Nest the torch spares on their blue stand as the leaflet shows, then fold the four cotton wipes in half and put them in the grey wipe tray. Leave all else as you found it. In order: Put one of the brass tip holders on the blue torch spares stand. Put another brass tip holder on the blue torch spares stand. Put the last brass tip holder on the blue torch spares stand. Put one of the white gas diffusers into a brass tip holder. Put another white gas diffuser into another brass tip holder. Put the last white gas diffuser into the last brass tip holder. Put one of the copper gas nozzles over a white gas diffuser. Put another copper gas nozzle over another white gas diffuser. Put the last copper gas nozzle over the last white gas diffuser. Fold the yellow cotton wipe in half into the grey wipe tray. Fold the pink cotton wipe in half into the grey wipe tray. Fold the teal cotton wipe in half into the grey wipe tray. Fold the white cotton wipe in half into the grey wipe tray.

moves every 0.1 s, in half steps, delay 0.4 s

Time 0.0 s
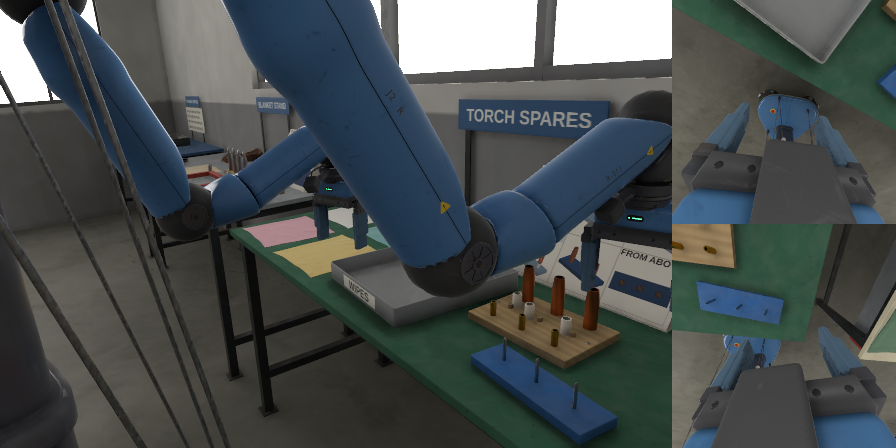C518 R596580398500600500573500432094e527546366 L498584482500600500573500432094e436551439

hold
B501501499
B504502497
B508505495
B512508492
B516510489
L501502504 B520511487
B523513485
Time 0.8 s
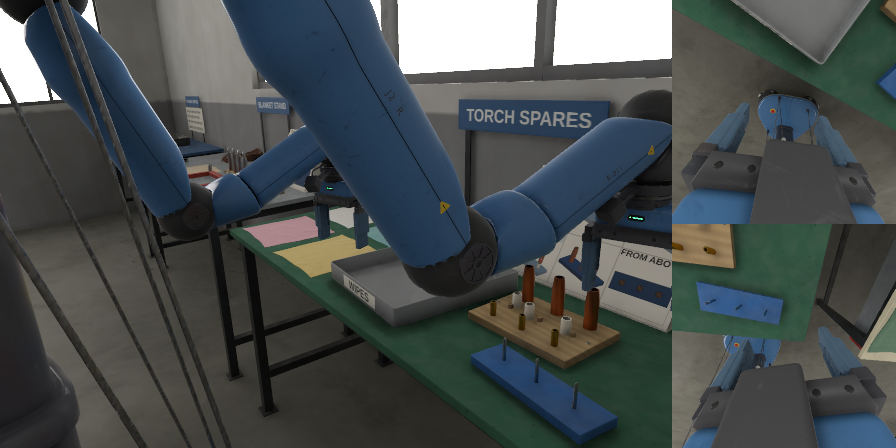C518 R596580398500600500573500432094e527546366 L499584483500600500573500432094e436551440

B526515483
B528517481
B530518480
B532519479
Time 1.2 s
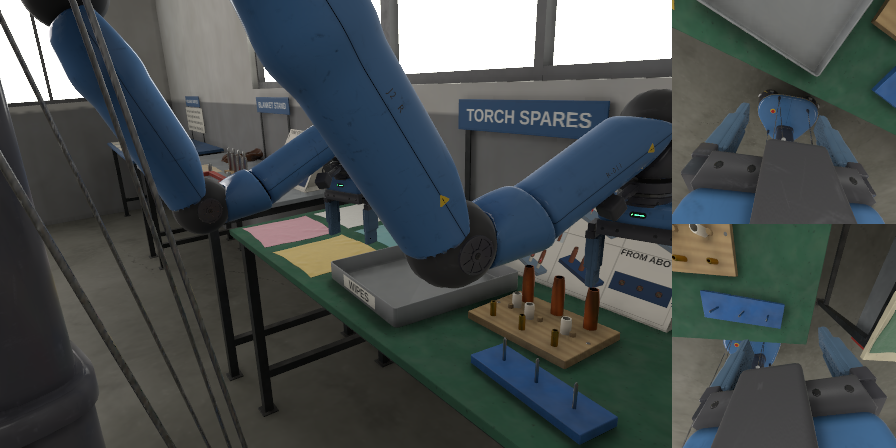C518 R599580401500600500570500429094e528546371 L505584490500600500570500429094e440551448

B534520478
B535520477
B534520477
B534520477
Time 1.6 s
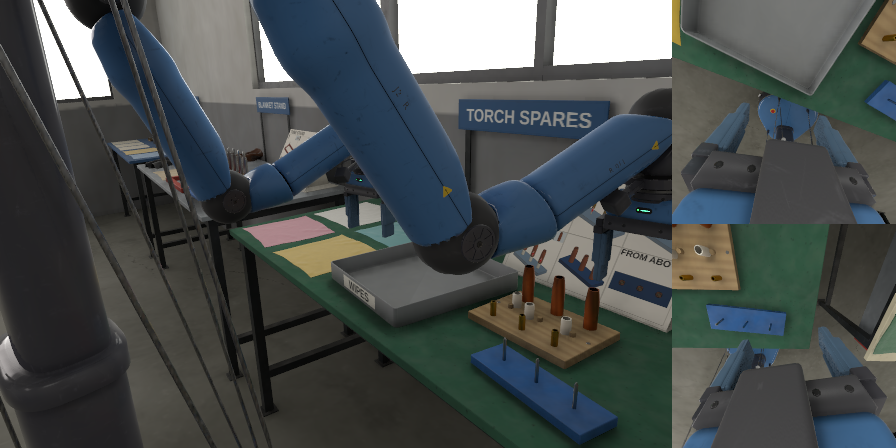C518 R604580406500600500565500424094e533546382 L517584501500600500565500424094e450551465

B534520478
B533519478
B530518479
B528517481
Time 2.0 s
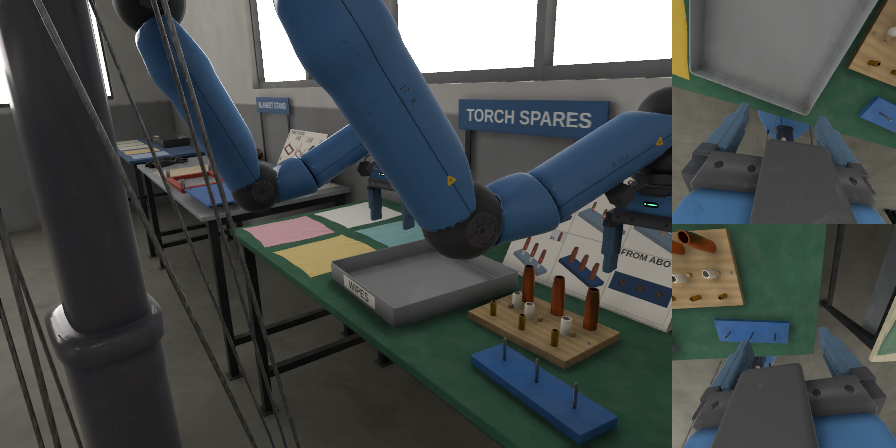C518 R610580411500600500561500420094e536546390 L529584511500600500561500420094e458551477

B526515483
B523514485
R499498497 B520512487
B517510489
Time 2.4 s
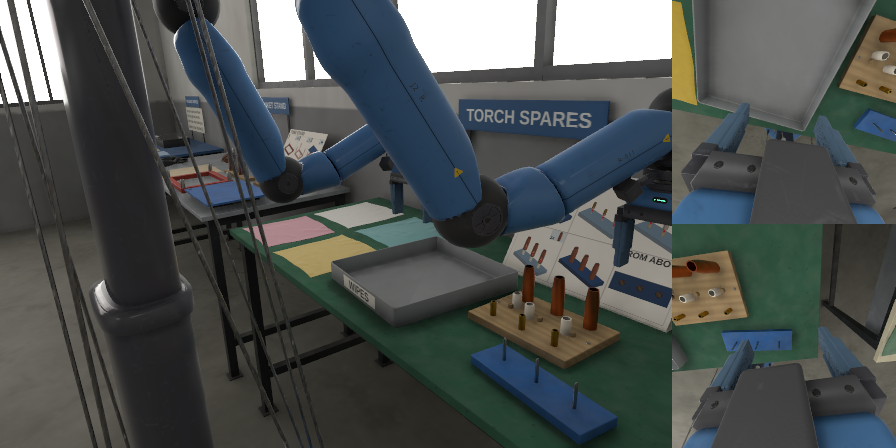C518 R616580415500600500555500417094e541546399 L542584521500600500555500417094e470551492

B513507491
B509505494
B505503497
hold
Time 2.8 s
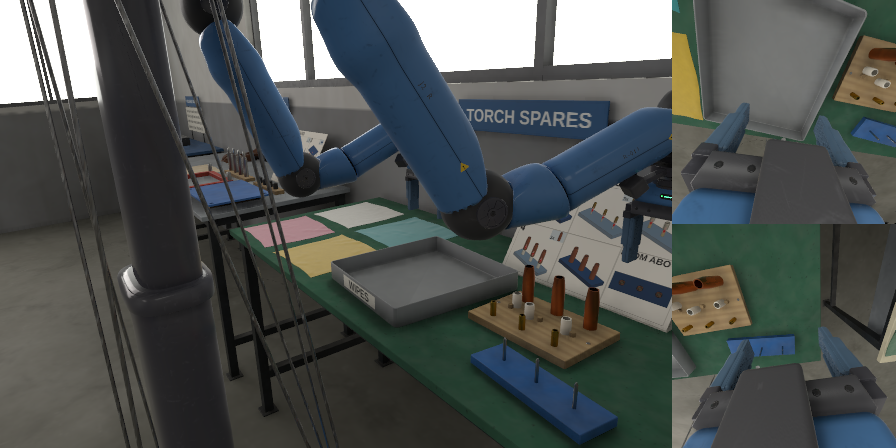C518 R621580418500600500551500414094e545546406 L551584527500600500551500414094e478551502

hold
hold
hold
hold
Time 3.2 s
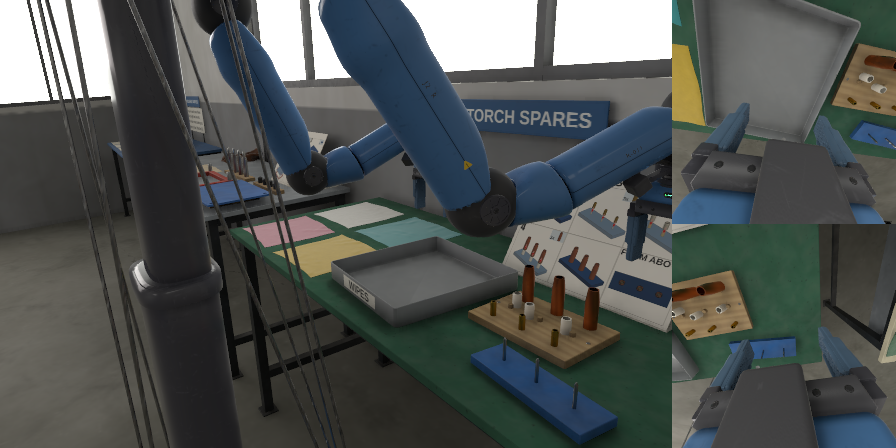C518 R623580419500600500550500413094e547546408 L554584529500600500550500413094e482551506

hold
R496504505500500500460
R490508509500500500460
R483514517500500500460
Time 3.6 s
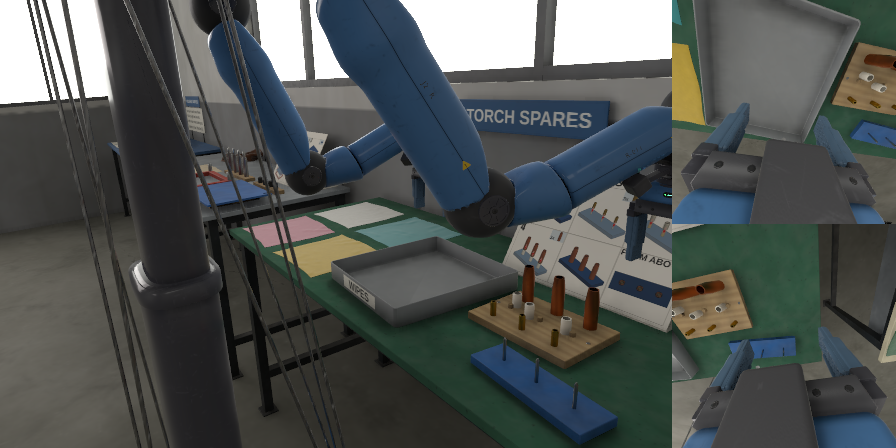C518 R622580419500600500550500413094e547546408 L554584528500600500550500413094e482551506

R478520526
R471528534500500500460
R465536545500500500462
R461540550
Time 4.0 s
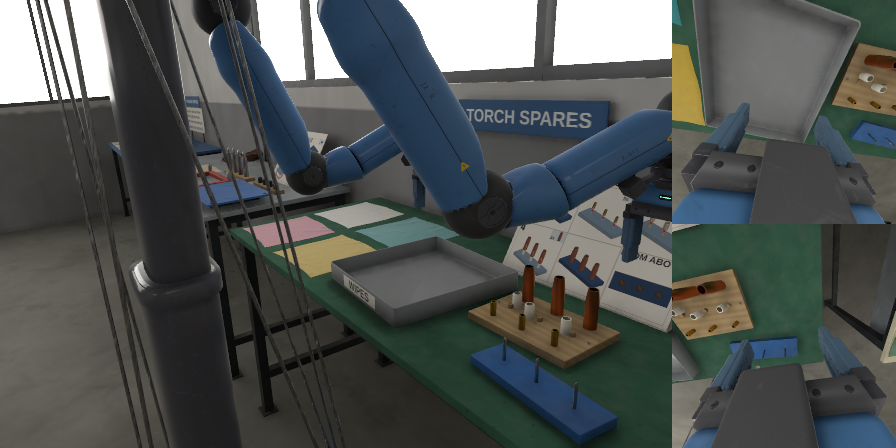C518 R621581420500600500550500413094e546546409 L554584528500600500550500413094e482551506

R459540549
R457540548
R459542549
R459542549
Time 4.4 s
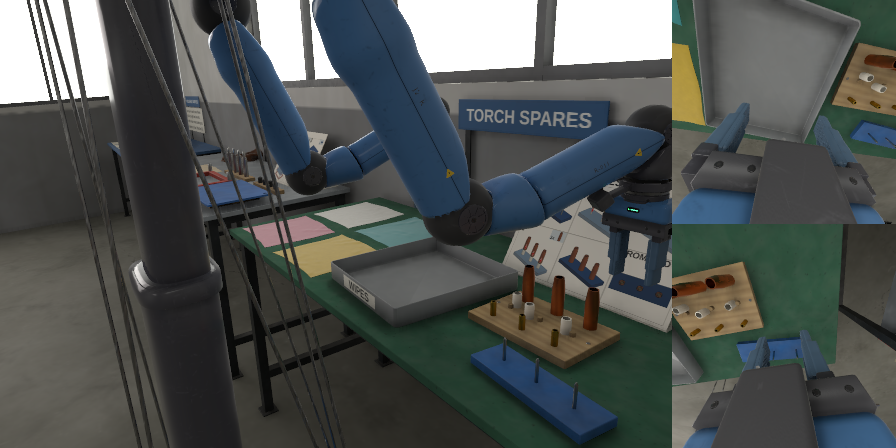C518 R614588429500600500550500413038e540549411 L554584528500600500550500413094e482551506

R459542549
R466542543
R471544532
R481542523
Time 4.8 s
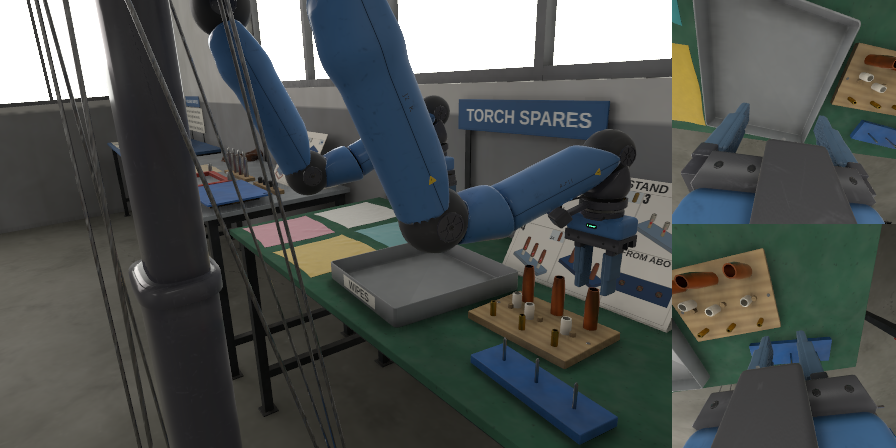C518 R605598440500600499550500413036e532552413 L554584528500600500550500413094e482551506

R488540515
R493538508
R494536504
R497528501
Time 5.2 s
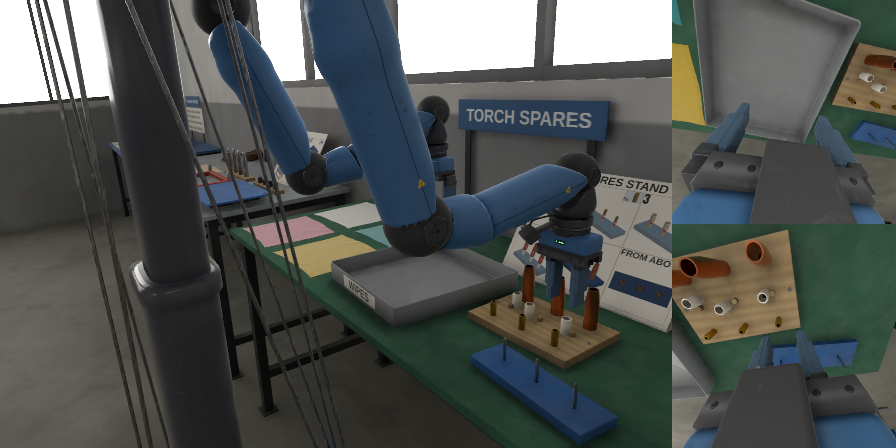C518 R598608449500600499550500413036e526554414 L554584528500600500550500413094e482551506

R500518500
hold
R500500500
hold
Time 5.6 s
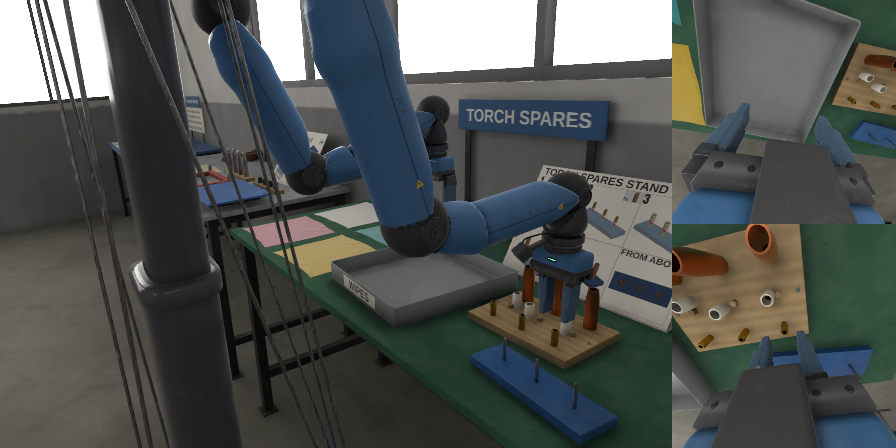C518 R596616450500600500550500413036e525554414 L554584528500600500550500413094e482551506

hold
R498504499
R498510499
R500516500
R500518500
R500520500
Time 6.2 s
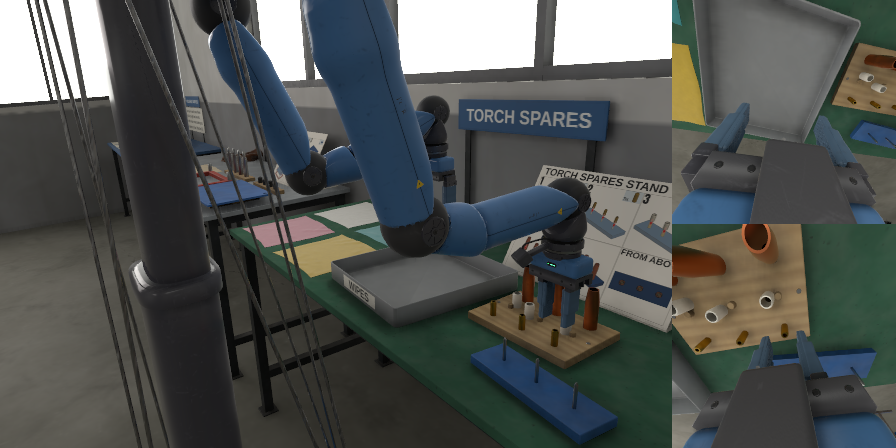C518 R596618450500600500550500413036e525554414 L554584528500600500550500413094e482551506

R498522499
R501520498
R499520497
R500516500501500498500
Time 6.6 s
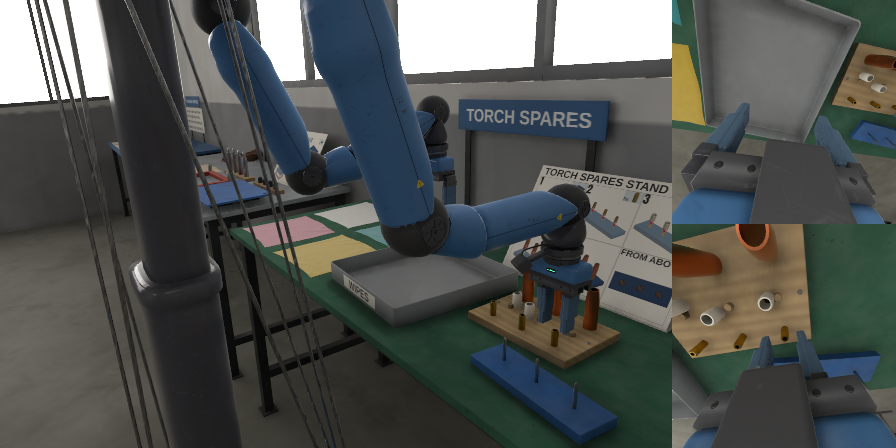C518 R596621450500600500550500413036e526554414 L554584528500600500550500413094e482551506

R500510500
R500504500
hold
hold
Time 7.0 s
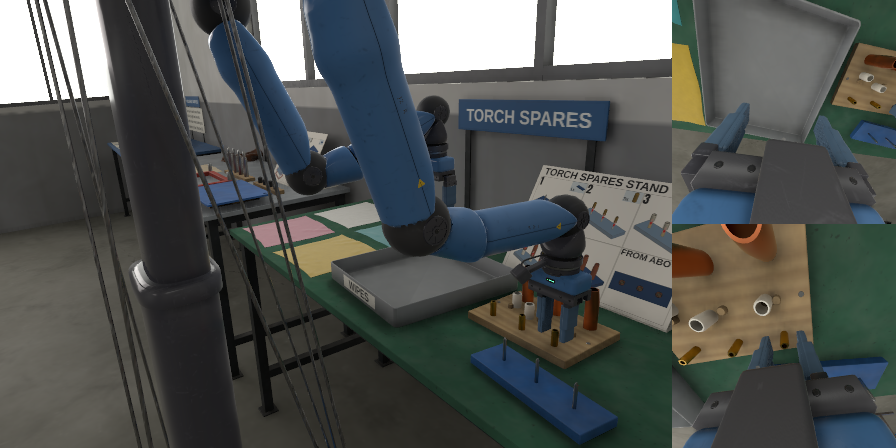C518 R596626450500600500550500413036e526554414 L554584528500600500550500413094e482551506

R500500500500500500494
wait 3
R498500499500500500494
hold
R500498500500500500494
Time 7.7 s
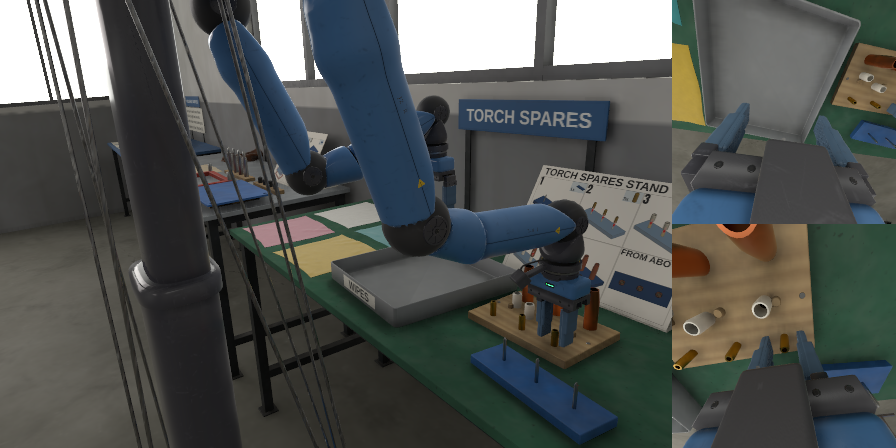C518 R596627450500600500550500413036e526554414 L554584528500600500550500413094e482551506

R500498500
R500500500500500500494
hold
R500500500500500500495
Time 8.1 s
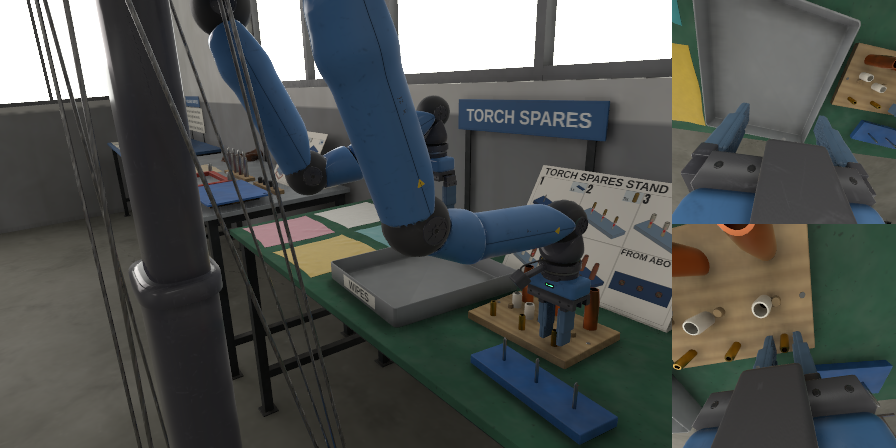C518 R596628450500600500550500413026e526554414 L554584528500600500550500413094e482551506

hold
hold
hold
R500492500500500500496
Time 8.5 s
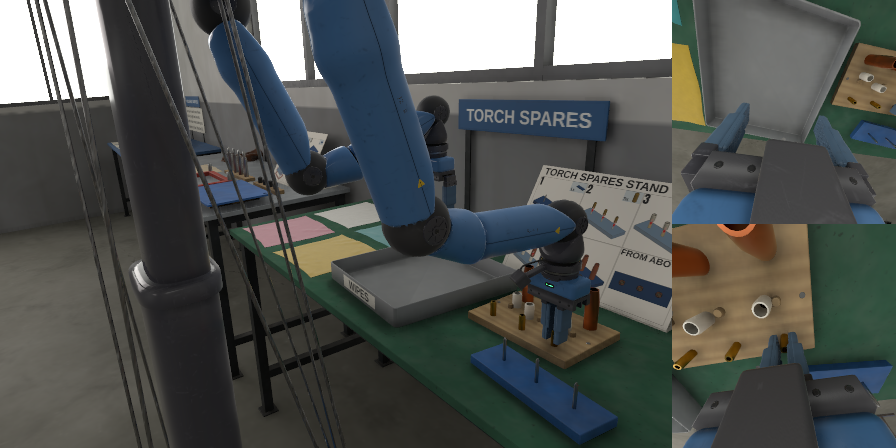C518 R596628450500600500550500413014e526554414 L554584528500600500550500413094e482551506

R500486500
R498480499
R498474499
R500468500
R500462500
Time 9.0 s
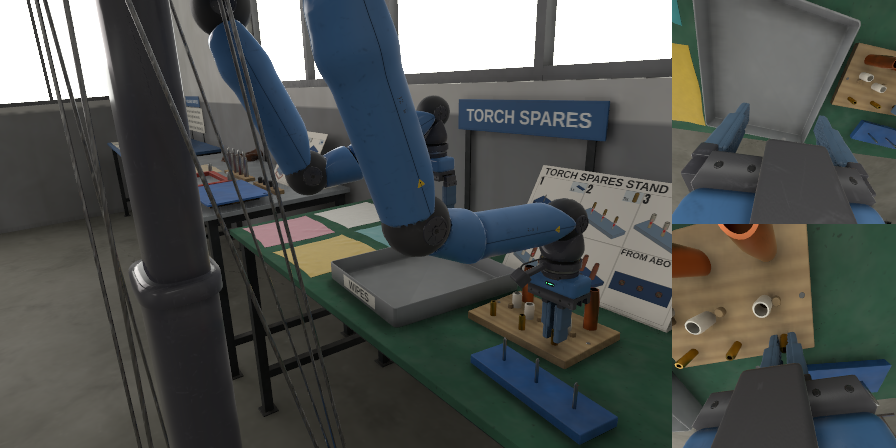C518 R596626450500600500550500413012e526554414 L554584528500600500550500413094e482551506

R499452497
R497446490
R494452470
R486464450
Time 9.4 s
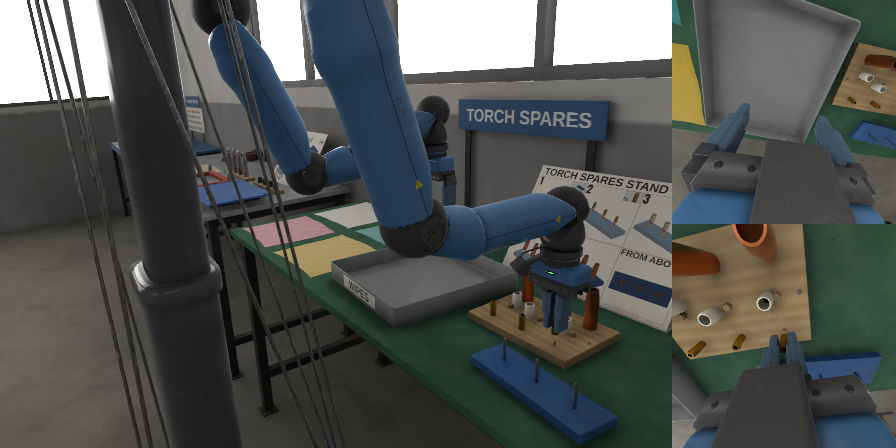C518 R596620450501600500550500413012e525554414 L554584528500600500550500413094e482551506

R481482436
R481494427
R481498423
R480500425
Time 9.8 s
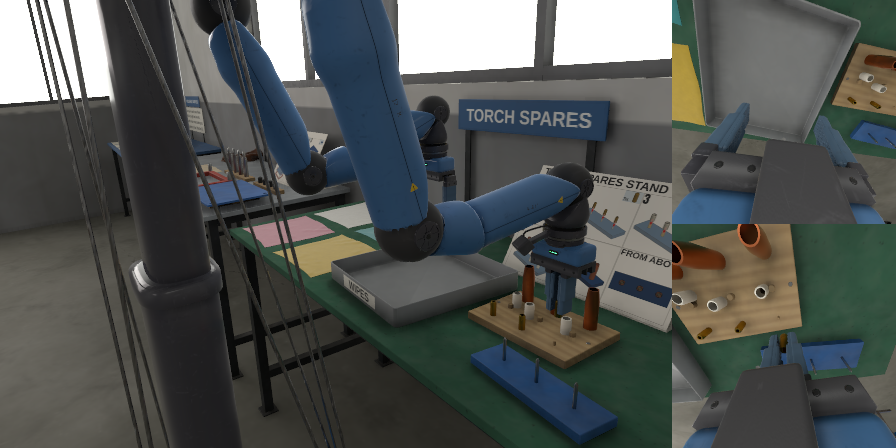C518 R595610446501600500550500413012e523555412 L554584529500600500550500413094e482551506

R480500425
R480500425
R479500427
R482500432
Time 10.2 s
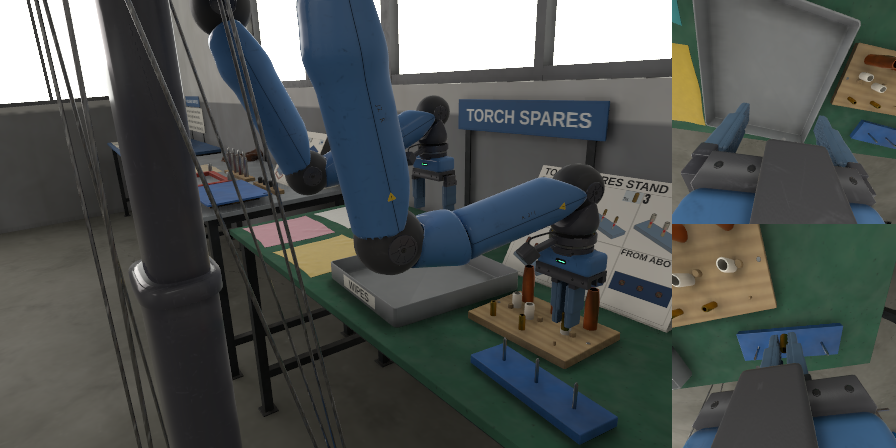C518 R591608429500600501550500413012e515557406 L554584528500600500550500413094e482551506

R485506446
R488510462
R493512478
R499512491
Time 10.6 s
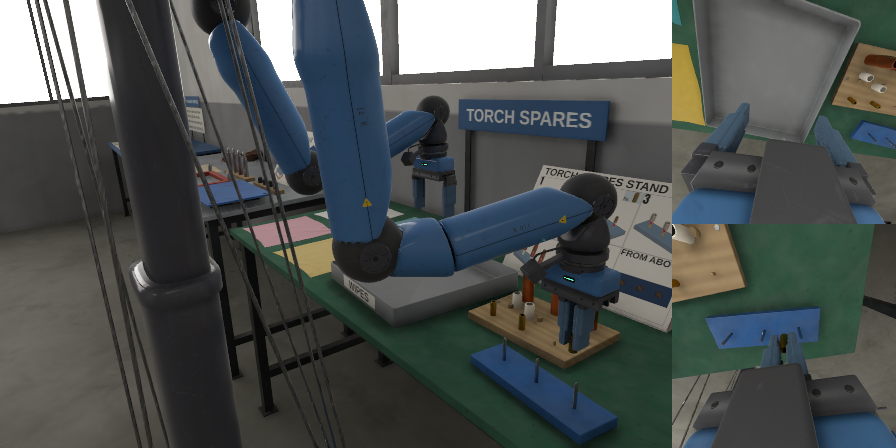C518 R586608413500600501550500413012e508558403 L554584528500600500550500413094e482551506

R501508498
hold
hold
R500506500
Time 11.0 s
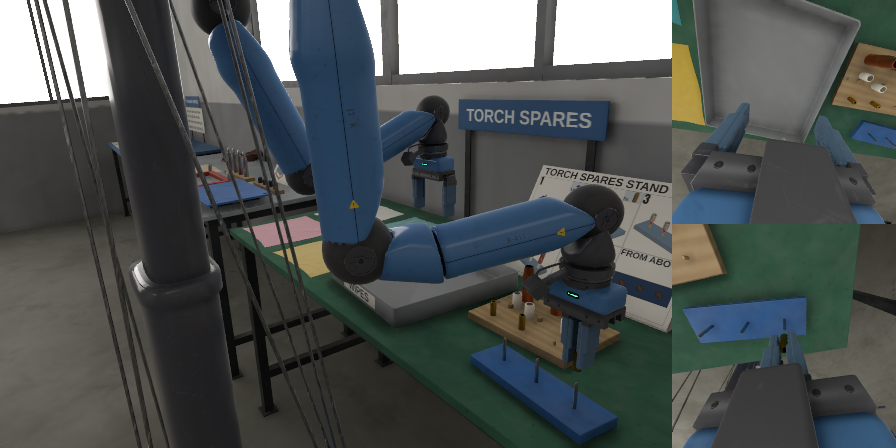C518 R584610405500600500550500413012e505558402 L554584528500600500550500413094e482551506

R500512500499502502500
R499512502
R501512503
R500514500
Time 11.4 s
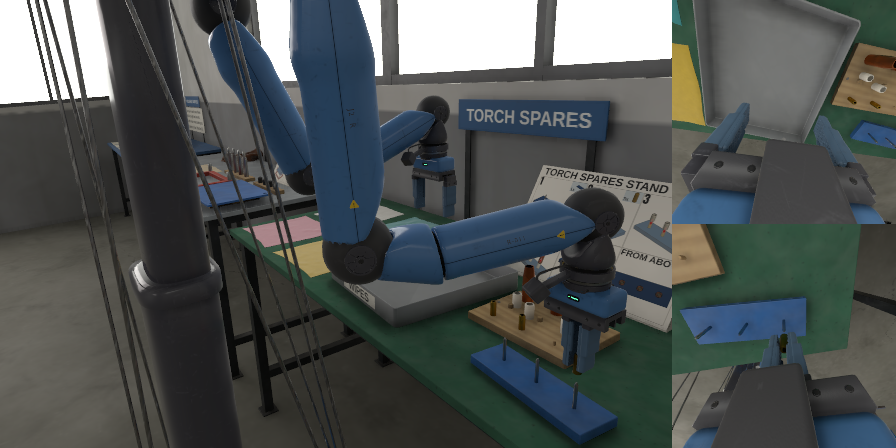C518 R584611405500600500550500413012e505558402 L554584528500600500550500413094e482551506

R500510500
R498510499
R500510500
R500510500
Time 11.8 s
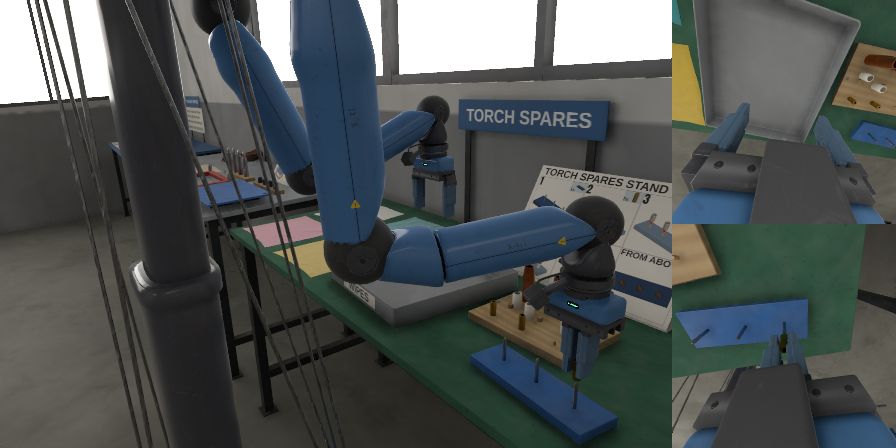C518 R585614406499600500549500413012e505558402 L554584528500600500550500413094e482551506

R500510500
R500512500
R500512500
R500514500
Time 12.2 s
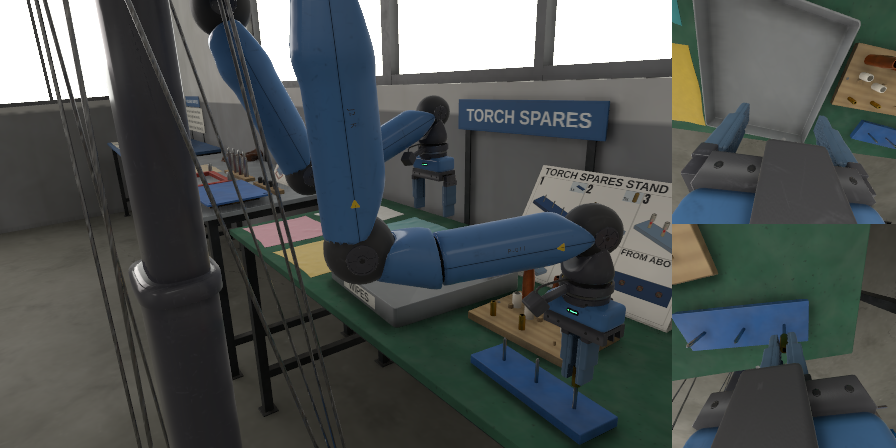C518 R585617406499600500549500413012e505558402 L554584528500600500550500413094e482551506

R498516499
R498516499
R500516500
R500516500
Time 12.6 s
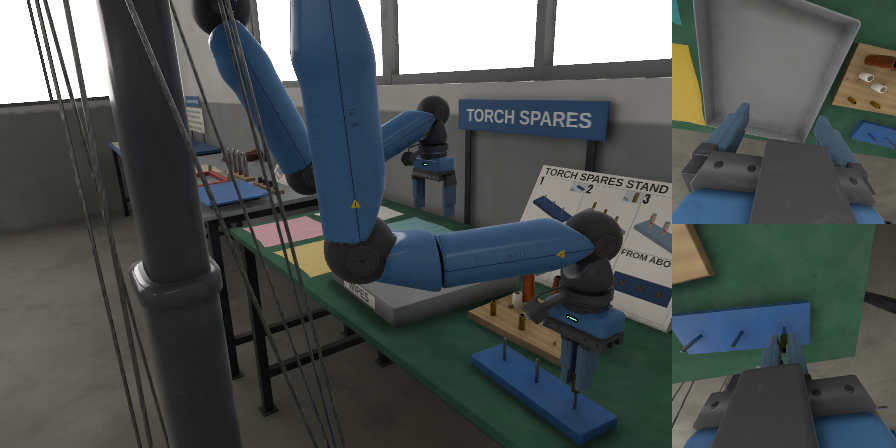C518 R585620406499600500549500413012e505558402 L554584528500600500550500413094e482551506

R500516500
R500514500
R500512500
hold
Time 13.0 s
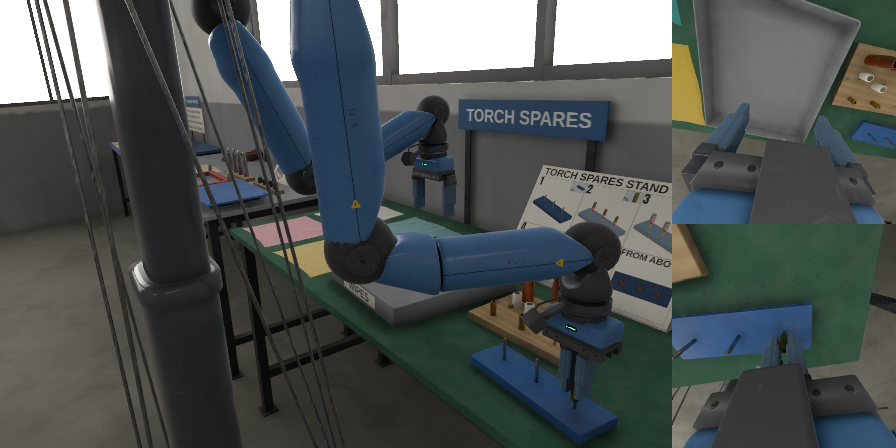C518 R584624405499600500549500413012e505558402 L554584528500600500550500413094e482551506

hold
hold
R497502501
hold
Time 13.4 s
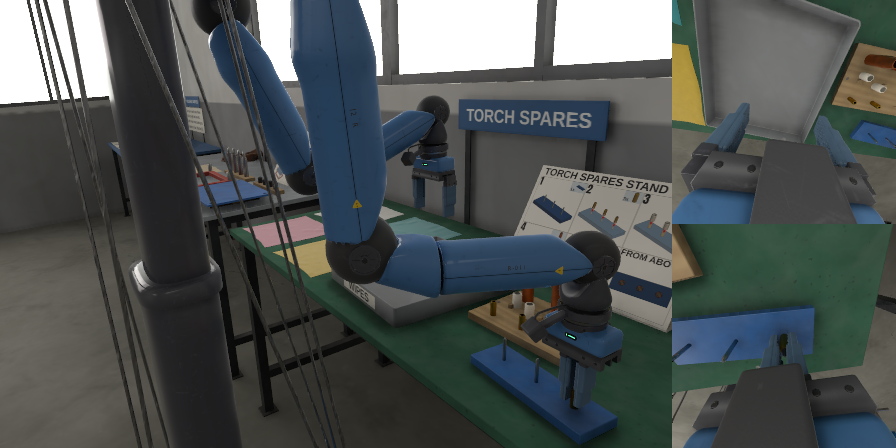C518 R585627405499600500549500413012e506558402 L554584528500600500550500413094e482551506

R500504500
hold
hold
hold
R500504500
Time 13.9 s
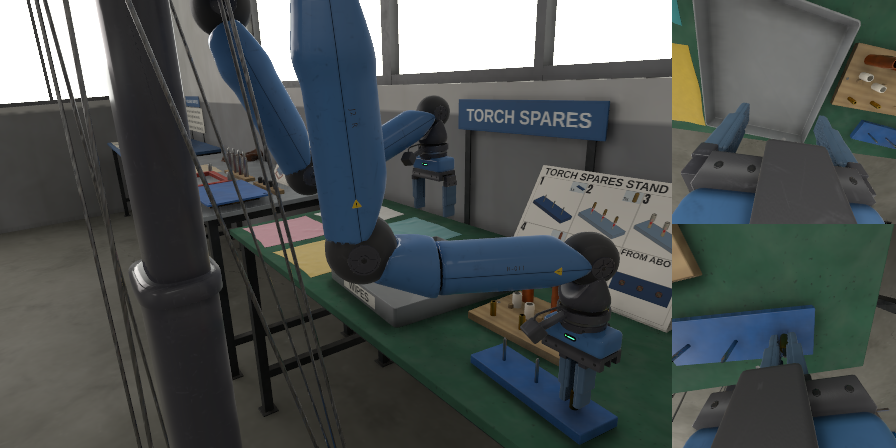C518 R584627406500600500549500413012e505558402 L554584528500600500550500413094e482551506

R500506500
R500508500
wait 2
R500504500502500501500
R500500500
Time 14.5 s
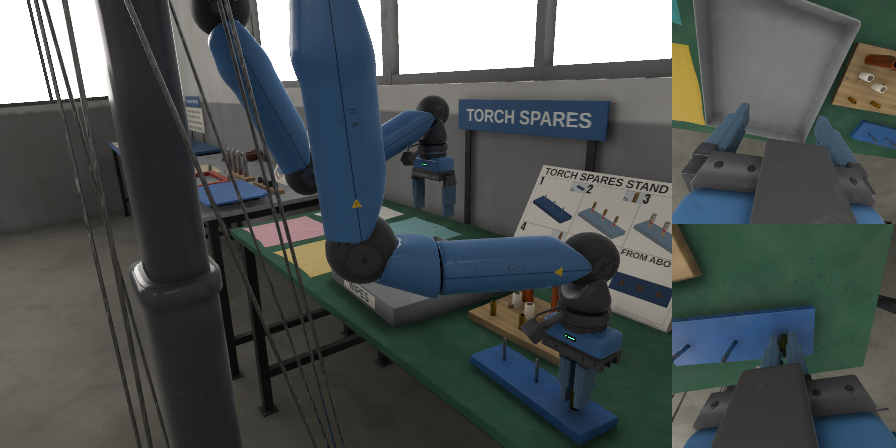C518 R585627406500600500549500413012e506558402 L554584528500600500550500413094e482551506

R500498500
R498496499
hold
R500496500
hold
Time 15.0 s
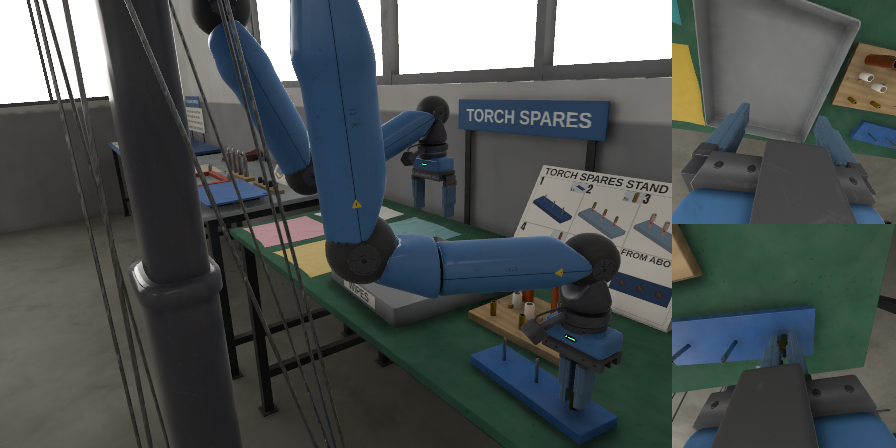C518 R585627406500600500549501413012e506558402 L554584528500600500550500413094e482551506

hold
hold
R500502500
hold
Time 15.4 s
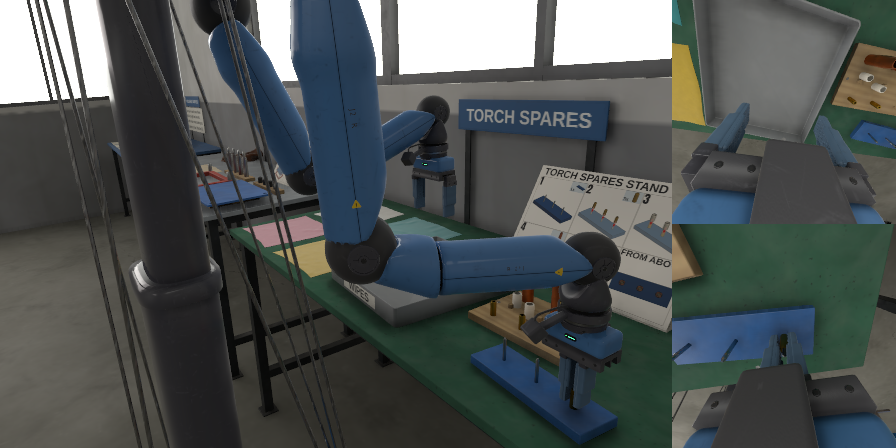C518 R584627405500600500549501413012e506558402 L554584528500600500550500413094e482551506

R498502499
R498502499
hold
hold
R500500500500500500524
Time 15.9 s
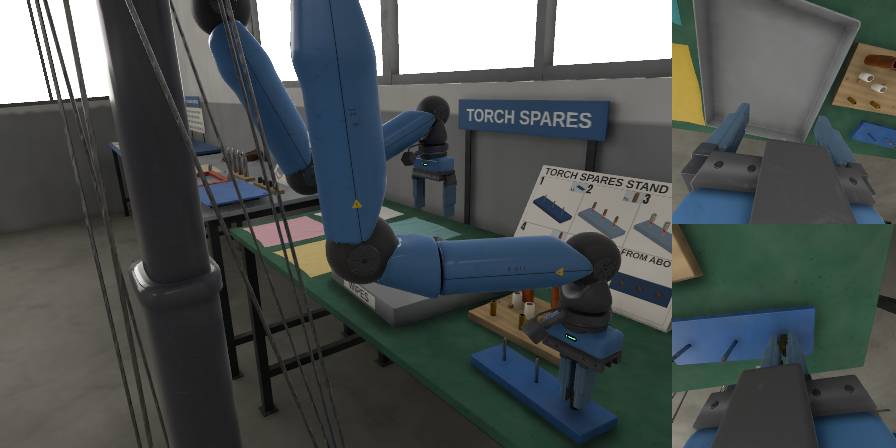C518 R585627406499600500549501413012e506558402 L554584528500600500550500413094e482551506

hold
hold
hold
hold
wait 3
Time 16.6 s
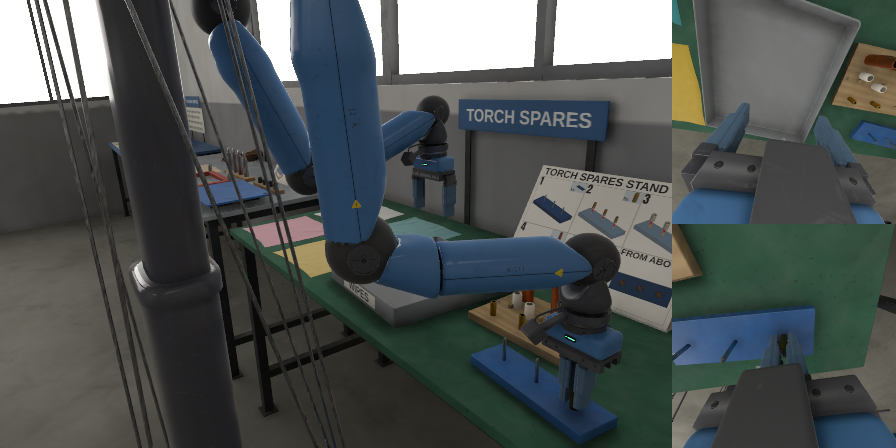C518 R584627405500600500549501413012e506558402 L554584528500600500550500413094e482551506

R500492500
R500484500
R500472500
R499458502
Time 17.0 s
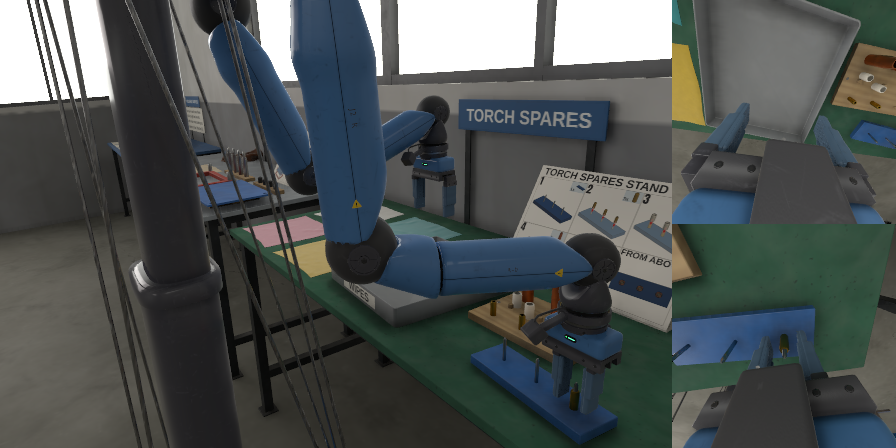C518 R585627405500600500549501413036e506558402 L554584528500600500550500413094e482551506

R499446504
R500442511
R501452532
R503468556
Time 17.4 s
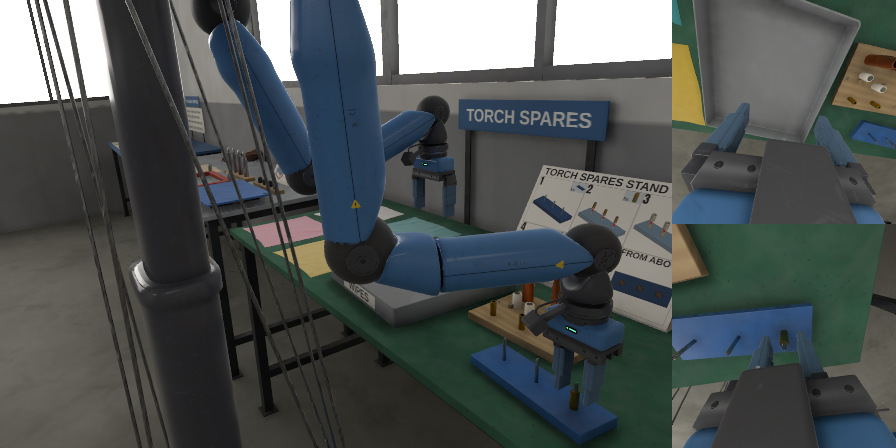C518 R585622406500600500549501413036e505558402 L554584528500600500550500413094e482551506

R502486571
R502496577
R503500580
R503500580500498500500
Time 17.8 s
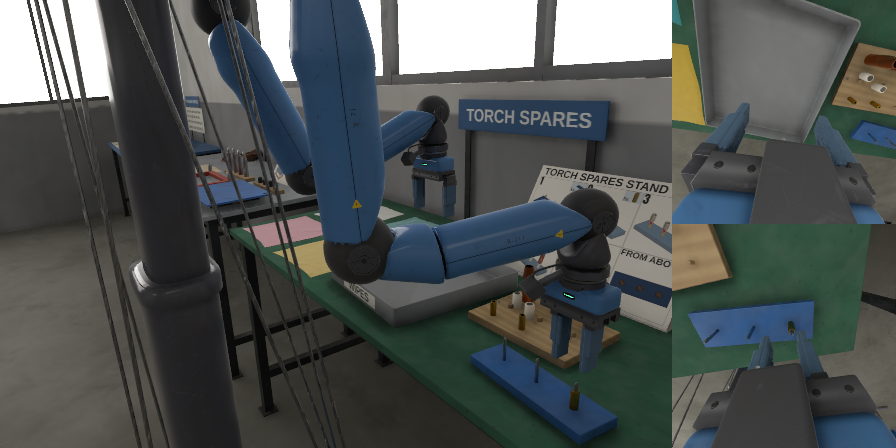C518 R585611411500600500549500413036e505558402 L554584528500600500550500413094e482551506

R503500580
R503500580
R501500579
R503500580
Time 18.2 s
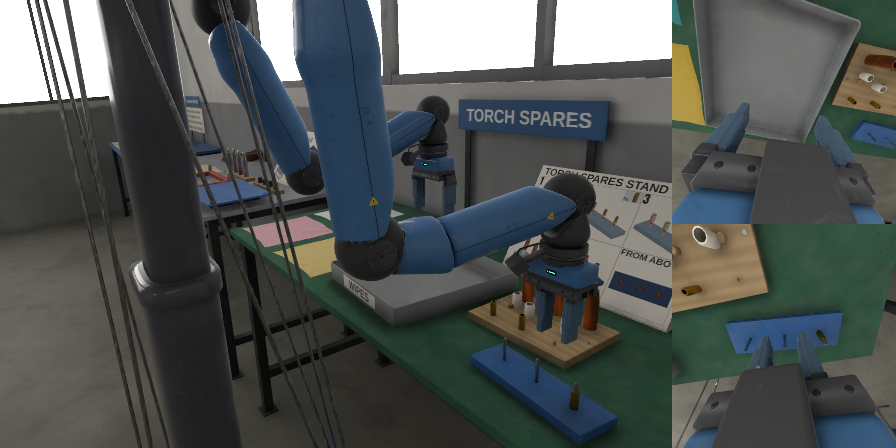C518 R585610428500600500549500413036e509558404 L554584528500600500550500413094e482551506

R503500580
R502500577
R503506569
R503516558
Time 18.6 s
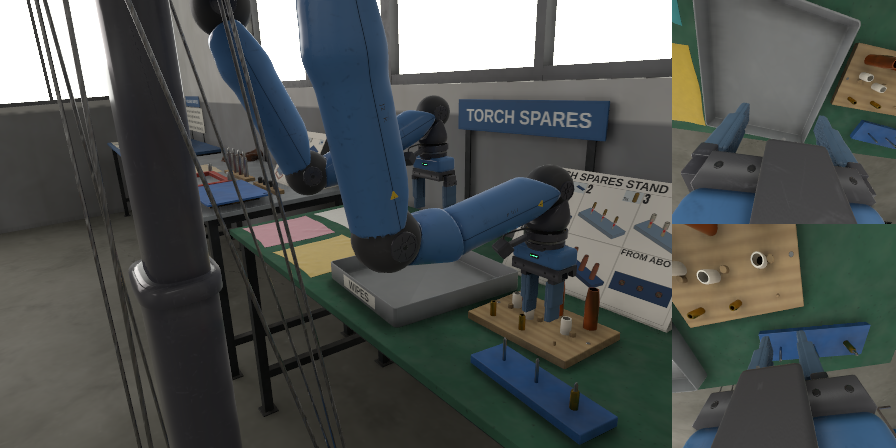C518 R586610446500600499550499413036e515557408 L554584528500600500550500413094e482551506

R501530539
R500542519
R499544508
R499540502
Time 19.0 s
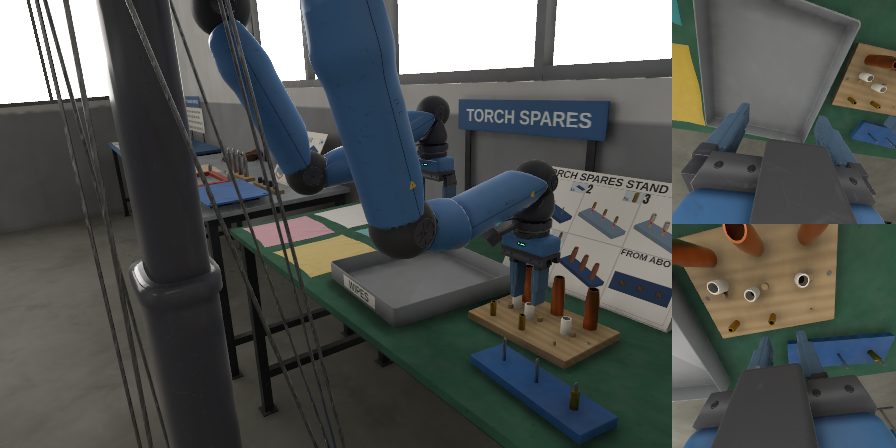C518 R587612462500600499550500413036e521555415 L554584528500600500550500413094e482551506

R500534500
R500530500
R500522500
R500516500
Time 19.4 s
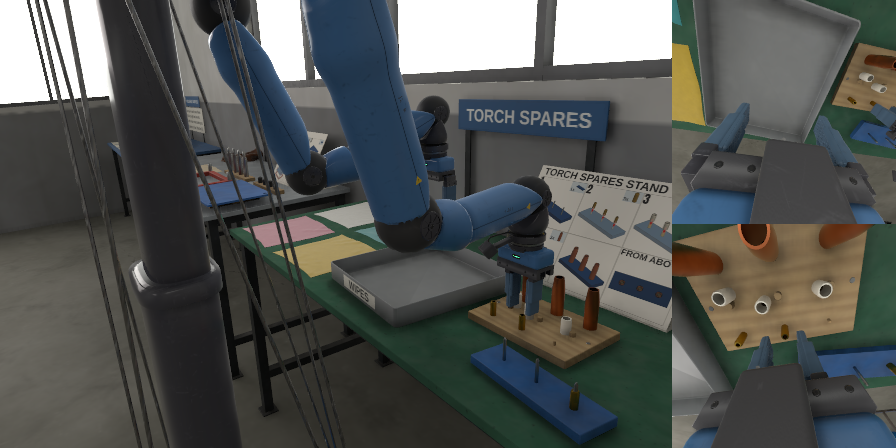C518 R587621467499600499550500413036e524554418 L554584528500600500550500413094e482551506

hold
hold
hold
hold
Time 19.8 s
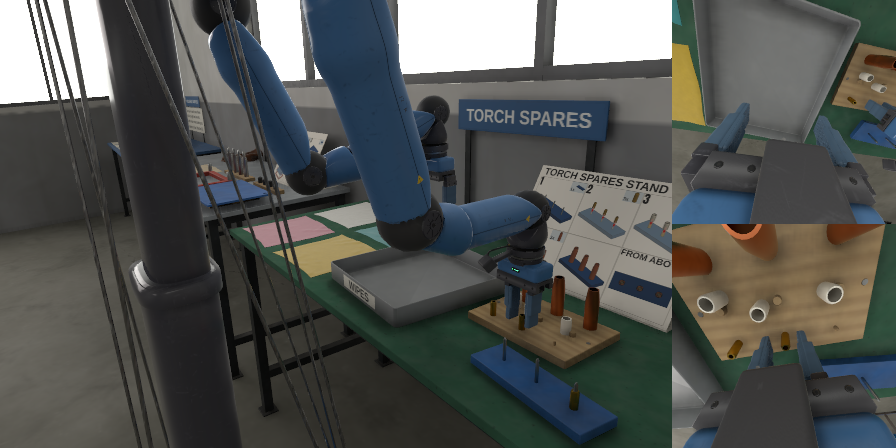C518 R587627467500600500550500413036e524554419 L554584528500600500550500413094e482551506

R501500498
R501500496500500500494
hold
hold
R498500499500500500494
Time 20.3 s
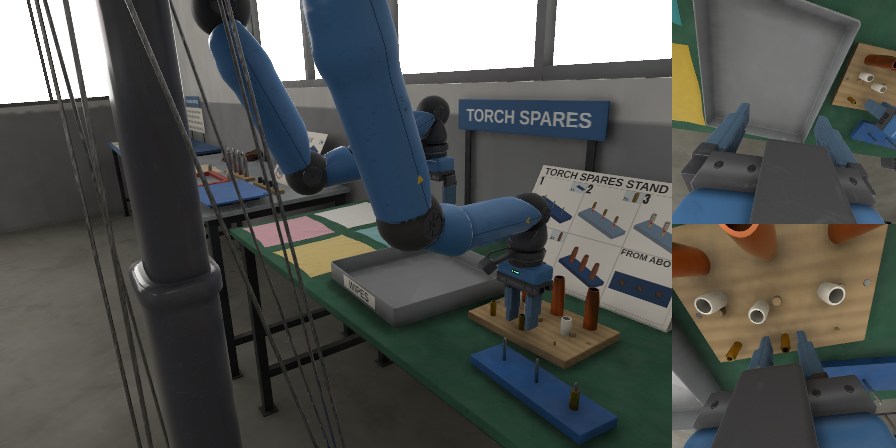C518 R587628467500600500550500413036e524553419 L554584528500600500550500413094e482551506

R498500499500500500494
R499498502500500500494
R499498502500500500494
R500500500500500500494
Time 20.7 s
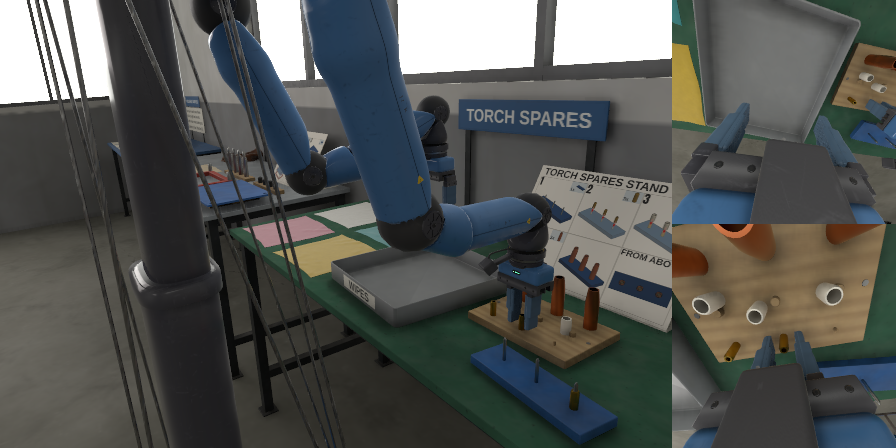C518 R587628466500600500550500413028e524554419 L554584528500600500550500413094e482551506

R500500500500500500494
R500500500500500500495
R500498500500500500496
hold
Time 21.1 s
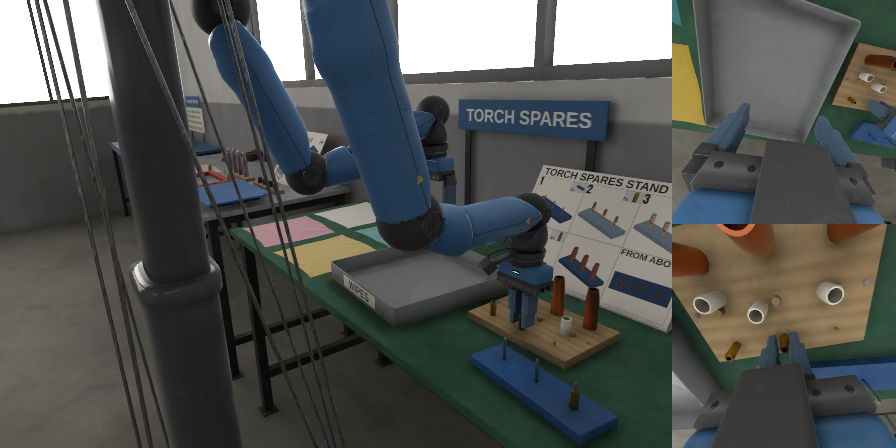C518 R587628466500600500550500413016e524554419 L554584528500600500550500413094e482551506

R500500500500500500496
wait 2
R500492500
R500486500
R498480499
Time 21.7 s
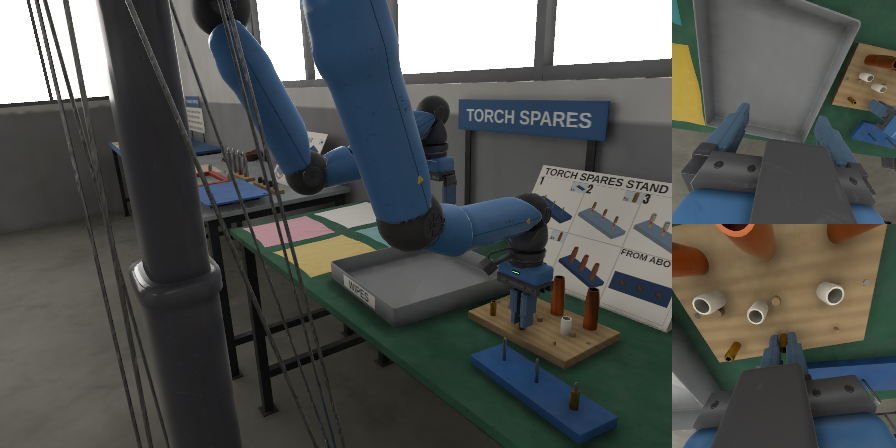C518 R587628466500600500550500413012e524554419 L554584528500600500550500413094e482551506

R498476499
R500470500
R501464498
R499454496
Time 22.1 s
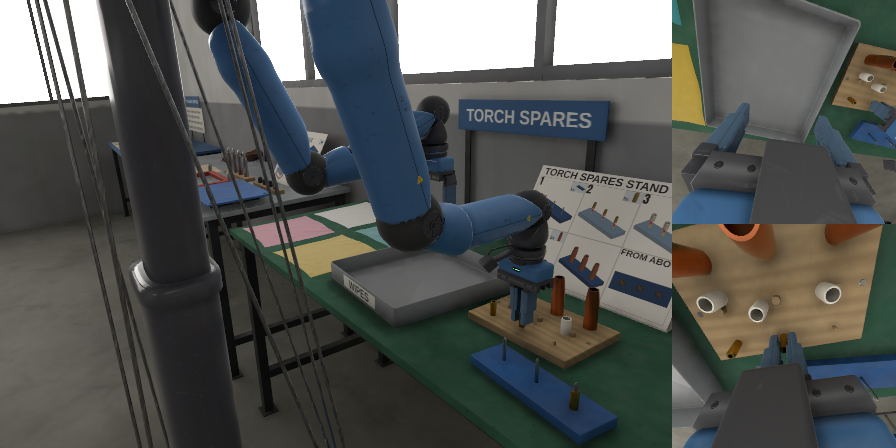C518 R587626466500600500550500413012e524554419 L554584528500600500550500413094e482551506

R495448490
R491454471
R488466451
R487482436
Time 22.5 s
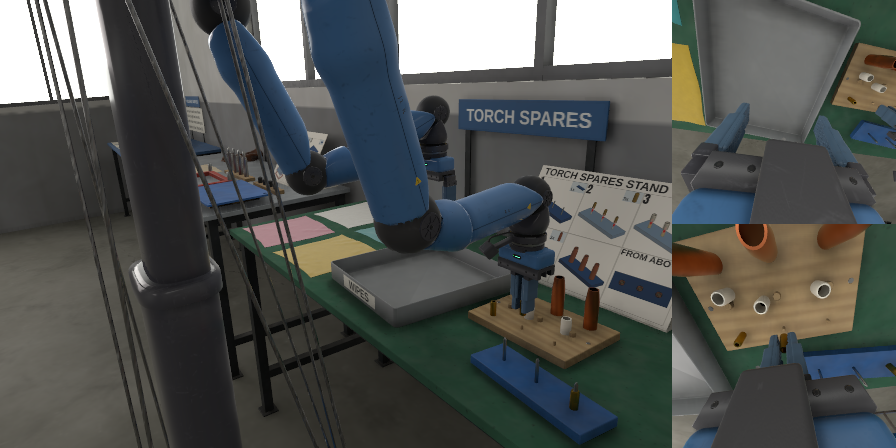C518 R587618466500600500550500413012e523554418 L554584528500600500550500413094e482551506

R485494429
R484498426
R482500426499500497500
R481500427
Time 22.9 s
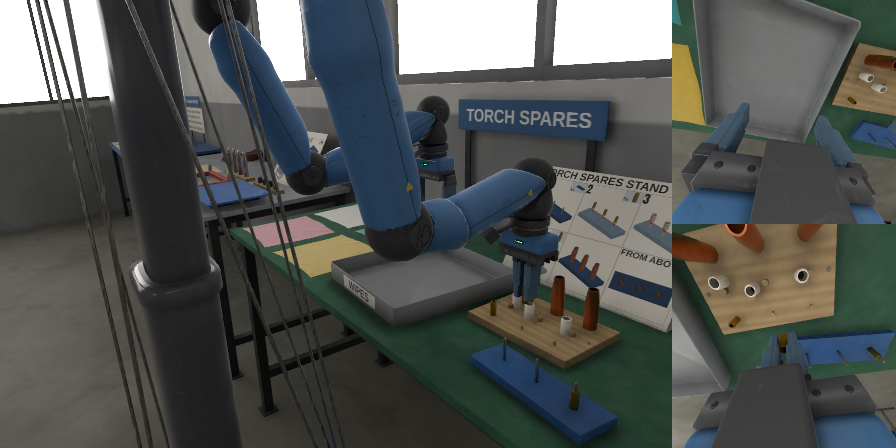C518 R584609456500600500550500413012e518556412 L554584528500600500550500413094e482551506

R483500428
R484500431
R485500435
R487504447
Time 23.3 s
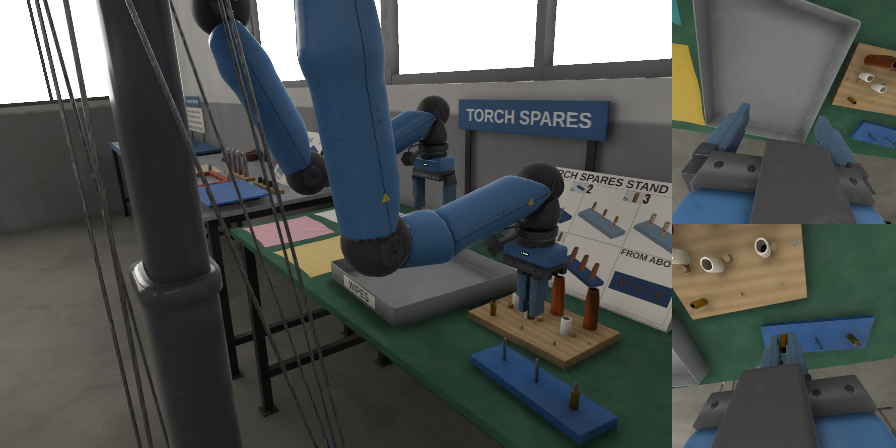C518 R581609442501600500550500413012e511557407 L554584528500600500550500413094e482551506

R491508461
R495510477
R499510491
R501506498
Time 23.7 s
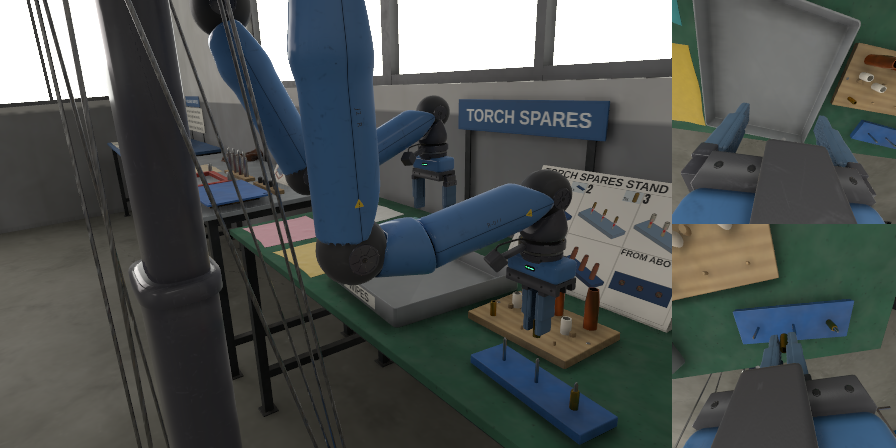C518 R578609427501600500550500413012e502558402 L554584528500600500550500413094e482551506

R500502500
hold
hold
R500504500
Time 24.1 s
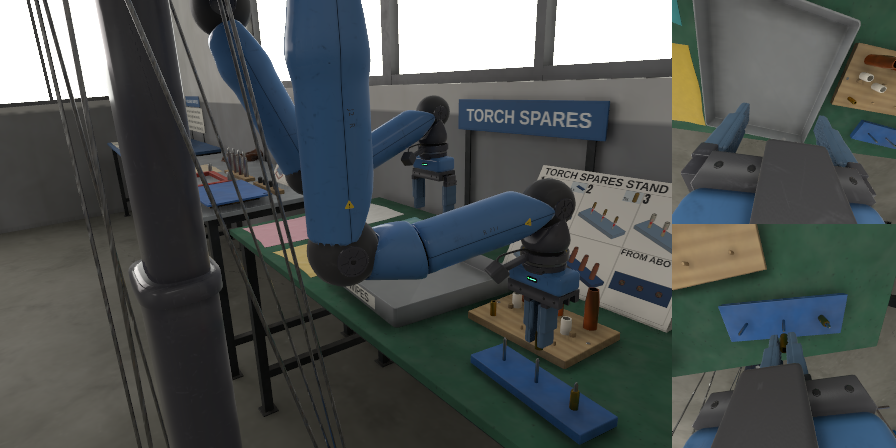C518 R577611422501600500550500413012e499558401 L554584528500600500550500413094e482551506

R500510500
R499512502
R497514501
R498514499
R500510500
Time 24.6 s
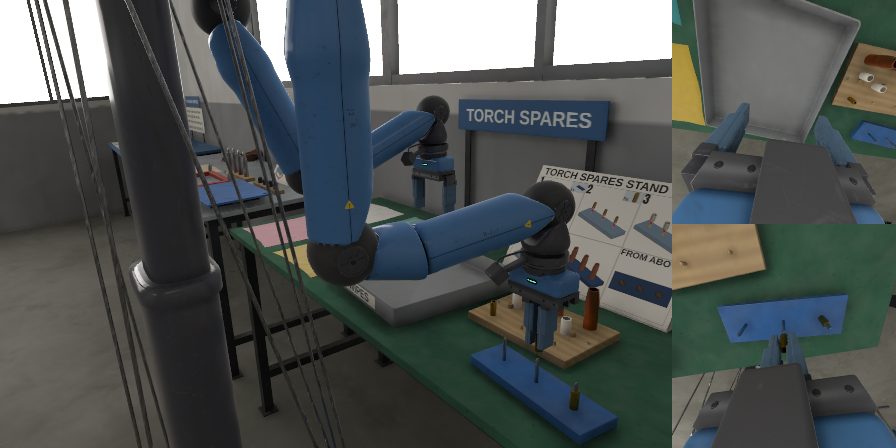C518 R577612422501600500550499413012e499558401 L554584528500600500550500413094e482551506

R500508500
R500510500
R500510500
R500510500
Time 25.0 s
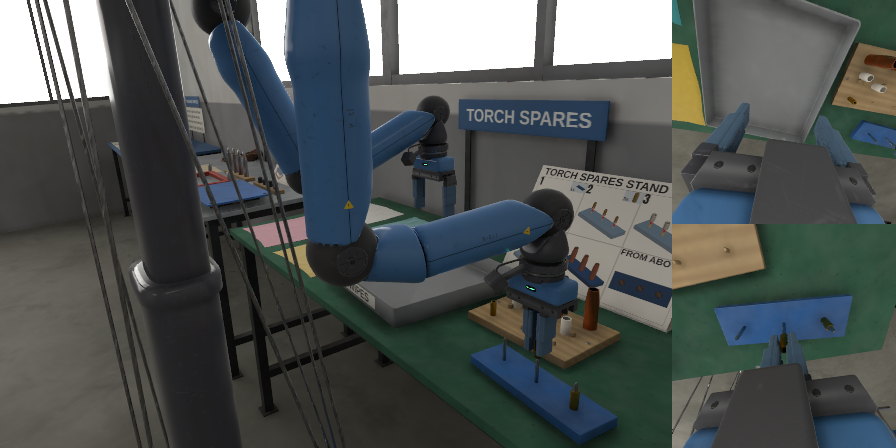C518 R577615422500600500550499413012e499558401 L554584528500600500550500413094e482551506

R500512500
R500514500
R500516500
R500518500
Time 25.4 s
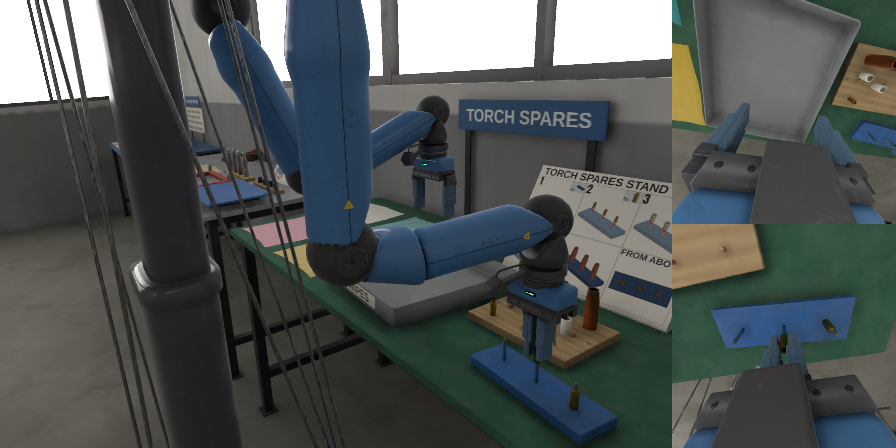C518 R577617423501600500550499413012e499558401 L554584528500600500550500413094e482551506

R500518500
R500516500
R500516500
R500516500
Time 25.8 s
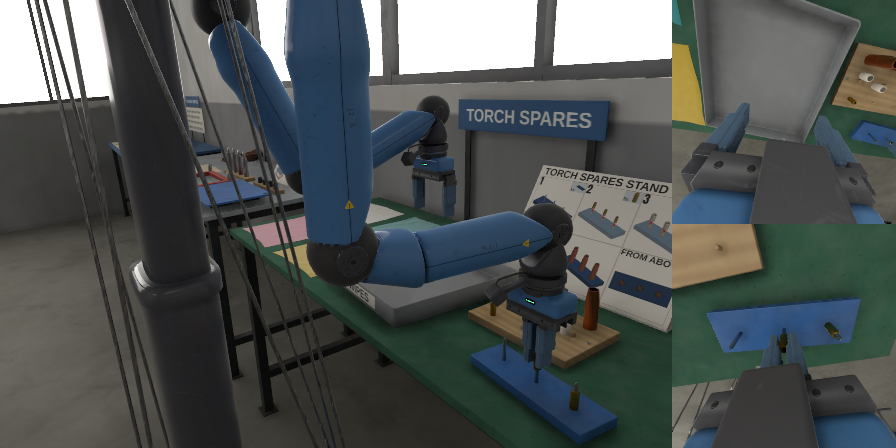C518 R577621423501600500550499413012e499558401 L554584528500600500550500413094e482551506

R500514500
R500510500
R500506500
R500506500
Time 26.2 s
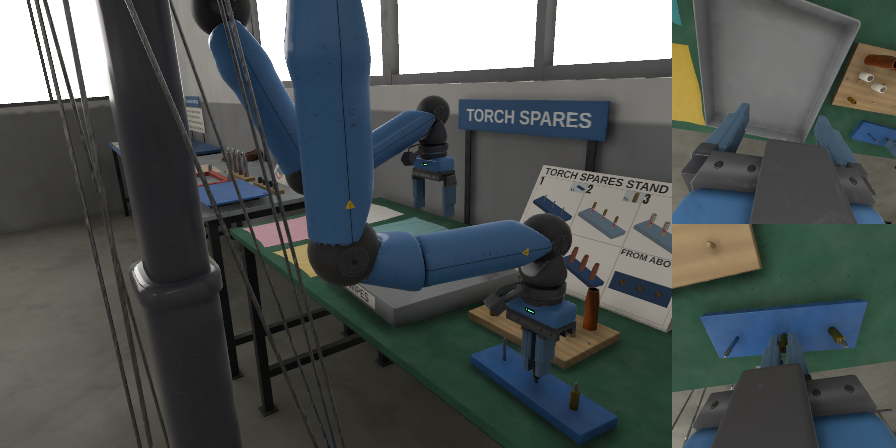C518 R577625422501600500550499413012e500558401 L554584528500600500550500413094e482551506

hold
hold
R500502500500500500524
hold
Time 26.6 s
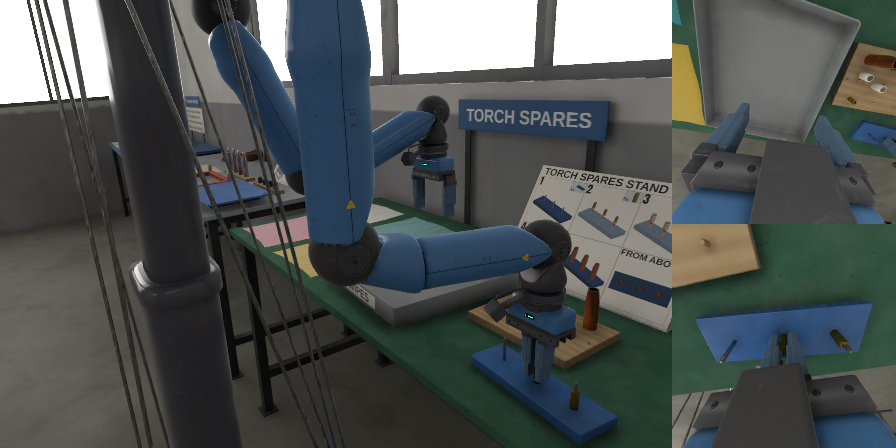C518 R577627422501600500550499413012e500558402 L554584528500600500550500413094e482551506

hold
hold
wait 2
R498500499
hold
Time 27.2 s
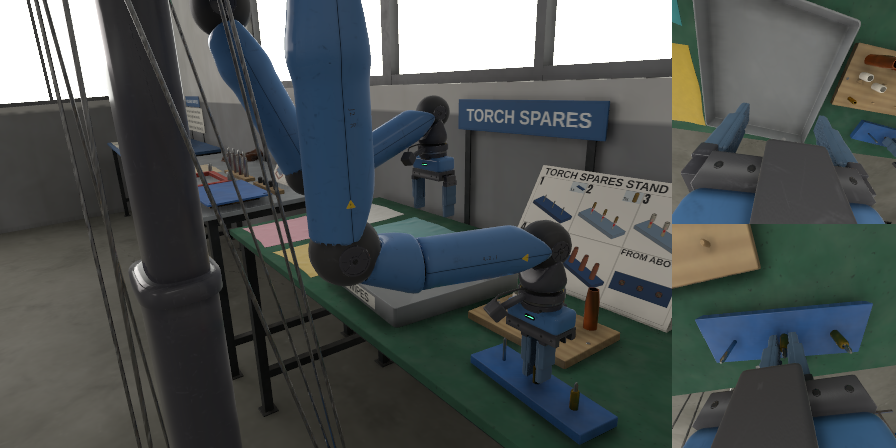C518 R577627422501600500550499413022e500558402 L554584528500600500550500413094e482551506

hold
hold
R500492500
R500484500
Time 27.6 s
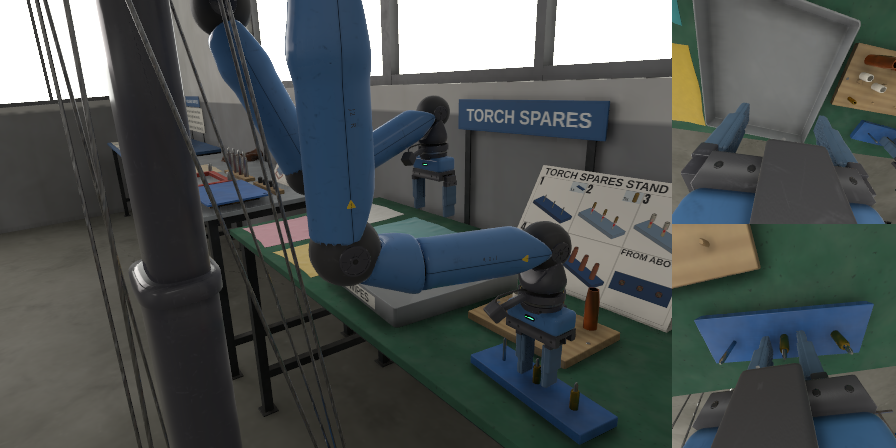C518 R577628422501600500550499413036e500558402 L554584528500600500550500413094e482551506

R500472500
R500458500
R499446502
R499440508
R500450530
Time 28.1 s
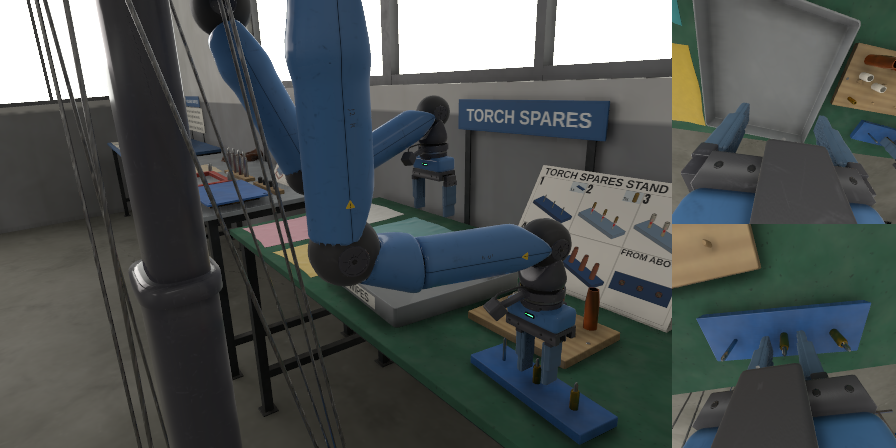C518 R577626422501600500550499413036e500558401 L554584528500600500550500413094e482551506

R502466554
R503482569
R500496577
R501500579
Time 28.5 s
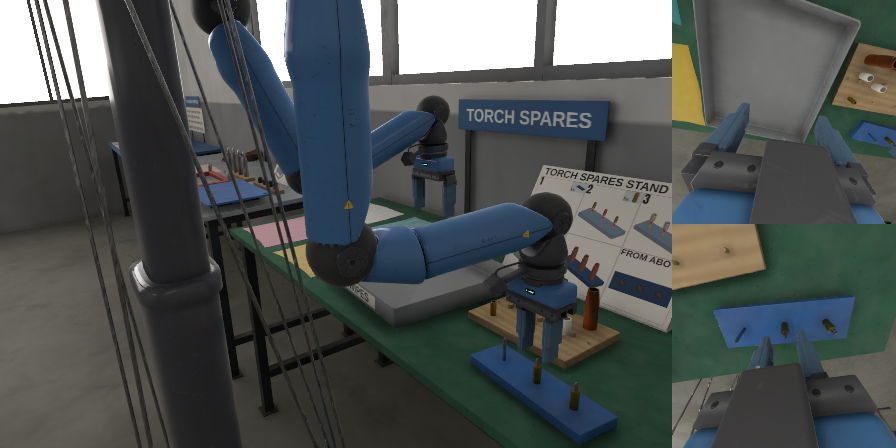C518 R577615423501600500550499413036e499558401 L554584528500600500550500413094e482551506

R501498579502500501500
R501498579
R501500579
R501500579
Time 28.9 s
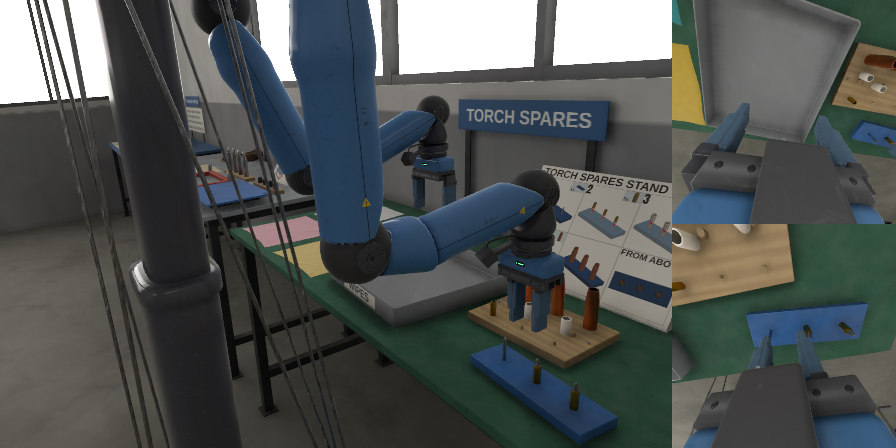C518 R577610438501600499550499413036e505558403 L554584528500600500550500413094e482551506

R501498579
R501498579
R500500578
R500506570
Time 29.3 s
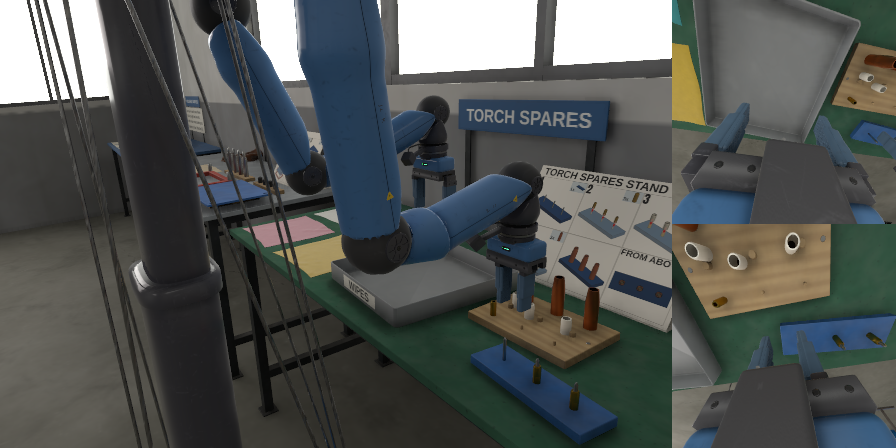C518 R577610455501600499550499413036e512557409 L554584528500600500550500413094e482551506

R502514560
R501530539
R500542519
R500544506
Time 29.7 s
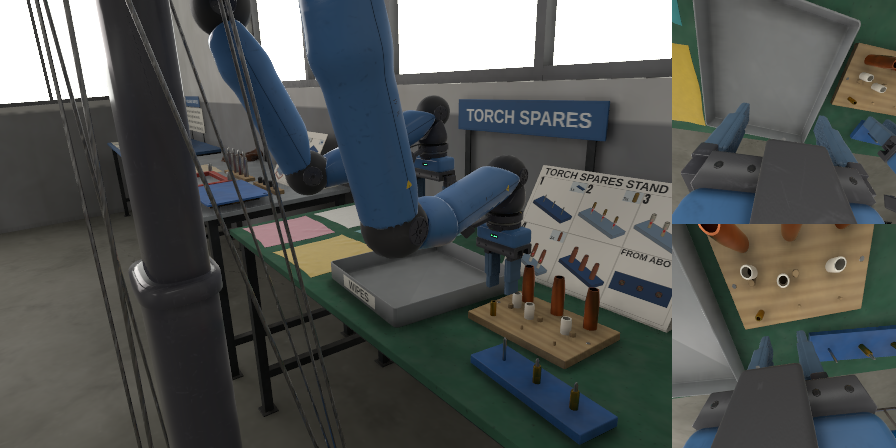C518 R577610473500600499550499413036e519555418 L554584528500600500550500413094e482551506

R499540502
R500534500
R500530500
R500522500
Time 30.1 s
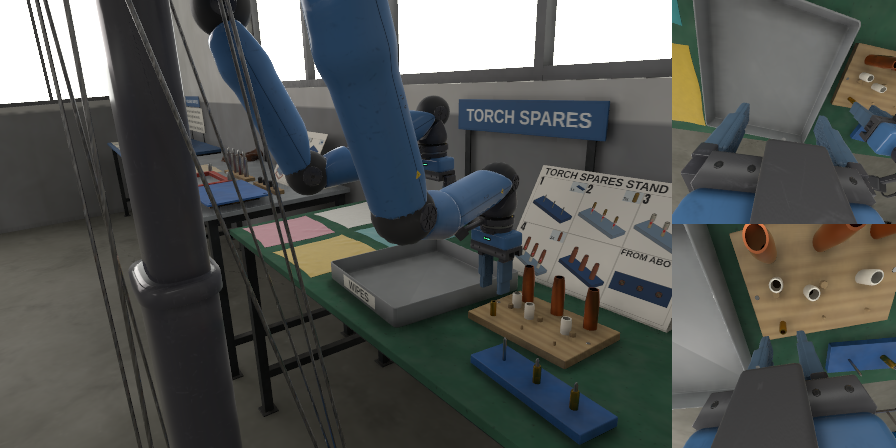C518 R577617482500600499550499413036e523553424 L554584529500600500550500413094e482551506

R498516499
hold
hold
R501500498
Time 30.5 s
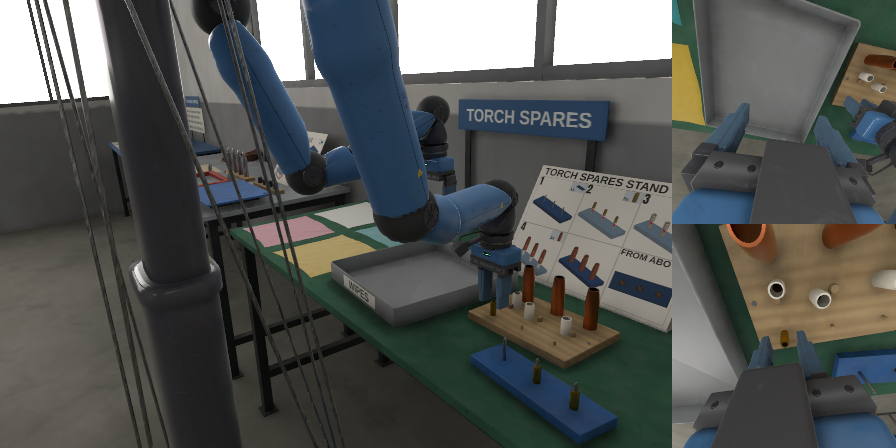C518 R578625483500600500550500413036e524552425 L554584528500600500550500413094e482551506

hold
hold
hold
hold
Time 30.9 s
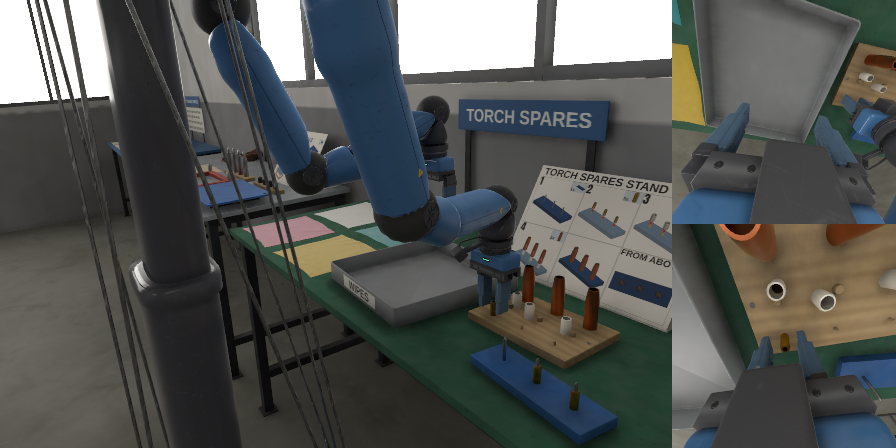C518 R577627483500600500550500413036e524552425 L554584528500600500550500413094e482551506

R497498501500500500494
hold
R500500500
hold
R500500500500500500494
hold
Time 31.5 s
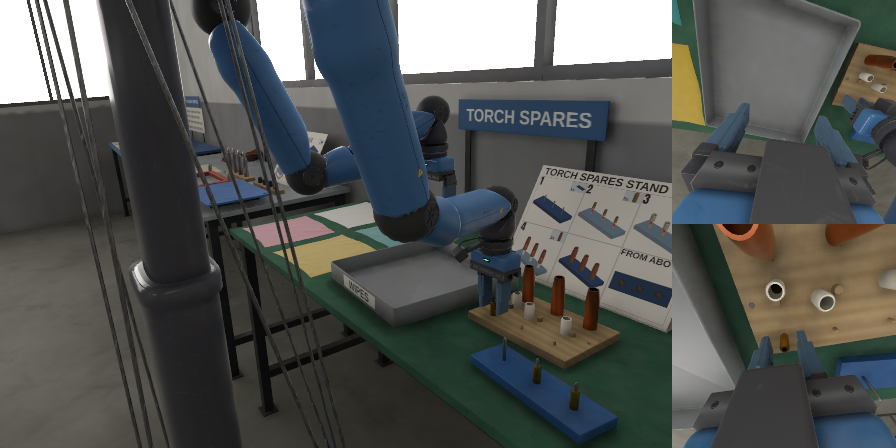C518 R577627483500600500550500413036e524552425 L554584528500600500550500413094e482551506

R500498500500500500494
hold
R500500500500500500494
hold
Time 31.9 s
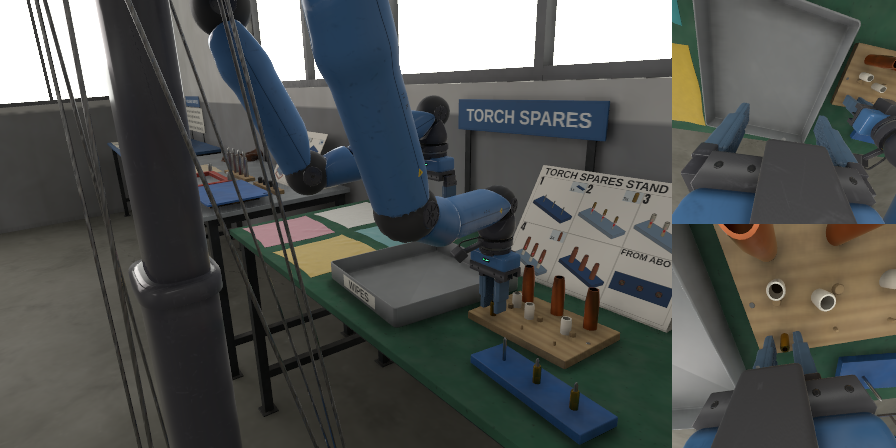C518 R577627483500600500550500413026e524552425 L554584528500600500550500413094e482551506

R500500500500500500495
hold
hold
hold
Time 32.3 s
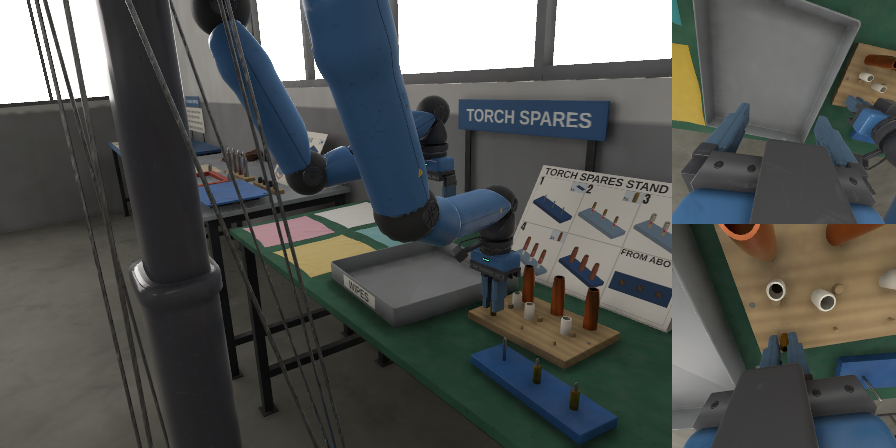C518 R577627483500600500550500413014e524552425 L554584528500600500550500413094e482551506

R498494499500500500496
R498486499
R500480500
R500476500
R500470500
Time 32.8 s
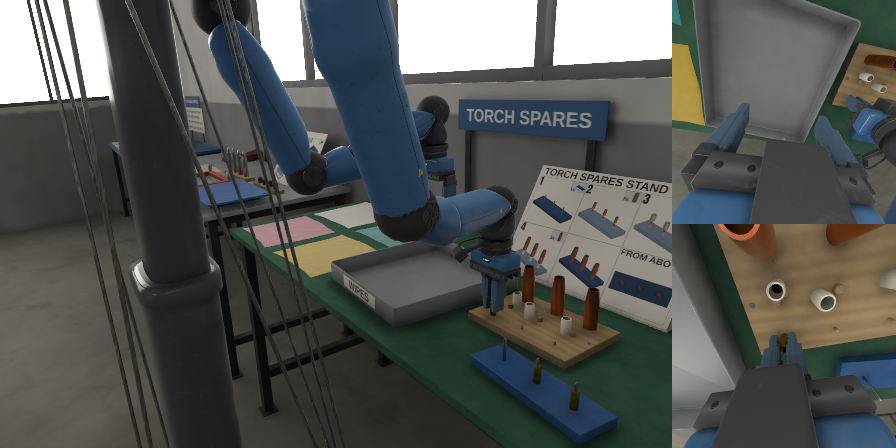C518 R577627483500600500550500413012e524552425 L554584528500600500550500413094e482551506

R498464499
R499456497
R499450491
R495454473
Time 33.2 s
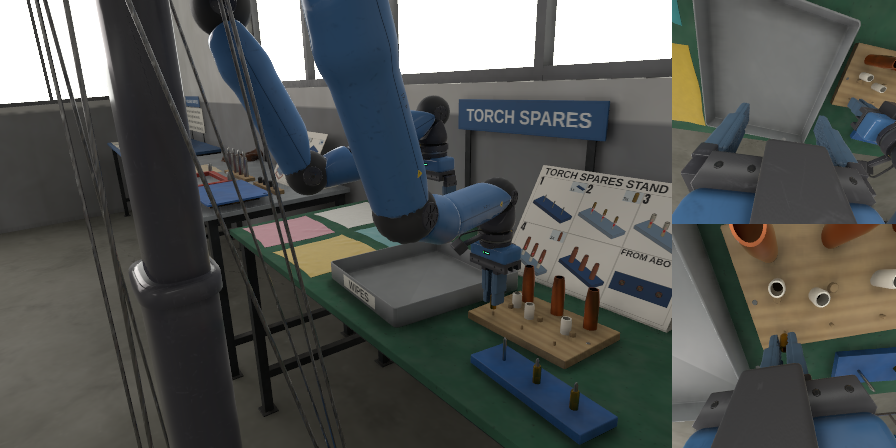C518 R577622483500600500550500413012e523552425 L554584528500600500550500413094e482551506

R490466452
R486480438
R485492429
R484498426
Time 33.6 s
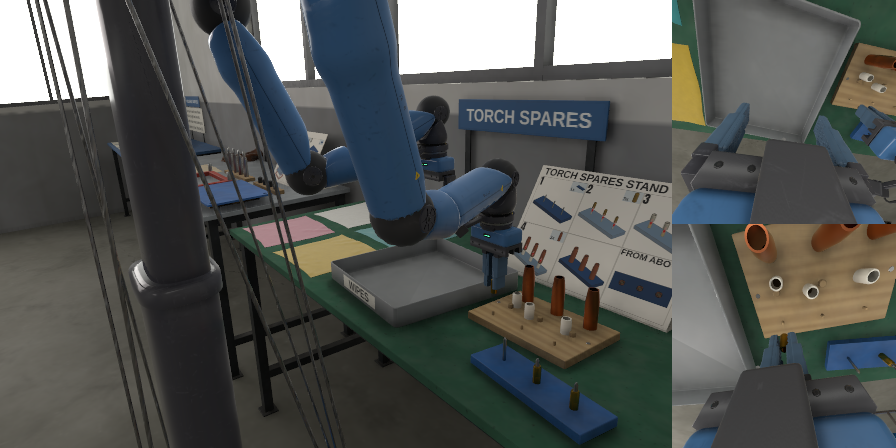C518 R577612481501600500550500413012e522553423 L554584528500600500550500413094e482551506

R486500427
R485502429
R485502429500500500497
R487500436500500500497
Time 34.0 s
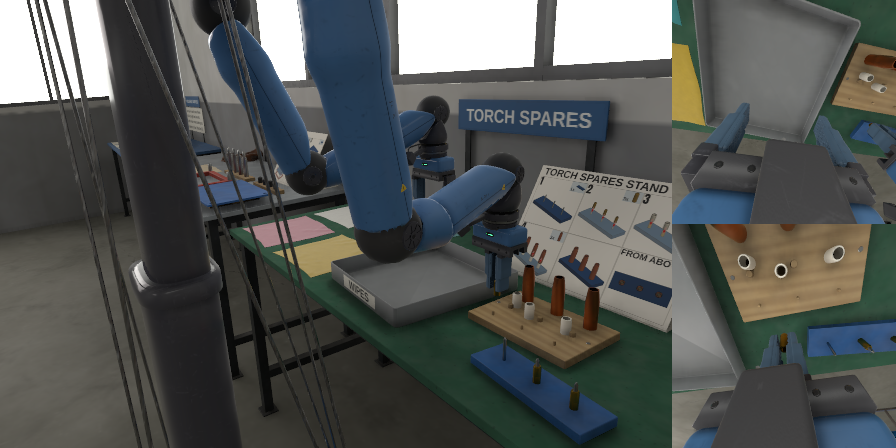C518 R574608465500600500550500413012e514557412 L554584528500600500550500413094e482551506

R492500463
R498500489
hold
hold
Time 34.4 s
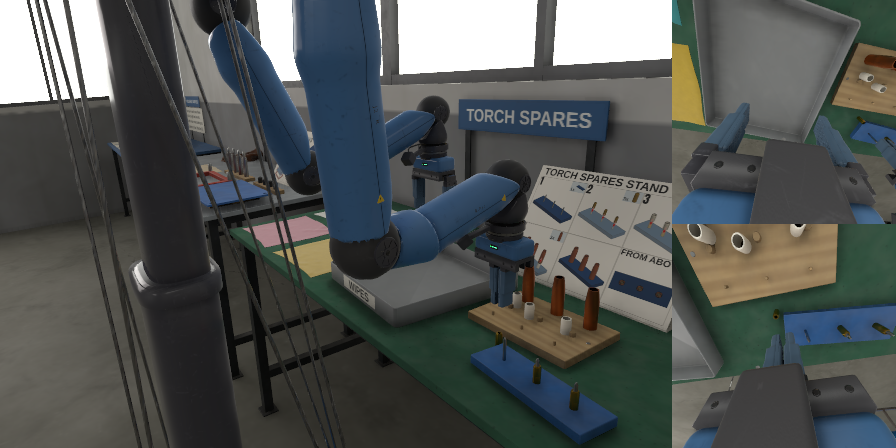C518 R571609451500600501550501413007e507558405 L554584528500600500550500413094e482551506

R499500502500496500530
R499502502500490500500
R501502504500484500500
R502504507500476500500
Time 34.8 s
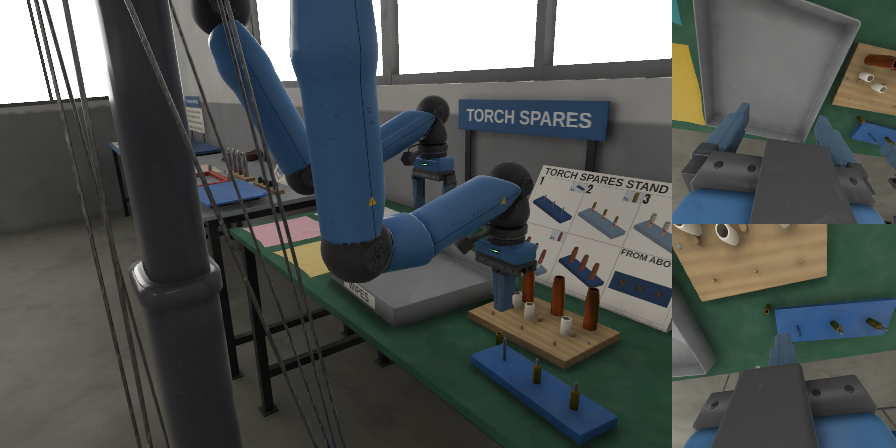C518 R570608448500600501550500413000e504558403 L554584528500600500550500413094e482551506

R501506509500470500500
R501506509500468500500
R503506510500468500500
R503506510500468500500
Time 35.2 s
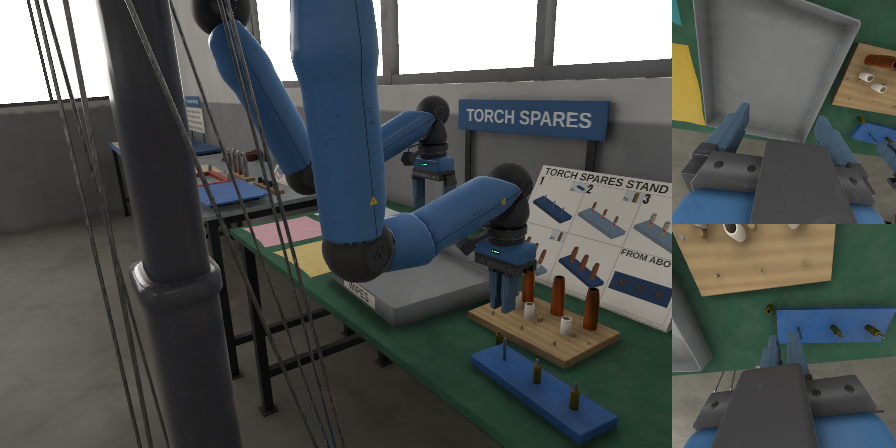C518 R571609449500600501558500419021e505558404 L554584528500600500550500413094e482551506

R501504509500468500500
R500506511500466500500
R500506511500466500500
R503504510500468500500
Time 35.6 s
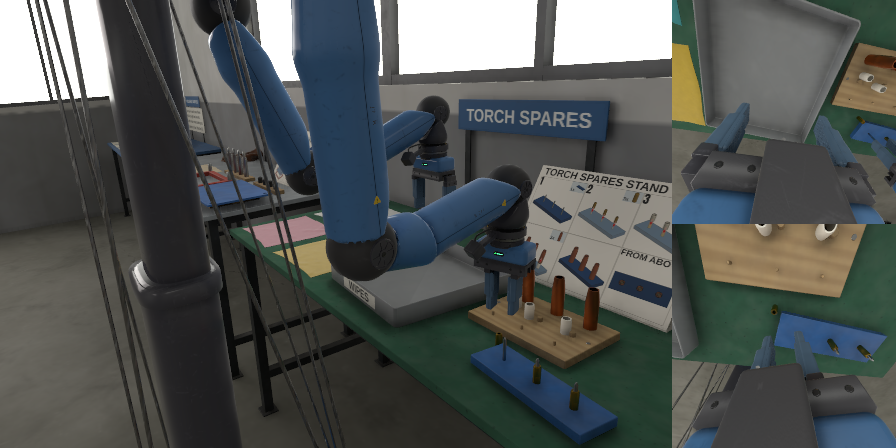C518 R571611451500600500576500436030e506558405 L554584528500600500550500413094e482551506

R503506510500468500500
R501506509500468500500
R501506509500468500500
R502506507500468500500
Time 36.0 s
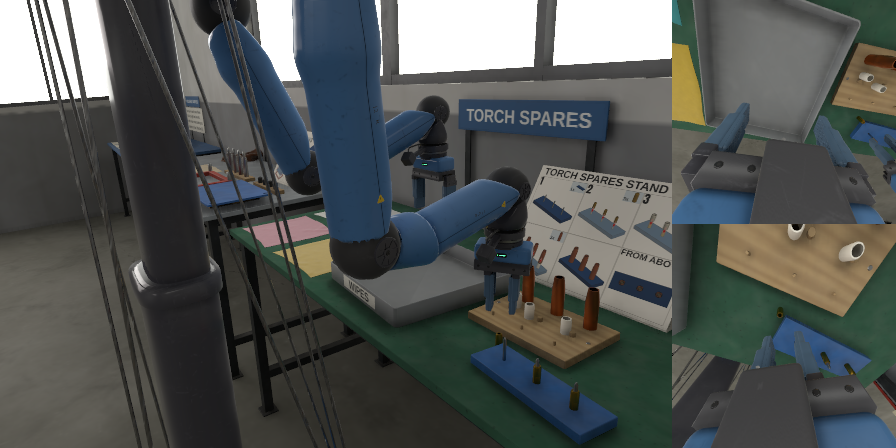C518 R572612453500600500592500460030e507558406 L554584528500600500550500413094e482551506

R502508507500468500500
R502508507500468500500
R500506506500468500500
R500508506501470498500
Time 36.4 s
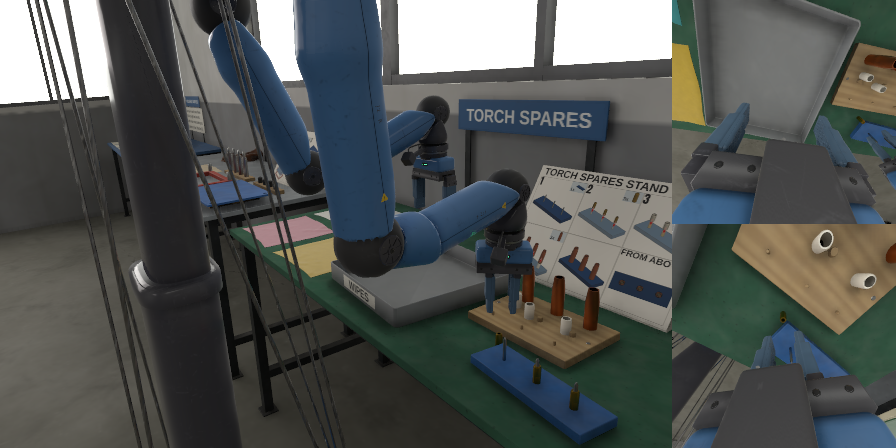C518 R572613455499600500598501481030e508557407 L554584528500600500550500413094e482551506

R502516507501480498500
R502524507500490500500
R501528504
R499530502
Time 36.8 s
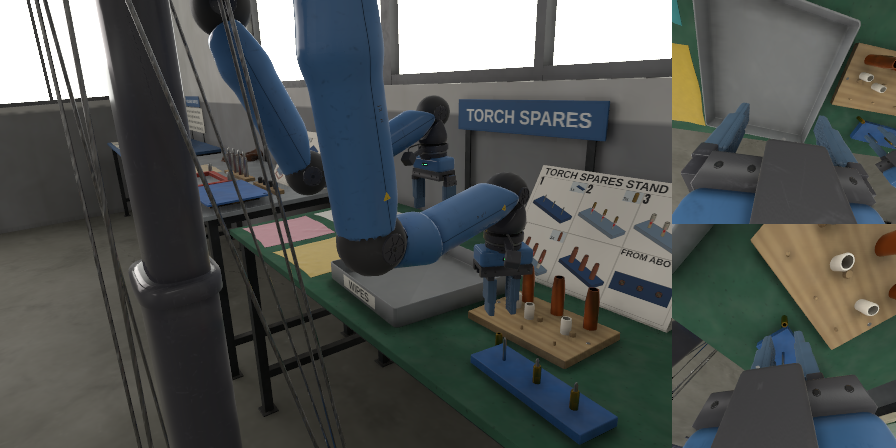C518 R572615457500600500600500506030e509557408 L554584528500600500550500413094e482551506

R500524500
R500516500
hold
hold
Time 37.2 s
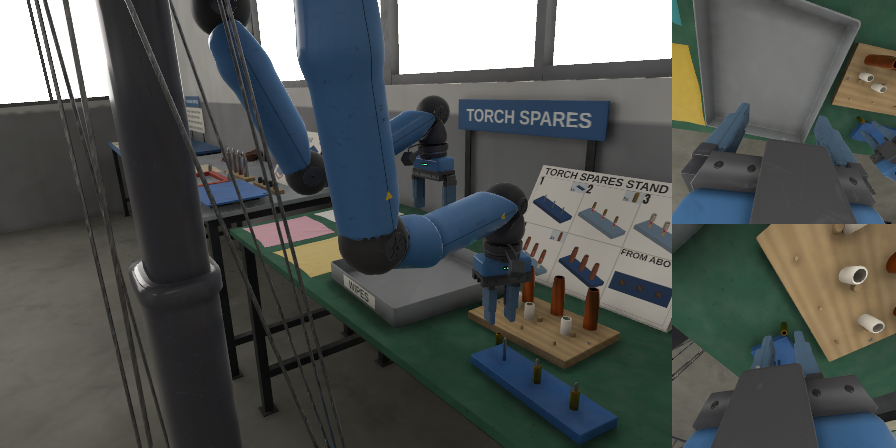C518 R572621458500600500599500514030e510557408 L554584528500600500550500413094e482551506

R500500500
hold
hold
R500504500
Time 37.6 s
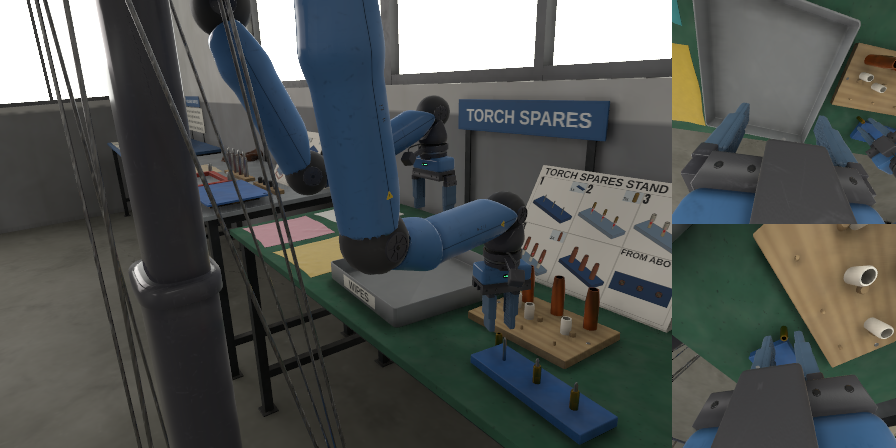C518 R573624458500600500599500514030e510557408 L554584528500600500550500413094e482551506

R500508500
R500512500
R500516500
R500518500
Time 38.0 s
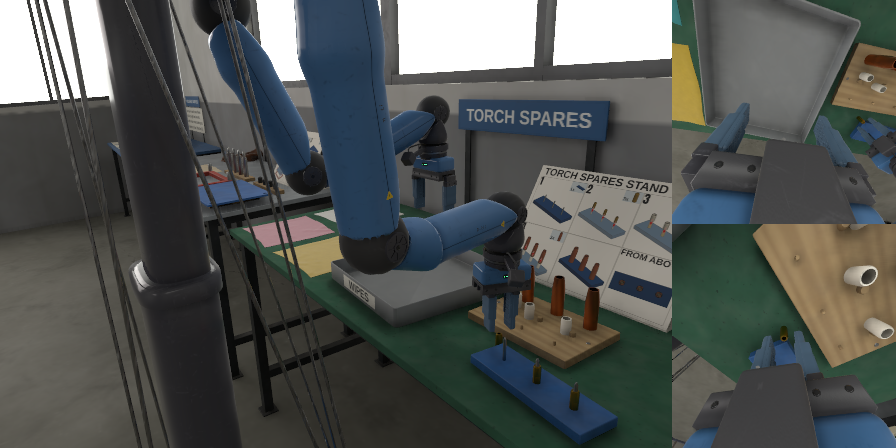C518 R573624458500600500599500514030e510557408 L554584528500600500550500413094e482551506

R500518500
R501518498
R501516498
R500514500
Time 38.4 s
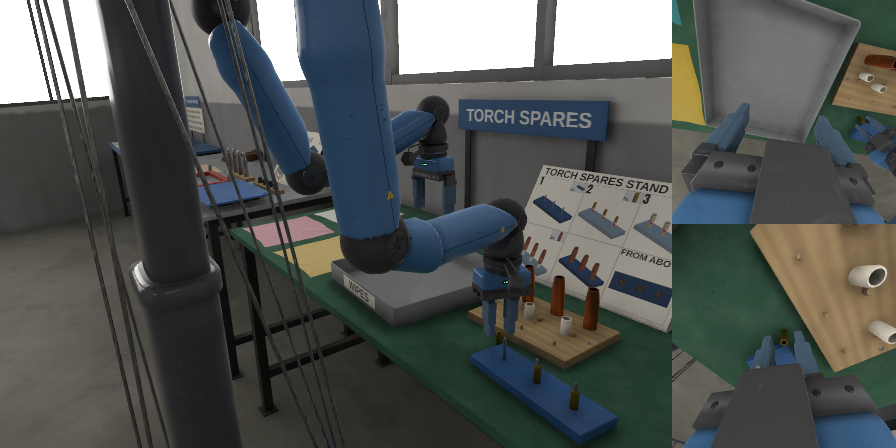C518 R573627458500600500599500513030e511557409 L554584528500600500550500413094e482551506

R500510500
hold
R500502500
hold
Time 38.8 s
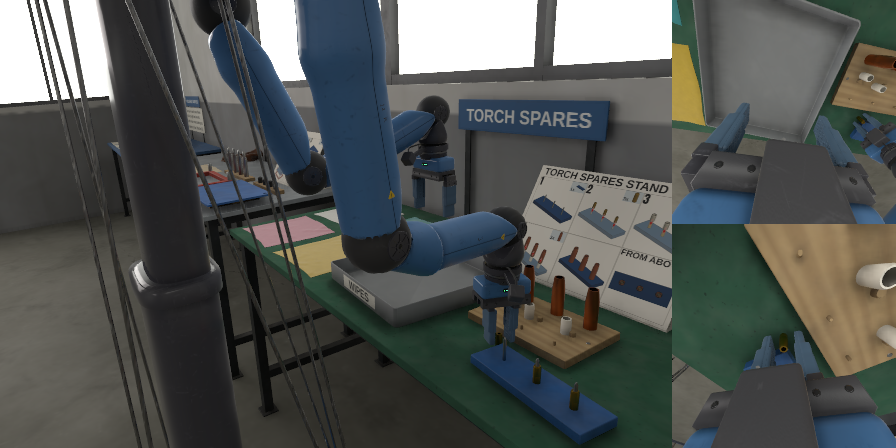C518 R573631458500600500599500514030e511557409 L554584528500600500550500413094e482551506

hold
R500498500500500500494
hold
hold
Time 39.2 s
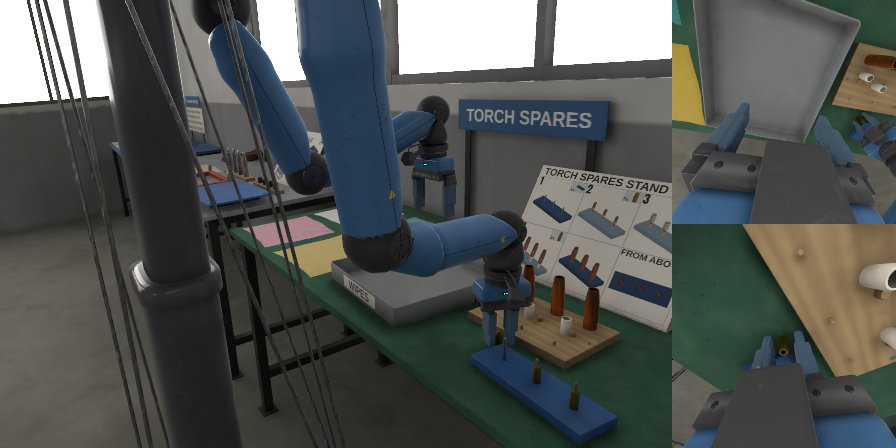C518 R573633458500600500599500513030e511557409 L554584528500600500550500413094e482551506

hold
R498500499500500500494
R498500499500500500494
R500500500500500500494
R500500500500500500494
R500498500500500500495
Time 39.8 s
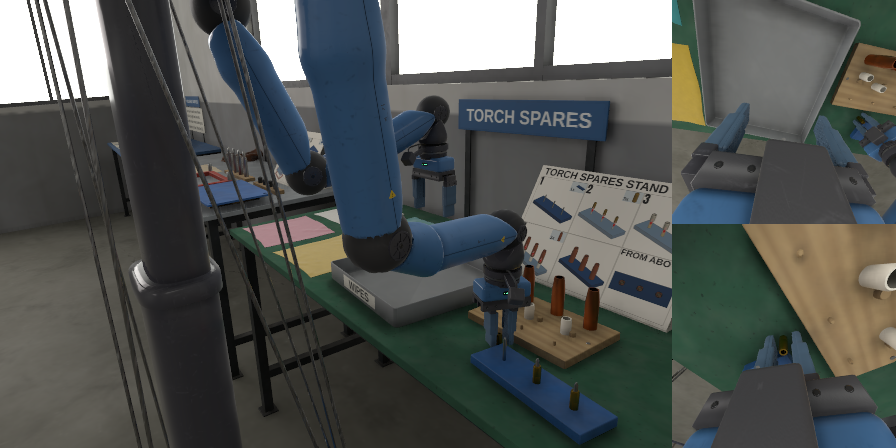C518 R573633458500600500599500513021e512557409 L554584528500600500550500413094e482551506

R500498500500500500496
hold
R500500500500500500496
hold
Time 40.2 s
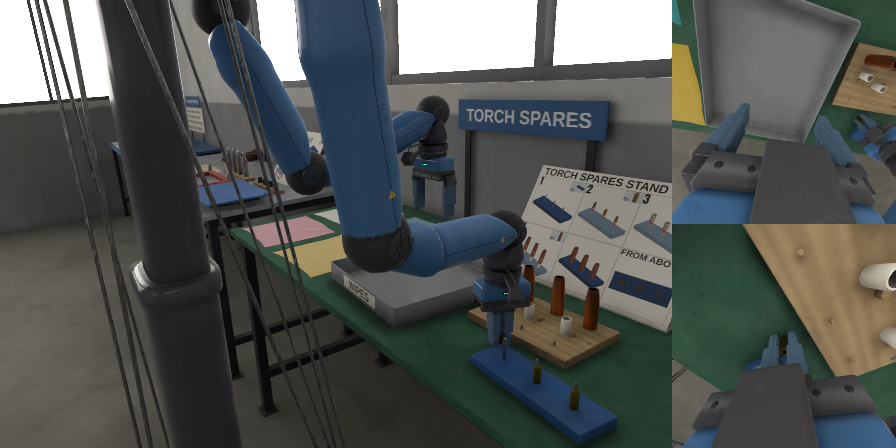C518 R573633458500600500599500513013e511557409 L554584528500600500550500413094e482551506

hold
R500492500
R500486500
R498480499
R498474499
R500468500
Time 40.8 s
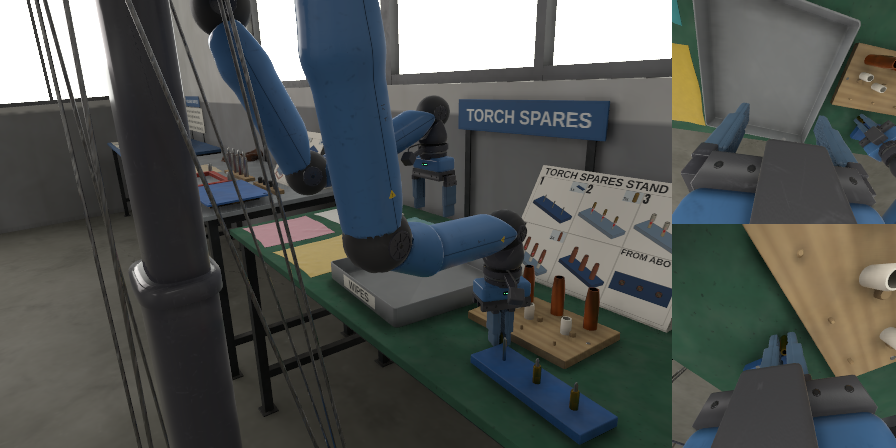C518 R573632458500600500599500513012e512557409 L554584528500600500550500413094e482551506

R500462500
R500456500
R498450499
R498448495
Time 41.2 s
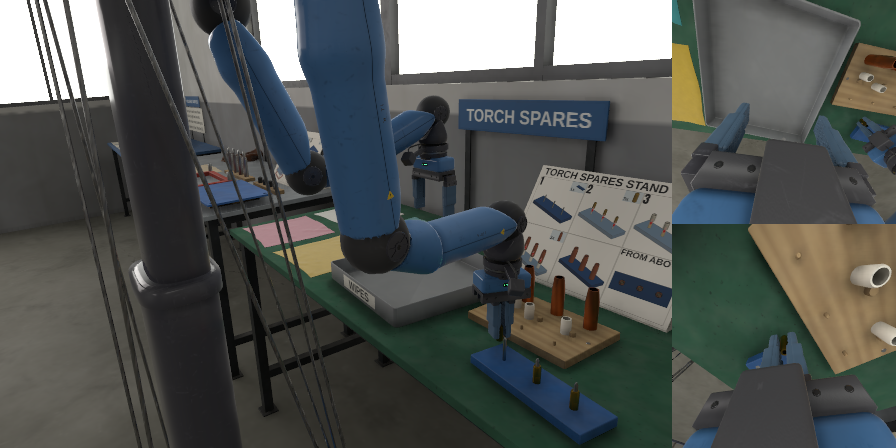C518 R573627458500600500599500513012e511557409 L554584528500600500550500413094e482551506

R497452486
R495464473
R493476459
R490488452
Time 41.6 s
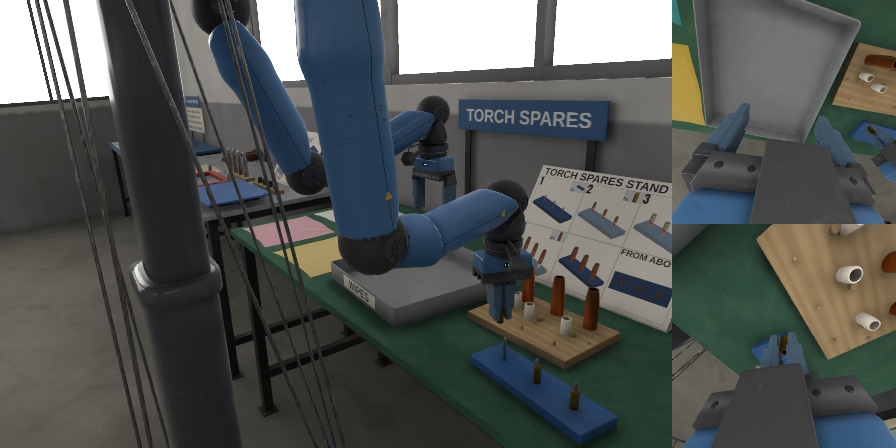C518 R573615457500600500599500514012e510557408 L554584528500600500550500413094e482551506

R488496449
R492500452
R491504459
R495508473
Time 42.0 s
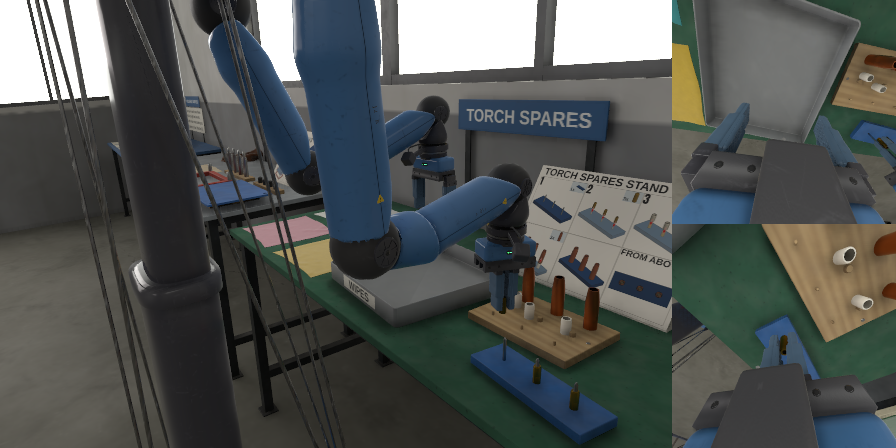C518 R571610451500600500599500513012e507558405 L554584528500600500550500413094e482551506

R498510487
hold
R500502500
hold
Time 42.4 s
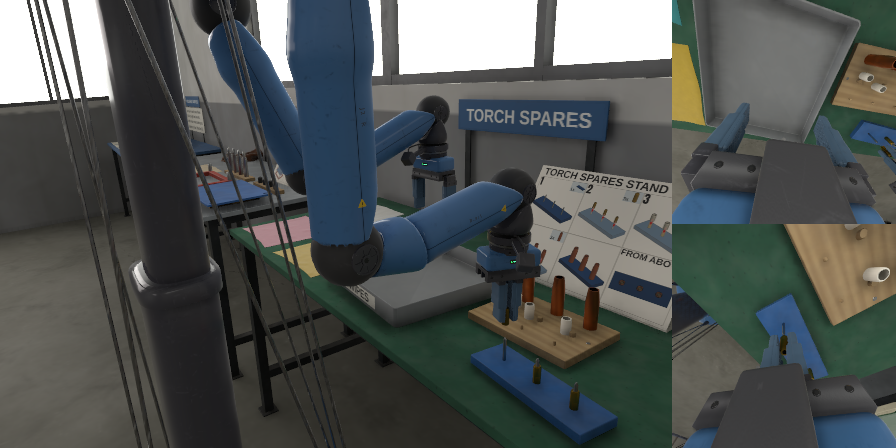C518 R569610441500600500599500513012e501558401 L554584528500600500550500413094e482551506

hold
R498506499
R498512499
R498514499
R500514500
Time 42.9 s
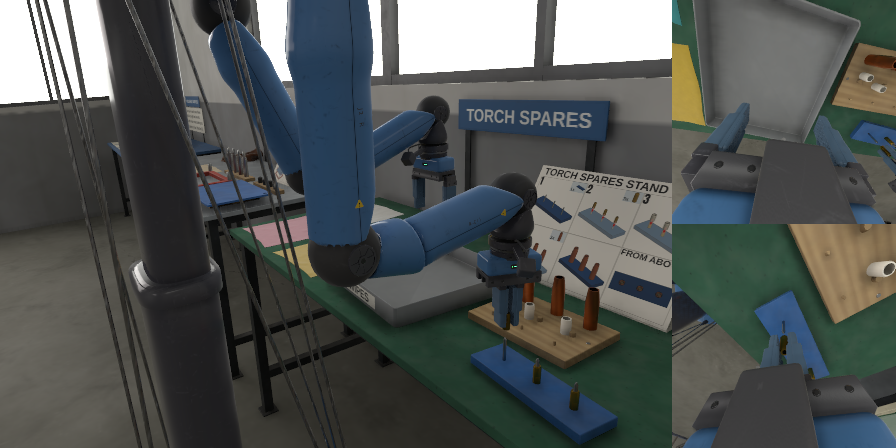C518 R569612440500600500599500513012e500558401 L554584528500600500550500413094e482551506

R500514500
R500512500
R498510499
R498510499
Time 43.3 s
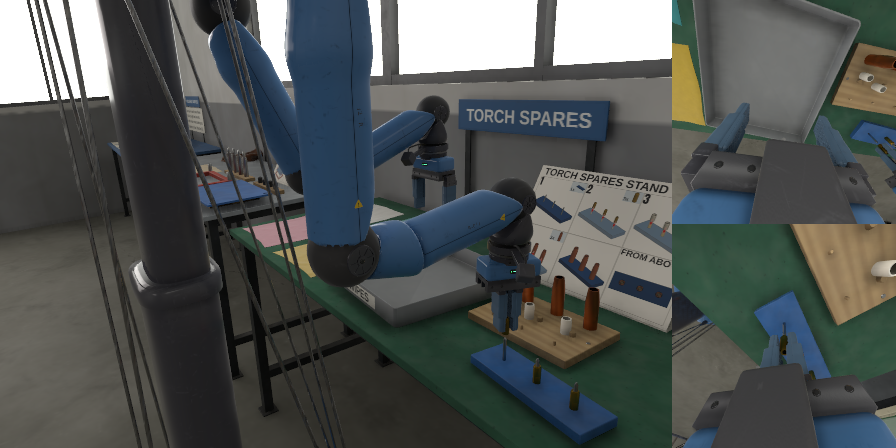C518 R569614440500600500599500513012e500558401 L554584528500600500550500413094e482551506

R500510500
R500512500
R500516500
R500518500
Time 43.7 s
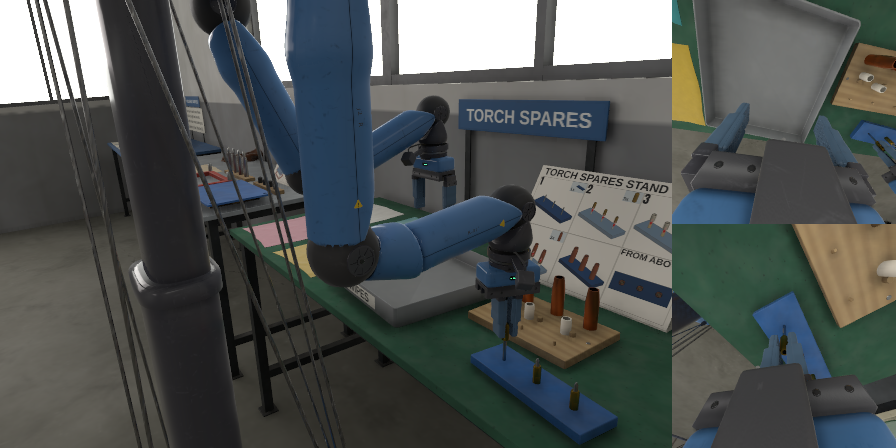C518 R569617440500600500599500513012e499558401 L554584528500600500550500413094e482551506

R500518500
R500518500
R500520500
R500520500
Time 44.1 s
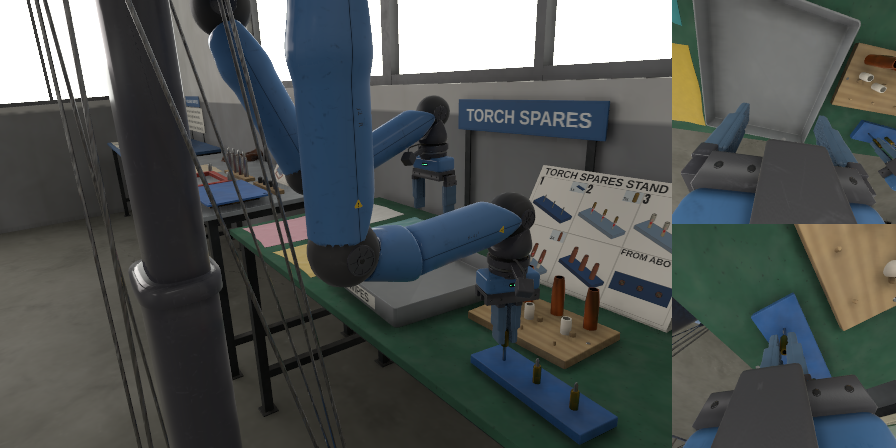C518 R569620440500600500599500513012e499558401 L554584528500600500550500413094e482551506

R500514500
R500512500
R500510500
R498506499
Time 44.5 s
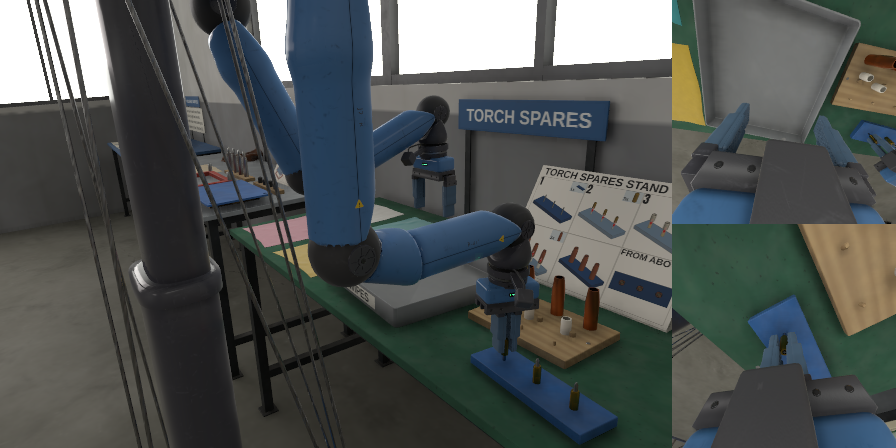C518 R569625440500600500599500513012e500558401 L554584528500600500550500413094e482551506

R498504499
hold
hold
R498502499500500500522
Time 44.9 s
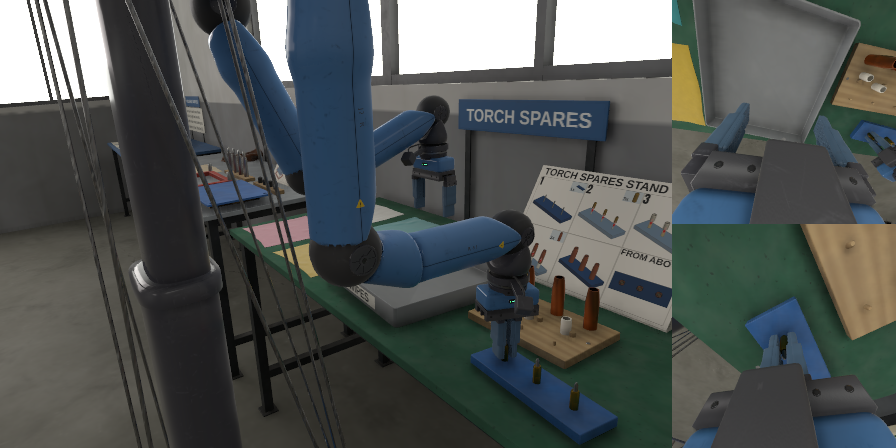C518 R569628440500600500599500513012e500558401 L554584528500600500550500413094e482551506

hold
hold
hold
R500500500
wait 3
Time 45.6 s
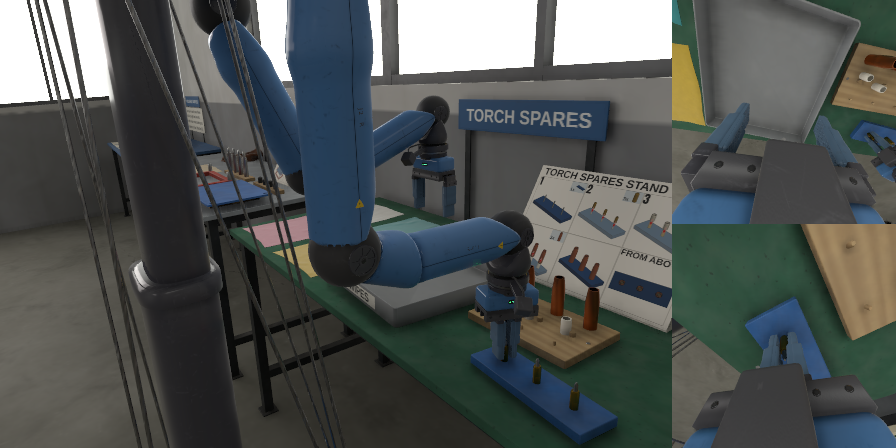C518 R569628440500600500599500513019e500558401 L554584528500600500550500413094e482551506

R500494500
R500486500
R498474499
R498460499
R500448500
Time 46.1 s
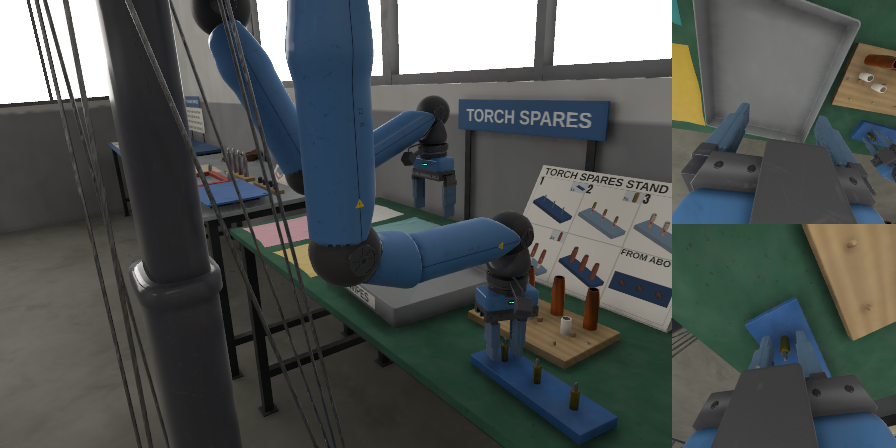C518 R569628440500600500599500513034e500558401 L554584528500600500550500413094e482551506

R502442501
R507444505500502500500
R516450510500506500500
R521468512499518502500
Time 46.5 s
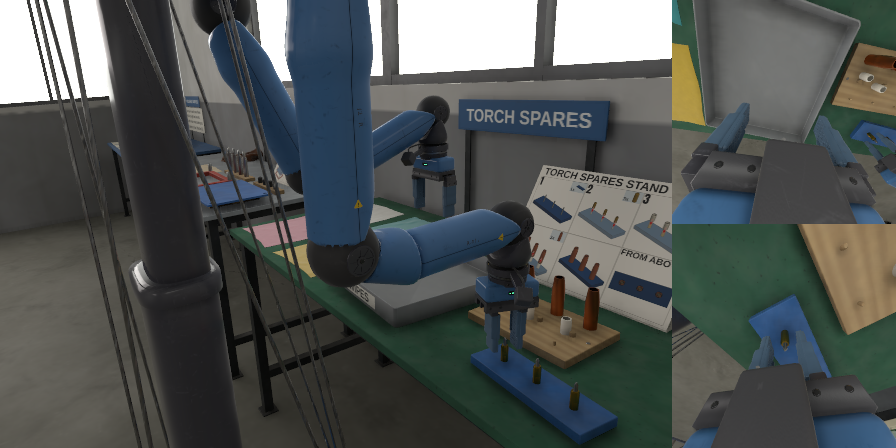C518 R569621440500600500599500513034e499558400 L554584528500600500550500413094e482551506

R525484513499528502500
R530492517500532500500
R534498518500532500500
R534500518500532500500
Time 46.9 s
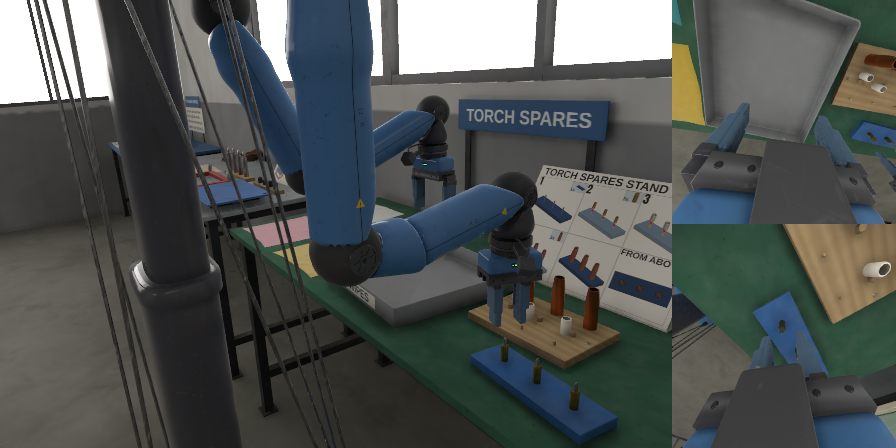C518 R571610441500600500599500511034e501558401 L554584528500600500550500413094e482551506

R536498519500532500500
R536498519500532500500
R536500519500532500500
R533500520500532500500
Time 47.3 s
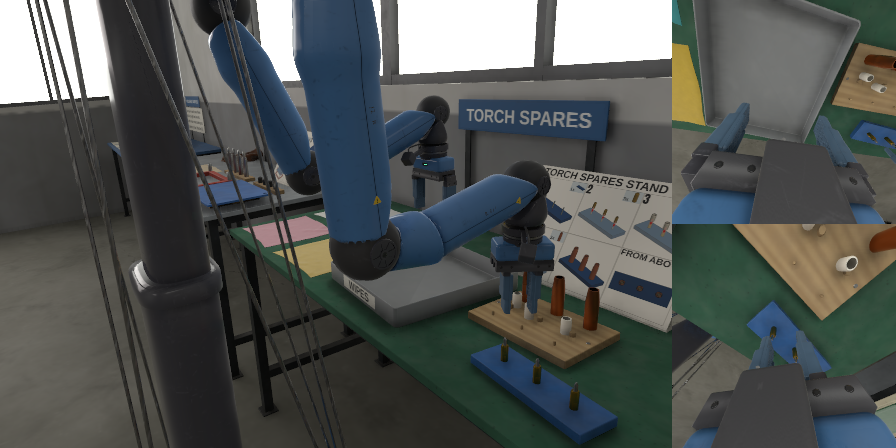C518 R577608444500600500599500488034e508558405 L554584528500600500550500413094e482551506

R533498520501532498500
R536498519501532498500
R536500519500532500500
R536500519500532500500
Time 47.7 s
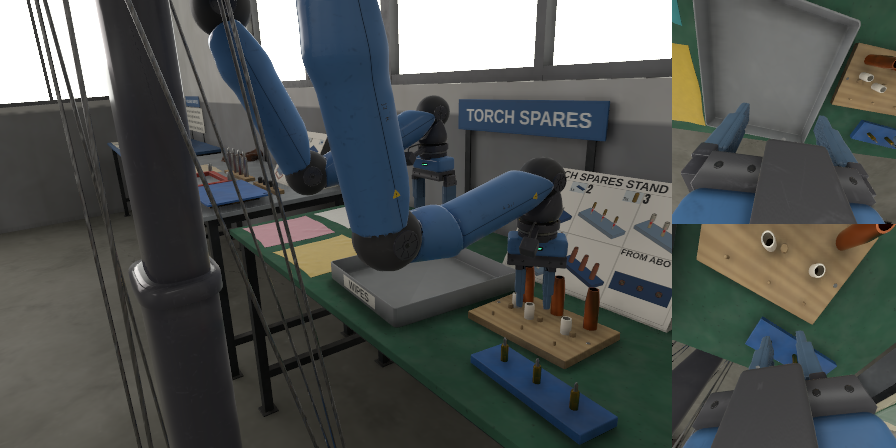C518 R585608449499600500593500464034e516556410 L554584528500600500550500413094e482551506

R534498518500532500500
R534500518500532500500
R532502518500532500500
R528504516501532498500
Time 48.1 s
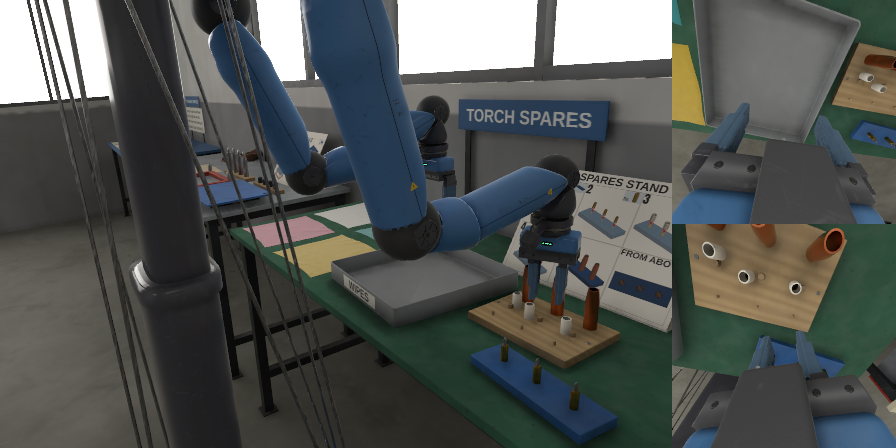C518 R593608453500600500581500442034e524554414 L554584528500600500550500413094e482551506

R525508513501530498500
R521518512500520500500
R517526511500510500500
R511538506500504500500
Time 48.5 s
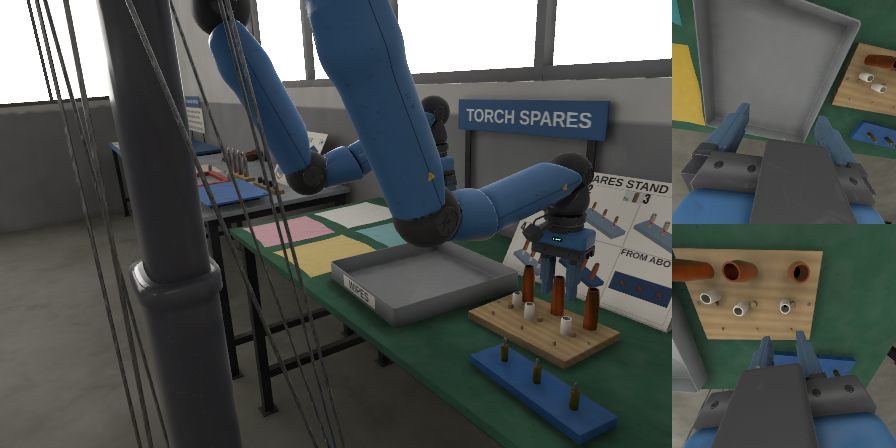C518 R601608457499600500564500423034e531552418 L554584528500600500550500413094e482551506

R506544502
R500542500
R500538500
R500532500
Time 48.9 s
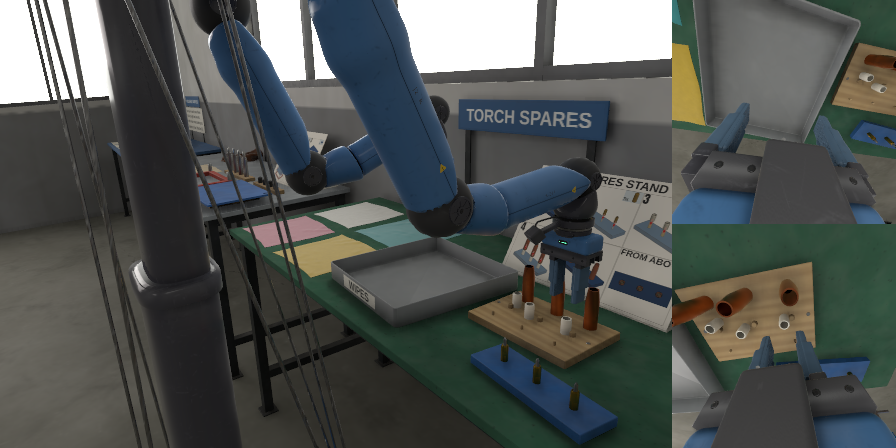C518 R606613460500600500550500414034e537549422 L554584528500600500550500413094e482551506

R500528500
R500522500
R498514499
R498506499
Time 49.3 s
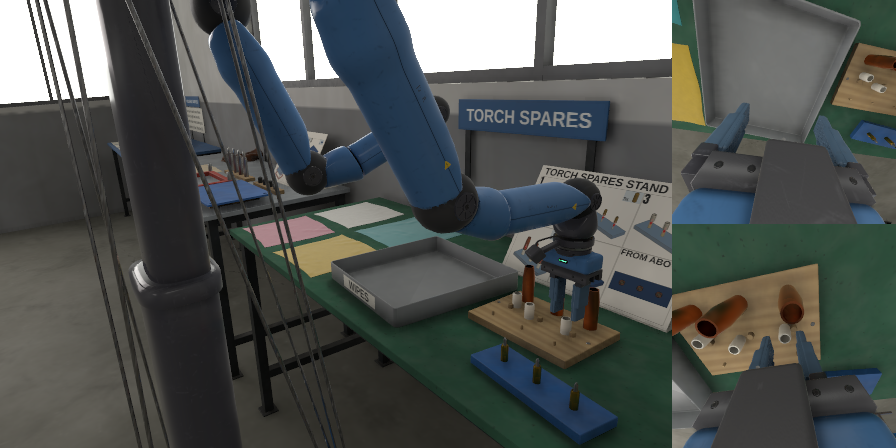C518 R606622460499600500550500414034e538548422 L554584528500600500550500413094e482551506

R498502499
hold
hold
R500500500500500500494
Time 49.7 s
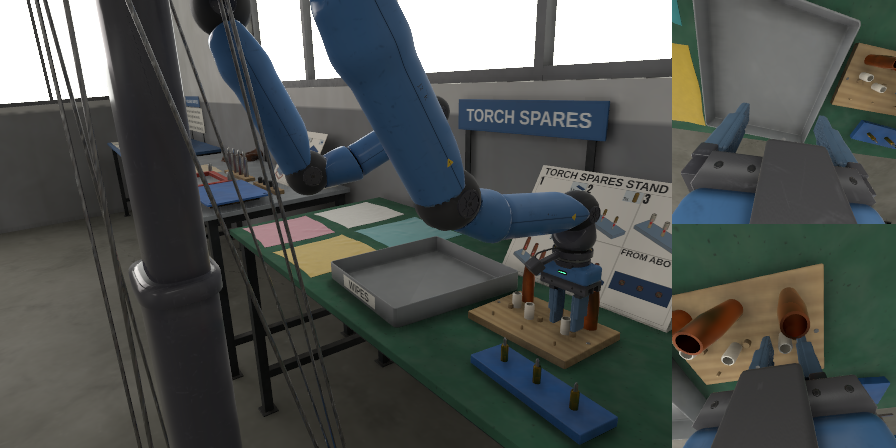C518 R606627461500600500550500414034e539548423 L554584528500600500550500413094e482551506

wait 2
R500498500
R500498500500500500494
hold
R500500500500500500494
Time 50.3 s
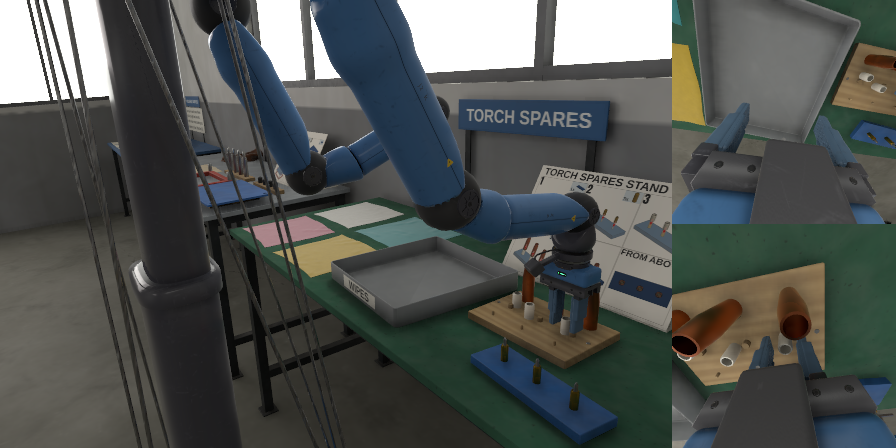C518 R606627460500600500550500414033e539548423 L554584528500600500550500413094e482551506

hold
R500500500500500500494
hold
hold
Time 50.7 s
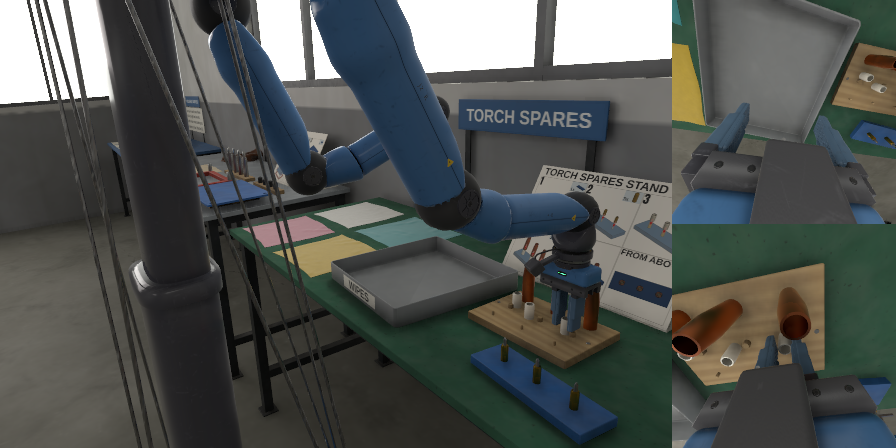C518 R606627461500600500550500414022e539548423 L554584528500600500550500413094e482551506

hold
R498494499
R498486499
R500480500
R500474500
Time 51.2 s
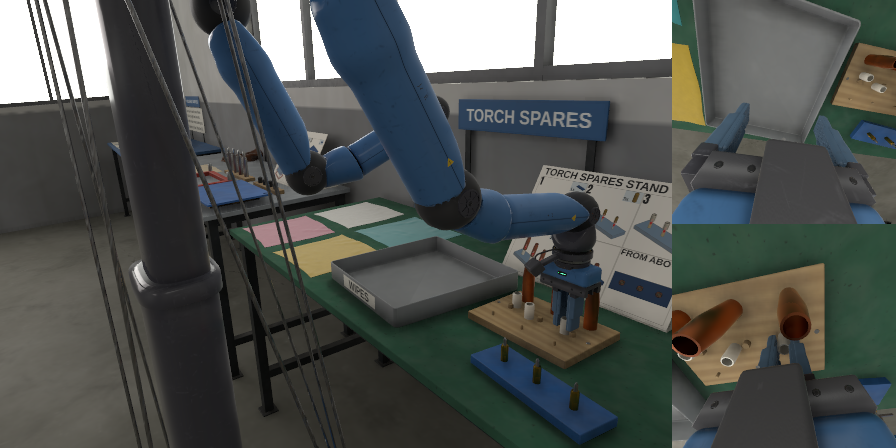C518 R606627461500600500550500414018e539547423 L554584528500600500550500413094e482551506

R498466499
R500458500
R499448497
R495444490
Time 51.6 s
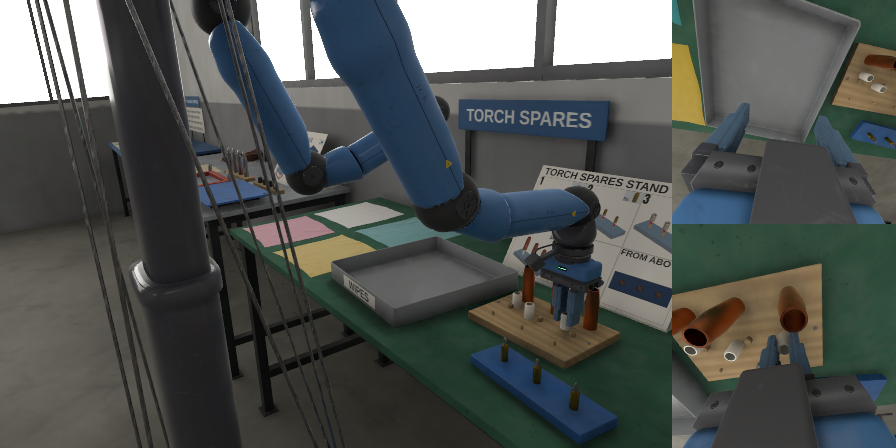C518 R606623460500600500550500414018e538548422 L554584528500600500550500413094e482551506

R489452473
R482462455
R478478443
R476492436
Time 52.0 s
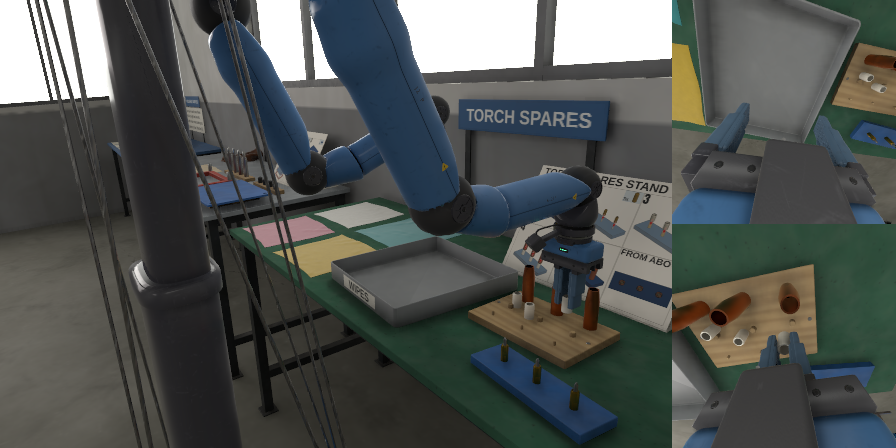C518 R606613460500600500550500414018e537549421 L554584528500600500550500413094e482551506

R475500434
R472502435
R474500436
R474500436
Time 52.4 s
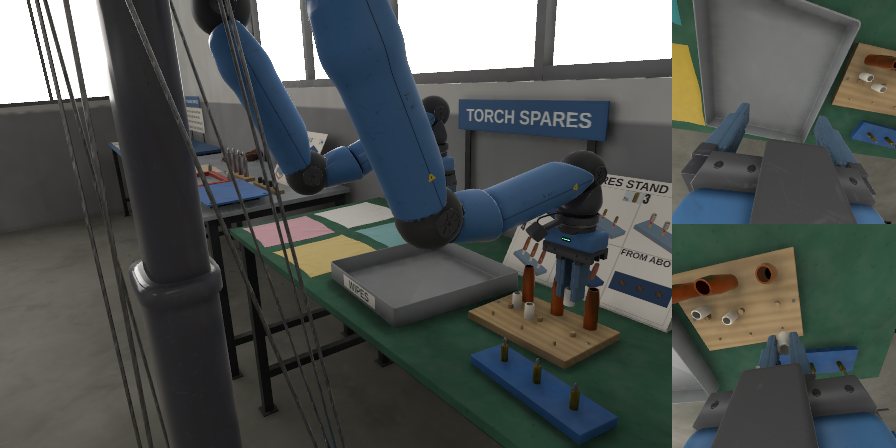C518 R602607450500600500550500414018e531552416 L554584528500600500550500413094e482551506

R474500436
R474500436
R474500436
R474502436
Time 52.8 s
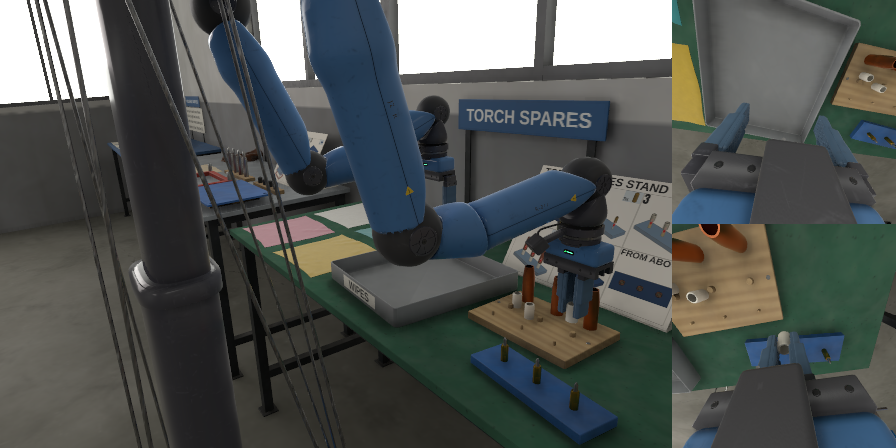C518 R596607435500600500550500414018e522555409 L554584528500600500550500413094e482551506

R474500436
R475500438
R478502448
R483506460
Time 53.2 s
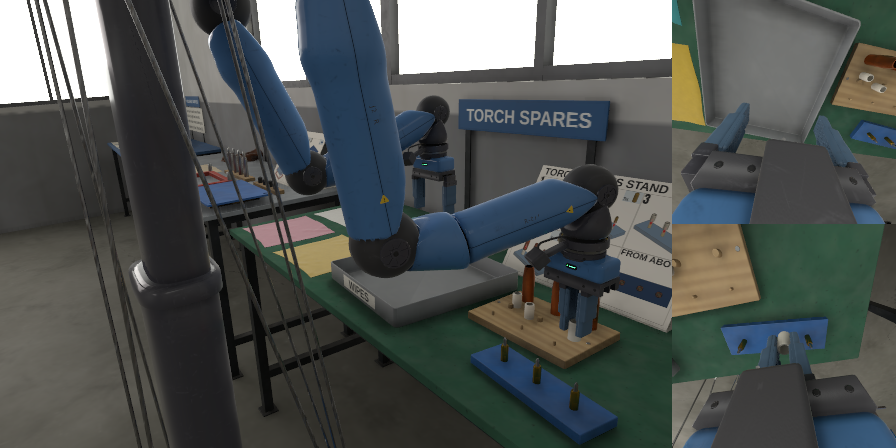C518 R590607420500600500550500414018e514557405 L554584528500600500550500413094e482551506

R490508475
R496510488
hold
R500502500
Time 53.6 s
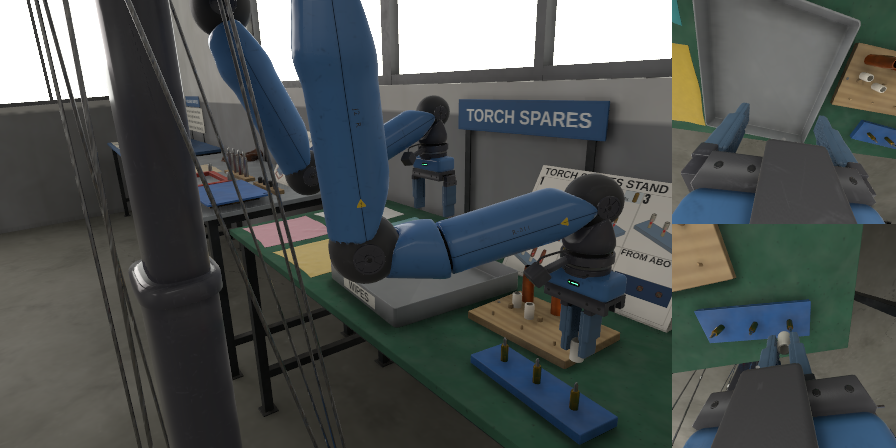C518 R585607408500600500550500414018e507558403 L554584528500600500550500413094e482551506

hold
hold
R500506500
R500514500
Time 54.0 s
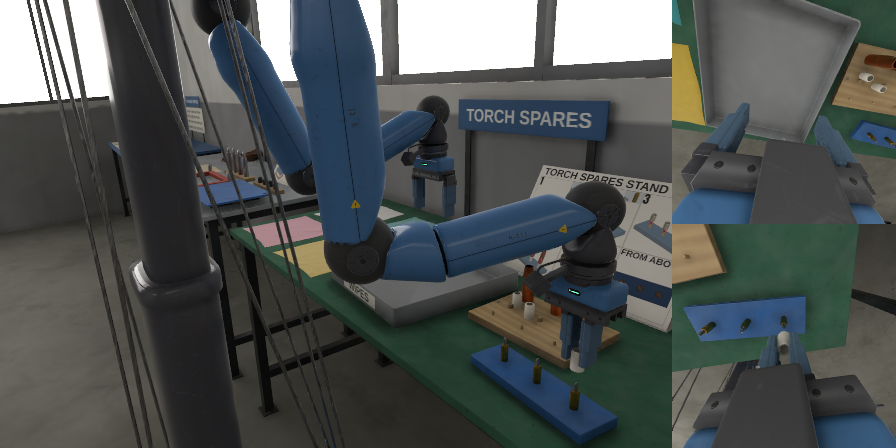C518 R584609405499600500550500414018e505558402 L554584528500600500550500413094e482551506

R500522500
R502526501
R502524501
R500520500
R500516500
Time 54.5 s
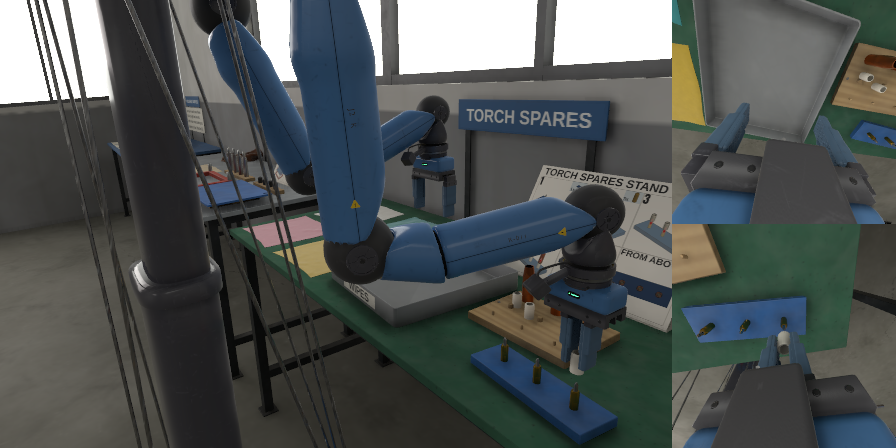C518 R584611405499600500550500414018e505558402 L554584528500600500550500413094e482551506

R500512500
R500510500
R500510500
R500510500
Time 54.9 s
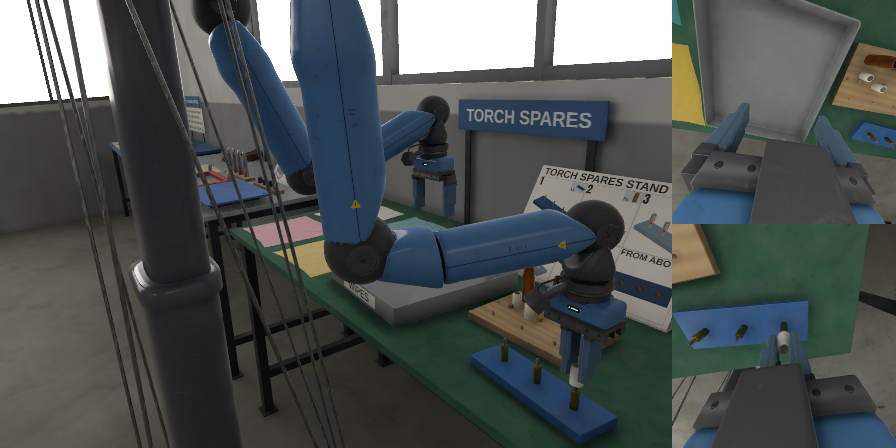C518 R585616406499600500550500414018e505558402 L554584528500600500550500413094e482551506

R500512500
R498514499
R500516500
R500518500
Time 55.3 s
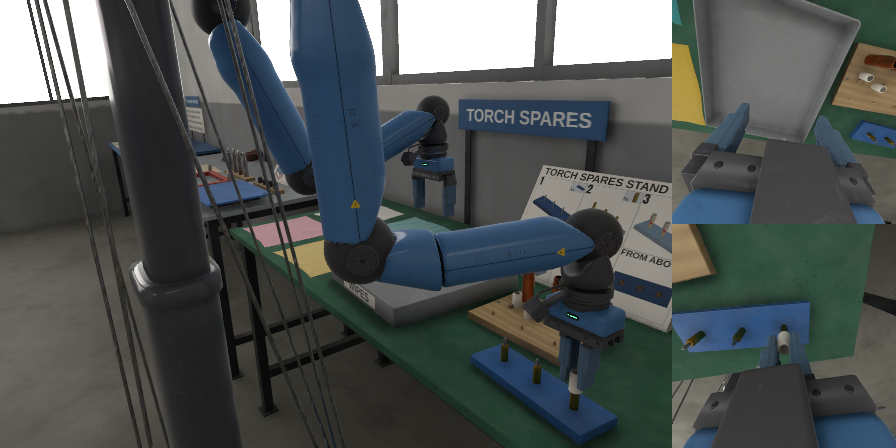C518 R585619406499600500550500414018e505558402 L554584528500600500550500413094e482551506

R500518500
R500516500
R500512500
R500510500
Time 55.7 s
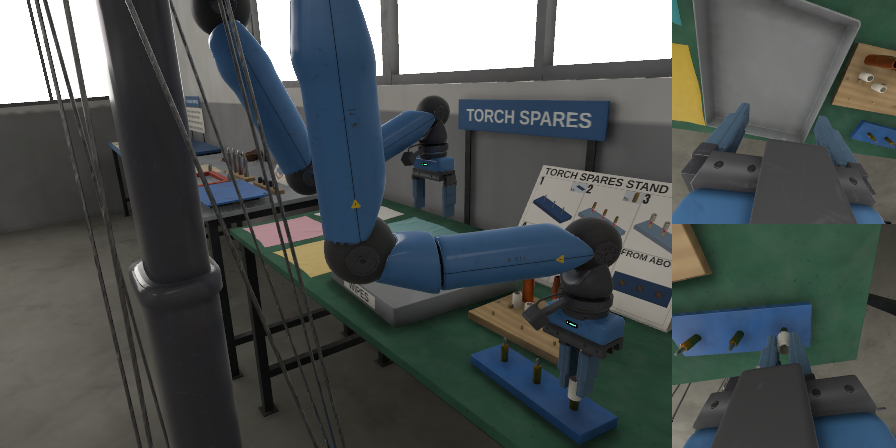C518 R585622406499600500550500414018e505558402 L554584528500600500550500413094e482551506

R500506500
R498504499
R498502499
hold
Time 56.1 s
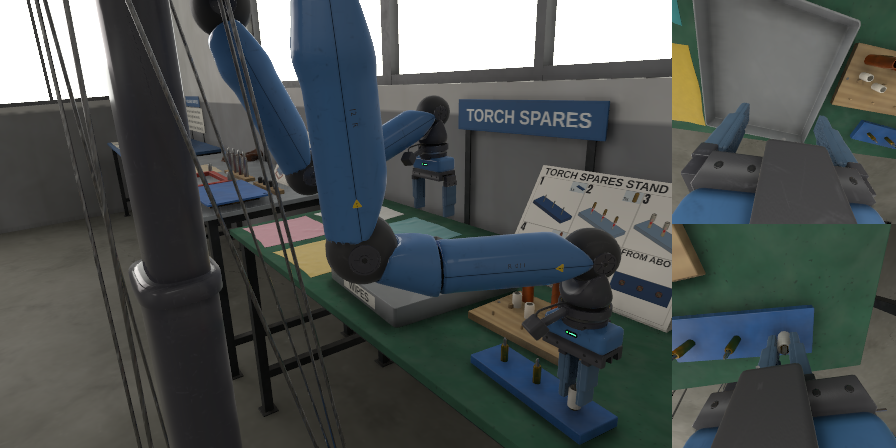C518 R585626406499600500550500414018e506558402 L554584528500600500550500413094e482551506

R498502499500500500500
R498502499500500500518
hold
hold
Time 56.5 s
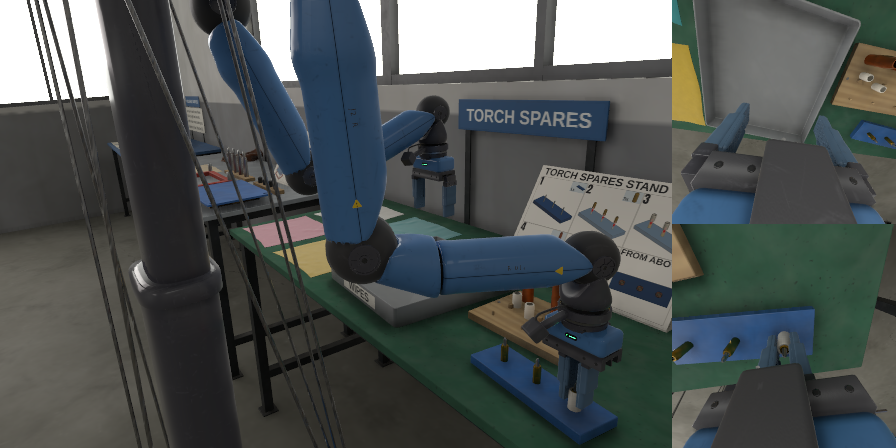C518 R585627406500600500550500414018e506558402 L554584528500600500550500413094e482551506

hold
hold
hold
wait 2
R500492500
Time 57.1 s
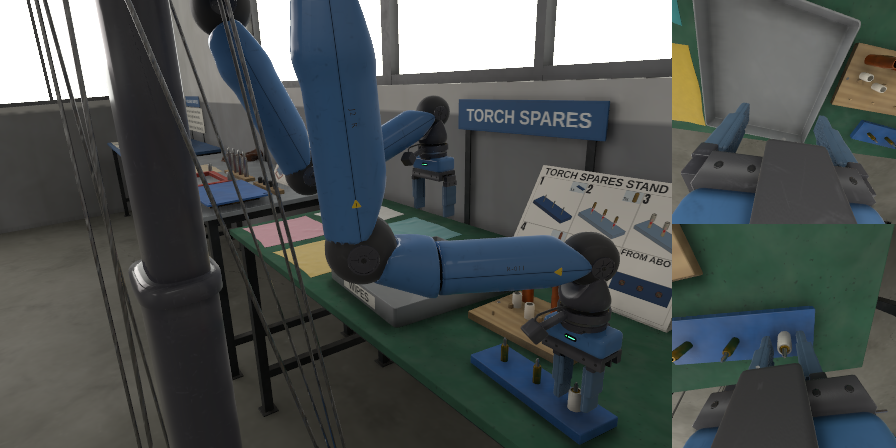C518 R585627405500600500550500414036e505558402 L554584528500600500550500413094e482551506

R500484500
R500472500
R500460500
R499448502
R500442506
R505448523
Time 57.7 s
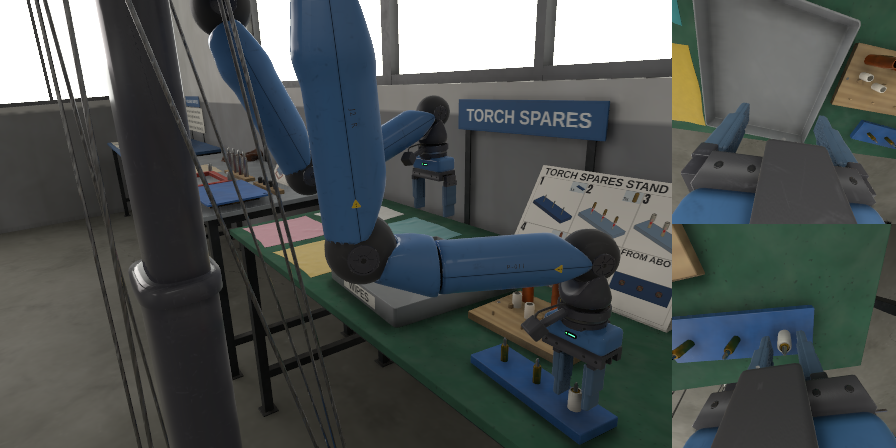C518 R585625405500600500550500414036e505558402 L554584528500600500550500413094e482551506

R508460543
R510478561
R510492572
R511498576
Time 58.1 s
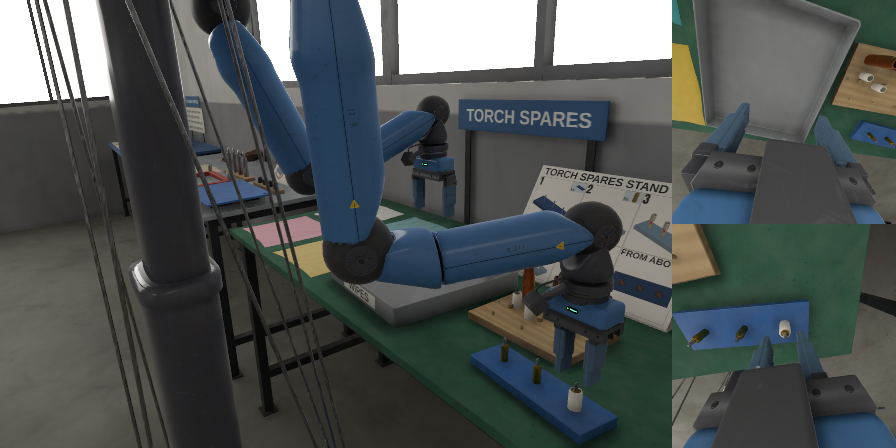C518 R585614406500600500550500414036e505558402 L554584528500600500550500413094e482551506

R511500576
R511500576
R511500576
R510498578
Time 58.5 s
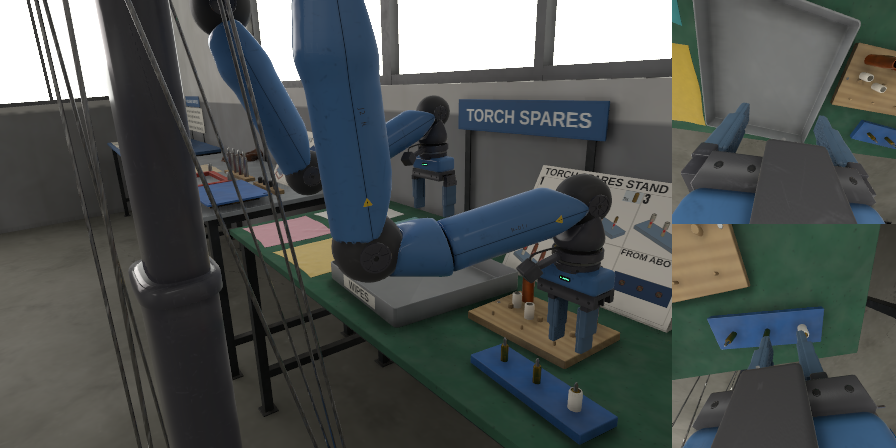C518 R587609421500600499550499414036e510557404 L554584528500600500550500413094e482551506

R510498578
R511500576
R511500576
R511498576
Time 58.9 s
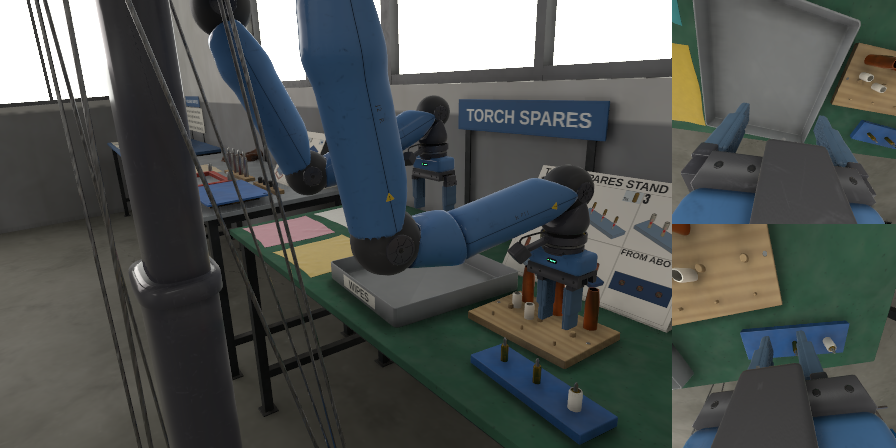C518 R589609436500600499550499414036e515557407 L554584528500600500550500413094e482551506

R511498576
R511500576
R510502572
R508510562
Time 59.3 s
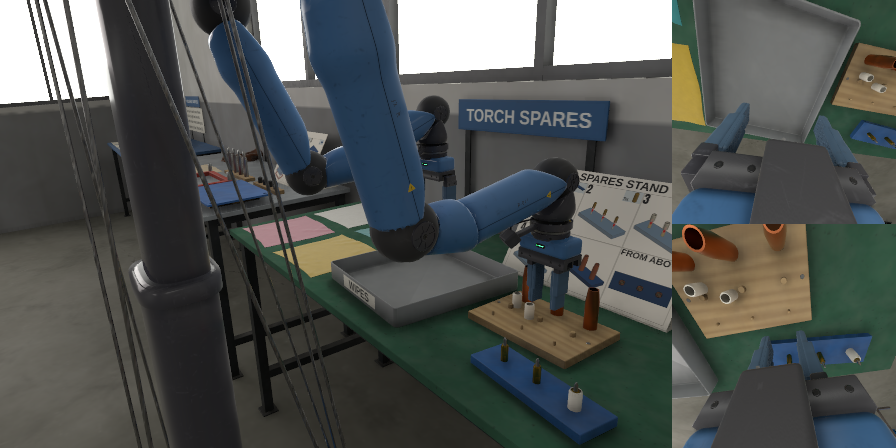C518 R592609455500600499550499414036e524554416 L554584528500600500550500413094e482551506

R506522549
R504536529
R502544511
R499542502
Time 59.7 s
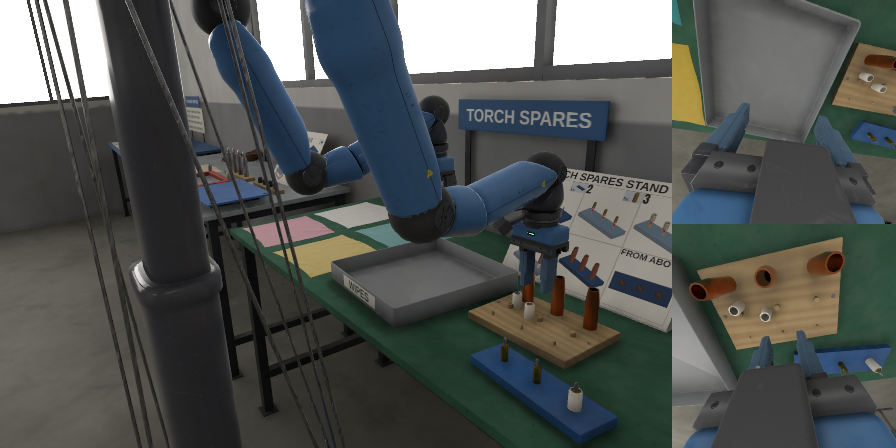C518 R594609470500600499550499414036e530551423 L554584528500600500550500413094e482551506

R500538500
R500532500
R500528500
R500522500
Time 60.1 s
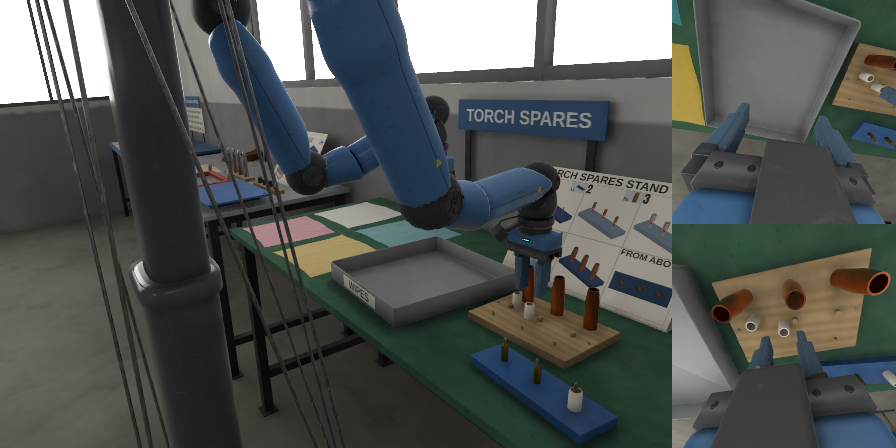C518 R595617477500600499550500414036e534549428 L554584529500600500550500413094e482551506

R500516500
hold
hold
hold
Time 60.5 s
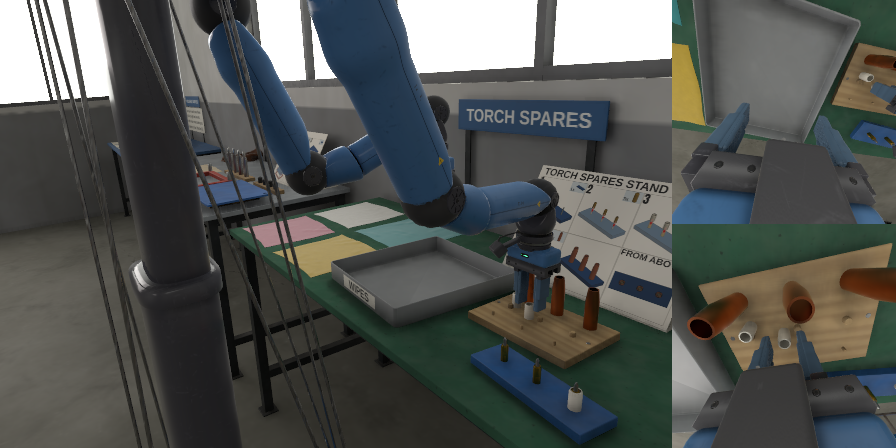C518 R595625477500600500550500414036e535548428 L554584528500600500550500413094e482551506

R498500499
hold
R498500499
hold
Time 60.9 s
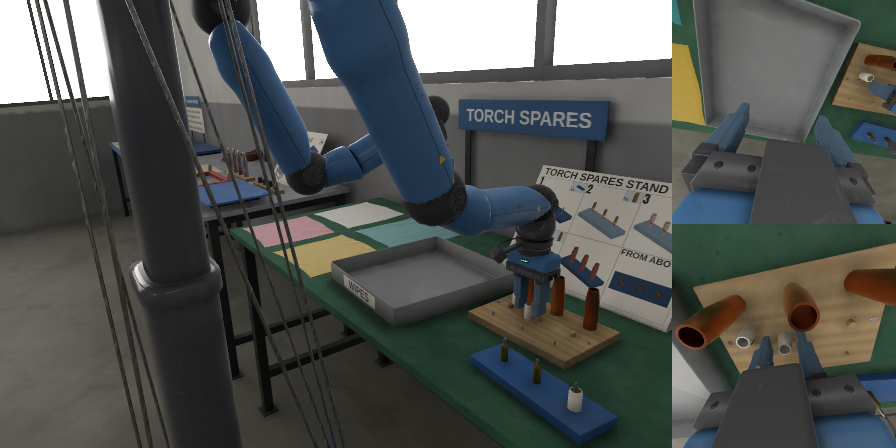C518 R595627477500600500550500414036e535547429 L554584528500600500550500413094e482551506

hold
hold
R498500499500500500494
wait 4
R500498500500500500494
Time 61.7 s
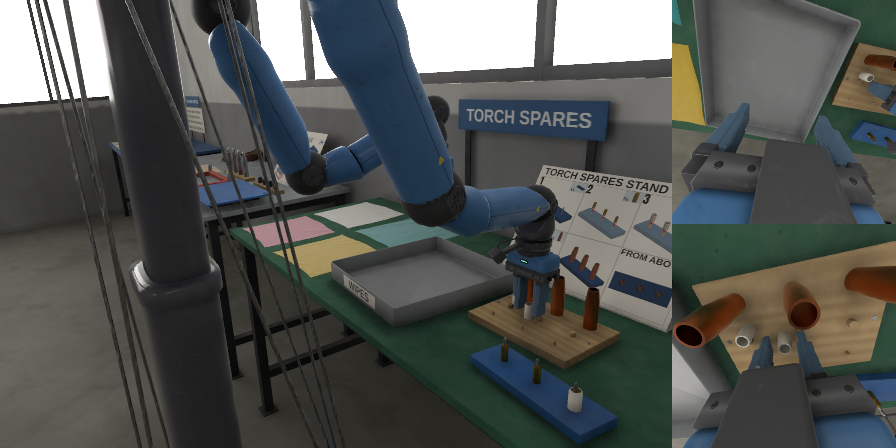C518 R595627477500600500550500414036e535548429 L554584528500600500550500413094e482551506

hold
R500500500500500500494
hold
R500500500500500500494
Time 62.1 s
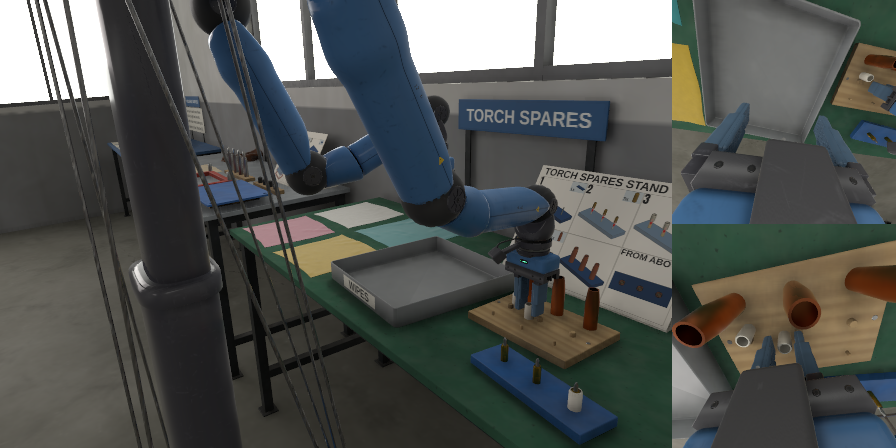C518 R595627477500600500550500414024e535548429 L554584528500600500550500413094e482551506

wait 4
R500494500
R500486500
R501480498
R500474500
R500466500
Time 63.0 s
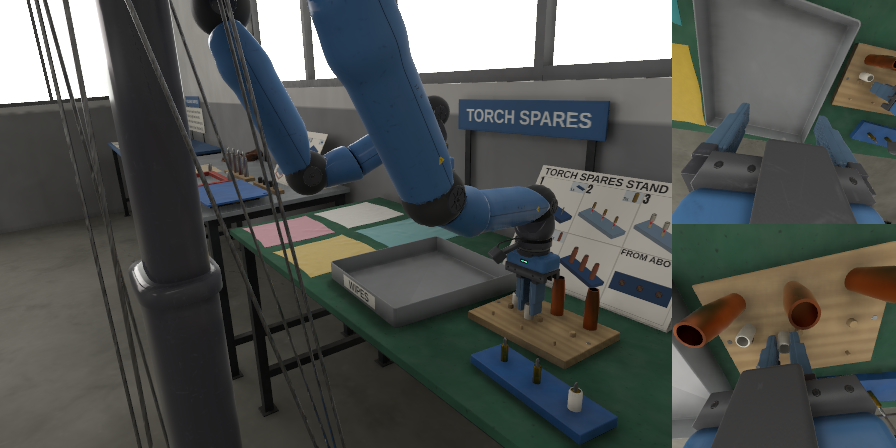C518 R595627477500600500550500414019e535548429 L554584528500600500550500413094e482551506

R500460500
R499450497
R496442492
R492448476
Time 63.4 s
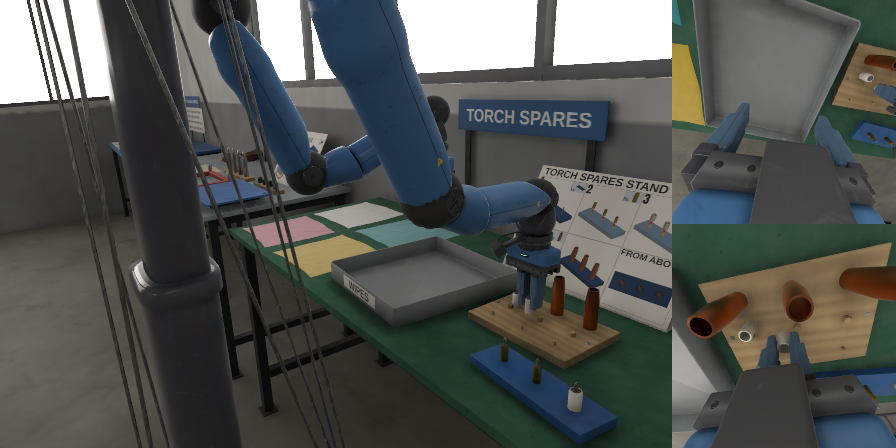C518 R595623477500600500550500414019e534548428 L554584528500600500550500413094e482551506

R487460459
R482476445
R478488437
R477496434
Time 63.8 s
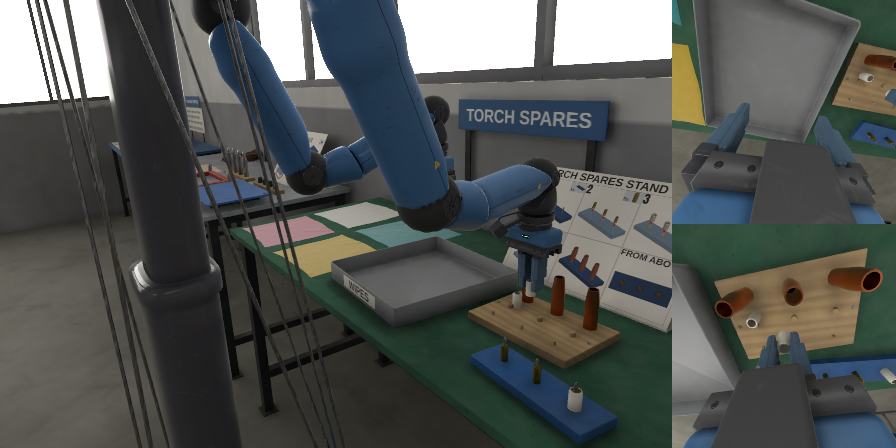C518 R595612477500600500550500414019e532549426 L554584528500600500550500413094e482551506

R479500433
R479502435
R479502435
R477500434
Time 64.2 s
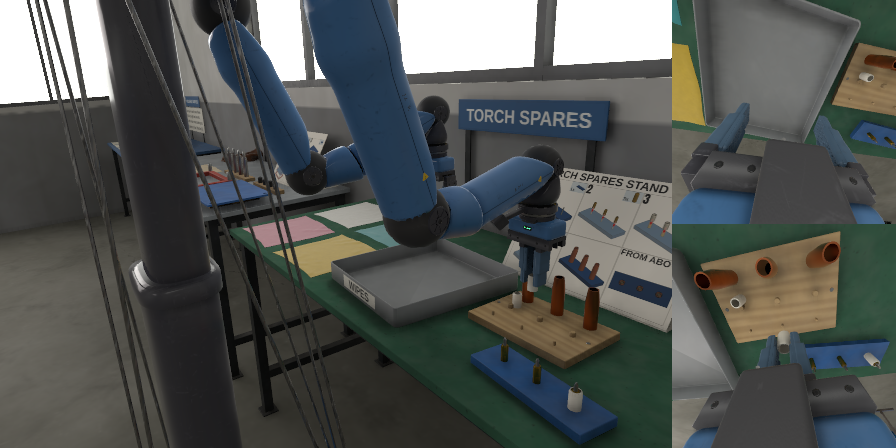C518 R591606465500600500550500414019e526553419 L554584528500600500550500413094e482551506

R477500434
R479500435
R479500435
R479500435
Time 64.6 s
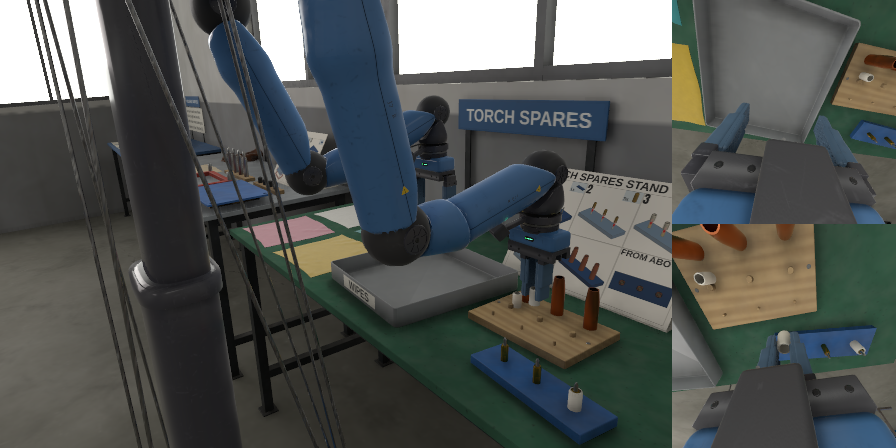C518 R586606451500600500550500414019e517556411 L554584528500600500550500413094e482551506

R478500437
R481502446
R487506459
R492508474
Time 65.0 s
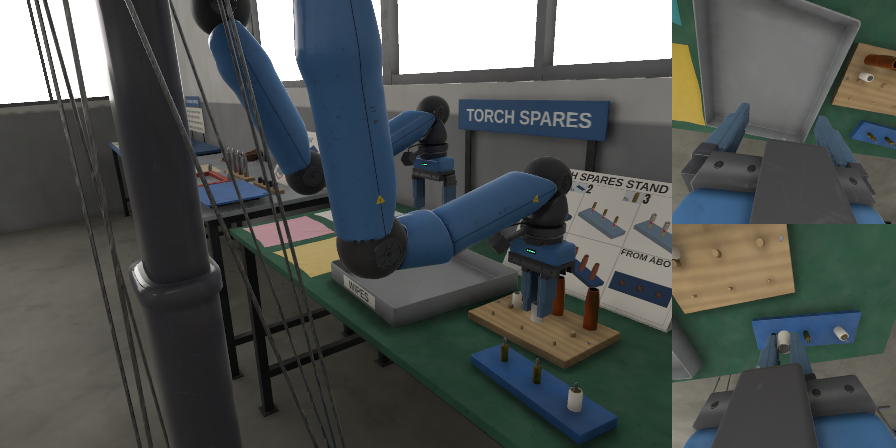C518 R581606436500600500550500414019e508558405 L554584528500600500550500413094e482551506

R496510488
R499508497
hold
hold
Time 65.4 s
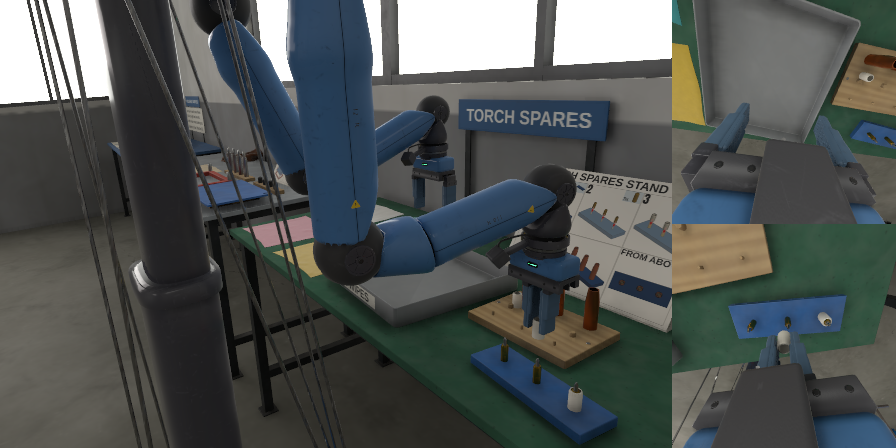C518 R577606424500600500550500414019e501558402 L554584528500600500550500413094e482551506

hold
hold
hold
hold
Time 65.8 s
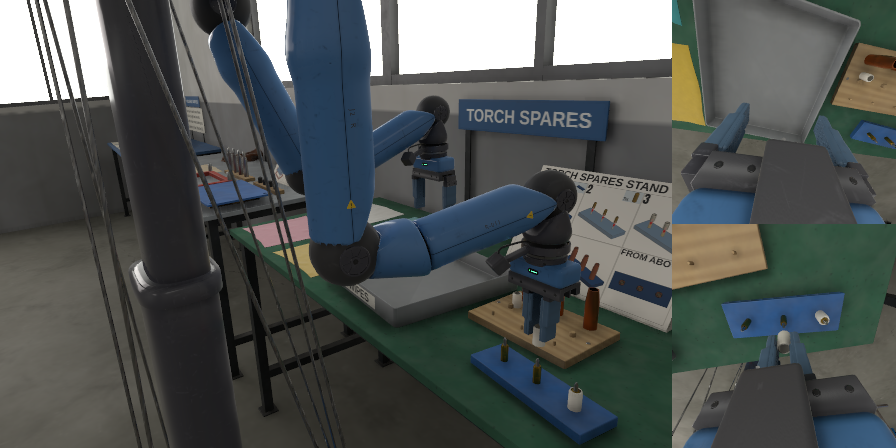C518 R577608422500600500550500414019e500558402 L554584528500600500550500413094e482551506

R502498501
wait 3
R498506499
R498512499
R500520500
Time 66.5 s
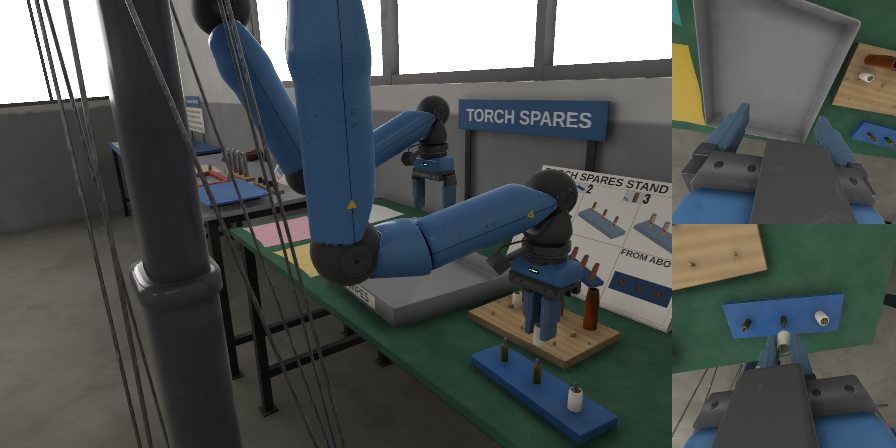C518 R577608423500600500550500414019e500558402 L554584528500600500550500413094e482551506

R500526500
R498528499
R498526499
R500520500
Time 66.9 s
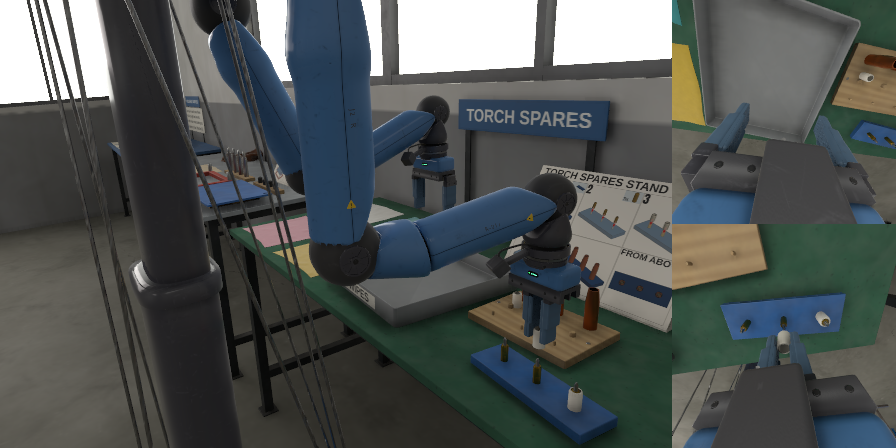C518 R577610423500600500550500414019e500558402 L554584528500600500550500413094e482551506

R500514500
R500510500
R498508499
R498510499
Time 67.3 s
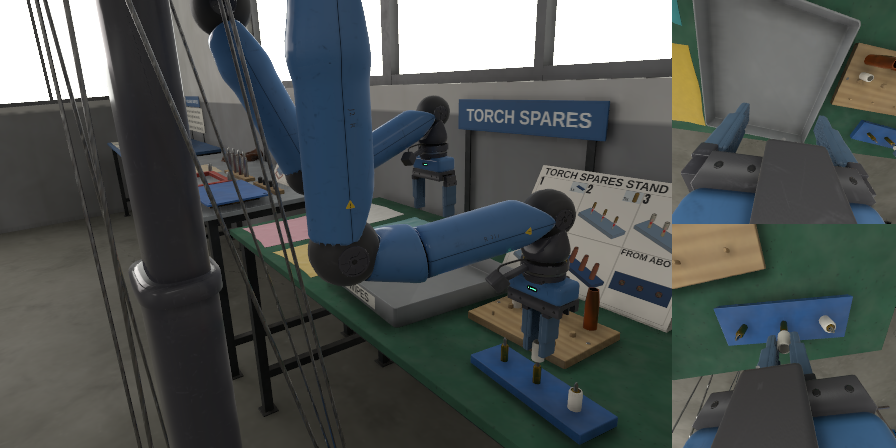C518 R577616422500600500550500414019e500558402 L554584528500600500550500413094e482551506

R500510500
R502510501
R500510500
R498514499
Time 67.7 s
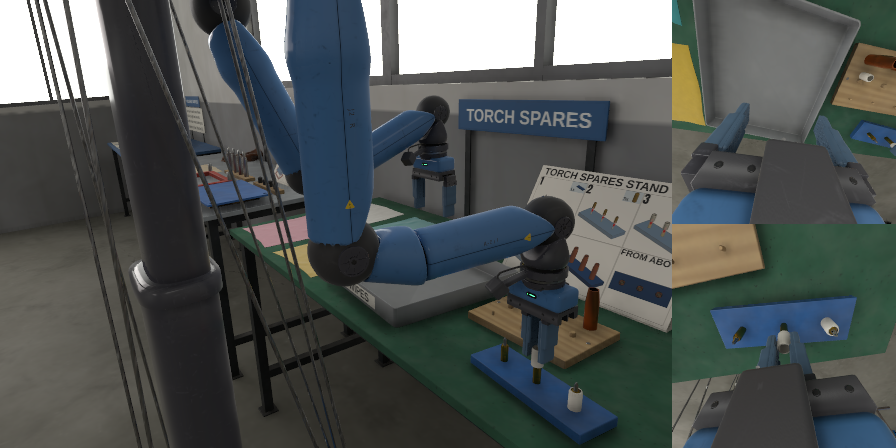C518 R577618422500600500550500414019e500558401 L554584528500600500550500413094e482551506

R500518500
R500518500
R500516500
R500514500
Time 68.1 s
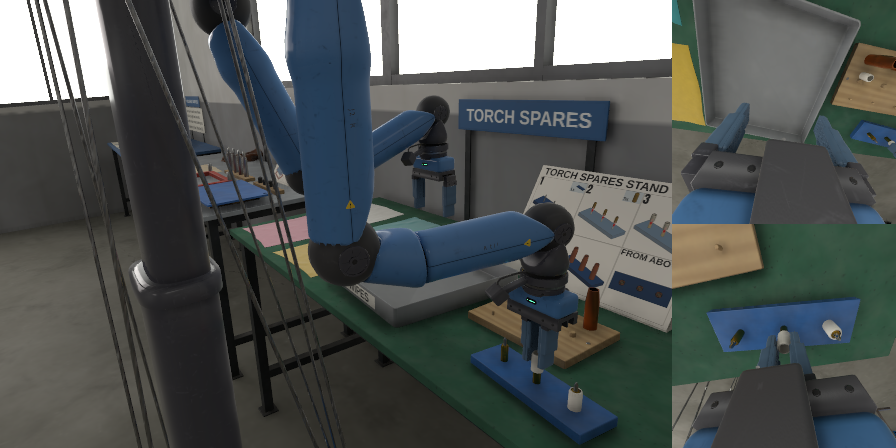C518 R577621422500600500550500414019e500558402 L554584528500600500550500413094e482551506

R500510500
R500508500
R500506500
hold
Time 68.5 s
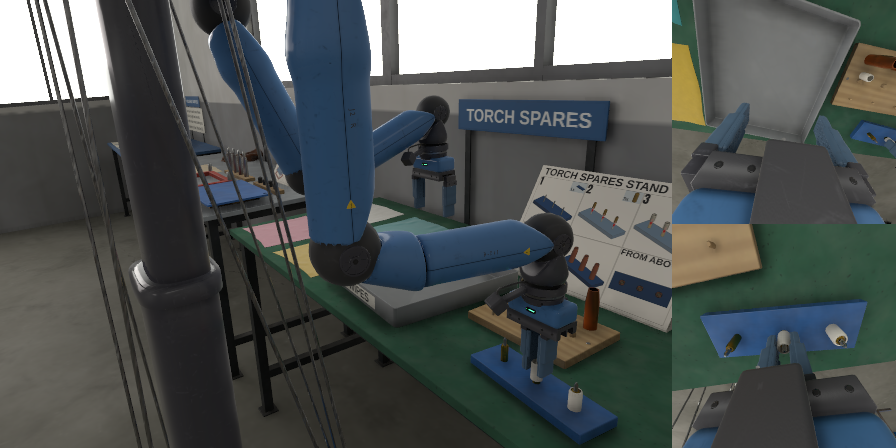C518 R577625422500600500550500414019e500558402 L554584528500600500550500413094e482551506

R498502499
hold
hold
R498502499500500500517
hold
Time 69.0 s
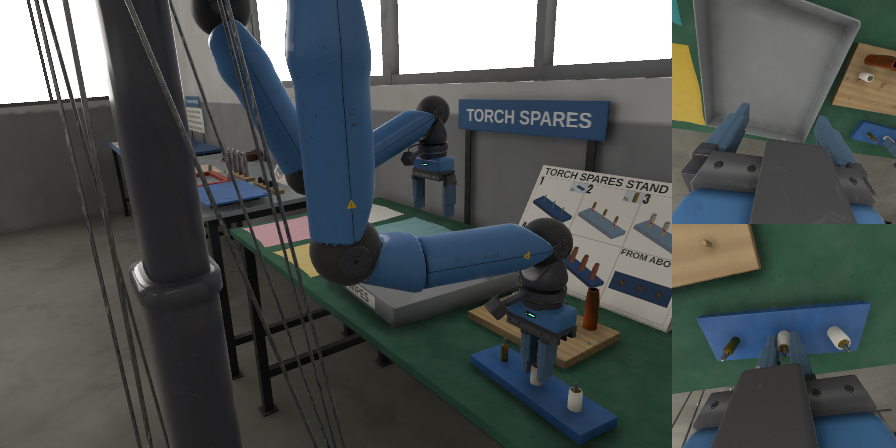C518 R577626422500600500550500414019e500558402 L554584528500600500550500413094e482551506

hold
hold
R500500500
hold
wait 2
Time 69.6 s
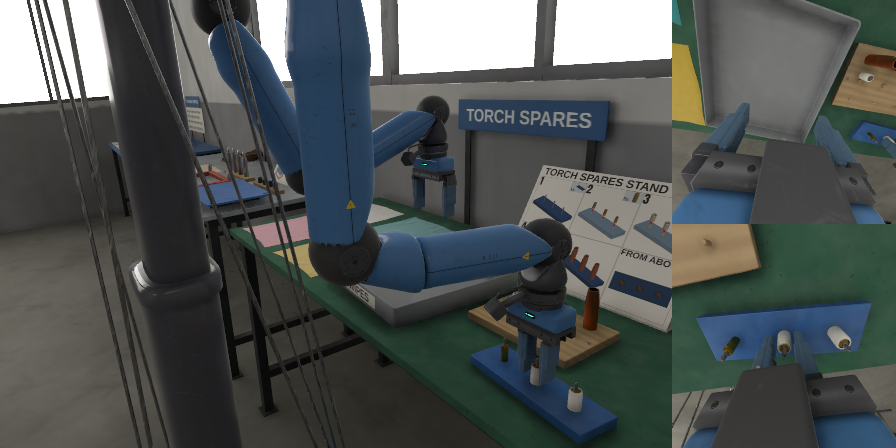C518 R577627422500600500550500414035e500558402 L554584528500600500550500413094e482551506

R500494500
R500484500
R500472500
R500460500
R500448500
R501440504
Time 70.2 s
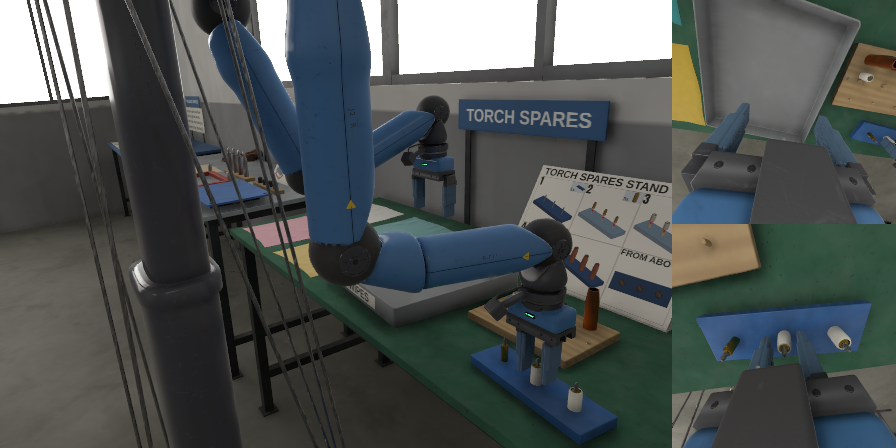C518 R577626422500600500550500414036e500558402 L554584528500600500550500413094e482551506

R504444518
R510454538
R514474556
R517490570
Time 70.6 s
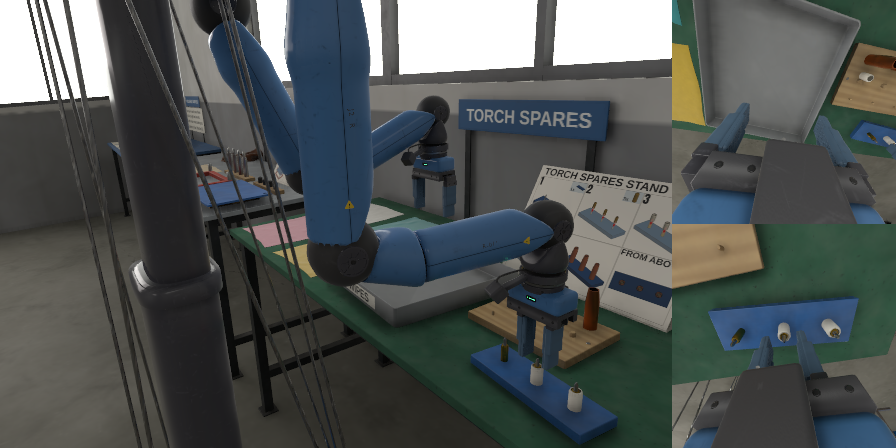C518 R577618422500600500550500414036e499558401 L554584528500600500550500413094e482551506

R518498574
R520500575
R518500574
R518498574
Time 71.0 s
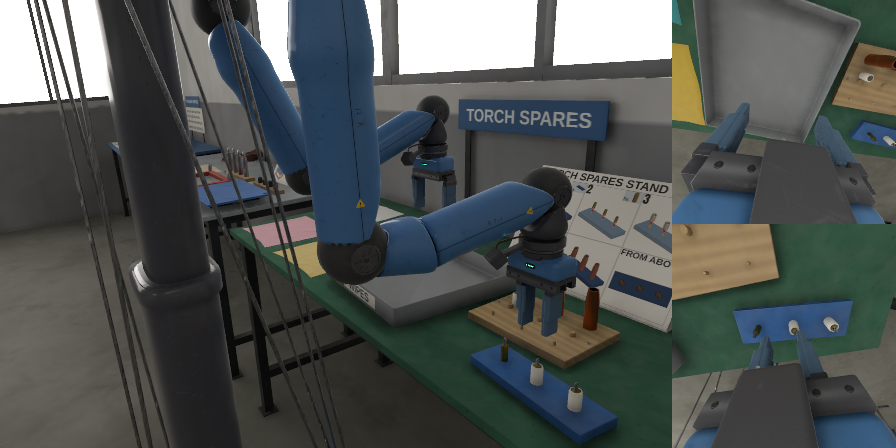C518 R579608430500600500550499414036e504558403 L554584528500600500550500413094e482551506

R518498574
R517498576
R517500576
R520500575
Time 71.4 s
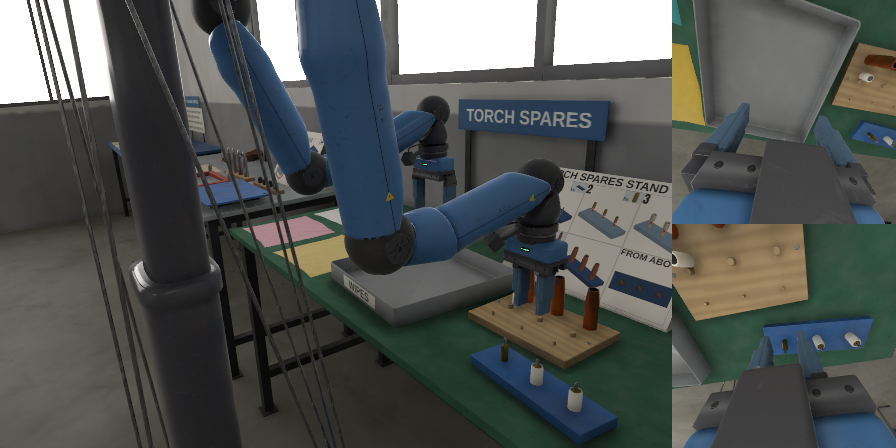C518 R583608447500600499550499414036e513557408 L554584528500600500550500413094e482551506

R520498575
R518498574
R516500574
R516504569
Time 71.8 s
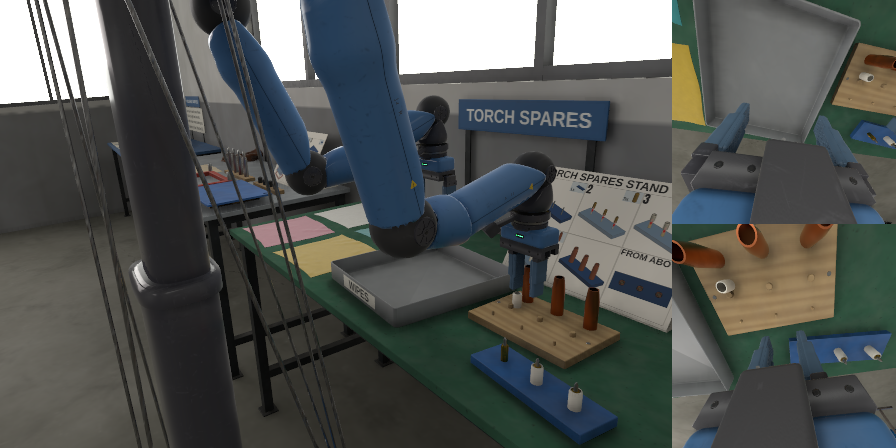C518 R587608464500600499550499414036e523554417 L554584528500600500550500413094e482551506

R514516556
R509530539
R505542521
R502546507
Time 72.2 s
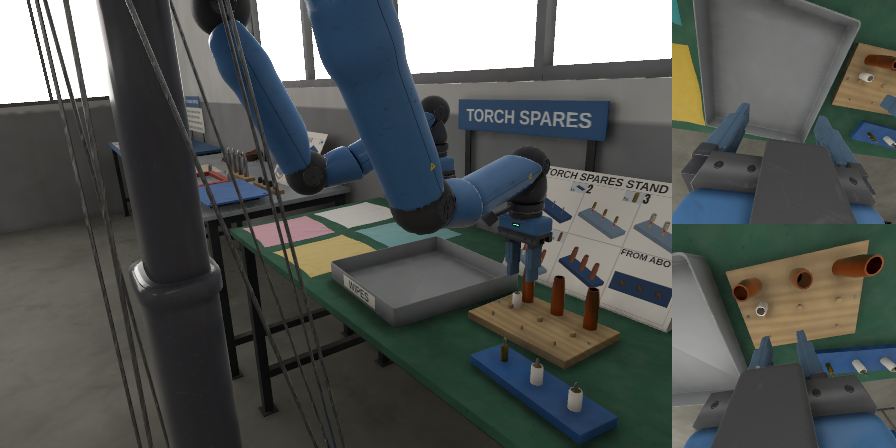C518 R591608481500600499550499414036e531549428 L554584528500600500550500413094e482551506

R500544500
R500538500
R500532500
R498528499
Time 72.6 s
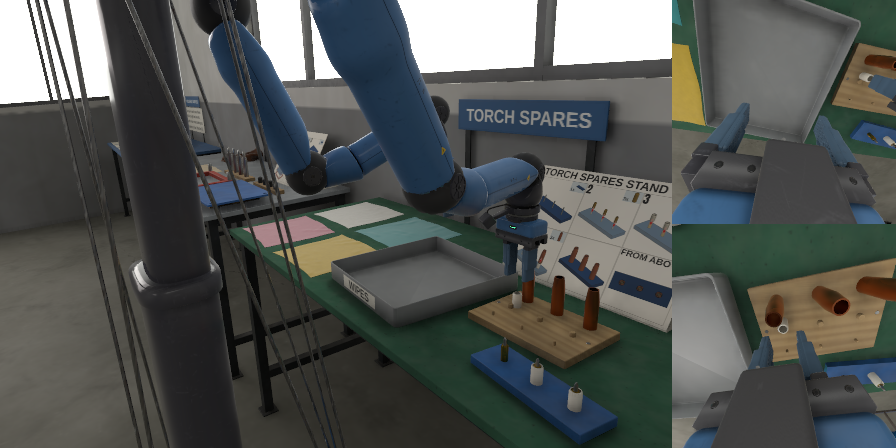C518 R593614490500600499550499414036e537544435 L554584529500600500550500413094e482551506

R498522499
R500516500
hold
hold
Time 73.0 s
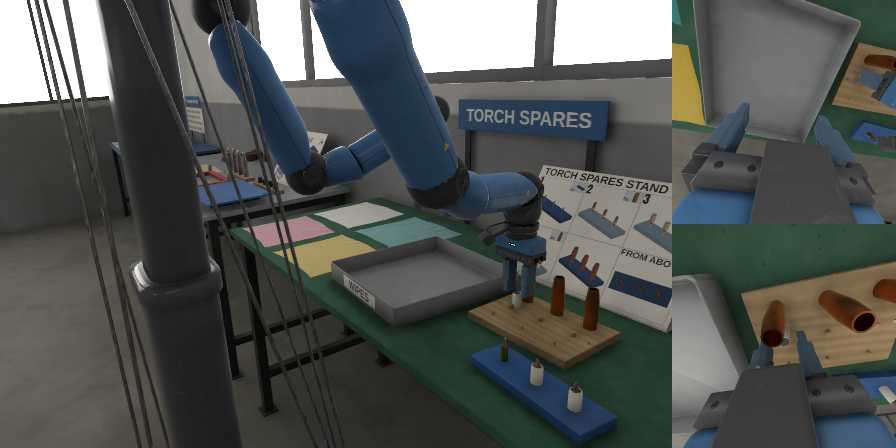C518 R593623490500600499550500414036e538543437 L554584528500600500550500413094e482551506

hold
hold
R500500500500500500494
hold
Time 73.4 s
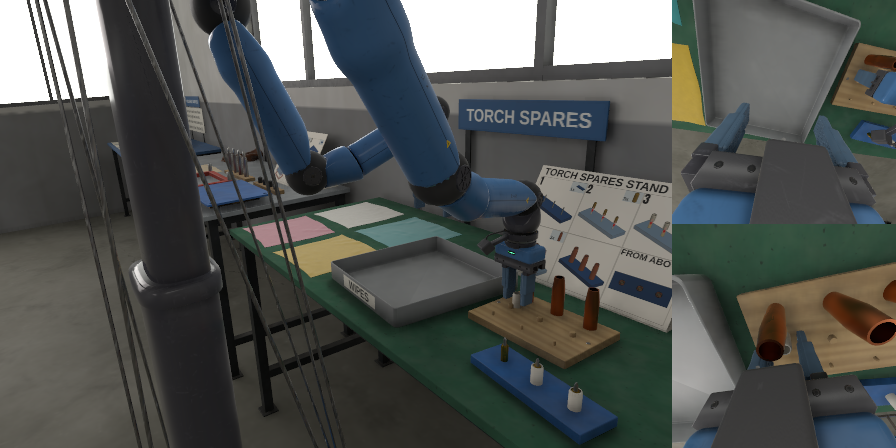C518 R593627491500600500550500414036e539542438 L554584528500600500550500413094e482551506

hold
R500500500500500500494
hold
R498498499500500500494
hold
R500500500500500500494
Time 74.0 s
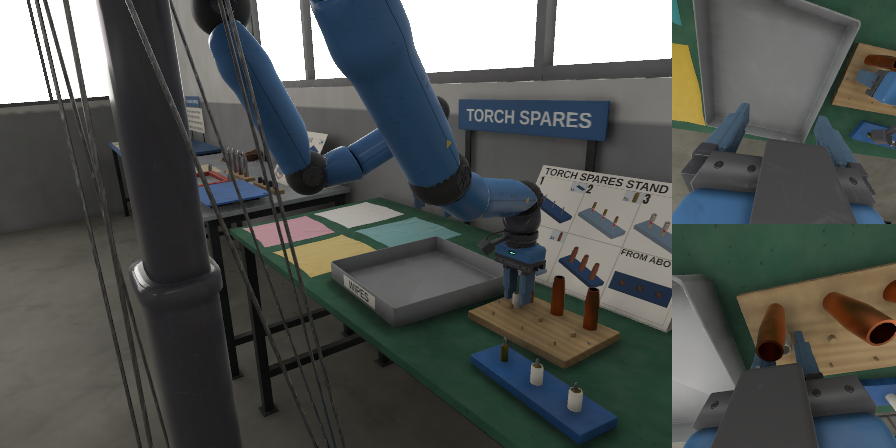C518 R593627490500600500550500414030e539542438 L554584528500600500550500413094e482551506

R500500500
hold
hold
hold
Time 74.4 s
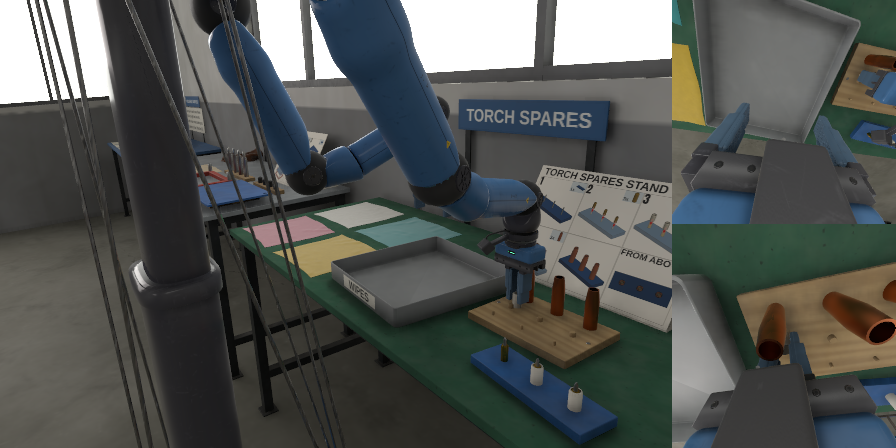C518 R593627490500600500550500414018e539542438 L554584528500600500550500413094e482551506

R500494500
R500488500
R500480500
R498474499
R498468499
R500462500
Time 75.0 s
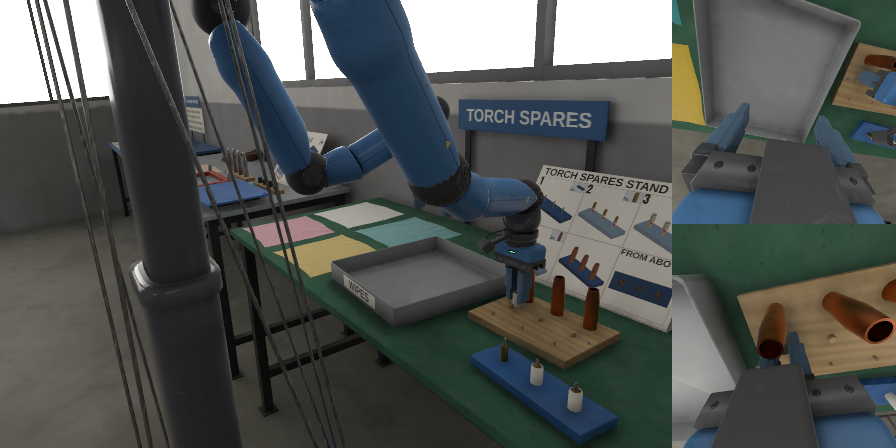C518 R593626491500600500550500414018e539542438 L554584528500600500550500413094e482551506

R501450498
R498444495
R490448480
R482458462
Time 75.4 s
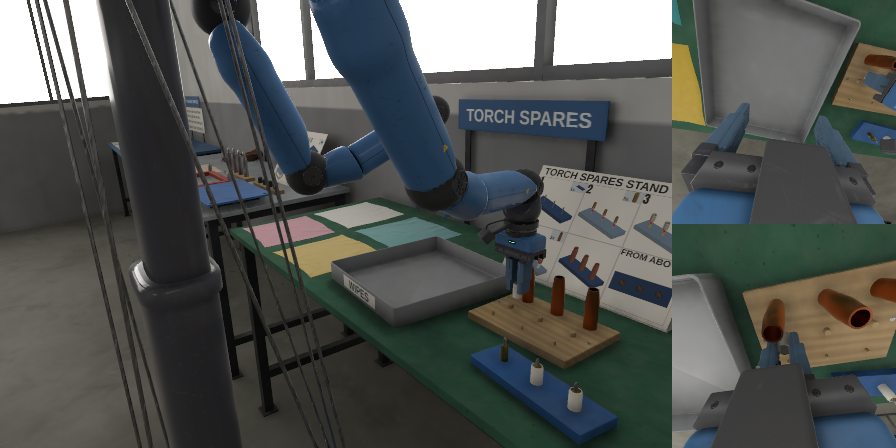C518 R593620490500600500550500414018e537544436 L554584528500600500550500413094e482551506

R476472449
R472488441
R469498438
R469500438
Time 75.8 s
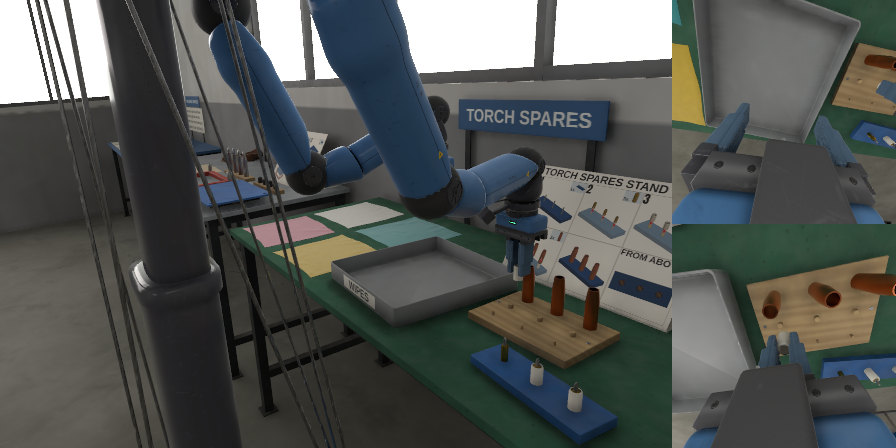C518 R592608487500600500550500414018e535546433 L554584529500600500550500413094e482551506

R471500439
R471502439
R469502438
R469500438
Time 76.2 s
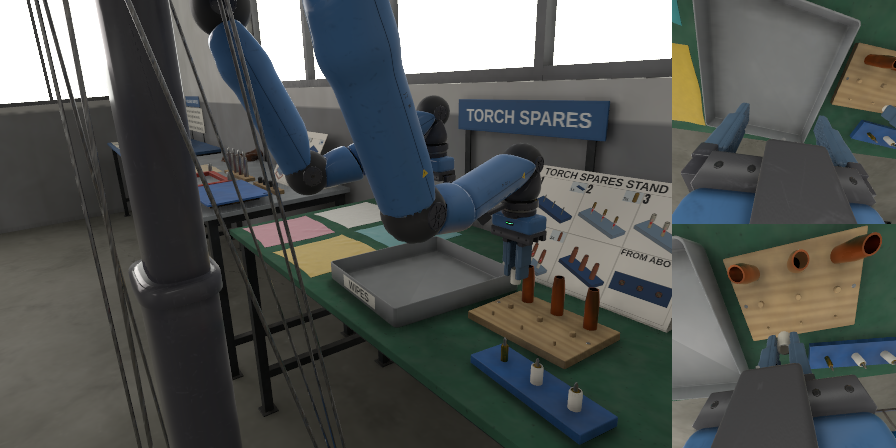C518 R585606475500600500550500414018e526552423 L554584528500600500550500413094e482551506

R471500439
R471500439
R471500439
R472500443
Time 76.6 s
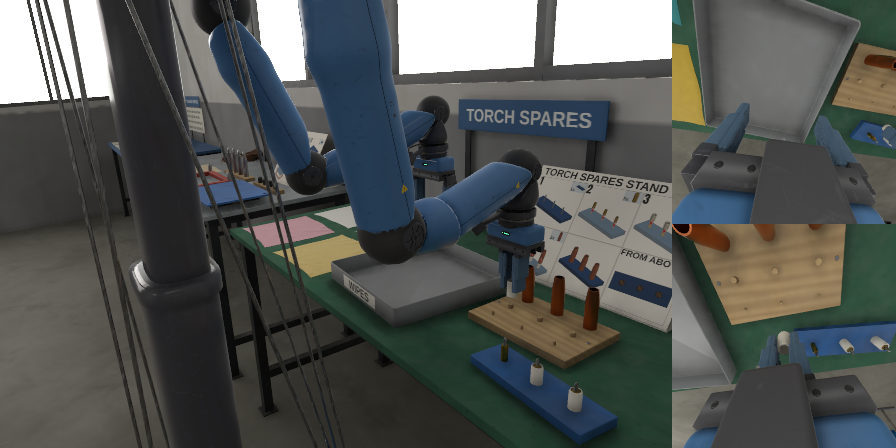C518 R579606461500600500550500414018e517556413 L554584528500600500550500413094e482551506

R475502451
R480506461
R487510476
R495510490
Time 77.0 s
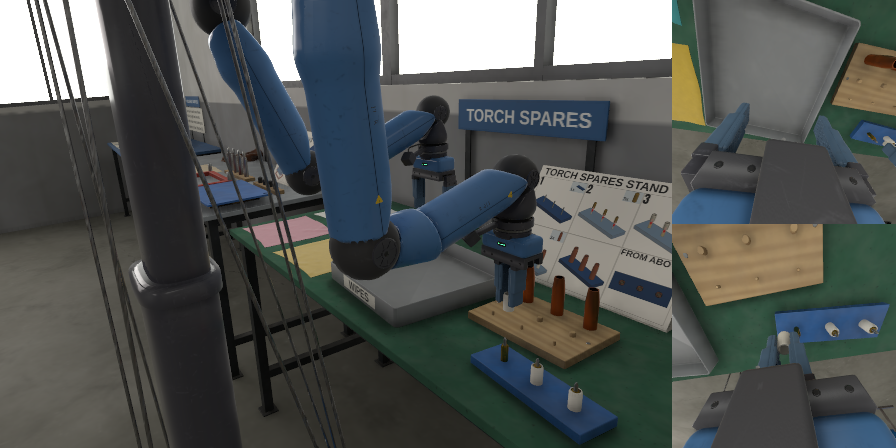C518 R572606445500600500550500414018e504558403 L554584528500600500550500413094e482551506

R499506497
hold
hold
R500500500
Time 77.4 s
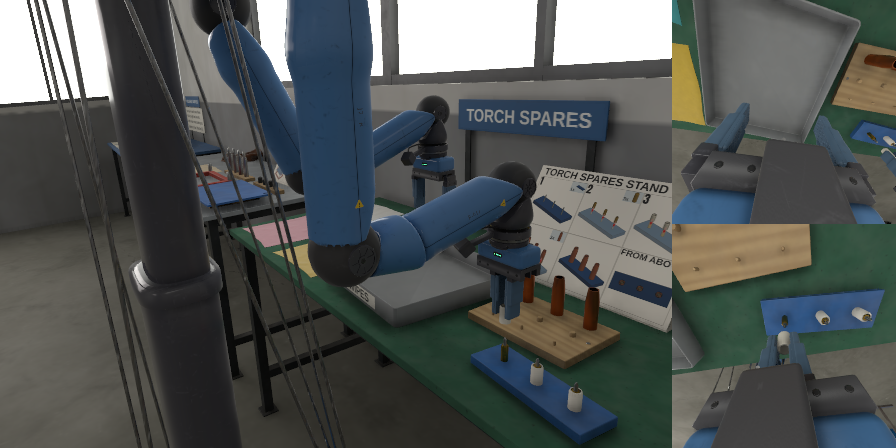C518 R569607440500600500550500414018e500558401 L554584528500600500550500413094e482551506

hold
R500506500
R502512501
R502520501
R502524501
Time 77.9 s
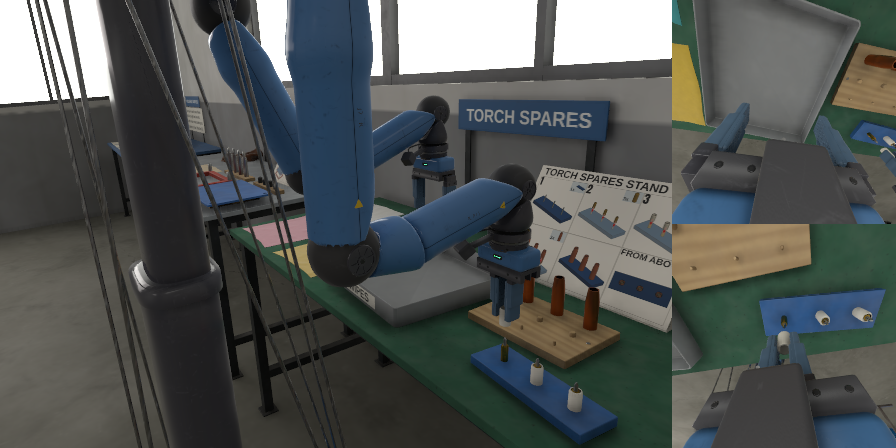C518 R569608440500600500550500414018e500558401 L554584528500600500550500413094e482551506

R500526500
R500526500
R500520500
R500512500
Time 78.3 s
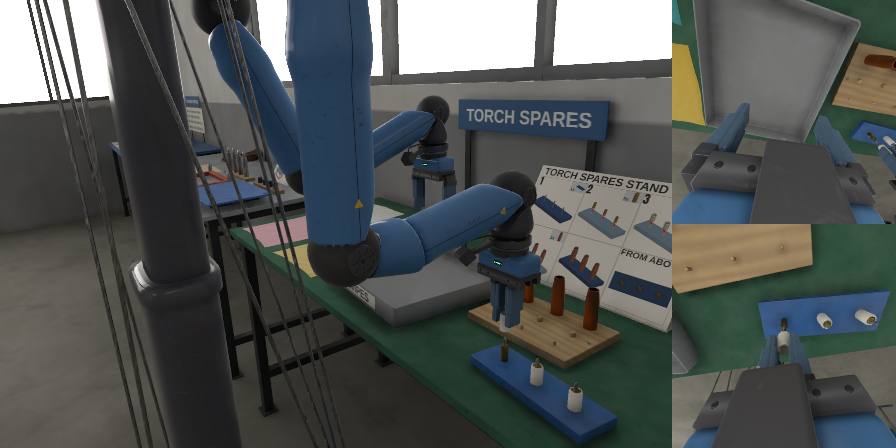C518 R569612440500600500550500414018e500558401 L554584528500600500550500413094e482551506

R500510500
R500510500
R500510500
R500510500
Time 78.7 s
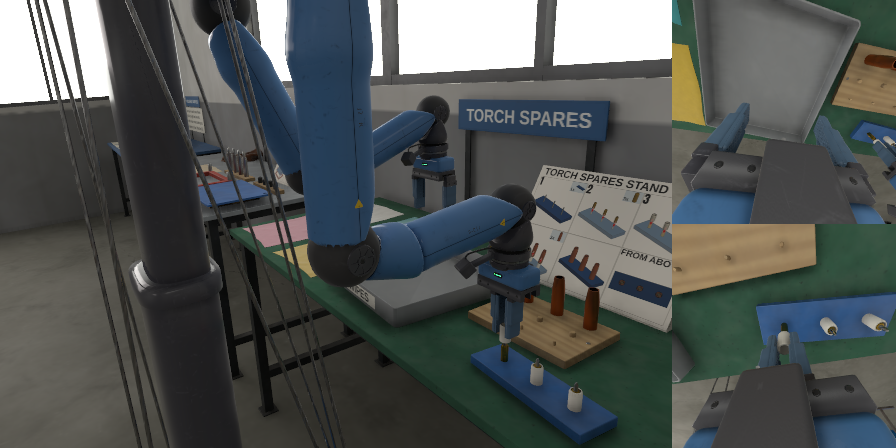C518 R569617440500600500550500414018e500558401 L554584528500600500550500413094e482551506

R500510500
R500510500
R500514500
R500516500
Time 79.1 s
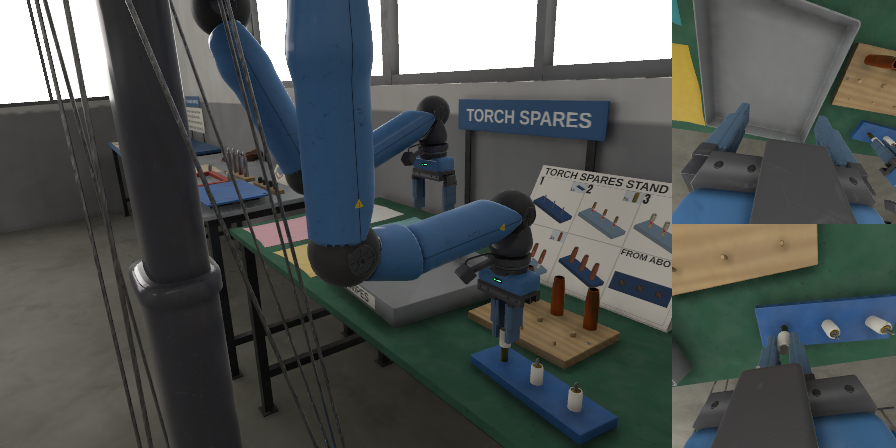C518 R569619440500600500550500414018e500558401 L554584528500600500550500413094e482551506

R498518499
R498518499
R500514500
R500510500
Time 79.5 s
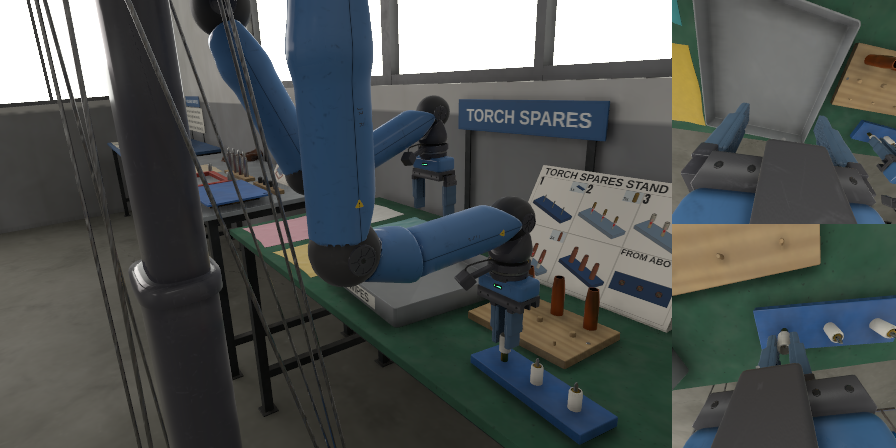C518 R569622440500600500550500414018e500558401 L554584528500600500550500413094e482551506

R500508500
R500506500
hold
hold
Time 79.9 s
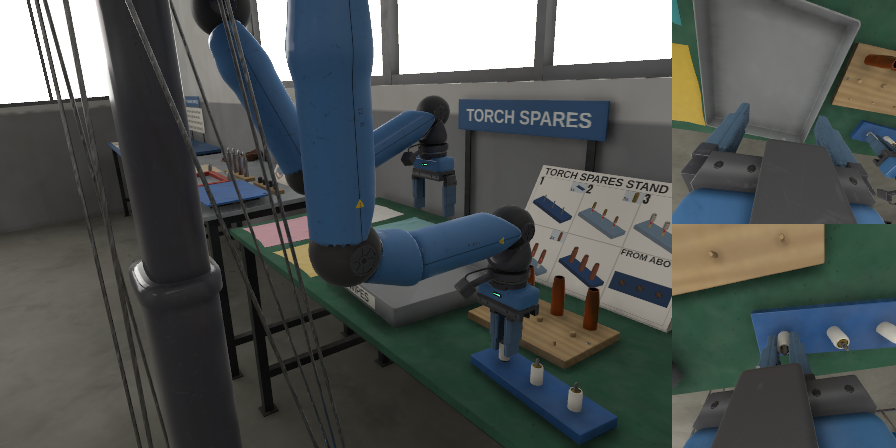C518 R569626440500600500550500414018e500558401 L554584528500600500550500413094e482551506

R500502500500500500518
hold
hold
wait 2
R498500499
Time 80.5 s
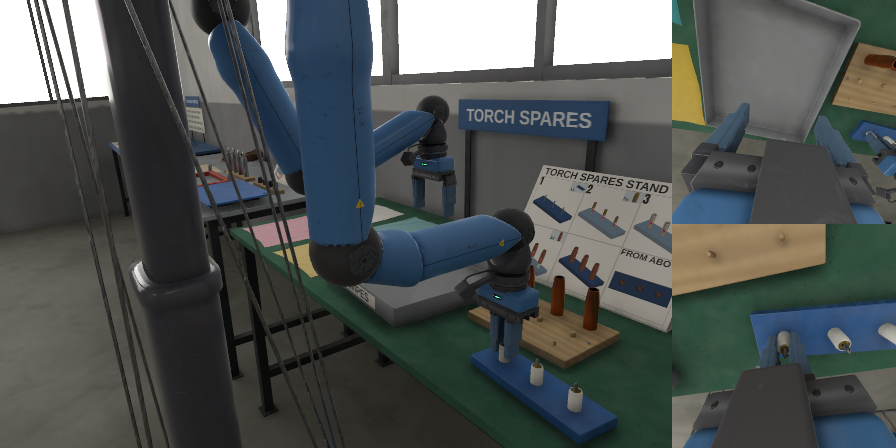C518 R569627440500600500550500414018e500558401 L554584528500600500550500413094e482551506

hold
hold
hold
R500494500
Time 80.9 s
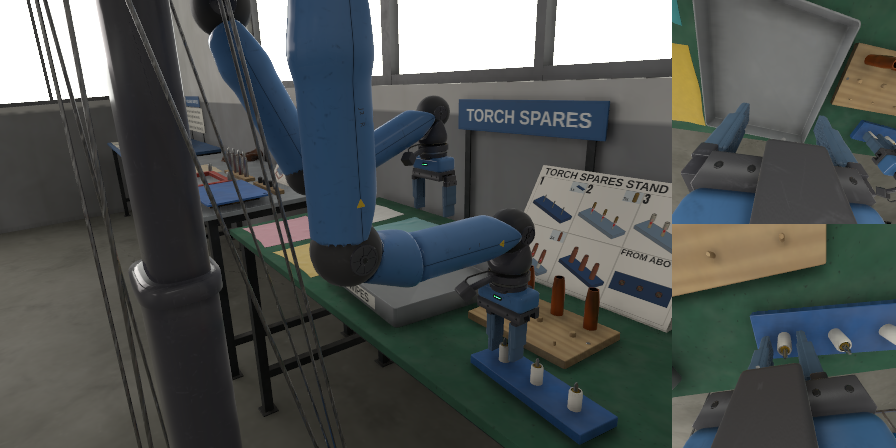C518 R569627440500600500550500414036e500558401 L554584528500600500550500413094e482551506

R500486500
R500472500
R500460500
R500450500
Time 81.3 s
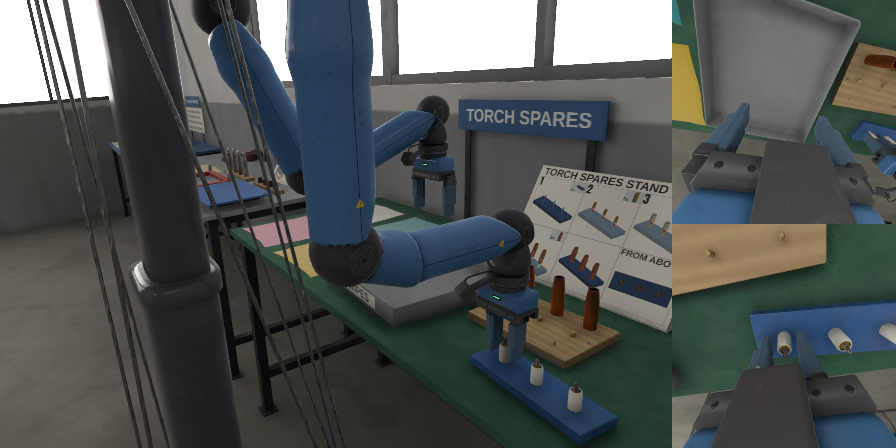C518 R569627440500600500550500414036e500558401 L554584528500600500550500413094e482551506

R500442500
R501438498
R502438501500500500510
R513442507
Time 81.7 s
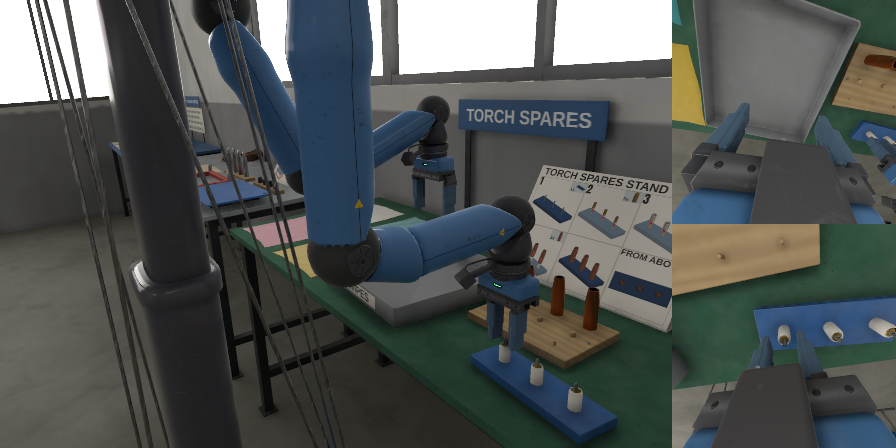C518 R569620440500600500550500414036e500558401 L554584528500600500550500413094e482551506

R528450512
R546468521
R562486529
R569496533
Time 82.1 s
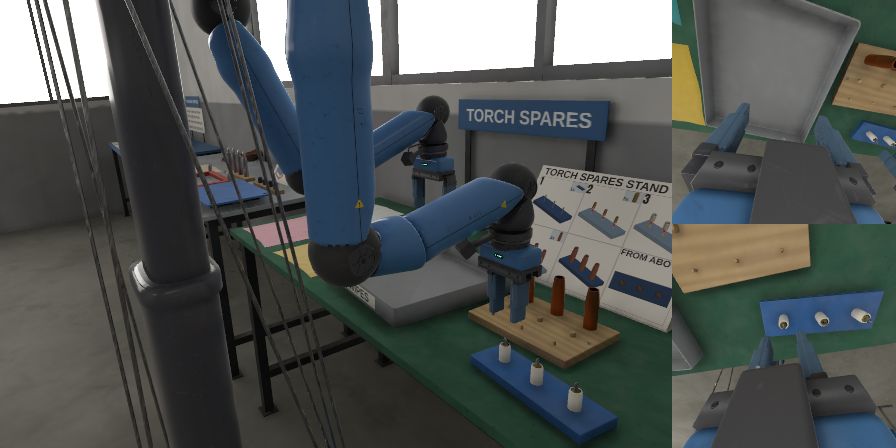C518 R570606440501600500550500414036e500558401 L554584528500600500550500413094e482551506

R569500533
R568500531
R570498531
R569498533
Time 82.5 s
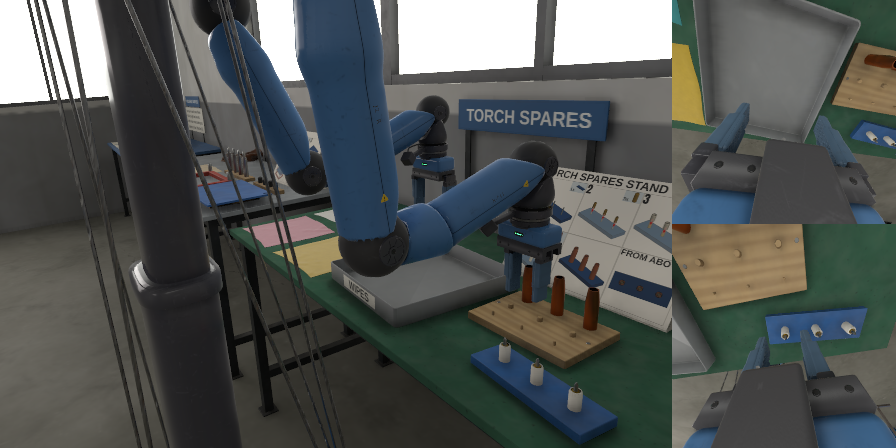C518 R581600445500600500550500414046e510557407 L554584528500600500550500413094e482551506

R567498532
R567500532
R567500532
R565502532
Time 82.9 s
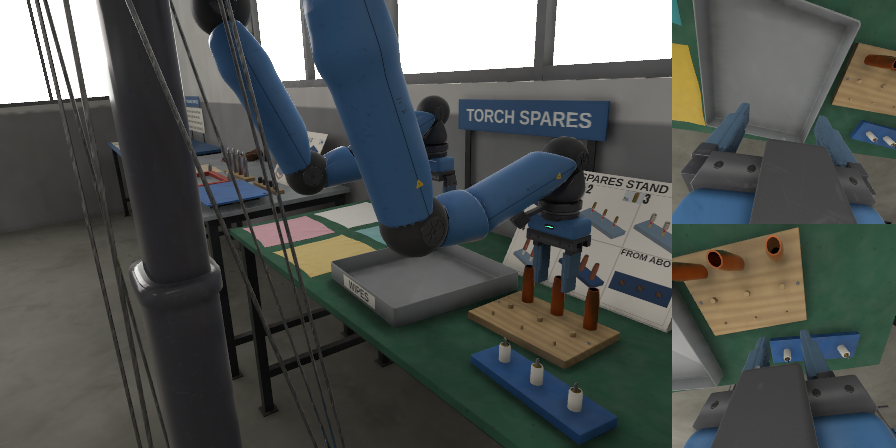C518 R597600452500600500550500414046e525554414 L554584528500600500550500413094e482551506

R558508527
R542520519
R526532511
R511540506
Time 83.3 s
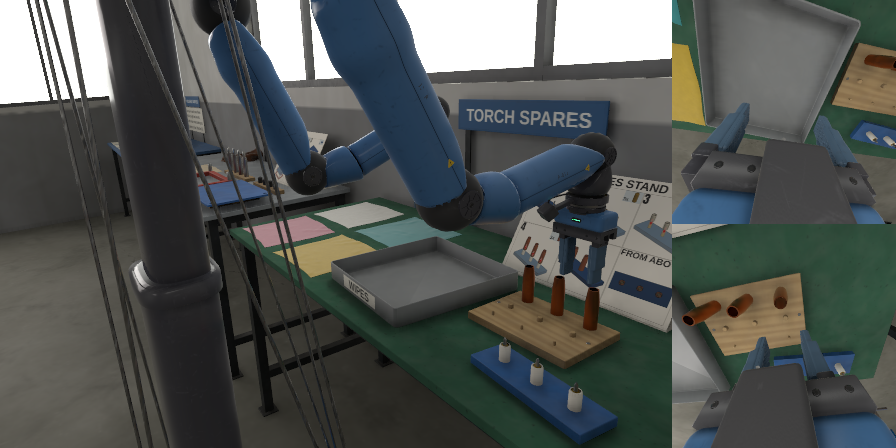C518 R612601460500600500550500414046e539548422 L554584528500600500550500413094e482551506

R502540501
R500534500
R500530500
R498528499
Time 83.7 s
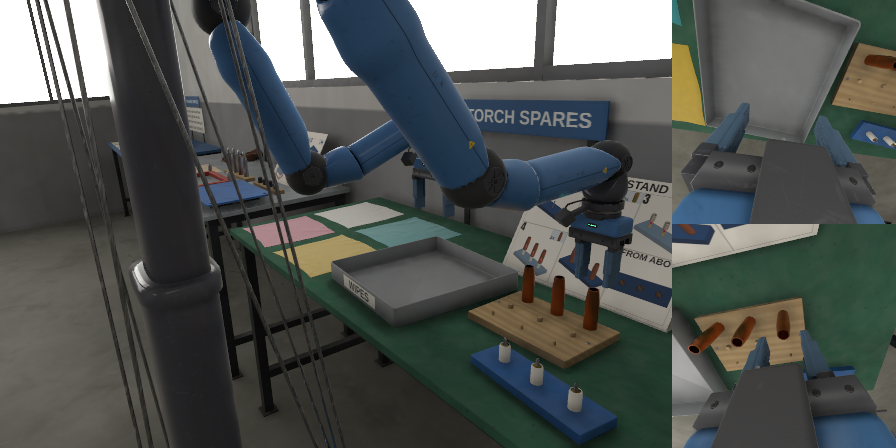C518 R620606464500600499550500414046e549541427 L554584528500600500550500413094e482551506

R498528499
R500530500
R500528500
R500520500
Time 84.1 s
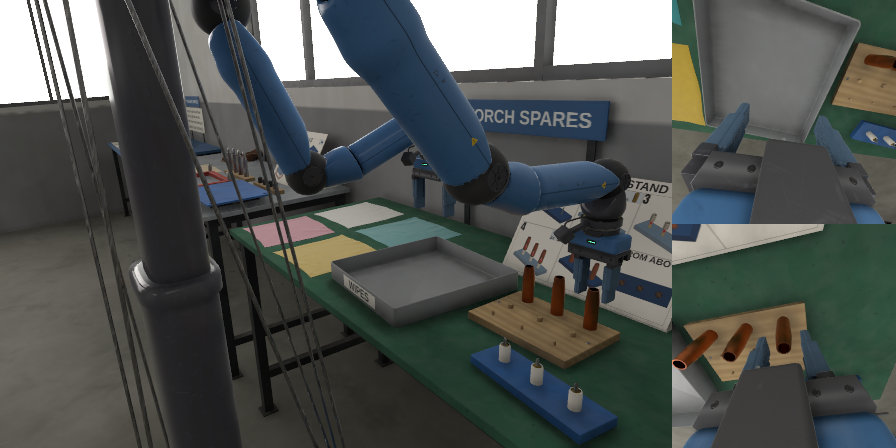C518 R620614464500600500550500414046e551540427 L554584528500600500550500413094e482551506

R500514500
hold
R498502499
hold
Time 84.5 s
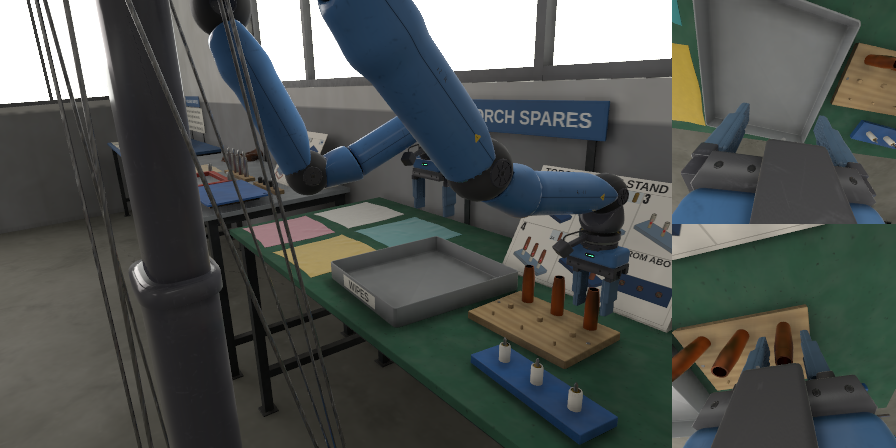C518 R620621464500600500550500414046e552538428 L554584528500600500550500413094e482551506

hold
R500498500500500500494
hold
hold
hold
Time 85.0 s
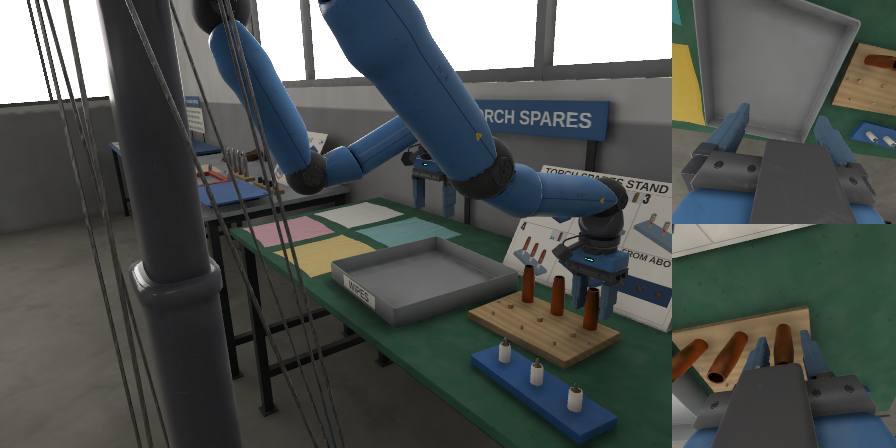C518 R620622464500600500550500414046e553538429 L554584528500600500550500413094e482551506

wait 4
R500500500500500500494
hold
R500500500500500500494
hold
R498498499500500500494
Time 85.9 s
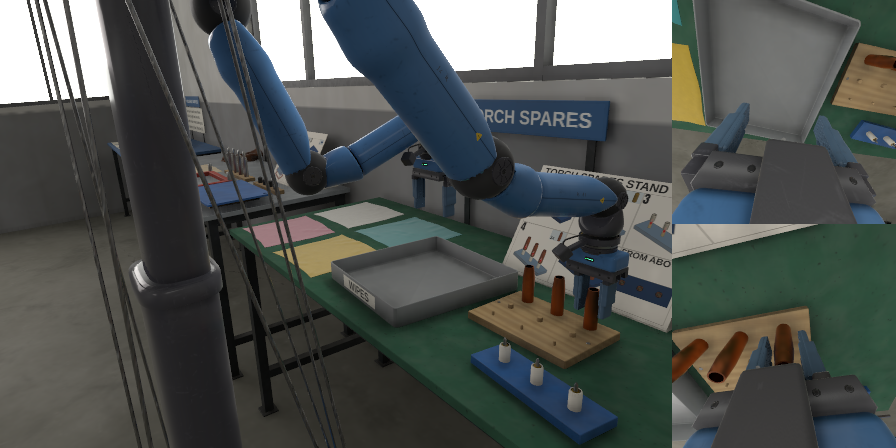C518 R620622464500600500550500414035e553538429 L554584528500600500550500413094e482551506

hold
R500500500500500500494
hold
hold
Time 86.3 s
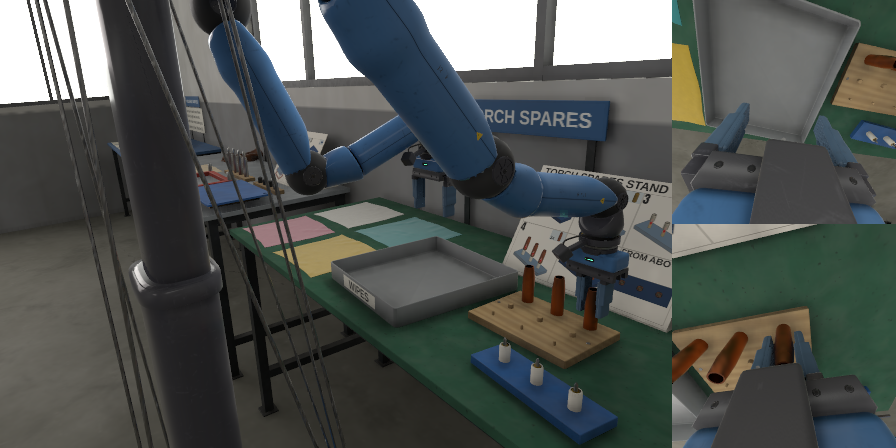C518 R620622464500600500550500414029e553538429 L554584528500600500550500413094e482551506

hold
R500492500
R500486500
R498480499
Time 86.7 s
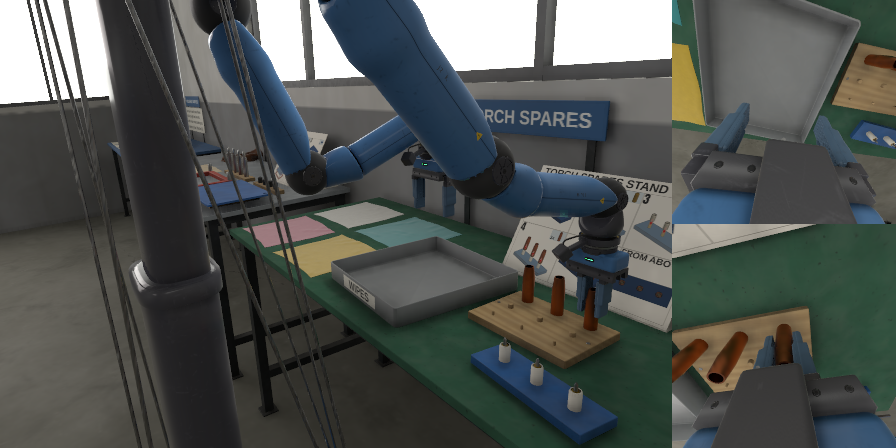C518 R620622464500600500550500414025e553538429 L554584528500600500550500413094e482551506

R498474499
R500468500
R500462500
R500452500
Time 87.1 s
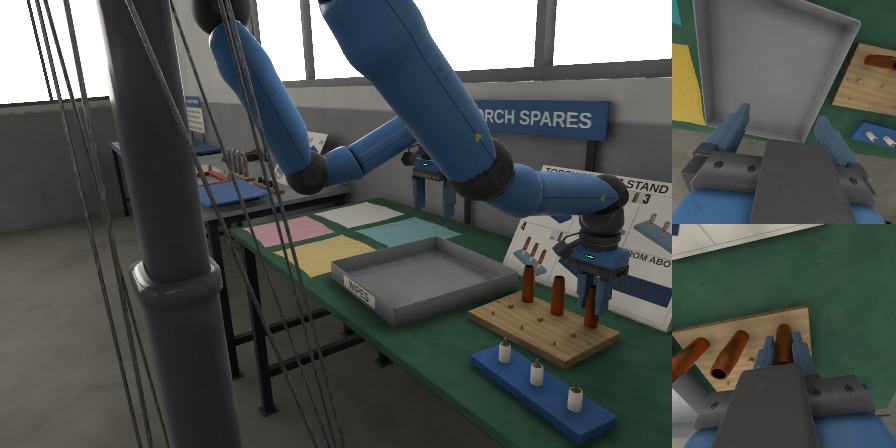C518 R620620464500600500550500414025e552538428 L554584528500600500550500413094e482551506

R499442497
R493442489
R485446478
R476460462
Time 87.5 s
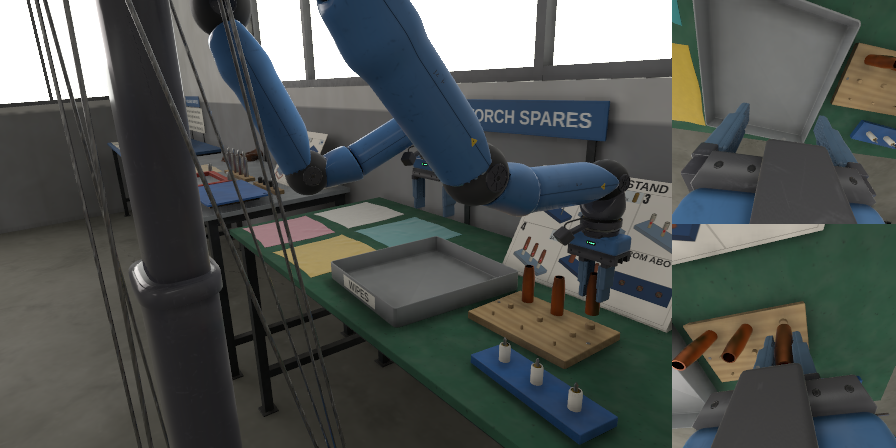C518 R620613464500600500550500414025e550540427 L554584528500600500550500413094e482551506

R469476451
R465490445
R465498443
R466500441
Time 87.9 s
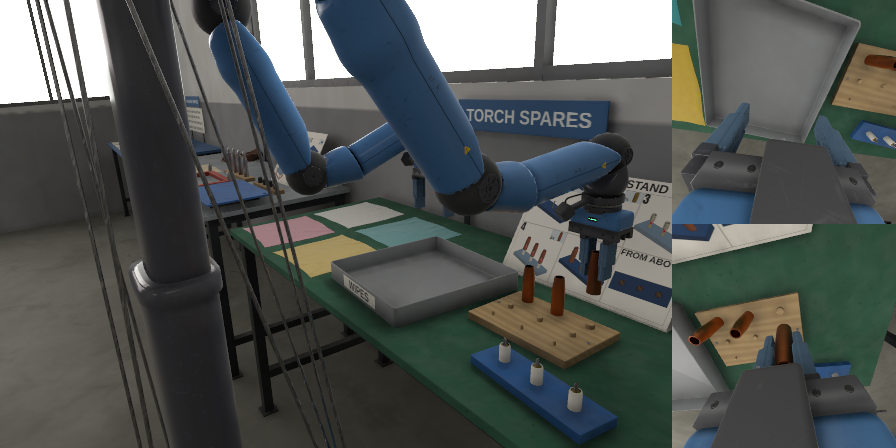C518 R618600460501600500550500414025e547543425 L554584529500600500550500413094e482551506

R463500442
R463500442
R465500443
R463500442
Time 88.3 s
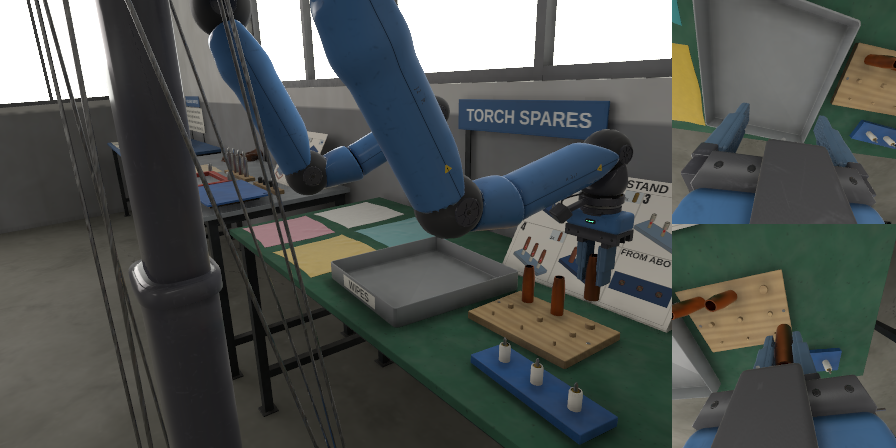C518 R610598448500600500550500414025e538549418 L554584528500600500550500413094e482551506

R463500442
R465500443
R465500443
R463500442
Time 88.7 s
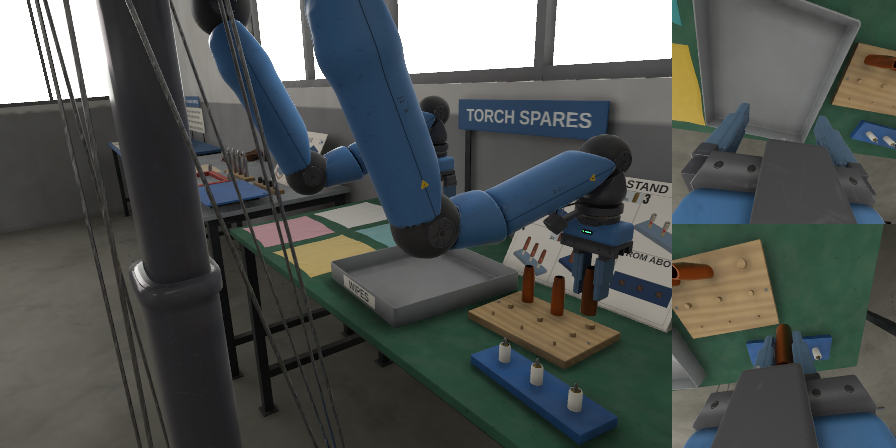C518 R602598435500600500550500414025e529553411 L554584528500600500550500413094e482551506

R463500442
R465500445
R466500445
R472502454
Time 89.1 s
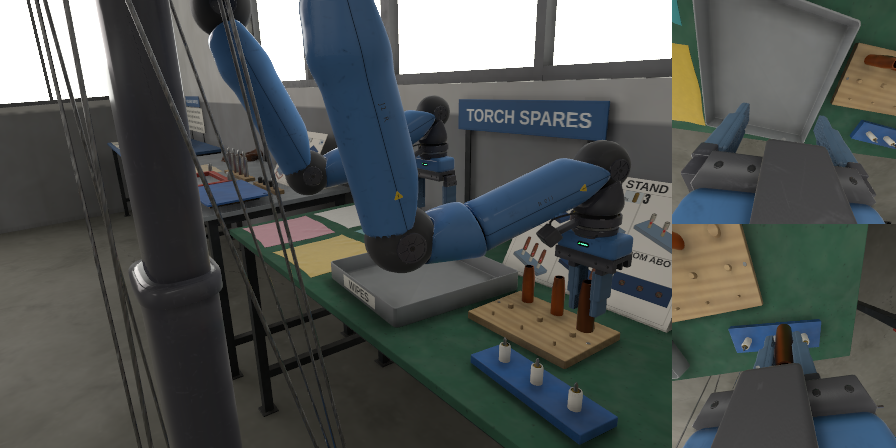C518 R595598422500600500550500414025e519556406 L554584528500600500550500413094e482551506

R479504465
R487508478
R494510492
hold
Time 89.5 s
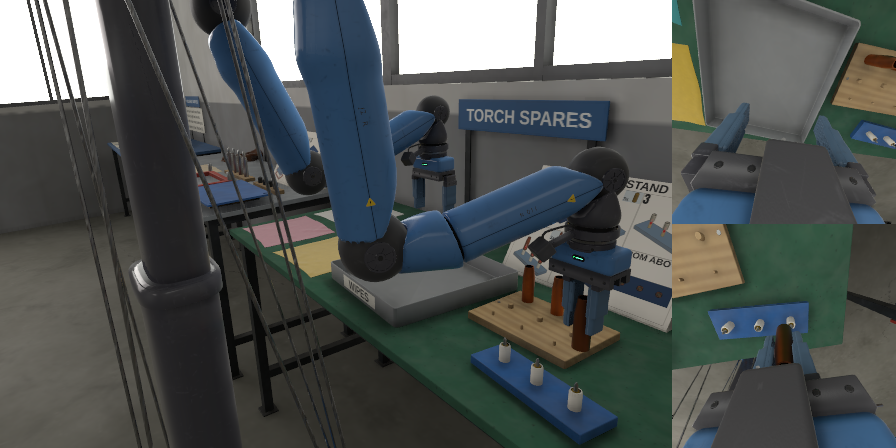C518 R587598410500600500550500414025e510557403 L554584528500600500550500413094e482551506

R500500500
hold
hold
R500504500
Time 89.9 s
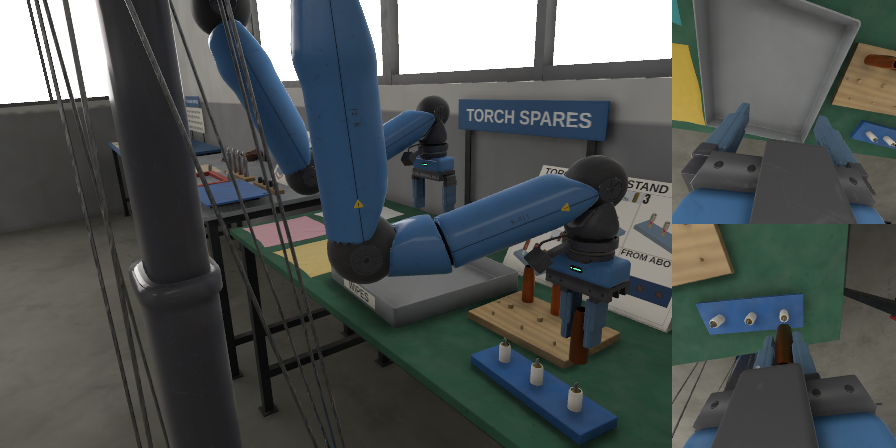C518 R584600406500600500550500414025e506558402 L554584528500600500550500413094e482551506

R500512500
R498520499
R498526499
R500528500
R500526500
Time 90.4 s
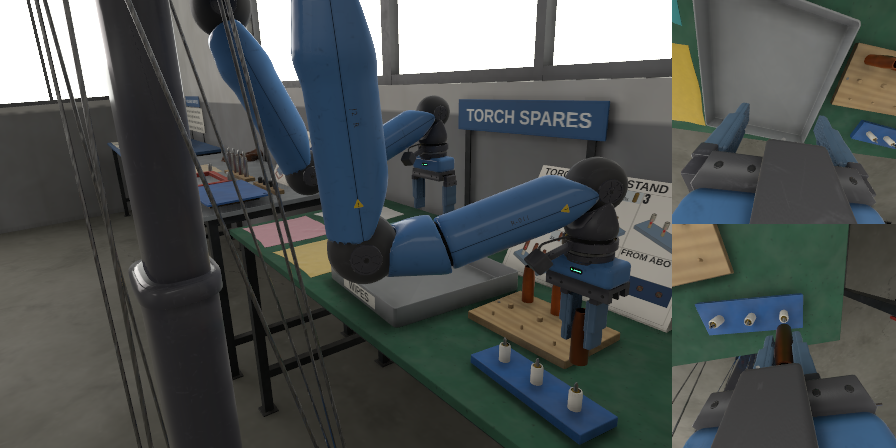C518 R585601406500600500550500414025e506558402 L554584528500600500550500413094e482551506

R501524498
R501522498
R500516500
R500512500
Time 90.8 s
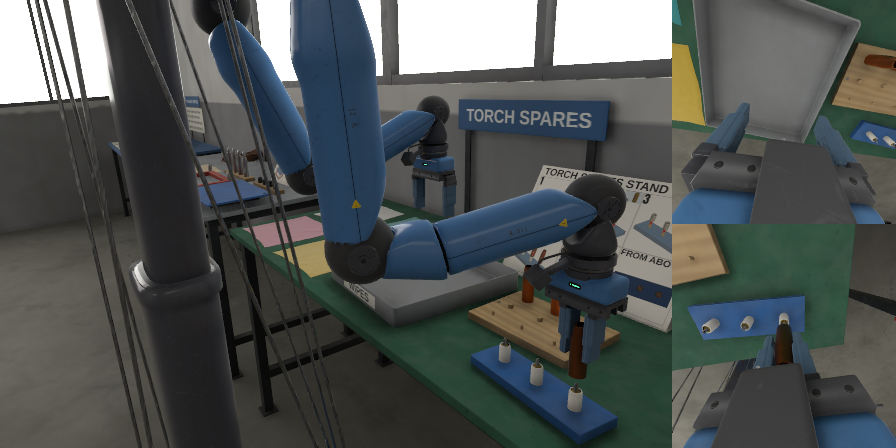C518 R585607406500600500550500414025e505558402 L554584528500600500550500413094e482551506

R500510500
R498508499
R498508499
R500510500
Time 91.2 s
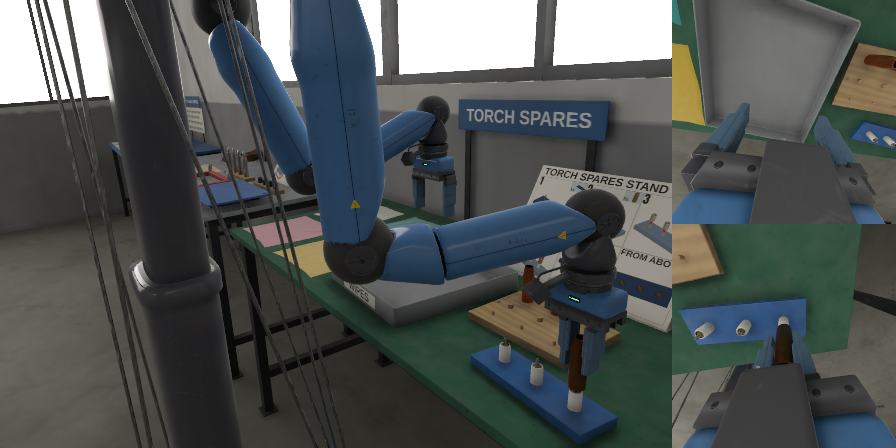C518 R585612405500600500550500414025e505558402 L554584528500600500550500413094e482551506

R500510500
R500510500
R500514500
R500516500
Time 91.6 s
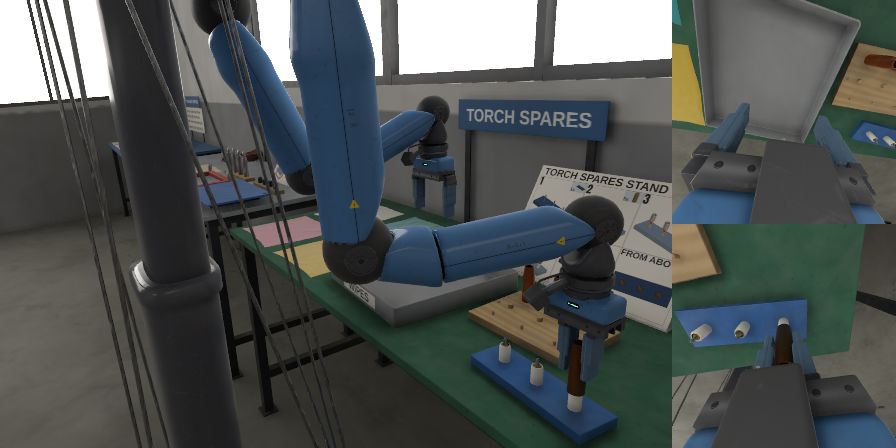C518 R584614405500600500550500414025e505558402 L554584528500600500550500413094e482551506

R500516500
R500516500
R500514500
R500510500
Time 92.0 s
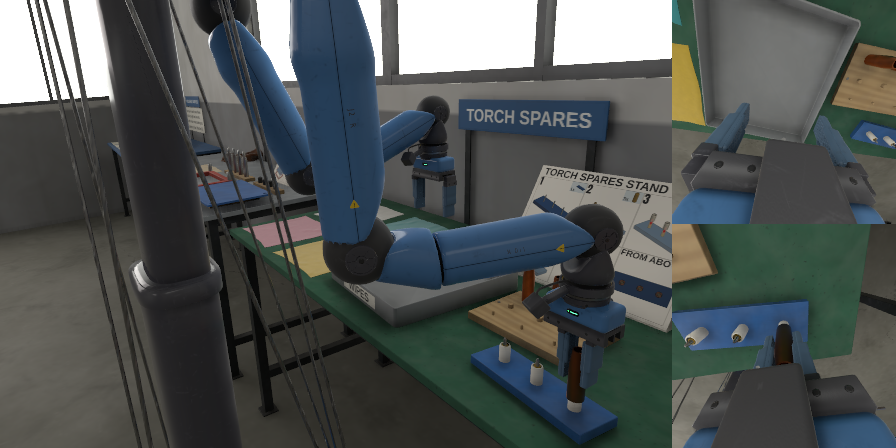C518 R585617405500600500550500414025e505558402 L554584528500600500550500413094e482551506

R500508500
R500506500
hold
hold
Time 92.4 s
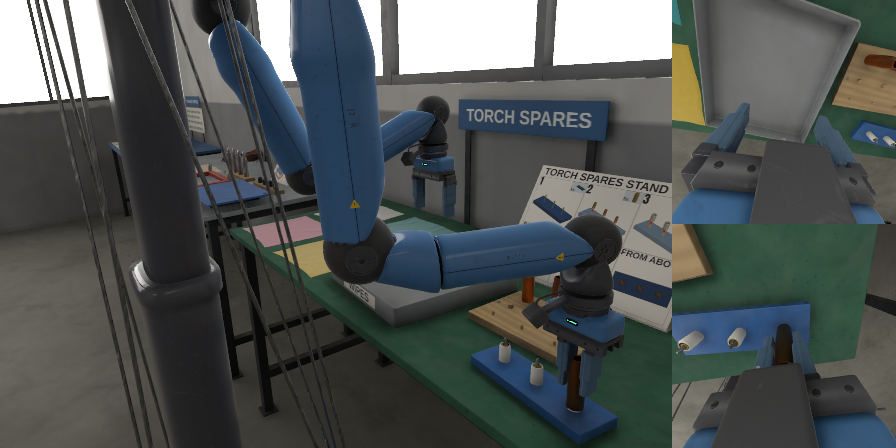C518 R585621405500600500550500414025e505558402 L554584528500600500550500413094e482551506

R498502499500500500521
hold
hold
hold
hold
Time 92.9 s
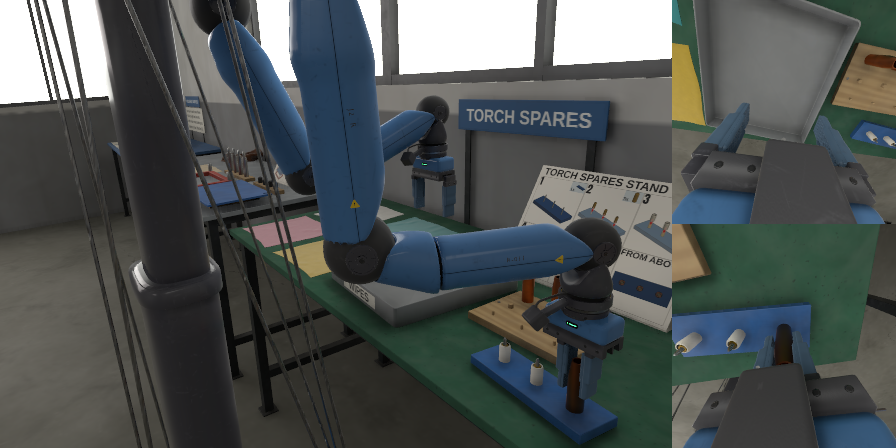C518 R585622405500600500550500414025e505558402 L554584528500600500550500413094e482551506

hold
hold
hold
R500494500
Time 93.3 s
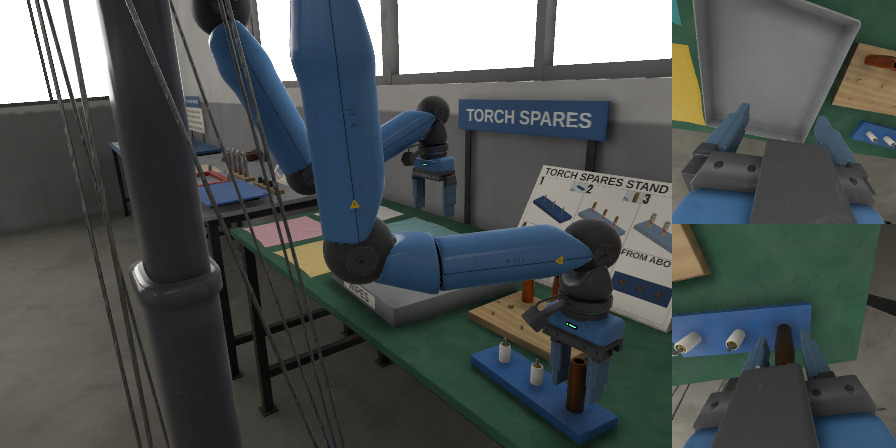C518 R585622405500600500550500414046e505558402 L554584528500600500550500413094e482551506

R500486500
R500472500
R500460500
R500446500
R499438502
R502438505
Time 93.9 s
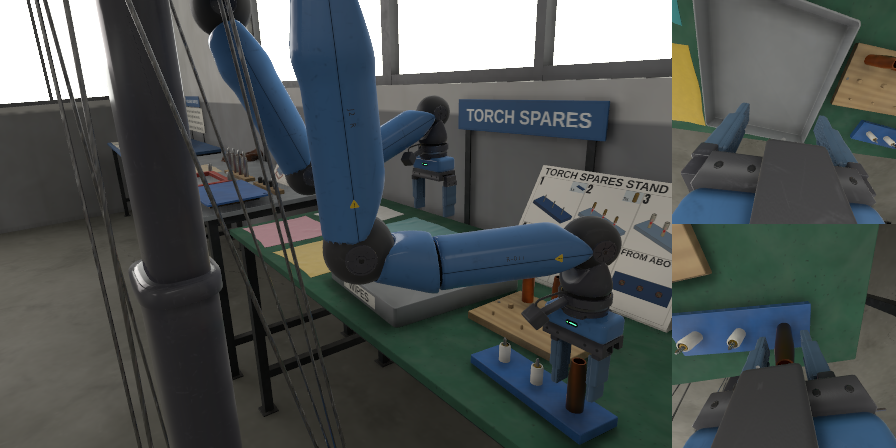C518 R585620405500600500550500414046e505558402 L554584528500600500550500413094e482551506

R504442512
R511456534
R519472554
R523488566
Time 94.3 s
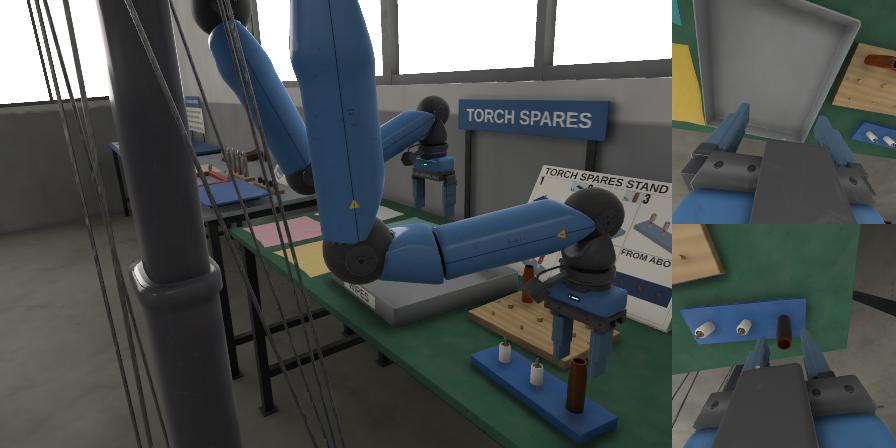C518 R584609405500600500550500414046e505558402 L554584528500600500550500413094e482551506

R525498573
R526500575
R527498573
R525498573
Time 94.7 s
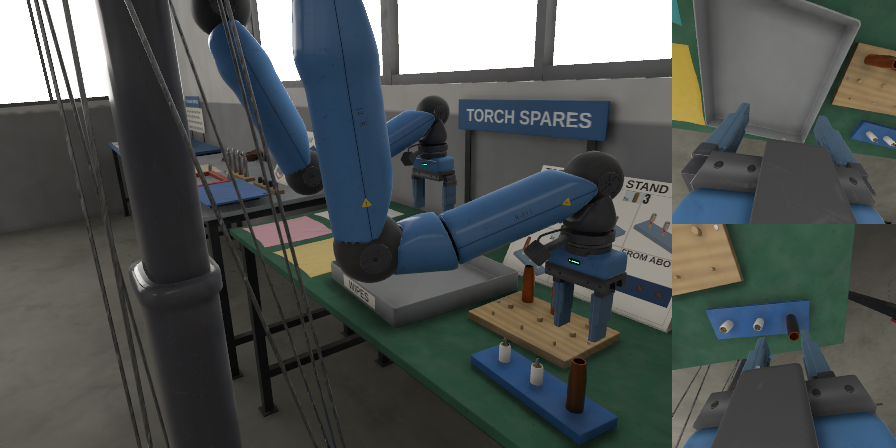C518 R587599412500600499550499414046e509557403 L554584528500600500550500413094e482551506

R525498573
R525500573
R525500573
R525498573
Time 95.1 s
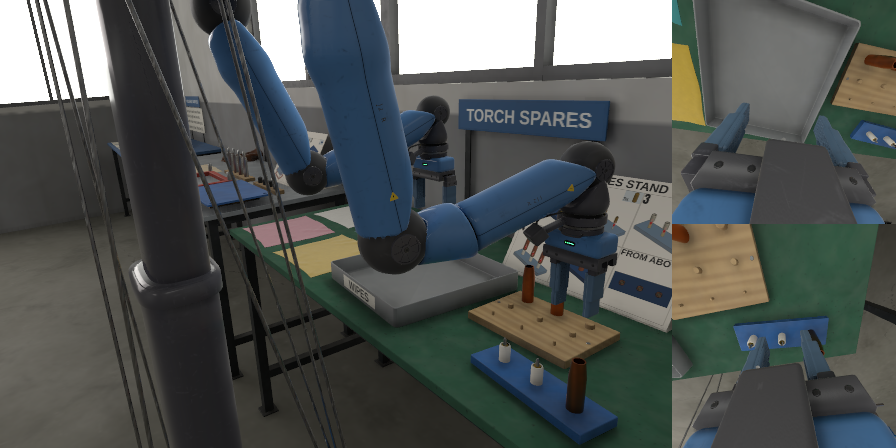C518 R593599429500600499550499414046e518556407 L554584528500600500550500413094e482551506

R525498573
R525498573
R525498573
R525498573
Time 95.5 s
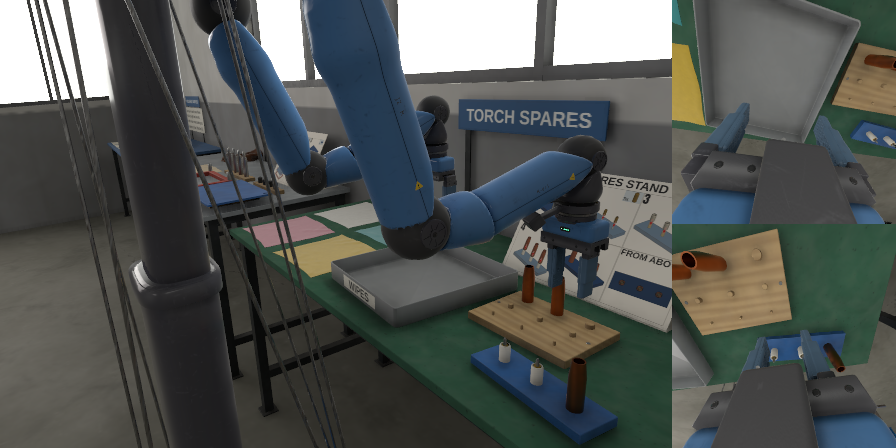C518 R598599445500600499550499414046e527554413 L554584528500600500550500413094e482551506

R526500571
R524504568
R521510561
R514524543
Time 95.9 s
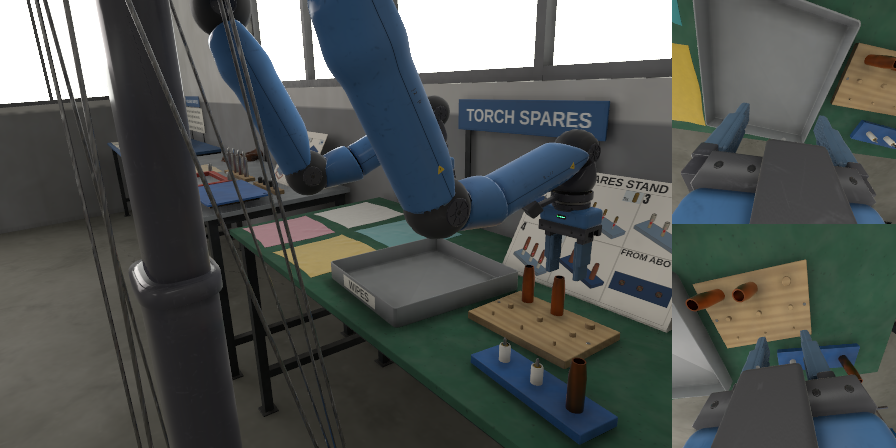C518 R604599462500600499550499414046e536549422 L554584528500600500550500413094e482551506

R508536524
R503542510
R501542503
R500538500
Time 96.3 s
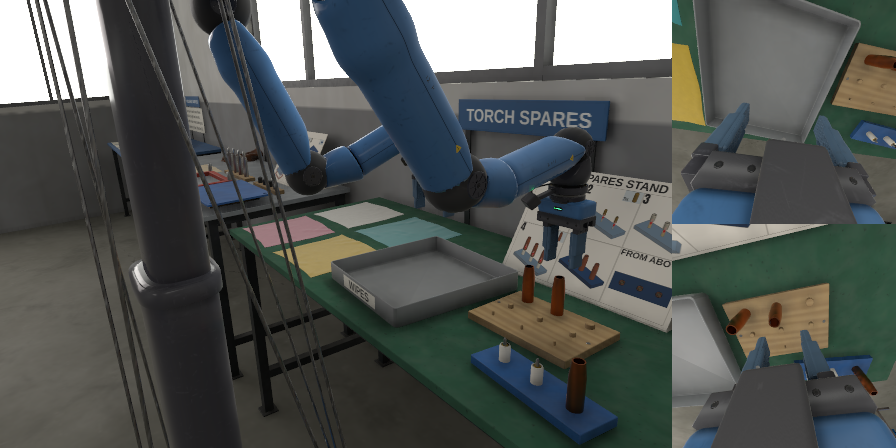C518 R610601478500600499550499414046e545541433 L554584528500600500550500413094e482551506

R500530500
R500528500
R500528500
R498528499
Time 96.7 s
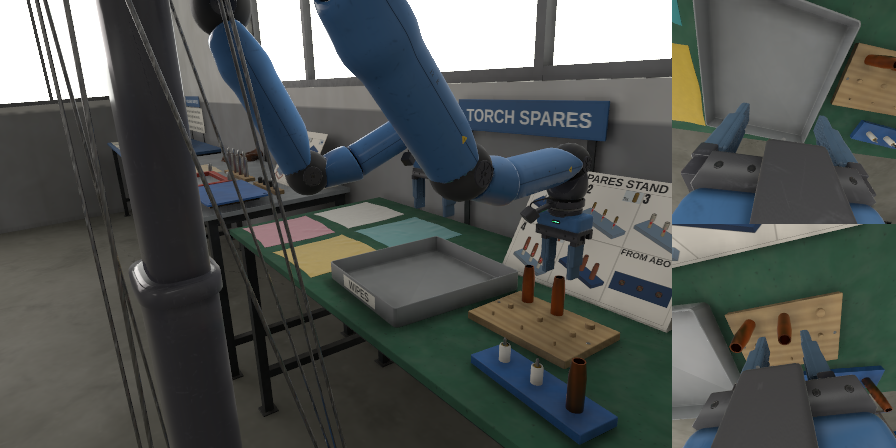C518 R611609480500600499550500414046e547540434 L554584528500600500550500413094e482551506

R498528499
R498524499
R500514500
R500506500
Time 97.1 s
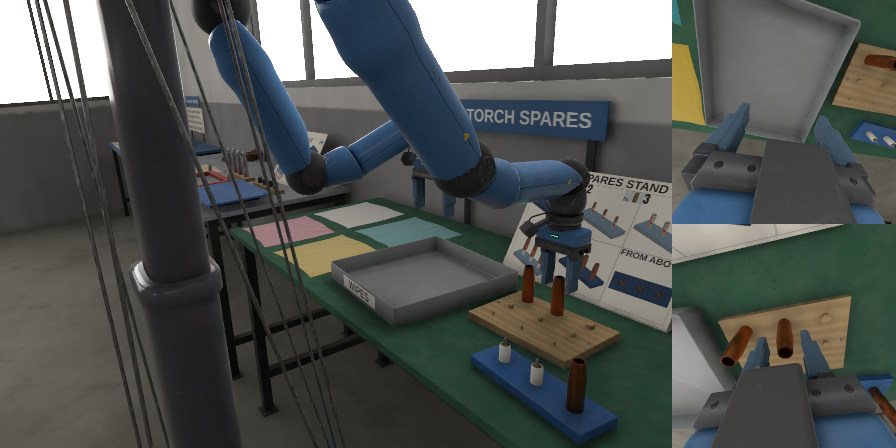C518 R611616480500600499550500414046e548539435 L554584528500600500550500413094e482551506

hold
hold
hold
R501500498
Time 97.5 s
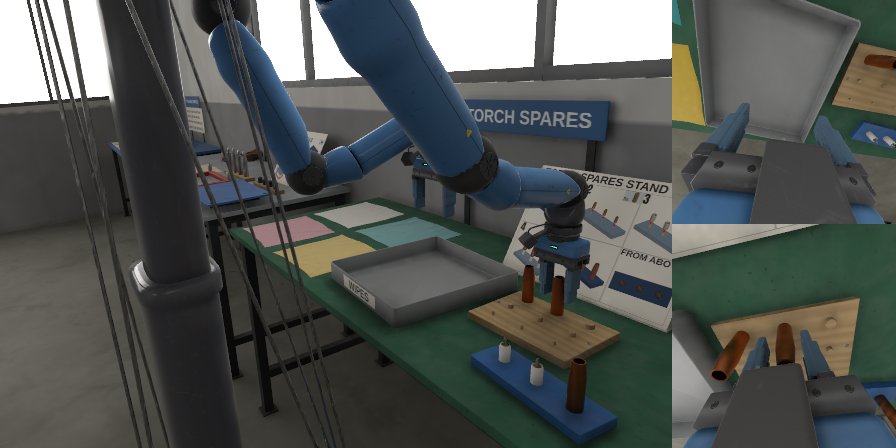C518 R611622480500600500550500414046e549537436 L554584528500600500550500413094e482551506

R501500498500500500494
hold
hold
R499498497500500500494
hold
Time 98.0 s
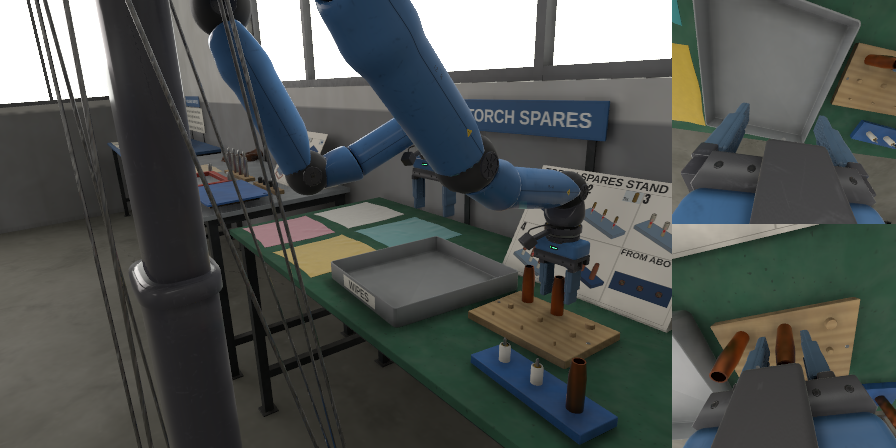C518 R611622480500600500550500414046e549537436 L554584528500600500550500413094e482551506

R500500500500500500494
hold
R500500500500500500494
hold
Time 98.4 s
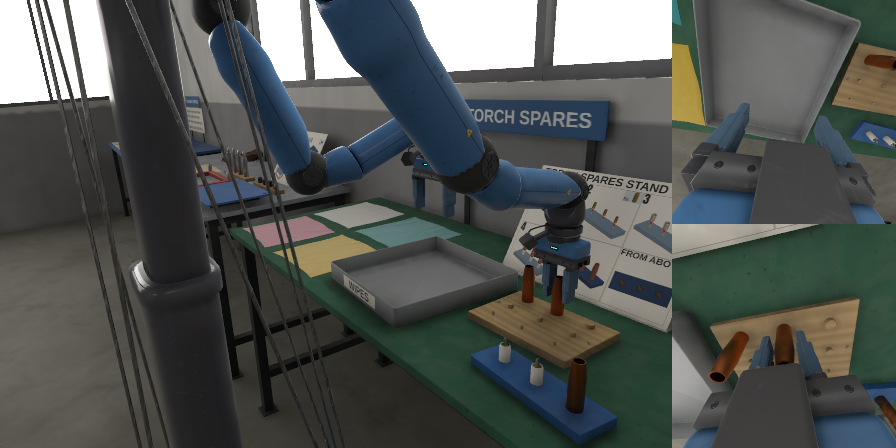C518 R611622480500600500550500414034e549537436 L554584528500600500550500413094e482551506

R498500499500500500494
hold
hold
R500500500
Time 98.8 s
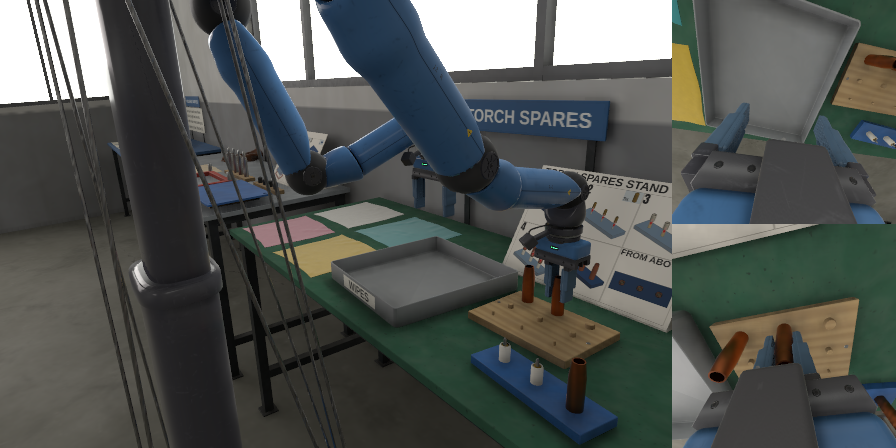C518 R611622480500600500550500414025e549537436 L554584528500600500550500413094e482551506

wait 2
R500492500
R500486500
R500478500
R498472499
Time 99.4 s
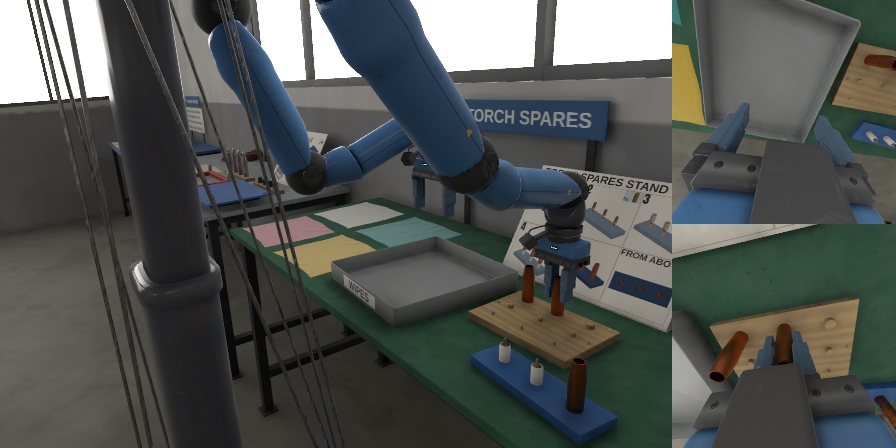C518 R611622480500600500550500414025e549537436 L554584528500600500550500413094e482551506

R498464499
R500456500
R501444498
R498438495
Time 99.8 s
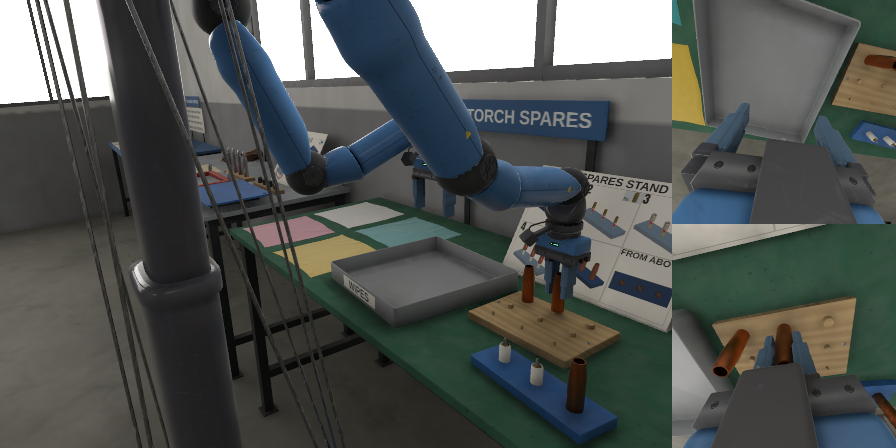C518 R611619480500600500550500414025e548538435 L554584528500600500550500413094e482551506

R489442483
R480450467
R471468451
R465484443
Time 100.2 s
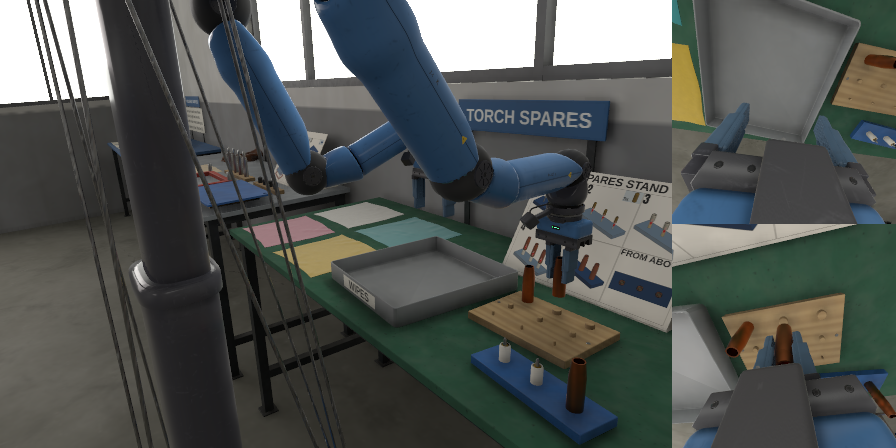C518 R611609480500600500550500414025e546540434 L554584528500600500550500413094e482551506

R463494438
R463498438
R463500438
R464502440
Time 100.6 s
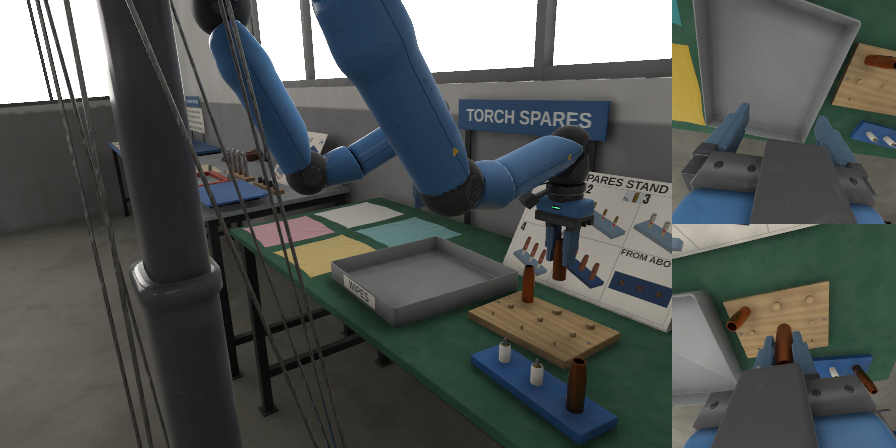C518 R607598473500600500550500414025e541545428 L554584529500600500550500413094e482551506

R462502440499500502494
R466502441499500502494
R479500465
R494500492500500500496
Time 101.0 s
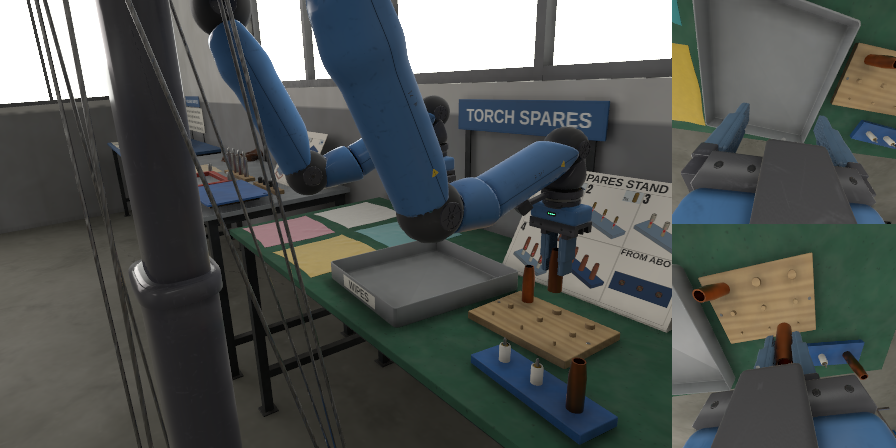C518 R599597459500600500550500414022e531552419 L554584528500600500550500413094e482551506

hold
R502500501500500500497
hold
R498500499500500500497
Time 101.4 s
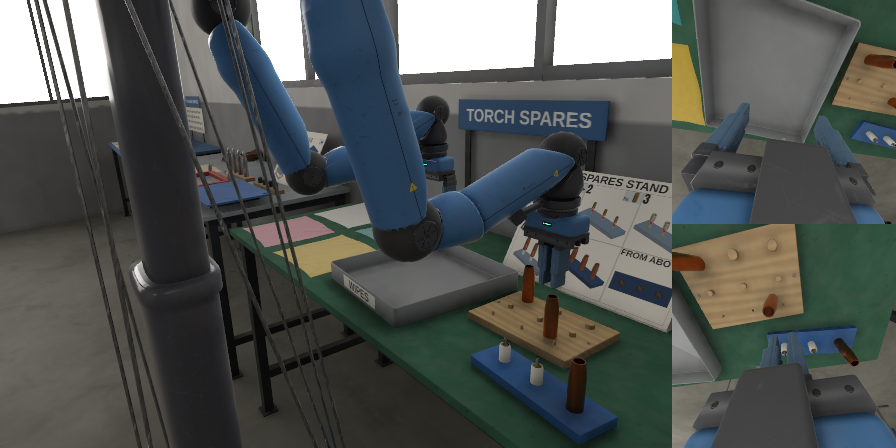C518 R592598448500600500550500414013e522555412 L554584528500600500550500413094e482551506

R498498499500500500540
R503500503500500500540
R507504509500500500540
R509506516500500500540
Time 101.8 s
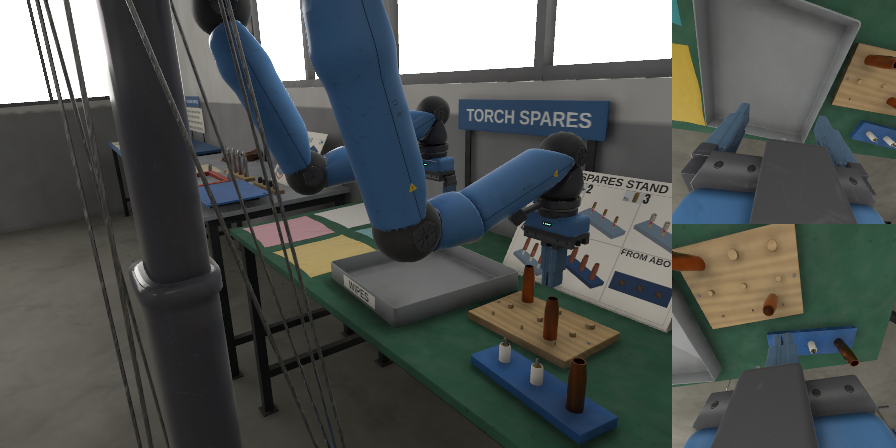C518 R592598448500600500550500414002e522555412 L554584529500600500550500413094e482551506

R510508520500500500540
R511508523500502500534
R512508521
R510512519
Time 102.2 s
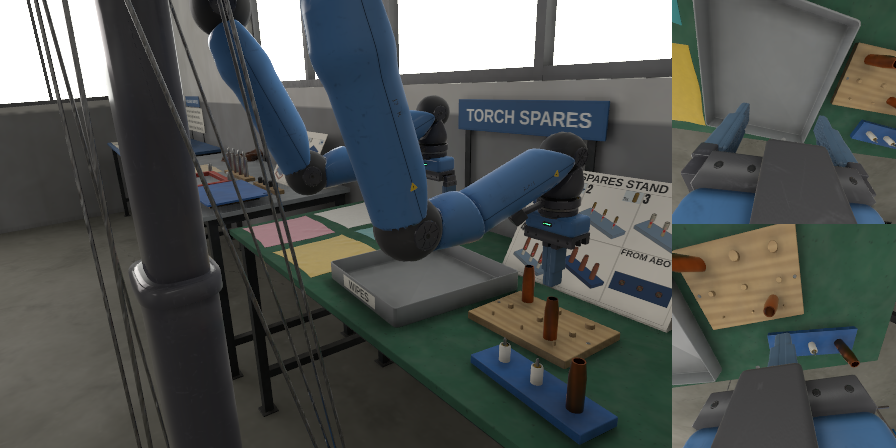C518 R593598449500600500550500414000e523555413 L554584528500600500550500413094e482551506

R509516516
R508522513
R504530508
R501534503
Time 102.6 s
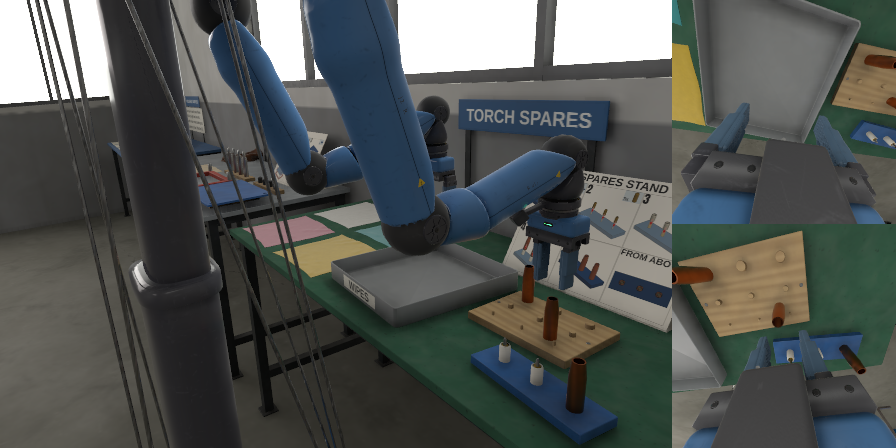C518 R595600454500600500550500413046e526554415 L554584528500600500550500413094e482551506

R500534500
R498532499
R500532500
R500530500
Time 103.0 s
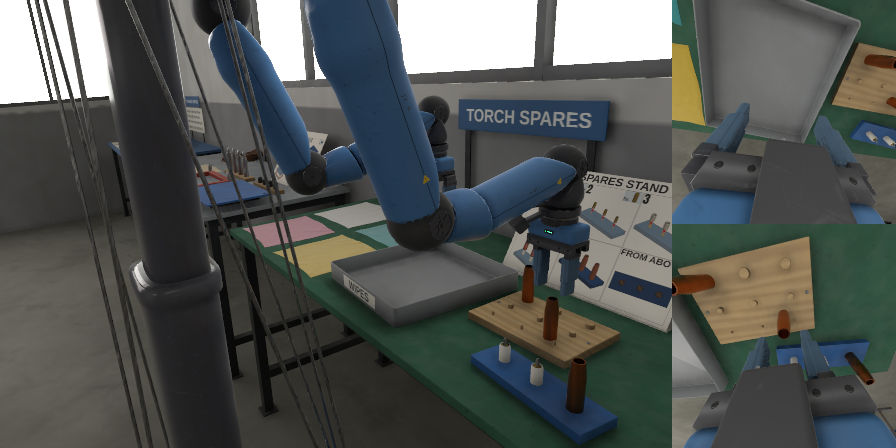C518 R597606457500600500550500413046e528553417 L554584528500600500550500413094e482551506

R500530500
R500530500
R500528500
R500524500
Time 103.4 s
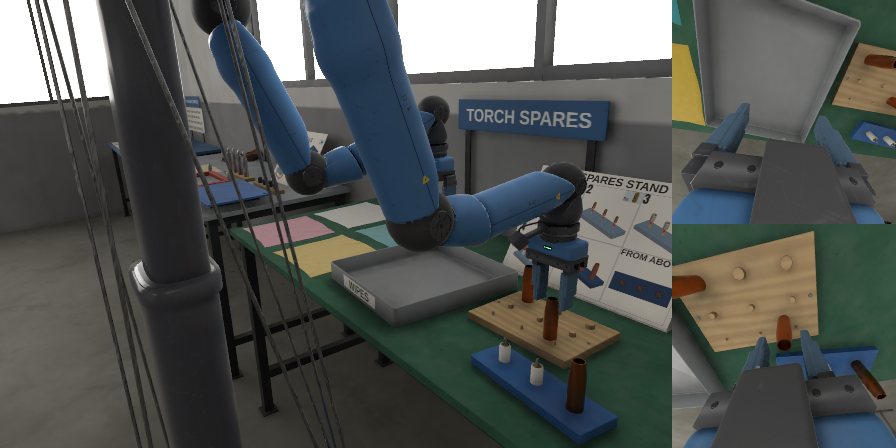C518 R597613457500600500550500413046e528553417 L554584528500600500550500413094e482551506

R500518500
R500508500
hold
R498500499
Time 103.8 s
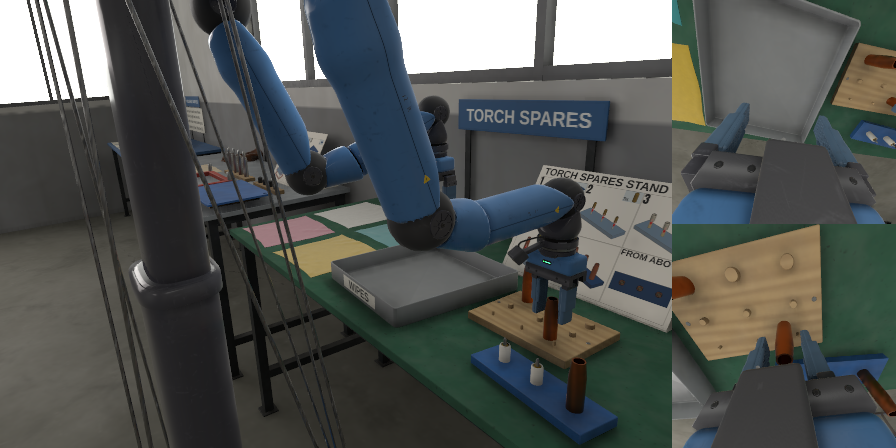C518 R597620457500600500550500413046e528553417 L554584528500600500550500413094e482551506

hold
R500500500500500500460
R500498500500500500460
R500498500500500500460
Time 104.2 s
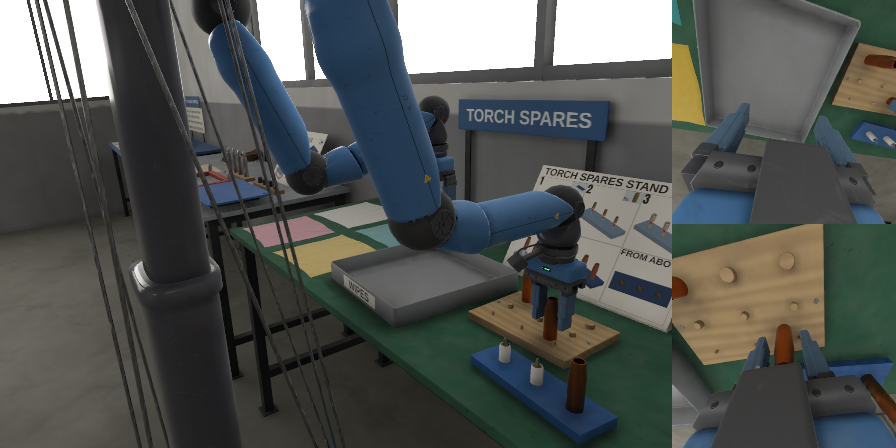C518 R597622457500600500550500413046e528553417 L554584528500600500550500413094e482551506

hold
R500500500500500500460
hold
hold
hold
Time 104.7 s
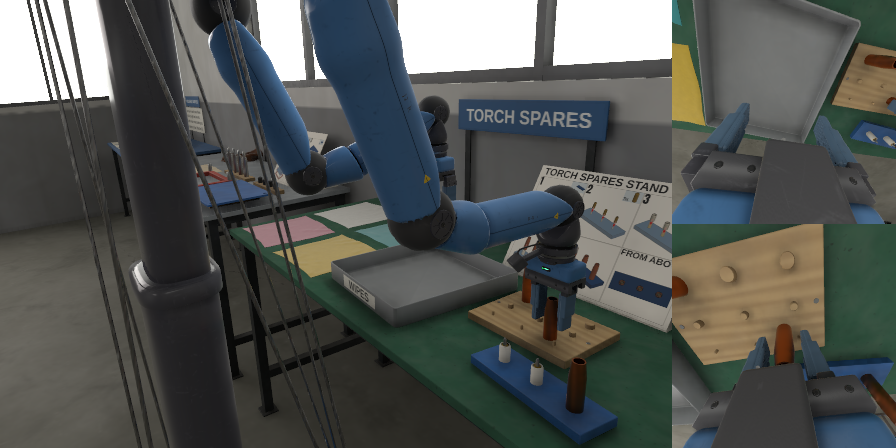C518 R597622457500600500550500413040e528553417 L554584528500600500550500413094e482551506

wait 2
R500494500
R500486500
R500478500
R498474499
R498466499
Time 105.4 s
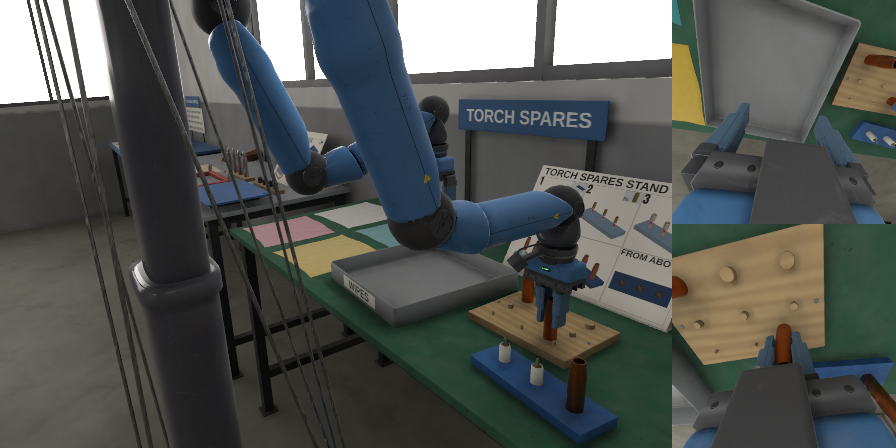C518 R597622457500600500550500413023e528553417 L554584528500600500550500413094e482551506

R498460499
R494458492
R490458481
R481468470
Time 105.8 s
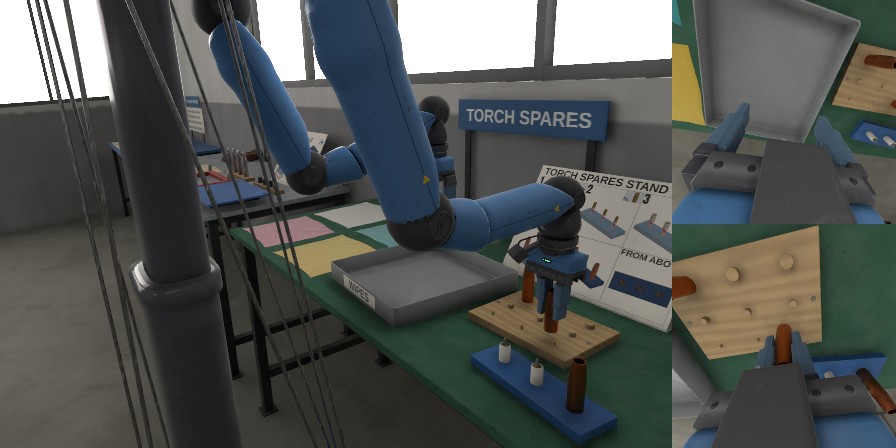C518 R597617457500600500550500413023e528553417 L554584528500600500550500413094e482551506

R474482459
R471494451
R471498449
R471500449
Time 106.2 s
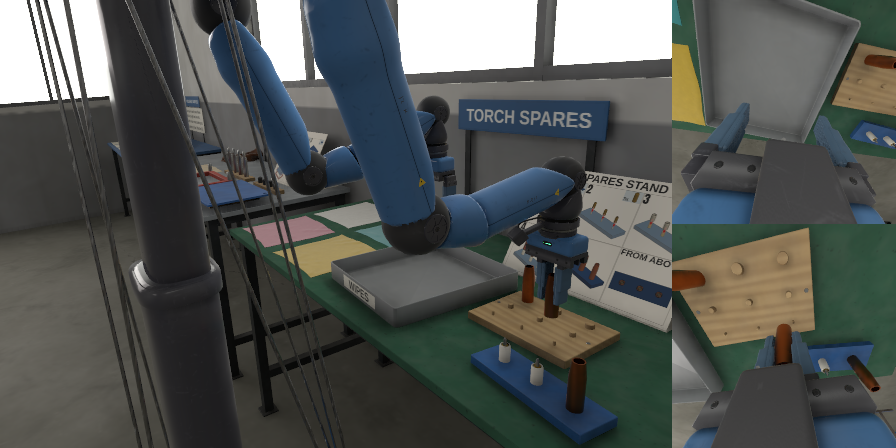C518 R595608454500600501550500413023e526554415 L554584528500600500550500413094e482551506

R471500451
R471500451
R473500452
R471498451
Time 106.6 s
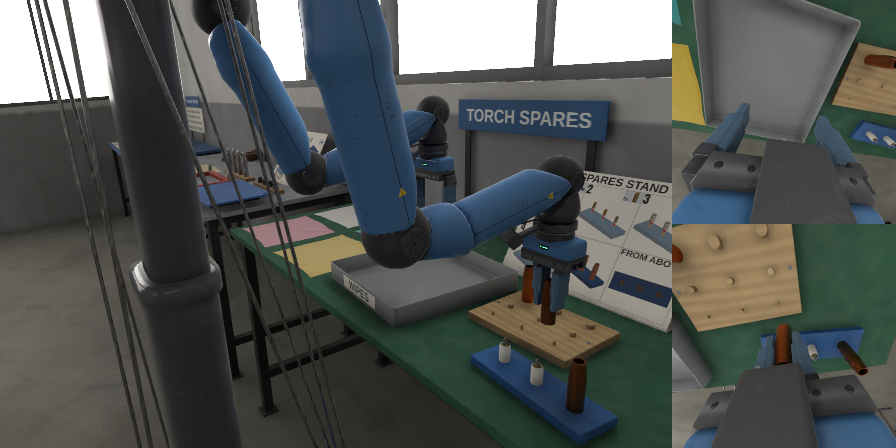C518 R589607443500600501550501413023e518556410 L554584528500600500550500413094e482551506

R471498451
R473500456
R477502462498500499500
R485506476
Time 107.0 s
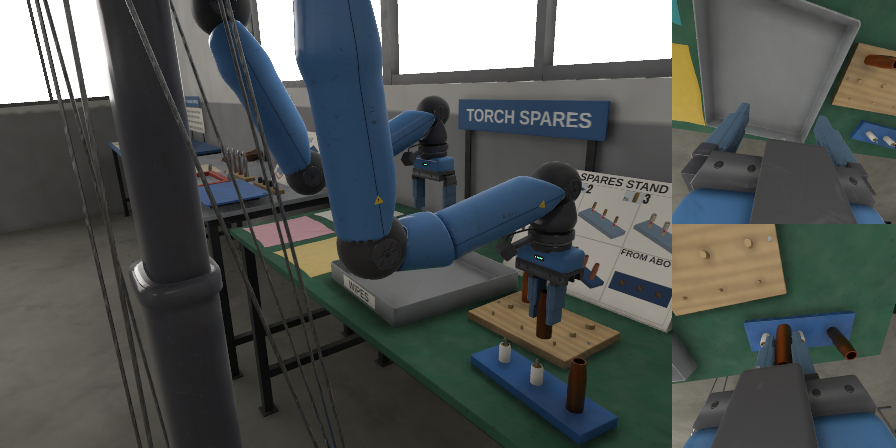C518 R583607432500600501550501413023e509557405 L554584528500600500550500413094e482551506

R493508489
R499506497
R500502500
hold
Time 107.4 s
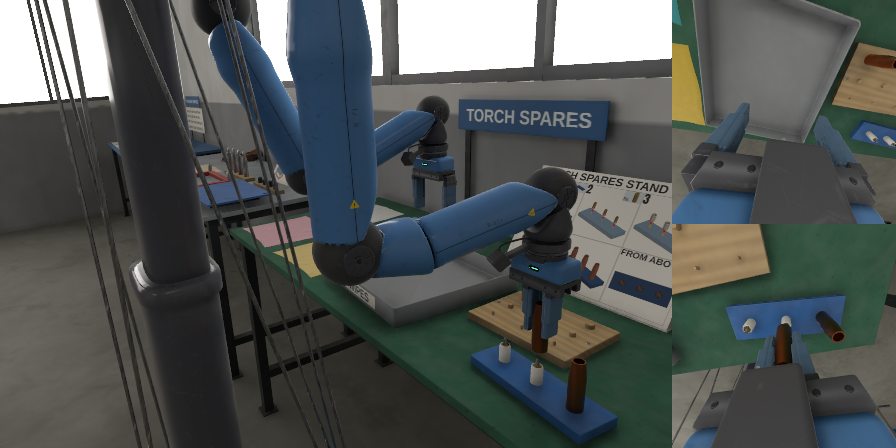C518 R577607423500600500550500413023e501558402 L554584528500600500550500413094e482551506

hold
R498506499
R498512499
R498514499
R500516500
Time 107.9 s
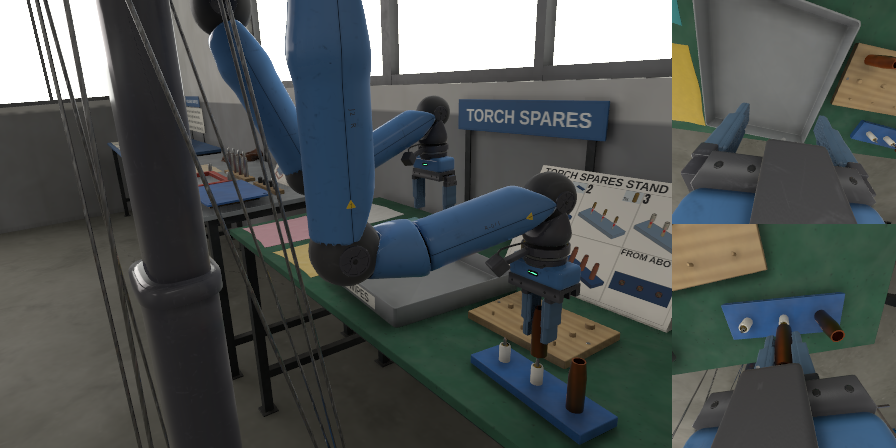C518 R577608423500600500550500413023e500558402 L554584528500600500550500413094e482551506

R500514500
R500510500
R498510499
R500510500
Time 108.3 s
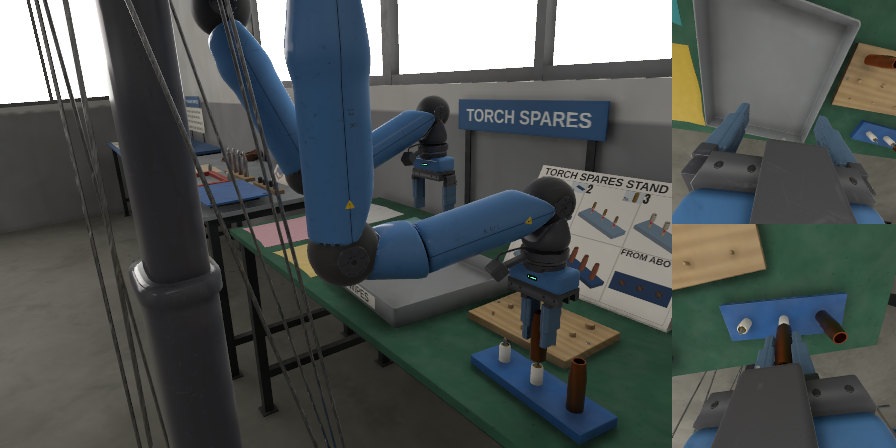C518 R577611422500600500550500413023e500558401 L554584528500600500550500413094e482551506

R500510500
R500510500
R500514500
R500516500
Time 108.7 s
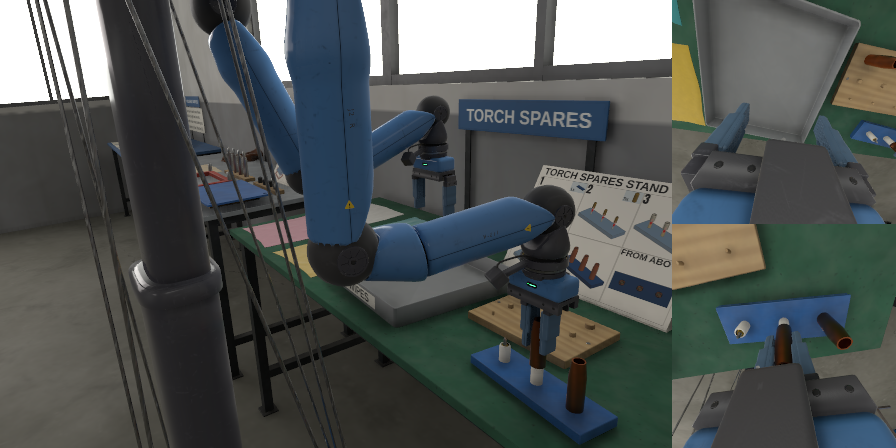C518 R577614422500600500550500413023e499558401 L554584528500600500550500413094e482551506

R500516500
R500518500
R500514500
R498512499
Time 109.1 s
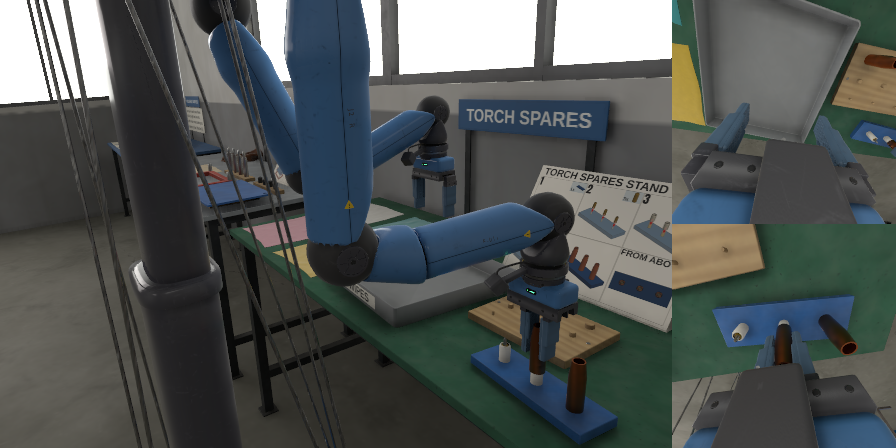C518 R577617422500600500550500413023e499558401 L554584528500600500550500413094e482551506

R498510499
R500506500
R500502500
hold
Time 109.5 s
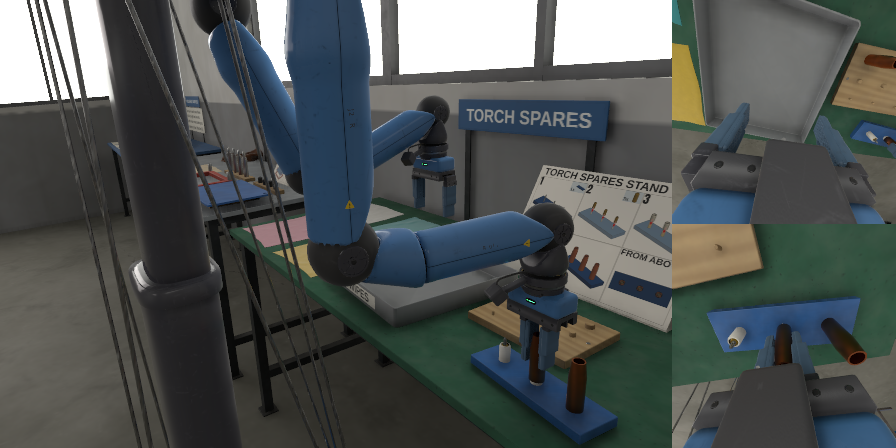C518 R577621422500600500550500413023e500558401 L554584528500600500550500413094e482551506

hold
R500502500500500500523
hold
hold
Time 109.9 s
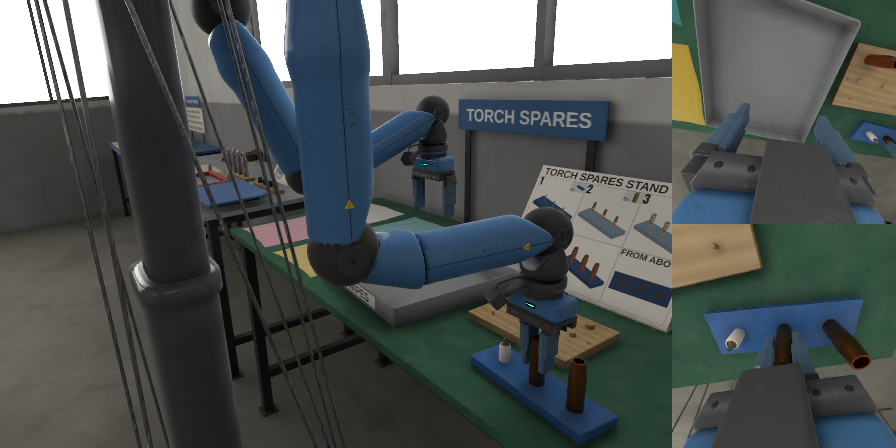C518 R577622422500600500550500413023e500558401 L554584528500600500550500413094e482551506

hold
hold
hold
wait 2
R500494500
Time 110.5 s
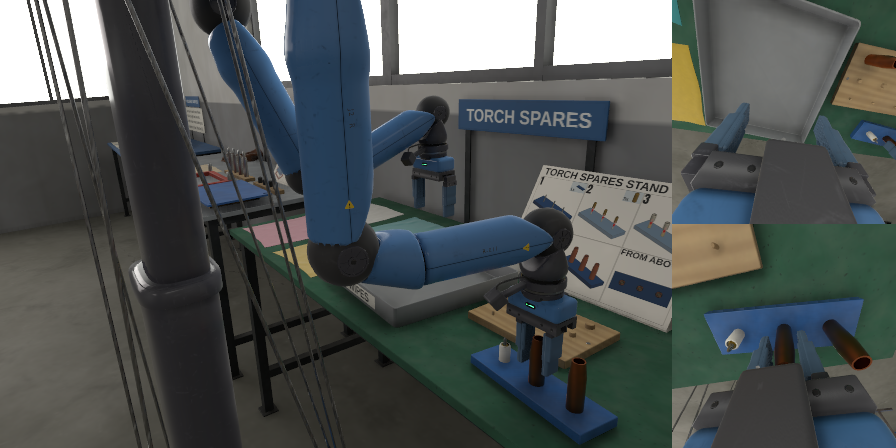C518 R577622422500600500550500413045e500558401 L554584528500600500550500413094e482551506

R500484500
R500472500
R500460500
R498448499
R500438500
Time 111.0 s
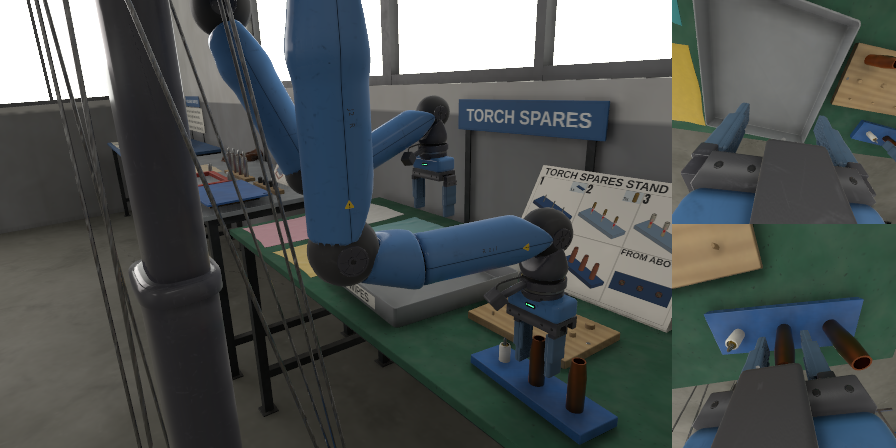C518 R577622422500600500550500413046e500558401 L554584528500600500550500413094e482551506

R501436503
R504440512
R509456533
R517472553
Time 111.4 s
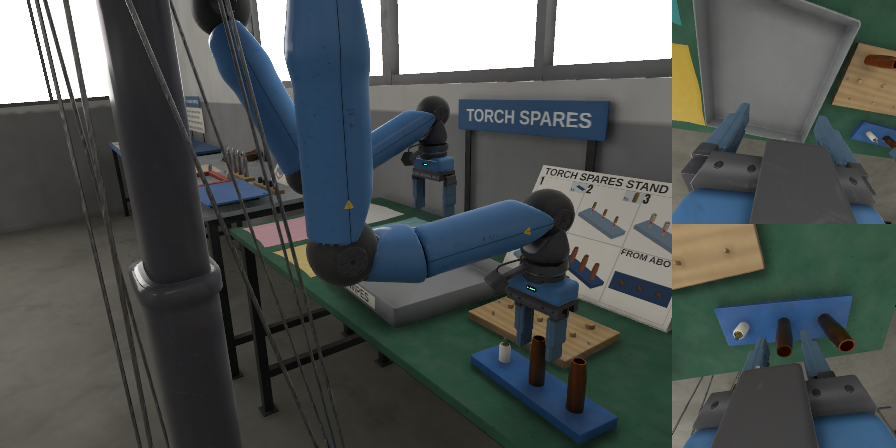C518 R577613422500600500550500413046e499558401 L554584528500600500550500413094e482551506

R523486566
R525496573
R524500575
R522498574
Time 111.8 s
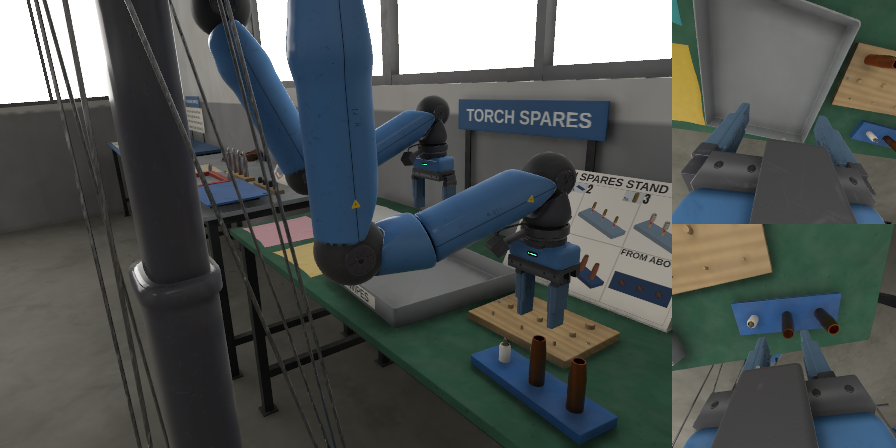C518 R578601426501600500550500413046e503558402 L554584528500600500550500413094e482551506

R523498572
R525498573
R524500575
R524500575
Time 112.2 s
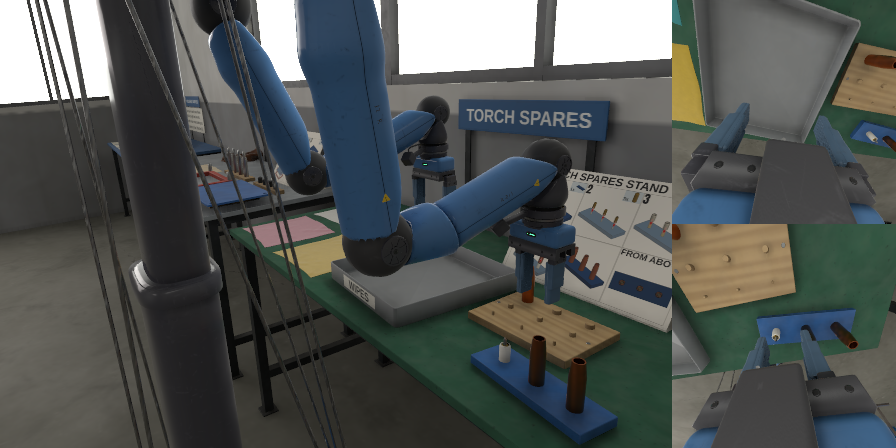C518 R583599442500600499550499413046e513557407 L554584528500600500550500413094e482551506

R525498573
R525498573
R522498574
R522498574
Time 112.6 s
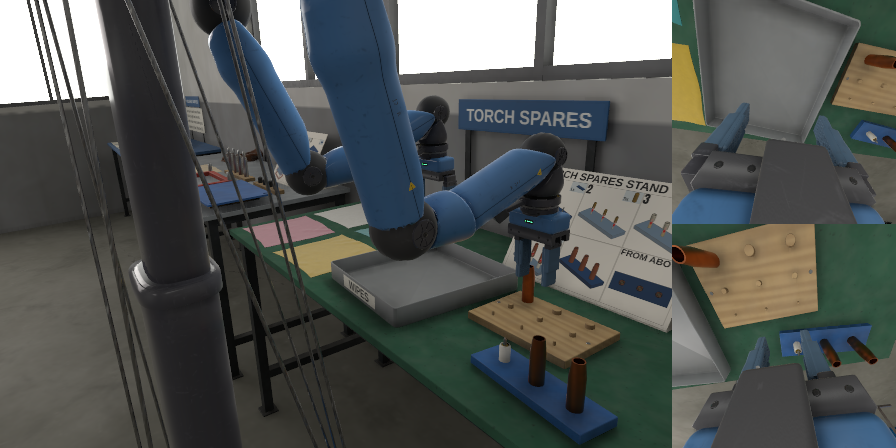C518 R588599458500600499550499413046e522555415 L554584528500600500550500413094e482551506

R525498573
R525500573
R521506567
R518514555
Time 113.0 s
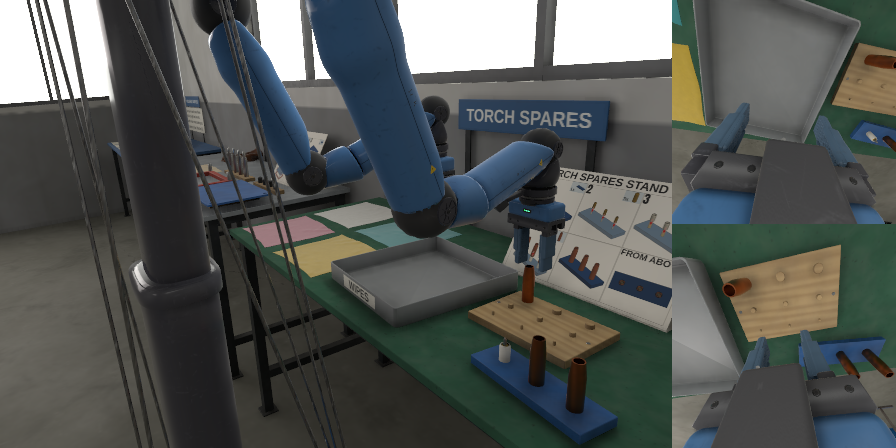C518 R594599477500600499550499413046e534548428 L554584528500600500550500413094e482551506

R512526538
R506538519
R502544507
R501540503
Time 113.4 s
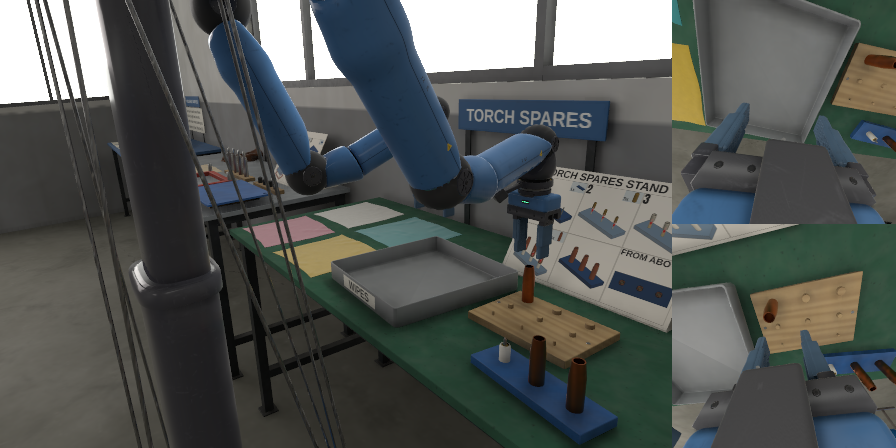C518 R599600491500600499550499413046e540542437 L554584528500600500550500413094e482551506

R500534500
R500530500
R500530500
R500530500
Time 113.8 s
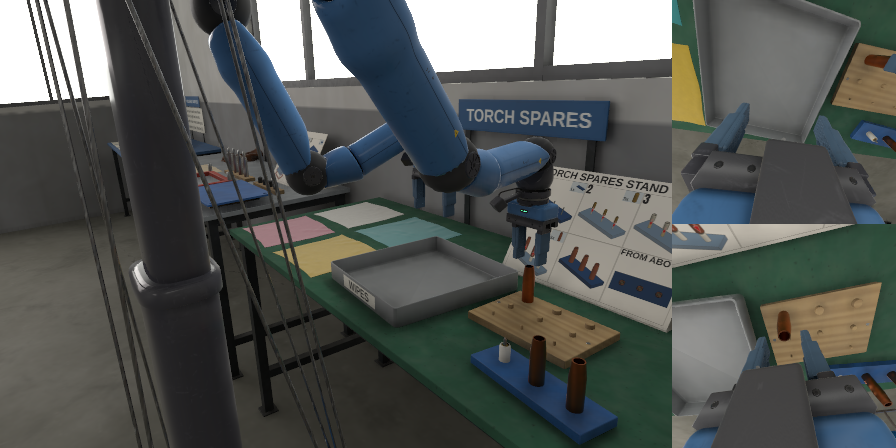C518 R601608496500600499550500413046e544538442 L554584528500600500550500413094e482551506

R499530497
R501528498
R500522500
R500514500
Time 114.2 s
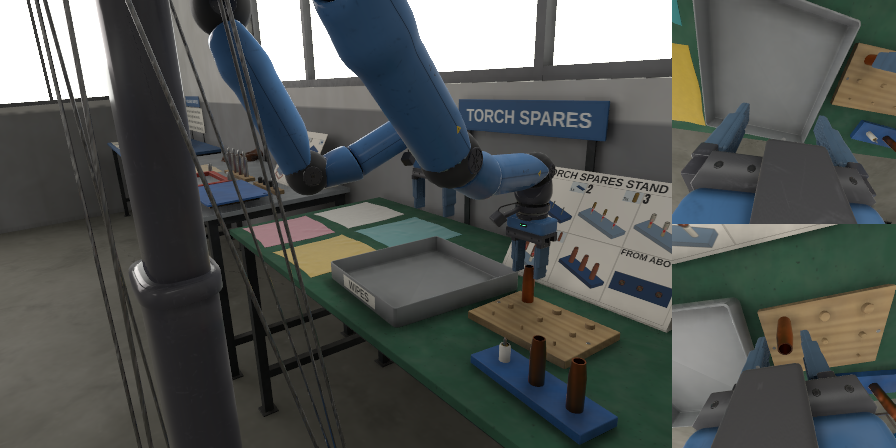C518 R601615496500600500550500413046e545536443 L554584528500600500550500413094e482551506

R500506500
hold
hold
R498500499500500500460
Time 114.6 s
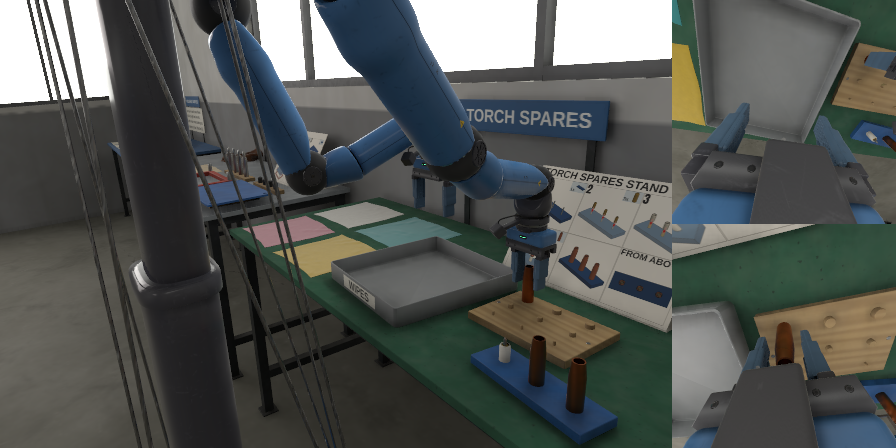C518 R601621496500600500550500413046e547534445 L554584528500600500550500413094e482551506

R498500499500500500460
R500500500500500500460
R500498500500500500460
R500498500
hold
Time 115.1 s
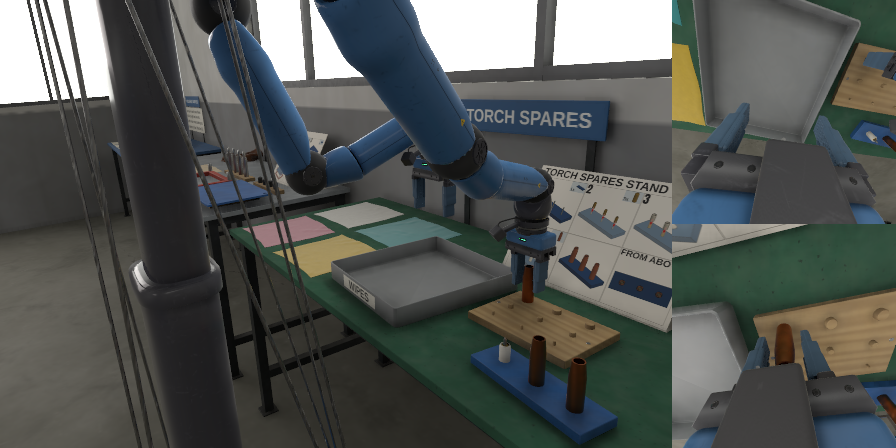C518 R601622496500600500550500413046e547534445 L554584528500600500550500413094e482551506

hold
hold
hold
hold
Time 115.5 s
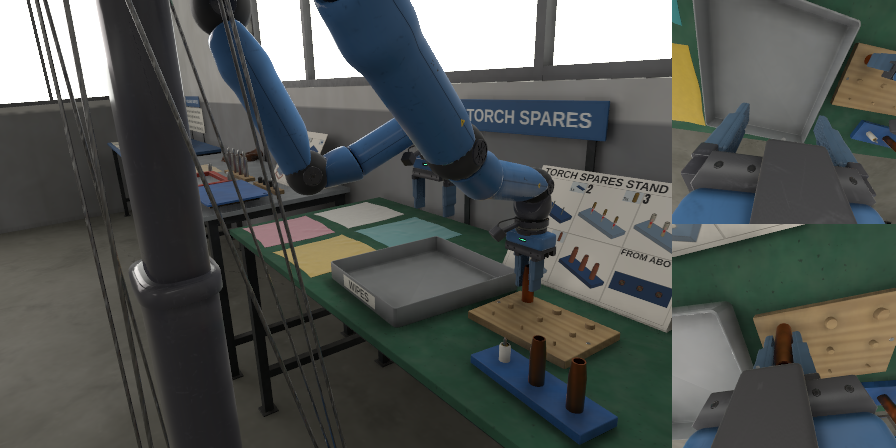C518 R601622496500600500550500413025e547534445 L554584528500600500550500413094e482551506

R500492500
R500486500
R500480500
R498474499
R498466499
R498460499
R494458492
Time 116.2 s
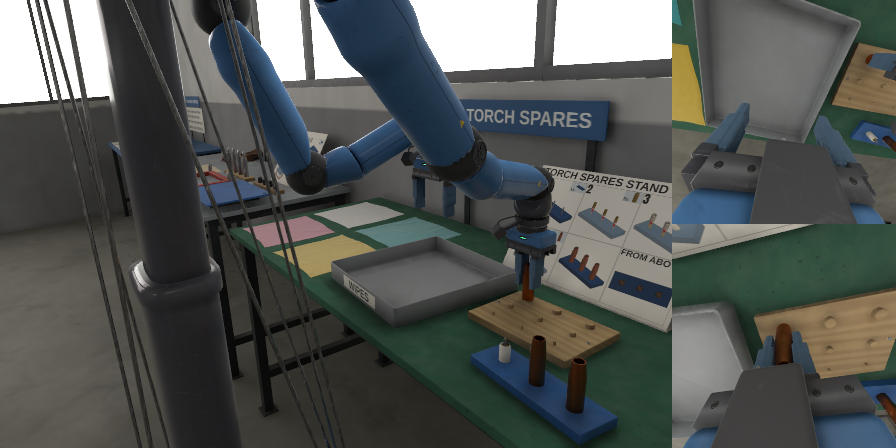C518 R601621496500600500550500413025e547534444 L554584528500600500550500413094e482551506

R490458481
R484468469
R477482458
R473492452
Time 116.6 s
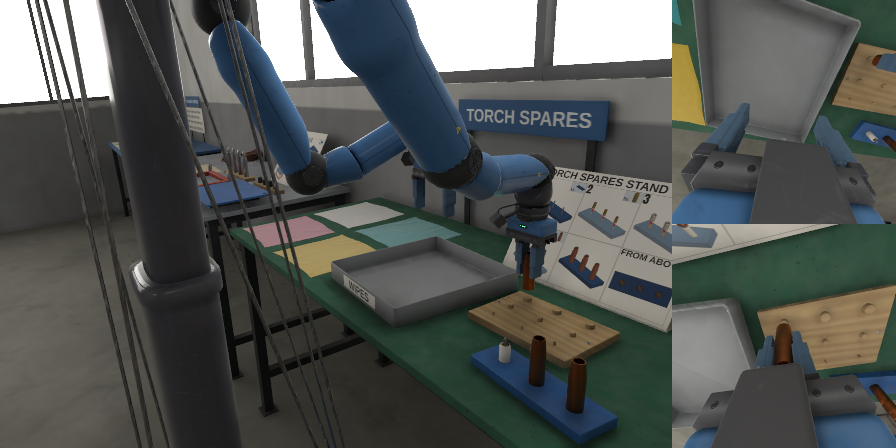C518 R601614496500600500550500413025e544537442 L554584528500600500550500413094e482551506

R471498449
R471500449
R471500451
R471500451
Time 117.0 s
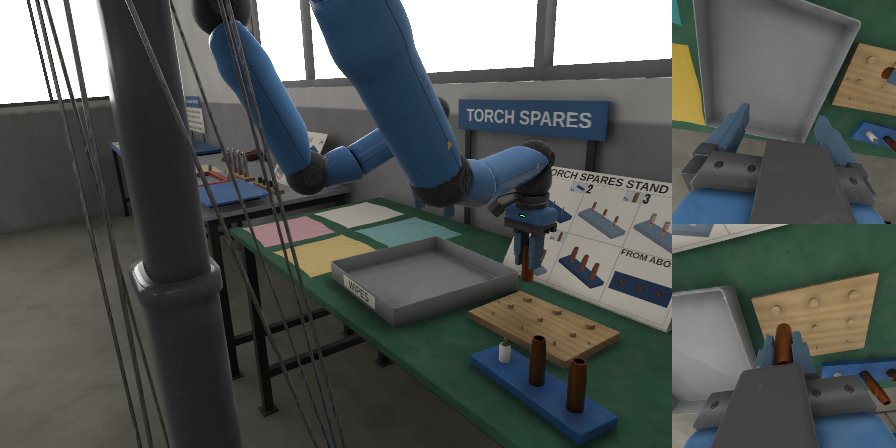C518 R597607490500600500550500413025e538544435 L554584528500600500550500413094e482551506

R473500450
R473500450
R471500451
R471500451
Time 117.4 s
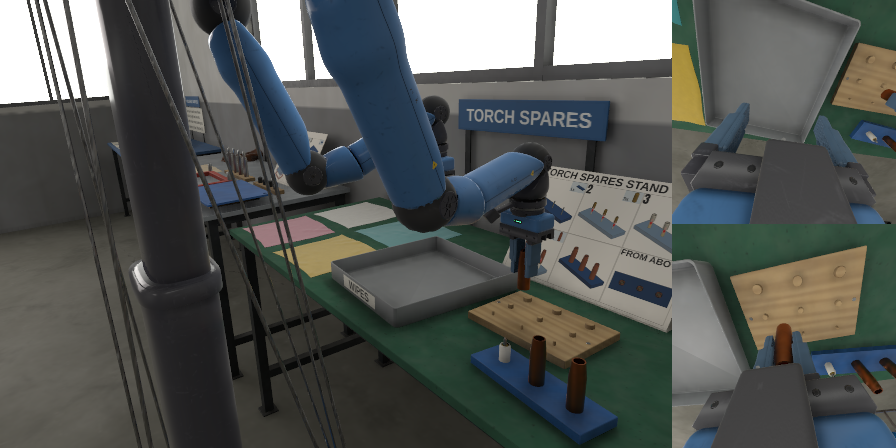C518 R591606479500600500550500413025e530550426 L554584528500600500550500413094e482551506

R473500452
R473500450
R471500449
R471500451
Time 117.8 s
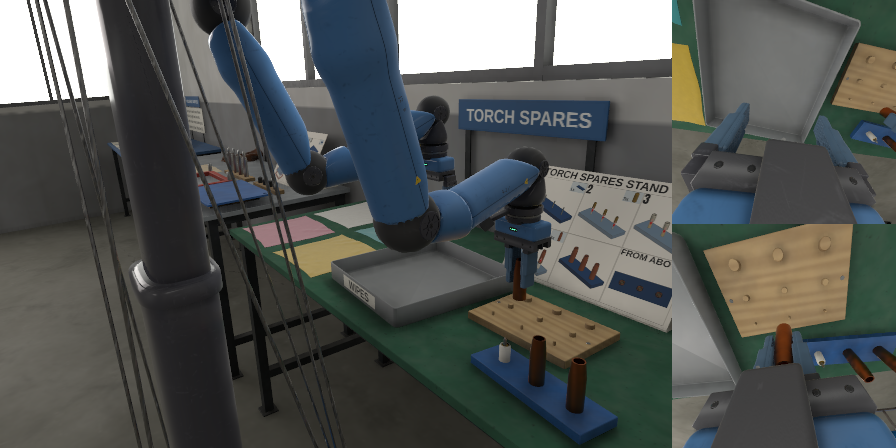C518 R585606468500600500550500413025e522554418 L554584528500600500550500413094e482551506

R471500451
R471500451
R473500450
R476500455
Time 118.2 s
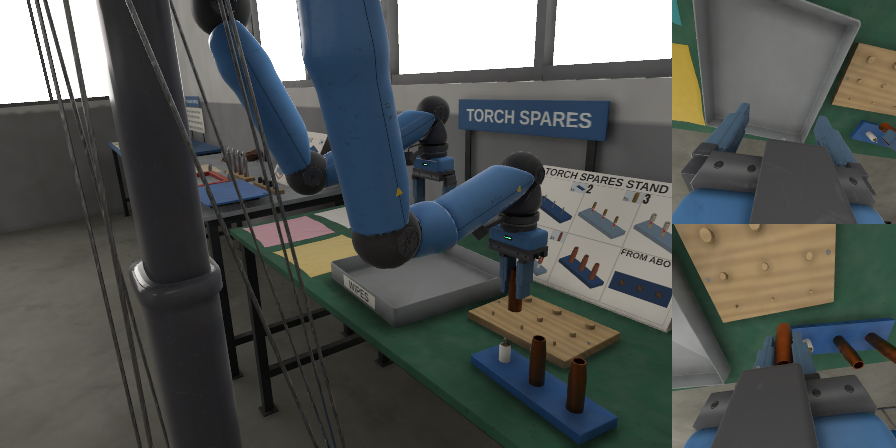C518 R579607456500600500550500413025e514557410 L554584528500600500550500413094e482551506

R477502462
R485506476
R493508489
R497506497
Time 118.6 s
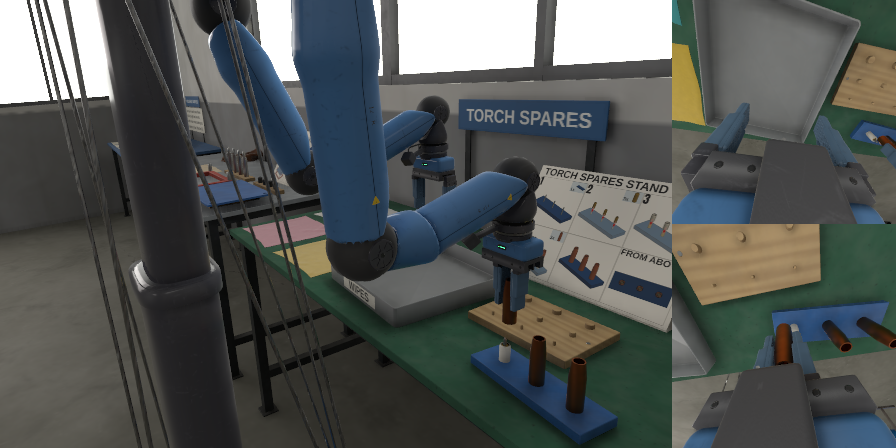C518 R572607446500600500550500413025e505558404 L554584528500600500550500413094e482551506

R500502500
hold
hold
R500506500
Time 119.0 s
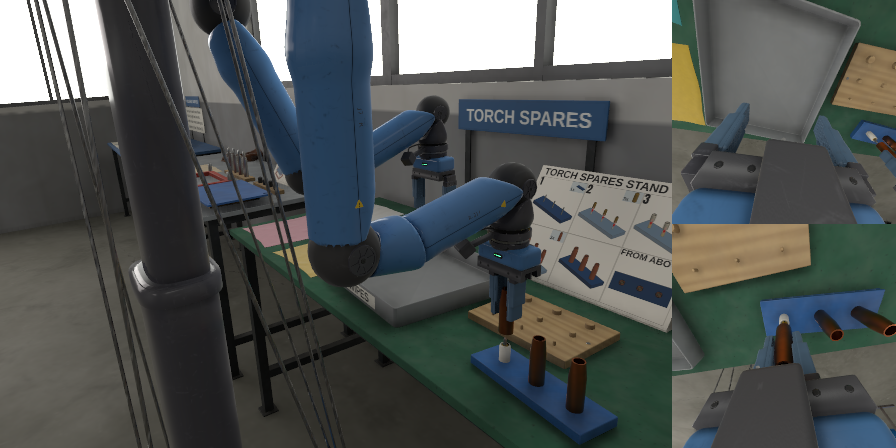C518 R569608440500600500550500413025e500558401 L554584528500600500550500413094e482551506

R499512497
R499514497
R498516499
R498514499
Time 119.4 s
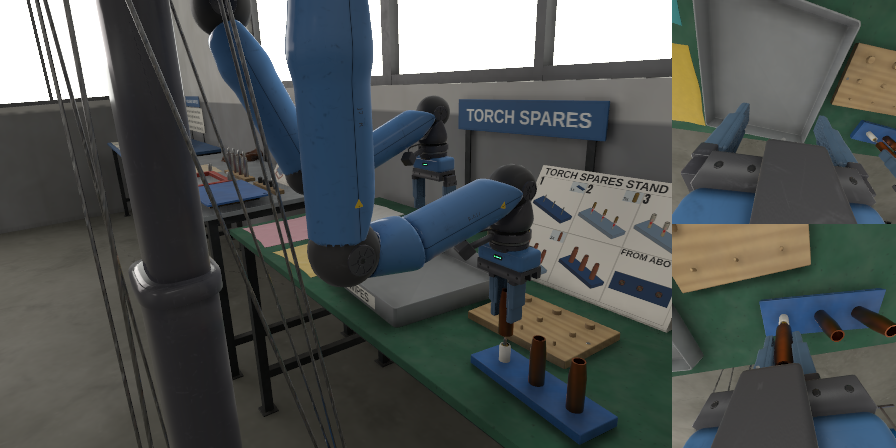C518 R569608440500600500550500413025e500558401 L554584528500600500550500413094e482551506

R498510499
R500510500
R500510500
R500510500
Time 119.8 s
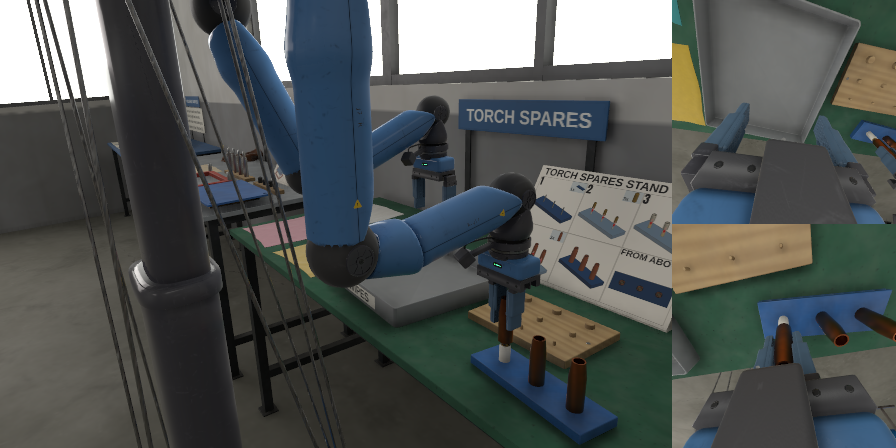C518 R569612439500600500550500413025e499558400 L554584528500600500550500413094e482551506

R500510500
R500512500
R500516500
R500518500
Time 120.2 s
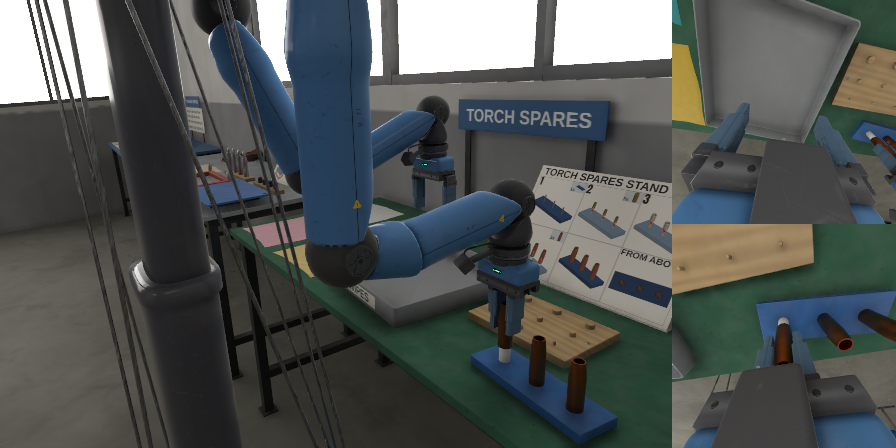C518 R569615439500600500550500413025e499558400 L554584528500600500550500413094e482551506

R500518500
R498516499
R500512500
R500508500
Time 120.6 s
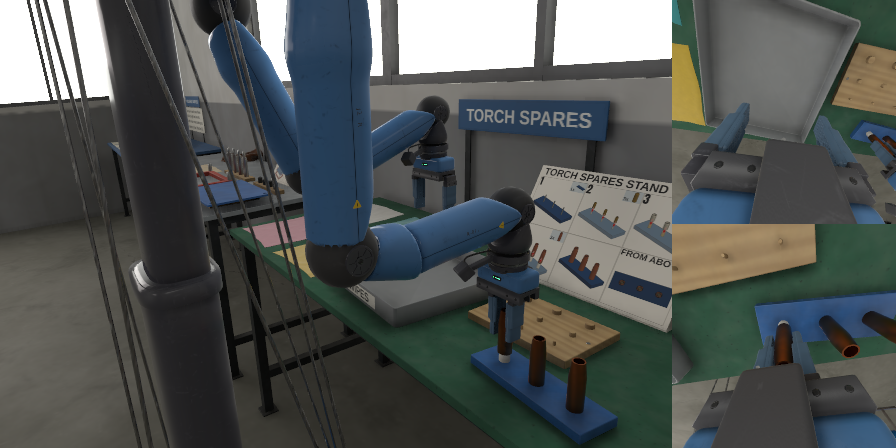C518 R569618439500600500550500413025e499558400 L554584528500600500550500413094e482551506

R500506500
hold
hold
R500502500500500500525
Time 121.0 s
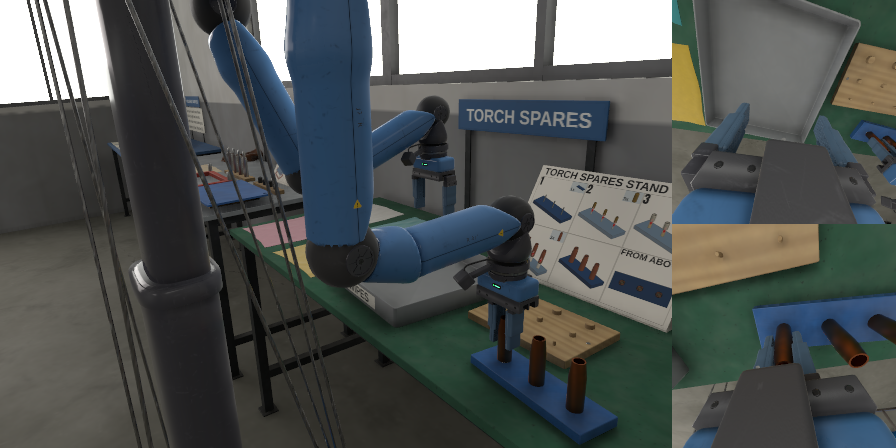C518 R569622439500600500550500413025e499558400 L554584528500600500550500413094e482551506

hold
hold
hold
hold
hold
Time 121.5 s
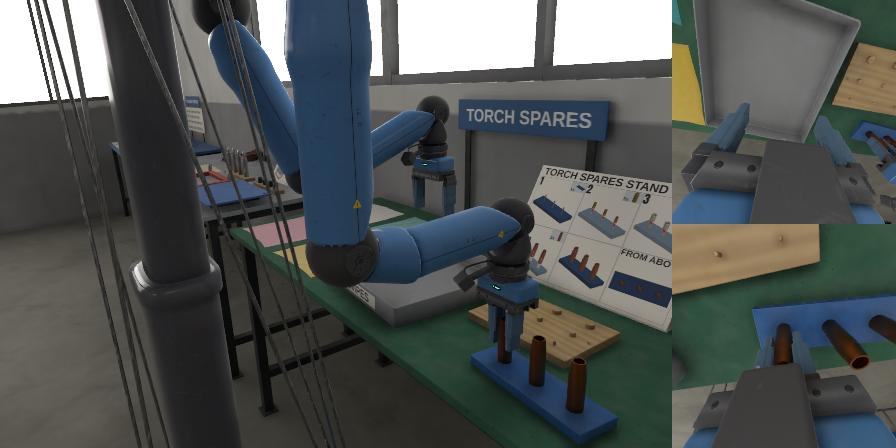C518 R569622439500600500550500413025e499558400 L554584528500600500550500413094e482551506

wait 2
R500492500 L497500501500502500466
R500484500 L494502504500506500500
R498470499 L487504508500510500500
R498456499 L480506510500516500500
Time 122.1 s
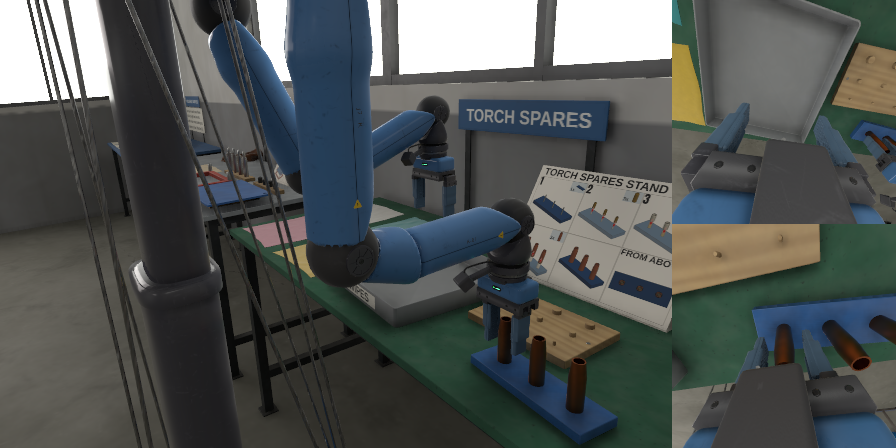C518 R569622439500600500550500413050e499558400 L554584528500600500550500413094e482551506

R498444499 L472508513500522500500
R497438501 L468510518500528500500
R494436511 L463510521500530500500
R488440521500500500510 L462510523500532500500
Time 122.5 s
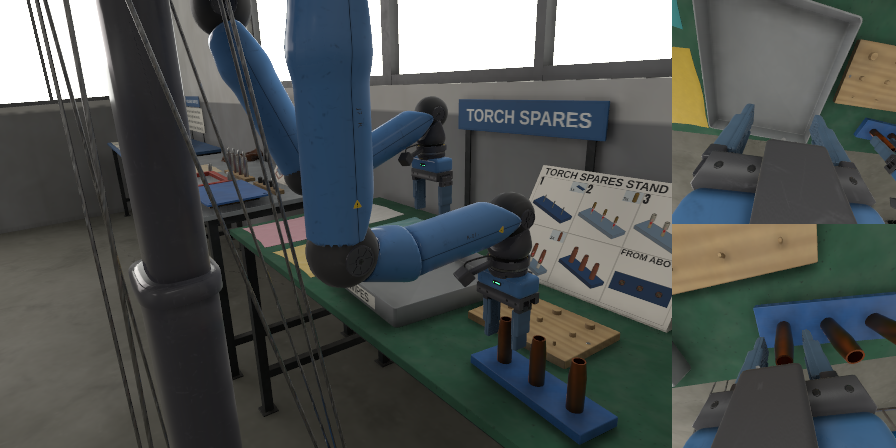C518 R569619439500600500550500413050e499558400 L553585529500600500546500411074e481551506

R481450536500496500500 L460514522500534500500
R474464548499490502500 L460514522502534501500
R472480549499480502500 L460512522502532501500
R472494547500470500500 L460512524500532500500
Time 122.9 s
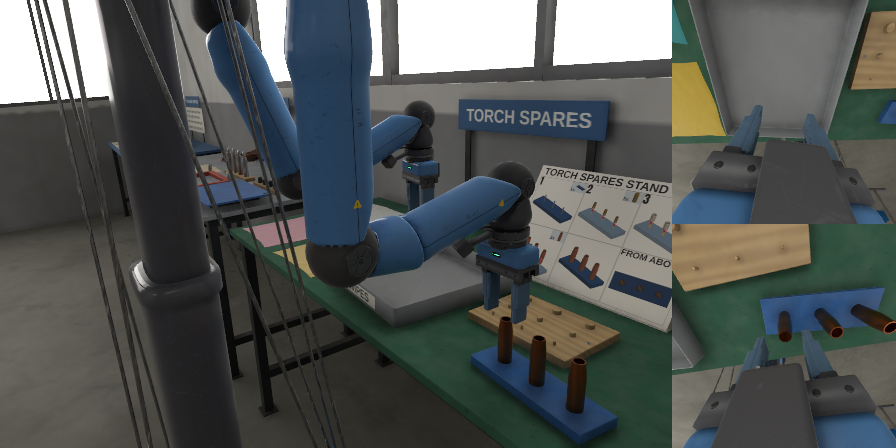C518 R568605440500600500550500413050e499558400 L546587533500600500527500404060e475553506

R472500547502466501500 L460512522500534500500
R472502549502466501500 L460512522500534500500
R472504549500466500500 L462512523502532501500
R472504549500466500500 L462512523502532501500
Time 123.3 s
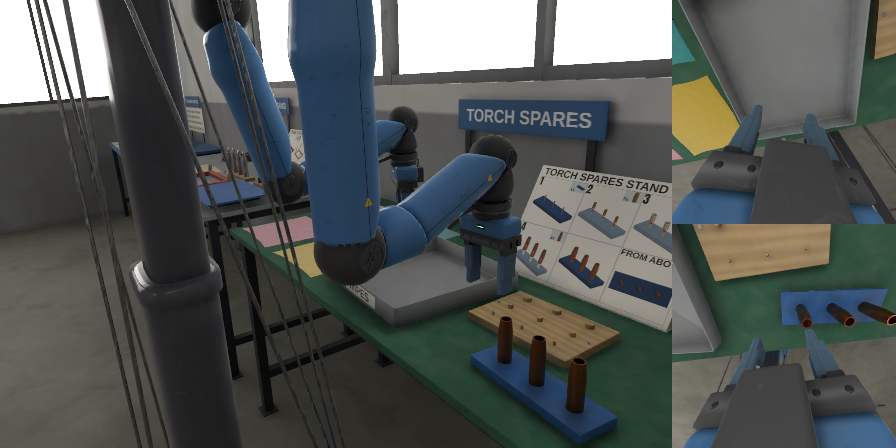C518 R563597450500600500557499418060e502558402 L537590538500600500502500400060e468555505

R472502549502466501500 L460512522500534500500
R472504549502466501500 L460514522499534502500
R472504549500466500500 L462512523502532501500
R471502551499466502500 L460512522502532501500
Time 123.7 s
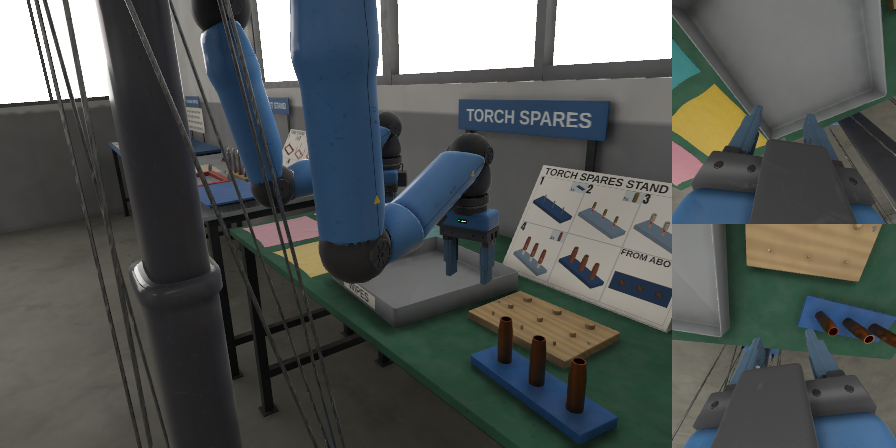C518 R557597460501600500576499436060e504558404 L528593543500600500476500403060e462556504

R471502551501466503500 L460512522500534500500
R472504549502466501500 L460512522500534500500
R472504549500466500500 L460512522500532500500
R472502549500466500500 L462512523502532501500
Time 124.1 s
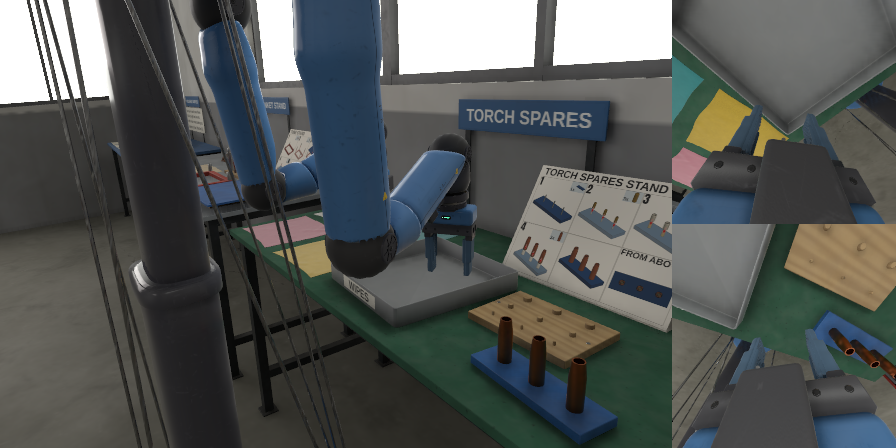C518 R550598472501600500591499458060e506558407 L519595548500600500452500412060e457557502

R472502549502466501500 L462512523502532501500
R472502549502468501500 L465510519500528500500
R472504549500468500500 L473508516500524500500
R472504549500466500500 L479506512501518503500
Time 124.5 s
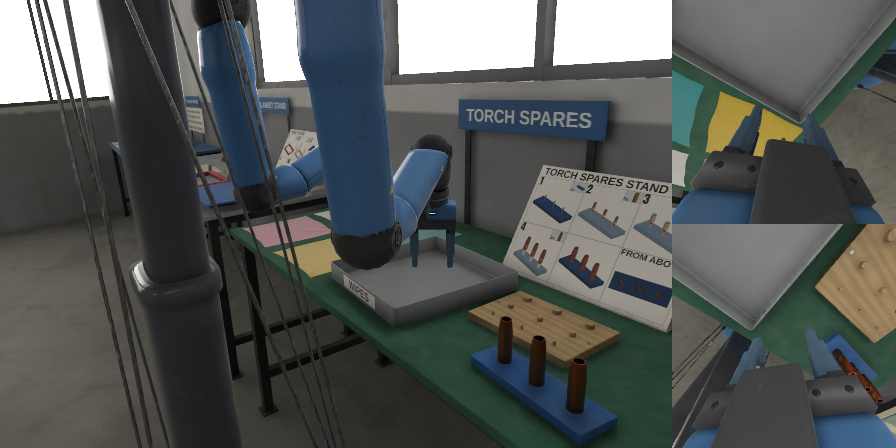C518 R544599483500600500599500483060e508557413 L511598553501600500431500428060e453558500

R474502550502466501500 L485504507501512503500
R474502550502466501500 L490504505500508500500
R472502547500468500500
R474502542500470500500
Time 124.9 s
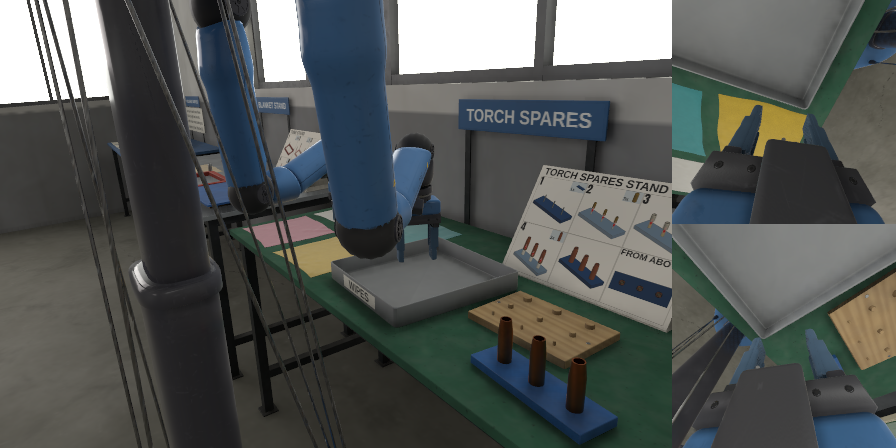C518 R537600494500600500600500509060e510556421 L503601557501600500417500445060e451558499

R479502535502476501500
R484500528502482501500
R489500517500488500500
R494500511500492500500
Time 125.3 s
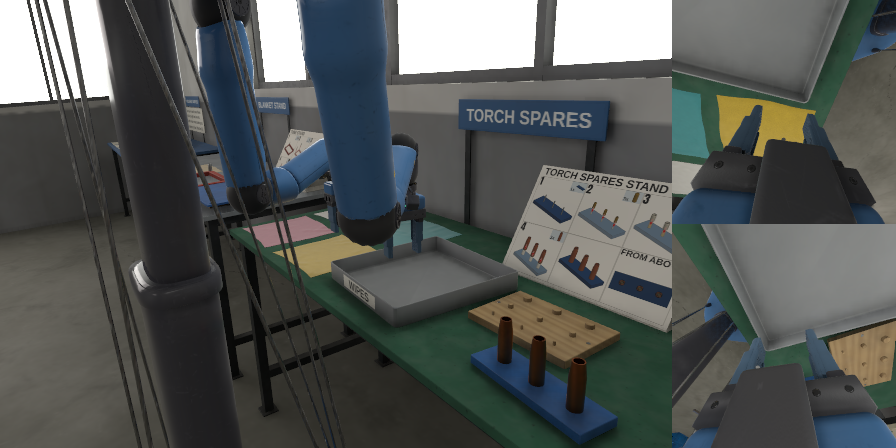C518 R531601505500600500594500535060e510553429 L501601559500600500413500450060e451558498

hold
hold
hold
B500502500
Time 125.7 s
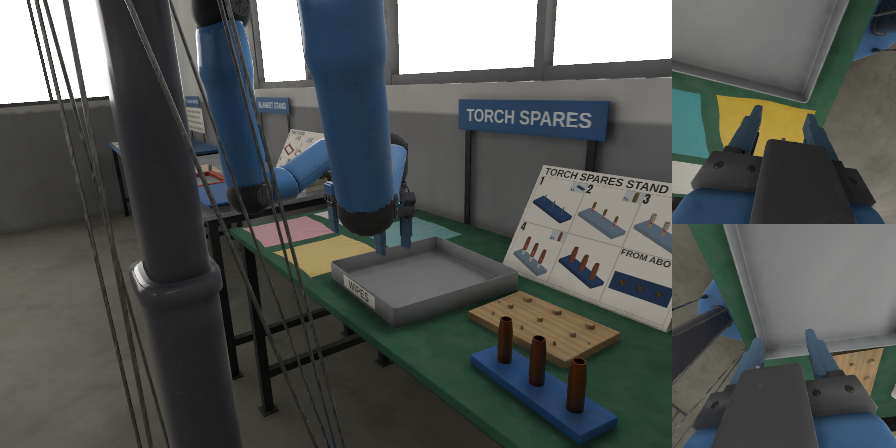C518 R528601511500600500587500549060e510552434 L501601559500600500413500450060e451558498

B501509500
B502518500
B504527500
B505535501
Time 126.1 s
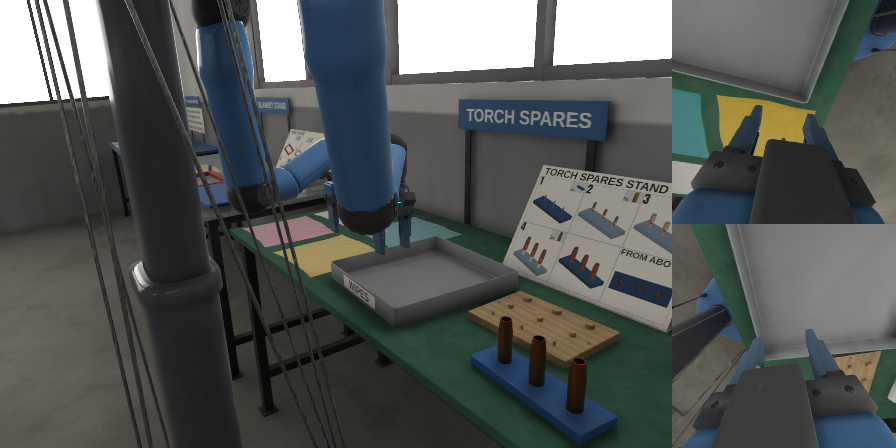C518 R527601512500600500587500550060e510552435 L501601559500600500413500450060e451558498

B505542501
B506547500
R497500501 B507551500
B507554501
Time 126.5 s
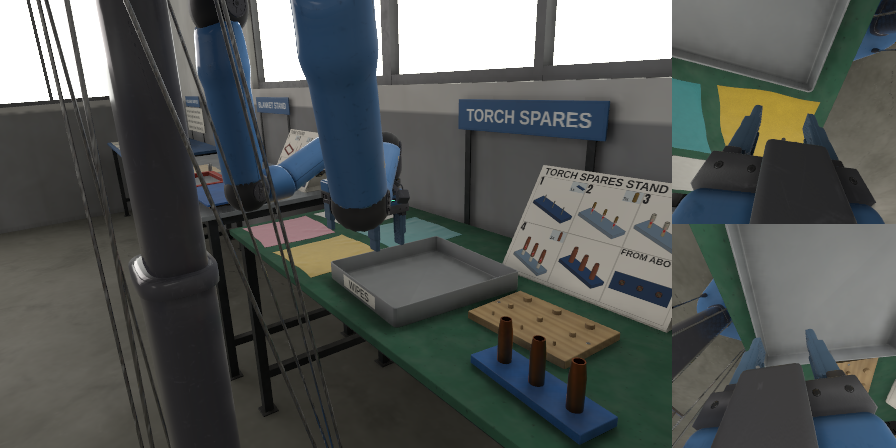C518 R524601520500600501587500550060e507552441 L498601566500600500413500450060e448558505

B507555501
B507554500
B506552500
B506549501
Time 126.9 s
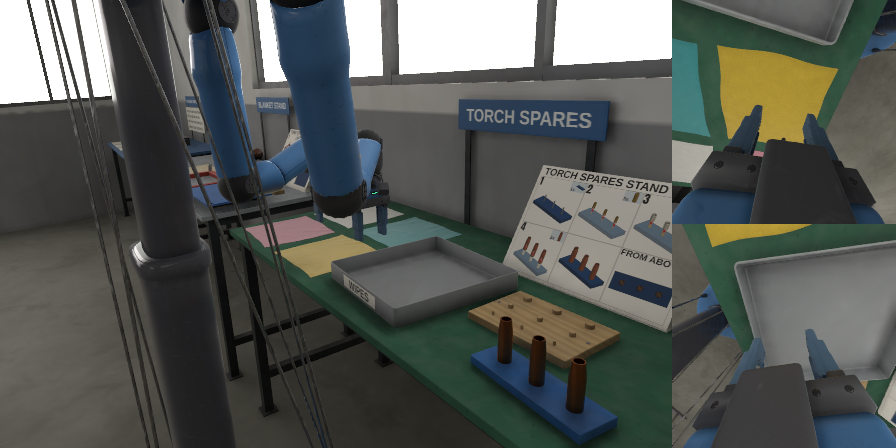C518 R515601541500600501587500550060e499552461 L489601588500600500413500450060e440558524

B506544501
B505537500
B504529500
B503521500
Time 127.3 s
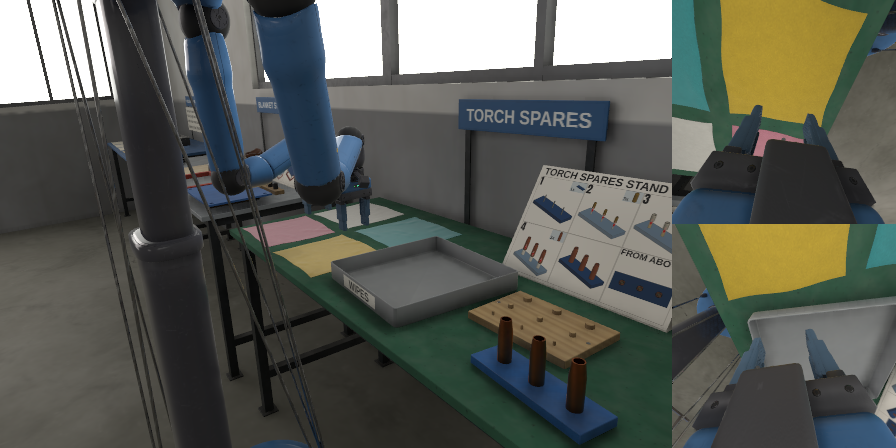C518 R505601564500600500587500550060e489552483 L479602610500600500413500450060e430558547

B501512500
hold
hold
hold
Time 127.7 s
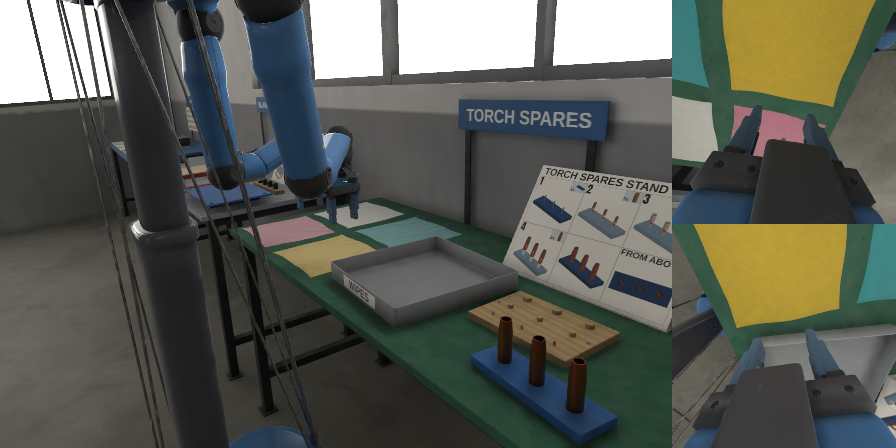C518 R499601578500600500586500550060e483552499 L473602625500600500413500450060e424558563

hold
hold
hold
hold
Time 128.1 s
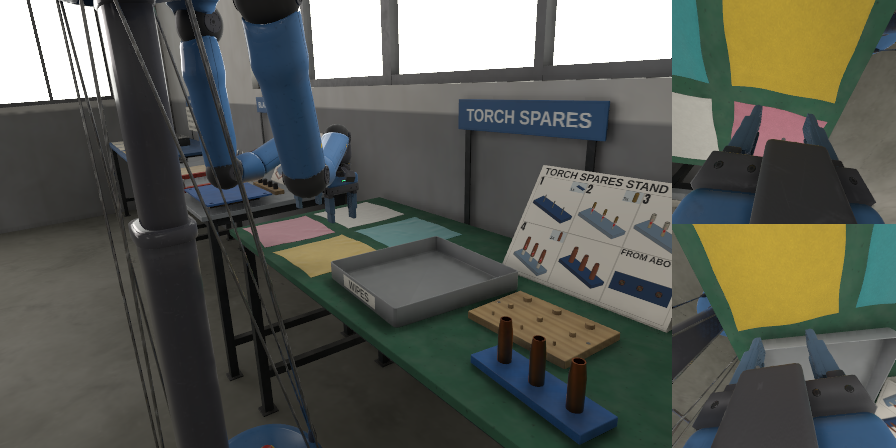C518 R499601579500600500586500550060e482552502 L472601626500600500413500450060e422558565

hold
hold
R501504498 L501504498
R501512498 L501512498
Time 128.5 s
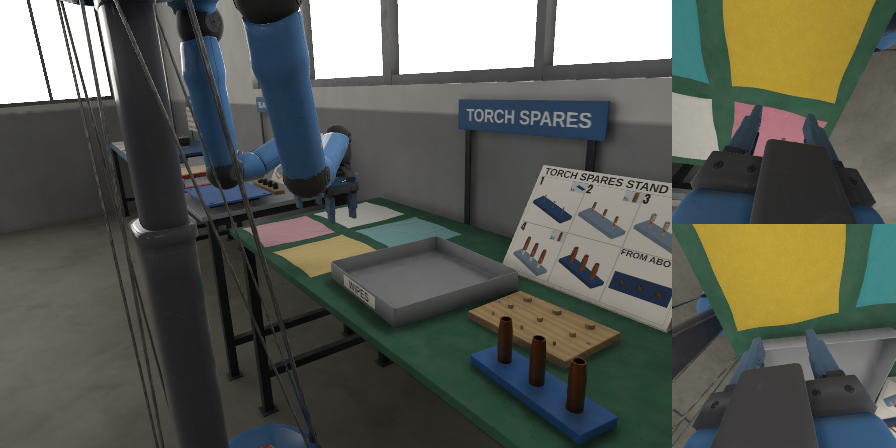C518 R499601580500600500586500550060e482552502 L472602626500600500413500450060e422558565

R503524499 L499524497
R503536497500498500500 L499536496500498500500
R504548495 L500546494
R505554493500498500500 L502554494500498500500
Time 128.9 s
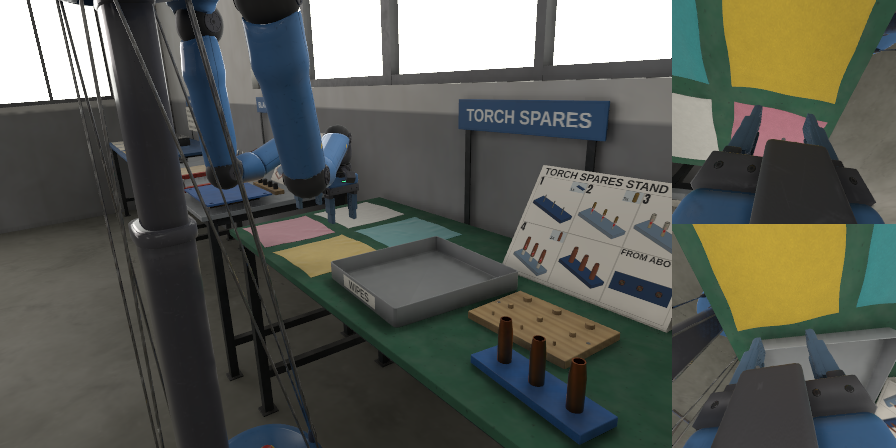C518 R499602579500600501586500550060e482552502 L472602626500600500413500450060e422558565

R505558493500498500500 L501558492
R504558495500498500500 L501558492500498500500
R504552495500498500500 L500552494503496499500
R503544497 L499544496
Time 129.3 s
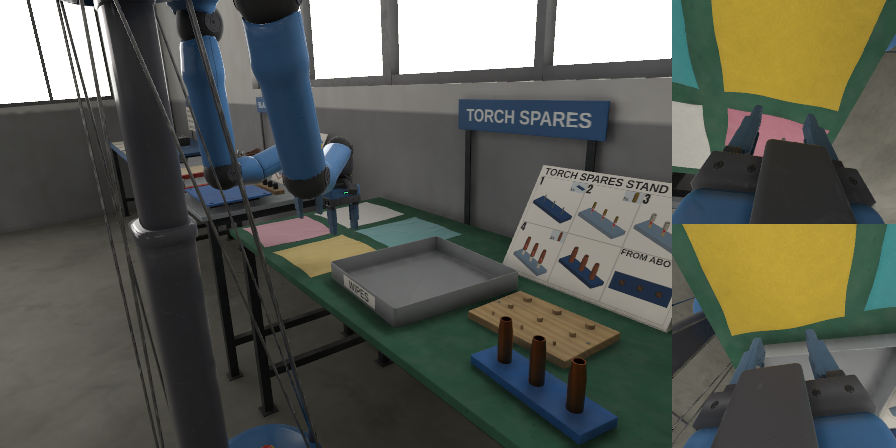C518 R499611579500600500586500551060e482552501 L472611625500600500414500449060e421558564

R503538499501498498500 L499536496
R503530499 L501530498500500500500
R501526498 L500526500
R500526500 L500524500
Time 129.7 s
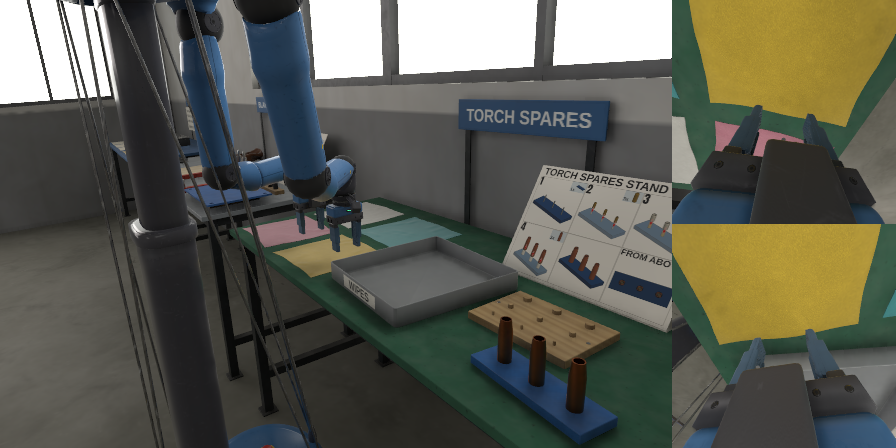C518 R501623577500600500585500552060e482552501 L472624623500600500415500447060e420558563

R500522500 L500520500
R500514500 L500516500
R500510500 L500510500
R500508500 L498508499
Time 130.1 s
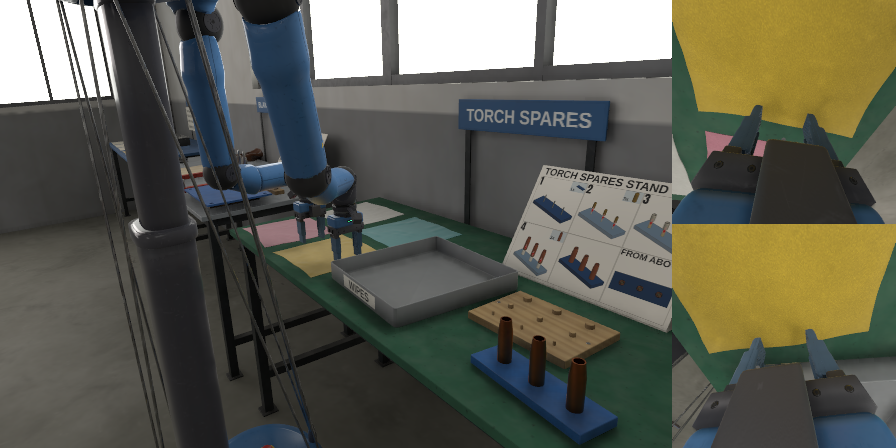C518 R501631577500600500585500553060e482551502 L472631623500600500415500447060e421558563

R500508500 L500506500
R500506500 L500506500
R500502500
hold
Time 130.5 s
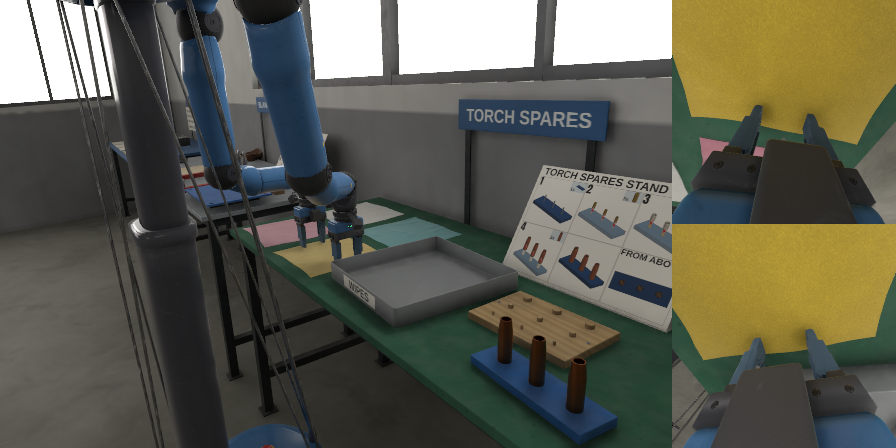C518 R501634577501600500585500553060e483551503 L472634623500600500415500447060e421558564

hold
R500502500500500500491 L500502500500500500490
L500502500500500500490
L500502500500500500490
L500502500500500500495
R500502500502500501490 L500502500500500500504
R500502500502500501503
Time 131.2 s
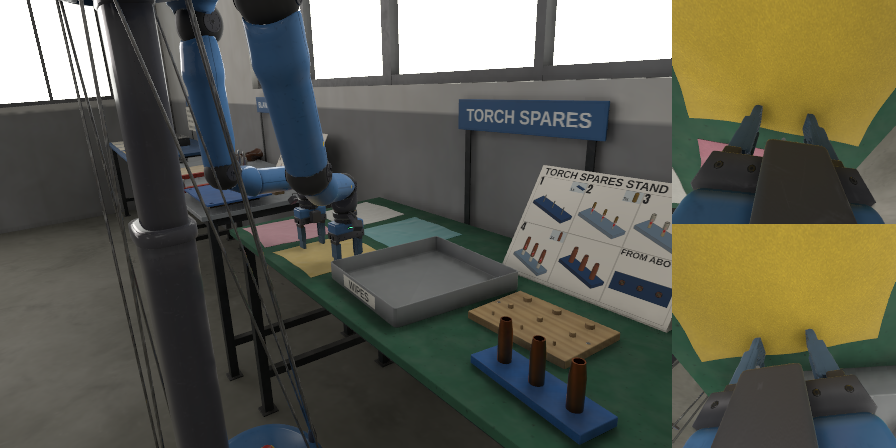C518 R501635577500600500585500553060e483551504 L472635623500600500415500447060e421558564

R500502500500500500503 L500502500500500500492
hold
L500502500498500499491
L500502500498500499504
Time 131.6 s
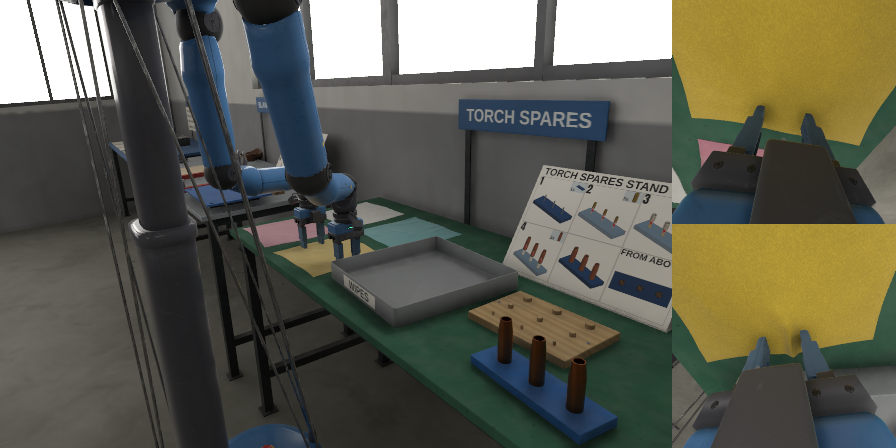C518 R501635577500600500585500553045e483551503 L472635623500600501415500447054e421558564

L500502500500500500503
hold
R501502498500500500491 L500502500500500500496
hold
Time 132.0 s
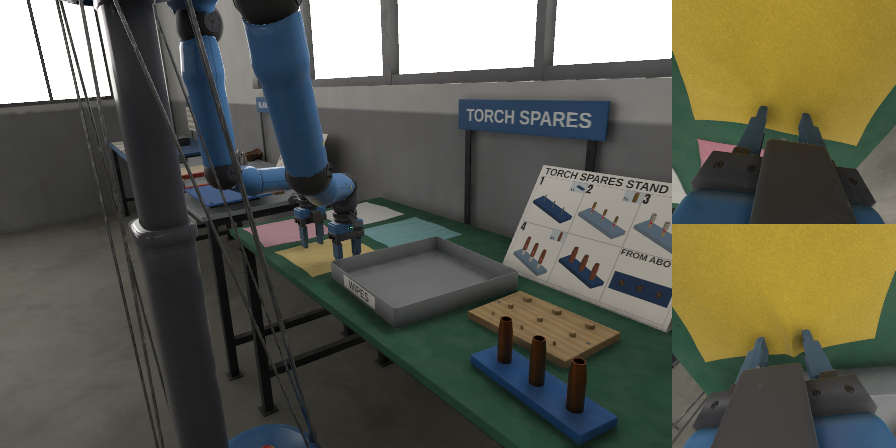C518 R501635577500600500585500553048e483551504 L472635623500600500415500447046e421558564

R500502500500500500503
L498502499500500500493
hold
L500502500
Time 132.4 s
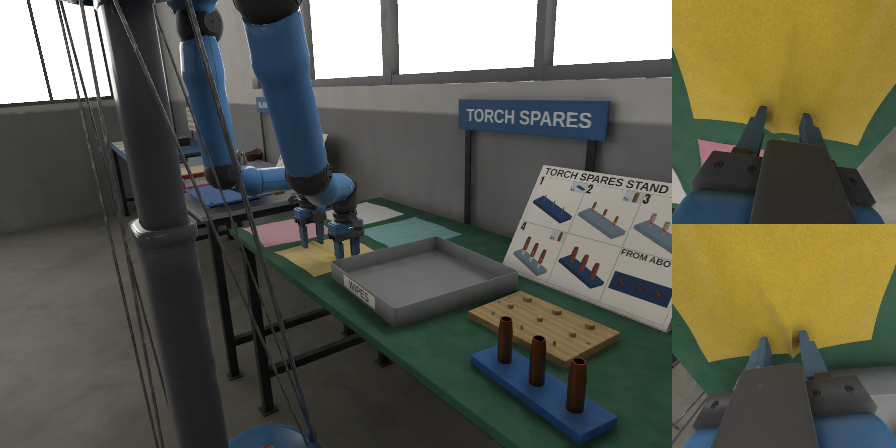C518 R501635577500600500585500553040e483551503 L472635623500600500415500447048e421558564

R502502501500500500496 L500502500500500500495
hold
hold
R500502500500500500491
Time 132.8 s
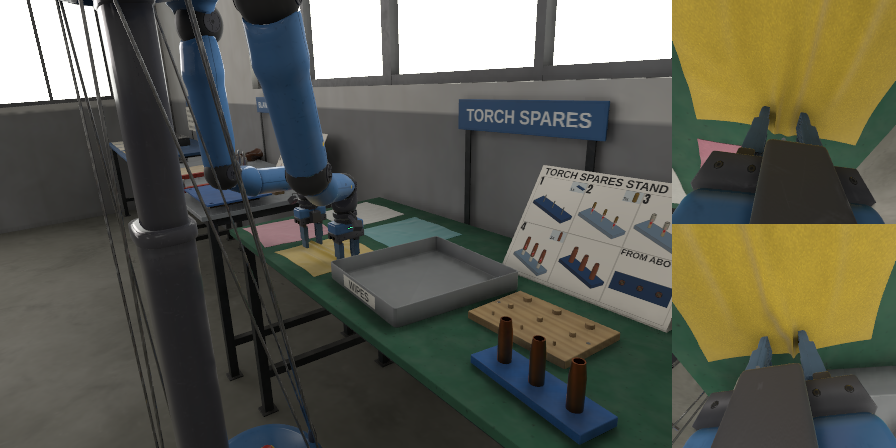C518 R501635577500600500585500553040e483551504 L472635623500600500415500447041e421558564

hold
R501502498500500500503
R501502498500500500496 L500502500500500500493
hold
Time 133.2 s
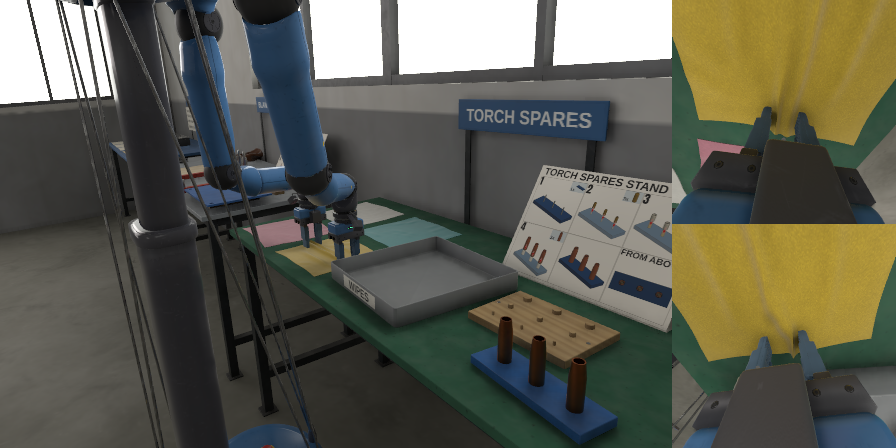C518 R501635577500600500585500553036e483551504 L472635623500600500415500447036e421558564

hold
L500502500500500500504
R500502500
hold
hold
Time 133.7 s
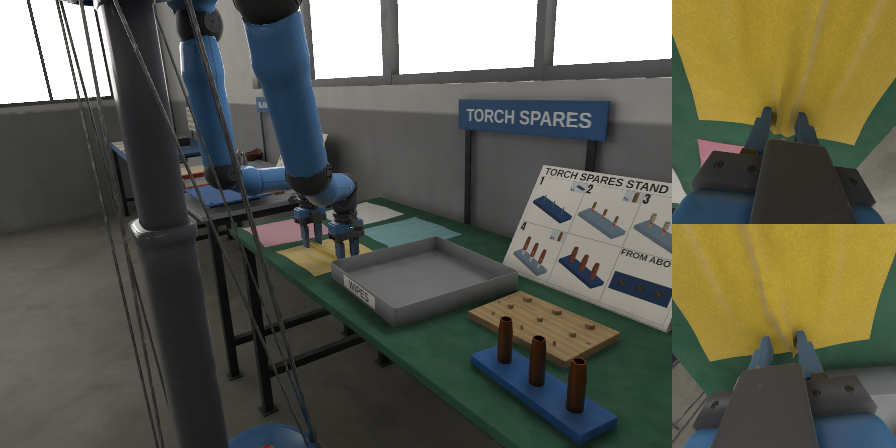C518 R501635577500600500585500553037e483551504 L472635623500600500415500447036e421558564

R500502500500500500492 L500502500500500500494
hold
L500502500500500500494
L500502500500500500490
R500502500500500500495
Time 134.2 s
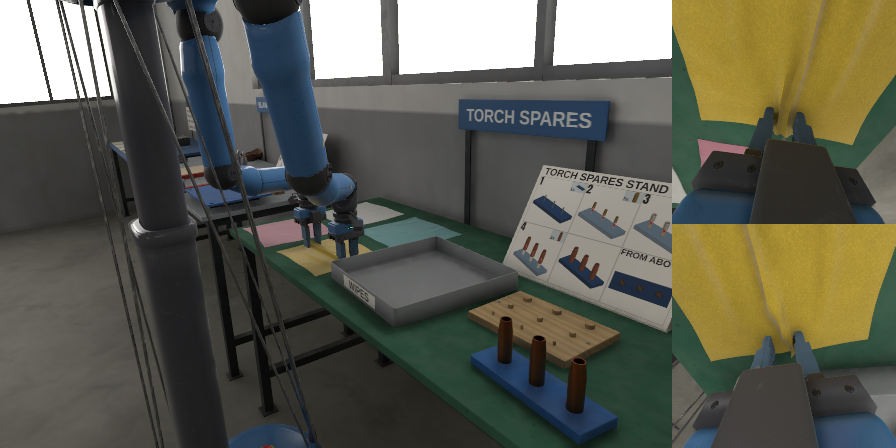C518 R501635577500600500585500553023e483551504 L472635623500600500415500447030e421558564

hold
hold
hold
R500502500500500500494 L500502500500500500497
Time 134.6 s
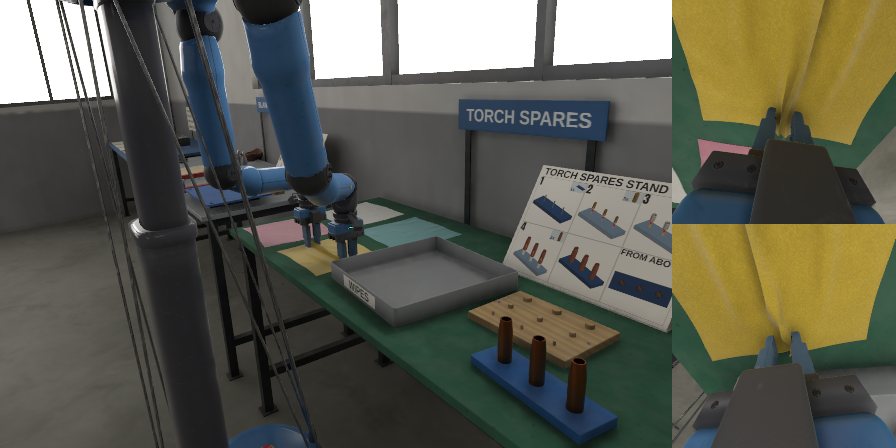C518 R501635577500600500585500553018e483551504 L472635623500600501415500447024e421558564

hold
R501502498500500500494 L500502500500500500493
R500502500500500500494 L500502500500500500493
L500502500500500500495
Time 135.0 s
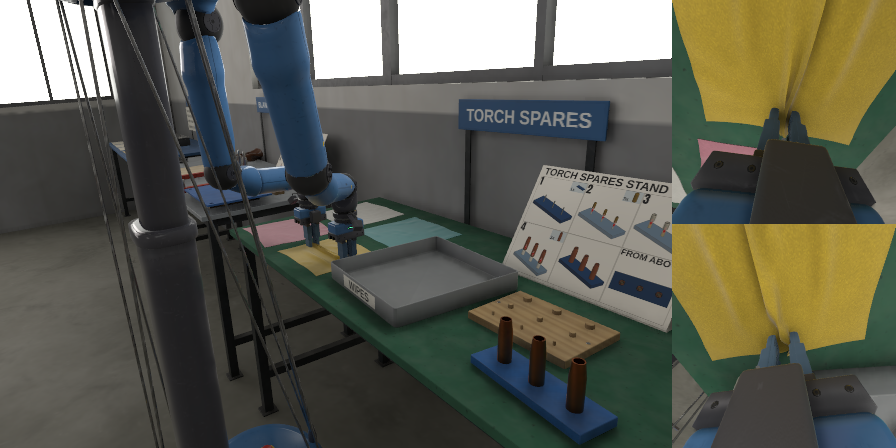C518 R501635577500600500585500553013e483551504 L472635623500600501415500447014e421558564

hold
hold
hold
hold
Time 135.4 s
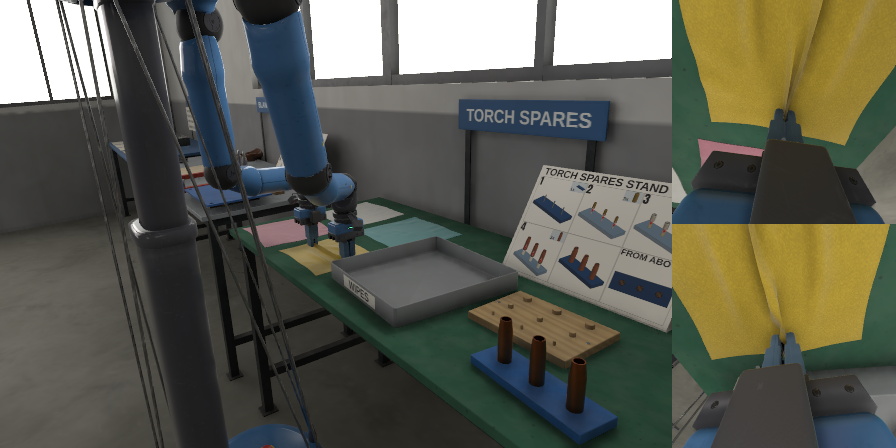C518 R501635577500600500585500553008e483551504 L472635623500600501415500447003e421558564

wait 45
R501498498 L500498500
R501494498 L500492500
R500486500 L500486500
R501482498 L498480499
R501480498 L498478499
R499478497 L500478500
R500478500 L500480500
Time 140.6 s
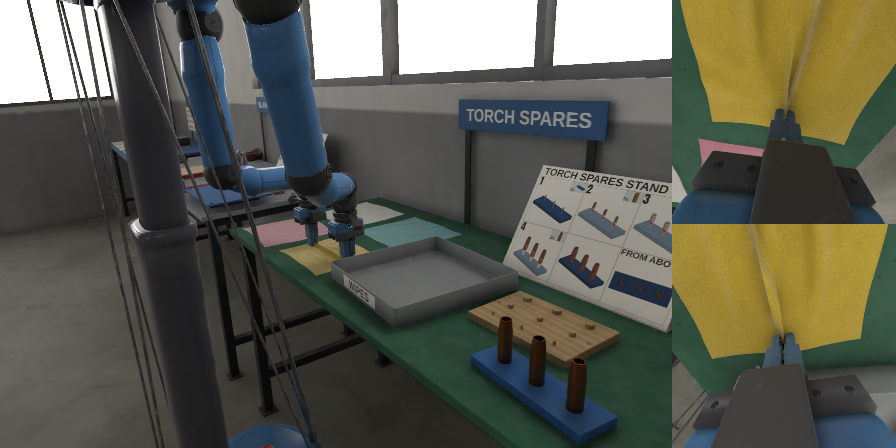C518 R501634577500600500585500553007e483551503 L472634623500600501415500447003e421558564

R500478500 L500478500
R500472500 L500472500
R500466500 L500466500
R500462500 L500462500
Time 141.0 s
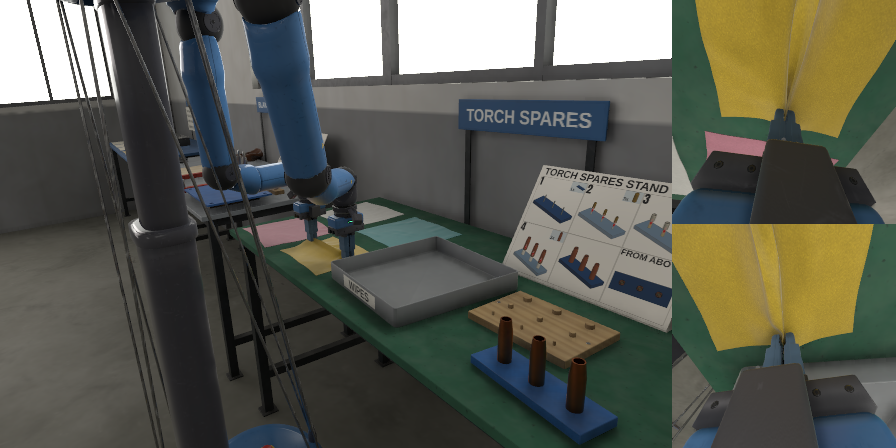C518 R501629577500600500585500553007e482552501 L472629623500600501415500447003e420558563

R500460500 L500460500
R500458500 L500458500
R500458500 L500458500
R500460500 L500460500
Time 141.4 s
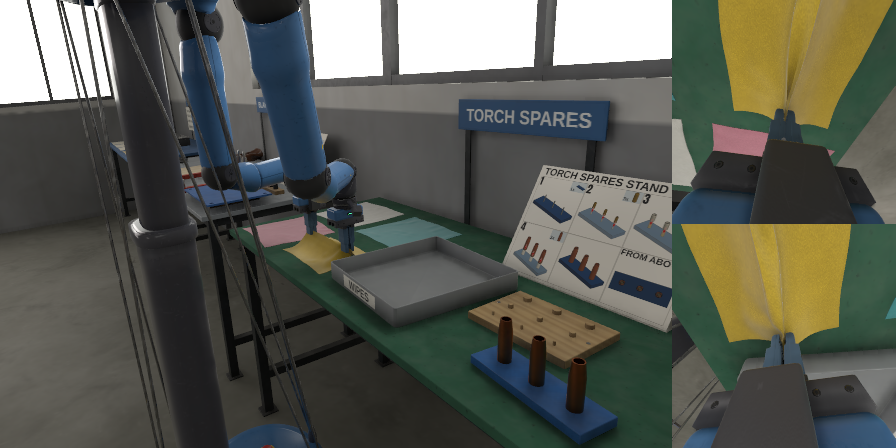C518 R501623577500600500585500553007e482552500 L472623623500600501415500447003e420558562

R500460500 L500460500
R500460500 L499458502
R500458500 L499458502
R500458500 L500460500
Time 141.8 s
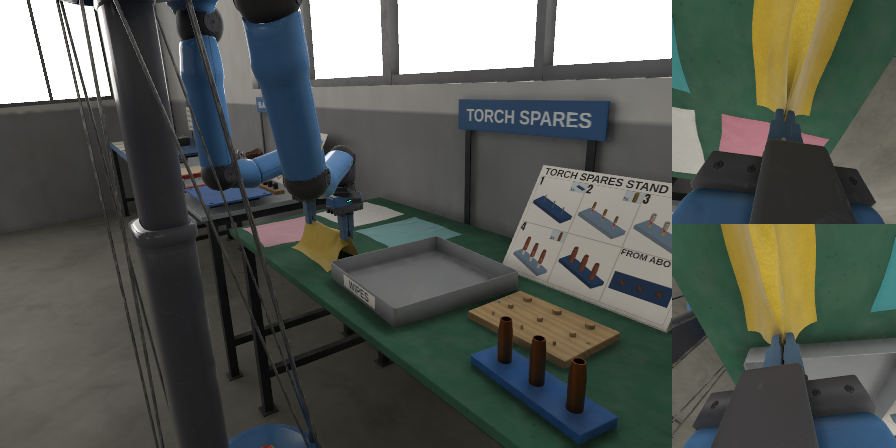C518 R501614577500600500585500553007e482552499 L472614623500600501415500447003e420558562

R500460500 L500460500
R500466500 L500464500
R501472498 L500472500
R501480498 L500480500
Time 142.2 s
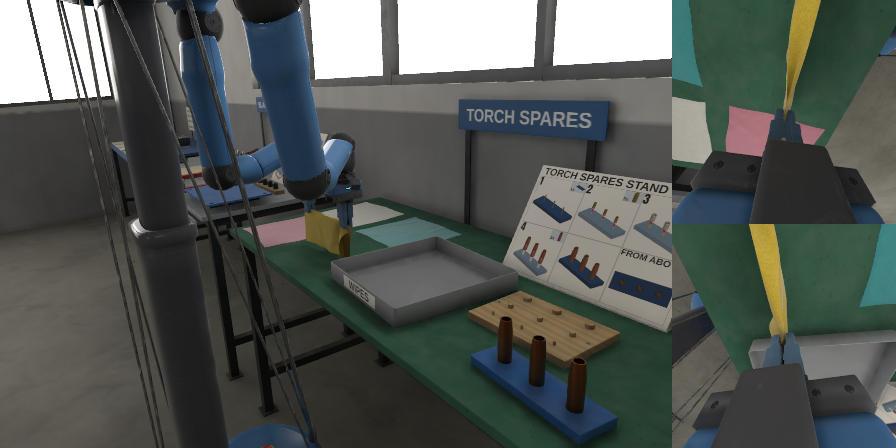C518 R501605577500600500585500553007e482552500 L472605623500600501415500447003e420558563

R500486500 L500488500
L500494500
hold
hold
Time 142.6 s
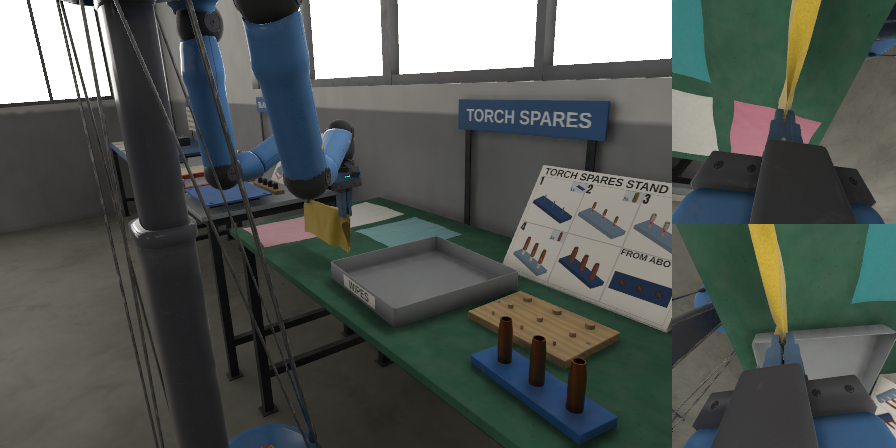C518 R501597577500600500585500553007e482552500 L472597623500600501415500447003e421558564

hold
hold
hold
hold
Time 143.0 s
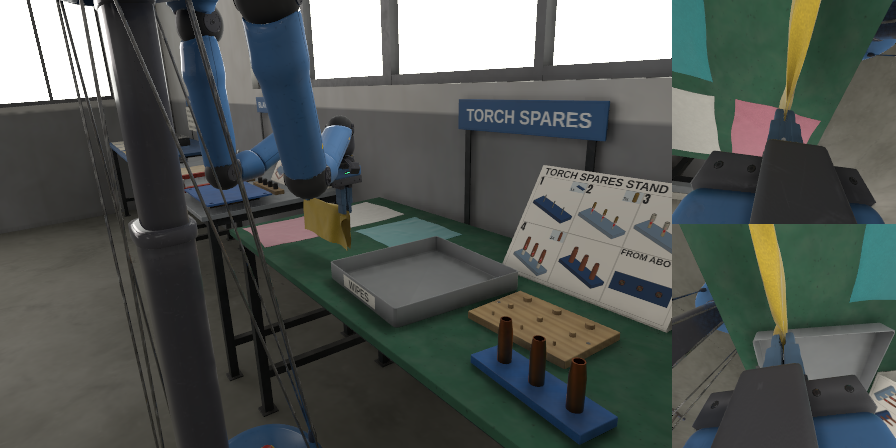C518 R501595577500600500585500553007e482552501 L472595623500600501415500447003e422558564

hold
hold
hold
hold
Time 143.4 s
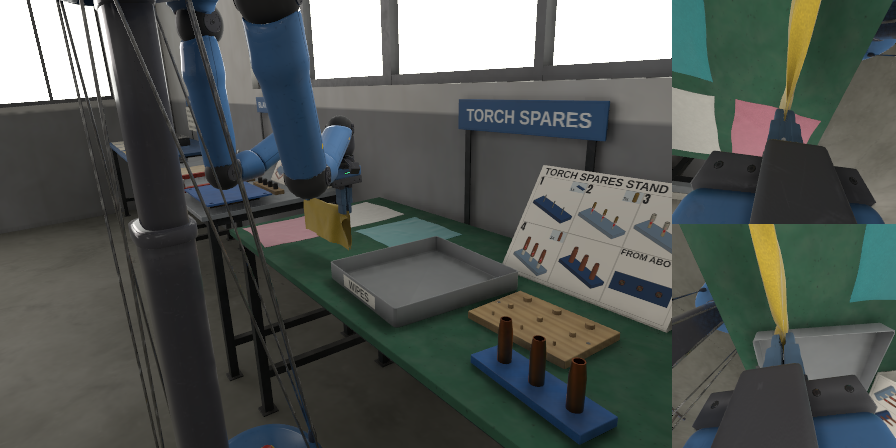C518 R501595577500600500585500553007e482552501 L472595623500600501415500447003e422558564

hold
hold
R503498499 L504496499
R510494497 L509494499
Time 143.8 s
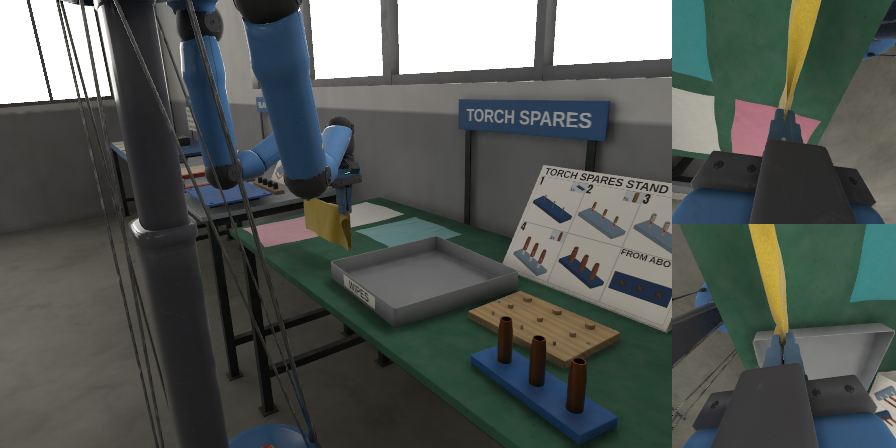C518 R501595577500600500585500553007e482552501 L472595623500600501415500447003e422558564

R518490496 L516492497
R525488494 L525488494
R534484493 L534484493
R541482491 L541482491
R545484486 L545484486
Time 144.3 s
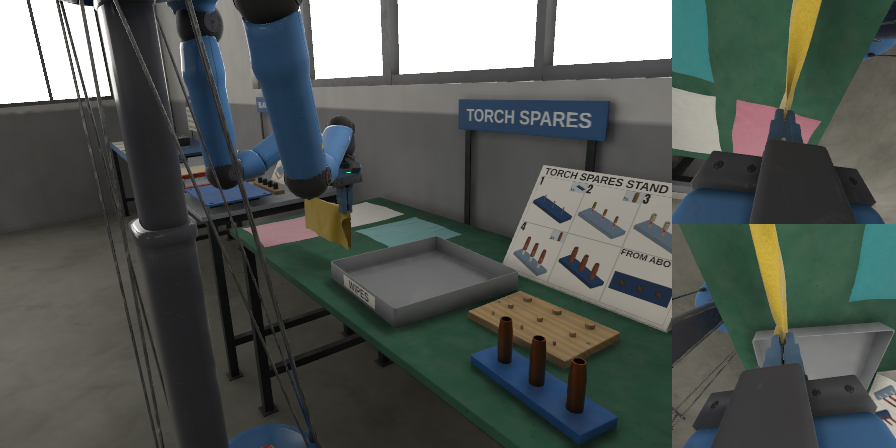C518 R502595577500600500585500553007e482552501 L473595623500600501415500447003e422558565

R549488481 L548488483
R551492476500502500500 L554492479498502499500
R556496469 L561494473
R557498465500502500500 L562496469500502500500
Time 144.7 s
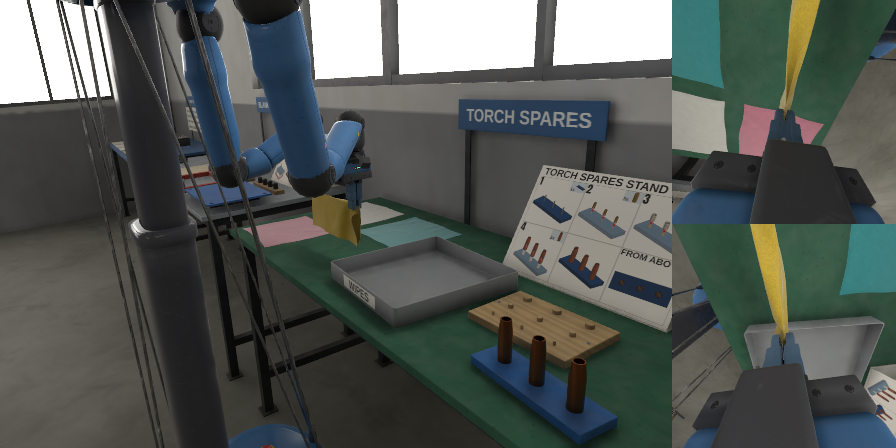C518 R509592576500600500585500553007e485551501 L481592621500600501415500447003e426557568

R557498465498504499500 L560498468
R558500468 L560498468501502498500
R558500468501502498500 L562500469498504499500
R558500468501502498500 L562500469498504499500
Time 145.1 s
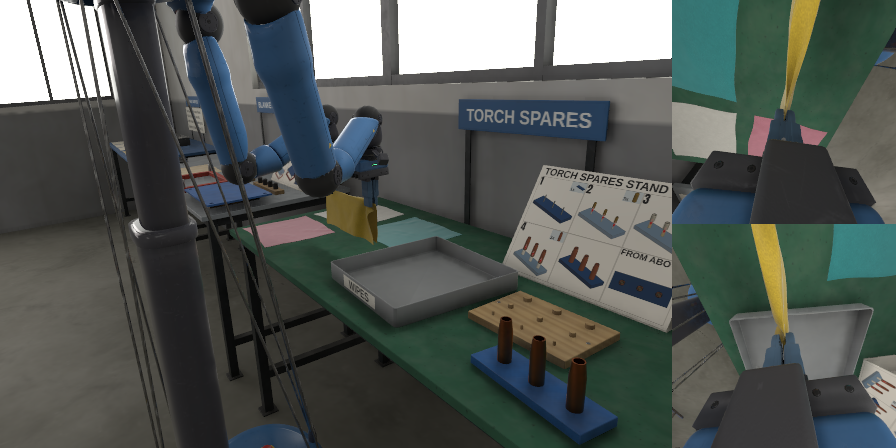C518 R521590570500600500585500552007e489551500 L493590617500600500415500448003e432557571

R557500465500502500500 L562498469
R559498466500502500500 L562498469501502498500
R559500466498502499500 L562498469
R557500465498502499500 L560500468500502500500
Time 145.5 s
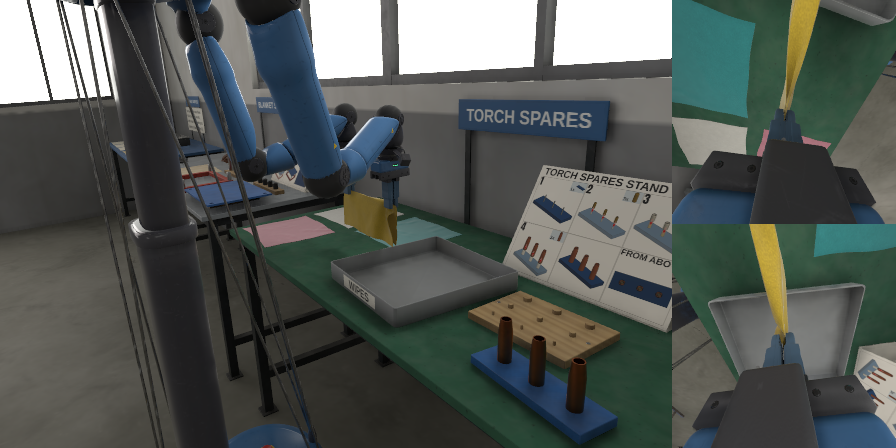C518 R534590563500600500586500551007e492551498 L507590610499600500414500449003e440555573

R556498467500502500500 L560500468500504500500
R558498468501504498500 L562498469
R558500468 L561498471
R556500467500502500500 L562498469500502500500
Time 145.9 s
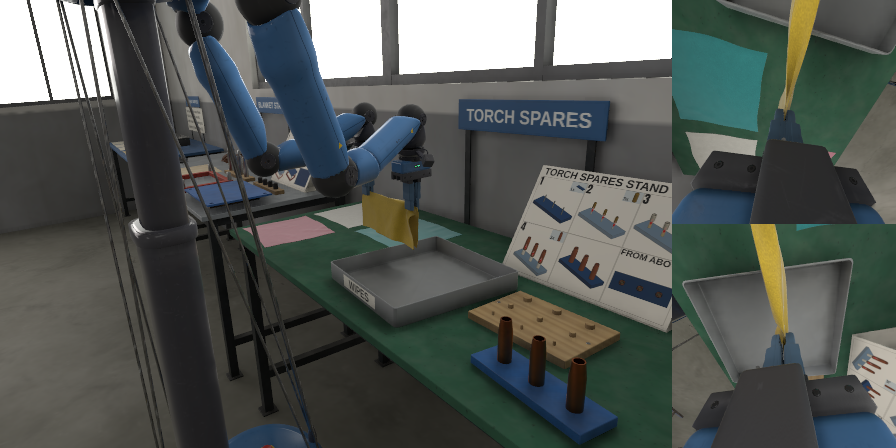C518 R547590555500600500587500549007e497551496 L521590603500600500413500451003e449552574

R557500465500502500500 L562498469498504499500
R559500466498502499500 L562498469
R558498468498502499500 L560500468501502498500
R558498468 L560500468
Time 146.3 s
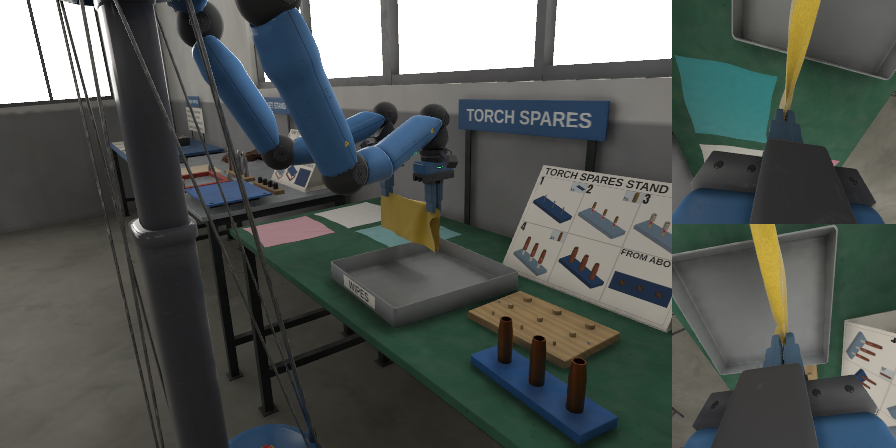C518 R560590548500600500588500547007e503549495 L534590596499600500412500452003e460548574

R556498467501504498500 L559498470501502498500
R555500466 L559496470500504500500
R551500469 L557498472
R544506473500502500500 L547504474501502498500
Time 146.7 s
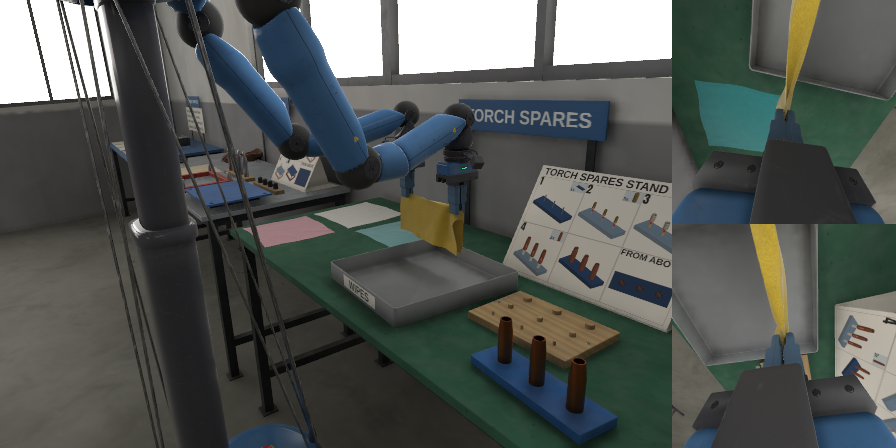C518 R573590541500600500589500546007e510547495 L548590589499600500411499454003e471541573

R535512479 L536512481
R524518485 L526520488
R516524491 L518524492
R511530493 L511530493
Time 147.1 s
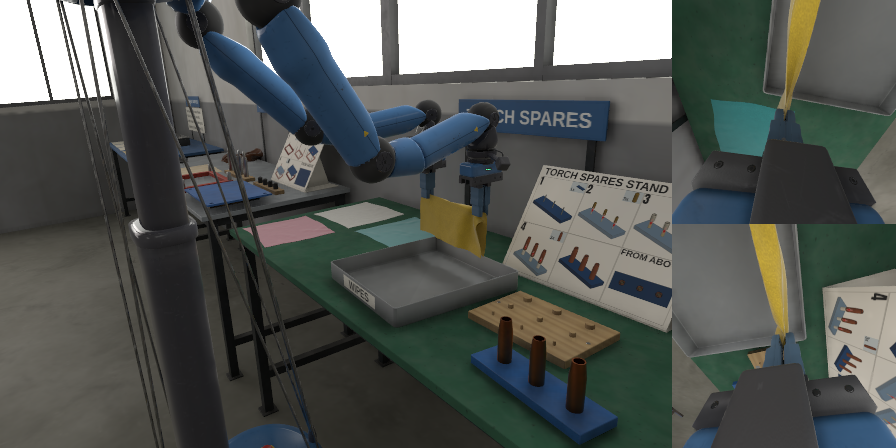C518 R585590534500600500590500545007e517543494 L562590582499600500410499456003e483532571

R508530496 L506530496
R505530498 L503530497
R503526497 L503526497
R501518496 L503520497
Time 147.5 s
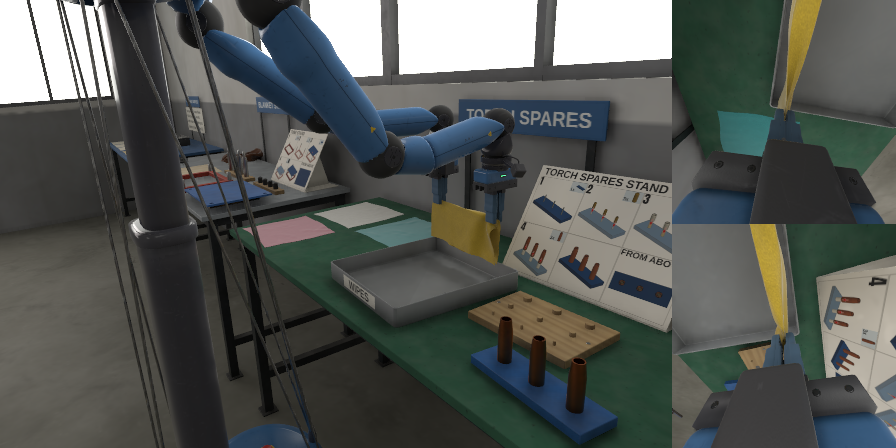C518 R592595530500600500590500544007e521541493 L568594579499600501410500456003e490525570

R501512498 L503512499
L500504500
hold
hold
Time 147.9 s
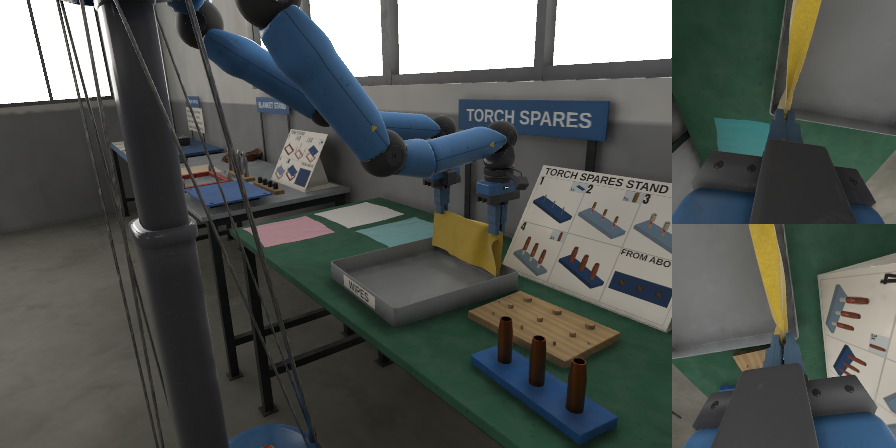C518 R593601529500600500590500544007e522541493 L569601578500600500410500456003e493521570

hold
R500500500
hold
hold
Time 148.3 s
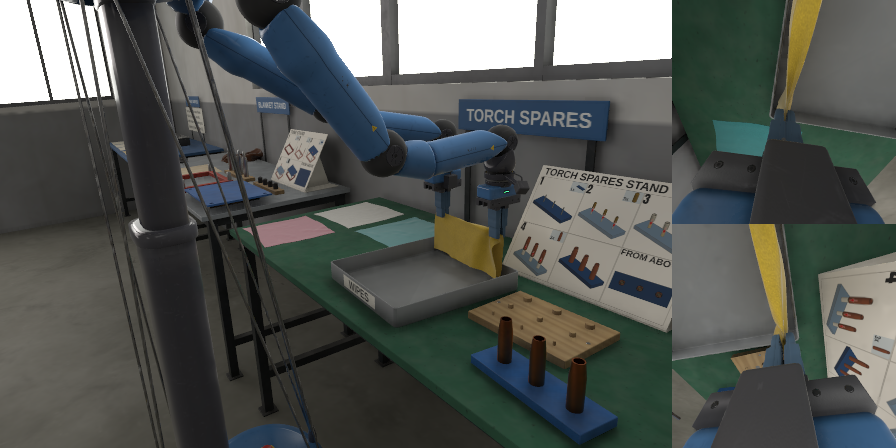C518 R593603529500600500590500544007e522541493 L570603578500600501410500456003e494519570

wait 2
R500504500 L500504500
R498510499 L498510499
R494516498 L496514499
R491520497501500498500 L492520497501502498500
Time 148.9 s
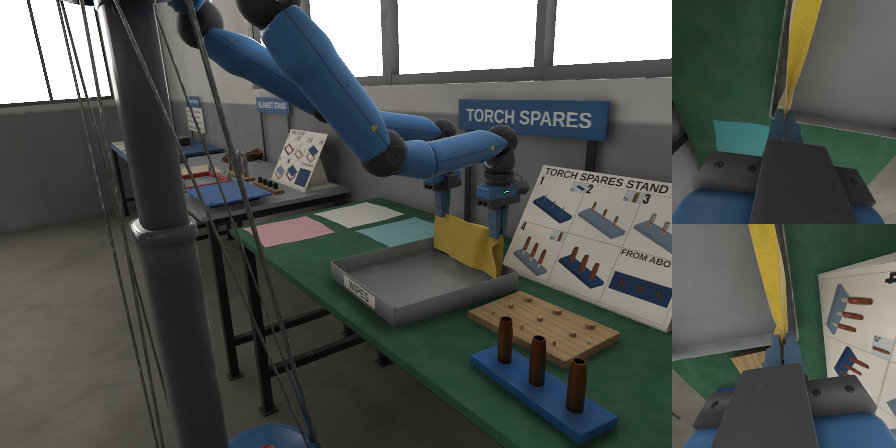C518 R593603529500600500590500544007e522541493 L570603578500600501410500456003e494519570

R486518493502500494500 L486518493502502494500
R482514491503500492500 L480514491503500492500
R478512490504500495500 L476514489503498492500
R478512490504500495500 L476514489503500492500
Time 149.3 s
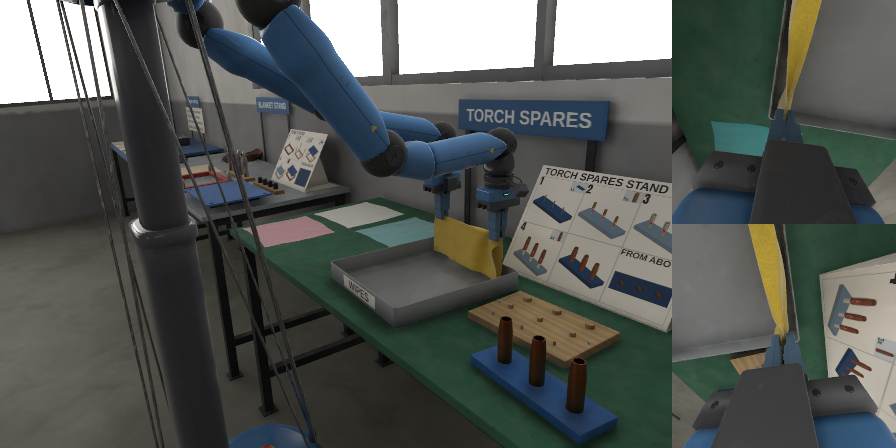C518 R593605529500600500590500544007e522541493 L569605578500600501410500456003e495518570

R479518488503500491500 L478516490505500493500
R480520491503500491500 L480520491505500491500
R480520491505500491500 L480522491503500491500
R480520491506500489500 L480522491504500489500
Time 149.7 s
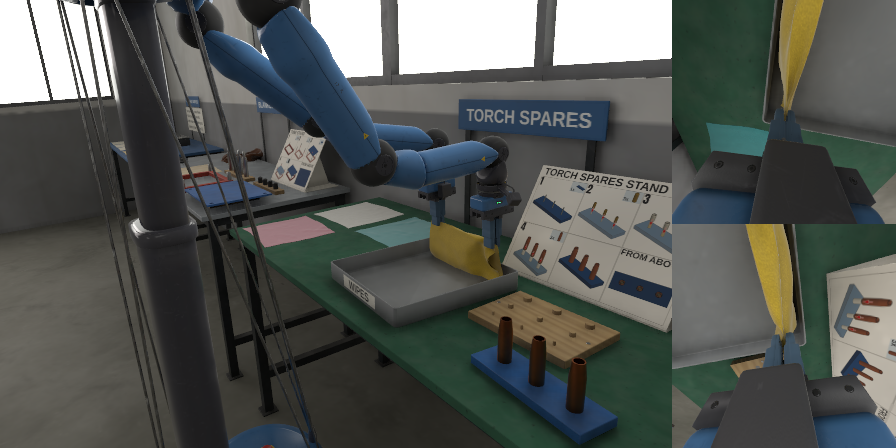C518 R589609527504600502590495544007e516545490 L566608576504600502410505456003e486529568

R479522488504500489500 L478520490506500489500
R478522490504500489500 L478520490506500489500
R480520491506500489500 L480522491506500489500
R481520489506500489500 L481522489506500489500
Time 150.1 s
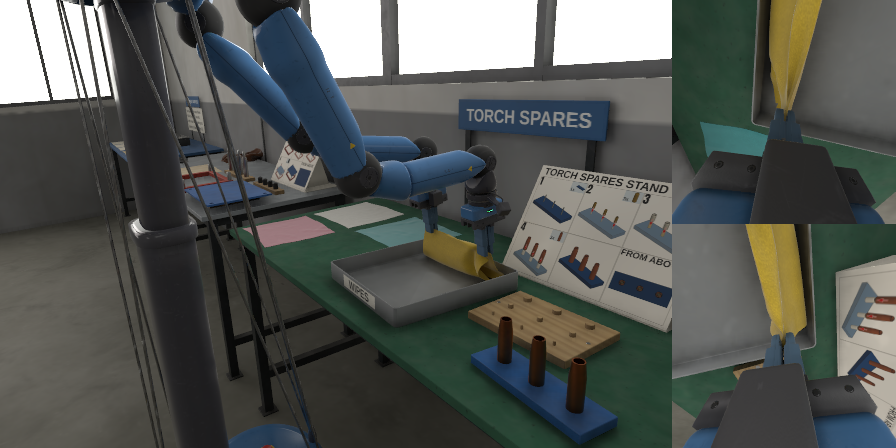C518 R585613525511599506589488543007e507550486 L561613574511599505411512456003e477538566

R481522489506500489500 L481522489504500489500
R480522491504500489500 L480522491504500489500
R480522491504500489500 L478520490506500489500
R480520491506500489500 L478520490506500489500
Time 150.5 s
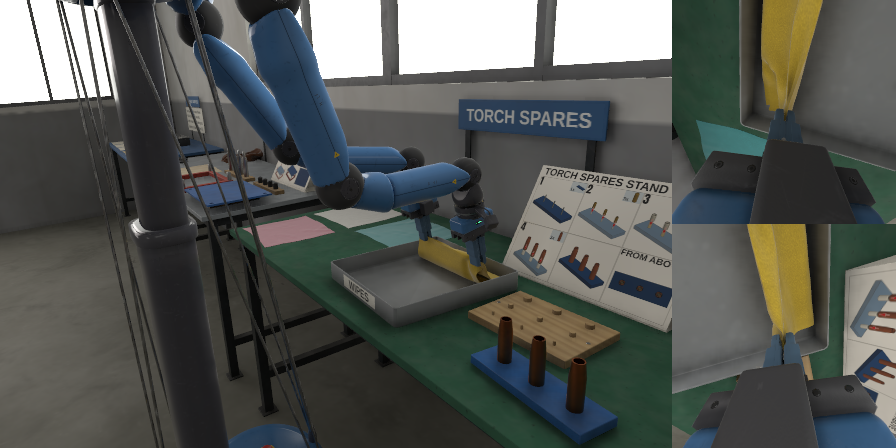C518 R580618523519598509588479543007e498554481 L556618572519598509412521457003e467545564

R478522490505500491500 L480522491504500489500
R478522490503500491500 L480522491504500489500
R480520491504500489500 L480520491506500489500
R482516491505500491500 L480516491505500491500
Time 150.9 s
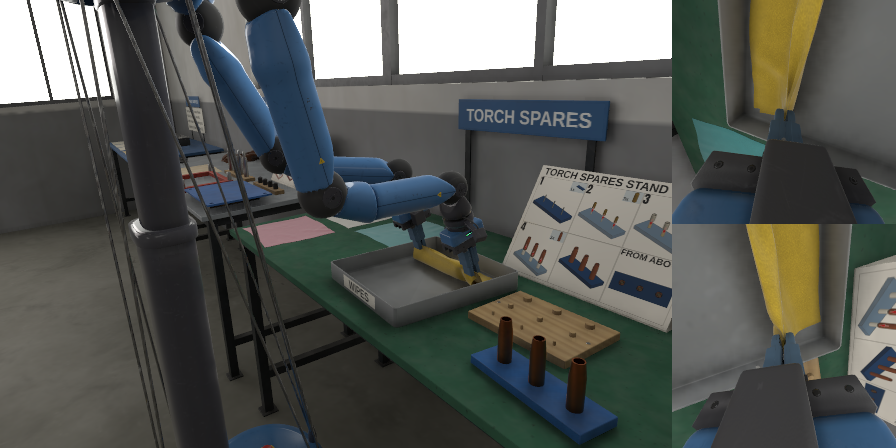C518 R576623521527595513586470542007e489556477 L552622569527596513414530458003e458549562

R484512490505500493500 L484512492503500492500
R486508491 L486510493
R487506493501500498500 L487506493501500498500
R491506497 L491504497
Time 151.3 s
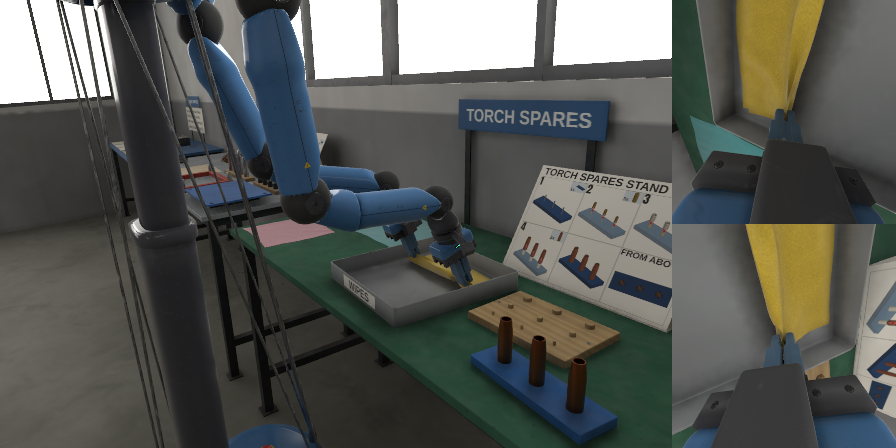C518 R571628519534592517583462541007e481557473 L547627567534592517417538459003e450553561

L496502499
R498500499 L498500499
hold
L500500500
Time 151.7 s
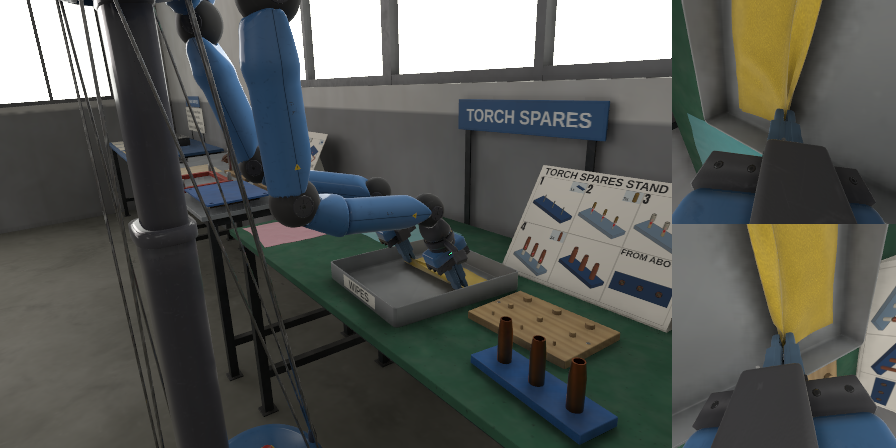C518 R568630517538591519582458540007e477558471 L544629565537591518418542460003e445554561

R500500500500500500533 L500500500501500498537
hold
hold
hold
hold
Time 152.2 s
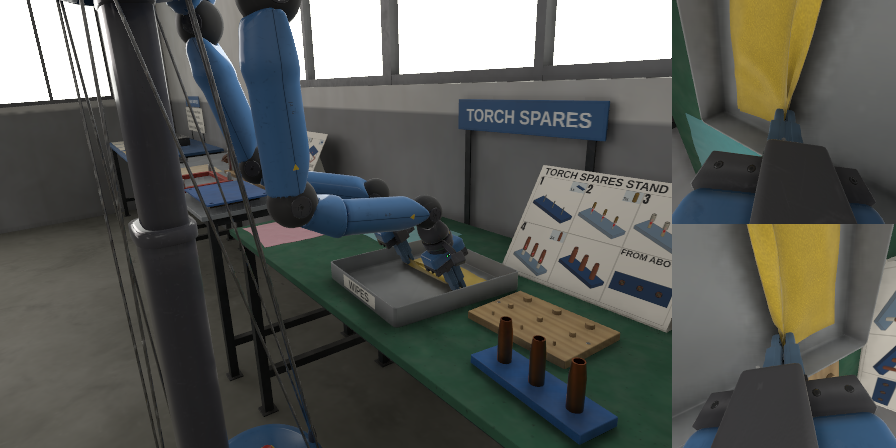C518 R567630517537591519582458540007e476558470 L543630565538591518419542460003e445554561

hold
hold
hold
hold
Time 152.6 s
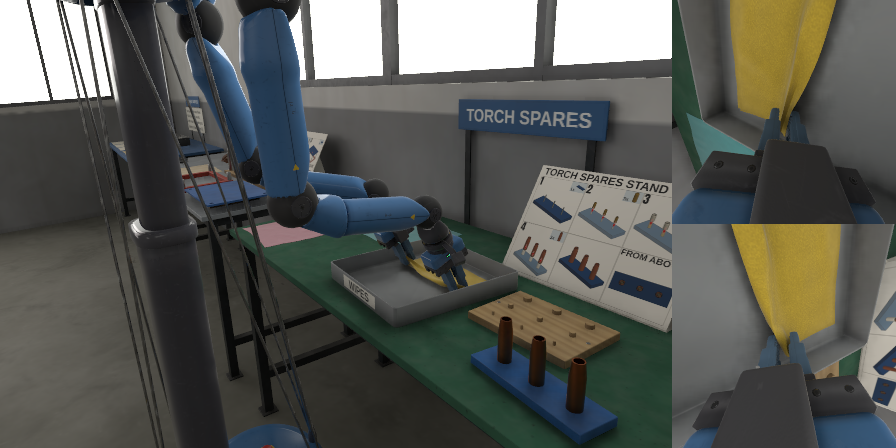C518 R567630517537591519582458540025e476558470 L543630565538591518419542460022e444554561

hold
R496496499 L496496499
R491494495 L492494497
R486492493 L486492493
R480488491 L480488491
R478486490 L478486490
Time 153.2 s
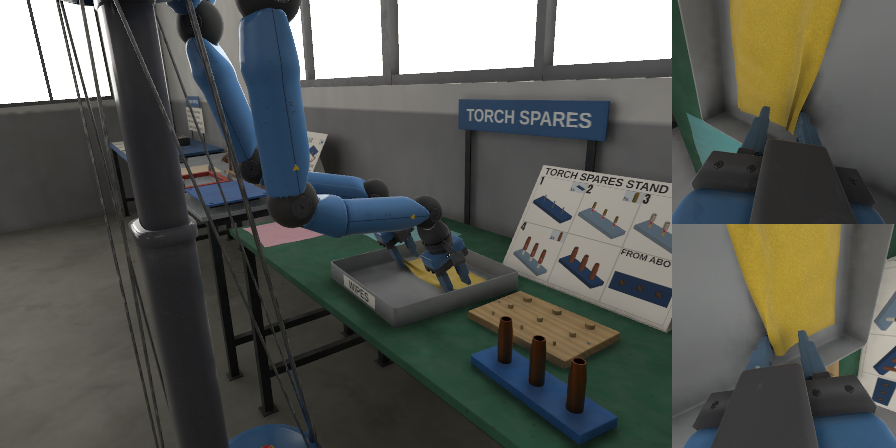C518 R567630517537591519582458540040e476558470 L543630565538591518419542460040e444554561

R480484491500500500520 L481484489499500502520
R482480491499500502500 L484480492499500504500
R486474493496500505500 L487474493497500508500
R489466494494500511500 L487466493496500511500
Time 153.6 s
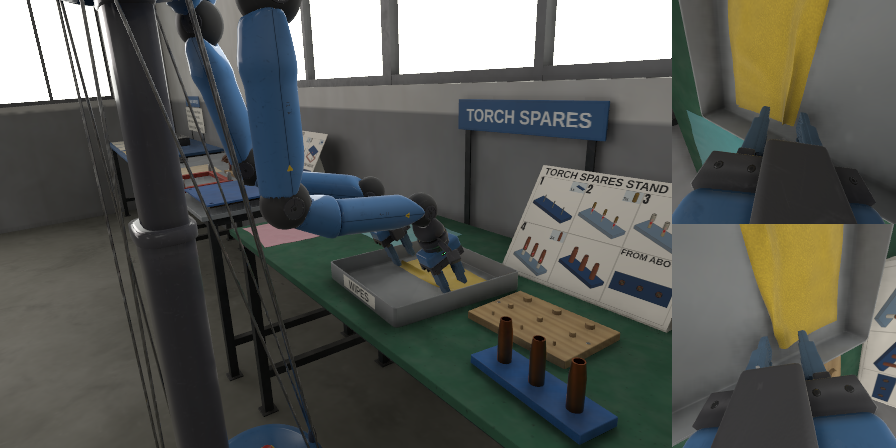C518 R564628515537591519582458540040e473558469 L540627563538591518419542460040e441555561

R491456495493500514500 L491456495493500514500
R491450495492500516500 L493452495492502516500
R489452496492500516500 L492450497493502514500
R492458497493502514500 L494456498493500513500
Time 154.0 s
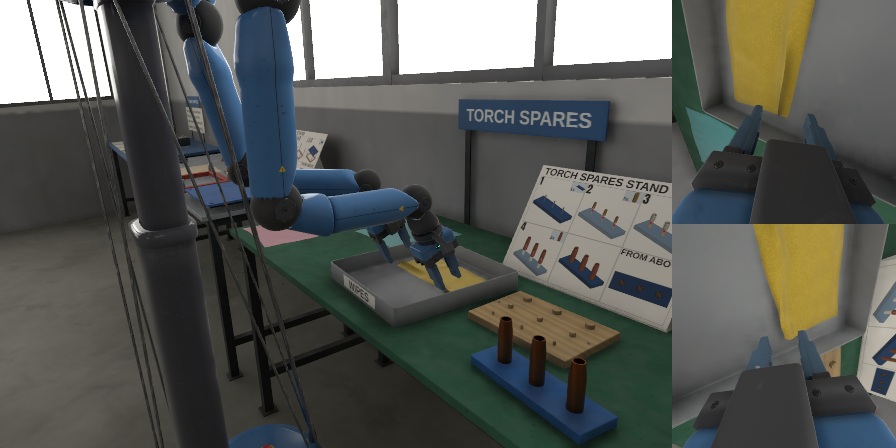C518 R560623513535592517583461541042e469558467 L536622561534592517417538459060e438556561

R494466498494502511500 L494466498496500511500
R497478497497500508500 L496478499497500509500
R499486497498500506500 L499486497
R498494499 L500494500499500502500
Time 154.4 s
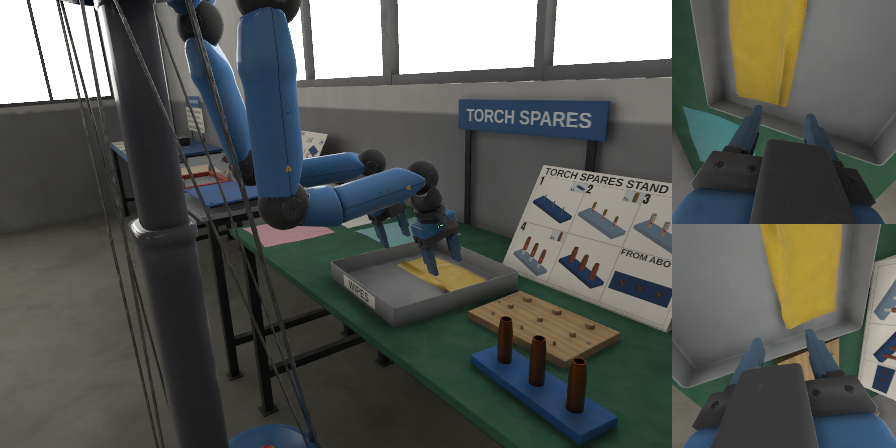C518 R558612512524596511587473542060e472558468 L534612561524596511413527458060e440556561

hold
hold
L498500499
hold
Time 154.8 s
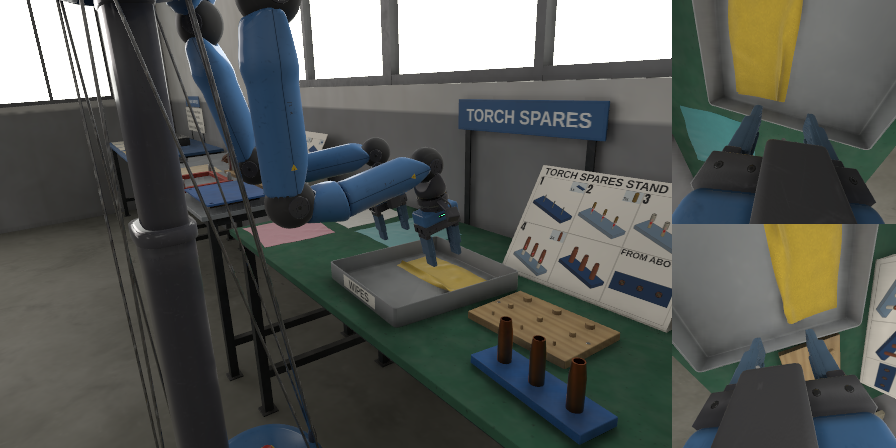C518 R557608512519598509588479542060e475558470 L534607560519598509412521458060e443555561

hold
R495496502 L497498503
R488494509 L490494509
R479490516 L479490516
R470486523 L470486523
R463482531 L461482531
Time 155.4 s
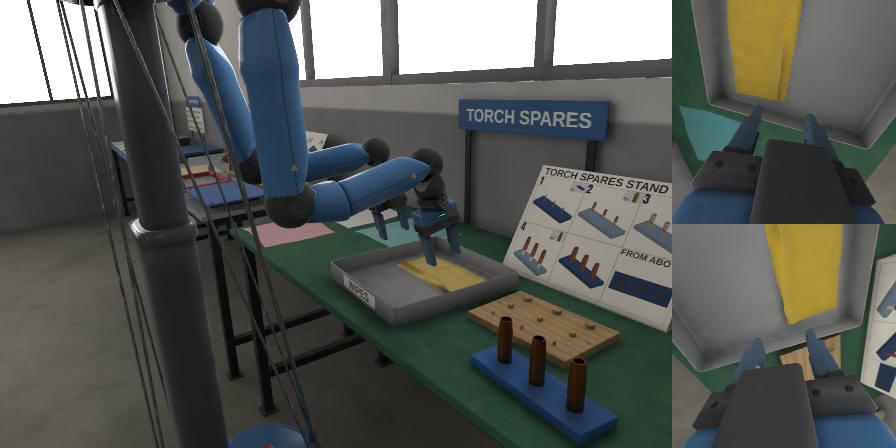C518 R557608512519598509588479542060e475558470 L534607560519598509412521458060e443555561

R457482538 L455480537
R453484543 L454484541499498502500
R452486545499498502500 L452488545
R451490553498498506500 L448492551499498504500
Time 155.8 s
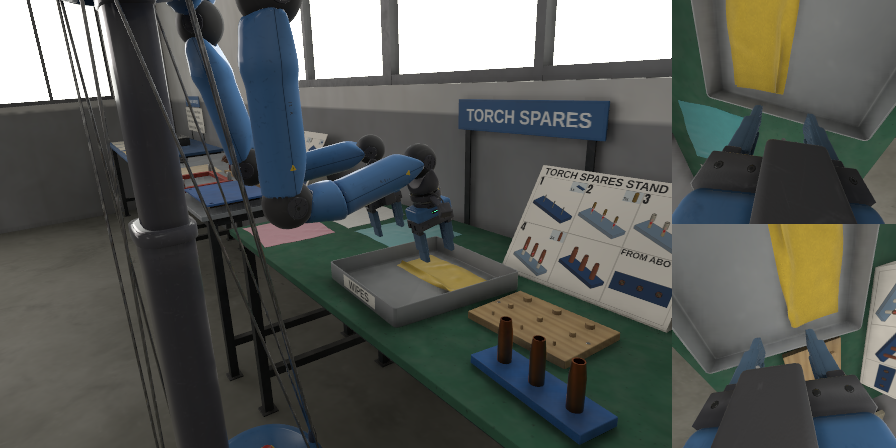C518 R553606515519598509588479542060e474558469 L530605564519598509412521458060e439556562

R449494560497498508500 L445496559497498508500
R447498564497496508500 L444498563497498508500
R447500566497496508500 L444500563497496508500
R447500566497496509500 L441500564497496508500
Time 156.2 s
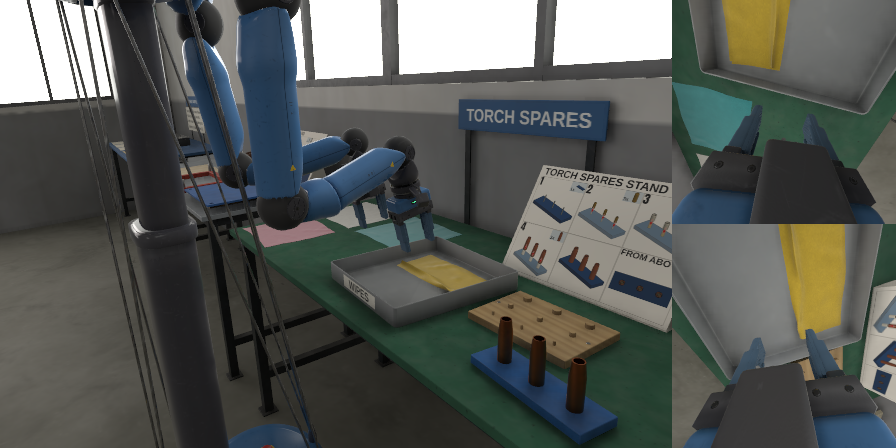C518 R543602524519598508588479543060e472558467 L519602573518598508412520457060e430557563

R447498566497498509500 L441500564497498508500
R447498566497498508500 L441500564497498508500
R447500566497496508500 L442500562497496508500
R447500566497496508500 L444500563497496508500
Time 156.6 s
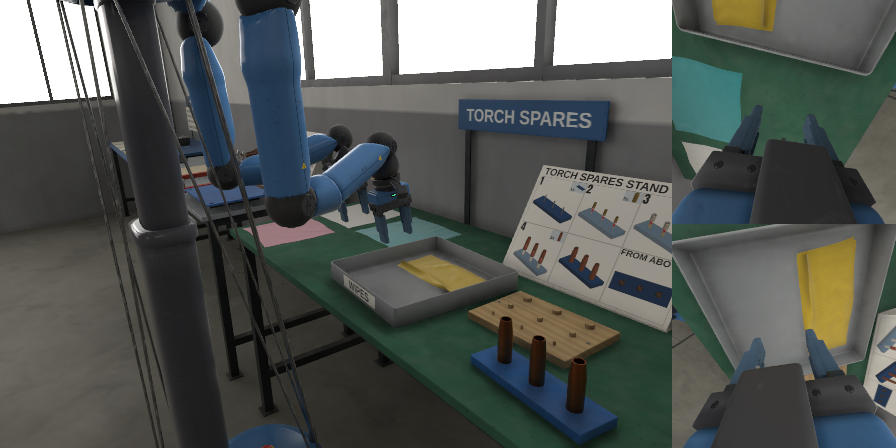C518 R531602538514599506588485545060e476558471 L507601586513599506412515455060e423558563

R449500567497498508500 L443500565497498508500
R451500561497498508500 L446500561497498508500
R455498556497496508500 L453500555499498508500
R462498546 L461500543499498508500
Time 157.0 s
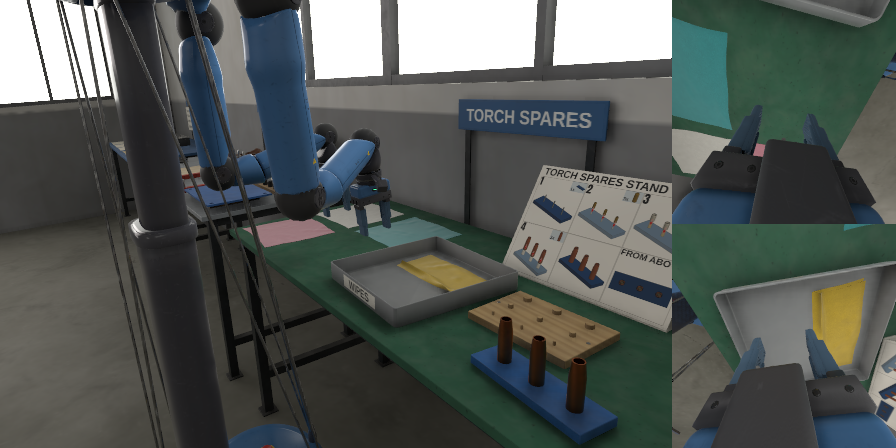C518 R519602553508600503588491547060e480557480 L493601600508600503412509452060e419558562

R471498534501498504500 L469498533
R481500523501500504500 L479498522499498502500
R489500513499500502500 L487500512499498502500
R496498505 L494500506
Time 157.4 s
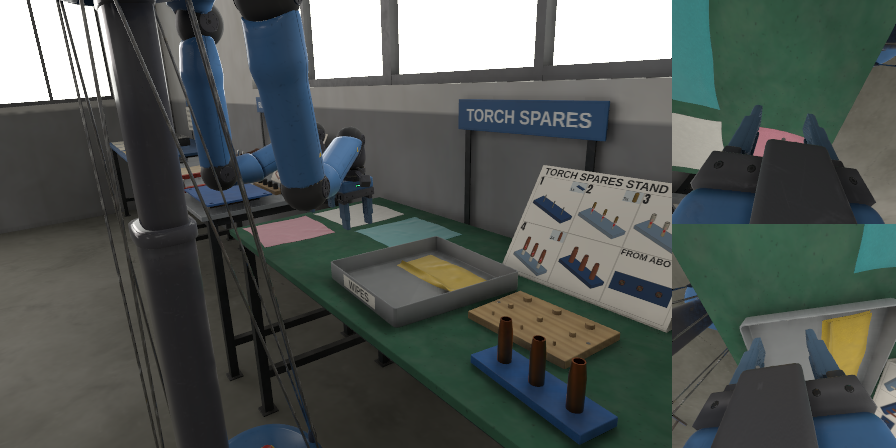C518 R508602566503600501587497549060e482555491 L481601613503600500413503451060e420558562

R499498502
hold
hold
B500502500
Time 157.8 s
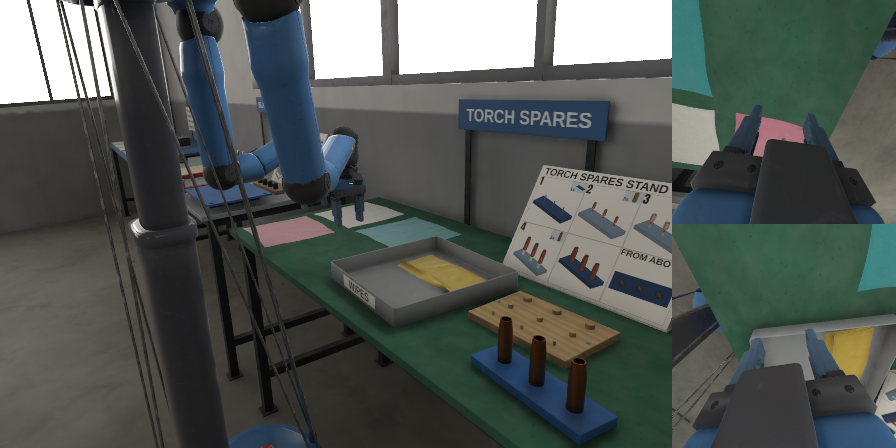C518 R503602572501600500587499550060e482554496 L476601619501600499414500450060e421558563

B500507500
B500514500
B500522500
B500529500
B500535500
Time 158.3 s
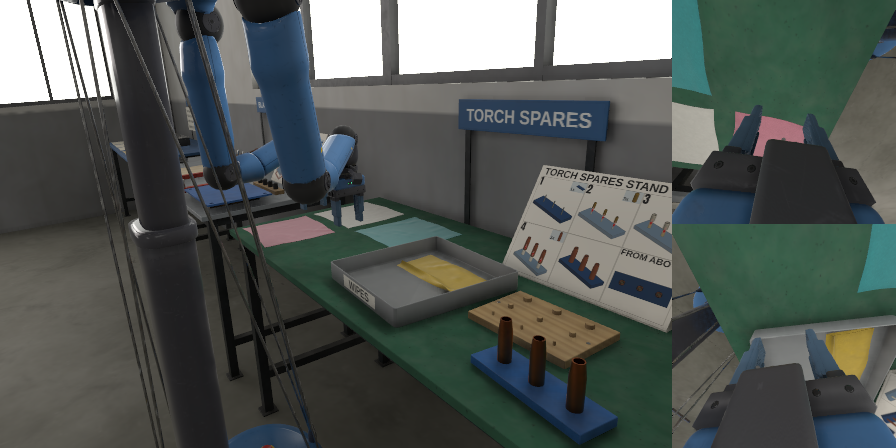C518 R503602573501600500587499550060e482553496 L476601619500600500414500450060e421558564

B500540501
B500544501
L500500500 B500548500
B500551500
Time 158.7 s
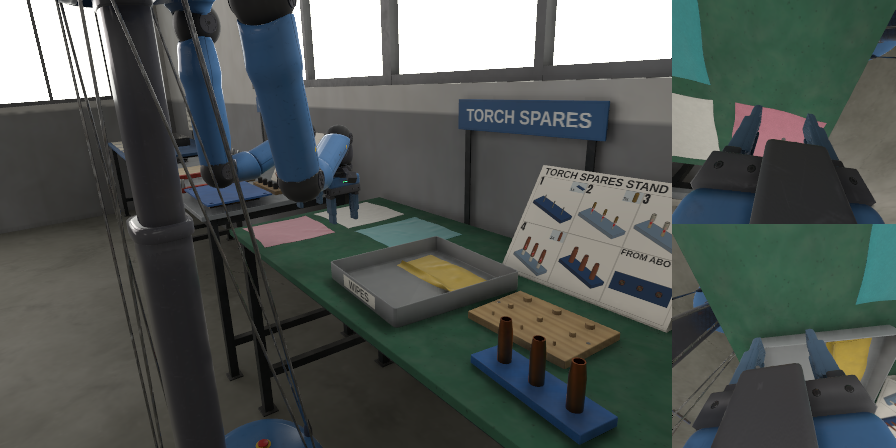C518 R499602580500600500587499550060e477554504 L472601627500600500414500450060e416558572

B500553500
B500553500
B500553500
B500551500
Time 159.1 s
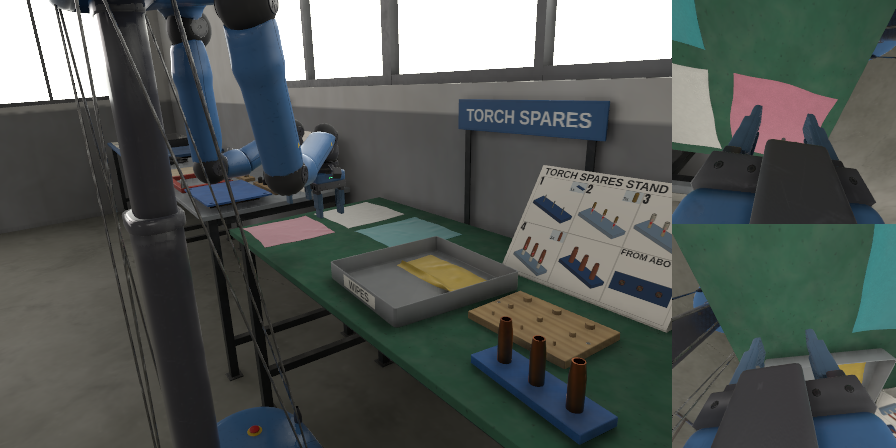C518 R488602597501600500587499550060e467554521 L461601644500600500414500449060e406558588

B500549500
B500545501
B500540501
B500535500
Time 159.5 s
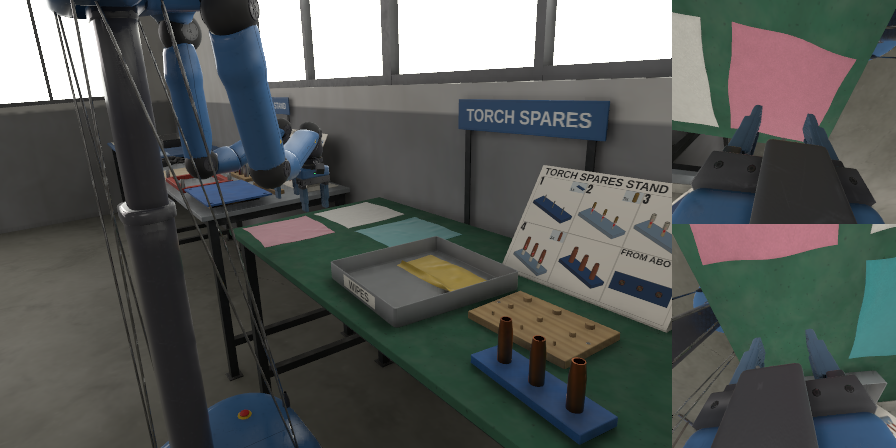C518 R476602618501600500587499550060e455554541 L449601665500600500414500449060e394558609

B500530500
B500523500
B500515500
B500508500
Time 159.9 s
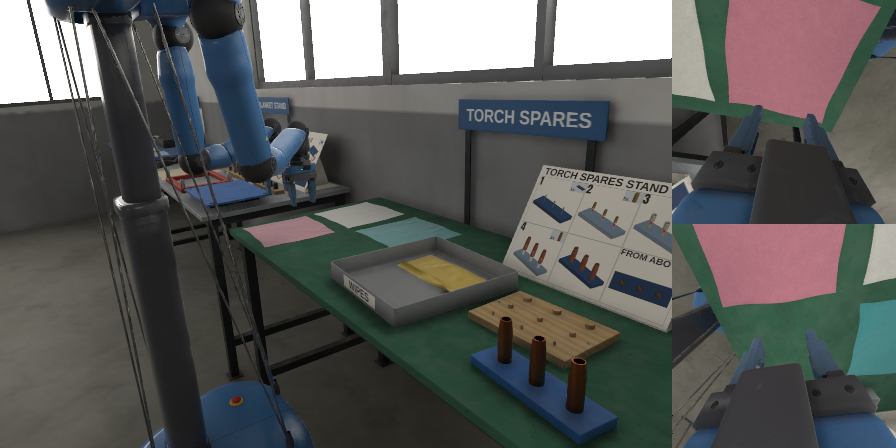C518 R466602636501600500586499550060e445553559 L439601683501600499414500449060e384558626

hold
hold
hold
hold
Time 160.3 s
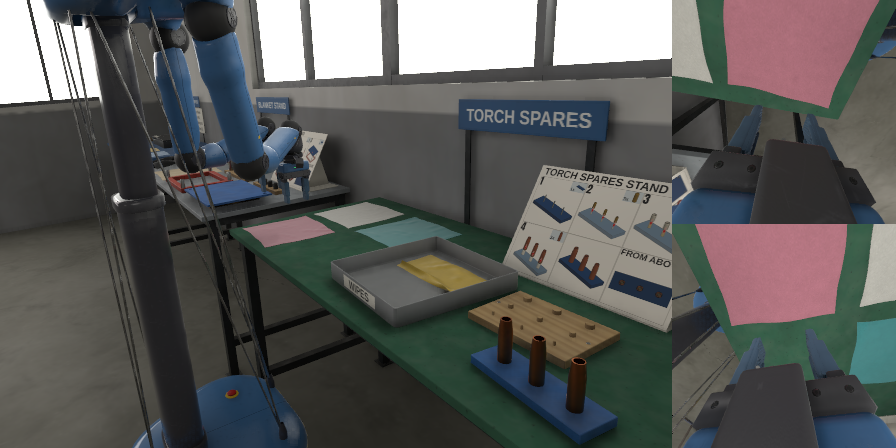C518 R460602645501600500586499550060e439553568 L433601692501600499414500449060e378558636

hold
hold
hold
hold
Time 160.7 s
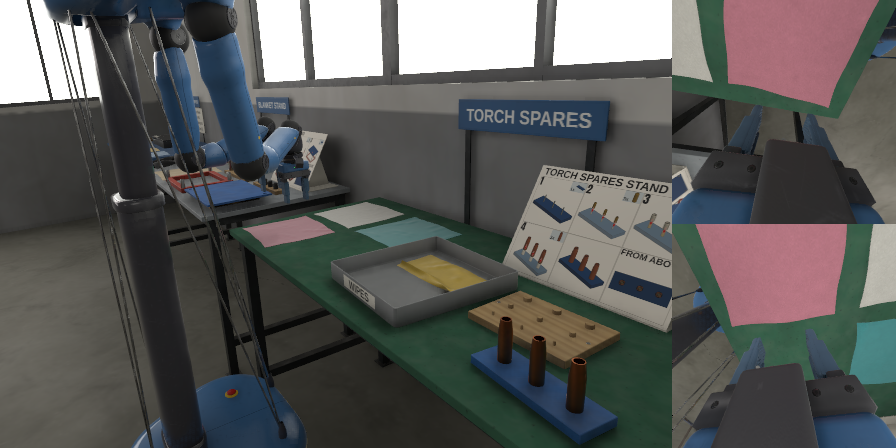C518 R460602645501600500586499550060e439553569 L433601692500600500414500449060e378558636

hold
R501504498 L501504498
R500512500 L500512500
R499524497500502500500 L500524500500502500500
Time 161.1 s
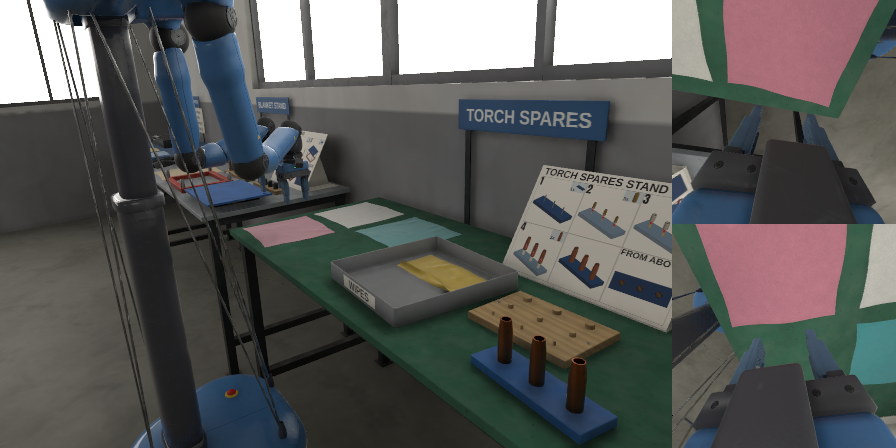C518 R460602646501600500586499550060e439554569 L433601692500600500414500449060e378558636

R499536497 L503536499
R499548496500502500500 L505548498500502500500
R500554494500502500500 L505554498500504500500
R500558494500504500500 L505558498
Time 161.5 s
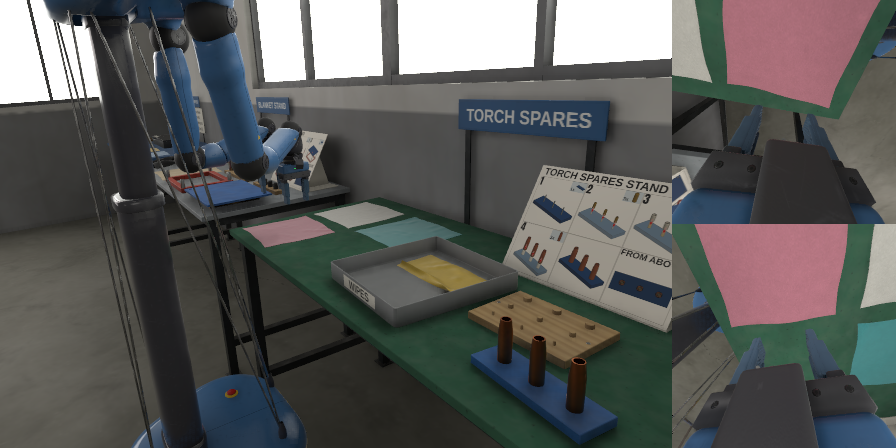C518 R460603645501600500586499550060e439554569 L433602692500600500414500449060e378558636

R500558494 L505558498502504501500
R499552496502502501500 L503552499
R499544496502502501500 L503544499501502498500
R499536497 L503536499501502498500
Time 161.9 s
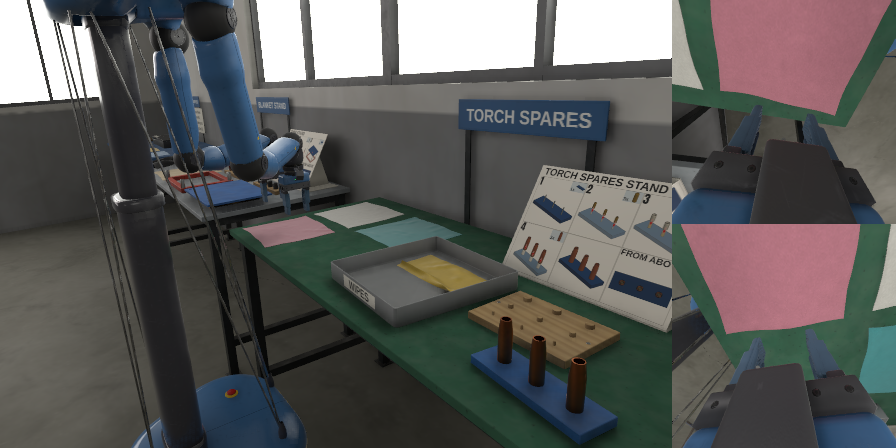C518 R460613644501600500587500549060e439554567 L434613692500600499413500451060e378558636

R500530500 L501530498
R500526500 L501528498
R501524498 L500526500500500500500
R500520500 L500520500
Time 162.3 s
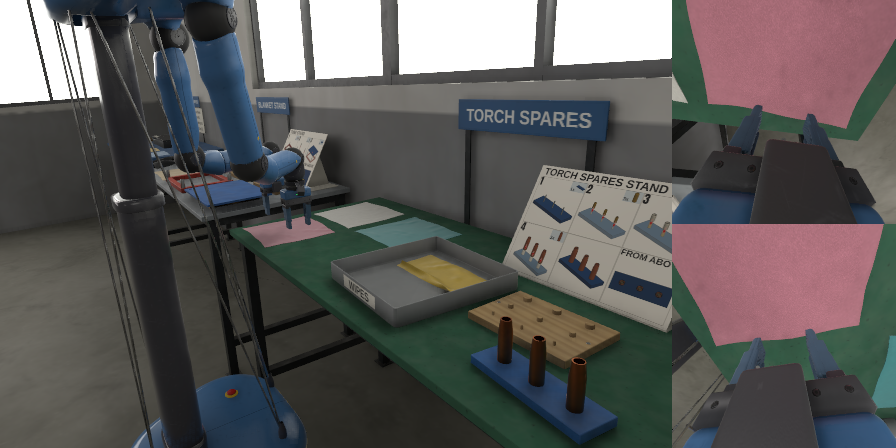C518 R460625643500600500588500547060e439554567 L435625691500600500412500453060e378558636

R500514500 L500514500
R500510500 L500510500
R500508500 L500508500
R500506500 L500506500
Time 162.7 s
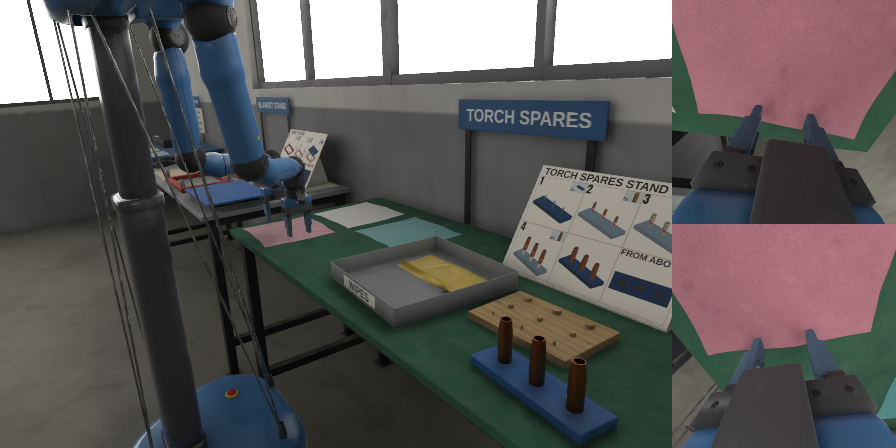C518 R460631643500600500588500547060e439554568 L435631691500600500411500454060e379558636

R500506500 L500506500
hold
hold
hold
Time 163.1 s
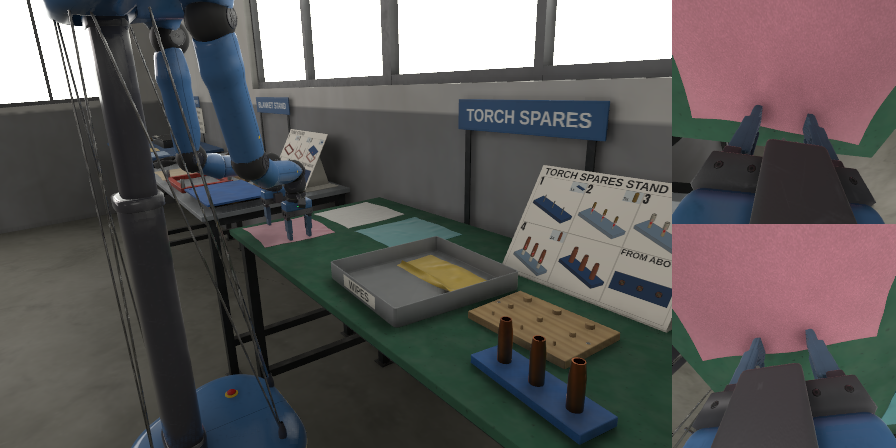C518 R460634643500600500588500547060e439553569 L435634691500600500411500454060e379558637

R500502500500502500493 L500502500500500500493
hold
R500502500500500500500
R500502500500500500504
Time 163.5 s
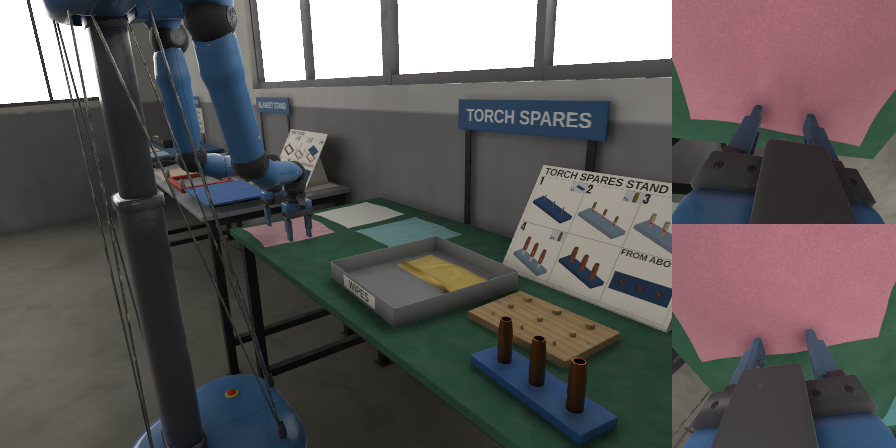C518 R460635643500600500588500547060e439553569 L435635691500600500411500454060e379558637

hold
hold
R500502500500500500495 L500502500500500500496
hold
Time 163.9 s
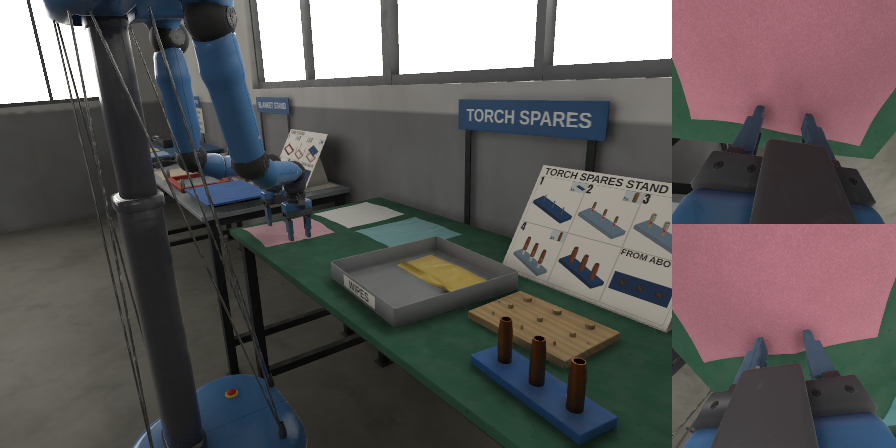C518 R460635643500600500589500546053e439553569 L435635691500600500411500454054e379558637

hold
hold
hold
hold
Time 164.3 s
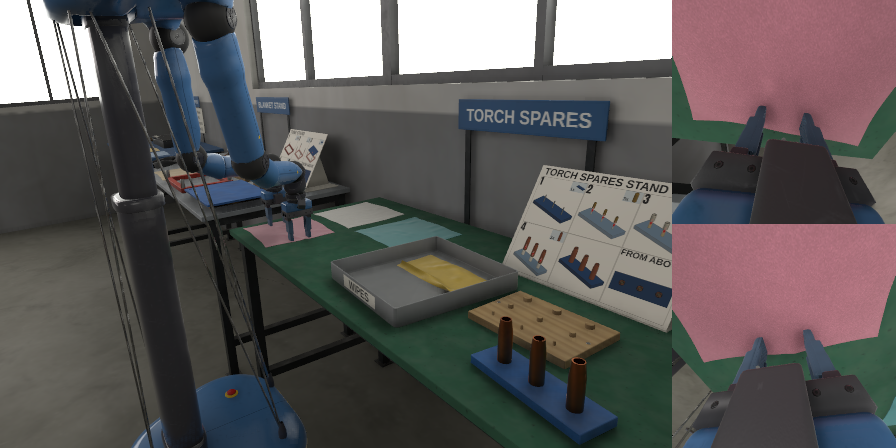C518 R460635643500600500589500546054e439553569 L435635691500600500411500454050e379558637

R500502500500500500496 L500502500500500500494
hold
hold
hold
hold
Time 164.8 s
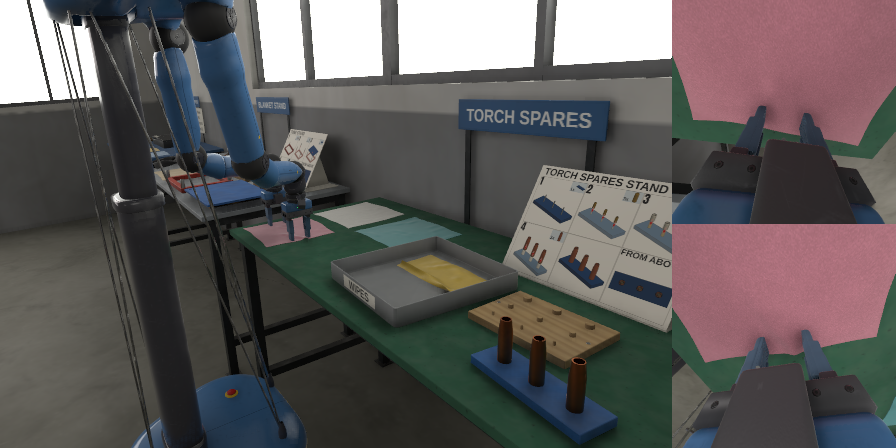C518 R460635643500600500589500546045e439553569 L435635691500600500411500454050e379558637

hold
R500502500500500500494 L500502500500500500496
hold
hold
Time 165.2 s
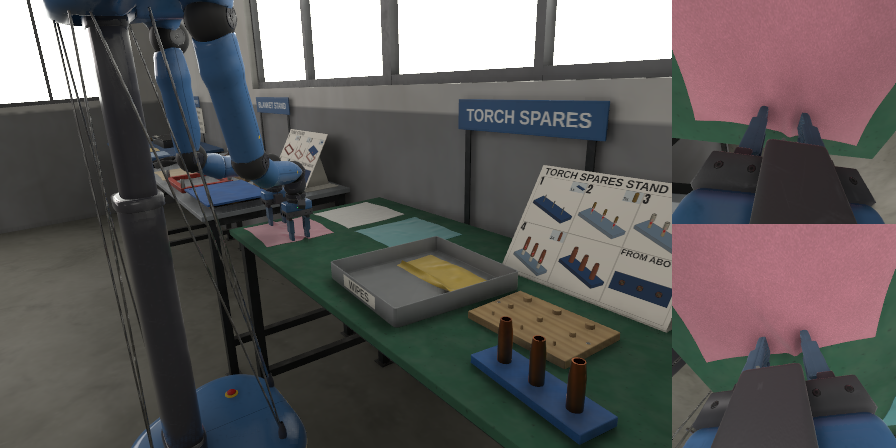C518 R460635643500600500589500546045e439553569 L435635691500600500411500454045e379558637

hold
hold
hold
R501502498500498500496 L500502500500500500494
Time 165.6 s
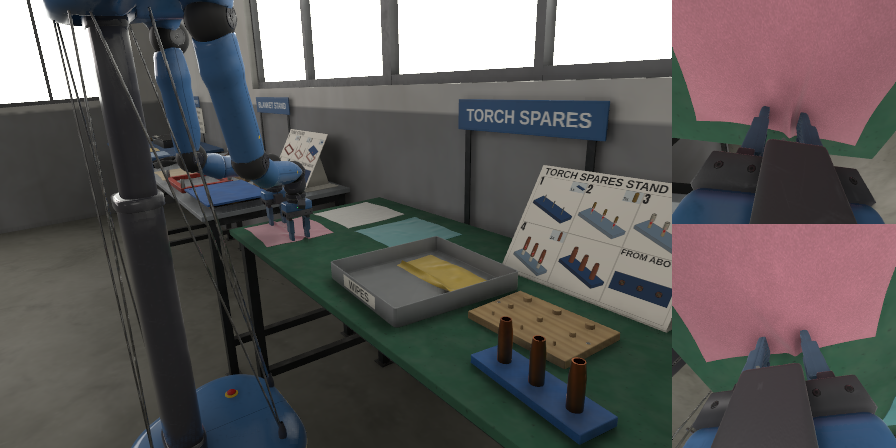C518 R460635643500600500589500546045e440553569 L435635691500600500411500454041e379558637

hold
hold
hold
hold
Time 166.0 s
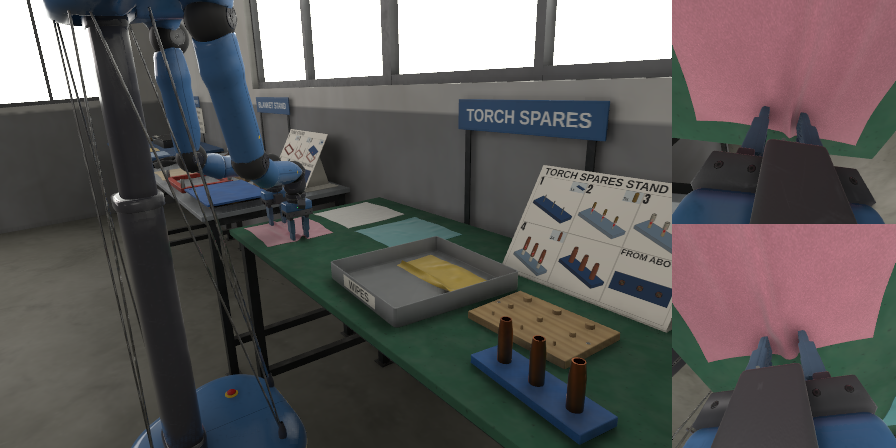C518 R460635643500600500589500546036e439553569 L435635691500600500411500454041e379558637

hold
R500502500500500500495 L500502500500500500496
hold
R500502500500500500494
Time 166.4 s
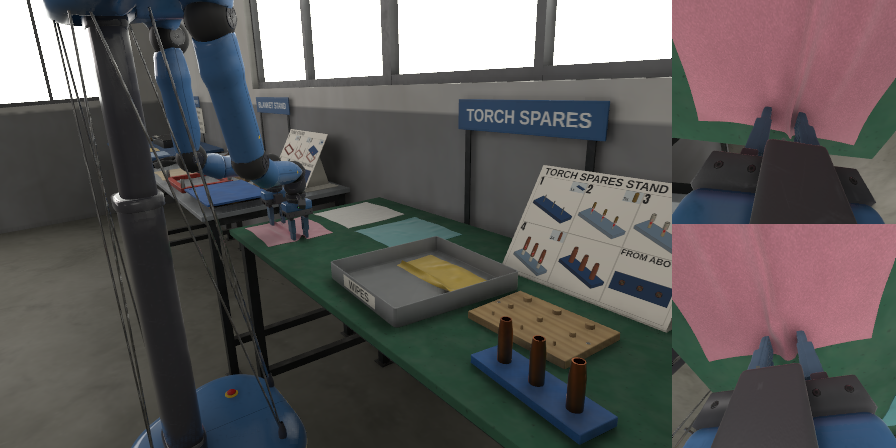C518 R460635643500600500588500547036e439553569 L435635691500600500411500454035e379558637

hold
hold
hold
R501502498500500500496 L500502500498500499494
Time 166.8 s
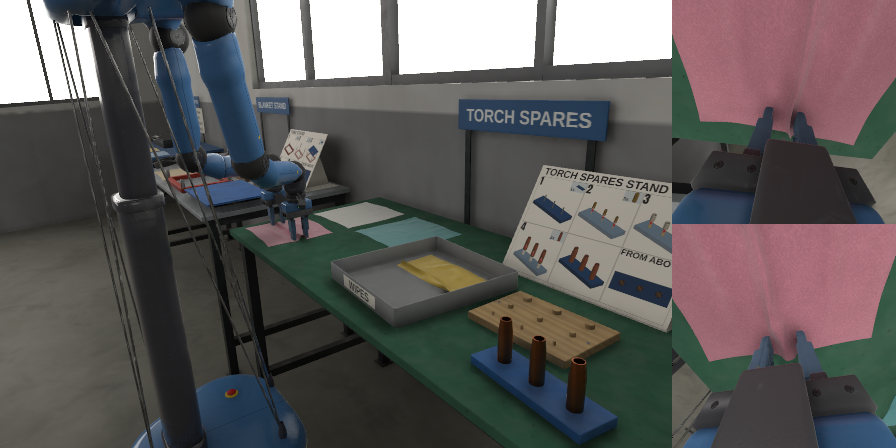C518 R460635643500600500588500547030e439553569 L435635691500600501411500454032e379558637

hold
hold
hold
hold
hold
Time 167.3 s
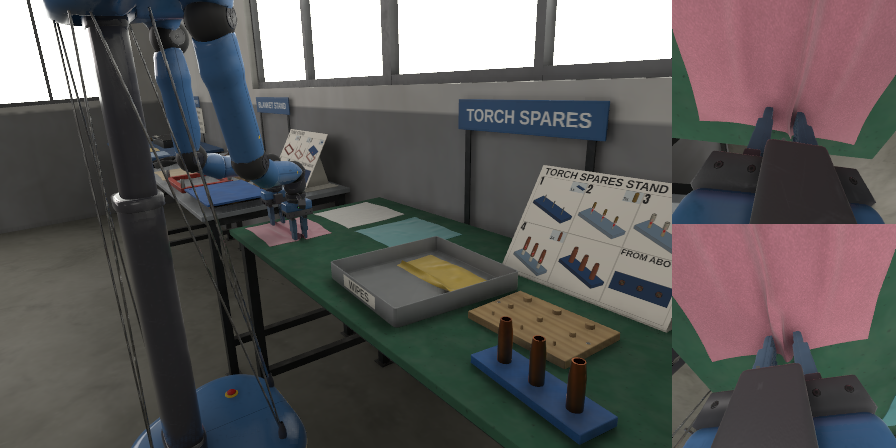C518 R460635643500600500588500547027e439553569 L435635691500600500411500454032e379558637

R500502500500500500495 L500502500500500500496
hold
L500502500
hold
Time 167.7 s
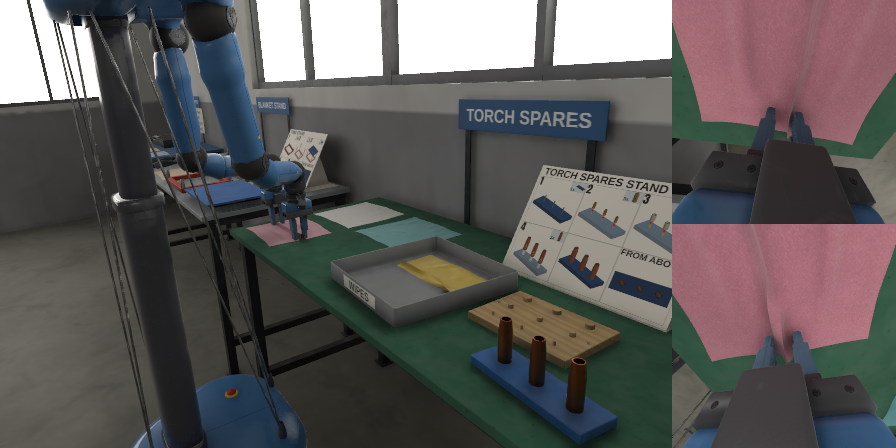C518 R460635643500600501588500547027e439553569 L435635691500600500411500454026e379558637

hold
hold
R501502498500500500495 L500502500500500500494
hold
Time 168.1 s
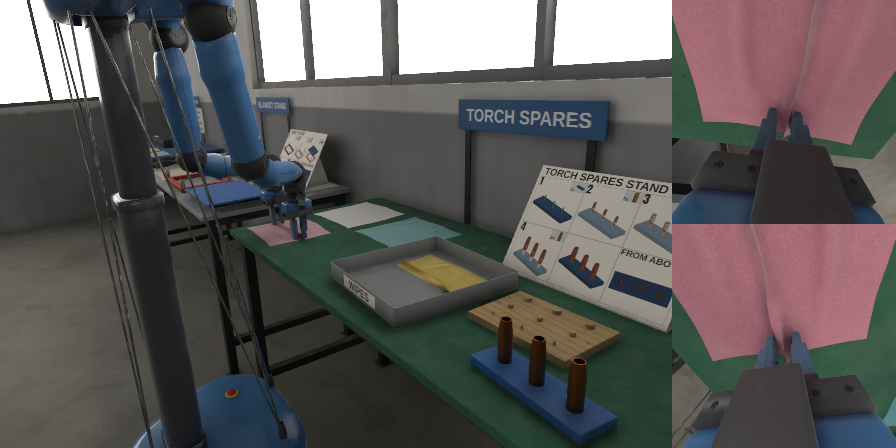C518 R460635643500600501588500547022e439553569 L435635691500600500411500454022e379558637

hold
hold
R500502500498500499495 L498504499500500500495
hold
hold
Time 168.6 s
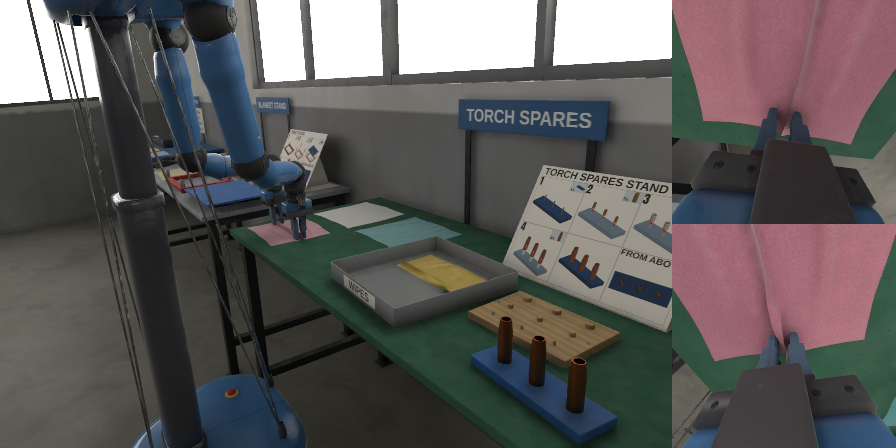C518 R460635643500600501588500547017e439553569 L435635691500600500411500453018e379558637

R500502500500500500494 L498504499499500502493
R500502500500500500494 L498504499499500502493
R499504497
R499504497499500502495 L497504497500502500495
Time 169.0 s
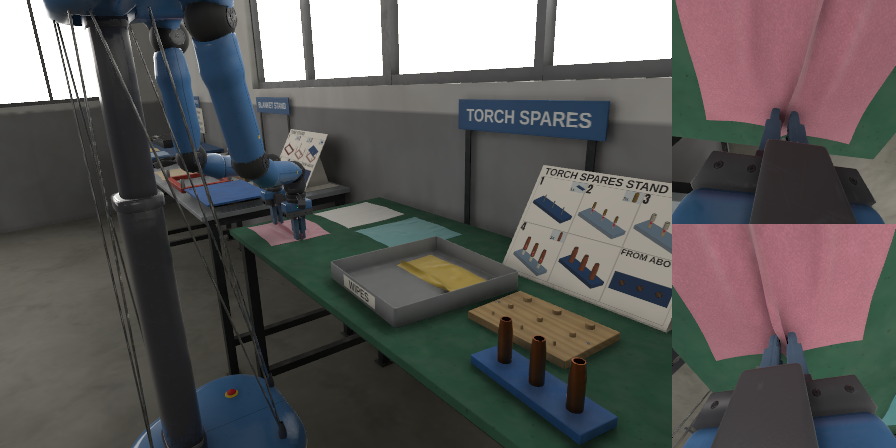C518 R460635643500600500588500547013e439553569 L435634691501600500412501453014e379558637

hold
hold
hold
hold
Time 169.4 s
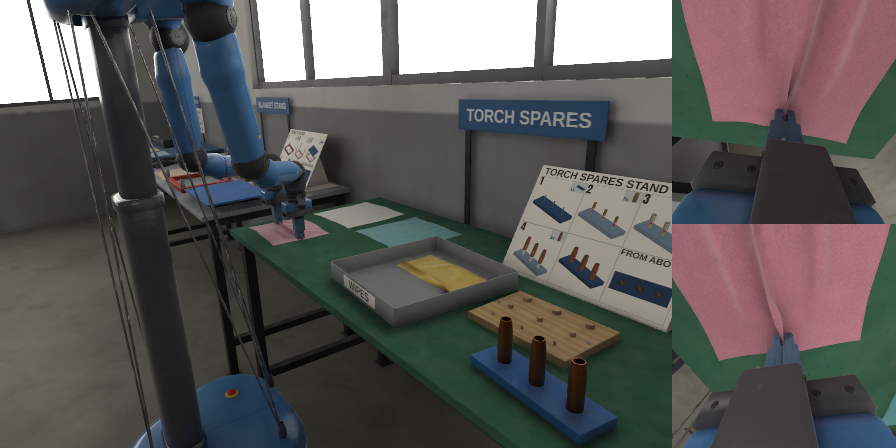C518 R460635643500600500588499547004e439553569 L436634691500600500412500453004e379558637

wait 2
R497498497 L496500499
R497494497 L496494499
R499486497 L498486499
R501480498 L500480500
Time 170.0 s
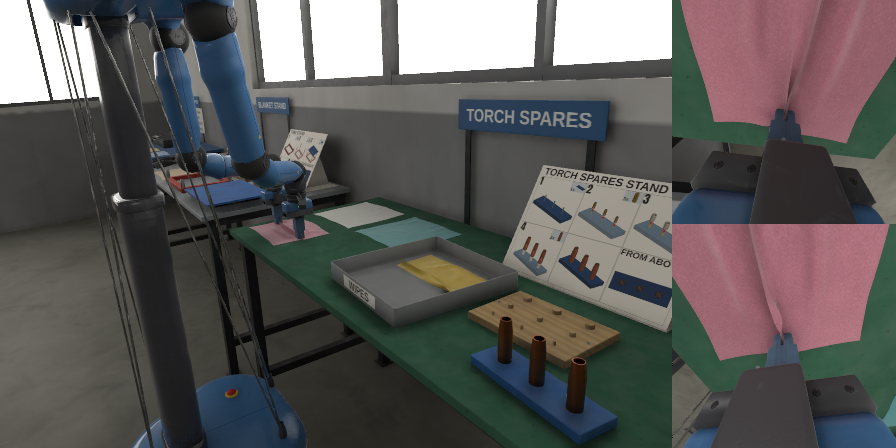C518 R460635644500600501588500547003e440553569 L436634691501600501411501454003e379558637

R500478500 L500478500
R500478500 L500478500
R500476500 L500476500
R500474500 L500474500
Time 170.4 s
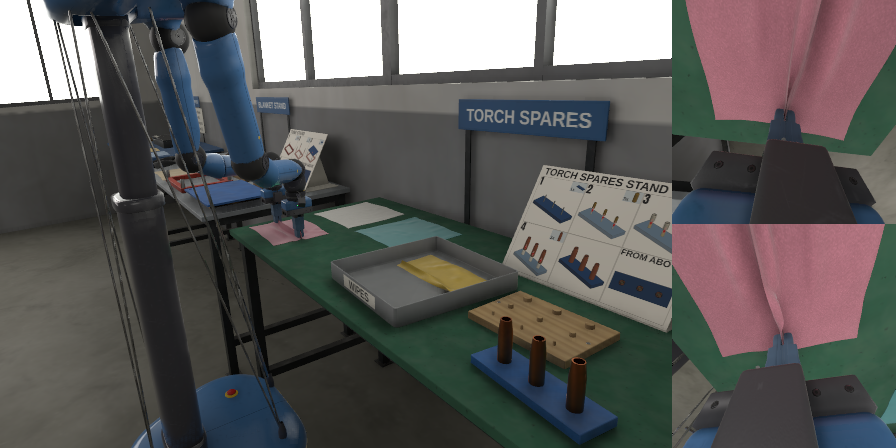C518 R460633643500600500588500547002e439554569 L435632691500600500411501454003e379558636

R500468500 L500468500
R500462500 L500462500
R501458498 L500458500
R501456498 L500456500
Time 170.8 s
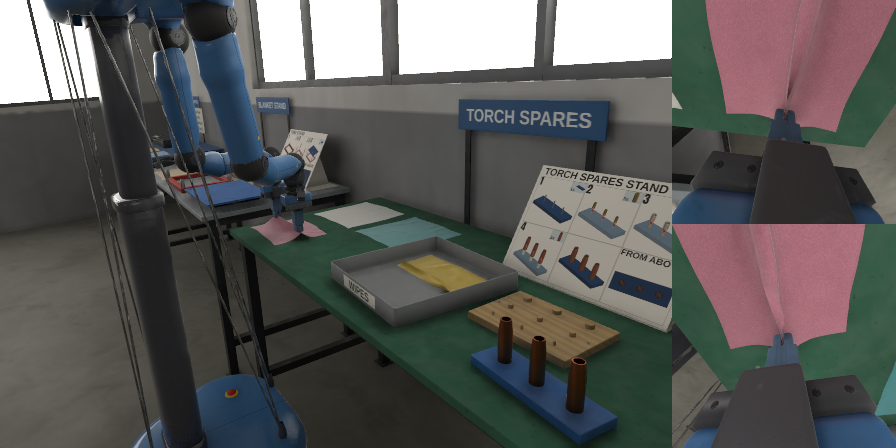C518 R460627643500600500588500547002e439554567 L435627691500600500411501454003e378558636

R500458500 L500456500
R500458500 L501458503
R500456500 L501458503
R500458500 L500458500
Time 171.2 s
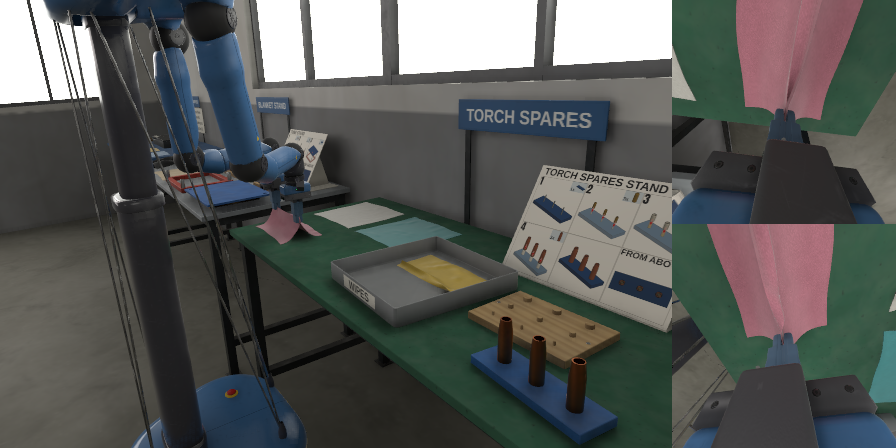C518 R460619643500600500588500547002e439554566 L435619691501600500411501454003e377558635

R503458499 L503458499
R508458494 L508460496
R514464490500502500500 L516464491499500502500
R522470487 L526468488
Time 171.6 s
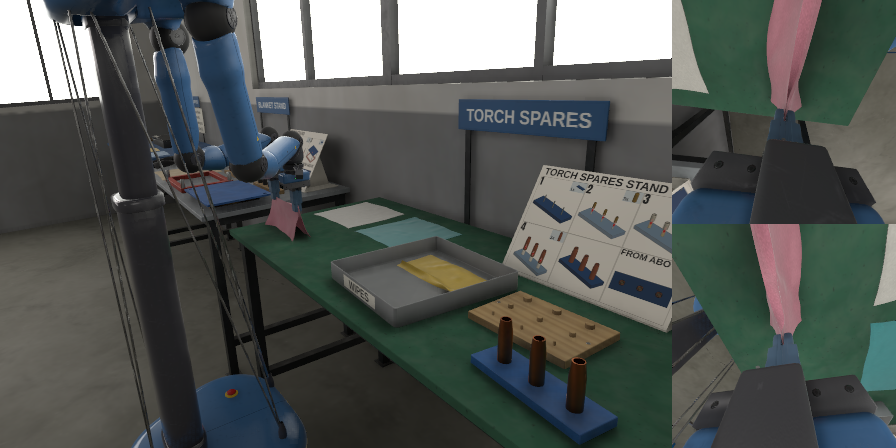C518 R460609643500600500588500547002e439554566 L435609691501600500411501454003e378558636

R527472484498502499500 L531470485500502500500
R530474481 L533474484
R528474480500502500500 L533476484500502500500
R528476482 L531476484
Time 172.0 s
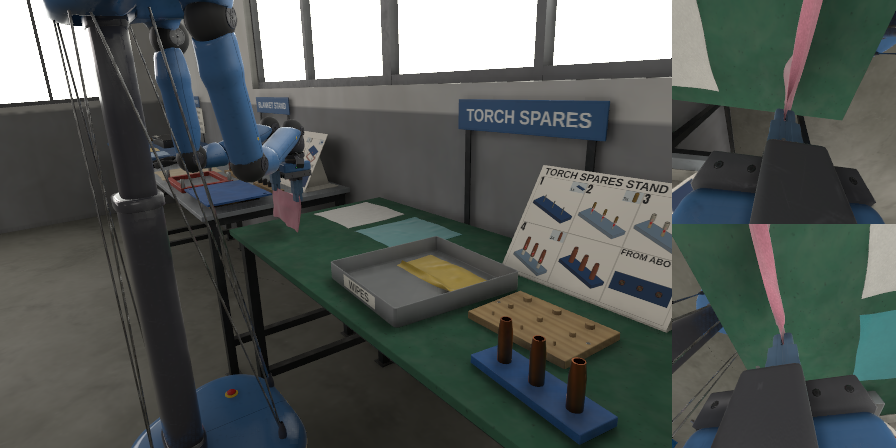C518 R462600642500600501589500546002e439554566 L438600690500600500411500454003e379558637

R525478483498502499500 L526478486498502499500
R522482487 L524482487
R514488490 L516488491
R508492494 L510492495
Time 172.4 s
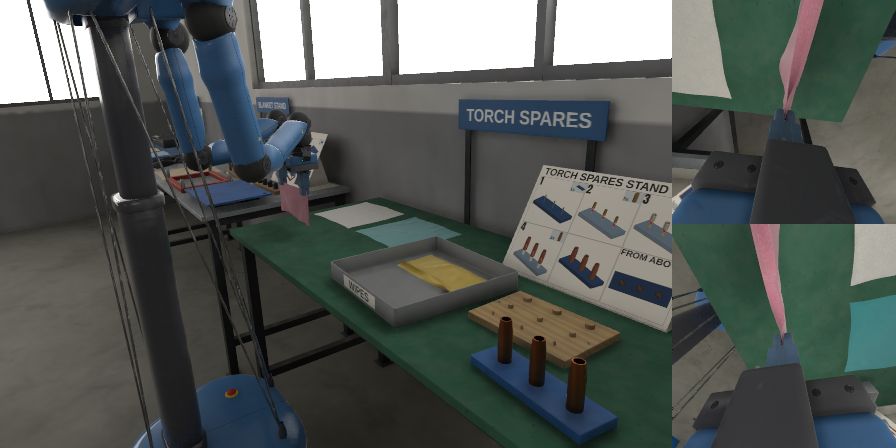C518 R469594638500600501589500545002e441554565 L445595686500600501410500455003e383557640

R503496497
L500498500
hold
hold
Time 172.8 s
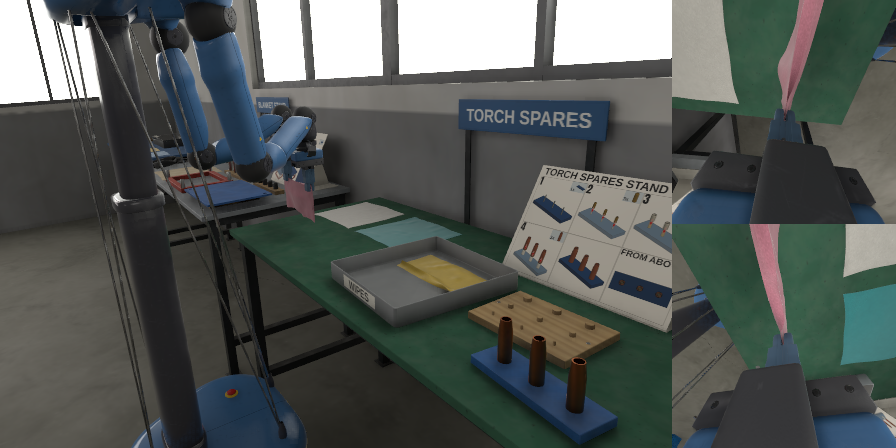C518 R473591635500600500590500544002e442554565 L450591684500600500410500456003e387557642

hold
B500497500
B500491500
B500483500
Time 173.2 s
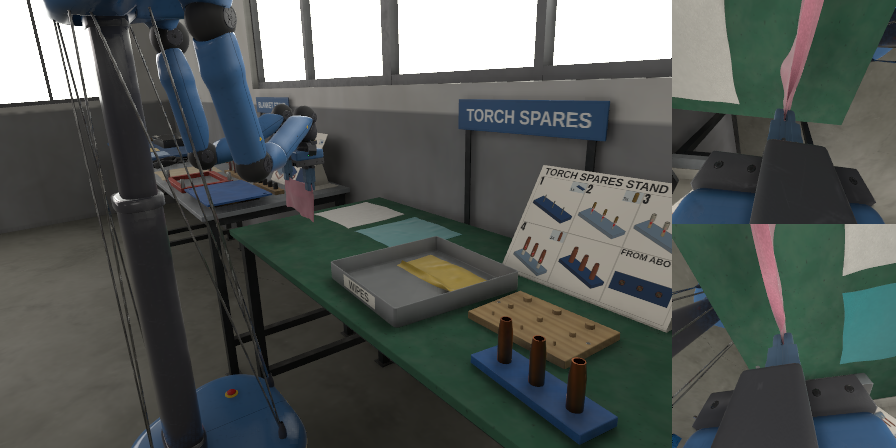C518 R473591635500600500590500544002e442554565 L450591684500600500410500456003e387557642

B499475500
B499467499
B499460499
B499455499
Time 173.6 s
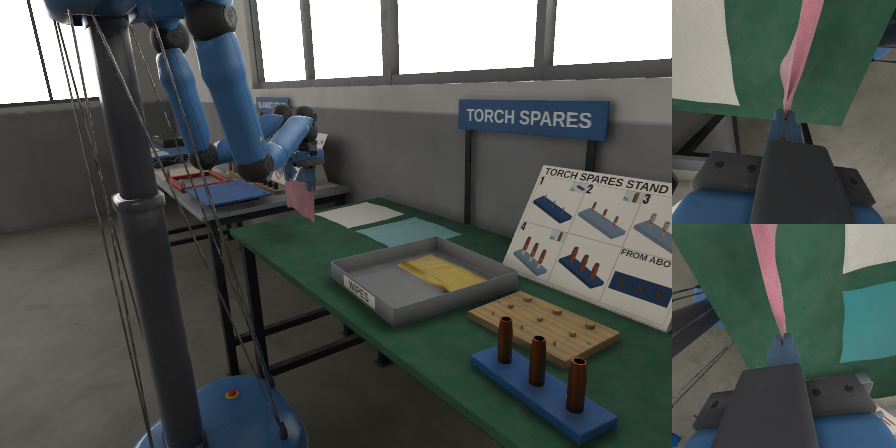C518 R474591633500600499590500544002e443554564 L451591682500600499410500456003e388557640

B498450499
B498446499
B499444499
B499442499
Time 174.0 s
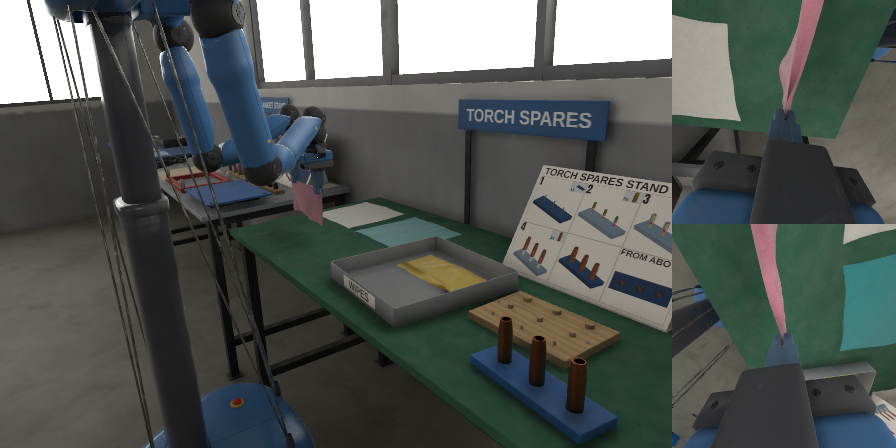C518 R482591619500600500590500544002e450554551 L459591668500600500410500456003e395557628

B498441499
B498441499
B499443499
B499447499
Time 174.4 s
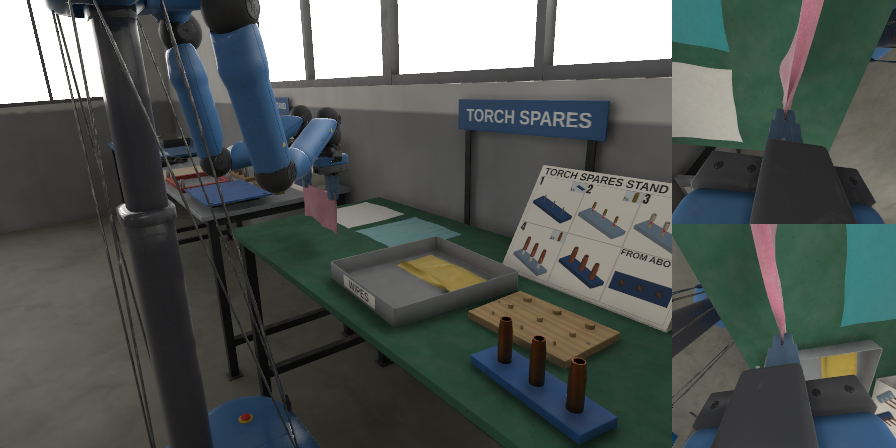C518 R494591597500600500590500544002e461554530 L471591646500600500410500457003e407557607

B498450499
B499455500
B499462500
B499468499
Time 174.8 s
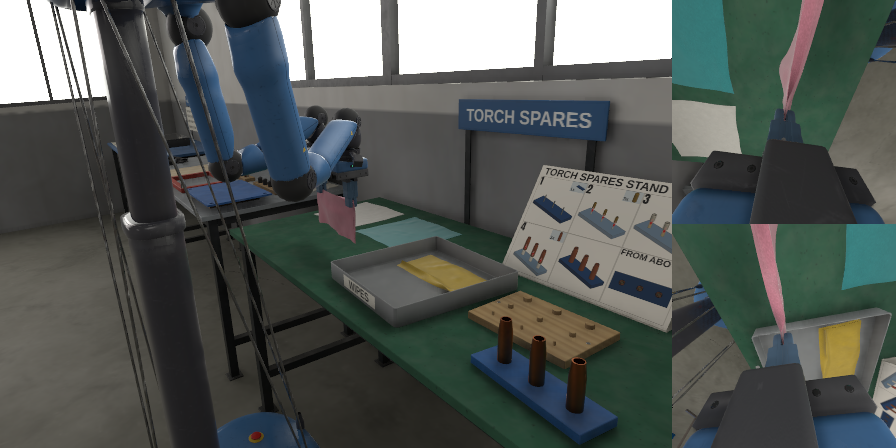C518 R507591574500600500590500543002e474554507 L484591623500600500410500457003e419557584

B499475499
B500483500
B500491500
hold
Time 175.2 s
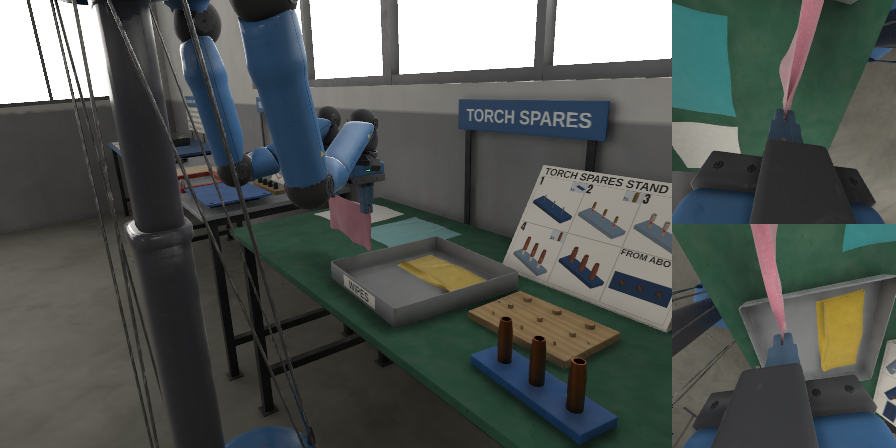C518 R516591557500600500590500543002e483554489 L494591606500600500410500457003e429557567

hold
hold
hold
hold
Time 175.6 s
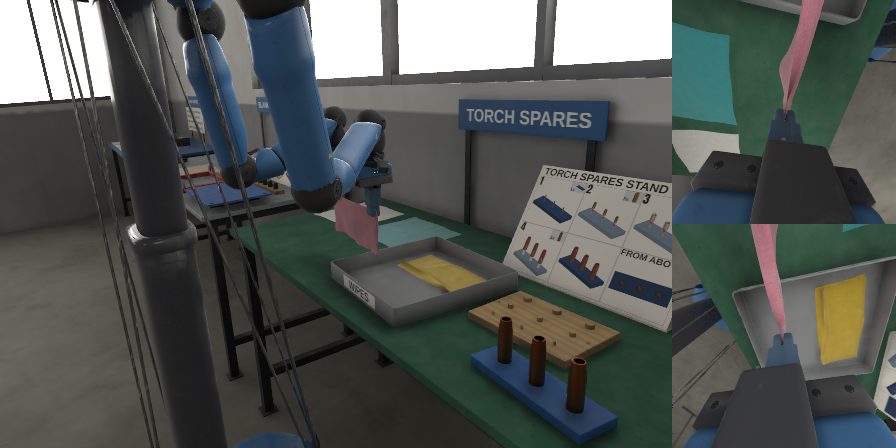C518 R519591551500600500590500543002e487554482 L497591600500600500410500457003e433557559

hold
hold
hold
R499500497 L499500497
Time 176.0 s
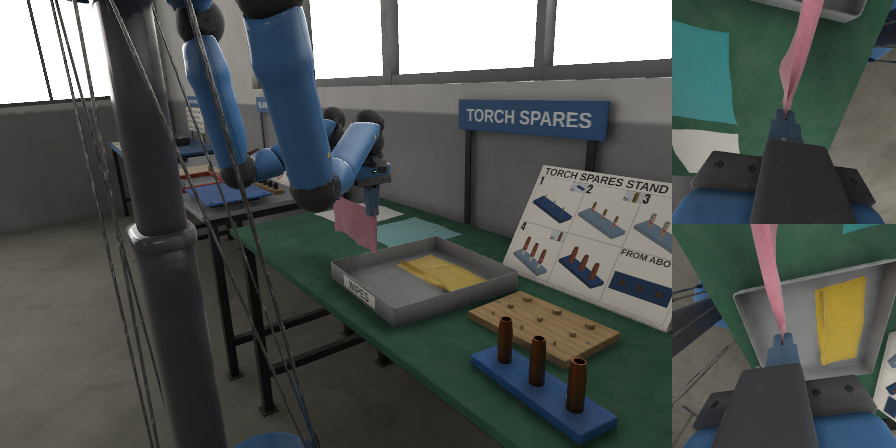C518 R519591552500600500590500543002e487554482 L496591601500600499410500457003e433557559

R501500490 L501500490
R506498479 L503500480
R507498469 L507498469
R509500457 L509498457
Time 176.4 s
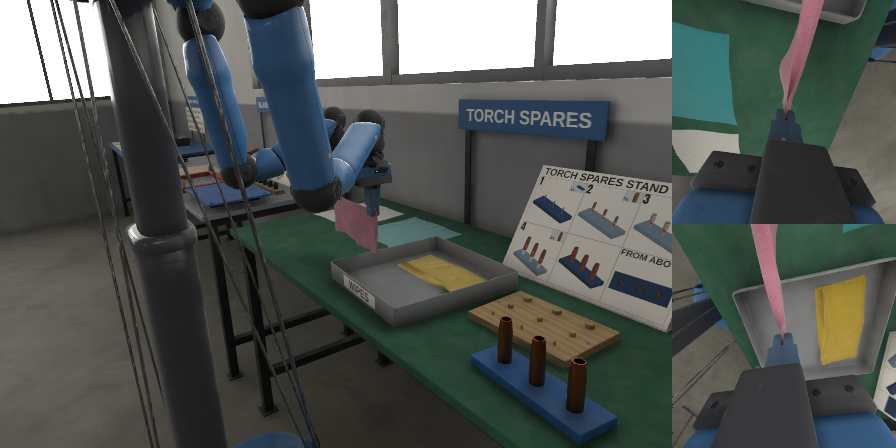C518 R519591551500600500590500543002e487554482 L497591600500600500410500457003e433557559

R510500448 L510500448
R512500443 L510500442
R513500439498498499500 L511500438500498500500
R512500436 L512500436
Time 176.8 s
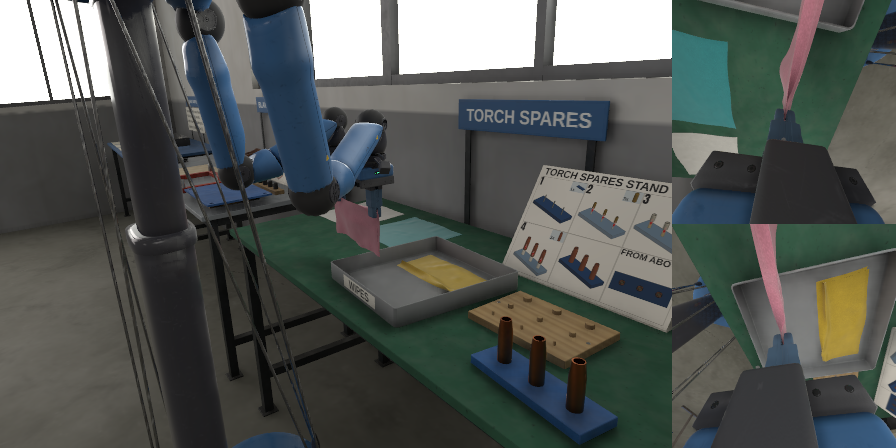C518 R520591546500600500590500543002e486555479 L498591595500600500410500457003e432557558

R513502434 L513500434
R515502435 L511500434498500499500
R514500437 L511500434
R514500437501498498500 L512498436
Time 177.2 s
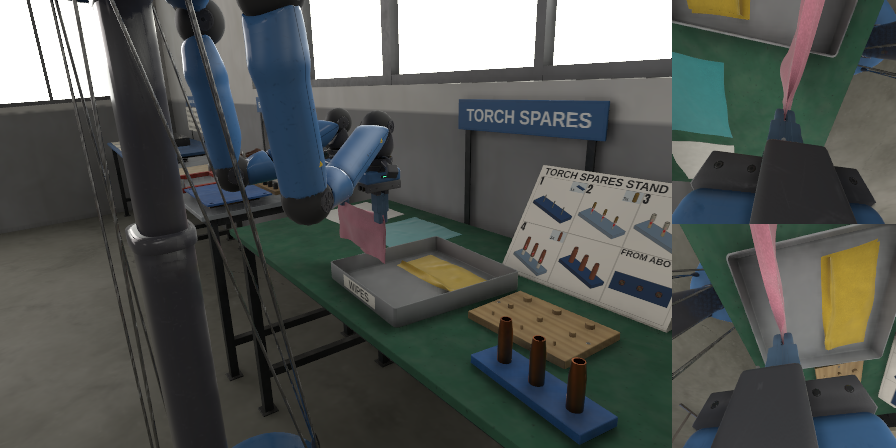C518 R523591533500600500590500544002e483557470 L500591582500600501410500456003e430557555

R515500435 L512498436
R513500439 L512498436498498499500
R510500442 L513500441
R507502450497500501500 L509502450
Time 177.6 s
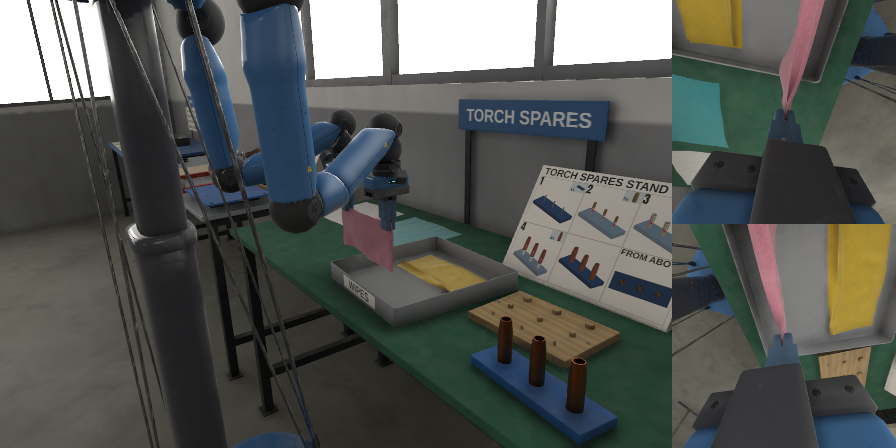C518 R526591519500600500590500544002e479558462 L503591567500600500410500456003e428558554

R504504459 L504506459
R500510470 L498512470
R495516479 L493516478
R491518484 L490518486
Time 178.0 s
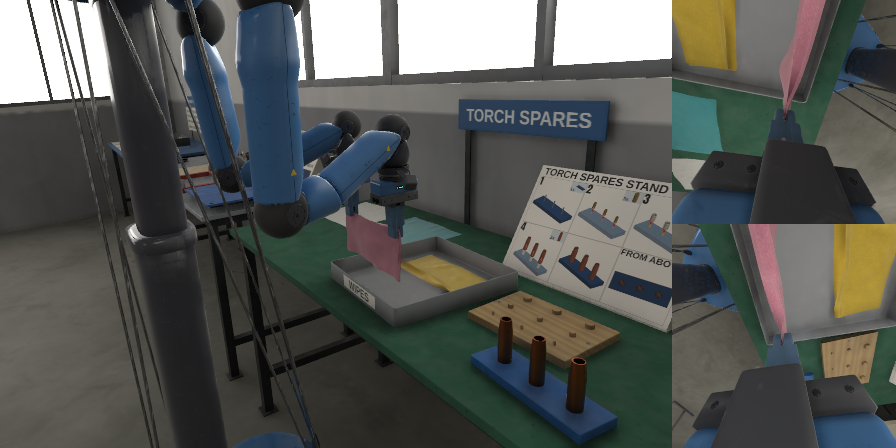C518 R529591505500600500589500545002e472558455 L506591554500600500411500455003e430558553

R490520488 L489518490
R489520490 L489520490
R488520492 L489522490
R488522492 L488522492
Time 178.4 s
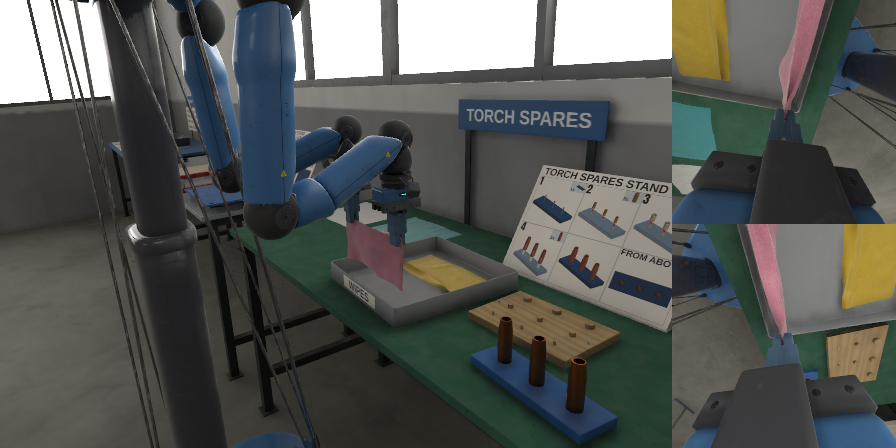C518 R529594499500600500589500545002e468557453 L505594548500600500411500455003e429558552

R490524492 L490522492
R493528495 L493528495
R497530497 L496532499
R502528501 L502530501499500502500
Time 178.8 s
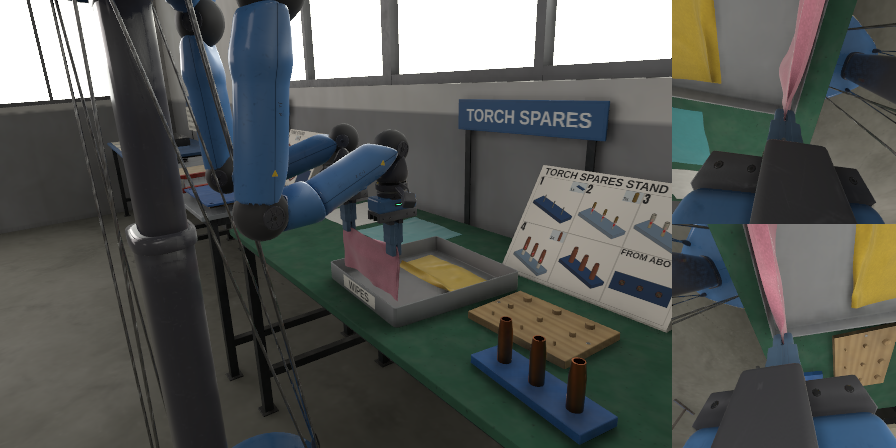C518 R526599497500600499589500545002e465556450 L502599545500600500411500455003e425558553

R507526505499500502500 L509524503
R514520507498500506500 L514518507499500504500
R520514509498500506500 L517514511498500506500
R522514510496500505500 L519514511495500507500
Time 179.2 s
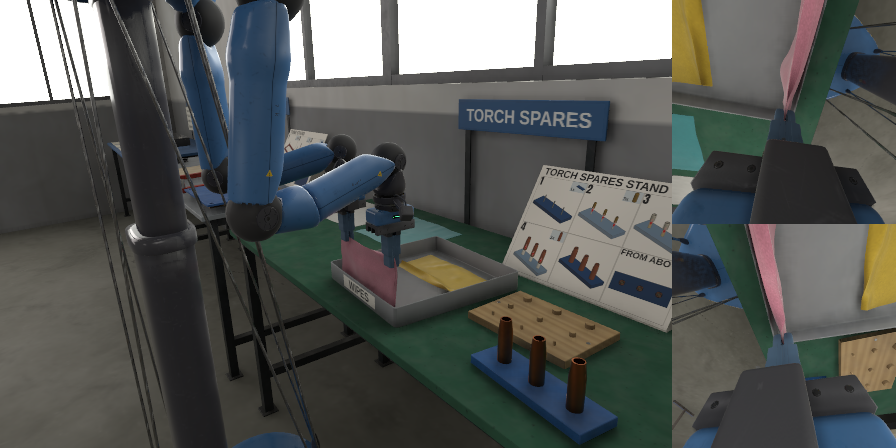C518 R525605496500600499589500545002e462556448 L501605544500600499411499455003e423558553

R520514509495500507500 L520514509495500507500
R518516509497500509500 L520516509497500508500
R520518509497500509500 L520518509497500509500
R520518509495500509500 L520518509497500509500
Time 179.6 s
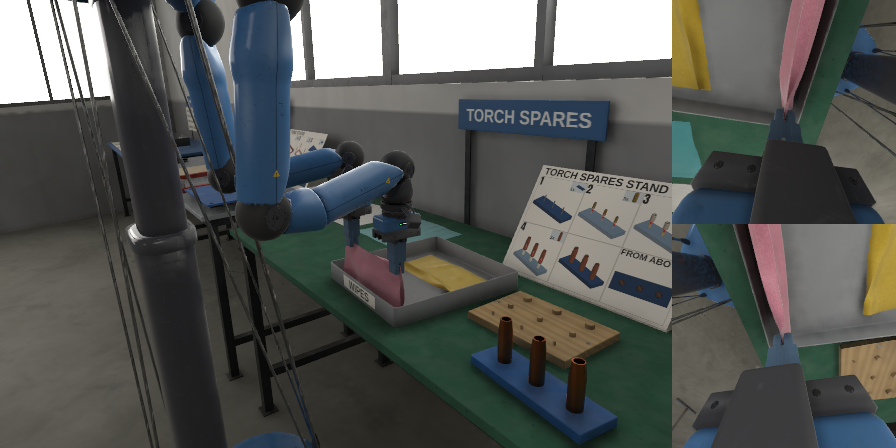C518 R528609498496600498589504545002e465557451 L505609546496600498411496455003e427558552

R520520509494500511500 L521518512495500509500
R520520509494500511500 L519520511494500511500
R520520509495500509500 L520520509496500511500
R520520509495500509500 L520520509497500509500
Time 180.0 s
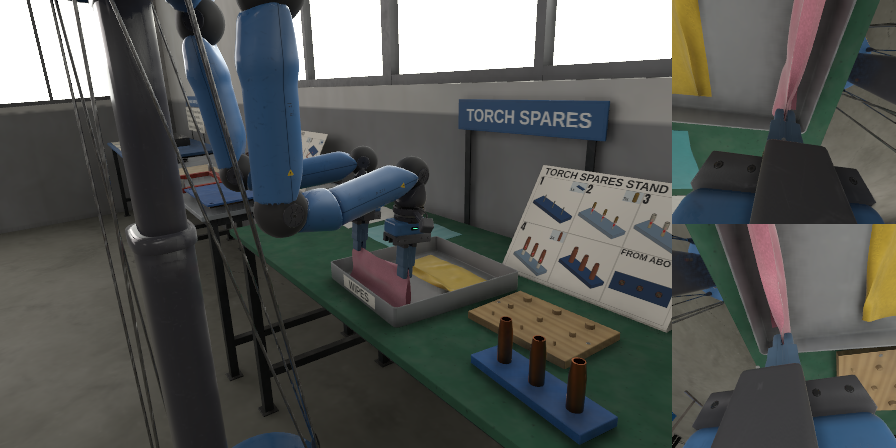C518 R533613500490599495589511545002e472558456 L509613548489599495411488456003e434557553

R520520509496500511500 L520520509495500509500
R520518509496500511500 L520520509494500511500
R520518509495500509500 L519518511494500511500
R519520511495500509500 L519518511497500509500
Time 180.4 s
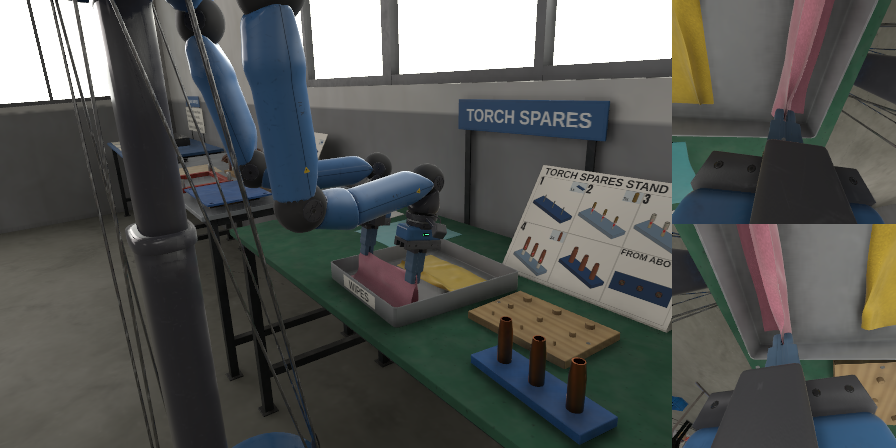C518 R537618502482598491587520544002e481558462 L514618551482598491413479456003e444555553

R519520511494500511500 L520520509497500509500
R520520509496500511500 L520520509496500511500
R520520509497500509500 L522520510494500511500
R520518509495500509500 L520518509495500509500
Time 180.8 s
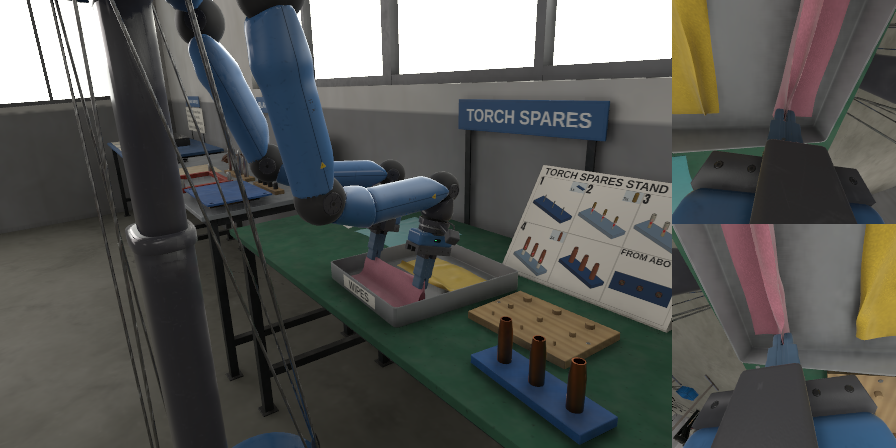C518 R542623504474596487585529543002e489556468 L518623553474596487415471457003e454552555

R520514509495500509500 L518514509497500508500
R516510508 L516510508498500506500
R513508505499500502500 L514508507
R511506504499500502500 L511506506499500502500
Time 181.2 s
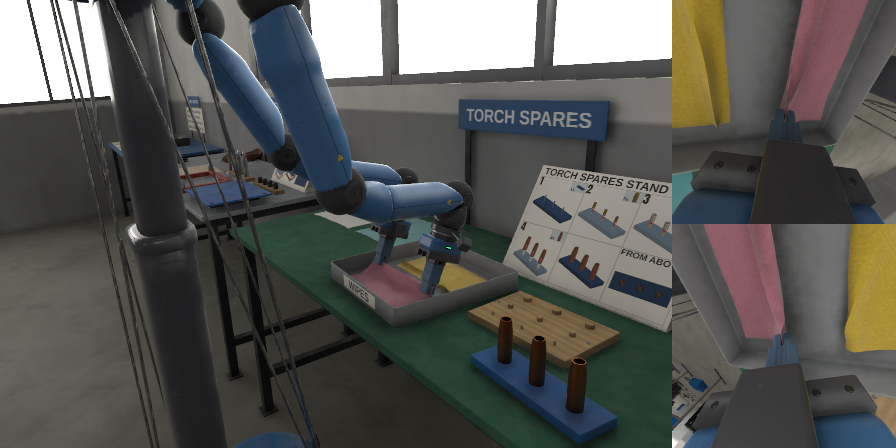C518 R546627506466593483583538542002e499554474 L523627555466593483417462458003e466547557

R509502505 L507502505
hold
hold
L500500500
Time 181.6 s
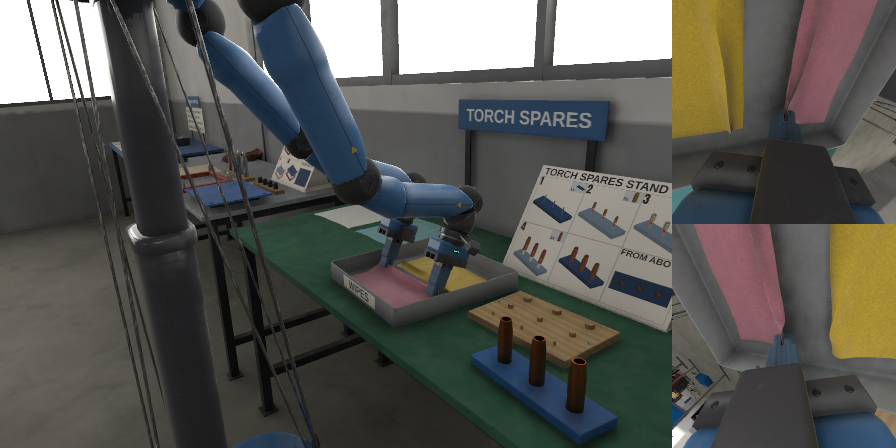C518 R550630508463591482581542541002e507550478 L526630557463591482419458459003e477540559

hold
hold
R500500500499500502537 L500498500498500499537
hold
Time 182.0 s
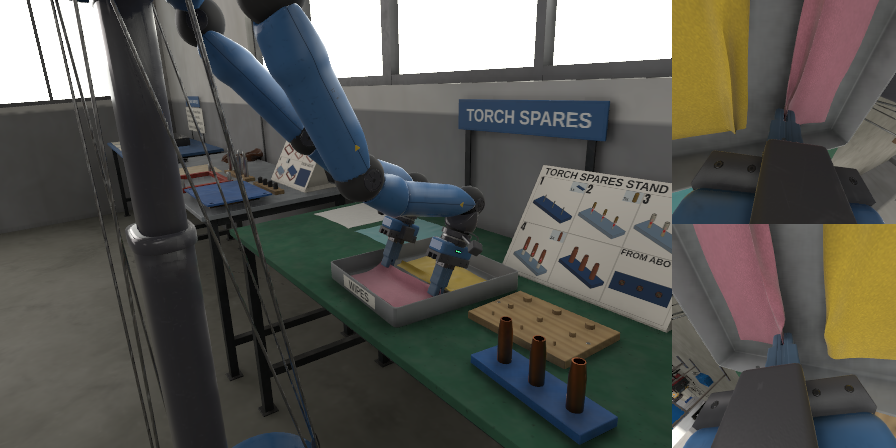C518 R551630509462591482581542541002e509549479 L527630557462591482419458459003e480537560

hold
hold
hold
hold
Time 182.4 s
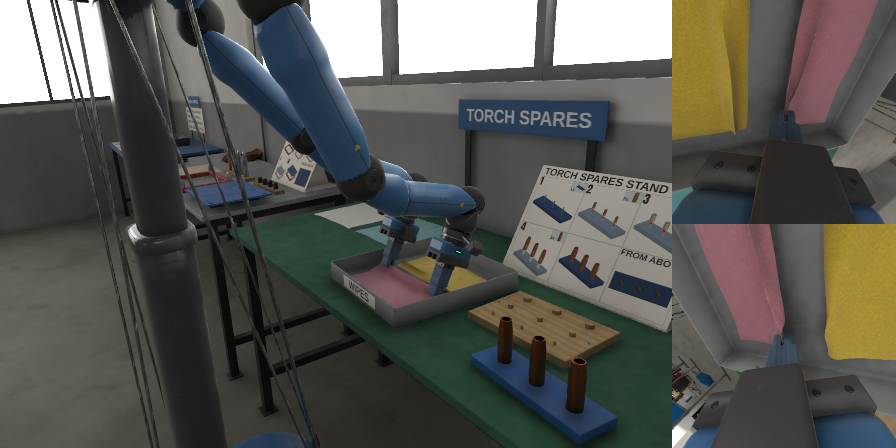C518 R551630509462591481581542541002e509549480 L527630557463591481419458459003e480537560

hold
hold
R504496501 L504496501
R509492503 L507492505
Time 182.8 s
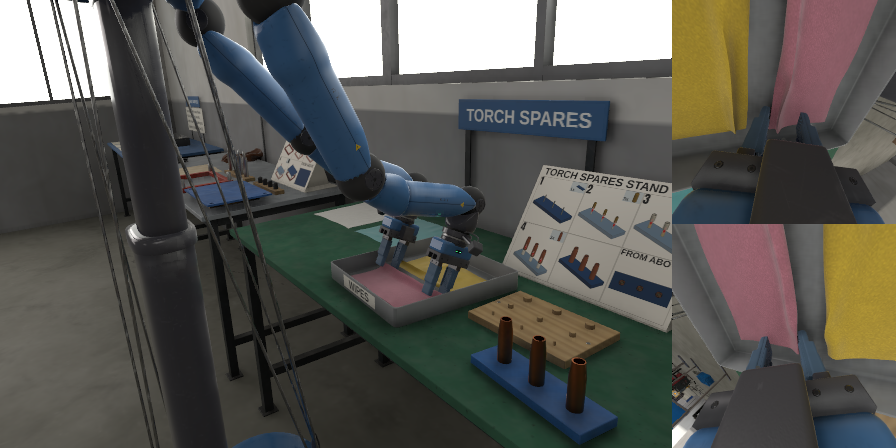C518 R550630509462590481581543541039e509549480 L527630557462591481419458459040e480537560

R513488507 L513488507
R516486510 L516486510
R517484511 L517484511
R516480508501500498520 L516482508502500501520
R513476507501500496500 L514476507503500497500
R513472507503500492500 L513470507503500492500
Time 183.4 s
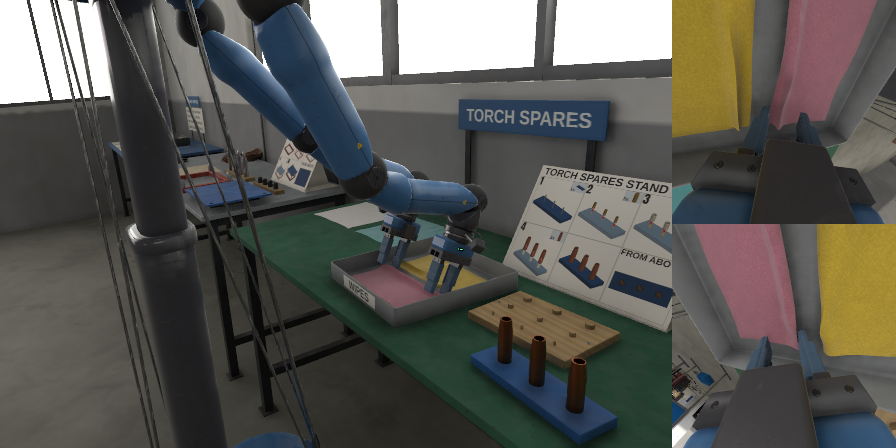C518 R552629509462590481581543541039e511548481 L529629558462591481419458459040e482536560

R511462506507500487500 L511462506504500489500
R509454505508500484500 L509454505507500486500
R509450505508500484500 L507452505509500482500
R510450508508498484500 L511452506509500482500
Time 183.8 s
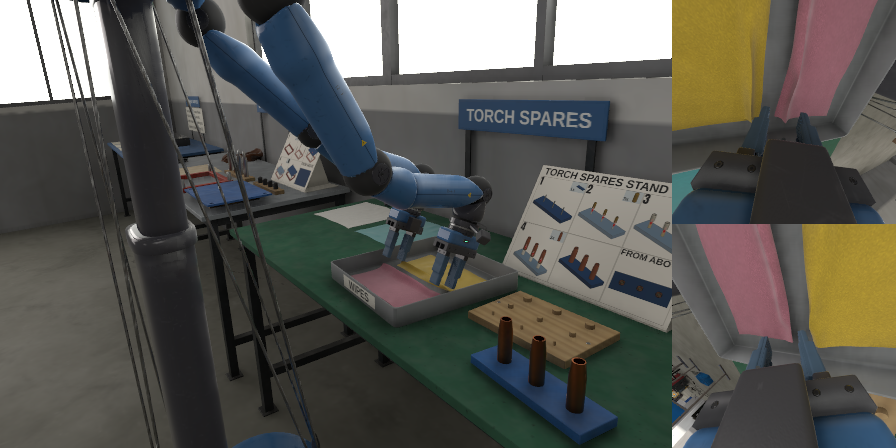C518 R556624512463591482581541541039e513547482 L533624560463591482418459459045e483534561

R512452513507498486500 L513452511507500486500
R519454519507500487500 L517452519506498489500
R525452530505500491500 L523452530505498491500
R532448541502498494500 L529448538505498493500
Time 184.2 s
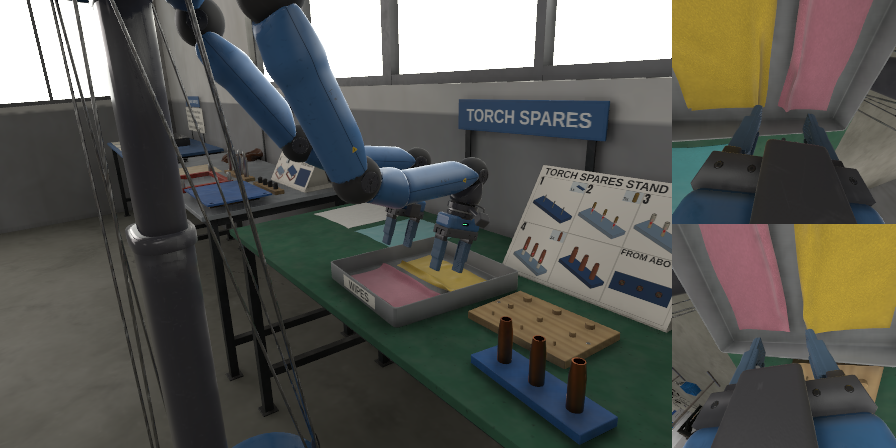C518 R559615513474596487585529543059e507551478 L535615561474596487415471457060e473543559

R536446549502498494500 L533446546504498495500
R539444552504498495500 L535444551502498494500
R541444553504496495500 L535444551502498494500
R539442552503496492500 L538442550505498493500
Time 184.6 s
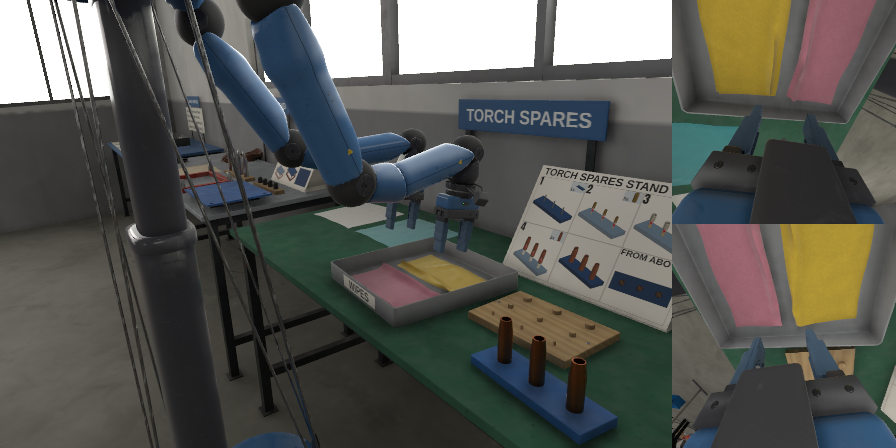C518 R562604517483598492587518545059e506551478 L539604566483598492413481455060e470545559

R539442552503498492500 L537442551505498493500
R539442552505498493500 L535442551504498495500
R540442555505498493500 L535442551504498495500
R541444553504498495500 L536442549503498492500
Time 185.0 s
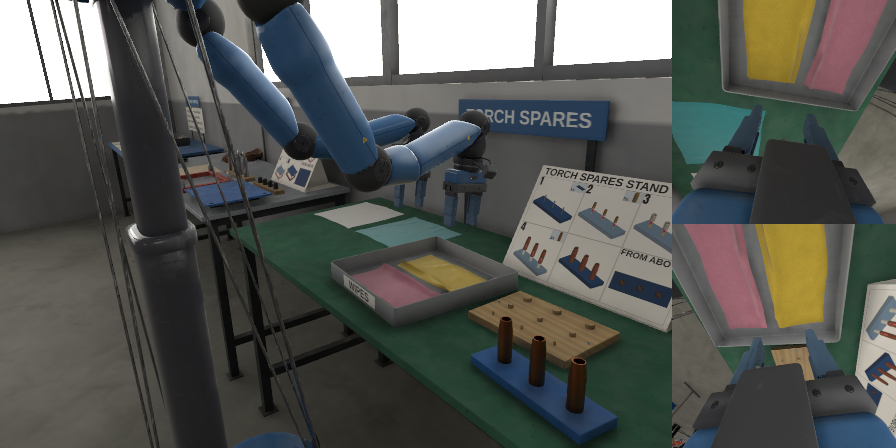C518 R571592529488599494587514547059e514545486 L546592576488599493413486453060e476540564

R539444552504498495500 L535444551503496492500
R537444551503498492500 L534446548504498495500
R533448546503498492500 L531450545504498495500
R528456540504498495500 L527456537504498495500
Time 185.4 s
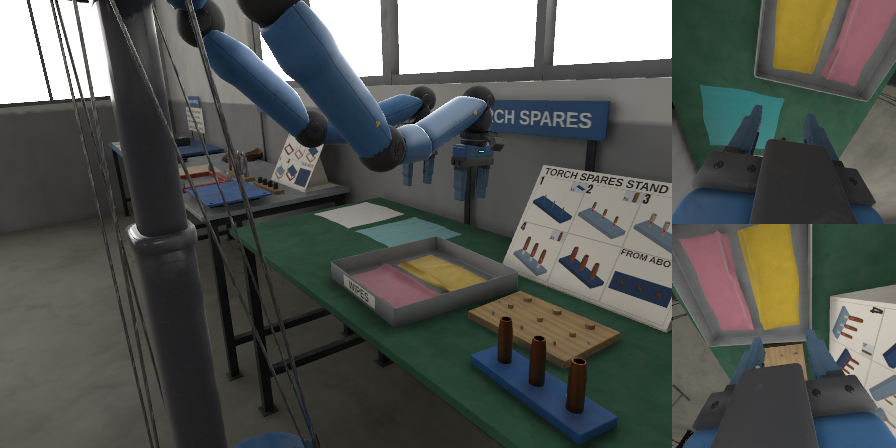C518 R580579541493600496587508549059e522537495 L555579588493600496413492452060e483533569

R525464532503498497500 L522464529504498495500
R519472524501498496500 L515472522
R512482515 L510482514501500498500
R507488509 L507488509
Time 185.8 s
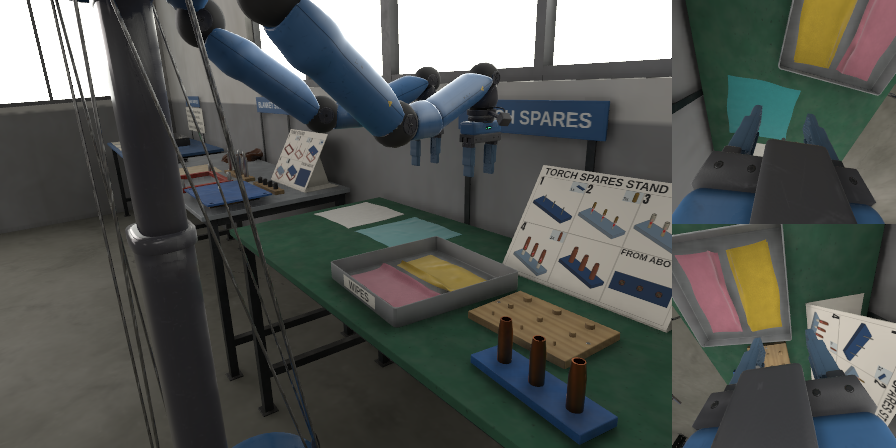C518 R588567552498600498586503551059e530526503 L562567599497600498414497450060e490525575

R502494505503500499500
hold
R499500497500500500500
R499500497
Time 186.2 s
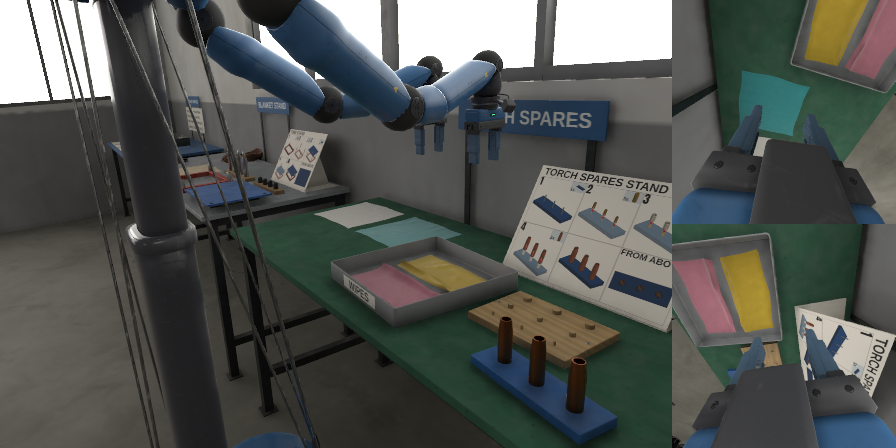C518 R593561557500600499586501552059e533519507 L566561604500600500414500449060e493519578

hold
hold
B500503500
B501511500
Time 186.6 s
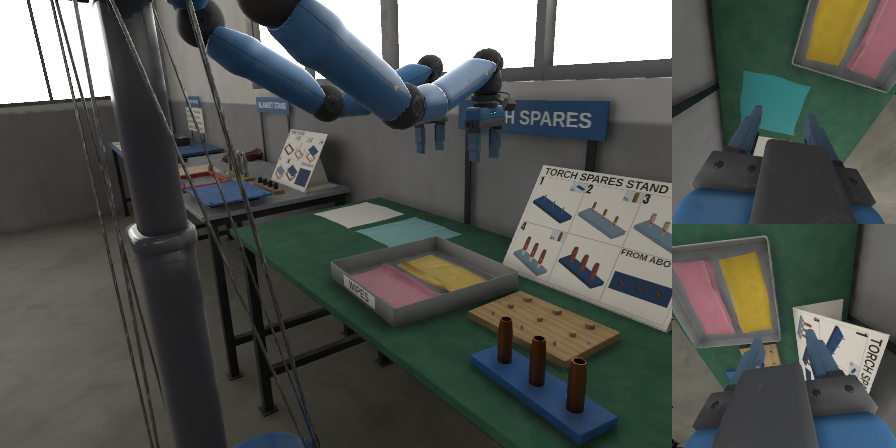C518 R593560558500600500586500552059e534519508 L566560605500600500414500449060e493519578

B502523500
B503534499
B504544499
B505552500
B505557499
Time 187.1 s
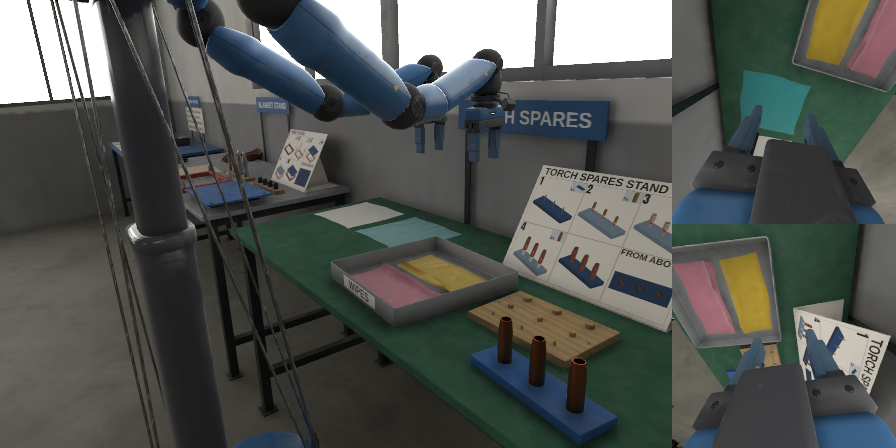C518 R593560559500600500586500552059e533519509 L566560605500600500414500449060e492519580

B505559499
B505559499
B505557499
B505552499
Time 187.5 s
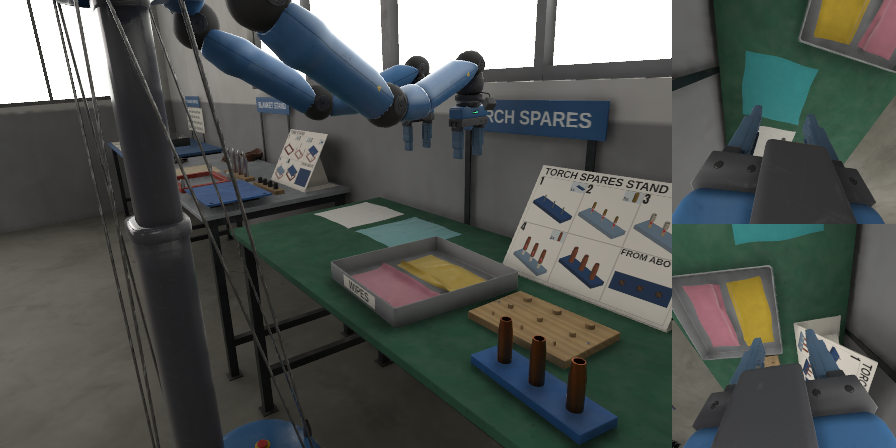C518 R585560576500600500586500552059e525519526 L558560623500600500414500449060e485519597

B504546499
B503537499
B502526499
B501514500
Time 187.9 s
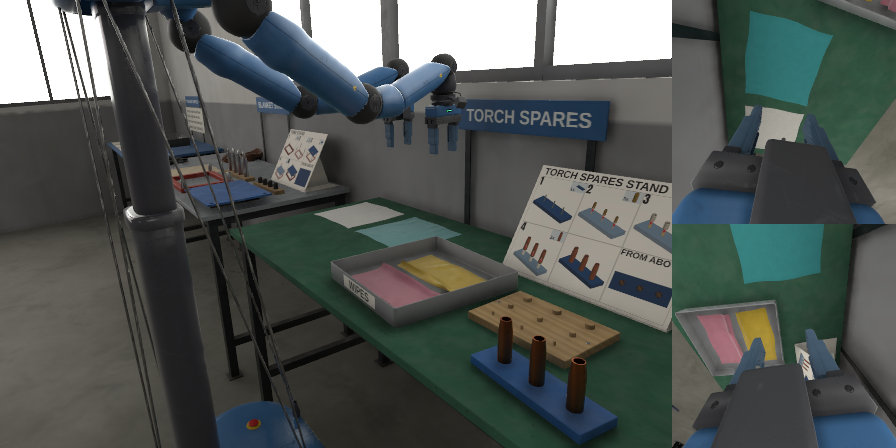C518 R573560600500600500586500551059e514519550 L547560647500600500414500449060e474519621

hold
hold
hold
hold
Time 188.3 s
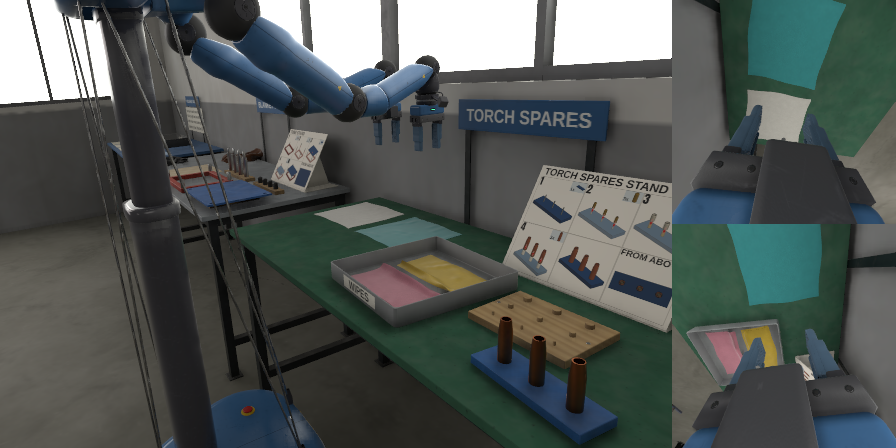C518 R566560616500600499586500551059e507519565 L540560663500600499414500450060e467519636

hold
hold
hold
hold
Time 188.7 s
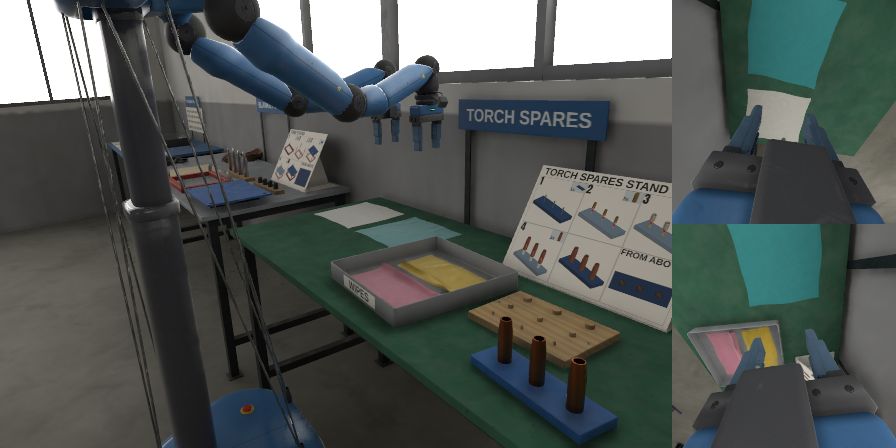C518 R567560615500600500586500551059e506519566 L540560662500600500414500450060e467519637

hold
hold
R500504500 L500504500
R499514502e500516500 L499516502e500516500
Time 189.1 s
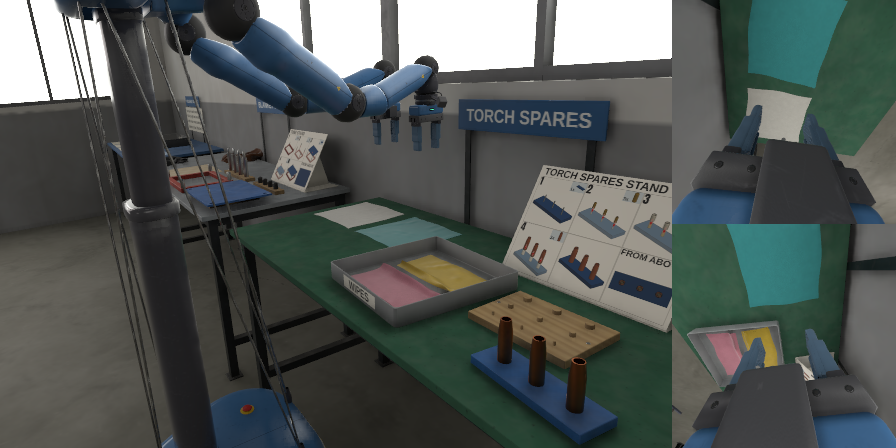C518 R566560617500600500586500551059e506519566 L540560663500600500414500450060e467519637

R497528501e500532500 L497528501e500532500
R499538502e500540500 L497536501e500540500
R500544500e500542500 L500544500e500542500
R501550498e498544499 L501552498e498544499
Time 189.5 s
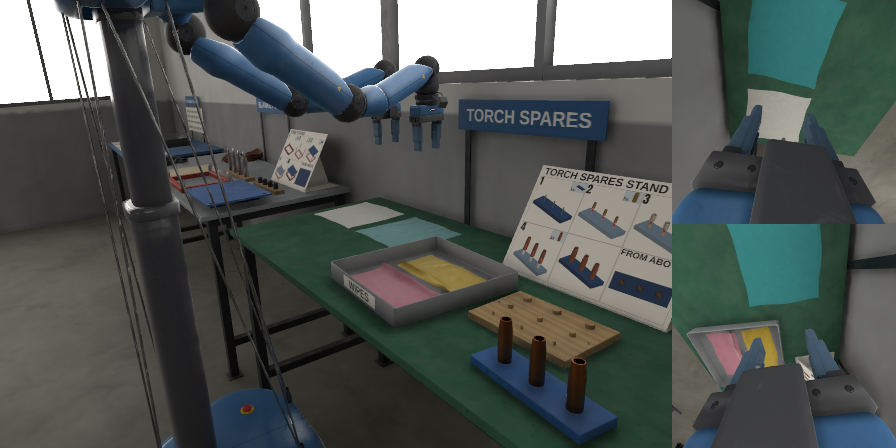C518 R566561616500600500586500551059e506519566 L540561662500600500414500450060e467519637

R501548498e498542499 L501548498e498542499
R498540499e500540500 L500540500e500540500
R498536499e500540500 L500536500e500540500
R499538502e500540500 L498538499e500540500
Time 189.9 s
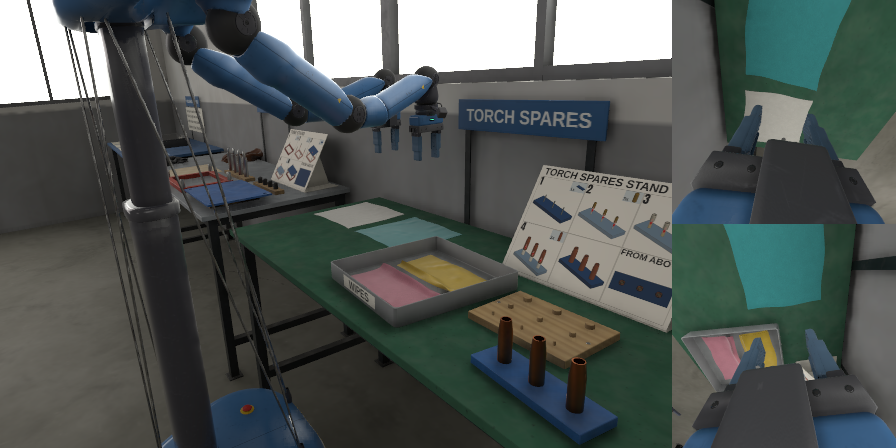C518 R566569616500600500586500551059e506527566 L540569663500600500414500450060e466527637

R500540500e500540500 L498540499e500540500
R500540500e500540500 L500540500e500540500
R500540500e500542500 L500540500e500540500
R500538500e500540500 L500538500e500540500
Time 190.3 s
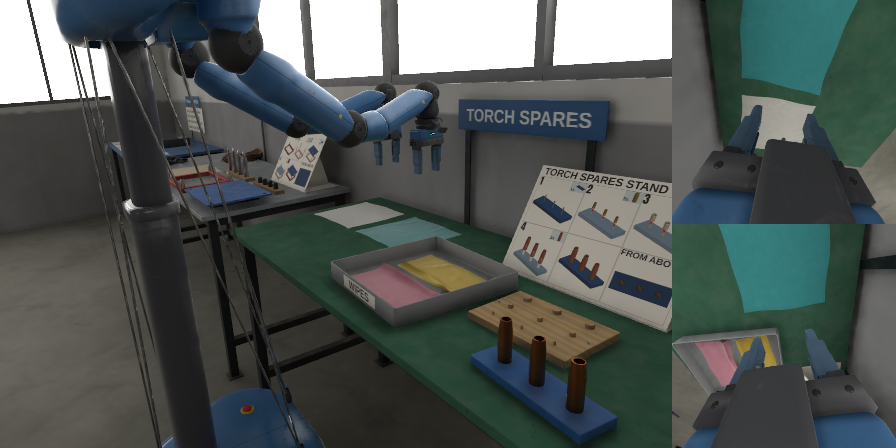C518 R566579616500600500586500551059e506537566 L540579663500600500414500450060e466536637

R498536499e500540500 L500536500e500540500
R498540499e500540500 L500540500e500540500
R500540500e500540500 L498540499e500540500
R500538500e500540500 L498538499e500540500
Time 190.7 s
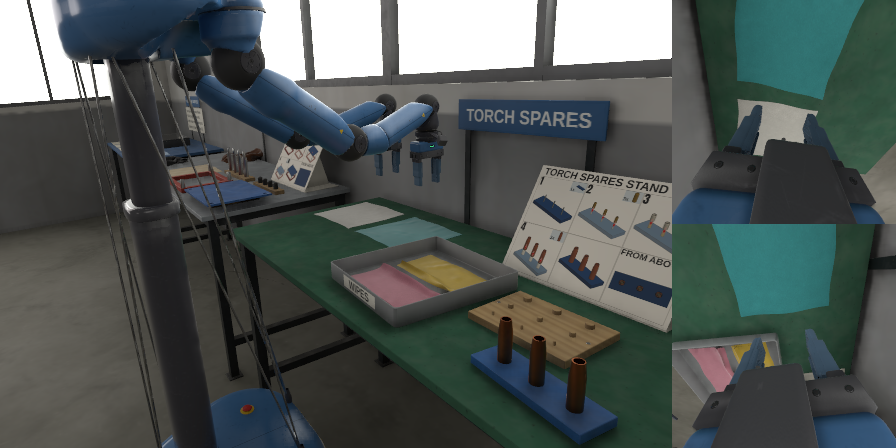C518 R566588616500600500586500551059e506546566 L540588663500600500414500450060e466545637

R500536500e500540500 L500536500e500540500
R498530499e502540501 L500530500e502538501
R500518500e502528501 L500518500e502528501
R500506500
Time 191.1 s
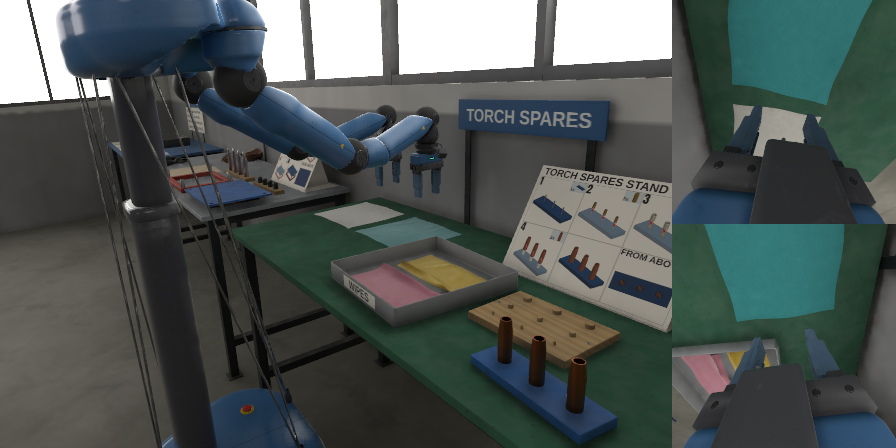C518 R566597616500600500586500551059e506555566 L540597663500600500414500450060e466554637

L498500499
hold
hold
hold
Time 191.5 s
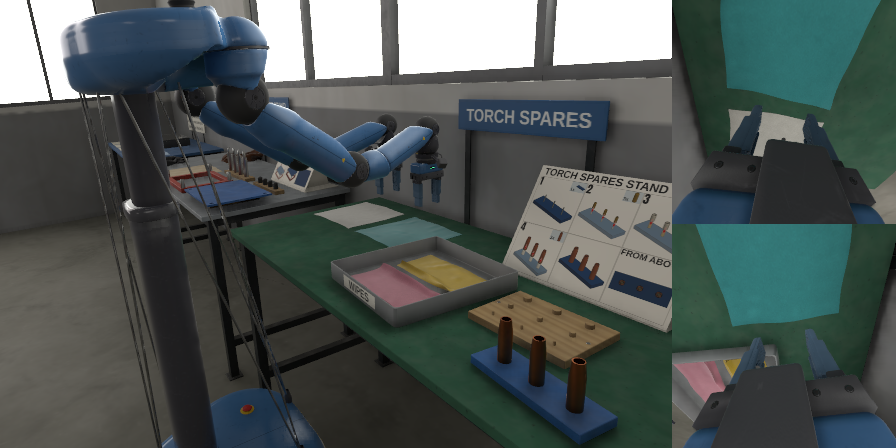C518 R566604616500600500586500551059e506563566 L540604663500600500414500450060e467562637

R500508500 L500508500
R500516500 L500516500
R498528499500502500500 L500528500
R498540499 L502540501500502500500
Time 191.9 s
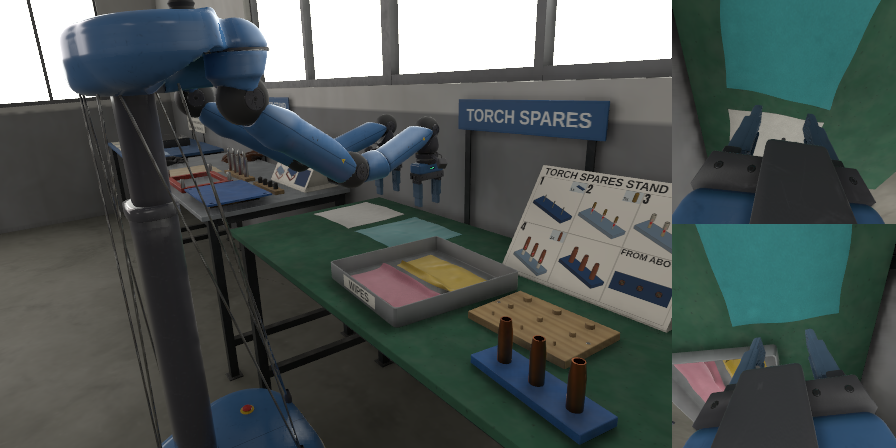C518 R566604616500600500586500551059e506563566 L540604663500600500414500450060e467563637

R500554500500502500500 L502552501
R500560500 L502560501500502500500
R500560500500504500500 L502562501501502498500
R500556500 L502556501501502498500
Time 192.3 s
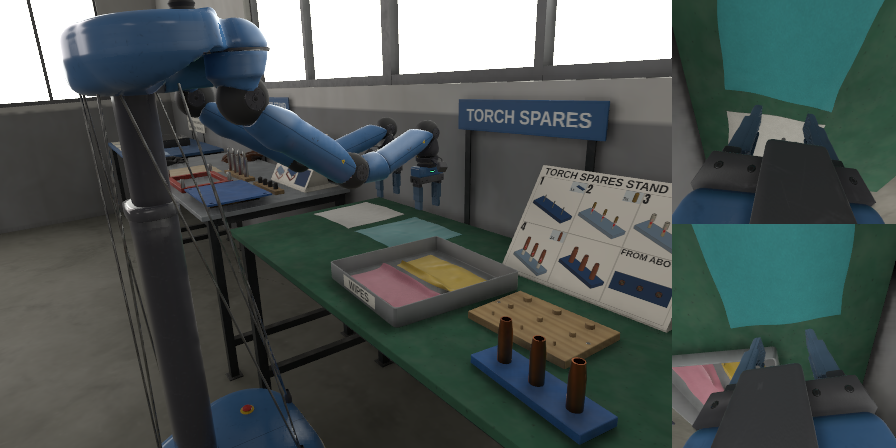C518 R566609616500600500586500550059e506564565 L540609663500600500413500450060e466563637

R500546500 L500544500
R500536500 L500534500
R500530500 L500530500
R500528500 L500528500
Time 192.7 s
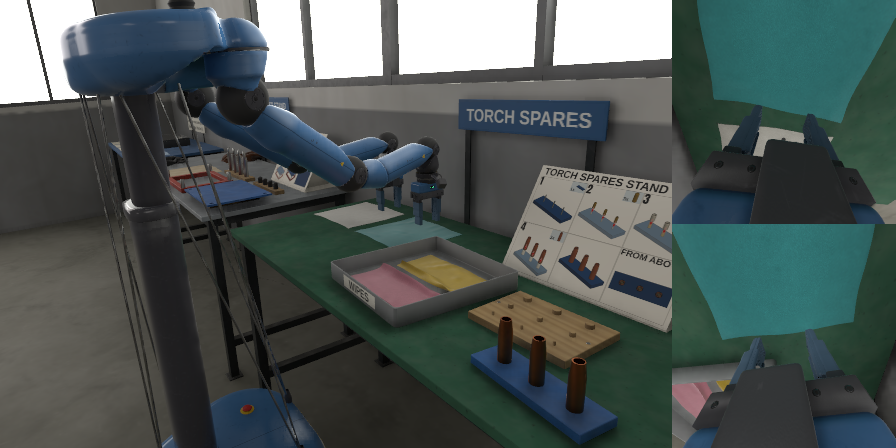C518 R566620616500600499587501549059e505565565 L541620663500600500413500451060e465564636

R500524500 L500524500
R500518500 L500520500
R498512499 L500514500
R498510499 L500508500
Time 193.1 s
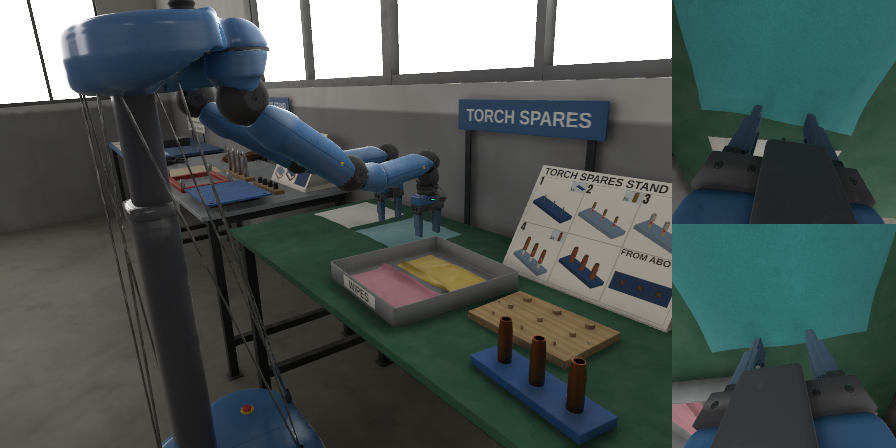C518 R566629616500600500588500548059e505565565 L541629663500600500412500452060e466564636

R498508499 L500506500
R500506500 L498506499
hold
L500504500
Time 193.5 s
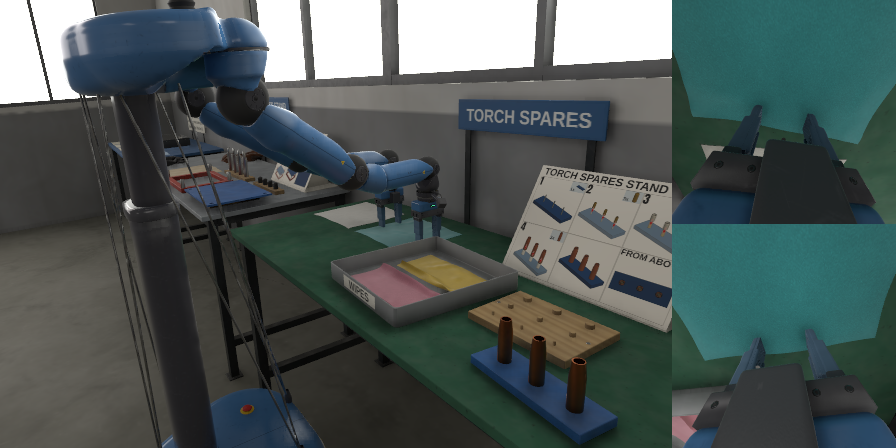C518 R566634616500600500587500548059e506564565 L541634663500600500412500452060e466563637

hold
hold
R500504500500502500494 L500504500500500500493
hold
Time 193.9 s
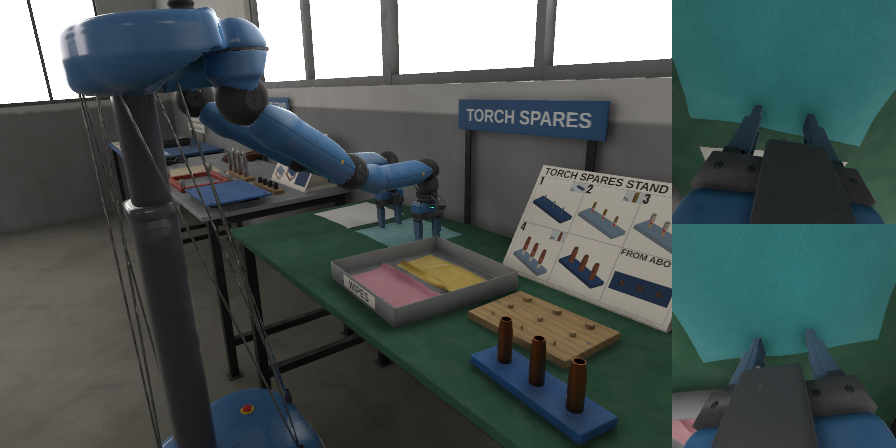C518 R566635616500600500588500548059e506564565 L541635663500600500412500452060e466563637

hold
hold
hold
hold
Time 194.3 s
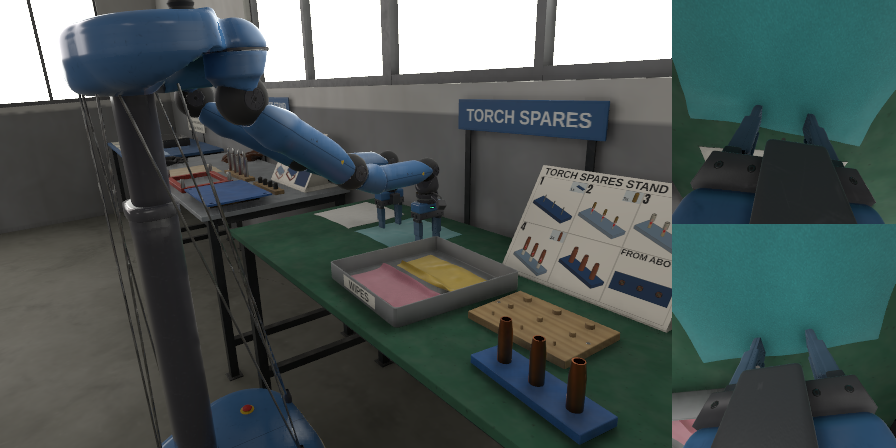C518 R566635616500600500588500548060e506564565 L541635663500600500412500452060e467562637

R500504500502500501495 L502502501500500500496
hold
hold
hold
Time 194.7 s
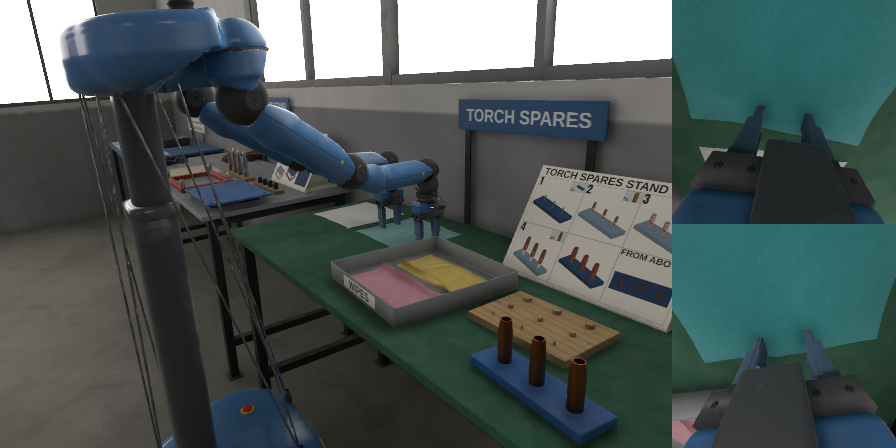C518 R566635616500600500588500548054e506564566 L541635663500600500412500452054e467562637

R500504500500500500495 L500504500500500500494
hold
hold
hold
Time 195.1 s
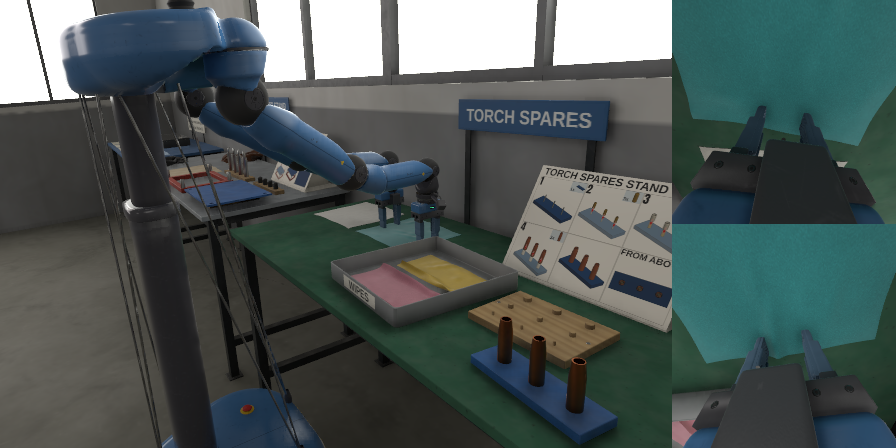C518 R566635616500600500588500548049e506564565 L541635663500600500412500452050e467562637

R500504500500500500495 L500502500500500500496
hold
hold
hold
R500504500500500500495 L502504501500500500495
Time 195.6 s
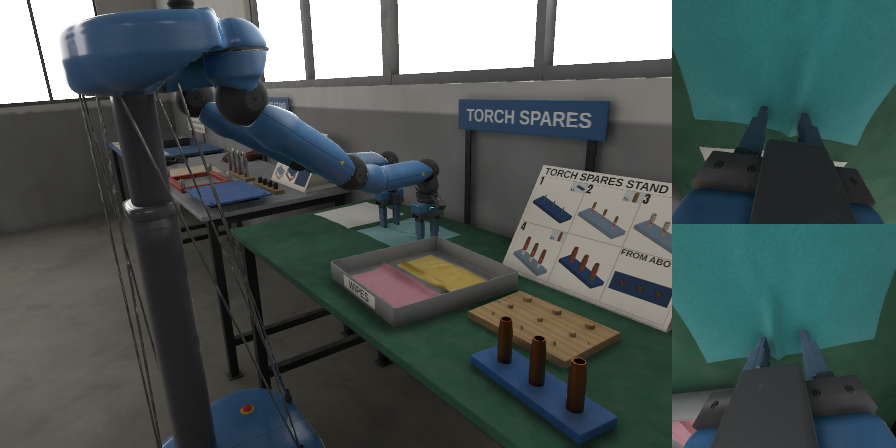C518 R566635616500600500588500548040e506564565 L541635663500600500412500452041e467562637

hold
hold
hold
R500504500500500500495 L500502500500500500495
hold
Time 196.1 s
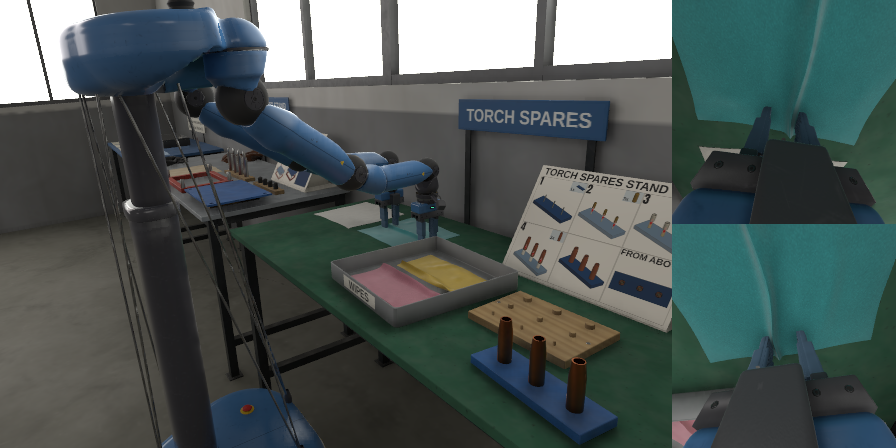C518 R566635616500600500588500548036e505564565 L541635663500600500412500452036e467562637

hold
hold
R500504500500500500495 L499504502500500500495
hold
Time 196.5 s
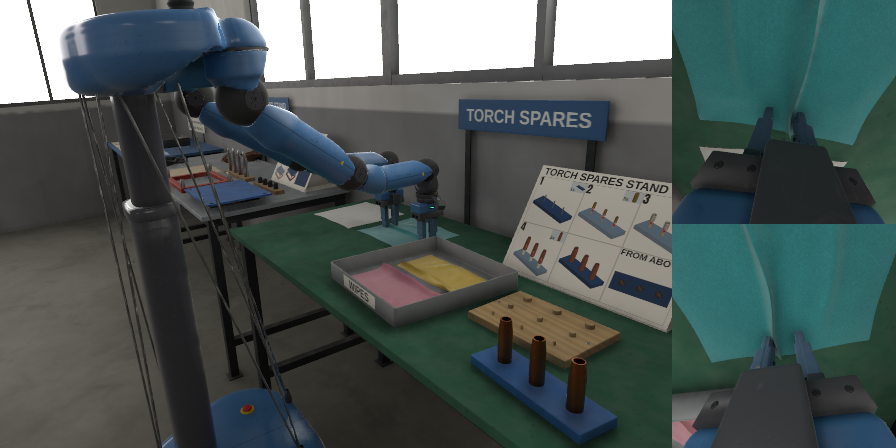C518 R566635616500600500588500548031e505564565 L541635663500600500412500452032e467562637

hold
hold
R502504501499500502495 L502502501500500500495
hold
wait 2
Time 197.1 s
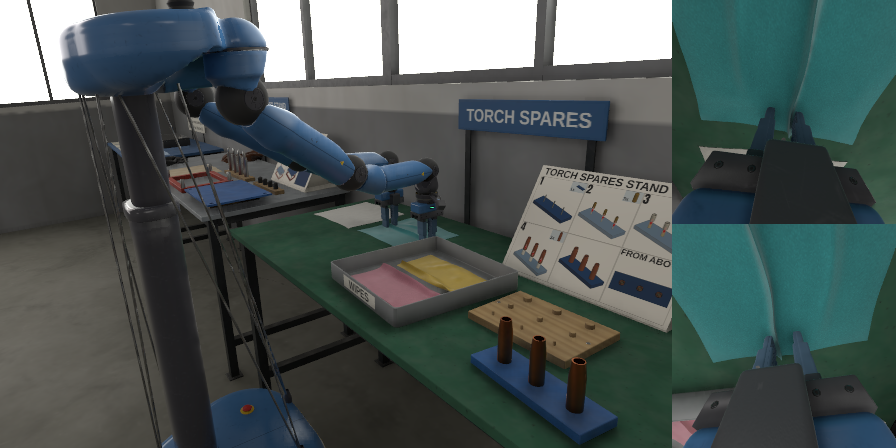C518 R566635616500600500588500548027e505564565 L541635663500600501412500452027e467562637

R500504500500500500496 L500504500500500500495
hold
hold
hold
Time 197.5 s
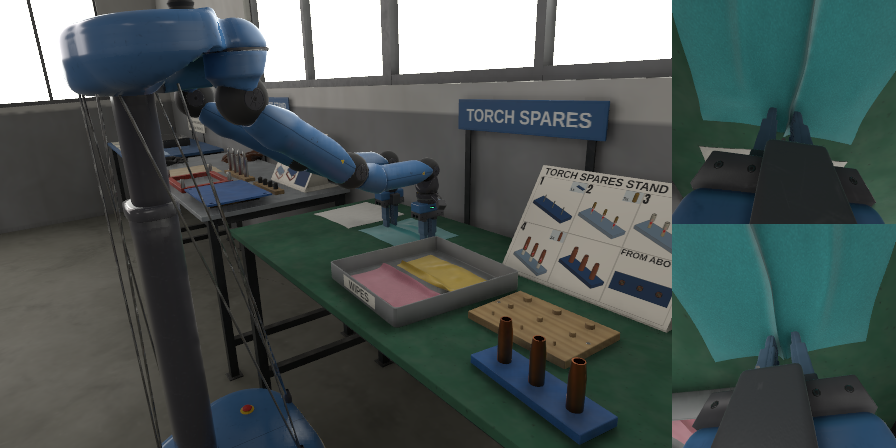C518 R566635616500600500588500548022e506563566 L541635663500600501412500452022e467562637

R498504499500500500494 L498504499498502499494
hold
L497506501499500502500
hold
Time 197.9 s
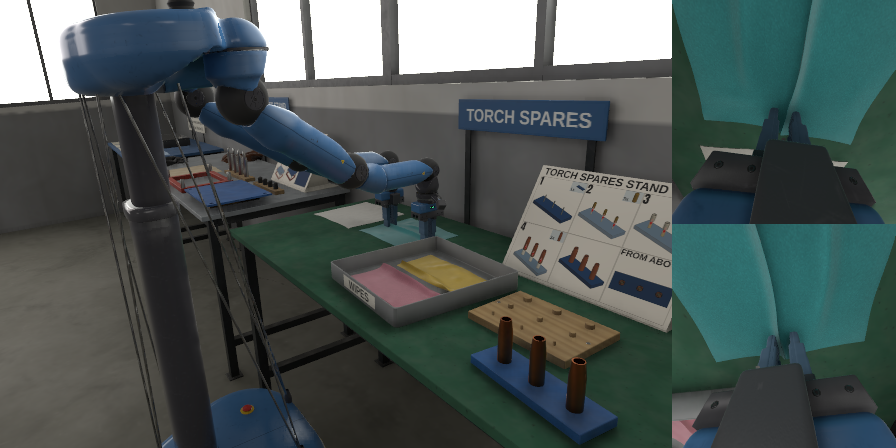C518 R566635616500600500588500548018e506563566 L541635663500600501413500452018e467562637

R501504498500500500494 L498506499499500502493
R501504498500500500494 L498506499500500500493
hold
hold
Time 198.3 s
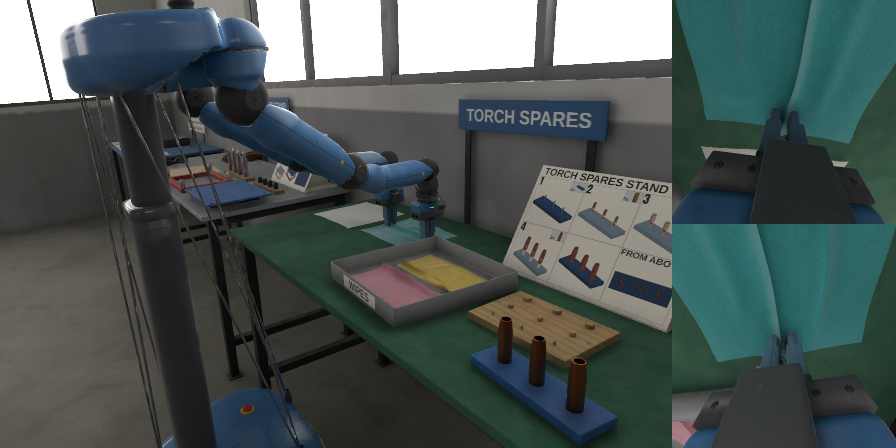C518 R566635616500600500588500548012e506564566 L541635663500600500412500452013e466563637

hold
hold
hold
hold
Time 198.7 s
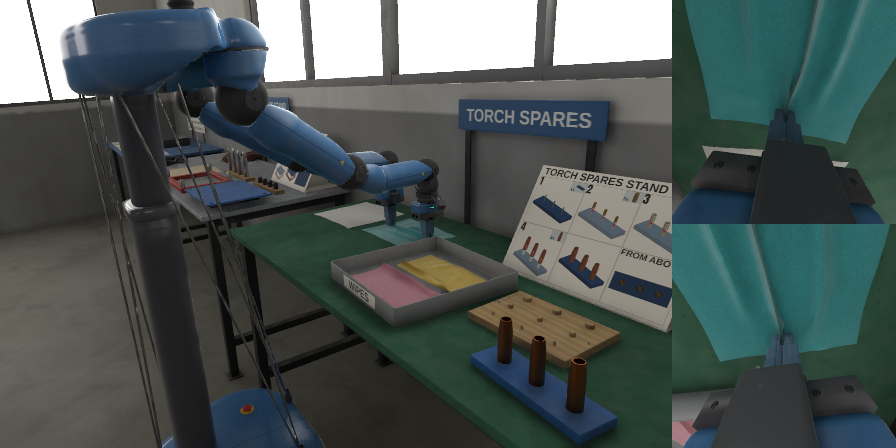C518 R566635616500600500588499548004e506564565 L541634663501600500412501452005e466563637

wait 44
R499500497 L496504501
R499494497 L496498501
R501488498499500502495 L496490499
R500480500 L498482499
R500476500 L500476500
R500478500 L499476502
R501478498501500498500 L500476500
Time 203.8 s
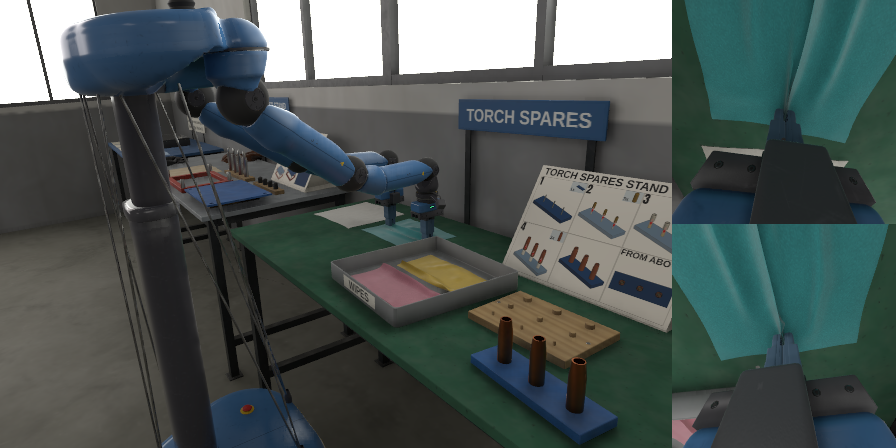C518 R566634616500600500588500548004e505565565 L541634663501600500412500452004e466563637

R501474498 L500474500
R501468498501500498500 L500468500503500499500
R500464500501500496500 L500462500503500497500
R498460499501500496500 L498460499501500496500
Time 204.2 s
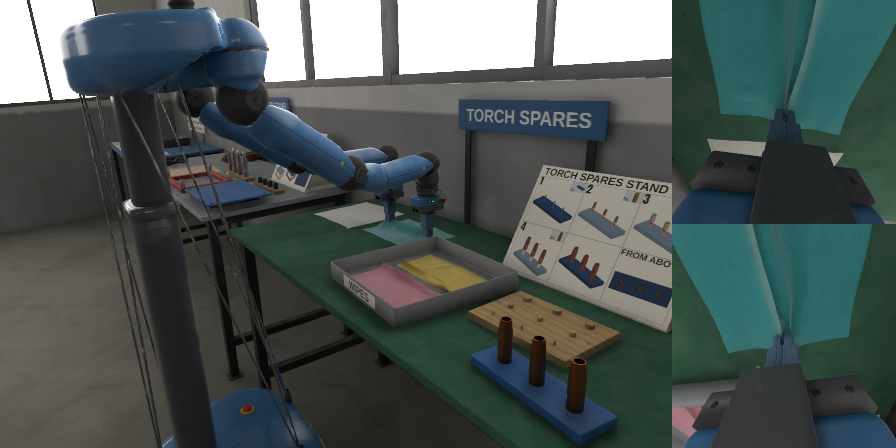C518 R566629616500600500588500548003e505564565 L541629663500600500412500452004e465564636

R498458499501500496500 L498458499501500496500
R500456500 L499458502
R500458500501500498500 L500458500503500499500
R503458499501500496500 L500458500503500497500
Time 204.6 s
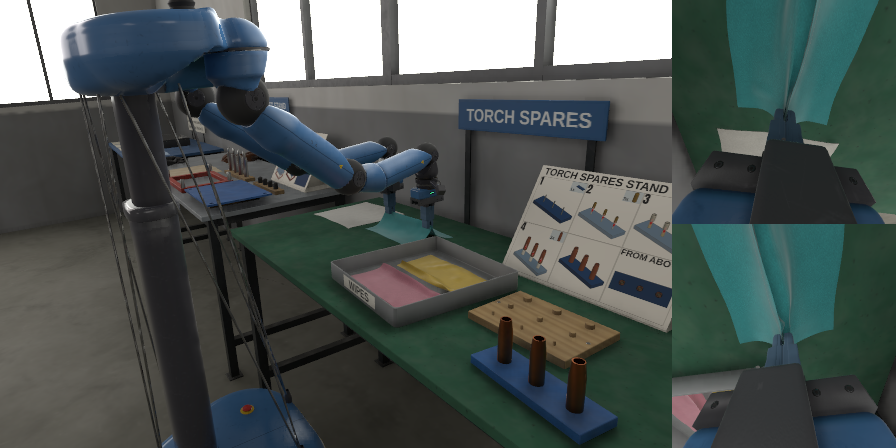C518 R566622616502600501588498548003e504567564 L541622663502600501412503452004e464566636

R501458498502500494500 L500458500501500496500
R496458494502500494500 L497458497502500494500
R493460491502502494500 L496458494505500493500
R491460488505502491500 L493462489505502491500
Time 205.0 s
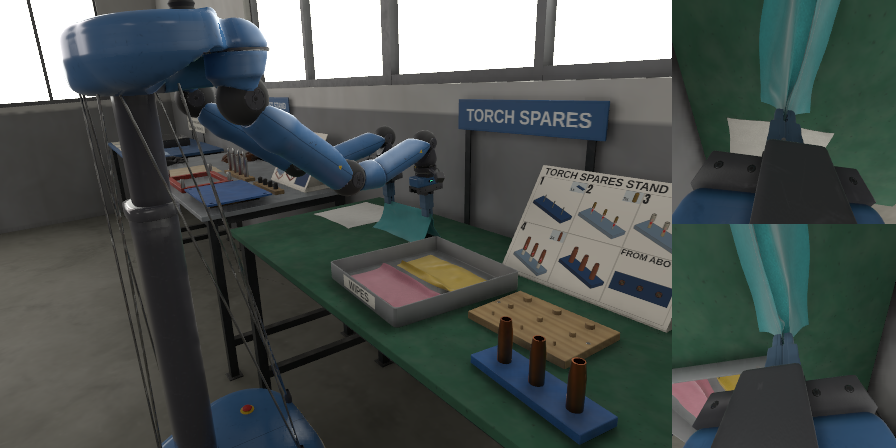C518 R566612616504600503588495548003e503567564 L541612663505600503412505452004e464567636

R489460483507502487500 L490462486506504489500
R486464480507504486500 L491462484507504487500
R485466482507504487500 L489466483507502487500
R487468483504502489500 L490470486507502487500
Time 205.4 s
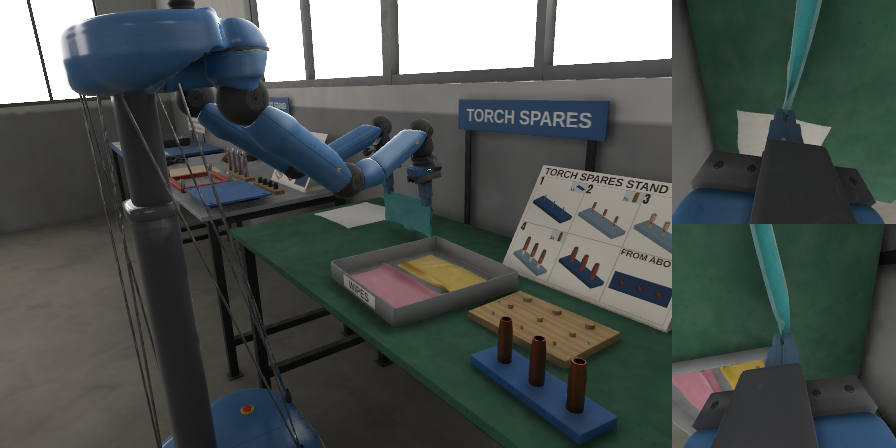C518 R565603615509599505588490547003e502569563 L541603662510599505413511453004e463568635

R490474486503502491500 L494474487505502491500
R493482491503502492500 L496482492504502495500
R496490494 L498490495501500496500
R499496497501502498500 L499494497501500498500
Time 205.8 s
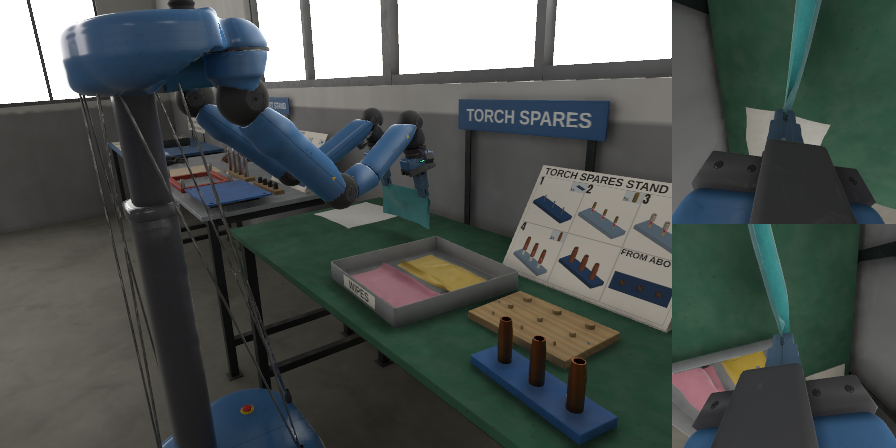C518 R562595611519598510587478545003e498575560 L538595658520598510413522455004e459573632

hold
hold
hold
hold
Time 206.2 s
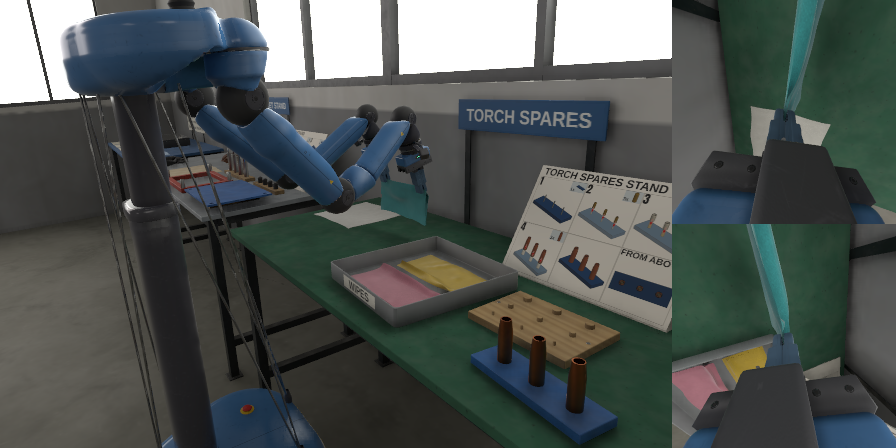C518 R561591609524596512586474543003e496577558 L538592657524596512414527457004e457575630

hold
L497498501
hold
hold
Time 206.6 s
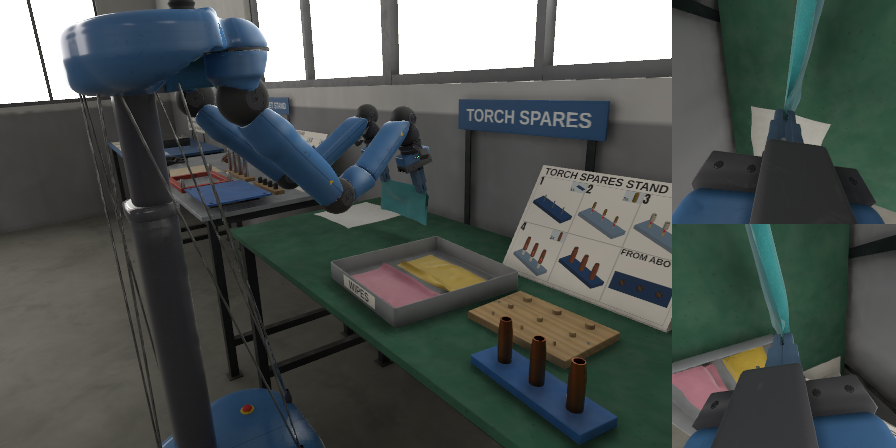C518 R561592609524596512586473543003e496578558 L538591657524596512414527457004e458575630

L499500502
hold
hold
B499497500
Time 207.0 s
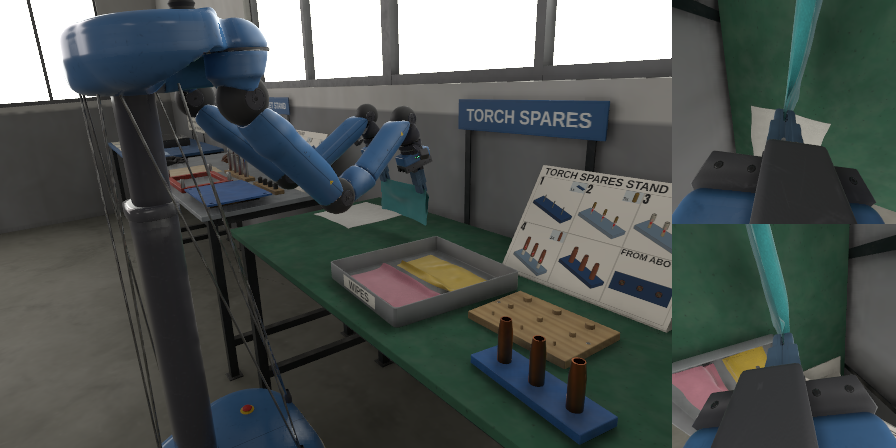C518 R561592609524596512586473543003e496578558 L537591657524596512414527457004e457575630

B498490500
B497481500
B495473500
B493465500
B492458500
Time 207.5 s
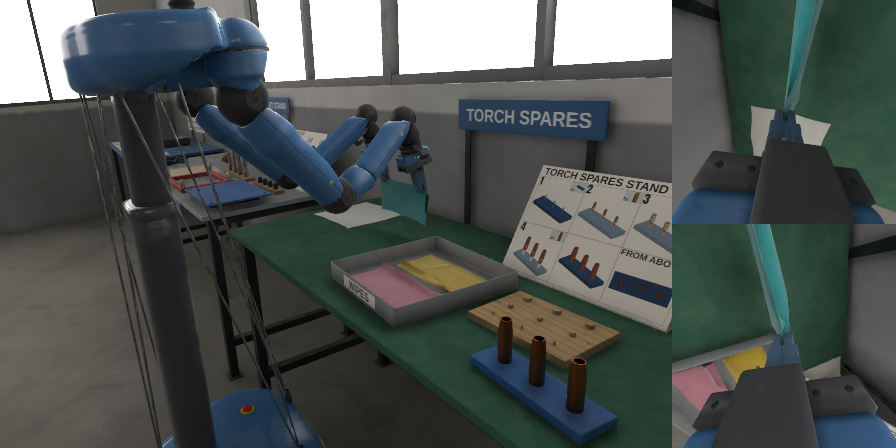C518 R561592609524596512586474543003e496578558 L537592657524596512414527457004e457575630

B491453500
B490450501
B490447501
B490445500
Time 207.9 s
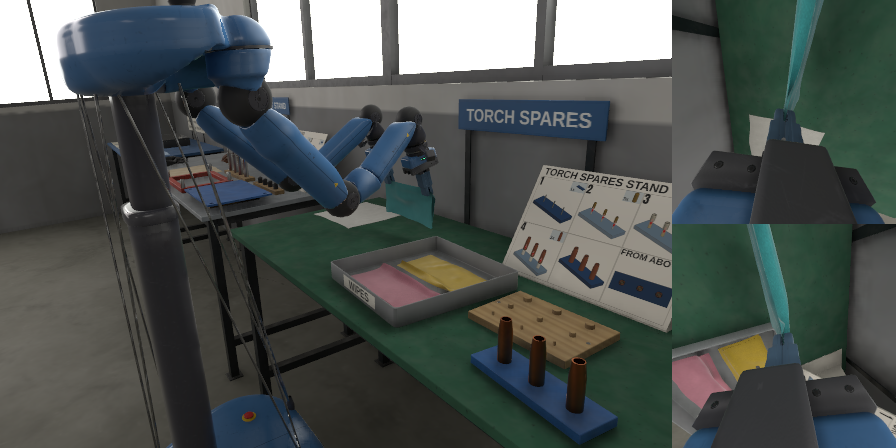C518 R565592598524596511586474543003e500578547 L541592646524596511414527457004e461575619

B489445500
B489446500
B490449500
B491453500
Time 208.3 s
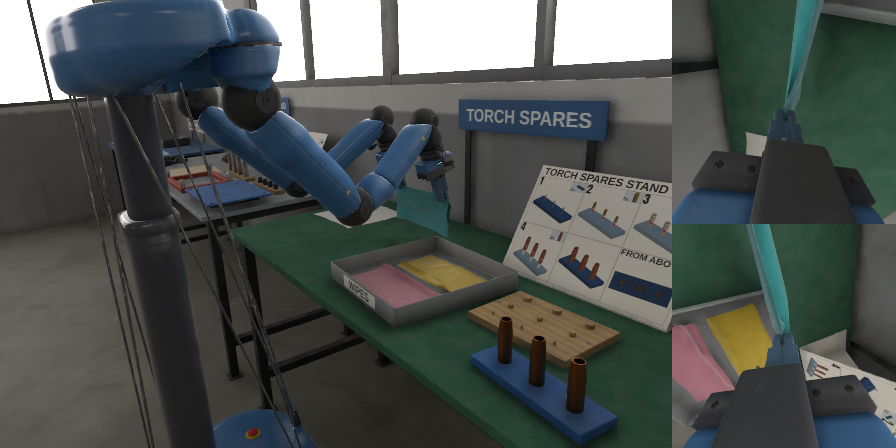C518 R572592577524596512586473543003e507578525 L548591625524596512414527457004e468575598

B492458500
B493464500
B495472500
B496480500
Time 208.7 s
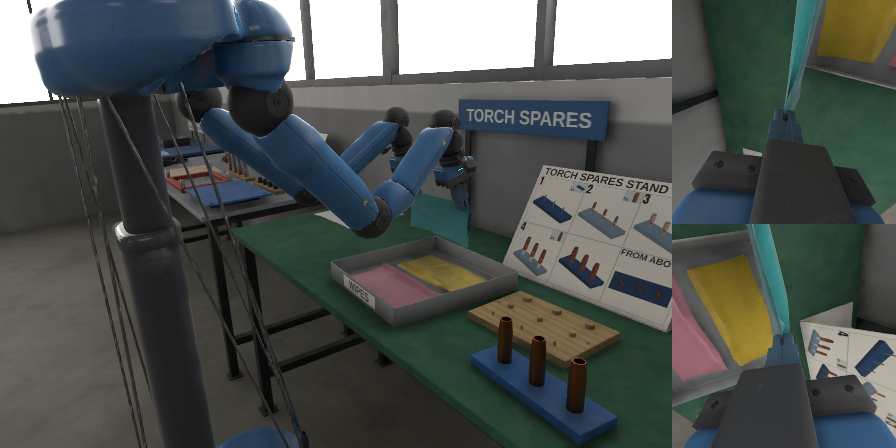C518 R580592553524596512586473543003e515578502 L556591601524596512414527457004e476575574

B498488500
hold
hold
hold
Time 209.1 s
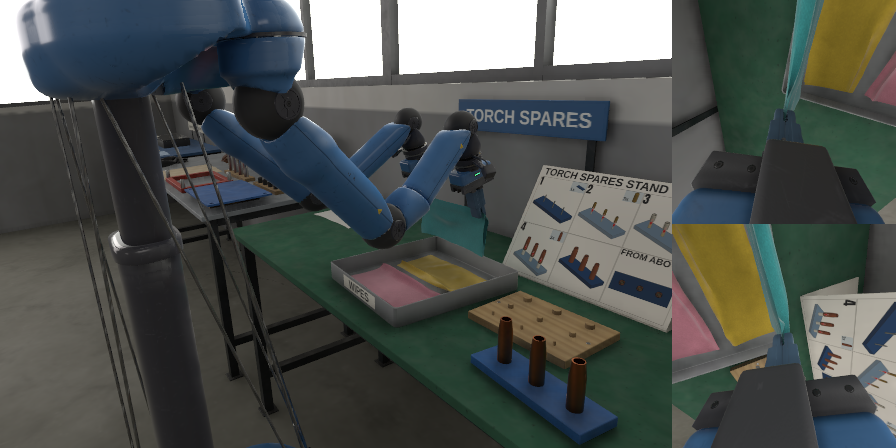C518 R585592537524596512586473543003e520578486 L562591585524596512414527457004e481575559

hold
hold
hold
hold
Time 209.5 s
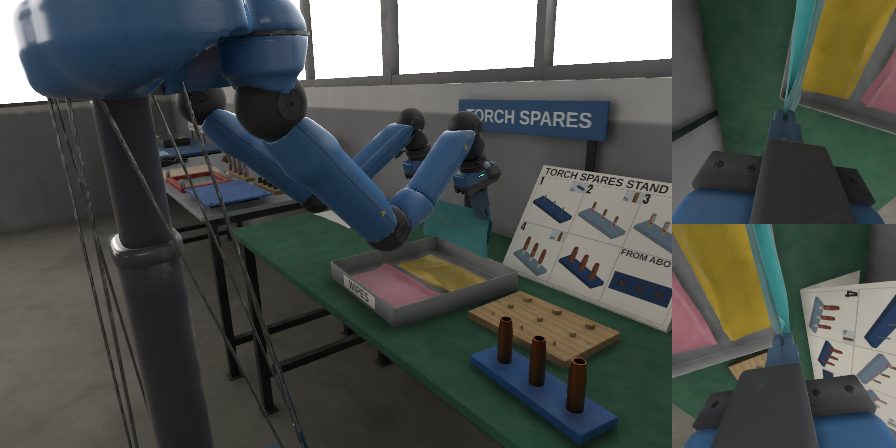C518 R586592535524596512586473543003e521578484 L562591582524596512414527457004e482575556

hold
hold
hold
hold
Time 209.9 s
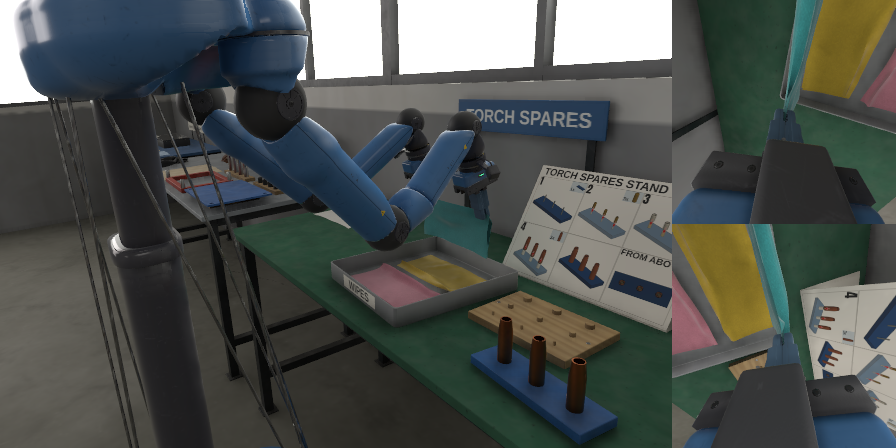C518 R586592535524596512586473543003e521578484 L562591582524596512414527457004e482575556

hold
hold
hold
hold
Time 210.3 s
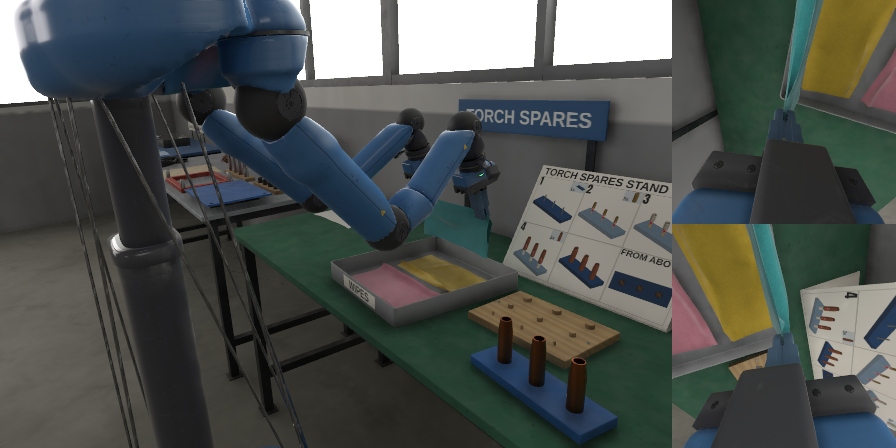C518 R586592535524596512586473543003e521578484 L562591583524596512414527457004e482575556

R501500496 L501500496
R505502491 L505502491
R510506484 L510504484
R513508477 L512508479
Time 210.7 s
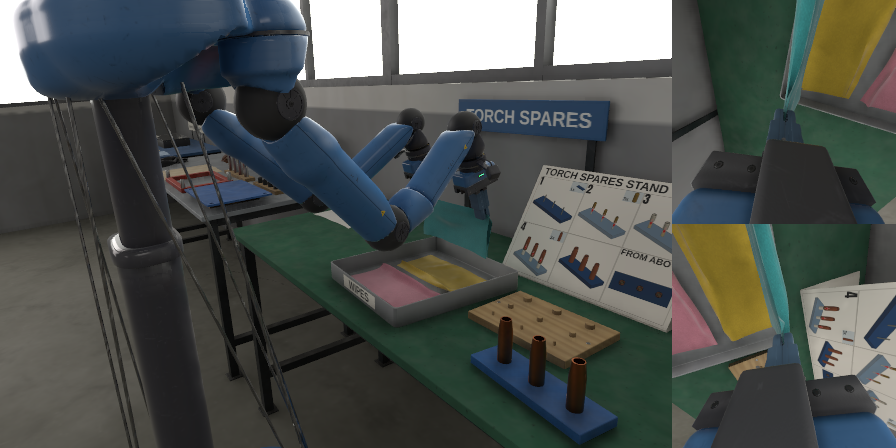C518 R586592535524596512586473543003e521578484 L562591583524596512414527457004e482575556

R515512476 L515512476
R514516478 L514516478
R507522486 L509522486
R503526492 L502526494
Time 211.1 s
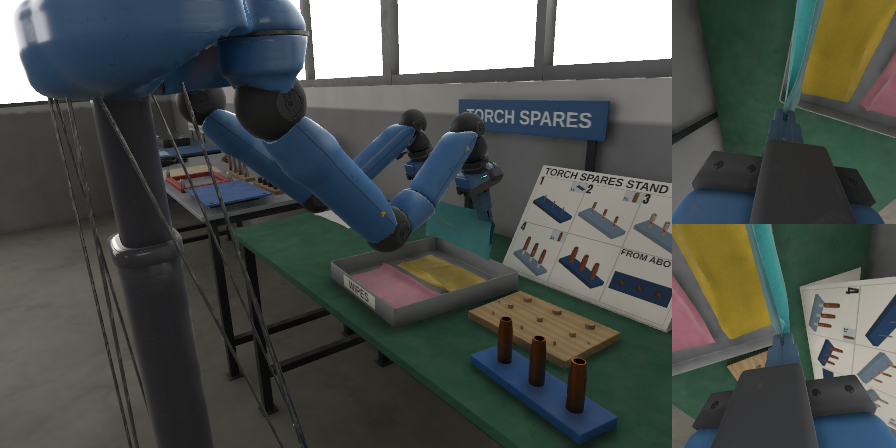C518 R588593532524596512586474543003e521578483 L564592580524596512414527457004e483575555

R501528498 L501528498501502498500
R498528499501502498500 L498530499
R496528499 L496530499
R495528496501500498500 L496526499501500498500
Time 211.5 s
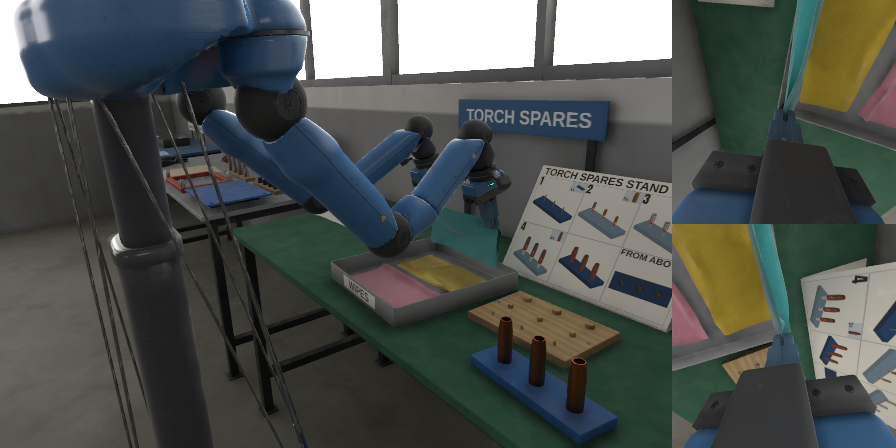C518 R590597528524596512586474543003e521580480 L567597576524596512414527457004e483575552

R489524494501500496500 L491522497
R484518492 L484518492501500496500
R482514491501500496500 L482514491
R482514491501500496500 L479514493503500497500
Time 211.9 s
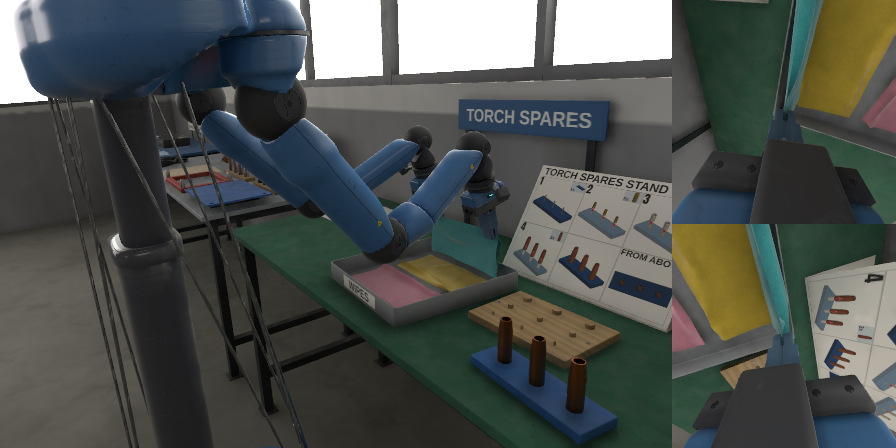C518 R590603528525596512586473542003e519582478 L566603576525596512414527458004e481578552

R480516491501500496500 L480516491503500497500
R481518489501500496500 L480518491501500496500
R483518489502500494500 L480520491501500496500
R480520491 L480520491502500494500
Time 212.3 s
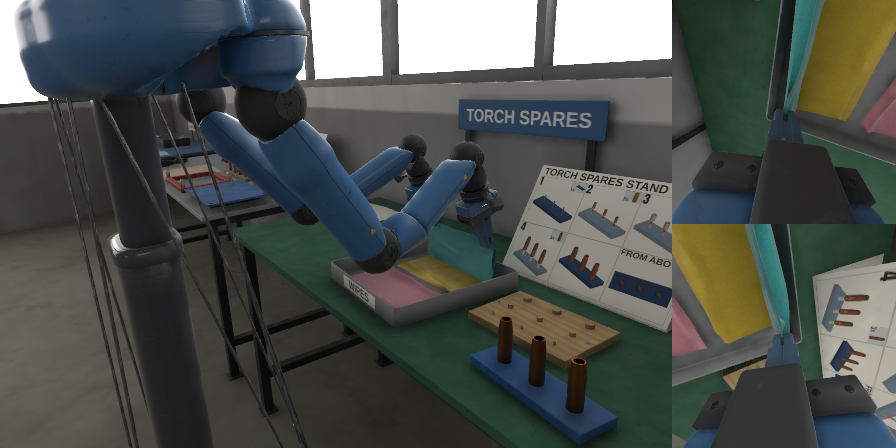C518 R586608526527595513586470542003e515586475 L563607574527595513414530458004e476582550

R478520490501500496500 L479520493
R480518491504500495500 L479520493503500497500
R481520489504500495500 L480518491504500495500
R481520489 L481520489
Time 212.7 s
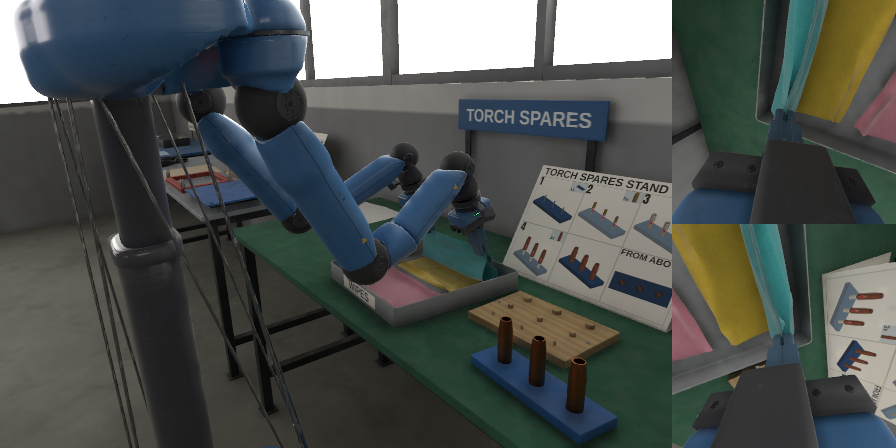C518 R582612524530594514585467542003e509590471 L559612572530594514415533459004e470586548

R481520489501502496500 L480520491501500496500
R480520491502502494500 L480520491502500494500
R478520490502500494500 L478520490
R480518491502500494500 L478518490503500497500
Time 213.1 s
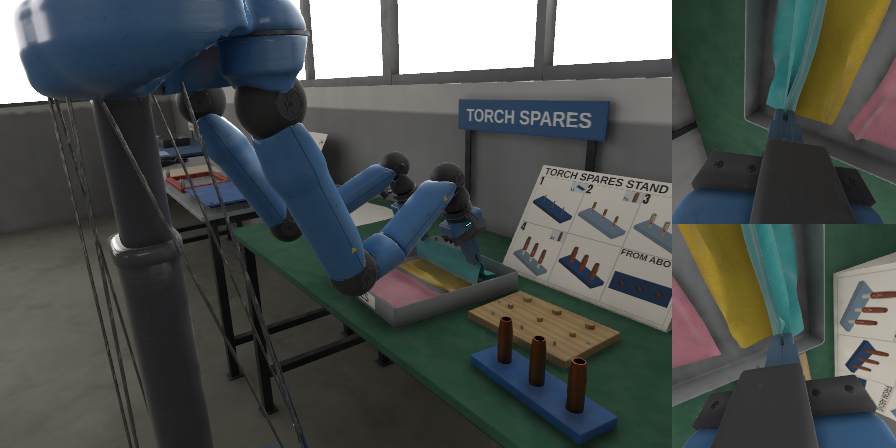C518 R578616522533593516584464541003e503594467 L554616570533593516416537459004e463591546

R480518491501500496500 L480518491504500495500
R480520491501500496500 L480520491502500494500
R481520489501500496500 L480518491501500496500
R483516489502500494500 L482516491501500496500
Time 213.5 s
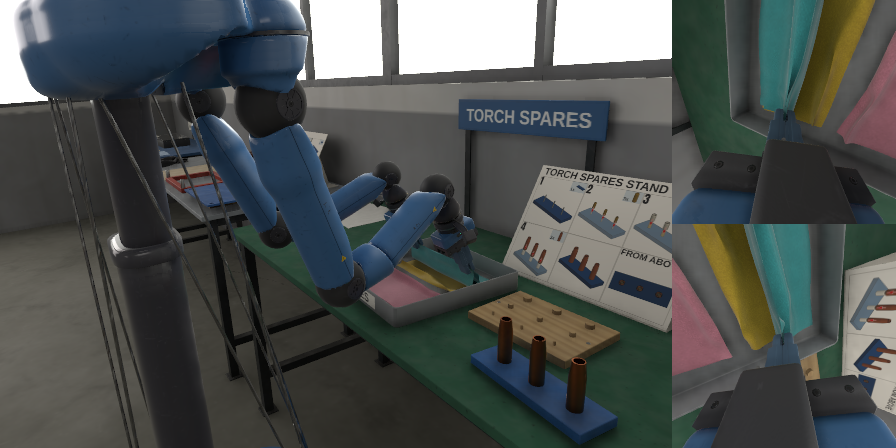C518 R573621520536592517582460540003e496597462 L550621568536592517418540460004e456594544

R484512492 L483514494
R486510493501500496500 L485510495503500499500
R491506495 L489508494503500499500
R493506495 L493506495501500498500
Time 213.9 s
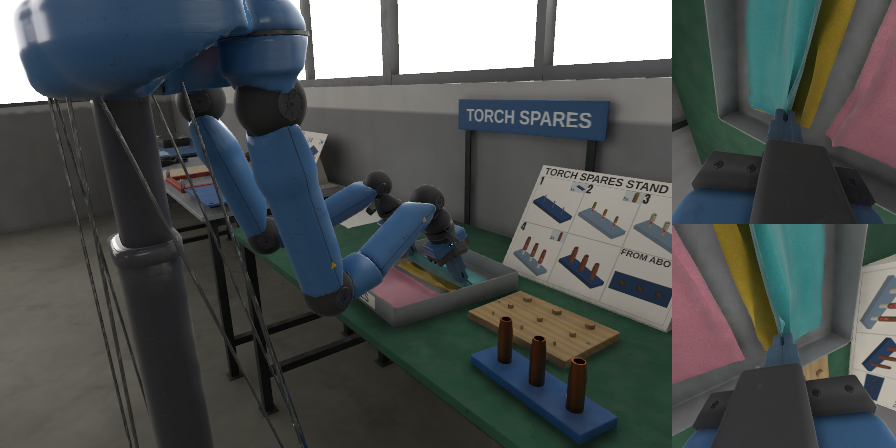C518 R569625518539590519581457540003e490599458 L545625566539590519419543460004e449597542

hold
R498500499 L497500501
hold
hold
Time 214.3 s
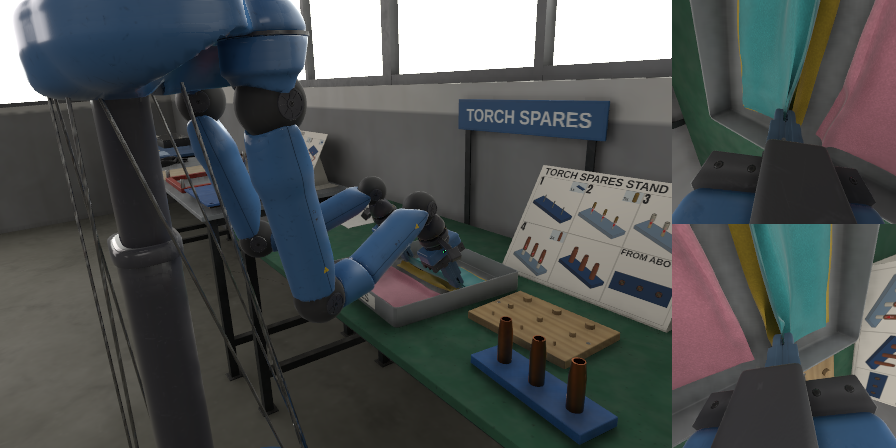C518 R566627517541589519580455539003e486600454 L543627564540589520420545461004e444598541

R500500500500500500537 L500500500500498500536
hold
hold
hold
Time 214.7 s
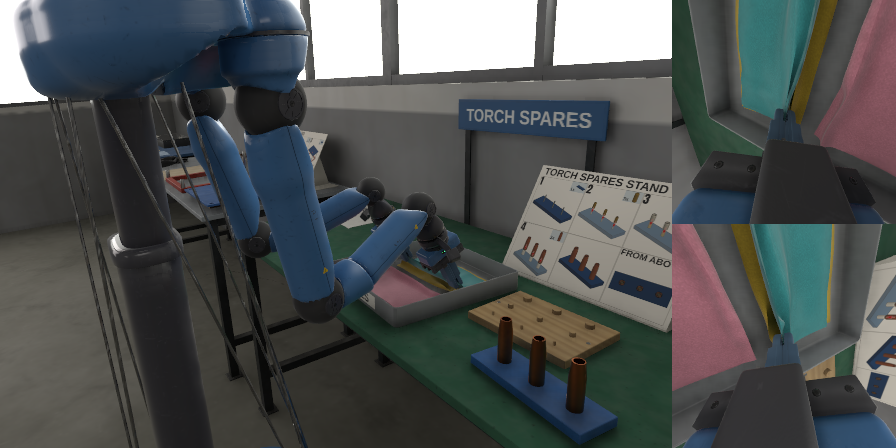C518 R566627517541589519580455539003e486600454 L542627564541589519420545461004e443599541

hold
hold
hold
hold
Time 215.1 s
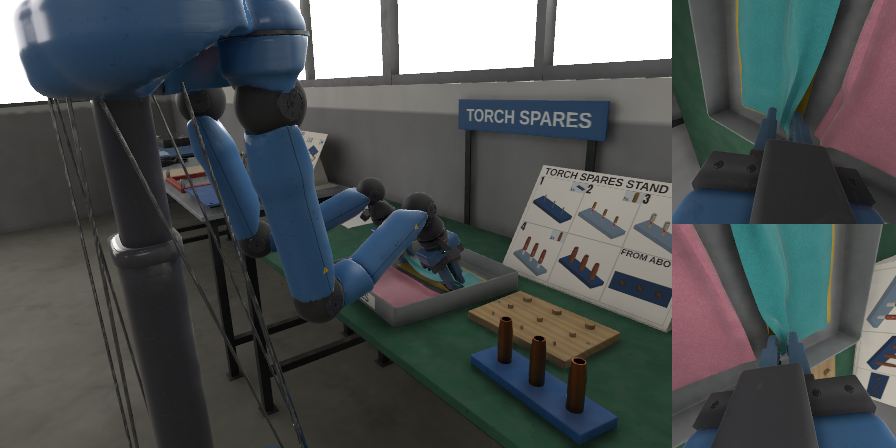C518 R566628517540589519580455539024e486600454 L542628564541589520420545460030e443599541

R494496498 L496496499
R489494496 L491492497
R486490493 L484488492
R482486491 L480486491
R480482491 L479484493
R481480493500500500520 L481480493500500500520
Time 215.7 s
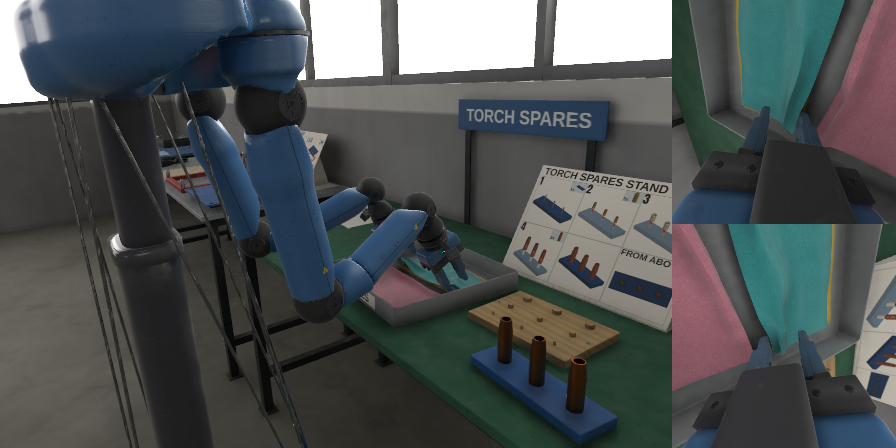C518 R565627516541589519580455539040e485600453 L542627564541589520420545460040e442599541

R485474495 L486474493
R489468496 L489468494
R494458498 L494460498
R501452503 L501452503
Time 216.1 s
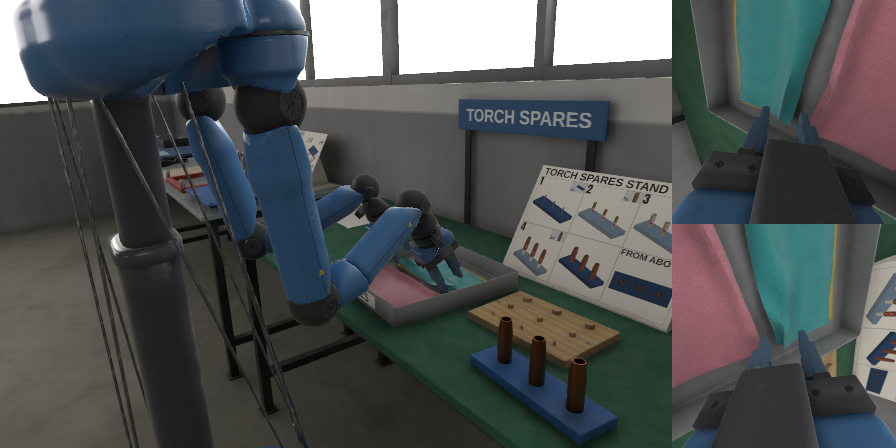C518 R561624515541589519580455539040e483601452 L538624563541589520420545460040e440599540

R516452514499500504500 L514452514499500504500
R532456529497498508500 L529458527497500508500
R547462540494498511500 L543462539494498511500
R559464549493498513500 L553464547493496513500
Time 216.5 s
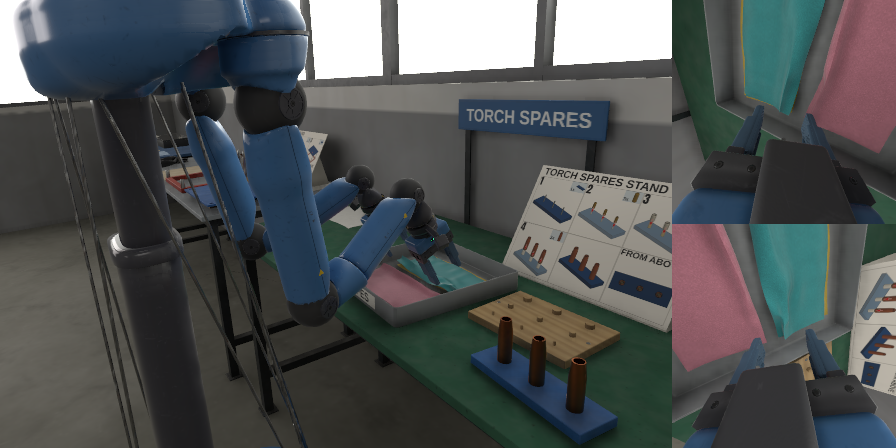C518 R559617514541589520580455539060e484601452 L536617562541589520420545460060e440599540

R564464553493496513500 L558464551493496513500
R564462553493496513500 L558462551493496513500
R561460554493496513500 L558460551493498513500
R560460553493496513500 L556460550493498513500
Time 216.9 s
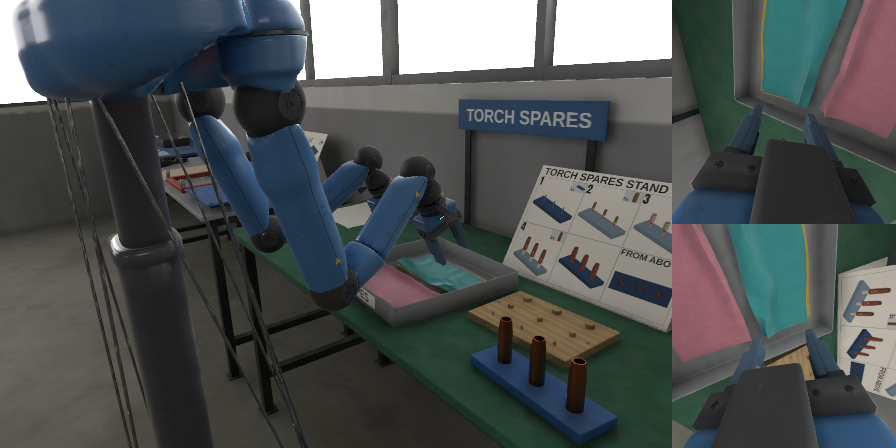C518 R565607519536592518582460541060e495597463 L541607567536591518418541459060e453595543

R557462548493498513500 L552462546493496513500
R554464545493498514500 L547464540493496514500
R547464540491498518500 L544464537491498518500
R541464534491498520500 L539464533488498521500
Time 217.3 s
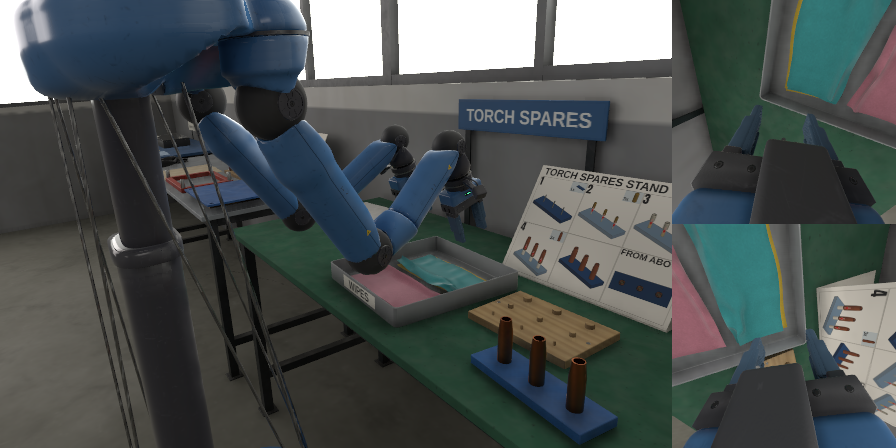C518 R580599531526596513584471545060e513585478 L555599578526596514416530455060e473584552

R535468527489498517500 L530466528489498519500
R526474522490498516500 L522472521493498514500
R516482514494500511500 L514482514495500509500
R510488508498500506500 L508488507496500505500
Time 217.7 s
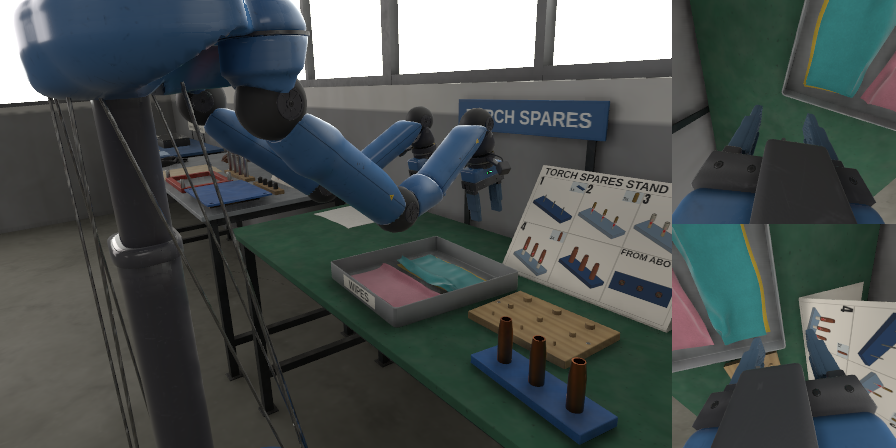C518 R592591542514599507586485549060e529567490 L566591588514599508414516451060e489567560

R503494503 L503494503
L502498501500500500500
hold
hold
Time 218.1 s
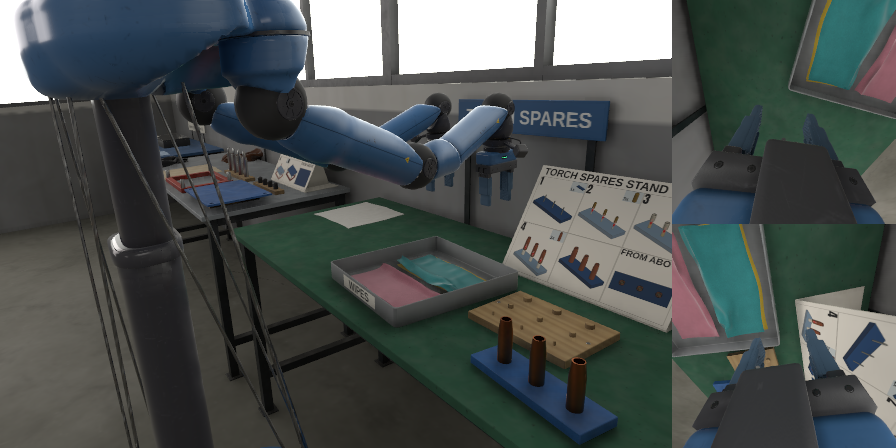C518 R598586547501600500587499550060e538548497 L571586593502600501413502450060e498549566

hold
hold
B500502500
B500508500
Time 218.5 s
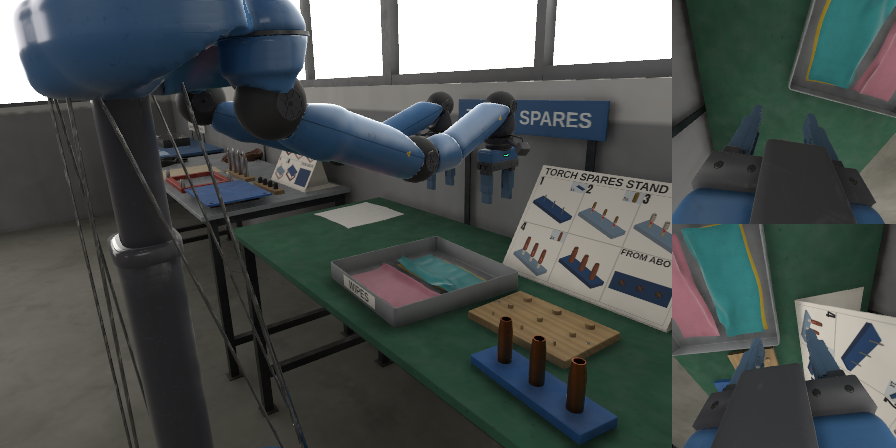C518 R598585547500600500587500550060e539546497 L572585593500600500413500450060e499547566

B501516500
B501525500
L495500507 B501533500
B502540500
B502546500
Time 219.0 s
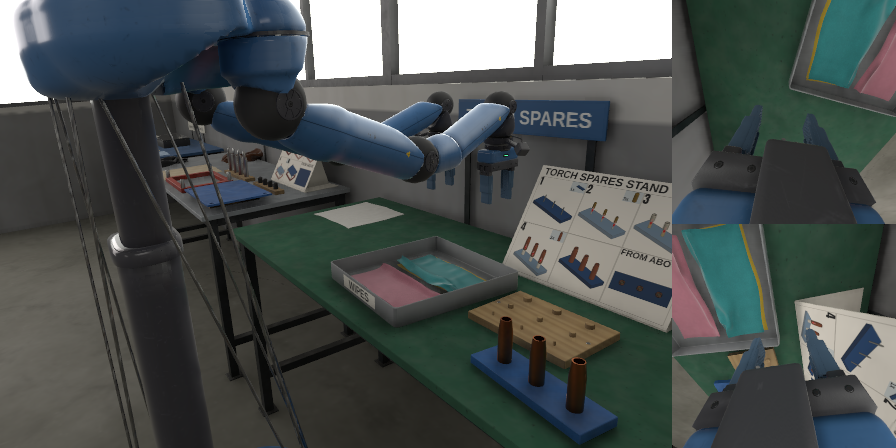C518 R598585548500600500586500550060e538546499 L572585594500600500413501450060e499547568

B502552499
B502557499
B503561500
B503563500
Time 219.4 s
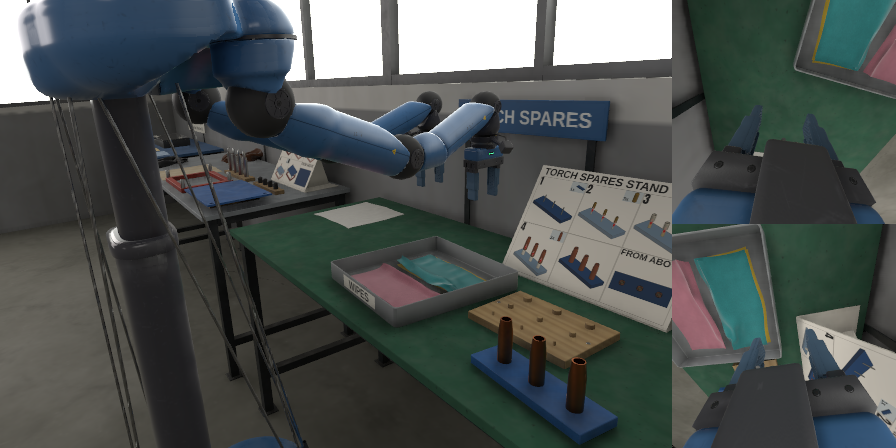C518 R591585561500600500586500550060e532546511 L565585607501600500413501450060e492547580

B503566499
B502567499
B502566500
B503564500
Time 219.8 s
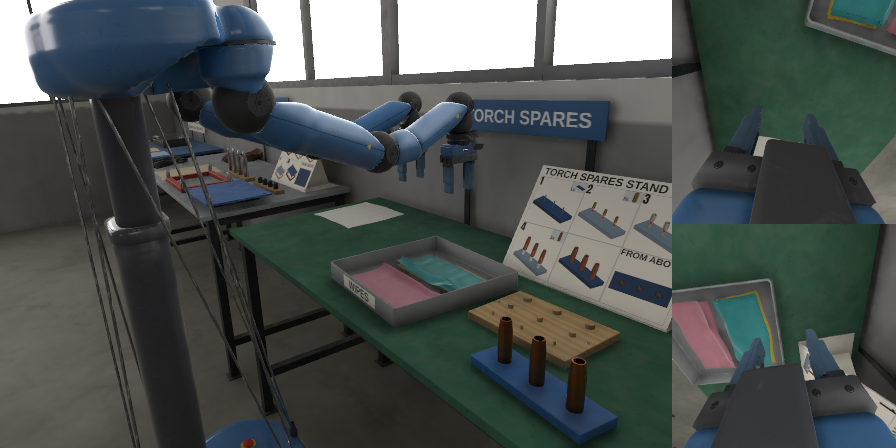C518 R578585586500600500587500550060e517546540 L552585632501600500413501450060e478547609

B503562500
B502559499
B502555499
B502549500
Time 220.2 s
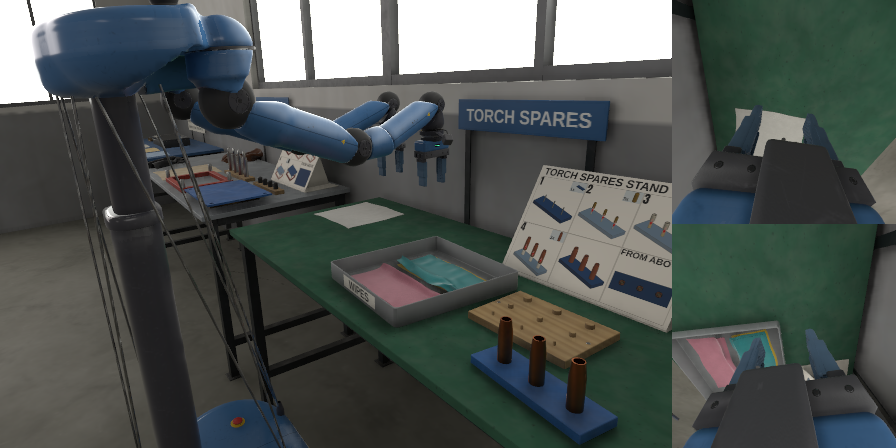C518 R566585609500600500587500550060e507546559 L540585656501600500413501450060e467547628

B502542500
B502535500
B501528500
B500520500
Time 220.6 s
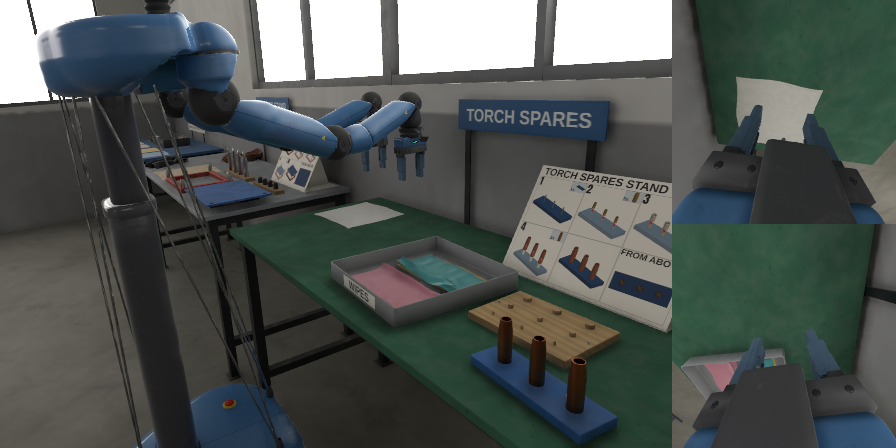C518 R554585633500600500587500550060e495546583 L528585679501600500413501450060e456547652

B500512500
hold
B500501500
B500501500
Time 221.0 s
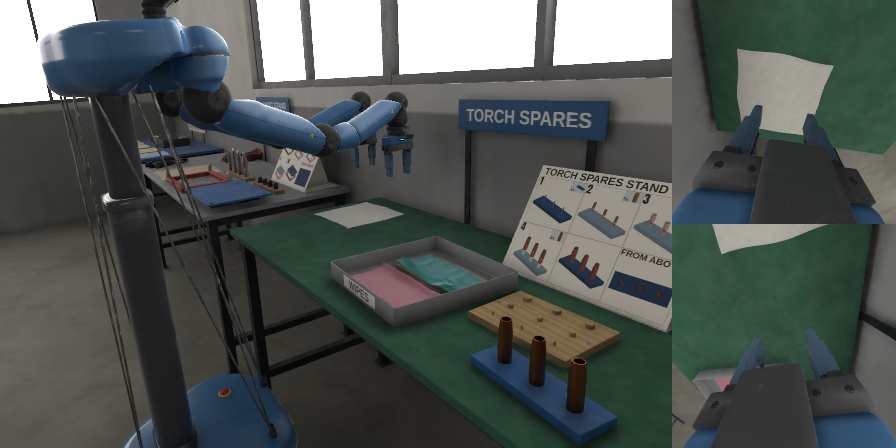C518 R547585648500600500587500550060e487546597 L521585694501600500413501450060e448547667

B501502500
B501503500
B500505500
B500506500
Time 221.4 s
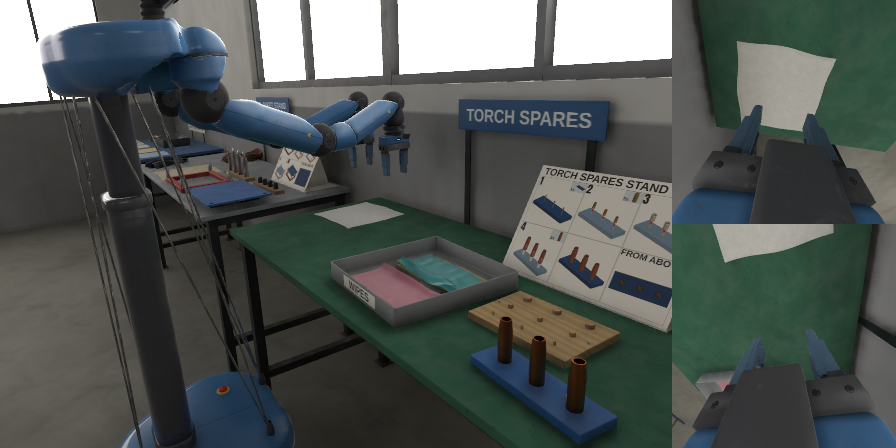C518 R546585650500600500587500550060e486546600 L519585696501600500413501450060e447547669

B500506500
B500506500
B500507500
B500508500
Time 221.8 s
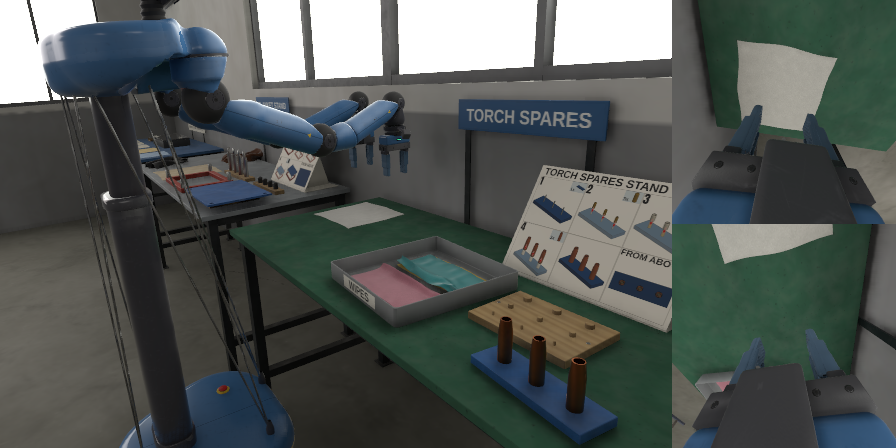C518 R545585651500600500587500550060e485546601 L519585697501600500413501450060e446547671

B500508500
B501509500
B501510500
B500510499
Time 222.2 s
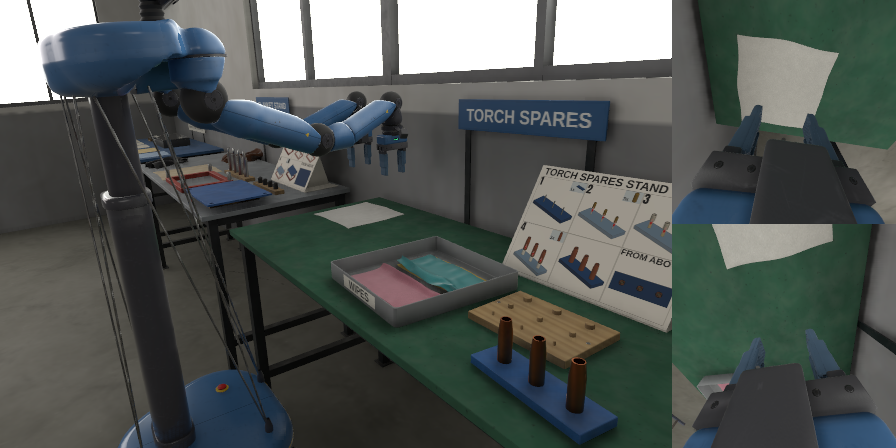C518 R544585653500600500587500550060e484546604 L518585700501600500413501450060e445547673

B500510500
B501510500
B501510500
B500510500
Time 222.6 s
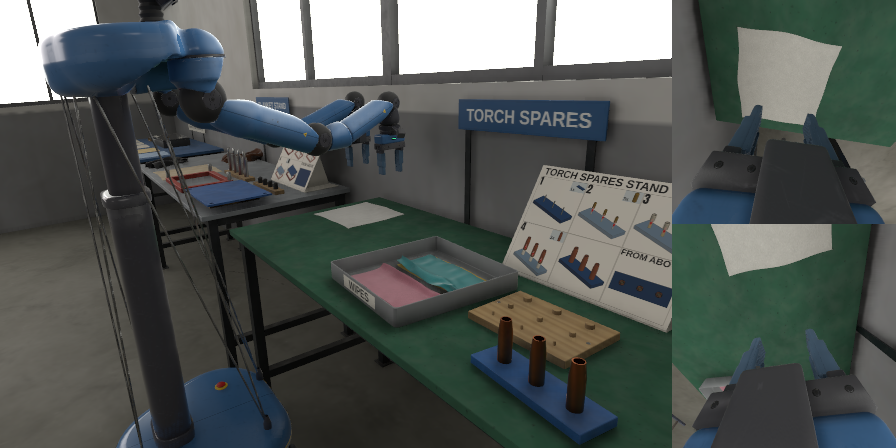C518 R542585657500600500587500550060e482546608 L516585704501600500413501450060e443547677

B500511500
B500511500
B501510500
B501510500
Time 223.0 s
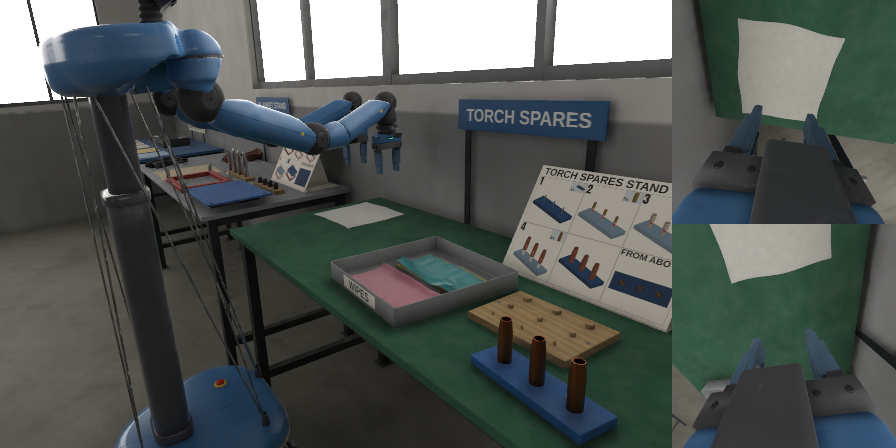C518 R540585661500600500587500550060e480546612 L514585707501600500413501450060e441547681

B500510500
B500509500
B501508500
B500508500
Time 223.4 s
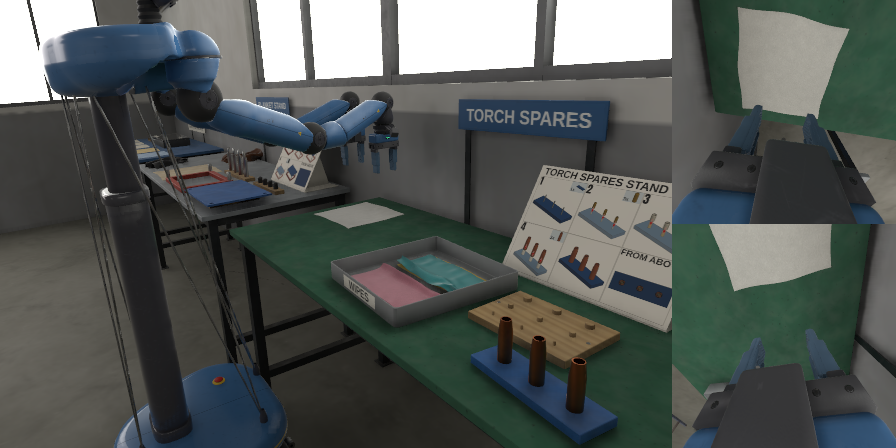C518 R538585665500600500587500550060e478546616 L512585712501600500413501450060e439547685

B500508500
B500507500
B500506500
B500505500
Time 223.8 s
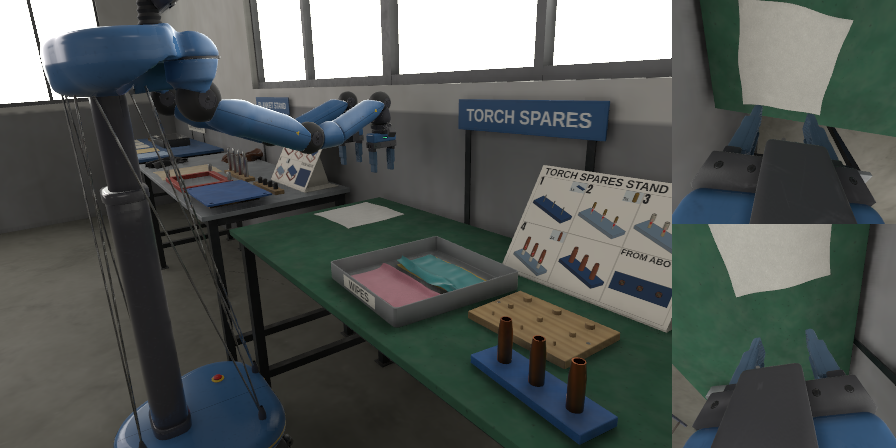C518 R536585669500600500587500550060e476546619 L510585715501600500413501450060e437547689

B501504500
B501503500
B500503500
hold
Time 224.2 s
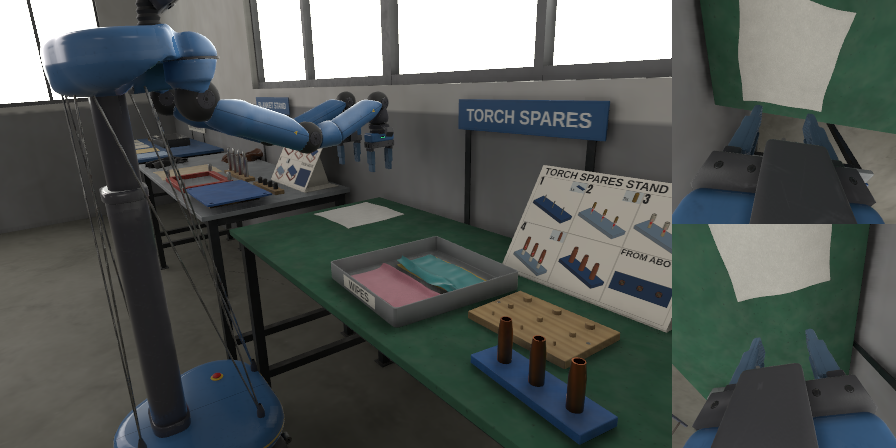C518 R534585672500600500587500550060e475546622 L508585718501600500413501450060e436547691

hold
hold
hold
hold
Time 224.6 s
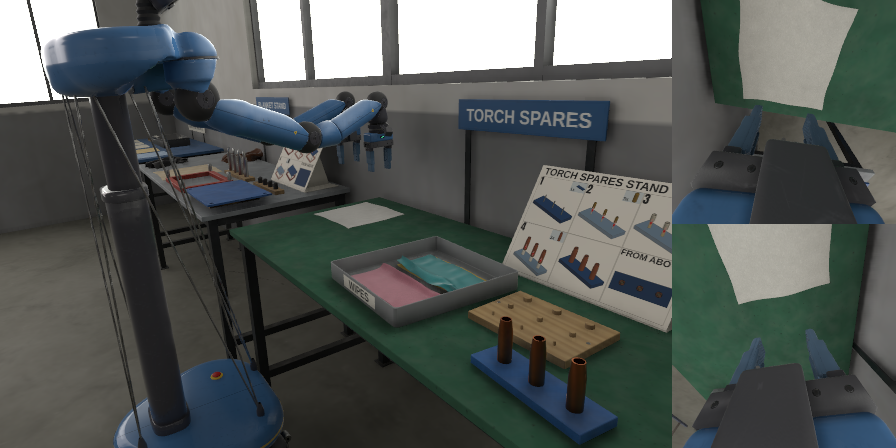C518 R534585673500600500587500550060e474546624 L508585720501600500413501450060e435547693

hold
hold
hold
hold
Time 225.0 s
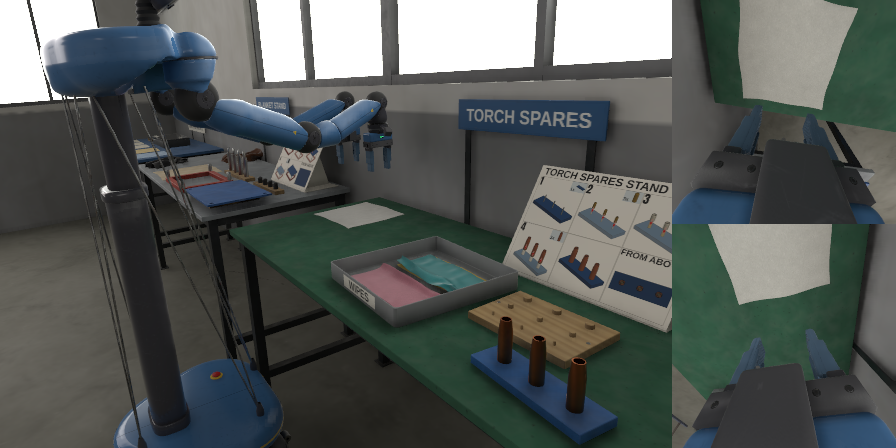C518 R534585673500600500587500550060e474546624 L508585720501600500413501450060e435547693

hold
hold
hold
hold
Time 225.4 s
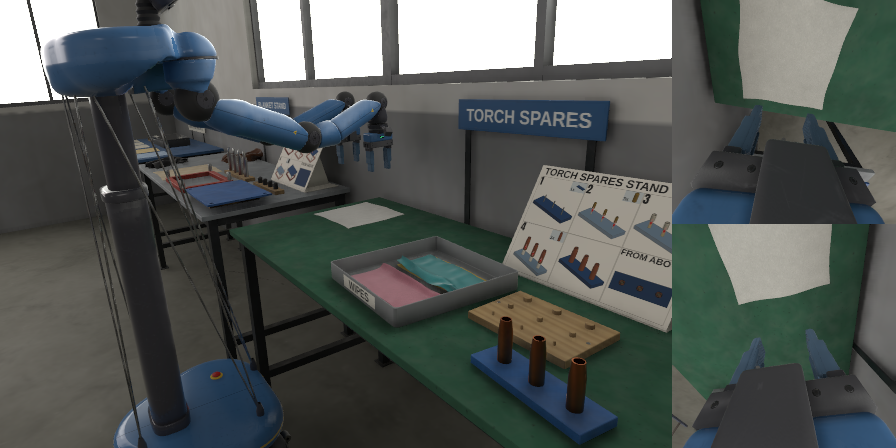C518 R534585673500600500587500550060e474546624 L508585720501600500413501450060e435547693

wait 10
R500504500 L500504500
R500516500e500516500 L500516500e500516500
R498532499e500534500 L498532499e500534500
R500544500e498544499 L498544499e498542499
R502548501e498542499 L502548501e498542499
R500544500e500542500 L500544500e500542500
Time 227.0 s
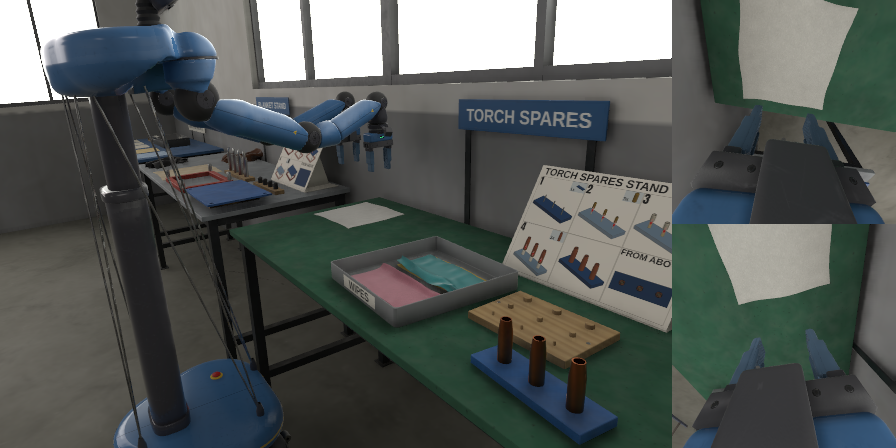C518 R534585673500600500587500550060e474546624 L508585720501600500413501450060e435547693

R498538499e500542500 L498540499e500542500
R498538499e500540500 L498538499e500540500
R500538500e500538500 L498538499e500538500
R500538500e500538500 L500538500e500538500
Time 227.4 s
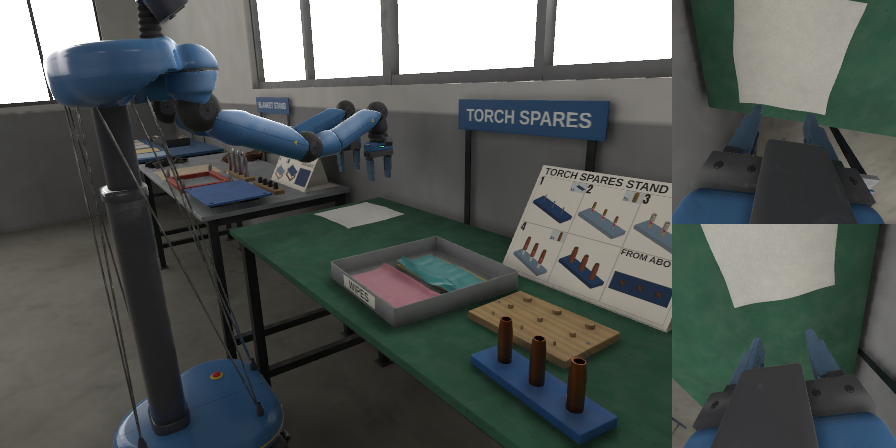C518 R534595673500600500587500550060e474554624 L508595720501600500413501450060e435556693

R500536500e500538500 L500538500e500538500
R500528500e502536501 L500528500e502536501
R500514500e502524501 L500514500e502524501
R498502499
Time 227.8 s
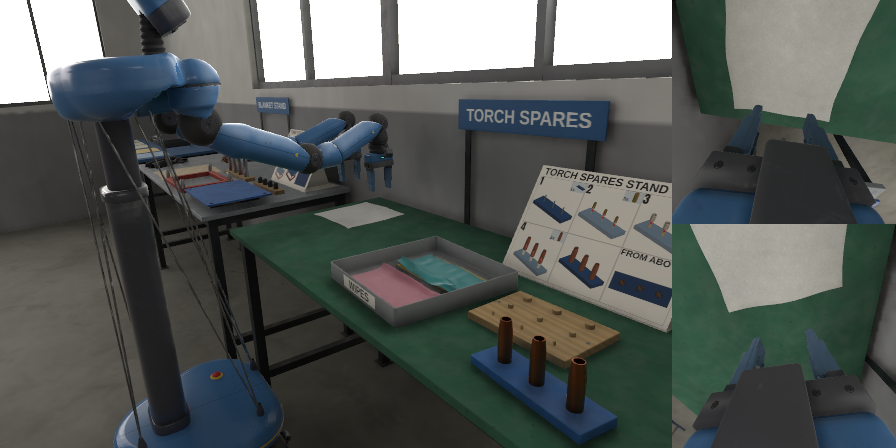C518 R534604673500600500587500550060e474563624 L508604720501600500413501450060e435565693

hold
hold
L498500499
hold
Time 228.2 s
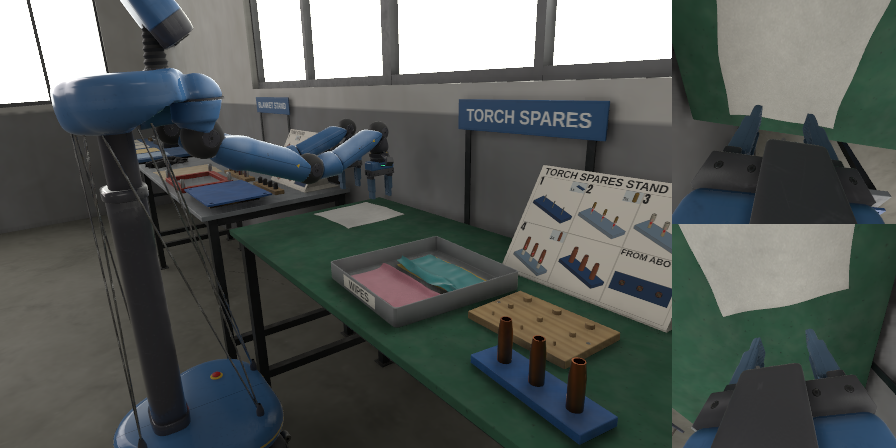C518 R534610673500600500587500550060e474571624 L508610720500600500413500450060e435572693

R499504502 L497504501
R498508506 L497508503
R494518511500498500500 L490516509500498500500
R491526518500496500500 L486528516500496500500
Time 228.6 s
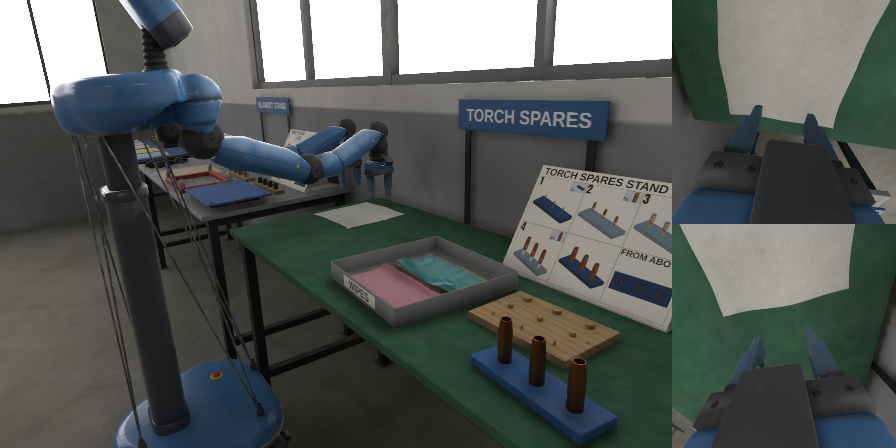C518 R534610673500600500587500550060e474571624 L508610720501600500413501450060e435572693

R487538523500496500500 L482538521500496500500
R487544529500496500500 L479544524500496500500
R487548529500496500500 L476546525500496500500
R488542528500496500500 L479544524500496500500
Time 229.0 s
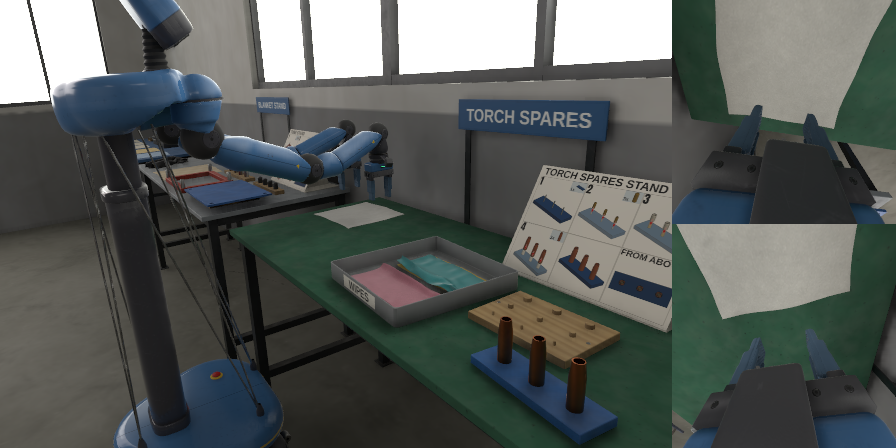C518 R533612675500600500586500550060e473571624 L507612721501600500414501450060e434574693

R491536518500496500500 L483538517499496502500
R494530511 L490532511
R495530507 L494530504
R499528504 L497528501
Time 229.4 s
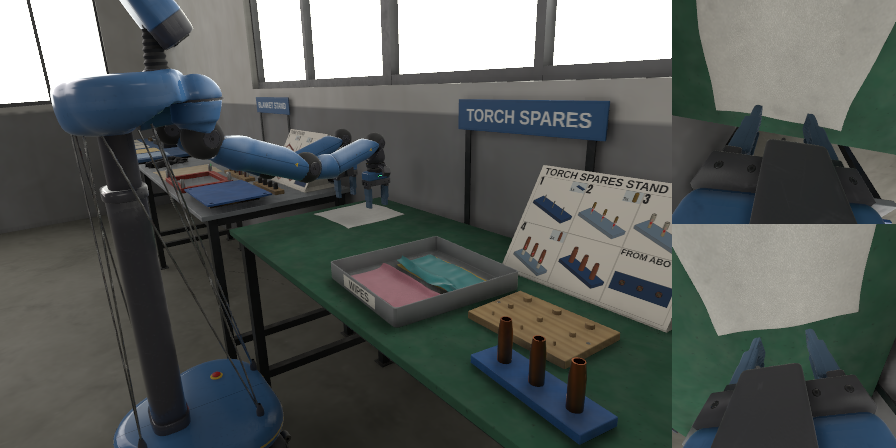C518 R531622681500600500585500553060e472570627 L502621726500600500415500447060e430580695

R500522500 L500522500
R500516500 L500518500
R500512500 L498512499
R500508500 L499510497
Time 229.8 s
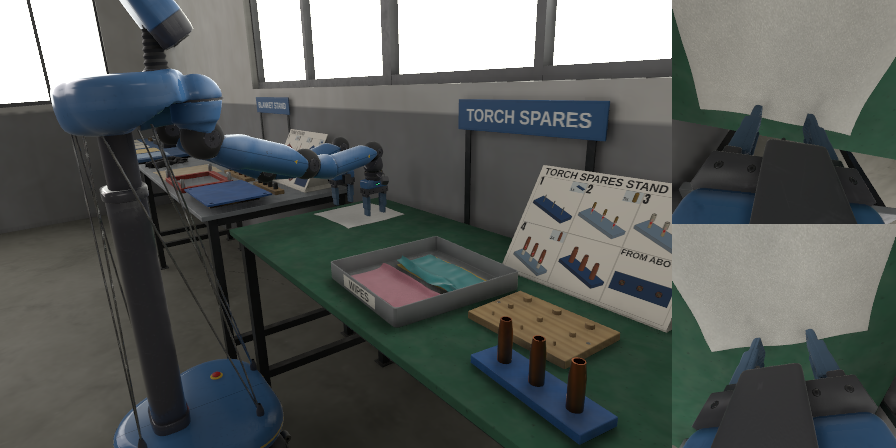C518 R529630684500600499584501555060e471567629 L500629729500600500416499446060e428582696

R500508500 L501508498
R500508500 L500506500
L500504500
hold
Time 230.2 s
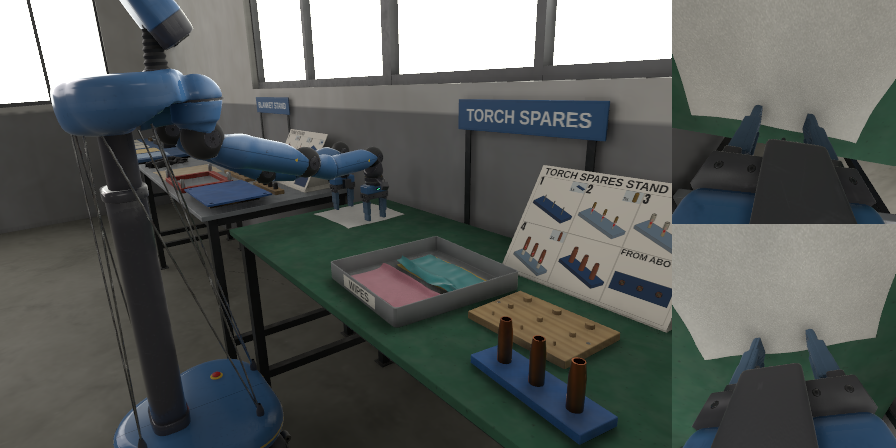C518 R529634684500600500584500555060e472566629 L499634729500600500416499446060e427583696

hold
R500504500500500500493 L500502500500498500493
hold
L500502500500500500500
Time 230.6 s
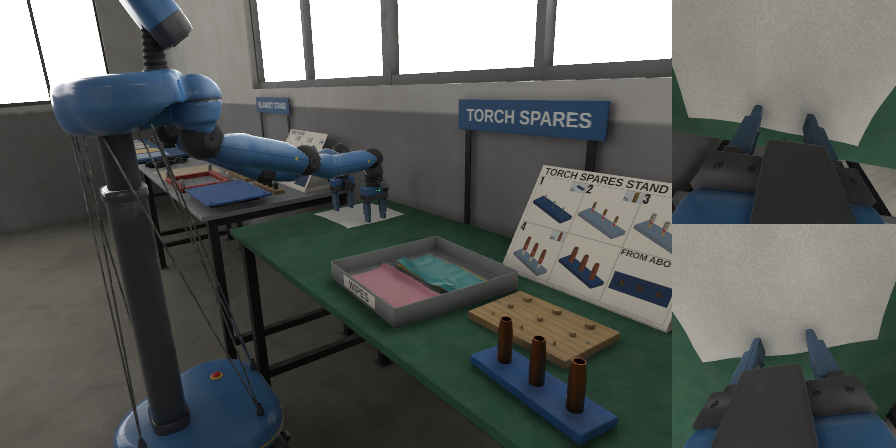C518 R529635684500600500584500555060e472565630 L500635729500600500416500446060e427583696

L500502500500500500504
hold
hold
R500504500500500500496 L500502500500502500496
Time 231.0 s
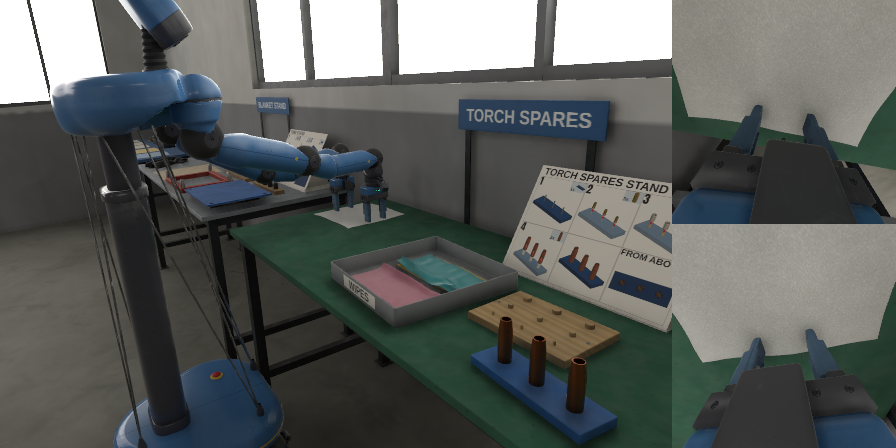C518 R529635684500600500584500555054e472565629 L499635729500600500416500445055e427583696

hold
hold
hold
R498504499500500500494 L501502503500498500495
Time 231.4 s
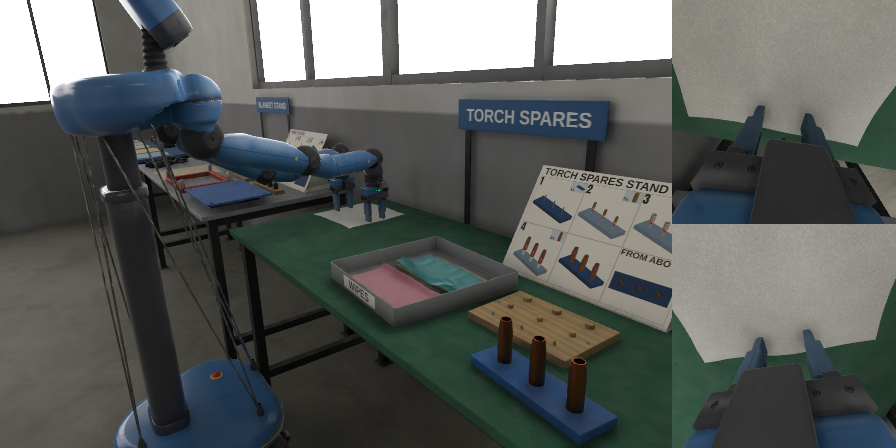C518 R529635684500600500584500555050e472565629 L499635729500600500416500445054e427584696

hold
L500502500500500500500
hold
hold
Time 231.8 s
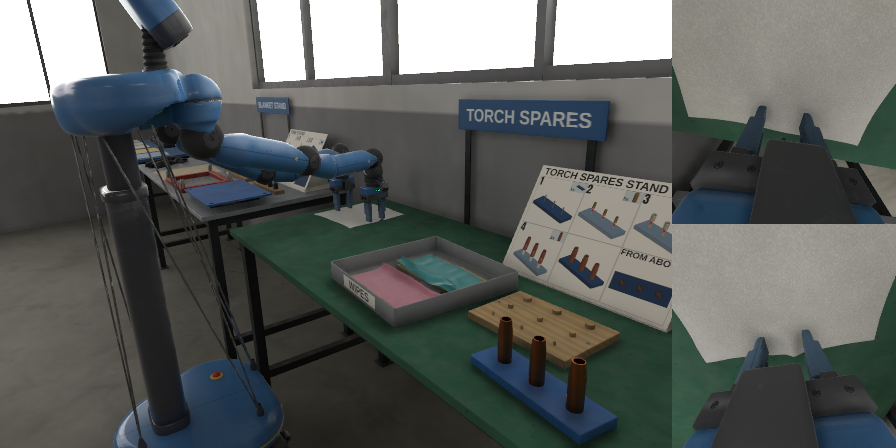C518 R529635684500600500584500555044e471566629 L499635729500600500416500445045e427584696

R500504500499500502496 L500502500500500500496
hold
hold
R500504500500500500495 L502502501500500500494
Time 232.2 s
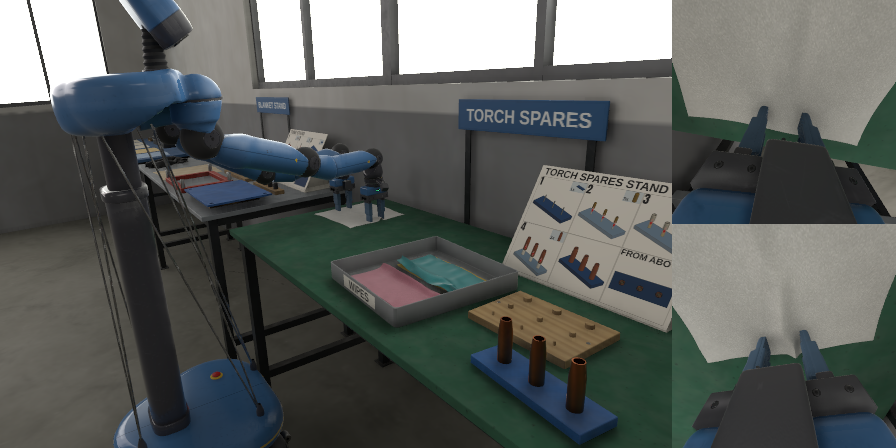C518 R529635684500600500584500555044e471566629 L499635729500600500416500445045e427584696

hold
hold
R499504497500500500495 L500502500500500500496
hold
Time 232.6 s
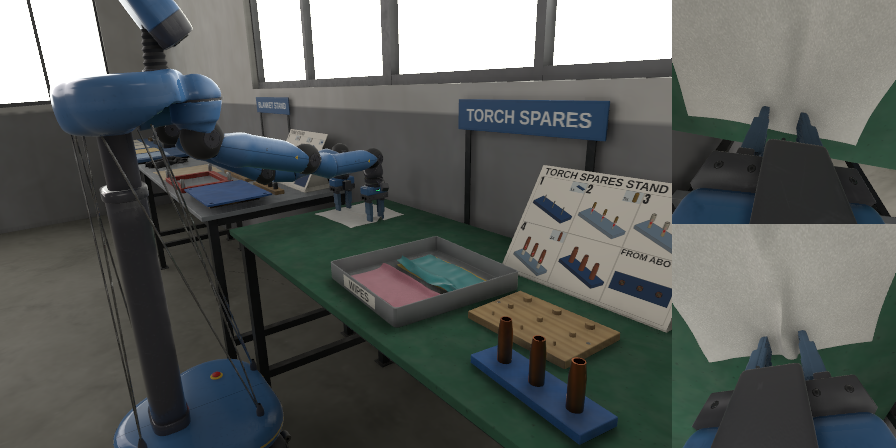C518 R529635684500600500584500555036e472564630 L499635729500600500416500445036e427584696

hold
hold
R500504500500500500495 L499502502500500500495
hold
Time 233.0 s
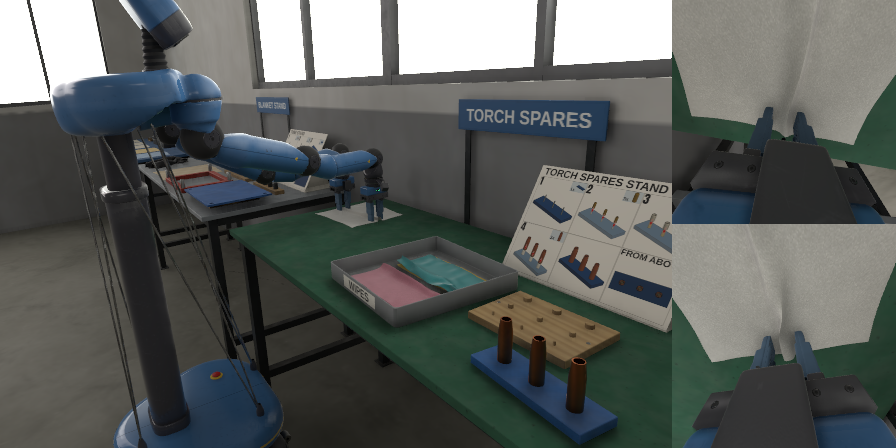C518 R529635684500600500584500555031e472565630 L499635729500600500416500445032e427584696

hold
L502502501
R501504498499500502495 L502502501500500500495
hold
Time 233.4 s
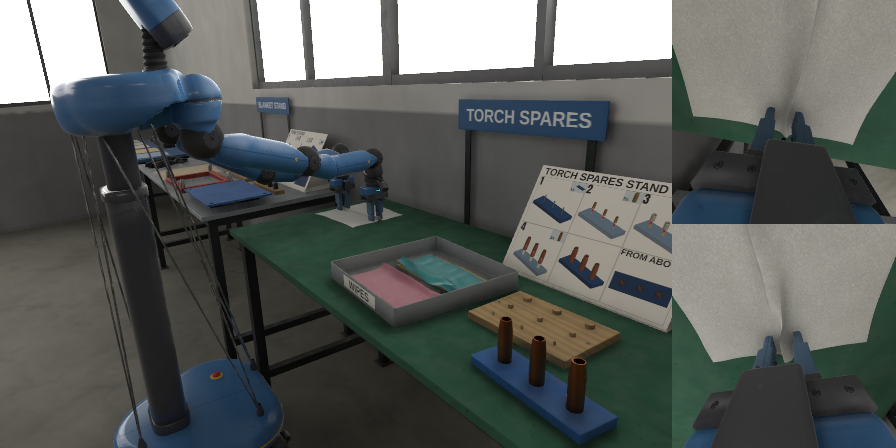C518 R529635684500600500584500555026e472566629 L499635729500600500416500445027e427584696

R500504500500500500500
hold
hold
R498504499500500500495 L500502500500500500495
hold
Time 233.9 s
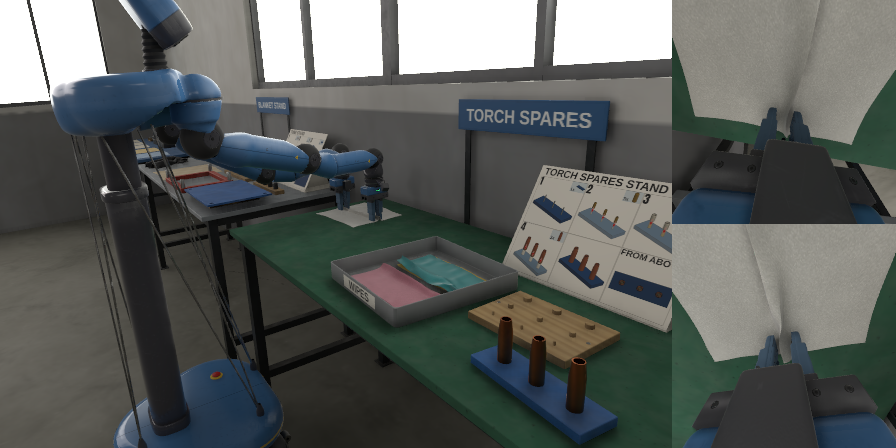C518 R529635684500600500584500555022e472564630 L499635729500600500416500445022e427584696

hold
R501504498500500500495 L500502500500500500495
hold
hold
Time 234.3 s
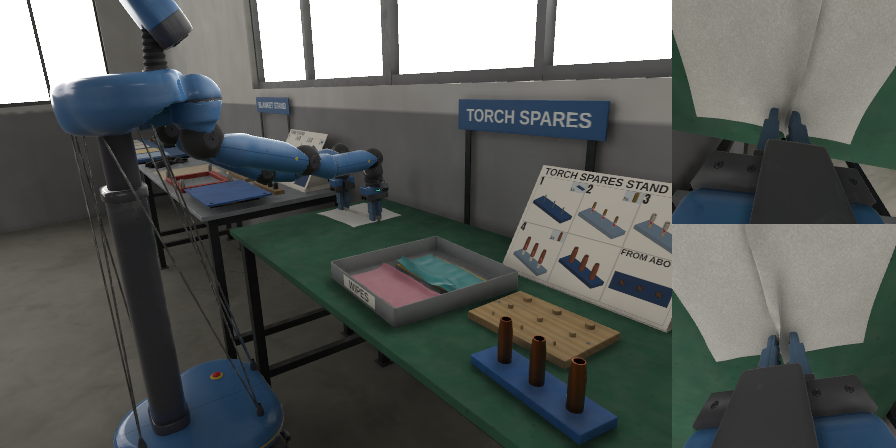C518 R529635684500600500584500555017e472565629 L499635729500600500416500445017e427584696

R498504499499500502494 L500502500498500499494
R498504499499500502494 L500502500500500500494
R501504498500500500495 L501502503500500500495
hold
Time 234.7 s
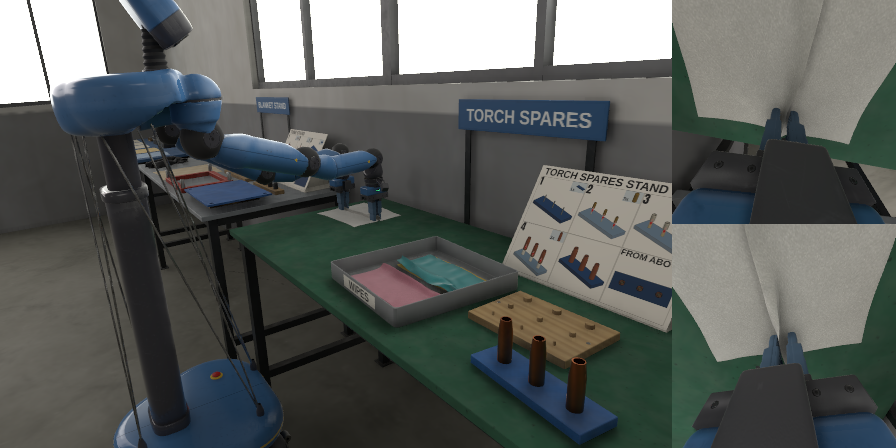C518 R529635684500600500584500555012e471566629 L499635729500600501416500445013e427584696

hold
hold
hold
hold
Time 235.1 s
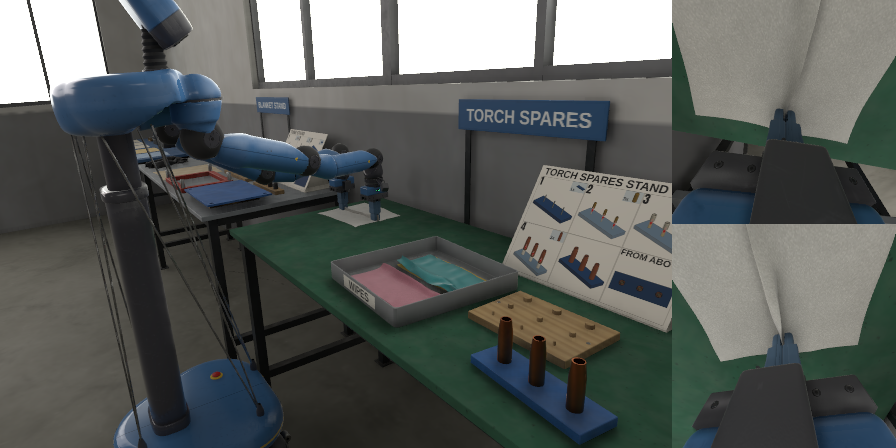C518 R529635684500600500584500555004e472566629 L499635729500600500416500445004e427584696

hold
R500498500e502490501 L502496501
R500490500e502482501 L502488501e500486500
R500480500e500476500 L502478501e500476500
R499468497e500468500 L500468500e500468500
R499458497e500460500 L498458499e500460500
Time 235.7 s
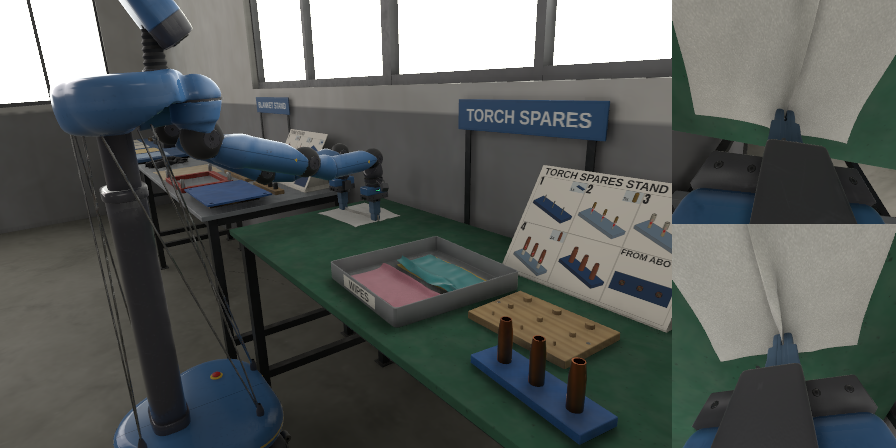C518 R529635684500600500584500555002e472566629 L499635729500600500416500445003e427584696

R498452499e500460500 L498452499e500458500
R498448499e498466499 L500448500e502458501
R498452499e498466499 L500450500e502458501
R500458500e500458500 L500458500e500458500
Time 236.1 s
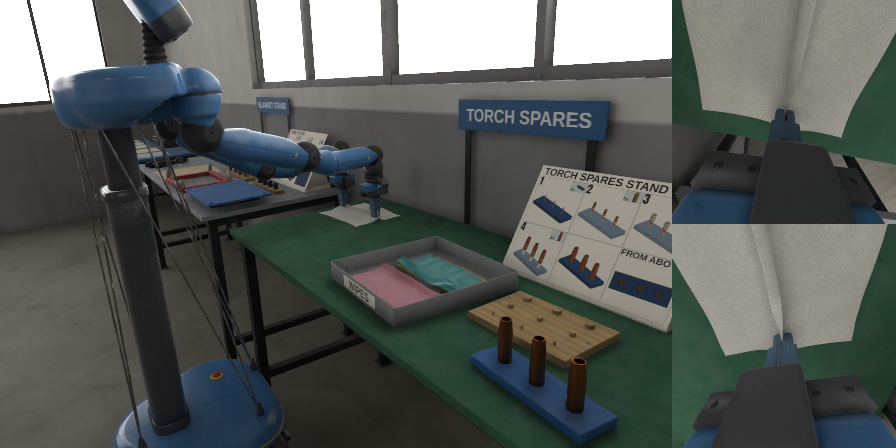C518 R529631684500600500584500555002e472561629 L500630729500600500416500445003e427579696

R500456500e500456500 L500458500e500458500
R500454500e500458500 L500456500e500458500
R499460497e500458500 L498460499e500460500
R499458497e500458500 L498456499e500458500
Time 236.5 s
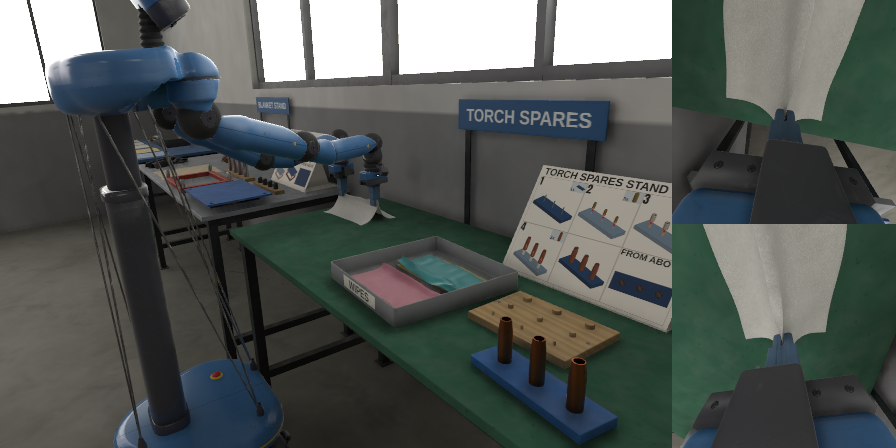C518 R529619684500600500584500555002e471550629 L500618729500600500416500445003e427567696

R500458500e500456500 L500458500e500458500
R500458500e500458500 L500458500e500458500
R500456500e500460500 L500456500e500458500
R498458499e500460500 L500458500e500460500
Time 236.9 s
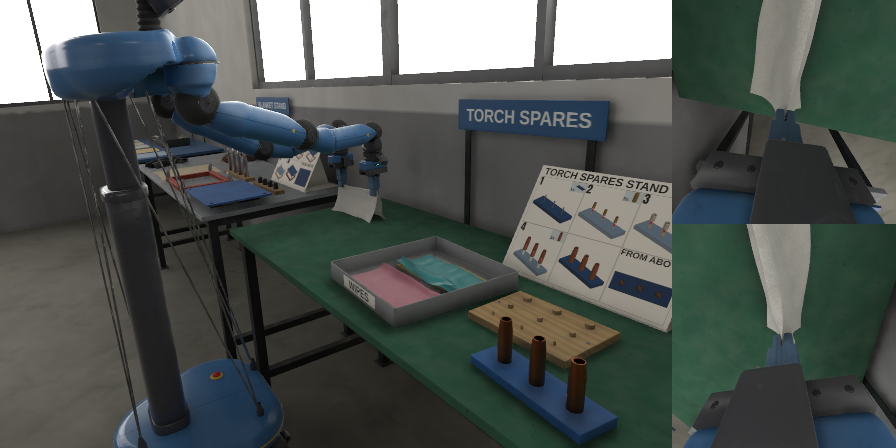C518 R529610684500600500584500555002e471543629 L499610729500600500416500445003e427560696

R498460499e500458500 L498462499e500462500
R498460499e500458500 L498460499e500460500
R500458500e500456500 L500458500e500458500
R500458500e500458500 L500456500e500458500
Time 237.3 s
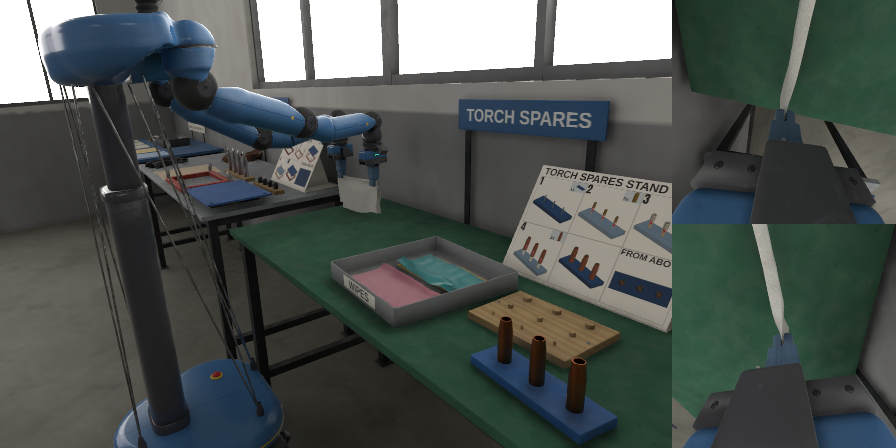C518 R529601684500600500584500555002e471534629 L500600729500600500416500445003e427550696

R501460498e500458500 L500460500e500460500
R499458497e500460500 L500460500e500460500
R498458499e500458500 L498460499e500460500
R498458499e500456500 L498458499e500458500
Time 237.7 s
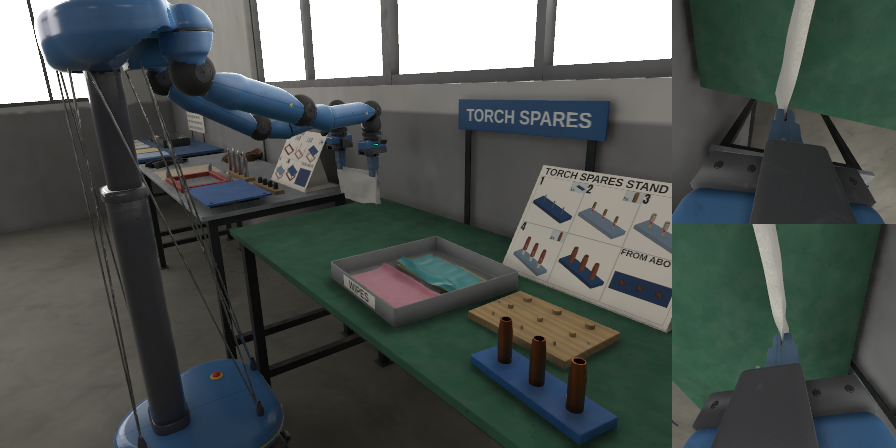C518 R529592684500600500584500555002e471524629 L500591729500600500416500445003e427541696

R500456500e500456500 L498456499e500458500
R500458500e500456500 L500456500e500458500
R500460500e500458500 L500458500e500460500
R500460500e500460500 L500460500e500460500
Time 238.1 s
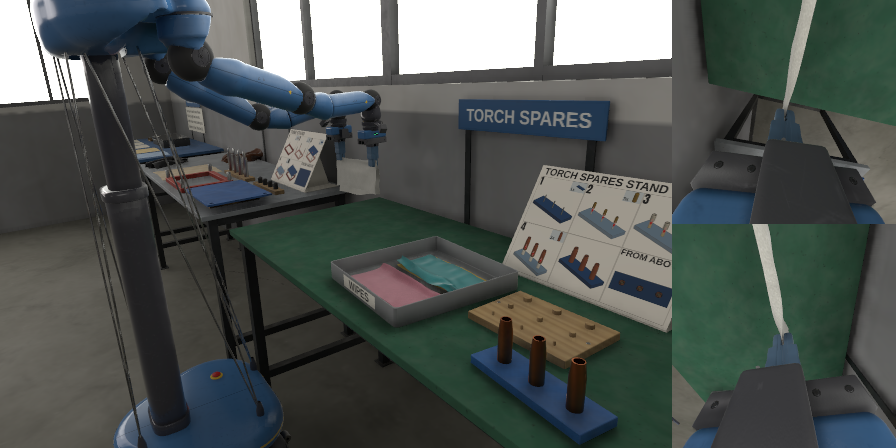C518 R529582684500600500584500555002e471515629 L500582729500600500416500445003e427532696

R498464499e500458500 L500466500e500462500
R499472497e502454501 L498474499e498462499
R498482499e502468501 L498482499e498476499
R500490500e500488500 L498490499
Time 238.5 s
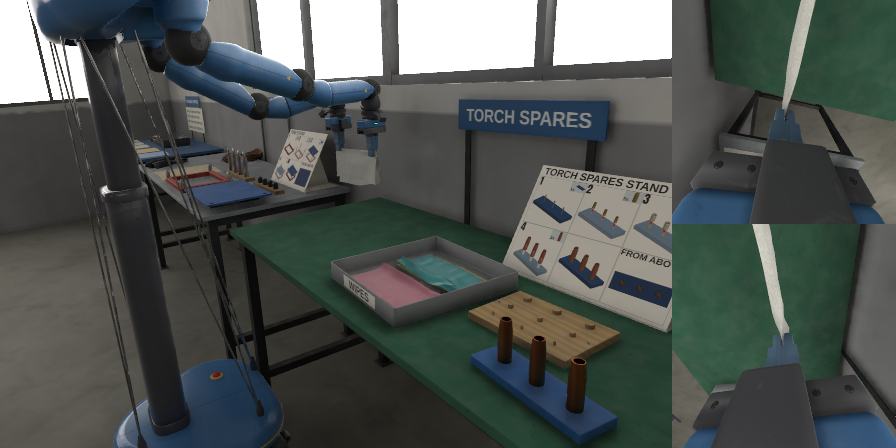C518 R529573684500600500584500555002e471506629 L500573729500600500416500445003e427523696

hold
hold
hold
hold
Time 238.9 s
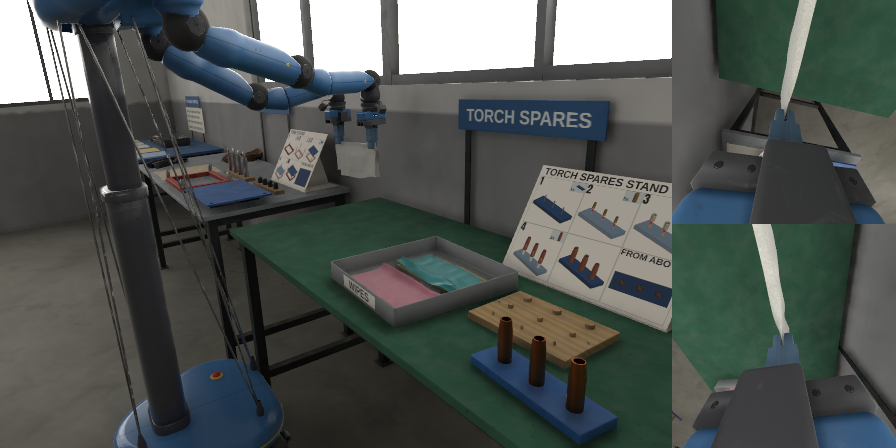C518 R529567684500600500584500555002e472497629 L500567729500600500416500445003e427515696

hold
B500499500
B500495500
B500488500
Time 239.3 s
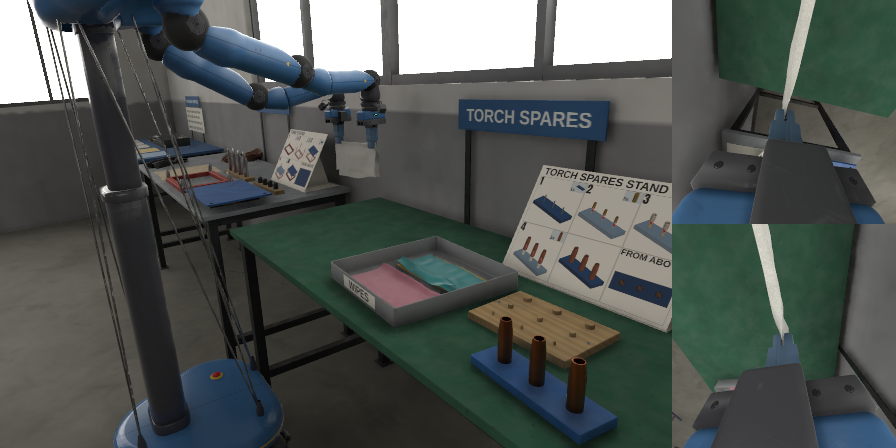C518 R529567684500600500584500555002e472497629 L500567729500600500416500445003e427515696

B500480501
B500472501
B500466501
B500460501
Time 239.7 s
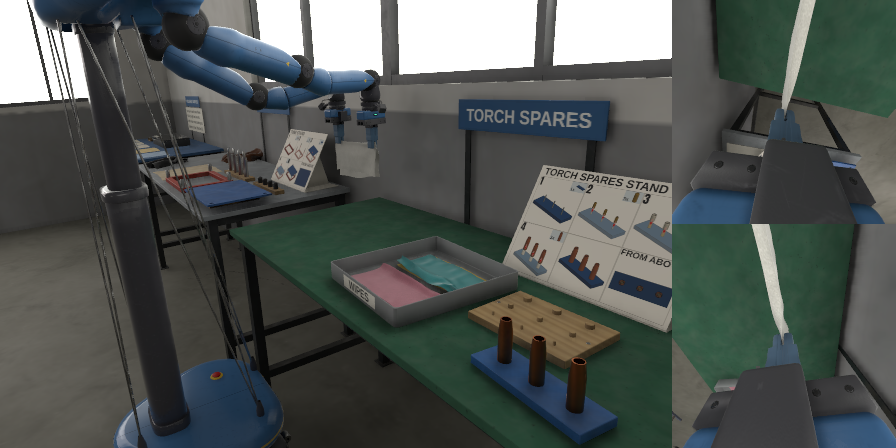C518 R529567683500600500584500555002e472497629 L500567728500600500416500445003e427515695

B500455501
L501498498 B500449501
B501445501
B501442501
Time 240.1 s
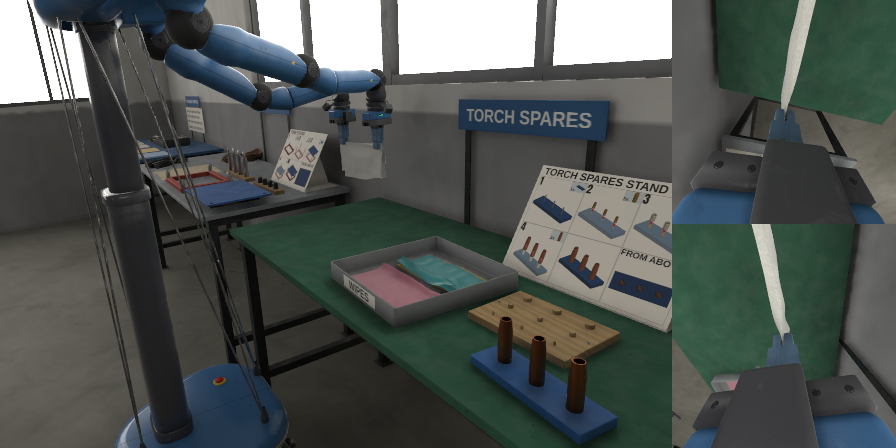C518 R535567674500600500584500555002e478497619 L505567719500600500417500445003e433515685

B500439502
B500436502
R499498497 B500434501
B500435501
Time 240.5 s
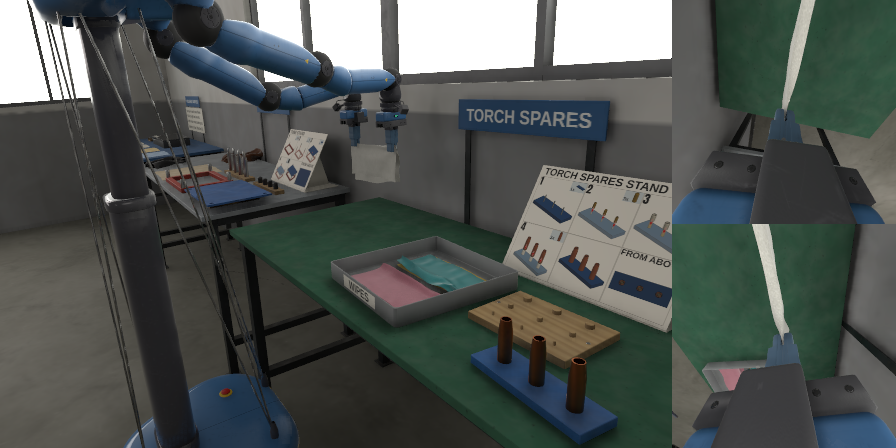C518 R546567655500600500583500555002e489497600 L516567700500600500417500445003e444515666

B500435502
B501436502
B501438501
B500441501
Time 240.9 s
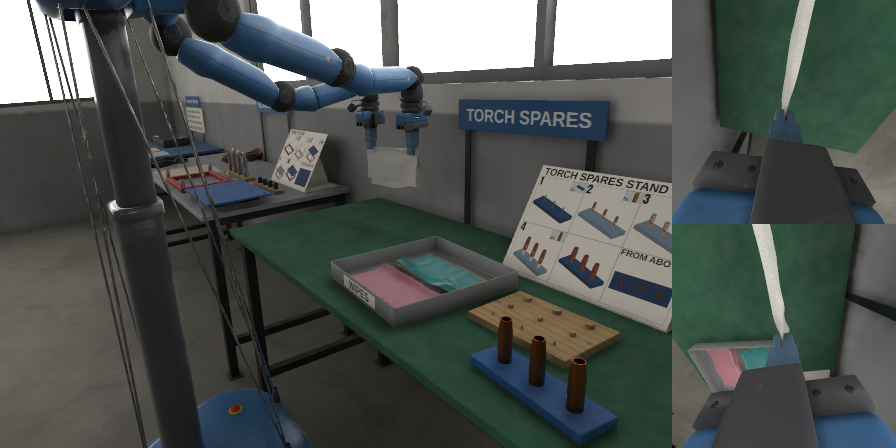C518 R560567631500600500583500555002e503497576 L530567675500600500417500444003e457515642

B500444502
B500448502
B500453501
B500459500
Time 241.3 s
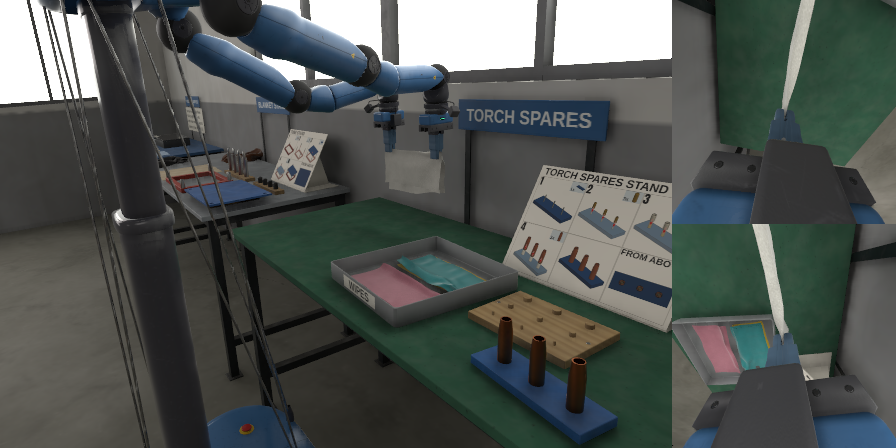C518 R574567607500600500583500556002e517497551 L544566651500600500417500444003e471515617

B501465501
B500472501
B500479500
B500485500
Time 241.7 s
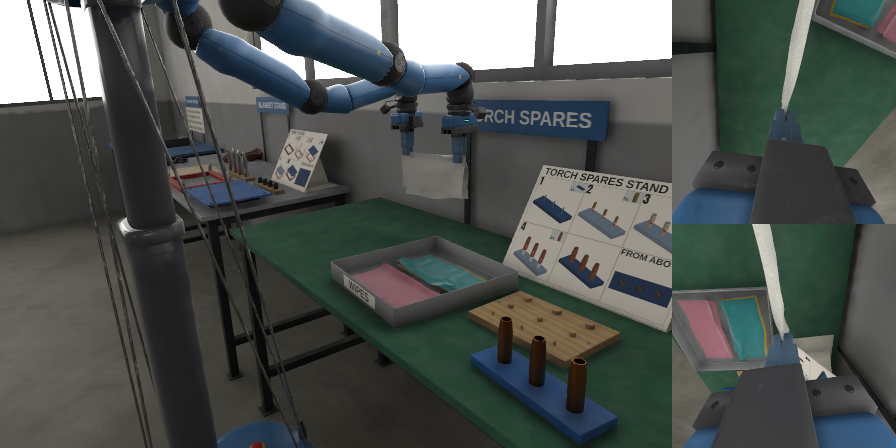C518 R585567587500600500583500556002e529497531 L555566631500600500417500443003e483515597

B500492501
hold
hold
hold
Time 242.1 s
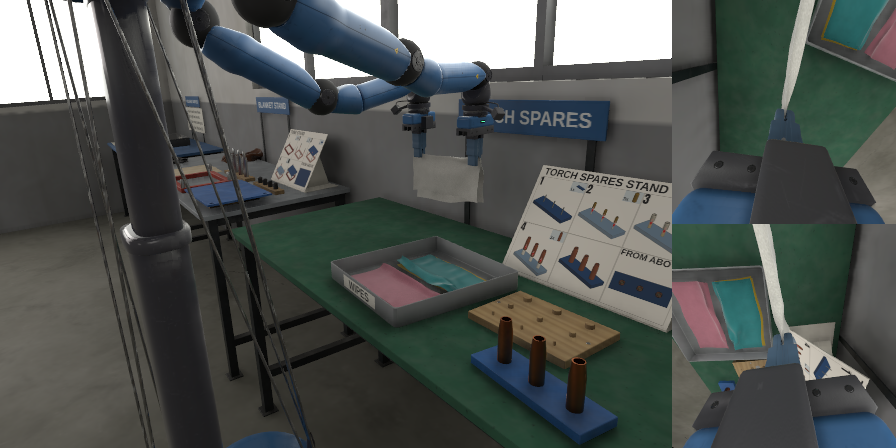C518 R592567576500600500583500556002e535497520 L562567620500600500418500443003e489515586

hold
hold
hold
hold
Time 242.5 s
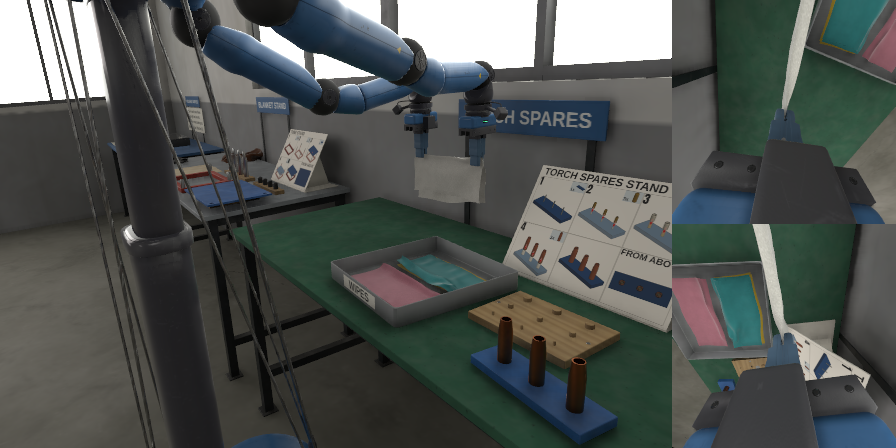C518 R593567574500600500583500556002e536497519 L562566619500600500418500443003e490515584

hold
hold
hold
hold
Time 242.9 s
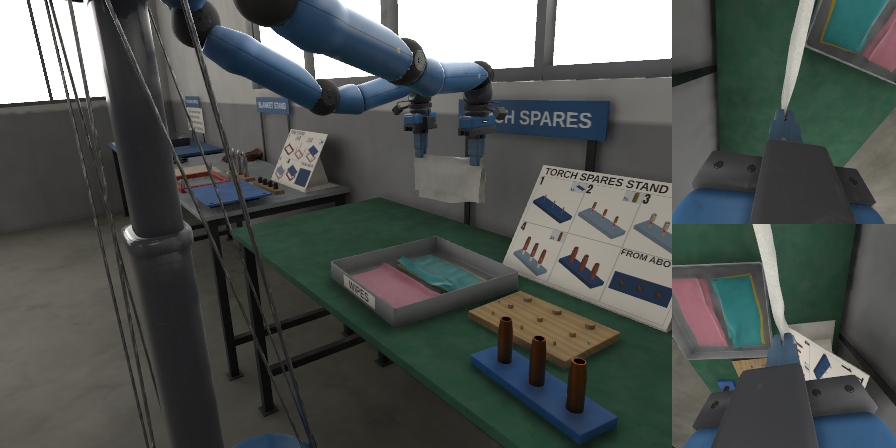C518 R593567575500600500583500556002e536497519 L562567619500600500418500443003e490515585

R498502495 L498502495
R496504488 L497504490
R492508480500502500500 L494508481500502500500
R487512472 L490510473
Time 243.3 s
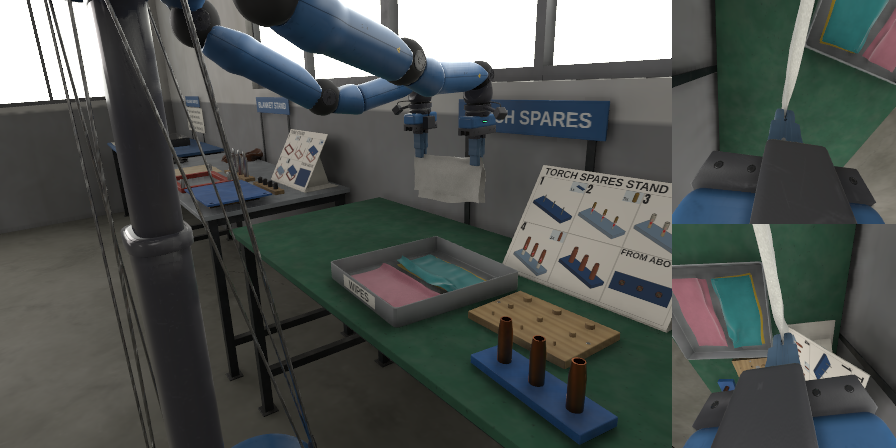C518 R593567575500600500583500556002e536497519 L562567619500600500418500443003e490515584

R480518461501502498500 L485516465501502498500
R476522453501504498500 L483520460501504498500
R475526446501504498500 L480526450501504498500
R472528441500504500500 L480528444501504498500
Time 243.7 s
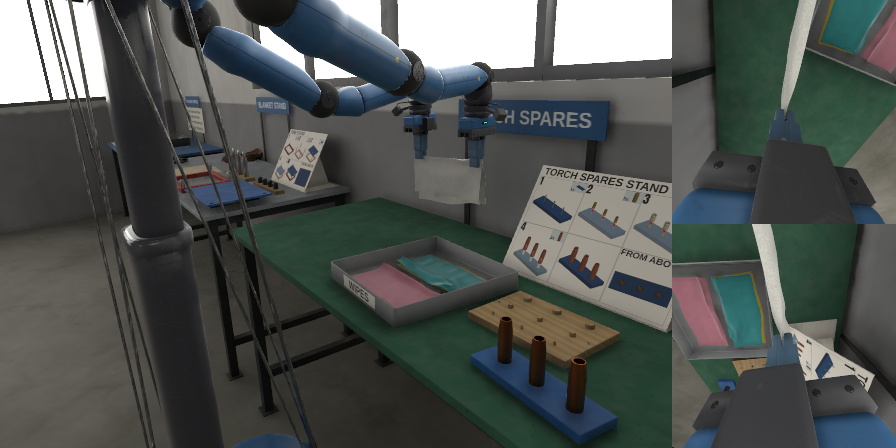C518 R592568573500600500583500556002e535504516 L561568617500600500417500444003e489517583

R471530439500504500500 L478530443500504500500
R471530439501504498500 L478530443500504500500
R472530437501506498500 L478530443501506498500
R471530439 L478530443501506498500
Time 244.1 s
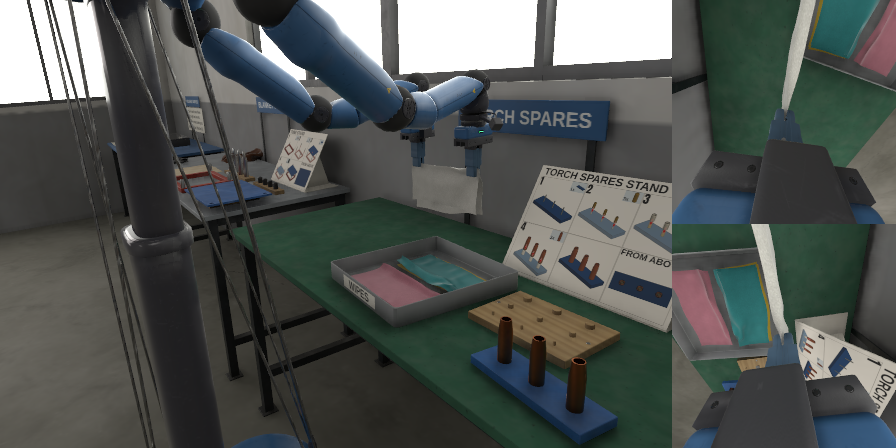C518 R587573563502600501584498554002e528522508 L558572608502600501416502446003e484527577

R468530440500504500500 L478530443501504498500
R468530440501506498500 L475528444501504498500
R467528439501506498500 L473526444501504498500
R461524442501504498500 L468524446501504498500
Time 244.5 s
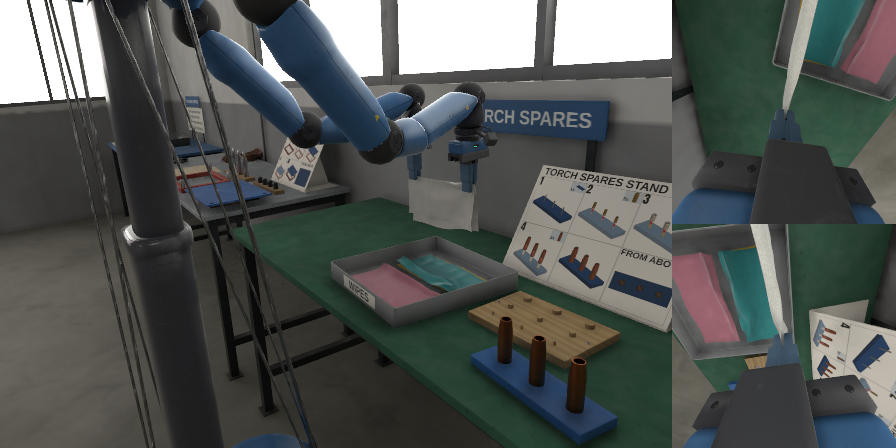C518 R581579549503600502586497551002e520536496 L553579595503600501414503449003e477536570

R459518447 L464520451500504500500
R457514453500502500500 L461514454
R455510459 L457510459499502502500
R452508462499502502500 L454508462
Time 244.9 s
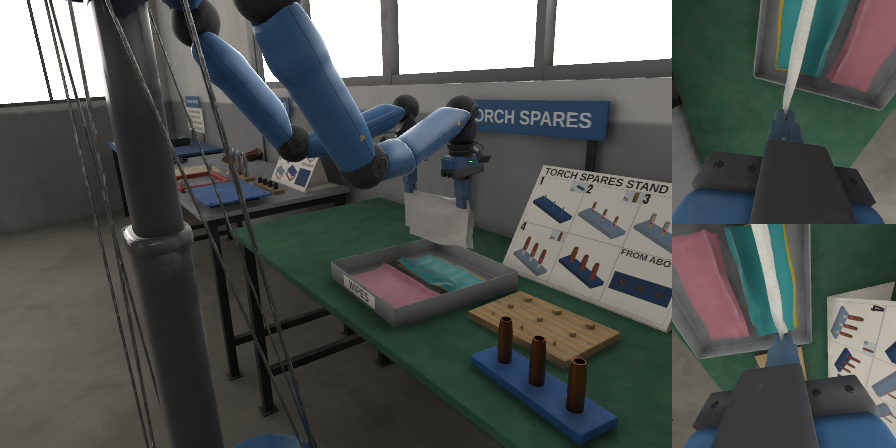C518 R574586535504600502588495548002e510546486 L548586582504600502413505452003e469543563

R450506461 L451506464500502500500
R448506462497502501500 L451504464
R448504462 L451504464499502502500
R448504462 L451504464
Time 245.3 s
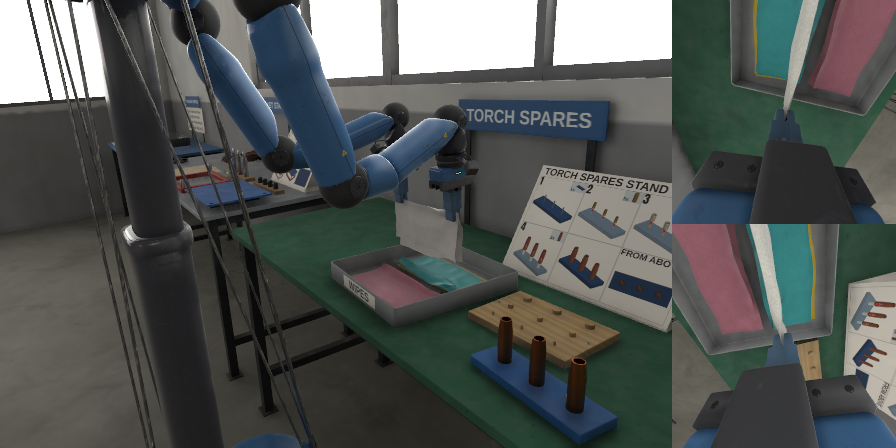C518 R564589524505600503589494546002e500552477 L539589572504600502412505454003e460549558

R450504463499502502500 L451504464
R450504463 L451504464499502502500
R450504463 L451504464
R449504465500502500500 L451504465
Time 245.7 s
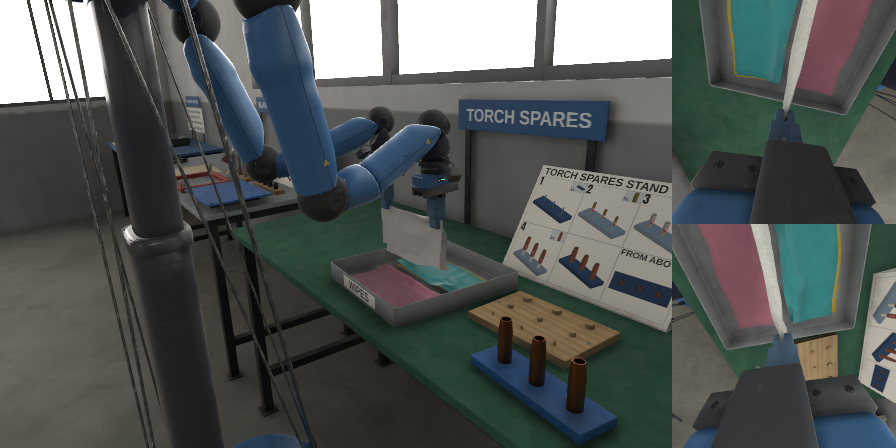C518 R553591516504600502589495545002e489556469 L528590564504600502411505455003e449553554

R454504469 L456504469
R461506471499502502500 L463506474497502501500
R469510478 L471508479
R476510485499500502500 L478510484
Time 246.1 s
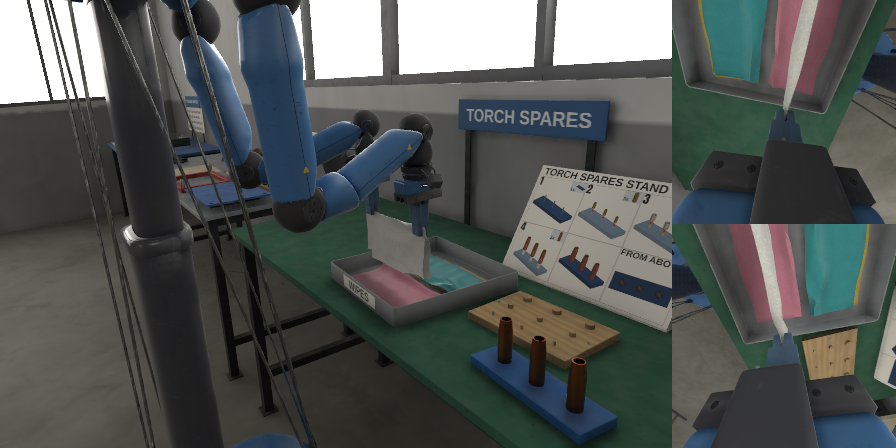C518 R541591508504600502589496544002e479558461 L517591556503600502411504455003e439556552

R479512486499500504500 L481512487499500502500
R481514489 L481514489499500504500
R483516489499500502500 L481516489
R483516489499500502500 L483518489499500502500
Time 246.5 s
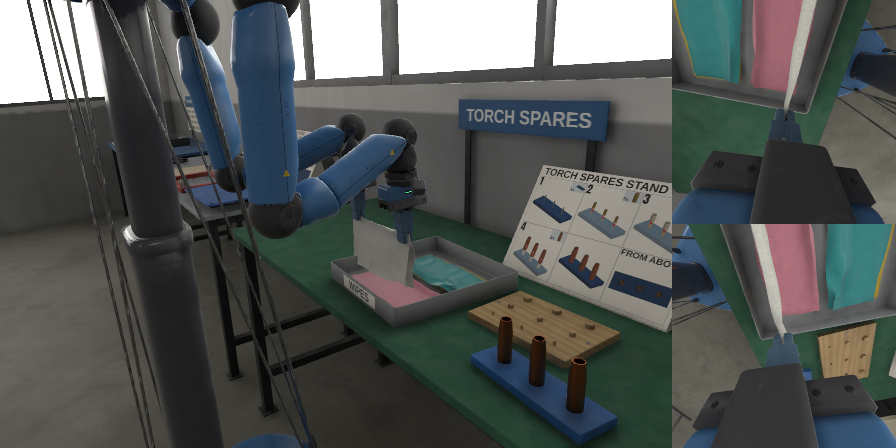C518 R532593501503600502590496543002e470557454 L509593550503600501410503456003e431557551

R486520493499500502500 L486520493499502502500
R489524494 L489524494499502502500
R497526497499500502500 L497526497499500502500
R504528501 L504526501
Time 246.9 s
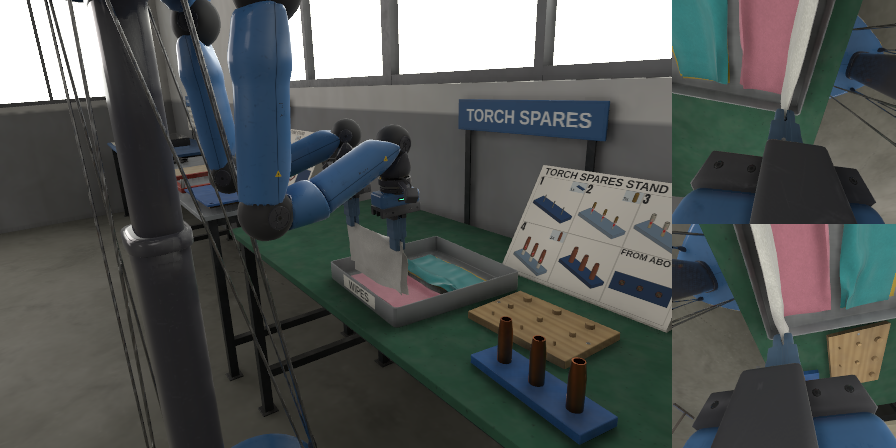C518 R528596499501600501590499543002e466557451 L505596547501600501410501456003e427557551

R511524506499500502500 L511524506497500501500
R516518508497500503500 L516520508497500503500
R518516509 L518516509499500504500
R518516509499500504500 L517514511499500504500
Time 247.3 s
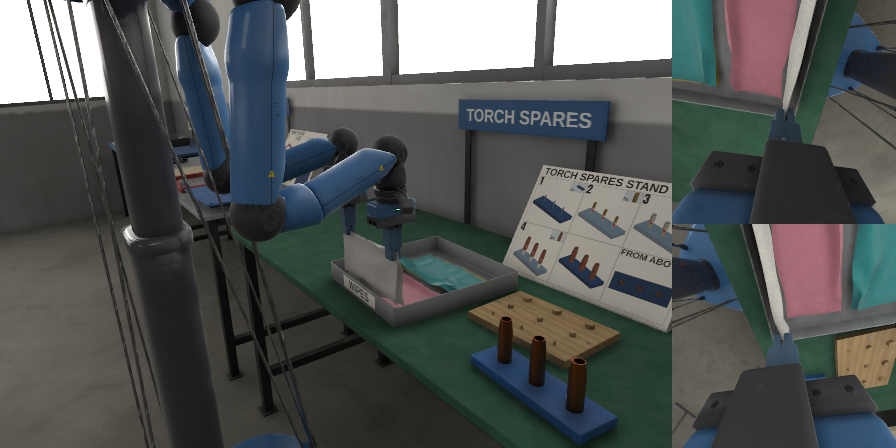C518 R526601497500600500590500544002e463556449 L502601545500600500410500457003e424558551

R520516509497500508500 L517518511498500506500
R520518509497502509500 L520518509497500509500
R520520509495502509500 L520520509494500511500
R520520509494500511500 L522520510494500511500
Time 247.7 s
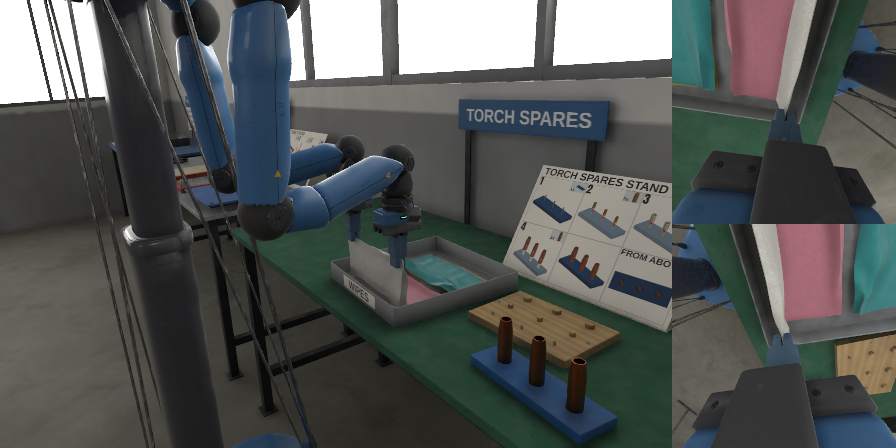C518 R529606499498600499590502544002e467557452 L506606547498600499410497456003e428557551

R520520509494500511500 L520520509494500511500
R520520509494500511500 L520520509496500511500
R520520509494500511500 L520520509496500511500
R520520509496500511500 L520520509494500511500
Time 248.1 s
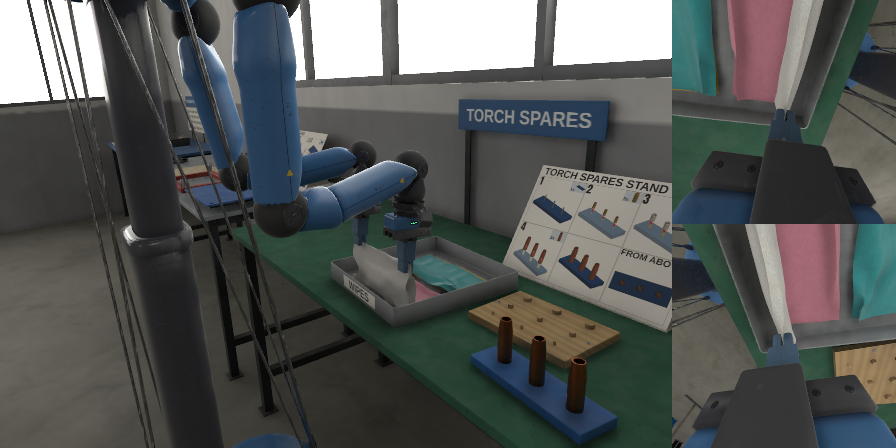C518 R533610501492600496590509543002e473558457 L510610549491600496411490456003e435556551

R517520511496500511500 L520520509494500511500
R517520511494500511500 L519520511494500511500
R520522509494500511500 L520520509494500511500
R520522509494500511500 L520520509494500511500
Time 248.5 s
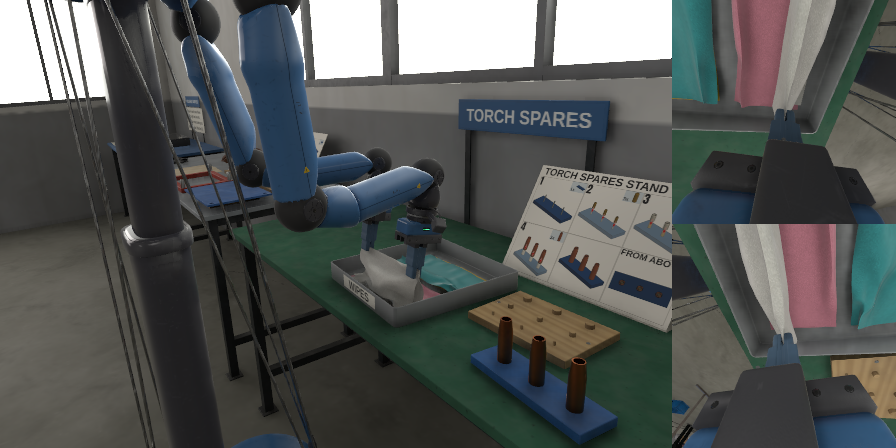C518 R538615503483598492589519542002e482557463 L514615551482598492412481457003e445554552

R520520509494500511500 L520522509496500511500
R520520509496500511500 L520522509496500511500
R520518509496500511500 L520518509495500509500
R518516509494500511500 L518516509495500509500
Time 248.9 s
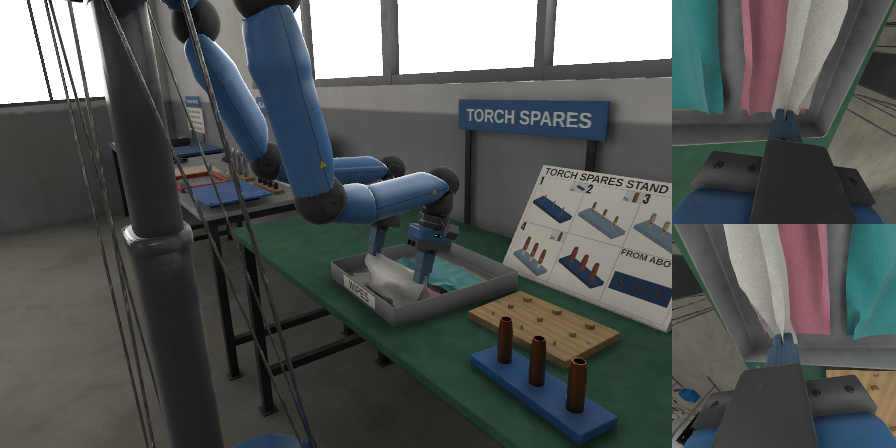C518 R542620505474596488586528541002e491556469 L519620554474596487414471458003e456551554

R516514508495500507500 L516514508497500508500
R514512507499500504500 L514510507499500504500
R511508506 L511506506499500502500
R505504504499500502500 L507504505
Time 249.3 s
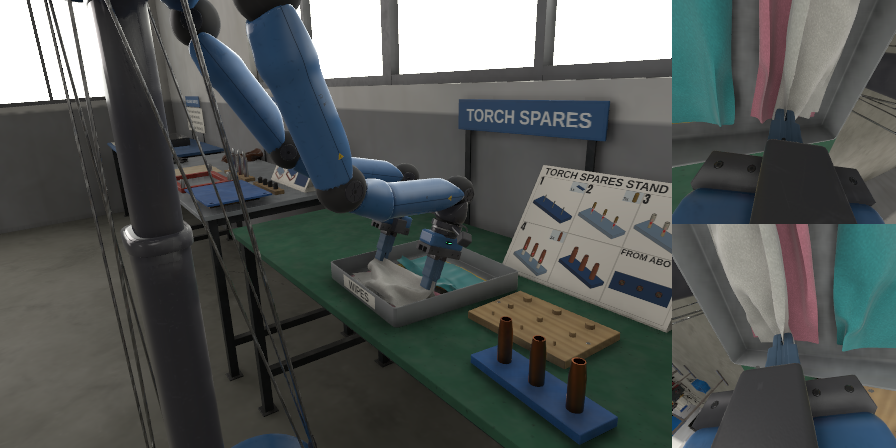C518 R547625507466593484584538540002e501552475 L523625556466593483417462460003e468544557

R504500501
hold
hold
hold
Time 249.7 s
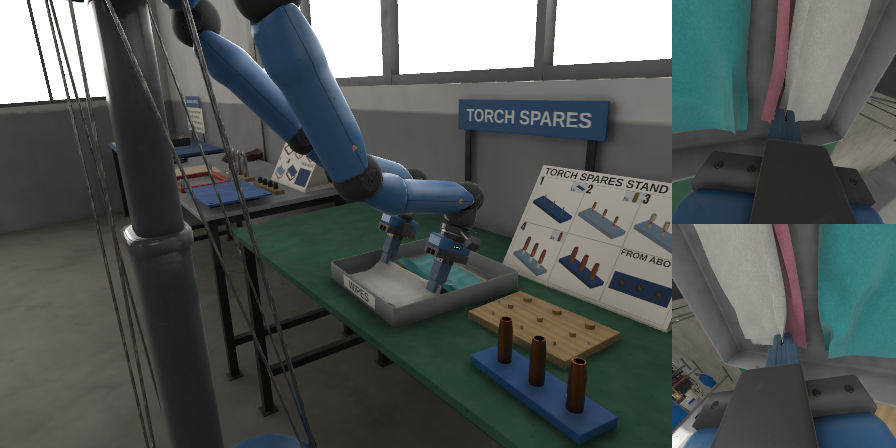C518 R550628509462591482582542539002e508549479 L527628557462591482418458460003e479536559

hold
hold
L501500498
hold
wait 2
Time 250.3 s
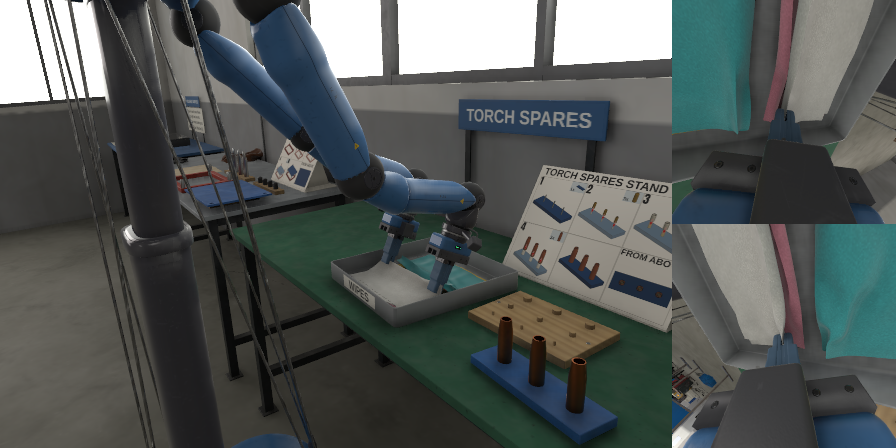C518 R550628509462591482582542539002e509549480 L527628558462591482418458460003e480535559

R500500500500500500537 L500500500499500502538
hold
L500498500
hold
hold
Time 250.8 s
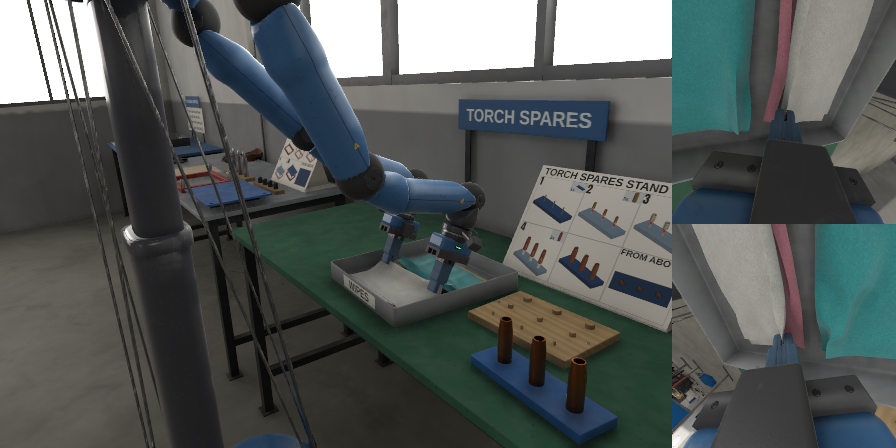C518 R550628509462591482582542539002e509549480 L527628557462591482418458460003e481535559

hold
hold
hold
hold
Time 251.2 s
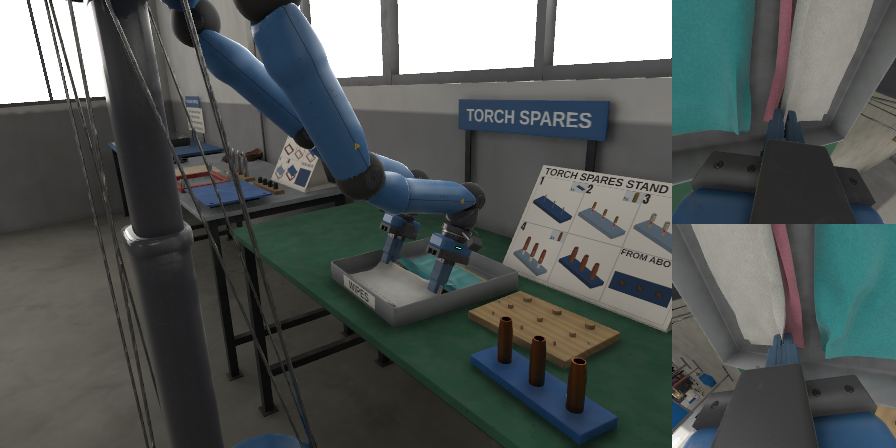C518 R551628509462591482582542539002e509548480 L527628557462590481419457460014e482534559

hold
hold
hold
R502494501 L502496501
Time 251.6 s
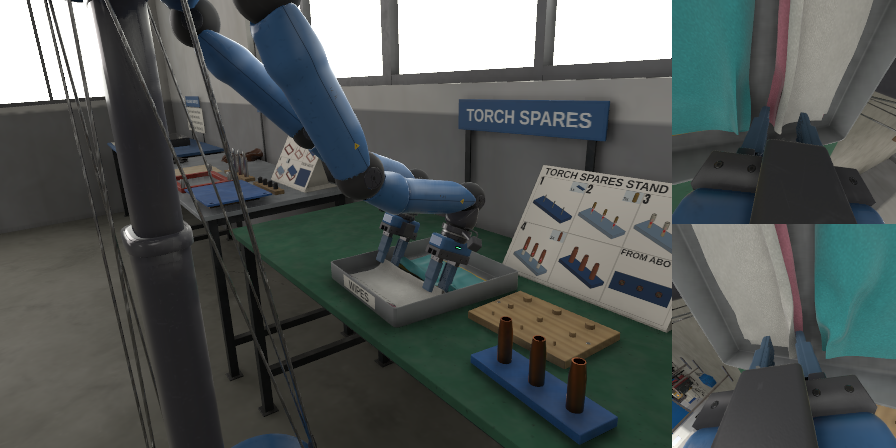C518 R551628509462591482582542539039e509548480 L527628557462590481419457460041e482534559

R504490501 L504490501
R507484505 L508484503
R509480505 L509480503
R509478505 L509478503
R509478503501500498520 L507478505501500498520
R508474503501500496500 L507476505502500494500
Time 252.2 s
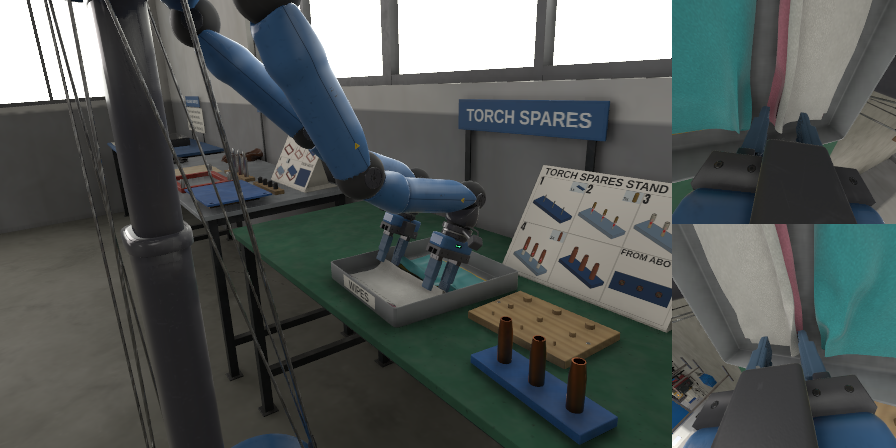C518 R551627509462591482582542539039e509548480 L528627558462591481419457460041e482534559

R504472501503500492500 L506472502503500492500
R502464501507500486500 L502464501507500487500
R500458500509500480500 L498456499509500480500
R498452499511500476500 L494452498511500476500
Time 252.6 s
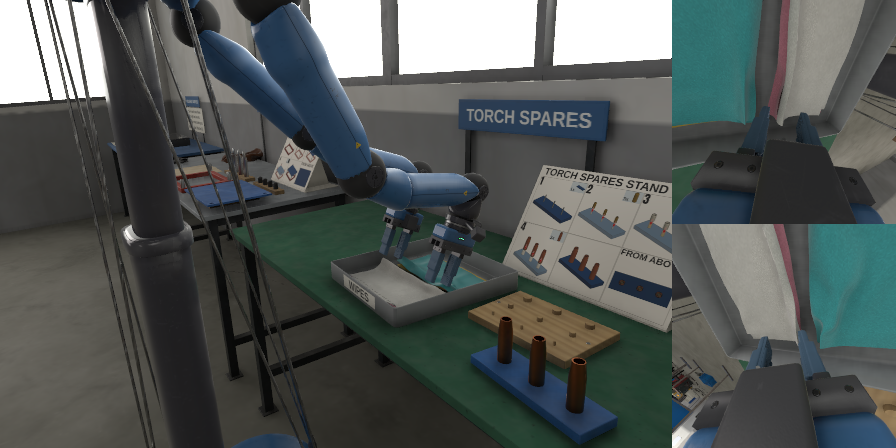C518 R553622511462591482582542539039e510548480 L530622559462591482418458460041e480535559

R496450499513498477500 L496452499513500477500
R498452499513498477500 L498452499513500477500
R500454500511500476500 L498454499511500476500
R500458500509500480500 L499458497509500480500
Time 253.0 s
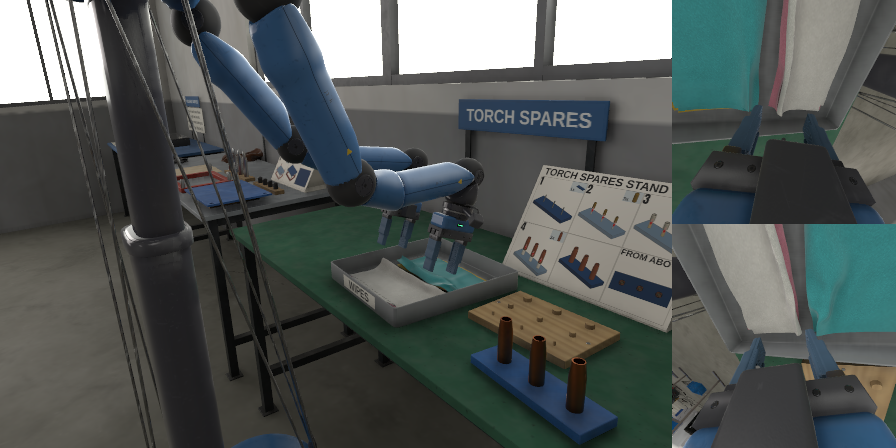C518 R554613511474596487587528541059e500553474 L531613559475596487414472458061e465546556

R500466500508500484500 L498466499508500484500
R500476500506500489500 L500476500506500489500
R498486499503500492500 L500486500505500493500
R500494500 L500494500
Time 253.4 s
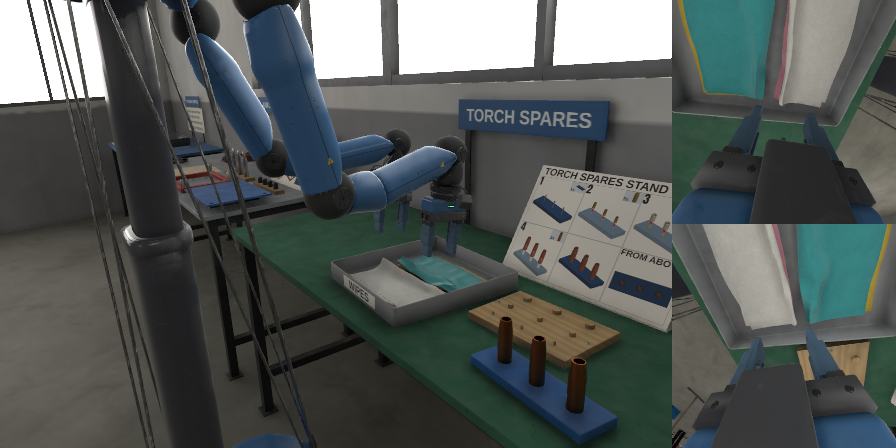C518 R554604511491599495589510543059e493555470 L530603559491599495411489457061e456550554

hold
hold
hold
R496496501502500501534 L496496501501500498534
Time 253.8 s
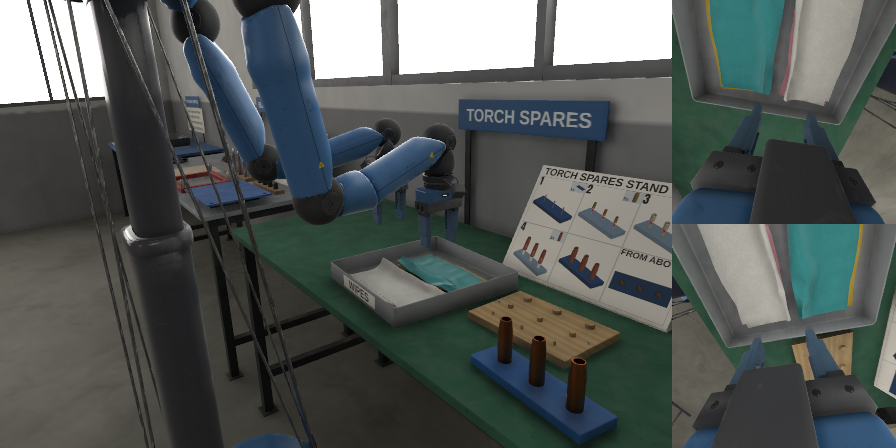C518 R553598511500600500590500544059e489556467 L530598559500600500410500456061e452552553

R489492502503498499500 L487492502501498496500
R477486505502498494500 L475486504502498494500
R468480508503498491500 L466480505503498492500
R461474509506498489500 L455474507505498491500
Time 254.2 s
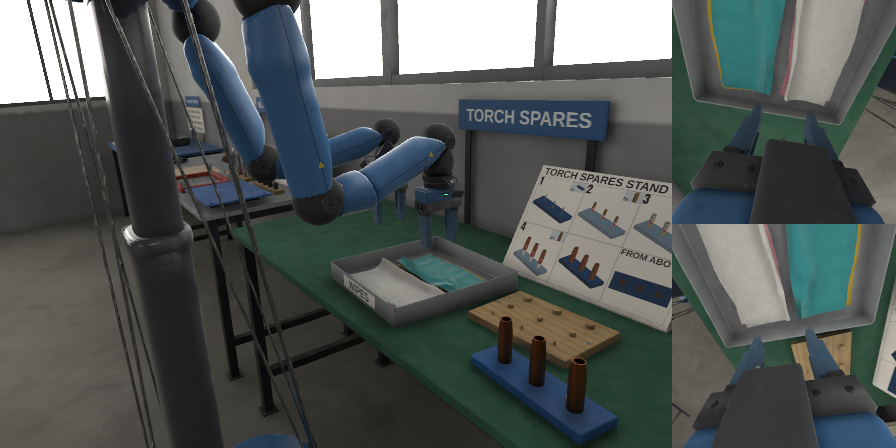C518 R554598511501600500590500544059e489556467 L530598559500600500410500456061e451552553

R454470511506496489500 L446470508506496489500
R451466512506496489500 L444468508507496487500
R451466512507496487500 L445468510508496488500
R451468512507498487500 L445468510508496490500
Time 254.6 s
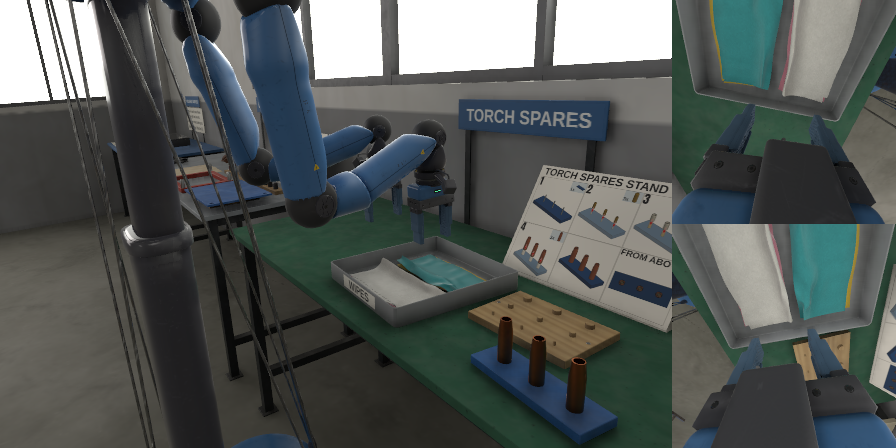C518 R549595512504600502589495545072e484557465 L526595559505600502411505455086e445554553

R454470511506498489500 L449468507506496489500
R461472509507496492500 L455474507506498489500
R468478508505496493500 L462480506505498493500
R476484506504498495500 L475486504502498494500
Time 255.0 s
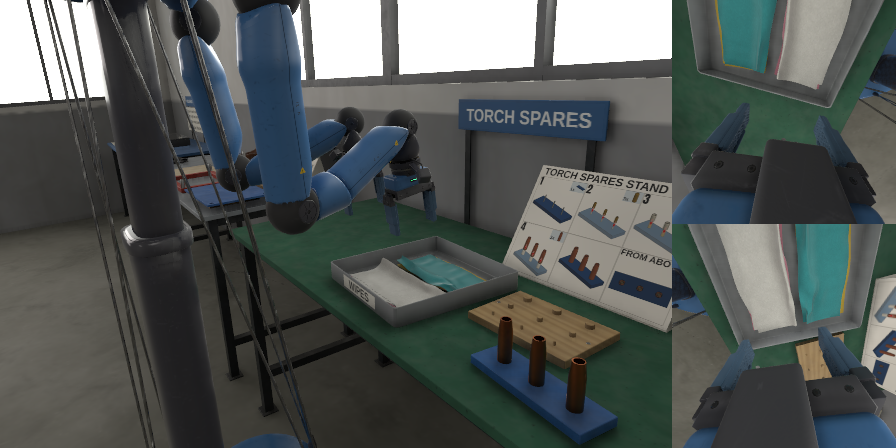C518 R539587514514599507587485547093e476558459 L513587561514599507413516453094e431557552

R488492504503500497500 L486492503
R495496502 L495496502
L500498500502500501500
L500500500
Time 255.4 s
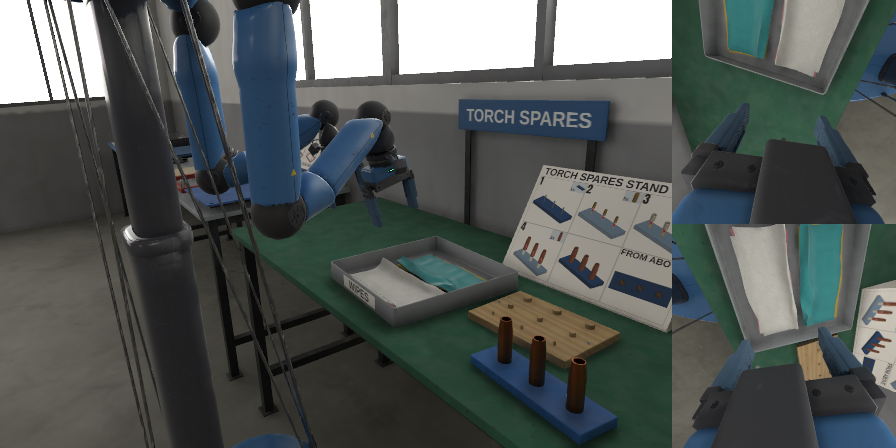C518 R530581516521597512584476548093e471557453 L503581563521597512416524452094e418558551

hold
hold
hold
hold
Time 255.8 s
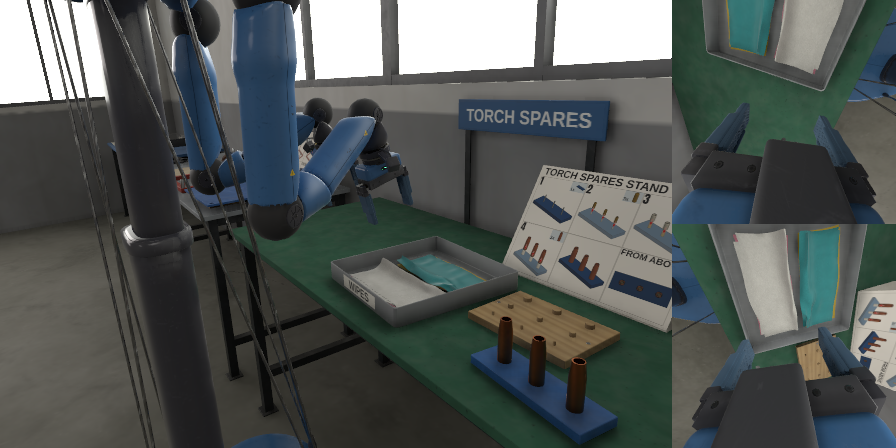C518 R528580517522597513584474547093e471557452 L501580563522597513416526452094e416558551

hold
hold
hold
hold
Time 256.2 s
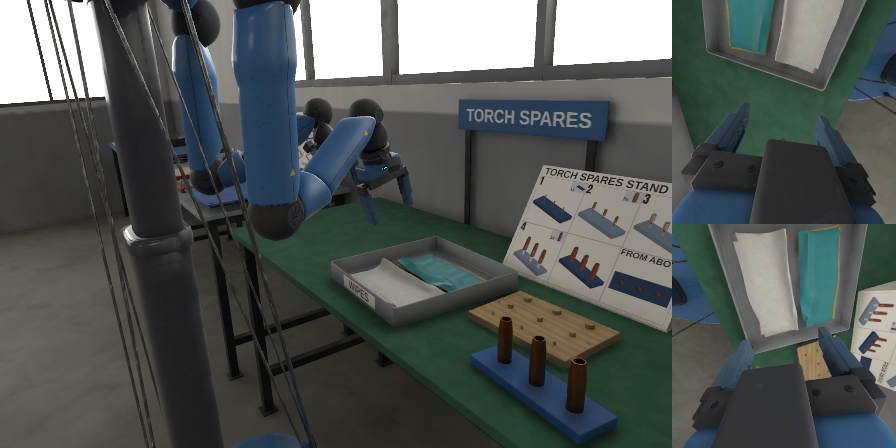C518 R528580517522597513584474547093e471557452 L501580563522597513416526452094e416558551

hold
hold
hold
hold
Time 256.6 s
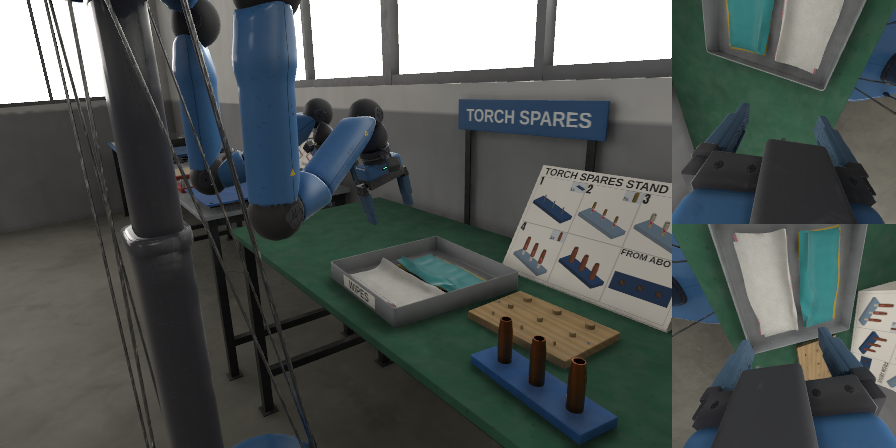C518 R528580517522597513584474548093e471557452 L501580563522597513416526452094e416558551

hold
hold
hold
hold
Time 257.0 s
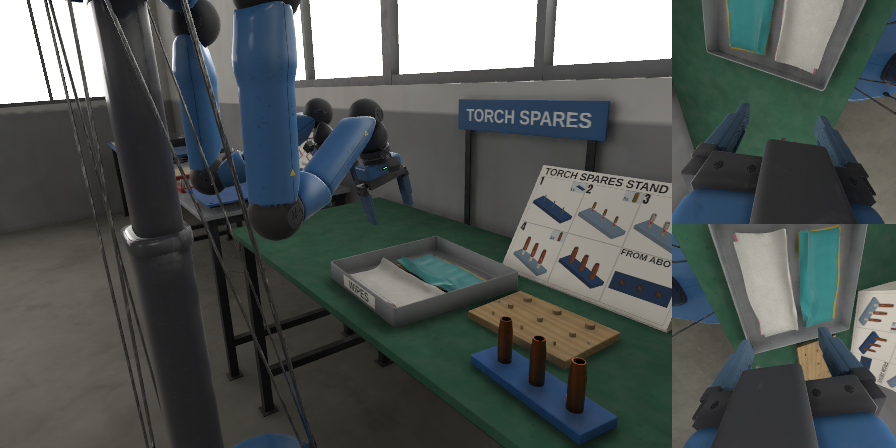C518 R528580517522597513584474548093e471557452 L501580563522597513416526452094e416558551

done
